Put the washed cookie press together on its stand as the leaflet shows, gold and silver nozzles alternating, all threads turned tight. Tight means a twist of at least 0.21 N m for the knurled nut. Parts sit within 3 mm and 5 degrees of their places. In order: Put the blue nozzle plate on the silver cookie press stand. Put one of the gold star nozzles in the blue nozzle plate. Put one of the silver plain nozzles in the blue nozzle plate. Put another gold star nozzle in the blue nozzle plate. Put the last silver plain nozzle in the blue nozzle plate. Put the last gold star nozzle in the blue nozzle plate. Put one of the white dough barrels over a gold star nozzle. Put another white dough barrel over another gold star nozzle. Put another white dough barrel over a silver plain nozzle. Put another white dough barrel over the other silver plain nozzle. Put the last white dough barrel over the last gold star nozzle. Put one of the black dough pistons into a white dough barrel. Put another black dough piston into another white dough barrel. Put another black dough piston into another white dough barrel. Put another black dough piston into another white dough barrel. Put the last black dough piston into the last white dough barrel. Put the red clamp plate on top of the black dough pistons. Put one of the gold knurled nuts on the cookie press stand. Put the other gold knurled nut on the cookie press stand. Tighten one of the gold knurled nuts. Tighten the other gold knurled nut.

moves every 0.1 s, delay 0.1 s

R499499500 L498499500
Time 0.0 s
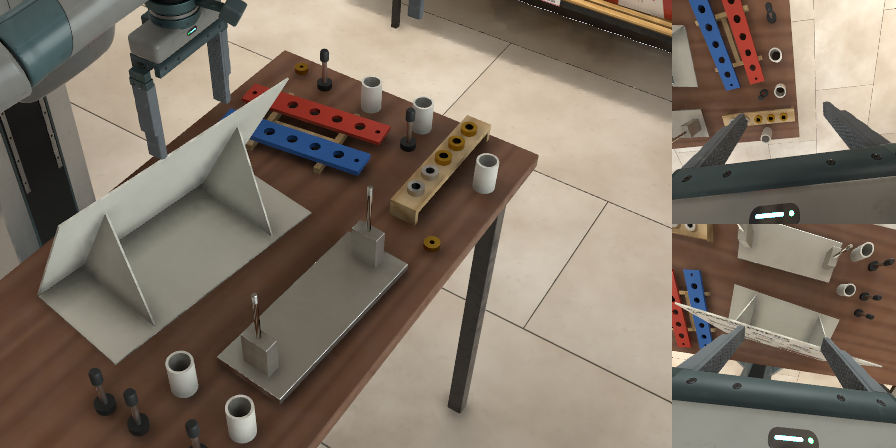C546 R450698484500600500448500415128e388648428 L540704576500600500552500585128e502651652

R499497500 L498496500
R498491500e501493500 L499490500e501492497
R498482500e501484500 L499481500e501483497
R498473500e501477500 L498473500e501476497
R498469500e502474501 L498469500e501474496
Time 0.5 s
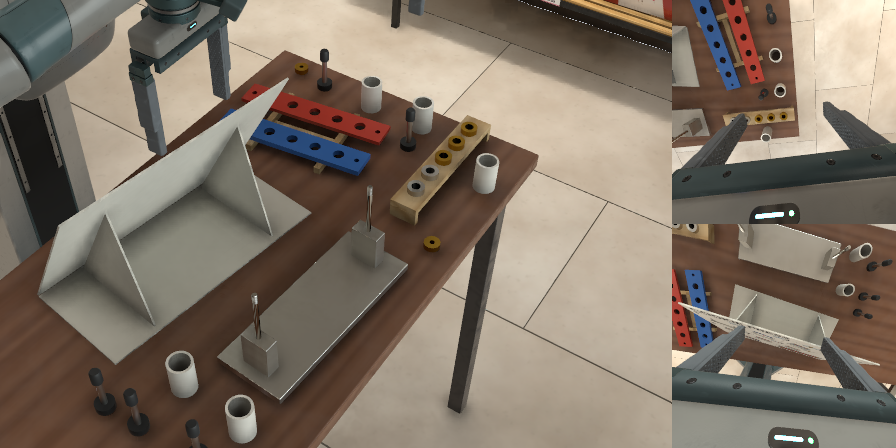C546 R450694484500600500448500415128e388643428 L540700576500600500552500585128e502646652

R498470500e502474501 L498469500e501474496
R499472500e501475501 L499471500e501474496
R499475500e502477500 L499475500e501476497
R499475500e502477500 L499475500e501476497
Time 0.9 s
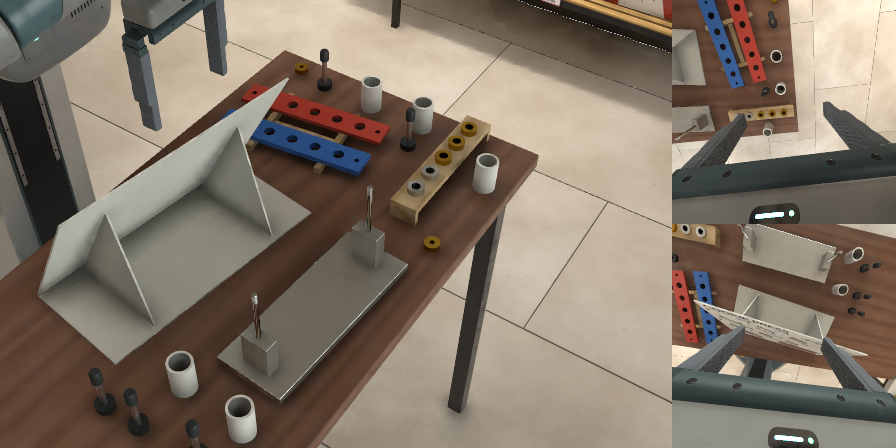C546 R450684484500600500448500415128e388634429 L540690576500600500552500585128e502636651

R498475500e501477500 L498474500e501476497
R498477500e501479500 L498476500e501477497
R498484500e501483499 L498483500e502481498
hold
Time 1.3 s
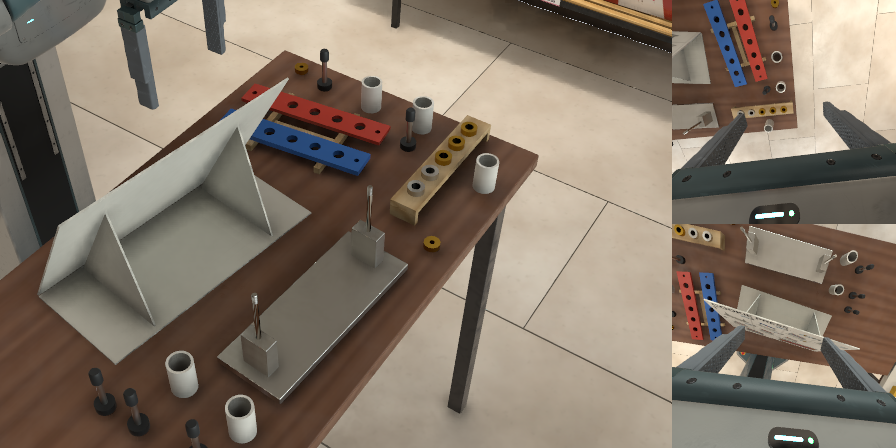C546 R450676484500600500448500415128e388626429 L540681576500600500552500585128e502628651

hold
hold
hold
hold
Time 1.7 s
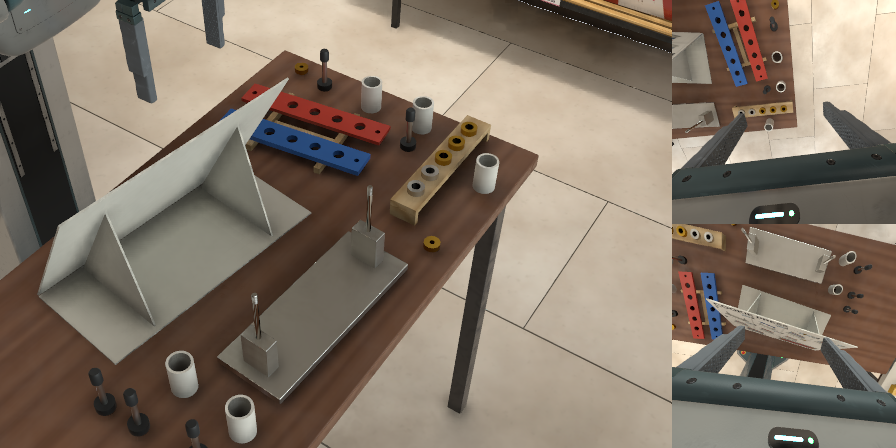C546 R450675484500600500448500415128e388625428 L540681576500600500552500585128e502627652

L498498500
B501497501
B504485505
B509470510
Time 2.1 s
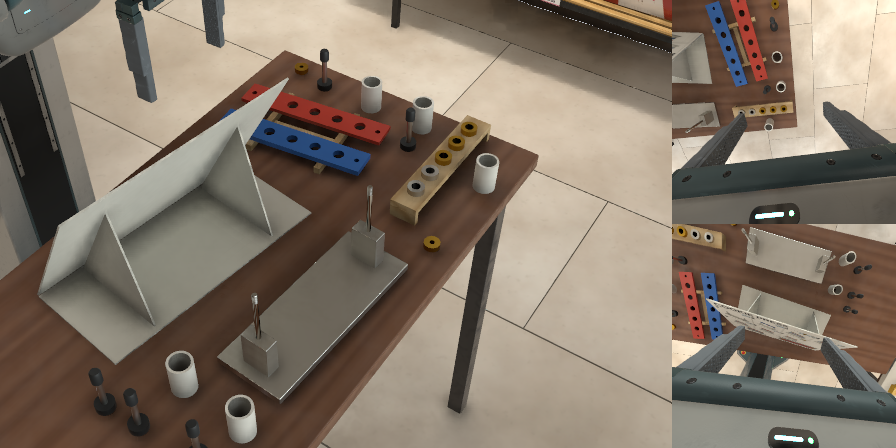C546 R450675484500600500448500415128e388625426 L540681576500600500552500585128e501627650

B512458513
B513454514
B513457513
B510467511
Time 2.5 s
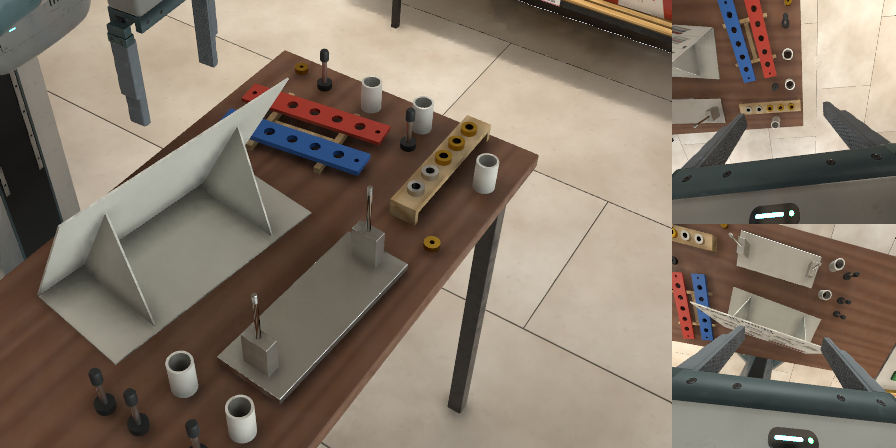C546 R448675467500600501451500413128e389625408 L534680563500600500549500587128e493627636

B505483506
hold
hold
hold
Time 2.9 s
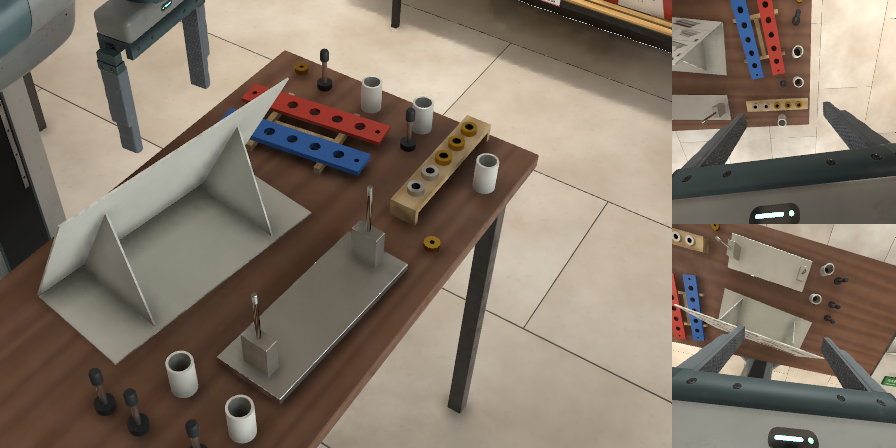C546 R448675464500600500453500412128e390624405 L533680561500600500547500588128e491627634

hold
hold
hold
hold
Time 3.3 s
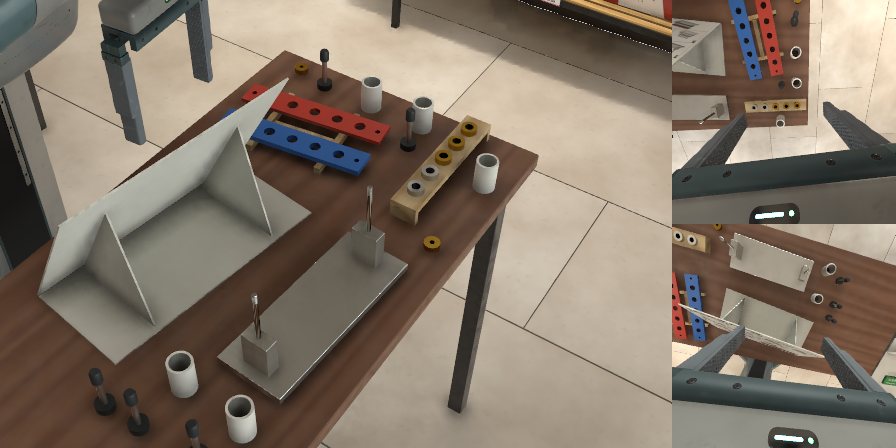C546 R448675463500600500452500412128e390625404 L533680560500600500548500588128e491627634

hold
hold
hold
hold
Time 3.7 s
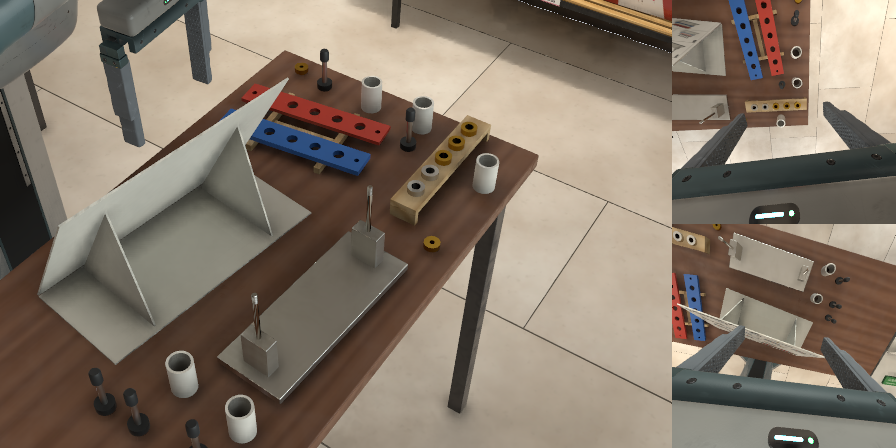C546 R448675464500600500452500412128e390625404 L533680561500600500547500588128e491627634

hold
R493506497 L493505500
R487513495500500500469 L487513501
R476526490 L476526501
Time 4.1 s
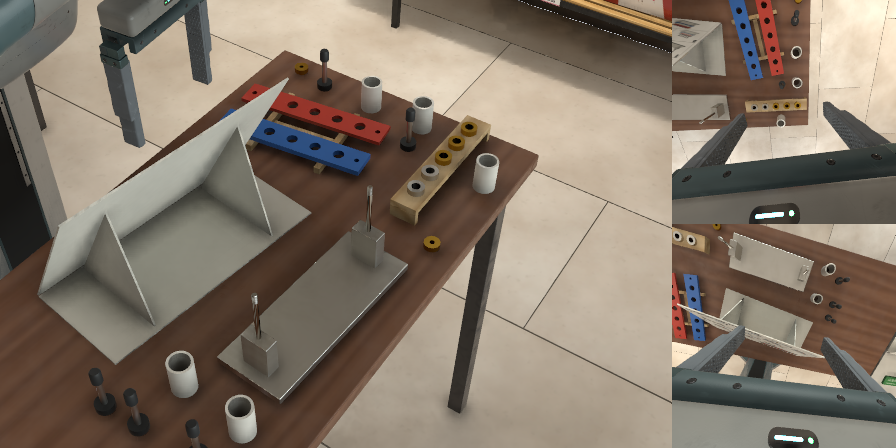C546 R448675463500600500453500412128e389625404 L533681561500600500547500588128e491627634

R468536486500500500460 L467537500500499500470
R462544483500500500460 L461545500
R462544482500500500476e466528478 L459547499500499500461e500517514
R468537486e471522483 L458549500e500517512
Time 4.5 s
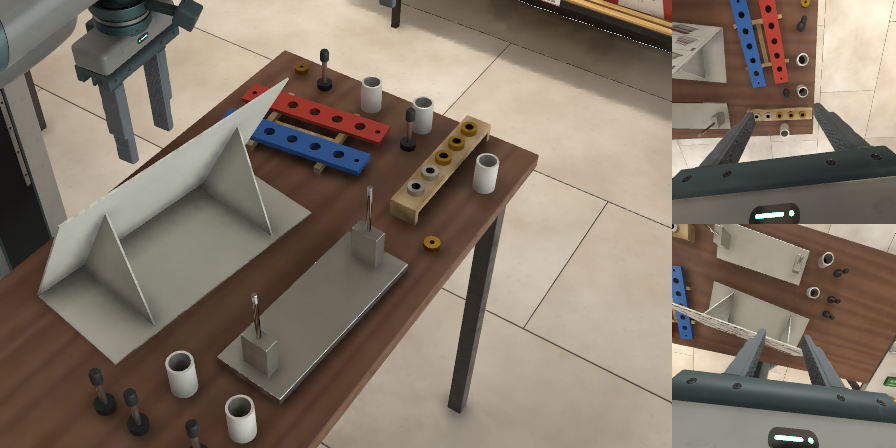C546 R437689458500600500453500412050e378635395 L521695561500600500547500588084e490634641

R477525490 L458549501e500517510
R487514495 L458550501499499501500e501519508
L458550501
L458549501
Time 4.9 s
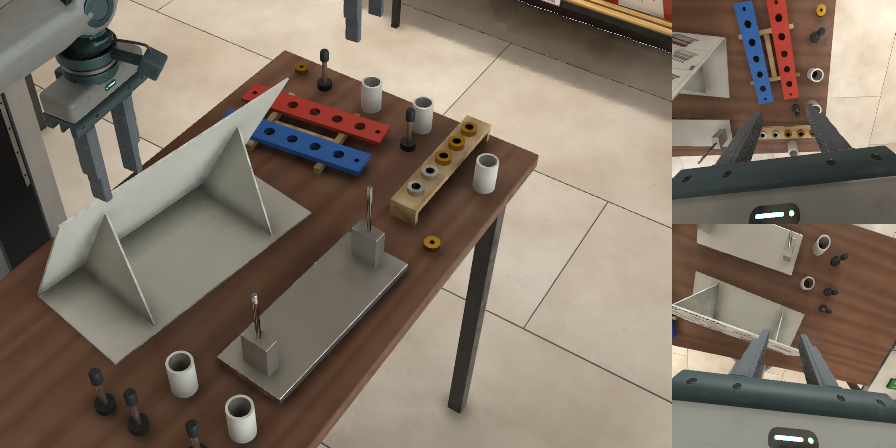C546 R429698455500600500453500412050e373639392 L507713561501600500546500589072e490640644

R499499501 L458549501
L458549501500499500500
L458549501e507520492
L458550501e508521489
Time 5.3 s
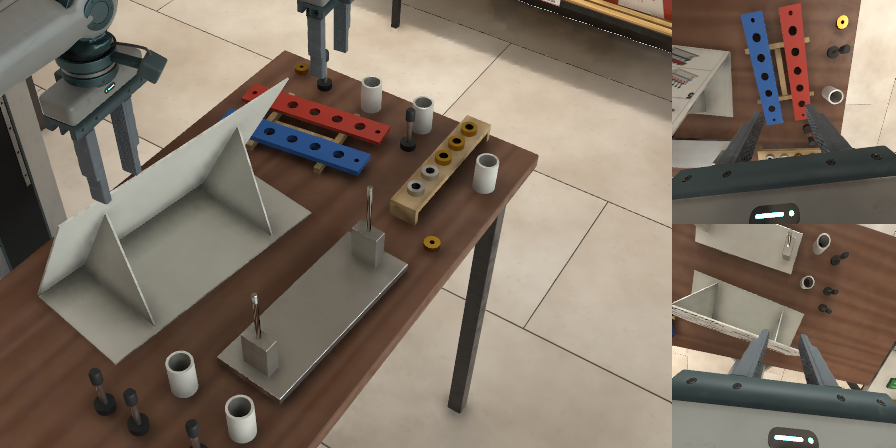C546 R429698455500600500452500412050e373639392 L492731561500600500545500589072e492648644

L458549501e509523487
L458548501500499501500e509528484
L461545501e509527484
L469537500
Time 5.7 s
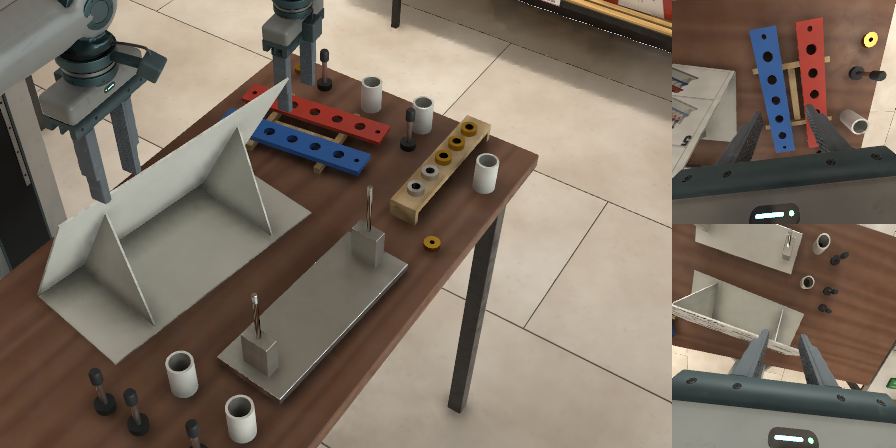C546 R429698455500600500452500412050e373639392 L478749561500600501544499590072e495657638

L478525500
L488514500499500500500
hold
L498501501
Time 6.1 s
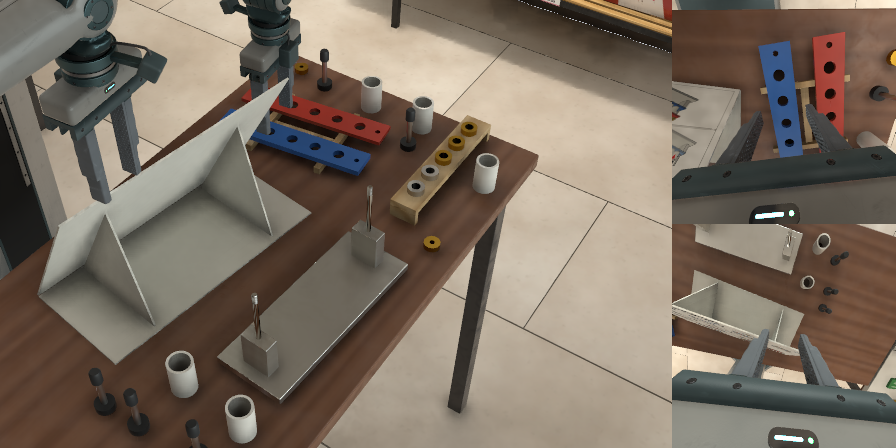C546 R429698455500600500452500412050e373639392 L471758561500600500544500590072e497661636

hold
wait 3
R498499500 L499498500
hold
hold
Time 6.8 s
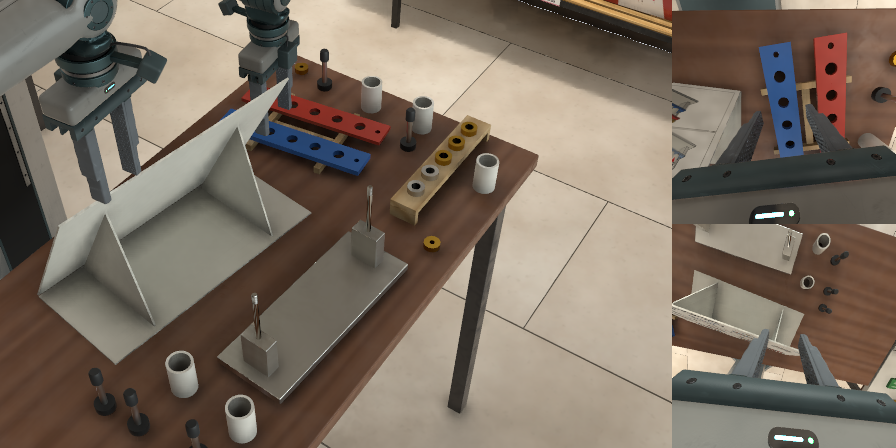C546 R429698455500600500452500412050e373639392 L471758561500600500544500590072e497662636

R498499501
hold
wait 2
L499504501
L499511501
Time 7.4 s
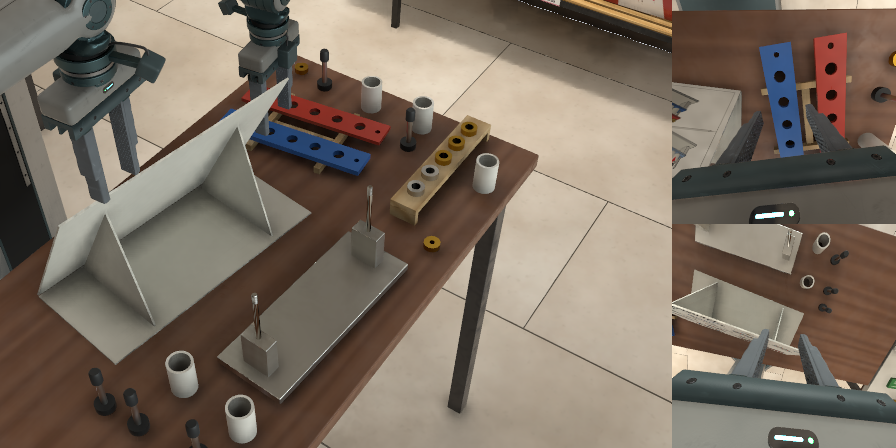C546 R429698455500600500452500412050e373639392 L471758561500600500544500590072e497661636

L499520501
L500524501
R499499500 L500521501
L500514500
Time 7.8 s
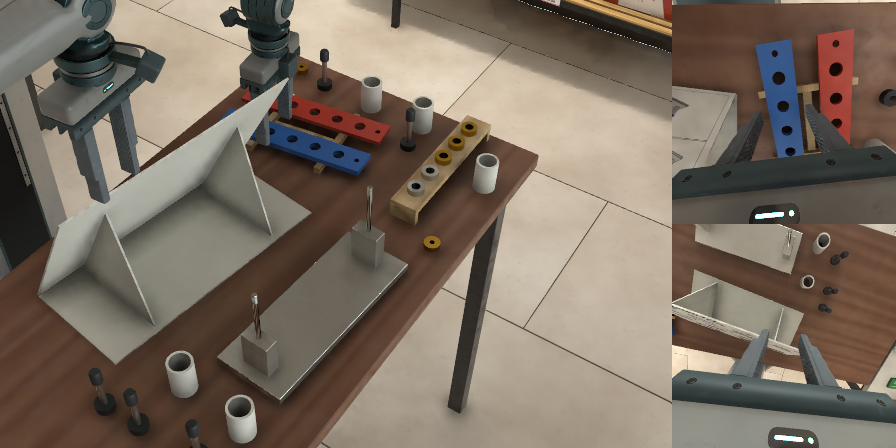C546 R429698455500600500453500412050e373639392 L471766561500600500544500590072e497667635

L500507500
hold
hold
hold
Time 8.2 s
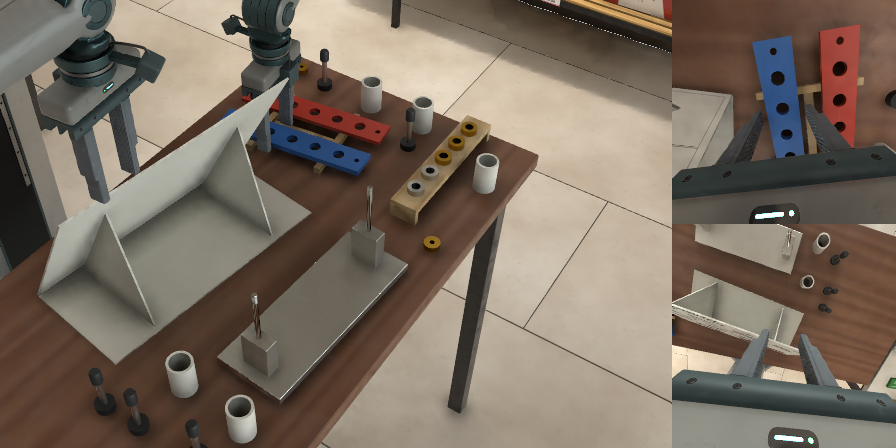C546 R429698455500600500452500412050e372639392 L471768561500600500544500590072e497668635

L499499500500500500460
L499499500500500500460
L499499500500500500460
L499499500500500500490
L499495500500500500490
L499487501500500500490
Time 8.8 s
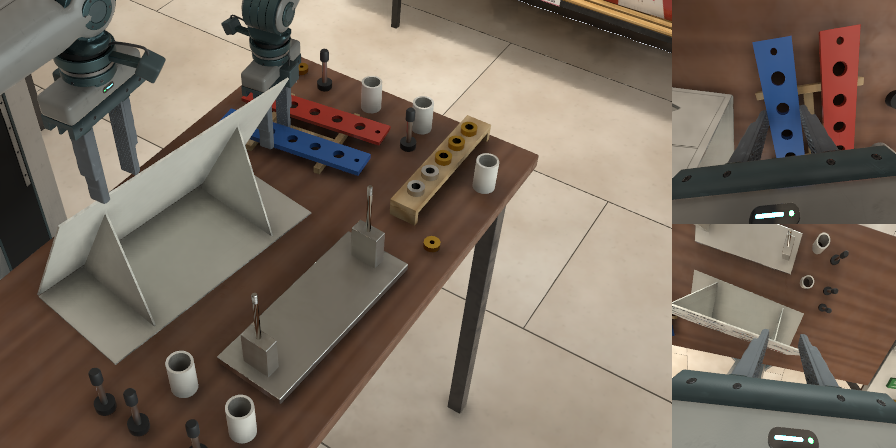C546 R429698455500600500452500412050e372639392 L471768561500600500544500590052e497668635

L504475500500502500500e500481502
L512462498500506499500
L523453495500511500500
L532449492500516500500
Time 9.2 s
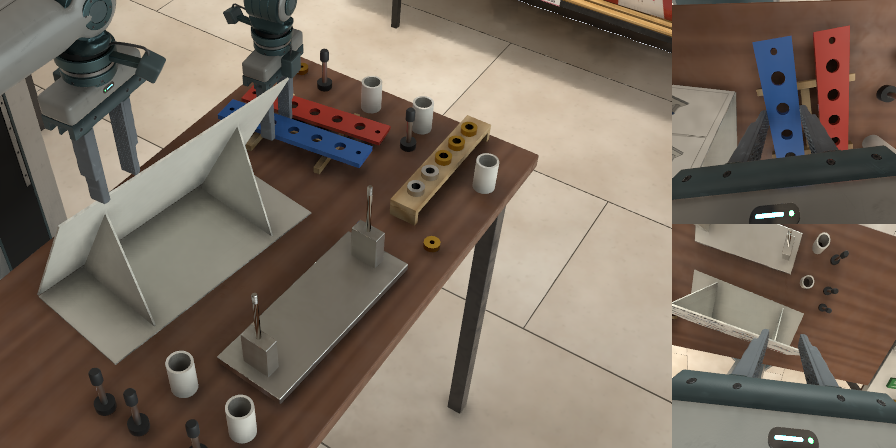C546 R429698455500600500452500412050e372639392 L474759561500600500548500588052e496660637

L537448490500518500500
L539448487500519499500
L538449484500519499500e499469494
L536449480500520499500
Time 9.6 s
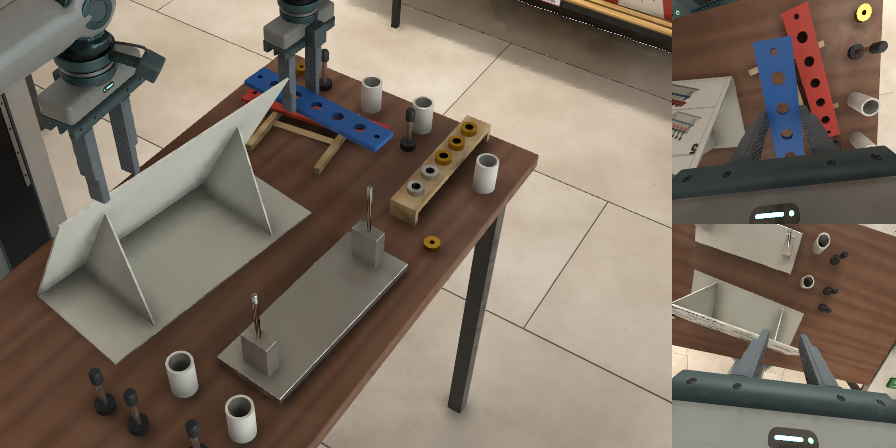C546 R429698455500600500452500412050e372639392 L487741557499600500566500575052e495649638

L534453475500521499500
L532460469500521499500
L528471464500521499500
L521481459499522499500
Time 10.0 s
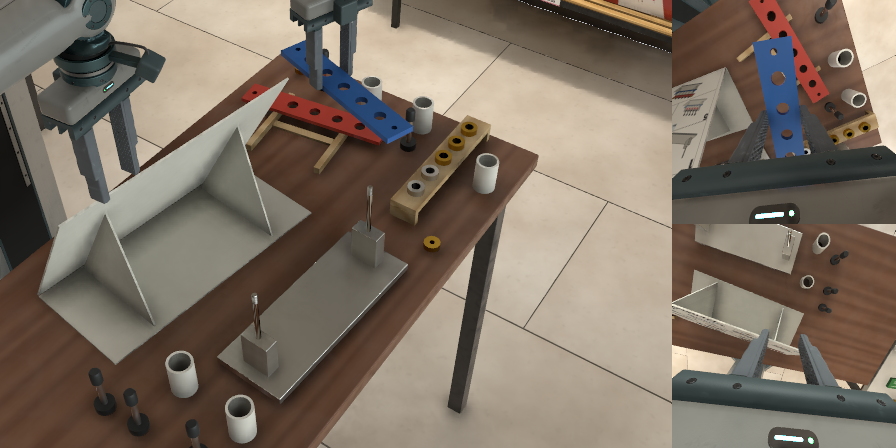C546 R429698455500600500452500412050e372639392 L498727550499600500581500558052e496642633

L513489455499523499500
L506492454499523499500e509495453
L500493453499522499500e507494451
L495493453499522499500
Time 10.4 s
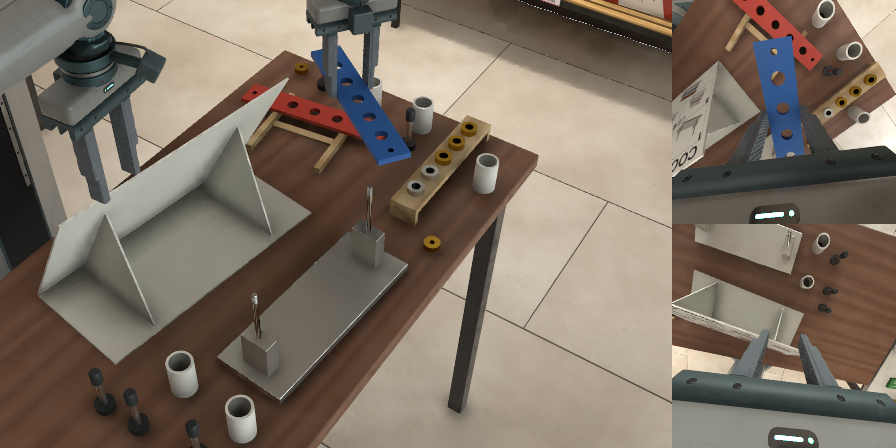C546 R429698455500600500452500412050e372639392 L505722532499600501595501530052e500639614

L490493453499522499500
L486493454499522500500
L483493455499522500500
L481493456500523500500e499500454
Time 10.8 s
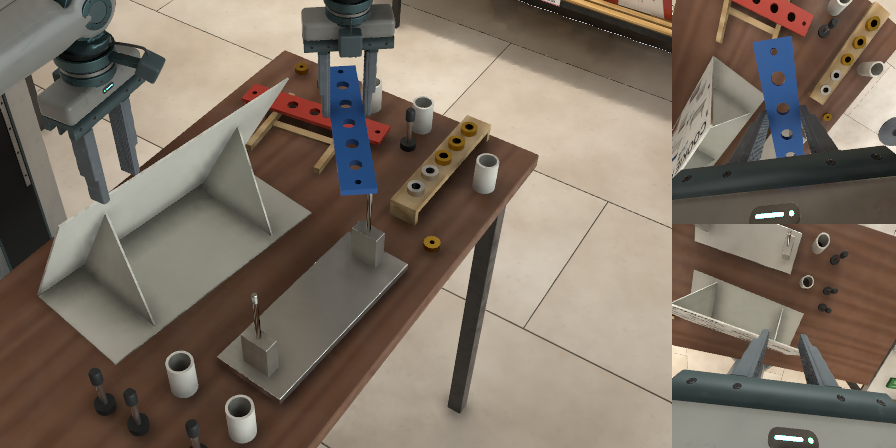C546 R429698454500600500452500412050e372639392 L502720515500600500600500503052e501639597

L479493456500523499500e497499454
L477494457499522499500e495498455
L476496458499522500500e494501456
L475497459499522500500e493504457
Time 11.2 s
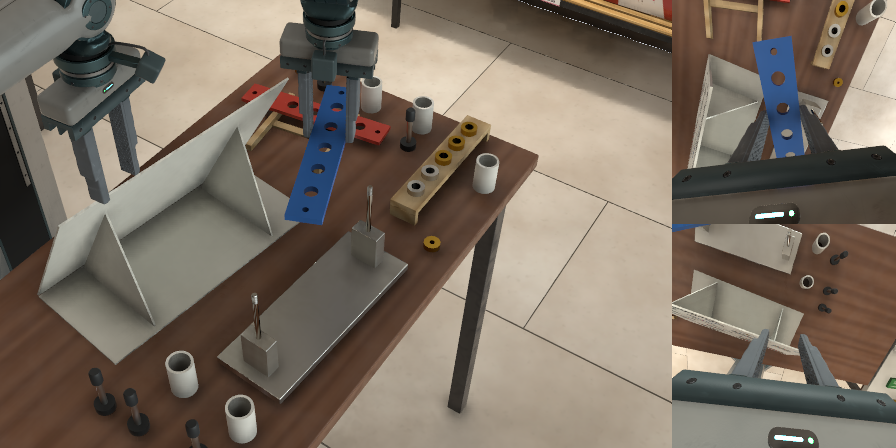C546 R429698454500600500452500412050e372639392 L494718499500600501597500475052e500638581

L474500460499522500500e492506457
L474505462499522500500e491508458
L477508467499519500500e491509463
L483510476499514500500
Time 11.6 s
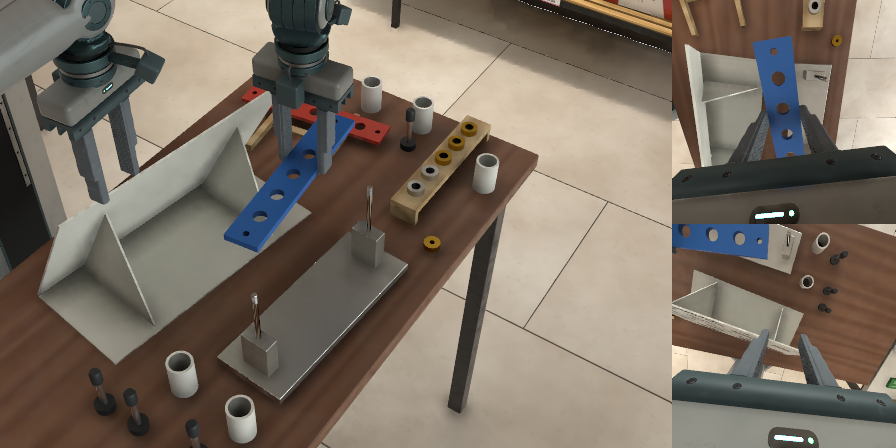C546 R429698454500600500452500412050e372639392 L487718486500600501588500452052e498639570

L489508487499508500500
L495504495
hold
hold
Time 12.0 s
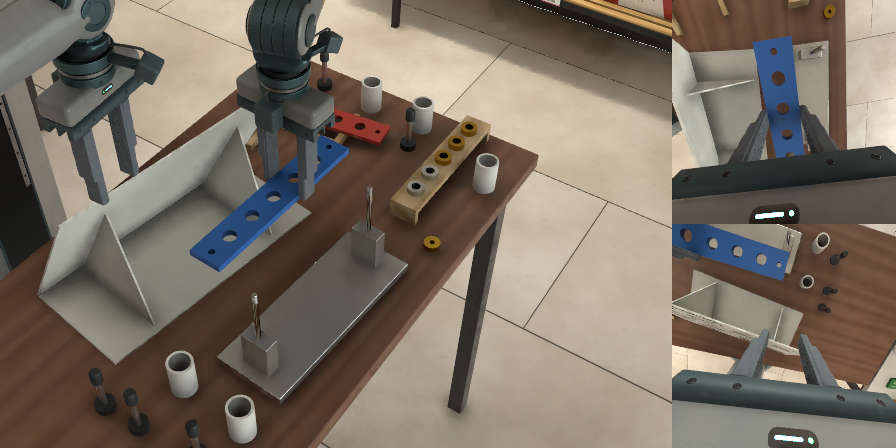C546 R429698454500600500452500412050e372639392 L482722479500600500581500441052e496641562

hold
hold
hold
hold
L499498503
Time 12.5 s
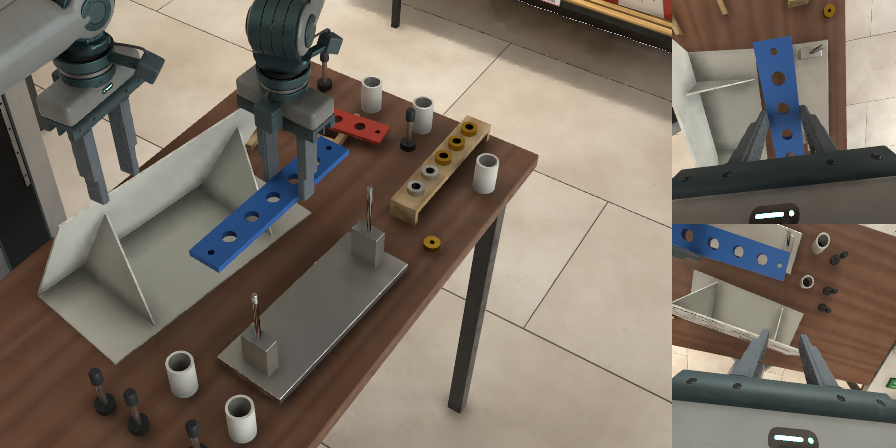C546 R429698454500600500452500412050e372639392 L482722479500600500581500441052e496642562

hold
hold
hold
L504499499
L509499495
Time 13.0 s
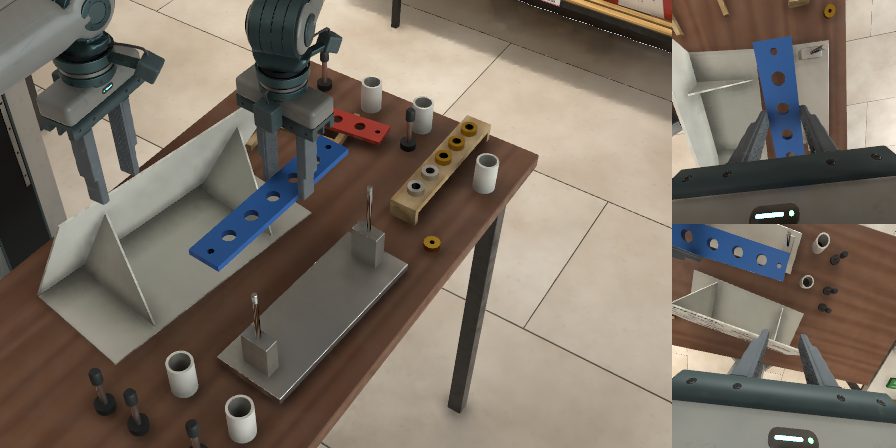C546 R429698454500600500452500412050e372639392 L482722479500600500581500441052e496641563

L517500488
L524501481
L529502477
L530504477e492509477
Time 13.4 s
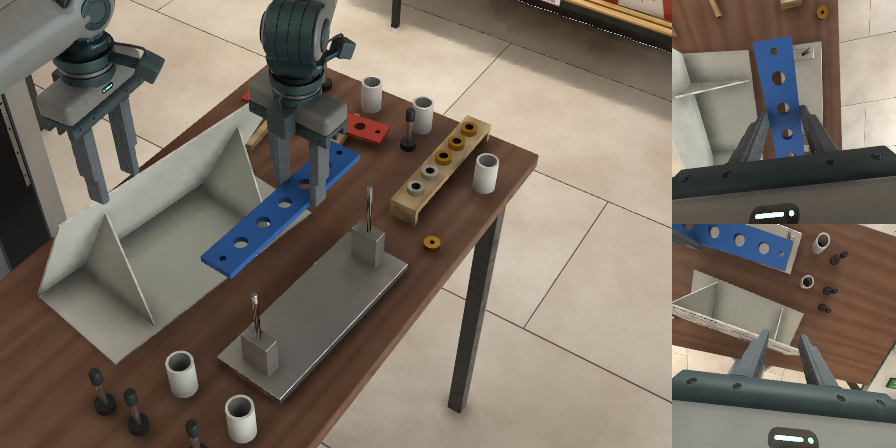C546 R429698454500600500452500412050e372639392 L488722475500600500581501441052e495643560

L524505483
L516505490
L507503496
hold
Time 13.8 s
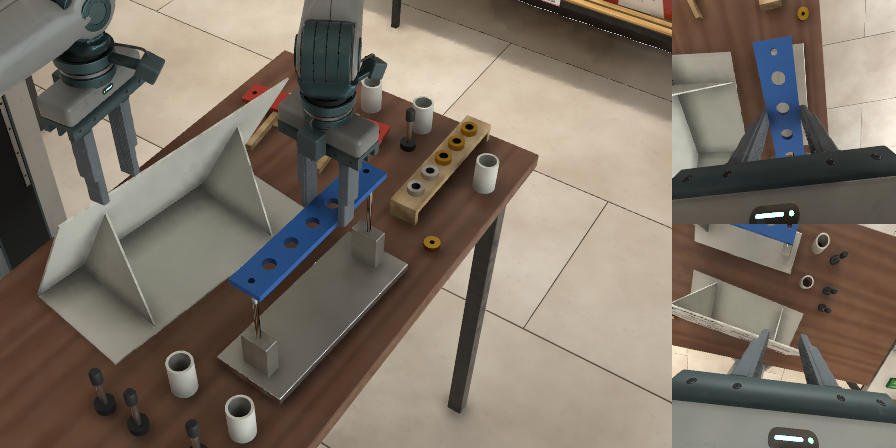C546 R429698454500600500452500412050e372639392 L497725468500600500581501441052e493646553

hold
hold
L499505501500502500500
L499510501500503500500
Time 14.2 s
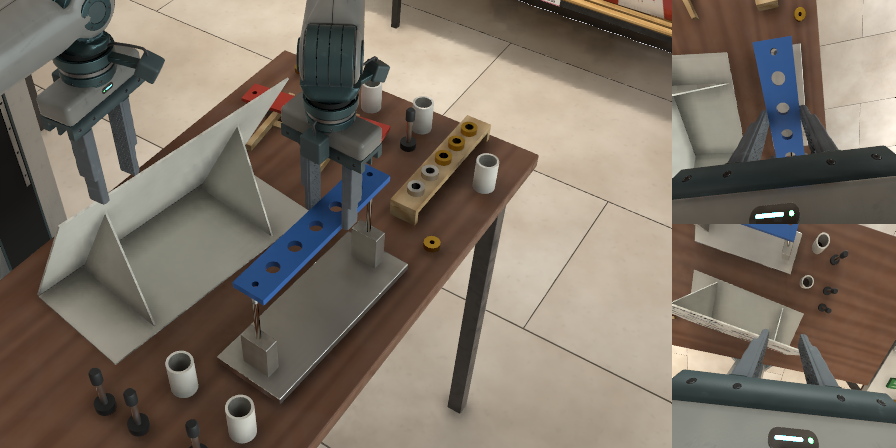C546 R429698454500600500453500412050e372639392 L497725468500600500581500441052e493647553

L499513501
L500511501
L499507501
hold
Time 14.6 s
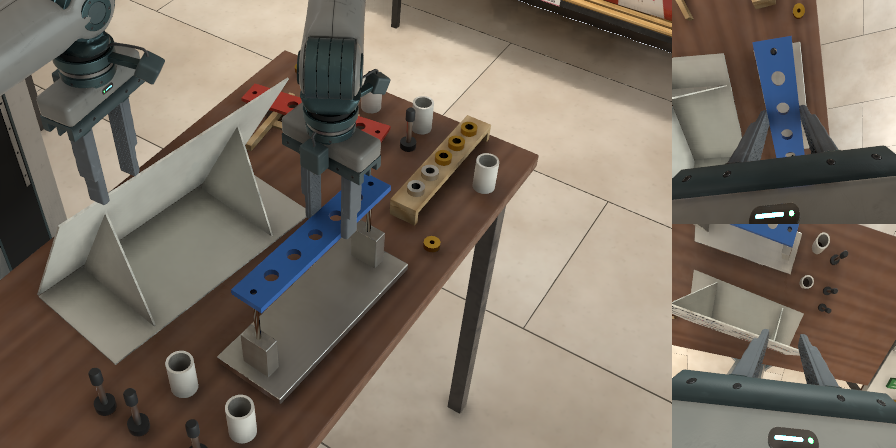C546 R429698454500600500452500412050e372639392 L498730468500600501580500439052e493650552

hold
hold
L500498502
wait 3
L500498502
hold
hold
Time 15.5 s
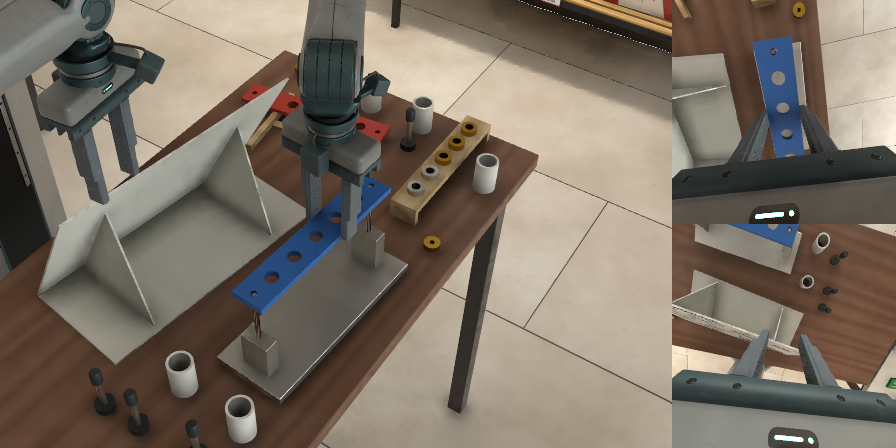C546 R429698454500600500452500412050e372639392 L498730468500600500579500439052e493650552

hold
L499501501
L499504501
L499506501
L499506501
L499504501499499500500
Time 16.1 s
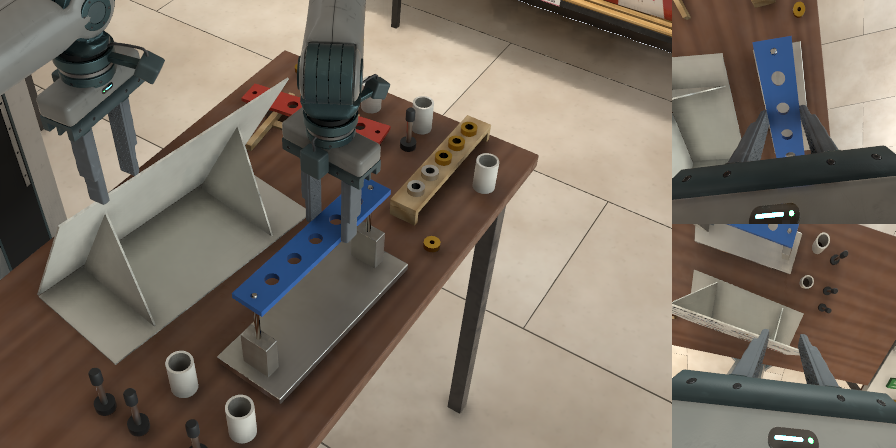C546 R429698454500600500452500412050e372639392 L498732468500600501579500439052e493651552

L498502501
L498501502
L499501502
L500502502
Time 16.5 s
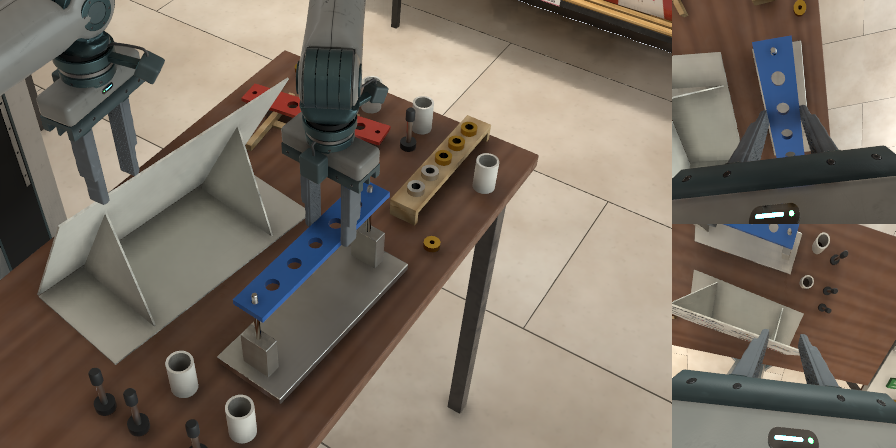C546 R429698454500600500452500412050e372639392 L497733468500600500580500440052e494652552

L500504501
hold
hold
hold
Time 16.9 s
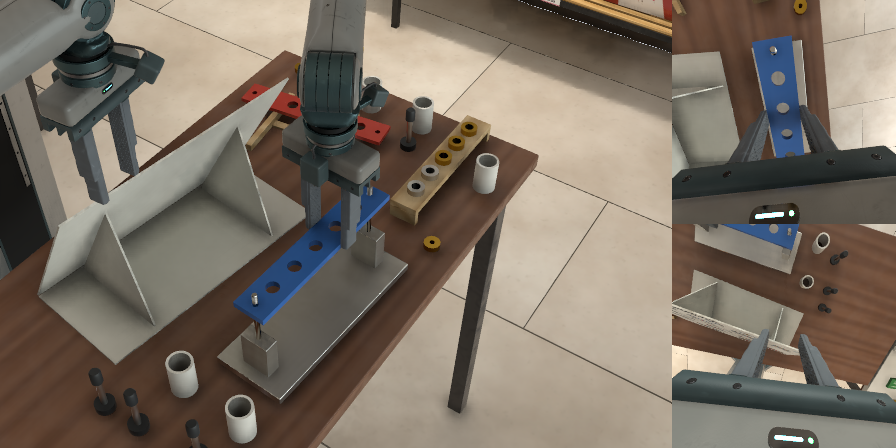C546 R429698454500600500452500412050e372639392 L497735468500600500580500440052e494653552

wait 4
L499499501
hold
hold
L499503501
L499509501
L499520501
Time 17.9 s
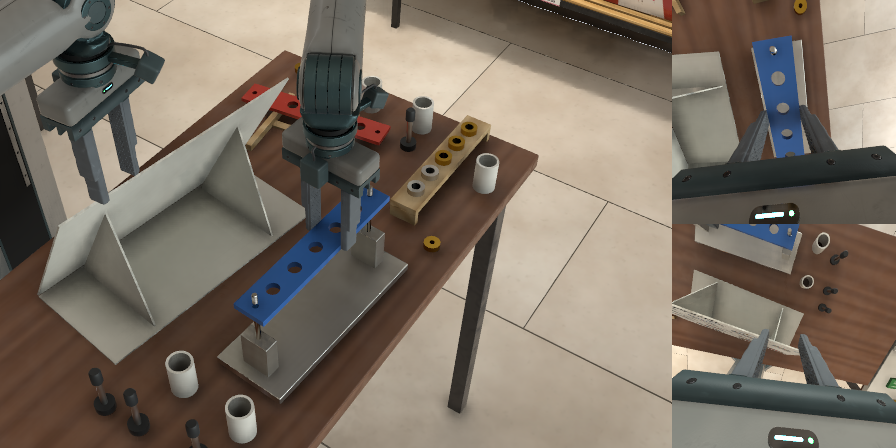C546 R429698454500600500453500412050e372639392 L497736468500600500580500440052e494654552

L499529501e499518495
L499533501e498519493
L499532501
L499524501
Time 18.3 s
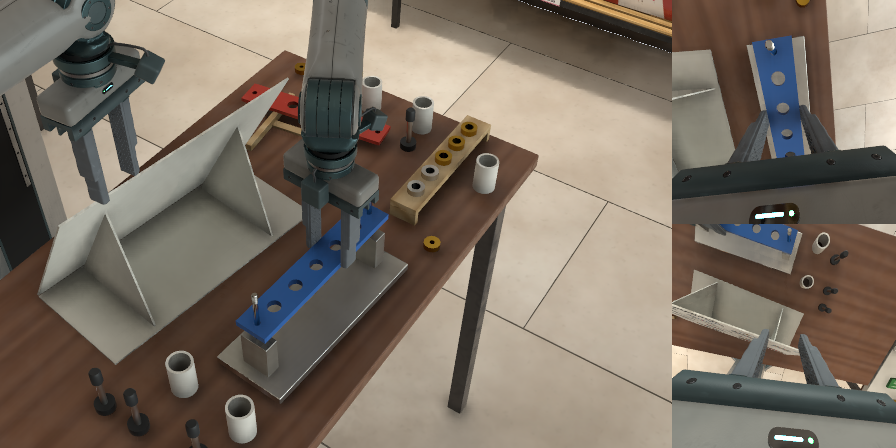C546 R429698454500600500452500412050e372639392 L497746468500600500580500440052e494658551

L499514501
L499506501
hold
hold
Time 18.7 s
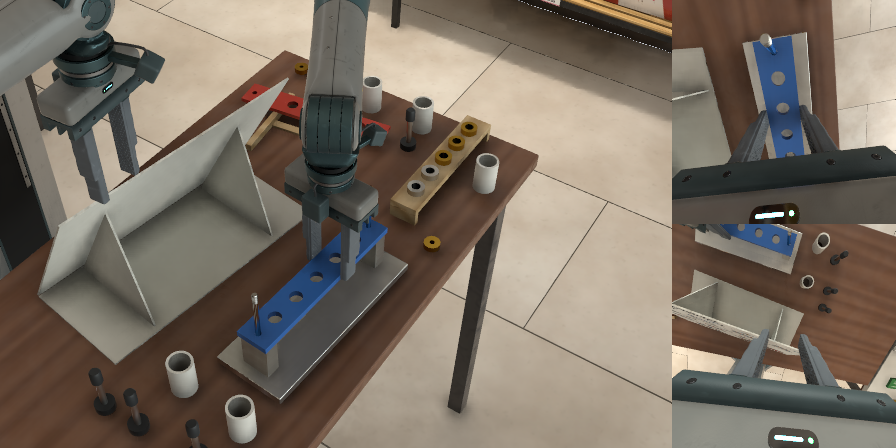C546 R429698454500600500453500412050e372639392 L497752468500600500580500440052e493663551

hold
L499500501500501500511
hold
hold
L500499502
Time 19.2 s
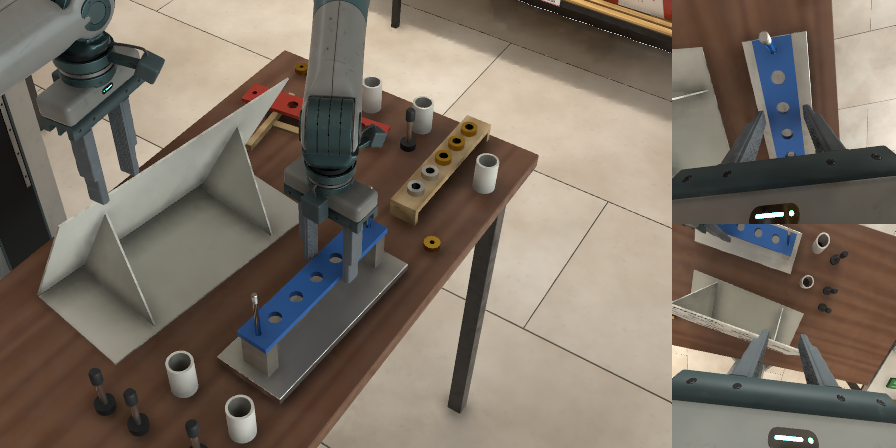C546 R429698454500600500452500412050e372639392 L497752468500600500580500439063e493663551

L500494503
L500486502
L500470502
L499453501
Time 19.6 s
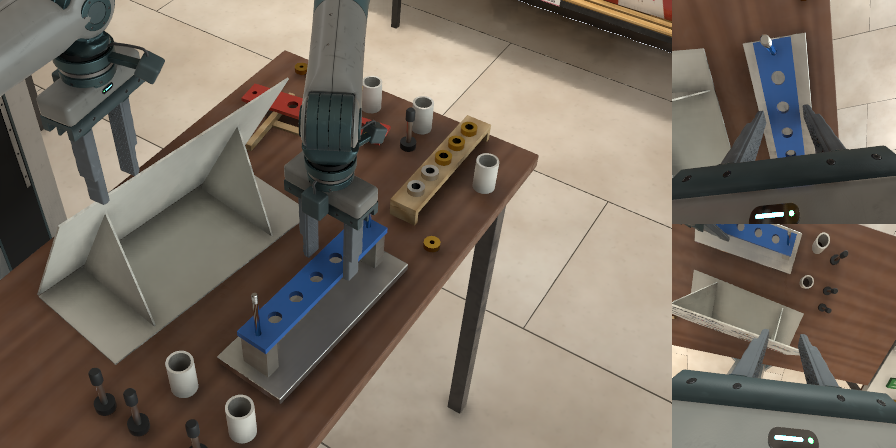C546 R429698454500600500452500412050e372639392 L497749468500600500579500439063e494662551

L501442504e500469504
L505440510e501466510
L514449523501499500494e505472520
L524463538e510479533
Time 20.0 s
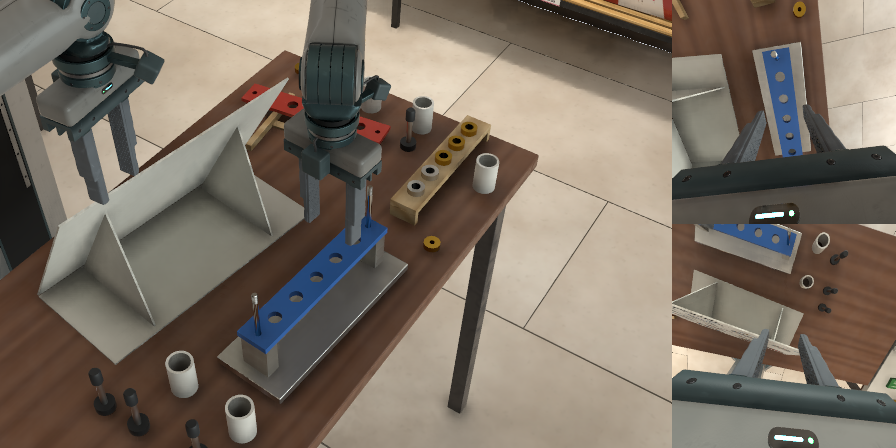C546 R429698454500600500452500412050e372639392 L499728471500600500580499440058e495649556

L532479550500500500490e515490544
L538490556e516497549
L539496558e514500550
L538500558e512504548
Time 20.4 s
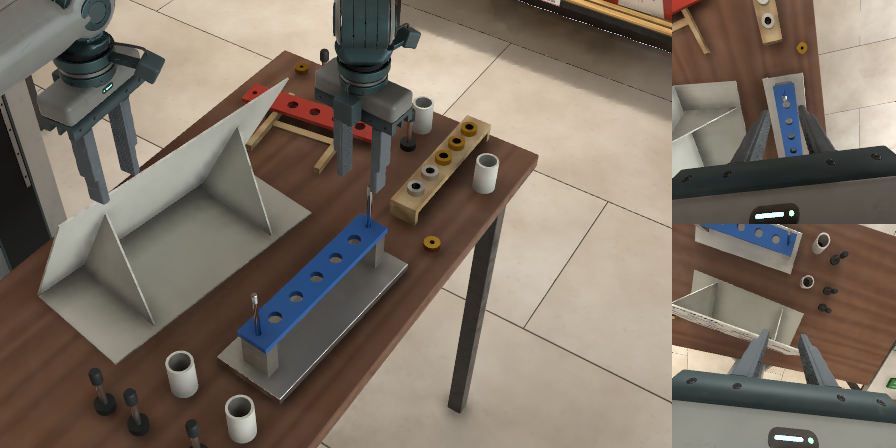C546 R429698455500600500452500412050e372639392 L512723489501600499580499440048e500645574

L537505557e510507546
L536513556e508510544
L535520555
L535525554
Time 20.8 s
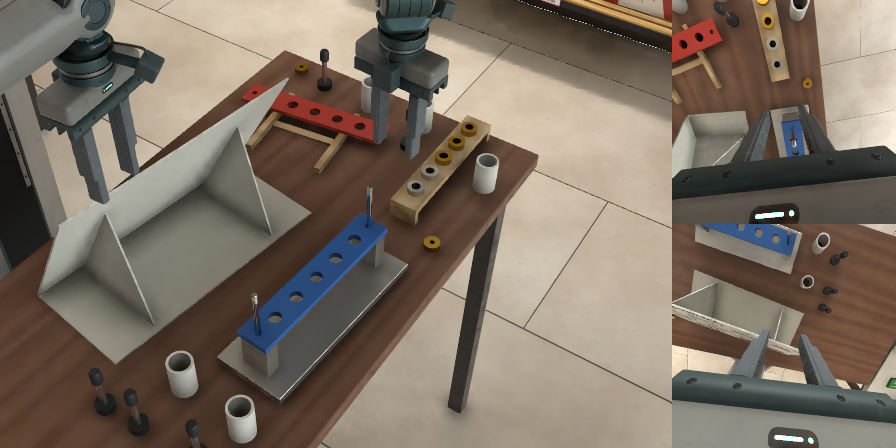C546 R429698454500600500452500412050e372639392 L525727509500600499580499439048e503648591

L535526553
L535527552e502517532
L535527552501500500500
L535527552
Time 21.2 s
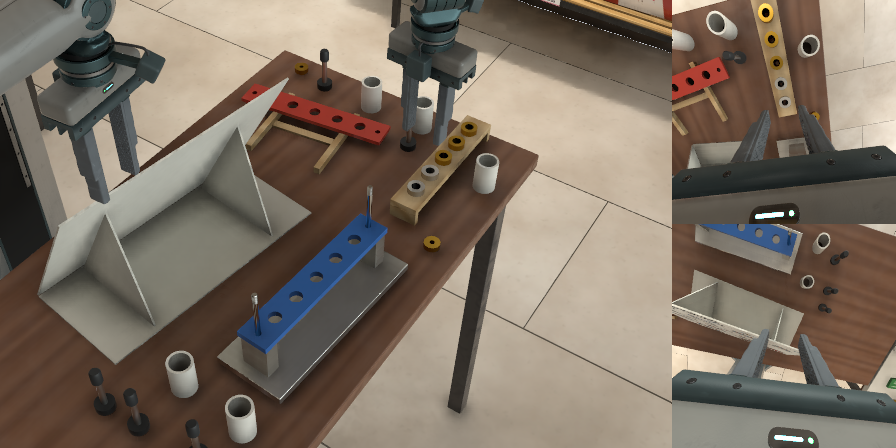C546 R429698455500600500452500412050e372640392 L536735525500600500580500439048e503653602

L534527552
L534527552e498516524
L534527552
L534526552
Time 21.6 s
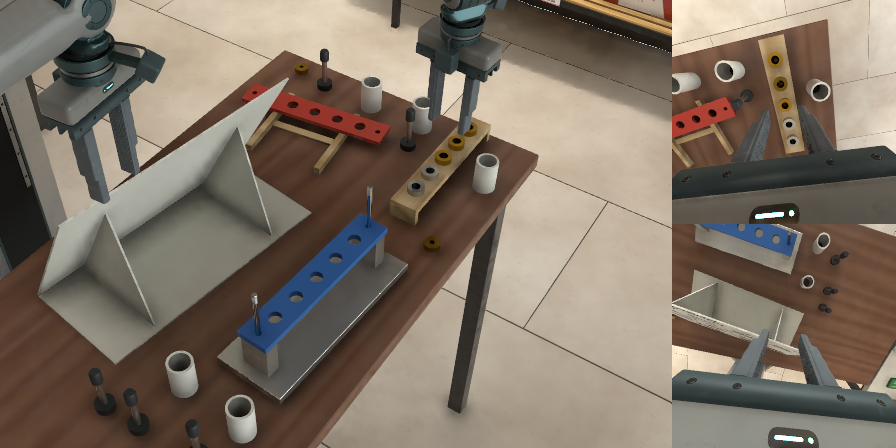C546 R429698455500600500452500412050e372640392 L550747546499600500580501439048e502660615

L529523544
L521519533
L512513519
L505506509
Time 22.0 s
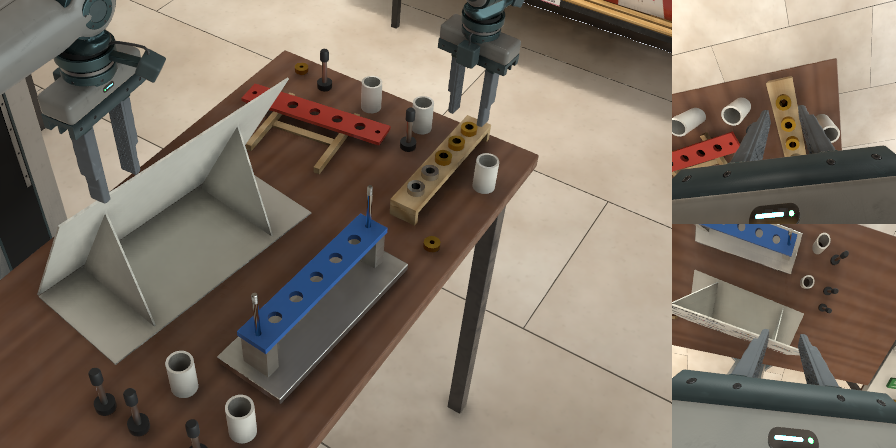C546 R429698455500600500452500412050e372640392 L558754559499600500580501439048e502665619

hold
hold
hold
hold
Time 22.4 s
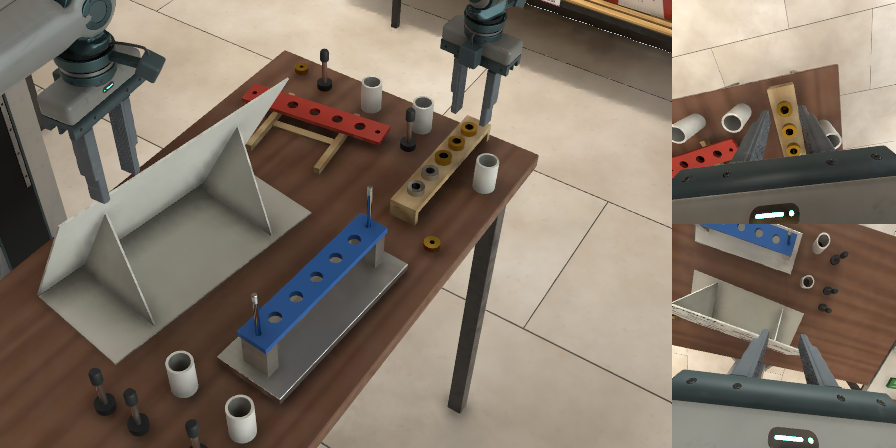C546 R429698455500600500452500412050e372640392 L559755560500600500580500440048e501666620

hold
L498499499
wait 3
L499503500
L499508500e501503493
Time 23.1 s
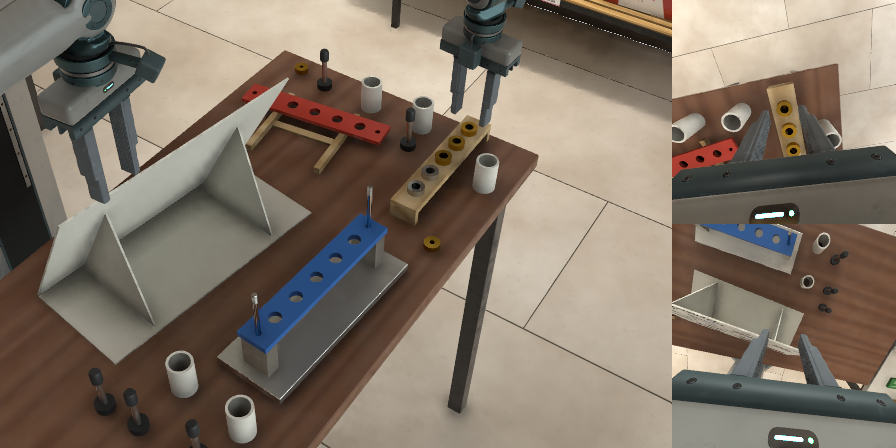C546 R429698455500600500452500412050e372640392 L559755560500600500580500439048e502666620

L499514500
L500518500
L499517500
L499511501
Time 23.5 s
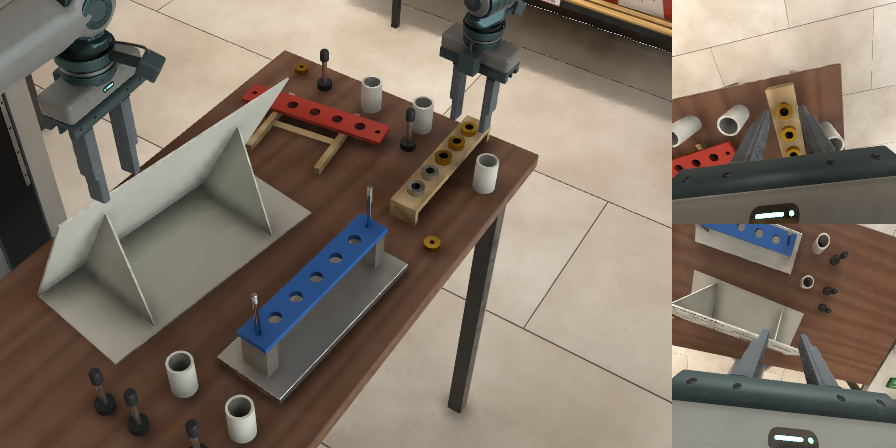C546 R429698455500600500452500412050e372639392 L559761560500600500580500439048e502668618

hold
hold
L499499500
L499499500500500500460
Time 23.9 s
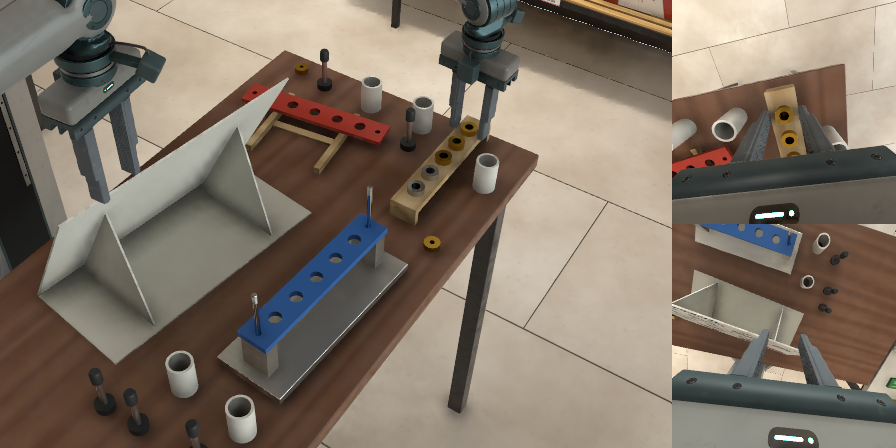C546 R429698455500600500452500412050e372639392 L559763560500600500580500439048e502669618

L499499500500500500460
L499499500500500500460
L499499500500500500490
L499497500500500500490
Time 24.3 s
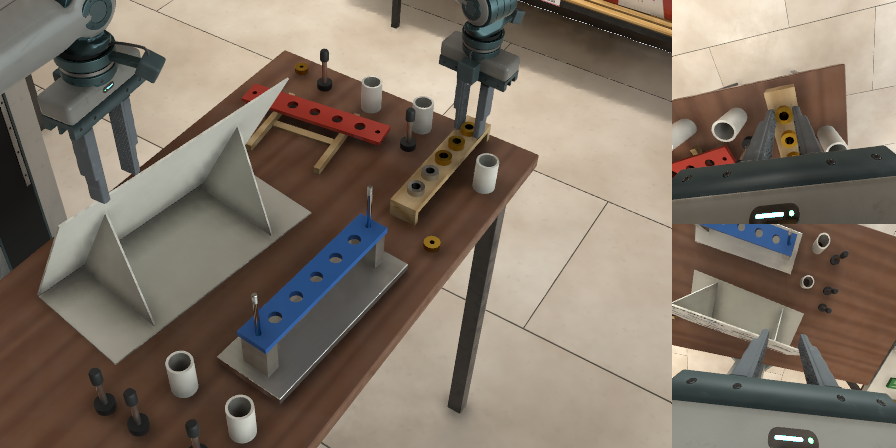C546 R429698455500600500452500412050e372639392 L559763560500600500580500440029e502669618

L499491500500500500490
L498481499
L496467496
L492456491e500478501
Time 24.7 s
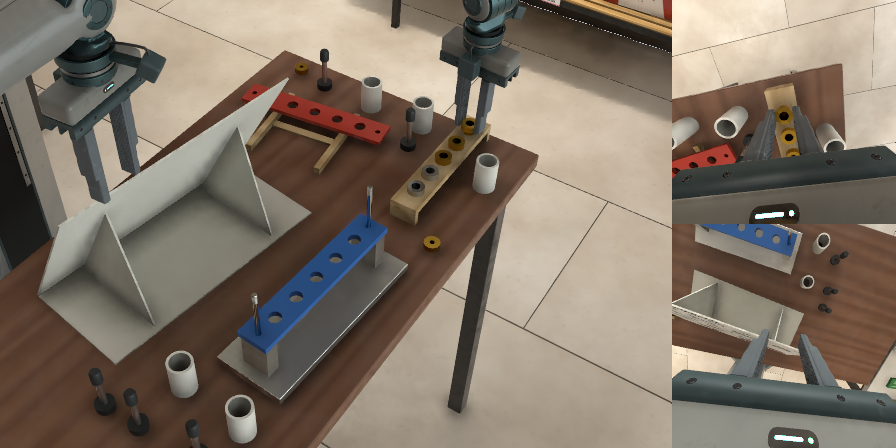C546 R429698455500600500452500412050e372639392 L559757559500600500580500440029e502667619

L484455478e501478494
L475461465e502480486
L468466455e503481478
L466468452
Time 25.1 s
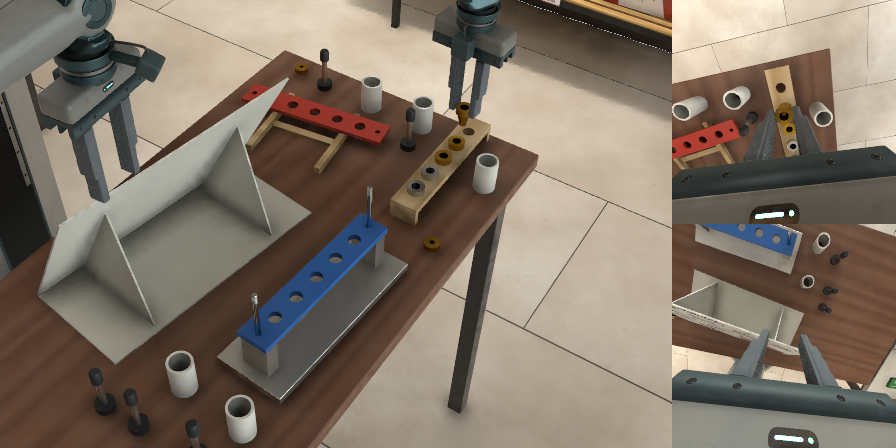C546 R429698455500600500452500412050e372639392 L553745551500600500580500440029e502660618

L466468452
L466468453
L466469452e501484469
L466469452e501483464
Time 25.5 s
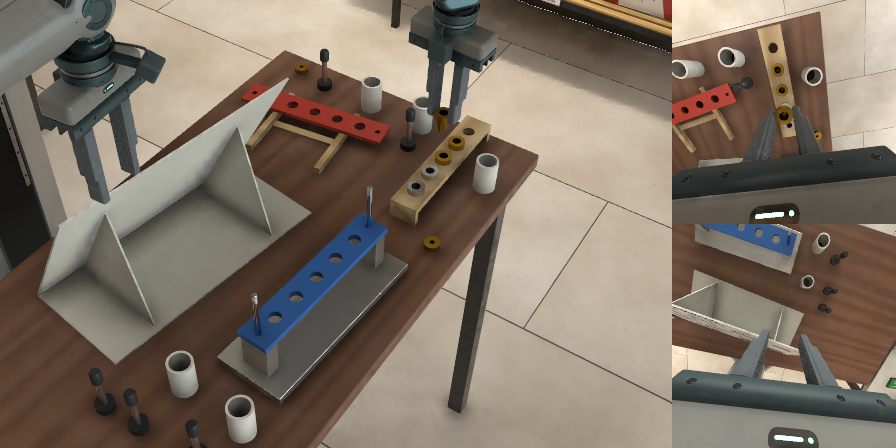C546 R429698455500600500452500412050e372639392 L540732531500600500580500440029e503652607

L466469452e500484462
L466469452e498484462
L467469452e496483461
L466470452
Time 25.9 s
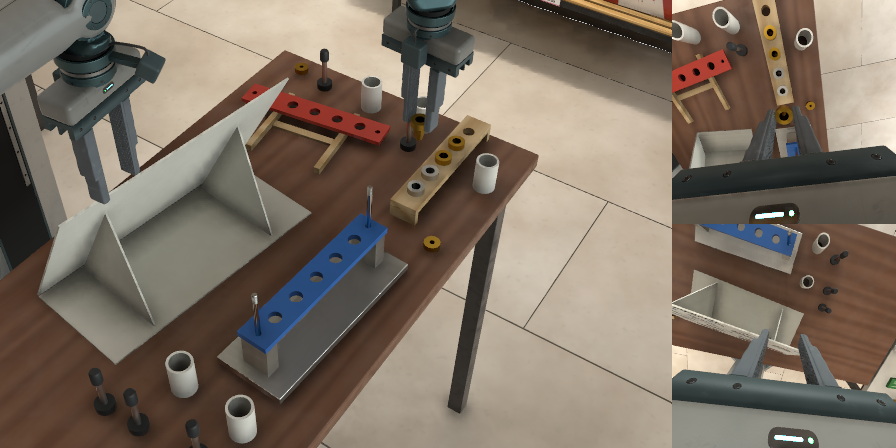C546 R429698455500600500452500412050e372639392 L529722513500600500580500439029e503646594

L465475451
L464482450
L463492448e491496450
L464501448e489498450
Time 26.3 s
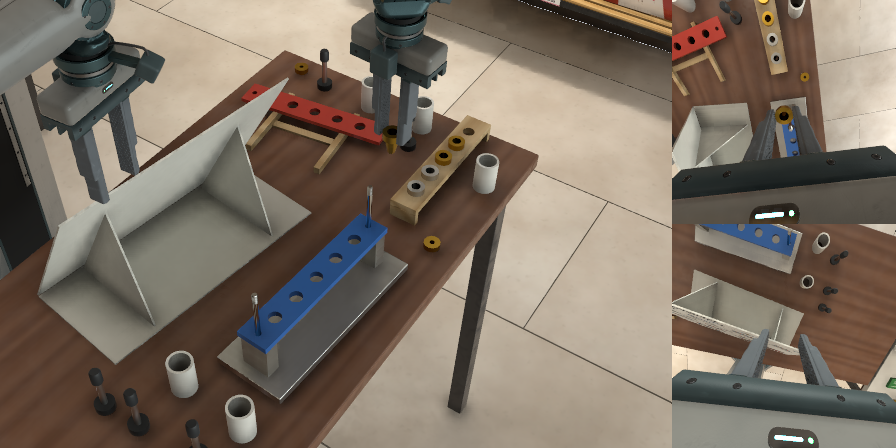C546 R429698454500600500452500412050e372639392 L517715495500600501580501440029e500642579

L467514453e490508454
L472527461e491516461
L482541476
L491549489
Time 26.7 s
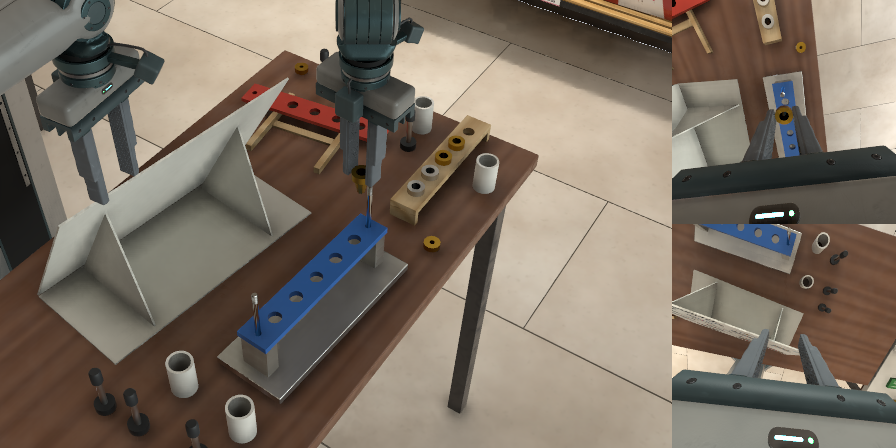C546 R429698454500600500452500412050e372639392 L507723480500600501580501440029e497646564

L497544499
L499533502
L499518502
hold
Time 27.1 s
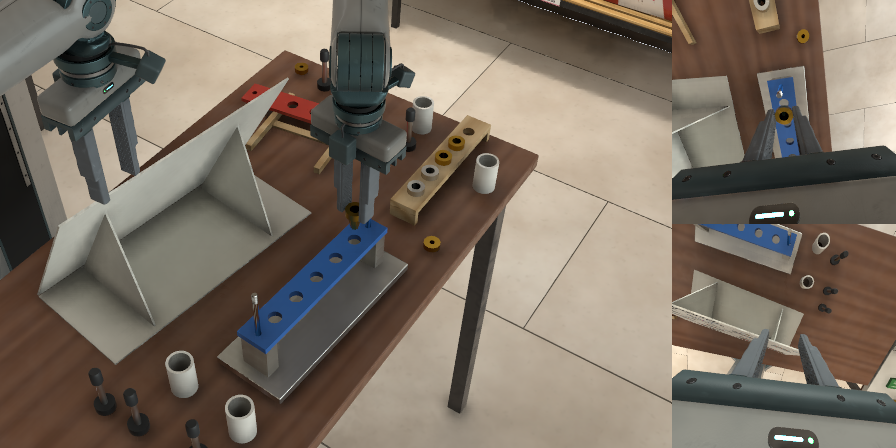C546 R429698454500600500452500412050e372639392 L506737479500600501580501440029e498654563

hold
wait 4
L500498502
hold
L500499503
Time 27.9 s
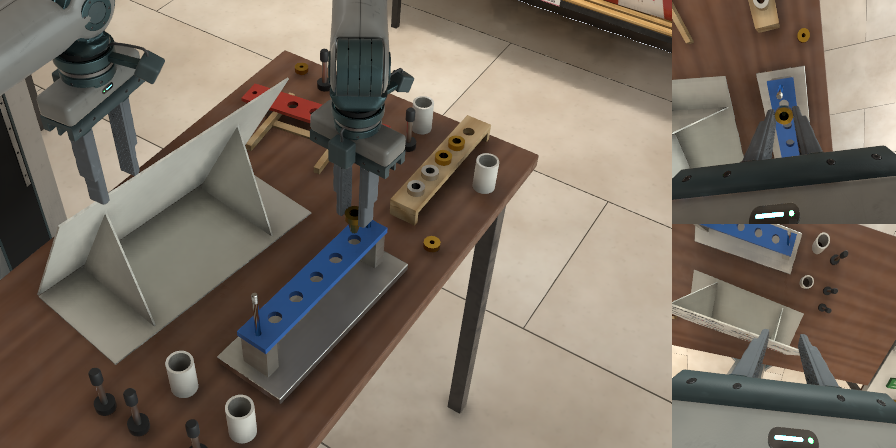C546 R429698454500600500452500412050e372639392 L506737479500600500580501440029e498654563

L500499502
hold
hold
hold
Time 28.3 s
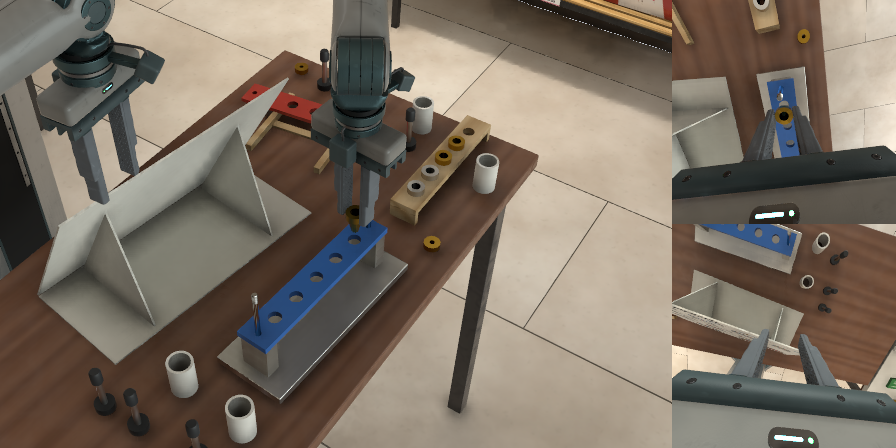C546 R429698454500600500452500412050e372639392 L506737480500600500580501440029e498654563

L499506501
L499513502
L499523502e499512496
L499527501
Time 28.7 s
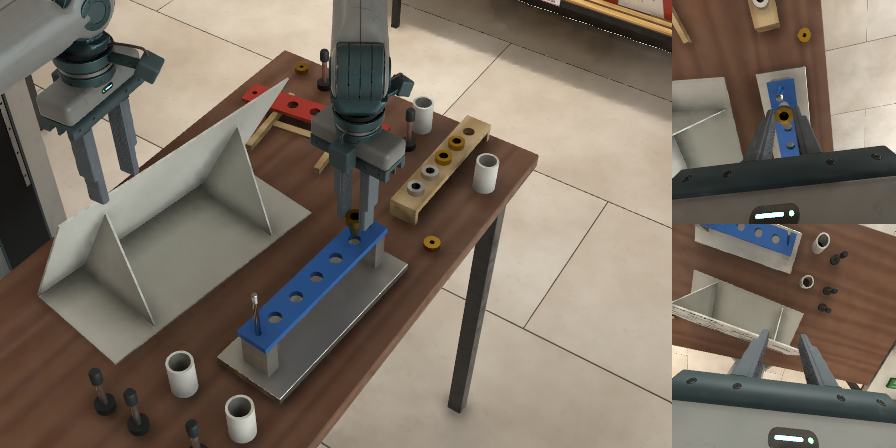C546 R429698454500600500452500412050e372639392 L506740480500600501580501439029e498656563

L499526501
L500519501
L500510502
hold
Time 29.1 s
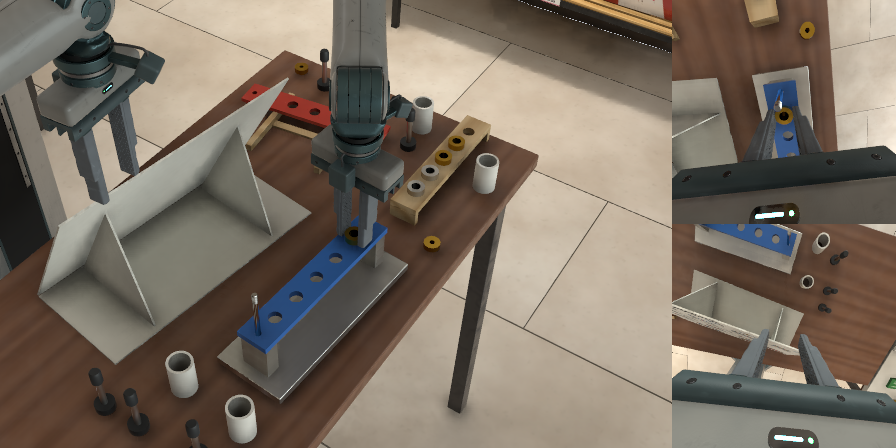C546 R429698454500600500452500412050e372639392 L506749480499600501580501440029e498660562

hold
hold
hold
L499500501500500500511
hold
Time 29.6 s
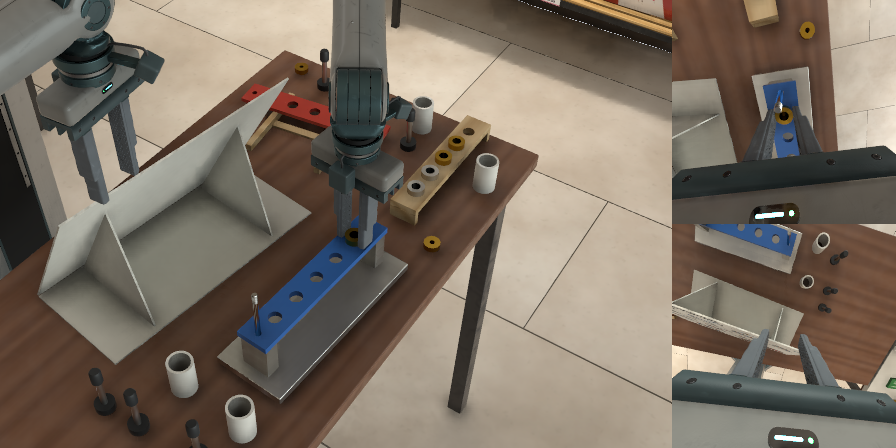C546 R429698454500600500452500412050e372639392 L506749480500600500580500439031e498661562

hold
L500499502
L500495502
L500488502
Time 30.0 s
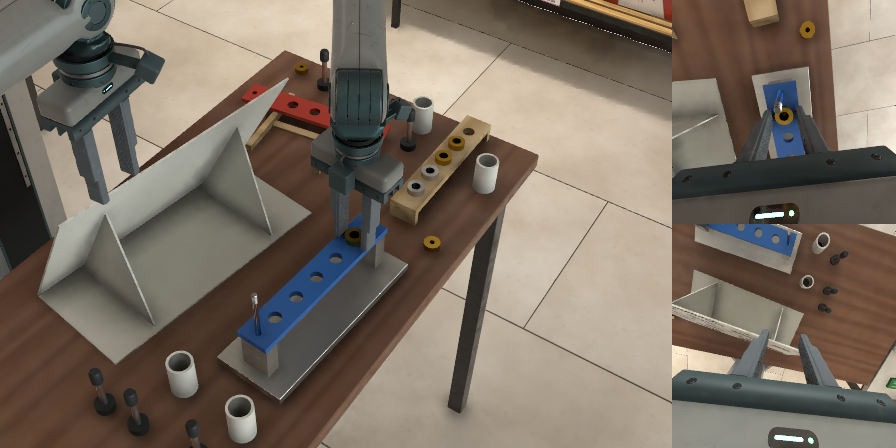C546 R429698454500600500452500412050e372639392 L506749480500600501580501439040e498661562

L499474501
L499458501
L501447504e499470504
L504445509
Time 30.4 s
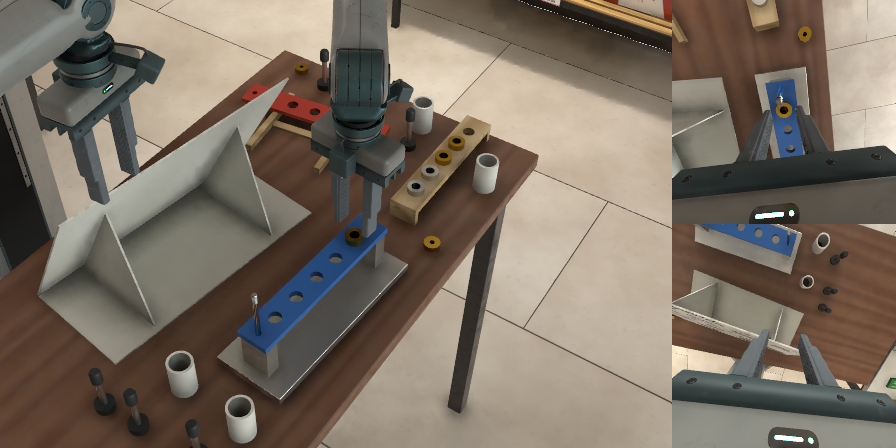C546 R429698454500600500452500412050e372639392 L506737480500600500580500440040e498654564

L511452519500500500503
L521464533
L529479545500500500506
L533491553e510499544
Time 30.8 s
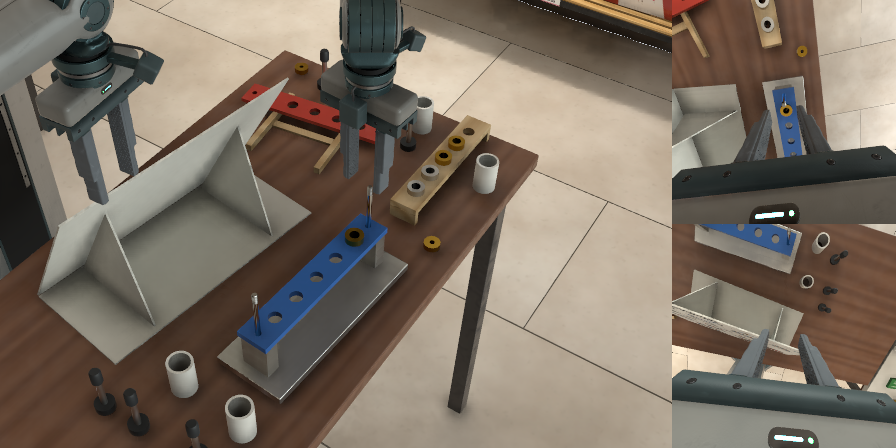C546 R429698454500600500452500412050e372639392 L511724487500600500580500440049e499647570

L533503553e508502545
L532514551
L529526547
L527536542
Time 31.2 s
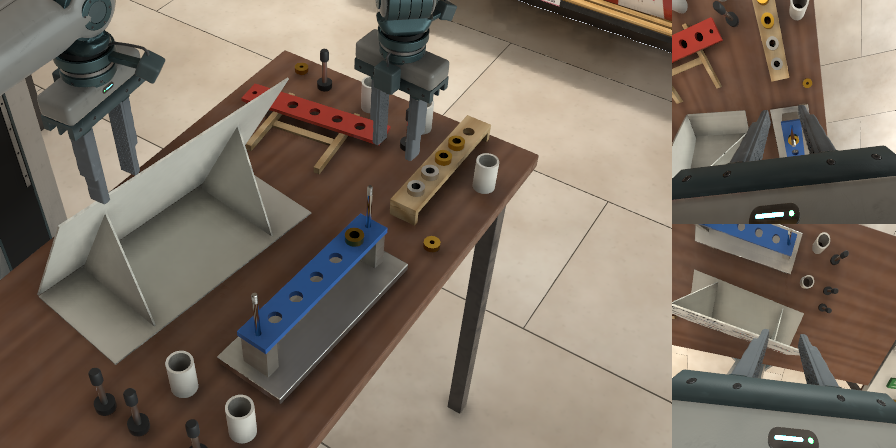C546 R429698455500600500452500412050e372639392 L524727508500600500580500439049e503649590

L525542539
L524545538e503525522
L523544538e502524521
L523542537e501523519
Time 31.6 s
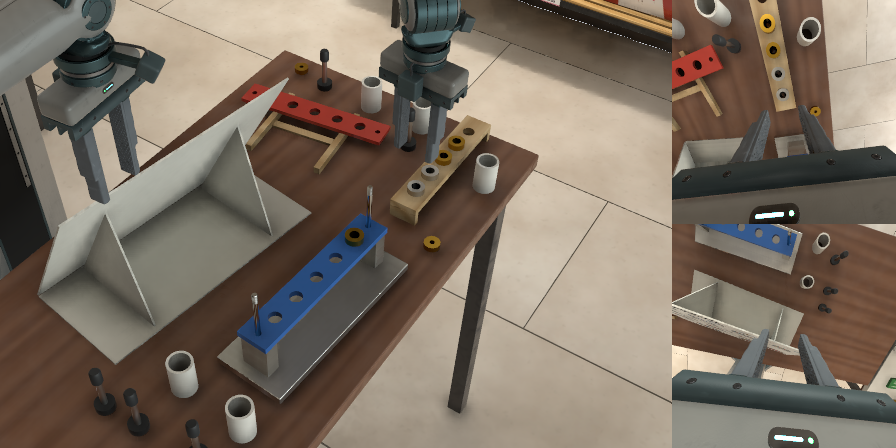C546 R429698455500600500452500412050e372639392 L533743521500600500580500439049e504657599

L519537532e500520516
L513529523e500516510
L508517513e500511503
L503507506
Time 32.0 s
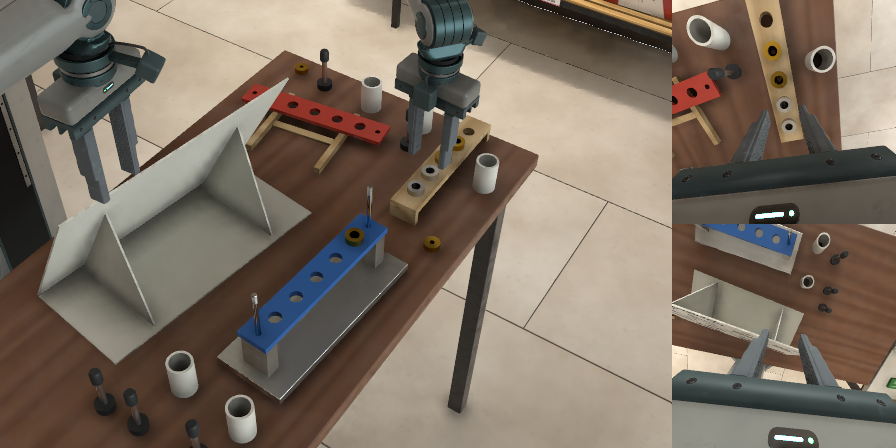C546 R429698455500600500452500412050e372639392 L539754530500600500580500439049e504662604

hold
hold
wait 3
L499499499
hold
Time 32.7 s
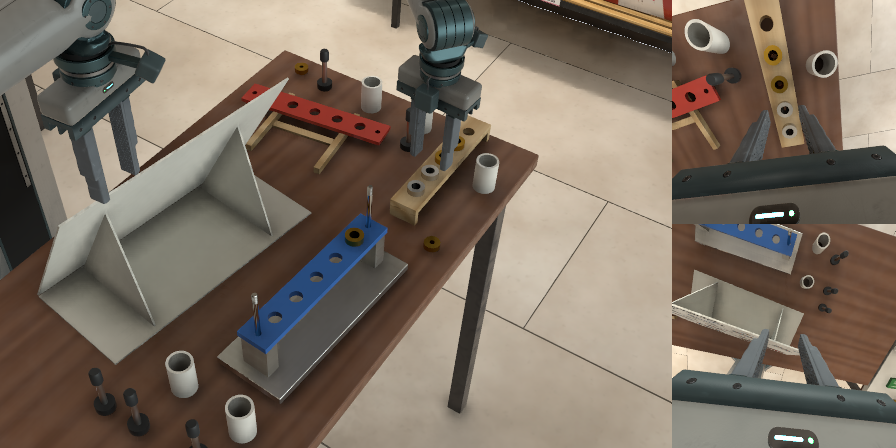C546 R429698455500600500452500412050e372639392 L539755531500600500580500439049e504663605

hold
hold
L499503501
L499508501
L499515501
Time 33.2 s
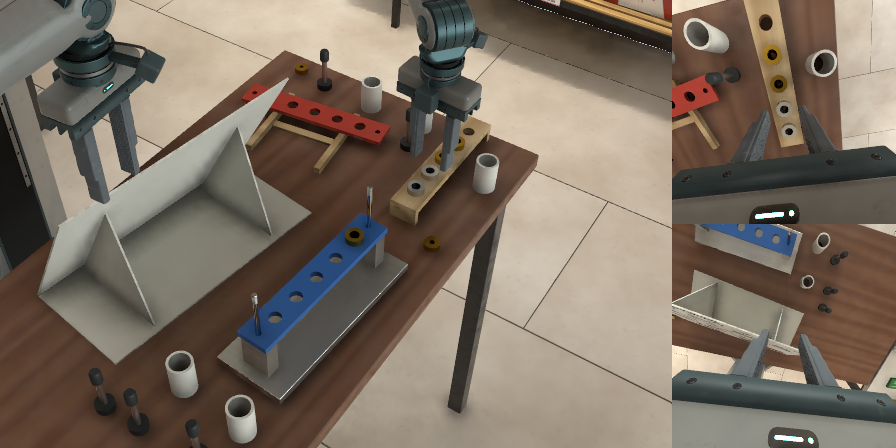C546 R429698455500600500452500412050e372639392 L539756531500600500580500439049e504664605

L499519500
L499517500
L499511500
L500504501
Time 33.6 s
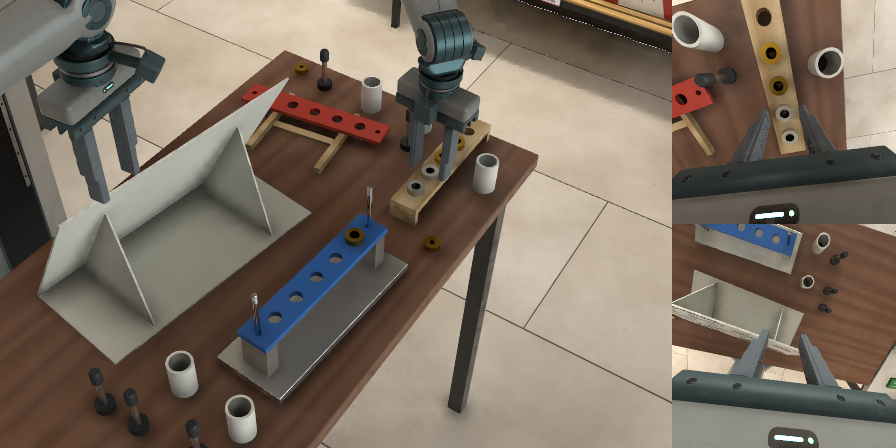C546 R429698455500600500452500412050e372639392 L539762530500600500580500439049e504668603

L499501501
hold
L499499501500500500460
L499499501500500500460
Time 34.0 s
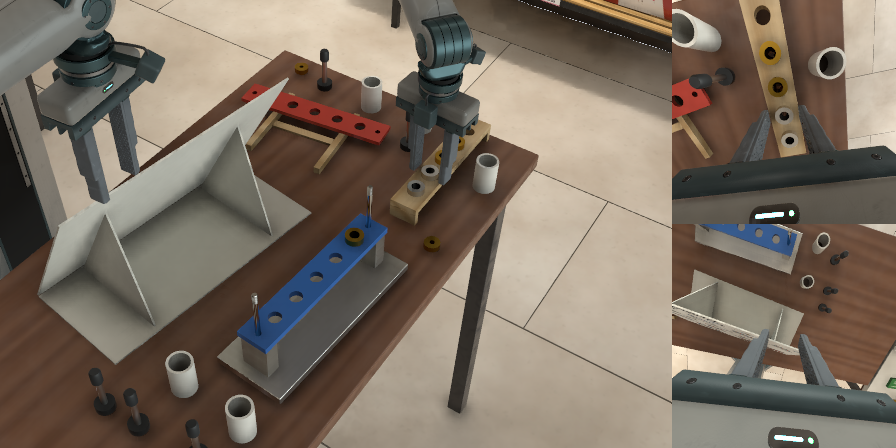C546 R429698455500600500452500412050e372639392 L539763531500600500580500439049e504668604

L499499500500500500460
L499499500500500500490
L499498500500500500490
L499490501500500500490
L499480500
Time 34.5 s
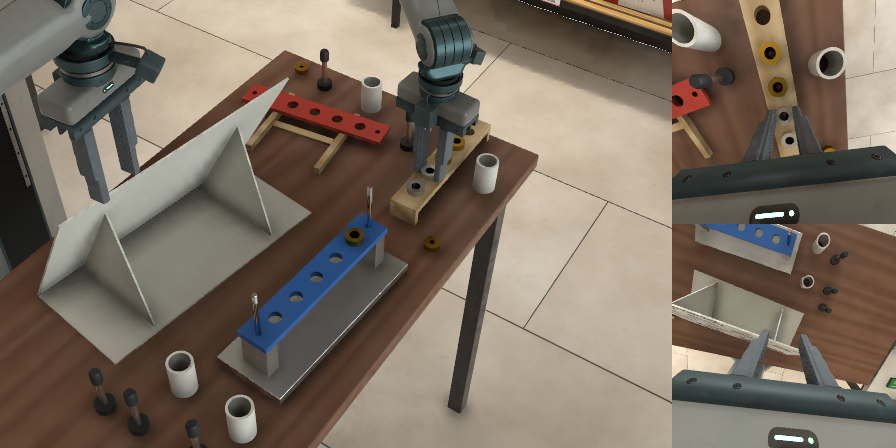C546 R429698455500600500452500412050e372639392 L539763530500600500580500439029e504668603

L499465494
L498456486e500478489
L496456468e500478472
L494463453e499482455
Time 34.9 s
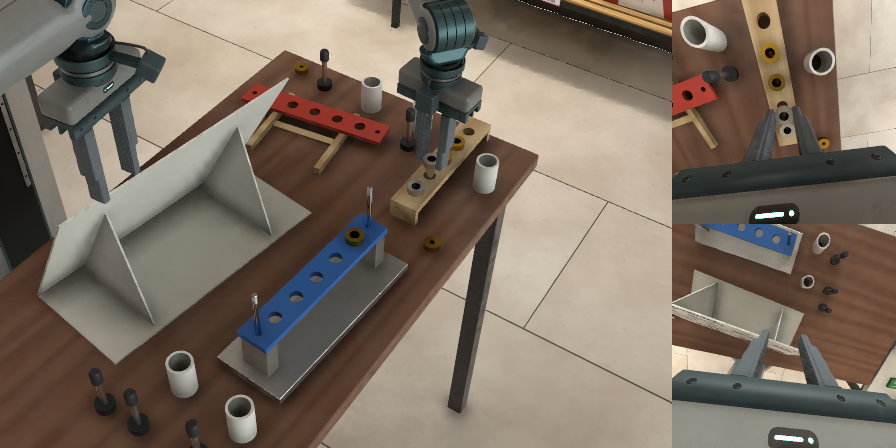C546 R429698455500600500452500412050e372639392 L539753529500600500580500439029e504663603

L492469442
L490471439
L486471439
L484471440
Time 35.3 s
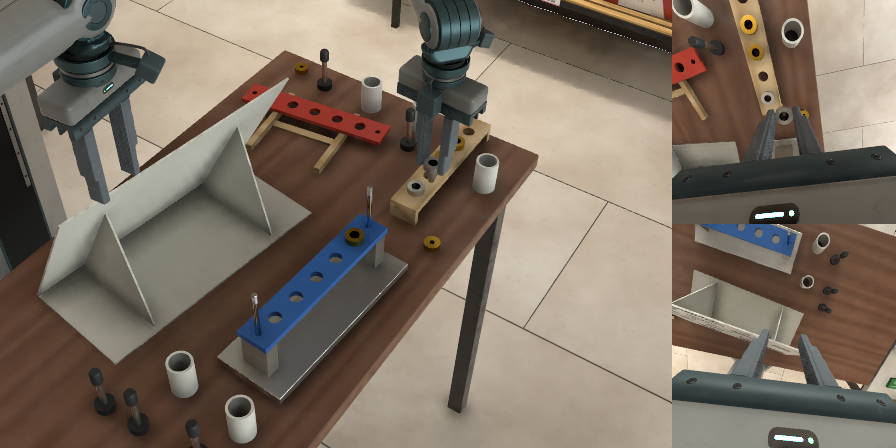C546 R429698454500600500452500412050e372639392 L537741510499600501580501440029e503658587

L479474441e486492442
L474477441e483492443
L467481444e482493447
L460484449e482494455
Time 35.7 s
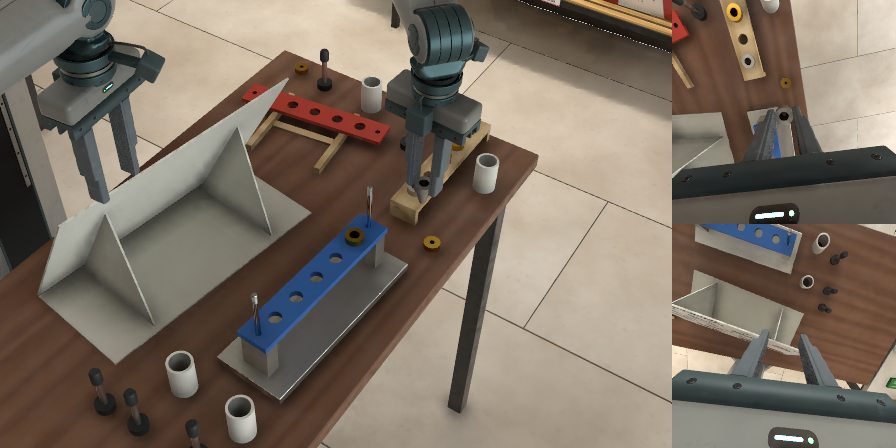C546 R429698454500600500452500412050e372639392 L531732488499600501580501440029e499654567

L450489459e485492468
L443495471499499500500
L440507485
L444518496
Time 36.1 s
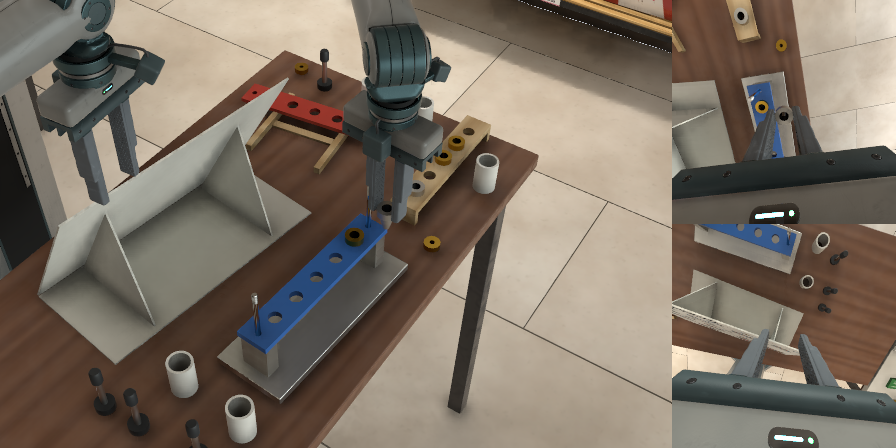C546 R429698454500600500452500412050e372639392 L512728471501600500580500440029e494650554

L460524502
L479524503
L492516502
hold
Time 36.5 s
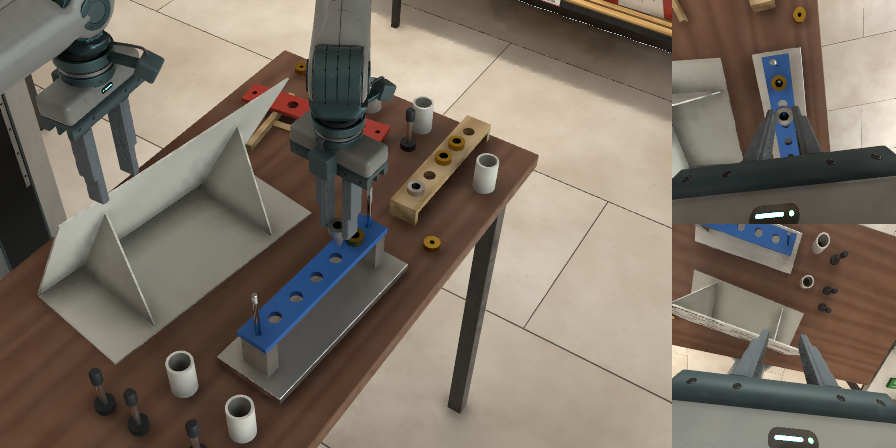C546 R429698454500600500453500412050e372639392 L499736470500600500580500440029e495654554

hold
hold
hold
hold
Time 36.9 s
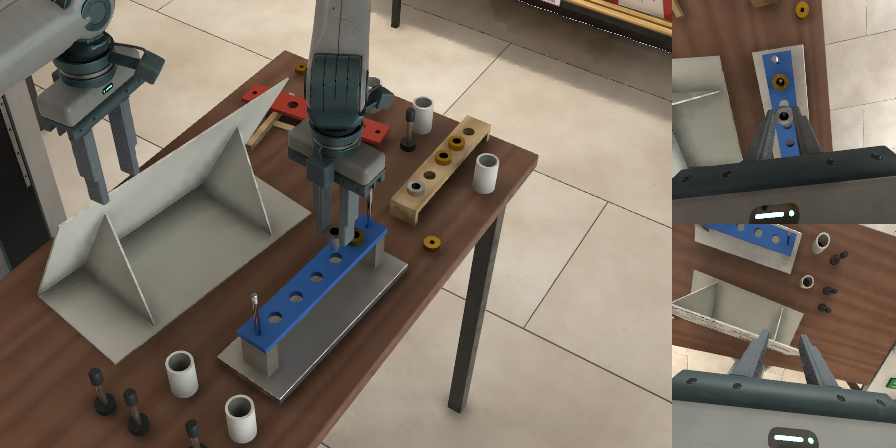C546 R429698454500600500452500412050e372639392 L499737470500600500580500440029e495655554

hold
L500499502
L500499502
hold
L500499502
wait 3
L499506501
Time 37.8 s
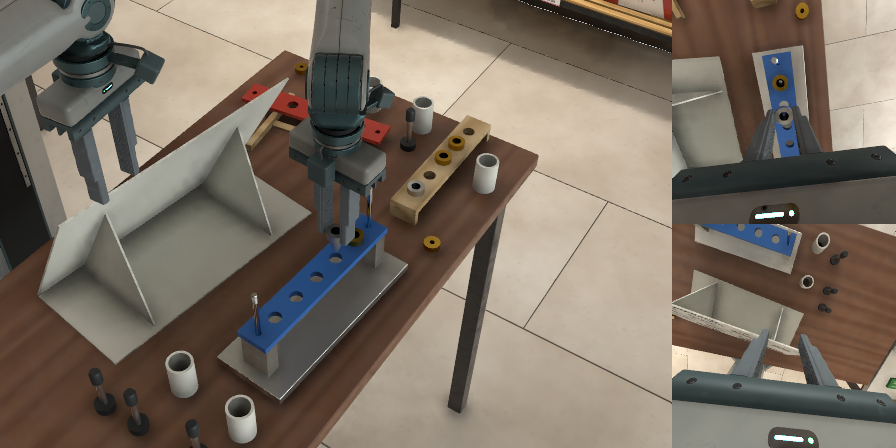C546 R429698454500600500452500412050e372639392 L499737470500600500580500440029e495655555

L499513501e499508497
L499523501e499514496
L500526501e498515495
L499525502
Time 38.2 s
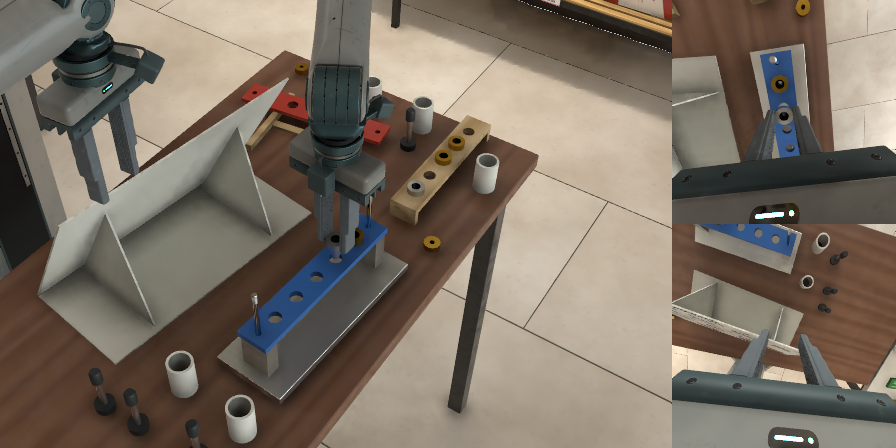C546 R429698454500600500452500412050e372639392 L499744470500600500580500440029e495658554

L499519502
L499508502
hold
hold
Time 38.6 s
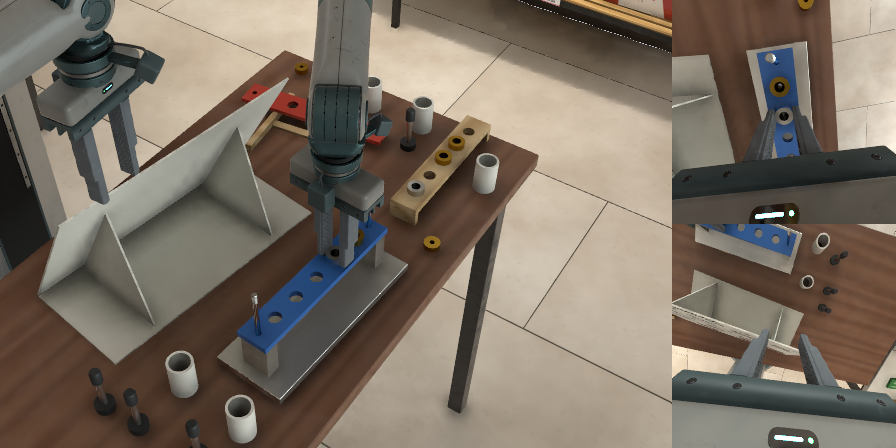C546 R429698454500600500452500412050e372640392 L499749470500600500580500440029e495661554

L500500501
L500500501
L500500501500500500511
hold
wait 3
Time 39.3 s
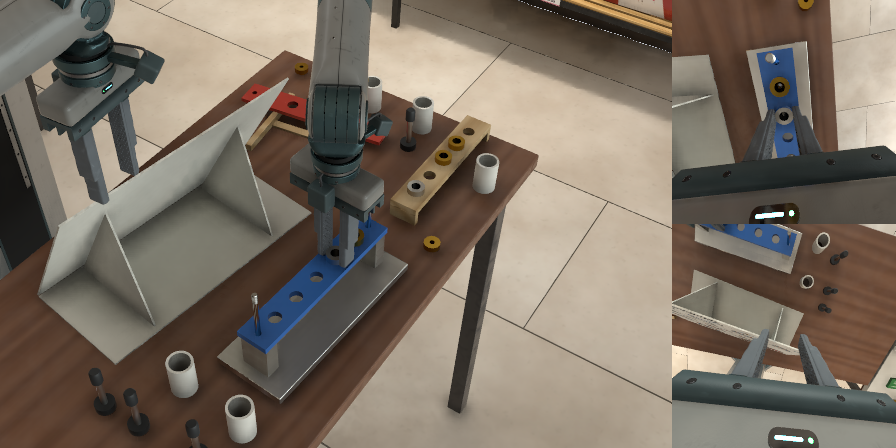C546 R429698454500600500452500412050e372640392 L499749470500600500580500440029e495661553

hold
L499498501
L499490502
L499479502
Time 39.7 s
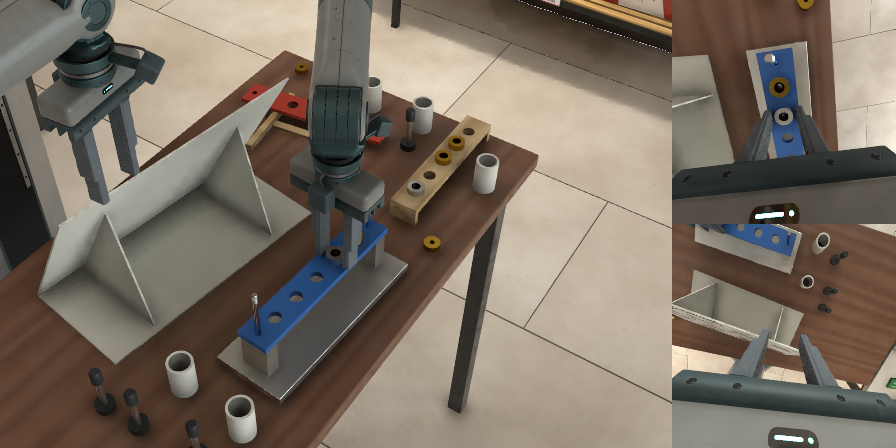C546 R429698454500600500452500412050e372640392 L499749470500600500580500440040e495661553

L500462502
L500449502
L505444509e500468507
L511447518500500500505
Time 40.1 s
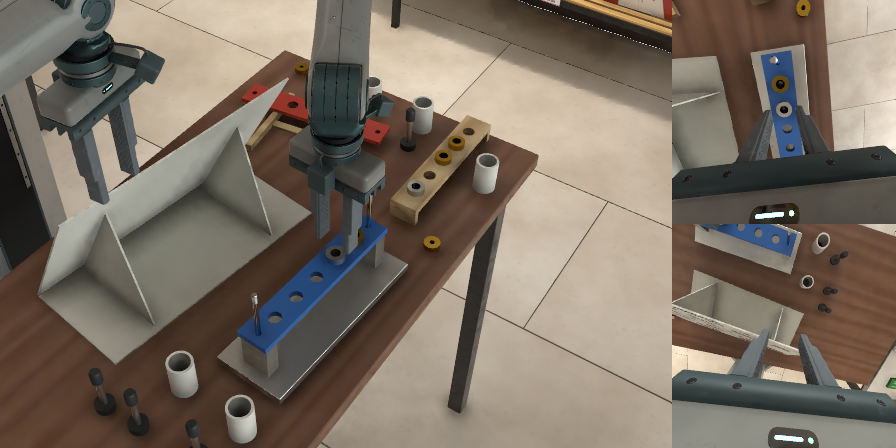C546 R429698454500600500452500412050e372640392 L500736471500600500580500440040e495652556

L521460533
L529474545500500500509
L536488554e514495546
L537496556e513500548
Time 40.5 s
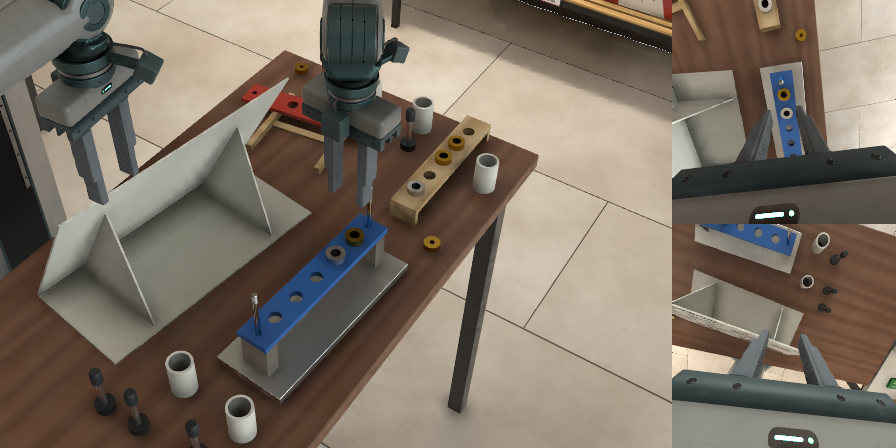C546 R429698454500600500452500412050e372640392 L507723482500600500580500440042e499646570

L537502556e511503547
L536506556e509506547
L535514554
L534522552
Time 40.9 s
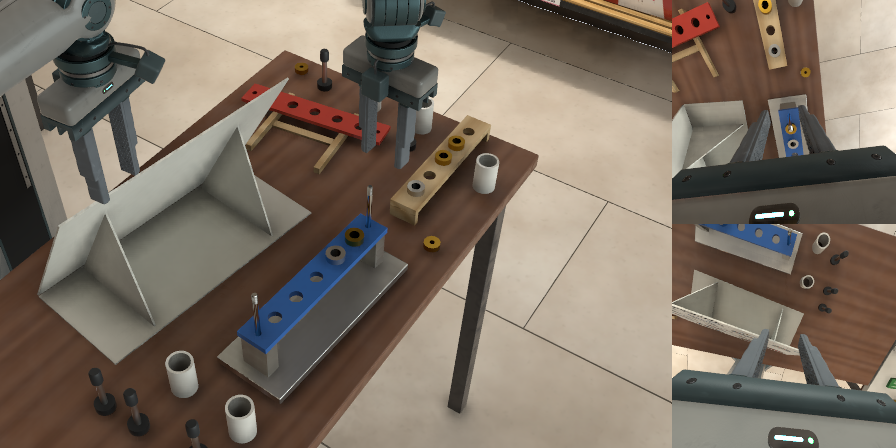C546 R429698454500600500452500412050e372640392 L521724502500600500580500440049e502647587

L533529551
L533531550e503518535
L533531550
L532531549
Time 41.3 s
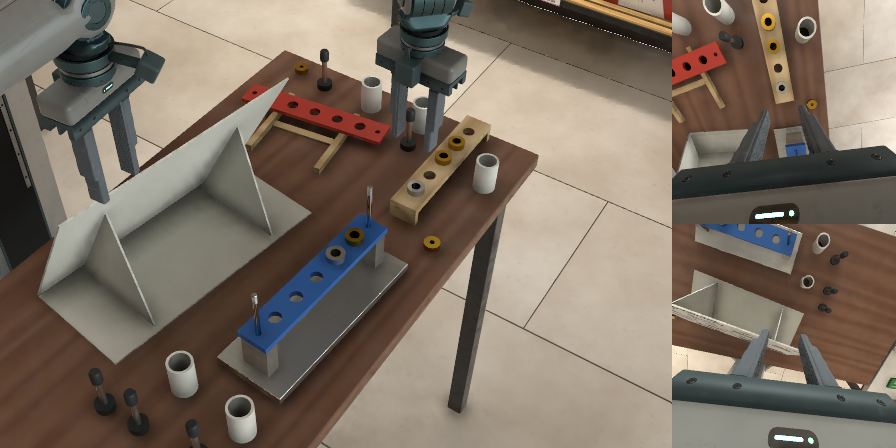C546 R429698455500600500452500412050e372640392 L533734520500600500580500440049e503654601

L532531549
L532532549
L532531549e499518521
L530529546
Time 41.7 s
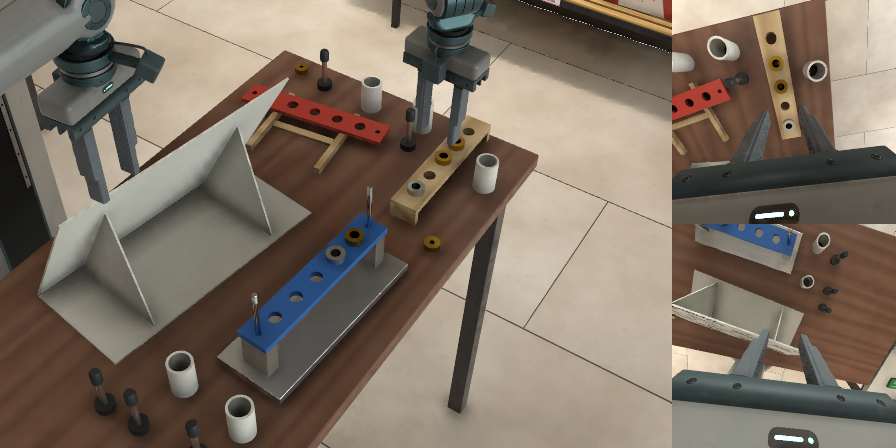C546 R429698455500600500452500412050e372640392 L544746538500600500580500440049e503661612

L523524536
L516518524
L508510512
hold
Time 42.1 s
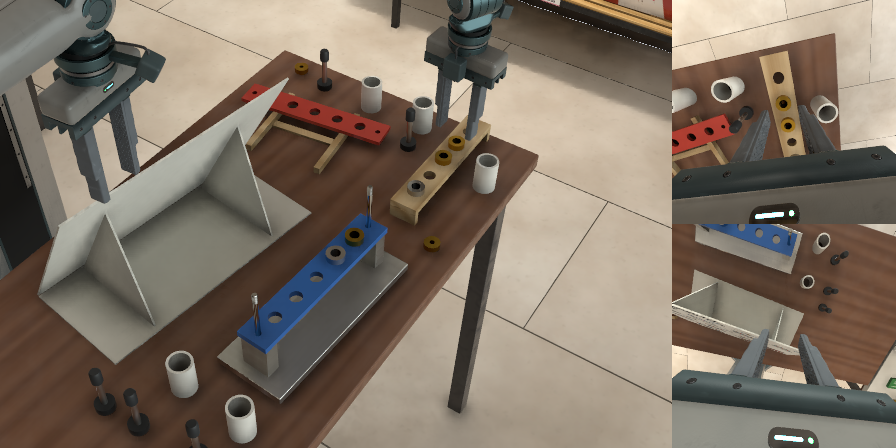C546 R429698455500600500452500412050e372640392 L552754550500600500580500440049e502665616

hold
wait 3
L498498500
L498498499
L498498499
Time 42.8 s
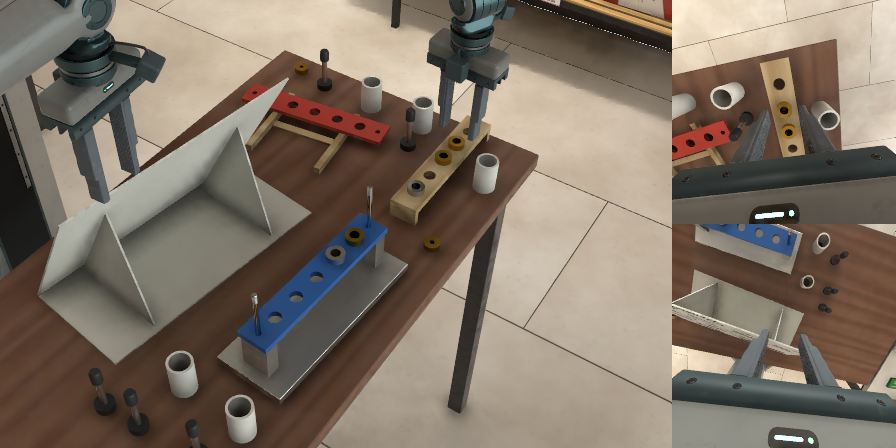C546 R429698455500600500452500412050e372640392 L553755550500600500580500440049e502665616

hold
hold
hold
L499503500e500500494
L499508500
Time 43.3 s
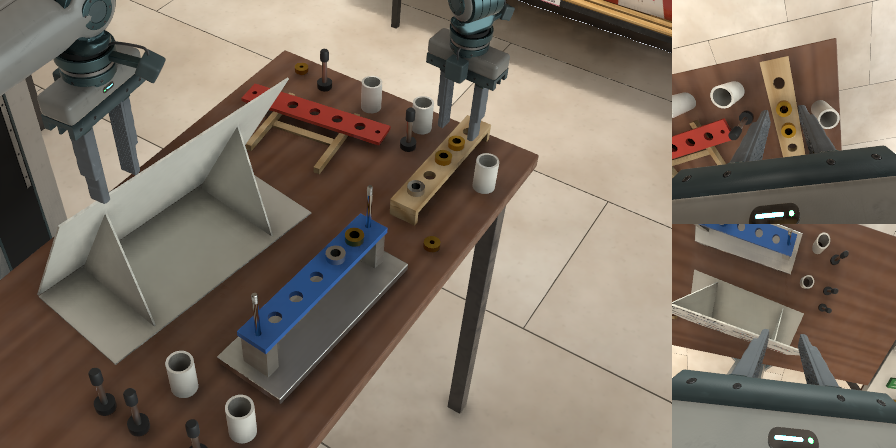C546 R429698455500600500452500412050e372640392 L552755550500600500580500440049e502665616

L499515501
L499520501
L499516501
L498511500
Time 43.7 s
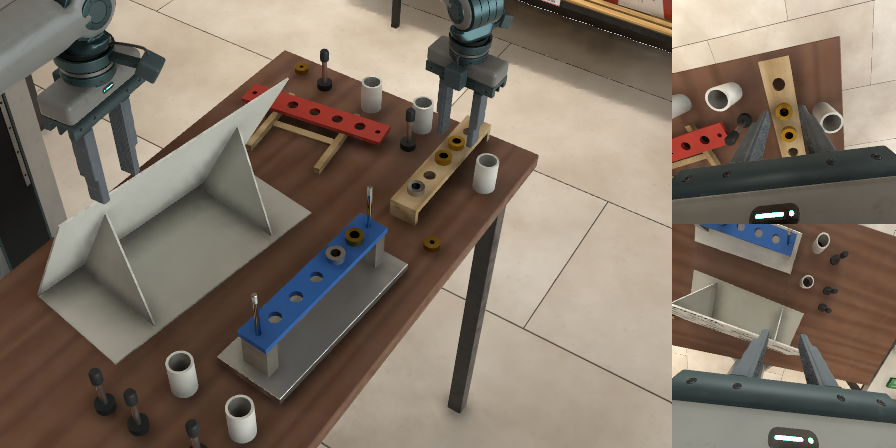C546 R429698455500600500452500412050e372639392 L553760550500600500580500440049e502668615

hold
L499501500
hold
L499499500500500500460
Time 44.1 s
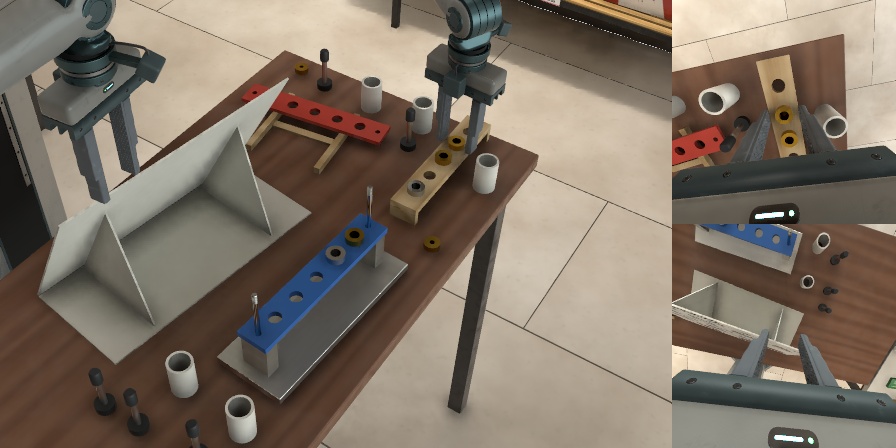C546 R429698455500600500452500412050e372639392 L552763550500600500580500440049e502668614

L499499500500500500460
L499499500500500500471
hold
L499498501
L499491501
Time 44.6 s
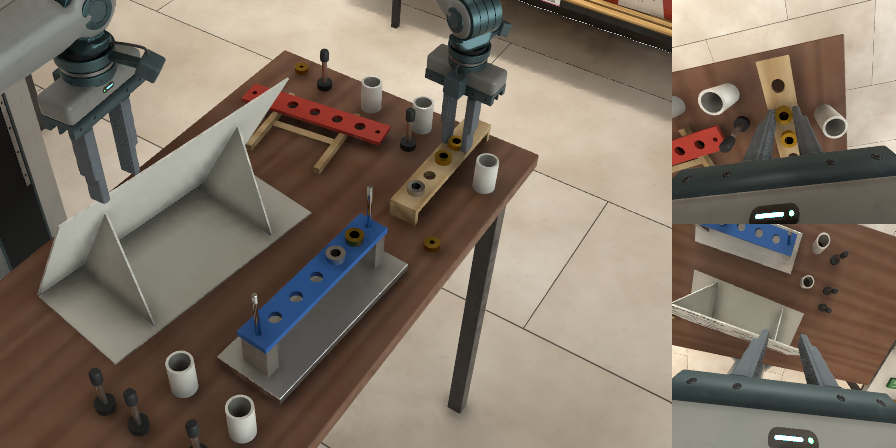C546 R429698455500600500452500412050e372639392 L553763550500600500580500440029e502669614

L498482500
L496467497
Re500501500 L493457492e501478498
L484454480e502475490
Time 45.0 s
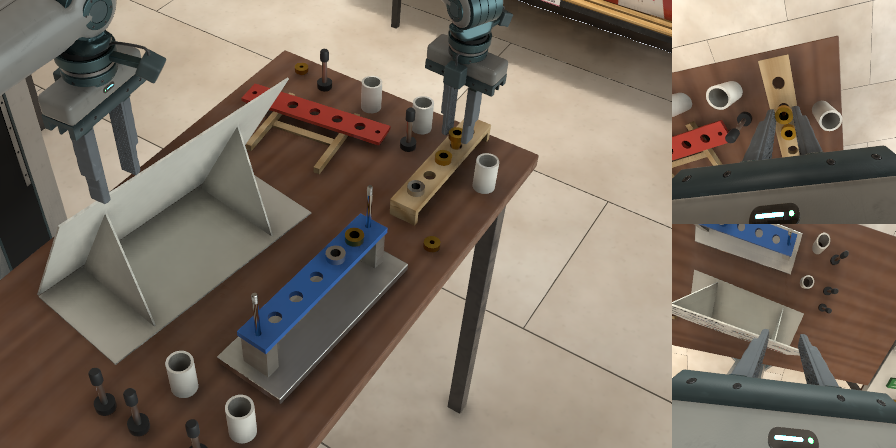C546 R429698455500600500452500412050e372639392 L552753549500600500580500440029e502664616

L476458467
L470461458
L468463456
L468464456e501481472
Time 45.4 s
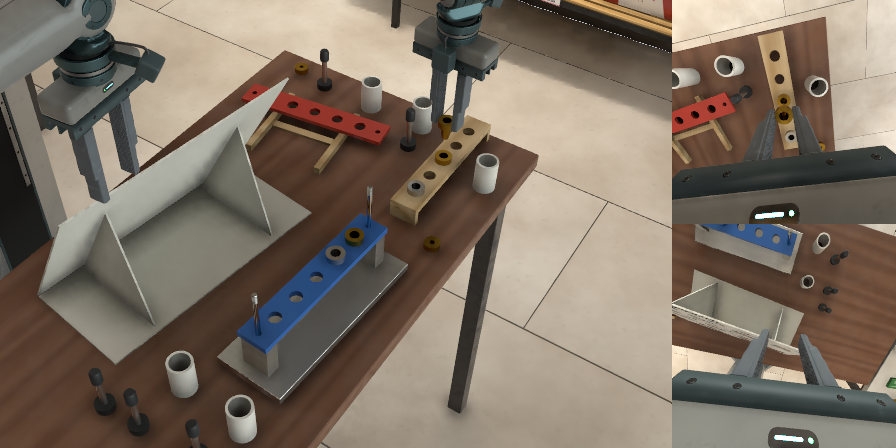C546 R429698455500600500452500412050e372638392 L543739536500600500580500440029e503656610

L468463456e500479469
L468463456
L468463456
L468464456
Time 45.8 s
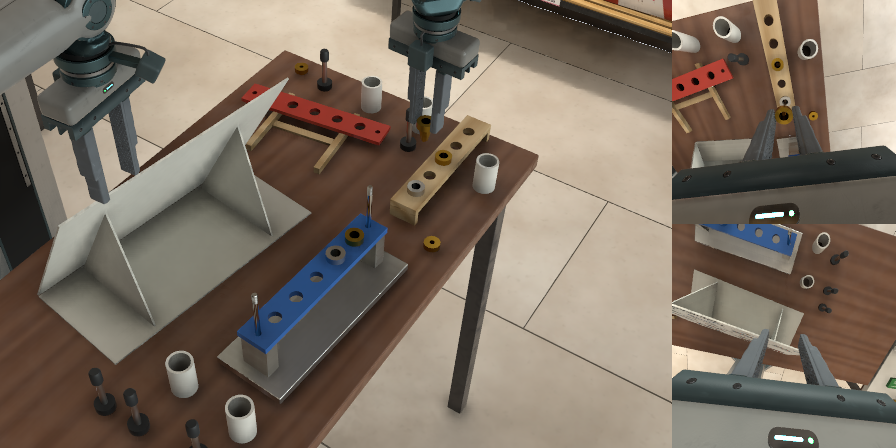C546 R429698455500600500452500412050e372639392 L533728522500600500580500440029e503650602

L467466456e496482462
L466471454e495485458
L465479452e493487456
L463488449e492494451
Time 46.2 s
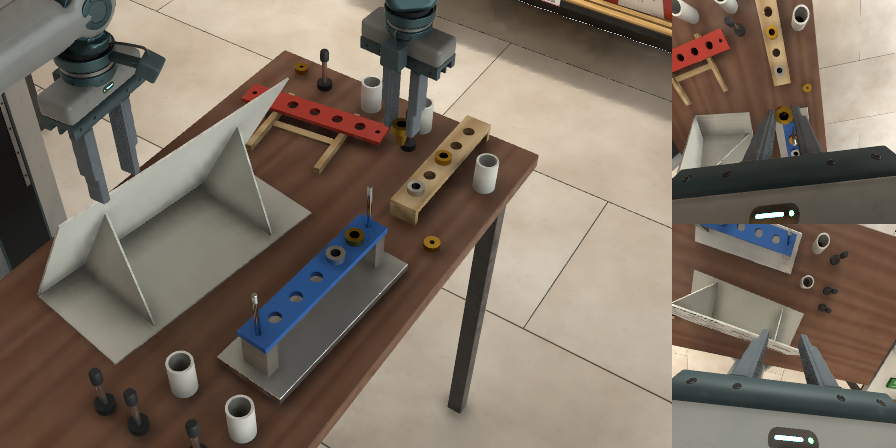C546 R429698455500600500452500412050e372638392 L521716503500600500580500440029e501642586

L463494448e490497450
L462498448e488499449
L462499448
L462501449
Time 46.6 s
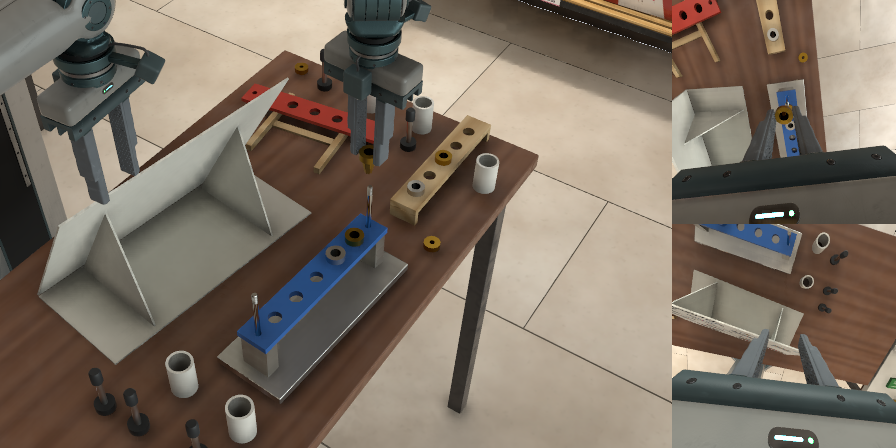C546 R429698454500600500452500412050e372639392 L508715484500600501580500440029e498641568

L463505450
L466515454e482511451
L471526459
L478540470
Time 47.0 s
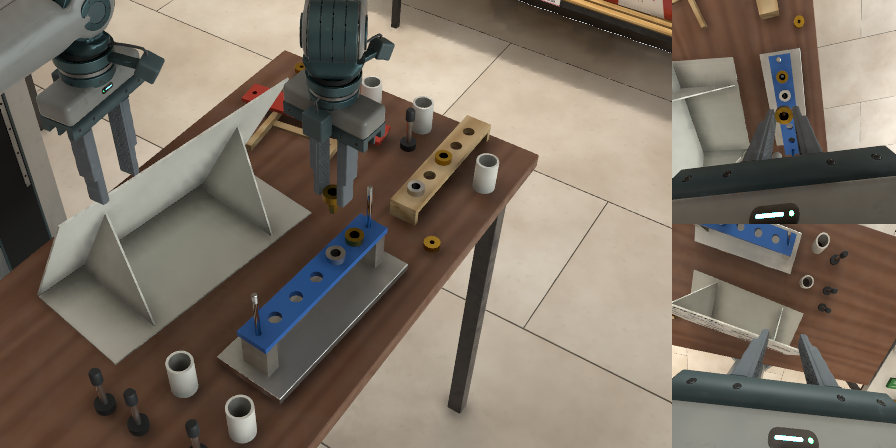C546 R429698454500600500452500412050e372639392 L496720466500600501580501440029e492644551

L485548482
L492543491
L497531497e498520493
L498516500e498509494
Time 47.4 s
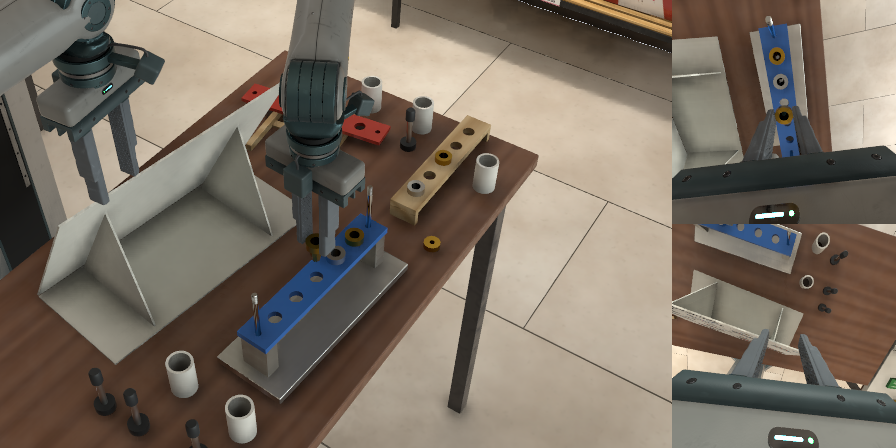C546 R429698454500600500452500412050e372638392 L492735461500600500580500440029e490653545

L499506501
hold
hold
hold
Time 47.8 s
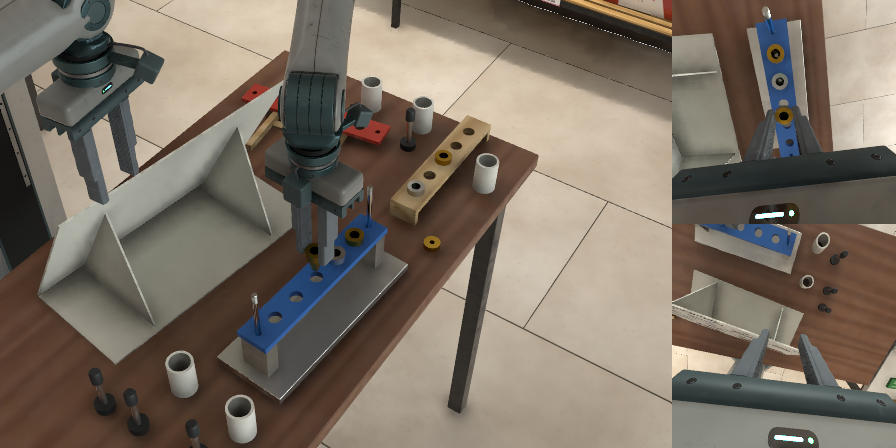C546 R429698454500600500452500412050e372639392 L492737460500600500580500440029e490654545

hold
L499499502
L499503502
L499509503
L500518504
L500525503
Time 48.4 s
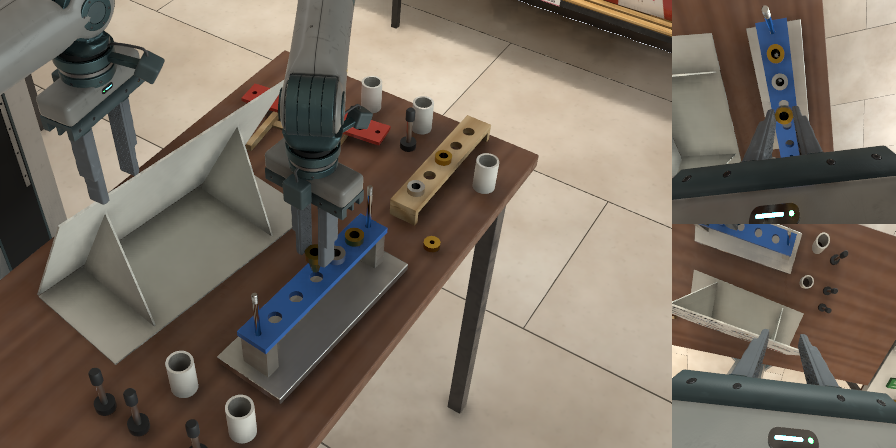C546 R429698454500600500452500412050e372639392 L492739461500600500580500440029e490656545

L500527502
L499523501
L499514501
L499506502
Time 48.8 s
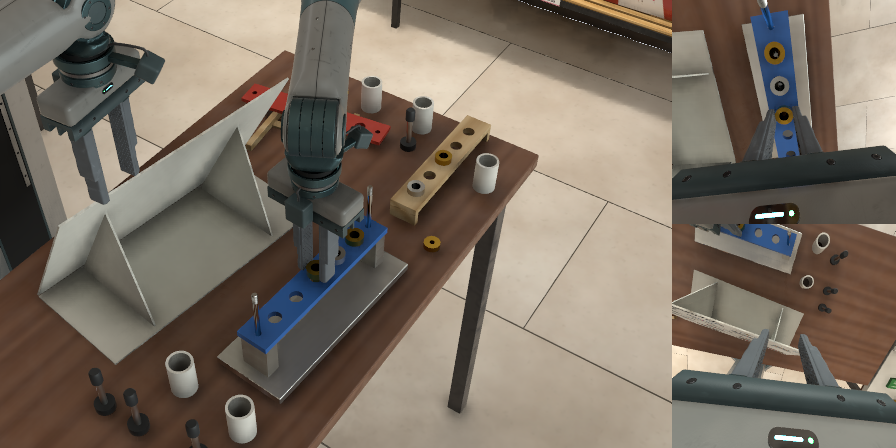C546 R429698454500600500452500412050e372639392 L492748461500600500580500440029e490661544

hold
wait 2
L500500501500500500511
hold
hold
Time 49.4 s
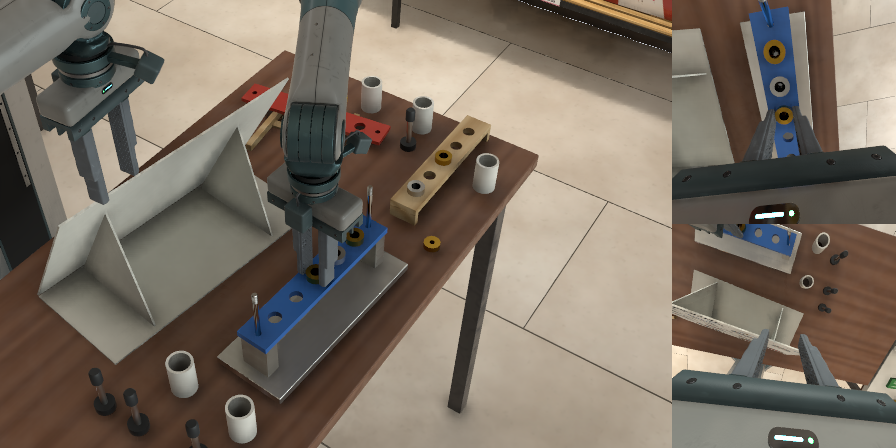C546 R429698454500600500452500412050e372639392 L492749461500600500580500440029e490662544

hold
hold
hold
L499498502
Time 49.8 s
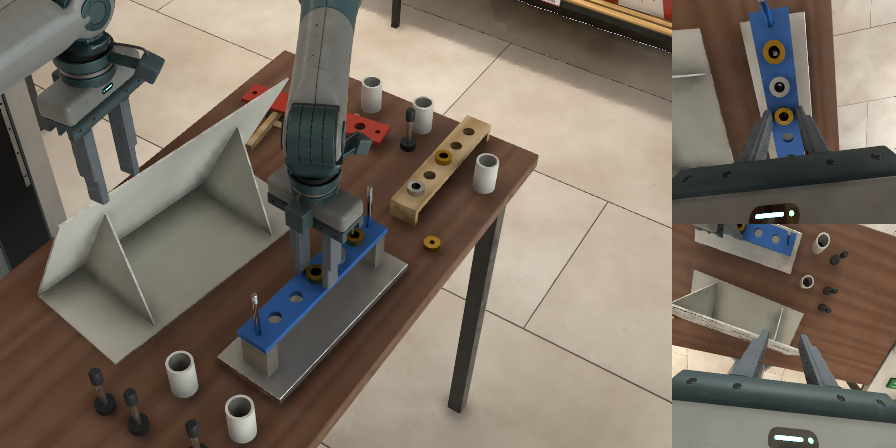C546 R429698454500600500452500412050e372639392 L492750461500600500580500440040e490662544

L499490502
L499481504
L498470515e506479512
L496465530500500500506
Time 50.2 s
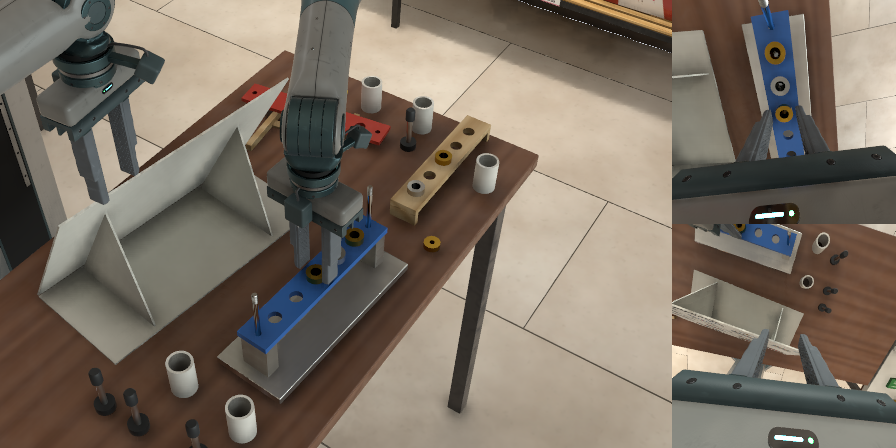C546 R429698454500600500452500412050e372639392 L492744462500600500580500440040e491658546

L497465546
L499470557
L504477563500500501503e520483558
L509483565e517485558
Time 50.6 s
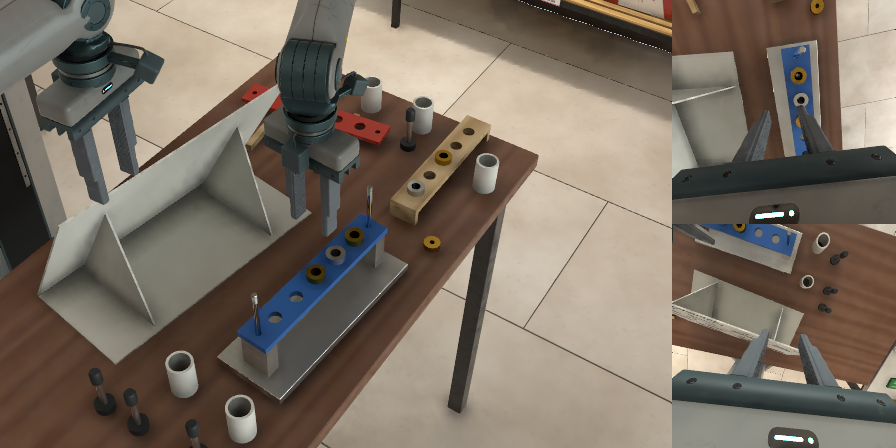C546 R429698454500600500453500412050e372639392 L491733480501600499580499440049e498649564

L517490564
L524496562
L534500558
L542502552e506505548
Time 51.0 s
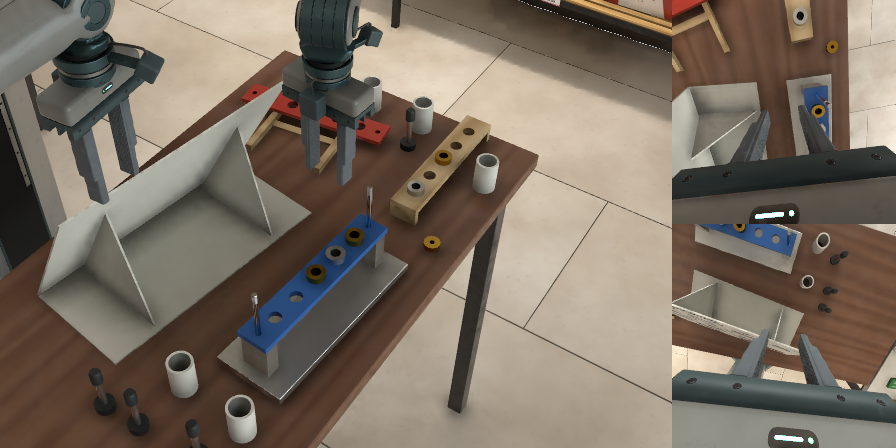C546 R429698454500600500452500412050e372639392 L499731502500600499580499440049e502647586

L548506545e504508538
L552510538e503511529
L550522529e502516519
L545534522
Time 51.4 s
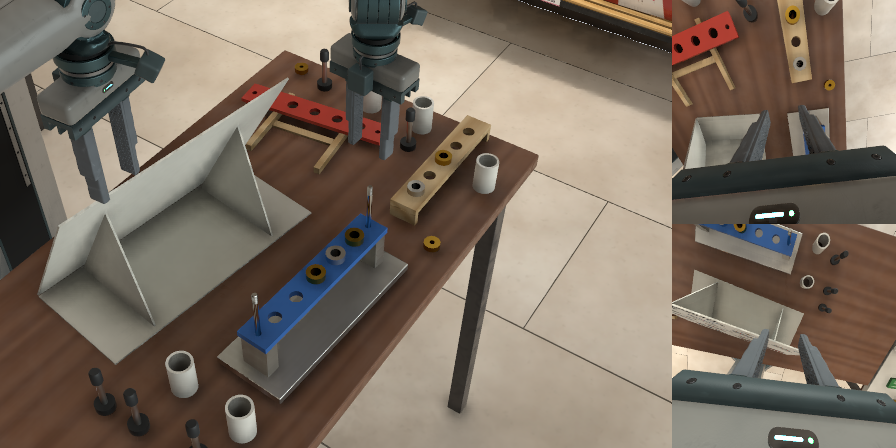C546 R429698455500600500452500412050e372638392 L517735516499600499580500440049e503650599

L540544516
L536546512
L527540508
L518529505
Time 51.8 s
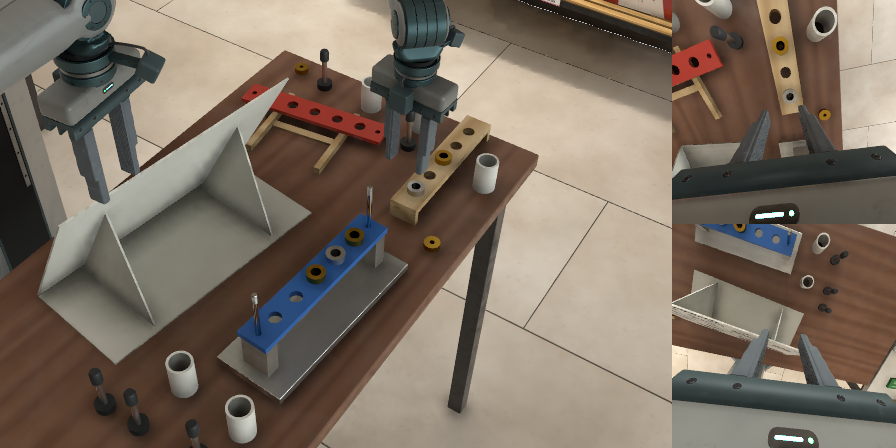C546 R429698455500600500452500412050e372639392 L530751521499600500580501440049e504660599

L509515503
L503506501
hold
hold
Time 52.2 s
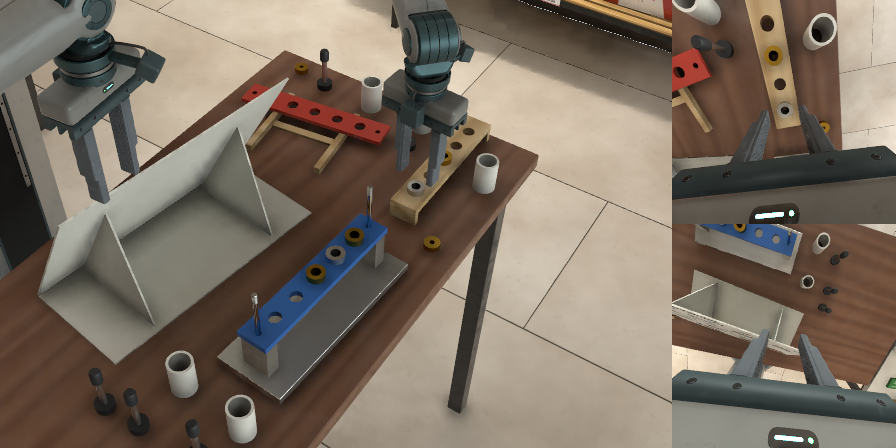C546 R429698455500600500453500412050e372639392 L533755521500600500580500440049e504663598

hold
L499503500
L499508500
L499514500
L499518500e500509491
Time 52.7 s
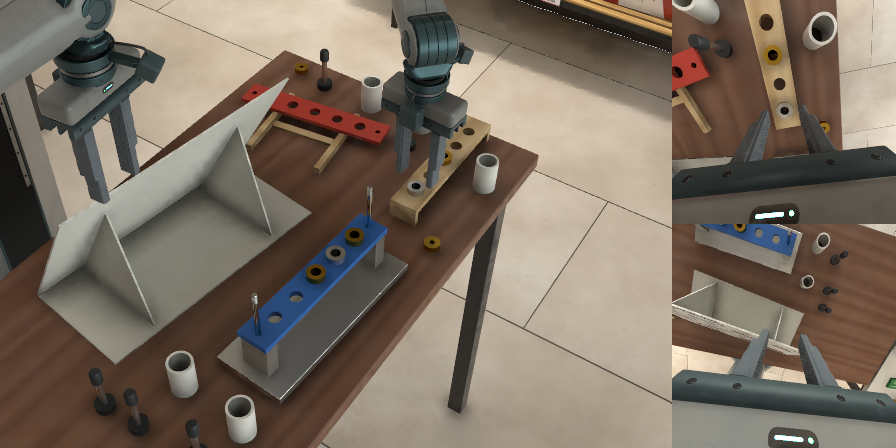C546 R429698455500600500452500412050e372639392 L533757521500600500580500440049e504665598

L499516500
L499511500
hold
L499501500
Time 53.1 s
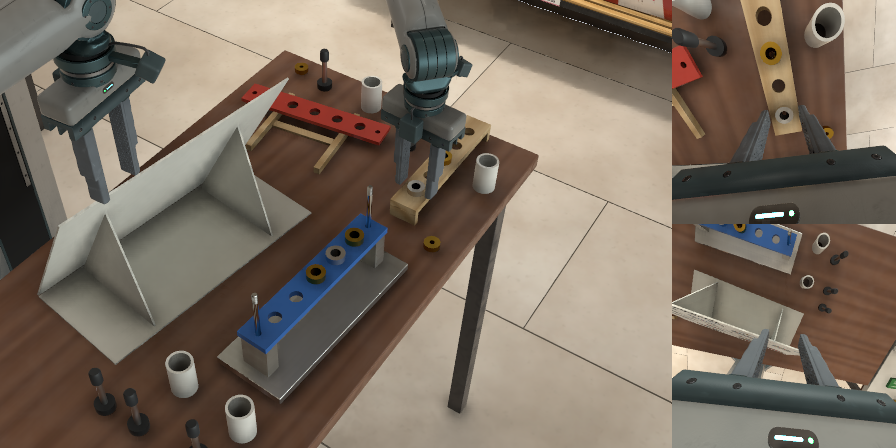C546 R429698454500600500452500412050e372639392 L533762521500600500580500440049e504666596

hold
L499499500500500500460
L500499501500500500460
L499499501500500500469
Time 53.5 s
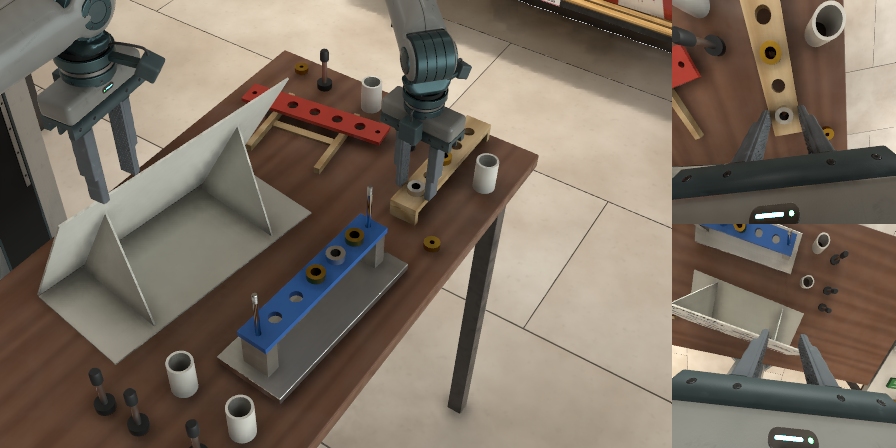C546 R429698455500600500452500412050e372639392 L533763521500600500580500440029e504666596

hold
L499494501
L499486501
L500473497
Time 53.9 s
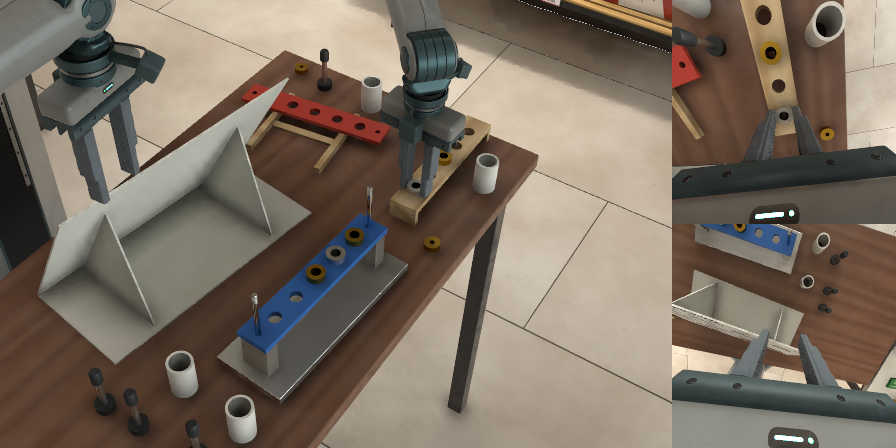C546 R429698455500600500452500412050e372639392 L533762521500600500580500440029e504666596

L500460492
L499453480
L499454464e497478466
L497457452
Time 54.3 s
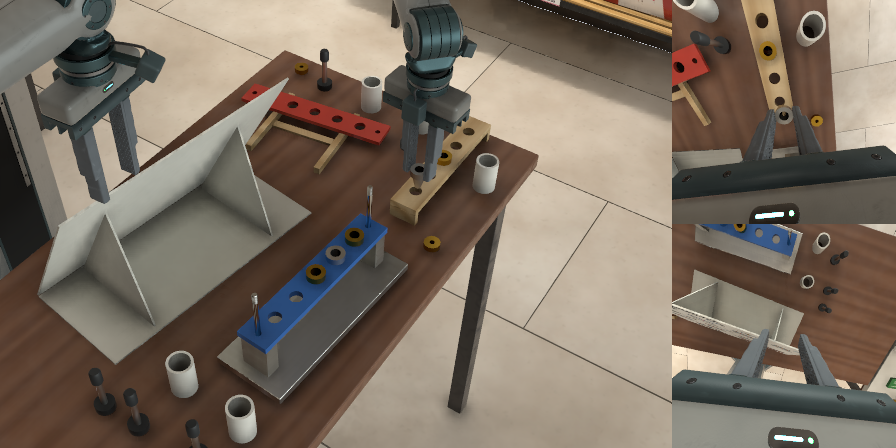C546 R429698455500600500452500412050e372639392 L533747515499600500580500440029e504659592

L496459446
L491464444
L487470443
L480478441e484495439
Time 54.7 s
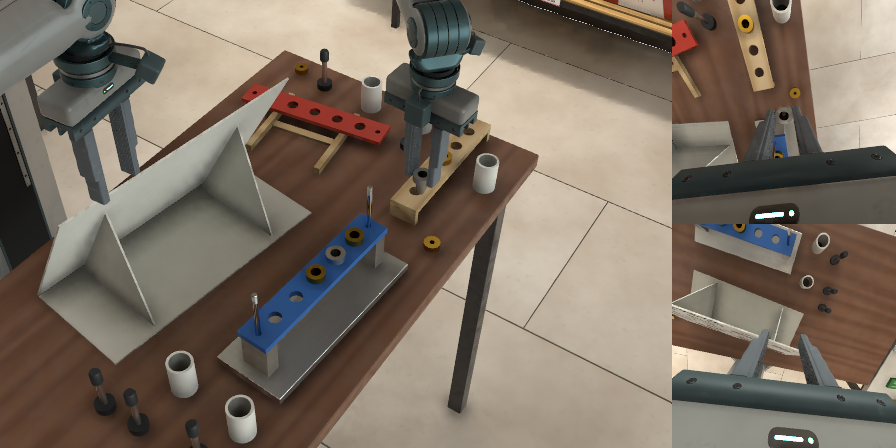C546 R429698454500600500452500412050e372639392 L531734494499600500580501440029e501654573

L475485441e480495441
L467489443
L461492447
L455491451
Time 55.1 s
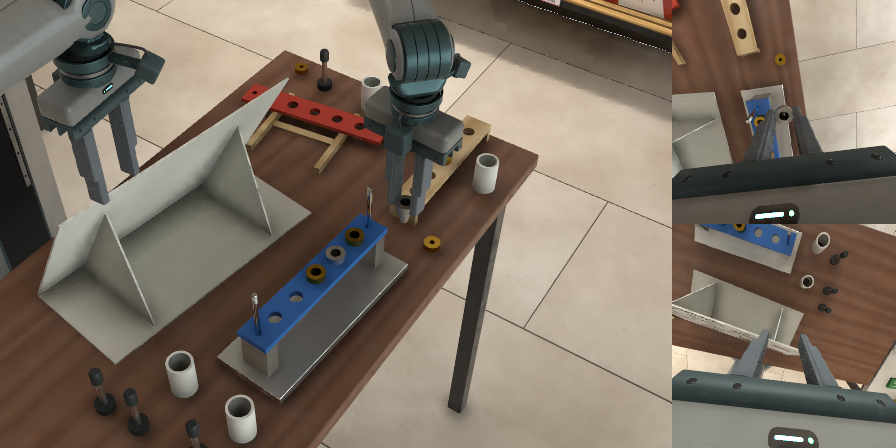C546 R429698454500600500452500412050e372639392 L521729473499600501580501440029e494652554

L450492457e480498462
L446494462e481497467
L442496468e482495470
L441504473
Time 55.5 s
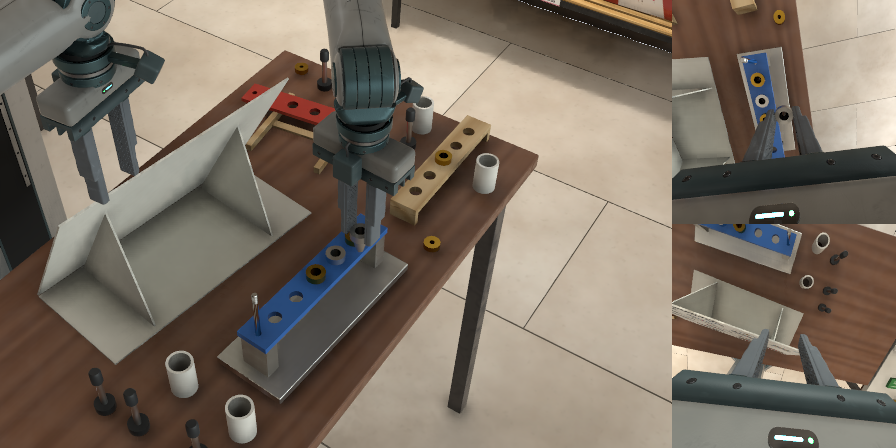C546 R429698454500600500452500412050e372638392 L503727458500600500580500440029e488650542

L443514478
L454522485
L471524493
L487519498
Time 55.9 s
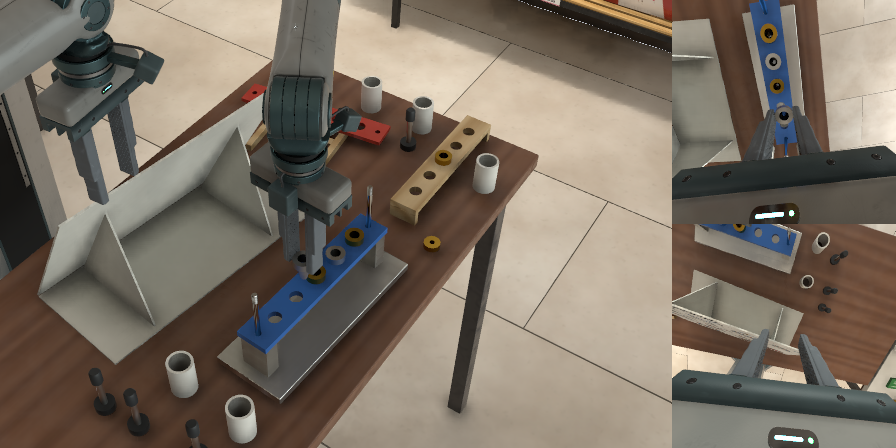C546 R429698454500600500452500412050e372638392 L486734451500600500580500440029e484653536

L496510501
hold
hold
hold
hold
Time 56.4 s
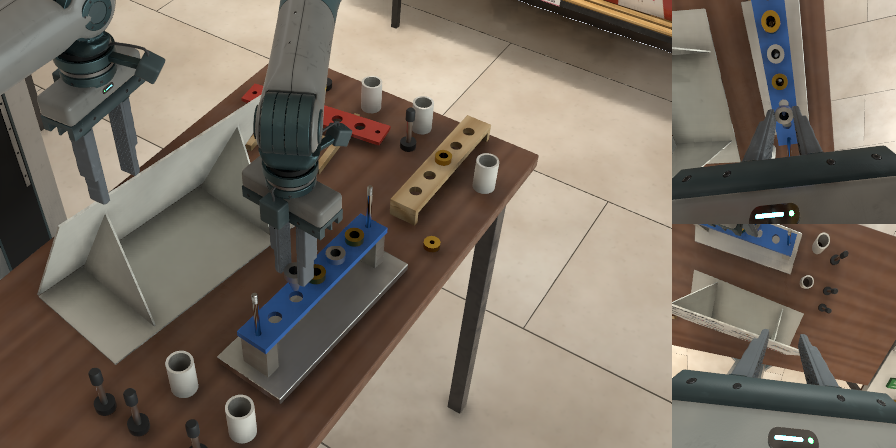C546 R429698454500600500452500412050e372638392 L485737451500600500580500440029e484655535

L500499502
L501499503
hold
hold
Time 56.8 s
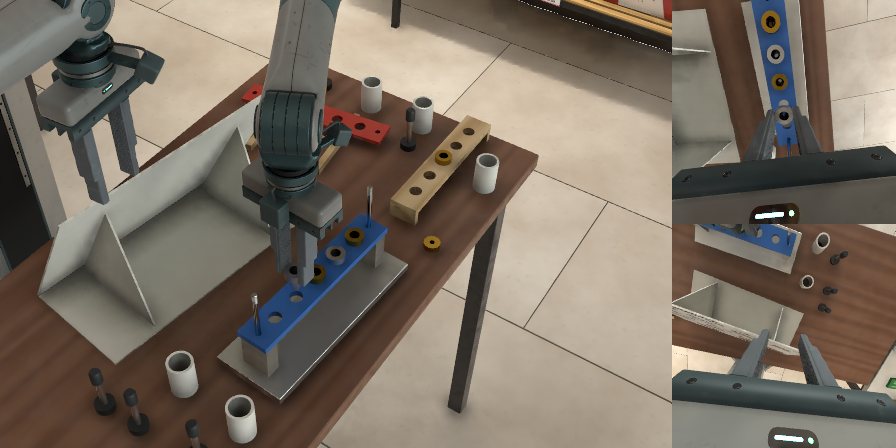C546 R429698454500600500452500412050e372638392 L485737451500600500580500440029e484655536

hold
hold
L498505502
L498513502
L498523502e497512494
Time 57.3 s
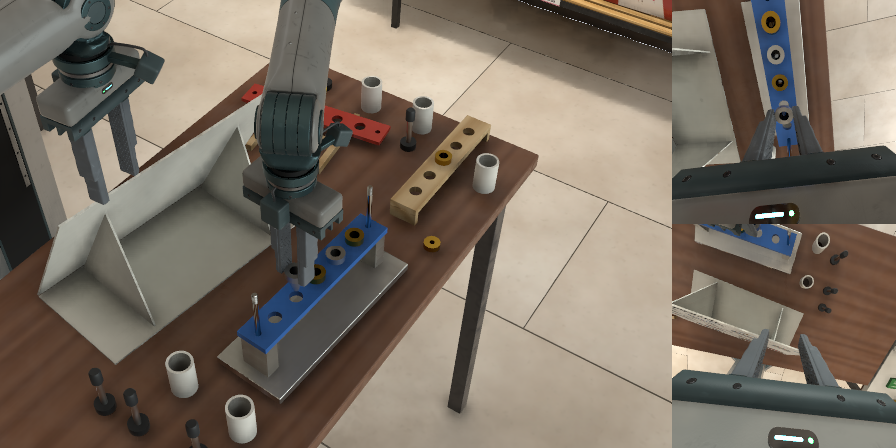C546 R429698454500600500452500412050e372638392 L485739451500600500580500440029e485656536

L499528501e497517495
L500525501e497516495
L500519501
L500510502
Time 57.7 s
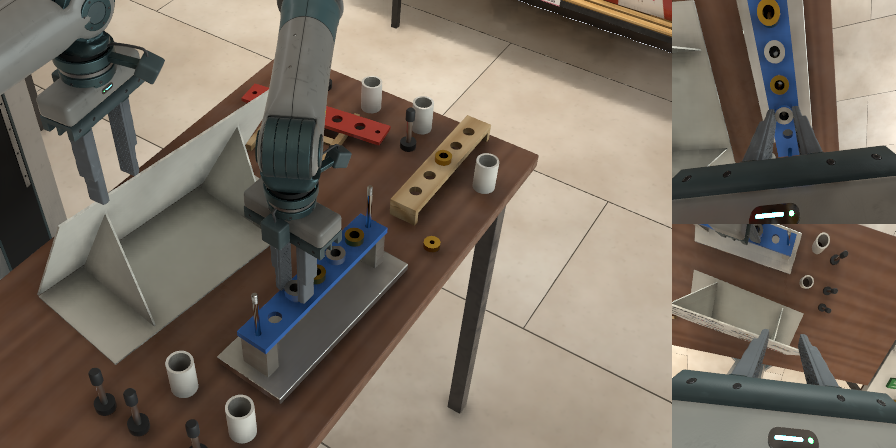C546 R429698454500600500452500412050e372639392 L485748451500600500580501440029e484661535

hold
hold
hold
hold
L499500502500500500511
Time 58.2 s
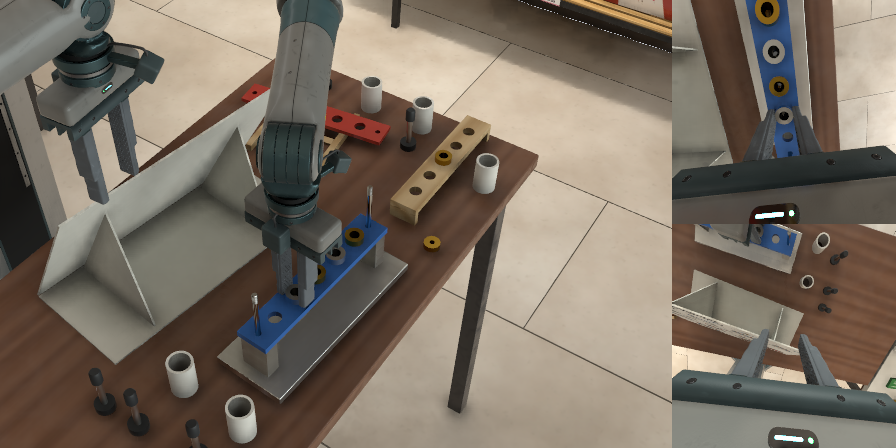C546 R429698454500600500452500412050e372639392 L485749451500600500580500440029e484661535

hold
hold
hold
L499494501
L499485501
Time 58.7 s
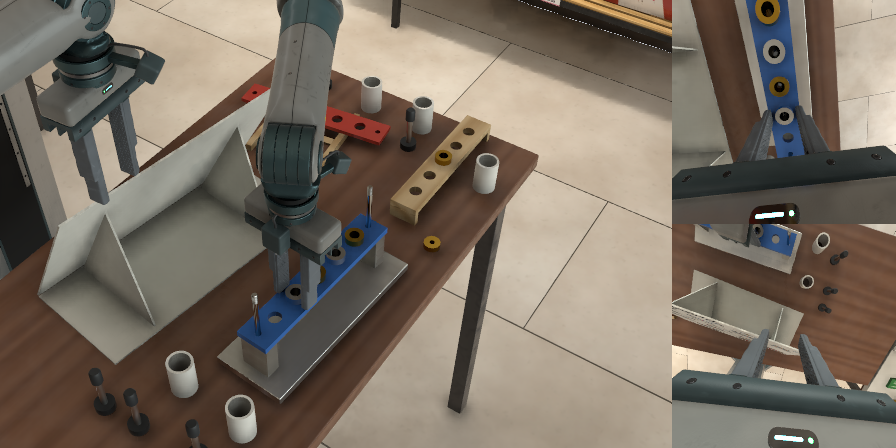C546 R429698454500600500452500412050e372639392 L485749451500600500580500440040e484661535

L504474507
L512464519
L521457531500500500505
L526456540e520471537
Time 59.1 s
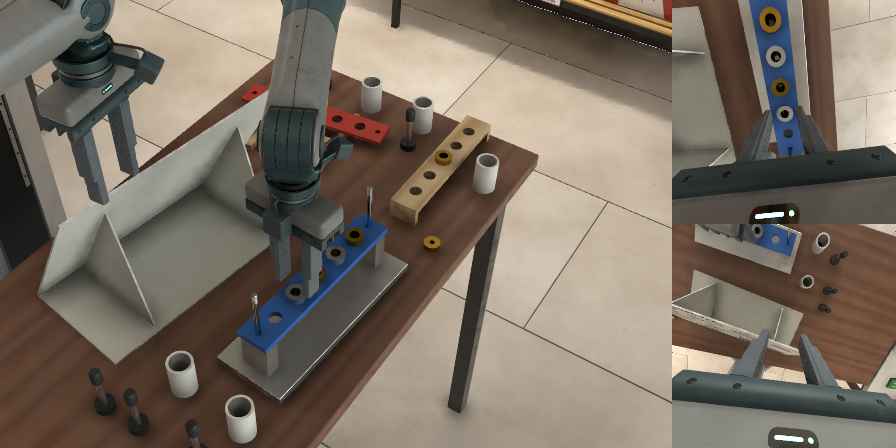C546 R429698454500600500452500412050e372639392 L486742454500600500580500440040e486657538

L530458546500500500504
L532462549
L534470551
L537481554e517489548
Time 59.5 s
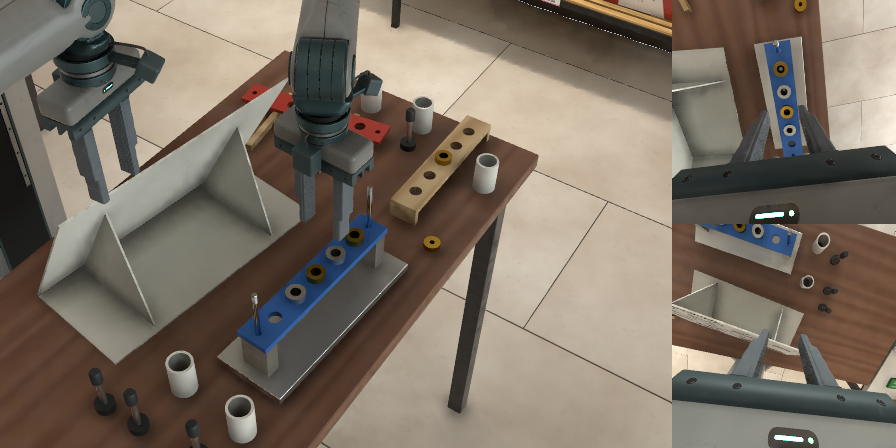C546 R429698454500600500452500412050e372638392 L498726471500600499580499440049e495646558

L539491556
L539496558
L539499558
L539501558e510504548
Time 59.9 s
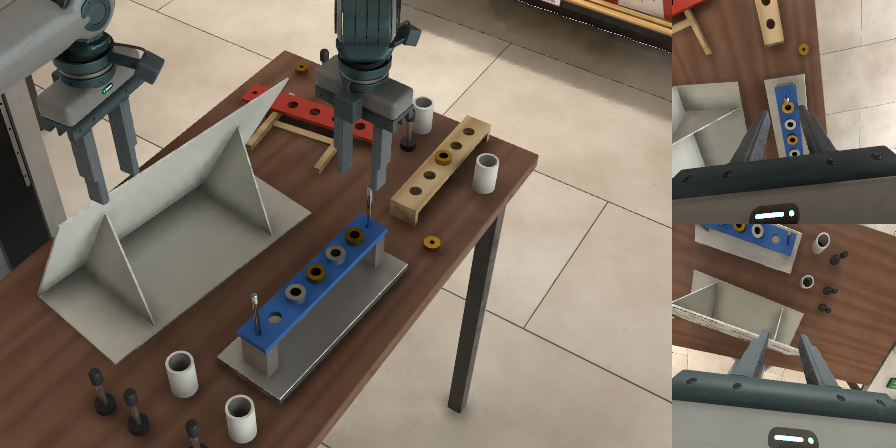C546 R429698454500600500452500412050e372639392 L512723490500600499580500440049e501644577

L538508556e508508544
L536518554e506511541
L533529551
L532536548
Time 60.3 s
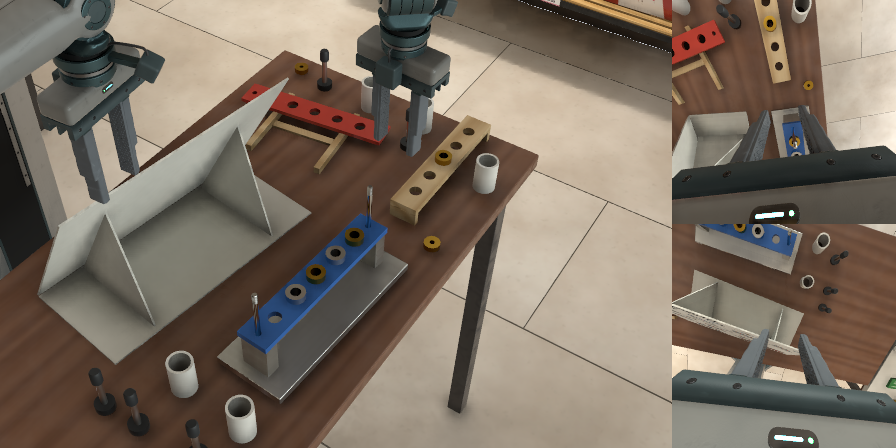C546 R429698455500600500452500412050e372639392 L525727510500600500580500440049e503648594

L531539546
L531541546
L530541545e501523523
R499499501 L530541545
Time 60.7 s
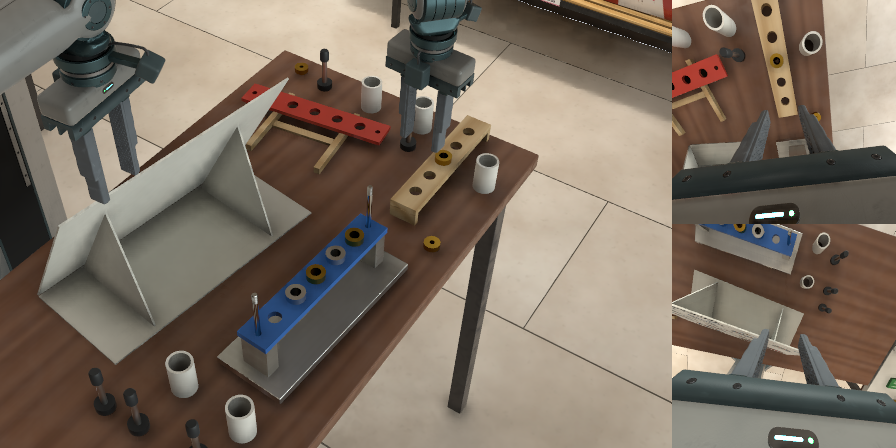C546 R429698455500600500452500412050e372639392 L536741527499600500580500440049e503657605

L525536538
L519528529
L511517518
L505508508
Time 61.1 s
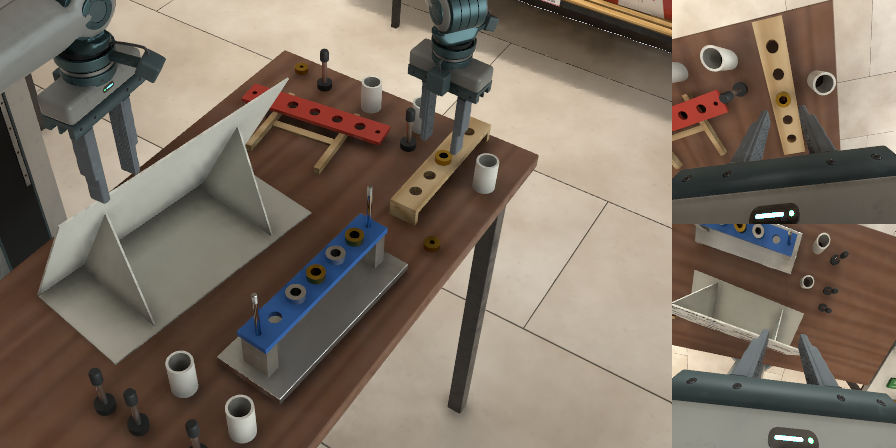C546 R429698455500600500452500412050e372638392 L545753539499600500580500440049e503663611

hold
hold
hold
hold
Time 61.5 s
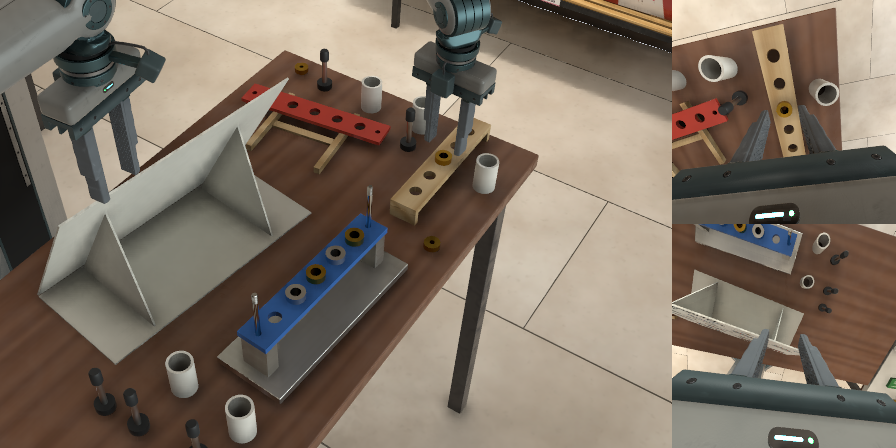C546 R429698455500600500452500412050e372638392 L546755540500600500580500440049e503663611

hold
hold
L498499500
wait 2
L499499500
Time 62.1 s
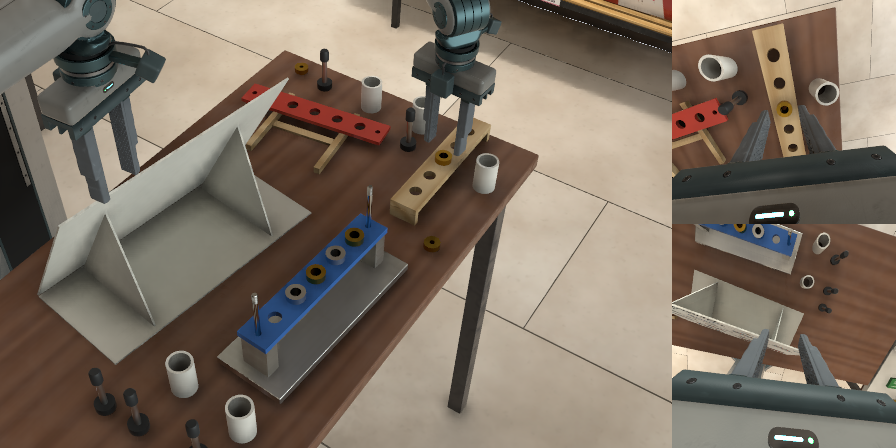C546 R429698455500600500452500412050e372638392 L546755540500600500580500440049e503663611

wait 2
L499503500
L499507500
L499514500
L499518500
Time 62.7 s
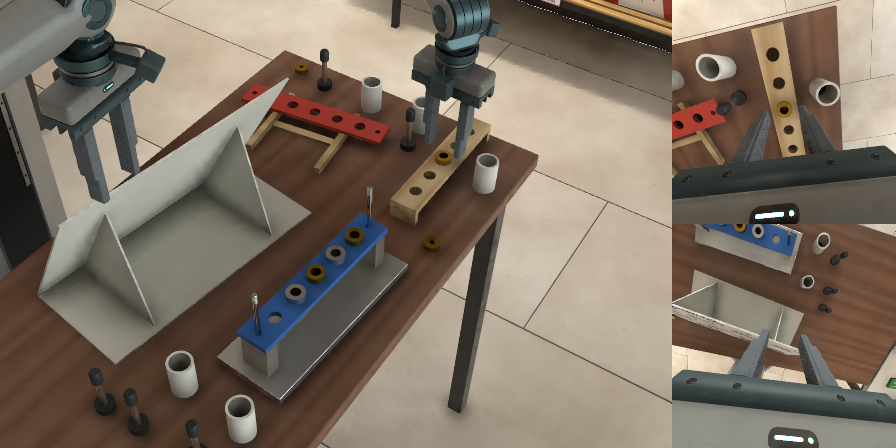C546 R429698455500600500452500412050e372638392 L546757540500600500580500440049e503665610

L499516501
L499510500
L499504500
hold
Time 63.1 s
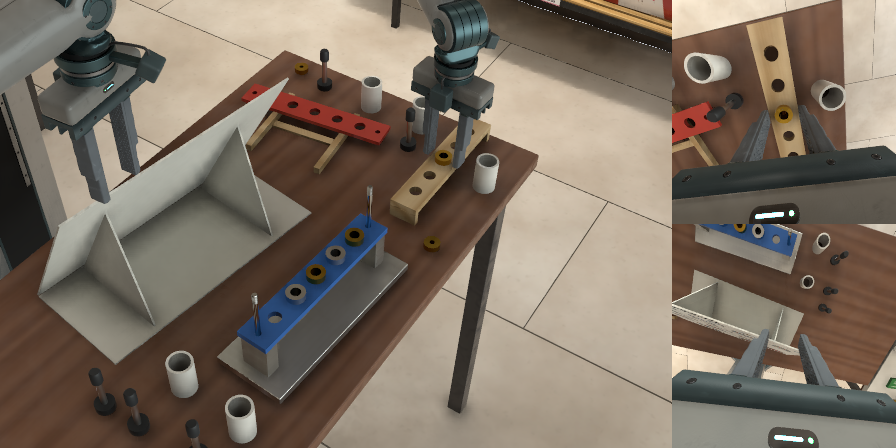C546 R429698455500600500452500412050e372638392 L546762540500600500580500440049e503667609

L499500501
L499499501500500500460
L499499501500500500460
L499499501500500500469
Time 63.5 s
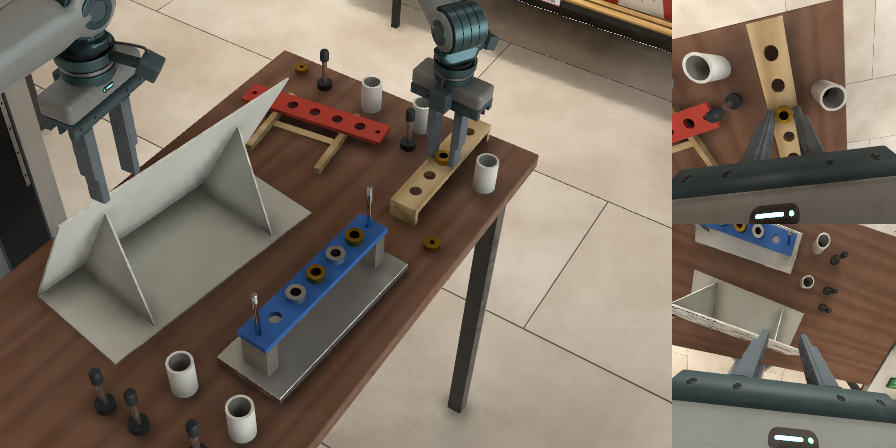C546 R429698455500600500452500412050e372638392 L546762540500600500580500440029e503668609

hold
L499498501
L499490500e501495496
L499480499e500488499
L496466496e501482498
L492454490e500477497
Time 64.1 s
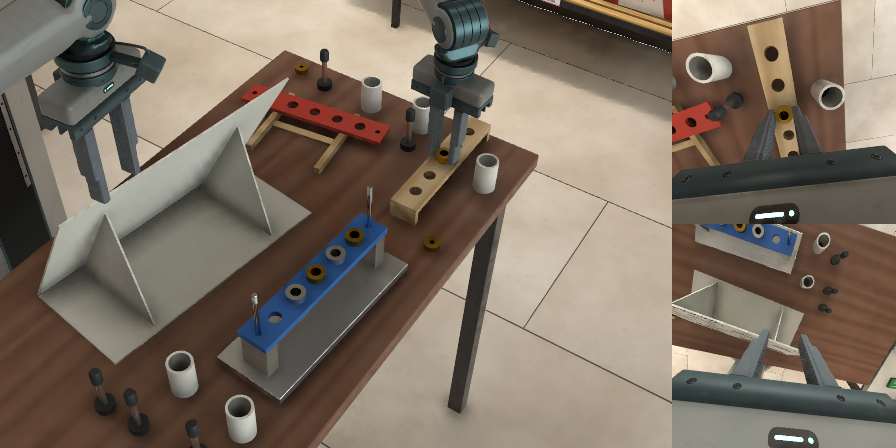C546 R429698455500600500452500412050e372639392 L546759540500600500580500440029e503664610

L483450478e501476488
L475451468e501475480
L471453462
L470454460
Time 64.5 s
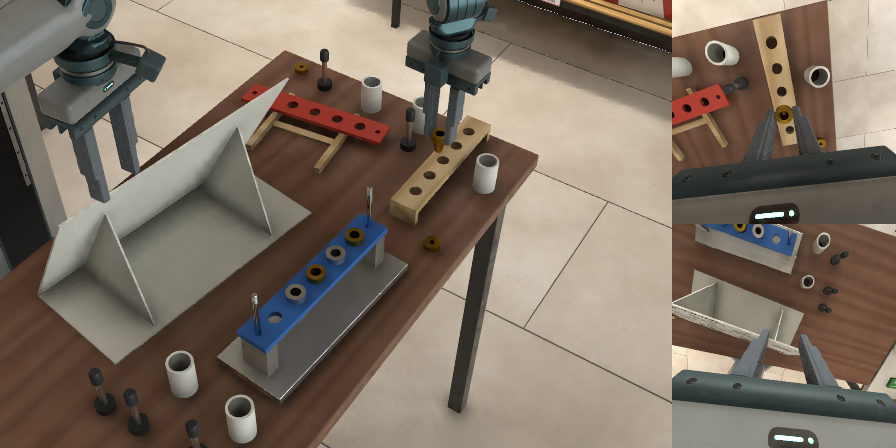C546 R429698455500600500452500412050e372638392 L541744533500600500580500440029e503657608

L470454459
L470454459
L469455459e496476465
L468459458e495477462
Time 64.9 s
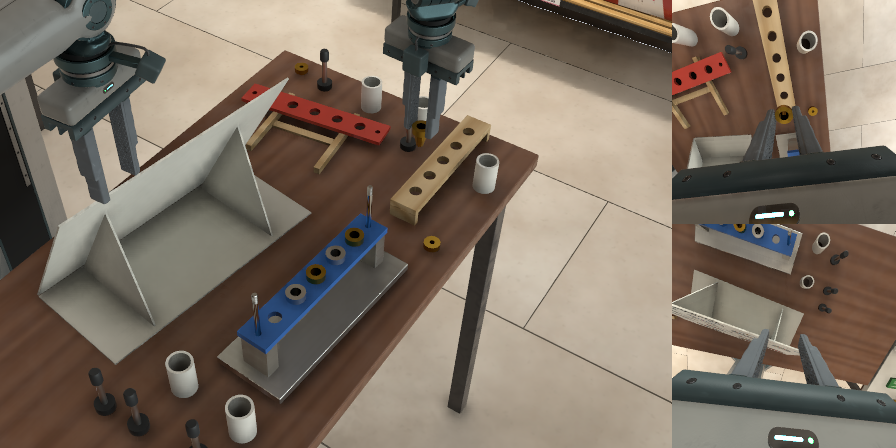C546 R429698455500600500452500412050e372638392 L530726517500600500580500440029e503646596

L466468454e493480459
L463479450
L461489448
L460495447
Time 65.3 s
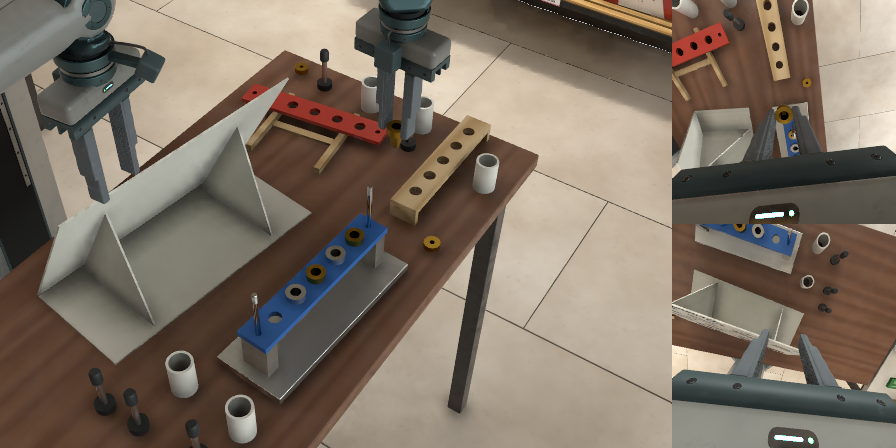C546 R429698455500600500452500412050e372639392 L518716500500600500580500440029e500640581

L460498446e487498447
L460500446
L461503447
L460508448
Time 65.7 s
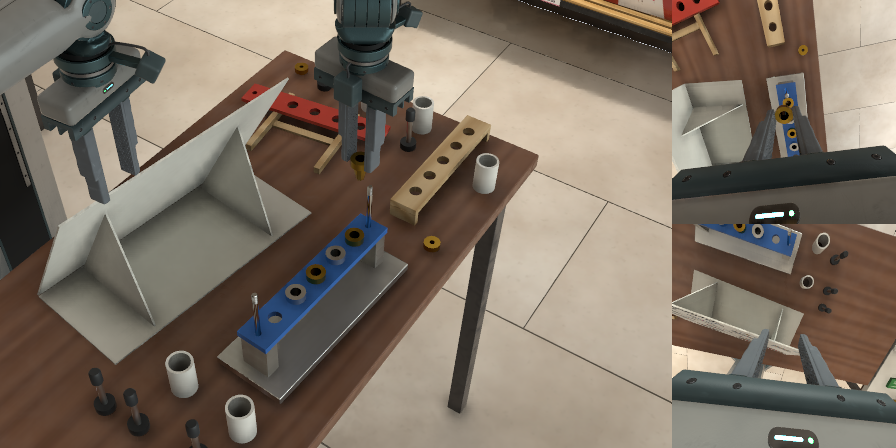C546 R429698454500600500452500412050e372638392 L504715480500600501580501440029e495640562

L462515449e479512447
L463521450e477516448
L464525451e474518448
L464527452e472523449
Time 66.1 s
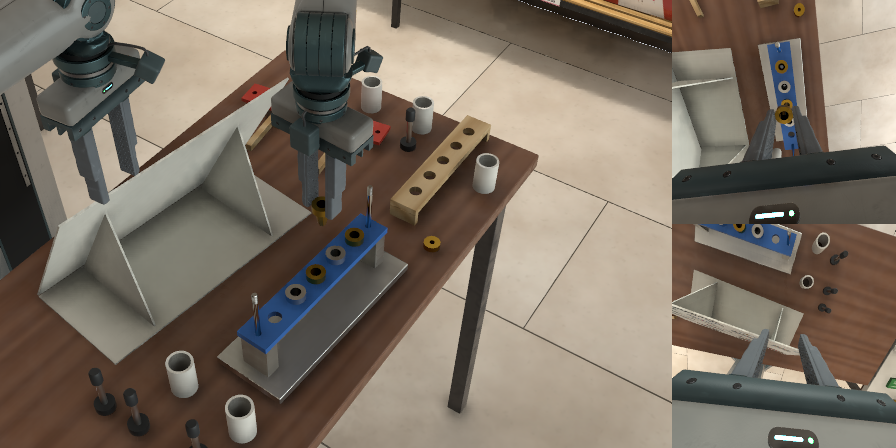C546 R429698454500600500452500412050e372638392 L493720463499600501580501440029e490643548

L465528454e469523450
L468528458
L478528471
L488524485
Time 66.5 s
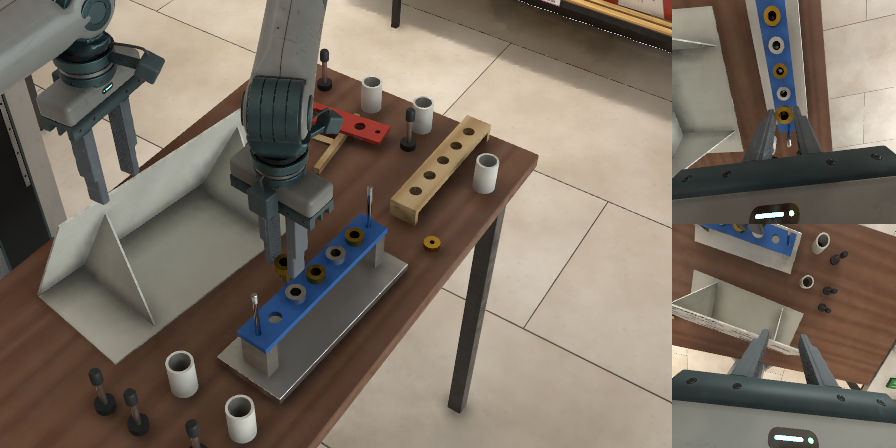C546 R429698454500600500452500412050e372639392 L481730446499600501580501440029e480650530

L496515497
hold
hold
hold
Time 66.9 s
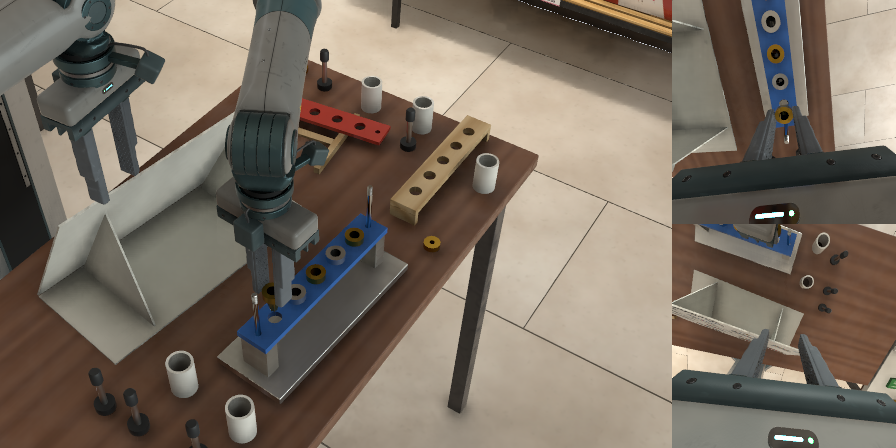C546 R429698454500600500452500412050e373638392 L478737442500600500580500440029e477655526

hold
L499506501
L499514501
L499523501
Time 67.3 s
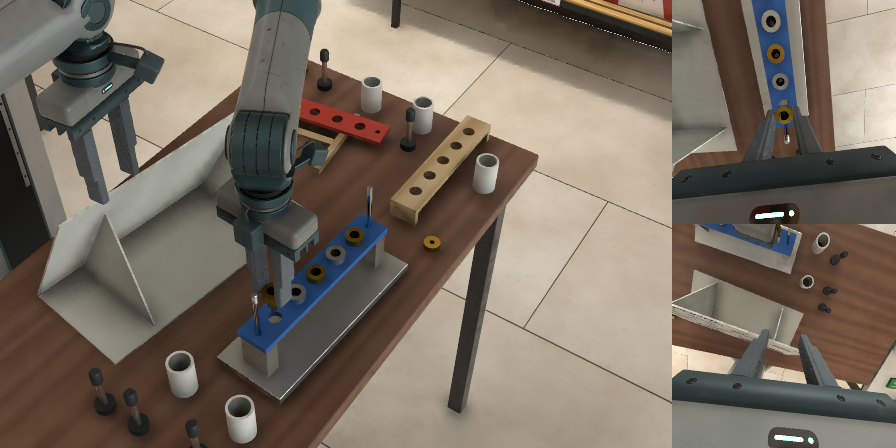C546 R429698454500600500452500412050e372639392 L478738442500600500580500440029e477657526

L500527501
L499525502
L500519502e497511496
L499510501e496506495
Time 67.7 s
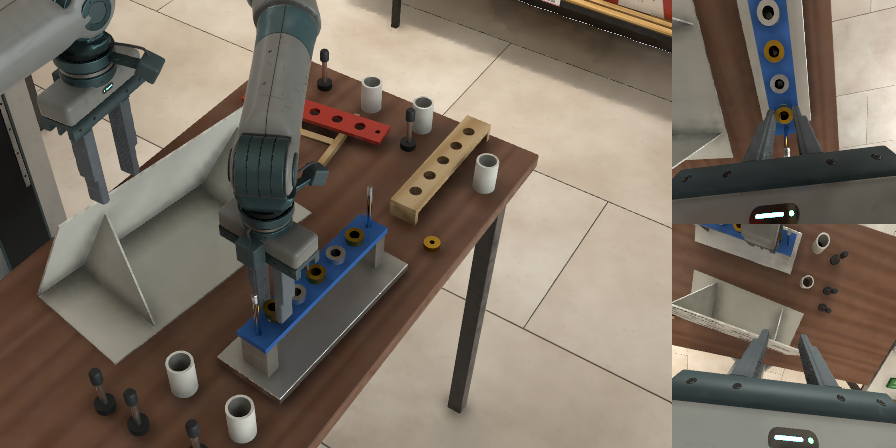C546 R429698454500600500452500412050e373638392 L478747442500600500580500440029e477662525

hold
hold
hold
hold
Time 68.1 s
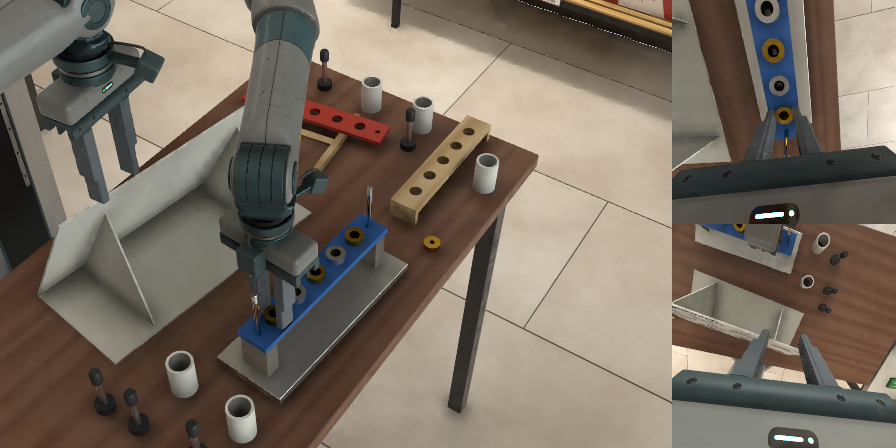C546 R429698454500600500453500412050e373638392 L478749442500600500580500440029e476662525

L499500501500500500511
hold
hold
L500499502
L500494502
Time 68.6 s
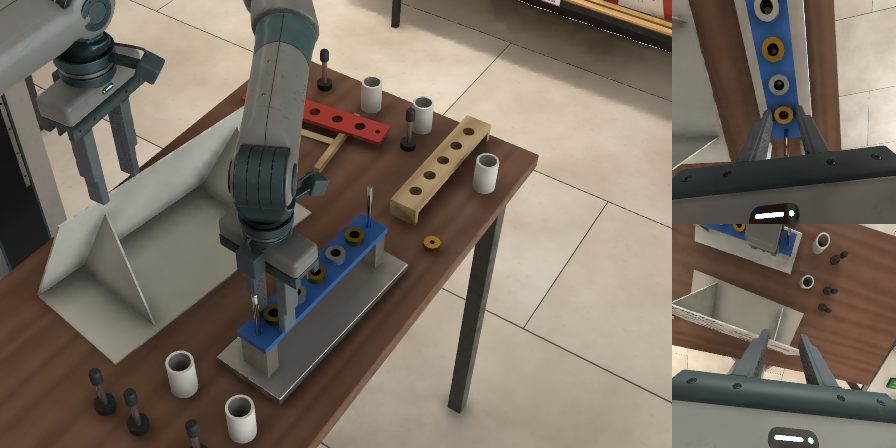C546 R429698454500600500452500412050e372639392 L478749441500600501580501440040e476663525

L500487502
L504477507499501500500
L512468515499503500500
L523464525500505500511
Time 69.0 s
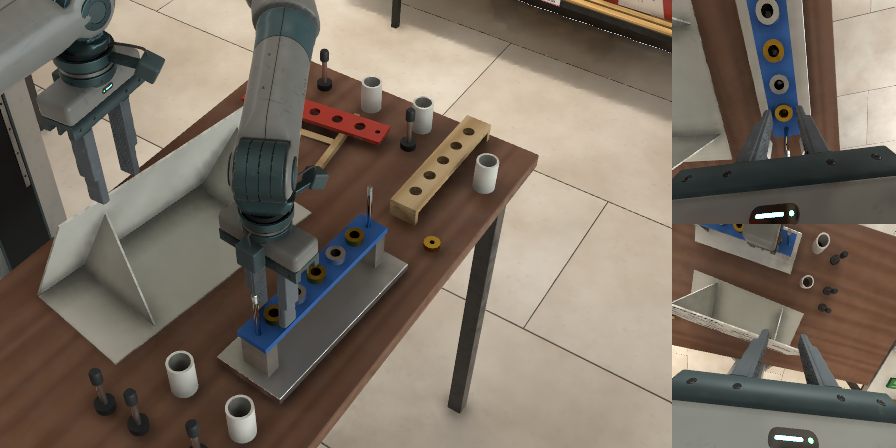C546 R429698454500600500452500412050e373638392 L479745442500600500580500439040e478659528

L531464534500507500500e523479531
L536468541500509500513e525480535
L539469543500509500500e524480538
L540471543500509500500
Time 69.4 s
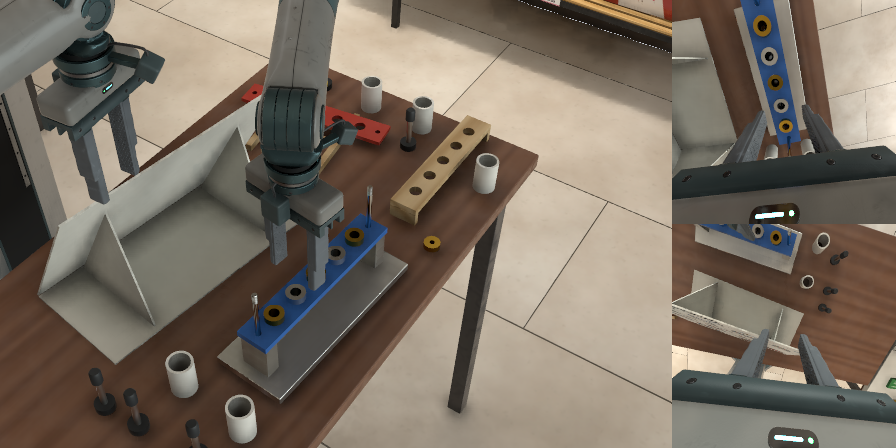C546 R429698454500600500452500412050e373638392 L490733454500600500574499432060e487650541

L540472543501509500500
L540478545501510501500
L542485546500510501500e518497539
L544493548500510500500e517500539
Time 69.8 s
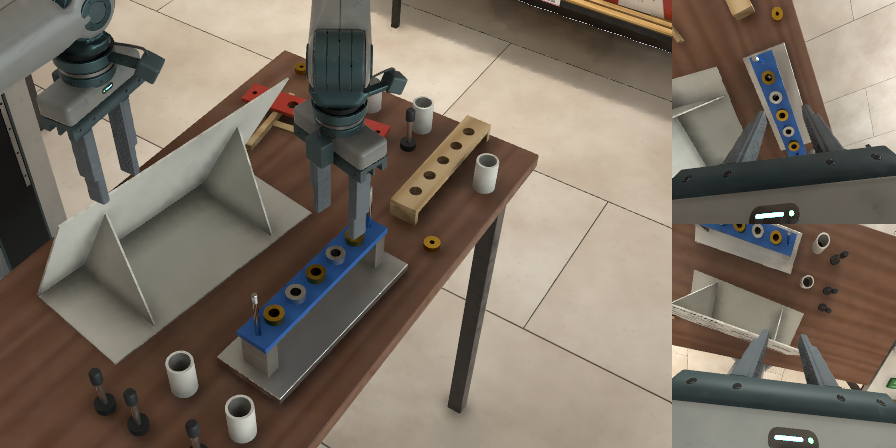C546 R429698454500600500452500412050e372638392 L504724469500600500565500424060e495647556

L545496548500510500500e514500538
L544499548501510500500e512504536
L544500548500510500500e511504535
L543505547500510500500
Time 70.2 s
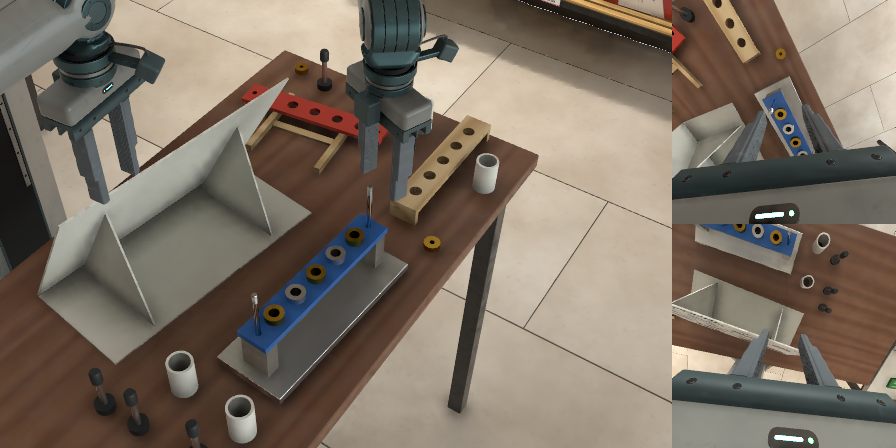C546 R429698455500600500453500412050e372639392 L518723484500600500556500417060e498646567

L543512546500510500500
L541520544500510500500
L540525543500509499500
L539529542500509499500e505519521
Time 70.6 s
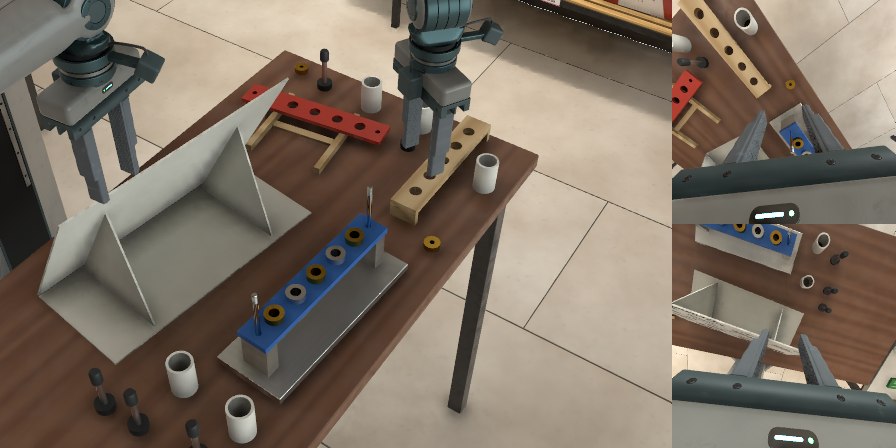C546 R429698455500600500452500412050e372639392 L535728502499600500544500410060e502652582

L538530542501509499500
L538530542500509499500
L538530542500509500500
L538530541500509500500
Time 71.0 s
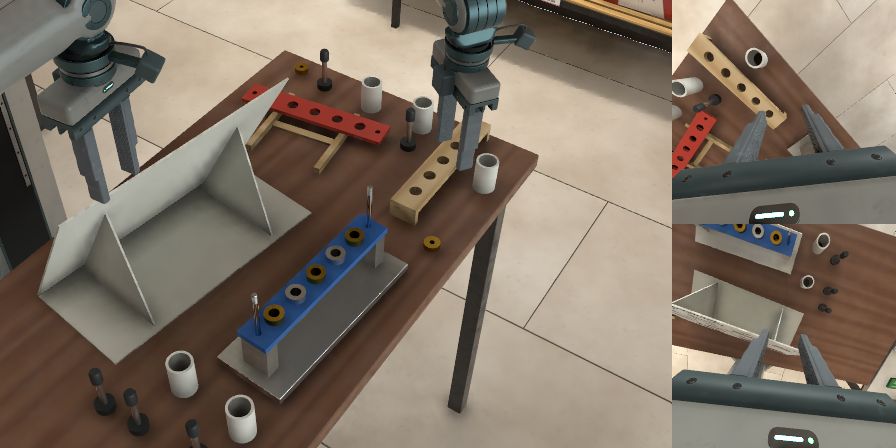C546 R429698455500600500452500412050e372638392 L547737515500600500535500406060e503657588

L537529540500508499500e501520504
L531526534500507499500
L523520525500505499500
L512514515500503499500
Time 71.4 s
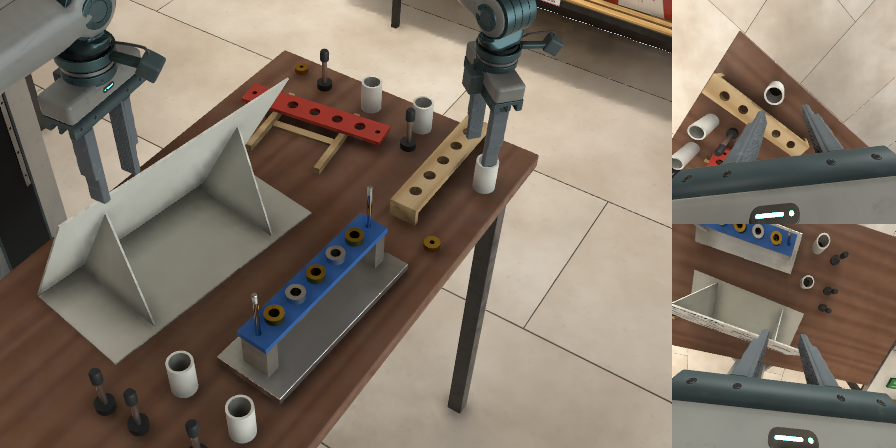C546 R429698455500600500452500412050e372638392 L562749530499600500524500403060e504665592

L505506507
L501501503
hold
hold
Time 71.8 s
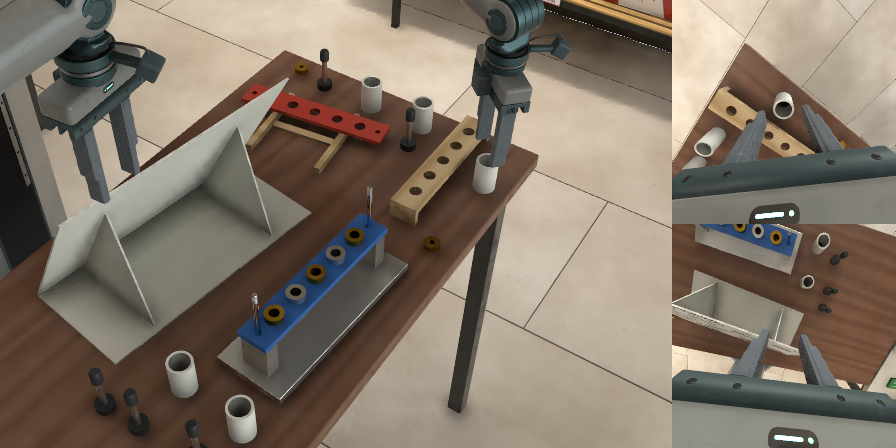C546 R429698455500600500452500412050e372638392 L564752533500600500523500403060e504667592

R496499496500503500500 L499505501
R491500491500506500500 L499512501
R484500481500512500500 L498522500
R478501473500516499507 L498526500
R475501466500520499500 L498524500
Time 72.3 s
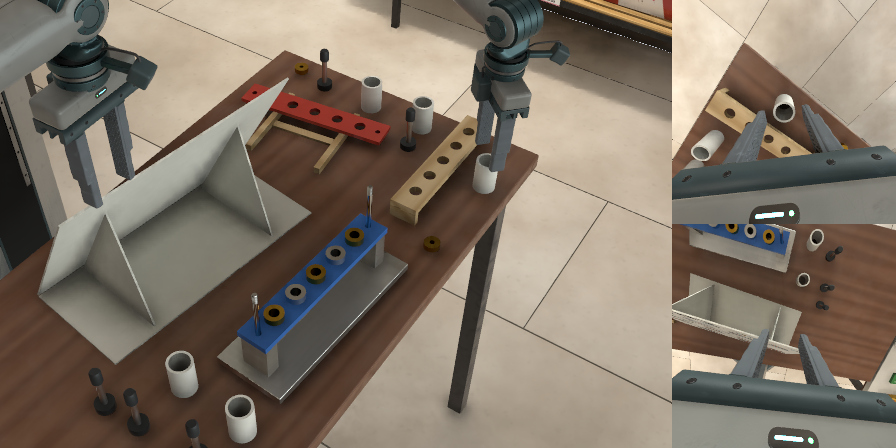C546 R426698450500600500444500417052e364640390 L564757533500600500523500403060e503671591

R474501463500522500503 L498516501
R475502461500522501500 L499508501
R477505461500522501500 L499503501500500500460
R481510460499522500500 L499500501500500500460
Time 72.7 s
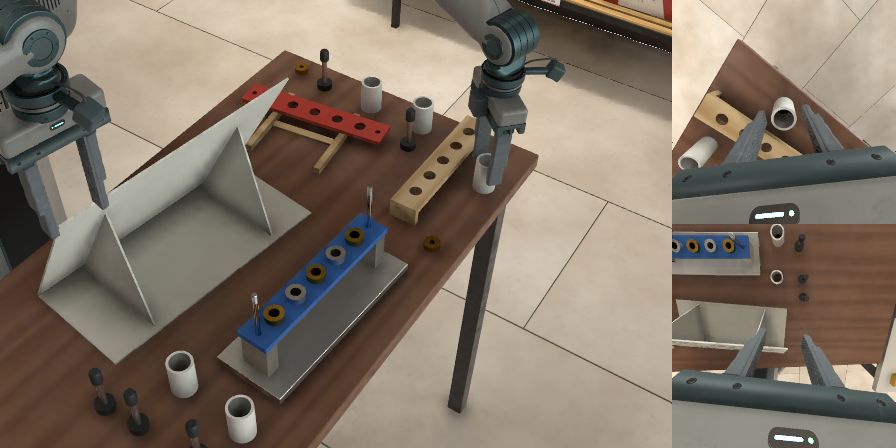C546 R418699438500600500427500432060e352643387 L564763533500600500523500403060e503674590

R487516459499522500500 L499499501500500500460
R501527464499522500500e483514498 L499499501500500500490
R516538472500521500500e503514499 L499499501500500500490
R530545485499520500500e523513499 L500499501500500500490
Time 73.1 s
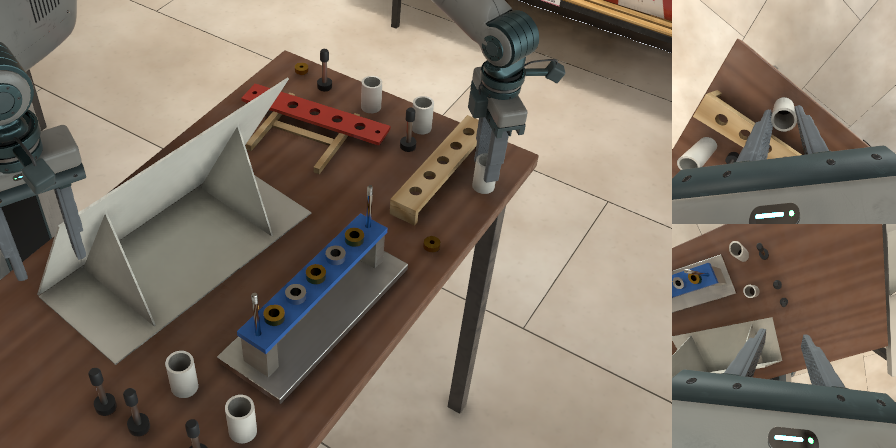C546 R415706423500600500410500457060e340650385 L564763533500600500523500403038e503674590

R537548496499520500500 L500498501
R540548506499520500500 L500491501e499494497
R540548511499520499500 L498482501e501487498
R539548515499520499500 L493469497500499500500e501482502
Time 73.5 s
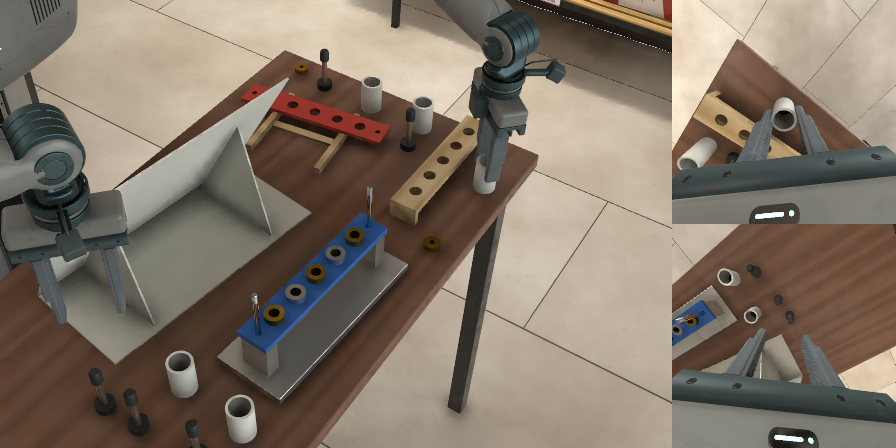C546 R428724421499600500402499481060e353655385 L564762533500600500523500403038e503672590

R538548516499520498500 L487460491500497500500e501477502
R536549516500518499500 L478455482500493500500
R532547515500516499500 L470455475500490500500
R521540511500511499500 L464457470500488501500
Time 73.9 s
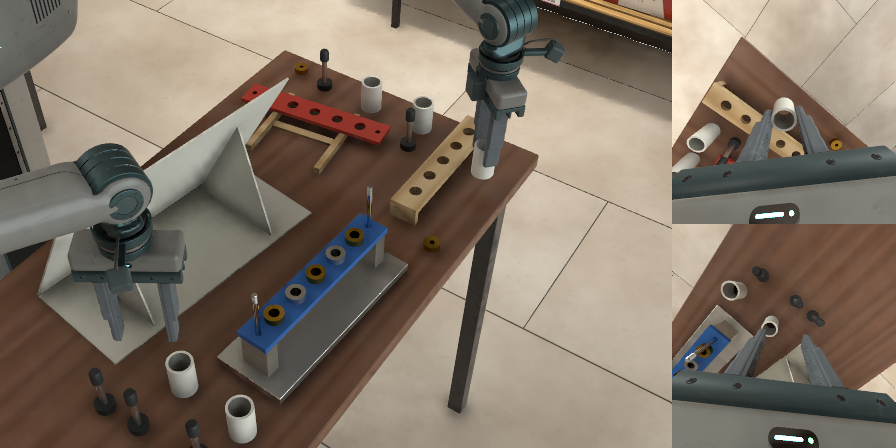C546 R439739425499600500400499503060e364660387 L561750530500600500526500404038e504665592

R510529507 L463458469500488501500
R503516504 L462457468500488501500
L462457468500488501500e497476482
R500501502 L462457468500488501500e496475479
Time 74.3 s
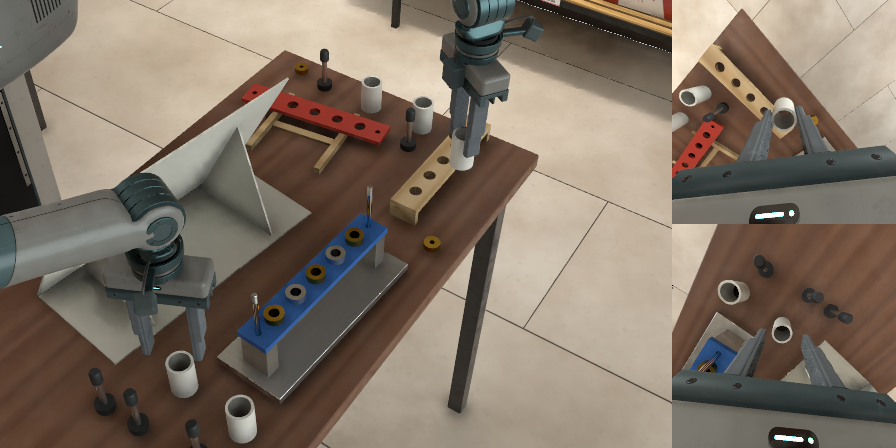C546 R445751428499600500401499512060e371667389 L547733517500600500542500409038e503654590

L463458469500488500500e495474479
L462460468500487500500e494476477
L461464466500487500500e493479474
L458471464500486501500e492482470
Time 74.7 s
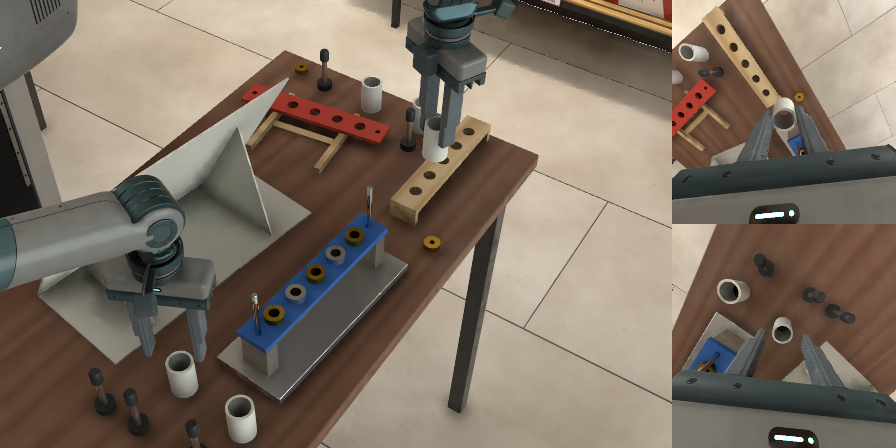C546 R445751428500600500401500512060e371667389 L534719505501600500556500417038e501644584

L456478461500485501500
L453489460500485501500
L453499460500485500500
L456511463500485500500e491503465
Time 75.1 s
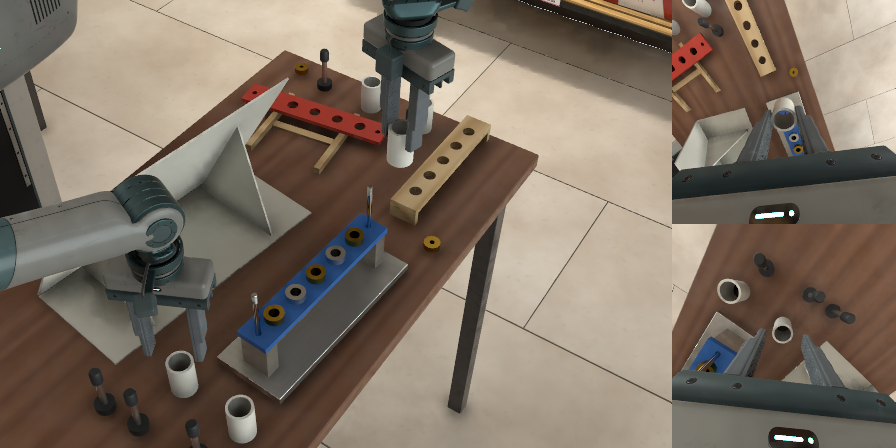C546 R445751428500600500401500512060e371667389 L519712491500600500570500429038e499640572

L461520467499487500500e492507467
L474524479499491500500
L486522490
L495513498
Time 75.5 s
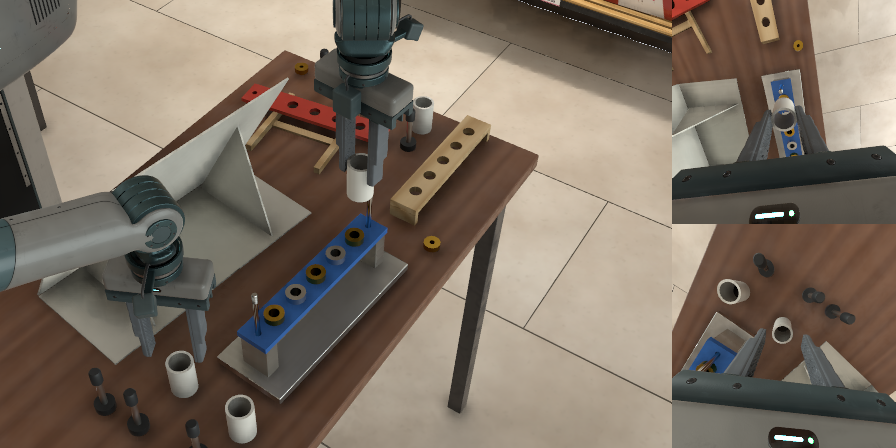C546 R445751428500600500401500512060e371667389 L506719480500600501580500439038e497642564

L499505501
hold
hold
hold
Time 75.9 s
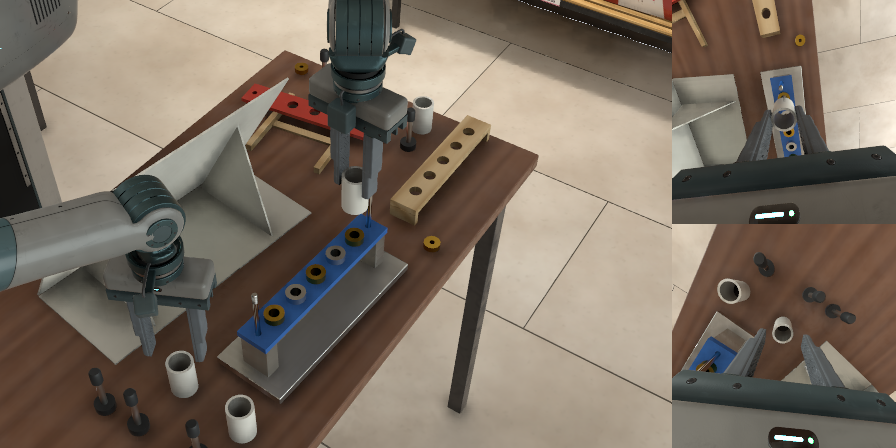C546 R445751428500600500401500512060e371667389 L506722479500600500580500440038e497643564

hold
hold
R500499502 L500500503
hold
R500498502
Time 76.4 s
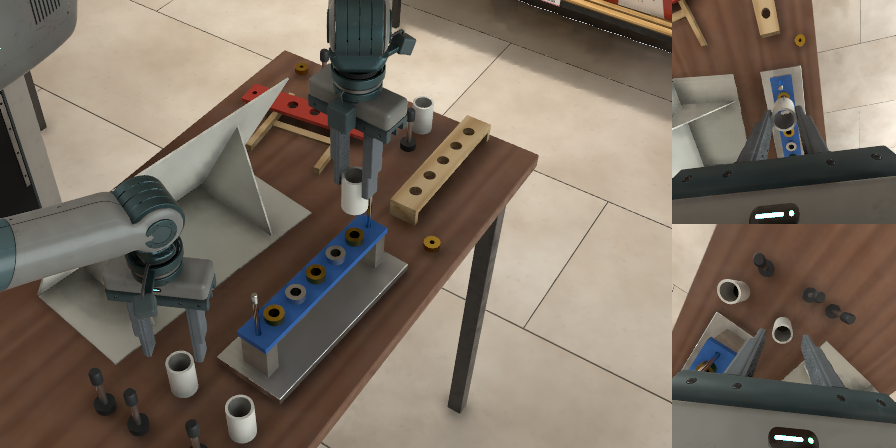C546 R445751428500600500401500512060e371667389 L506722479500600500580500440038e497643564

hold
hold
R500505502 L500506502
R500513502 L500514502
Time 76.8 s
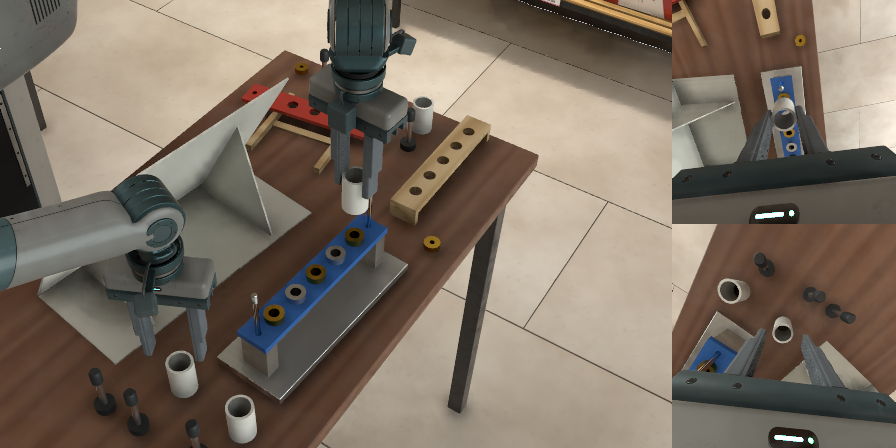C546 R445752428500600500401500512060e371667389 L506723480500600500580500440038e497644564

R501523502 L500528502
R501529501 L500538502
R500526502 L500537502e501521493
R500518501 L499530502
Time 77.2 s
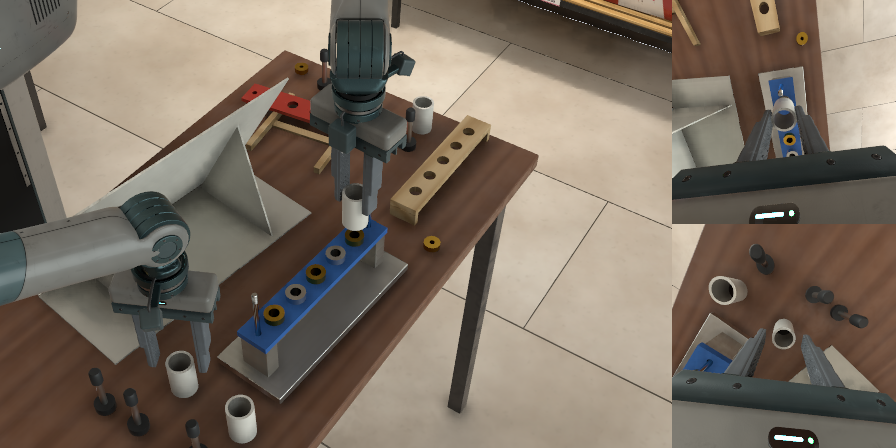C546 R445760428499600500401499512060e372671390 L506733480500600500580500440038e498649564

L499519501
L499514502
hold
L500503502
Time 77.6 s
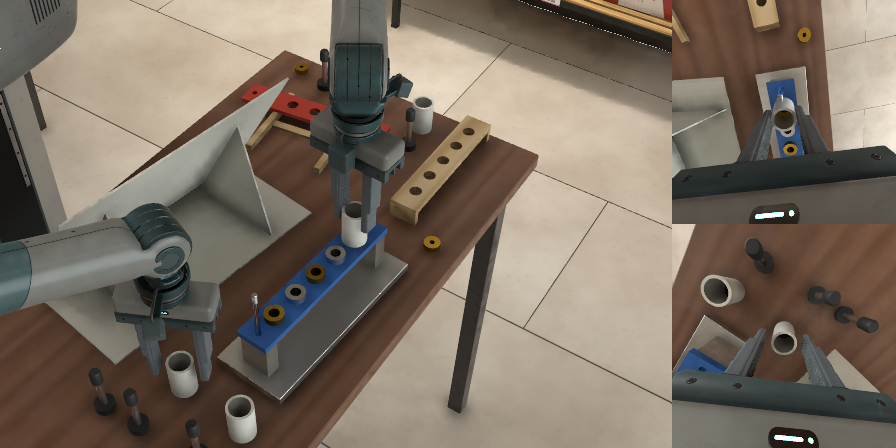C546 R445763428500600500401500512060e373673390 L506741480500600500580500440038e498654563

hold
R500499501500500500460
R500499501500500500460
R500499501500500500460
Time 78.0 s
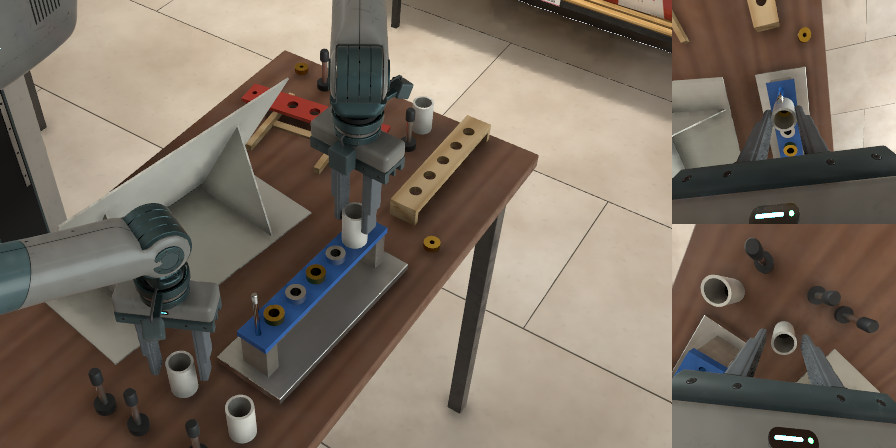C546 R446763428500600500401500512043e373673390 L506741480500600500580500440038e498654563

R500499501500500500490
R500499501500500500490 L499500501
R499499502500500500490
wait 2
R500499501
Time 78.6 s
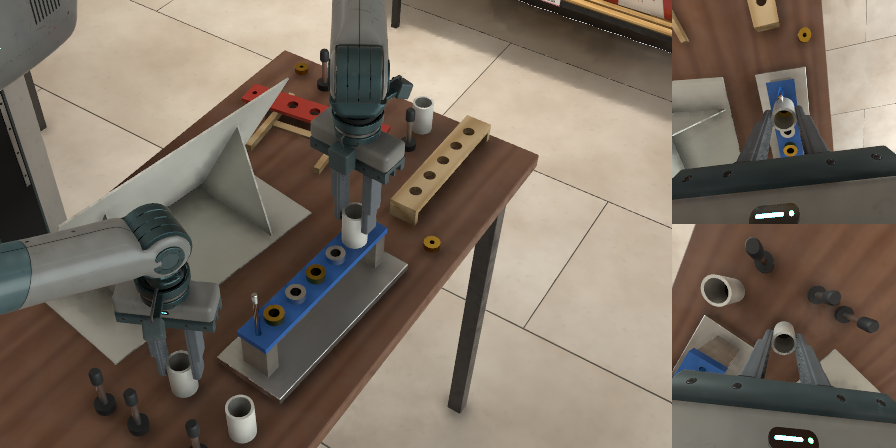C546 R446763428500600500401500512037e373673390 L506741480500600500580500440038e498654563

hold
hold
hold
L499500501500500500511
hold
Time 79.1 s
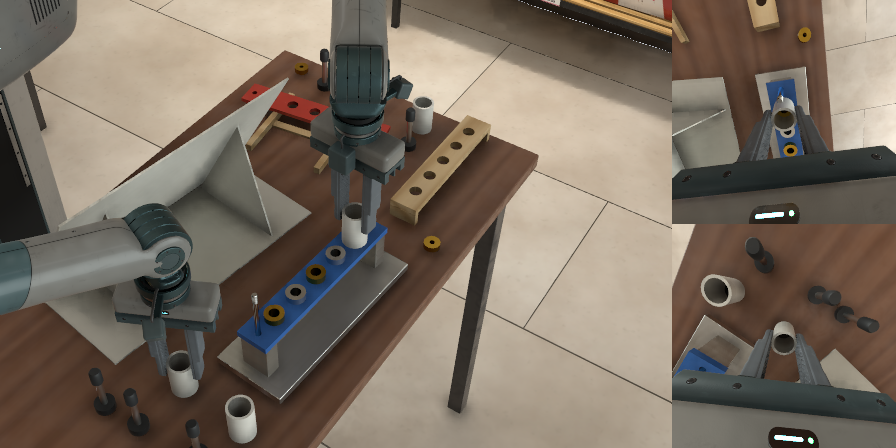C546 R446763428500600500401500512037e373673390 L506741480500600500580500440038e498654563

hold
hold
R499498501 L500498502
R499491501 L500491502
R499480501e500489499 L500481502
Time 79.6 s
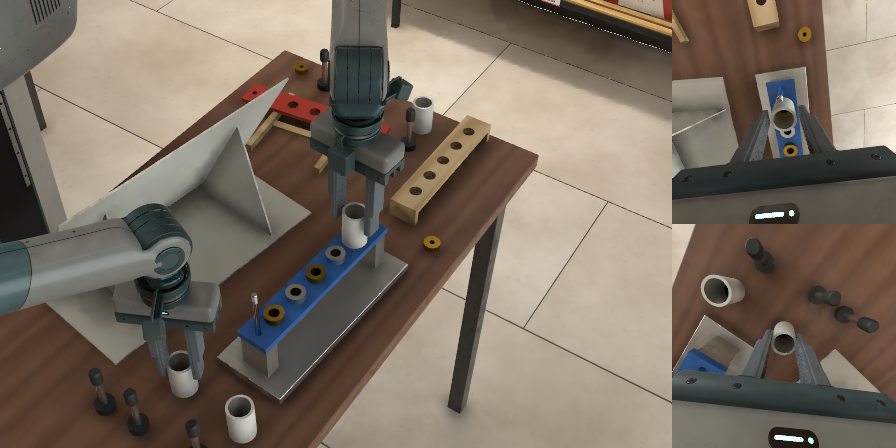C546 R446763428500600500401499512037e373673390 L506741480500600500580500440049e498654563

R500462501e499479498 L500467504
R500447501e499472498 L502456509
R499437502 L508457524
R499433502 L514466541500500500511
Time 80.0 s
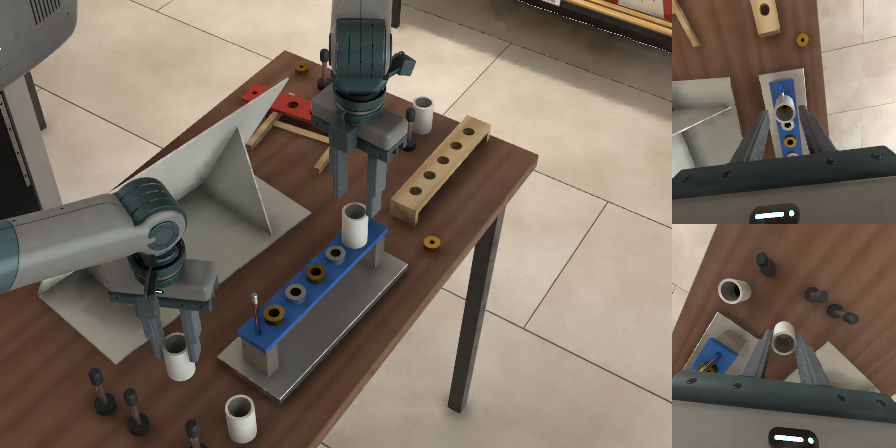C546 R446747428500600500401500512037e371664389 L507727482500600500580500440049e498646567

R500431502 L519481555e510488549
R502432503500501500500 L521492560e510495553
R511438506500505500500 L521502561e508501553
R522446511500510500500 L520509560e506506553
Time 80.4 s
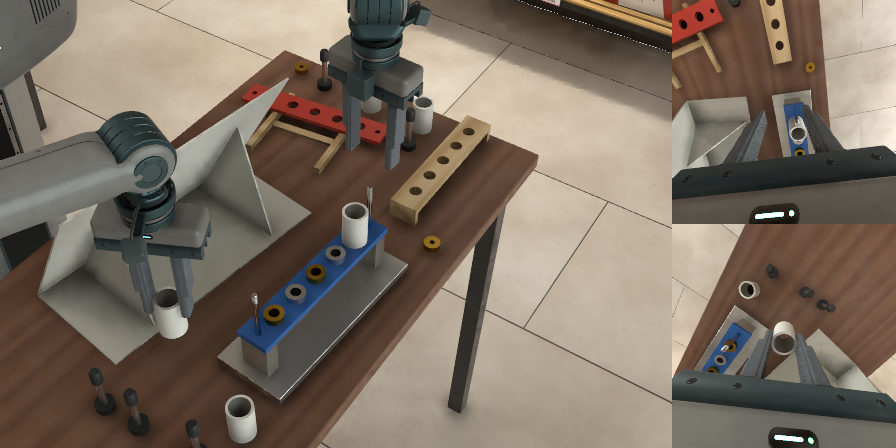C546 R447723429501600501401501514037e371653389 L514723502501600500580499440060e502643587

R535461516499516501500 L520515560e504509551
R545475520499520501500 L521519559
R549490522499522500500 L521521559
R550500523500523499500 L520520559
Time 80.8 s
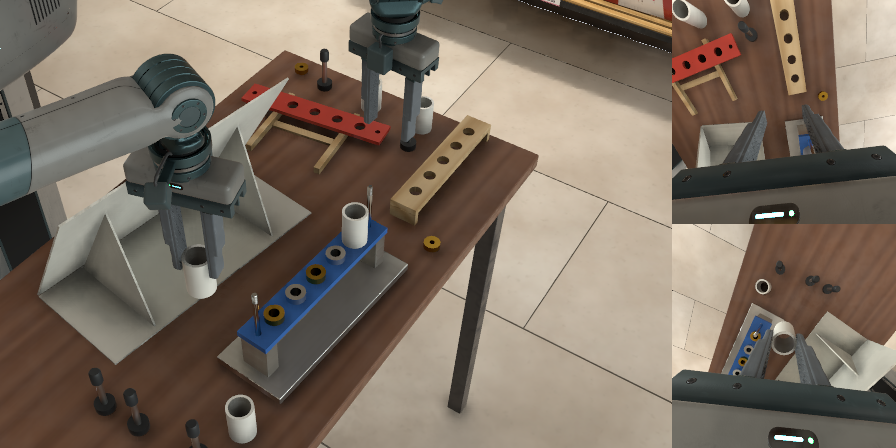C546 R461712435499600500407499536037e386647396 L522729523500600500580500440060e502647606

R548511522500523499500 L520519559e496513547
R544519520500521499500 L519519558e494512545
R531524513499514499500 L519519558e493512541
R517523507499508499500 L519520558e491512541
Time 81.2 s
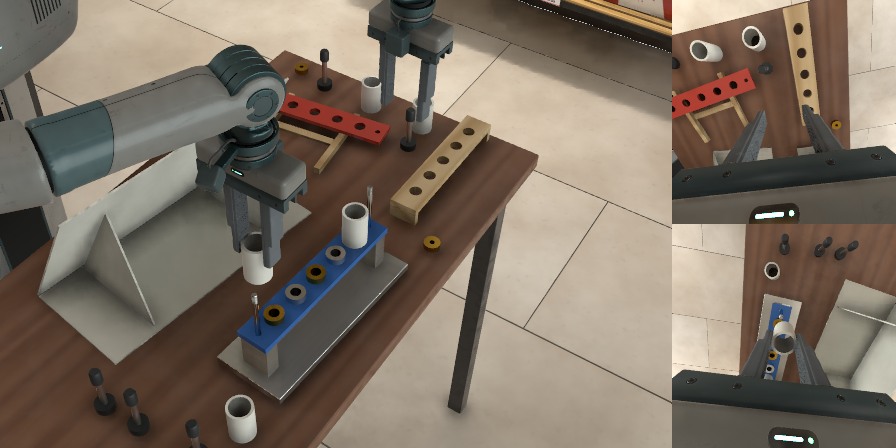C546 R476717442499600500418499557037e398648403 L528736542500600500580500440060e501650619

R505516502 L519519558
L519519557
L518519554
R498500499 L516520548
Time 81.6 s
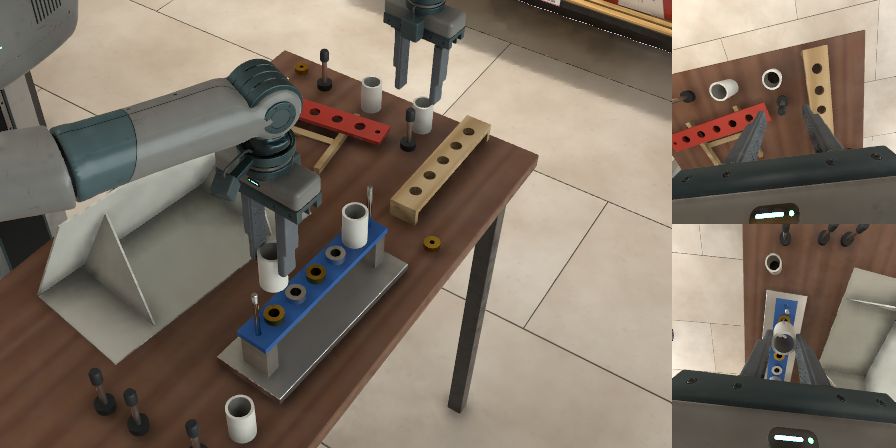C546 R479722443500600500420500560037e402651405 L536744565500600500580500440060e496656638

L511521532
L505520516e499508503
L501513504e502504496
L499505500
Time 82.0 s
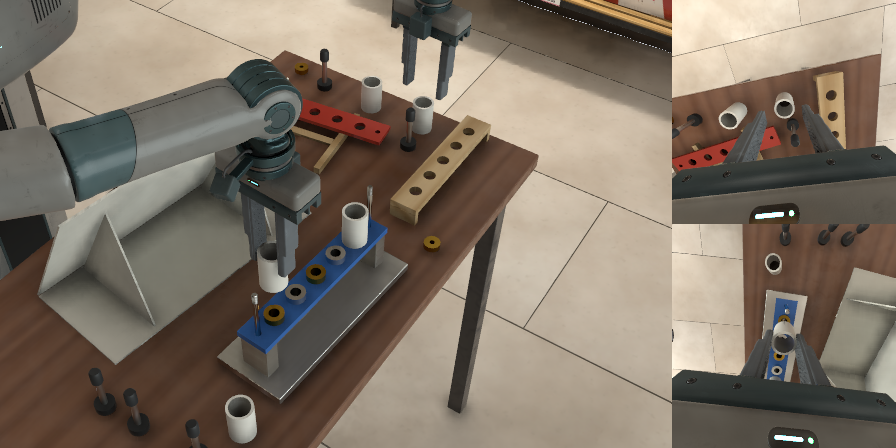C546 R479722443499600500420500560037e402651405 L539751573500600500580500440060e494659642

hold
hold
hold
hold
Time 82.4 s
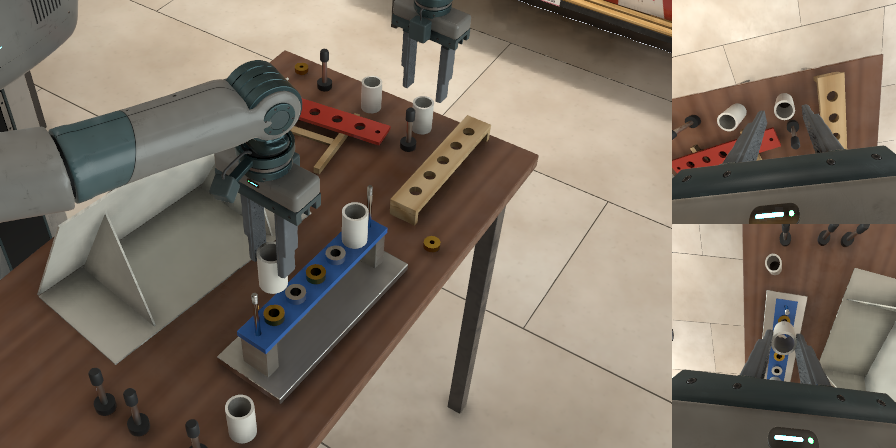C546 R479722443499600500420500560037e402651405 L539752573500600500580500440060e494659642

hold
R498499499 L498498498
R497499498
L498498498
hold
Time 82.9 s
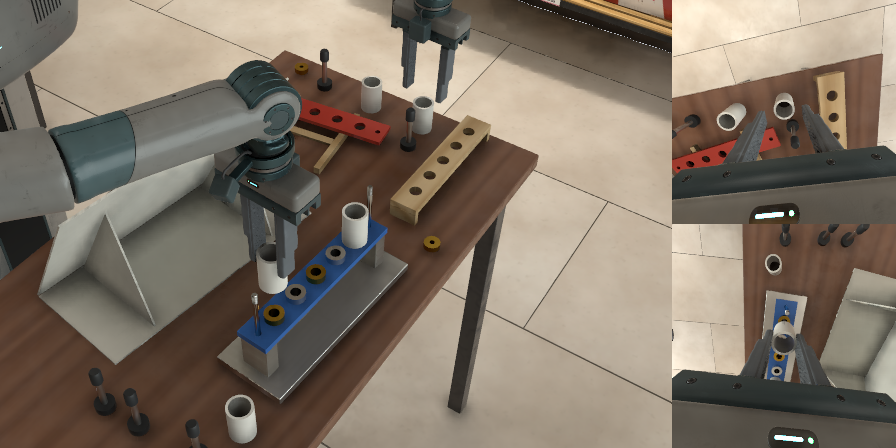C546 R478722442499600500420500560037e402651405 L539752573500600500580500440060e494659642

hold
hold
R499506500 L498505500
R498515500 L498512500
R498529500 L499522500
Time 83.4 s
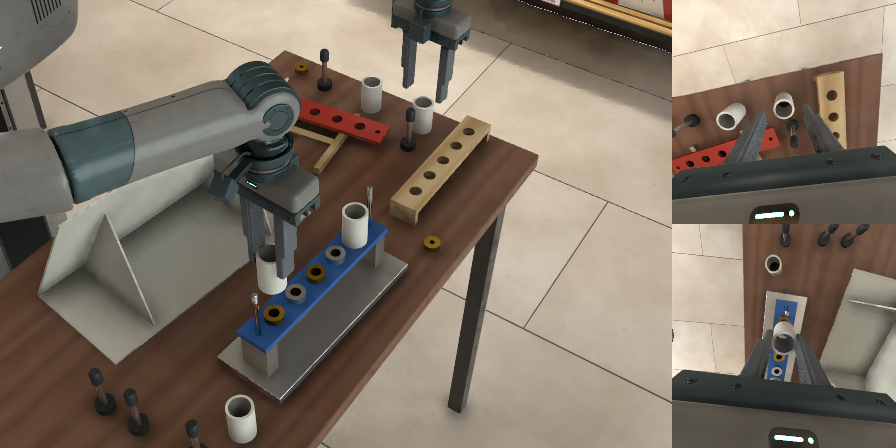C546 R478723442499600500420500560037e402652405 L539753573500600500580500440060e494660641

R499538500 L500528500
R499538499e503520501 L499525500
R499531499500500499500e502515500 L499517500e504507494
R498521500 L498507500
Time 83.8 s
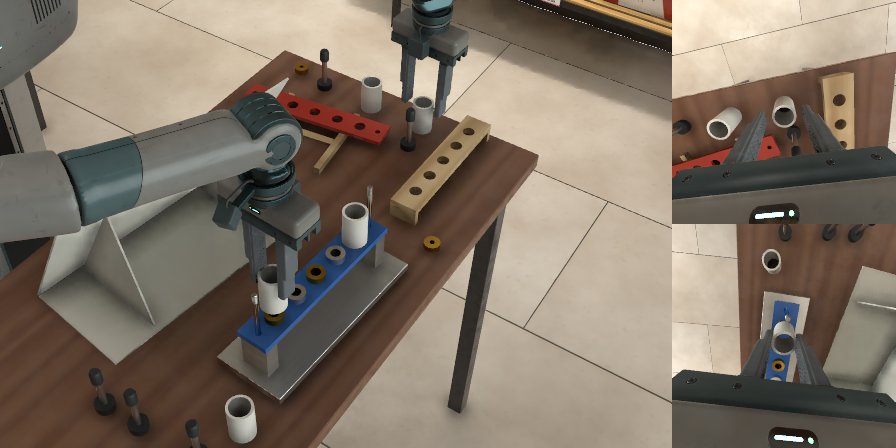C546 R478735442499600500420499560037e403658405 L539761573500600500580500440060e495663640

R498513500
R497508500
hold
hold
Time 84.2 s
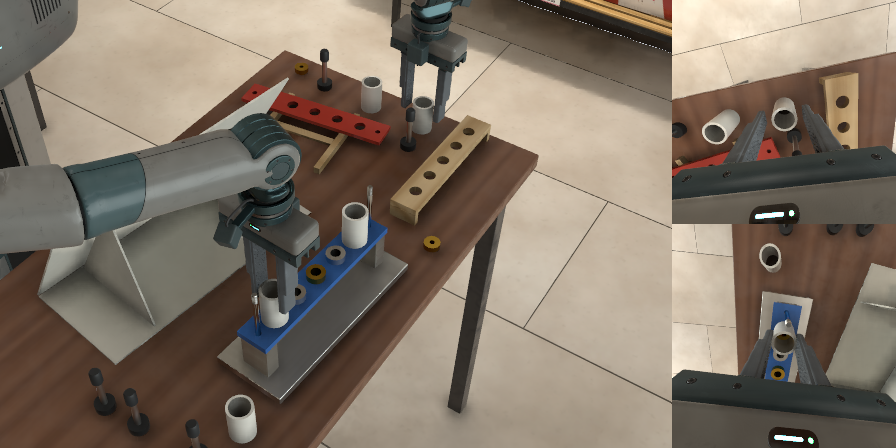C546 R478741442500600500420500560037e402660405 L539763573500600500580500440060e495664640

L499499499500500500460
L499499499500500500460
L499499499500500500460
L499499500500500500490
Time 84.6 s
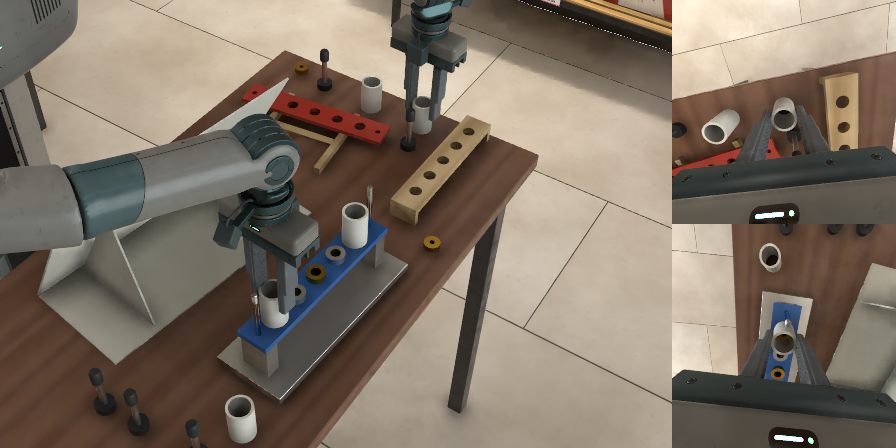C546 R478741442500600500420500560037e402660405 L539763573500600500580500440038e495664639

L499498500500500500490
L499498500500500500490
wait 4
R499502500500500500512
hold
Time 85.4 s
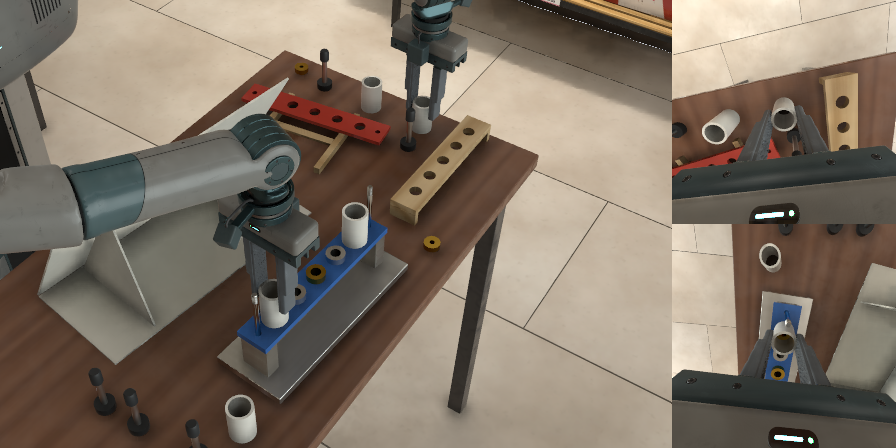C546 R478741442500600500420500560039e402661405 L539763573500600500580500440038e495664640

hold
hold
R498493500 L498494500
R498485499 L498485500
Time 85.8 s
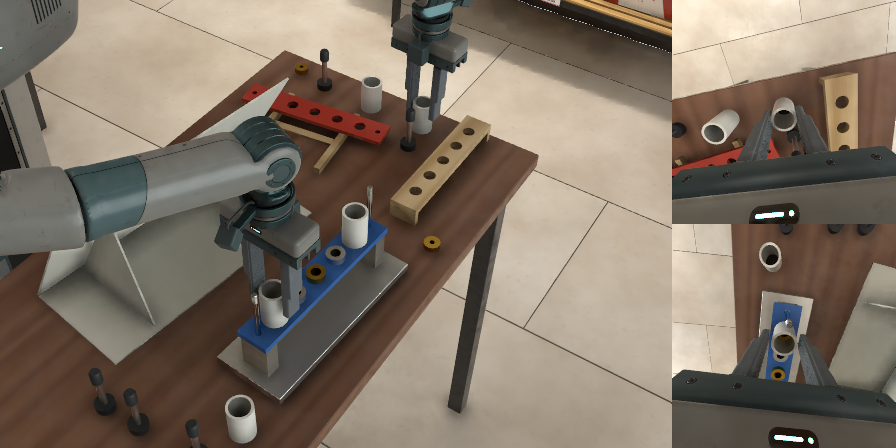C546 R478741442500600500420500560049e403661405 L539763573500600500580500440038e495664640

R498472499 L499470500
R498459499 L499453500
R495455490 L497442495e499475500
R489463473 L493441488
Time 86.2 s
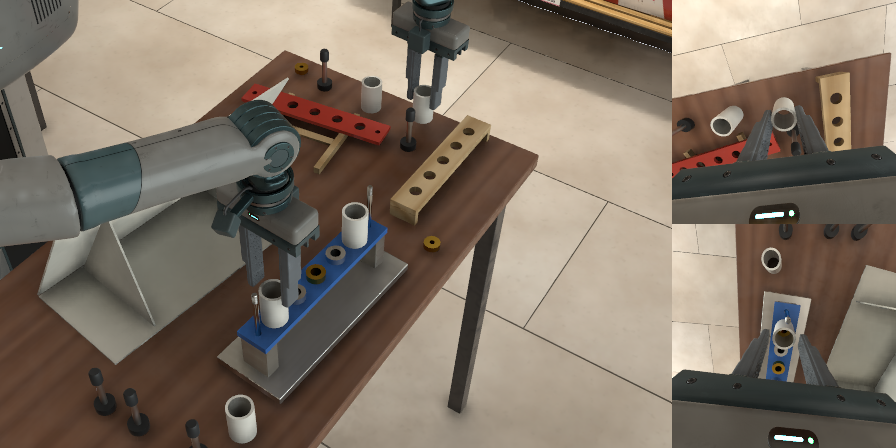C546 R478731442500600500420500560049e401654404 L539752573500600500580500440038e494658642

R483477455500500500511 L488449474
R479488442 L482461457
R479498438e470500483 L477471445
R479507439 L475476440
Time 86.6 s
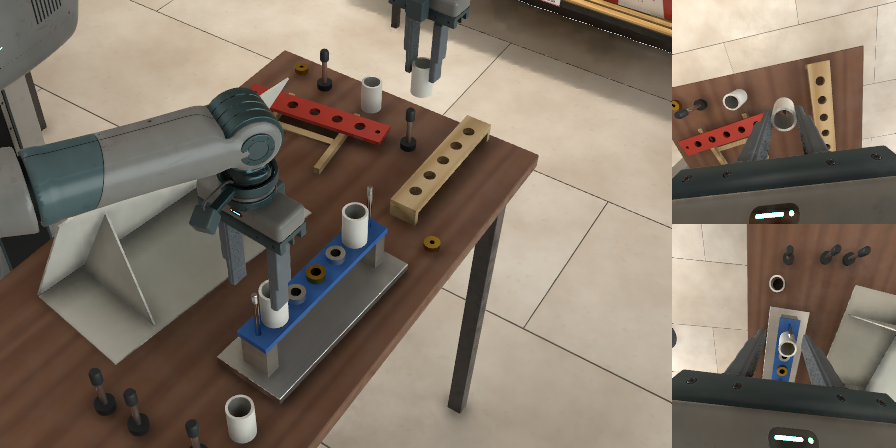C546 R474723429500600500420500560060e393652399 L536736565500600500580500440038e495652639

R482520452 L474476440
R488536471500500500500 L474476440e511485450
R494549488 L474476440e509484448
R498558496 L475477440e507485446
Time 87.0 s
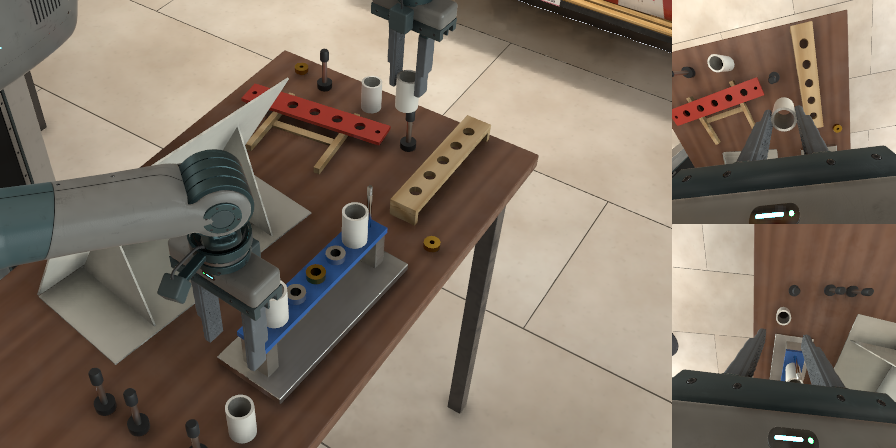C546 R468732411500600500420500560060e384658394 L526727541500600500580500440038e500645619

R499555500 L476478440e505488444
R499543501 L475477440e502487444
R499526501 L474477440e500489442
R499512501 L473478441e497489442
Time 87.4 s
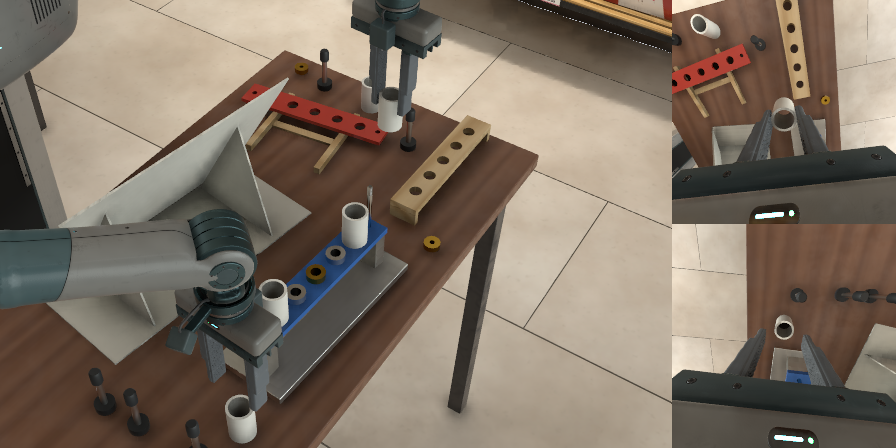C546 R468750410500600500420500560060e385666395 L518719519500600500580500440038e502640599

L474482440e494491440
L474486439
L474491438
L473495437
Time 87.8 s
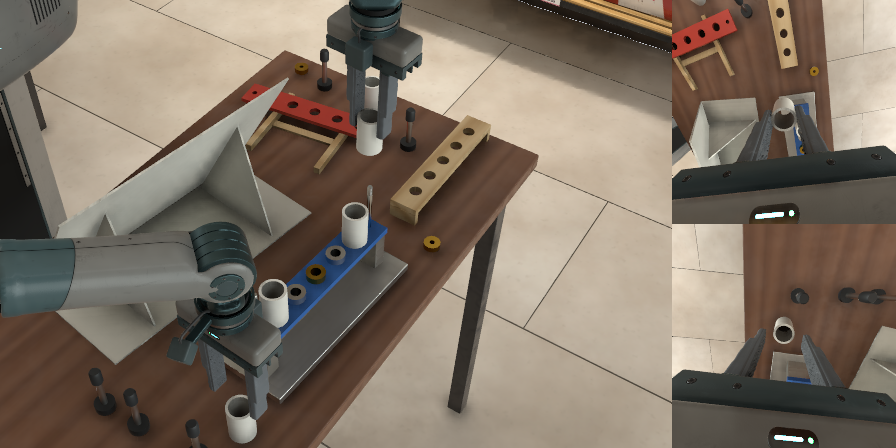C546 R468752410500600500420500560060e385667395 L509713497500600500580500440038e499637578

R499498501 L474503439e484505437
L476514443e483511440
L481522455
L488525473
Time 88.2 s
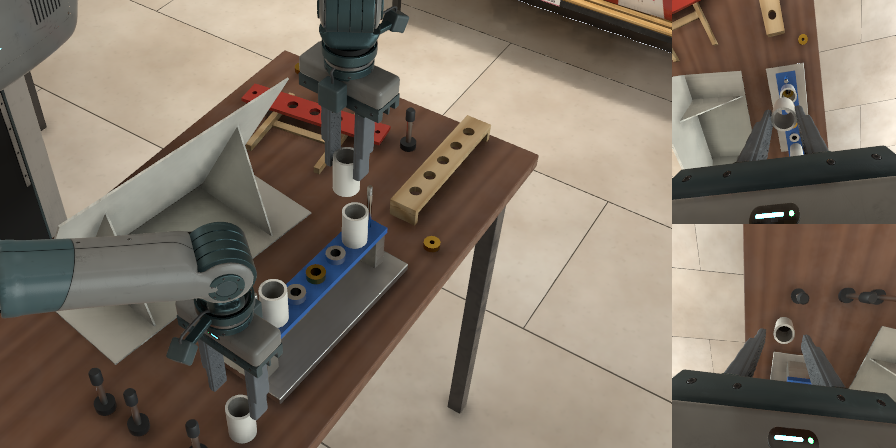C546 R468752410500600500420500560060e385667395 L502714477499600501580501440038e495638562

L495520489
hold
L499503502
hold
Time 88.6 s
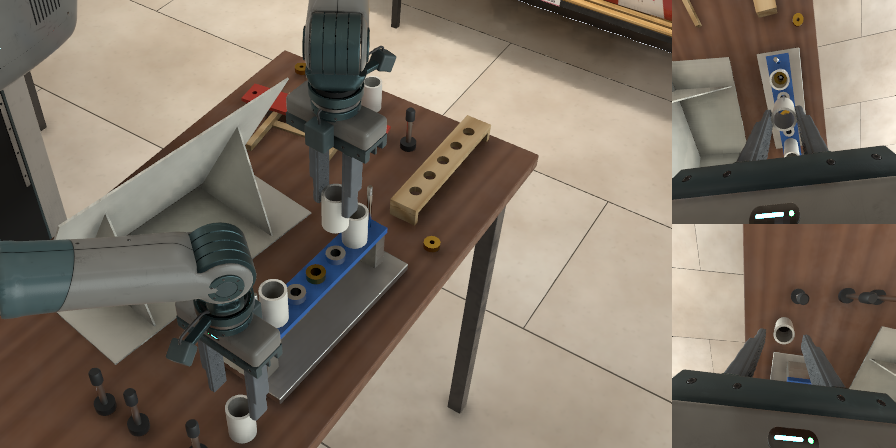C546 R468752410500600500420500560060e385667395 L499722470500600500580500440038e493643555

hold
hold
hold
L500499502
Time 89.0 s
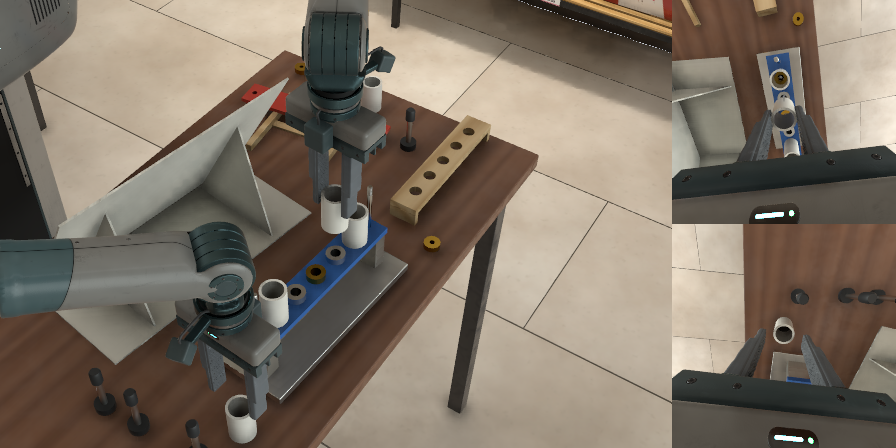C546 R468752410500600500420500560060e385667395 L499722470500600500580500440038e493643555

R501498503 L501499504
hold
hold
R500499502
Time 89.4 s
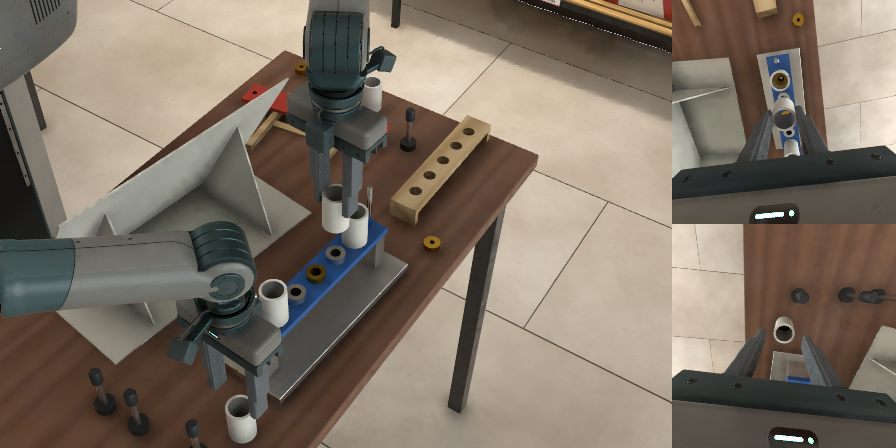C546 R468752410500600500420500560060e386667395 L499722470500600500580500440038e494643555

L499499502
hold
hold
R499503501 L500504502
R499509501 L499511502
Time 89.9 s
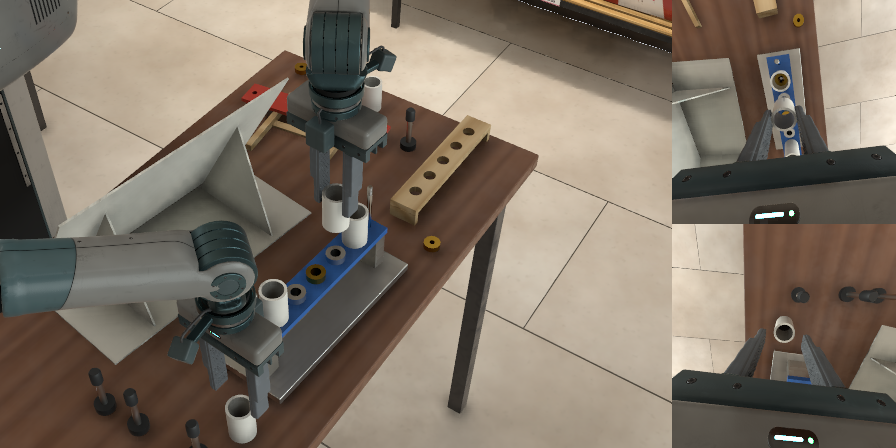C546 R468752411500600500420500560060e386667395 L499722470500600500580500440038e494643555

R499518501 L499525502
R499526501 L499536501e501522494
R499526501 L499538501e500521493
R498520501 L499532501
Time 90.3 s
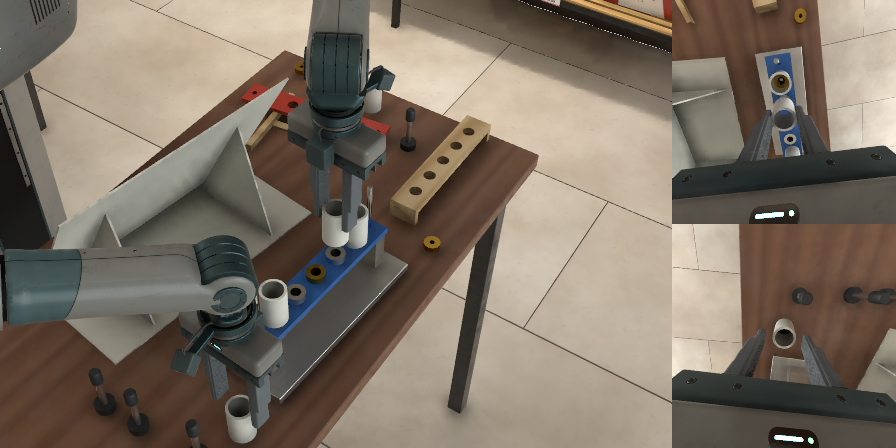C546 R468761410500600500420500560060e386671395 L499734470500600500580500440038e494650554

R499510501 L499522502
L499516502
L499509502
L500504502
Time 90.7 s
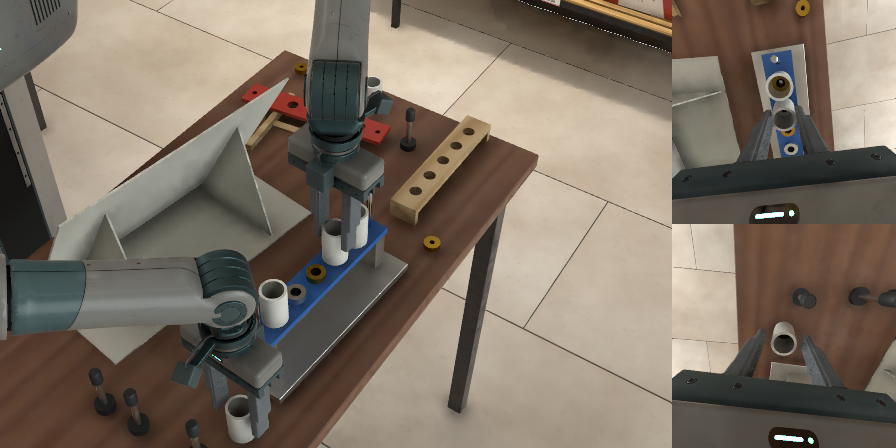C546 R468763410500600500420500560060e386673395 L499740470500600500580500440038e494653554

hold
R500499501500500500460
R500499501500500500460
R500498502500500500460
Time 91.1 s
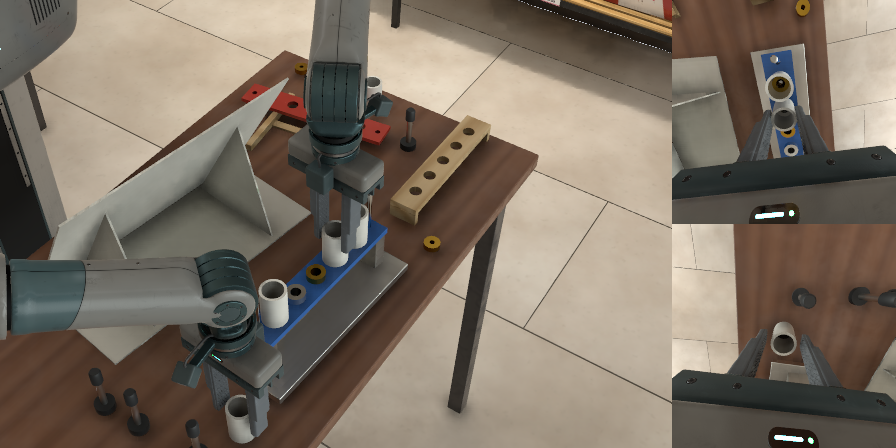C546 R468763410500600500420500560038e386673396 L499741470500600500580500440038e494654554

R499498502500500500490
R499498501500500500490
R499499501500500500490
R500499501
hold
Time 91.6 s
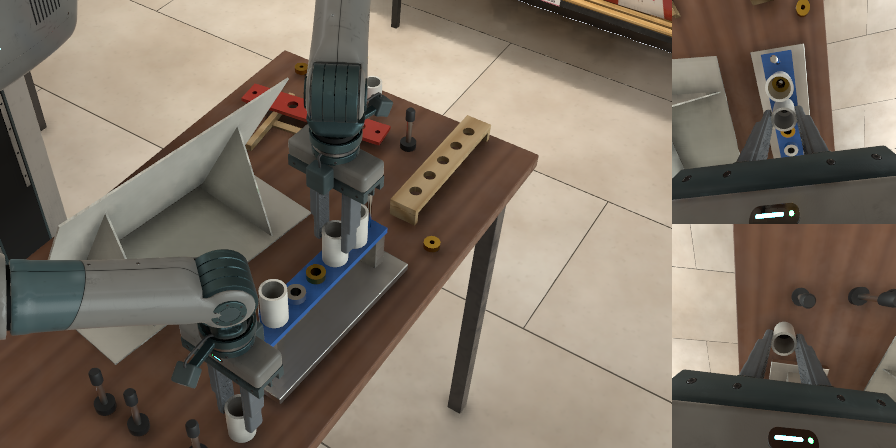C546 R468763410500600501420500560038e386673395 L499741470500600500580500440038e494654554

hold
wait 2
L500500501500500500511
hold
hold
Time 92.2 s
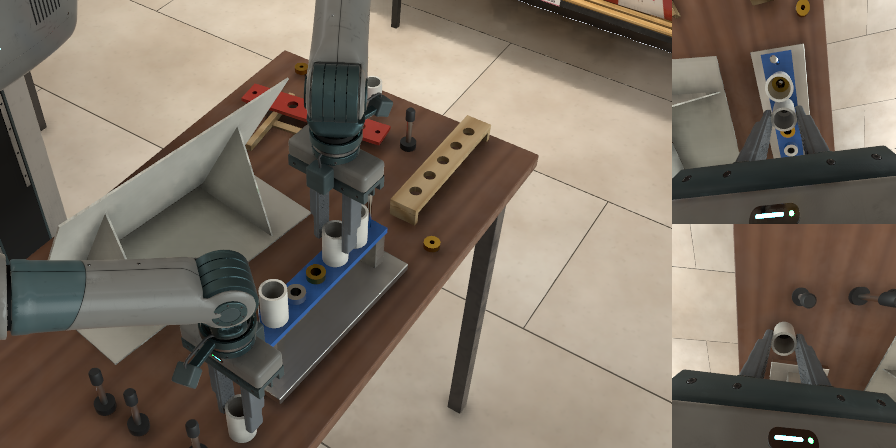C546 R468763410500600501420500560038e386673396 L499741470500600500580500440049e494654554

hold
R499496501 L499496502
R499489501 L499489502
R499479501 L499478503
R499463502 L500463506
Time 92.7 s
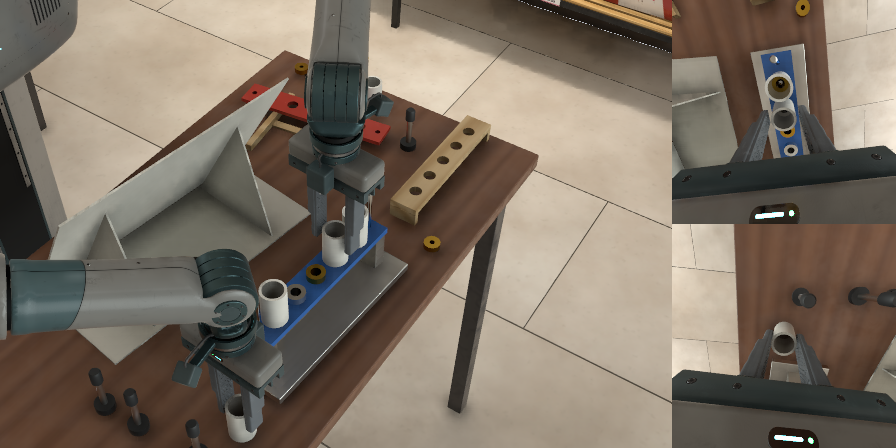C546 R468762410500600501420500560038e386671395 L499739470500600500580500440049e494652554

R499450502 L501455514500500500503e502475513
R500440502 L504458532e508475529
R500437502 L507469550500500500510e513479545
R500436502 L509483562e515486556
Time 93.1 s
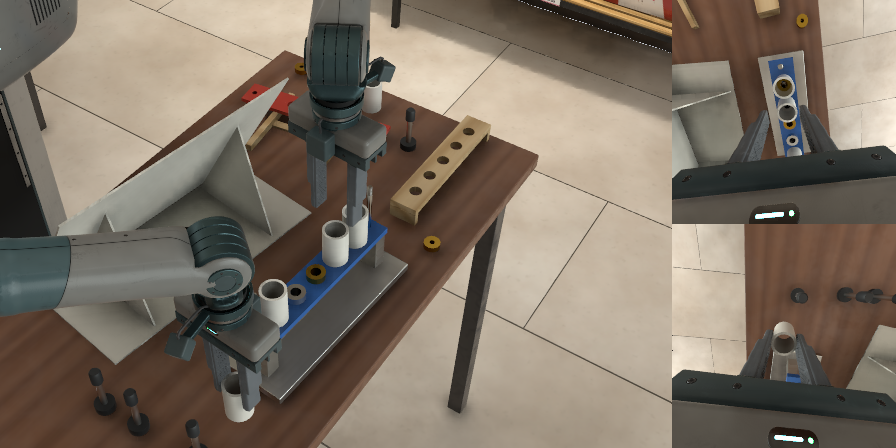C546 R468744410501600500420500560038e384662394 L500725477500600500580500440060e497643565

R501437503 L509493567
R502440507 L509499568
R505448516e512473508 L509503567
R512460531 L509509566
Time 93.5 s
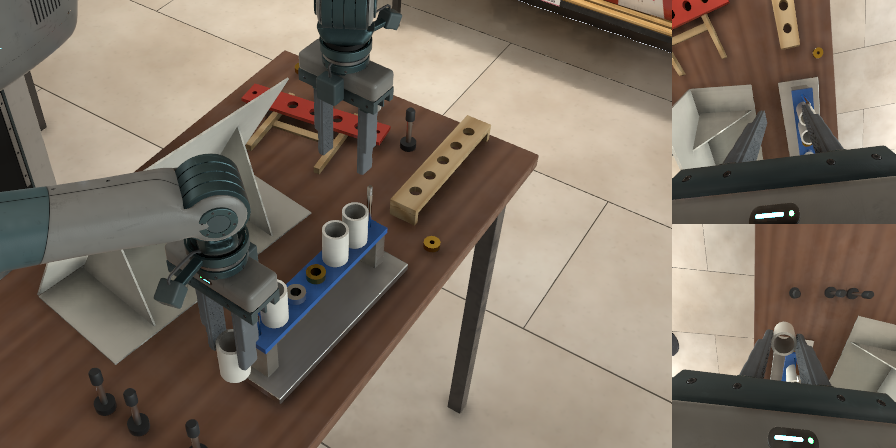C546 R468725411500600501420500560038e384654394 L503722497500600499580499440060e501641582

R518472545 L509514566e504509558
R522482554 L509519565e501510557
R524489558 L509520565e498511556
R524496559 L509521564e495513556
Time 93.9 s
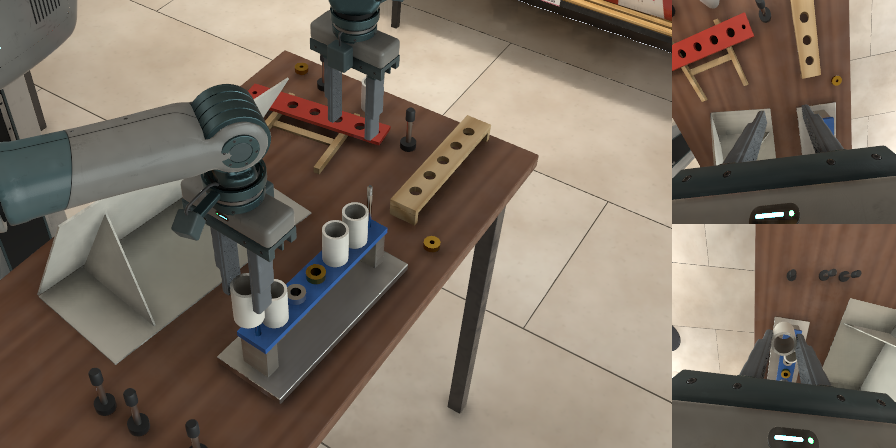C546 R475713427500600500420500560038e395646401 L506728523500600499580499440060e502644610

R523503557 L508520563
R521514553 L508520563
R517522544 L508521563
R511524528 L508521563e484516554
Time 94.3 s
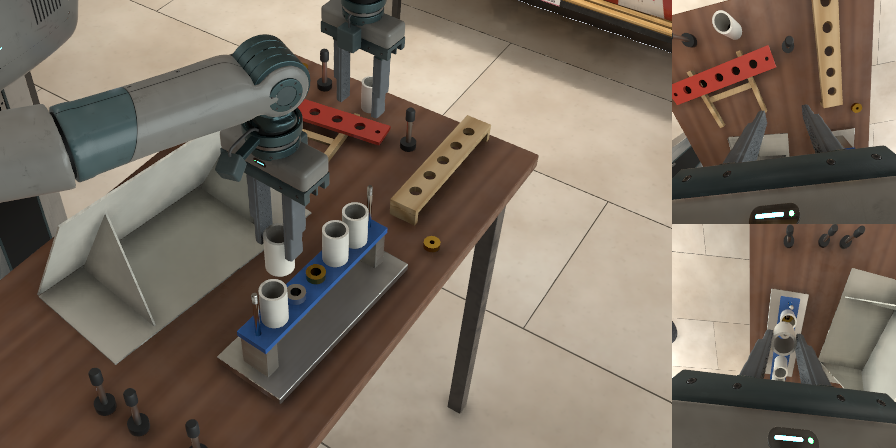C546 R483715447500600500420500560038e408648410 L510735546500600499580500440060e497649631

R505520513 L508521563e482514550
R500512503 L508520562e479514550
L508519561e477513547
L507520561e475513546
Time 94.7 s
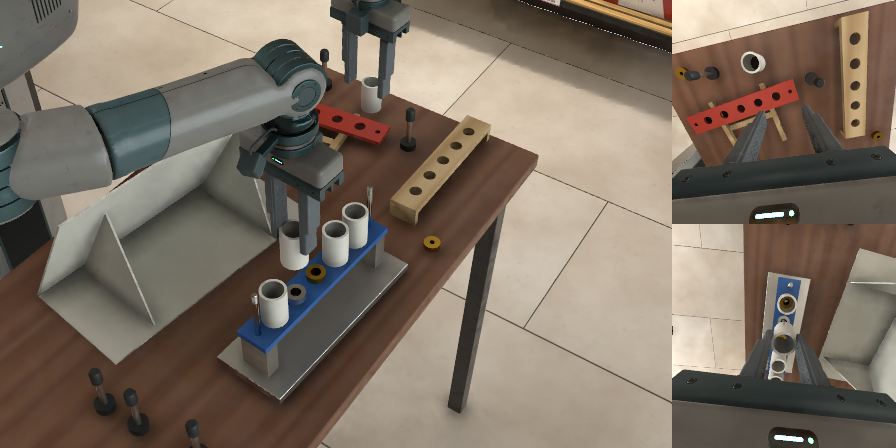C546 R485722452500600500420500560038e410651411 L513743568500600499580500440060e489654650

L507519556
L505517543
L503514527
L501507512
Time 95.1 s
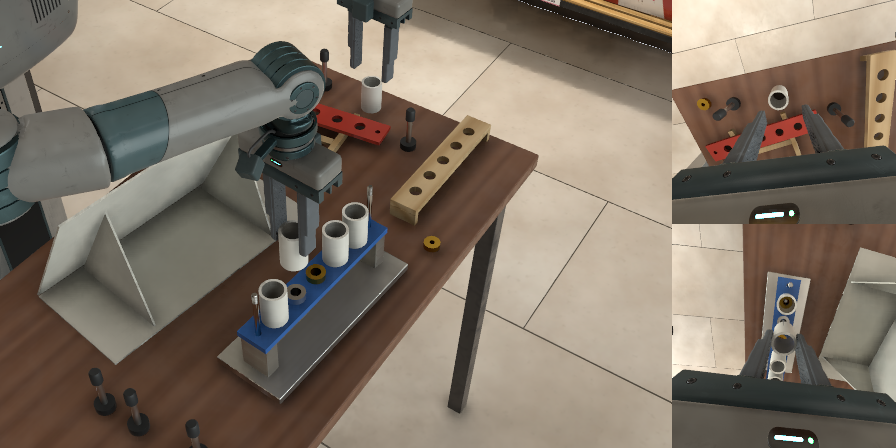C546 R485722452500600500420500560038e410651411 L515750587500600499580500440060e482658662

hold
hold
hold
hold
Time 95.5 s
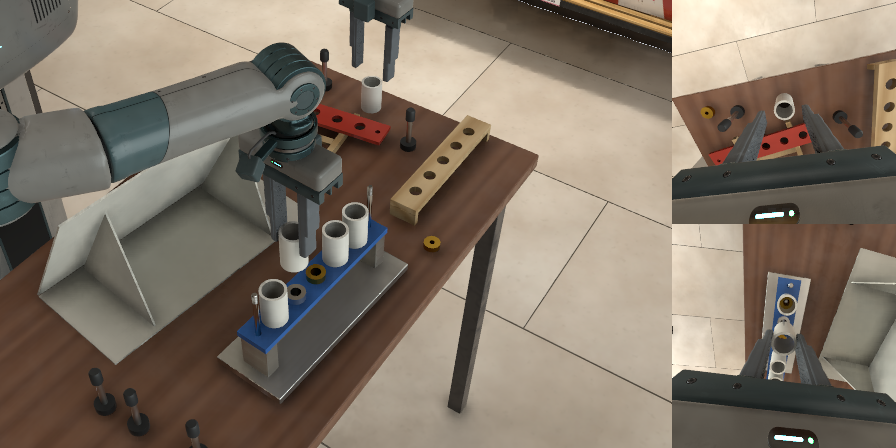C546 R485722452500600500420500560038e410651411 L516752589500600500580500440060e481659663

hold
hold
R498499499 L498498499
R497499498 L497498498
hold
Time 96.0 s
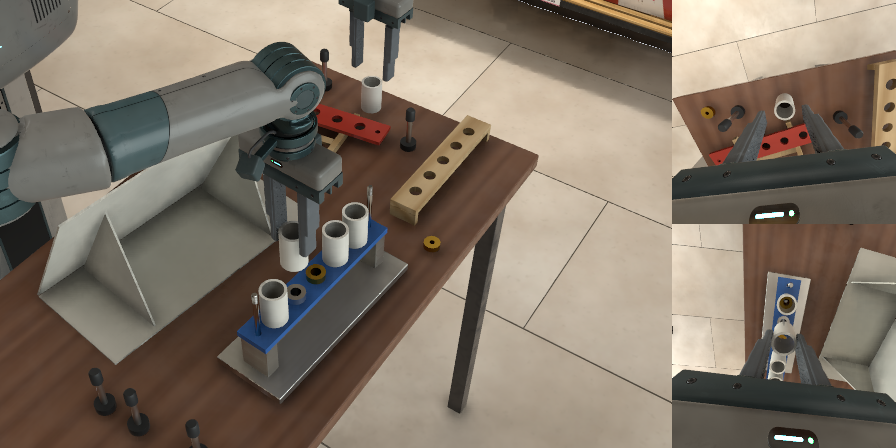C546 R485722452500600500420500560038e410651411 L516752589500600500580500440060e481659663

L498499498
L499499499
hold
hold
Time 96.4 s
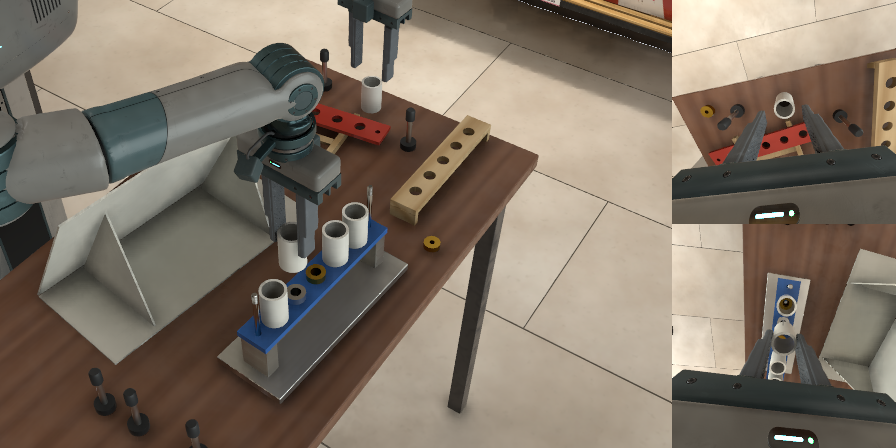C546 R485722452500600500420500560038e409651411 L515752588500600500580500440060e482659662

R499506500 L499505500
R500515500 L499512500
R500529500 L499522500
R500538499 L500527500
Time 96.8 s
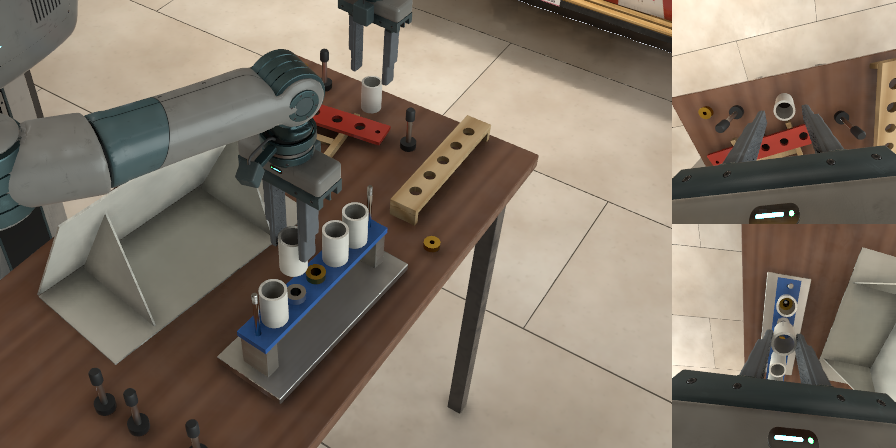C546 R485727452500600500420500560038e410653411 L515756588500600500580500440060e482660662

R499537500 L499524500
R499530499 L499516500
R498520500 L498508500
R498514500
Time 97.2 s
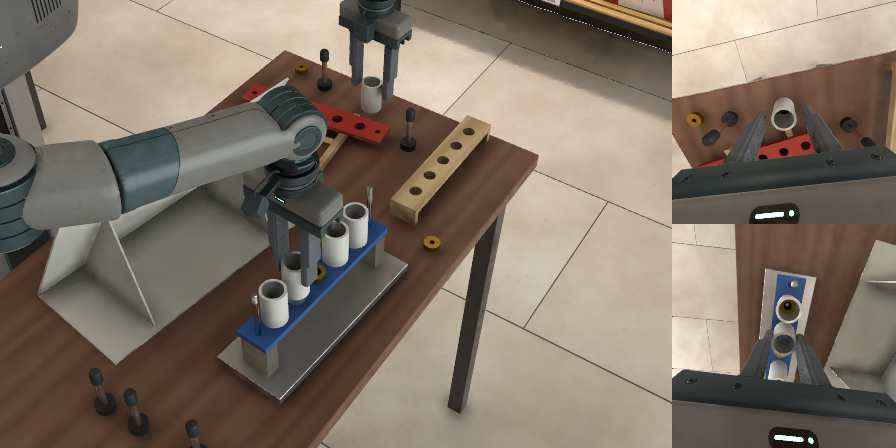C546 R485739452500600500420500560038e411660411 L516763588500600500580500440060e483662660

hold
hold
R499500499
L499498499500500500460
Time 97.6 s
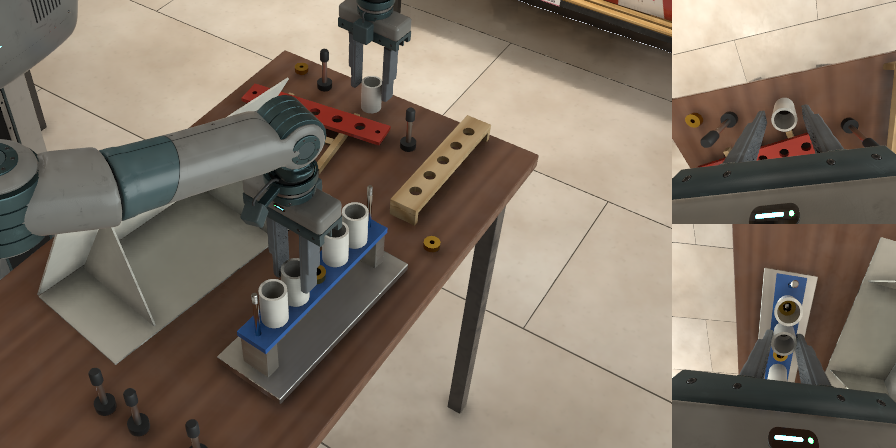C546 R485741452500600500420500560038e411661411 L516763588500600500580500440060e483663660

L499498499500500500460
L499498499500500500460
L499499500500500500490
L499499500500500500490
L499499500500500500490
hold
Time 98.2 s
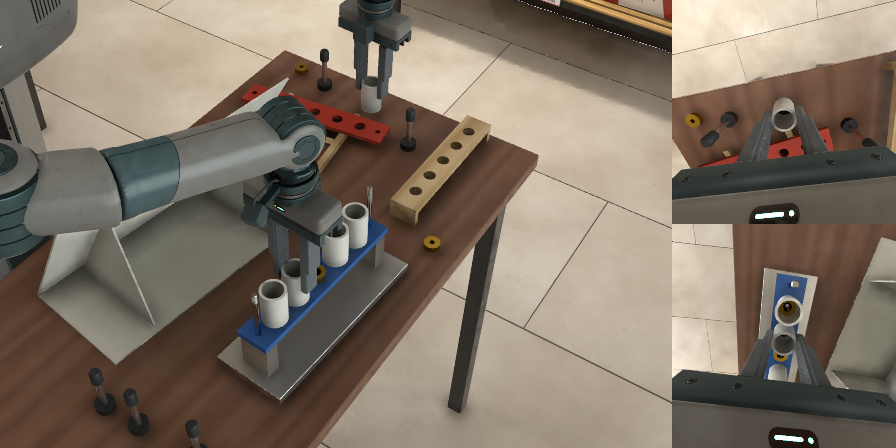C546 R485741452500600500420500560038e411661411 L516763588500600500580500440038e483663660

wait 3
R499500500499500500511
hold
hold
R498499499
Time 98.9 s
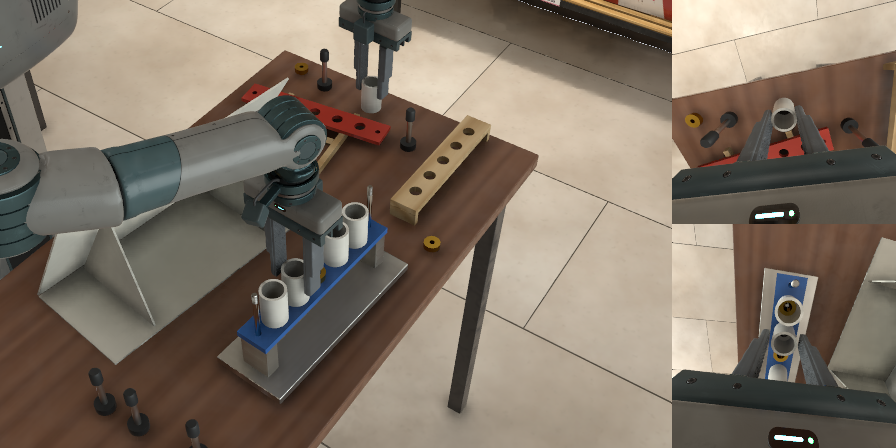C546 R485741452500600500420500560049e411661411 L516763588500600500580500440038e483663660

R498494499 L498494500
R498487499 L498486500
R497474499e500496501 L497476491e504489495
R495460497e497477499 L494468476
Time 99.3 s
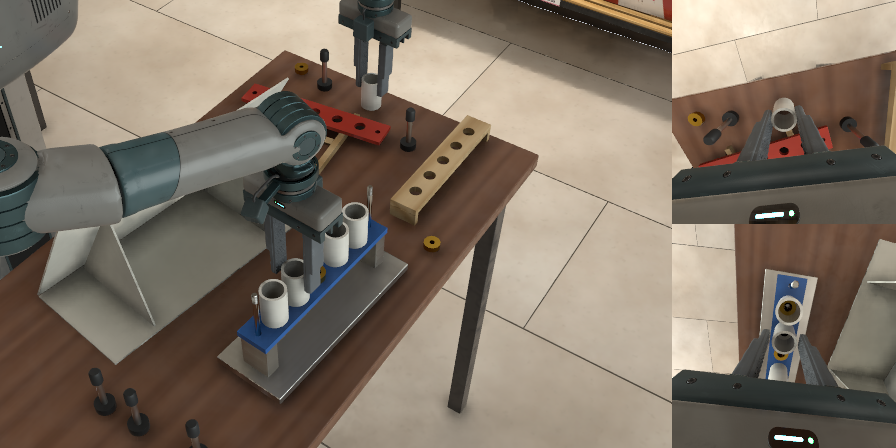C546 R485739452500600499420500560049e411660411 L516761588500600500580500440038e483662661

R485456490 L491466460
R471460478 L489467448
R456474469501500500491 L487470443
R449486463 L486471440
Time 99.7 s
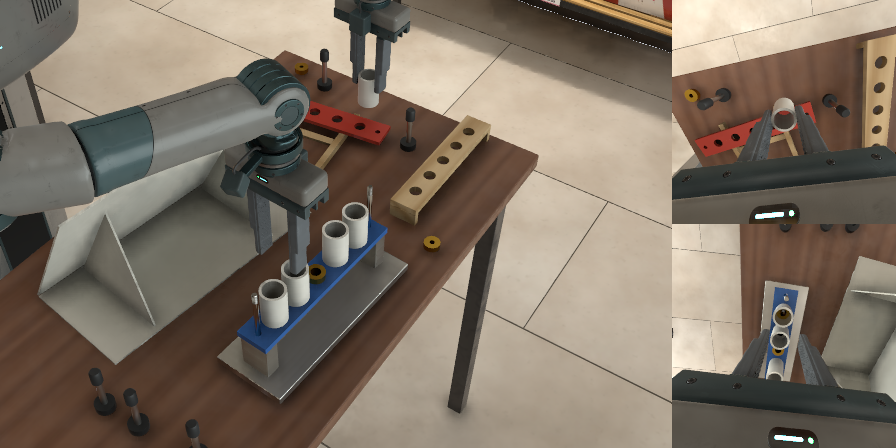C546 R477724445501600499420501560040e401651405 L513748571500600500580500440038e490656650

R445495461 L486471440e523485447
R445499461 L487472440e521484445
R446503461 L487473441e518482443
R447509462 L487473440
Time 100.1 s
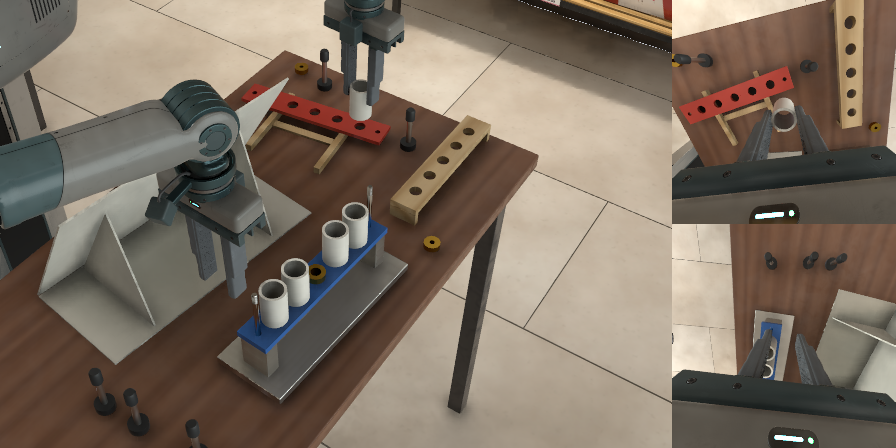C546 R461723433501600500420501560040e386651396 L509740553500600500580501440038e496651637

R450519464 L487473440
R454530467 L487473440
R458539470 L487475440
R461542473e461519493 L487475440e504486439
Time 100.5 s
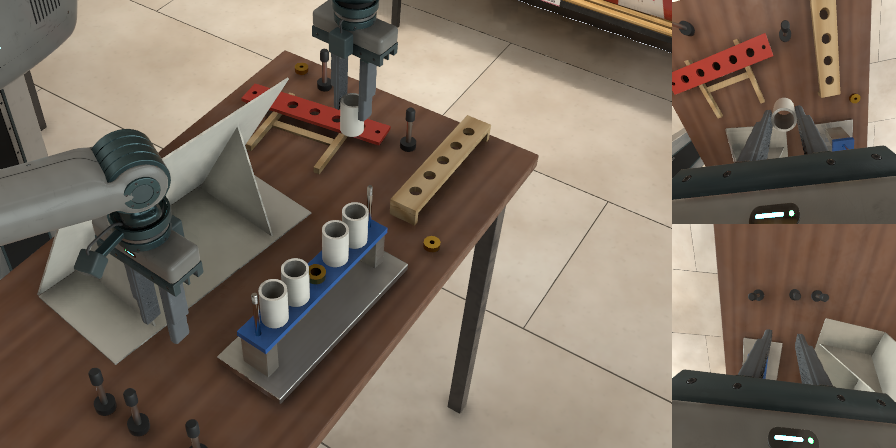C546 R442733418501600500420500560040e363657387 L505729528500600500580500440038e501645612

R466538478e469515494 L487475440e500484439
R475529484 L487475440
R485518490 L487475441
R493508496 L487475441
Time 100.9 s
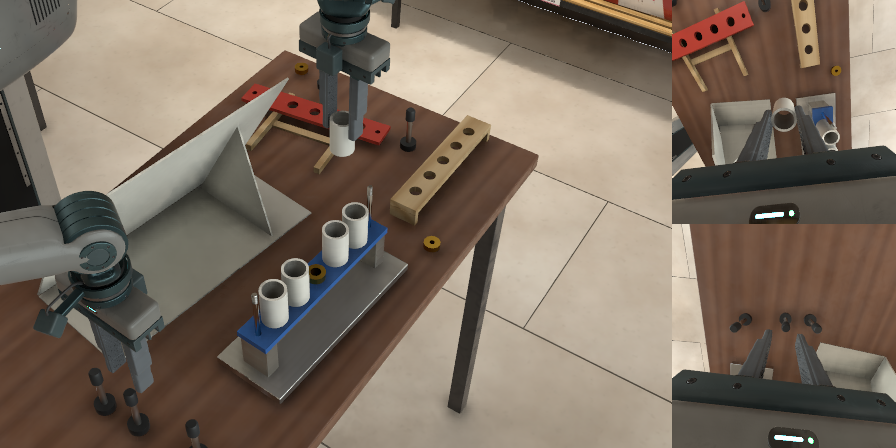C546 R432744411500600501420500560040e352662385 L500721506499600500580501440038e501639590

L488476441e489490440
L487478440e486492439
L487483439e483495438
L487491438e480501437
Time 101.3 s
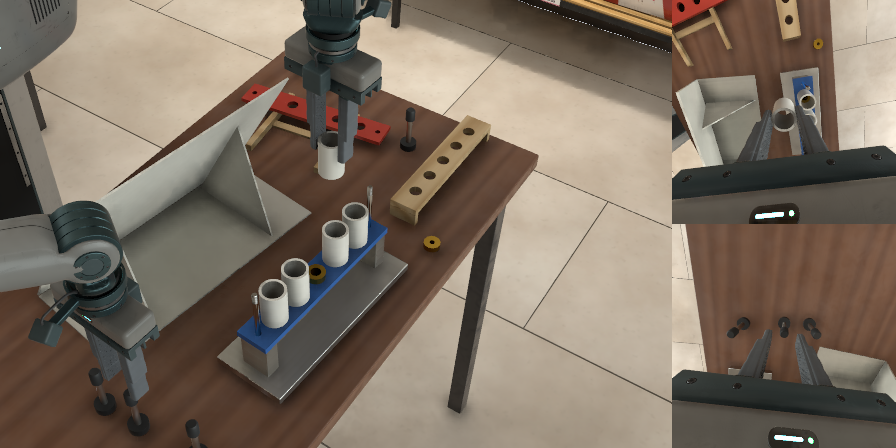C546 R432745411500600500420500560040e352662385 L496713484499600501580501440038e497636569

L487502439
L488515443
L490523456
L494525475
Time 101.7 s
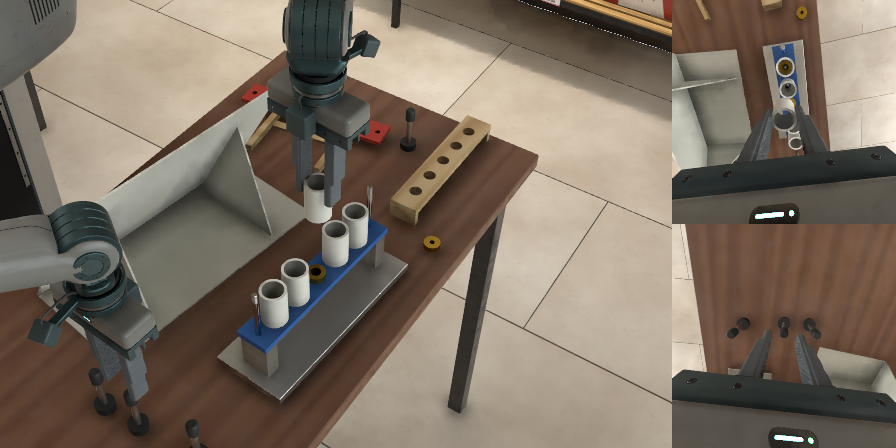C546 R432745411500600500420500560040e352662385 L492717463499600501580501440038e490640548

L498519490
L500510499
hold
hold
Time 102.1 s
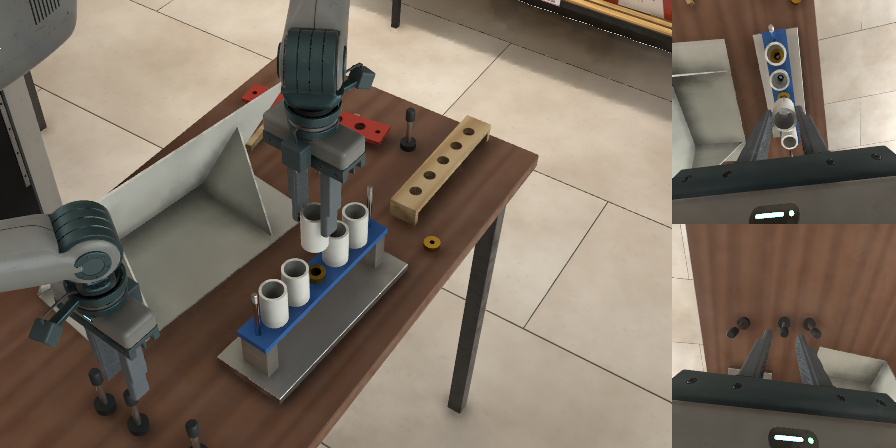C546 R432745411500600500420500560040e352662385 L492722461500600500580500440038e489644546

hold
R499499501
hold
L500500503
R500498503 L501500504
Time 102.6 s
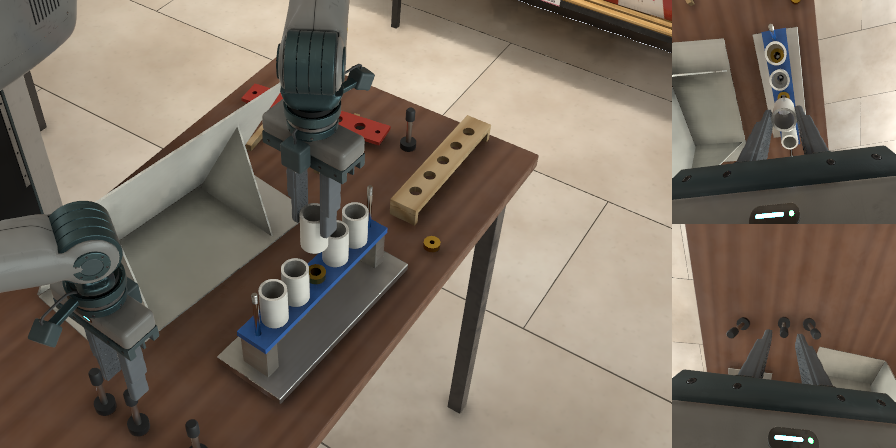C546 R432745411500600500420500560040e352662385 L492722460500600500580500440038e489644546

hold
L500499503
R500499502
hold
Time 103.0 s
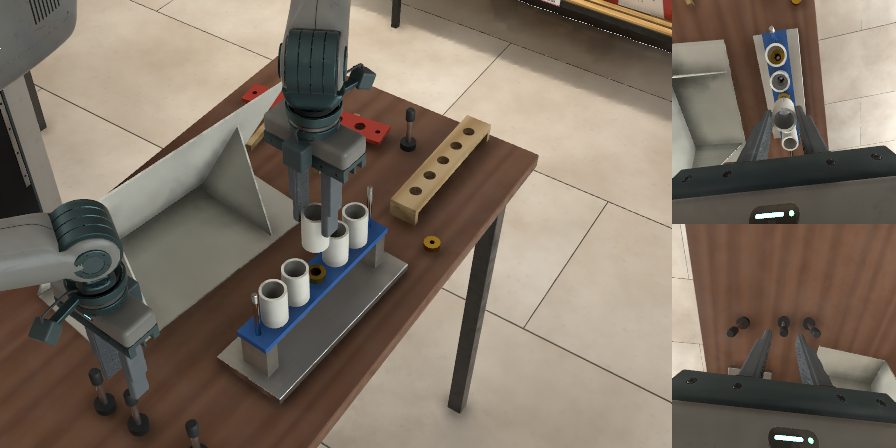C546 R432745411500600500420500560040e352662385 L492722461500600500580500440038e489644546

hold
R500504501 L499506501
R500511501 L499514501e499509495
R499520501 L499528501e499515493
R499525501 L500537501
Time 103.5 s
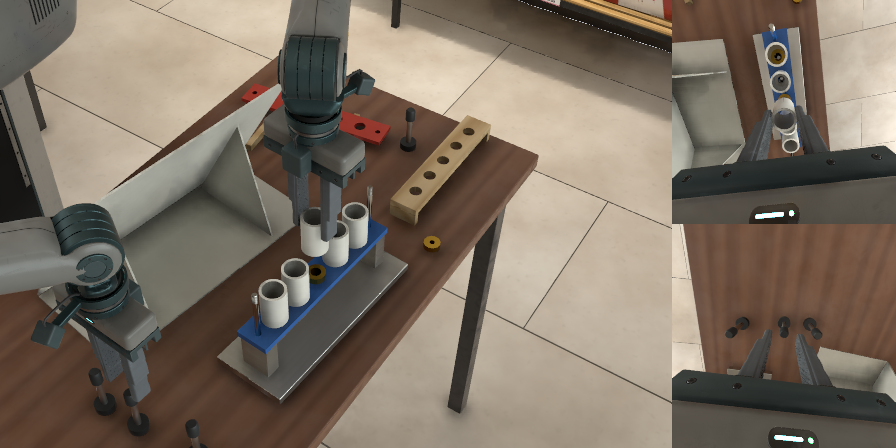C546 R432747411500600500420500560040e353662385 L492726461500600500580500440038e489645546

R499522501 L500537502
R499515501 L499530502
R499507501 L499520502
L499514502
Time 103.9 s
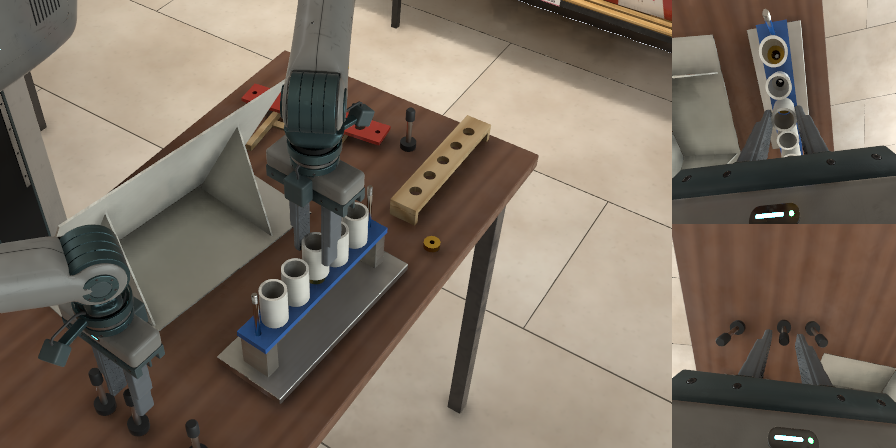C546 R432755411500600500420500560040e353666385 L492739461500600500580500440038e490653545

hold
hold
hold
R500499501500500500460
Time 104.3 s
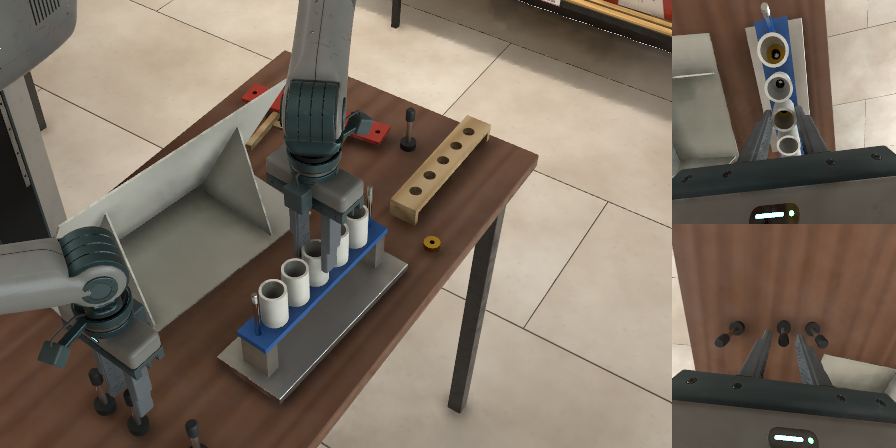C546 R432755411500600500420500560040e353667385 L492741461500600500580500440038e490654545

hold
hold
hold
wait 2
L500500502500500500511
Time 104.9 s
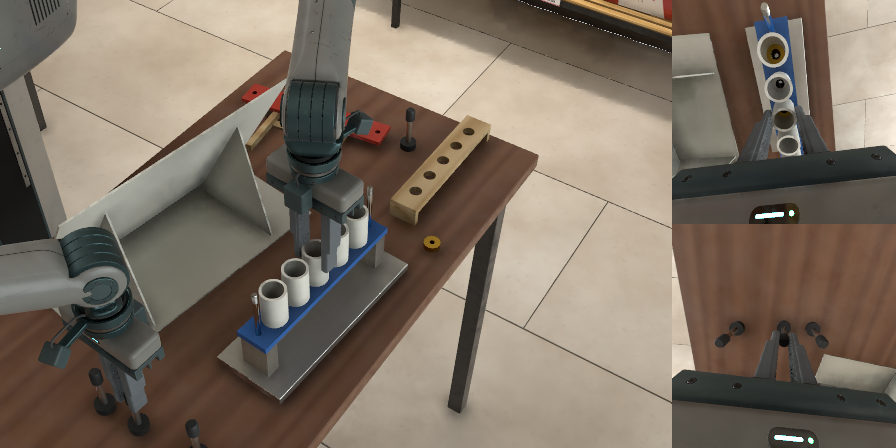C546 R432755411500600500420500560016e353667385 L492741461500600500580500440038e490654545

hold
hold
L499499501
R500494502 L499494501
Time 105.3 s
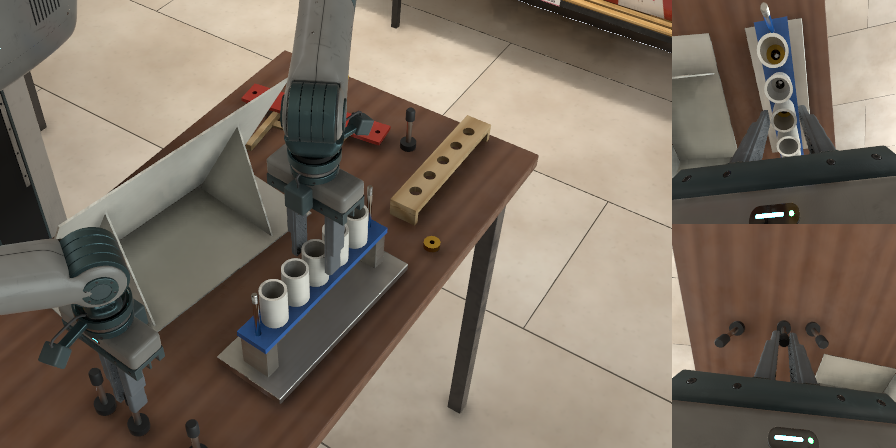C546 R432755411500600500420500560016e353667385 L492741461500600500580500440049e490655545

R501486502 L499487501
R505472505 L501474504
R512457510 L502462509e501477507
R519445515 L507458521500500500497
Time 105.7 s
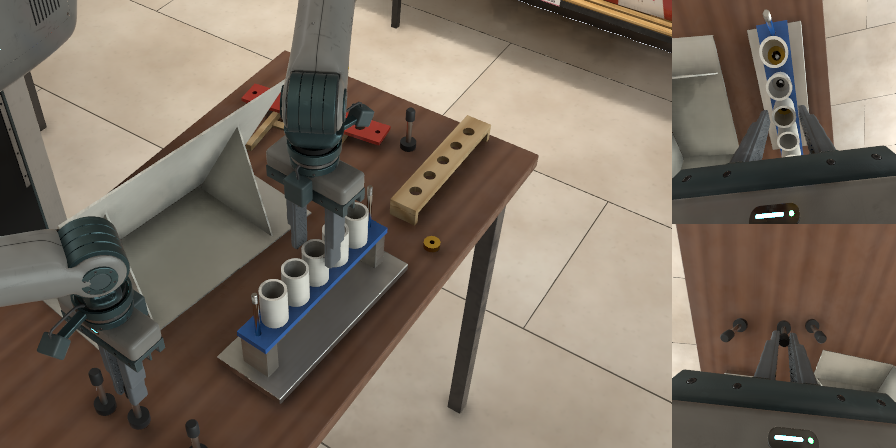C546 R434748412501600501420500560016e354663385 L492734462500600500580500440049e490650546

R522439517 L514463537
R523437518e527472506 L521474551500499500492
R524437517e529470508 L524484558
R525438518e531469510 L524492561
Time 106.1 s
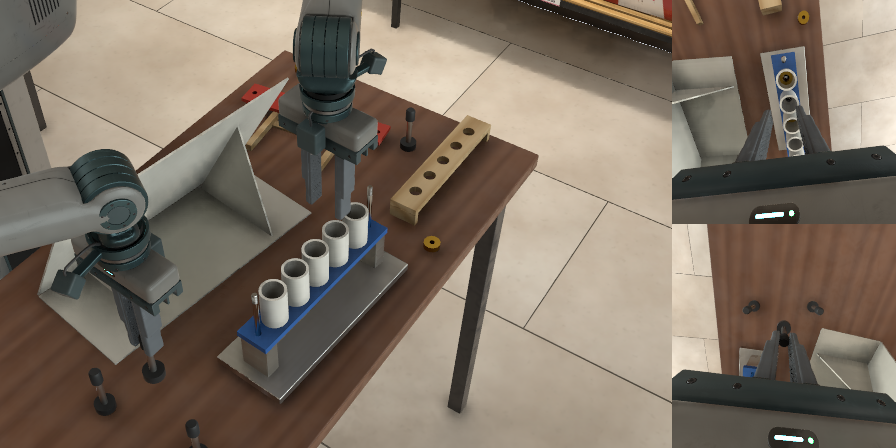C546 R442726418500600500420500560016e363654387 L499723477501600500580499440040e496642562

R526440519e533470512 L524496562
R531446523 L524498561
R539457528 L524500561e510500555
R547472533 L524504561e508504554
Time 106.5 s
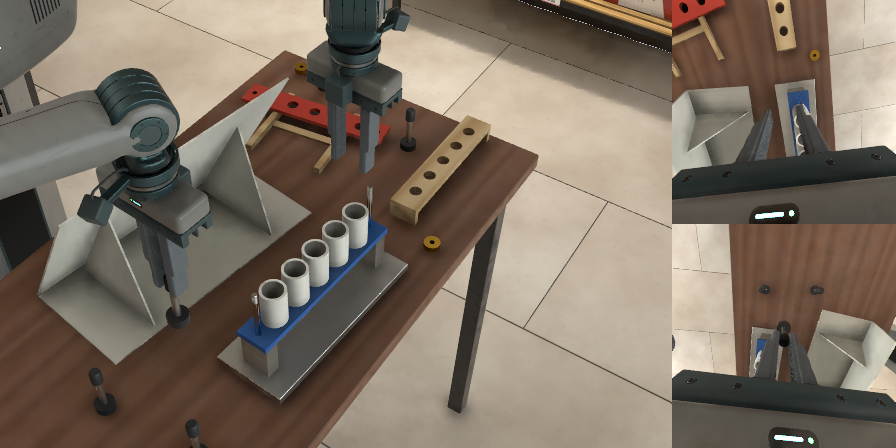C546 R451708424500600501420500560016e371645390 L506722496500600499580499440040e500641578

R553486537499500500500 L524509560e505505553
R554500537 L524515560
R551513536 L523519558
R540522528 L522521557
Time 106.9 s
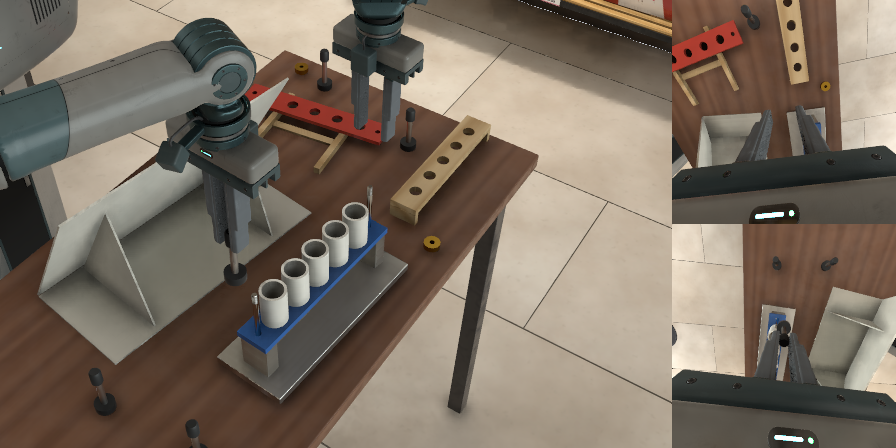C546 R472705439499600500420499560016e395641402 L516727520500600499580500440040e502644603

R524525517 L521522557e498514545
R509520507 L521522557
R501511501 L522521556
L521521555
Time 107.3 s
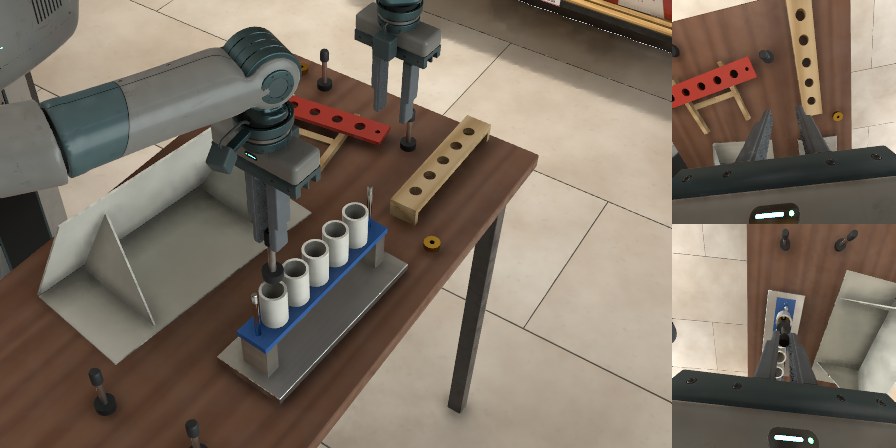C546 R479712443500600500420500560016e402645406 L524736540500600500580500440040e500649620

L522521555e492514537
L519519547e493510528
L514516534e495510519
L507511519e498507508
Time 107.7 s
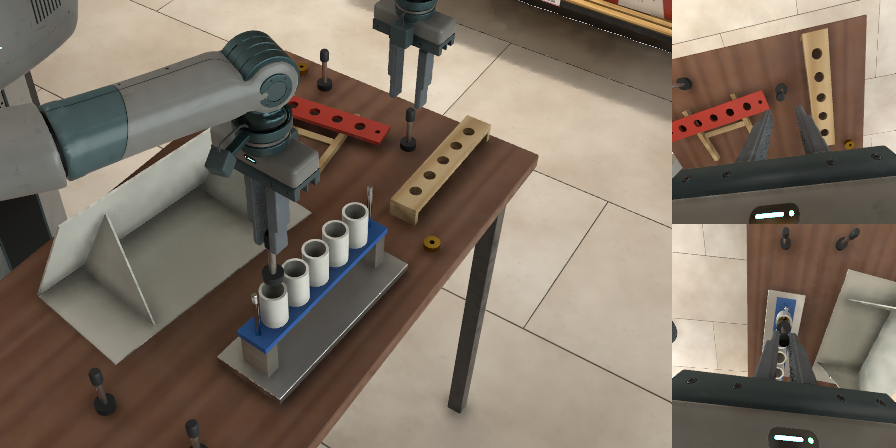C546 R479713443500600500420500560016e401645406 L531743557500600500580500440040e497653633

L502505508
L499501502
hold
hold
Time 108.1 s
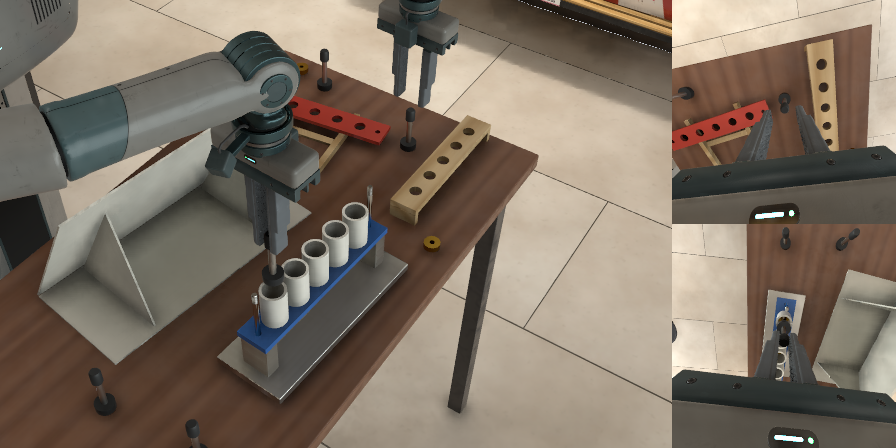C546 R479713443500600500420500560016e402645406 L532745559500600500580500440040e497654634

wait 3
R498499499 L498498498
R498500498
L498498498
hold
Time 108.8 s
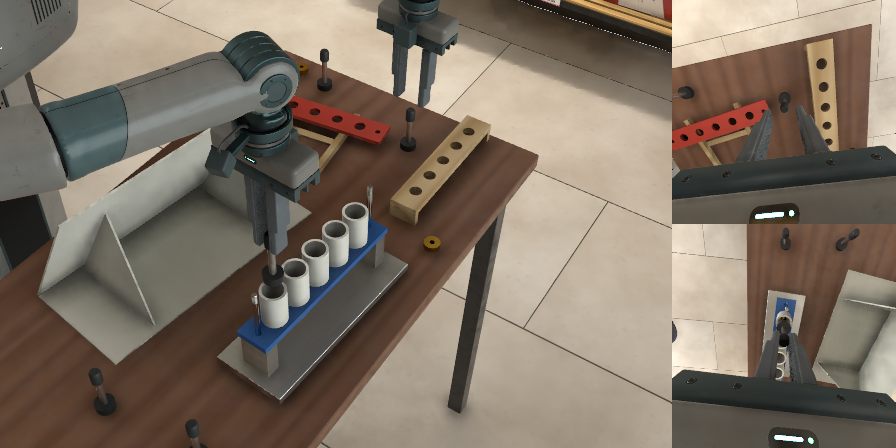C546 R478713443500600500420500560016e401646405 L532744559500600500580500440040e497654634

R498499500
hold
hold
R498503500 L499504500
R498510500 L499510500
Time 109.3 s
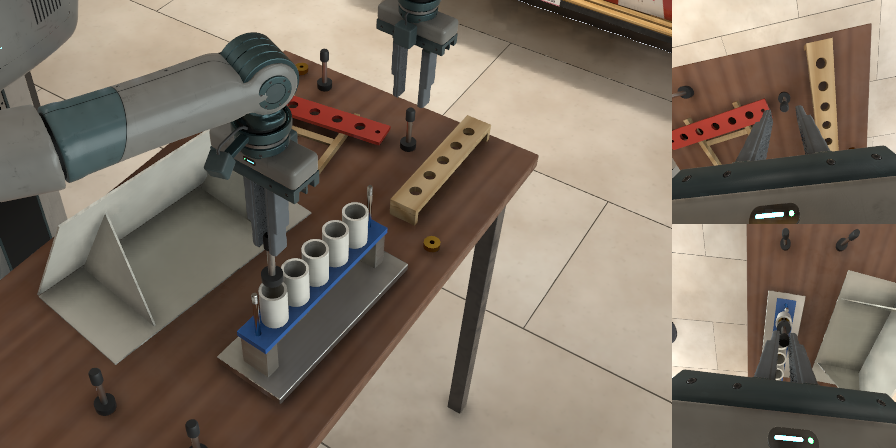C546 R478713443500600500420500560016e401646405 L532745559500600500580500440040e497654634

R498520500 L499519500
R498526499 L500525500
R498530499 L500523501
R498531500e503515500 L500517501
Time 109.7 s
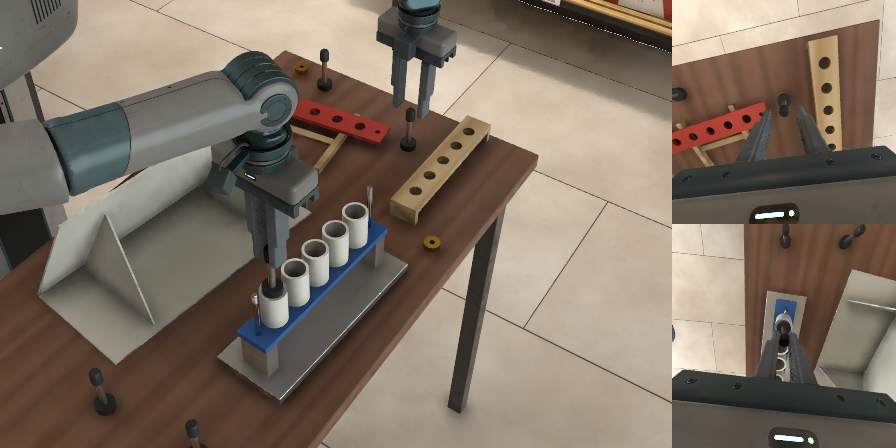C546 R478722442500600500420500560016e401650405 L532753559500600500580500440040e498658633

R499526501 L499508500
R498519501
R498510500
R498504500
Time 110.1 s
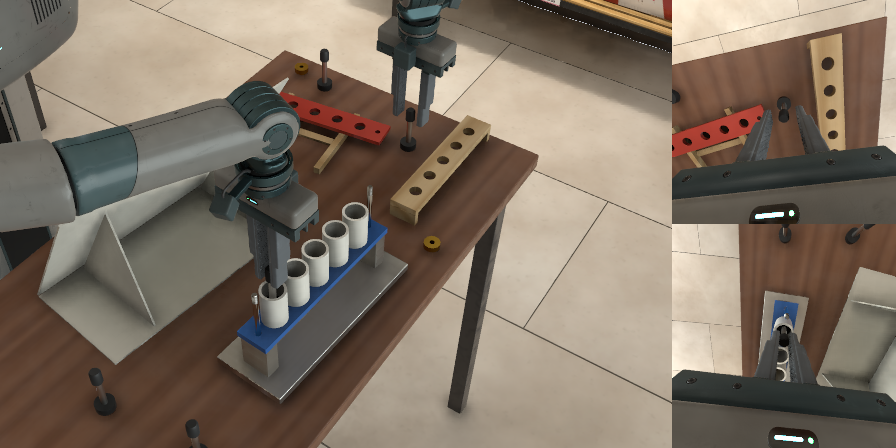C546 R478730443500600500420500560016e402654405 L532755559500600500580500440040e498659632

hold
L499499500500500500460
R499499500
hold
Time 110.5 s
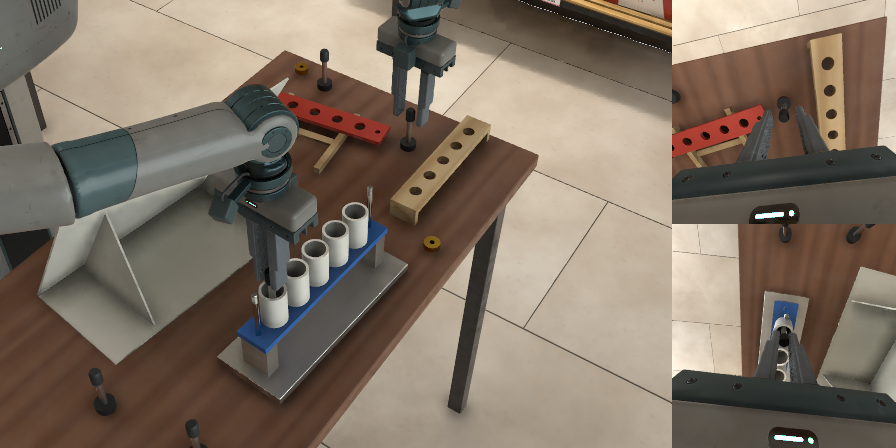C546 R478730443500600500420500560016e402654404 L532755559500600500580500440016e498659632

hold
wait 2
R499499500500500500511
hold
hold
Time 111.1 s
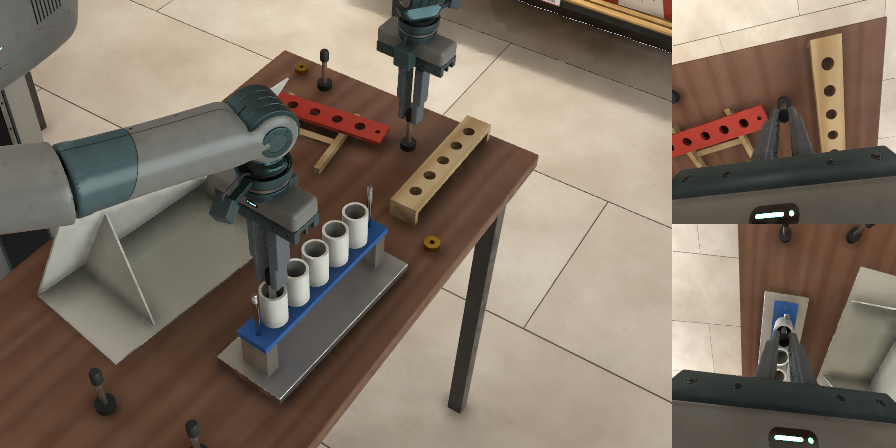C546 R478730443500600500420500560027e402654405 L532755559500600500580500440016e498659632

hold
R498496500 L498496500
R498489500 L498489500
R496477499 L497478495
R489465496 L494465486e502484491
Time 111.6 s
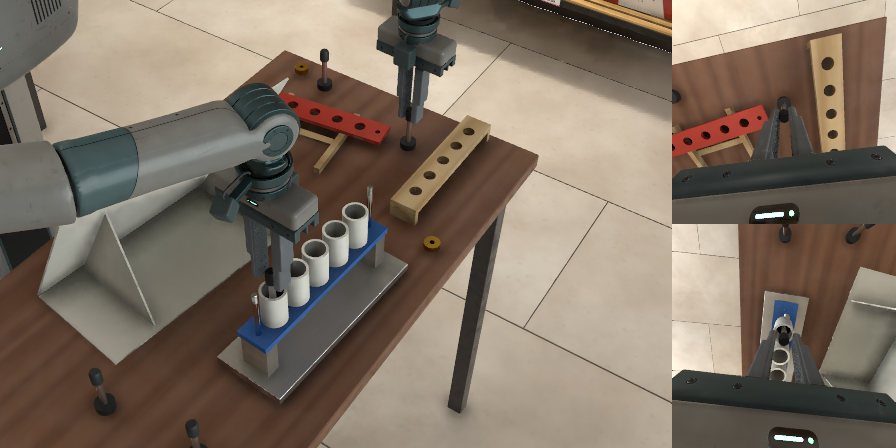C546 R478728443500600500420500560027e401652404 L532753559500600500580500440016e498658633

R476460492500500500506 L490457475e504480483
R459467484 L486454464e506477473
R446480479501500500507 L483456456e507478466
R439493476 L482458452e507479461
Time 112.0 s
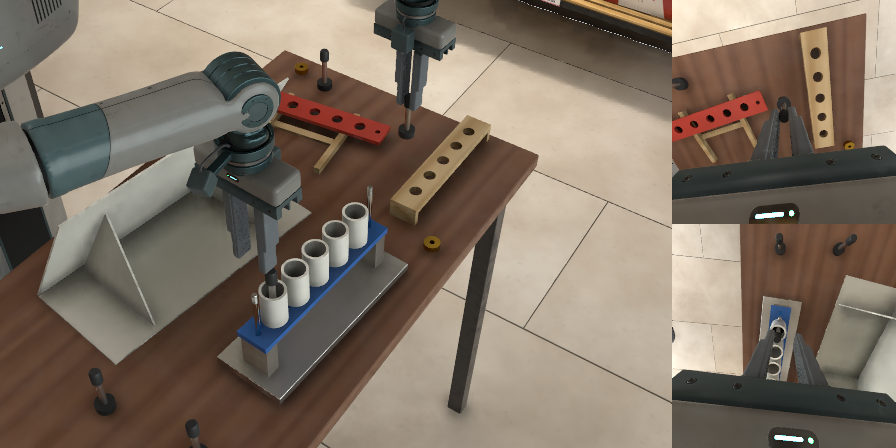C546 R469716439500600499420500560040e390646398 L529739550500600500580500440016e499650626

R437505477 L482458451e506480458
R439517478 L483458452e504480459
R441526479 L483459453e503481456
R443530480 L483458452e501480456
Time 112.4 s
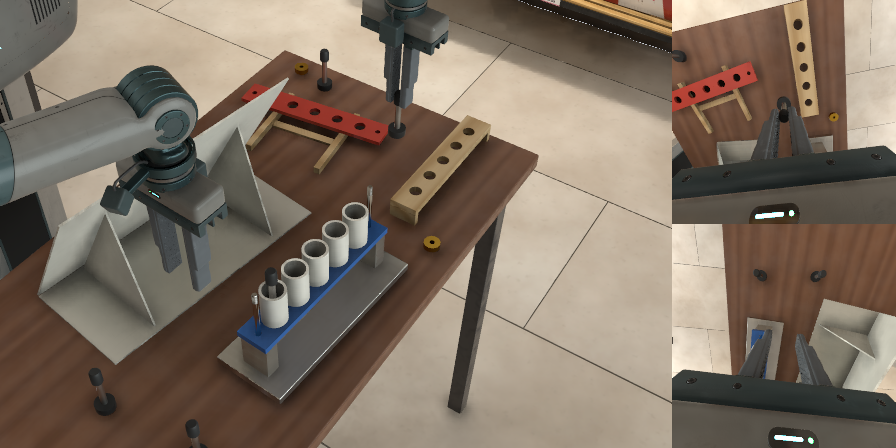C546 R448719430501600500420501560040e369650389 L523725532500600500580500440016e501642612

R444532480 L483459452e499479454
R444532480 L483459452e496477454
R448533482 L482462452
R459535486 L481468449
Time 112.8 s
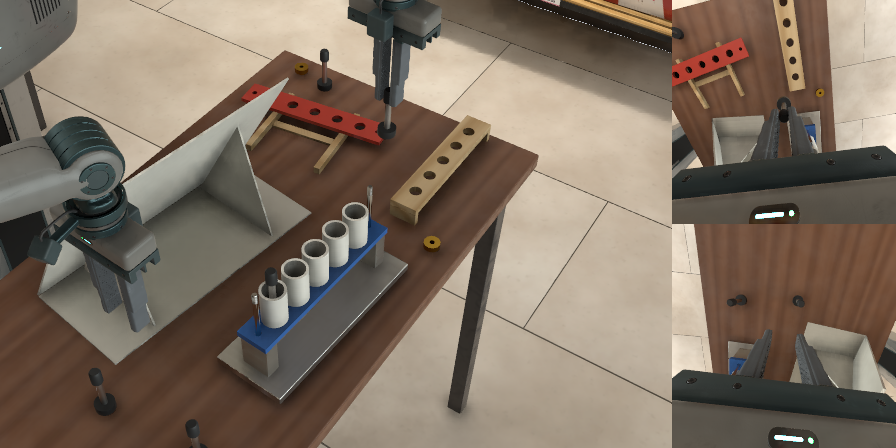C546 R428730422500600500420500560040e349656385 L518710515500600500580500440016e500634596

R473534492 L481477445
R487531496 L480489442e491497441
R495524499 L481502443e490503441
R499513501 L481514446e489508444
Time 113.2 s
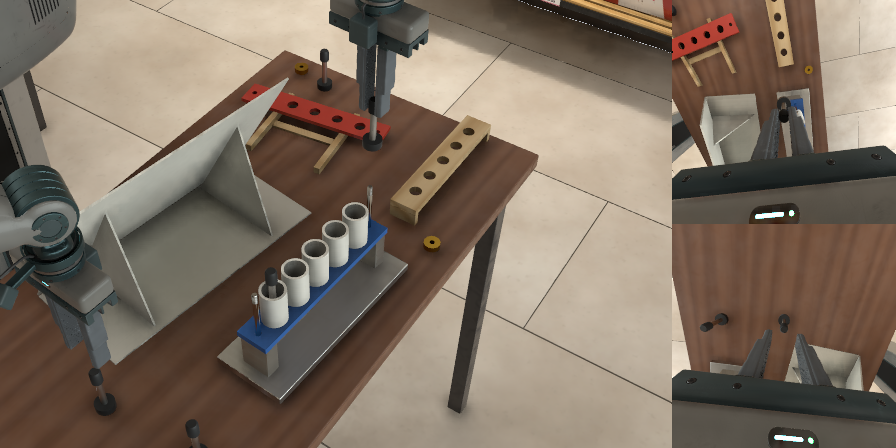C546 R419742419500600500420500560040e342662384 L511703494500600501580501440016e497632576

L484522456
L489523473
L494519489
L498511499
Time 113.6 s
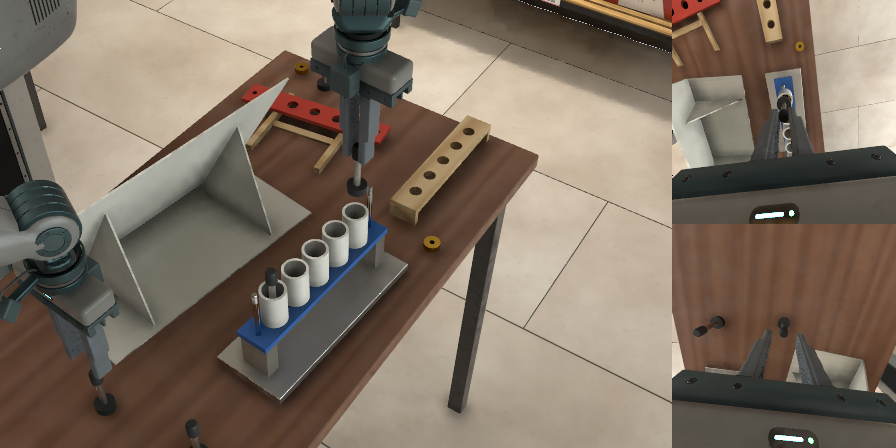C546 R419745419500600501420500560040e342662384 L506710479500600501580501440016e495636564

L500504502
R500499501
hold
hold
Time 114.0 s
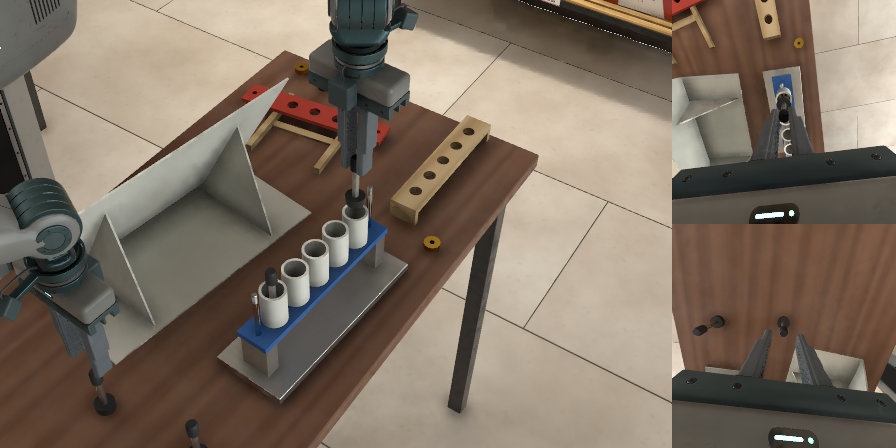C546 R419745419500600500420500560040e342662384 L506713479500600500580500440016e496637564

hold
hold
R500499503 L500499503
R501498503 L500499504
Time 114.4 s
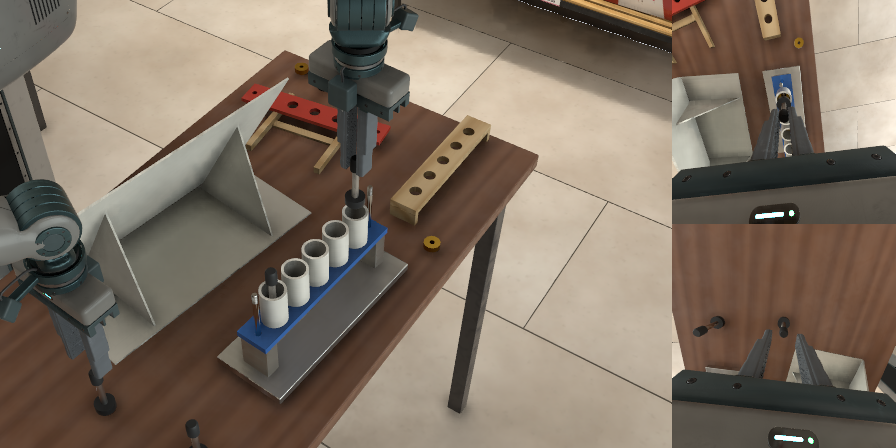C546 R419745419500600500420500560040e342662384 L506713479500600500580500440016e496637564

hold
R500498502 L500499503
hold
hold
hold
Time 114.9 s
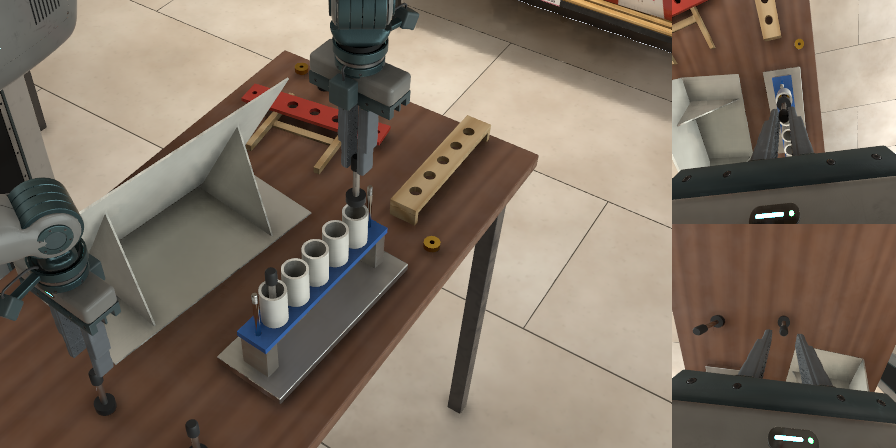C546 R419745419500600500420500560040e343662384 L506713480500600500580500440016e496637565

R499505501 L499505501
R499512501 L499513500
R499521501 L499522500
R499526501 L500528501e502515495
R499523500 L500530502
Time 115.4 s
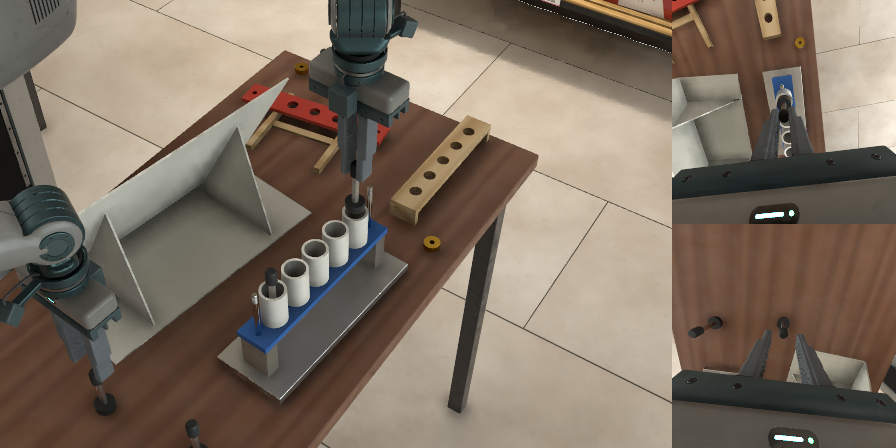C546 R419750419500600500420500560040e344665384 L506718480500600500580500440016e496641564

R499515501 L499530502
R500507501 L499524502
L499518502
hold
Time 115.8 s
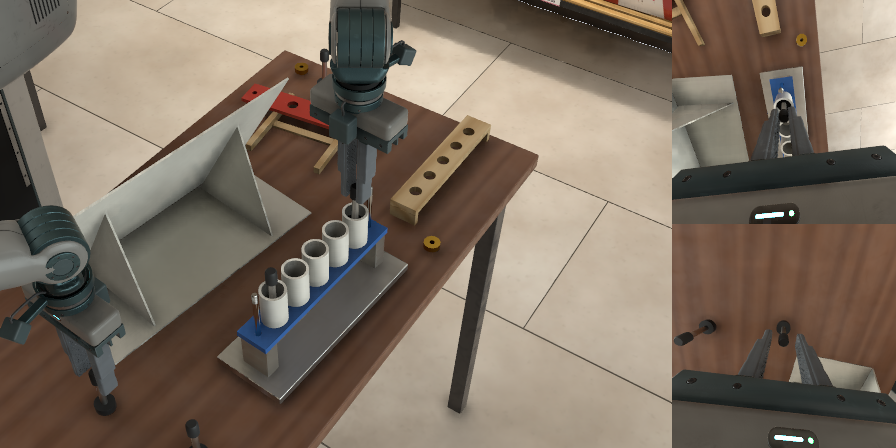C546 R419755419500600501420499560040e344667384 L506728480500600500580500440016e497646564

hold
L500500501
R499498501499500500460
hold
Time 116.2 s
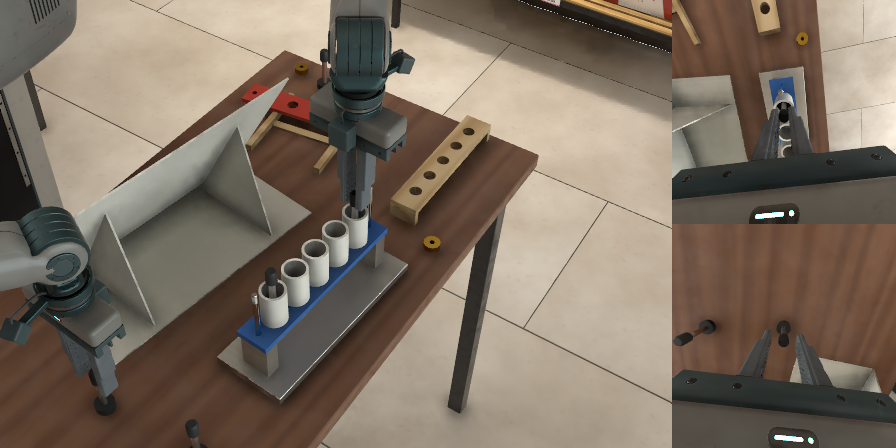C546 R419756419500600500420500560040e344667384 L506730480500600500580500440016e497647564

hold
hold
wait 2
L499500502500501500511
hold
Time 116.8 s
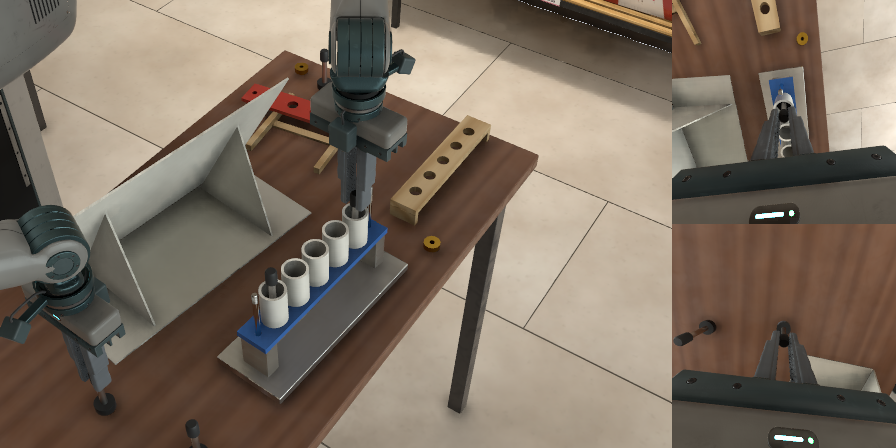C546 R419755419500600500420500560016e344667384 L506730480500600500580500440016e497647563

hold
hold
R500495502 L500494501
R500487502 L500486501
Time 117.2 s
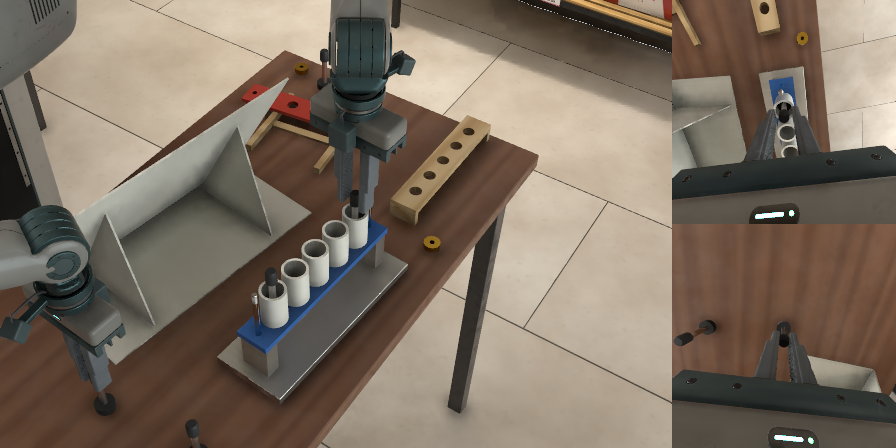C546 R419755419500600500420500560016e344667384 L506730480500600500580500440027e497647563

R500473501e498488499 L499474506
R499457501e496481500 L498462515e500478513
R505448505e503478500 L496460530500499500507e503474528
R516447511e518478501 L495468547e507479544
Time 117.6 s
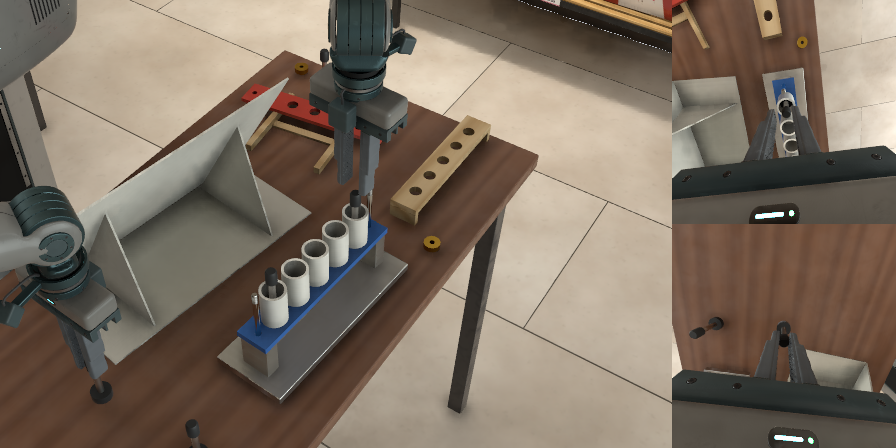C546 R419743419500600500420500560016e343661384 L506719484500600500580500440027e498640569

R529451516e534479503 L494483560500500500513e509486556
R539455520e544479505 L495496566e509494561
R543457522e549479508 L494506568500500501500e508502562
R544457522e549478510 L493513567e505505561
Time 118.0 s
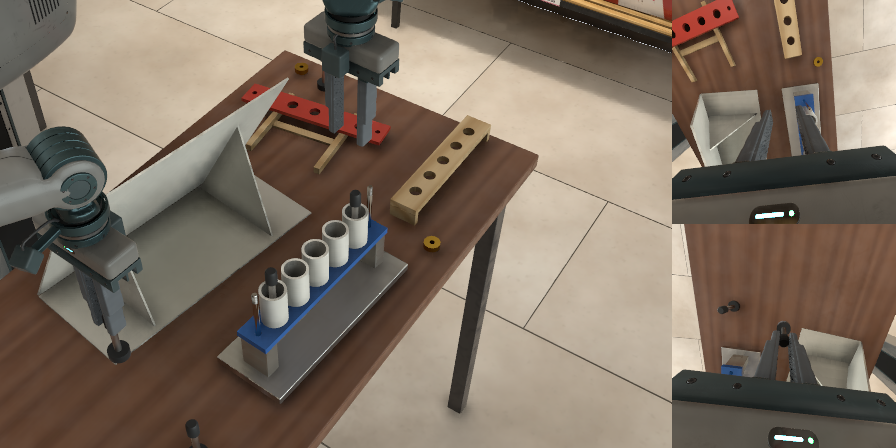C546 R431726425500600500420500560016e356653386 L504716505501600499580499440040e500636590

R543457522e550478513 L492516567
R543456523e548477515 L492518567
R544458523e549477518 L492517566
R546460524500500499500e549478521 L493518567
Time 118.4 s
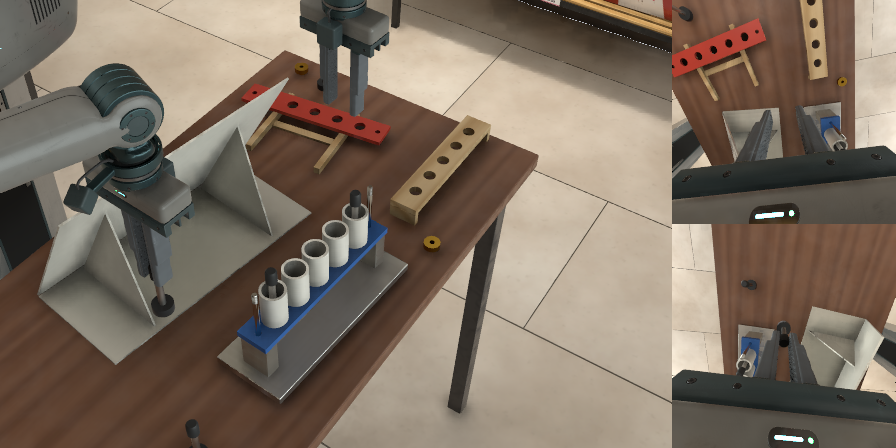C546 R447711433499600500420500560016e373645391 L501722529500600499580499440040e500638613

R549468525e551481524 L493518566
R552478527 L493518566
R555488528 L492518565
R556496528 L492518565
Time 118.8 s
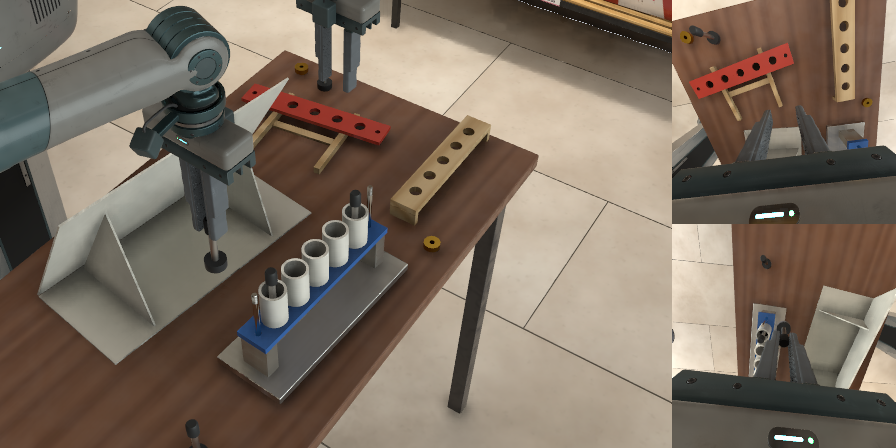C546 R463703441499600500420499560016e387640398 L499728549500600499580499440040e497642630

R554507527 L492518565
R549519524 L492517565
R536527518 L492517565
R520527509 L492517565
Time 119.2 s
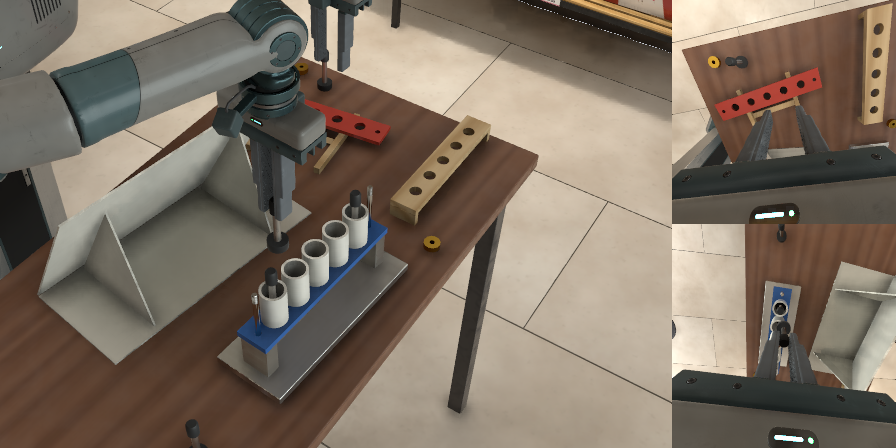C546 R483707452499600500420499560016e408642412 L496735576500600499580500440040e484652659

R506521503 L492516563
R500511499 L491516562
L492516553
L494515540
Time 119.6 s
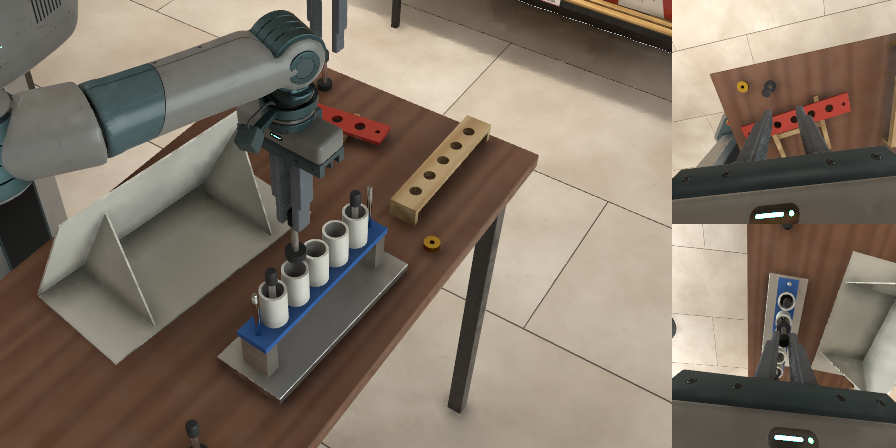C546 R485713453500600500420500560016e410645412 L494741595500600499580500440040e471658674

L497511523
R499500499 L499506510
hold
hold
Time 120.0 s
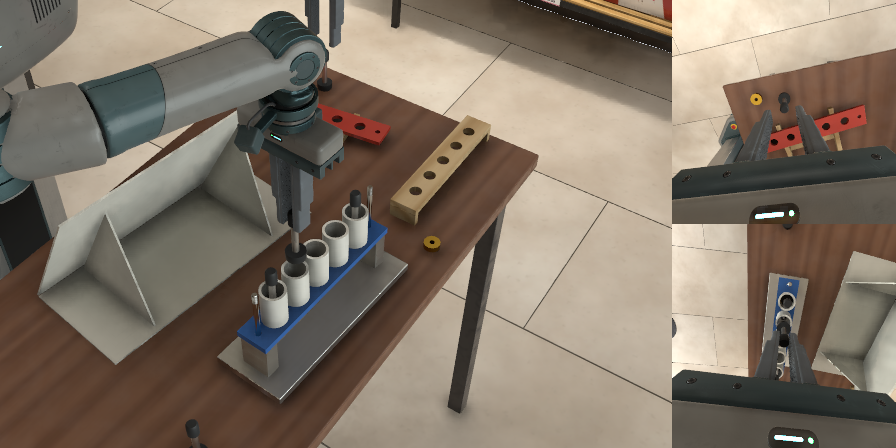C546 R486713453500600500420500560016e410645412 L493745604500600500580500440040e463662682

hold
hold
hold
hold
R498499498 L498499498
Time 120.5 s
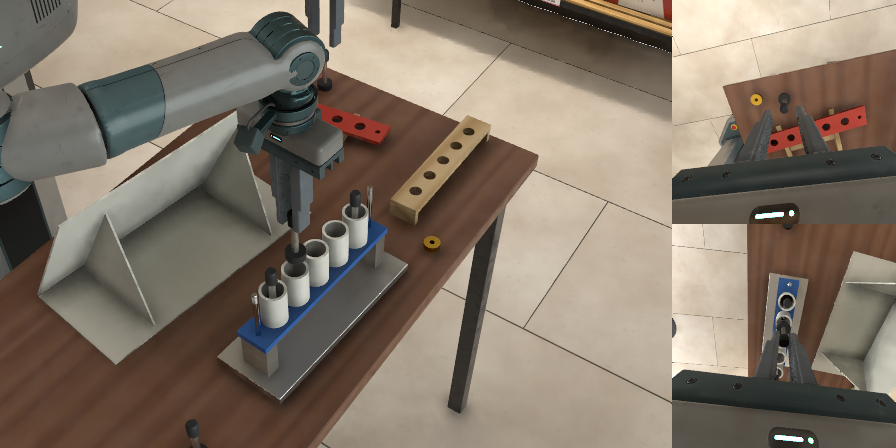C546 R485713453500600500420500560016e410645412 L493745604500600500580500440040e463662682

R497499498 L498499497
hold
L498498499
hold
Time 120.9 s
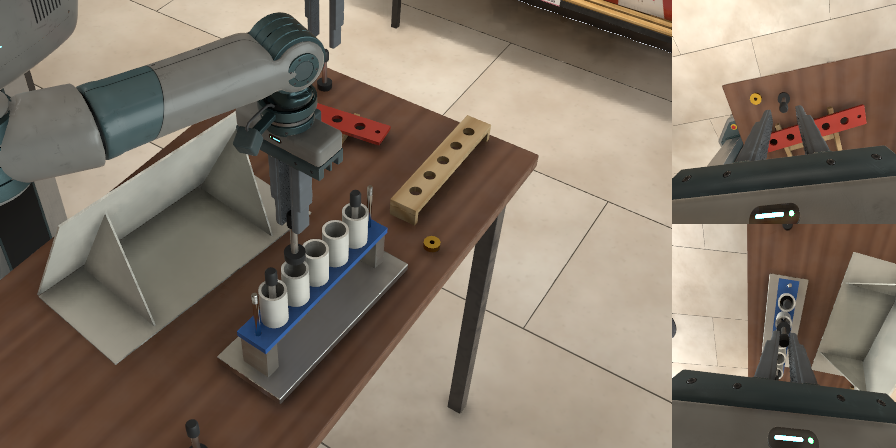C546 R485713452500600500420500560016e409645412 L493745603500600500580500440040e463662681

hold
R499505499 L499505500
R498513498 L499511500
R498522498 L498520500
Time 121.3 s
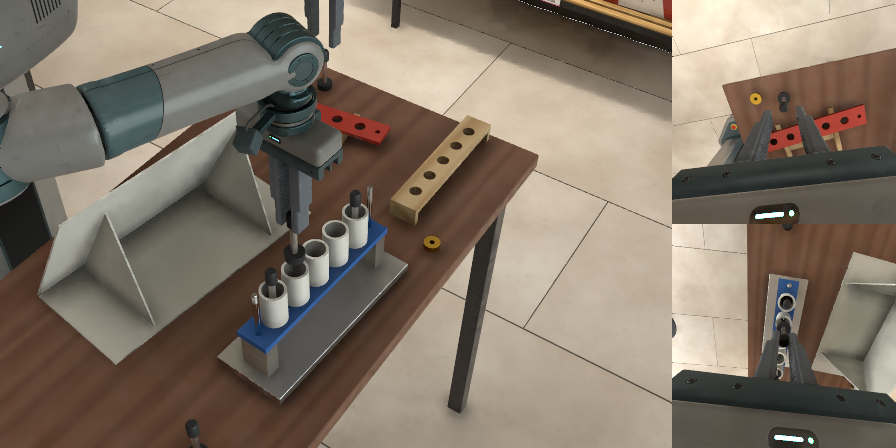C546 R485714452500600500420500560016e410646412 L493746603500600500580500440040e463662681

R498528499 L499525500
R498531499e503515500 L499522500e506501495
R499530500 L499515500e505500496
R499524500 L499506500e504499497
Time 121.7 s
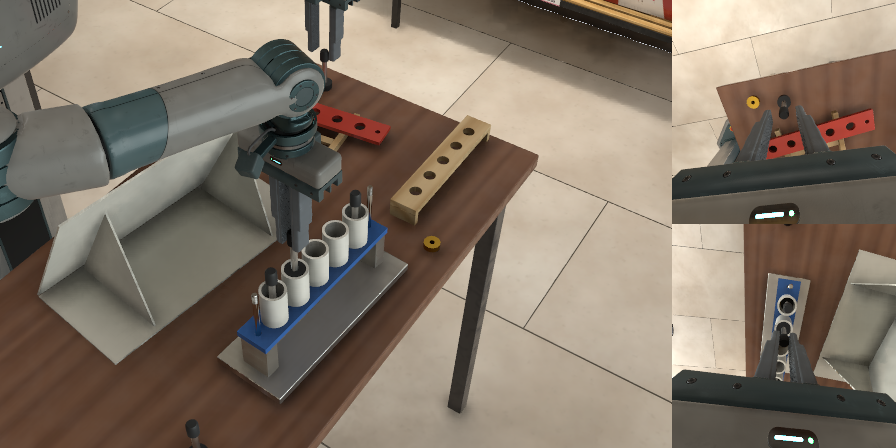C546 R485724452500600500420500560016e410651411 L493754603499600500580501440040e465663680

R498518500 L498502500e503500498
R498509500 Le502500498
hold
hold
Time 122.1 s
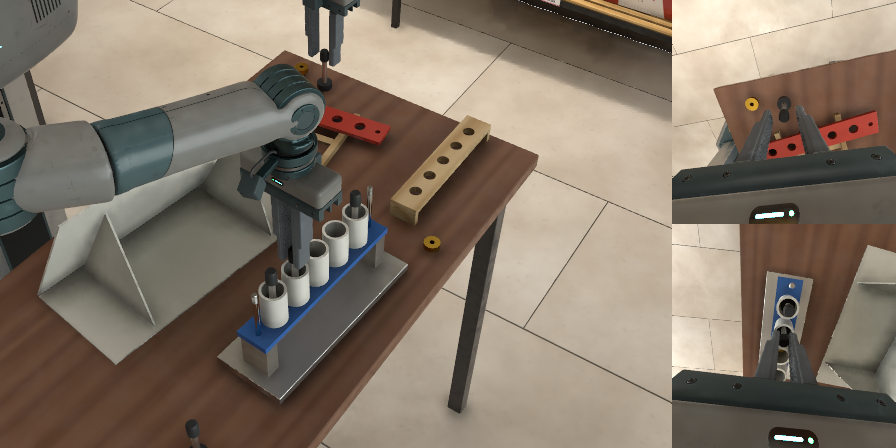C546 R485730452500600500420500560016e410654411 L493755603500600500580500440040e465663680

L499499500500500500460
hold
hold
hold
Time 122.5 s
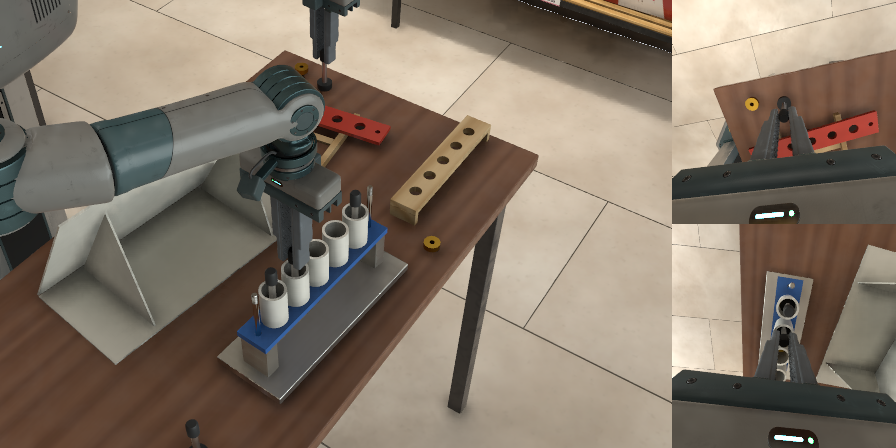C546 R485730452500600500420500560016e410654411 L493755603500600500580500440016e465663680

hold
hold
R499500500500500500511
hold
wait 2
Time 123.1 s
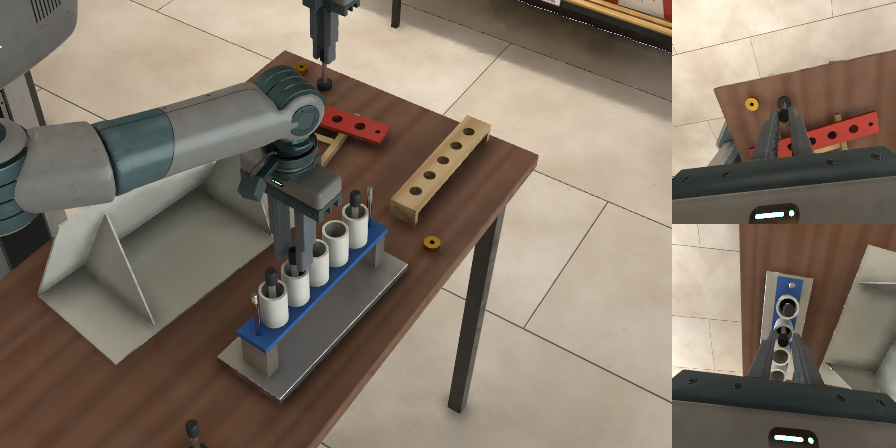C546 R485730452500600500420500560027e410654411 L493755603500600500580500440016e465663680

R498495499 L499494500
R498488499 L499485500
R497476497 L499475490
R493464492 L499468474
R487461480500500500504 L500466456e535480466
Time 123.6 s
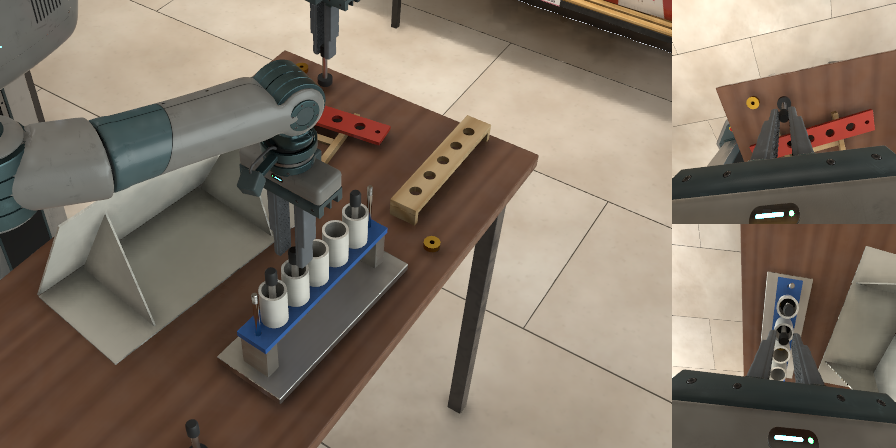C546 R485725451500600500420500560027e409650411 L493750602500600500580500440016e466661679

R478468465 L500467444e543475455
R471481453501500500509 L501470438
R466492448 L501471437
R465502448500500500500 L500471437
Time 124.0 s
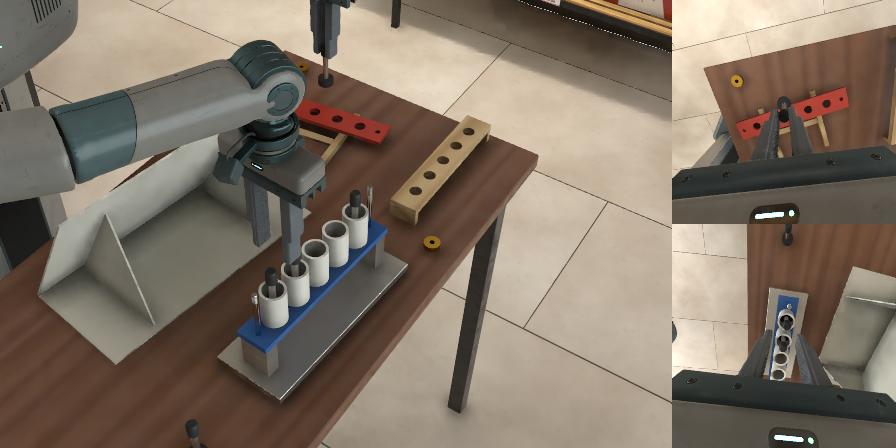C546 R478715439500600500420500560040e397647402 L494739582500600500580501440016e482652661

R466512449e463507478 L500472437
R468520450 L500472437
R468524451 L501472437e525474437
R470529454 L501472437
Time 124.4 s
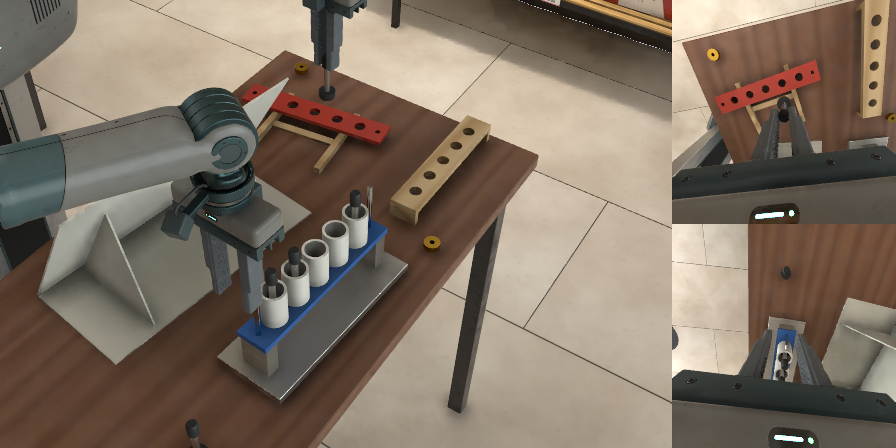C546 R466720421500600500420500560040e383650394 L495729560500600501580501440016e493644640

R473535459 L501472437
R477541465 L501472437
R480546470 L501472437
R484542476 L501473438e506482437
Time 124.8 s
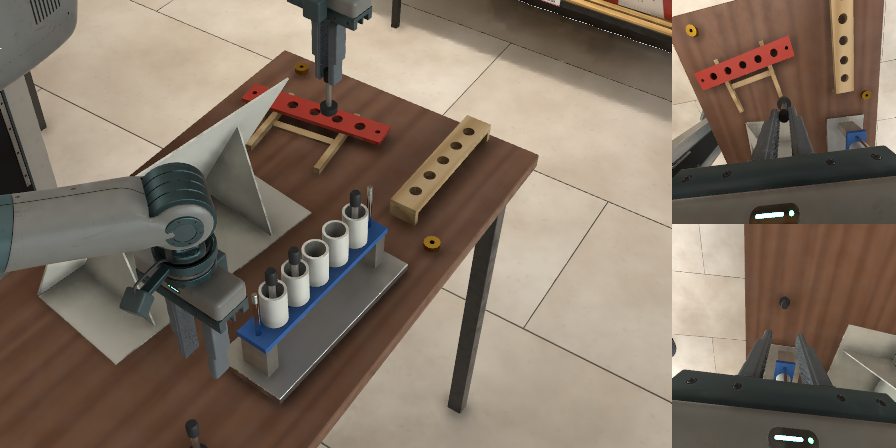C546 R458733406500600500420500560040e373658390 L496719537499600501580501440016e499637618

R488533483 L501472438
R492520491 L501472438
R496509496 L501472438
L501474438
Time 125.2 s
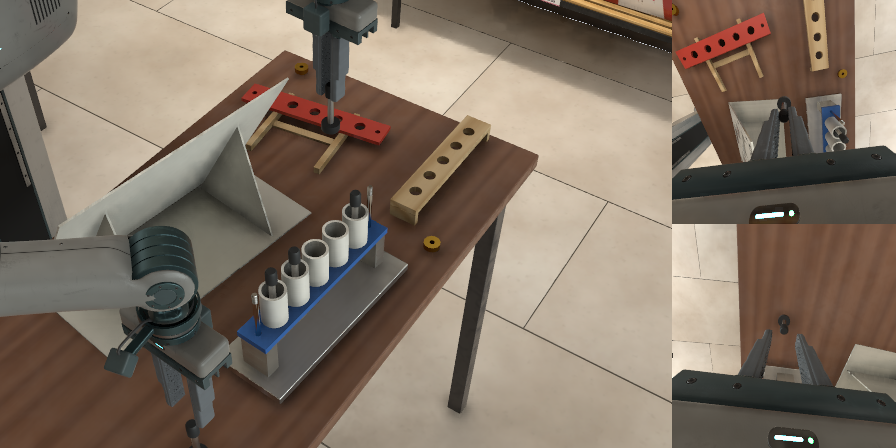C546 R454745400500600500420500560040e370663389 L497710514499600501580501440016e499631596

L501476437e491491438
L502482436e488494435
L502490435e485499432
L502503436
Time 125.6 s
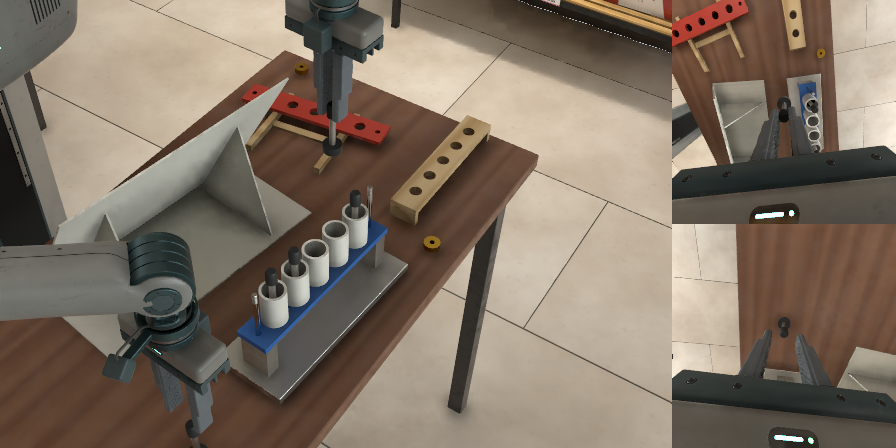C546 R454745399500600500420500560040e370663389 L498702491499600501580501440016e495628573

L501517441
L501526455
L501528475
L501522492
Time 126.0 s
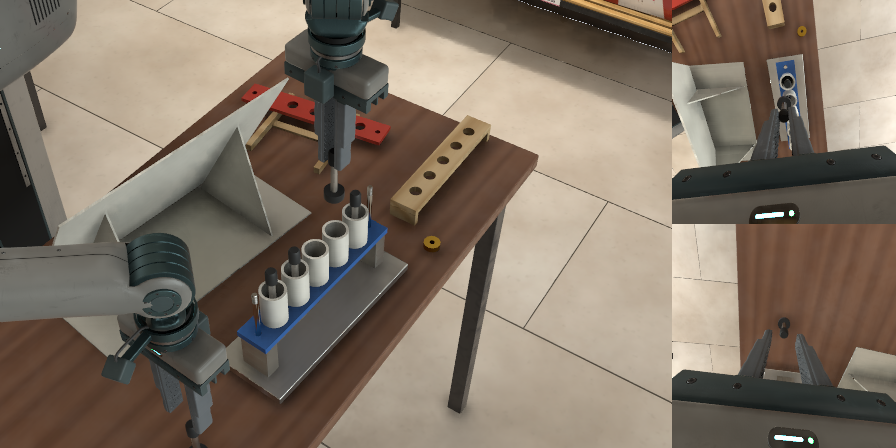C546 R454745399500600500420500560040e370663389 L499708471499600501580501440016e492635555

hold
hold
hold
hold
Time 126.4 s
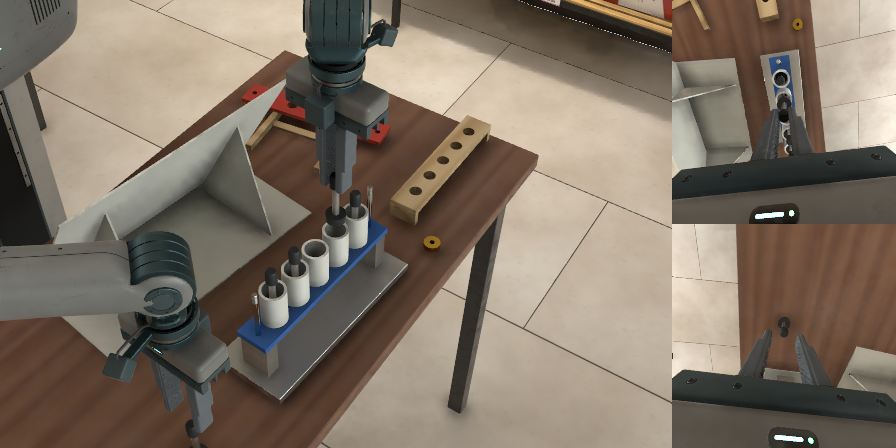C546 R454745400500600500420500560040e370663389 L499712470500600500580500440016e492637555

hold
hold
hold
R500498503 L500499503
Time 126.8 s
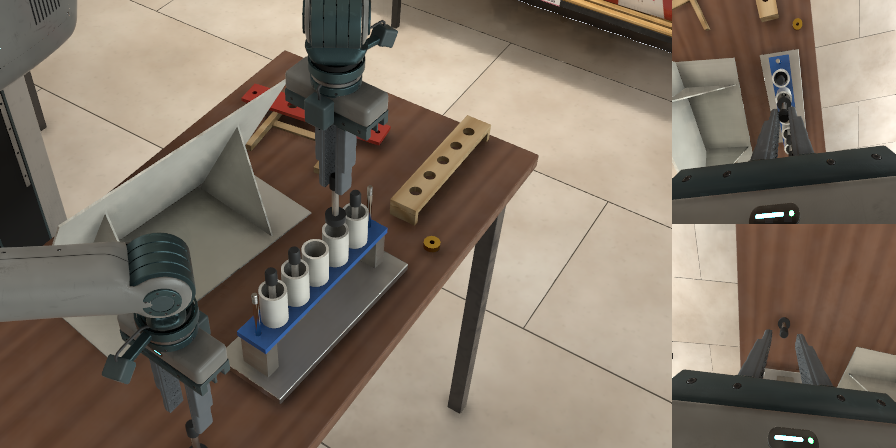C546 R454745399500600500420500560040e370663389 L499712470500600500580500440016e492637555

R501498503 L500500504
hold
hold
hold
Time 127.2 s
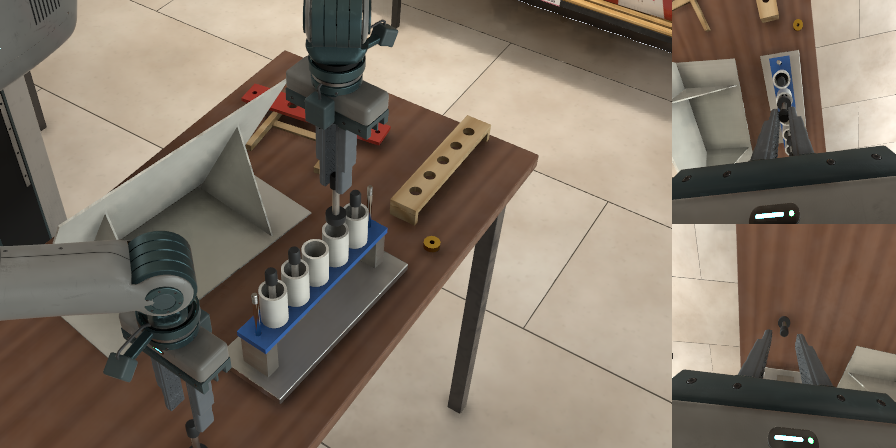C546 R454745400500600500420500560040e370663389 L499713471500600500580500440016e492637556

R499504502 L499505500
R499511502 L499512500
R499520501 L499521500e500511494
R499525501 L499527501
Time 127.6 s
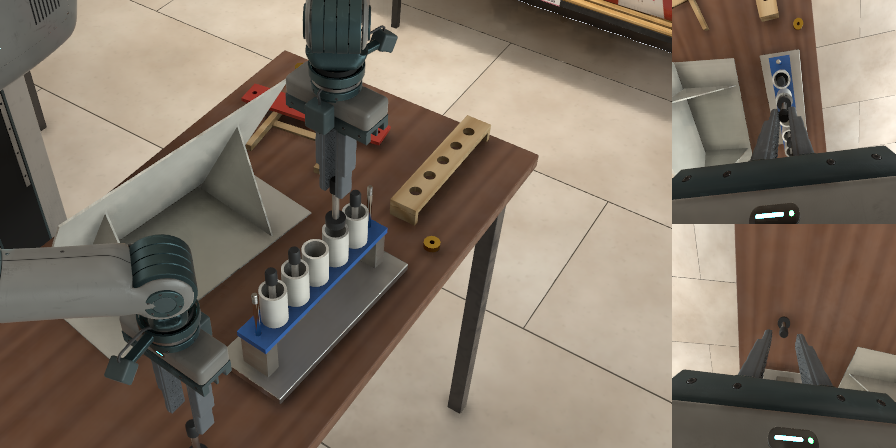C546 R454747400500600500420500560040e370663389 L499716470500600500580500440016e492638555

R498522501 L499530501
R499515501 L499530501
L499525502
L500517502
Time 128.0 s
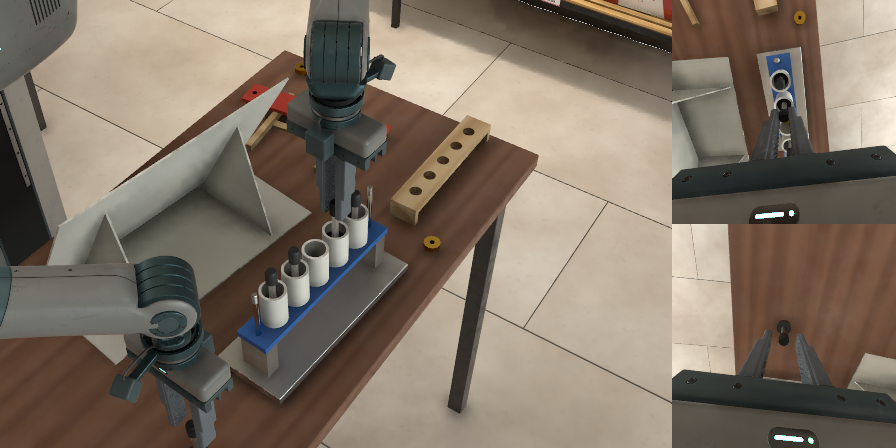C546 R454755400500600500420500560040e371667389 L499726470500600500580501440016e493643554

L499509502
R499499502
hold
R499499501500500500460
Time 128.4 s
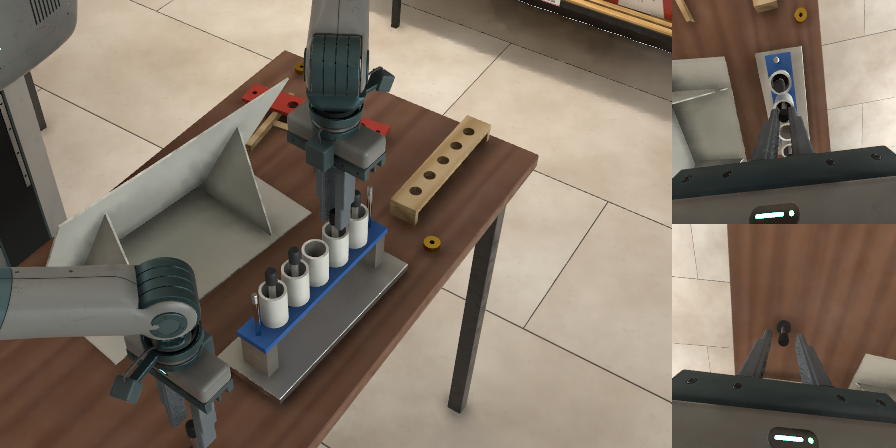C546 R454755400500600500420500560040e371668389 L499730470500600500580500440016e494646554

hold
hold
hold
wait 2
L500500502500500500511
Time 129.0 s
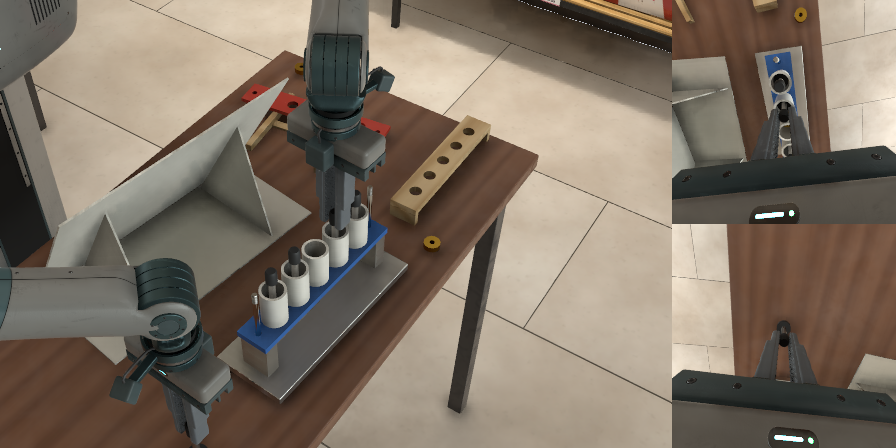C546 R454755400500600500420500560016e371668389 L499730470500600500580500440016e494646554

hold
hold
hold
R500494502e504496501 L499494501
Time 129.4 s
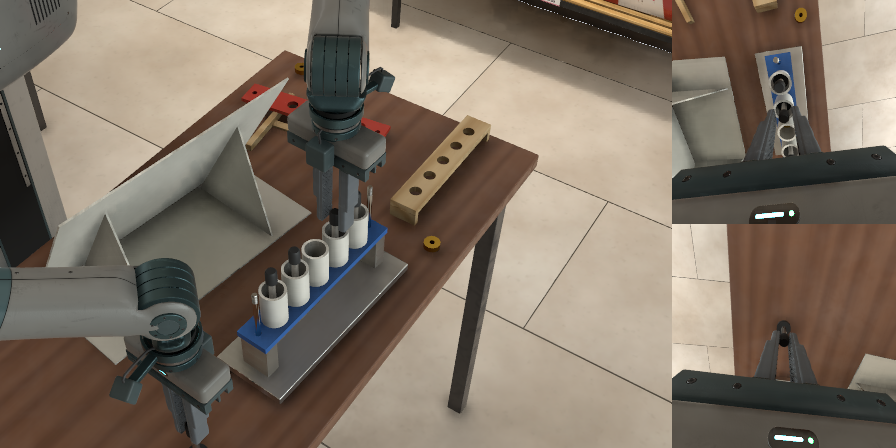C546 R454755400500600500420500560016e371668389 L499730470500600500580501440027e494646554

R500486502e505493501 L499485501
R502471506 L501473506500502499500
R505456510 L504462515500505499500
R508443514 L507461530500511500522e506478527
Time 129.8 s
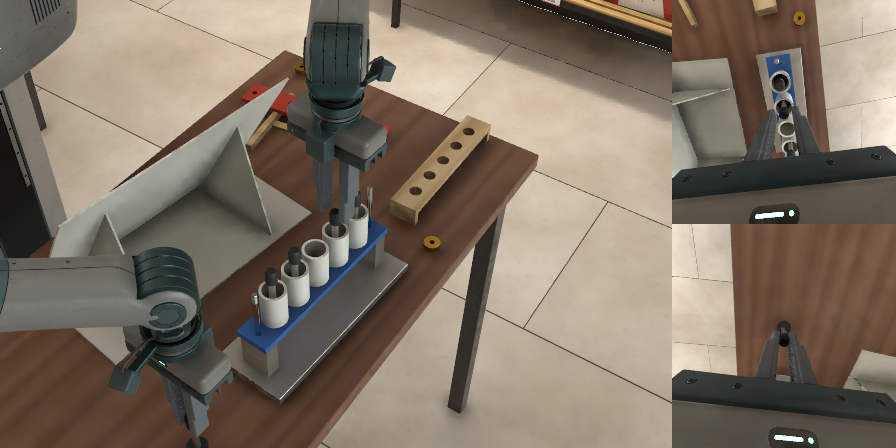C546 R455747401500600500420500560016e371663389 L500723472500600500579500438027e494642556

R509436517 L511469545500517501500e511483542
R510434518 L513483557500521501540e514490552
R510434518e514469507 L513495562500523500523
R511437520e517469509 L511505563500524500500
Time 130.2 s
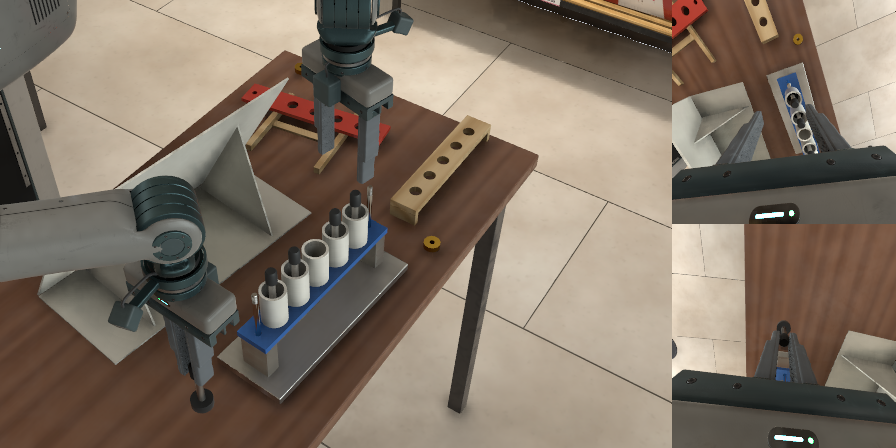C546 R458725407500600500420500560016e374653390 L504715489500600500562500422072e498636574

R514442524e521472511 L509513563500524500500
R519451533e530476515 L506520563501523501500
R525461542e537479519 L505524563501523501500
R531472550e543482523 L502528563501523501500
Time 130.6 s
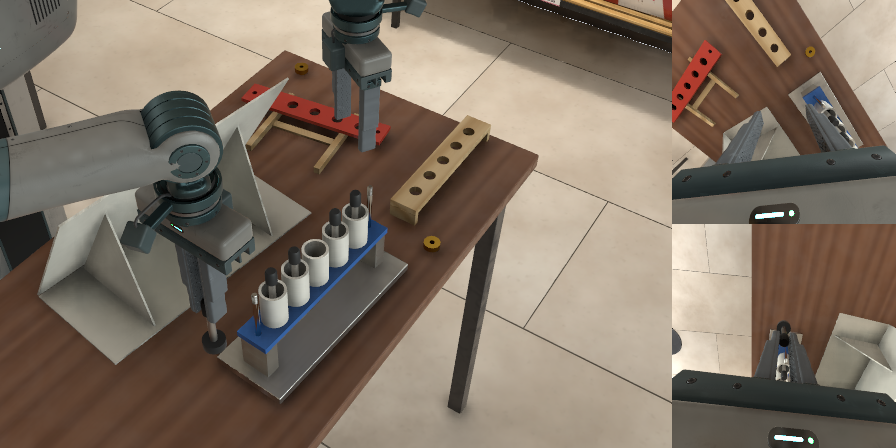C546 R463708415500600500420500560016e379645393 L506720509500600500540500408072e501639591

R534482555 L500531562500523500500
R535489557 L498533561500522500500
R535493558 L495534560500522500500
R534497557 L493534560501522500500
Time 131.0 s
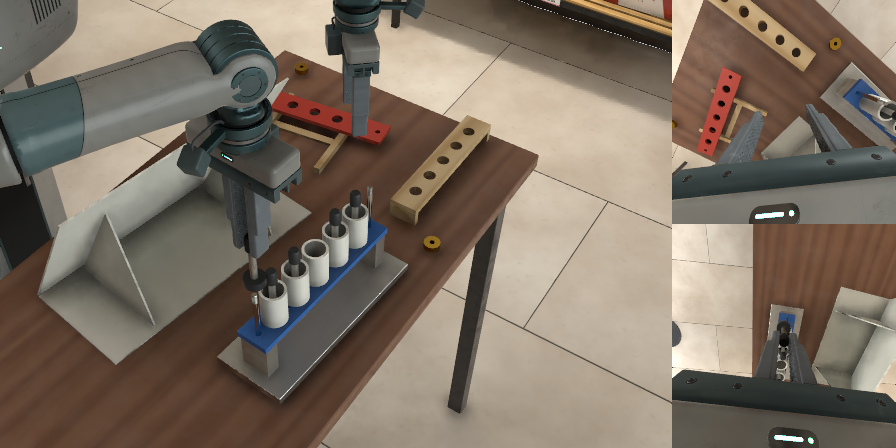C546 R477702437500600500420500560016e398639405 L506733533500600500509500400072e501648617

R534500557 L491534559501522500500
R533508554 L489534558500522500500e487517551
R530519549 L487533558500522500500e484517551
R522526537 L485533557500522500500e482516549
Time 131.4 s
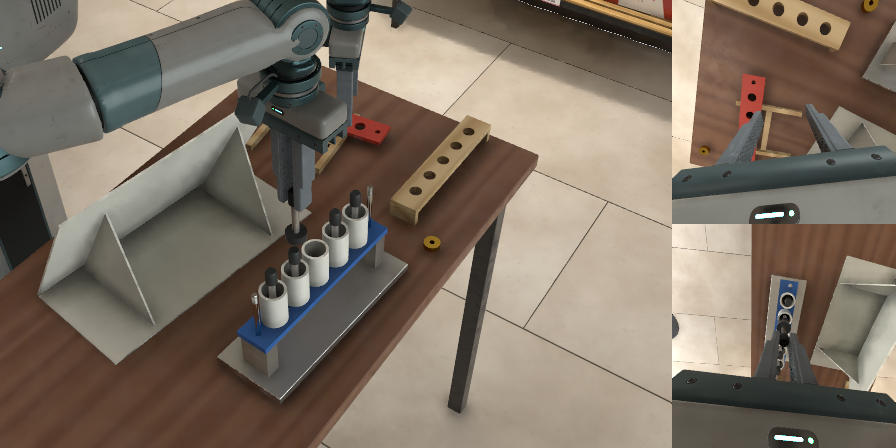C546 R489704457499600500420500560016e413640417 L503745554500600499481500402072e496655636

R511527520 L484533555501521500500e481519545
R503521507 L485529547501518500500e482515539
L487523534501514500500
L491514520500508500500
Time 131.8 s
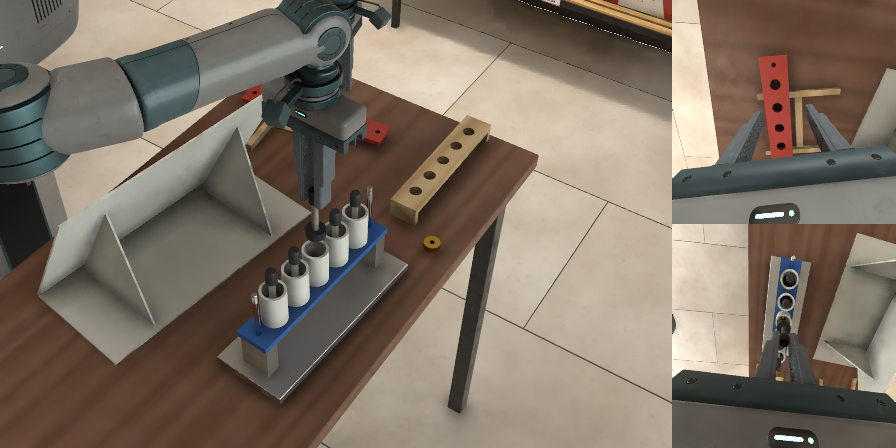C546 R492712462500600500420500560016e417644420 L498756571500600500459500409072e489660651

L495507510500504500500
hold
hold
hold
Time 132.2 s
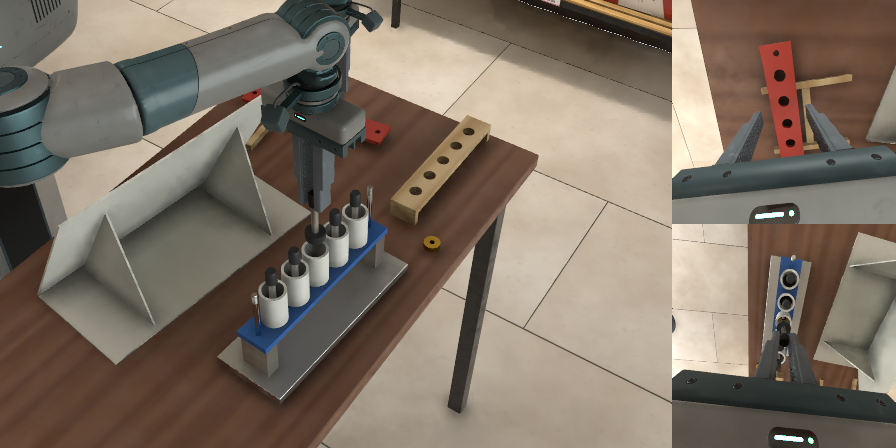C546 R492713462500600500420500560016e417644420 L497759574500600500456500410072e488661654

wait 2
L499499499
R498499498 L499499497
R497500498 L498498497
R497500498
hold
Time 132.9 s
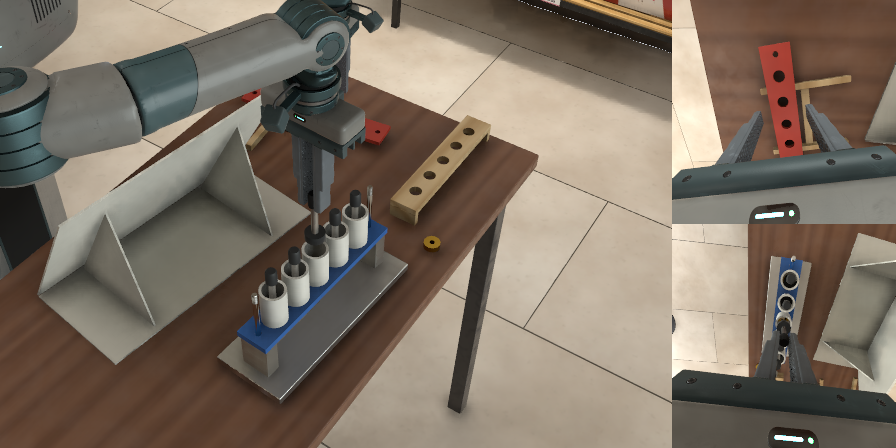C546 R492713462500600500420500560016e417644420 L497758573500600500456500410072e488661653

hold
hold
R499505499 L499505500
R499512499 L499511500
R499522499 L499520500
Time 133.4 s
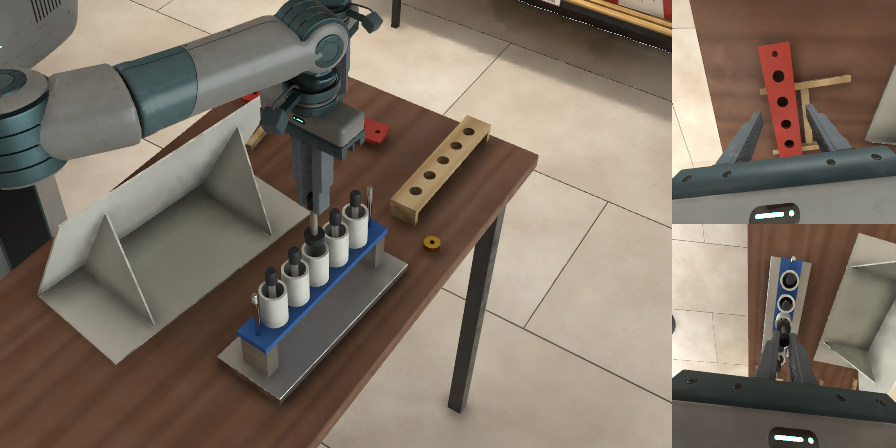C546 R492715461500600500420500560016e417645419 L496760573500600500456500410072e488662653

R499527500 L500524500
R498531500 L499522501
R499530500 L499515500
R498525500
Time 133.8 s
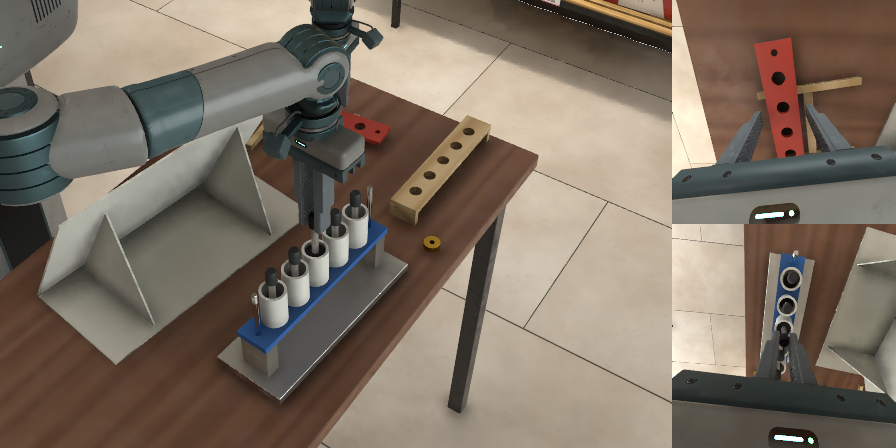C546 R492725461500600500420500560016e418651419 L497768574500600500456500410072e489665651

R498518499
R498509499
hold
L499499500
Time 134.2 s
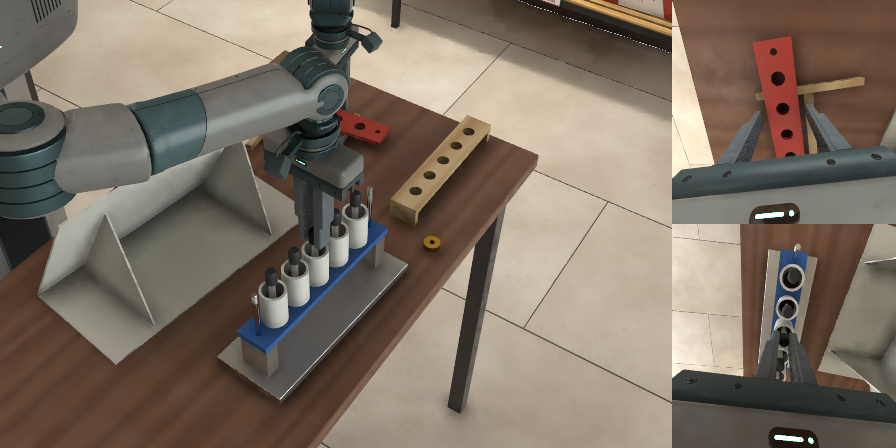C546 R492730461500600500420500560016e418654419 L497769573500600500456500410072e489666651

L499499500500500500460
L499499500500500500460
L499499500500500500460
L499499500500500500490
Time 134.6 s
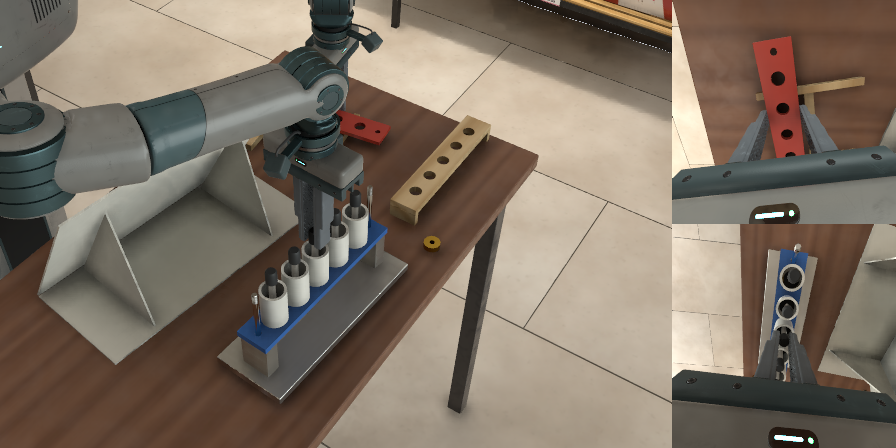C546 R492730461500600500420500560016e418654419 L497769574500600500456500410052e489666651

L499499500500500500490
L499499500500500500490
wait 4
R499500500500500500511
hold
hold
hold
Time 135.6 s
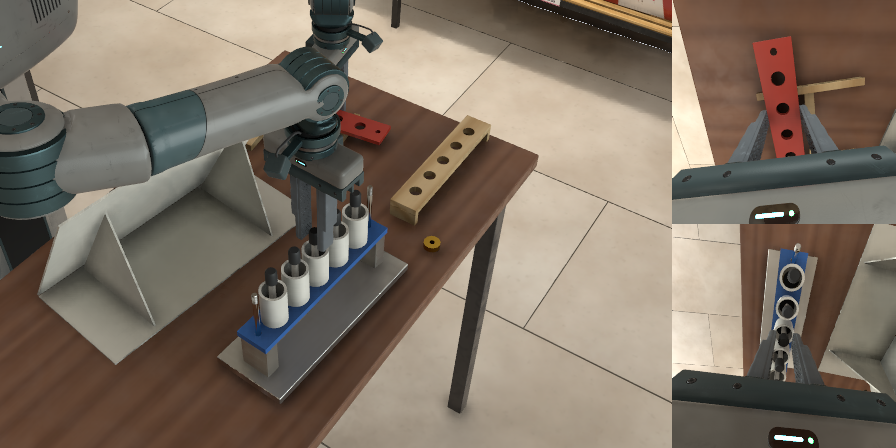C546 R492730461500600500420500560027e418654419 L497769574500600500456500410052e489666651

R498494500 L498495499
R498486500 L498487498
R494474499e498484500 L499473495500498500500
R486463497 L499457491501496500500
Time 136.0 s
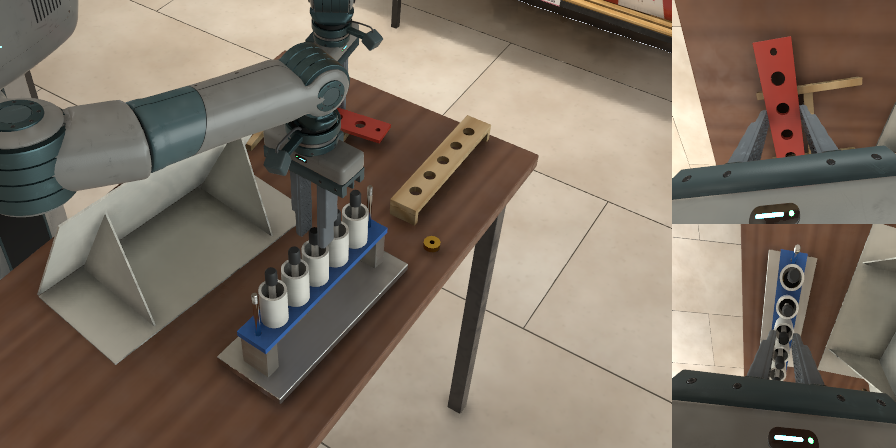C546 R492726461500600500420500560027e418652419 L497765573500600500457500410052e489664652

R473459494500500500510 L498444486501495500500e503476495
R457462491 L498437483500494500500e504470490
R445468488500500500516 L498435482500494500500
R439471488 L499435482500493500500
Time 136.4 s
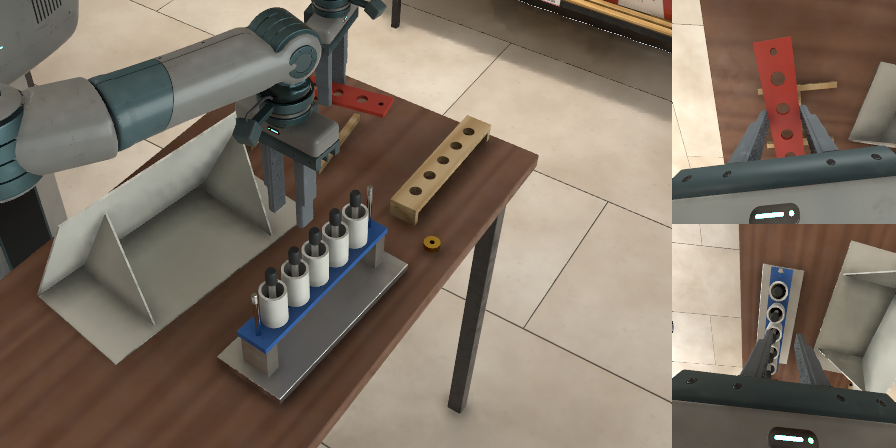C546 R479713458501600500420501560050e408643411 L497744568500600499463500407052e490655650

R438473488 L498436483501493500500
R438473489 L499436483501494500500
R438474488 L499436482500494501500e502468484
R437477488e451490478 L499437481500493500500
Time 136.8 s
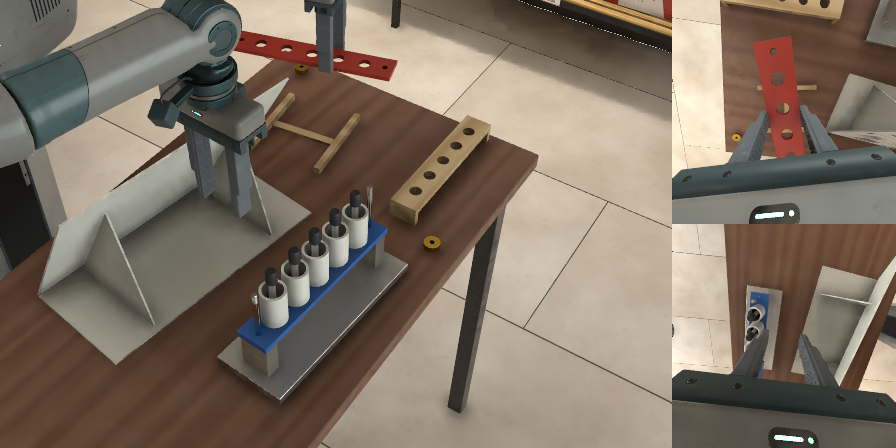C546 R458704454501600500420501560050e391638400 L497722562500600500471500404052e490645646

R435482487e449493479 L498440476500491500500
R433488487e447496480 L498446468501488500500
R433493487 L498459458500485500500
R434496487 L499473449500481500500
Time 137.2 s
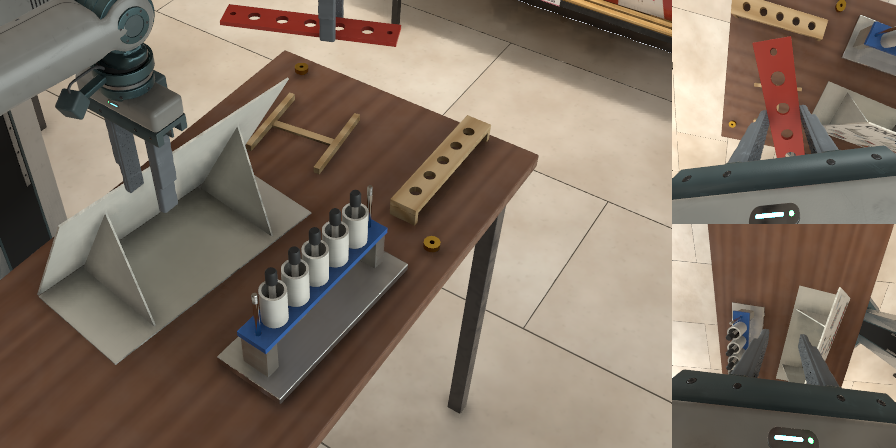C546 R435699449501600499420501560050e371636393 L497703551500600500485500401052e492633636

R443498489 L499486444500479500500
R456499492 L499494441500478500500
R472499496 L498498441500478500500e509490439
R486499499 L498499441499478500500e505489439
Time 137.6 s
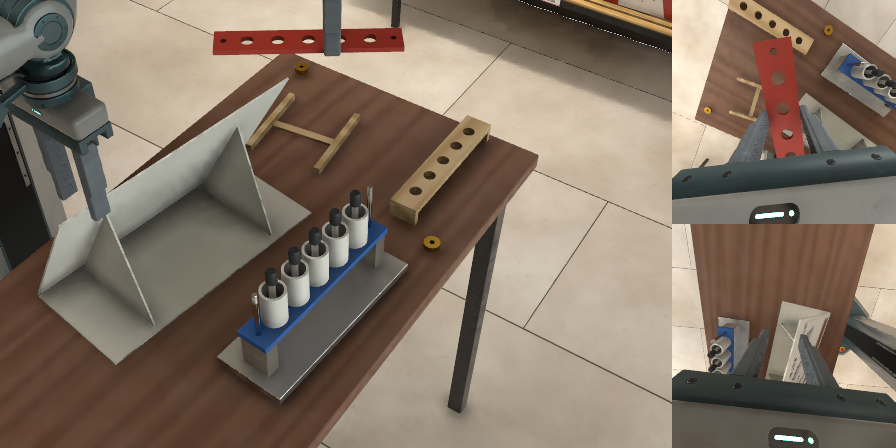C546 R419698445501600500420501560050e356638388 L497699530499600501512501401052e497628615

L499499442499478499500
L499499442499478499500
R499499501 L499499441499477499500
L499499441499477500500e495497439
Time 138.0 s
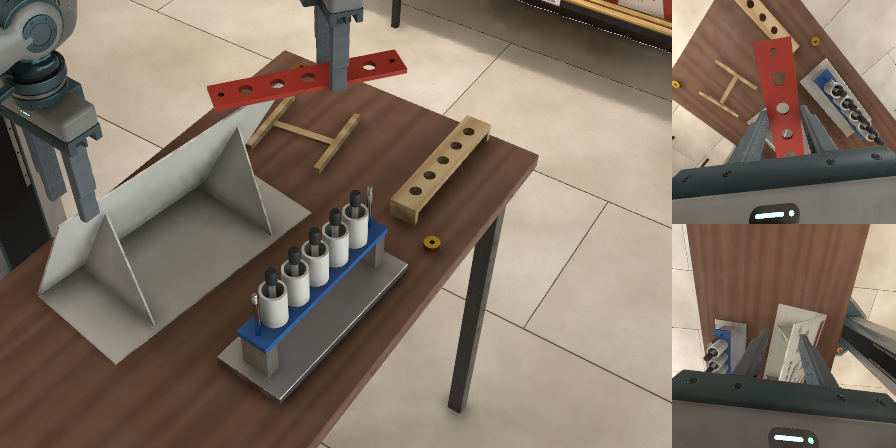C546 R418698445500600500420500560050e355638388 L497699509500600501539501408052e497625594

L498502442499478500500e492498440
L499508442499478499500
L499518444499479499500
L499528446499479499500
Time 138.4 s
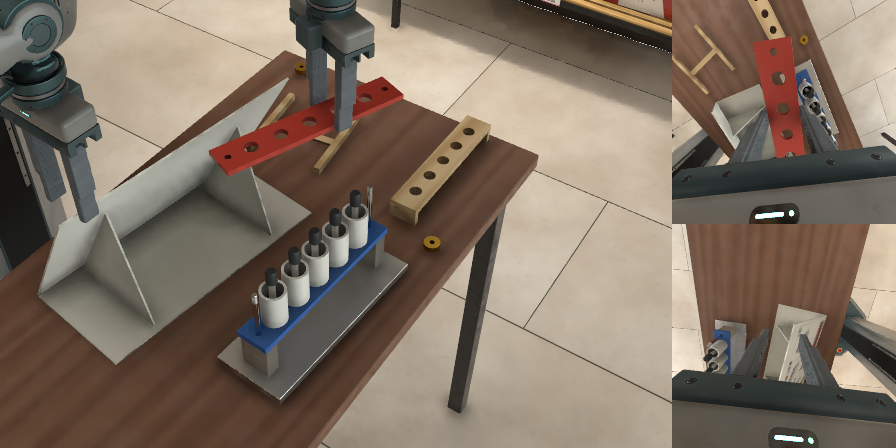C546 R417698445500600500420500560050e355638388 L497702488500600501563501422052e494625572

L500536450499481500500e490524445
L500539453499482500500
L500536463499485499500
L499530478499491499500
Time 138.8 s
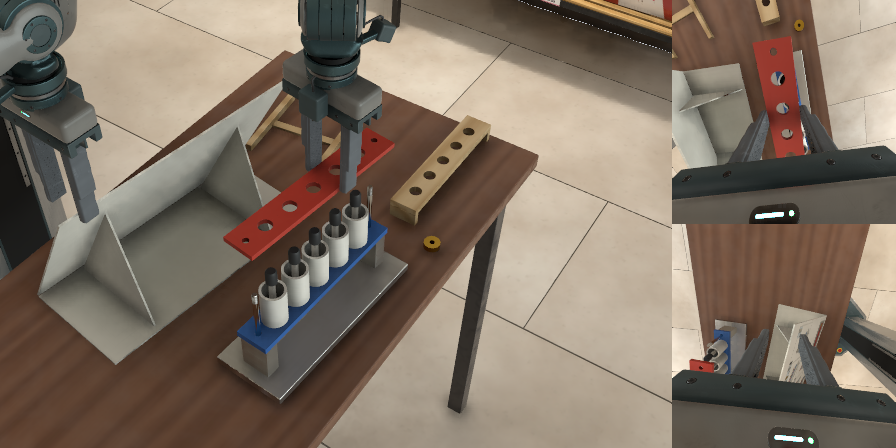C546 R417698445500600500420500560050e355638388 L497716470499600501579501438052e491634554

L500521492
L500511500
hold
hold
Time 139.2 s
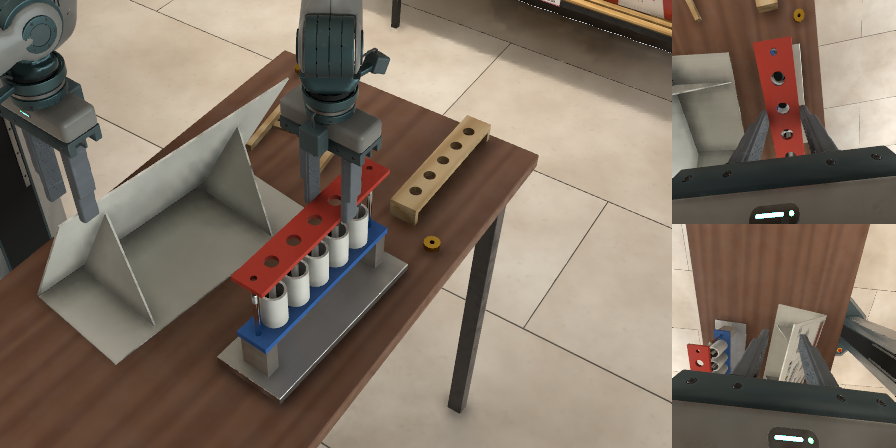C546 R417698445500600500420500560050e355638388 L497721468500600500581500441052e490637552

hold
hold
hold
R500499503 L500499503
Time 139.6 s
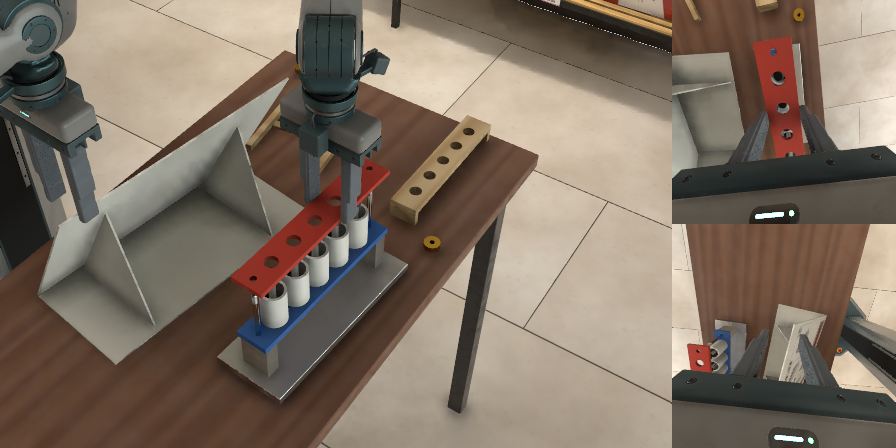C546 R417698445500600500420500560050e355638388 L497721468500600500581500441052e490637551

R501499504 L500499504
hold
hold
hold
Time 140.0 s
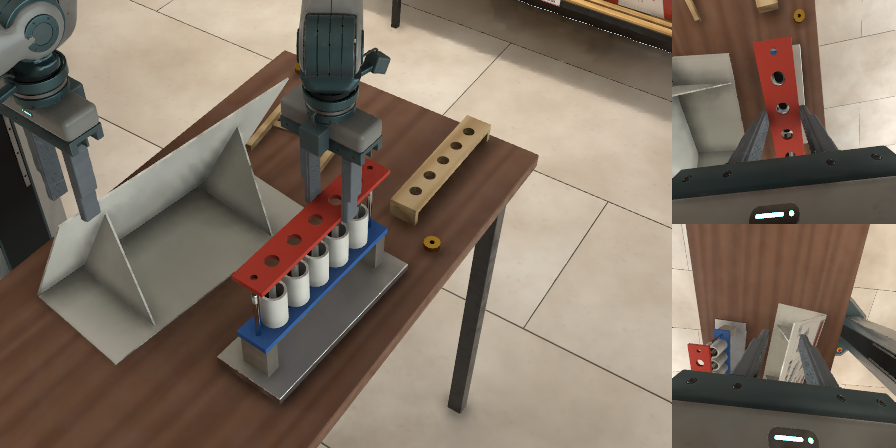C546 R418698446500600500420500560050e356638388 L497722468500600500581500441052e491637552

R499499501
hold
L500500502
L500505501500501500500
L500511501500502500500
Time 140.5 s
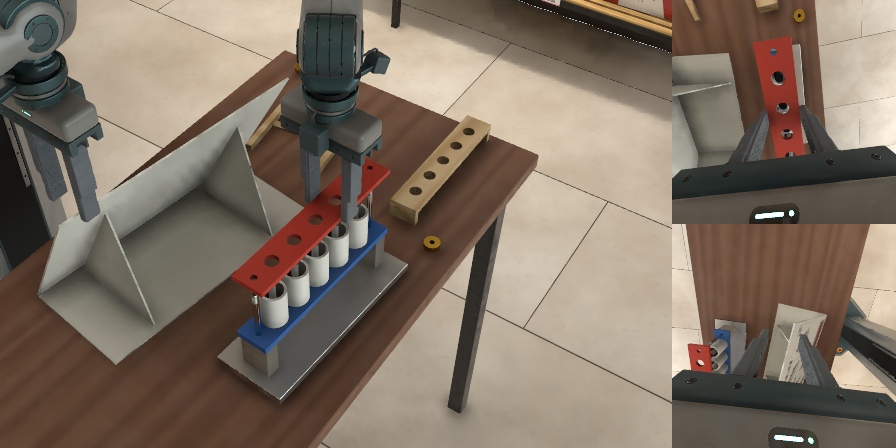C546 R418698445500600500420500560050e356638388 L497722468500600500581500441052e491637552

L500516501e500510495
L500517501
L500514502499500500500
L499510501
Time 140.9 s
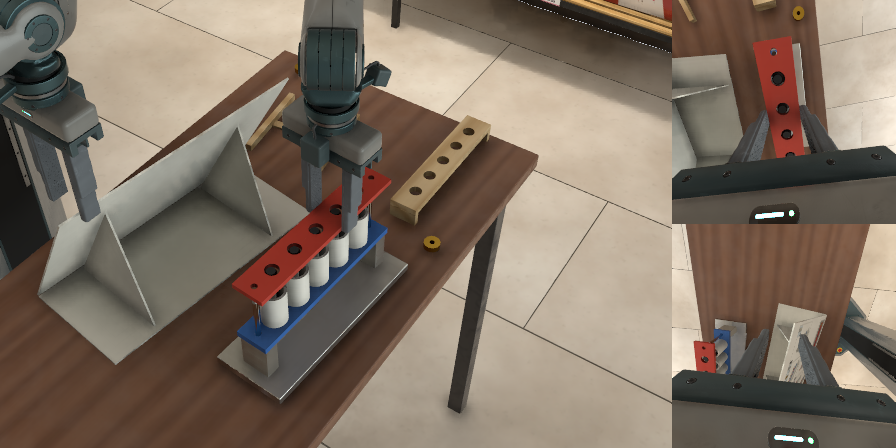C546 R418698445500600500420500560050e356638388 L498727468500600501580500439052e491640551

L499505502
hold
hold
hold
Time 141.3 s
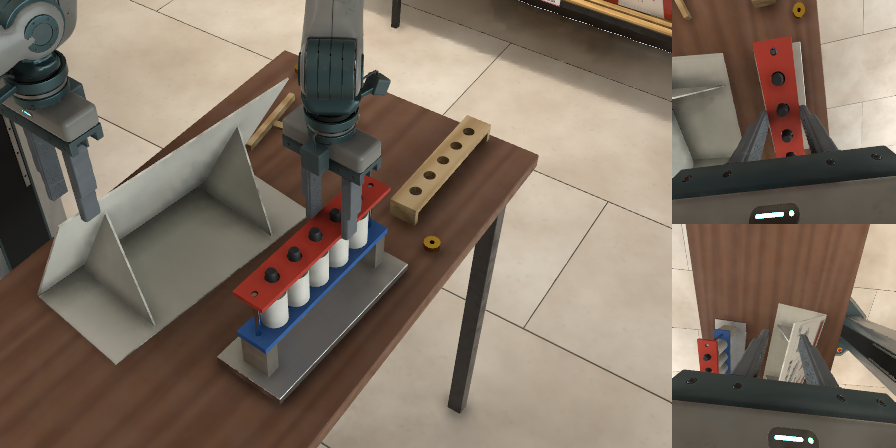C546 R418698445500600500420500560050e356638388 L498730468500600500580500440052e491642551

L499502502
L499504502
L499506502
L500506501
L499504501500501500500
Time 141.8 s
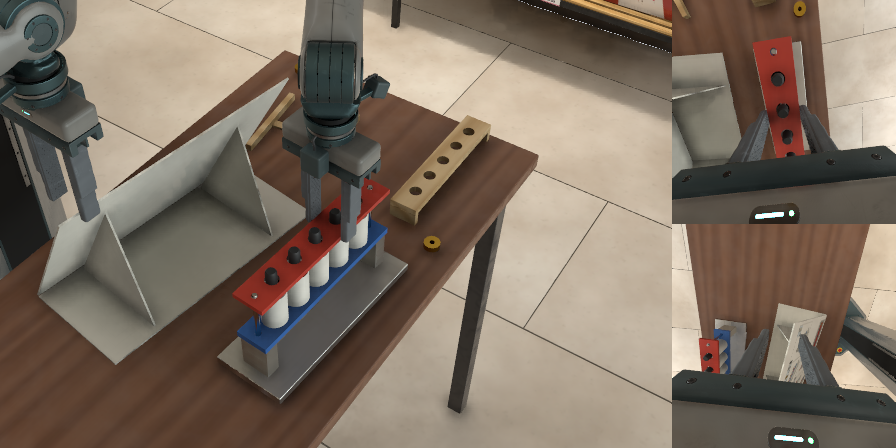C546 R418698445500600500420500560050e356638388 L497732468500600500580500440052e492643551

L499502501
L499501501
L499501502
L500502502
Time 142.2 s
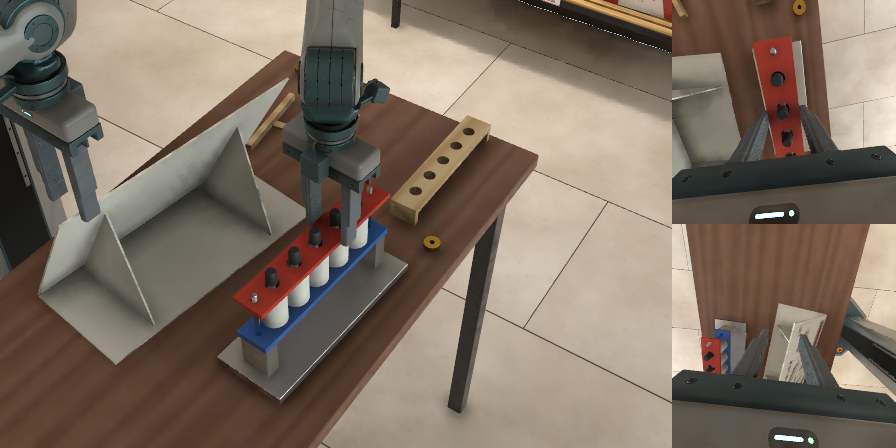C546 R418698445500600500420500560050e356638388 L497733468500600500579500439052e492644551

L500502502
hold
L499500501
hold
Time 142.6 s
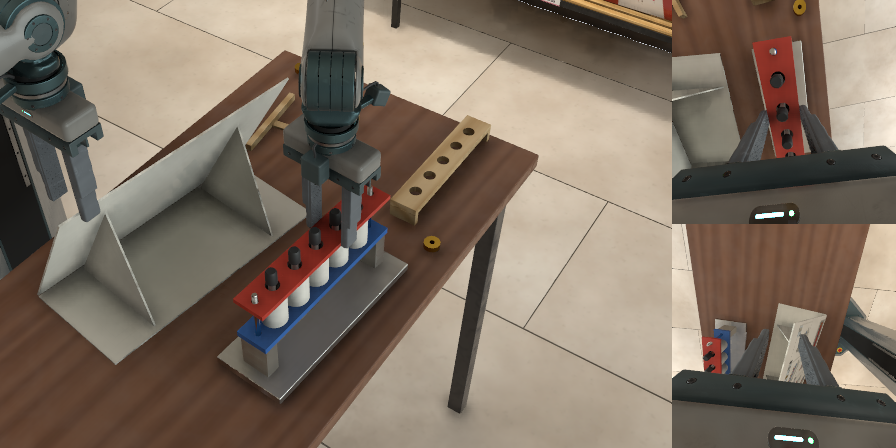C546 R418698445500600500420500560050e356638388 L498734468500600500579500439052e492645551

hold
hold
L499499502500500500511
hold
hold
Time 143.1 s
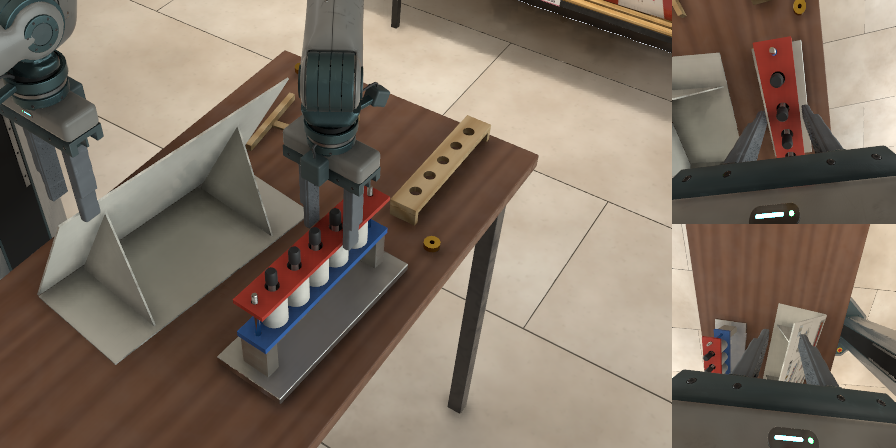C546 R418698445500600500420500560050e356638388 L497734468500600500579500439063e492645551

hold
L500498501
L500491501
L500482502
L502469508500497500500e499482507
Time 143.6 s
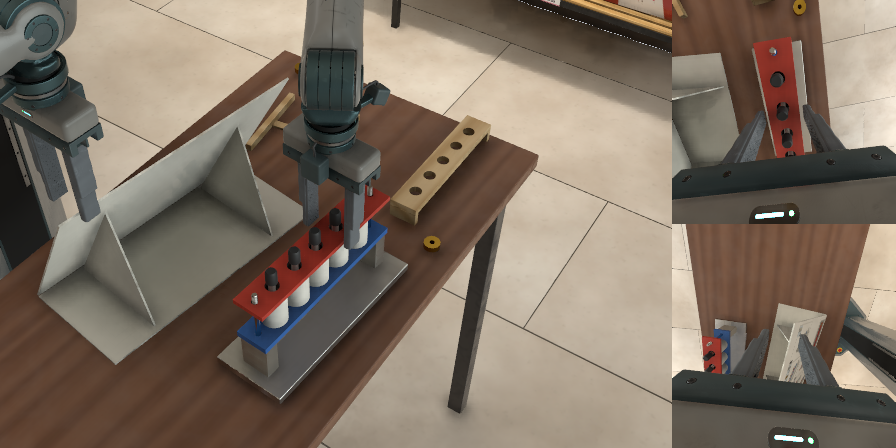C546 R418698445500600500420500560050e356638388 L498732468500600500579500439063e492644551

L505460517500494500494e501474515
L509462533500489500500
L511472549500484500489
L510486561500480500500e515484555
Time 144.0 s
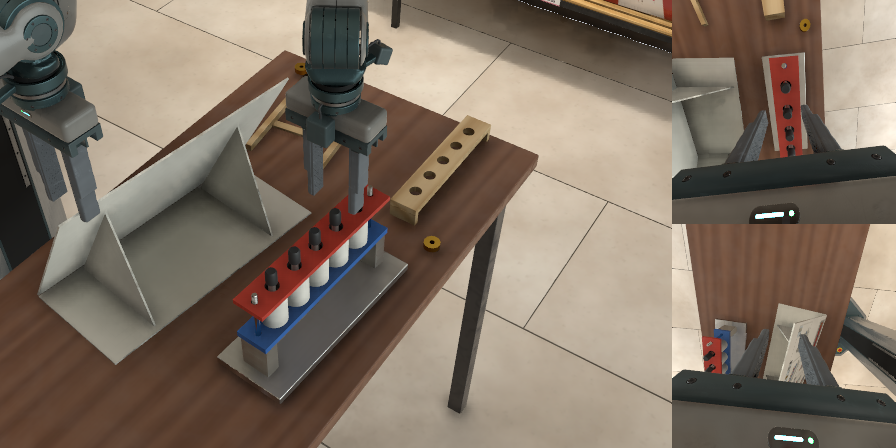C546 R418698445500600500420500560050e356638388 L500720477500600500586500449046e494634561

L507495565500479500500e513486558
L503502566500478501500e511490558
L500507566500478501500e509494558
L498511566501478501500e507498556
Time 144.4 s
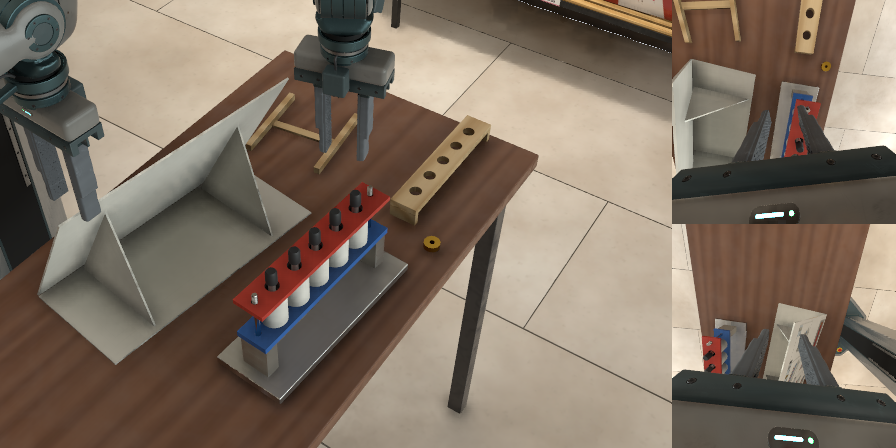C546 R418698446500600500420500560050e355638388 L502720500500600499596499473046e498629583

L496513566501479501500e504499556
L495514565501479501500e502501555
L493514565500479500500e499501555
L492513565500478500500
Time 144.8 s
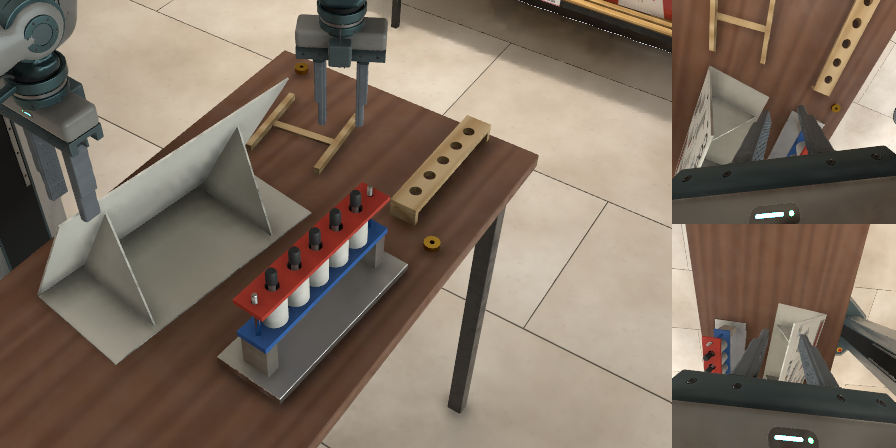C546 R418698446500600500420500560050e355638388 L501724520500600500600500496046e498628599

L490514564501478500500
L490514564501479501500
L489514564501479501500e492522561
L489514564500479501500e488526564
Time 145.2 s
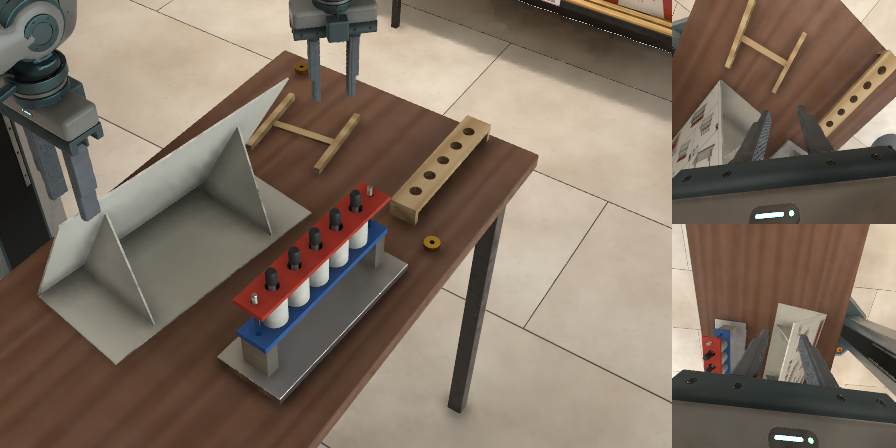C546 R418698446500600500420500560050e355638388 L497730546500600500596500526046e495632626

L488515563500479500500e485532564
L488519562501479500500e482536561
L487524560501480500500e478533559
L487527558501480501500e474536557
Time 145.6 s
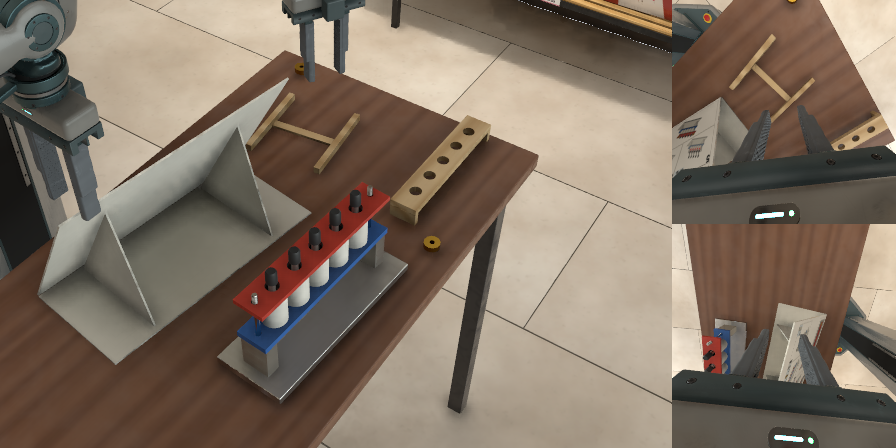C546 R418698446500600500420500560050e355638388 L493735565500600499588500548046e491641644

L487528557501481500500e470536556
L487528557501480500500
L487528557500480500500
L486528558500480500500
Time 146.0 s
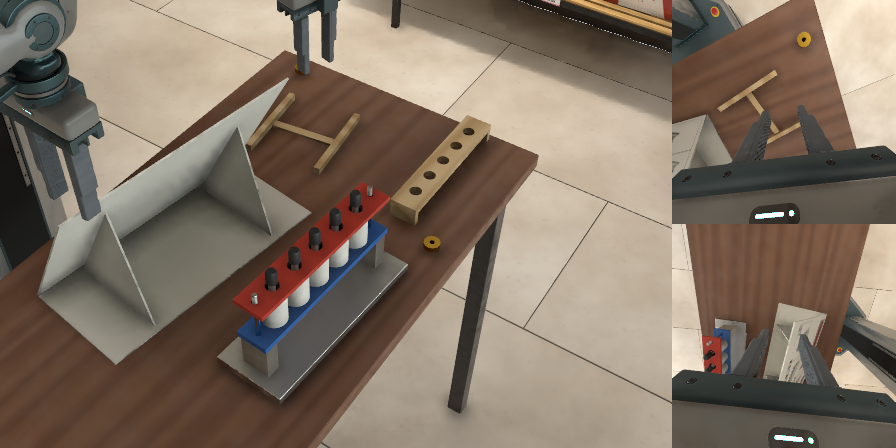C546 R418698446500600500420500560050e356638388 L488747588500600500571500570046e475656670

L485528557500481500500
L485528556501481500500
L486526553501482500500
L489522541501486500500
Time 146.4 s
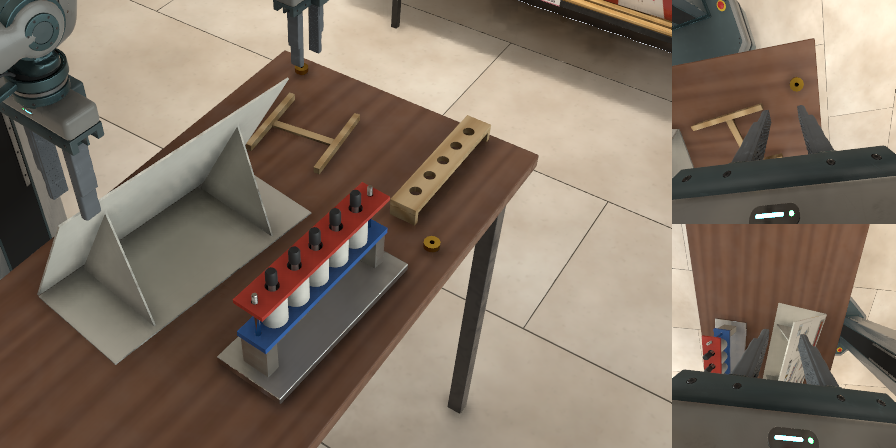C546 R418698446500600500420500560050e356638388 L483757608500600499553501585046e457665686

L493516527501491500500
L496510514501495500500
hold
hold
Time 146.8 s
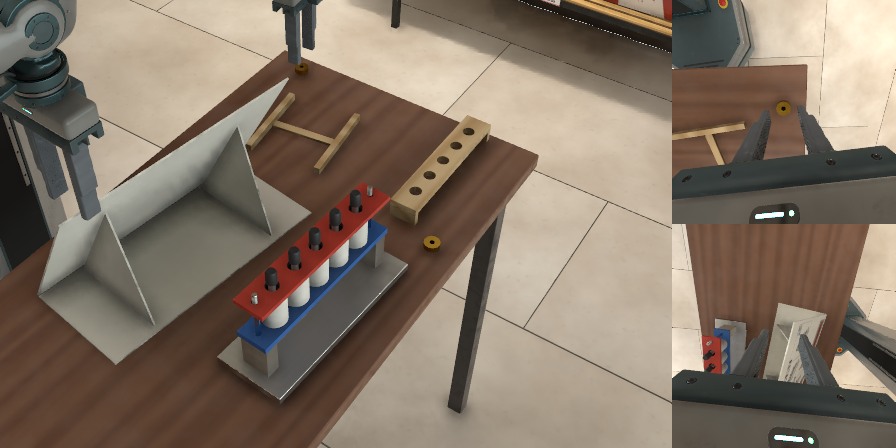C546 R418698446500600500420500560050e356638388 L481762616500600500546500589046e451667690

hold
hold
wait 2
L498499498
hold
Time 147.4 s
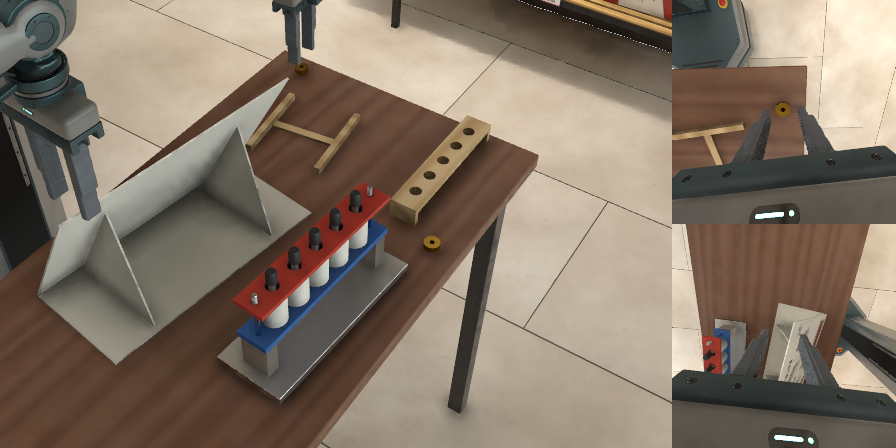C546 R418698446500600500420500560050e356638388 L481762616500600500545500589046e451667690

hold
hold
hold
L499503500
L499509500
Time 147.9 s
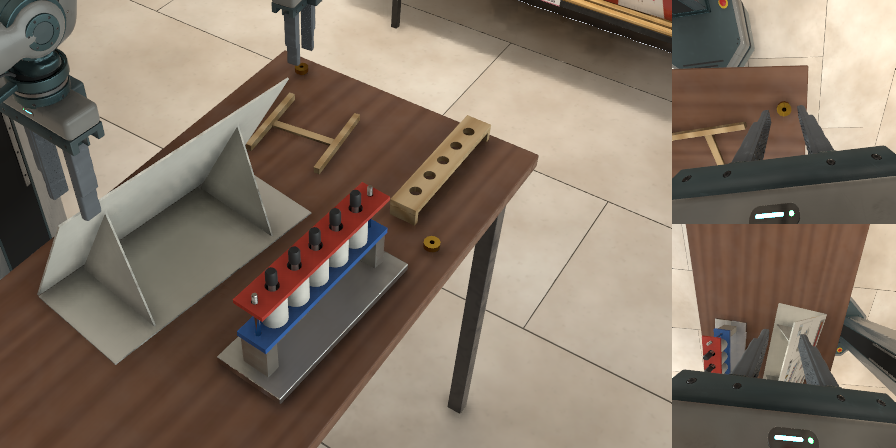C546 R418698446500600500420500560050e356638388 L481762615500600500545500589046e451667689

L499517500
L500522500
L499519500
L499513500
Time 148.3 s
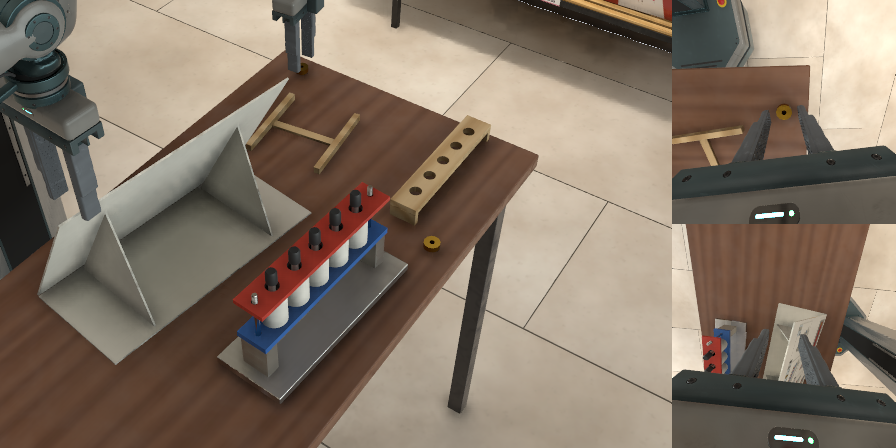C546 R418698446500600500420500560050e356638388 L481769615499600500545500589046e454667687

L499506500
hold
hold
hold
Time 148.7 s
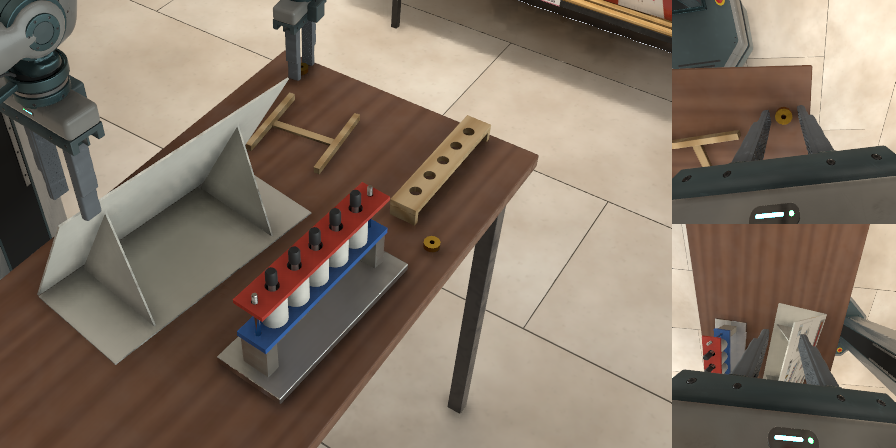C546 R418698446500600500420500560050e356638388 L481771615500600500545500589046e455667687

L499499499500500499460
L499499499500500499460
L499499500500500500472
hold
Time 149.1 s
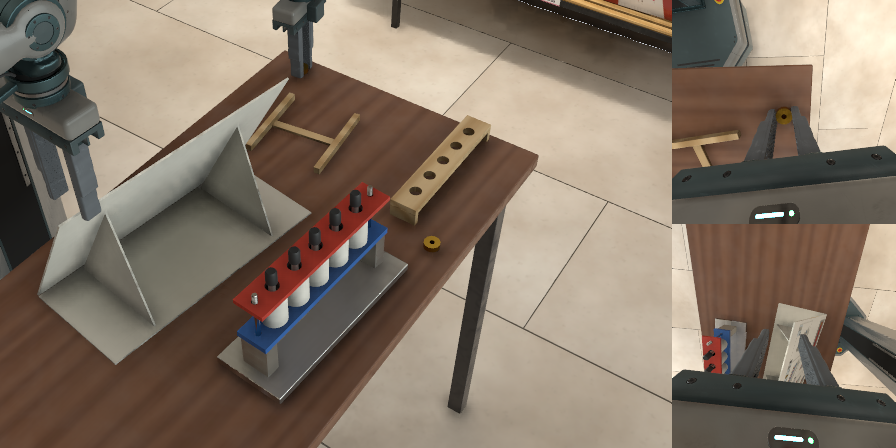C546 R418698446500600500420500560050e356638388 L481771615500600500545500589026e455667687

L499495500
L499487499
L501477489500496500500
L505470474500490500500
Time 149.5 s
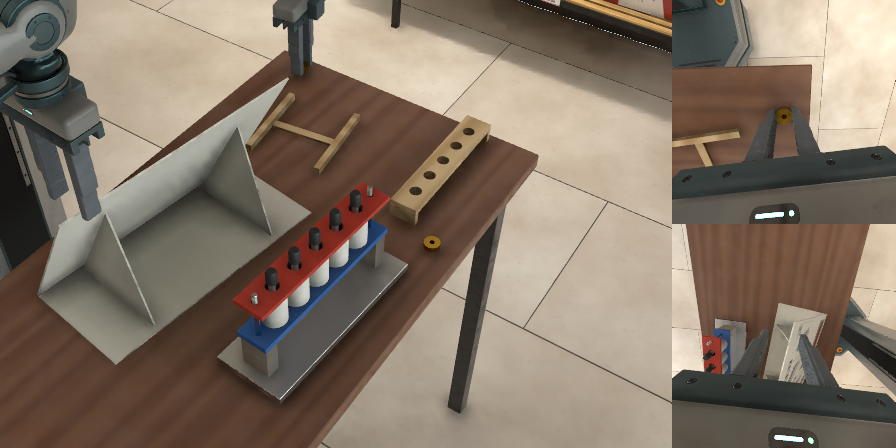C546 R418698446500600500420500560050e356638388 L481768614500600500544500590026e454666687

L508466459500484500500
L510465449500481500500
L511466445500479500500e547489461
L511466444500479500500
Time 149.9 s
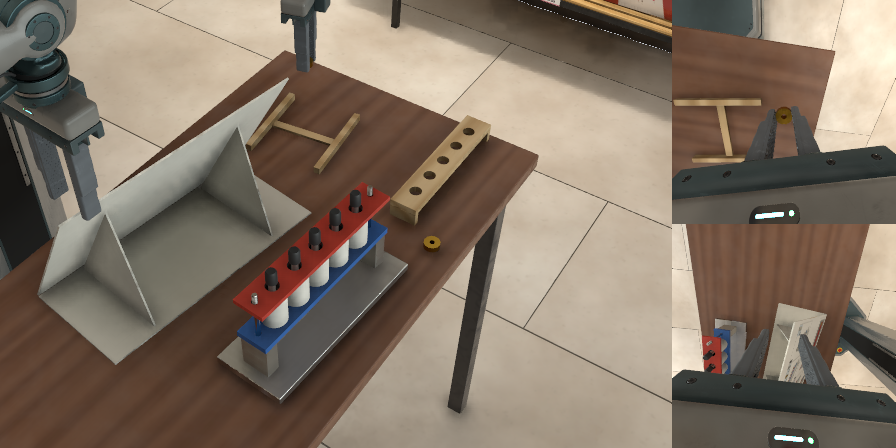C546 R418698446500600500420500560050e356638388 L485757601500600500527500596026e464664681

L511467444500479500500
L511466445499479500500
L511467445499478500500
L511466444499478500500
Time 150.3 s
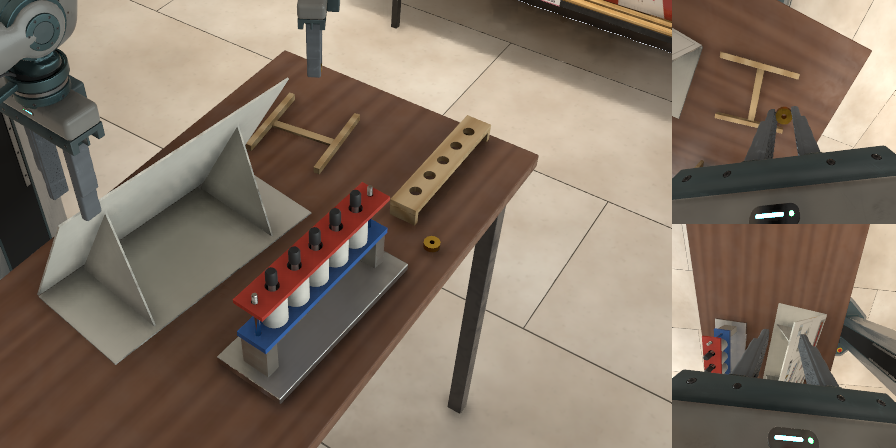C546 R418698446500600500420500560050e356638388 L490744578500600500497500600026e483657661

L511466444500478500500
L512466444500479500500e528478444
L512467444500479499500e524476446
L511467445499479499500e520478445
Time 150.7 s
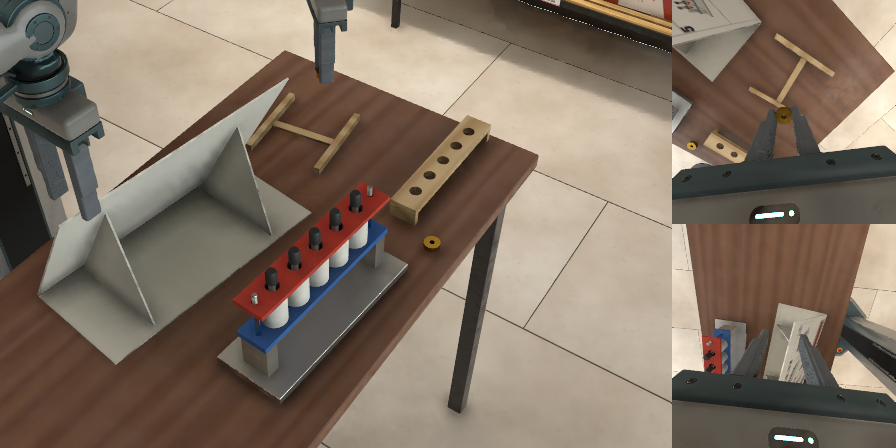C546 R418698446500600500420500560050e356638388 L495733558499600501471499596026e493650642

L511467445499478499500e516477447
L511466445499478500500e513478446
L512466445499479500500
L512466445500479500500
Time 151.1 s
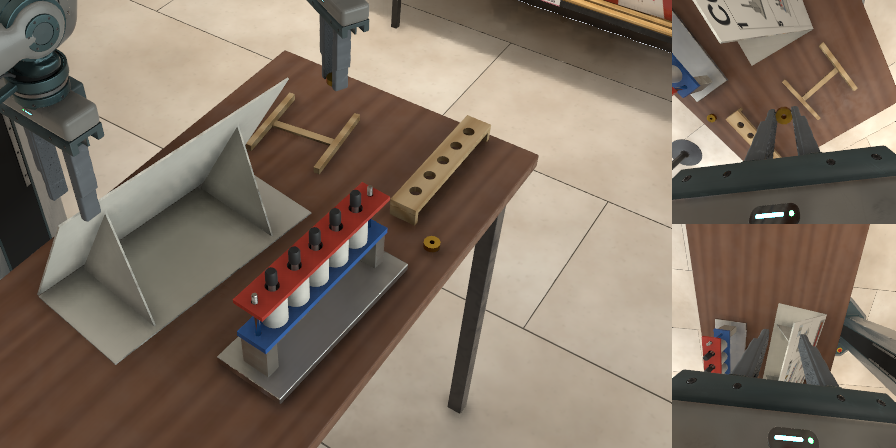C546 R418698446500600500420500560050e356638388 L500721538499600500446500584026e499642623

L511467445500479499500
L511467445500478499500
L511469444499478499500
L512475444499478499500
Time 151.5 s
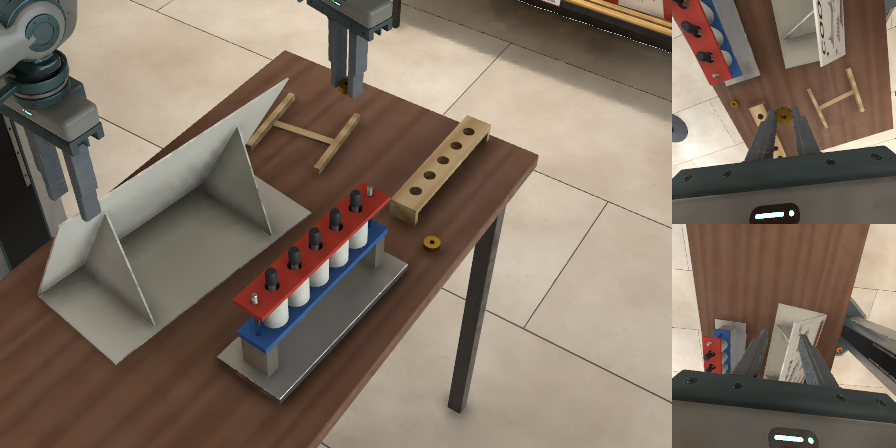C546 R418698446500600500420500560050e356638388 L504709519499600501426499567026e500635603

L512484444499478499500e496490442
L513493443499478499500e494495440
L512504445499478499500
L512515447499479499500
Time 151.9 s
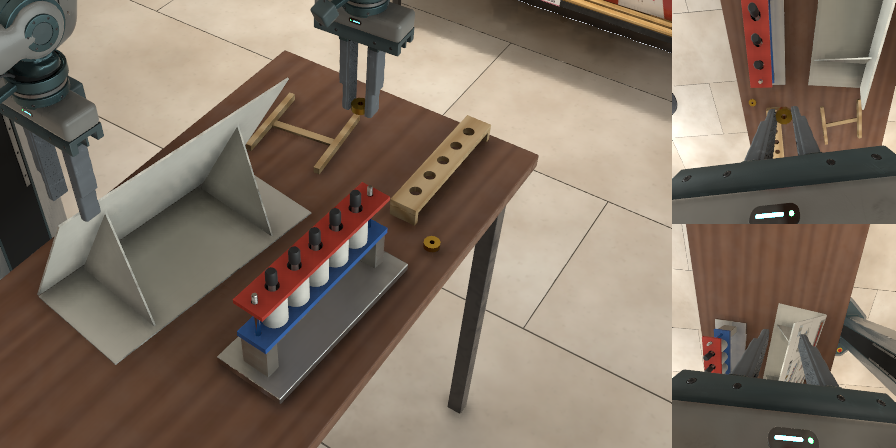C546 R418698446500600500420500560050e356638388 L509706498499600501410499544026e499633582

L509523458499484499500
L506525475499490499500
L503520491
L501511500
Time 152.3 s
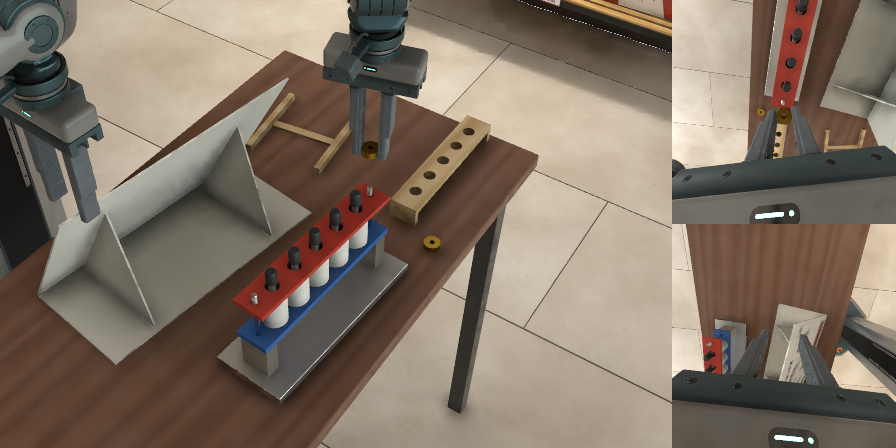C546 R418698445500600500420500560050e356638388 L512714486500600500404500530026e498638570

hold
L499500502500500500500
hold
hold
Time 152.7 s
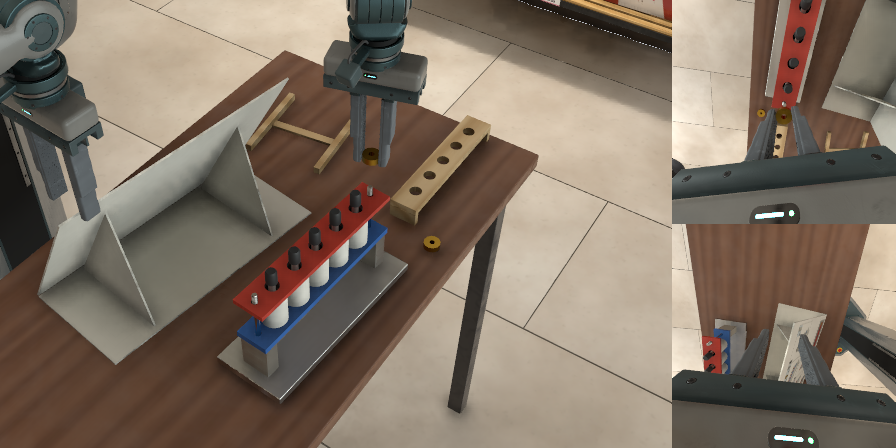C546 R418698446500600500420500560050e355638388 L512715486500600500404500529026e498638570

hold
L500499502
L500499504
hold
hold
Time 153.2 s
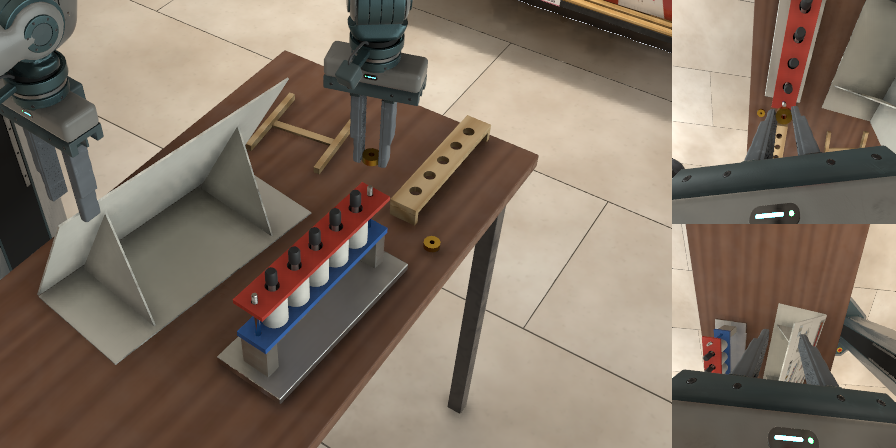C546 R418698445500600500420500560050e355638388 L512715487500600500404500529026e498638571

hold
hold
L500505501
L500512502
L500524502
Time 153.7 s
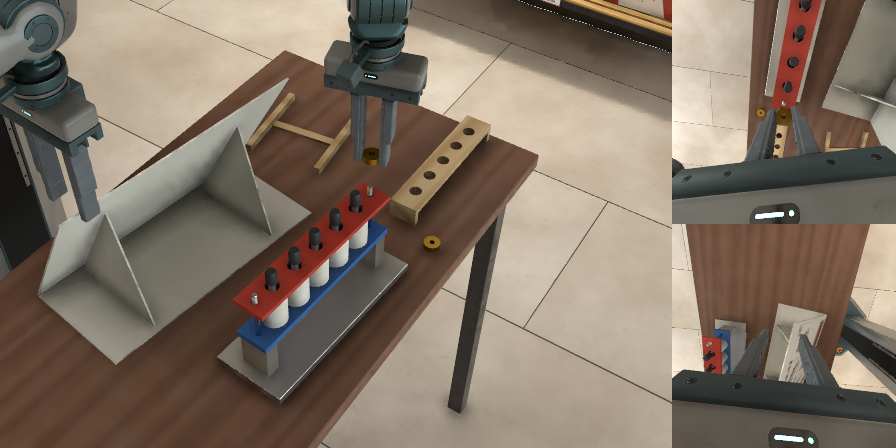C546 R418698445500600500420500560050e355638388 L512716487500600500404500529026e498640571

L500531502e502515496
L499531502e502516495
L499525502
L499517501
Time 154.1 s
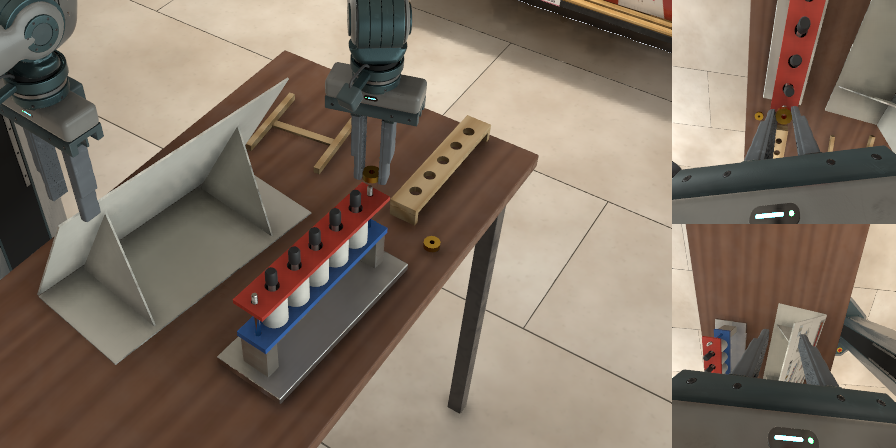C546 R418698445500600500420500560050e355638388 L512727487500600500404500529026e499644570

L499511502
L500506502
L500502501
hold
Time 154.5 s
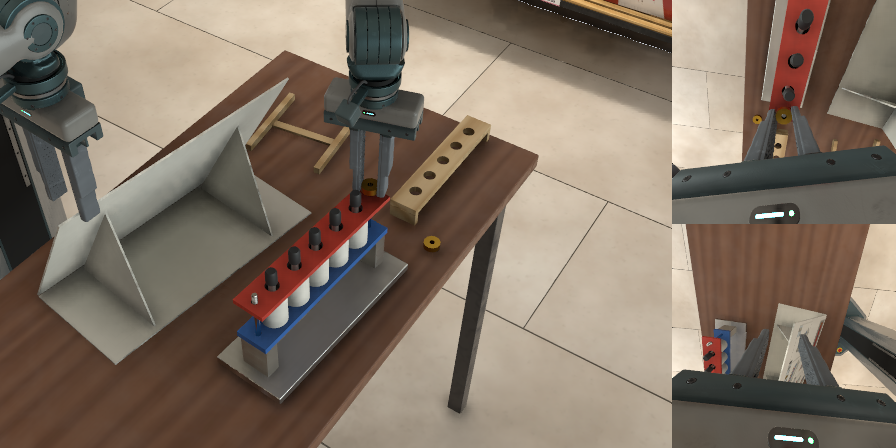C546 R418698445500600500420500560050e355638388 L512731487500600500404500529026e499646570

hold
L500501501500500500510
L500501501500500500506
hold
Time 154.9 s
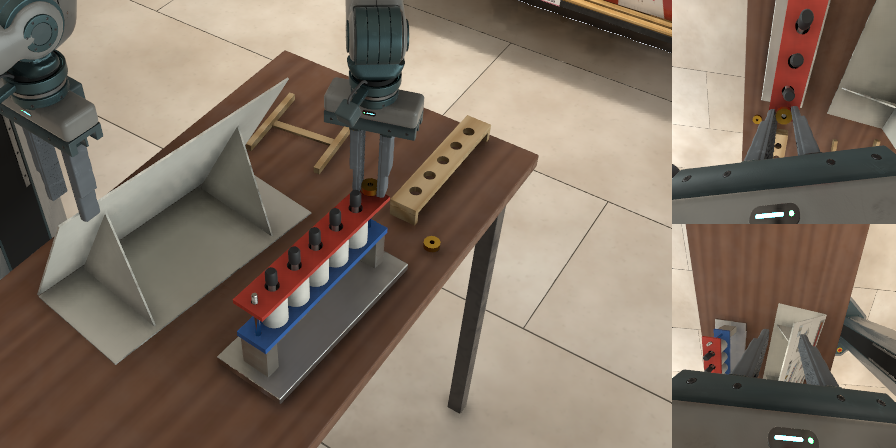C546 R418698446500600500420500560050e356638388 L512731487500600500404500529036e499647570

hold
L499494502
L499486502
L505475504
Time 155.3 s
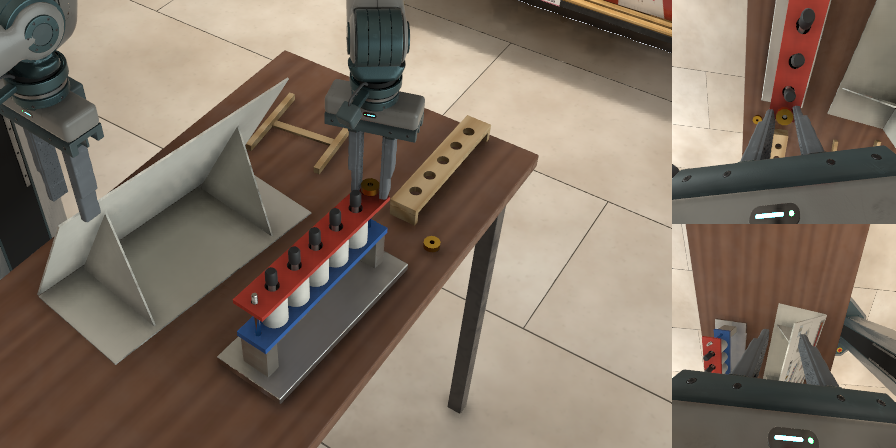C546 R418698445500600500420500560050e355638388 L512730487500600500404500529032e499646570

L516464507
L531465512500500500509
L546474516
L554493519500500500505e501505500
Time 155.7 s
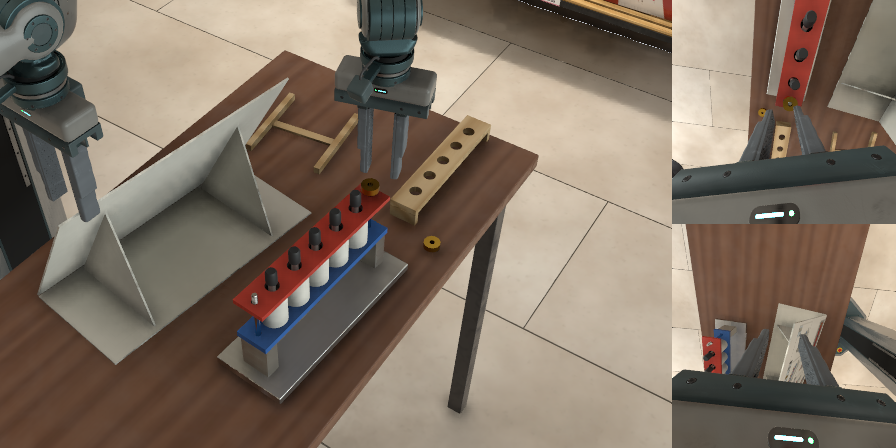C546 R418698445500600500420500560050e355638388 L517720489500600500404500530041e499642572

L555511520
L545530517
L527547511
L511559505
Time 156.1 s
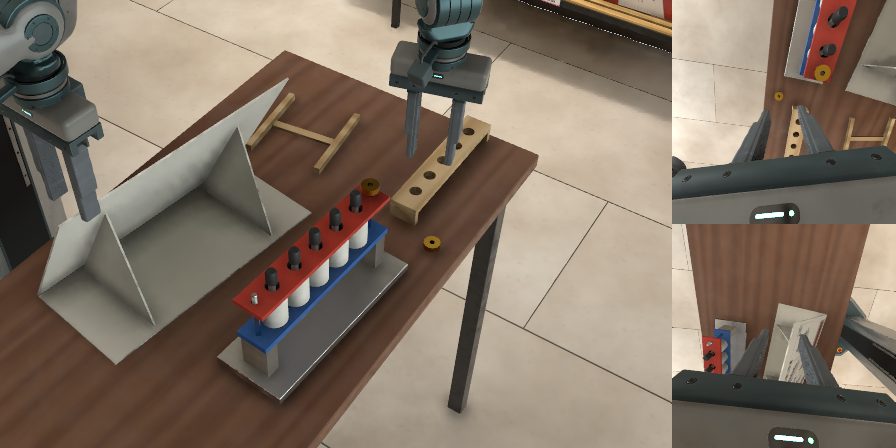C546 R418698446500600500420500560050e355638388 L536722495499600500404499529046e500646572

L502564502e501537492
L500565501e499536491
L499564501
L499556501
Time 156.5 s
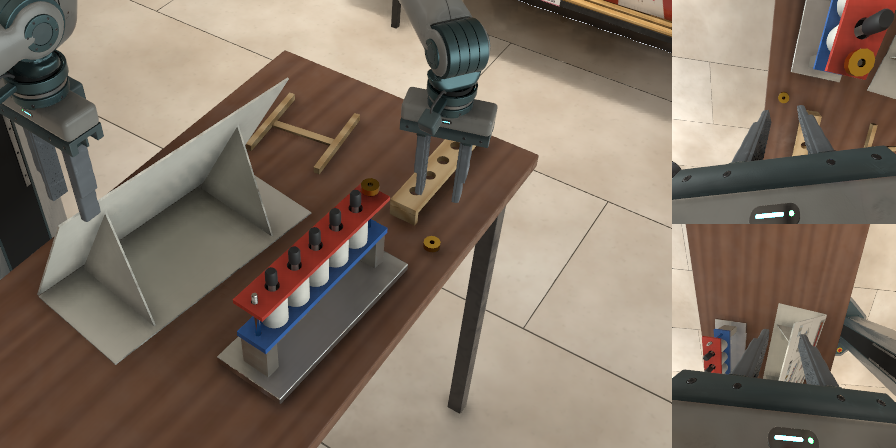C546 R418698446500600500420500560050e355638388 L539747496499600500404499529046e500662570

L499542501
L499526502
L499512502
hold
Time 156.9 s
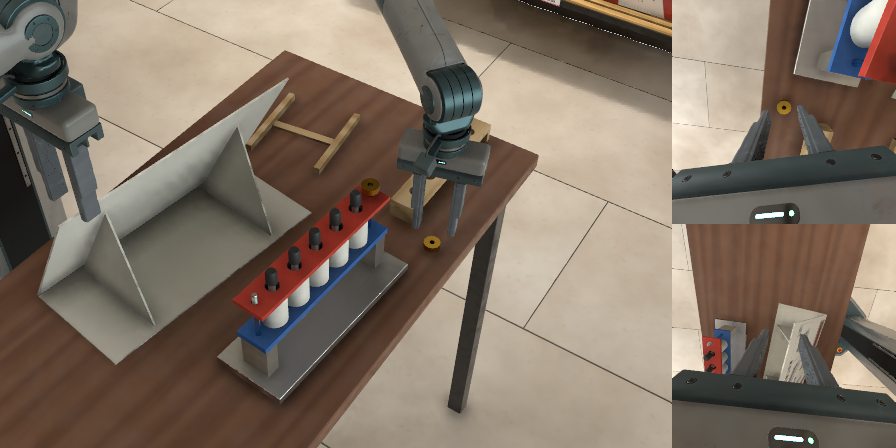C546 R418698445500600500420500560050e355638388 L539761496500600500404499530046e500668568

hold
hold
L499504501
L499510501
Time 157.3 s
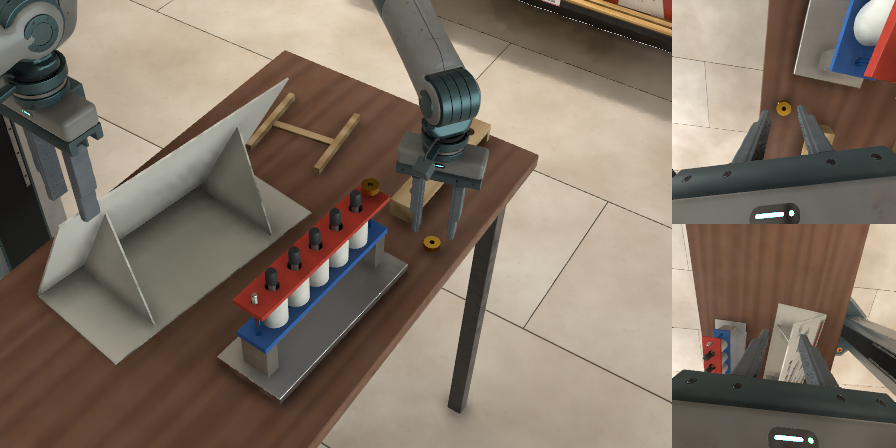C546 R418698446500600500420500560050e355638388 L539762496500600500404500530046e500669568

L499518500
L499522500
L499519501
L499513501
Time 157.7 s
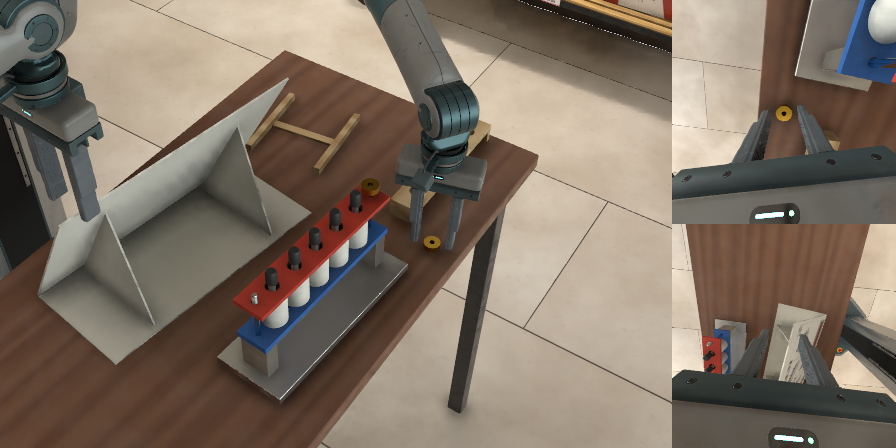C546 R418698445500600500420500560050e355638388 L538769496500600500404500530046e499673567

hold
L499502501
hold
L500499501500500500460
L499499501500500500460
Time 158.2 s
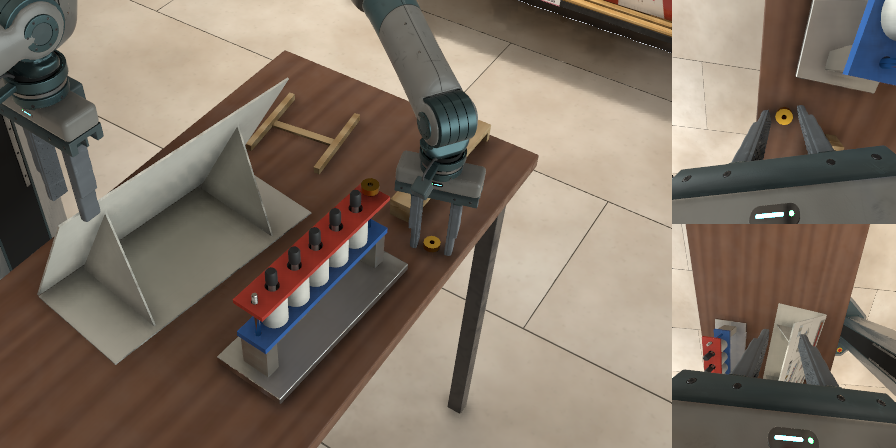C546 R418698446500600500420500560050e355638388 L539771496500600500404500530046e499676566

L499499501500500500460
L499499502500500500490
L499497502500500500490
L499491502500500500490e499494499
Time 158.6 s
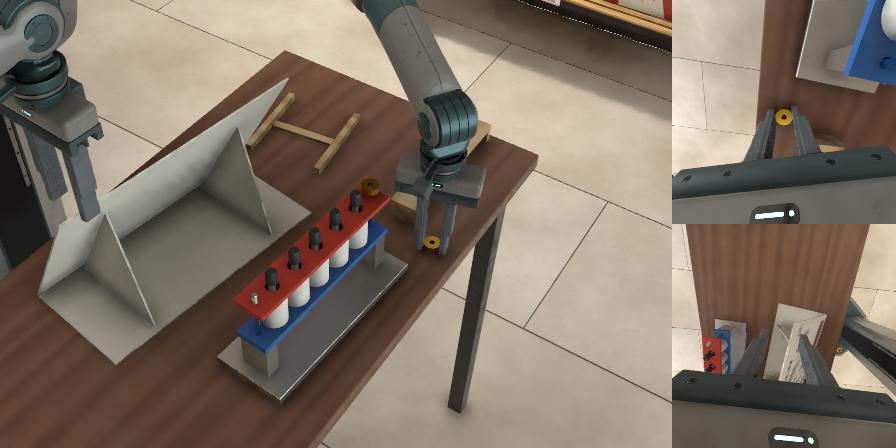C546 R418698445500600500420500560050e355638388 L538771496500600500404500530027e499676566

L500481500e500488498
L501467497e500481497
L501457492e498479494
L502453478500501500500e493482475
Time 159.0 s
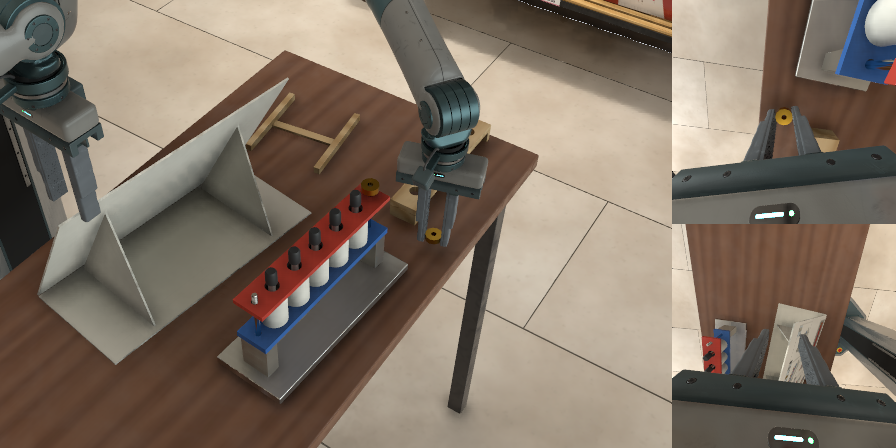C546 R418698446500600500420500560050e355638388 L539762495500600500404500530027e499669566

L501456463500502500500e484488457
L496459454500503500500e478490446
L491459450
L483460453500503499500
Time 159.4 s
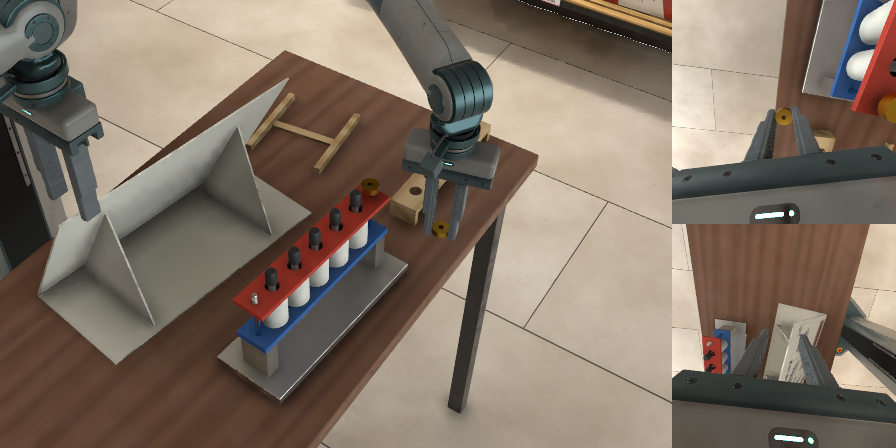C546 R418698445500600500420500560050e356638388 L539747480499600500405499532027e493664551

L476460456500503499500
L470460460500503499500
L466459463500503500500
L462460466
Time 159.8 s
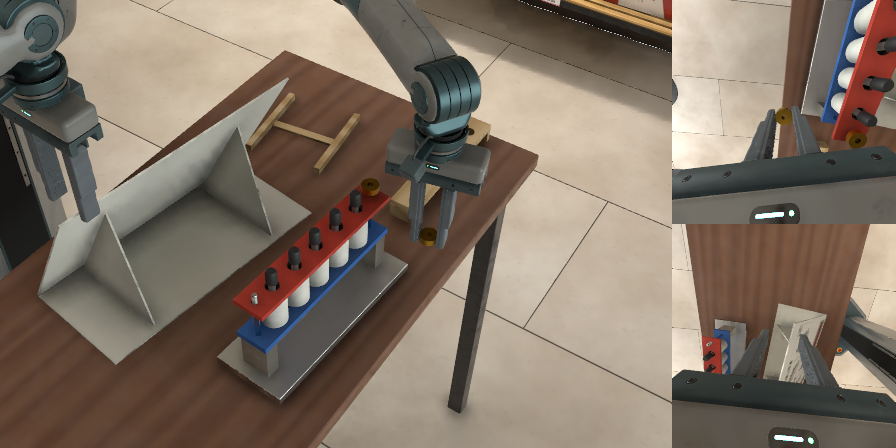C546 R418698445500600500420500560050e356638388 L530733464500600500406500535027e486658537

L459460469500502500500
L456460472499502500500e483476482
L455460475499503500500e483475482
L454460478500503500500e481476483
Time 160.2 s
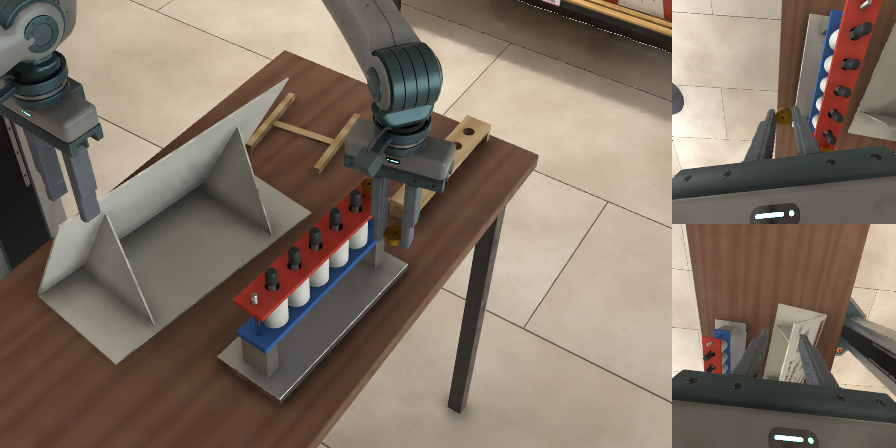C546 R418698445500600500420500560050e356638388 L517721453500600500407500538027e481652532

L452461479500503501500e480479482
L449467479500503501500e480482482
L445475479500503501500e480485483
L442486480500503500500
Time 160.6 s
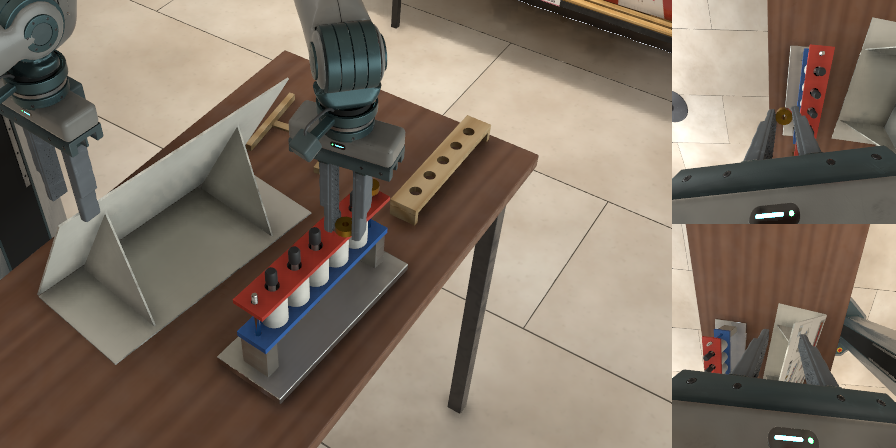C546 R418698445500600500420500560050e356638388 L497707443500600500409500542027e474641526

L440496481500503500500
L443509483500503500500
L449519486500503501500
L465524491
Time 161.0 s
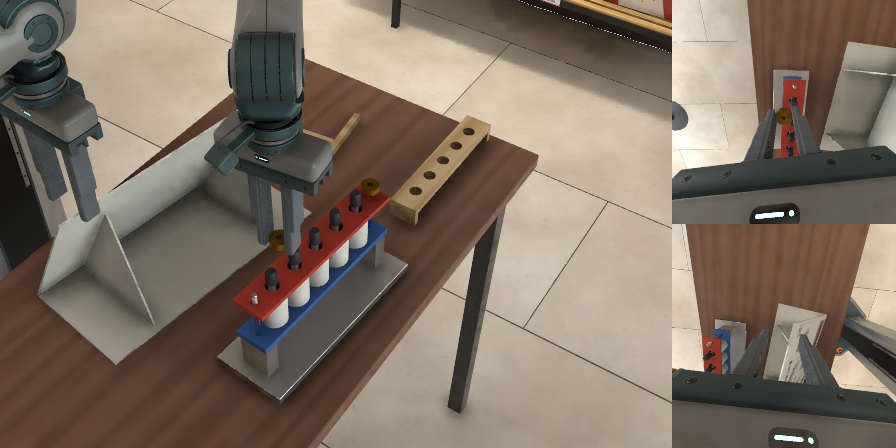C546 R418698445500600500420500560050e356638388 L479708437501600501410500545027e470639523

L481522496
L494514501
L498506502499500500500
hold
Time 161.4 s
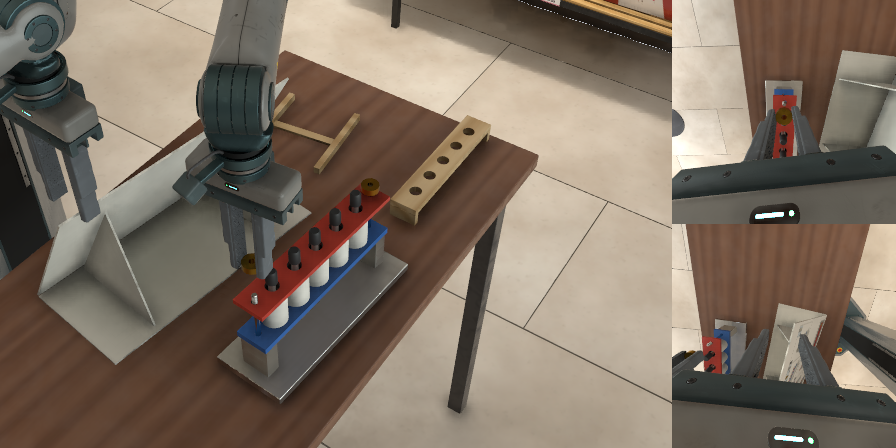C546 R418698445500600500420500560050e356638388 L473715435500600500411499546027e469643520

hold
hold
L500504502
L500512502
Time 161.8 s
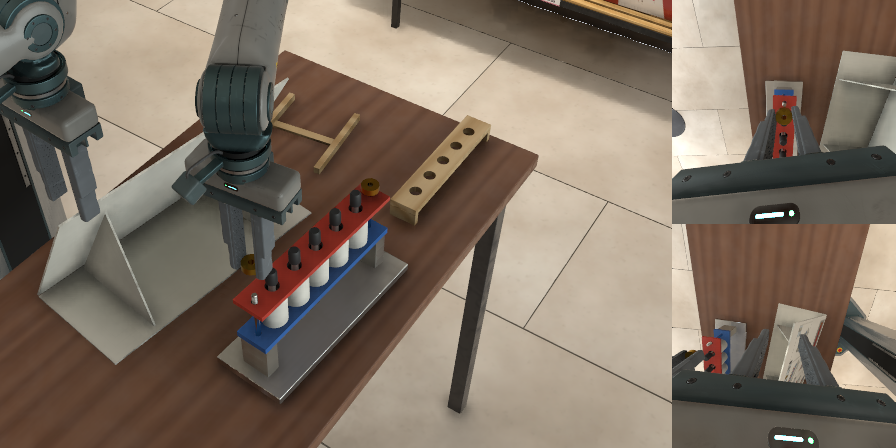C546 R418698445500600500420500560050e356638388 L473716435500600500411500546027e469644520

L500523503e500513497
L500531502e500518497
L499530502e500517497
L499524502
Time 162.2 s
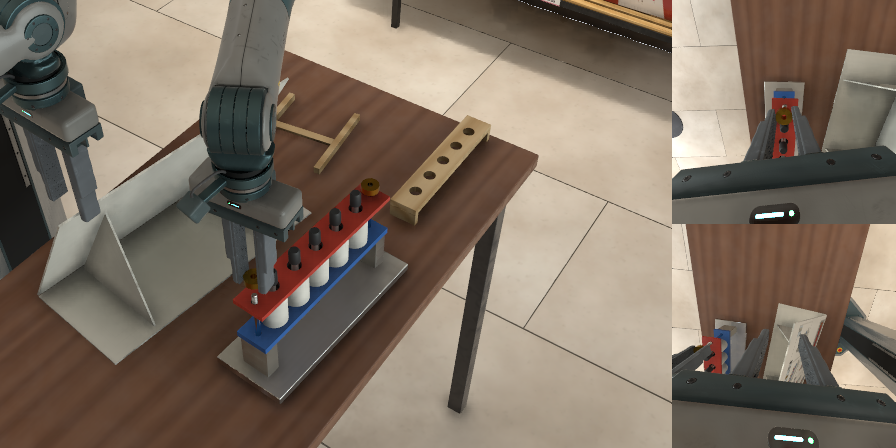C546 R418698445500600500420500560050e356638388 L473726435500600500411500545027e470648520

L499516502
L499511502
L499506502500500500490
L499503502500500500490
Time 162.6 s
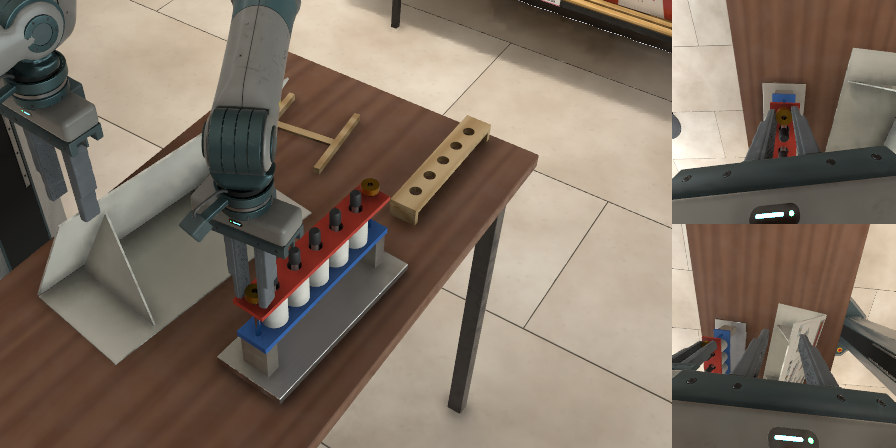C546 R418698445500600500420500560050e356638388 L473731435500600500411500546026e470651520

L500501502500500500490
hold
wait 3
L500501502500500500510
L500501502500500500506
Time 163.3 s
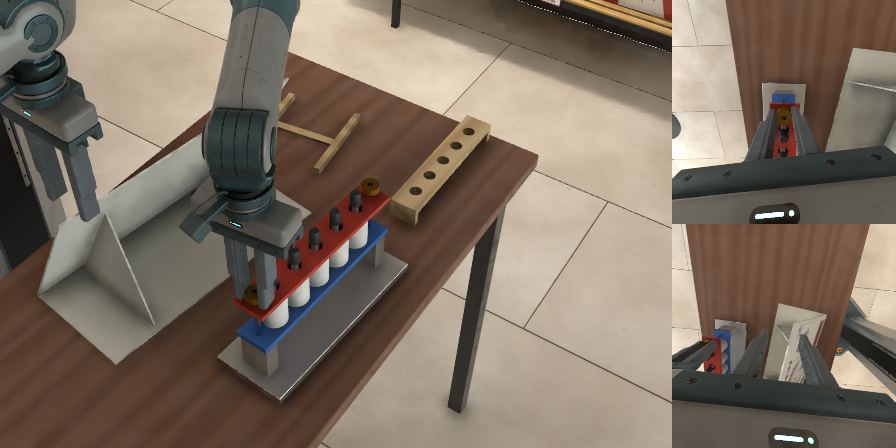C546 R418698445500600500420500560050e356638388 L473731435500600500411500545026e470651520

hold
hold
L499494501
L499486501
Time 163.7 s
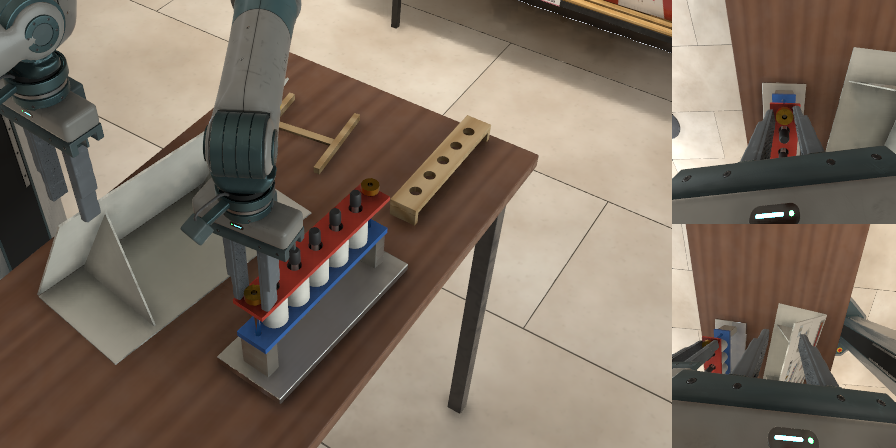C546 R418698445500600500420500560050e356638388 L473731435500600500411500545032e470651520

L503476506
L509466514
L518465527500500500504
L528472538e526479534
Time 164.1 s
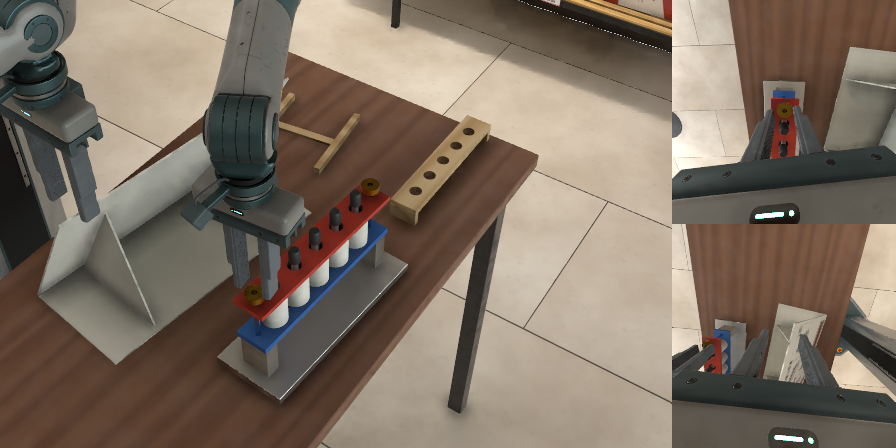C546 R418698445500600500420500560050e356638388 L474724436500600500411500546032e472648522

L535483548500500500505
L538491552
L539495553
L539496552e528497546
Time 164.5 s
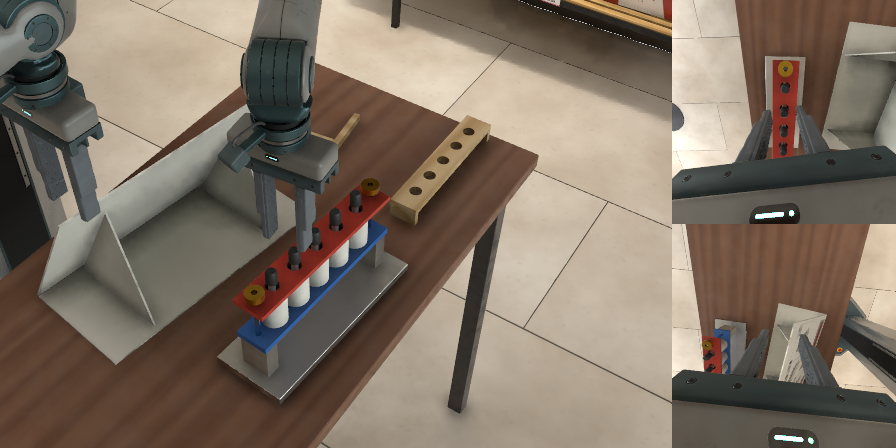C546 R418698446500600500420500560050e356638388 L487717454500600500411501546040e486640541

L539497552e525498547
L539497553e522498546
L538500552e520502545
L537503551e518505543
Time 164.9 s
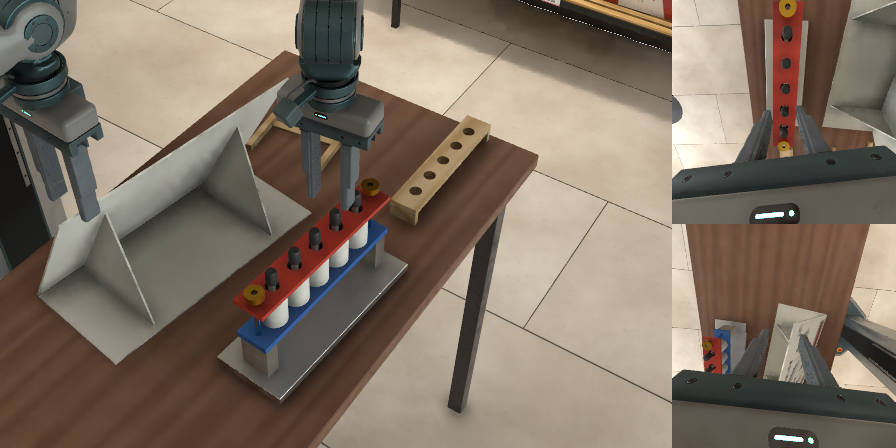C546 R418698445500600500420500560050e355638388 L501716472500600500411500546040e494639559

L532508543e514508535
L523511532e509507524
L512510519
hold
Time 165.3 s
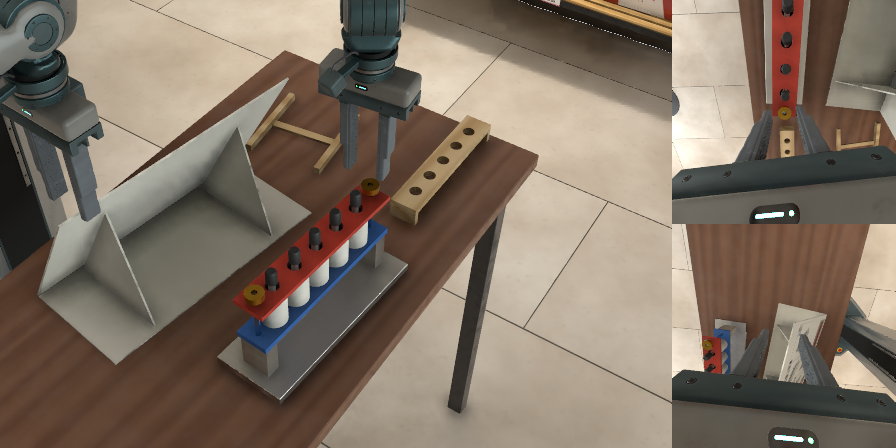C546 R418698446500600500420500560050e355638388 L511719485500600500411500546040e498640569

L501502503
hold
hold
hold
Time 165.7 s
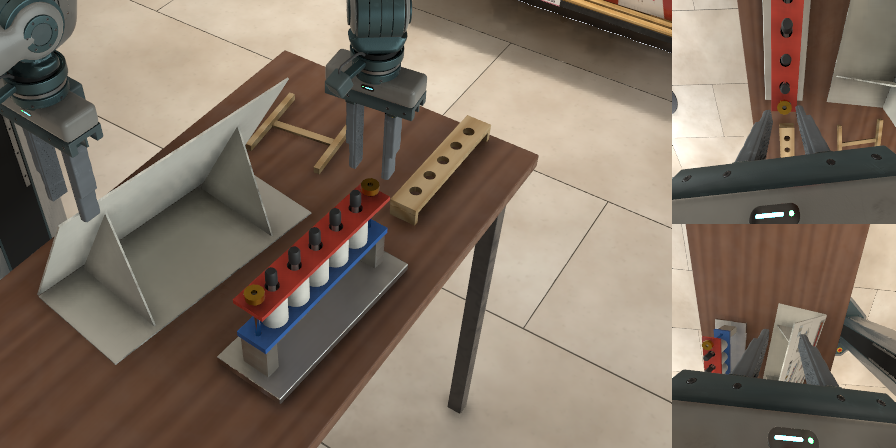C546 R418698445500600500420500560050e355638388 L512720487500600500411500546040e498641571

L499504501
L499510501
L499519501
L499524501
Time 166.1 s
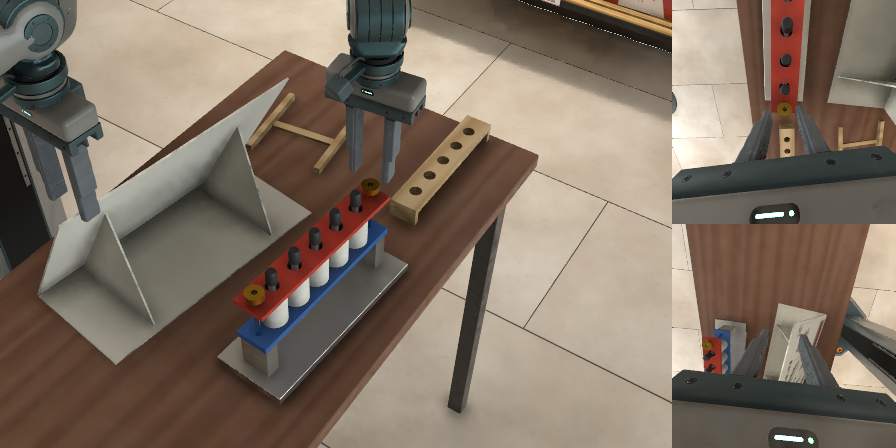C546 R418698445500600500420500560050e355638388 L512724487500600500411500546040e499643570

L500522502
L500515502
L499507502
hold
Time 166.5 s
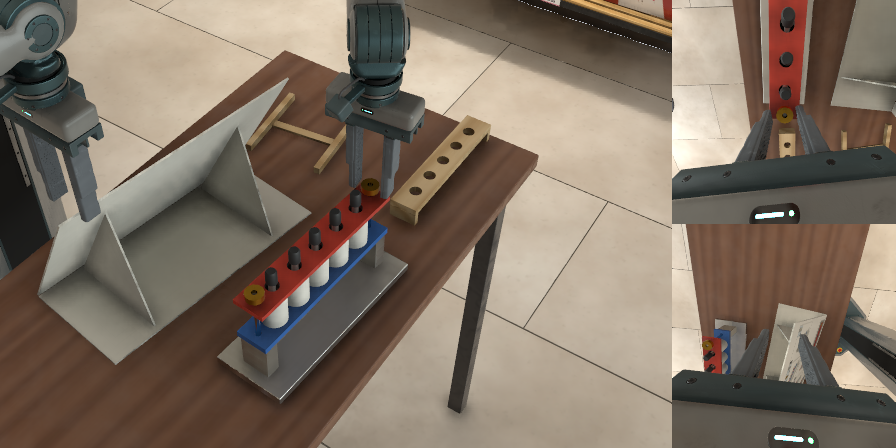C546 R418698445500600500420500560050e355638388 L512730487500600500411500546040e499647570

hold
L500499501
L500499501500500500460
hold
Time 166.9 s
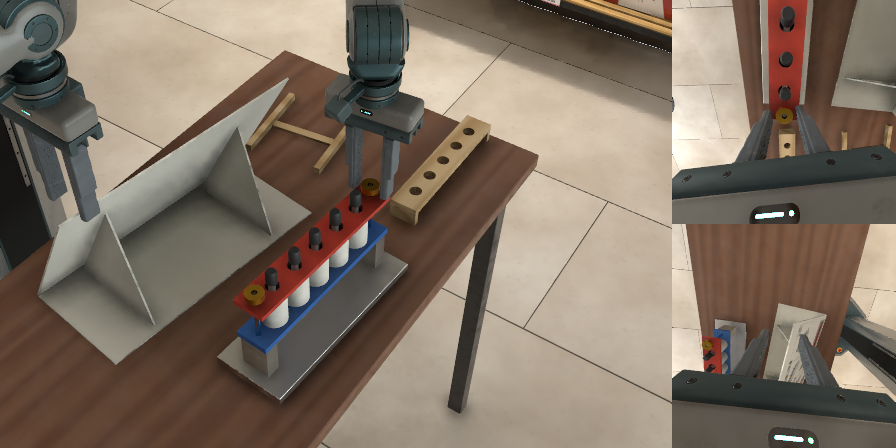C546 R418698445500600500420500560050e355638388 L512730487500600500411500546040e499647570

hold
hold
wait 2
R507497500
R517495498500500500496
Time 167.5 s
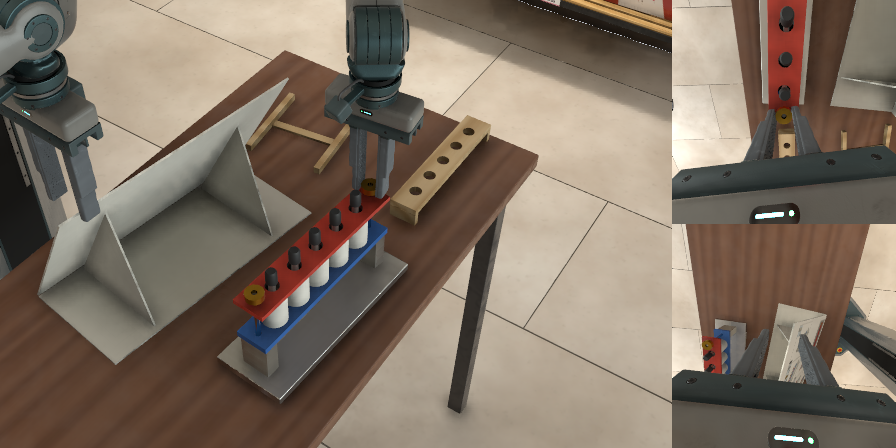C546 R418698445500600500420500560050e356638388 L512730487500600501411500546027e499647570

R534492495e525493506
R548491492500500500491
R558494490
R561502489
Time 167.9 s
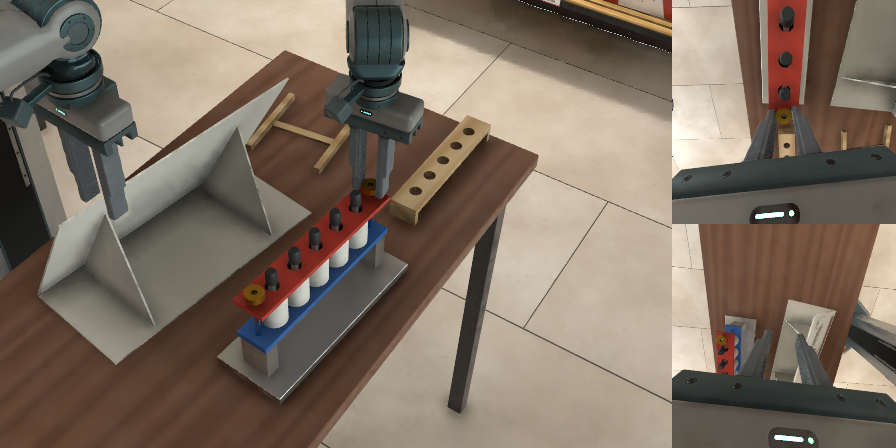C546 R430696443500600500420499560040e363636390 L512730487500600501411500546027e499647570

R560514489
R557525490e542512512
R553534490
R550539490
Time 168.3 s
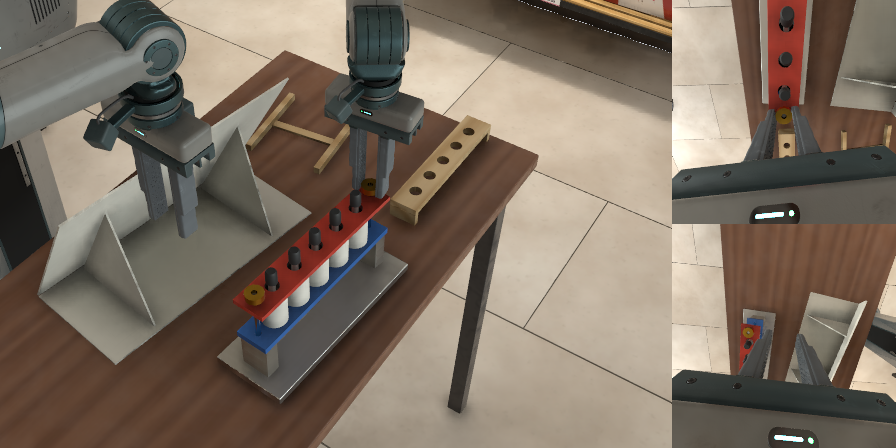C546 R454703439499600501420499560040e381640395 L512730487500600501411499546027e499647570

R548541491
R545540492
R535532494
R524523496
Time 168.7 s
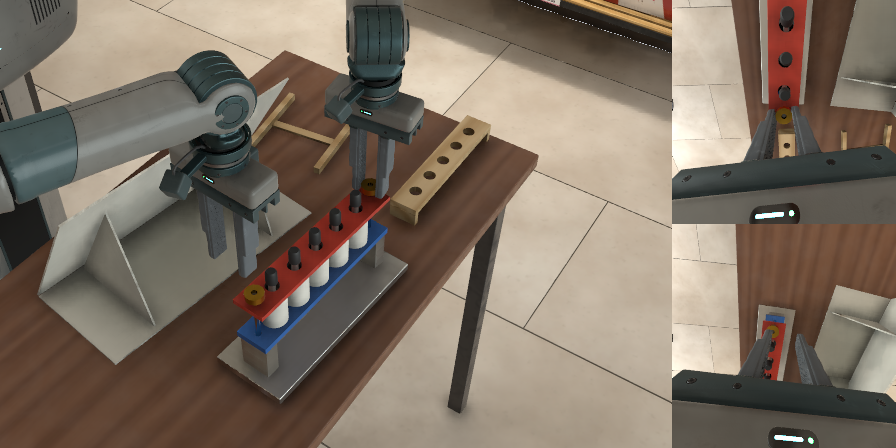C546 R469716436499600501420499560040e391646399 L512730487500600501411499546027e499647570

R512513498
hold
hold
hold
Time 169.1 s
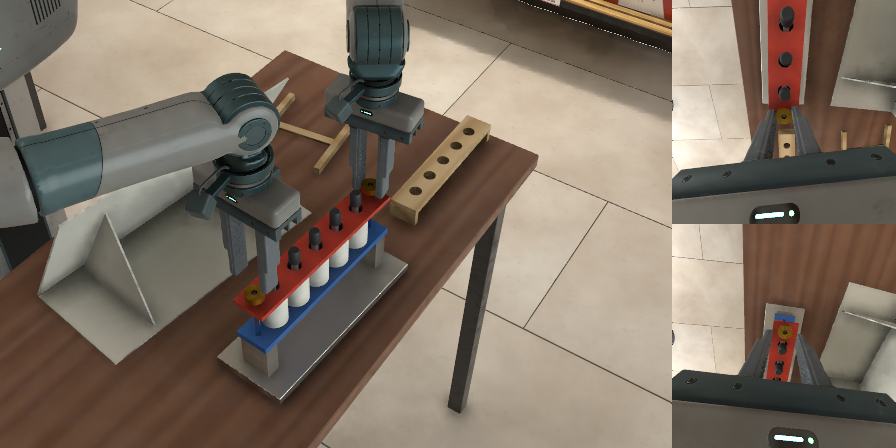C546 R473721435500600500420500560040e395649401 L512730487500600501411499546027e499647570

R499504502
R498510503
R498519503
R499524502
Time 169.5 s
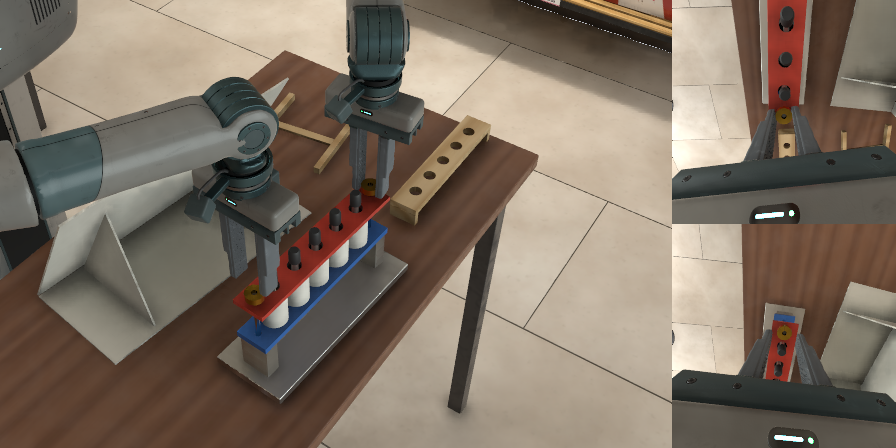C546 R473723435500600500420500560040e395650401 L512730487500600501411499546027e499647570

R499522501
R499515501
hold
R499502501
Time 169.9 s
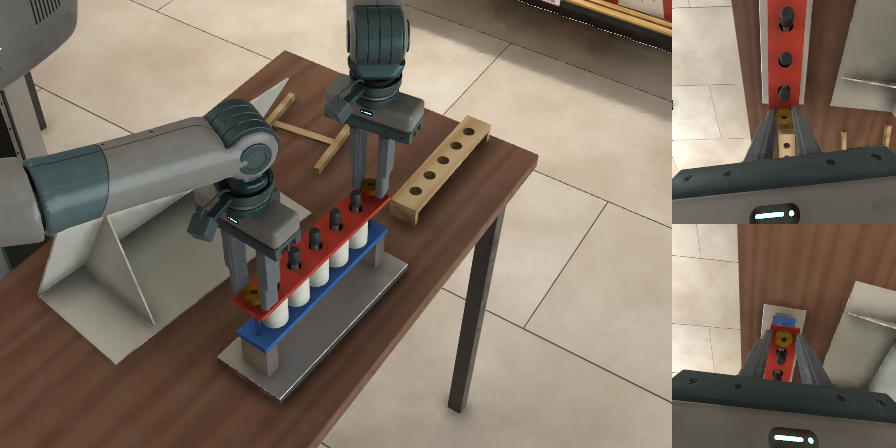C546 R473730436500600500420500560040e395654400 L512730487500600501411499546027e499647570

hold
R499500501500500500460
hold
hold
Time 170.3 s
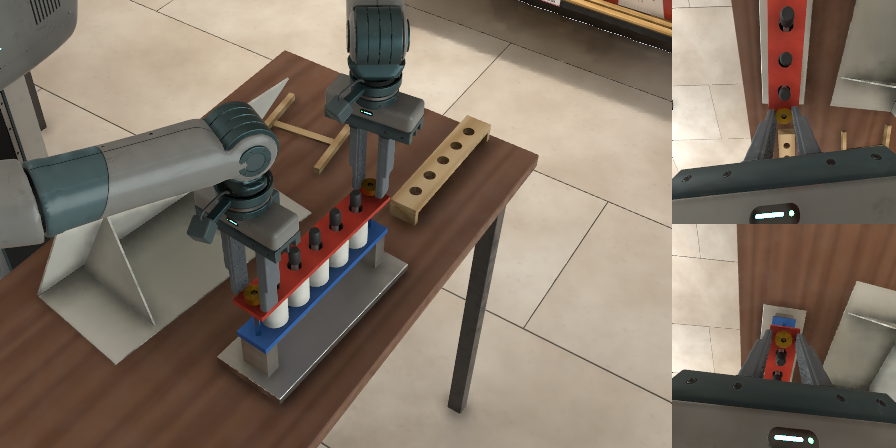C546 R473731435500600500420500560026e395655400 L512730487500600501411499546027e499647570

hold
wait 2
R499499501500514500500e503497502 L500499501499523500500
R499499501500528500500 L500499501499546500500
R499499501500537500500 L500499501499563500500e501507499
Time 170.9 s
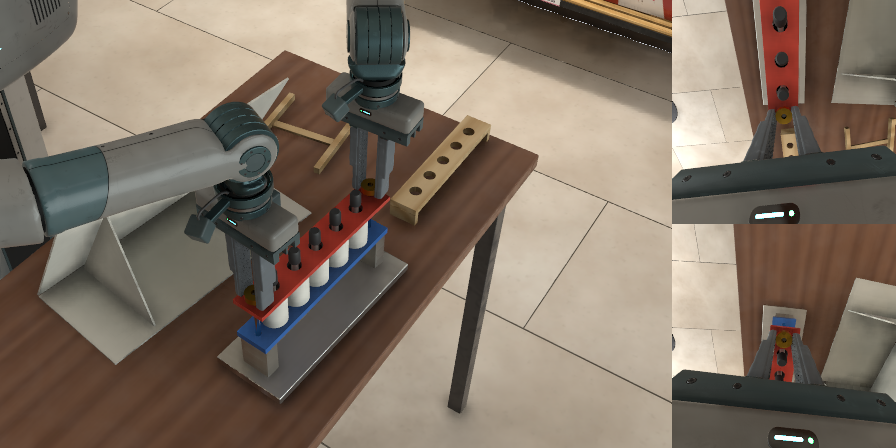C546 R473731435500600500426500567026e395655400 L512730487499600500419499558027e499647570

R500499502500539500500 L500499501499567500500
R499499502500539500500 L500499500500568500500
R499499502500539500500 L499499500500567500500e500508497
R499499502500539500500 L499499501500567500500
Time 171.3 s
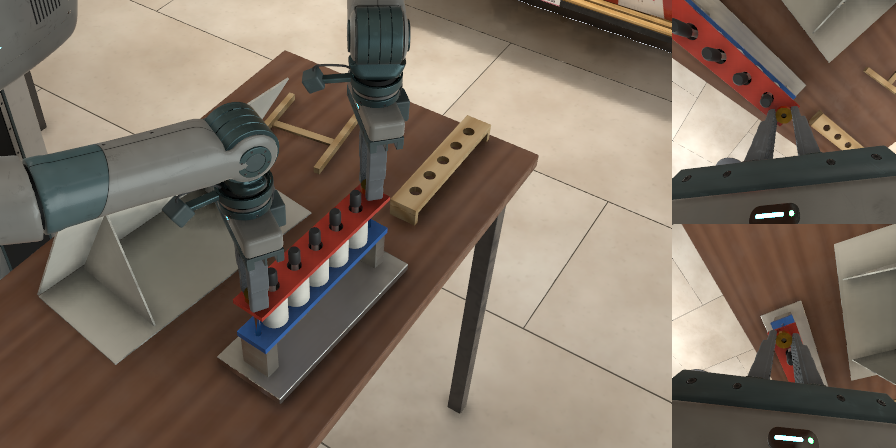C546 R473731435500600500471500596025e395653400 L512730487500600500497500600026e500650571

R499499502500540500500 L499499501499568500500
R499499502500540500500 L499499501499568500500e501508498
R499499502500539500500 L499499501500568500500
R499499502500539500500 L499499501500567500500
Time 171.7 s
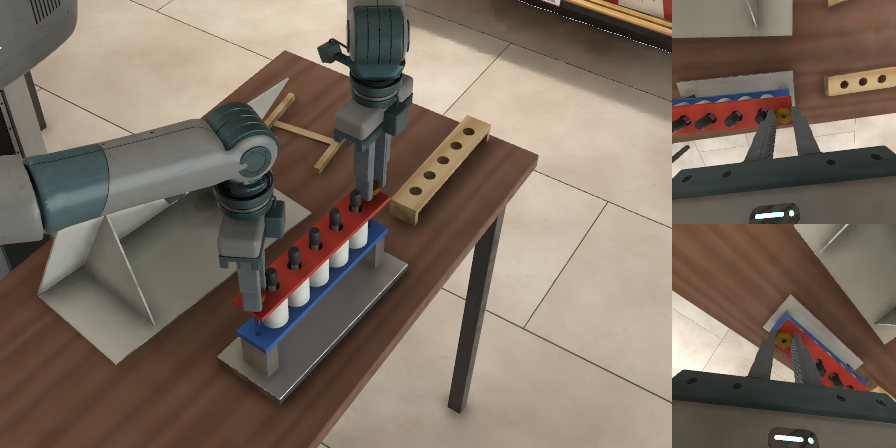C546 R473731435500600500520500598025e395653400 L512730487500600500572500569026e500652571

R499499502500539500500 L500499502500567500500e500507497
R499498502500540500500 L500499502500567500500
R499498502500540500500e503497503 L500499502500568500500e500504498
R499498502500539500500 L500499502500568500500
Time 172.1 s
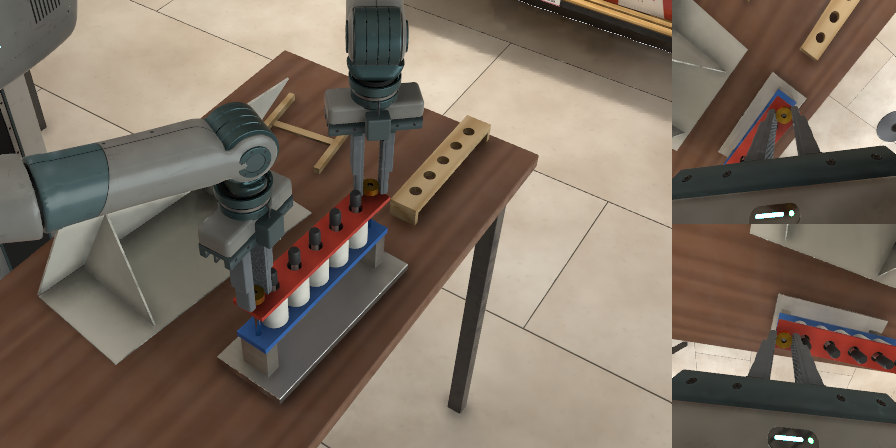C546 R473731435500600500559500581025e395652400 L512730487500600500600500504026e500654571

R499498502500539500500 L500499502500568500500
R499498502500539500500 L501499502500567500500e500506498
R499498502500540500500 L501499502500567500500
R499498502500540500500 L501499502500567500500e499502497
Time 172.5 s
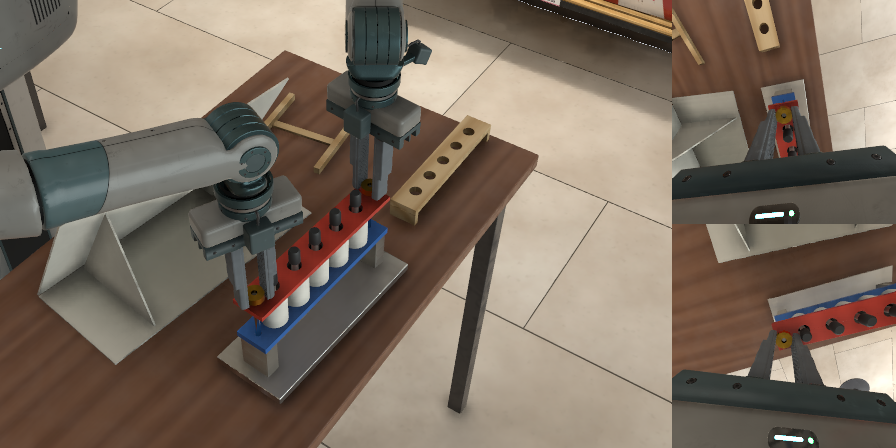C546 R473731435500600500592500539025e395651401 L512731487500600500562500422026e501655572

R500498502500540500500e502497502 L501499502500567500500
R500498502500539500500 L501499501500568500500
R500498502500539500500 L502499501500568500500
R500498502500539500500 L502499501500568500500
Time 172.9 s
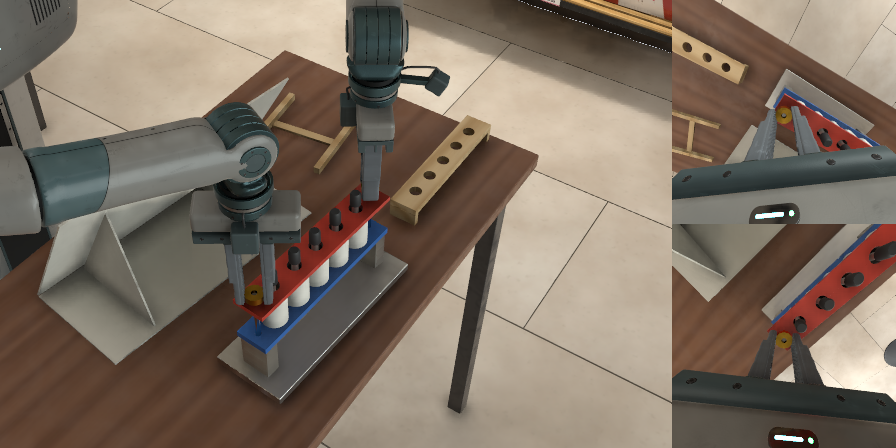C546 R473731435500600500600500490025e396650401 L511731487499600500483500401026e501656571

R500498502500539500500 L502499501499567500500e500506497
R500498502500539500500 L501499500499567500500
R500498502500537500500 L501499500499563500500
R500498502500526500500 L501499500499544500500
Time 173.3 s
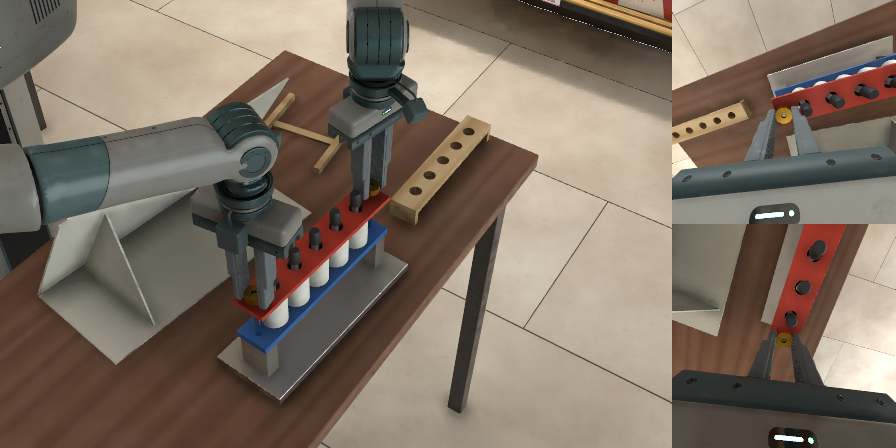C546 R473731435500600500584500446025e396649401 L512731487500600501417500445026e501658571

L501499500499523500500
R500498502500504500500
hold
hold
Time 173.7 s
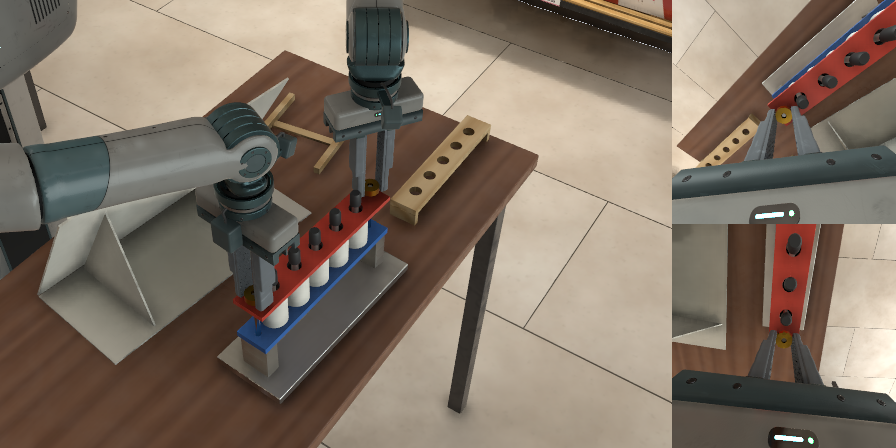C546 R473731435500600500577500436025e396649401 L512731487500600501407500463026e501658571

R500498502500491500510 L501499500499491500510e499497498
R500498502500481500505 L501499500499481500505
R499498502500464500500e502501501 L500499500499465500500
R499498501500449500500 L499499501499453500500
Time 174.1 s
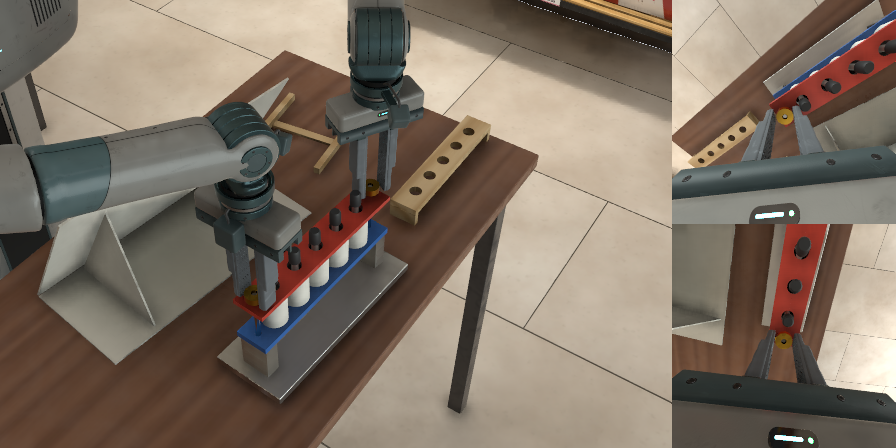C546 R473731436500600500588500453030e396649401 L512731487500600500416500445031e501657571

R499499501500440500500 L499499501500445499500
R499500501500436500500 L499500502500442500500
R499499501500436500500 L499499501500442500500
R499499500500436500500 L499499501500441500500e499498497
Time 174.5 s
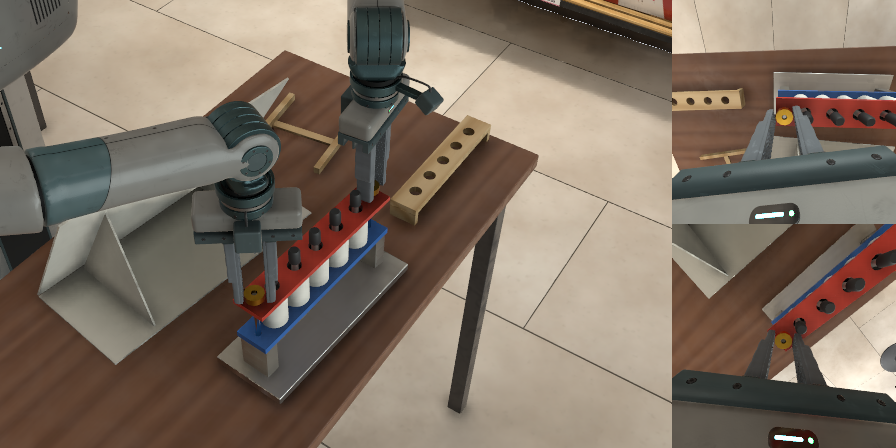C546 R473731436499600500596500527030e396651401 L512731487500600500471500404031e501657572

R499499501500436499500 L499499501500442500500
R499499501500435499500 L499498501500442500500
R499499501500435500500e502503501 L499499501500442500500
R499499501500435500500 L499499501500441500500e499498496
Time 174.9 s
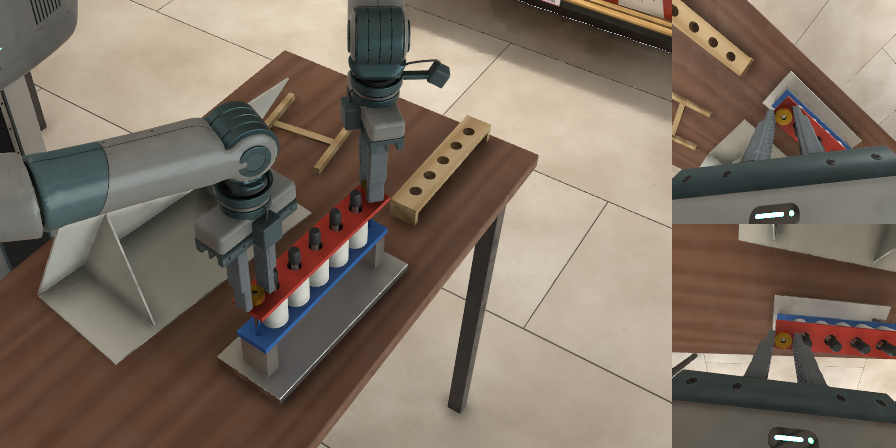C546 R473731435500600500548500588030e395653400 L512731487500600500541500409031e501656572

R500499501500436500500 L499499501500441500500
R499499501500436500500 L499499501500442500500
R499499501500436500500 L499499501500442500500e499498496
R499499501500436500500 L499499501500442500500
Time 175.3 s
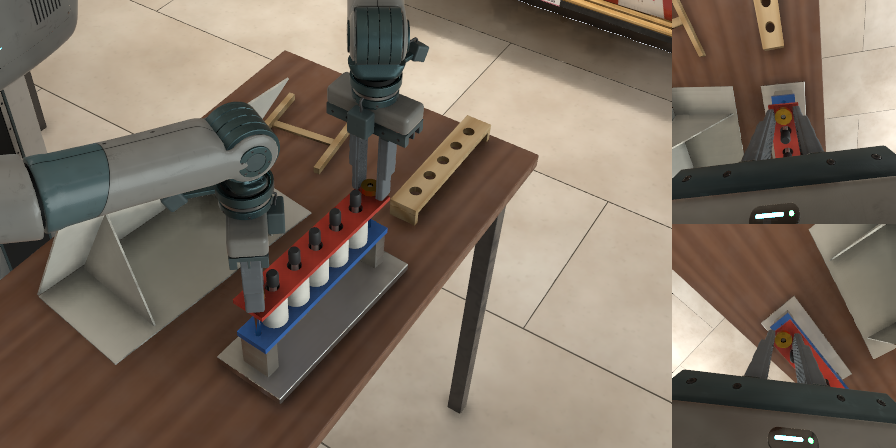C546 R473731436500600500480500598030e395653400 L512731487500600500587500451031e501655572

R500499501500435500500 L499498501500442500500
R499499501500435500500 L499499501500442500500e499498496
R499499501500436500500 L499499502500442500500
R499499501500436500500 L499499501500441500500
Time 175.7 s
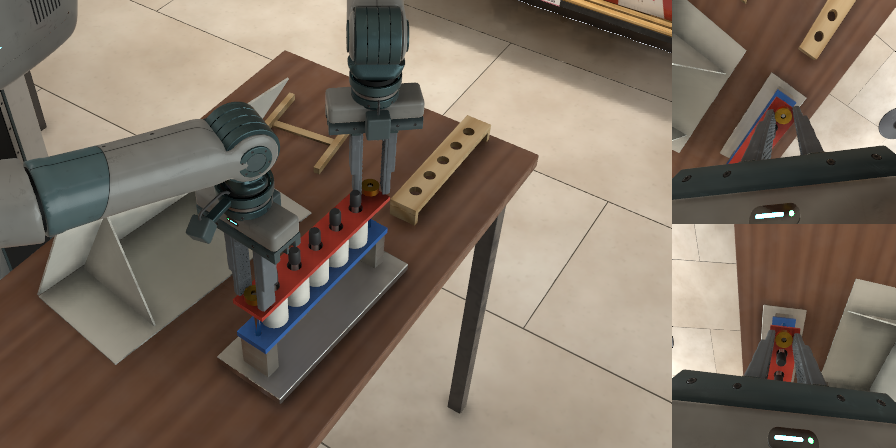C546 R473731436500600500411500546030e395655400 L512731487500600500596500529031e500653571

R499499501500436500500e502501502 L499499501500441500500e499498496
R499499501500435500500 L500499501500442500500
R500498501500435500500 L500499501500442500500e498494496
R499498501500436500500 L499499501500442500500
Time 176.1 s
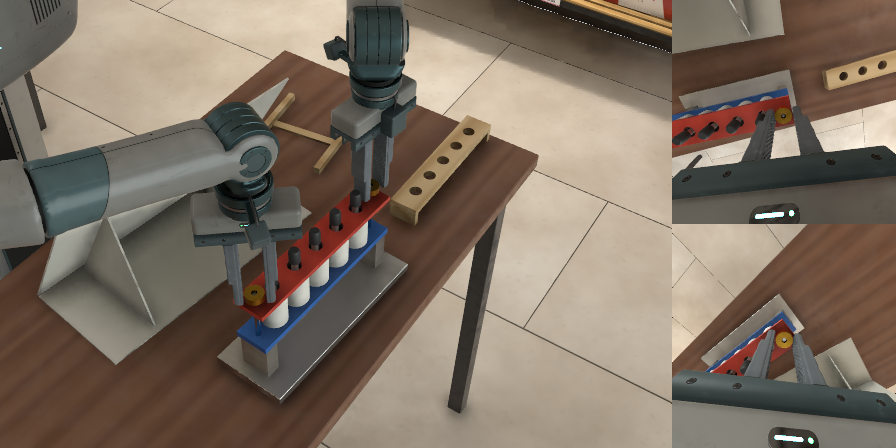C546 R473731436500600500405500468030e395655400 L512731487500600500552500585031e500652571

R499499501500436500500 L499498501500442500500
R499499501500439500500 L499499501500445500500
R500499501500458500500 L499499501500461500500
R500499501499479500500
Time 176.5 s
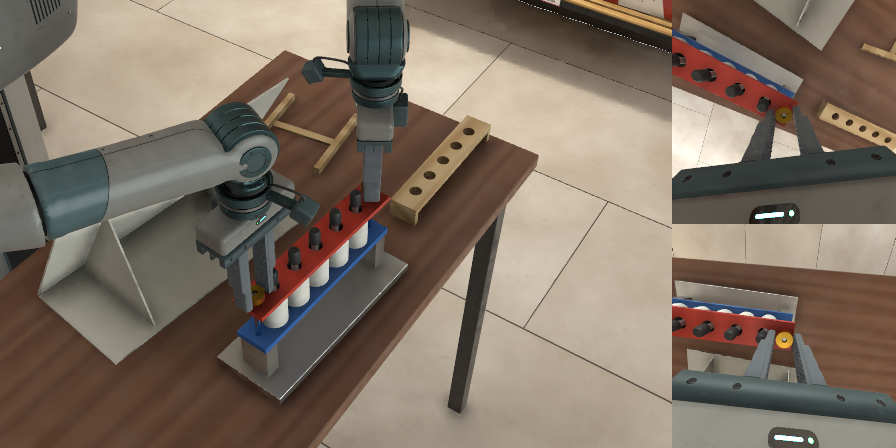C546 R473730435500600500449500414030e395656400 L512731487500600500490500599031e500650571

hold
R499499501500500500470 L499499501499501500470
R499498501500508500500 L499499501499508500500
R499499501500518500500 L499499501500518500500e499500497
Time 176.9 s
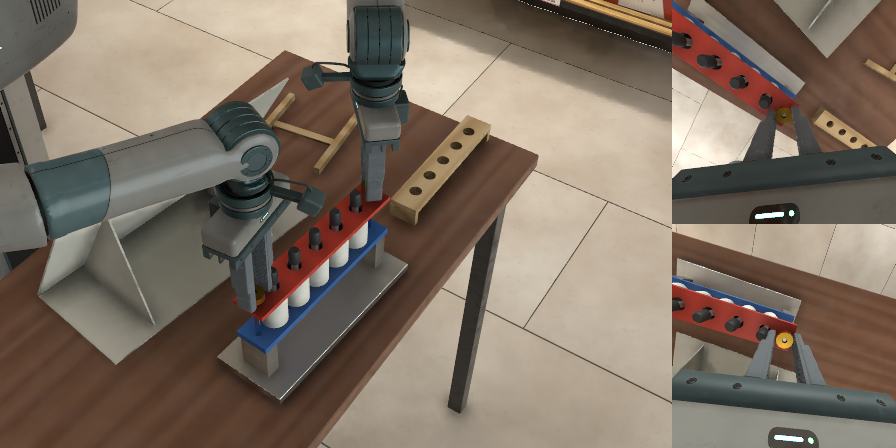C546 R473731435500600500453500412027e395657400 L512731487500600500486500599027e500650571

R499499502500536500500 L499499501500534500500
R499499502500551500500e501497501 L499499501500547500500
R499499502500560500500 L499499501500555500500
R499499502500563500500 L499499501500557500500
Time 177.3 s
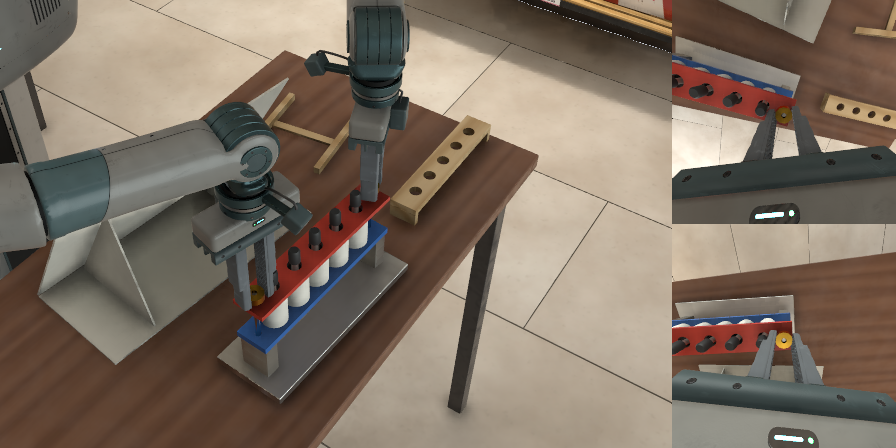C546 R473731435500600500413500450025e395655400 L512731487500600500537500593027e500651571

R499499502500564499500 L499499501500558500500e500507498
R500499502500565499500 L499499502500559500500
R500499502500565500500 L499499502500559500500
R500499502500565500500e503498502 L499499502500559500500e500506497
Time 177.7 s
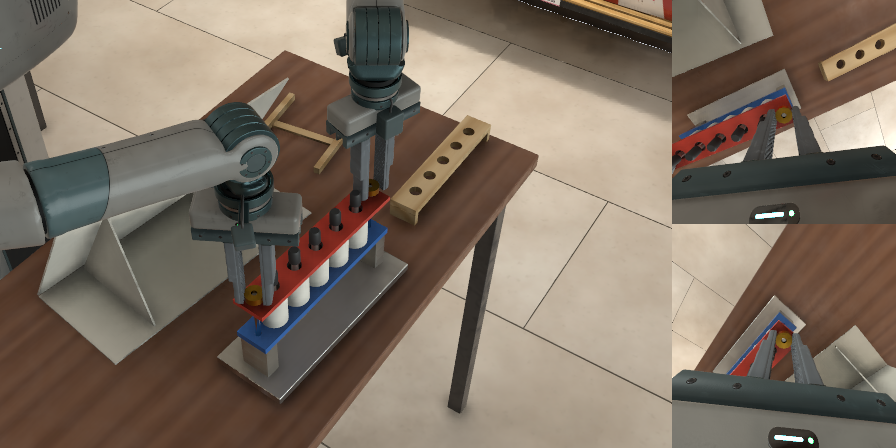C546 R473731435500600500404500527025e395655400 L512731487500600500589500545027e500653571

R500499502500564500500 L500499502500558500500
R500499502500564500500 L500499502500558500500e499502497
R500499502500565500500e503498502 L500499502500558500500
R500499502500565500500 L500499502500559500500
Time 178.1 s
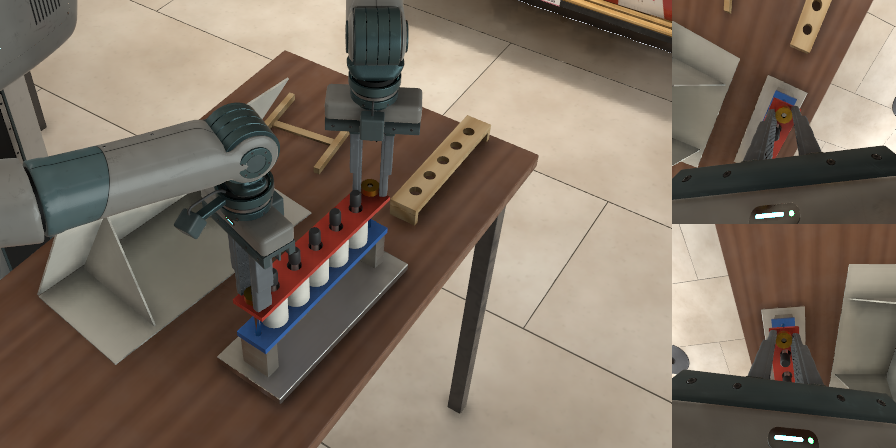C546 R473731435500600500452500588025e395654400 L512731487500600500597500475027e500654571

R500499502499565500500 L501500502500559500500
R500499502499564500500 L501500502500558500500
R500499502500564500500 L501500502500558500500
R500499502500564500500e502496502 L501500502500558500500e500505497
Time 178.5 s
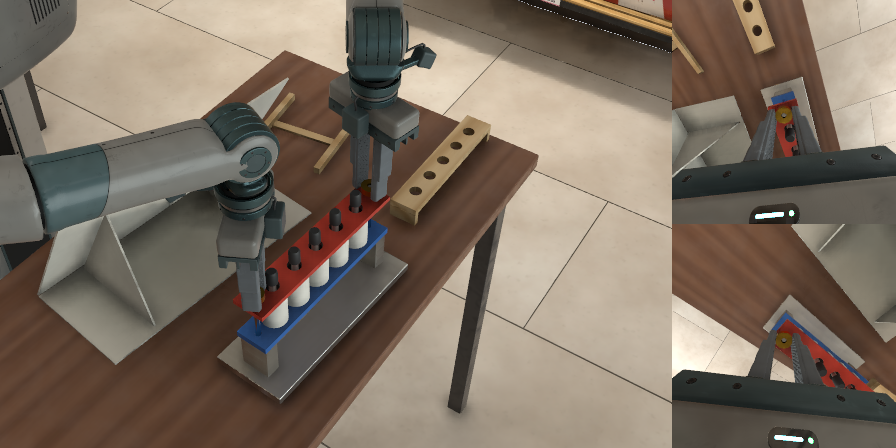C546 R473731435500600500529500596025e396653401 L511731487499600500556500417027e501656571

R500499502500565500500 L502500502500559499500
R500499502499565500500 L502500502500559499500
R500499502500565500500 L502500501500558499500e499502498
R500499502500564500500 L502500501499558500500
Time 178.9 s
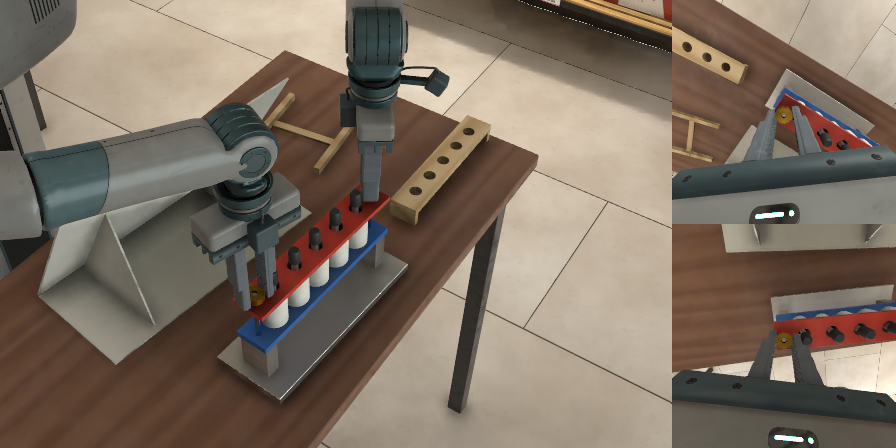C546 R473731435500600500589500546025e396651401 L511731487500600500487500401027e501657571

R500499502500564500500e502495502 L502500501499558500500
R500499502500564500500 L502500501499559500500
R500499502500565500500 L502500500499559499500
R500499502500561500500 L502500500499555499500e500504498
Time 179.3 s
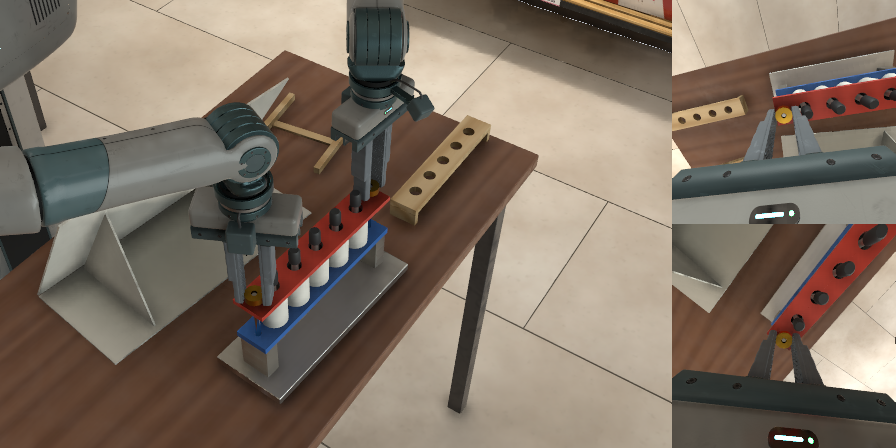C546 R473731435500600500595500468025e396650401 L512731487499600501424500435027e501658571

R500499502500543500500 L501500500499538500500
L501500500499519500500
hold
hold
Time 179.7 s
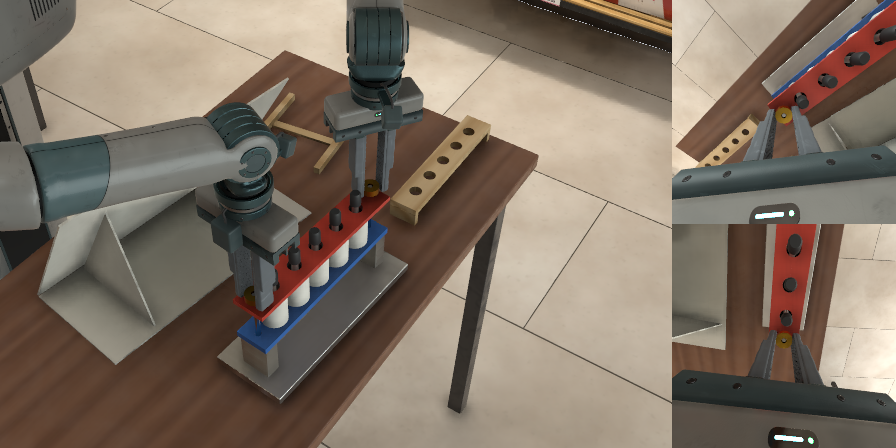C546 R473731435500600500577500436025e396648401 L512731487500600501407500464027e501658572

R499499502500500500500
hold
hold
R500499502500491500510 L501499500499491499510
R500499502500481500505 L501499500499481499503
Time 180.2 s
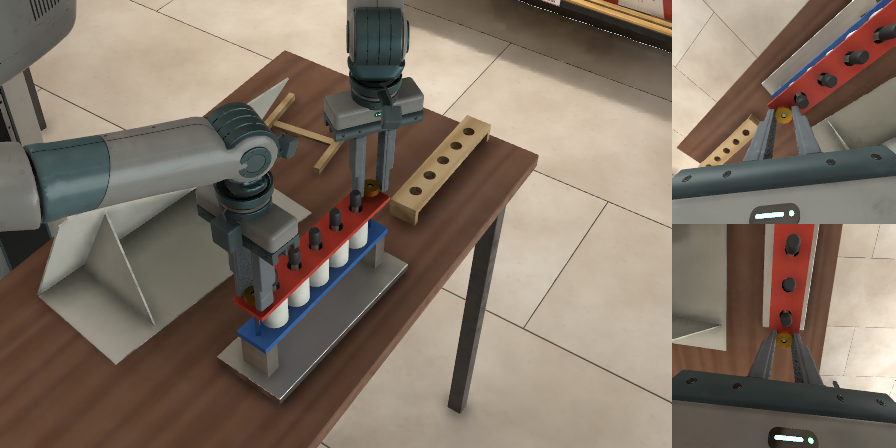C546 R473731436500600500578500437035e396648401 L512731487500600500408500462037e501658572

R499499501500463500500 L500499500499466500500
R498499500500449500500 L499499501500453500500e499499498
R498499500500440500500 L499499501500445500500
R499499501500437500500 L499499500500442500500
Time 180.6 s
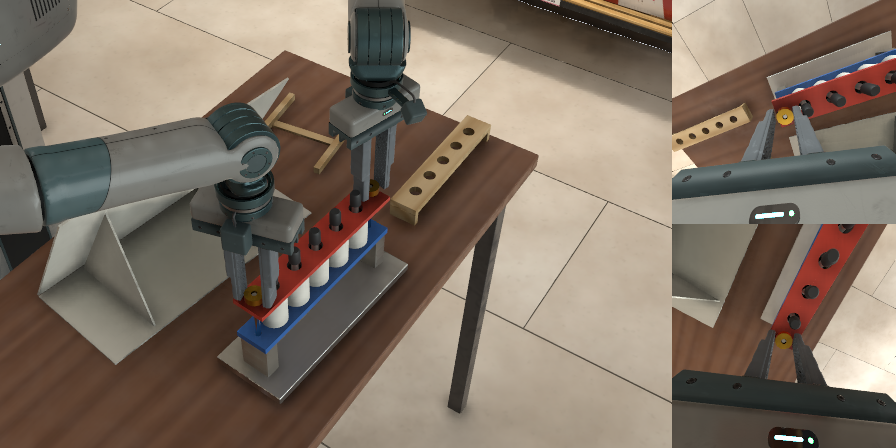C546 R473731436500600500597500478030e396649401 L512731487500600500431500427030e501658572

R500499501500436500500e502502501 L499499501500442500500
R500499501500435500500 L499499501500442500500
R500499501500435500500 L499499501500442500500e499497497
R499499501500436500500 L499499501500442500500
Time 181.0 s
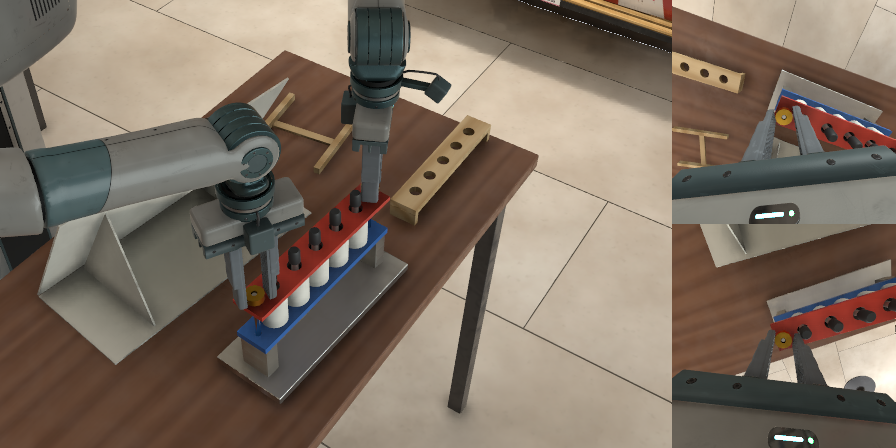C546 R473731435499600500578500562030e396651401 L512731487500600500505500400030e501657572

R499499501500436499500 L499499501500442500500
R499498501500436499500 L499499501500442500500
R499499501500435500500e502504501 L499499501500441500500e500500496
R499499501500435500500 L499499501501441500500
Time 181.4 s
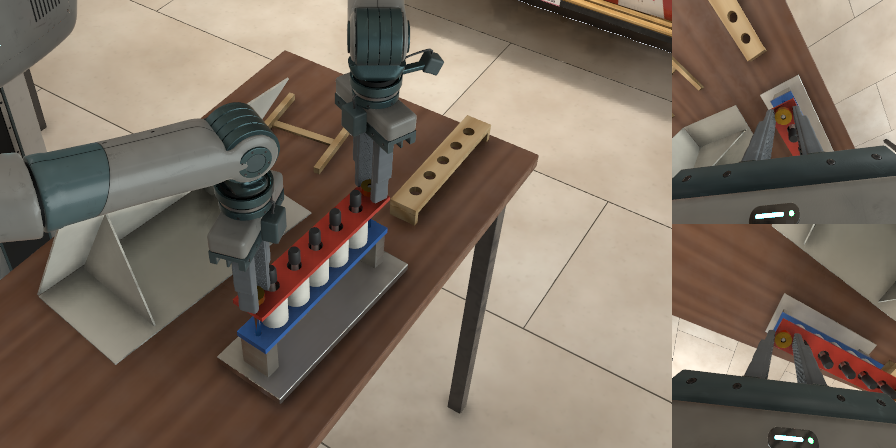C546 R473731436500600500511500599030e396652400 L512731487500600500570500428030e501657572

R499499501500435500500 L499499501501442500500
R499499501500436500500 L499499501500442500500e499498496
R499499501500436500500 L499499501500442500500
R499499501500436500500e504503502 L500498501500442500500
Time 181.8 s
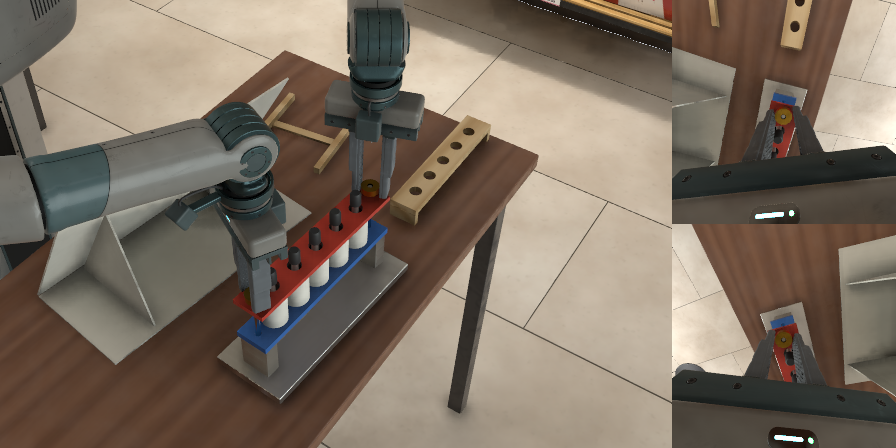C546 R473731436500600500436500577030e396654400 L512731487500600500600500493030e501655571

R499499501500436500500 L499499502500442500500
R499499501500436500500 L499499501500441500500
R499499501500435500500 L499500501500441500500e499499497
R500499501500435500500 L499499501500442500500
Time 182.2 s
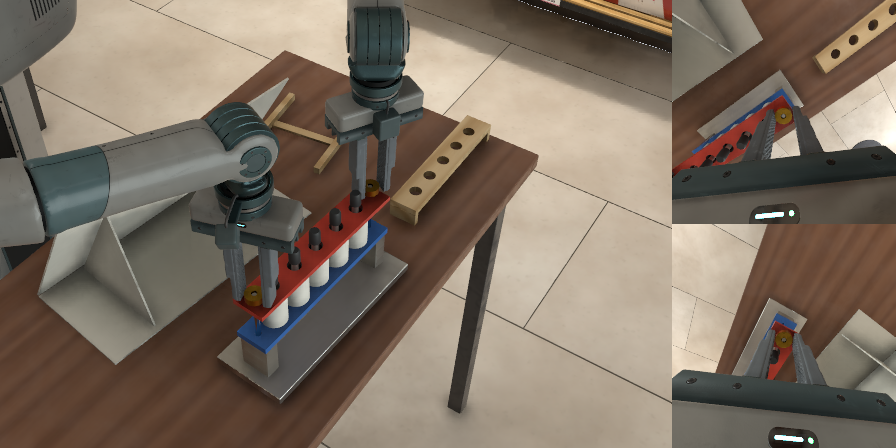C546 R473731436500600500400500508030e395655400 L512731487500600500580500561030e501655571

R500499501500435500500e503500502 L500499501500442500500
R499499501500436500500 L499499501500442500500
R499498501500436500500 L499499501500442500500e499498496
R499498501500439500500 L499498501500445500500
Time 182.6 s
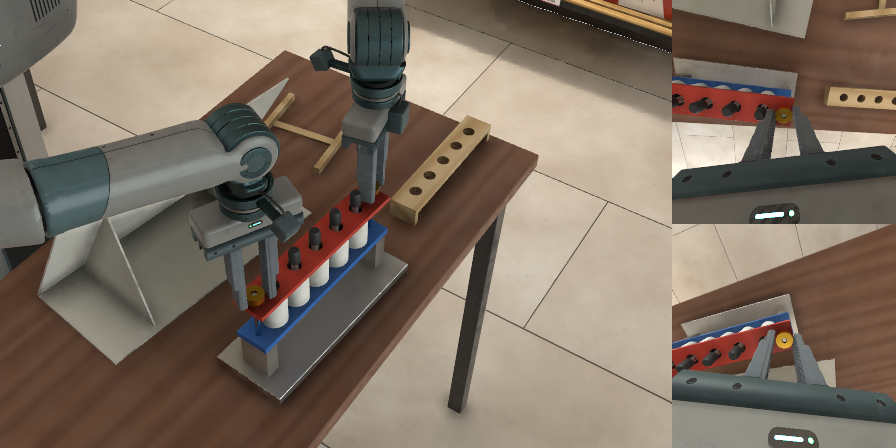C546 R473731436500600500424500435030e395655400 L512731487500600500520500598030e501654571

R499499501500458500500 L499498501500462500500
R499500501499479500500 L499499501500481500500
L499499501500494500500
R499499501500500500470 L499499501500500500470
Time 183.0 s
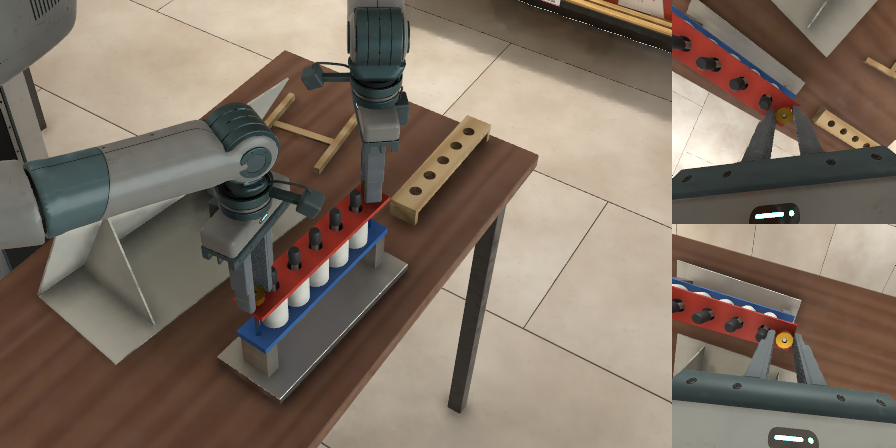C546 R473731436500600500454500411030e395655400 L512731487500600500486500599030e500653571

R499499501500508500500 L499499501500508500500
R500499502500518500500 L499499501499518500500
R500499502500535500500 L499499501499534500500e500503498
R500499502500551500500 L499499501500547500500
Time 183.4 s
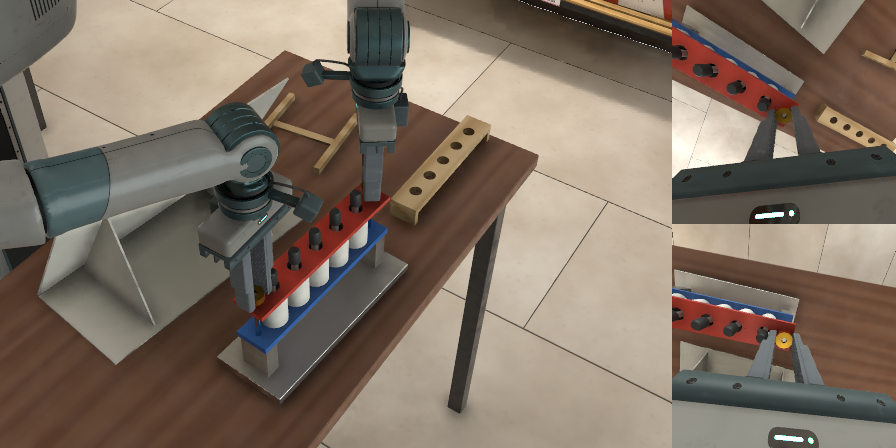C546 R473731435500600500442500418026e395655400 L512731487500600500500500600026e501653571

R500499502500561499500 L499499501500555500500
R500499502500564499500 L499499501500557500500e499503498
R500499502500564499500e501498501 L499499501500558500500
R500499502500564500500 L499499501500558500500
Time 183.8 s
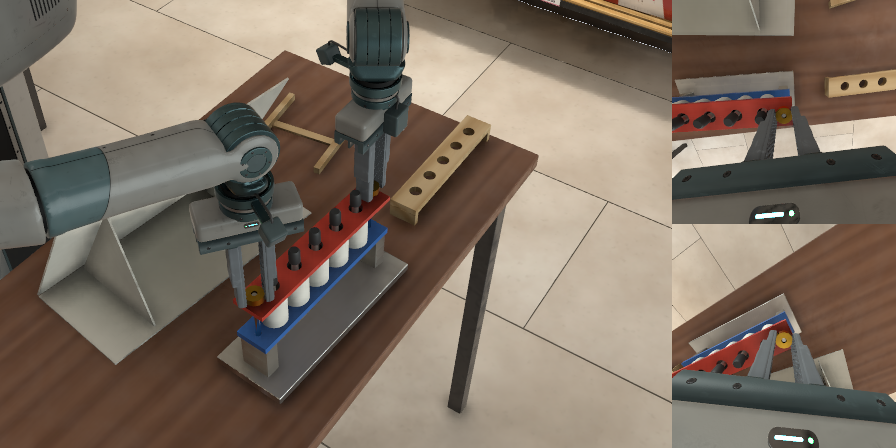C546 R473731435500600500402500478025e396655400 L512731487500600500561500579026e501654571

R500499502500564500500 L500499502500559500500
R500499502500564499500 L500499502500559500500
R500499502500565499500 L500499502500558500500e500506498
R499499502500565499500 L500499502500558500500
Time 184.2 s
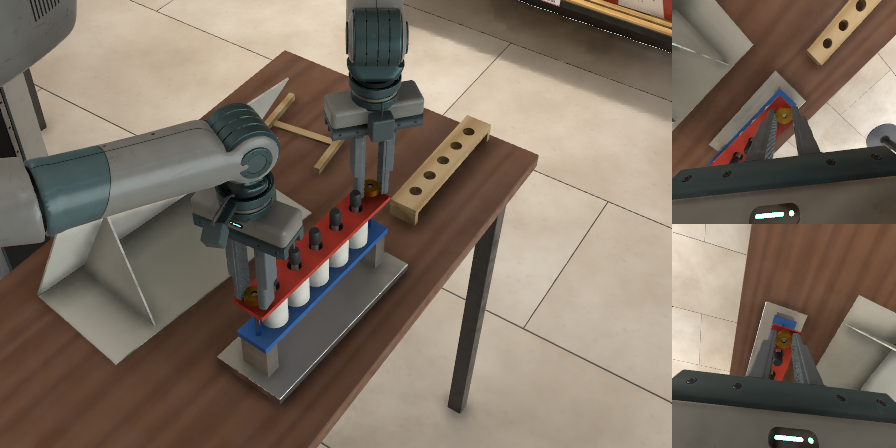C546 R473731435500600500416500554025e396654400 L512731487500600500598500518026e501655571

R499499502500565500500 L500499502500558500500e499502497
R499499502500564500500e503498502 L500499502500558500500
R499499502500564500500 L501499502500558500500
R499499502500564500500 L501499502500559500500
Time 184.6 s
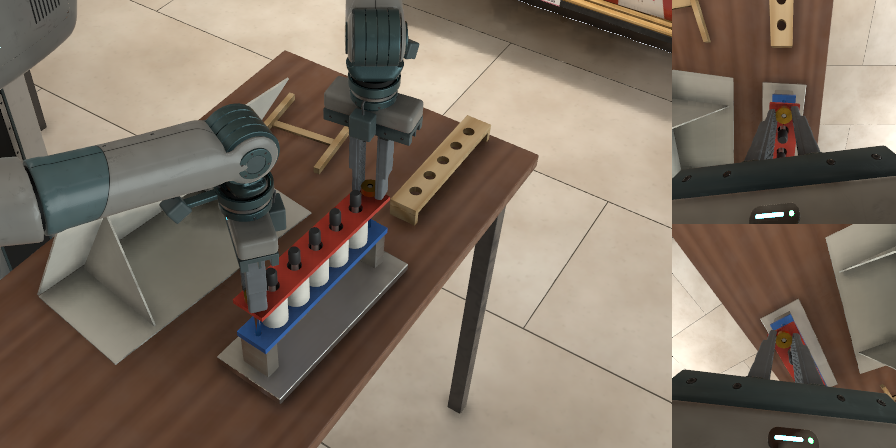C546 R473731435500600500490500599025e395653400 L512731487500600500581500442026e501655572

R500499502500564500500 L501499502500559500500
R500499502500564500500 L501499502500558500500
R499499502500565500500e503496502 L501499502500558500500e499504497
R499499502500565500500 L501500501500558500500
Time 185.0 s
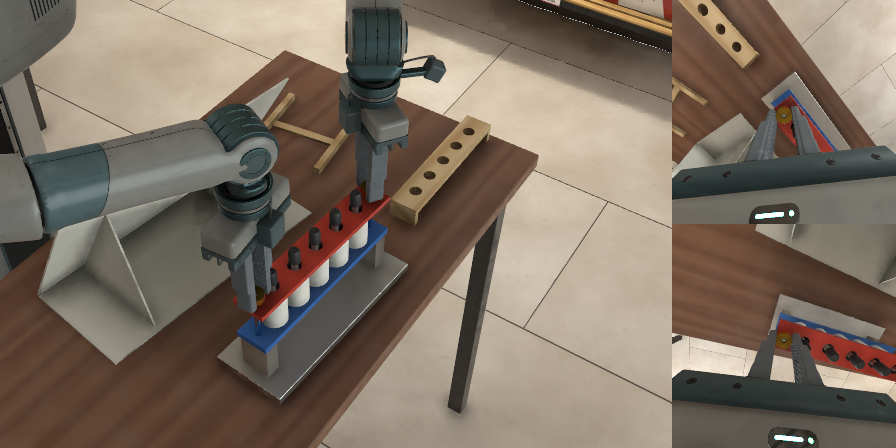C546 R473731435500600500564500577025e396652400 L512731487500600500522500402026e501657572

R499499502500565500500 L501500501500558500500
R500499502500564500500 L501500501500558500500e499501497
R500499502500564500500 L502500501500558500500
R500499502500564500500 L501500501499559500500
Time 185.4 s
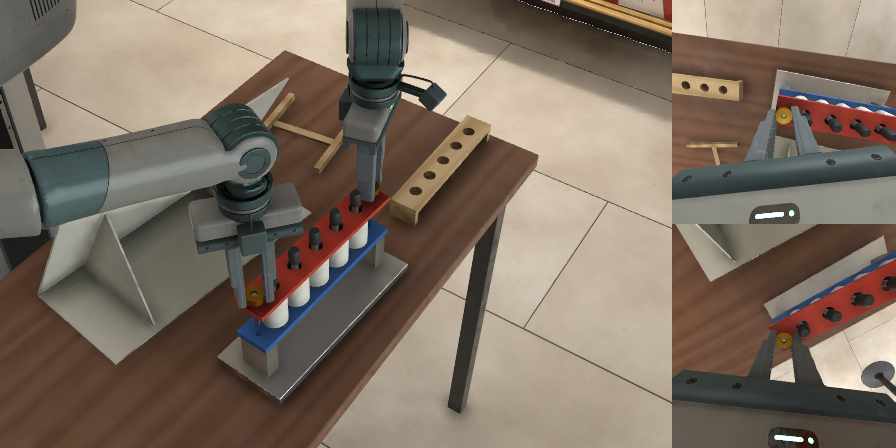C546 R473731435500600500598500518025e396651401 L512731487500600500460500408026e501658572

R500499502500564500500 L501500501499559500500
R500499502500561500500e504495503 L501500500499555500500
R500499502500543500500 L501500500499538500500
L501500500499519500500
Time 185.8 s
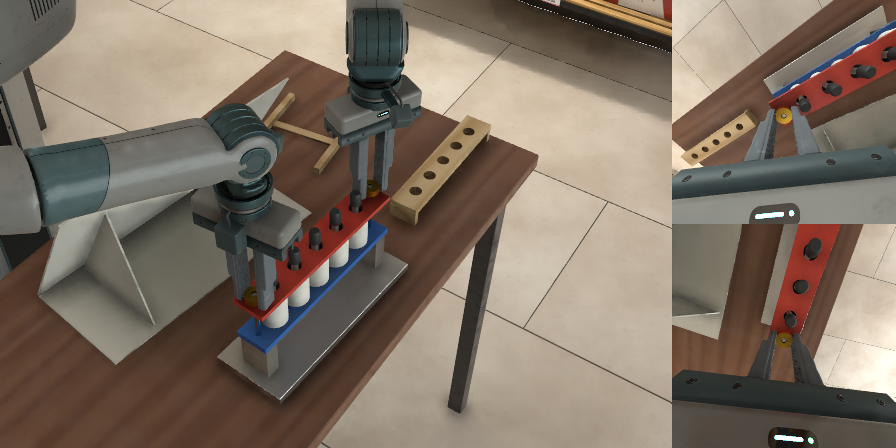C546 R473731435500600500580500441025e396649401 L512731487500600501409500459026e501659571

hold
hold
hold
R500499502500491500510 L501499500499491500510
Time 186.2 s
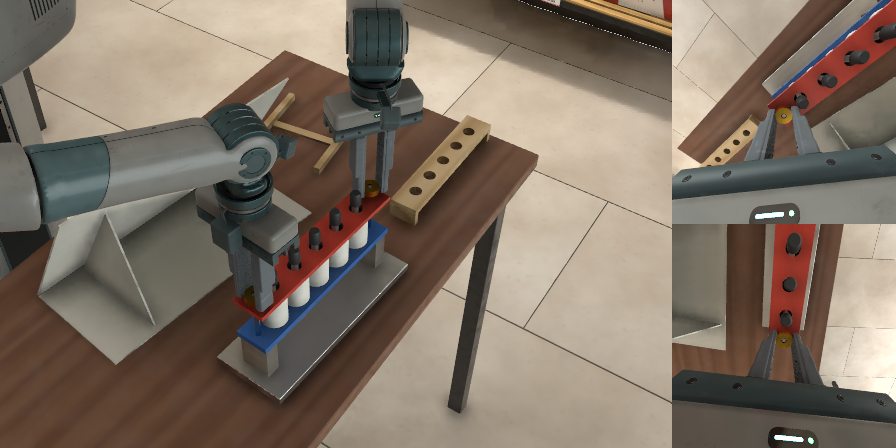C546 R473731435500600500577500436025e396648401 L512731487500600501407500464026e501659572

R500499502500481500505e503504501 L501499500499481500505e499498497
R499499501500464500500 L501500500499465500500
R499499501500449500500 L499499501500453500500
R498498501500440500500 L499499501500445499500
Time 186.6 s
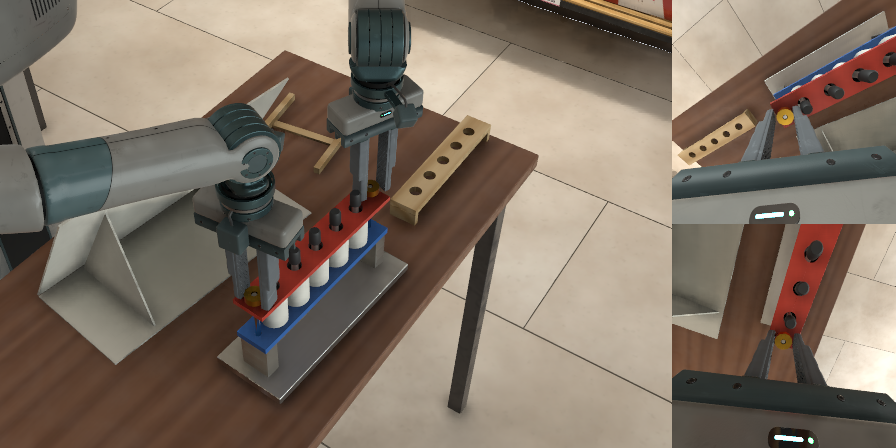C546 R473731436500600500595500469030e396650401 L512731487499600500425500434031e501658572

R499498501500437500500 L499499501500443499500e499498497
R499499501500436500500e502504501 L499499501500442500500
R499500501500435500500 L499499501500442500500
R499499501500435500500 L499499501500441500500
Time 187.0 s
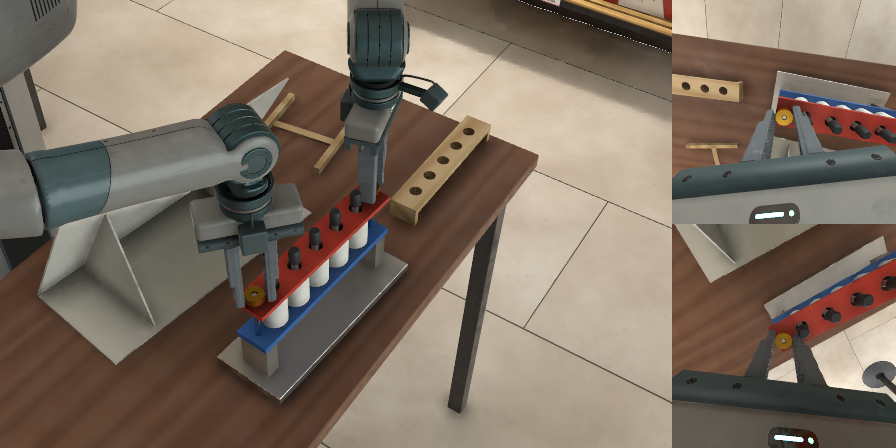C546 R473731436500600500589500546030e396651401 L512731487500600500487500401031e501657572

R499499501500435500500 L499499501500442500500
R499499501500436500500 L499499501500442500500e499498497
R500499501500436500500e502503501 L499499501500442500500
R499499501500436500500 L499499501500441500500
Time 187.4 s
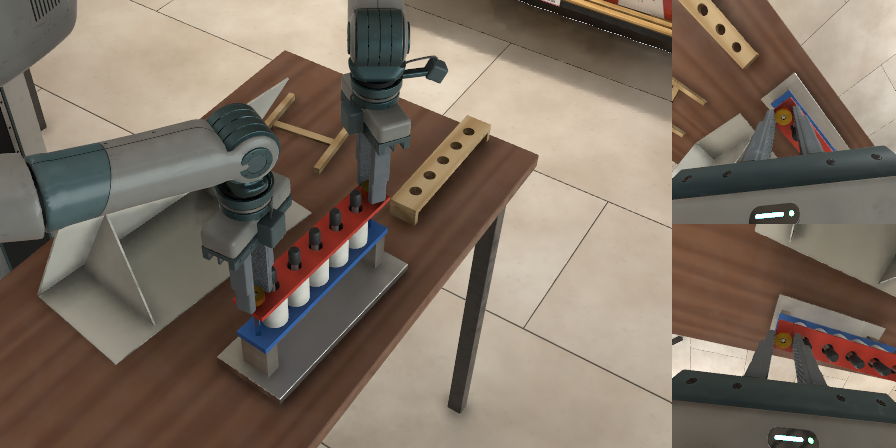C546 R473731436500600500530500596030e396652401 L512731487500600500556500417031e501656572

R499498501500435500500 L499498501500441500500
R499499501500435500500 L499499501500442500500
R500499501500436500500 L499499501500442500500
R500499501500436500500e502503501 L499499501500442500500e499499497
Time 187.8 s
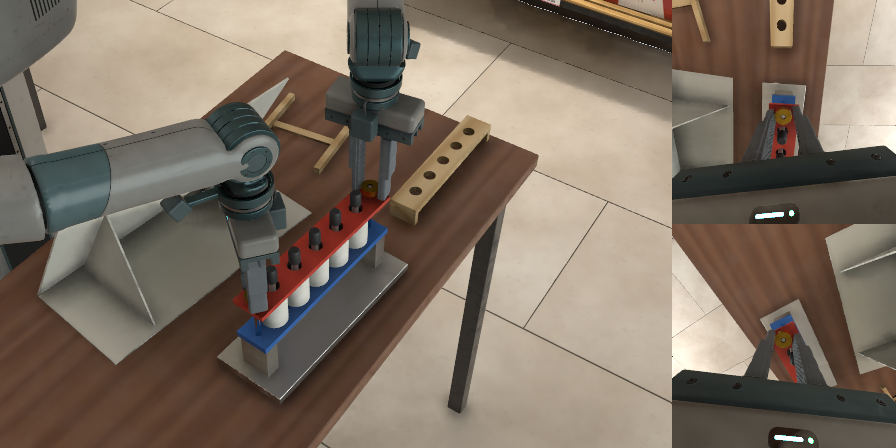C546 R473731436500600500461500592030e396653400 L512731487500600500594500466031e501656572

R499499501500436500500 L499499501500442500500
R499499501500435500500 L499499501500442500500
R499499501500435500500 L499499501500442500500e499499496
R499499501500436500500 L499499501500441500500
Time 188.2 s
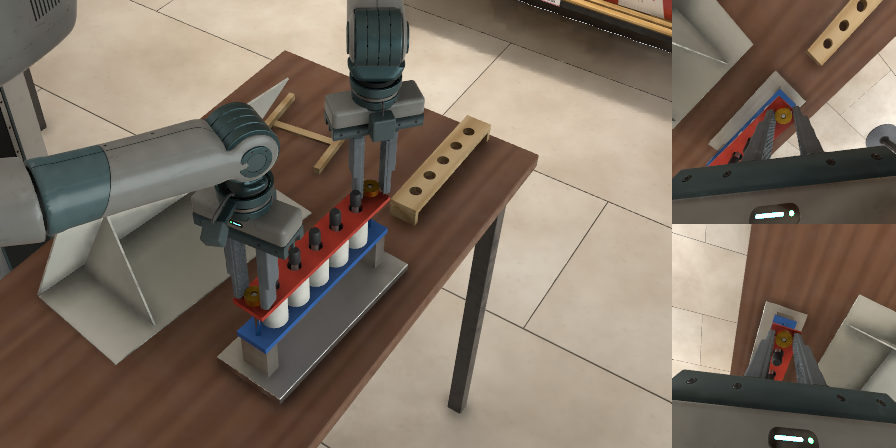C546 R473731436500600500407500536030e396654400 L512731487500600500593500536031e501656572

R499499501500436500500e502503501 L500499501500441500500
R499499501500436500500 L499499502500442500500
R499499501500436500500 L499499502500442500500e499497498
R499499501500436500500 L499499501500442500500
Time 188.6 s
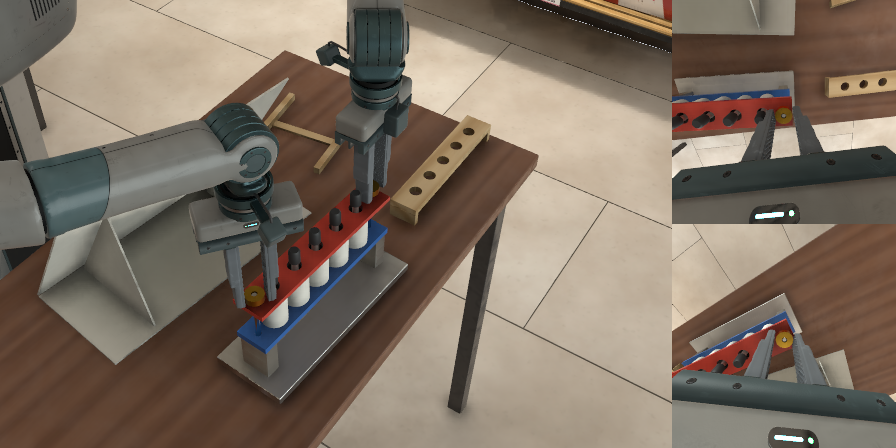C546 R473731436500600500413500450030e395655400 L512731487500600500538500593031e501654571

R499499500500439500500e504502502 L499499501500445500500
R499499500500457500500 L499499501500462500500
L499499501500481500500
hold
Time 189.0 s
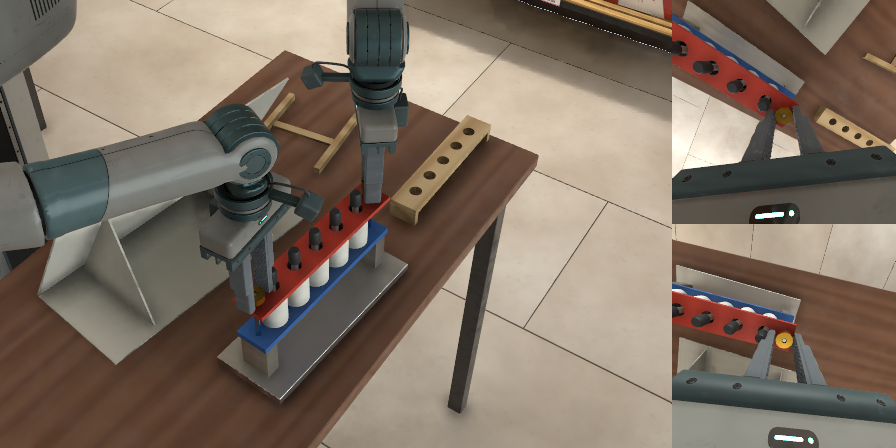C546 R473731435500600501452501412030e395655400 L512731487500600500489500599031e500653571

R499499501499500500470 L499499501500500500470
R500499501499508500500 L499499501499508500500
R500499502500518500500 L499499501499518500500
R500499502500536500500 L500499501500533500500
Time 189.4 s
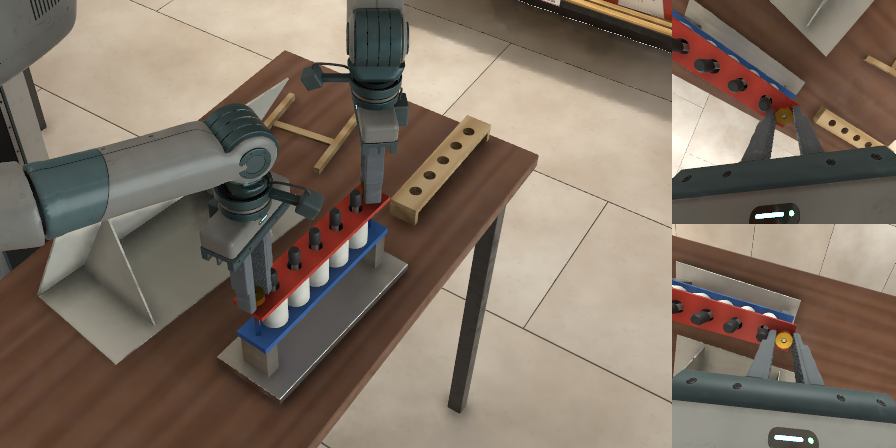C546 R473731435500600500450500414027e395655400 L512731487500600500492500600031e500653571

R499499502500551500500 L500499501500547500500e499502496
R499499502500560500500e503499502 L500499501500555500500
R499499502500564500500 L499499501500558500500
R499499502500565500500 L499499501500558500500
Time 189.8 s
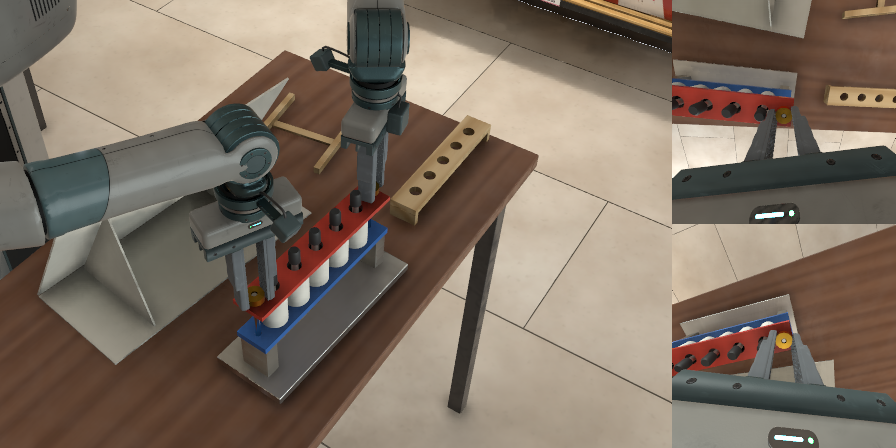C546 R473731435500600500405500468025e395655400 L512731487500600500555500584026e501654571

R499499502500564500500 L499499502500558500500
R500499502500564500500e503498502 L499499502500558500500
R500499502500564500500 L500499502500558500500
R500499502500565500500 L500499502500558500500e499501497
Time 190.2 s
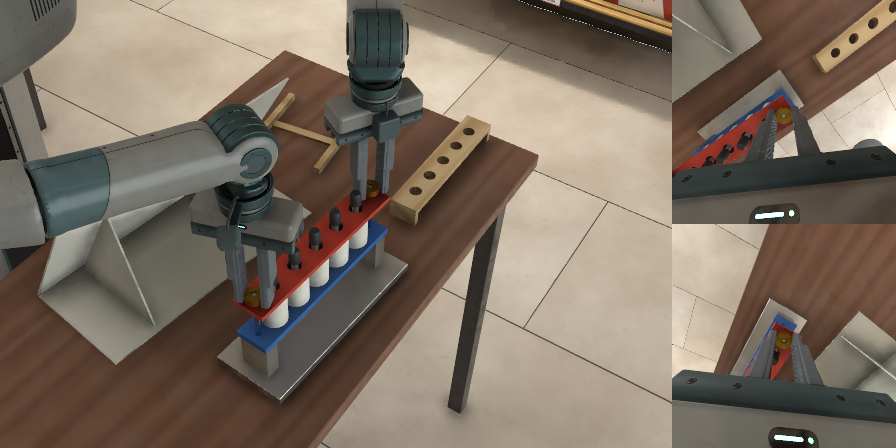C546 R473731435500600500407500536025e395654400 L512731487500600500593500536026e501656571

R500499502500565500500e503498502 L500499502500558500500
R500499502500565500500 L500499502500559500500
R500499502500564500500 L500499502500559500500
R500499502500564500500 L501499502500558500500
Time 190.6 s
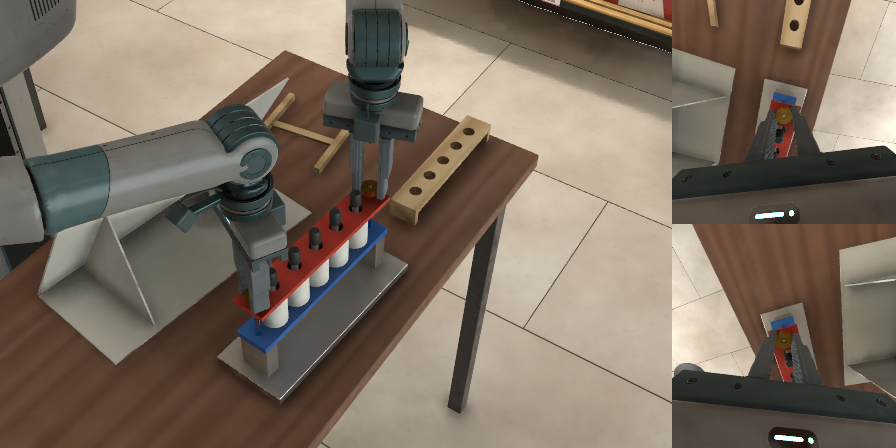C546 R473731435500600500470500595025e396653400 L512731487500600500590500456026e501656571

R500499502500564500500 L501499502500558500500
R500499502500565500500e503496502 L501499502500558500500e499504497
R500499502500565500500 L501499502500558500500
R500499502499565500500 L501499502500558500500
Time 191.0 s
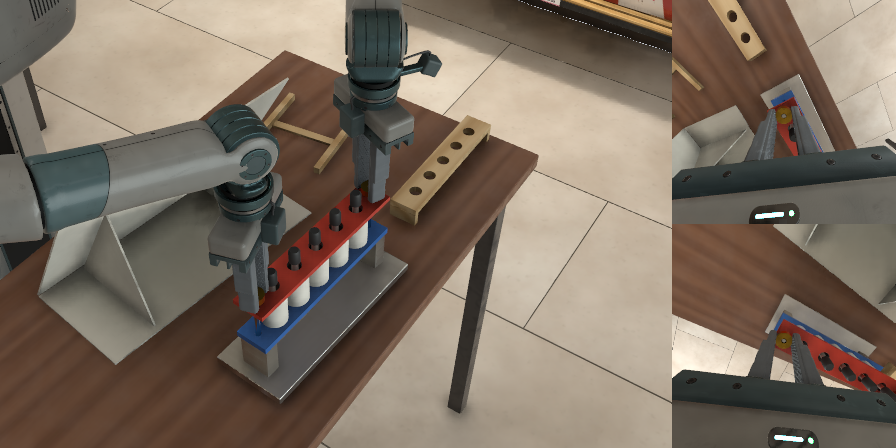C546 R473731435500600500547500588025e396652401 L511731487500600500539500408026e501657572

R500499502499564500500 L502499501500558500500e499501498
R500499502500564500500 L502499501500559500500
R500499502500564500500 L502499501500559500500
R500499502500565500500 L502499501499558499500
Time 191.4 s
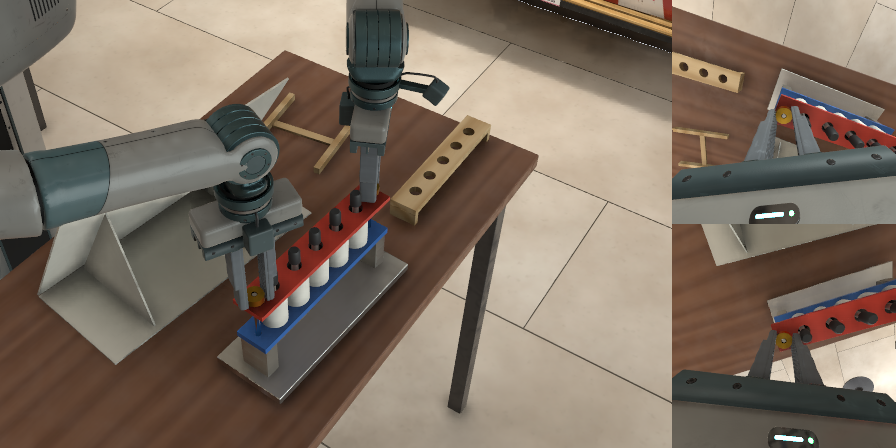C546 R473731435500600500596500528025e396651401 L511731487499600501468500405026e501658571

R500499502500565500500 L502499501499558499500e500503497
R500499502500565500500 L502499500499558500500
R500499502500561500500 L501499500499555500500
R499499502500542500500 L501499500499538500500
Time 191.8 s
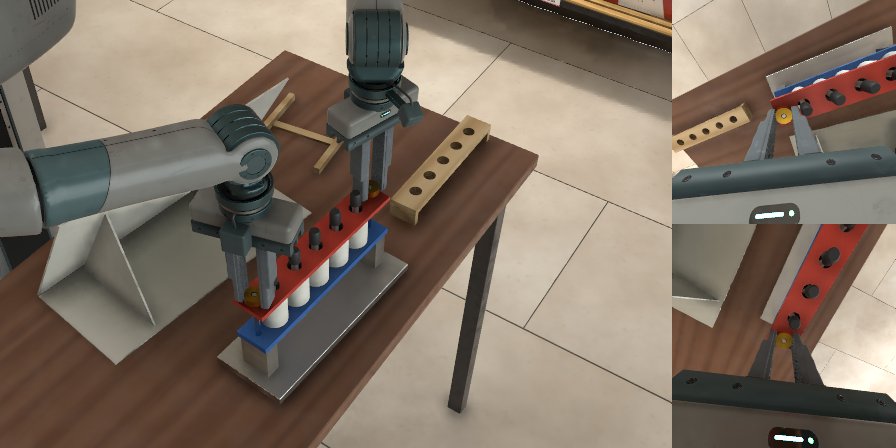C546 R473731435500600500591500459025e396650401 L512732487500600501419500442026e501658571

R499499502500521500500 L501499500499519500500
hold
hold
hold
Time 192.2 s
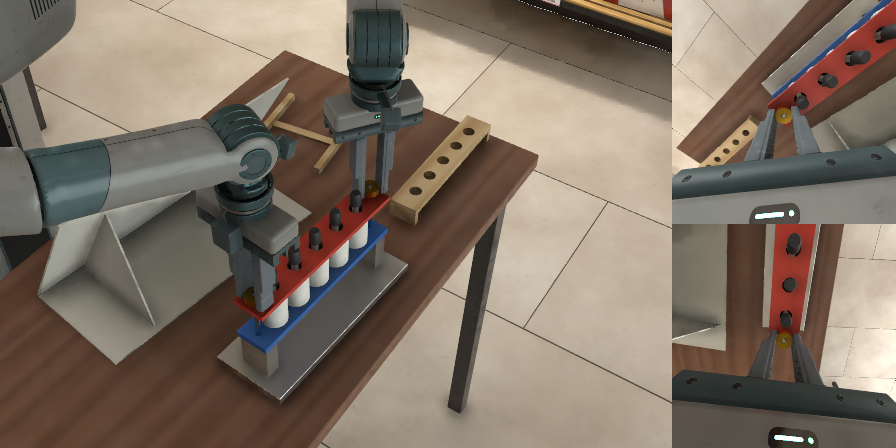C546 R473731435500600500577500436025e396650401 L512732487500600501407500464026e501659571

R499499502500491500510e502503501 L501499500499492500510e499498498
R499499502500481500505e503500502 L501499500499481500505
R499499501500463500500 L500499501499466500500
R499498501500449500500 L499498501500453499500
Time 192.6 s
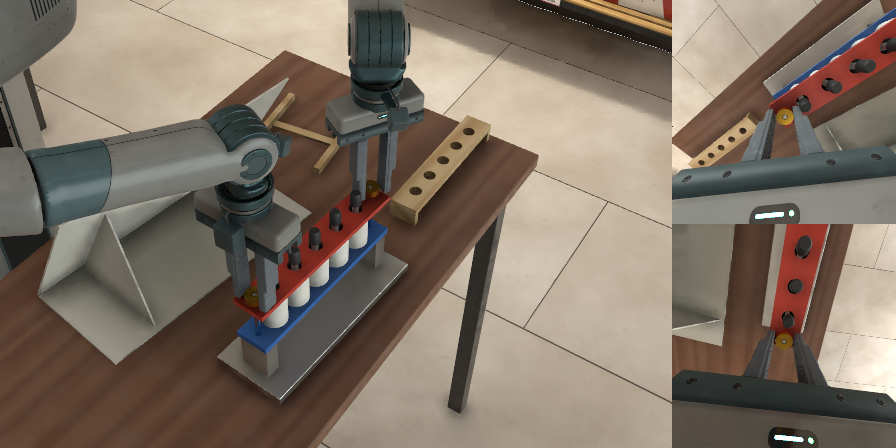C546 R473732436500600500588500453030e396650401 L512732487500600500416500446031e501658572

R499498501500440500500 L499499501500445499500e499499497
R499499500500437500500e502503501 L499499500500442500500
R499500500500436500500 L499499500500442500500
R500499501500435499500 L499499501500442500500
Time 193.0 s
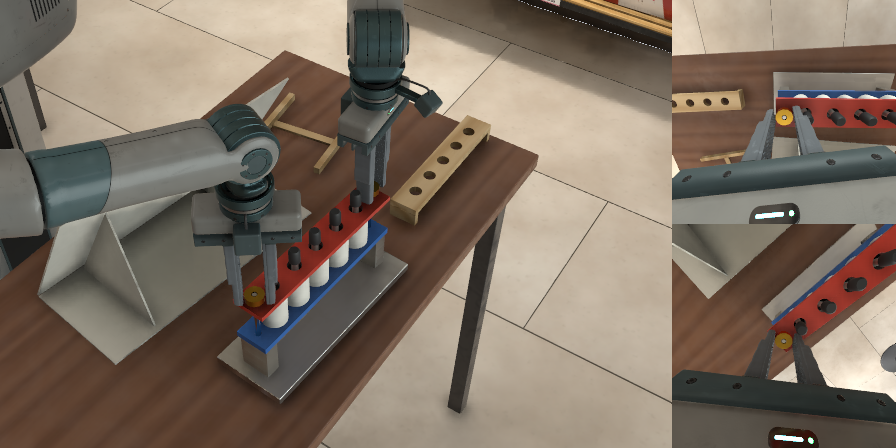C546 R473731435500600500596500527030e396651401 L512731487500600500469500405031e501657571

R499499501500435499500 L499499502500442500500
R499499501500435500500 L499499502500442500500e499499498
R499499501500436500500e502503501 L499499501500442500500
R500499501500436500500 L499499501500442500500
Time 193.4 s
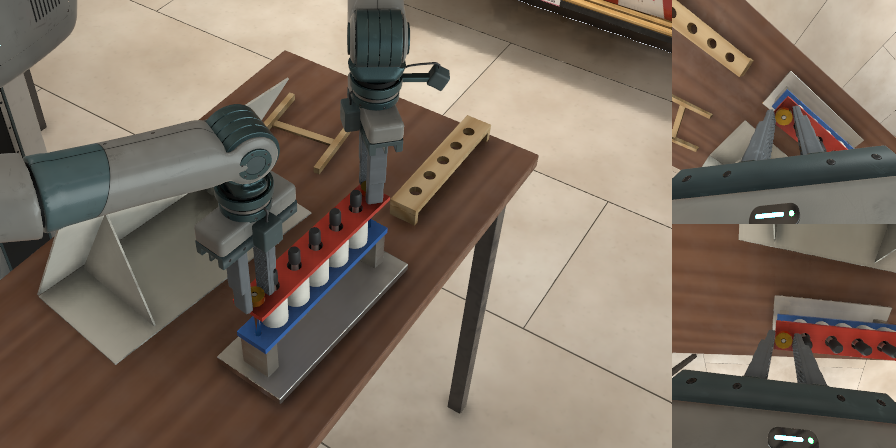C546 R473732436500600500556500583030e396652400 L512732487500600500531500405031e501657572

R500498501500436500500 L499498501500441500500
R499500502500435500500 L499500502500441500500
R499499501500435500500 L500500501500442500500
R499499501500436500500 L500499501500442500500
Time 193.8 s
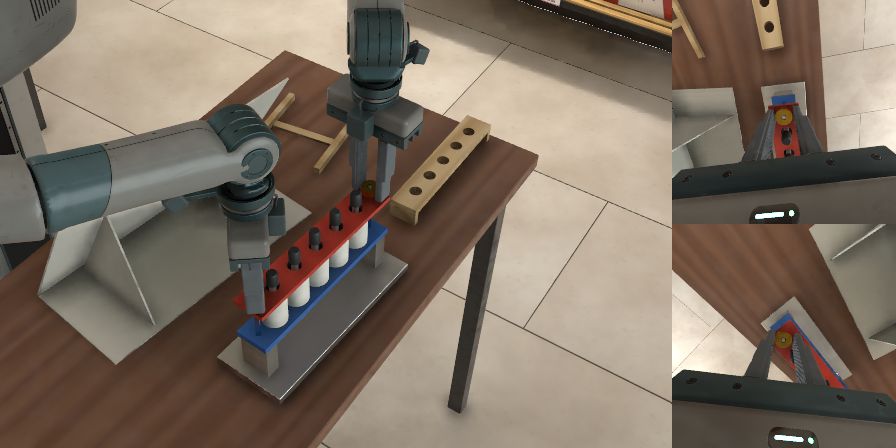C546 R473731436500600500470500595030e396653400 L512732487500600500591500458031e501656572

R499499501500436500500e502503501 L499499501500442500500
R499499501500436500500 L499498501500442500500
R499499501500435500500 L499498501500442500500e499497496
R499499501500435500500 L499499501500442500500
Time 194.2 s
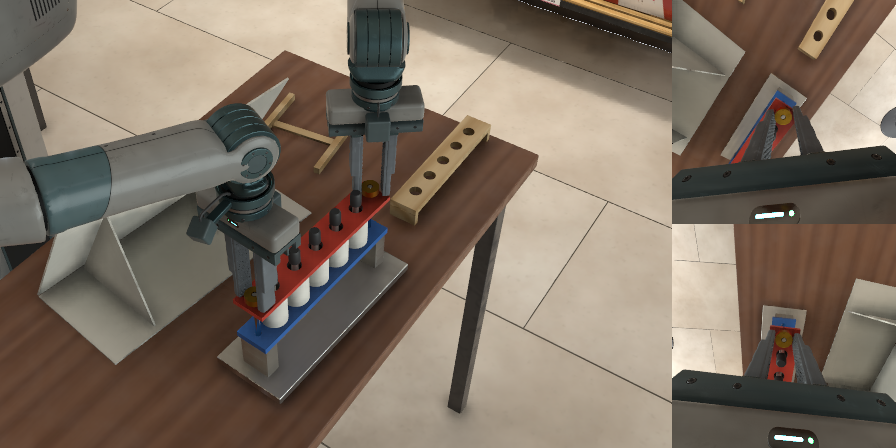C546 R473731436500600500416500554030e396654400 L512732487500600500598500519031e501656572

R499499501500436500500 L499499500500441500500
R500499501500436500500 L499500501500441500500e499498496
R500499501500436500500 L499499501500442500500
R499499501500436500500e502502501 L499499501500442500500
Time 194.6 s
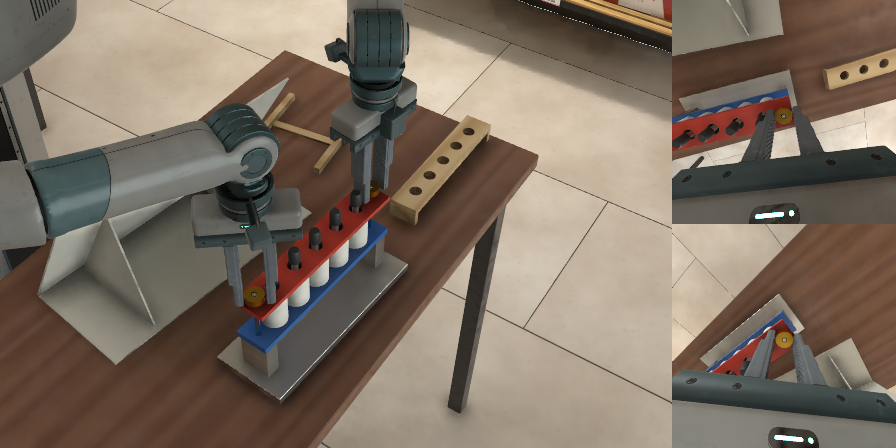C546 R473731436500600500405500468030e396655400 L512732487500600500554500584031e501654571

R499499501500436500500 L499499501500442500500
R499499501500439500500 L499499501500445500500
R499499501500457500500 L499499501500462500500
L499499501500481500500
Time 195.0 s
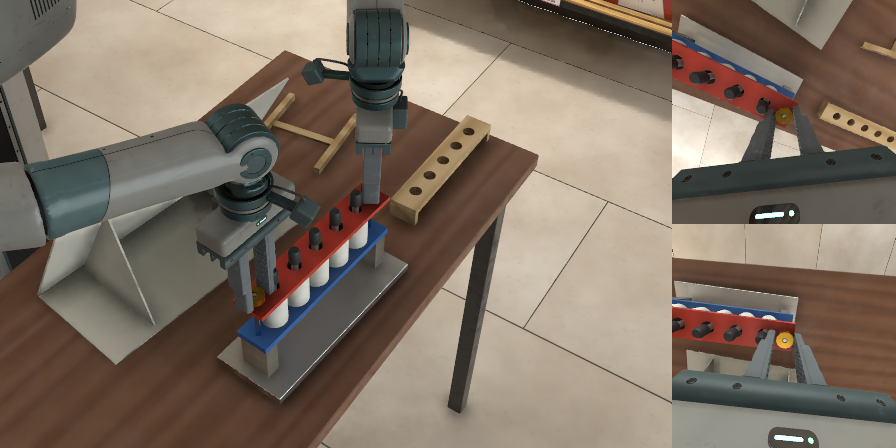C546 R473731436500600500449500414030e395656400 L512732487500600500492500600031e501654571

R499499501
R499499501500500500470 L499499501500500500470
R499499501500508500500 L499499501500508500500
R500499501500518500500 L499499501499518500500
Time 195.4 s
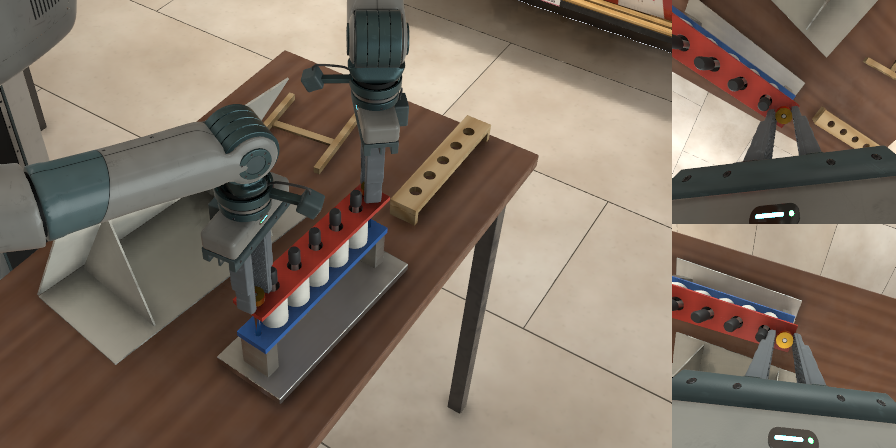C546 R473731435500600500452500412025e395656400 L512732487500600501489499599027e501654571

R500499502500536500500e505498502 L500499501499534500500e499501498
R500499502500551500500 L500499501500547500500
R500499502500561500500 L500499501500555500500
R500499501500564500500 L500499501500557500500
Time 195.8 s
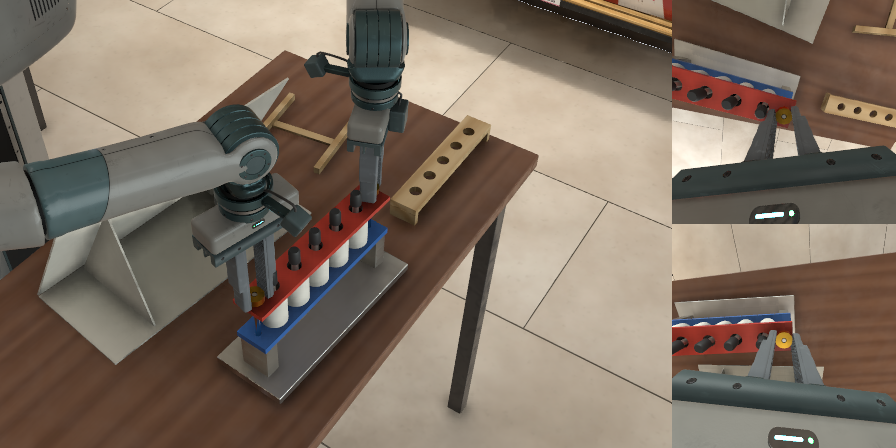C546 R473732435500600500413500450025e395655400 L512732487500600500539500592026e501654571

R500499501500564500500 L500499501500558500500e499503497
R500499501500564500500e503497502 L500499501500558500500
R500499501500564500500 L500499501500559500500
R499499501500565500500 L500499501500559500500
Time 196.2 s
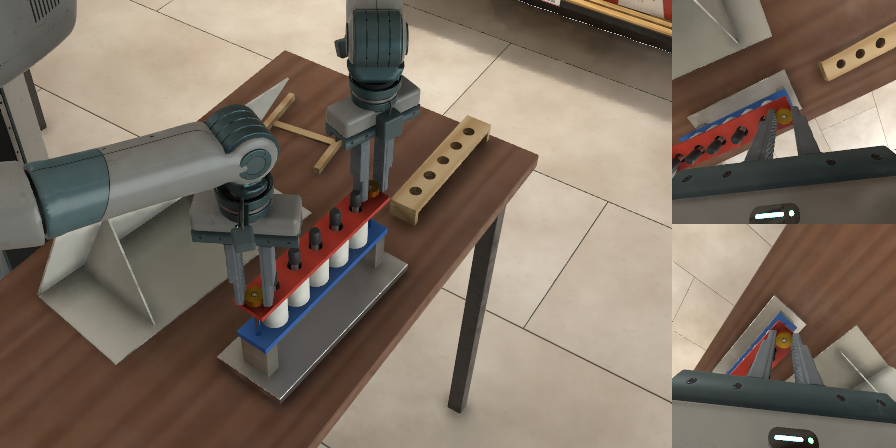C546 R473732435500600500404500526025e395654400 L512732487500600500590500544026e501655571

R499499502500565500500 L500499501500558500500
R499499502500565500500 L500499501500558500500
R499499502500564500500e503496502 L500499501500558500500e499503498
R499499502500564500500 L500499501500558500500
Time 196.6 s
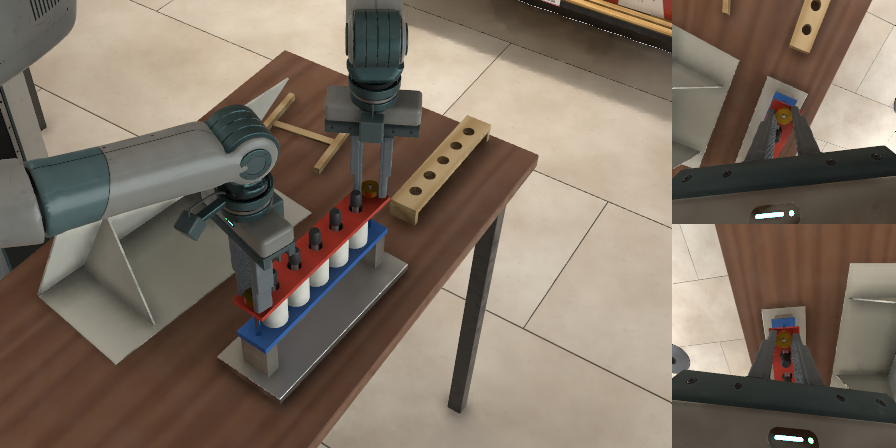C546 R473732435500600500452500588025e396654400 L512732487500600500596500473026e501656571

R499499502500564500500 L501499501500558500500
R499499502500564500500 L501499501500559500500
R499499502500565500500 L501499501500559500500e499502498
R499499502500565500500e503497502 L501499501500558500500
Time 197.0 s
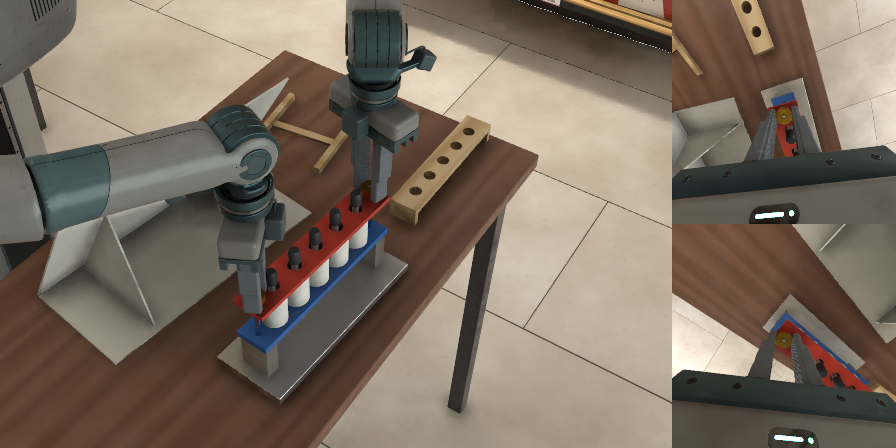C546 R473732435500600500529500596025e396653400 L512732487500600500554500416026e501657571

R499499502500565500500 L501499501500558500500
R499499502500564500500 L501499501500558500500
R499499502500564500500 L501499501500558500500
R499499502500564500500 L501499501499558500500
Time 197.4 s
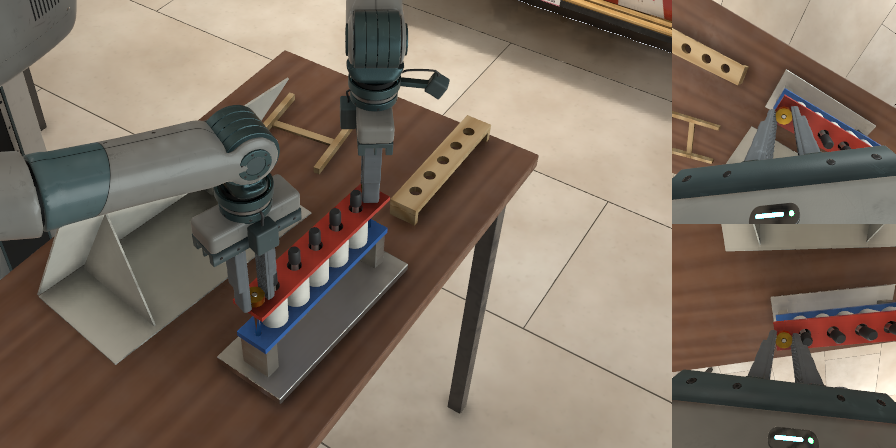C546 R473732435500600500584500555025e396651401 L512732487500600500495500400026e501657571

R499499502500564500500 L501499501499559500500
R500499502500565500500e503497502 L501499501499559500500e499502498
R500499502500565500500 L501499501499558500500
R500499502500561500500 L501499501499555500500
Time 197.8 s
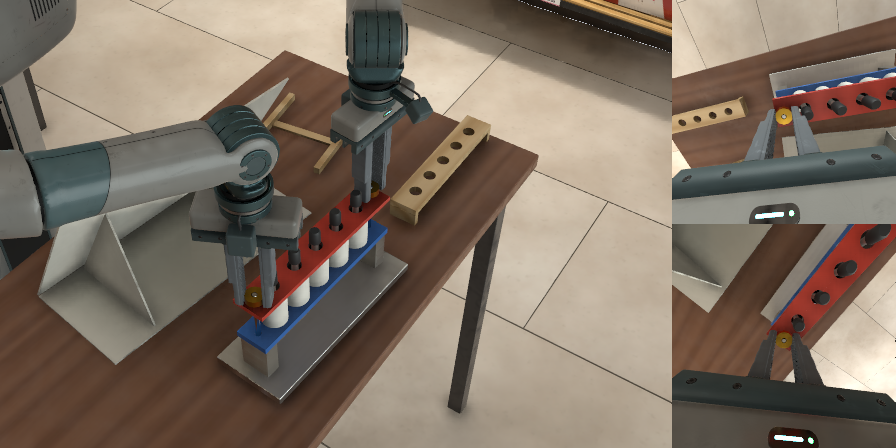C546 R473732435500600500595500469025e396650401 L512732487500600500424500435026e501658572

R500499502500542500500 L501499500500538500500
R500499502500521500500 L501499500500519500500
hold
L500499500499501500500
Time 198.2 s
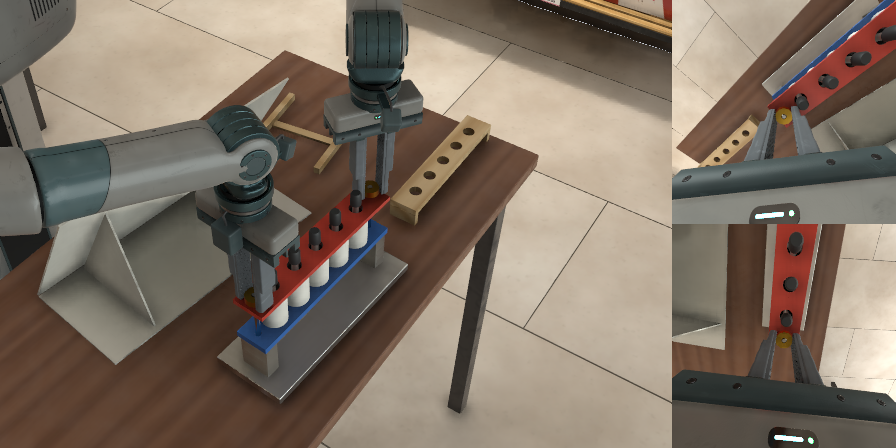C546 R473732435500600500577500436025e396650401 L512732487500600501407500464026e501659571

hold
hold
R500499502500491500510 L501499501499491500510
R500499502500481500505 L501499501499481500505
R500499502500464500500e503504501 L500500501499466500500e499499498
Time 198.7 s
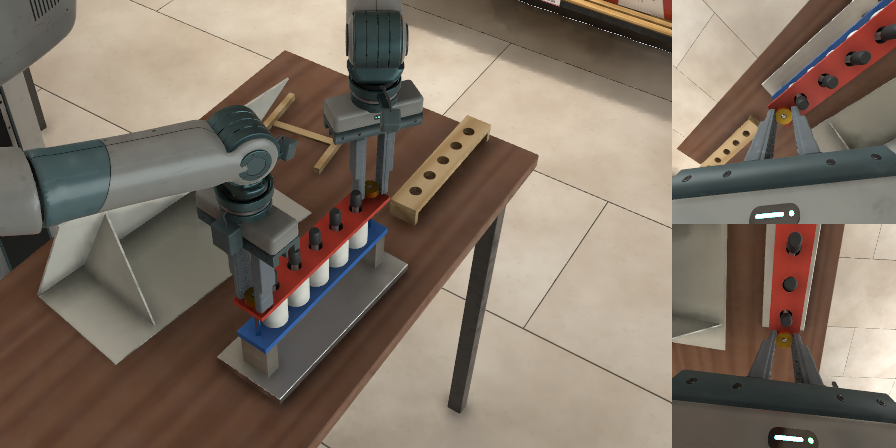C546 R473732435500600500578500438035e396650401 L512732487500600500407500463035e501659571

R499499501500449500500 L499499501500453500500
R498499501500439500500 L499499501500445500500
R498499500500436500500e502503501 L499499501500442500500e499499497
R499499501500436500500 L499499501500442499500
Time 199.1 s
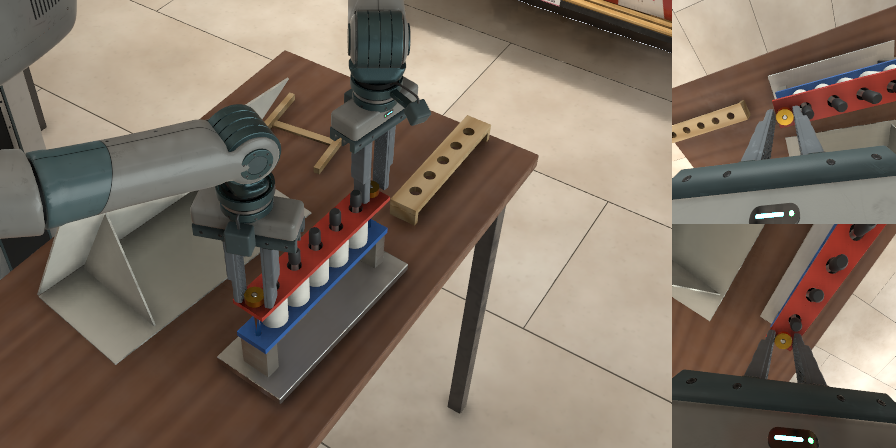C546 R473732436500600500600500498030e396651401 L512732487500600500445500417031e501658572

R500498501500436500500 L499498501500442499500
R499499501500436500500 L499499501500442500500
R499499501500436500500 L499499501500442500500e499499497
R499499501500435499500 L499500501500441500500
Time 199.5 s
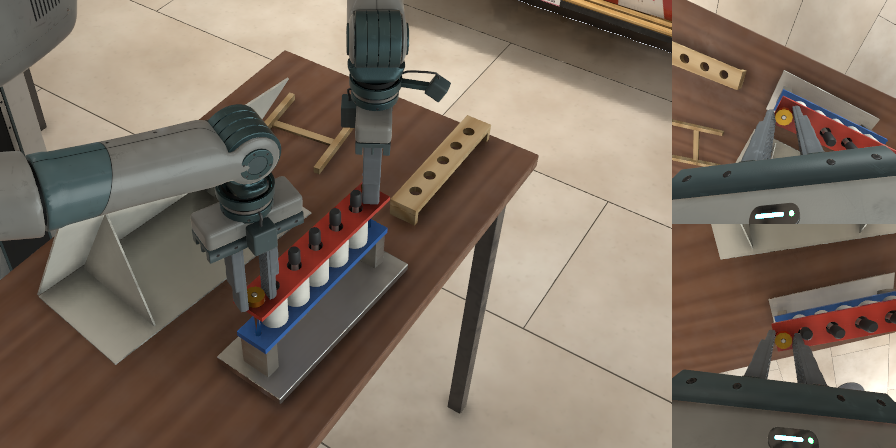C546 R473732436499600500572500570030e396652401 L512732487500600500513500401031e501658572

R500499501500435499500e502501501 L499499501500441500500
R499499501500436500500 L499499501500442500500
R499499501500436500500 L499499501500442500500
R499499501500436500500 L499499501500442500500e499499496
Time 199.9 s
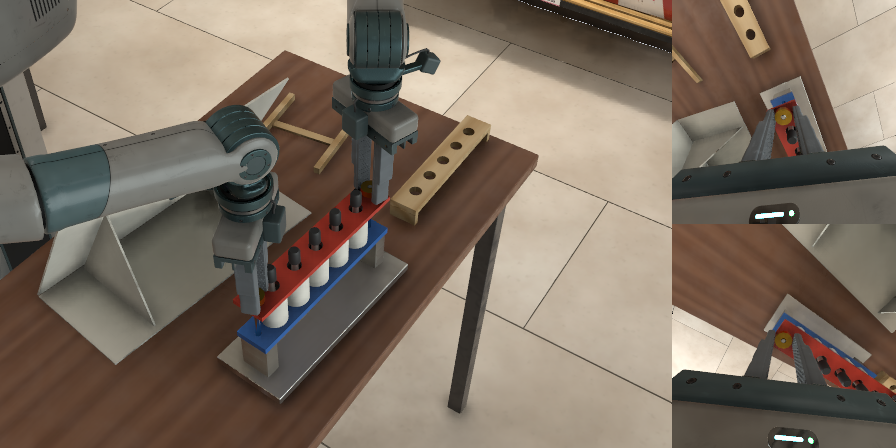C546 R473732436500600500500500600030e396653400 L512732487500600500576500435031e501657572

R499499501500435500500 L499499501500442500500
R499499501500435500500 L499498501500442500500
R499499501500436500500 L499499501500441500500e499498497
R499499501500436500500 L499499501500441500500
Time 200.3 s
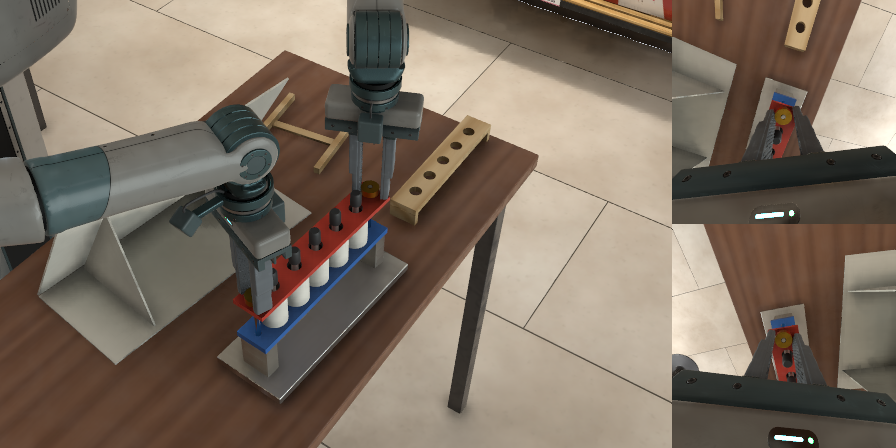C546 R473732436500600500436500577030e395654400 L512732487500600500600500492031e501657571

R500499501500436500500 L500499501500442500500
R500499501500435500500 L499499501500442500500
R500499501500435500500e503501502 L499499501500442500500e499498497
R499499501500436500500 L499499501500442500500
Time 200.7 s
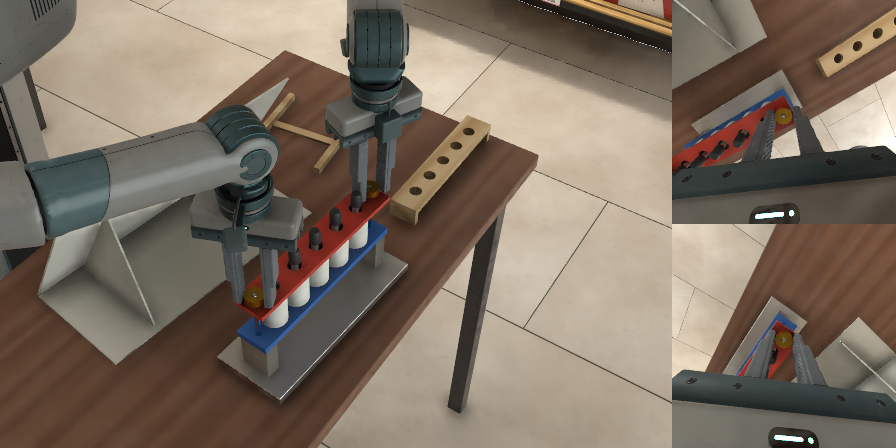C546 R473732436500600500400500498030e395655400 L512732487500600500574500567031e501656571

R499499501500436500500 L499499501500442500500
R499498501500436500500 L499499502500441500500
R499499501499439500500 L499499502500445500500e499497497
R499499501499457500500 L500499501500462500500
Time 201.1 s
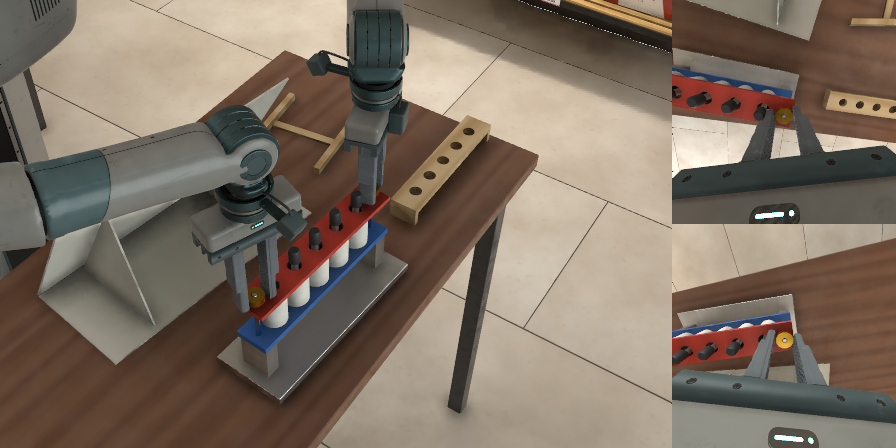C546 R473732436500600500431500427030e395656400 L512732487500600500512500599031e501654571

L499499501500481500500
hold
R499499501500500500470 L499499501499500500470
R499499501500508500500 L500499501499508500500
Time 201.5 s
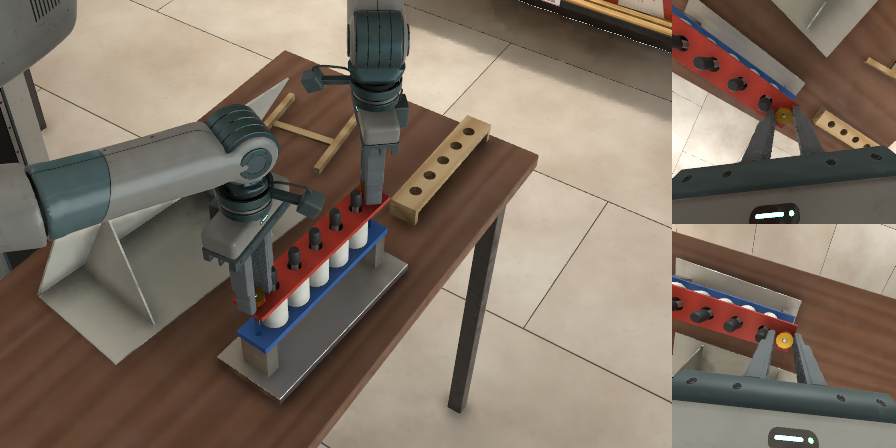C546 R473732436500600500454500411030e395656400 L512732487500600500487499599031e500654571

R500499502500519500500 L500499501500518500500
R500499502500537500500e503497502 L500499501500533500500
R500499502500552500500 L500499501500546500500
R500499502500562499500 L500499501500554500500
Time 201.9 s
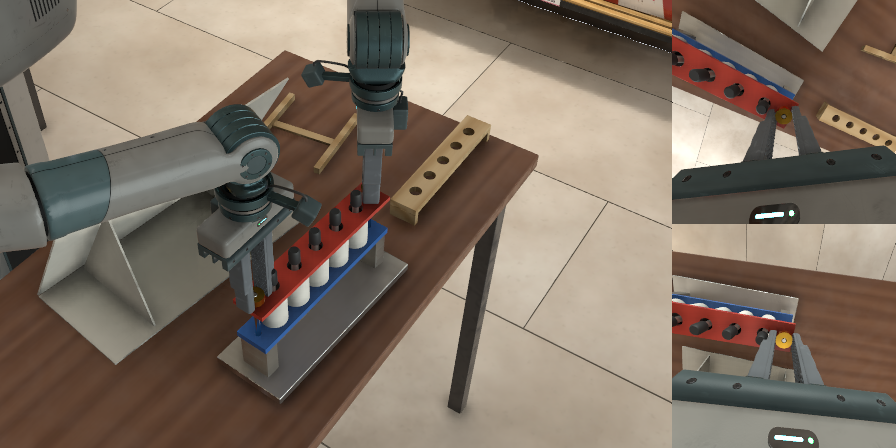C546 R473732435500600500430500428026e396655400 L512732487500600500514500599027e501655571

R500499502500565499500 L500499501499557500500e500504498
R500499502500566499500 L500499501499557500500
R500499502500566499500 L500499501499557500500
R500499502500567499500 L500499501500557500500
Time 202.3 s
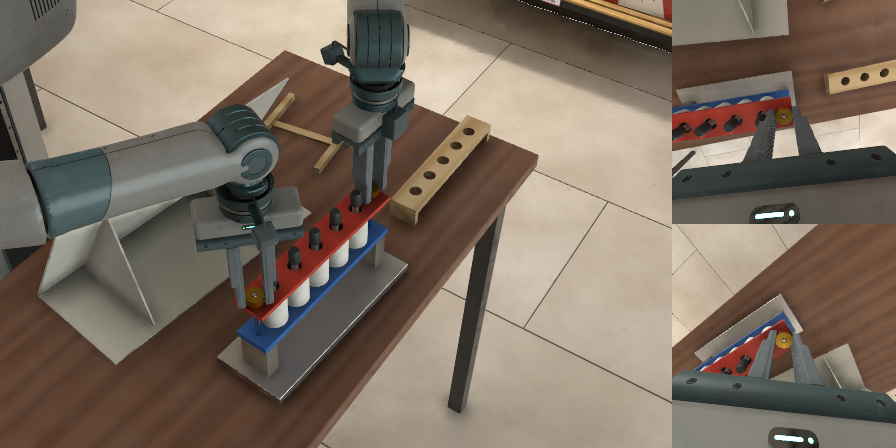C546 R473732435500600500400500500025e396655400 L512732487500600500574500567027e501656571

R500499502500567499500e502498501 L500499502500557500500e499503497
R499499502500567499500 L500499502500557500500
R499499502500566499500 L500499502499557500500
R499499502500566500500 L500499502499558500500
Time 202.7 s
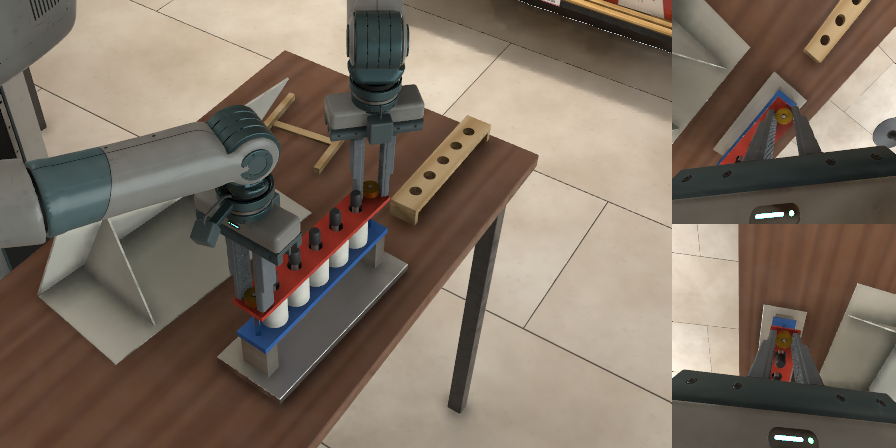C546 R473732435500600500432500573025e396654400 L512732487500600500600500503027e501657571

R499499502500567500500e503497502 L500499502500558500500e499501498
R499499502500567500500 L501499502500557500500
R499499502500567500500 L501499502500557500500
R499499502500566500500 L501499502500557500500
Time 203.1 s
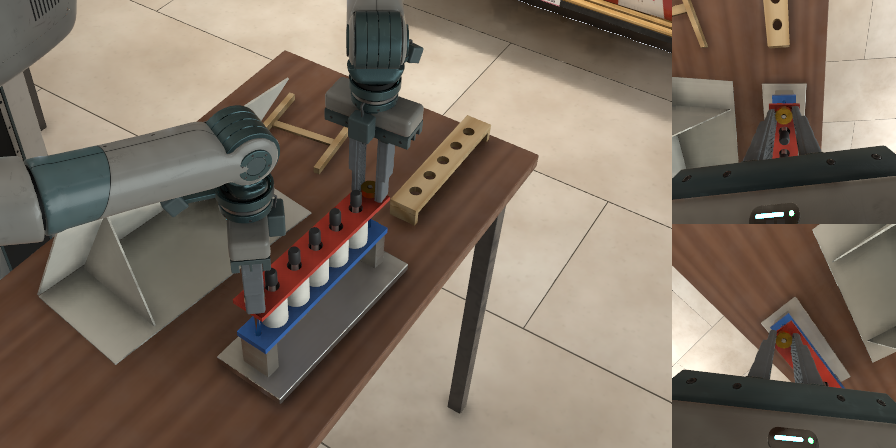C546 R473732435500600500508500600025e396653400 L512732487499600500578501437027e501657571

R499499502500563500500 L501499502500554499500e499501498
R499499502500544500500e503498502 L501498501499538499500
hold
R499499502500507500500
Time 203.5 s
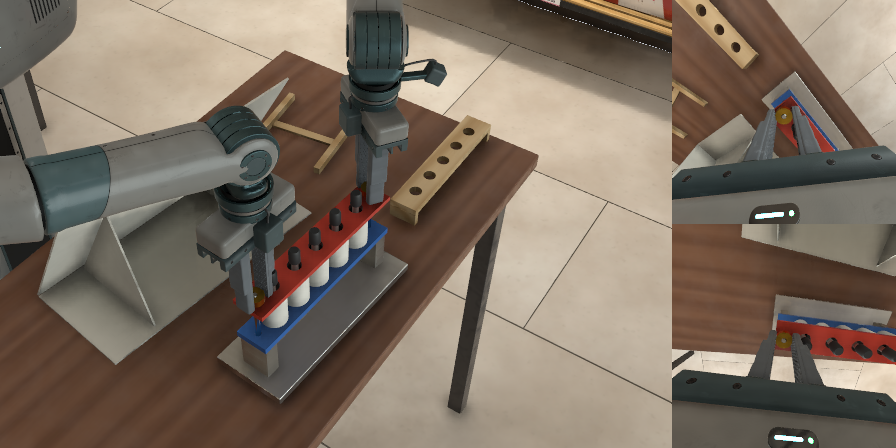C546 R473732435500600500568500574025e396652401 L512732487500600500531500405027e501657571

hold
hold
R499499502500522500500 L501498501500522500500
R499499502500543500500 L501498501500543500500
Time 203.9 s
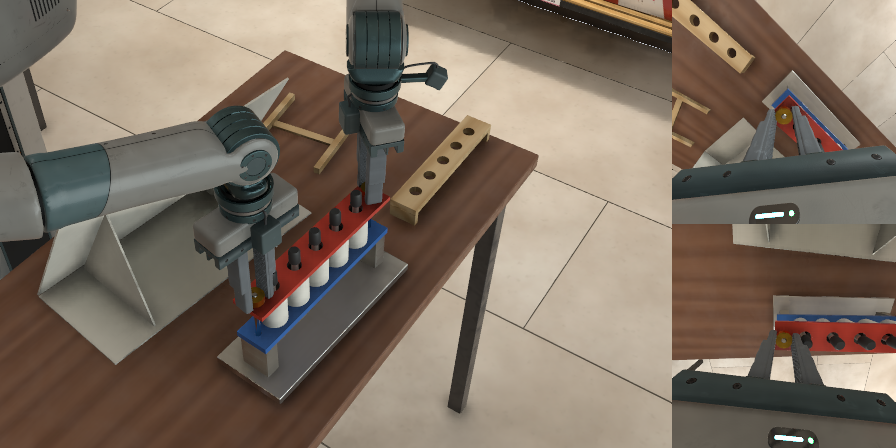C546 R473732435500600500570500571025e396652401 L512732487500600500528500404027e501657571

R499499502500559500500 L501498501500558500500
R500499502500559500500 L500498501499559500500
R500499502500543500500 L499499501499542500500
L499499501499521500500
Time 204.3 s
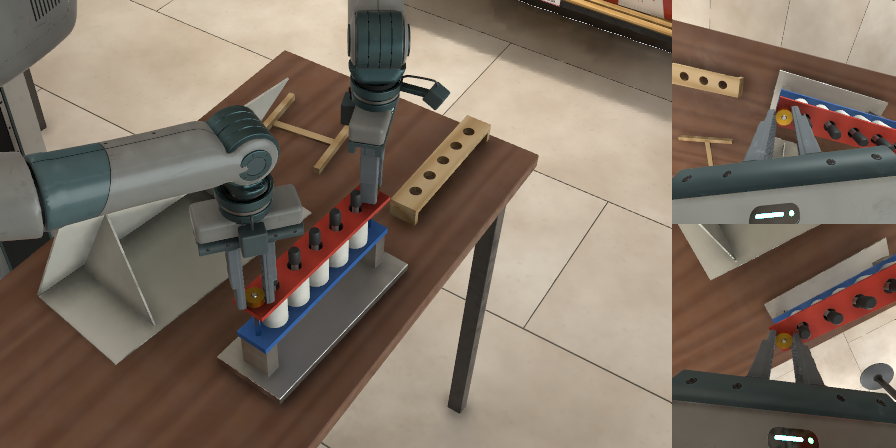C546 R473732435500600500598500521027e396651401 L512732487500600500469500405026e501658571

hold
hold
hold
R500499501500522500500 L499499501500522500500e499498496
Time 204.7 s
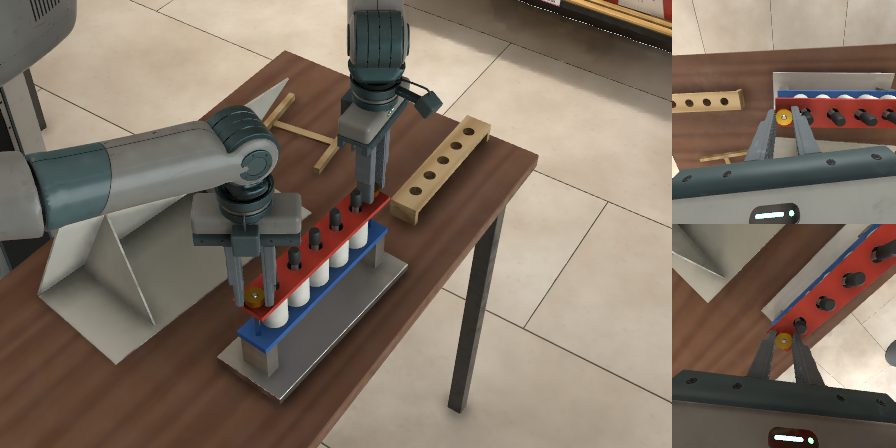C546 R473732435500600500600500502027e396651401 L512732487500600500453500412026e501659572

R500499501500544500500 L499499501500544500500
R500499501500559500500e502494502 L499499502500560500500
R499499501500559499500 L500499502500560500500
R499499501499542500500 L500499502500542500500
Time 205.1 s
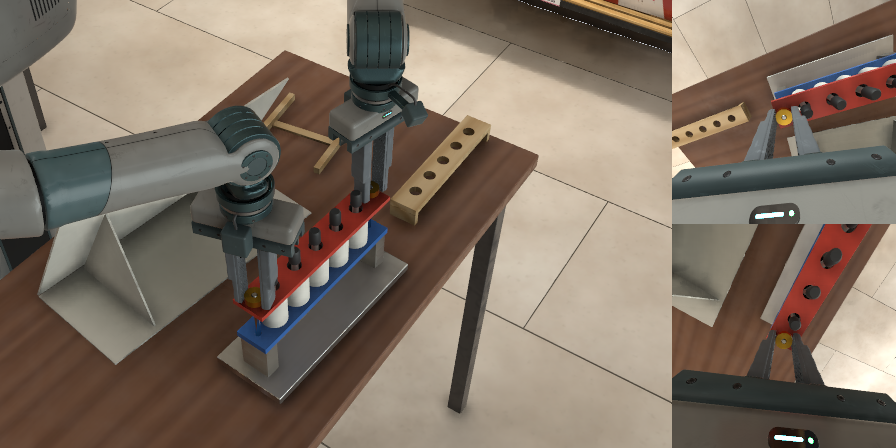C546 R473732436500600500592500461026e396650401 L512732487500600500421500438026e501658571

L500499502500522500500
hold
R499498501500502500500
hold
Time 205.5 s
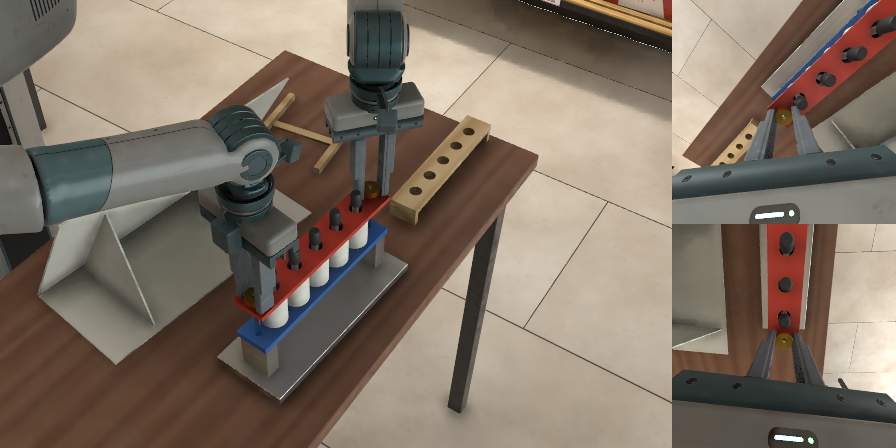C546 R473732435500600500572500431027e396649401 L512732487500600500404500471026e501659571

hold
hold
hold
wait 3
L500499502500492500510
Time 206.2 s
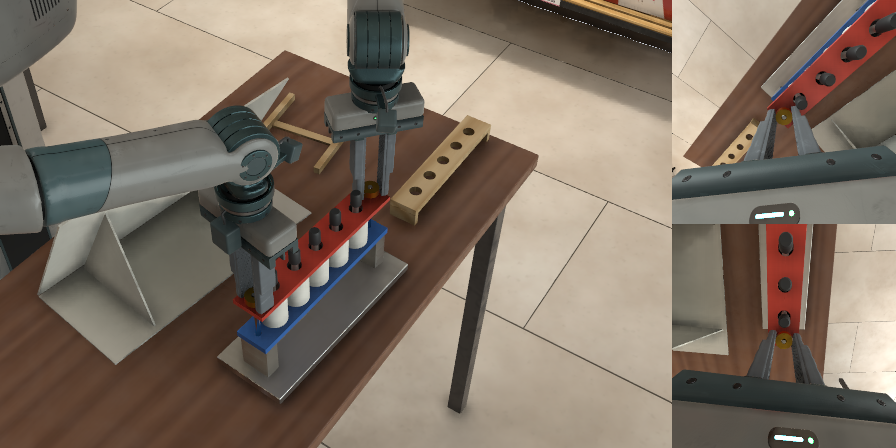C546 R473732435500600500572500430027e396649401 L512732487500600500404500472026e501659572

L500499502500481500504
L500499502500463499500e499498497
L499499501500449499500
L499499501500439500500
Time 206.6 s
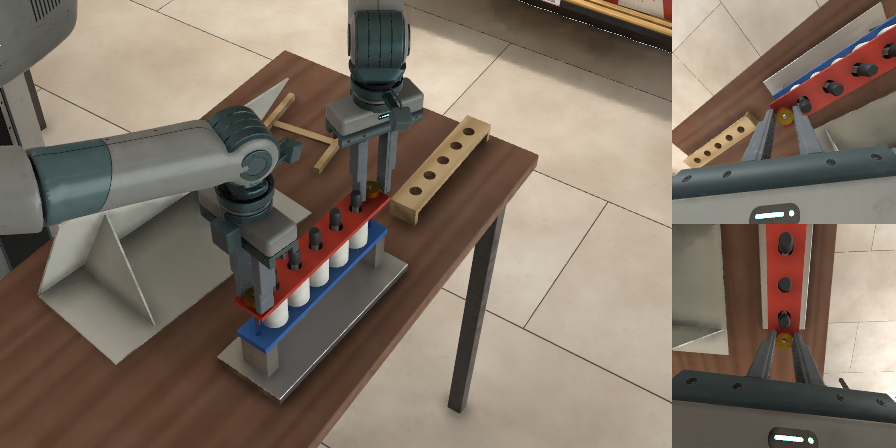C546 R473732435500600500572500430027e396650401 L512732487500600500422500438030e501658572

L499498501500436500500e500499497
L499499501500435500500
L499499501500435500500
L499501501500435500500e499501497
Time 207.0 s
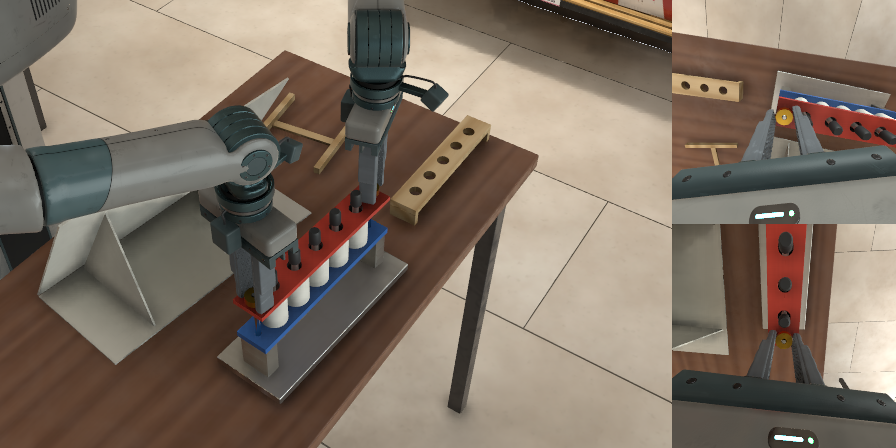C546 R473732435500600500572500430027e396649401 L512732487500600500490500401030e501658572

L499499501500435500500
L499498501500435500500
L499499501500435500500e499498498
L499499502500435500500
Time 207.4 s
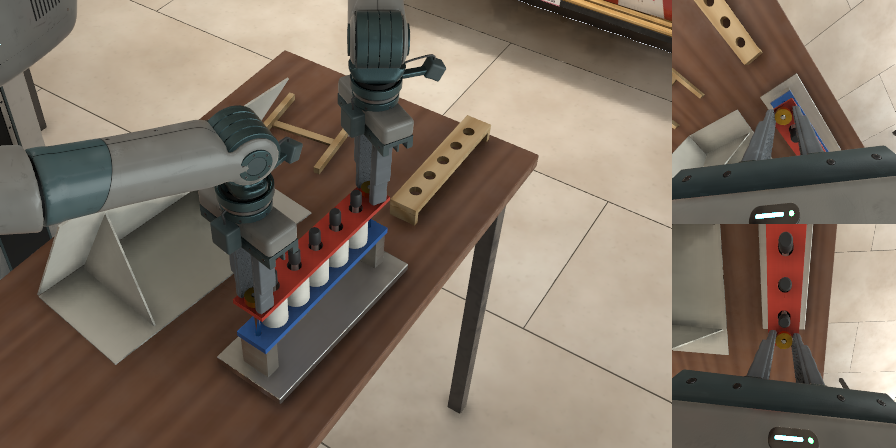C546 R473732435500600500571500430027e396649401 L512732487500600500564500424031e501658572

L499499501500438500500
L499498501500457500500
hold
L499499501
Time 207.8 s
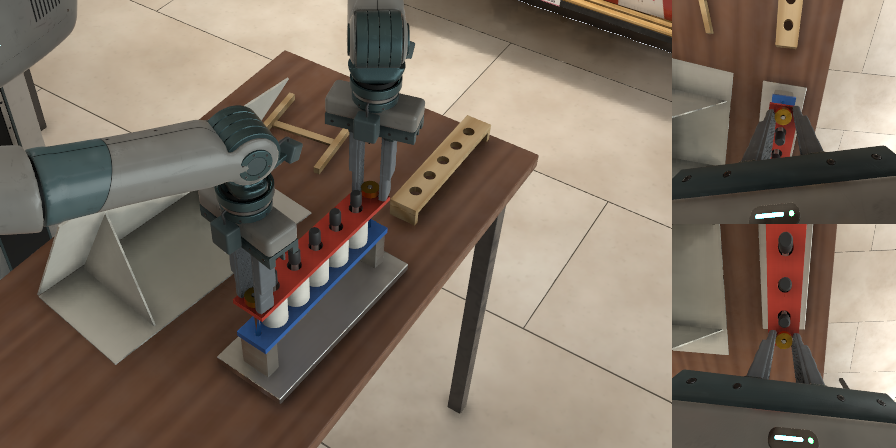C546 R473732435500600500571500430027e396649401 L512732487500600500595500469030e501657572

L499499501500500500470
L499499501500508500500
L500499500500517500500
L500499501500529500500e499499496
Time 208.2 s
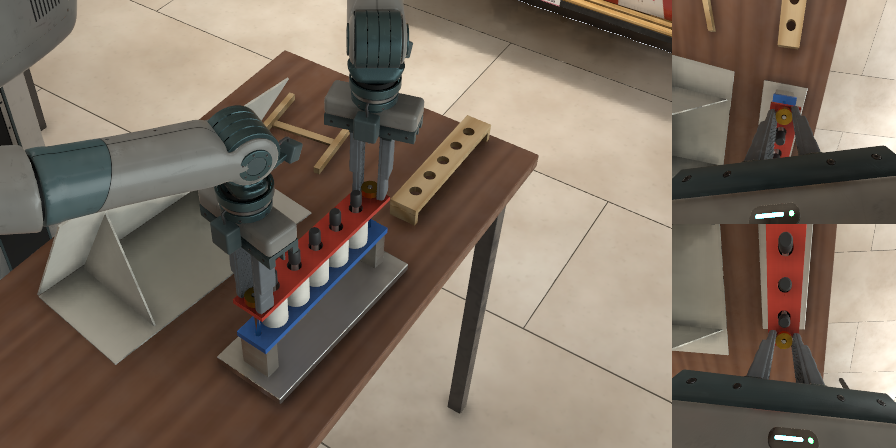C546 R473732435500600500571500430027e396649401 L512732487499600500593500463026e501657572

L500499501500538499500
L501499502500545499500
L501499501500547499500
L500499501500547500500
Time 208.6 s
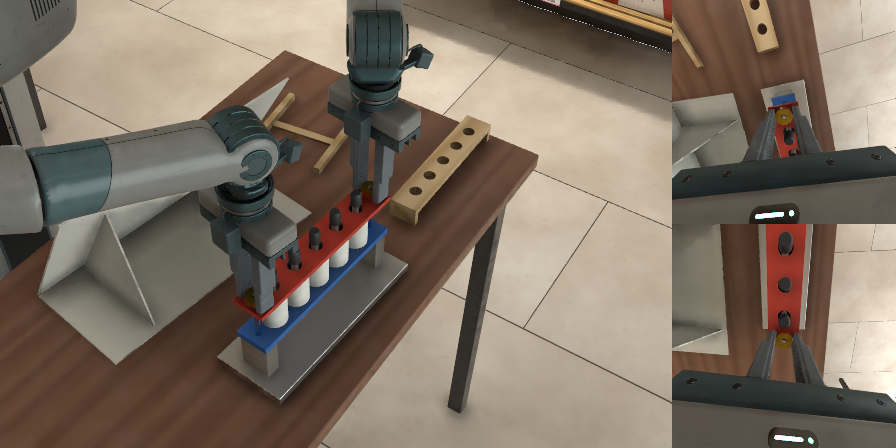C546 R473732435500600500571500430027e396649401 L512732487500600500565500424028e501657571

L500499500499544500500
L500499501499531500500
L500499501
L499499501500506500500
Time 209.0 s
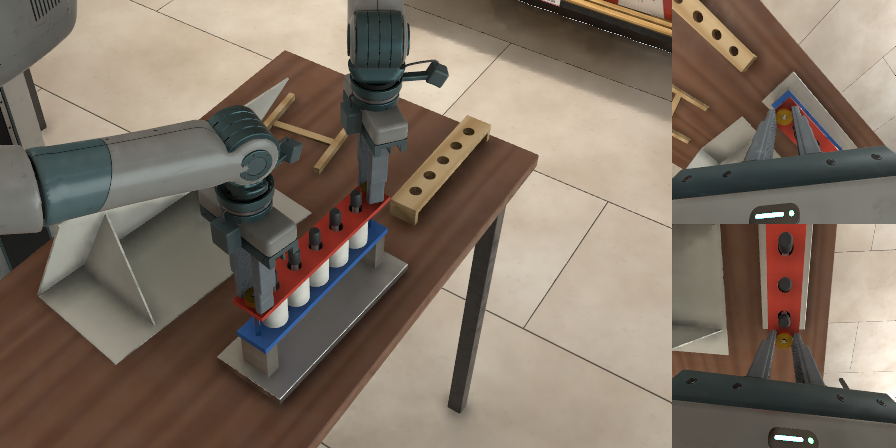C546 R473732435500600500571500430027e396649401 L512732487500600500530500405026e501658572

hold
hold
L499499500500523500500e499499496
Re502502501 L499499500500545500500
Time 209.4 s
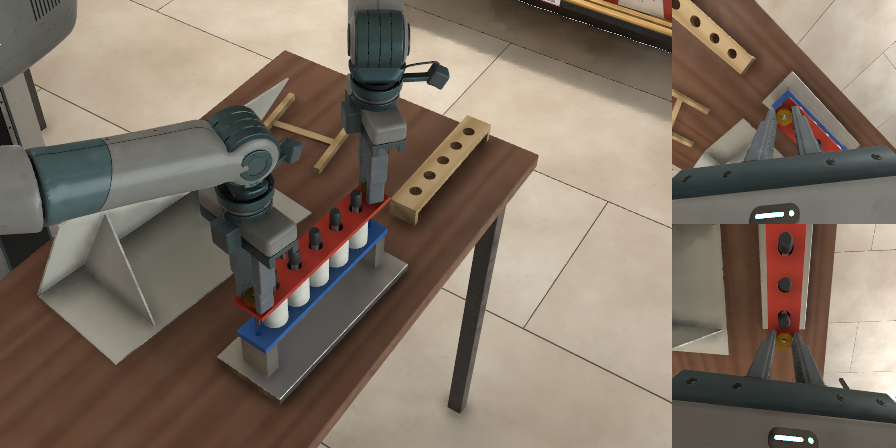C546 R473732435500600500571500430027e396649401 L512732487500600500522500403027e501658572

L499499501500560500500e499501497
L499499501499559500500
L500498501499542500500
hold
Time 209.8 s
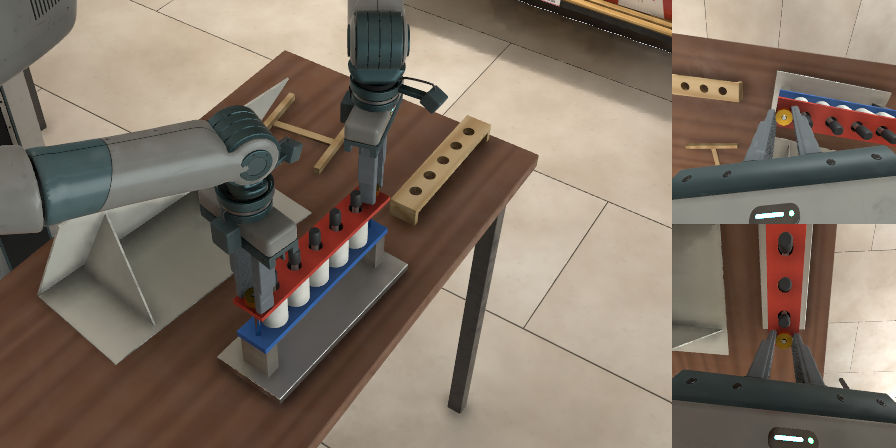C546 R473732435500600500571500430027e396649401 L512732487500600500457500410027e501659572

hold
hold
hold
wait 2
L499499502500523500500
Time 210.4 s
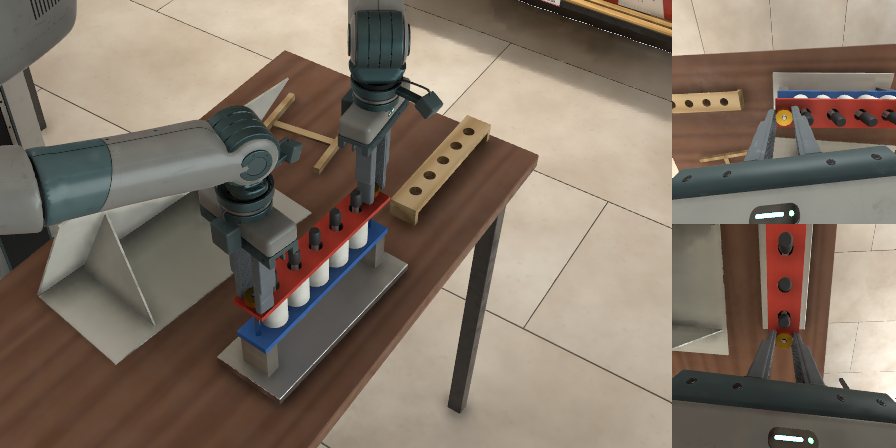C546 R473732435500600500571500430027e396649401 L512732487500600500453500412026e501659572

L499499502500545500500e499501497
L499499502500560499500
L499499502500559499500
L500499502500542500500
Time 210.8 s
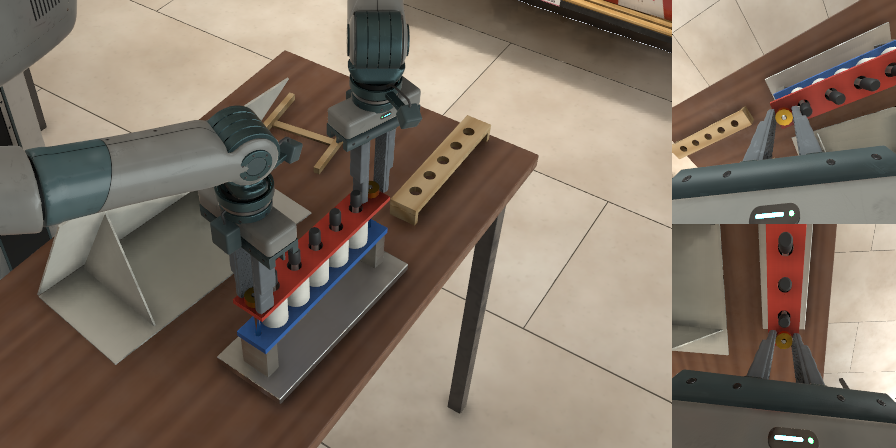C546 R473732435500600500571500430027e396649401 L512732487500600500415500447027e501659572

hold
L500499502500507500500
hold
hold
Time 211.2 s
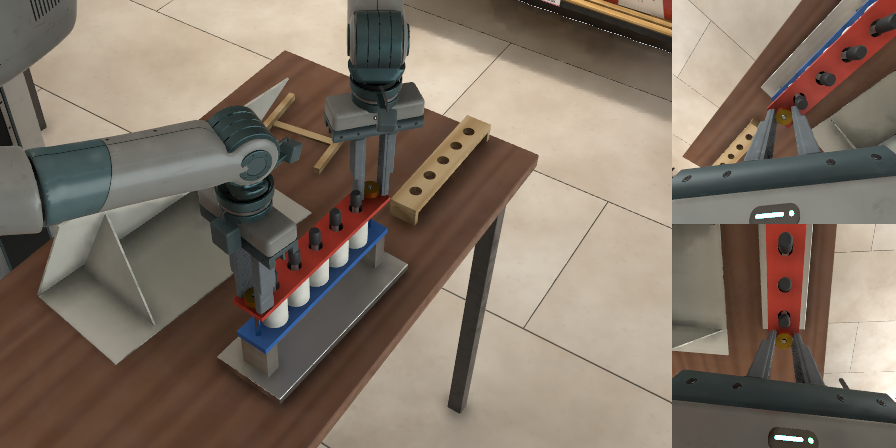C546 R473732435500600500571500430027e396649401 L512732487499600500404499472026e501659572

R498498501500500500510 L500499502500501499510
R498498501500500500504 L500499502500500499505
R499496501 L499497501500500500500
R499490501 L499491501
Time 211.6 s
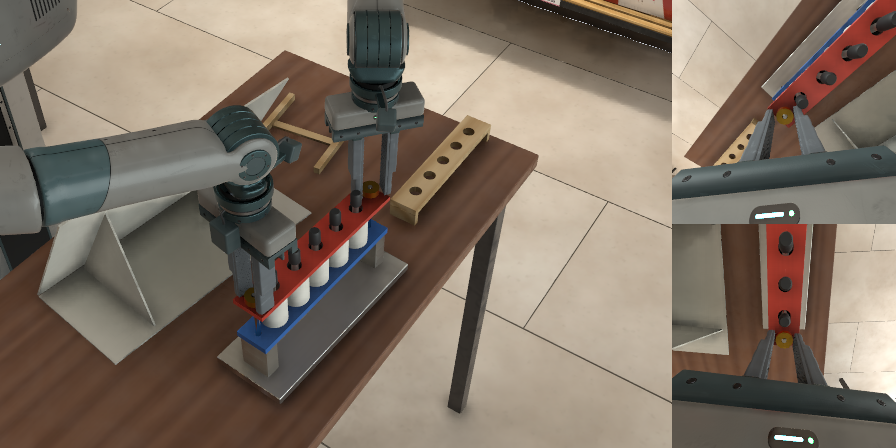C546 R473732435500600500571500430031e396649401 L512732487500600500404500472031e501659572

R500481501500499500504 L499481501500500500504e499489495
R498464500500497500500 L500464502500497500500e498478498
R496450498500494500526 L502450505500494500525
R490443490500489500500 L508444513500489500500
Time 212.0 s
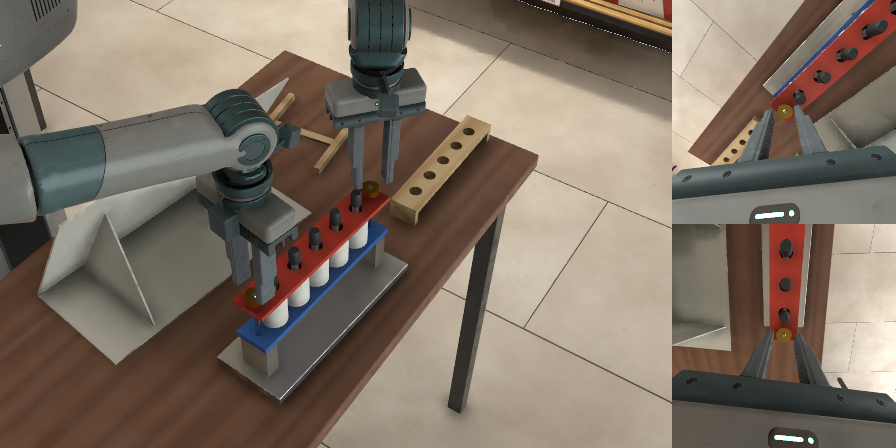C546 R472721435500600500574500432060e394644401 L513722487500600500405500469061e501653572

R484446483500486500510e483475495 L513446520500487500510
R483459481500488500500 L515458521500489500500
R486473484 L512472518500493500500
R491486491500497501500 L507486511
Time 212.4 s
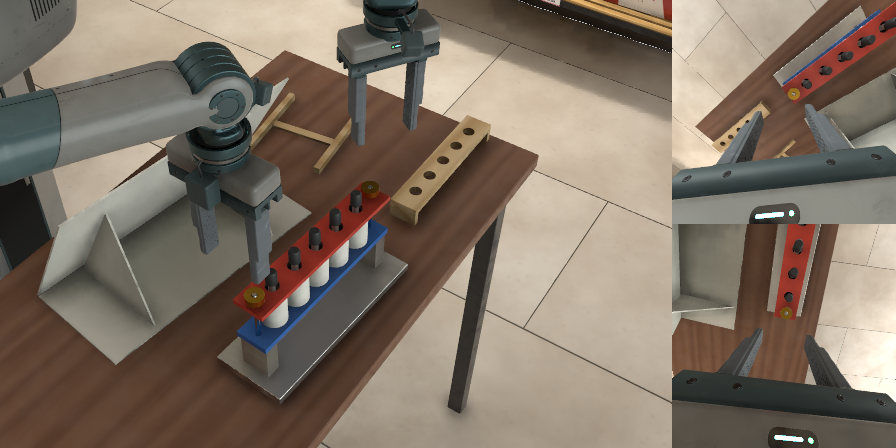C546 R467705429501600500582500443070e387637398 L517706494500600499410500457071e501644578

hold
L501498502
hold
R499499501
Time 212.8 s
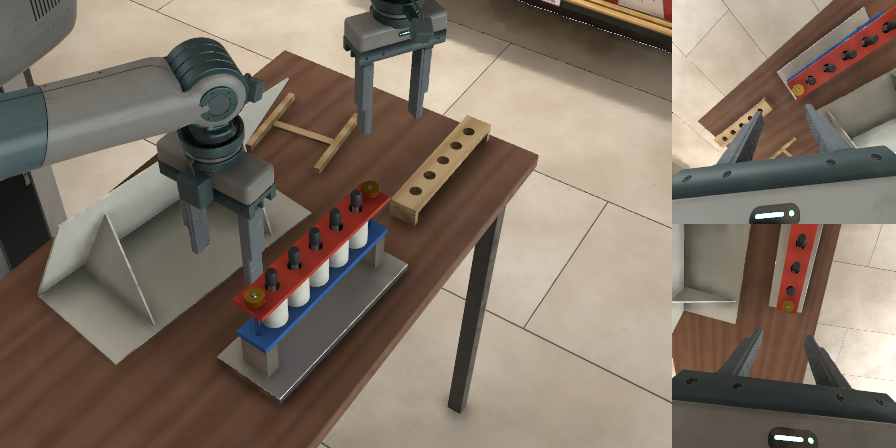C546 R467704428500600501583501444070e386636398 L518705495500600500410500456071e501644579

hold
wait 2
R500500501
hold
hold
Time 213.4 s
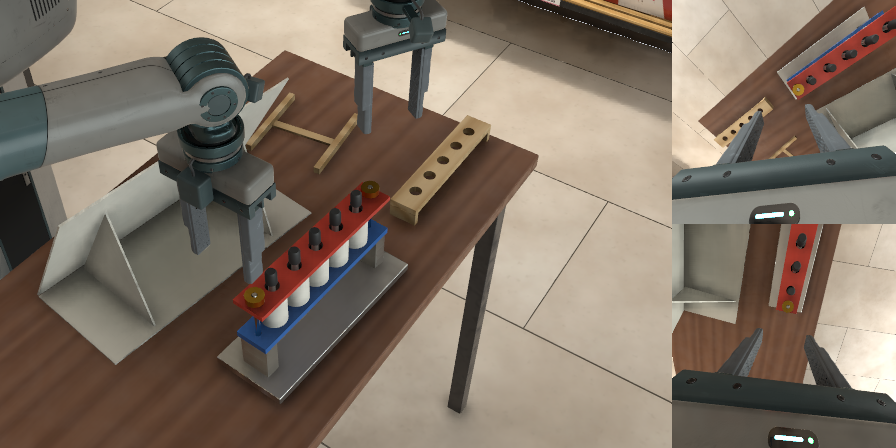C546 R467704427500600500583501444070e386636398 L518704495500600500410500456071e501644579

hold
hold
hold
hold
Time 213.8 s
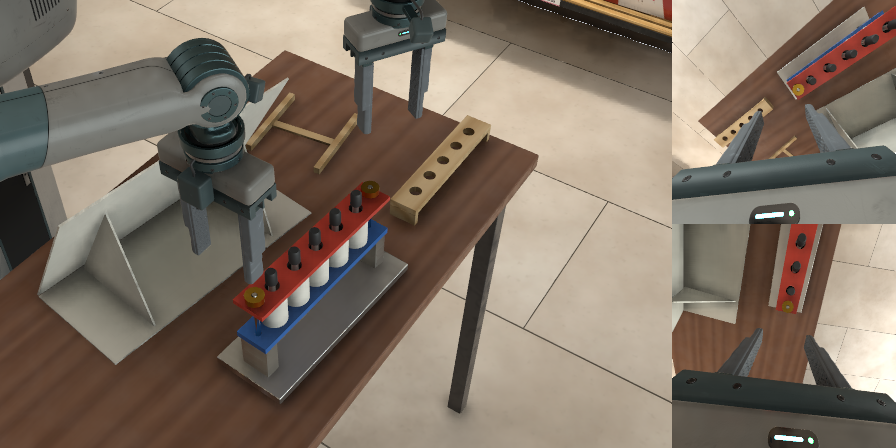C546 R467704427500600500583500444070e386636398 L518704495500600500410500456071e501644579

hold
hold
hold
hold
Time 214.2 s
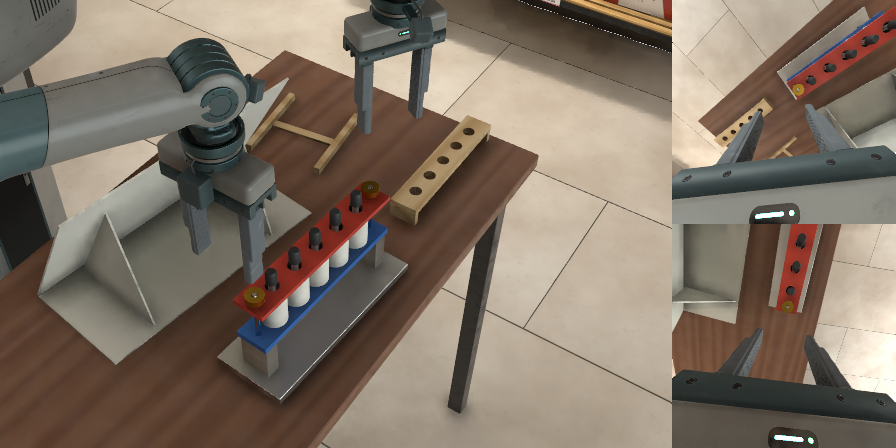C546 R467704427500600500583501444070e386636398 L518704495500600500410500456071e501644579

done
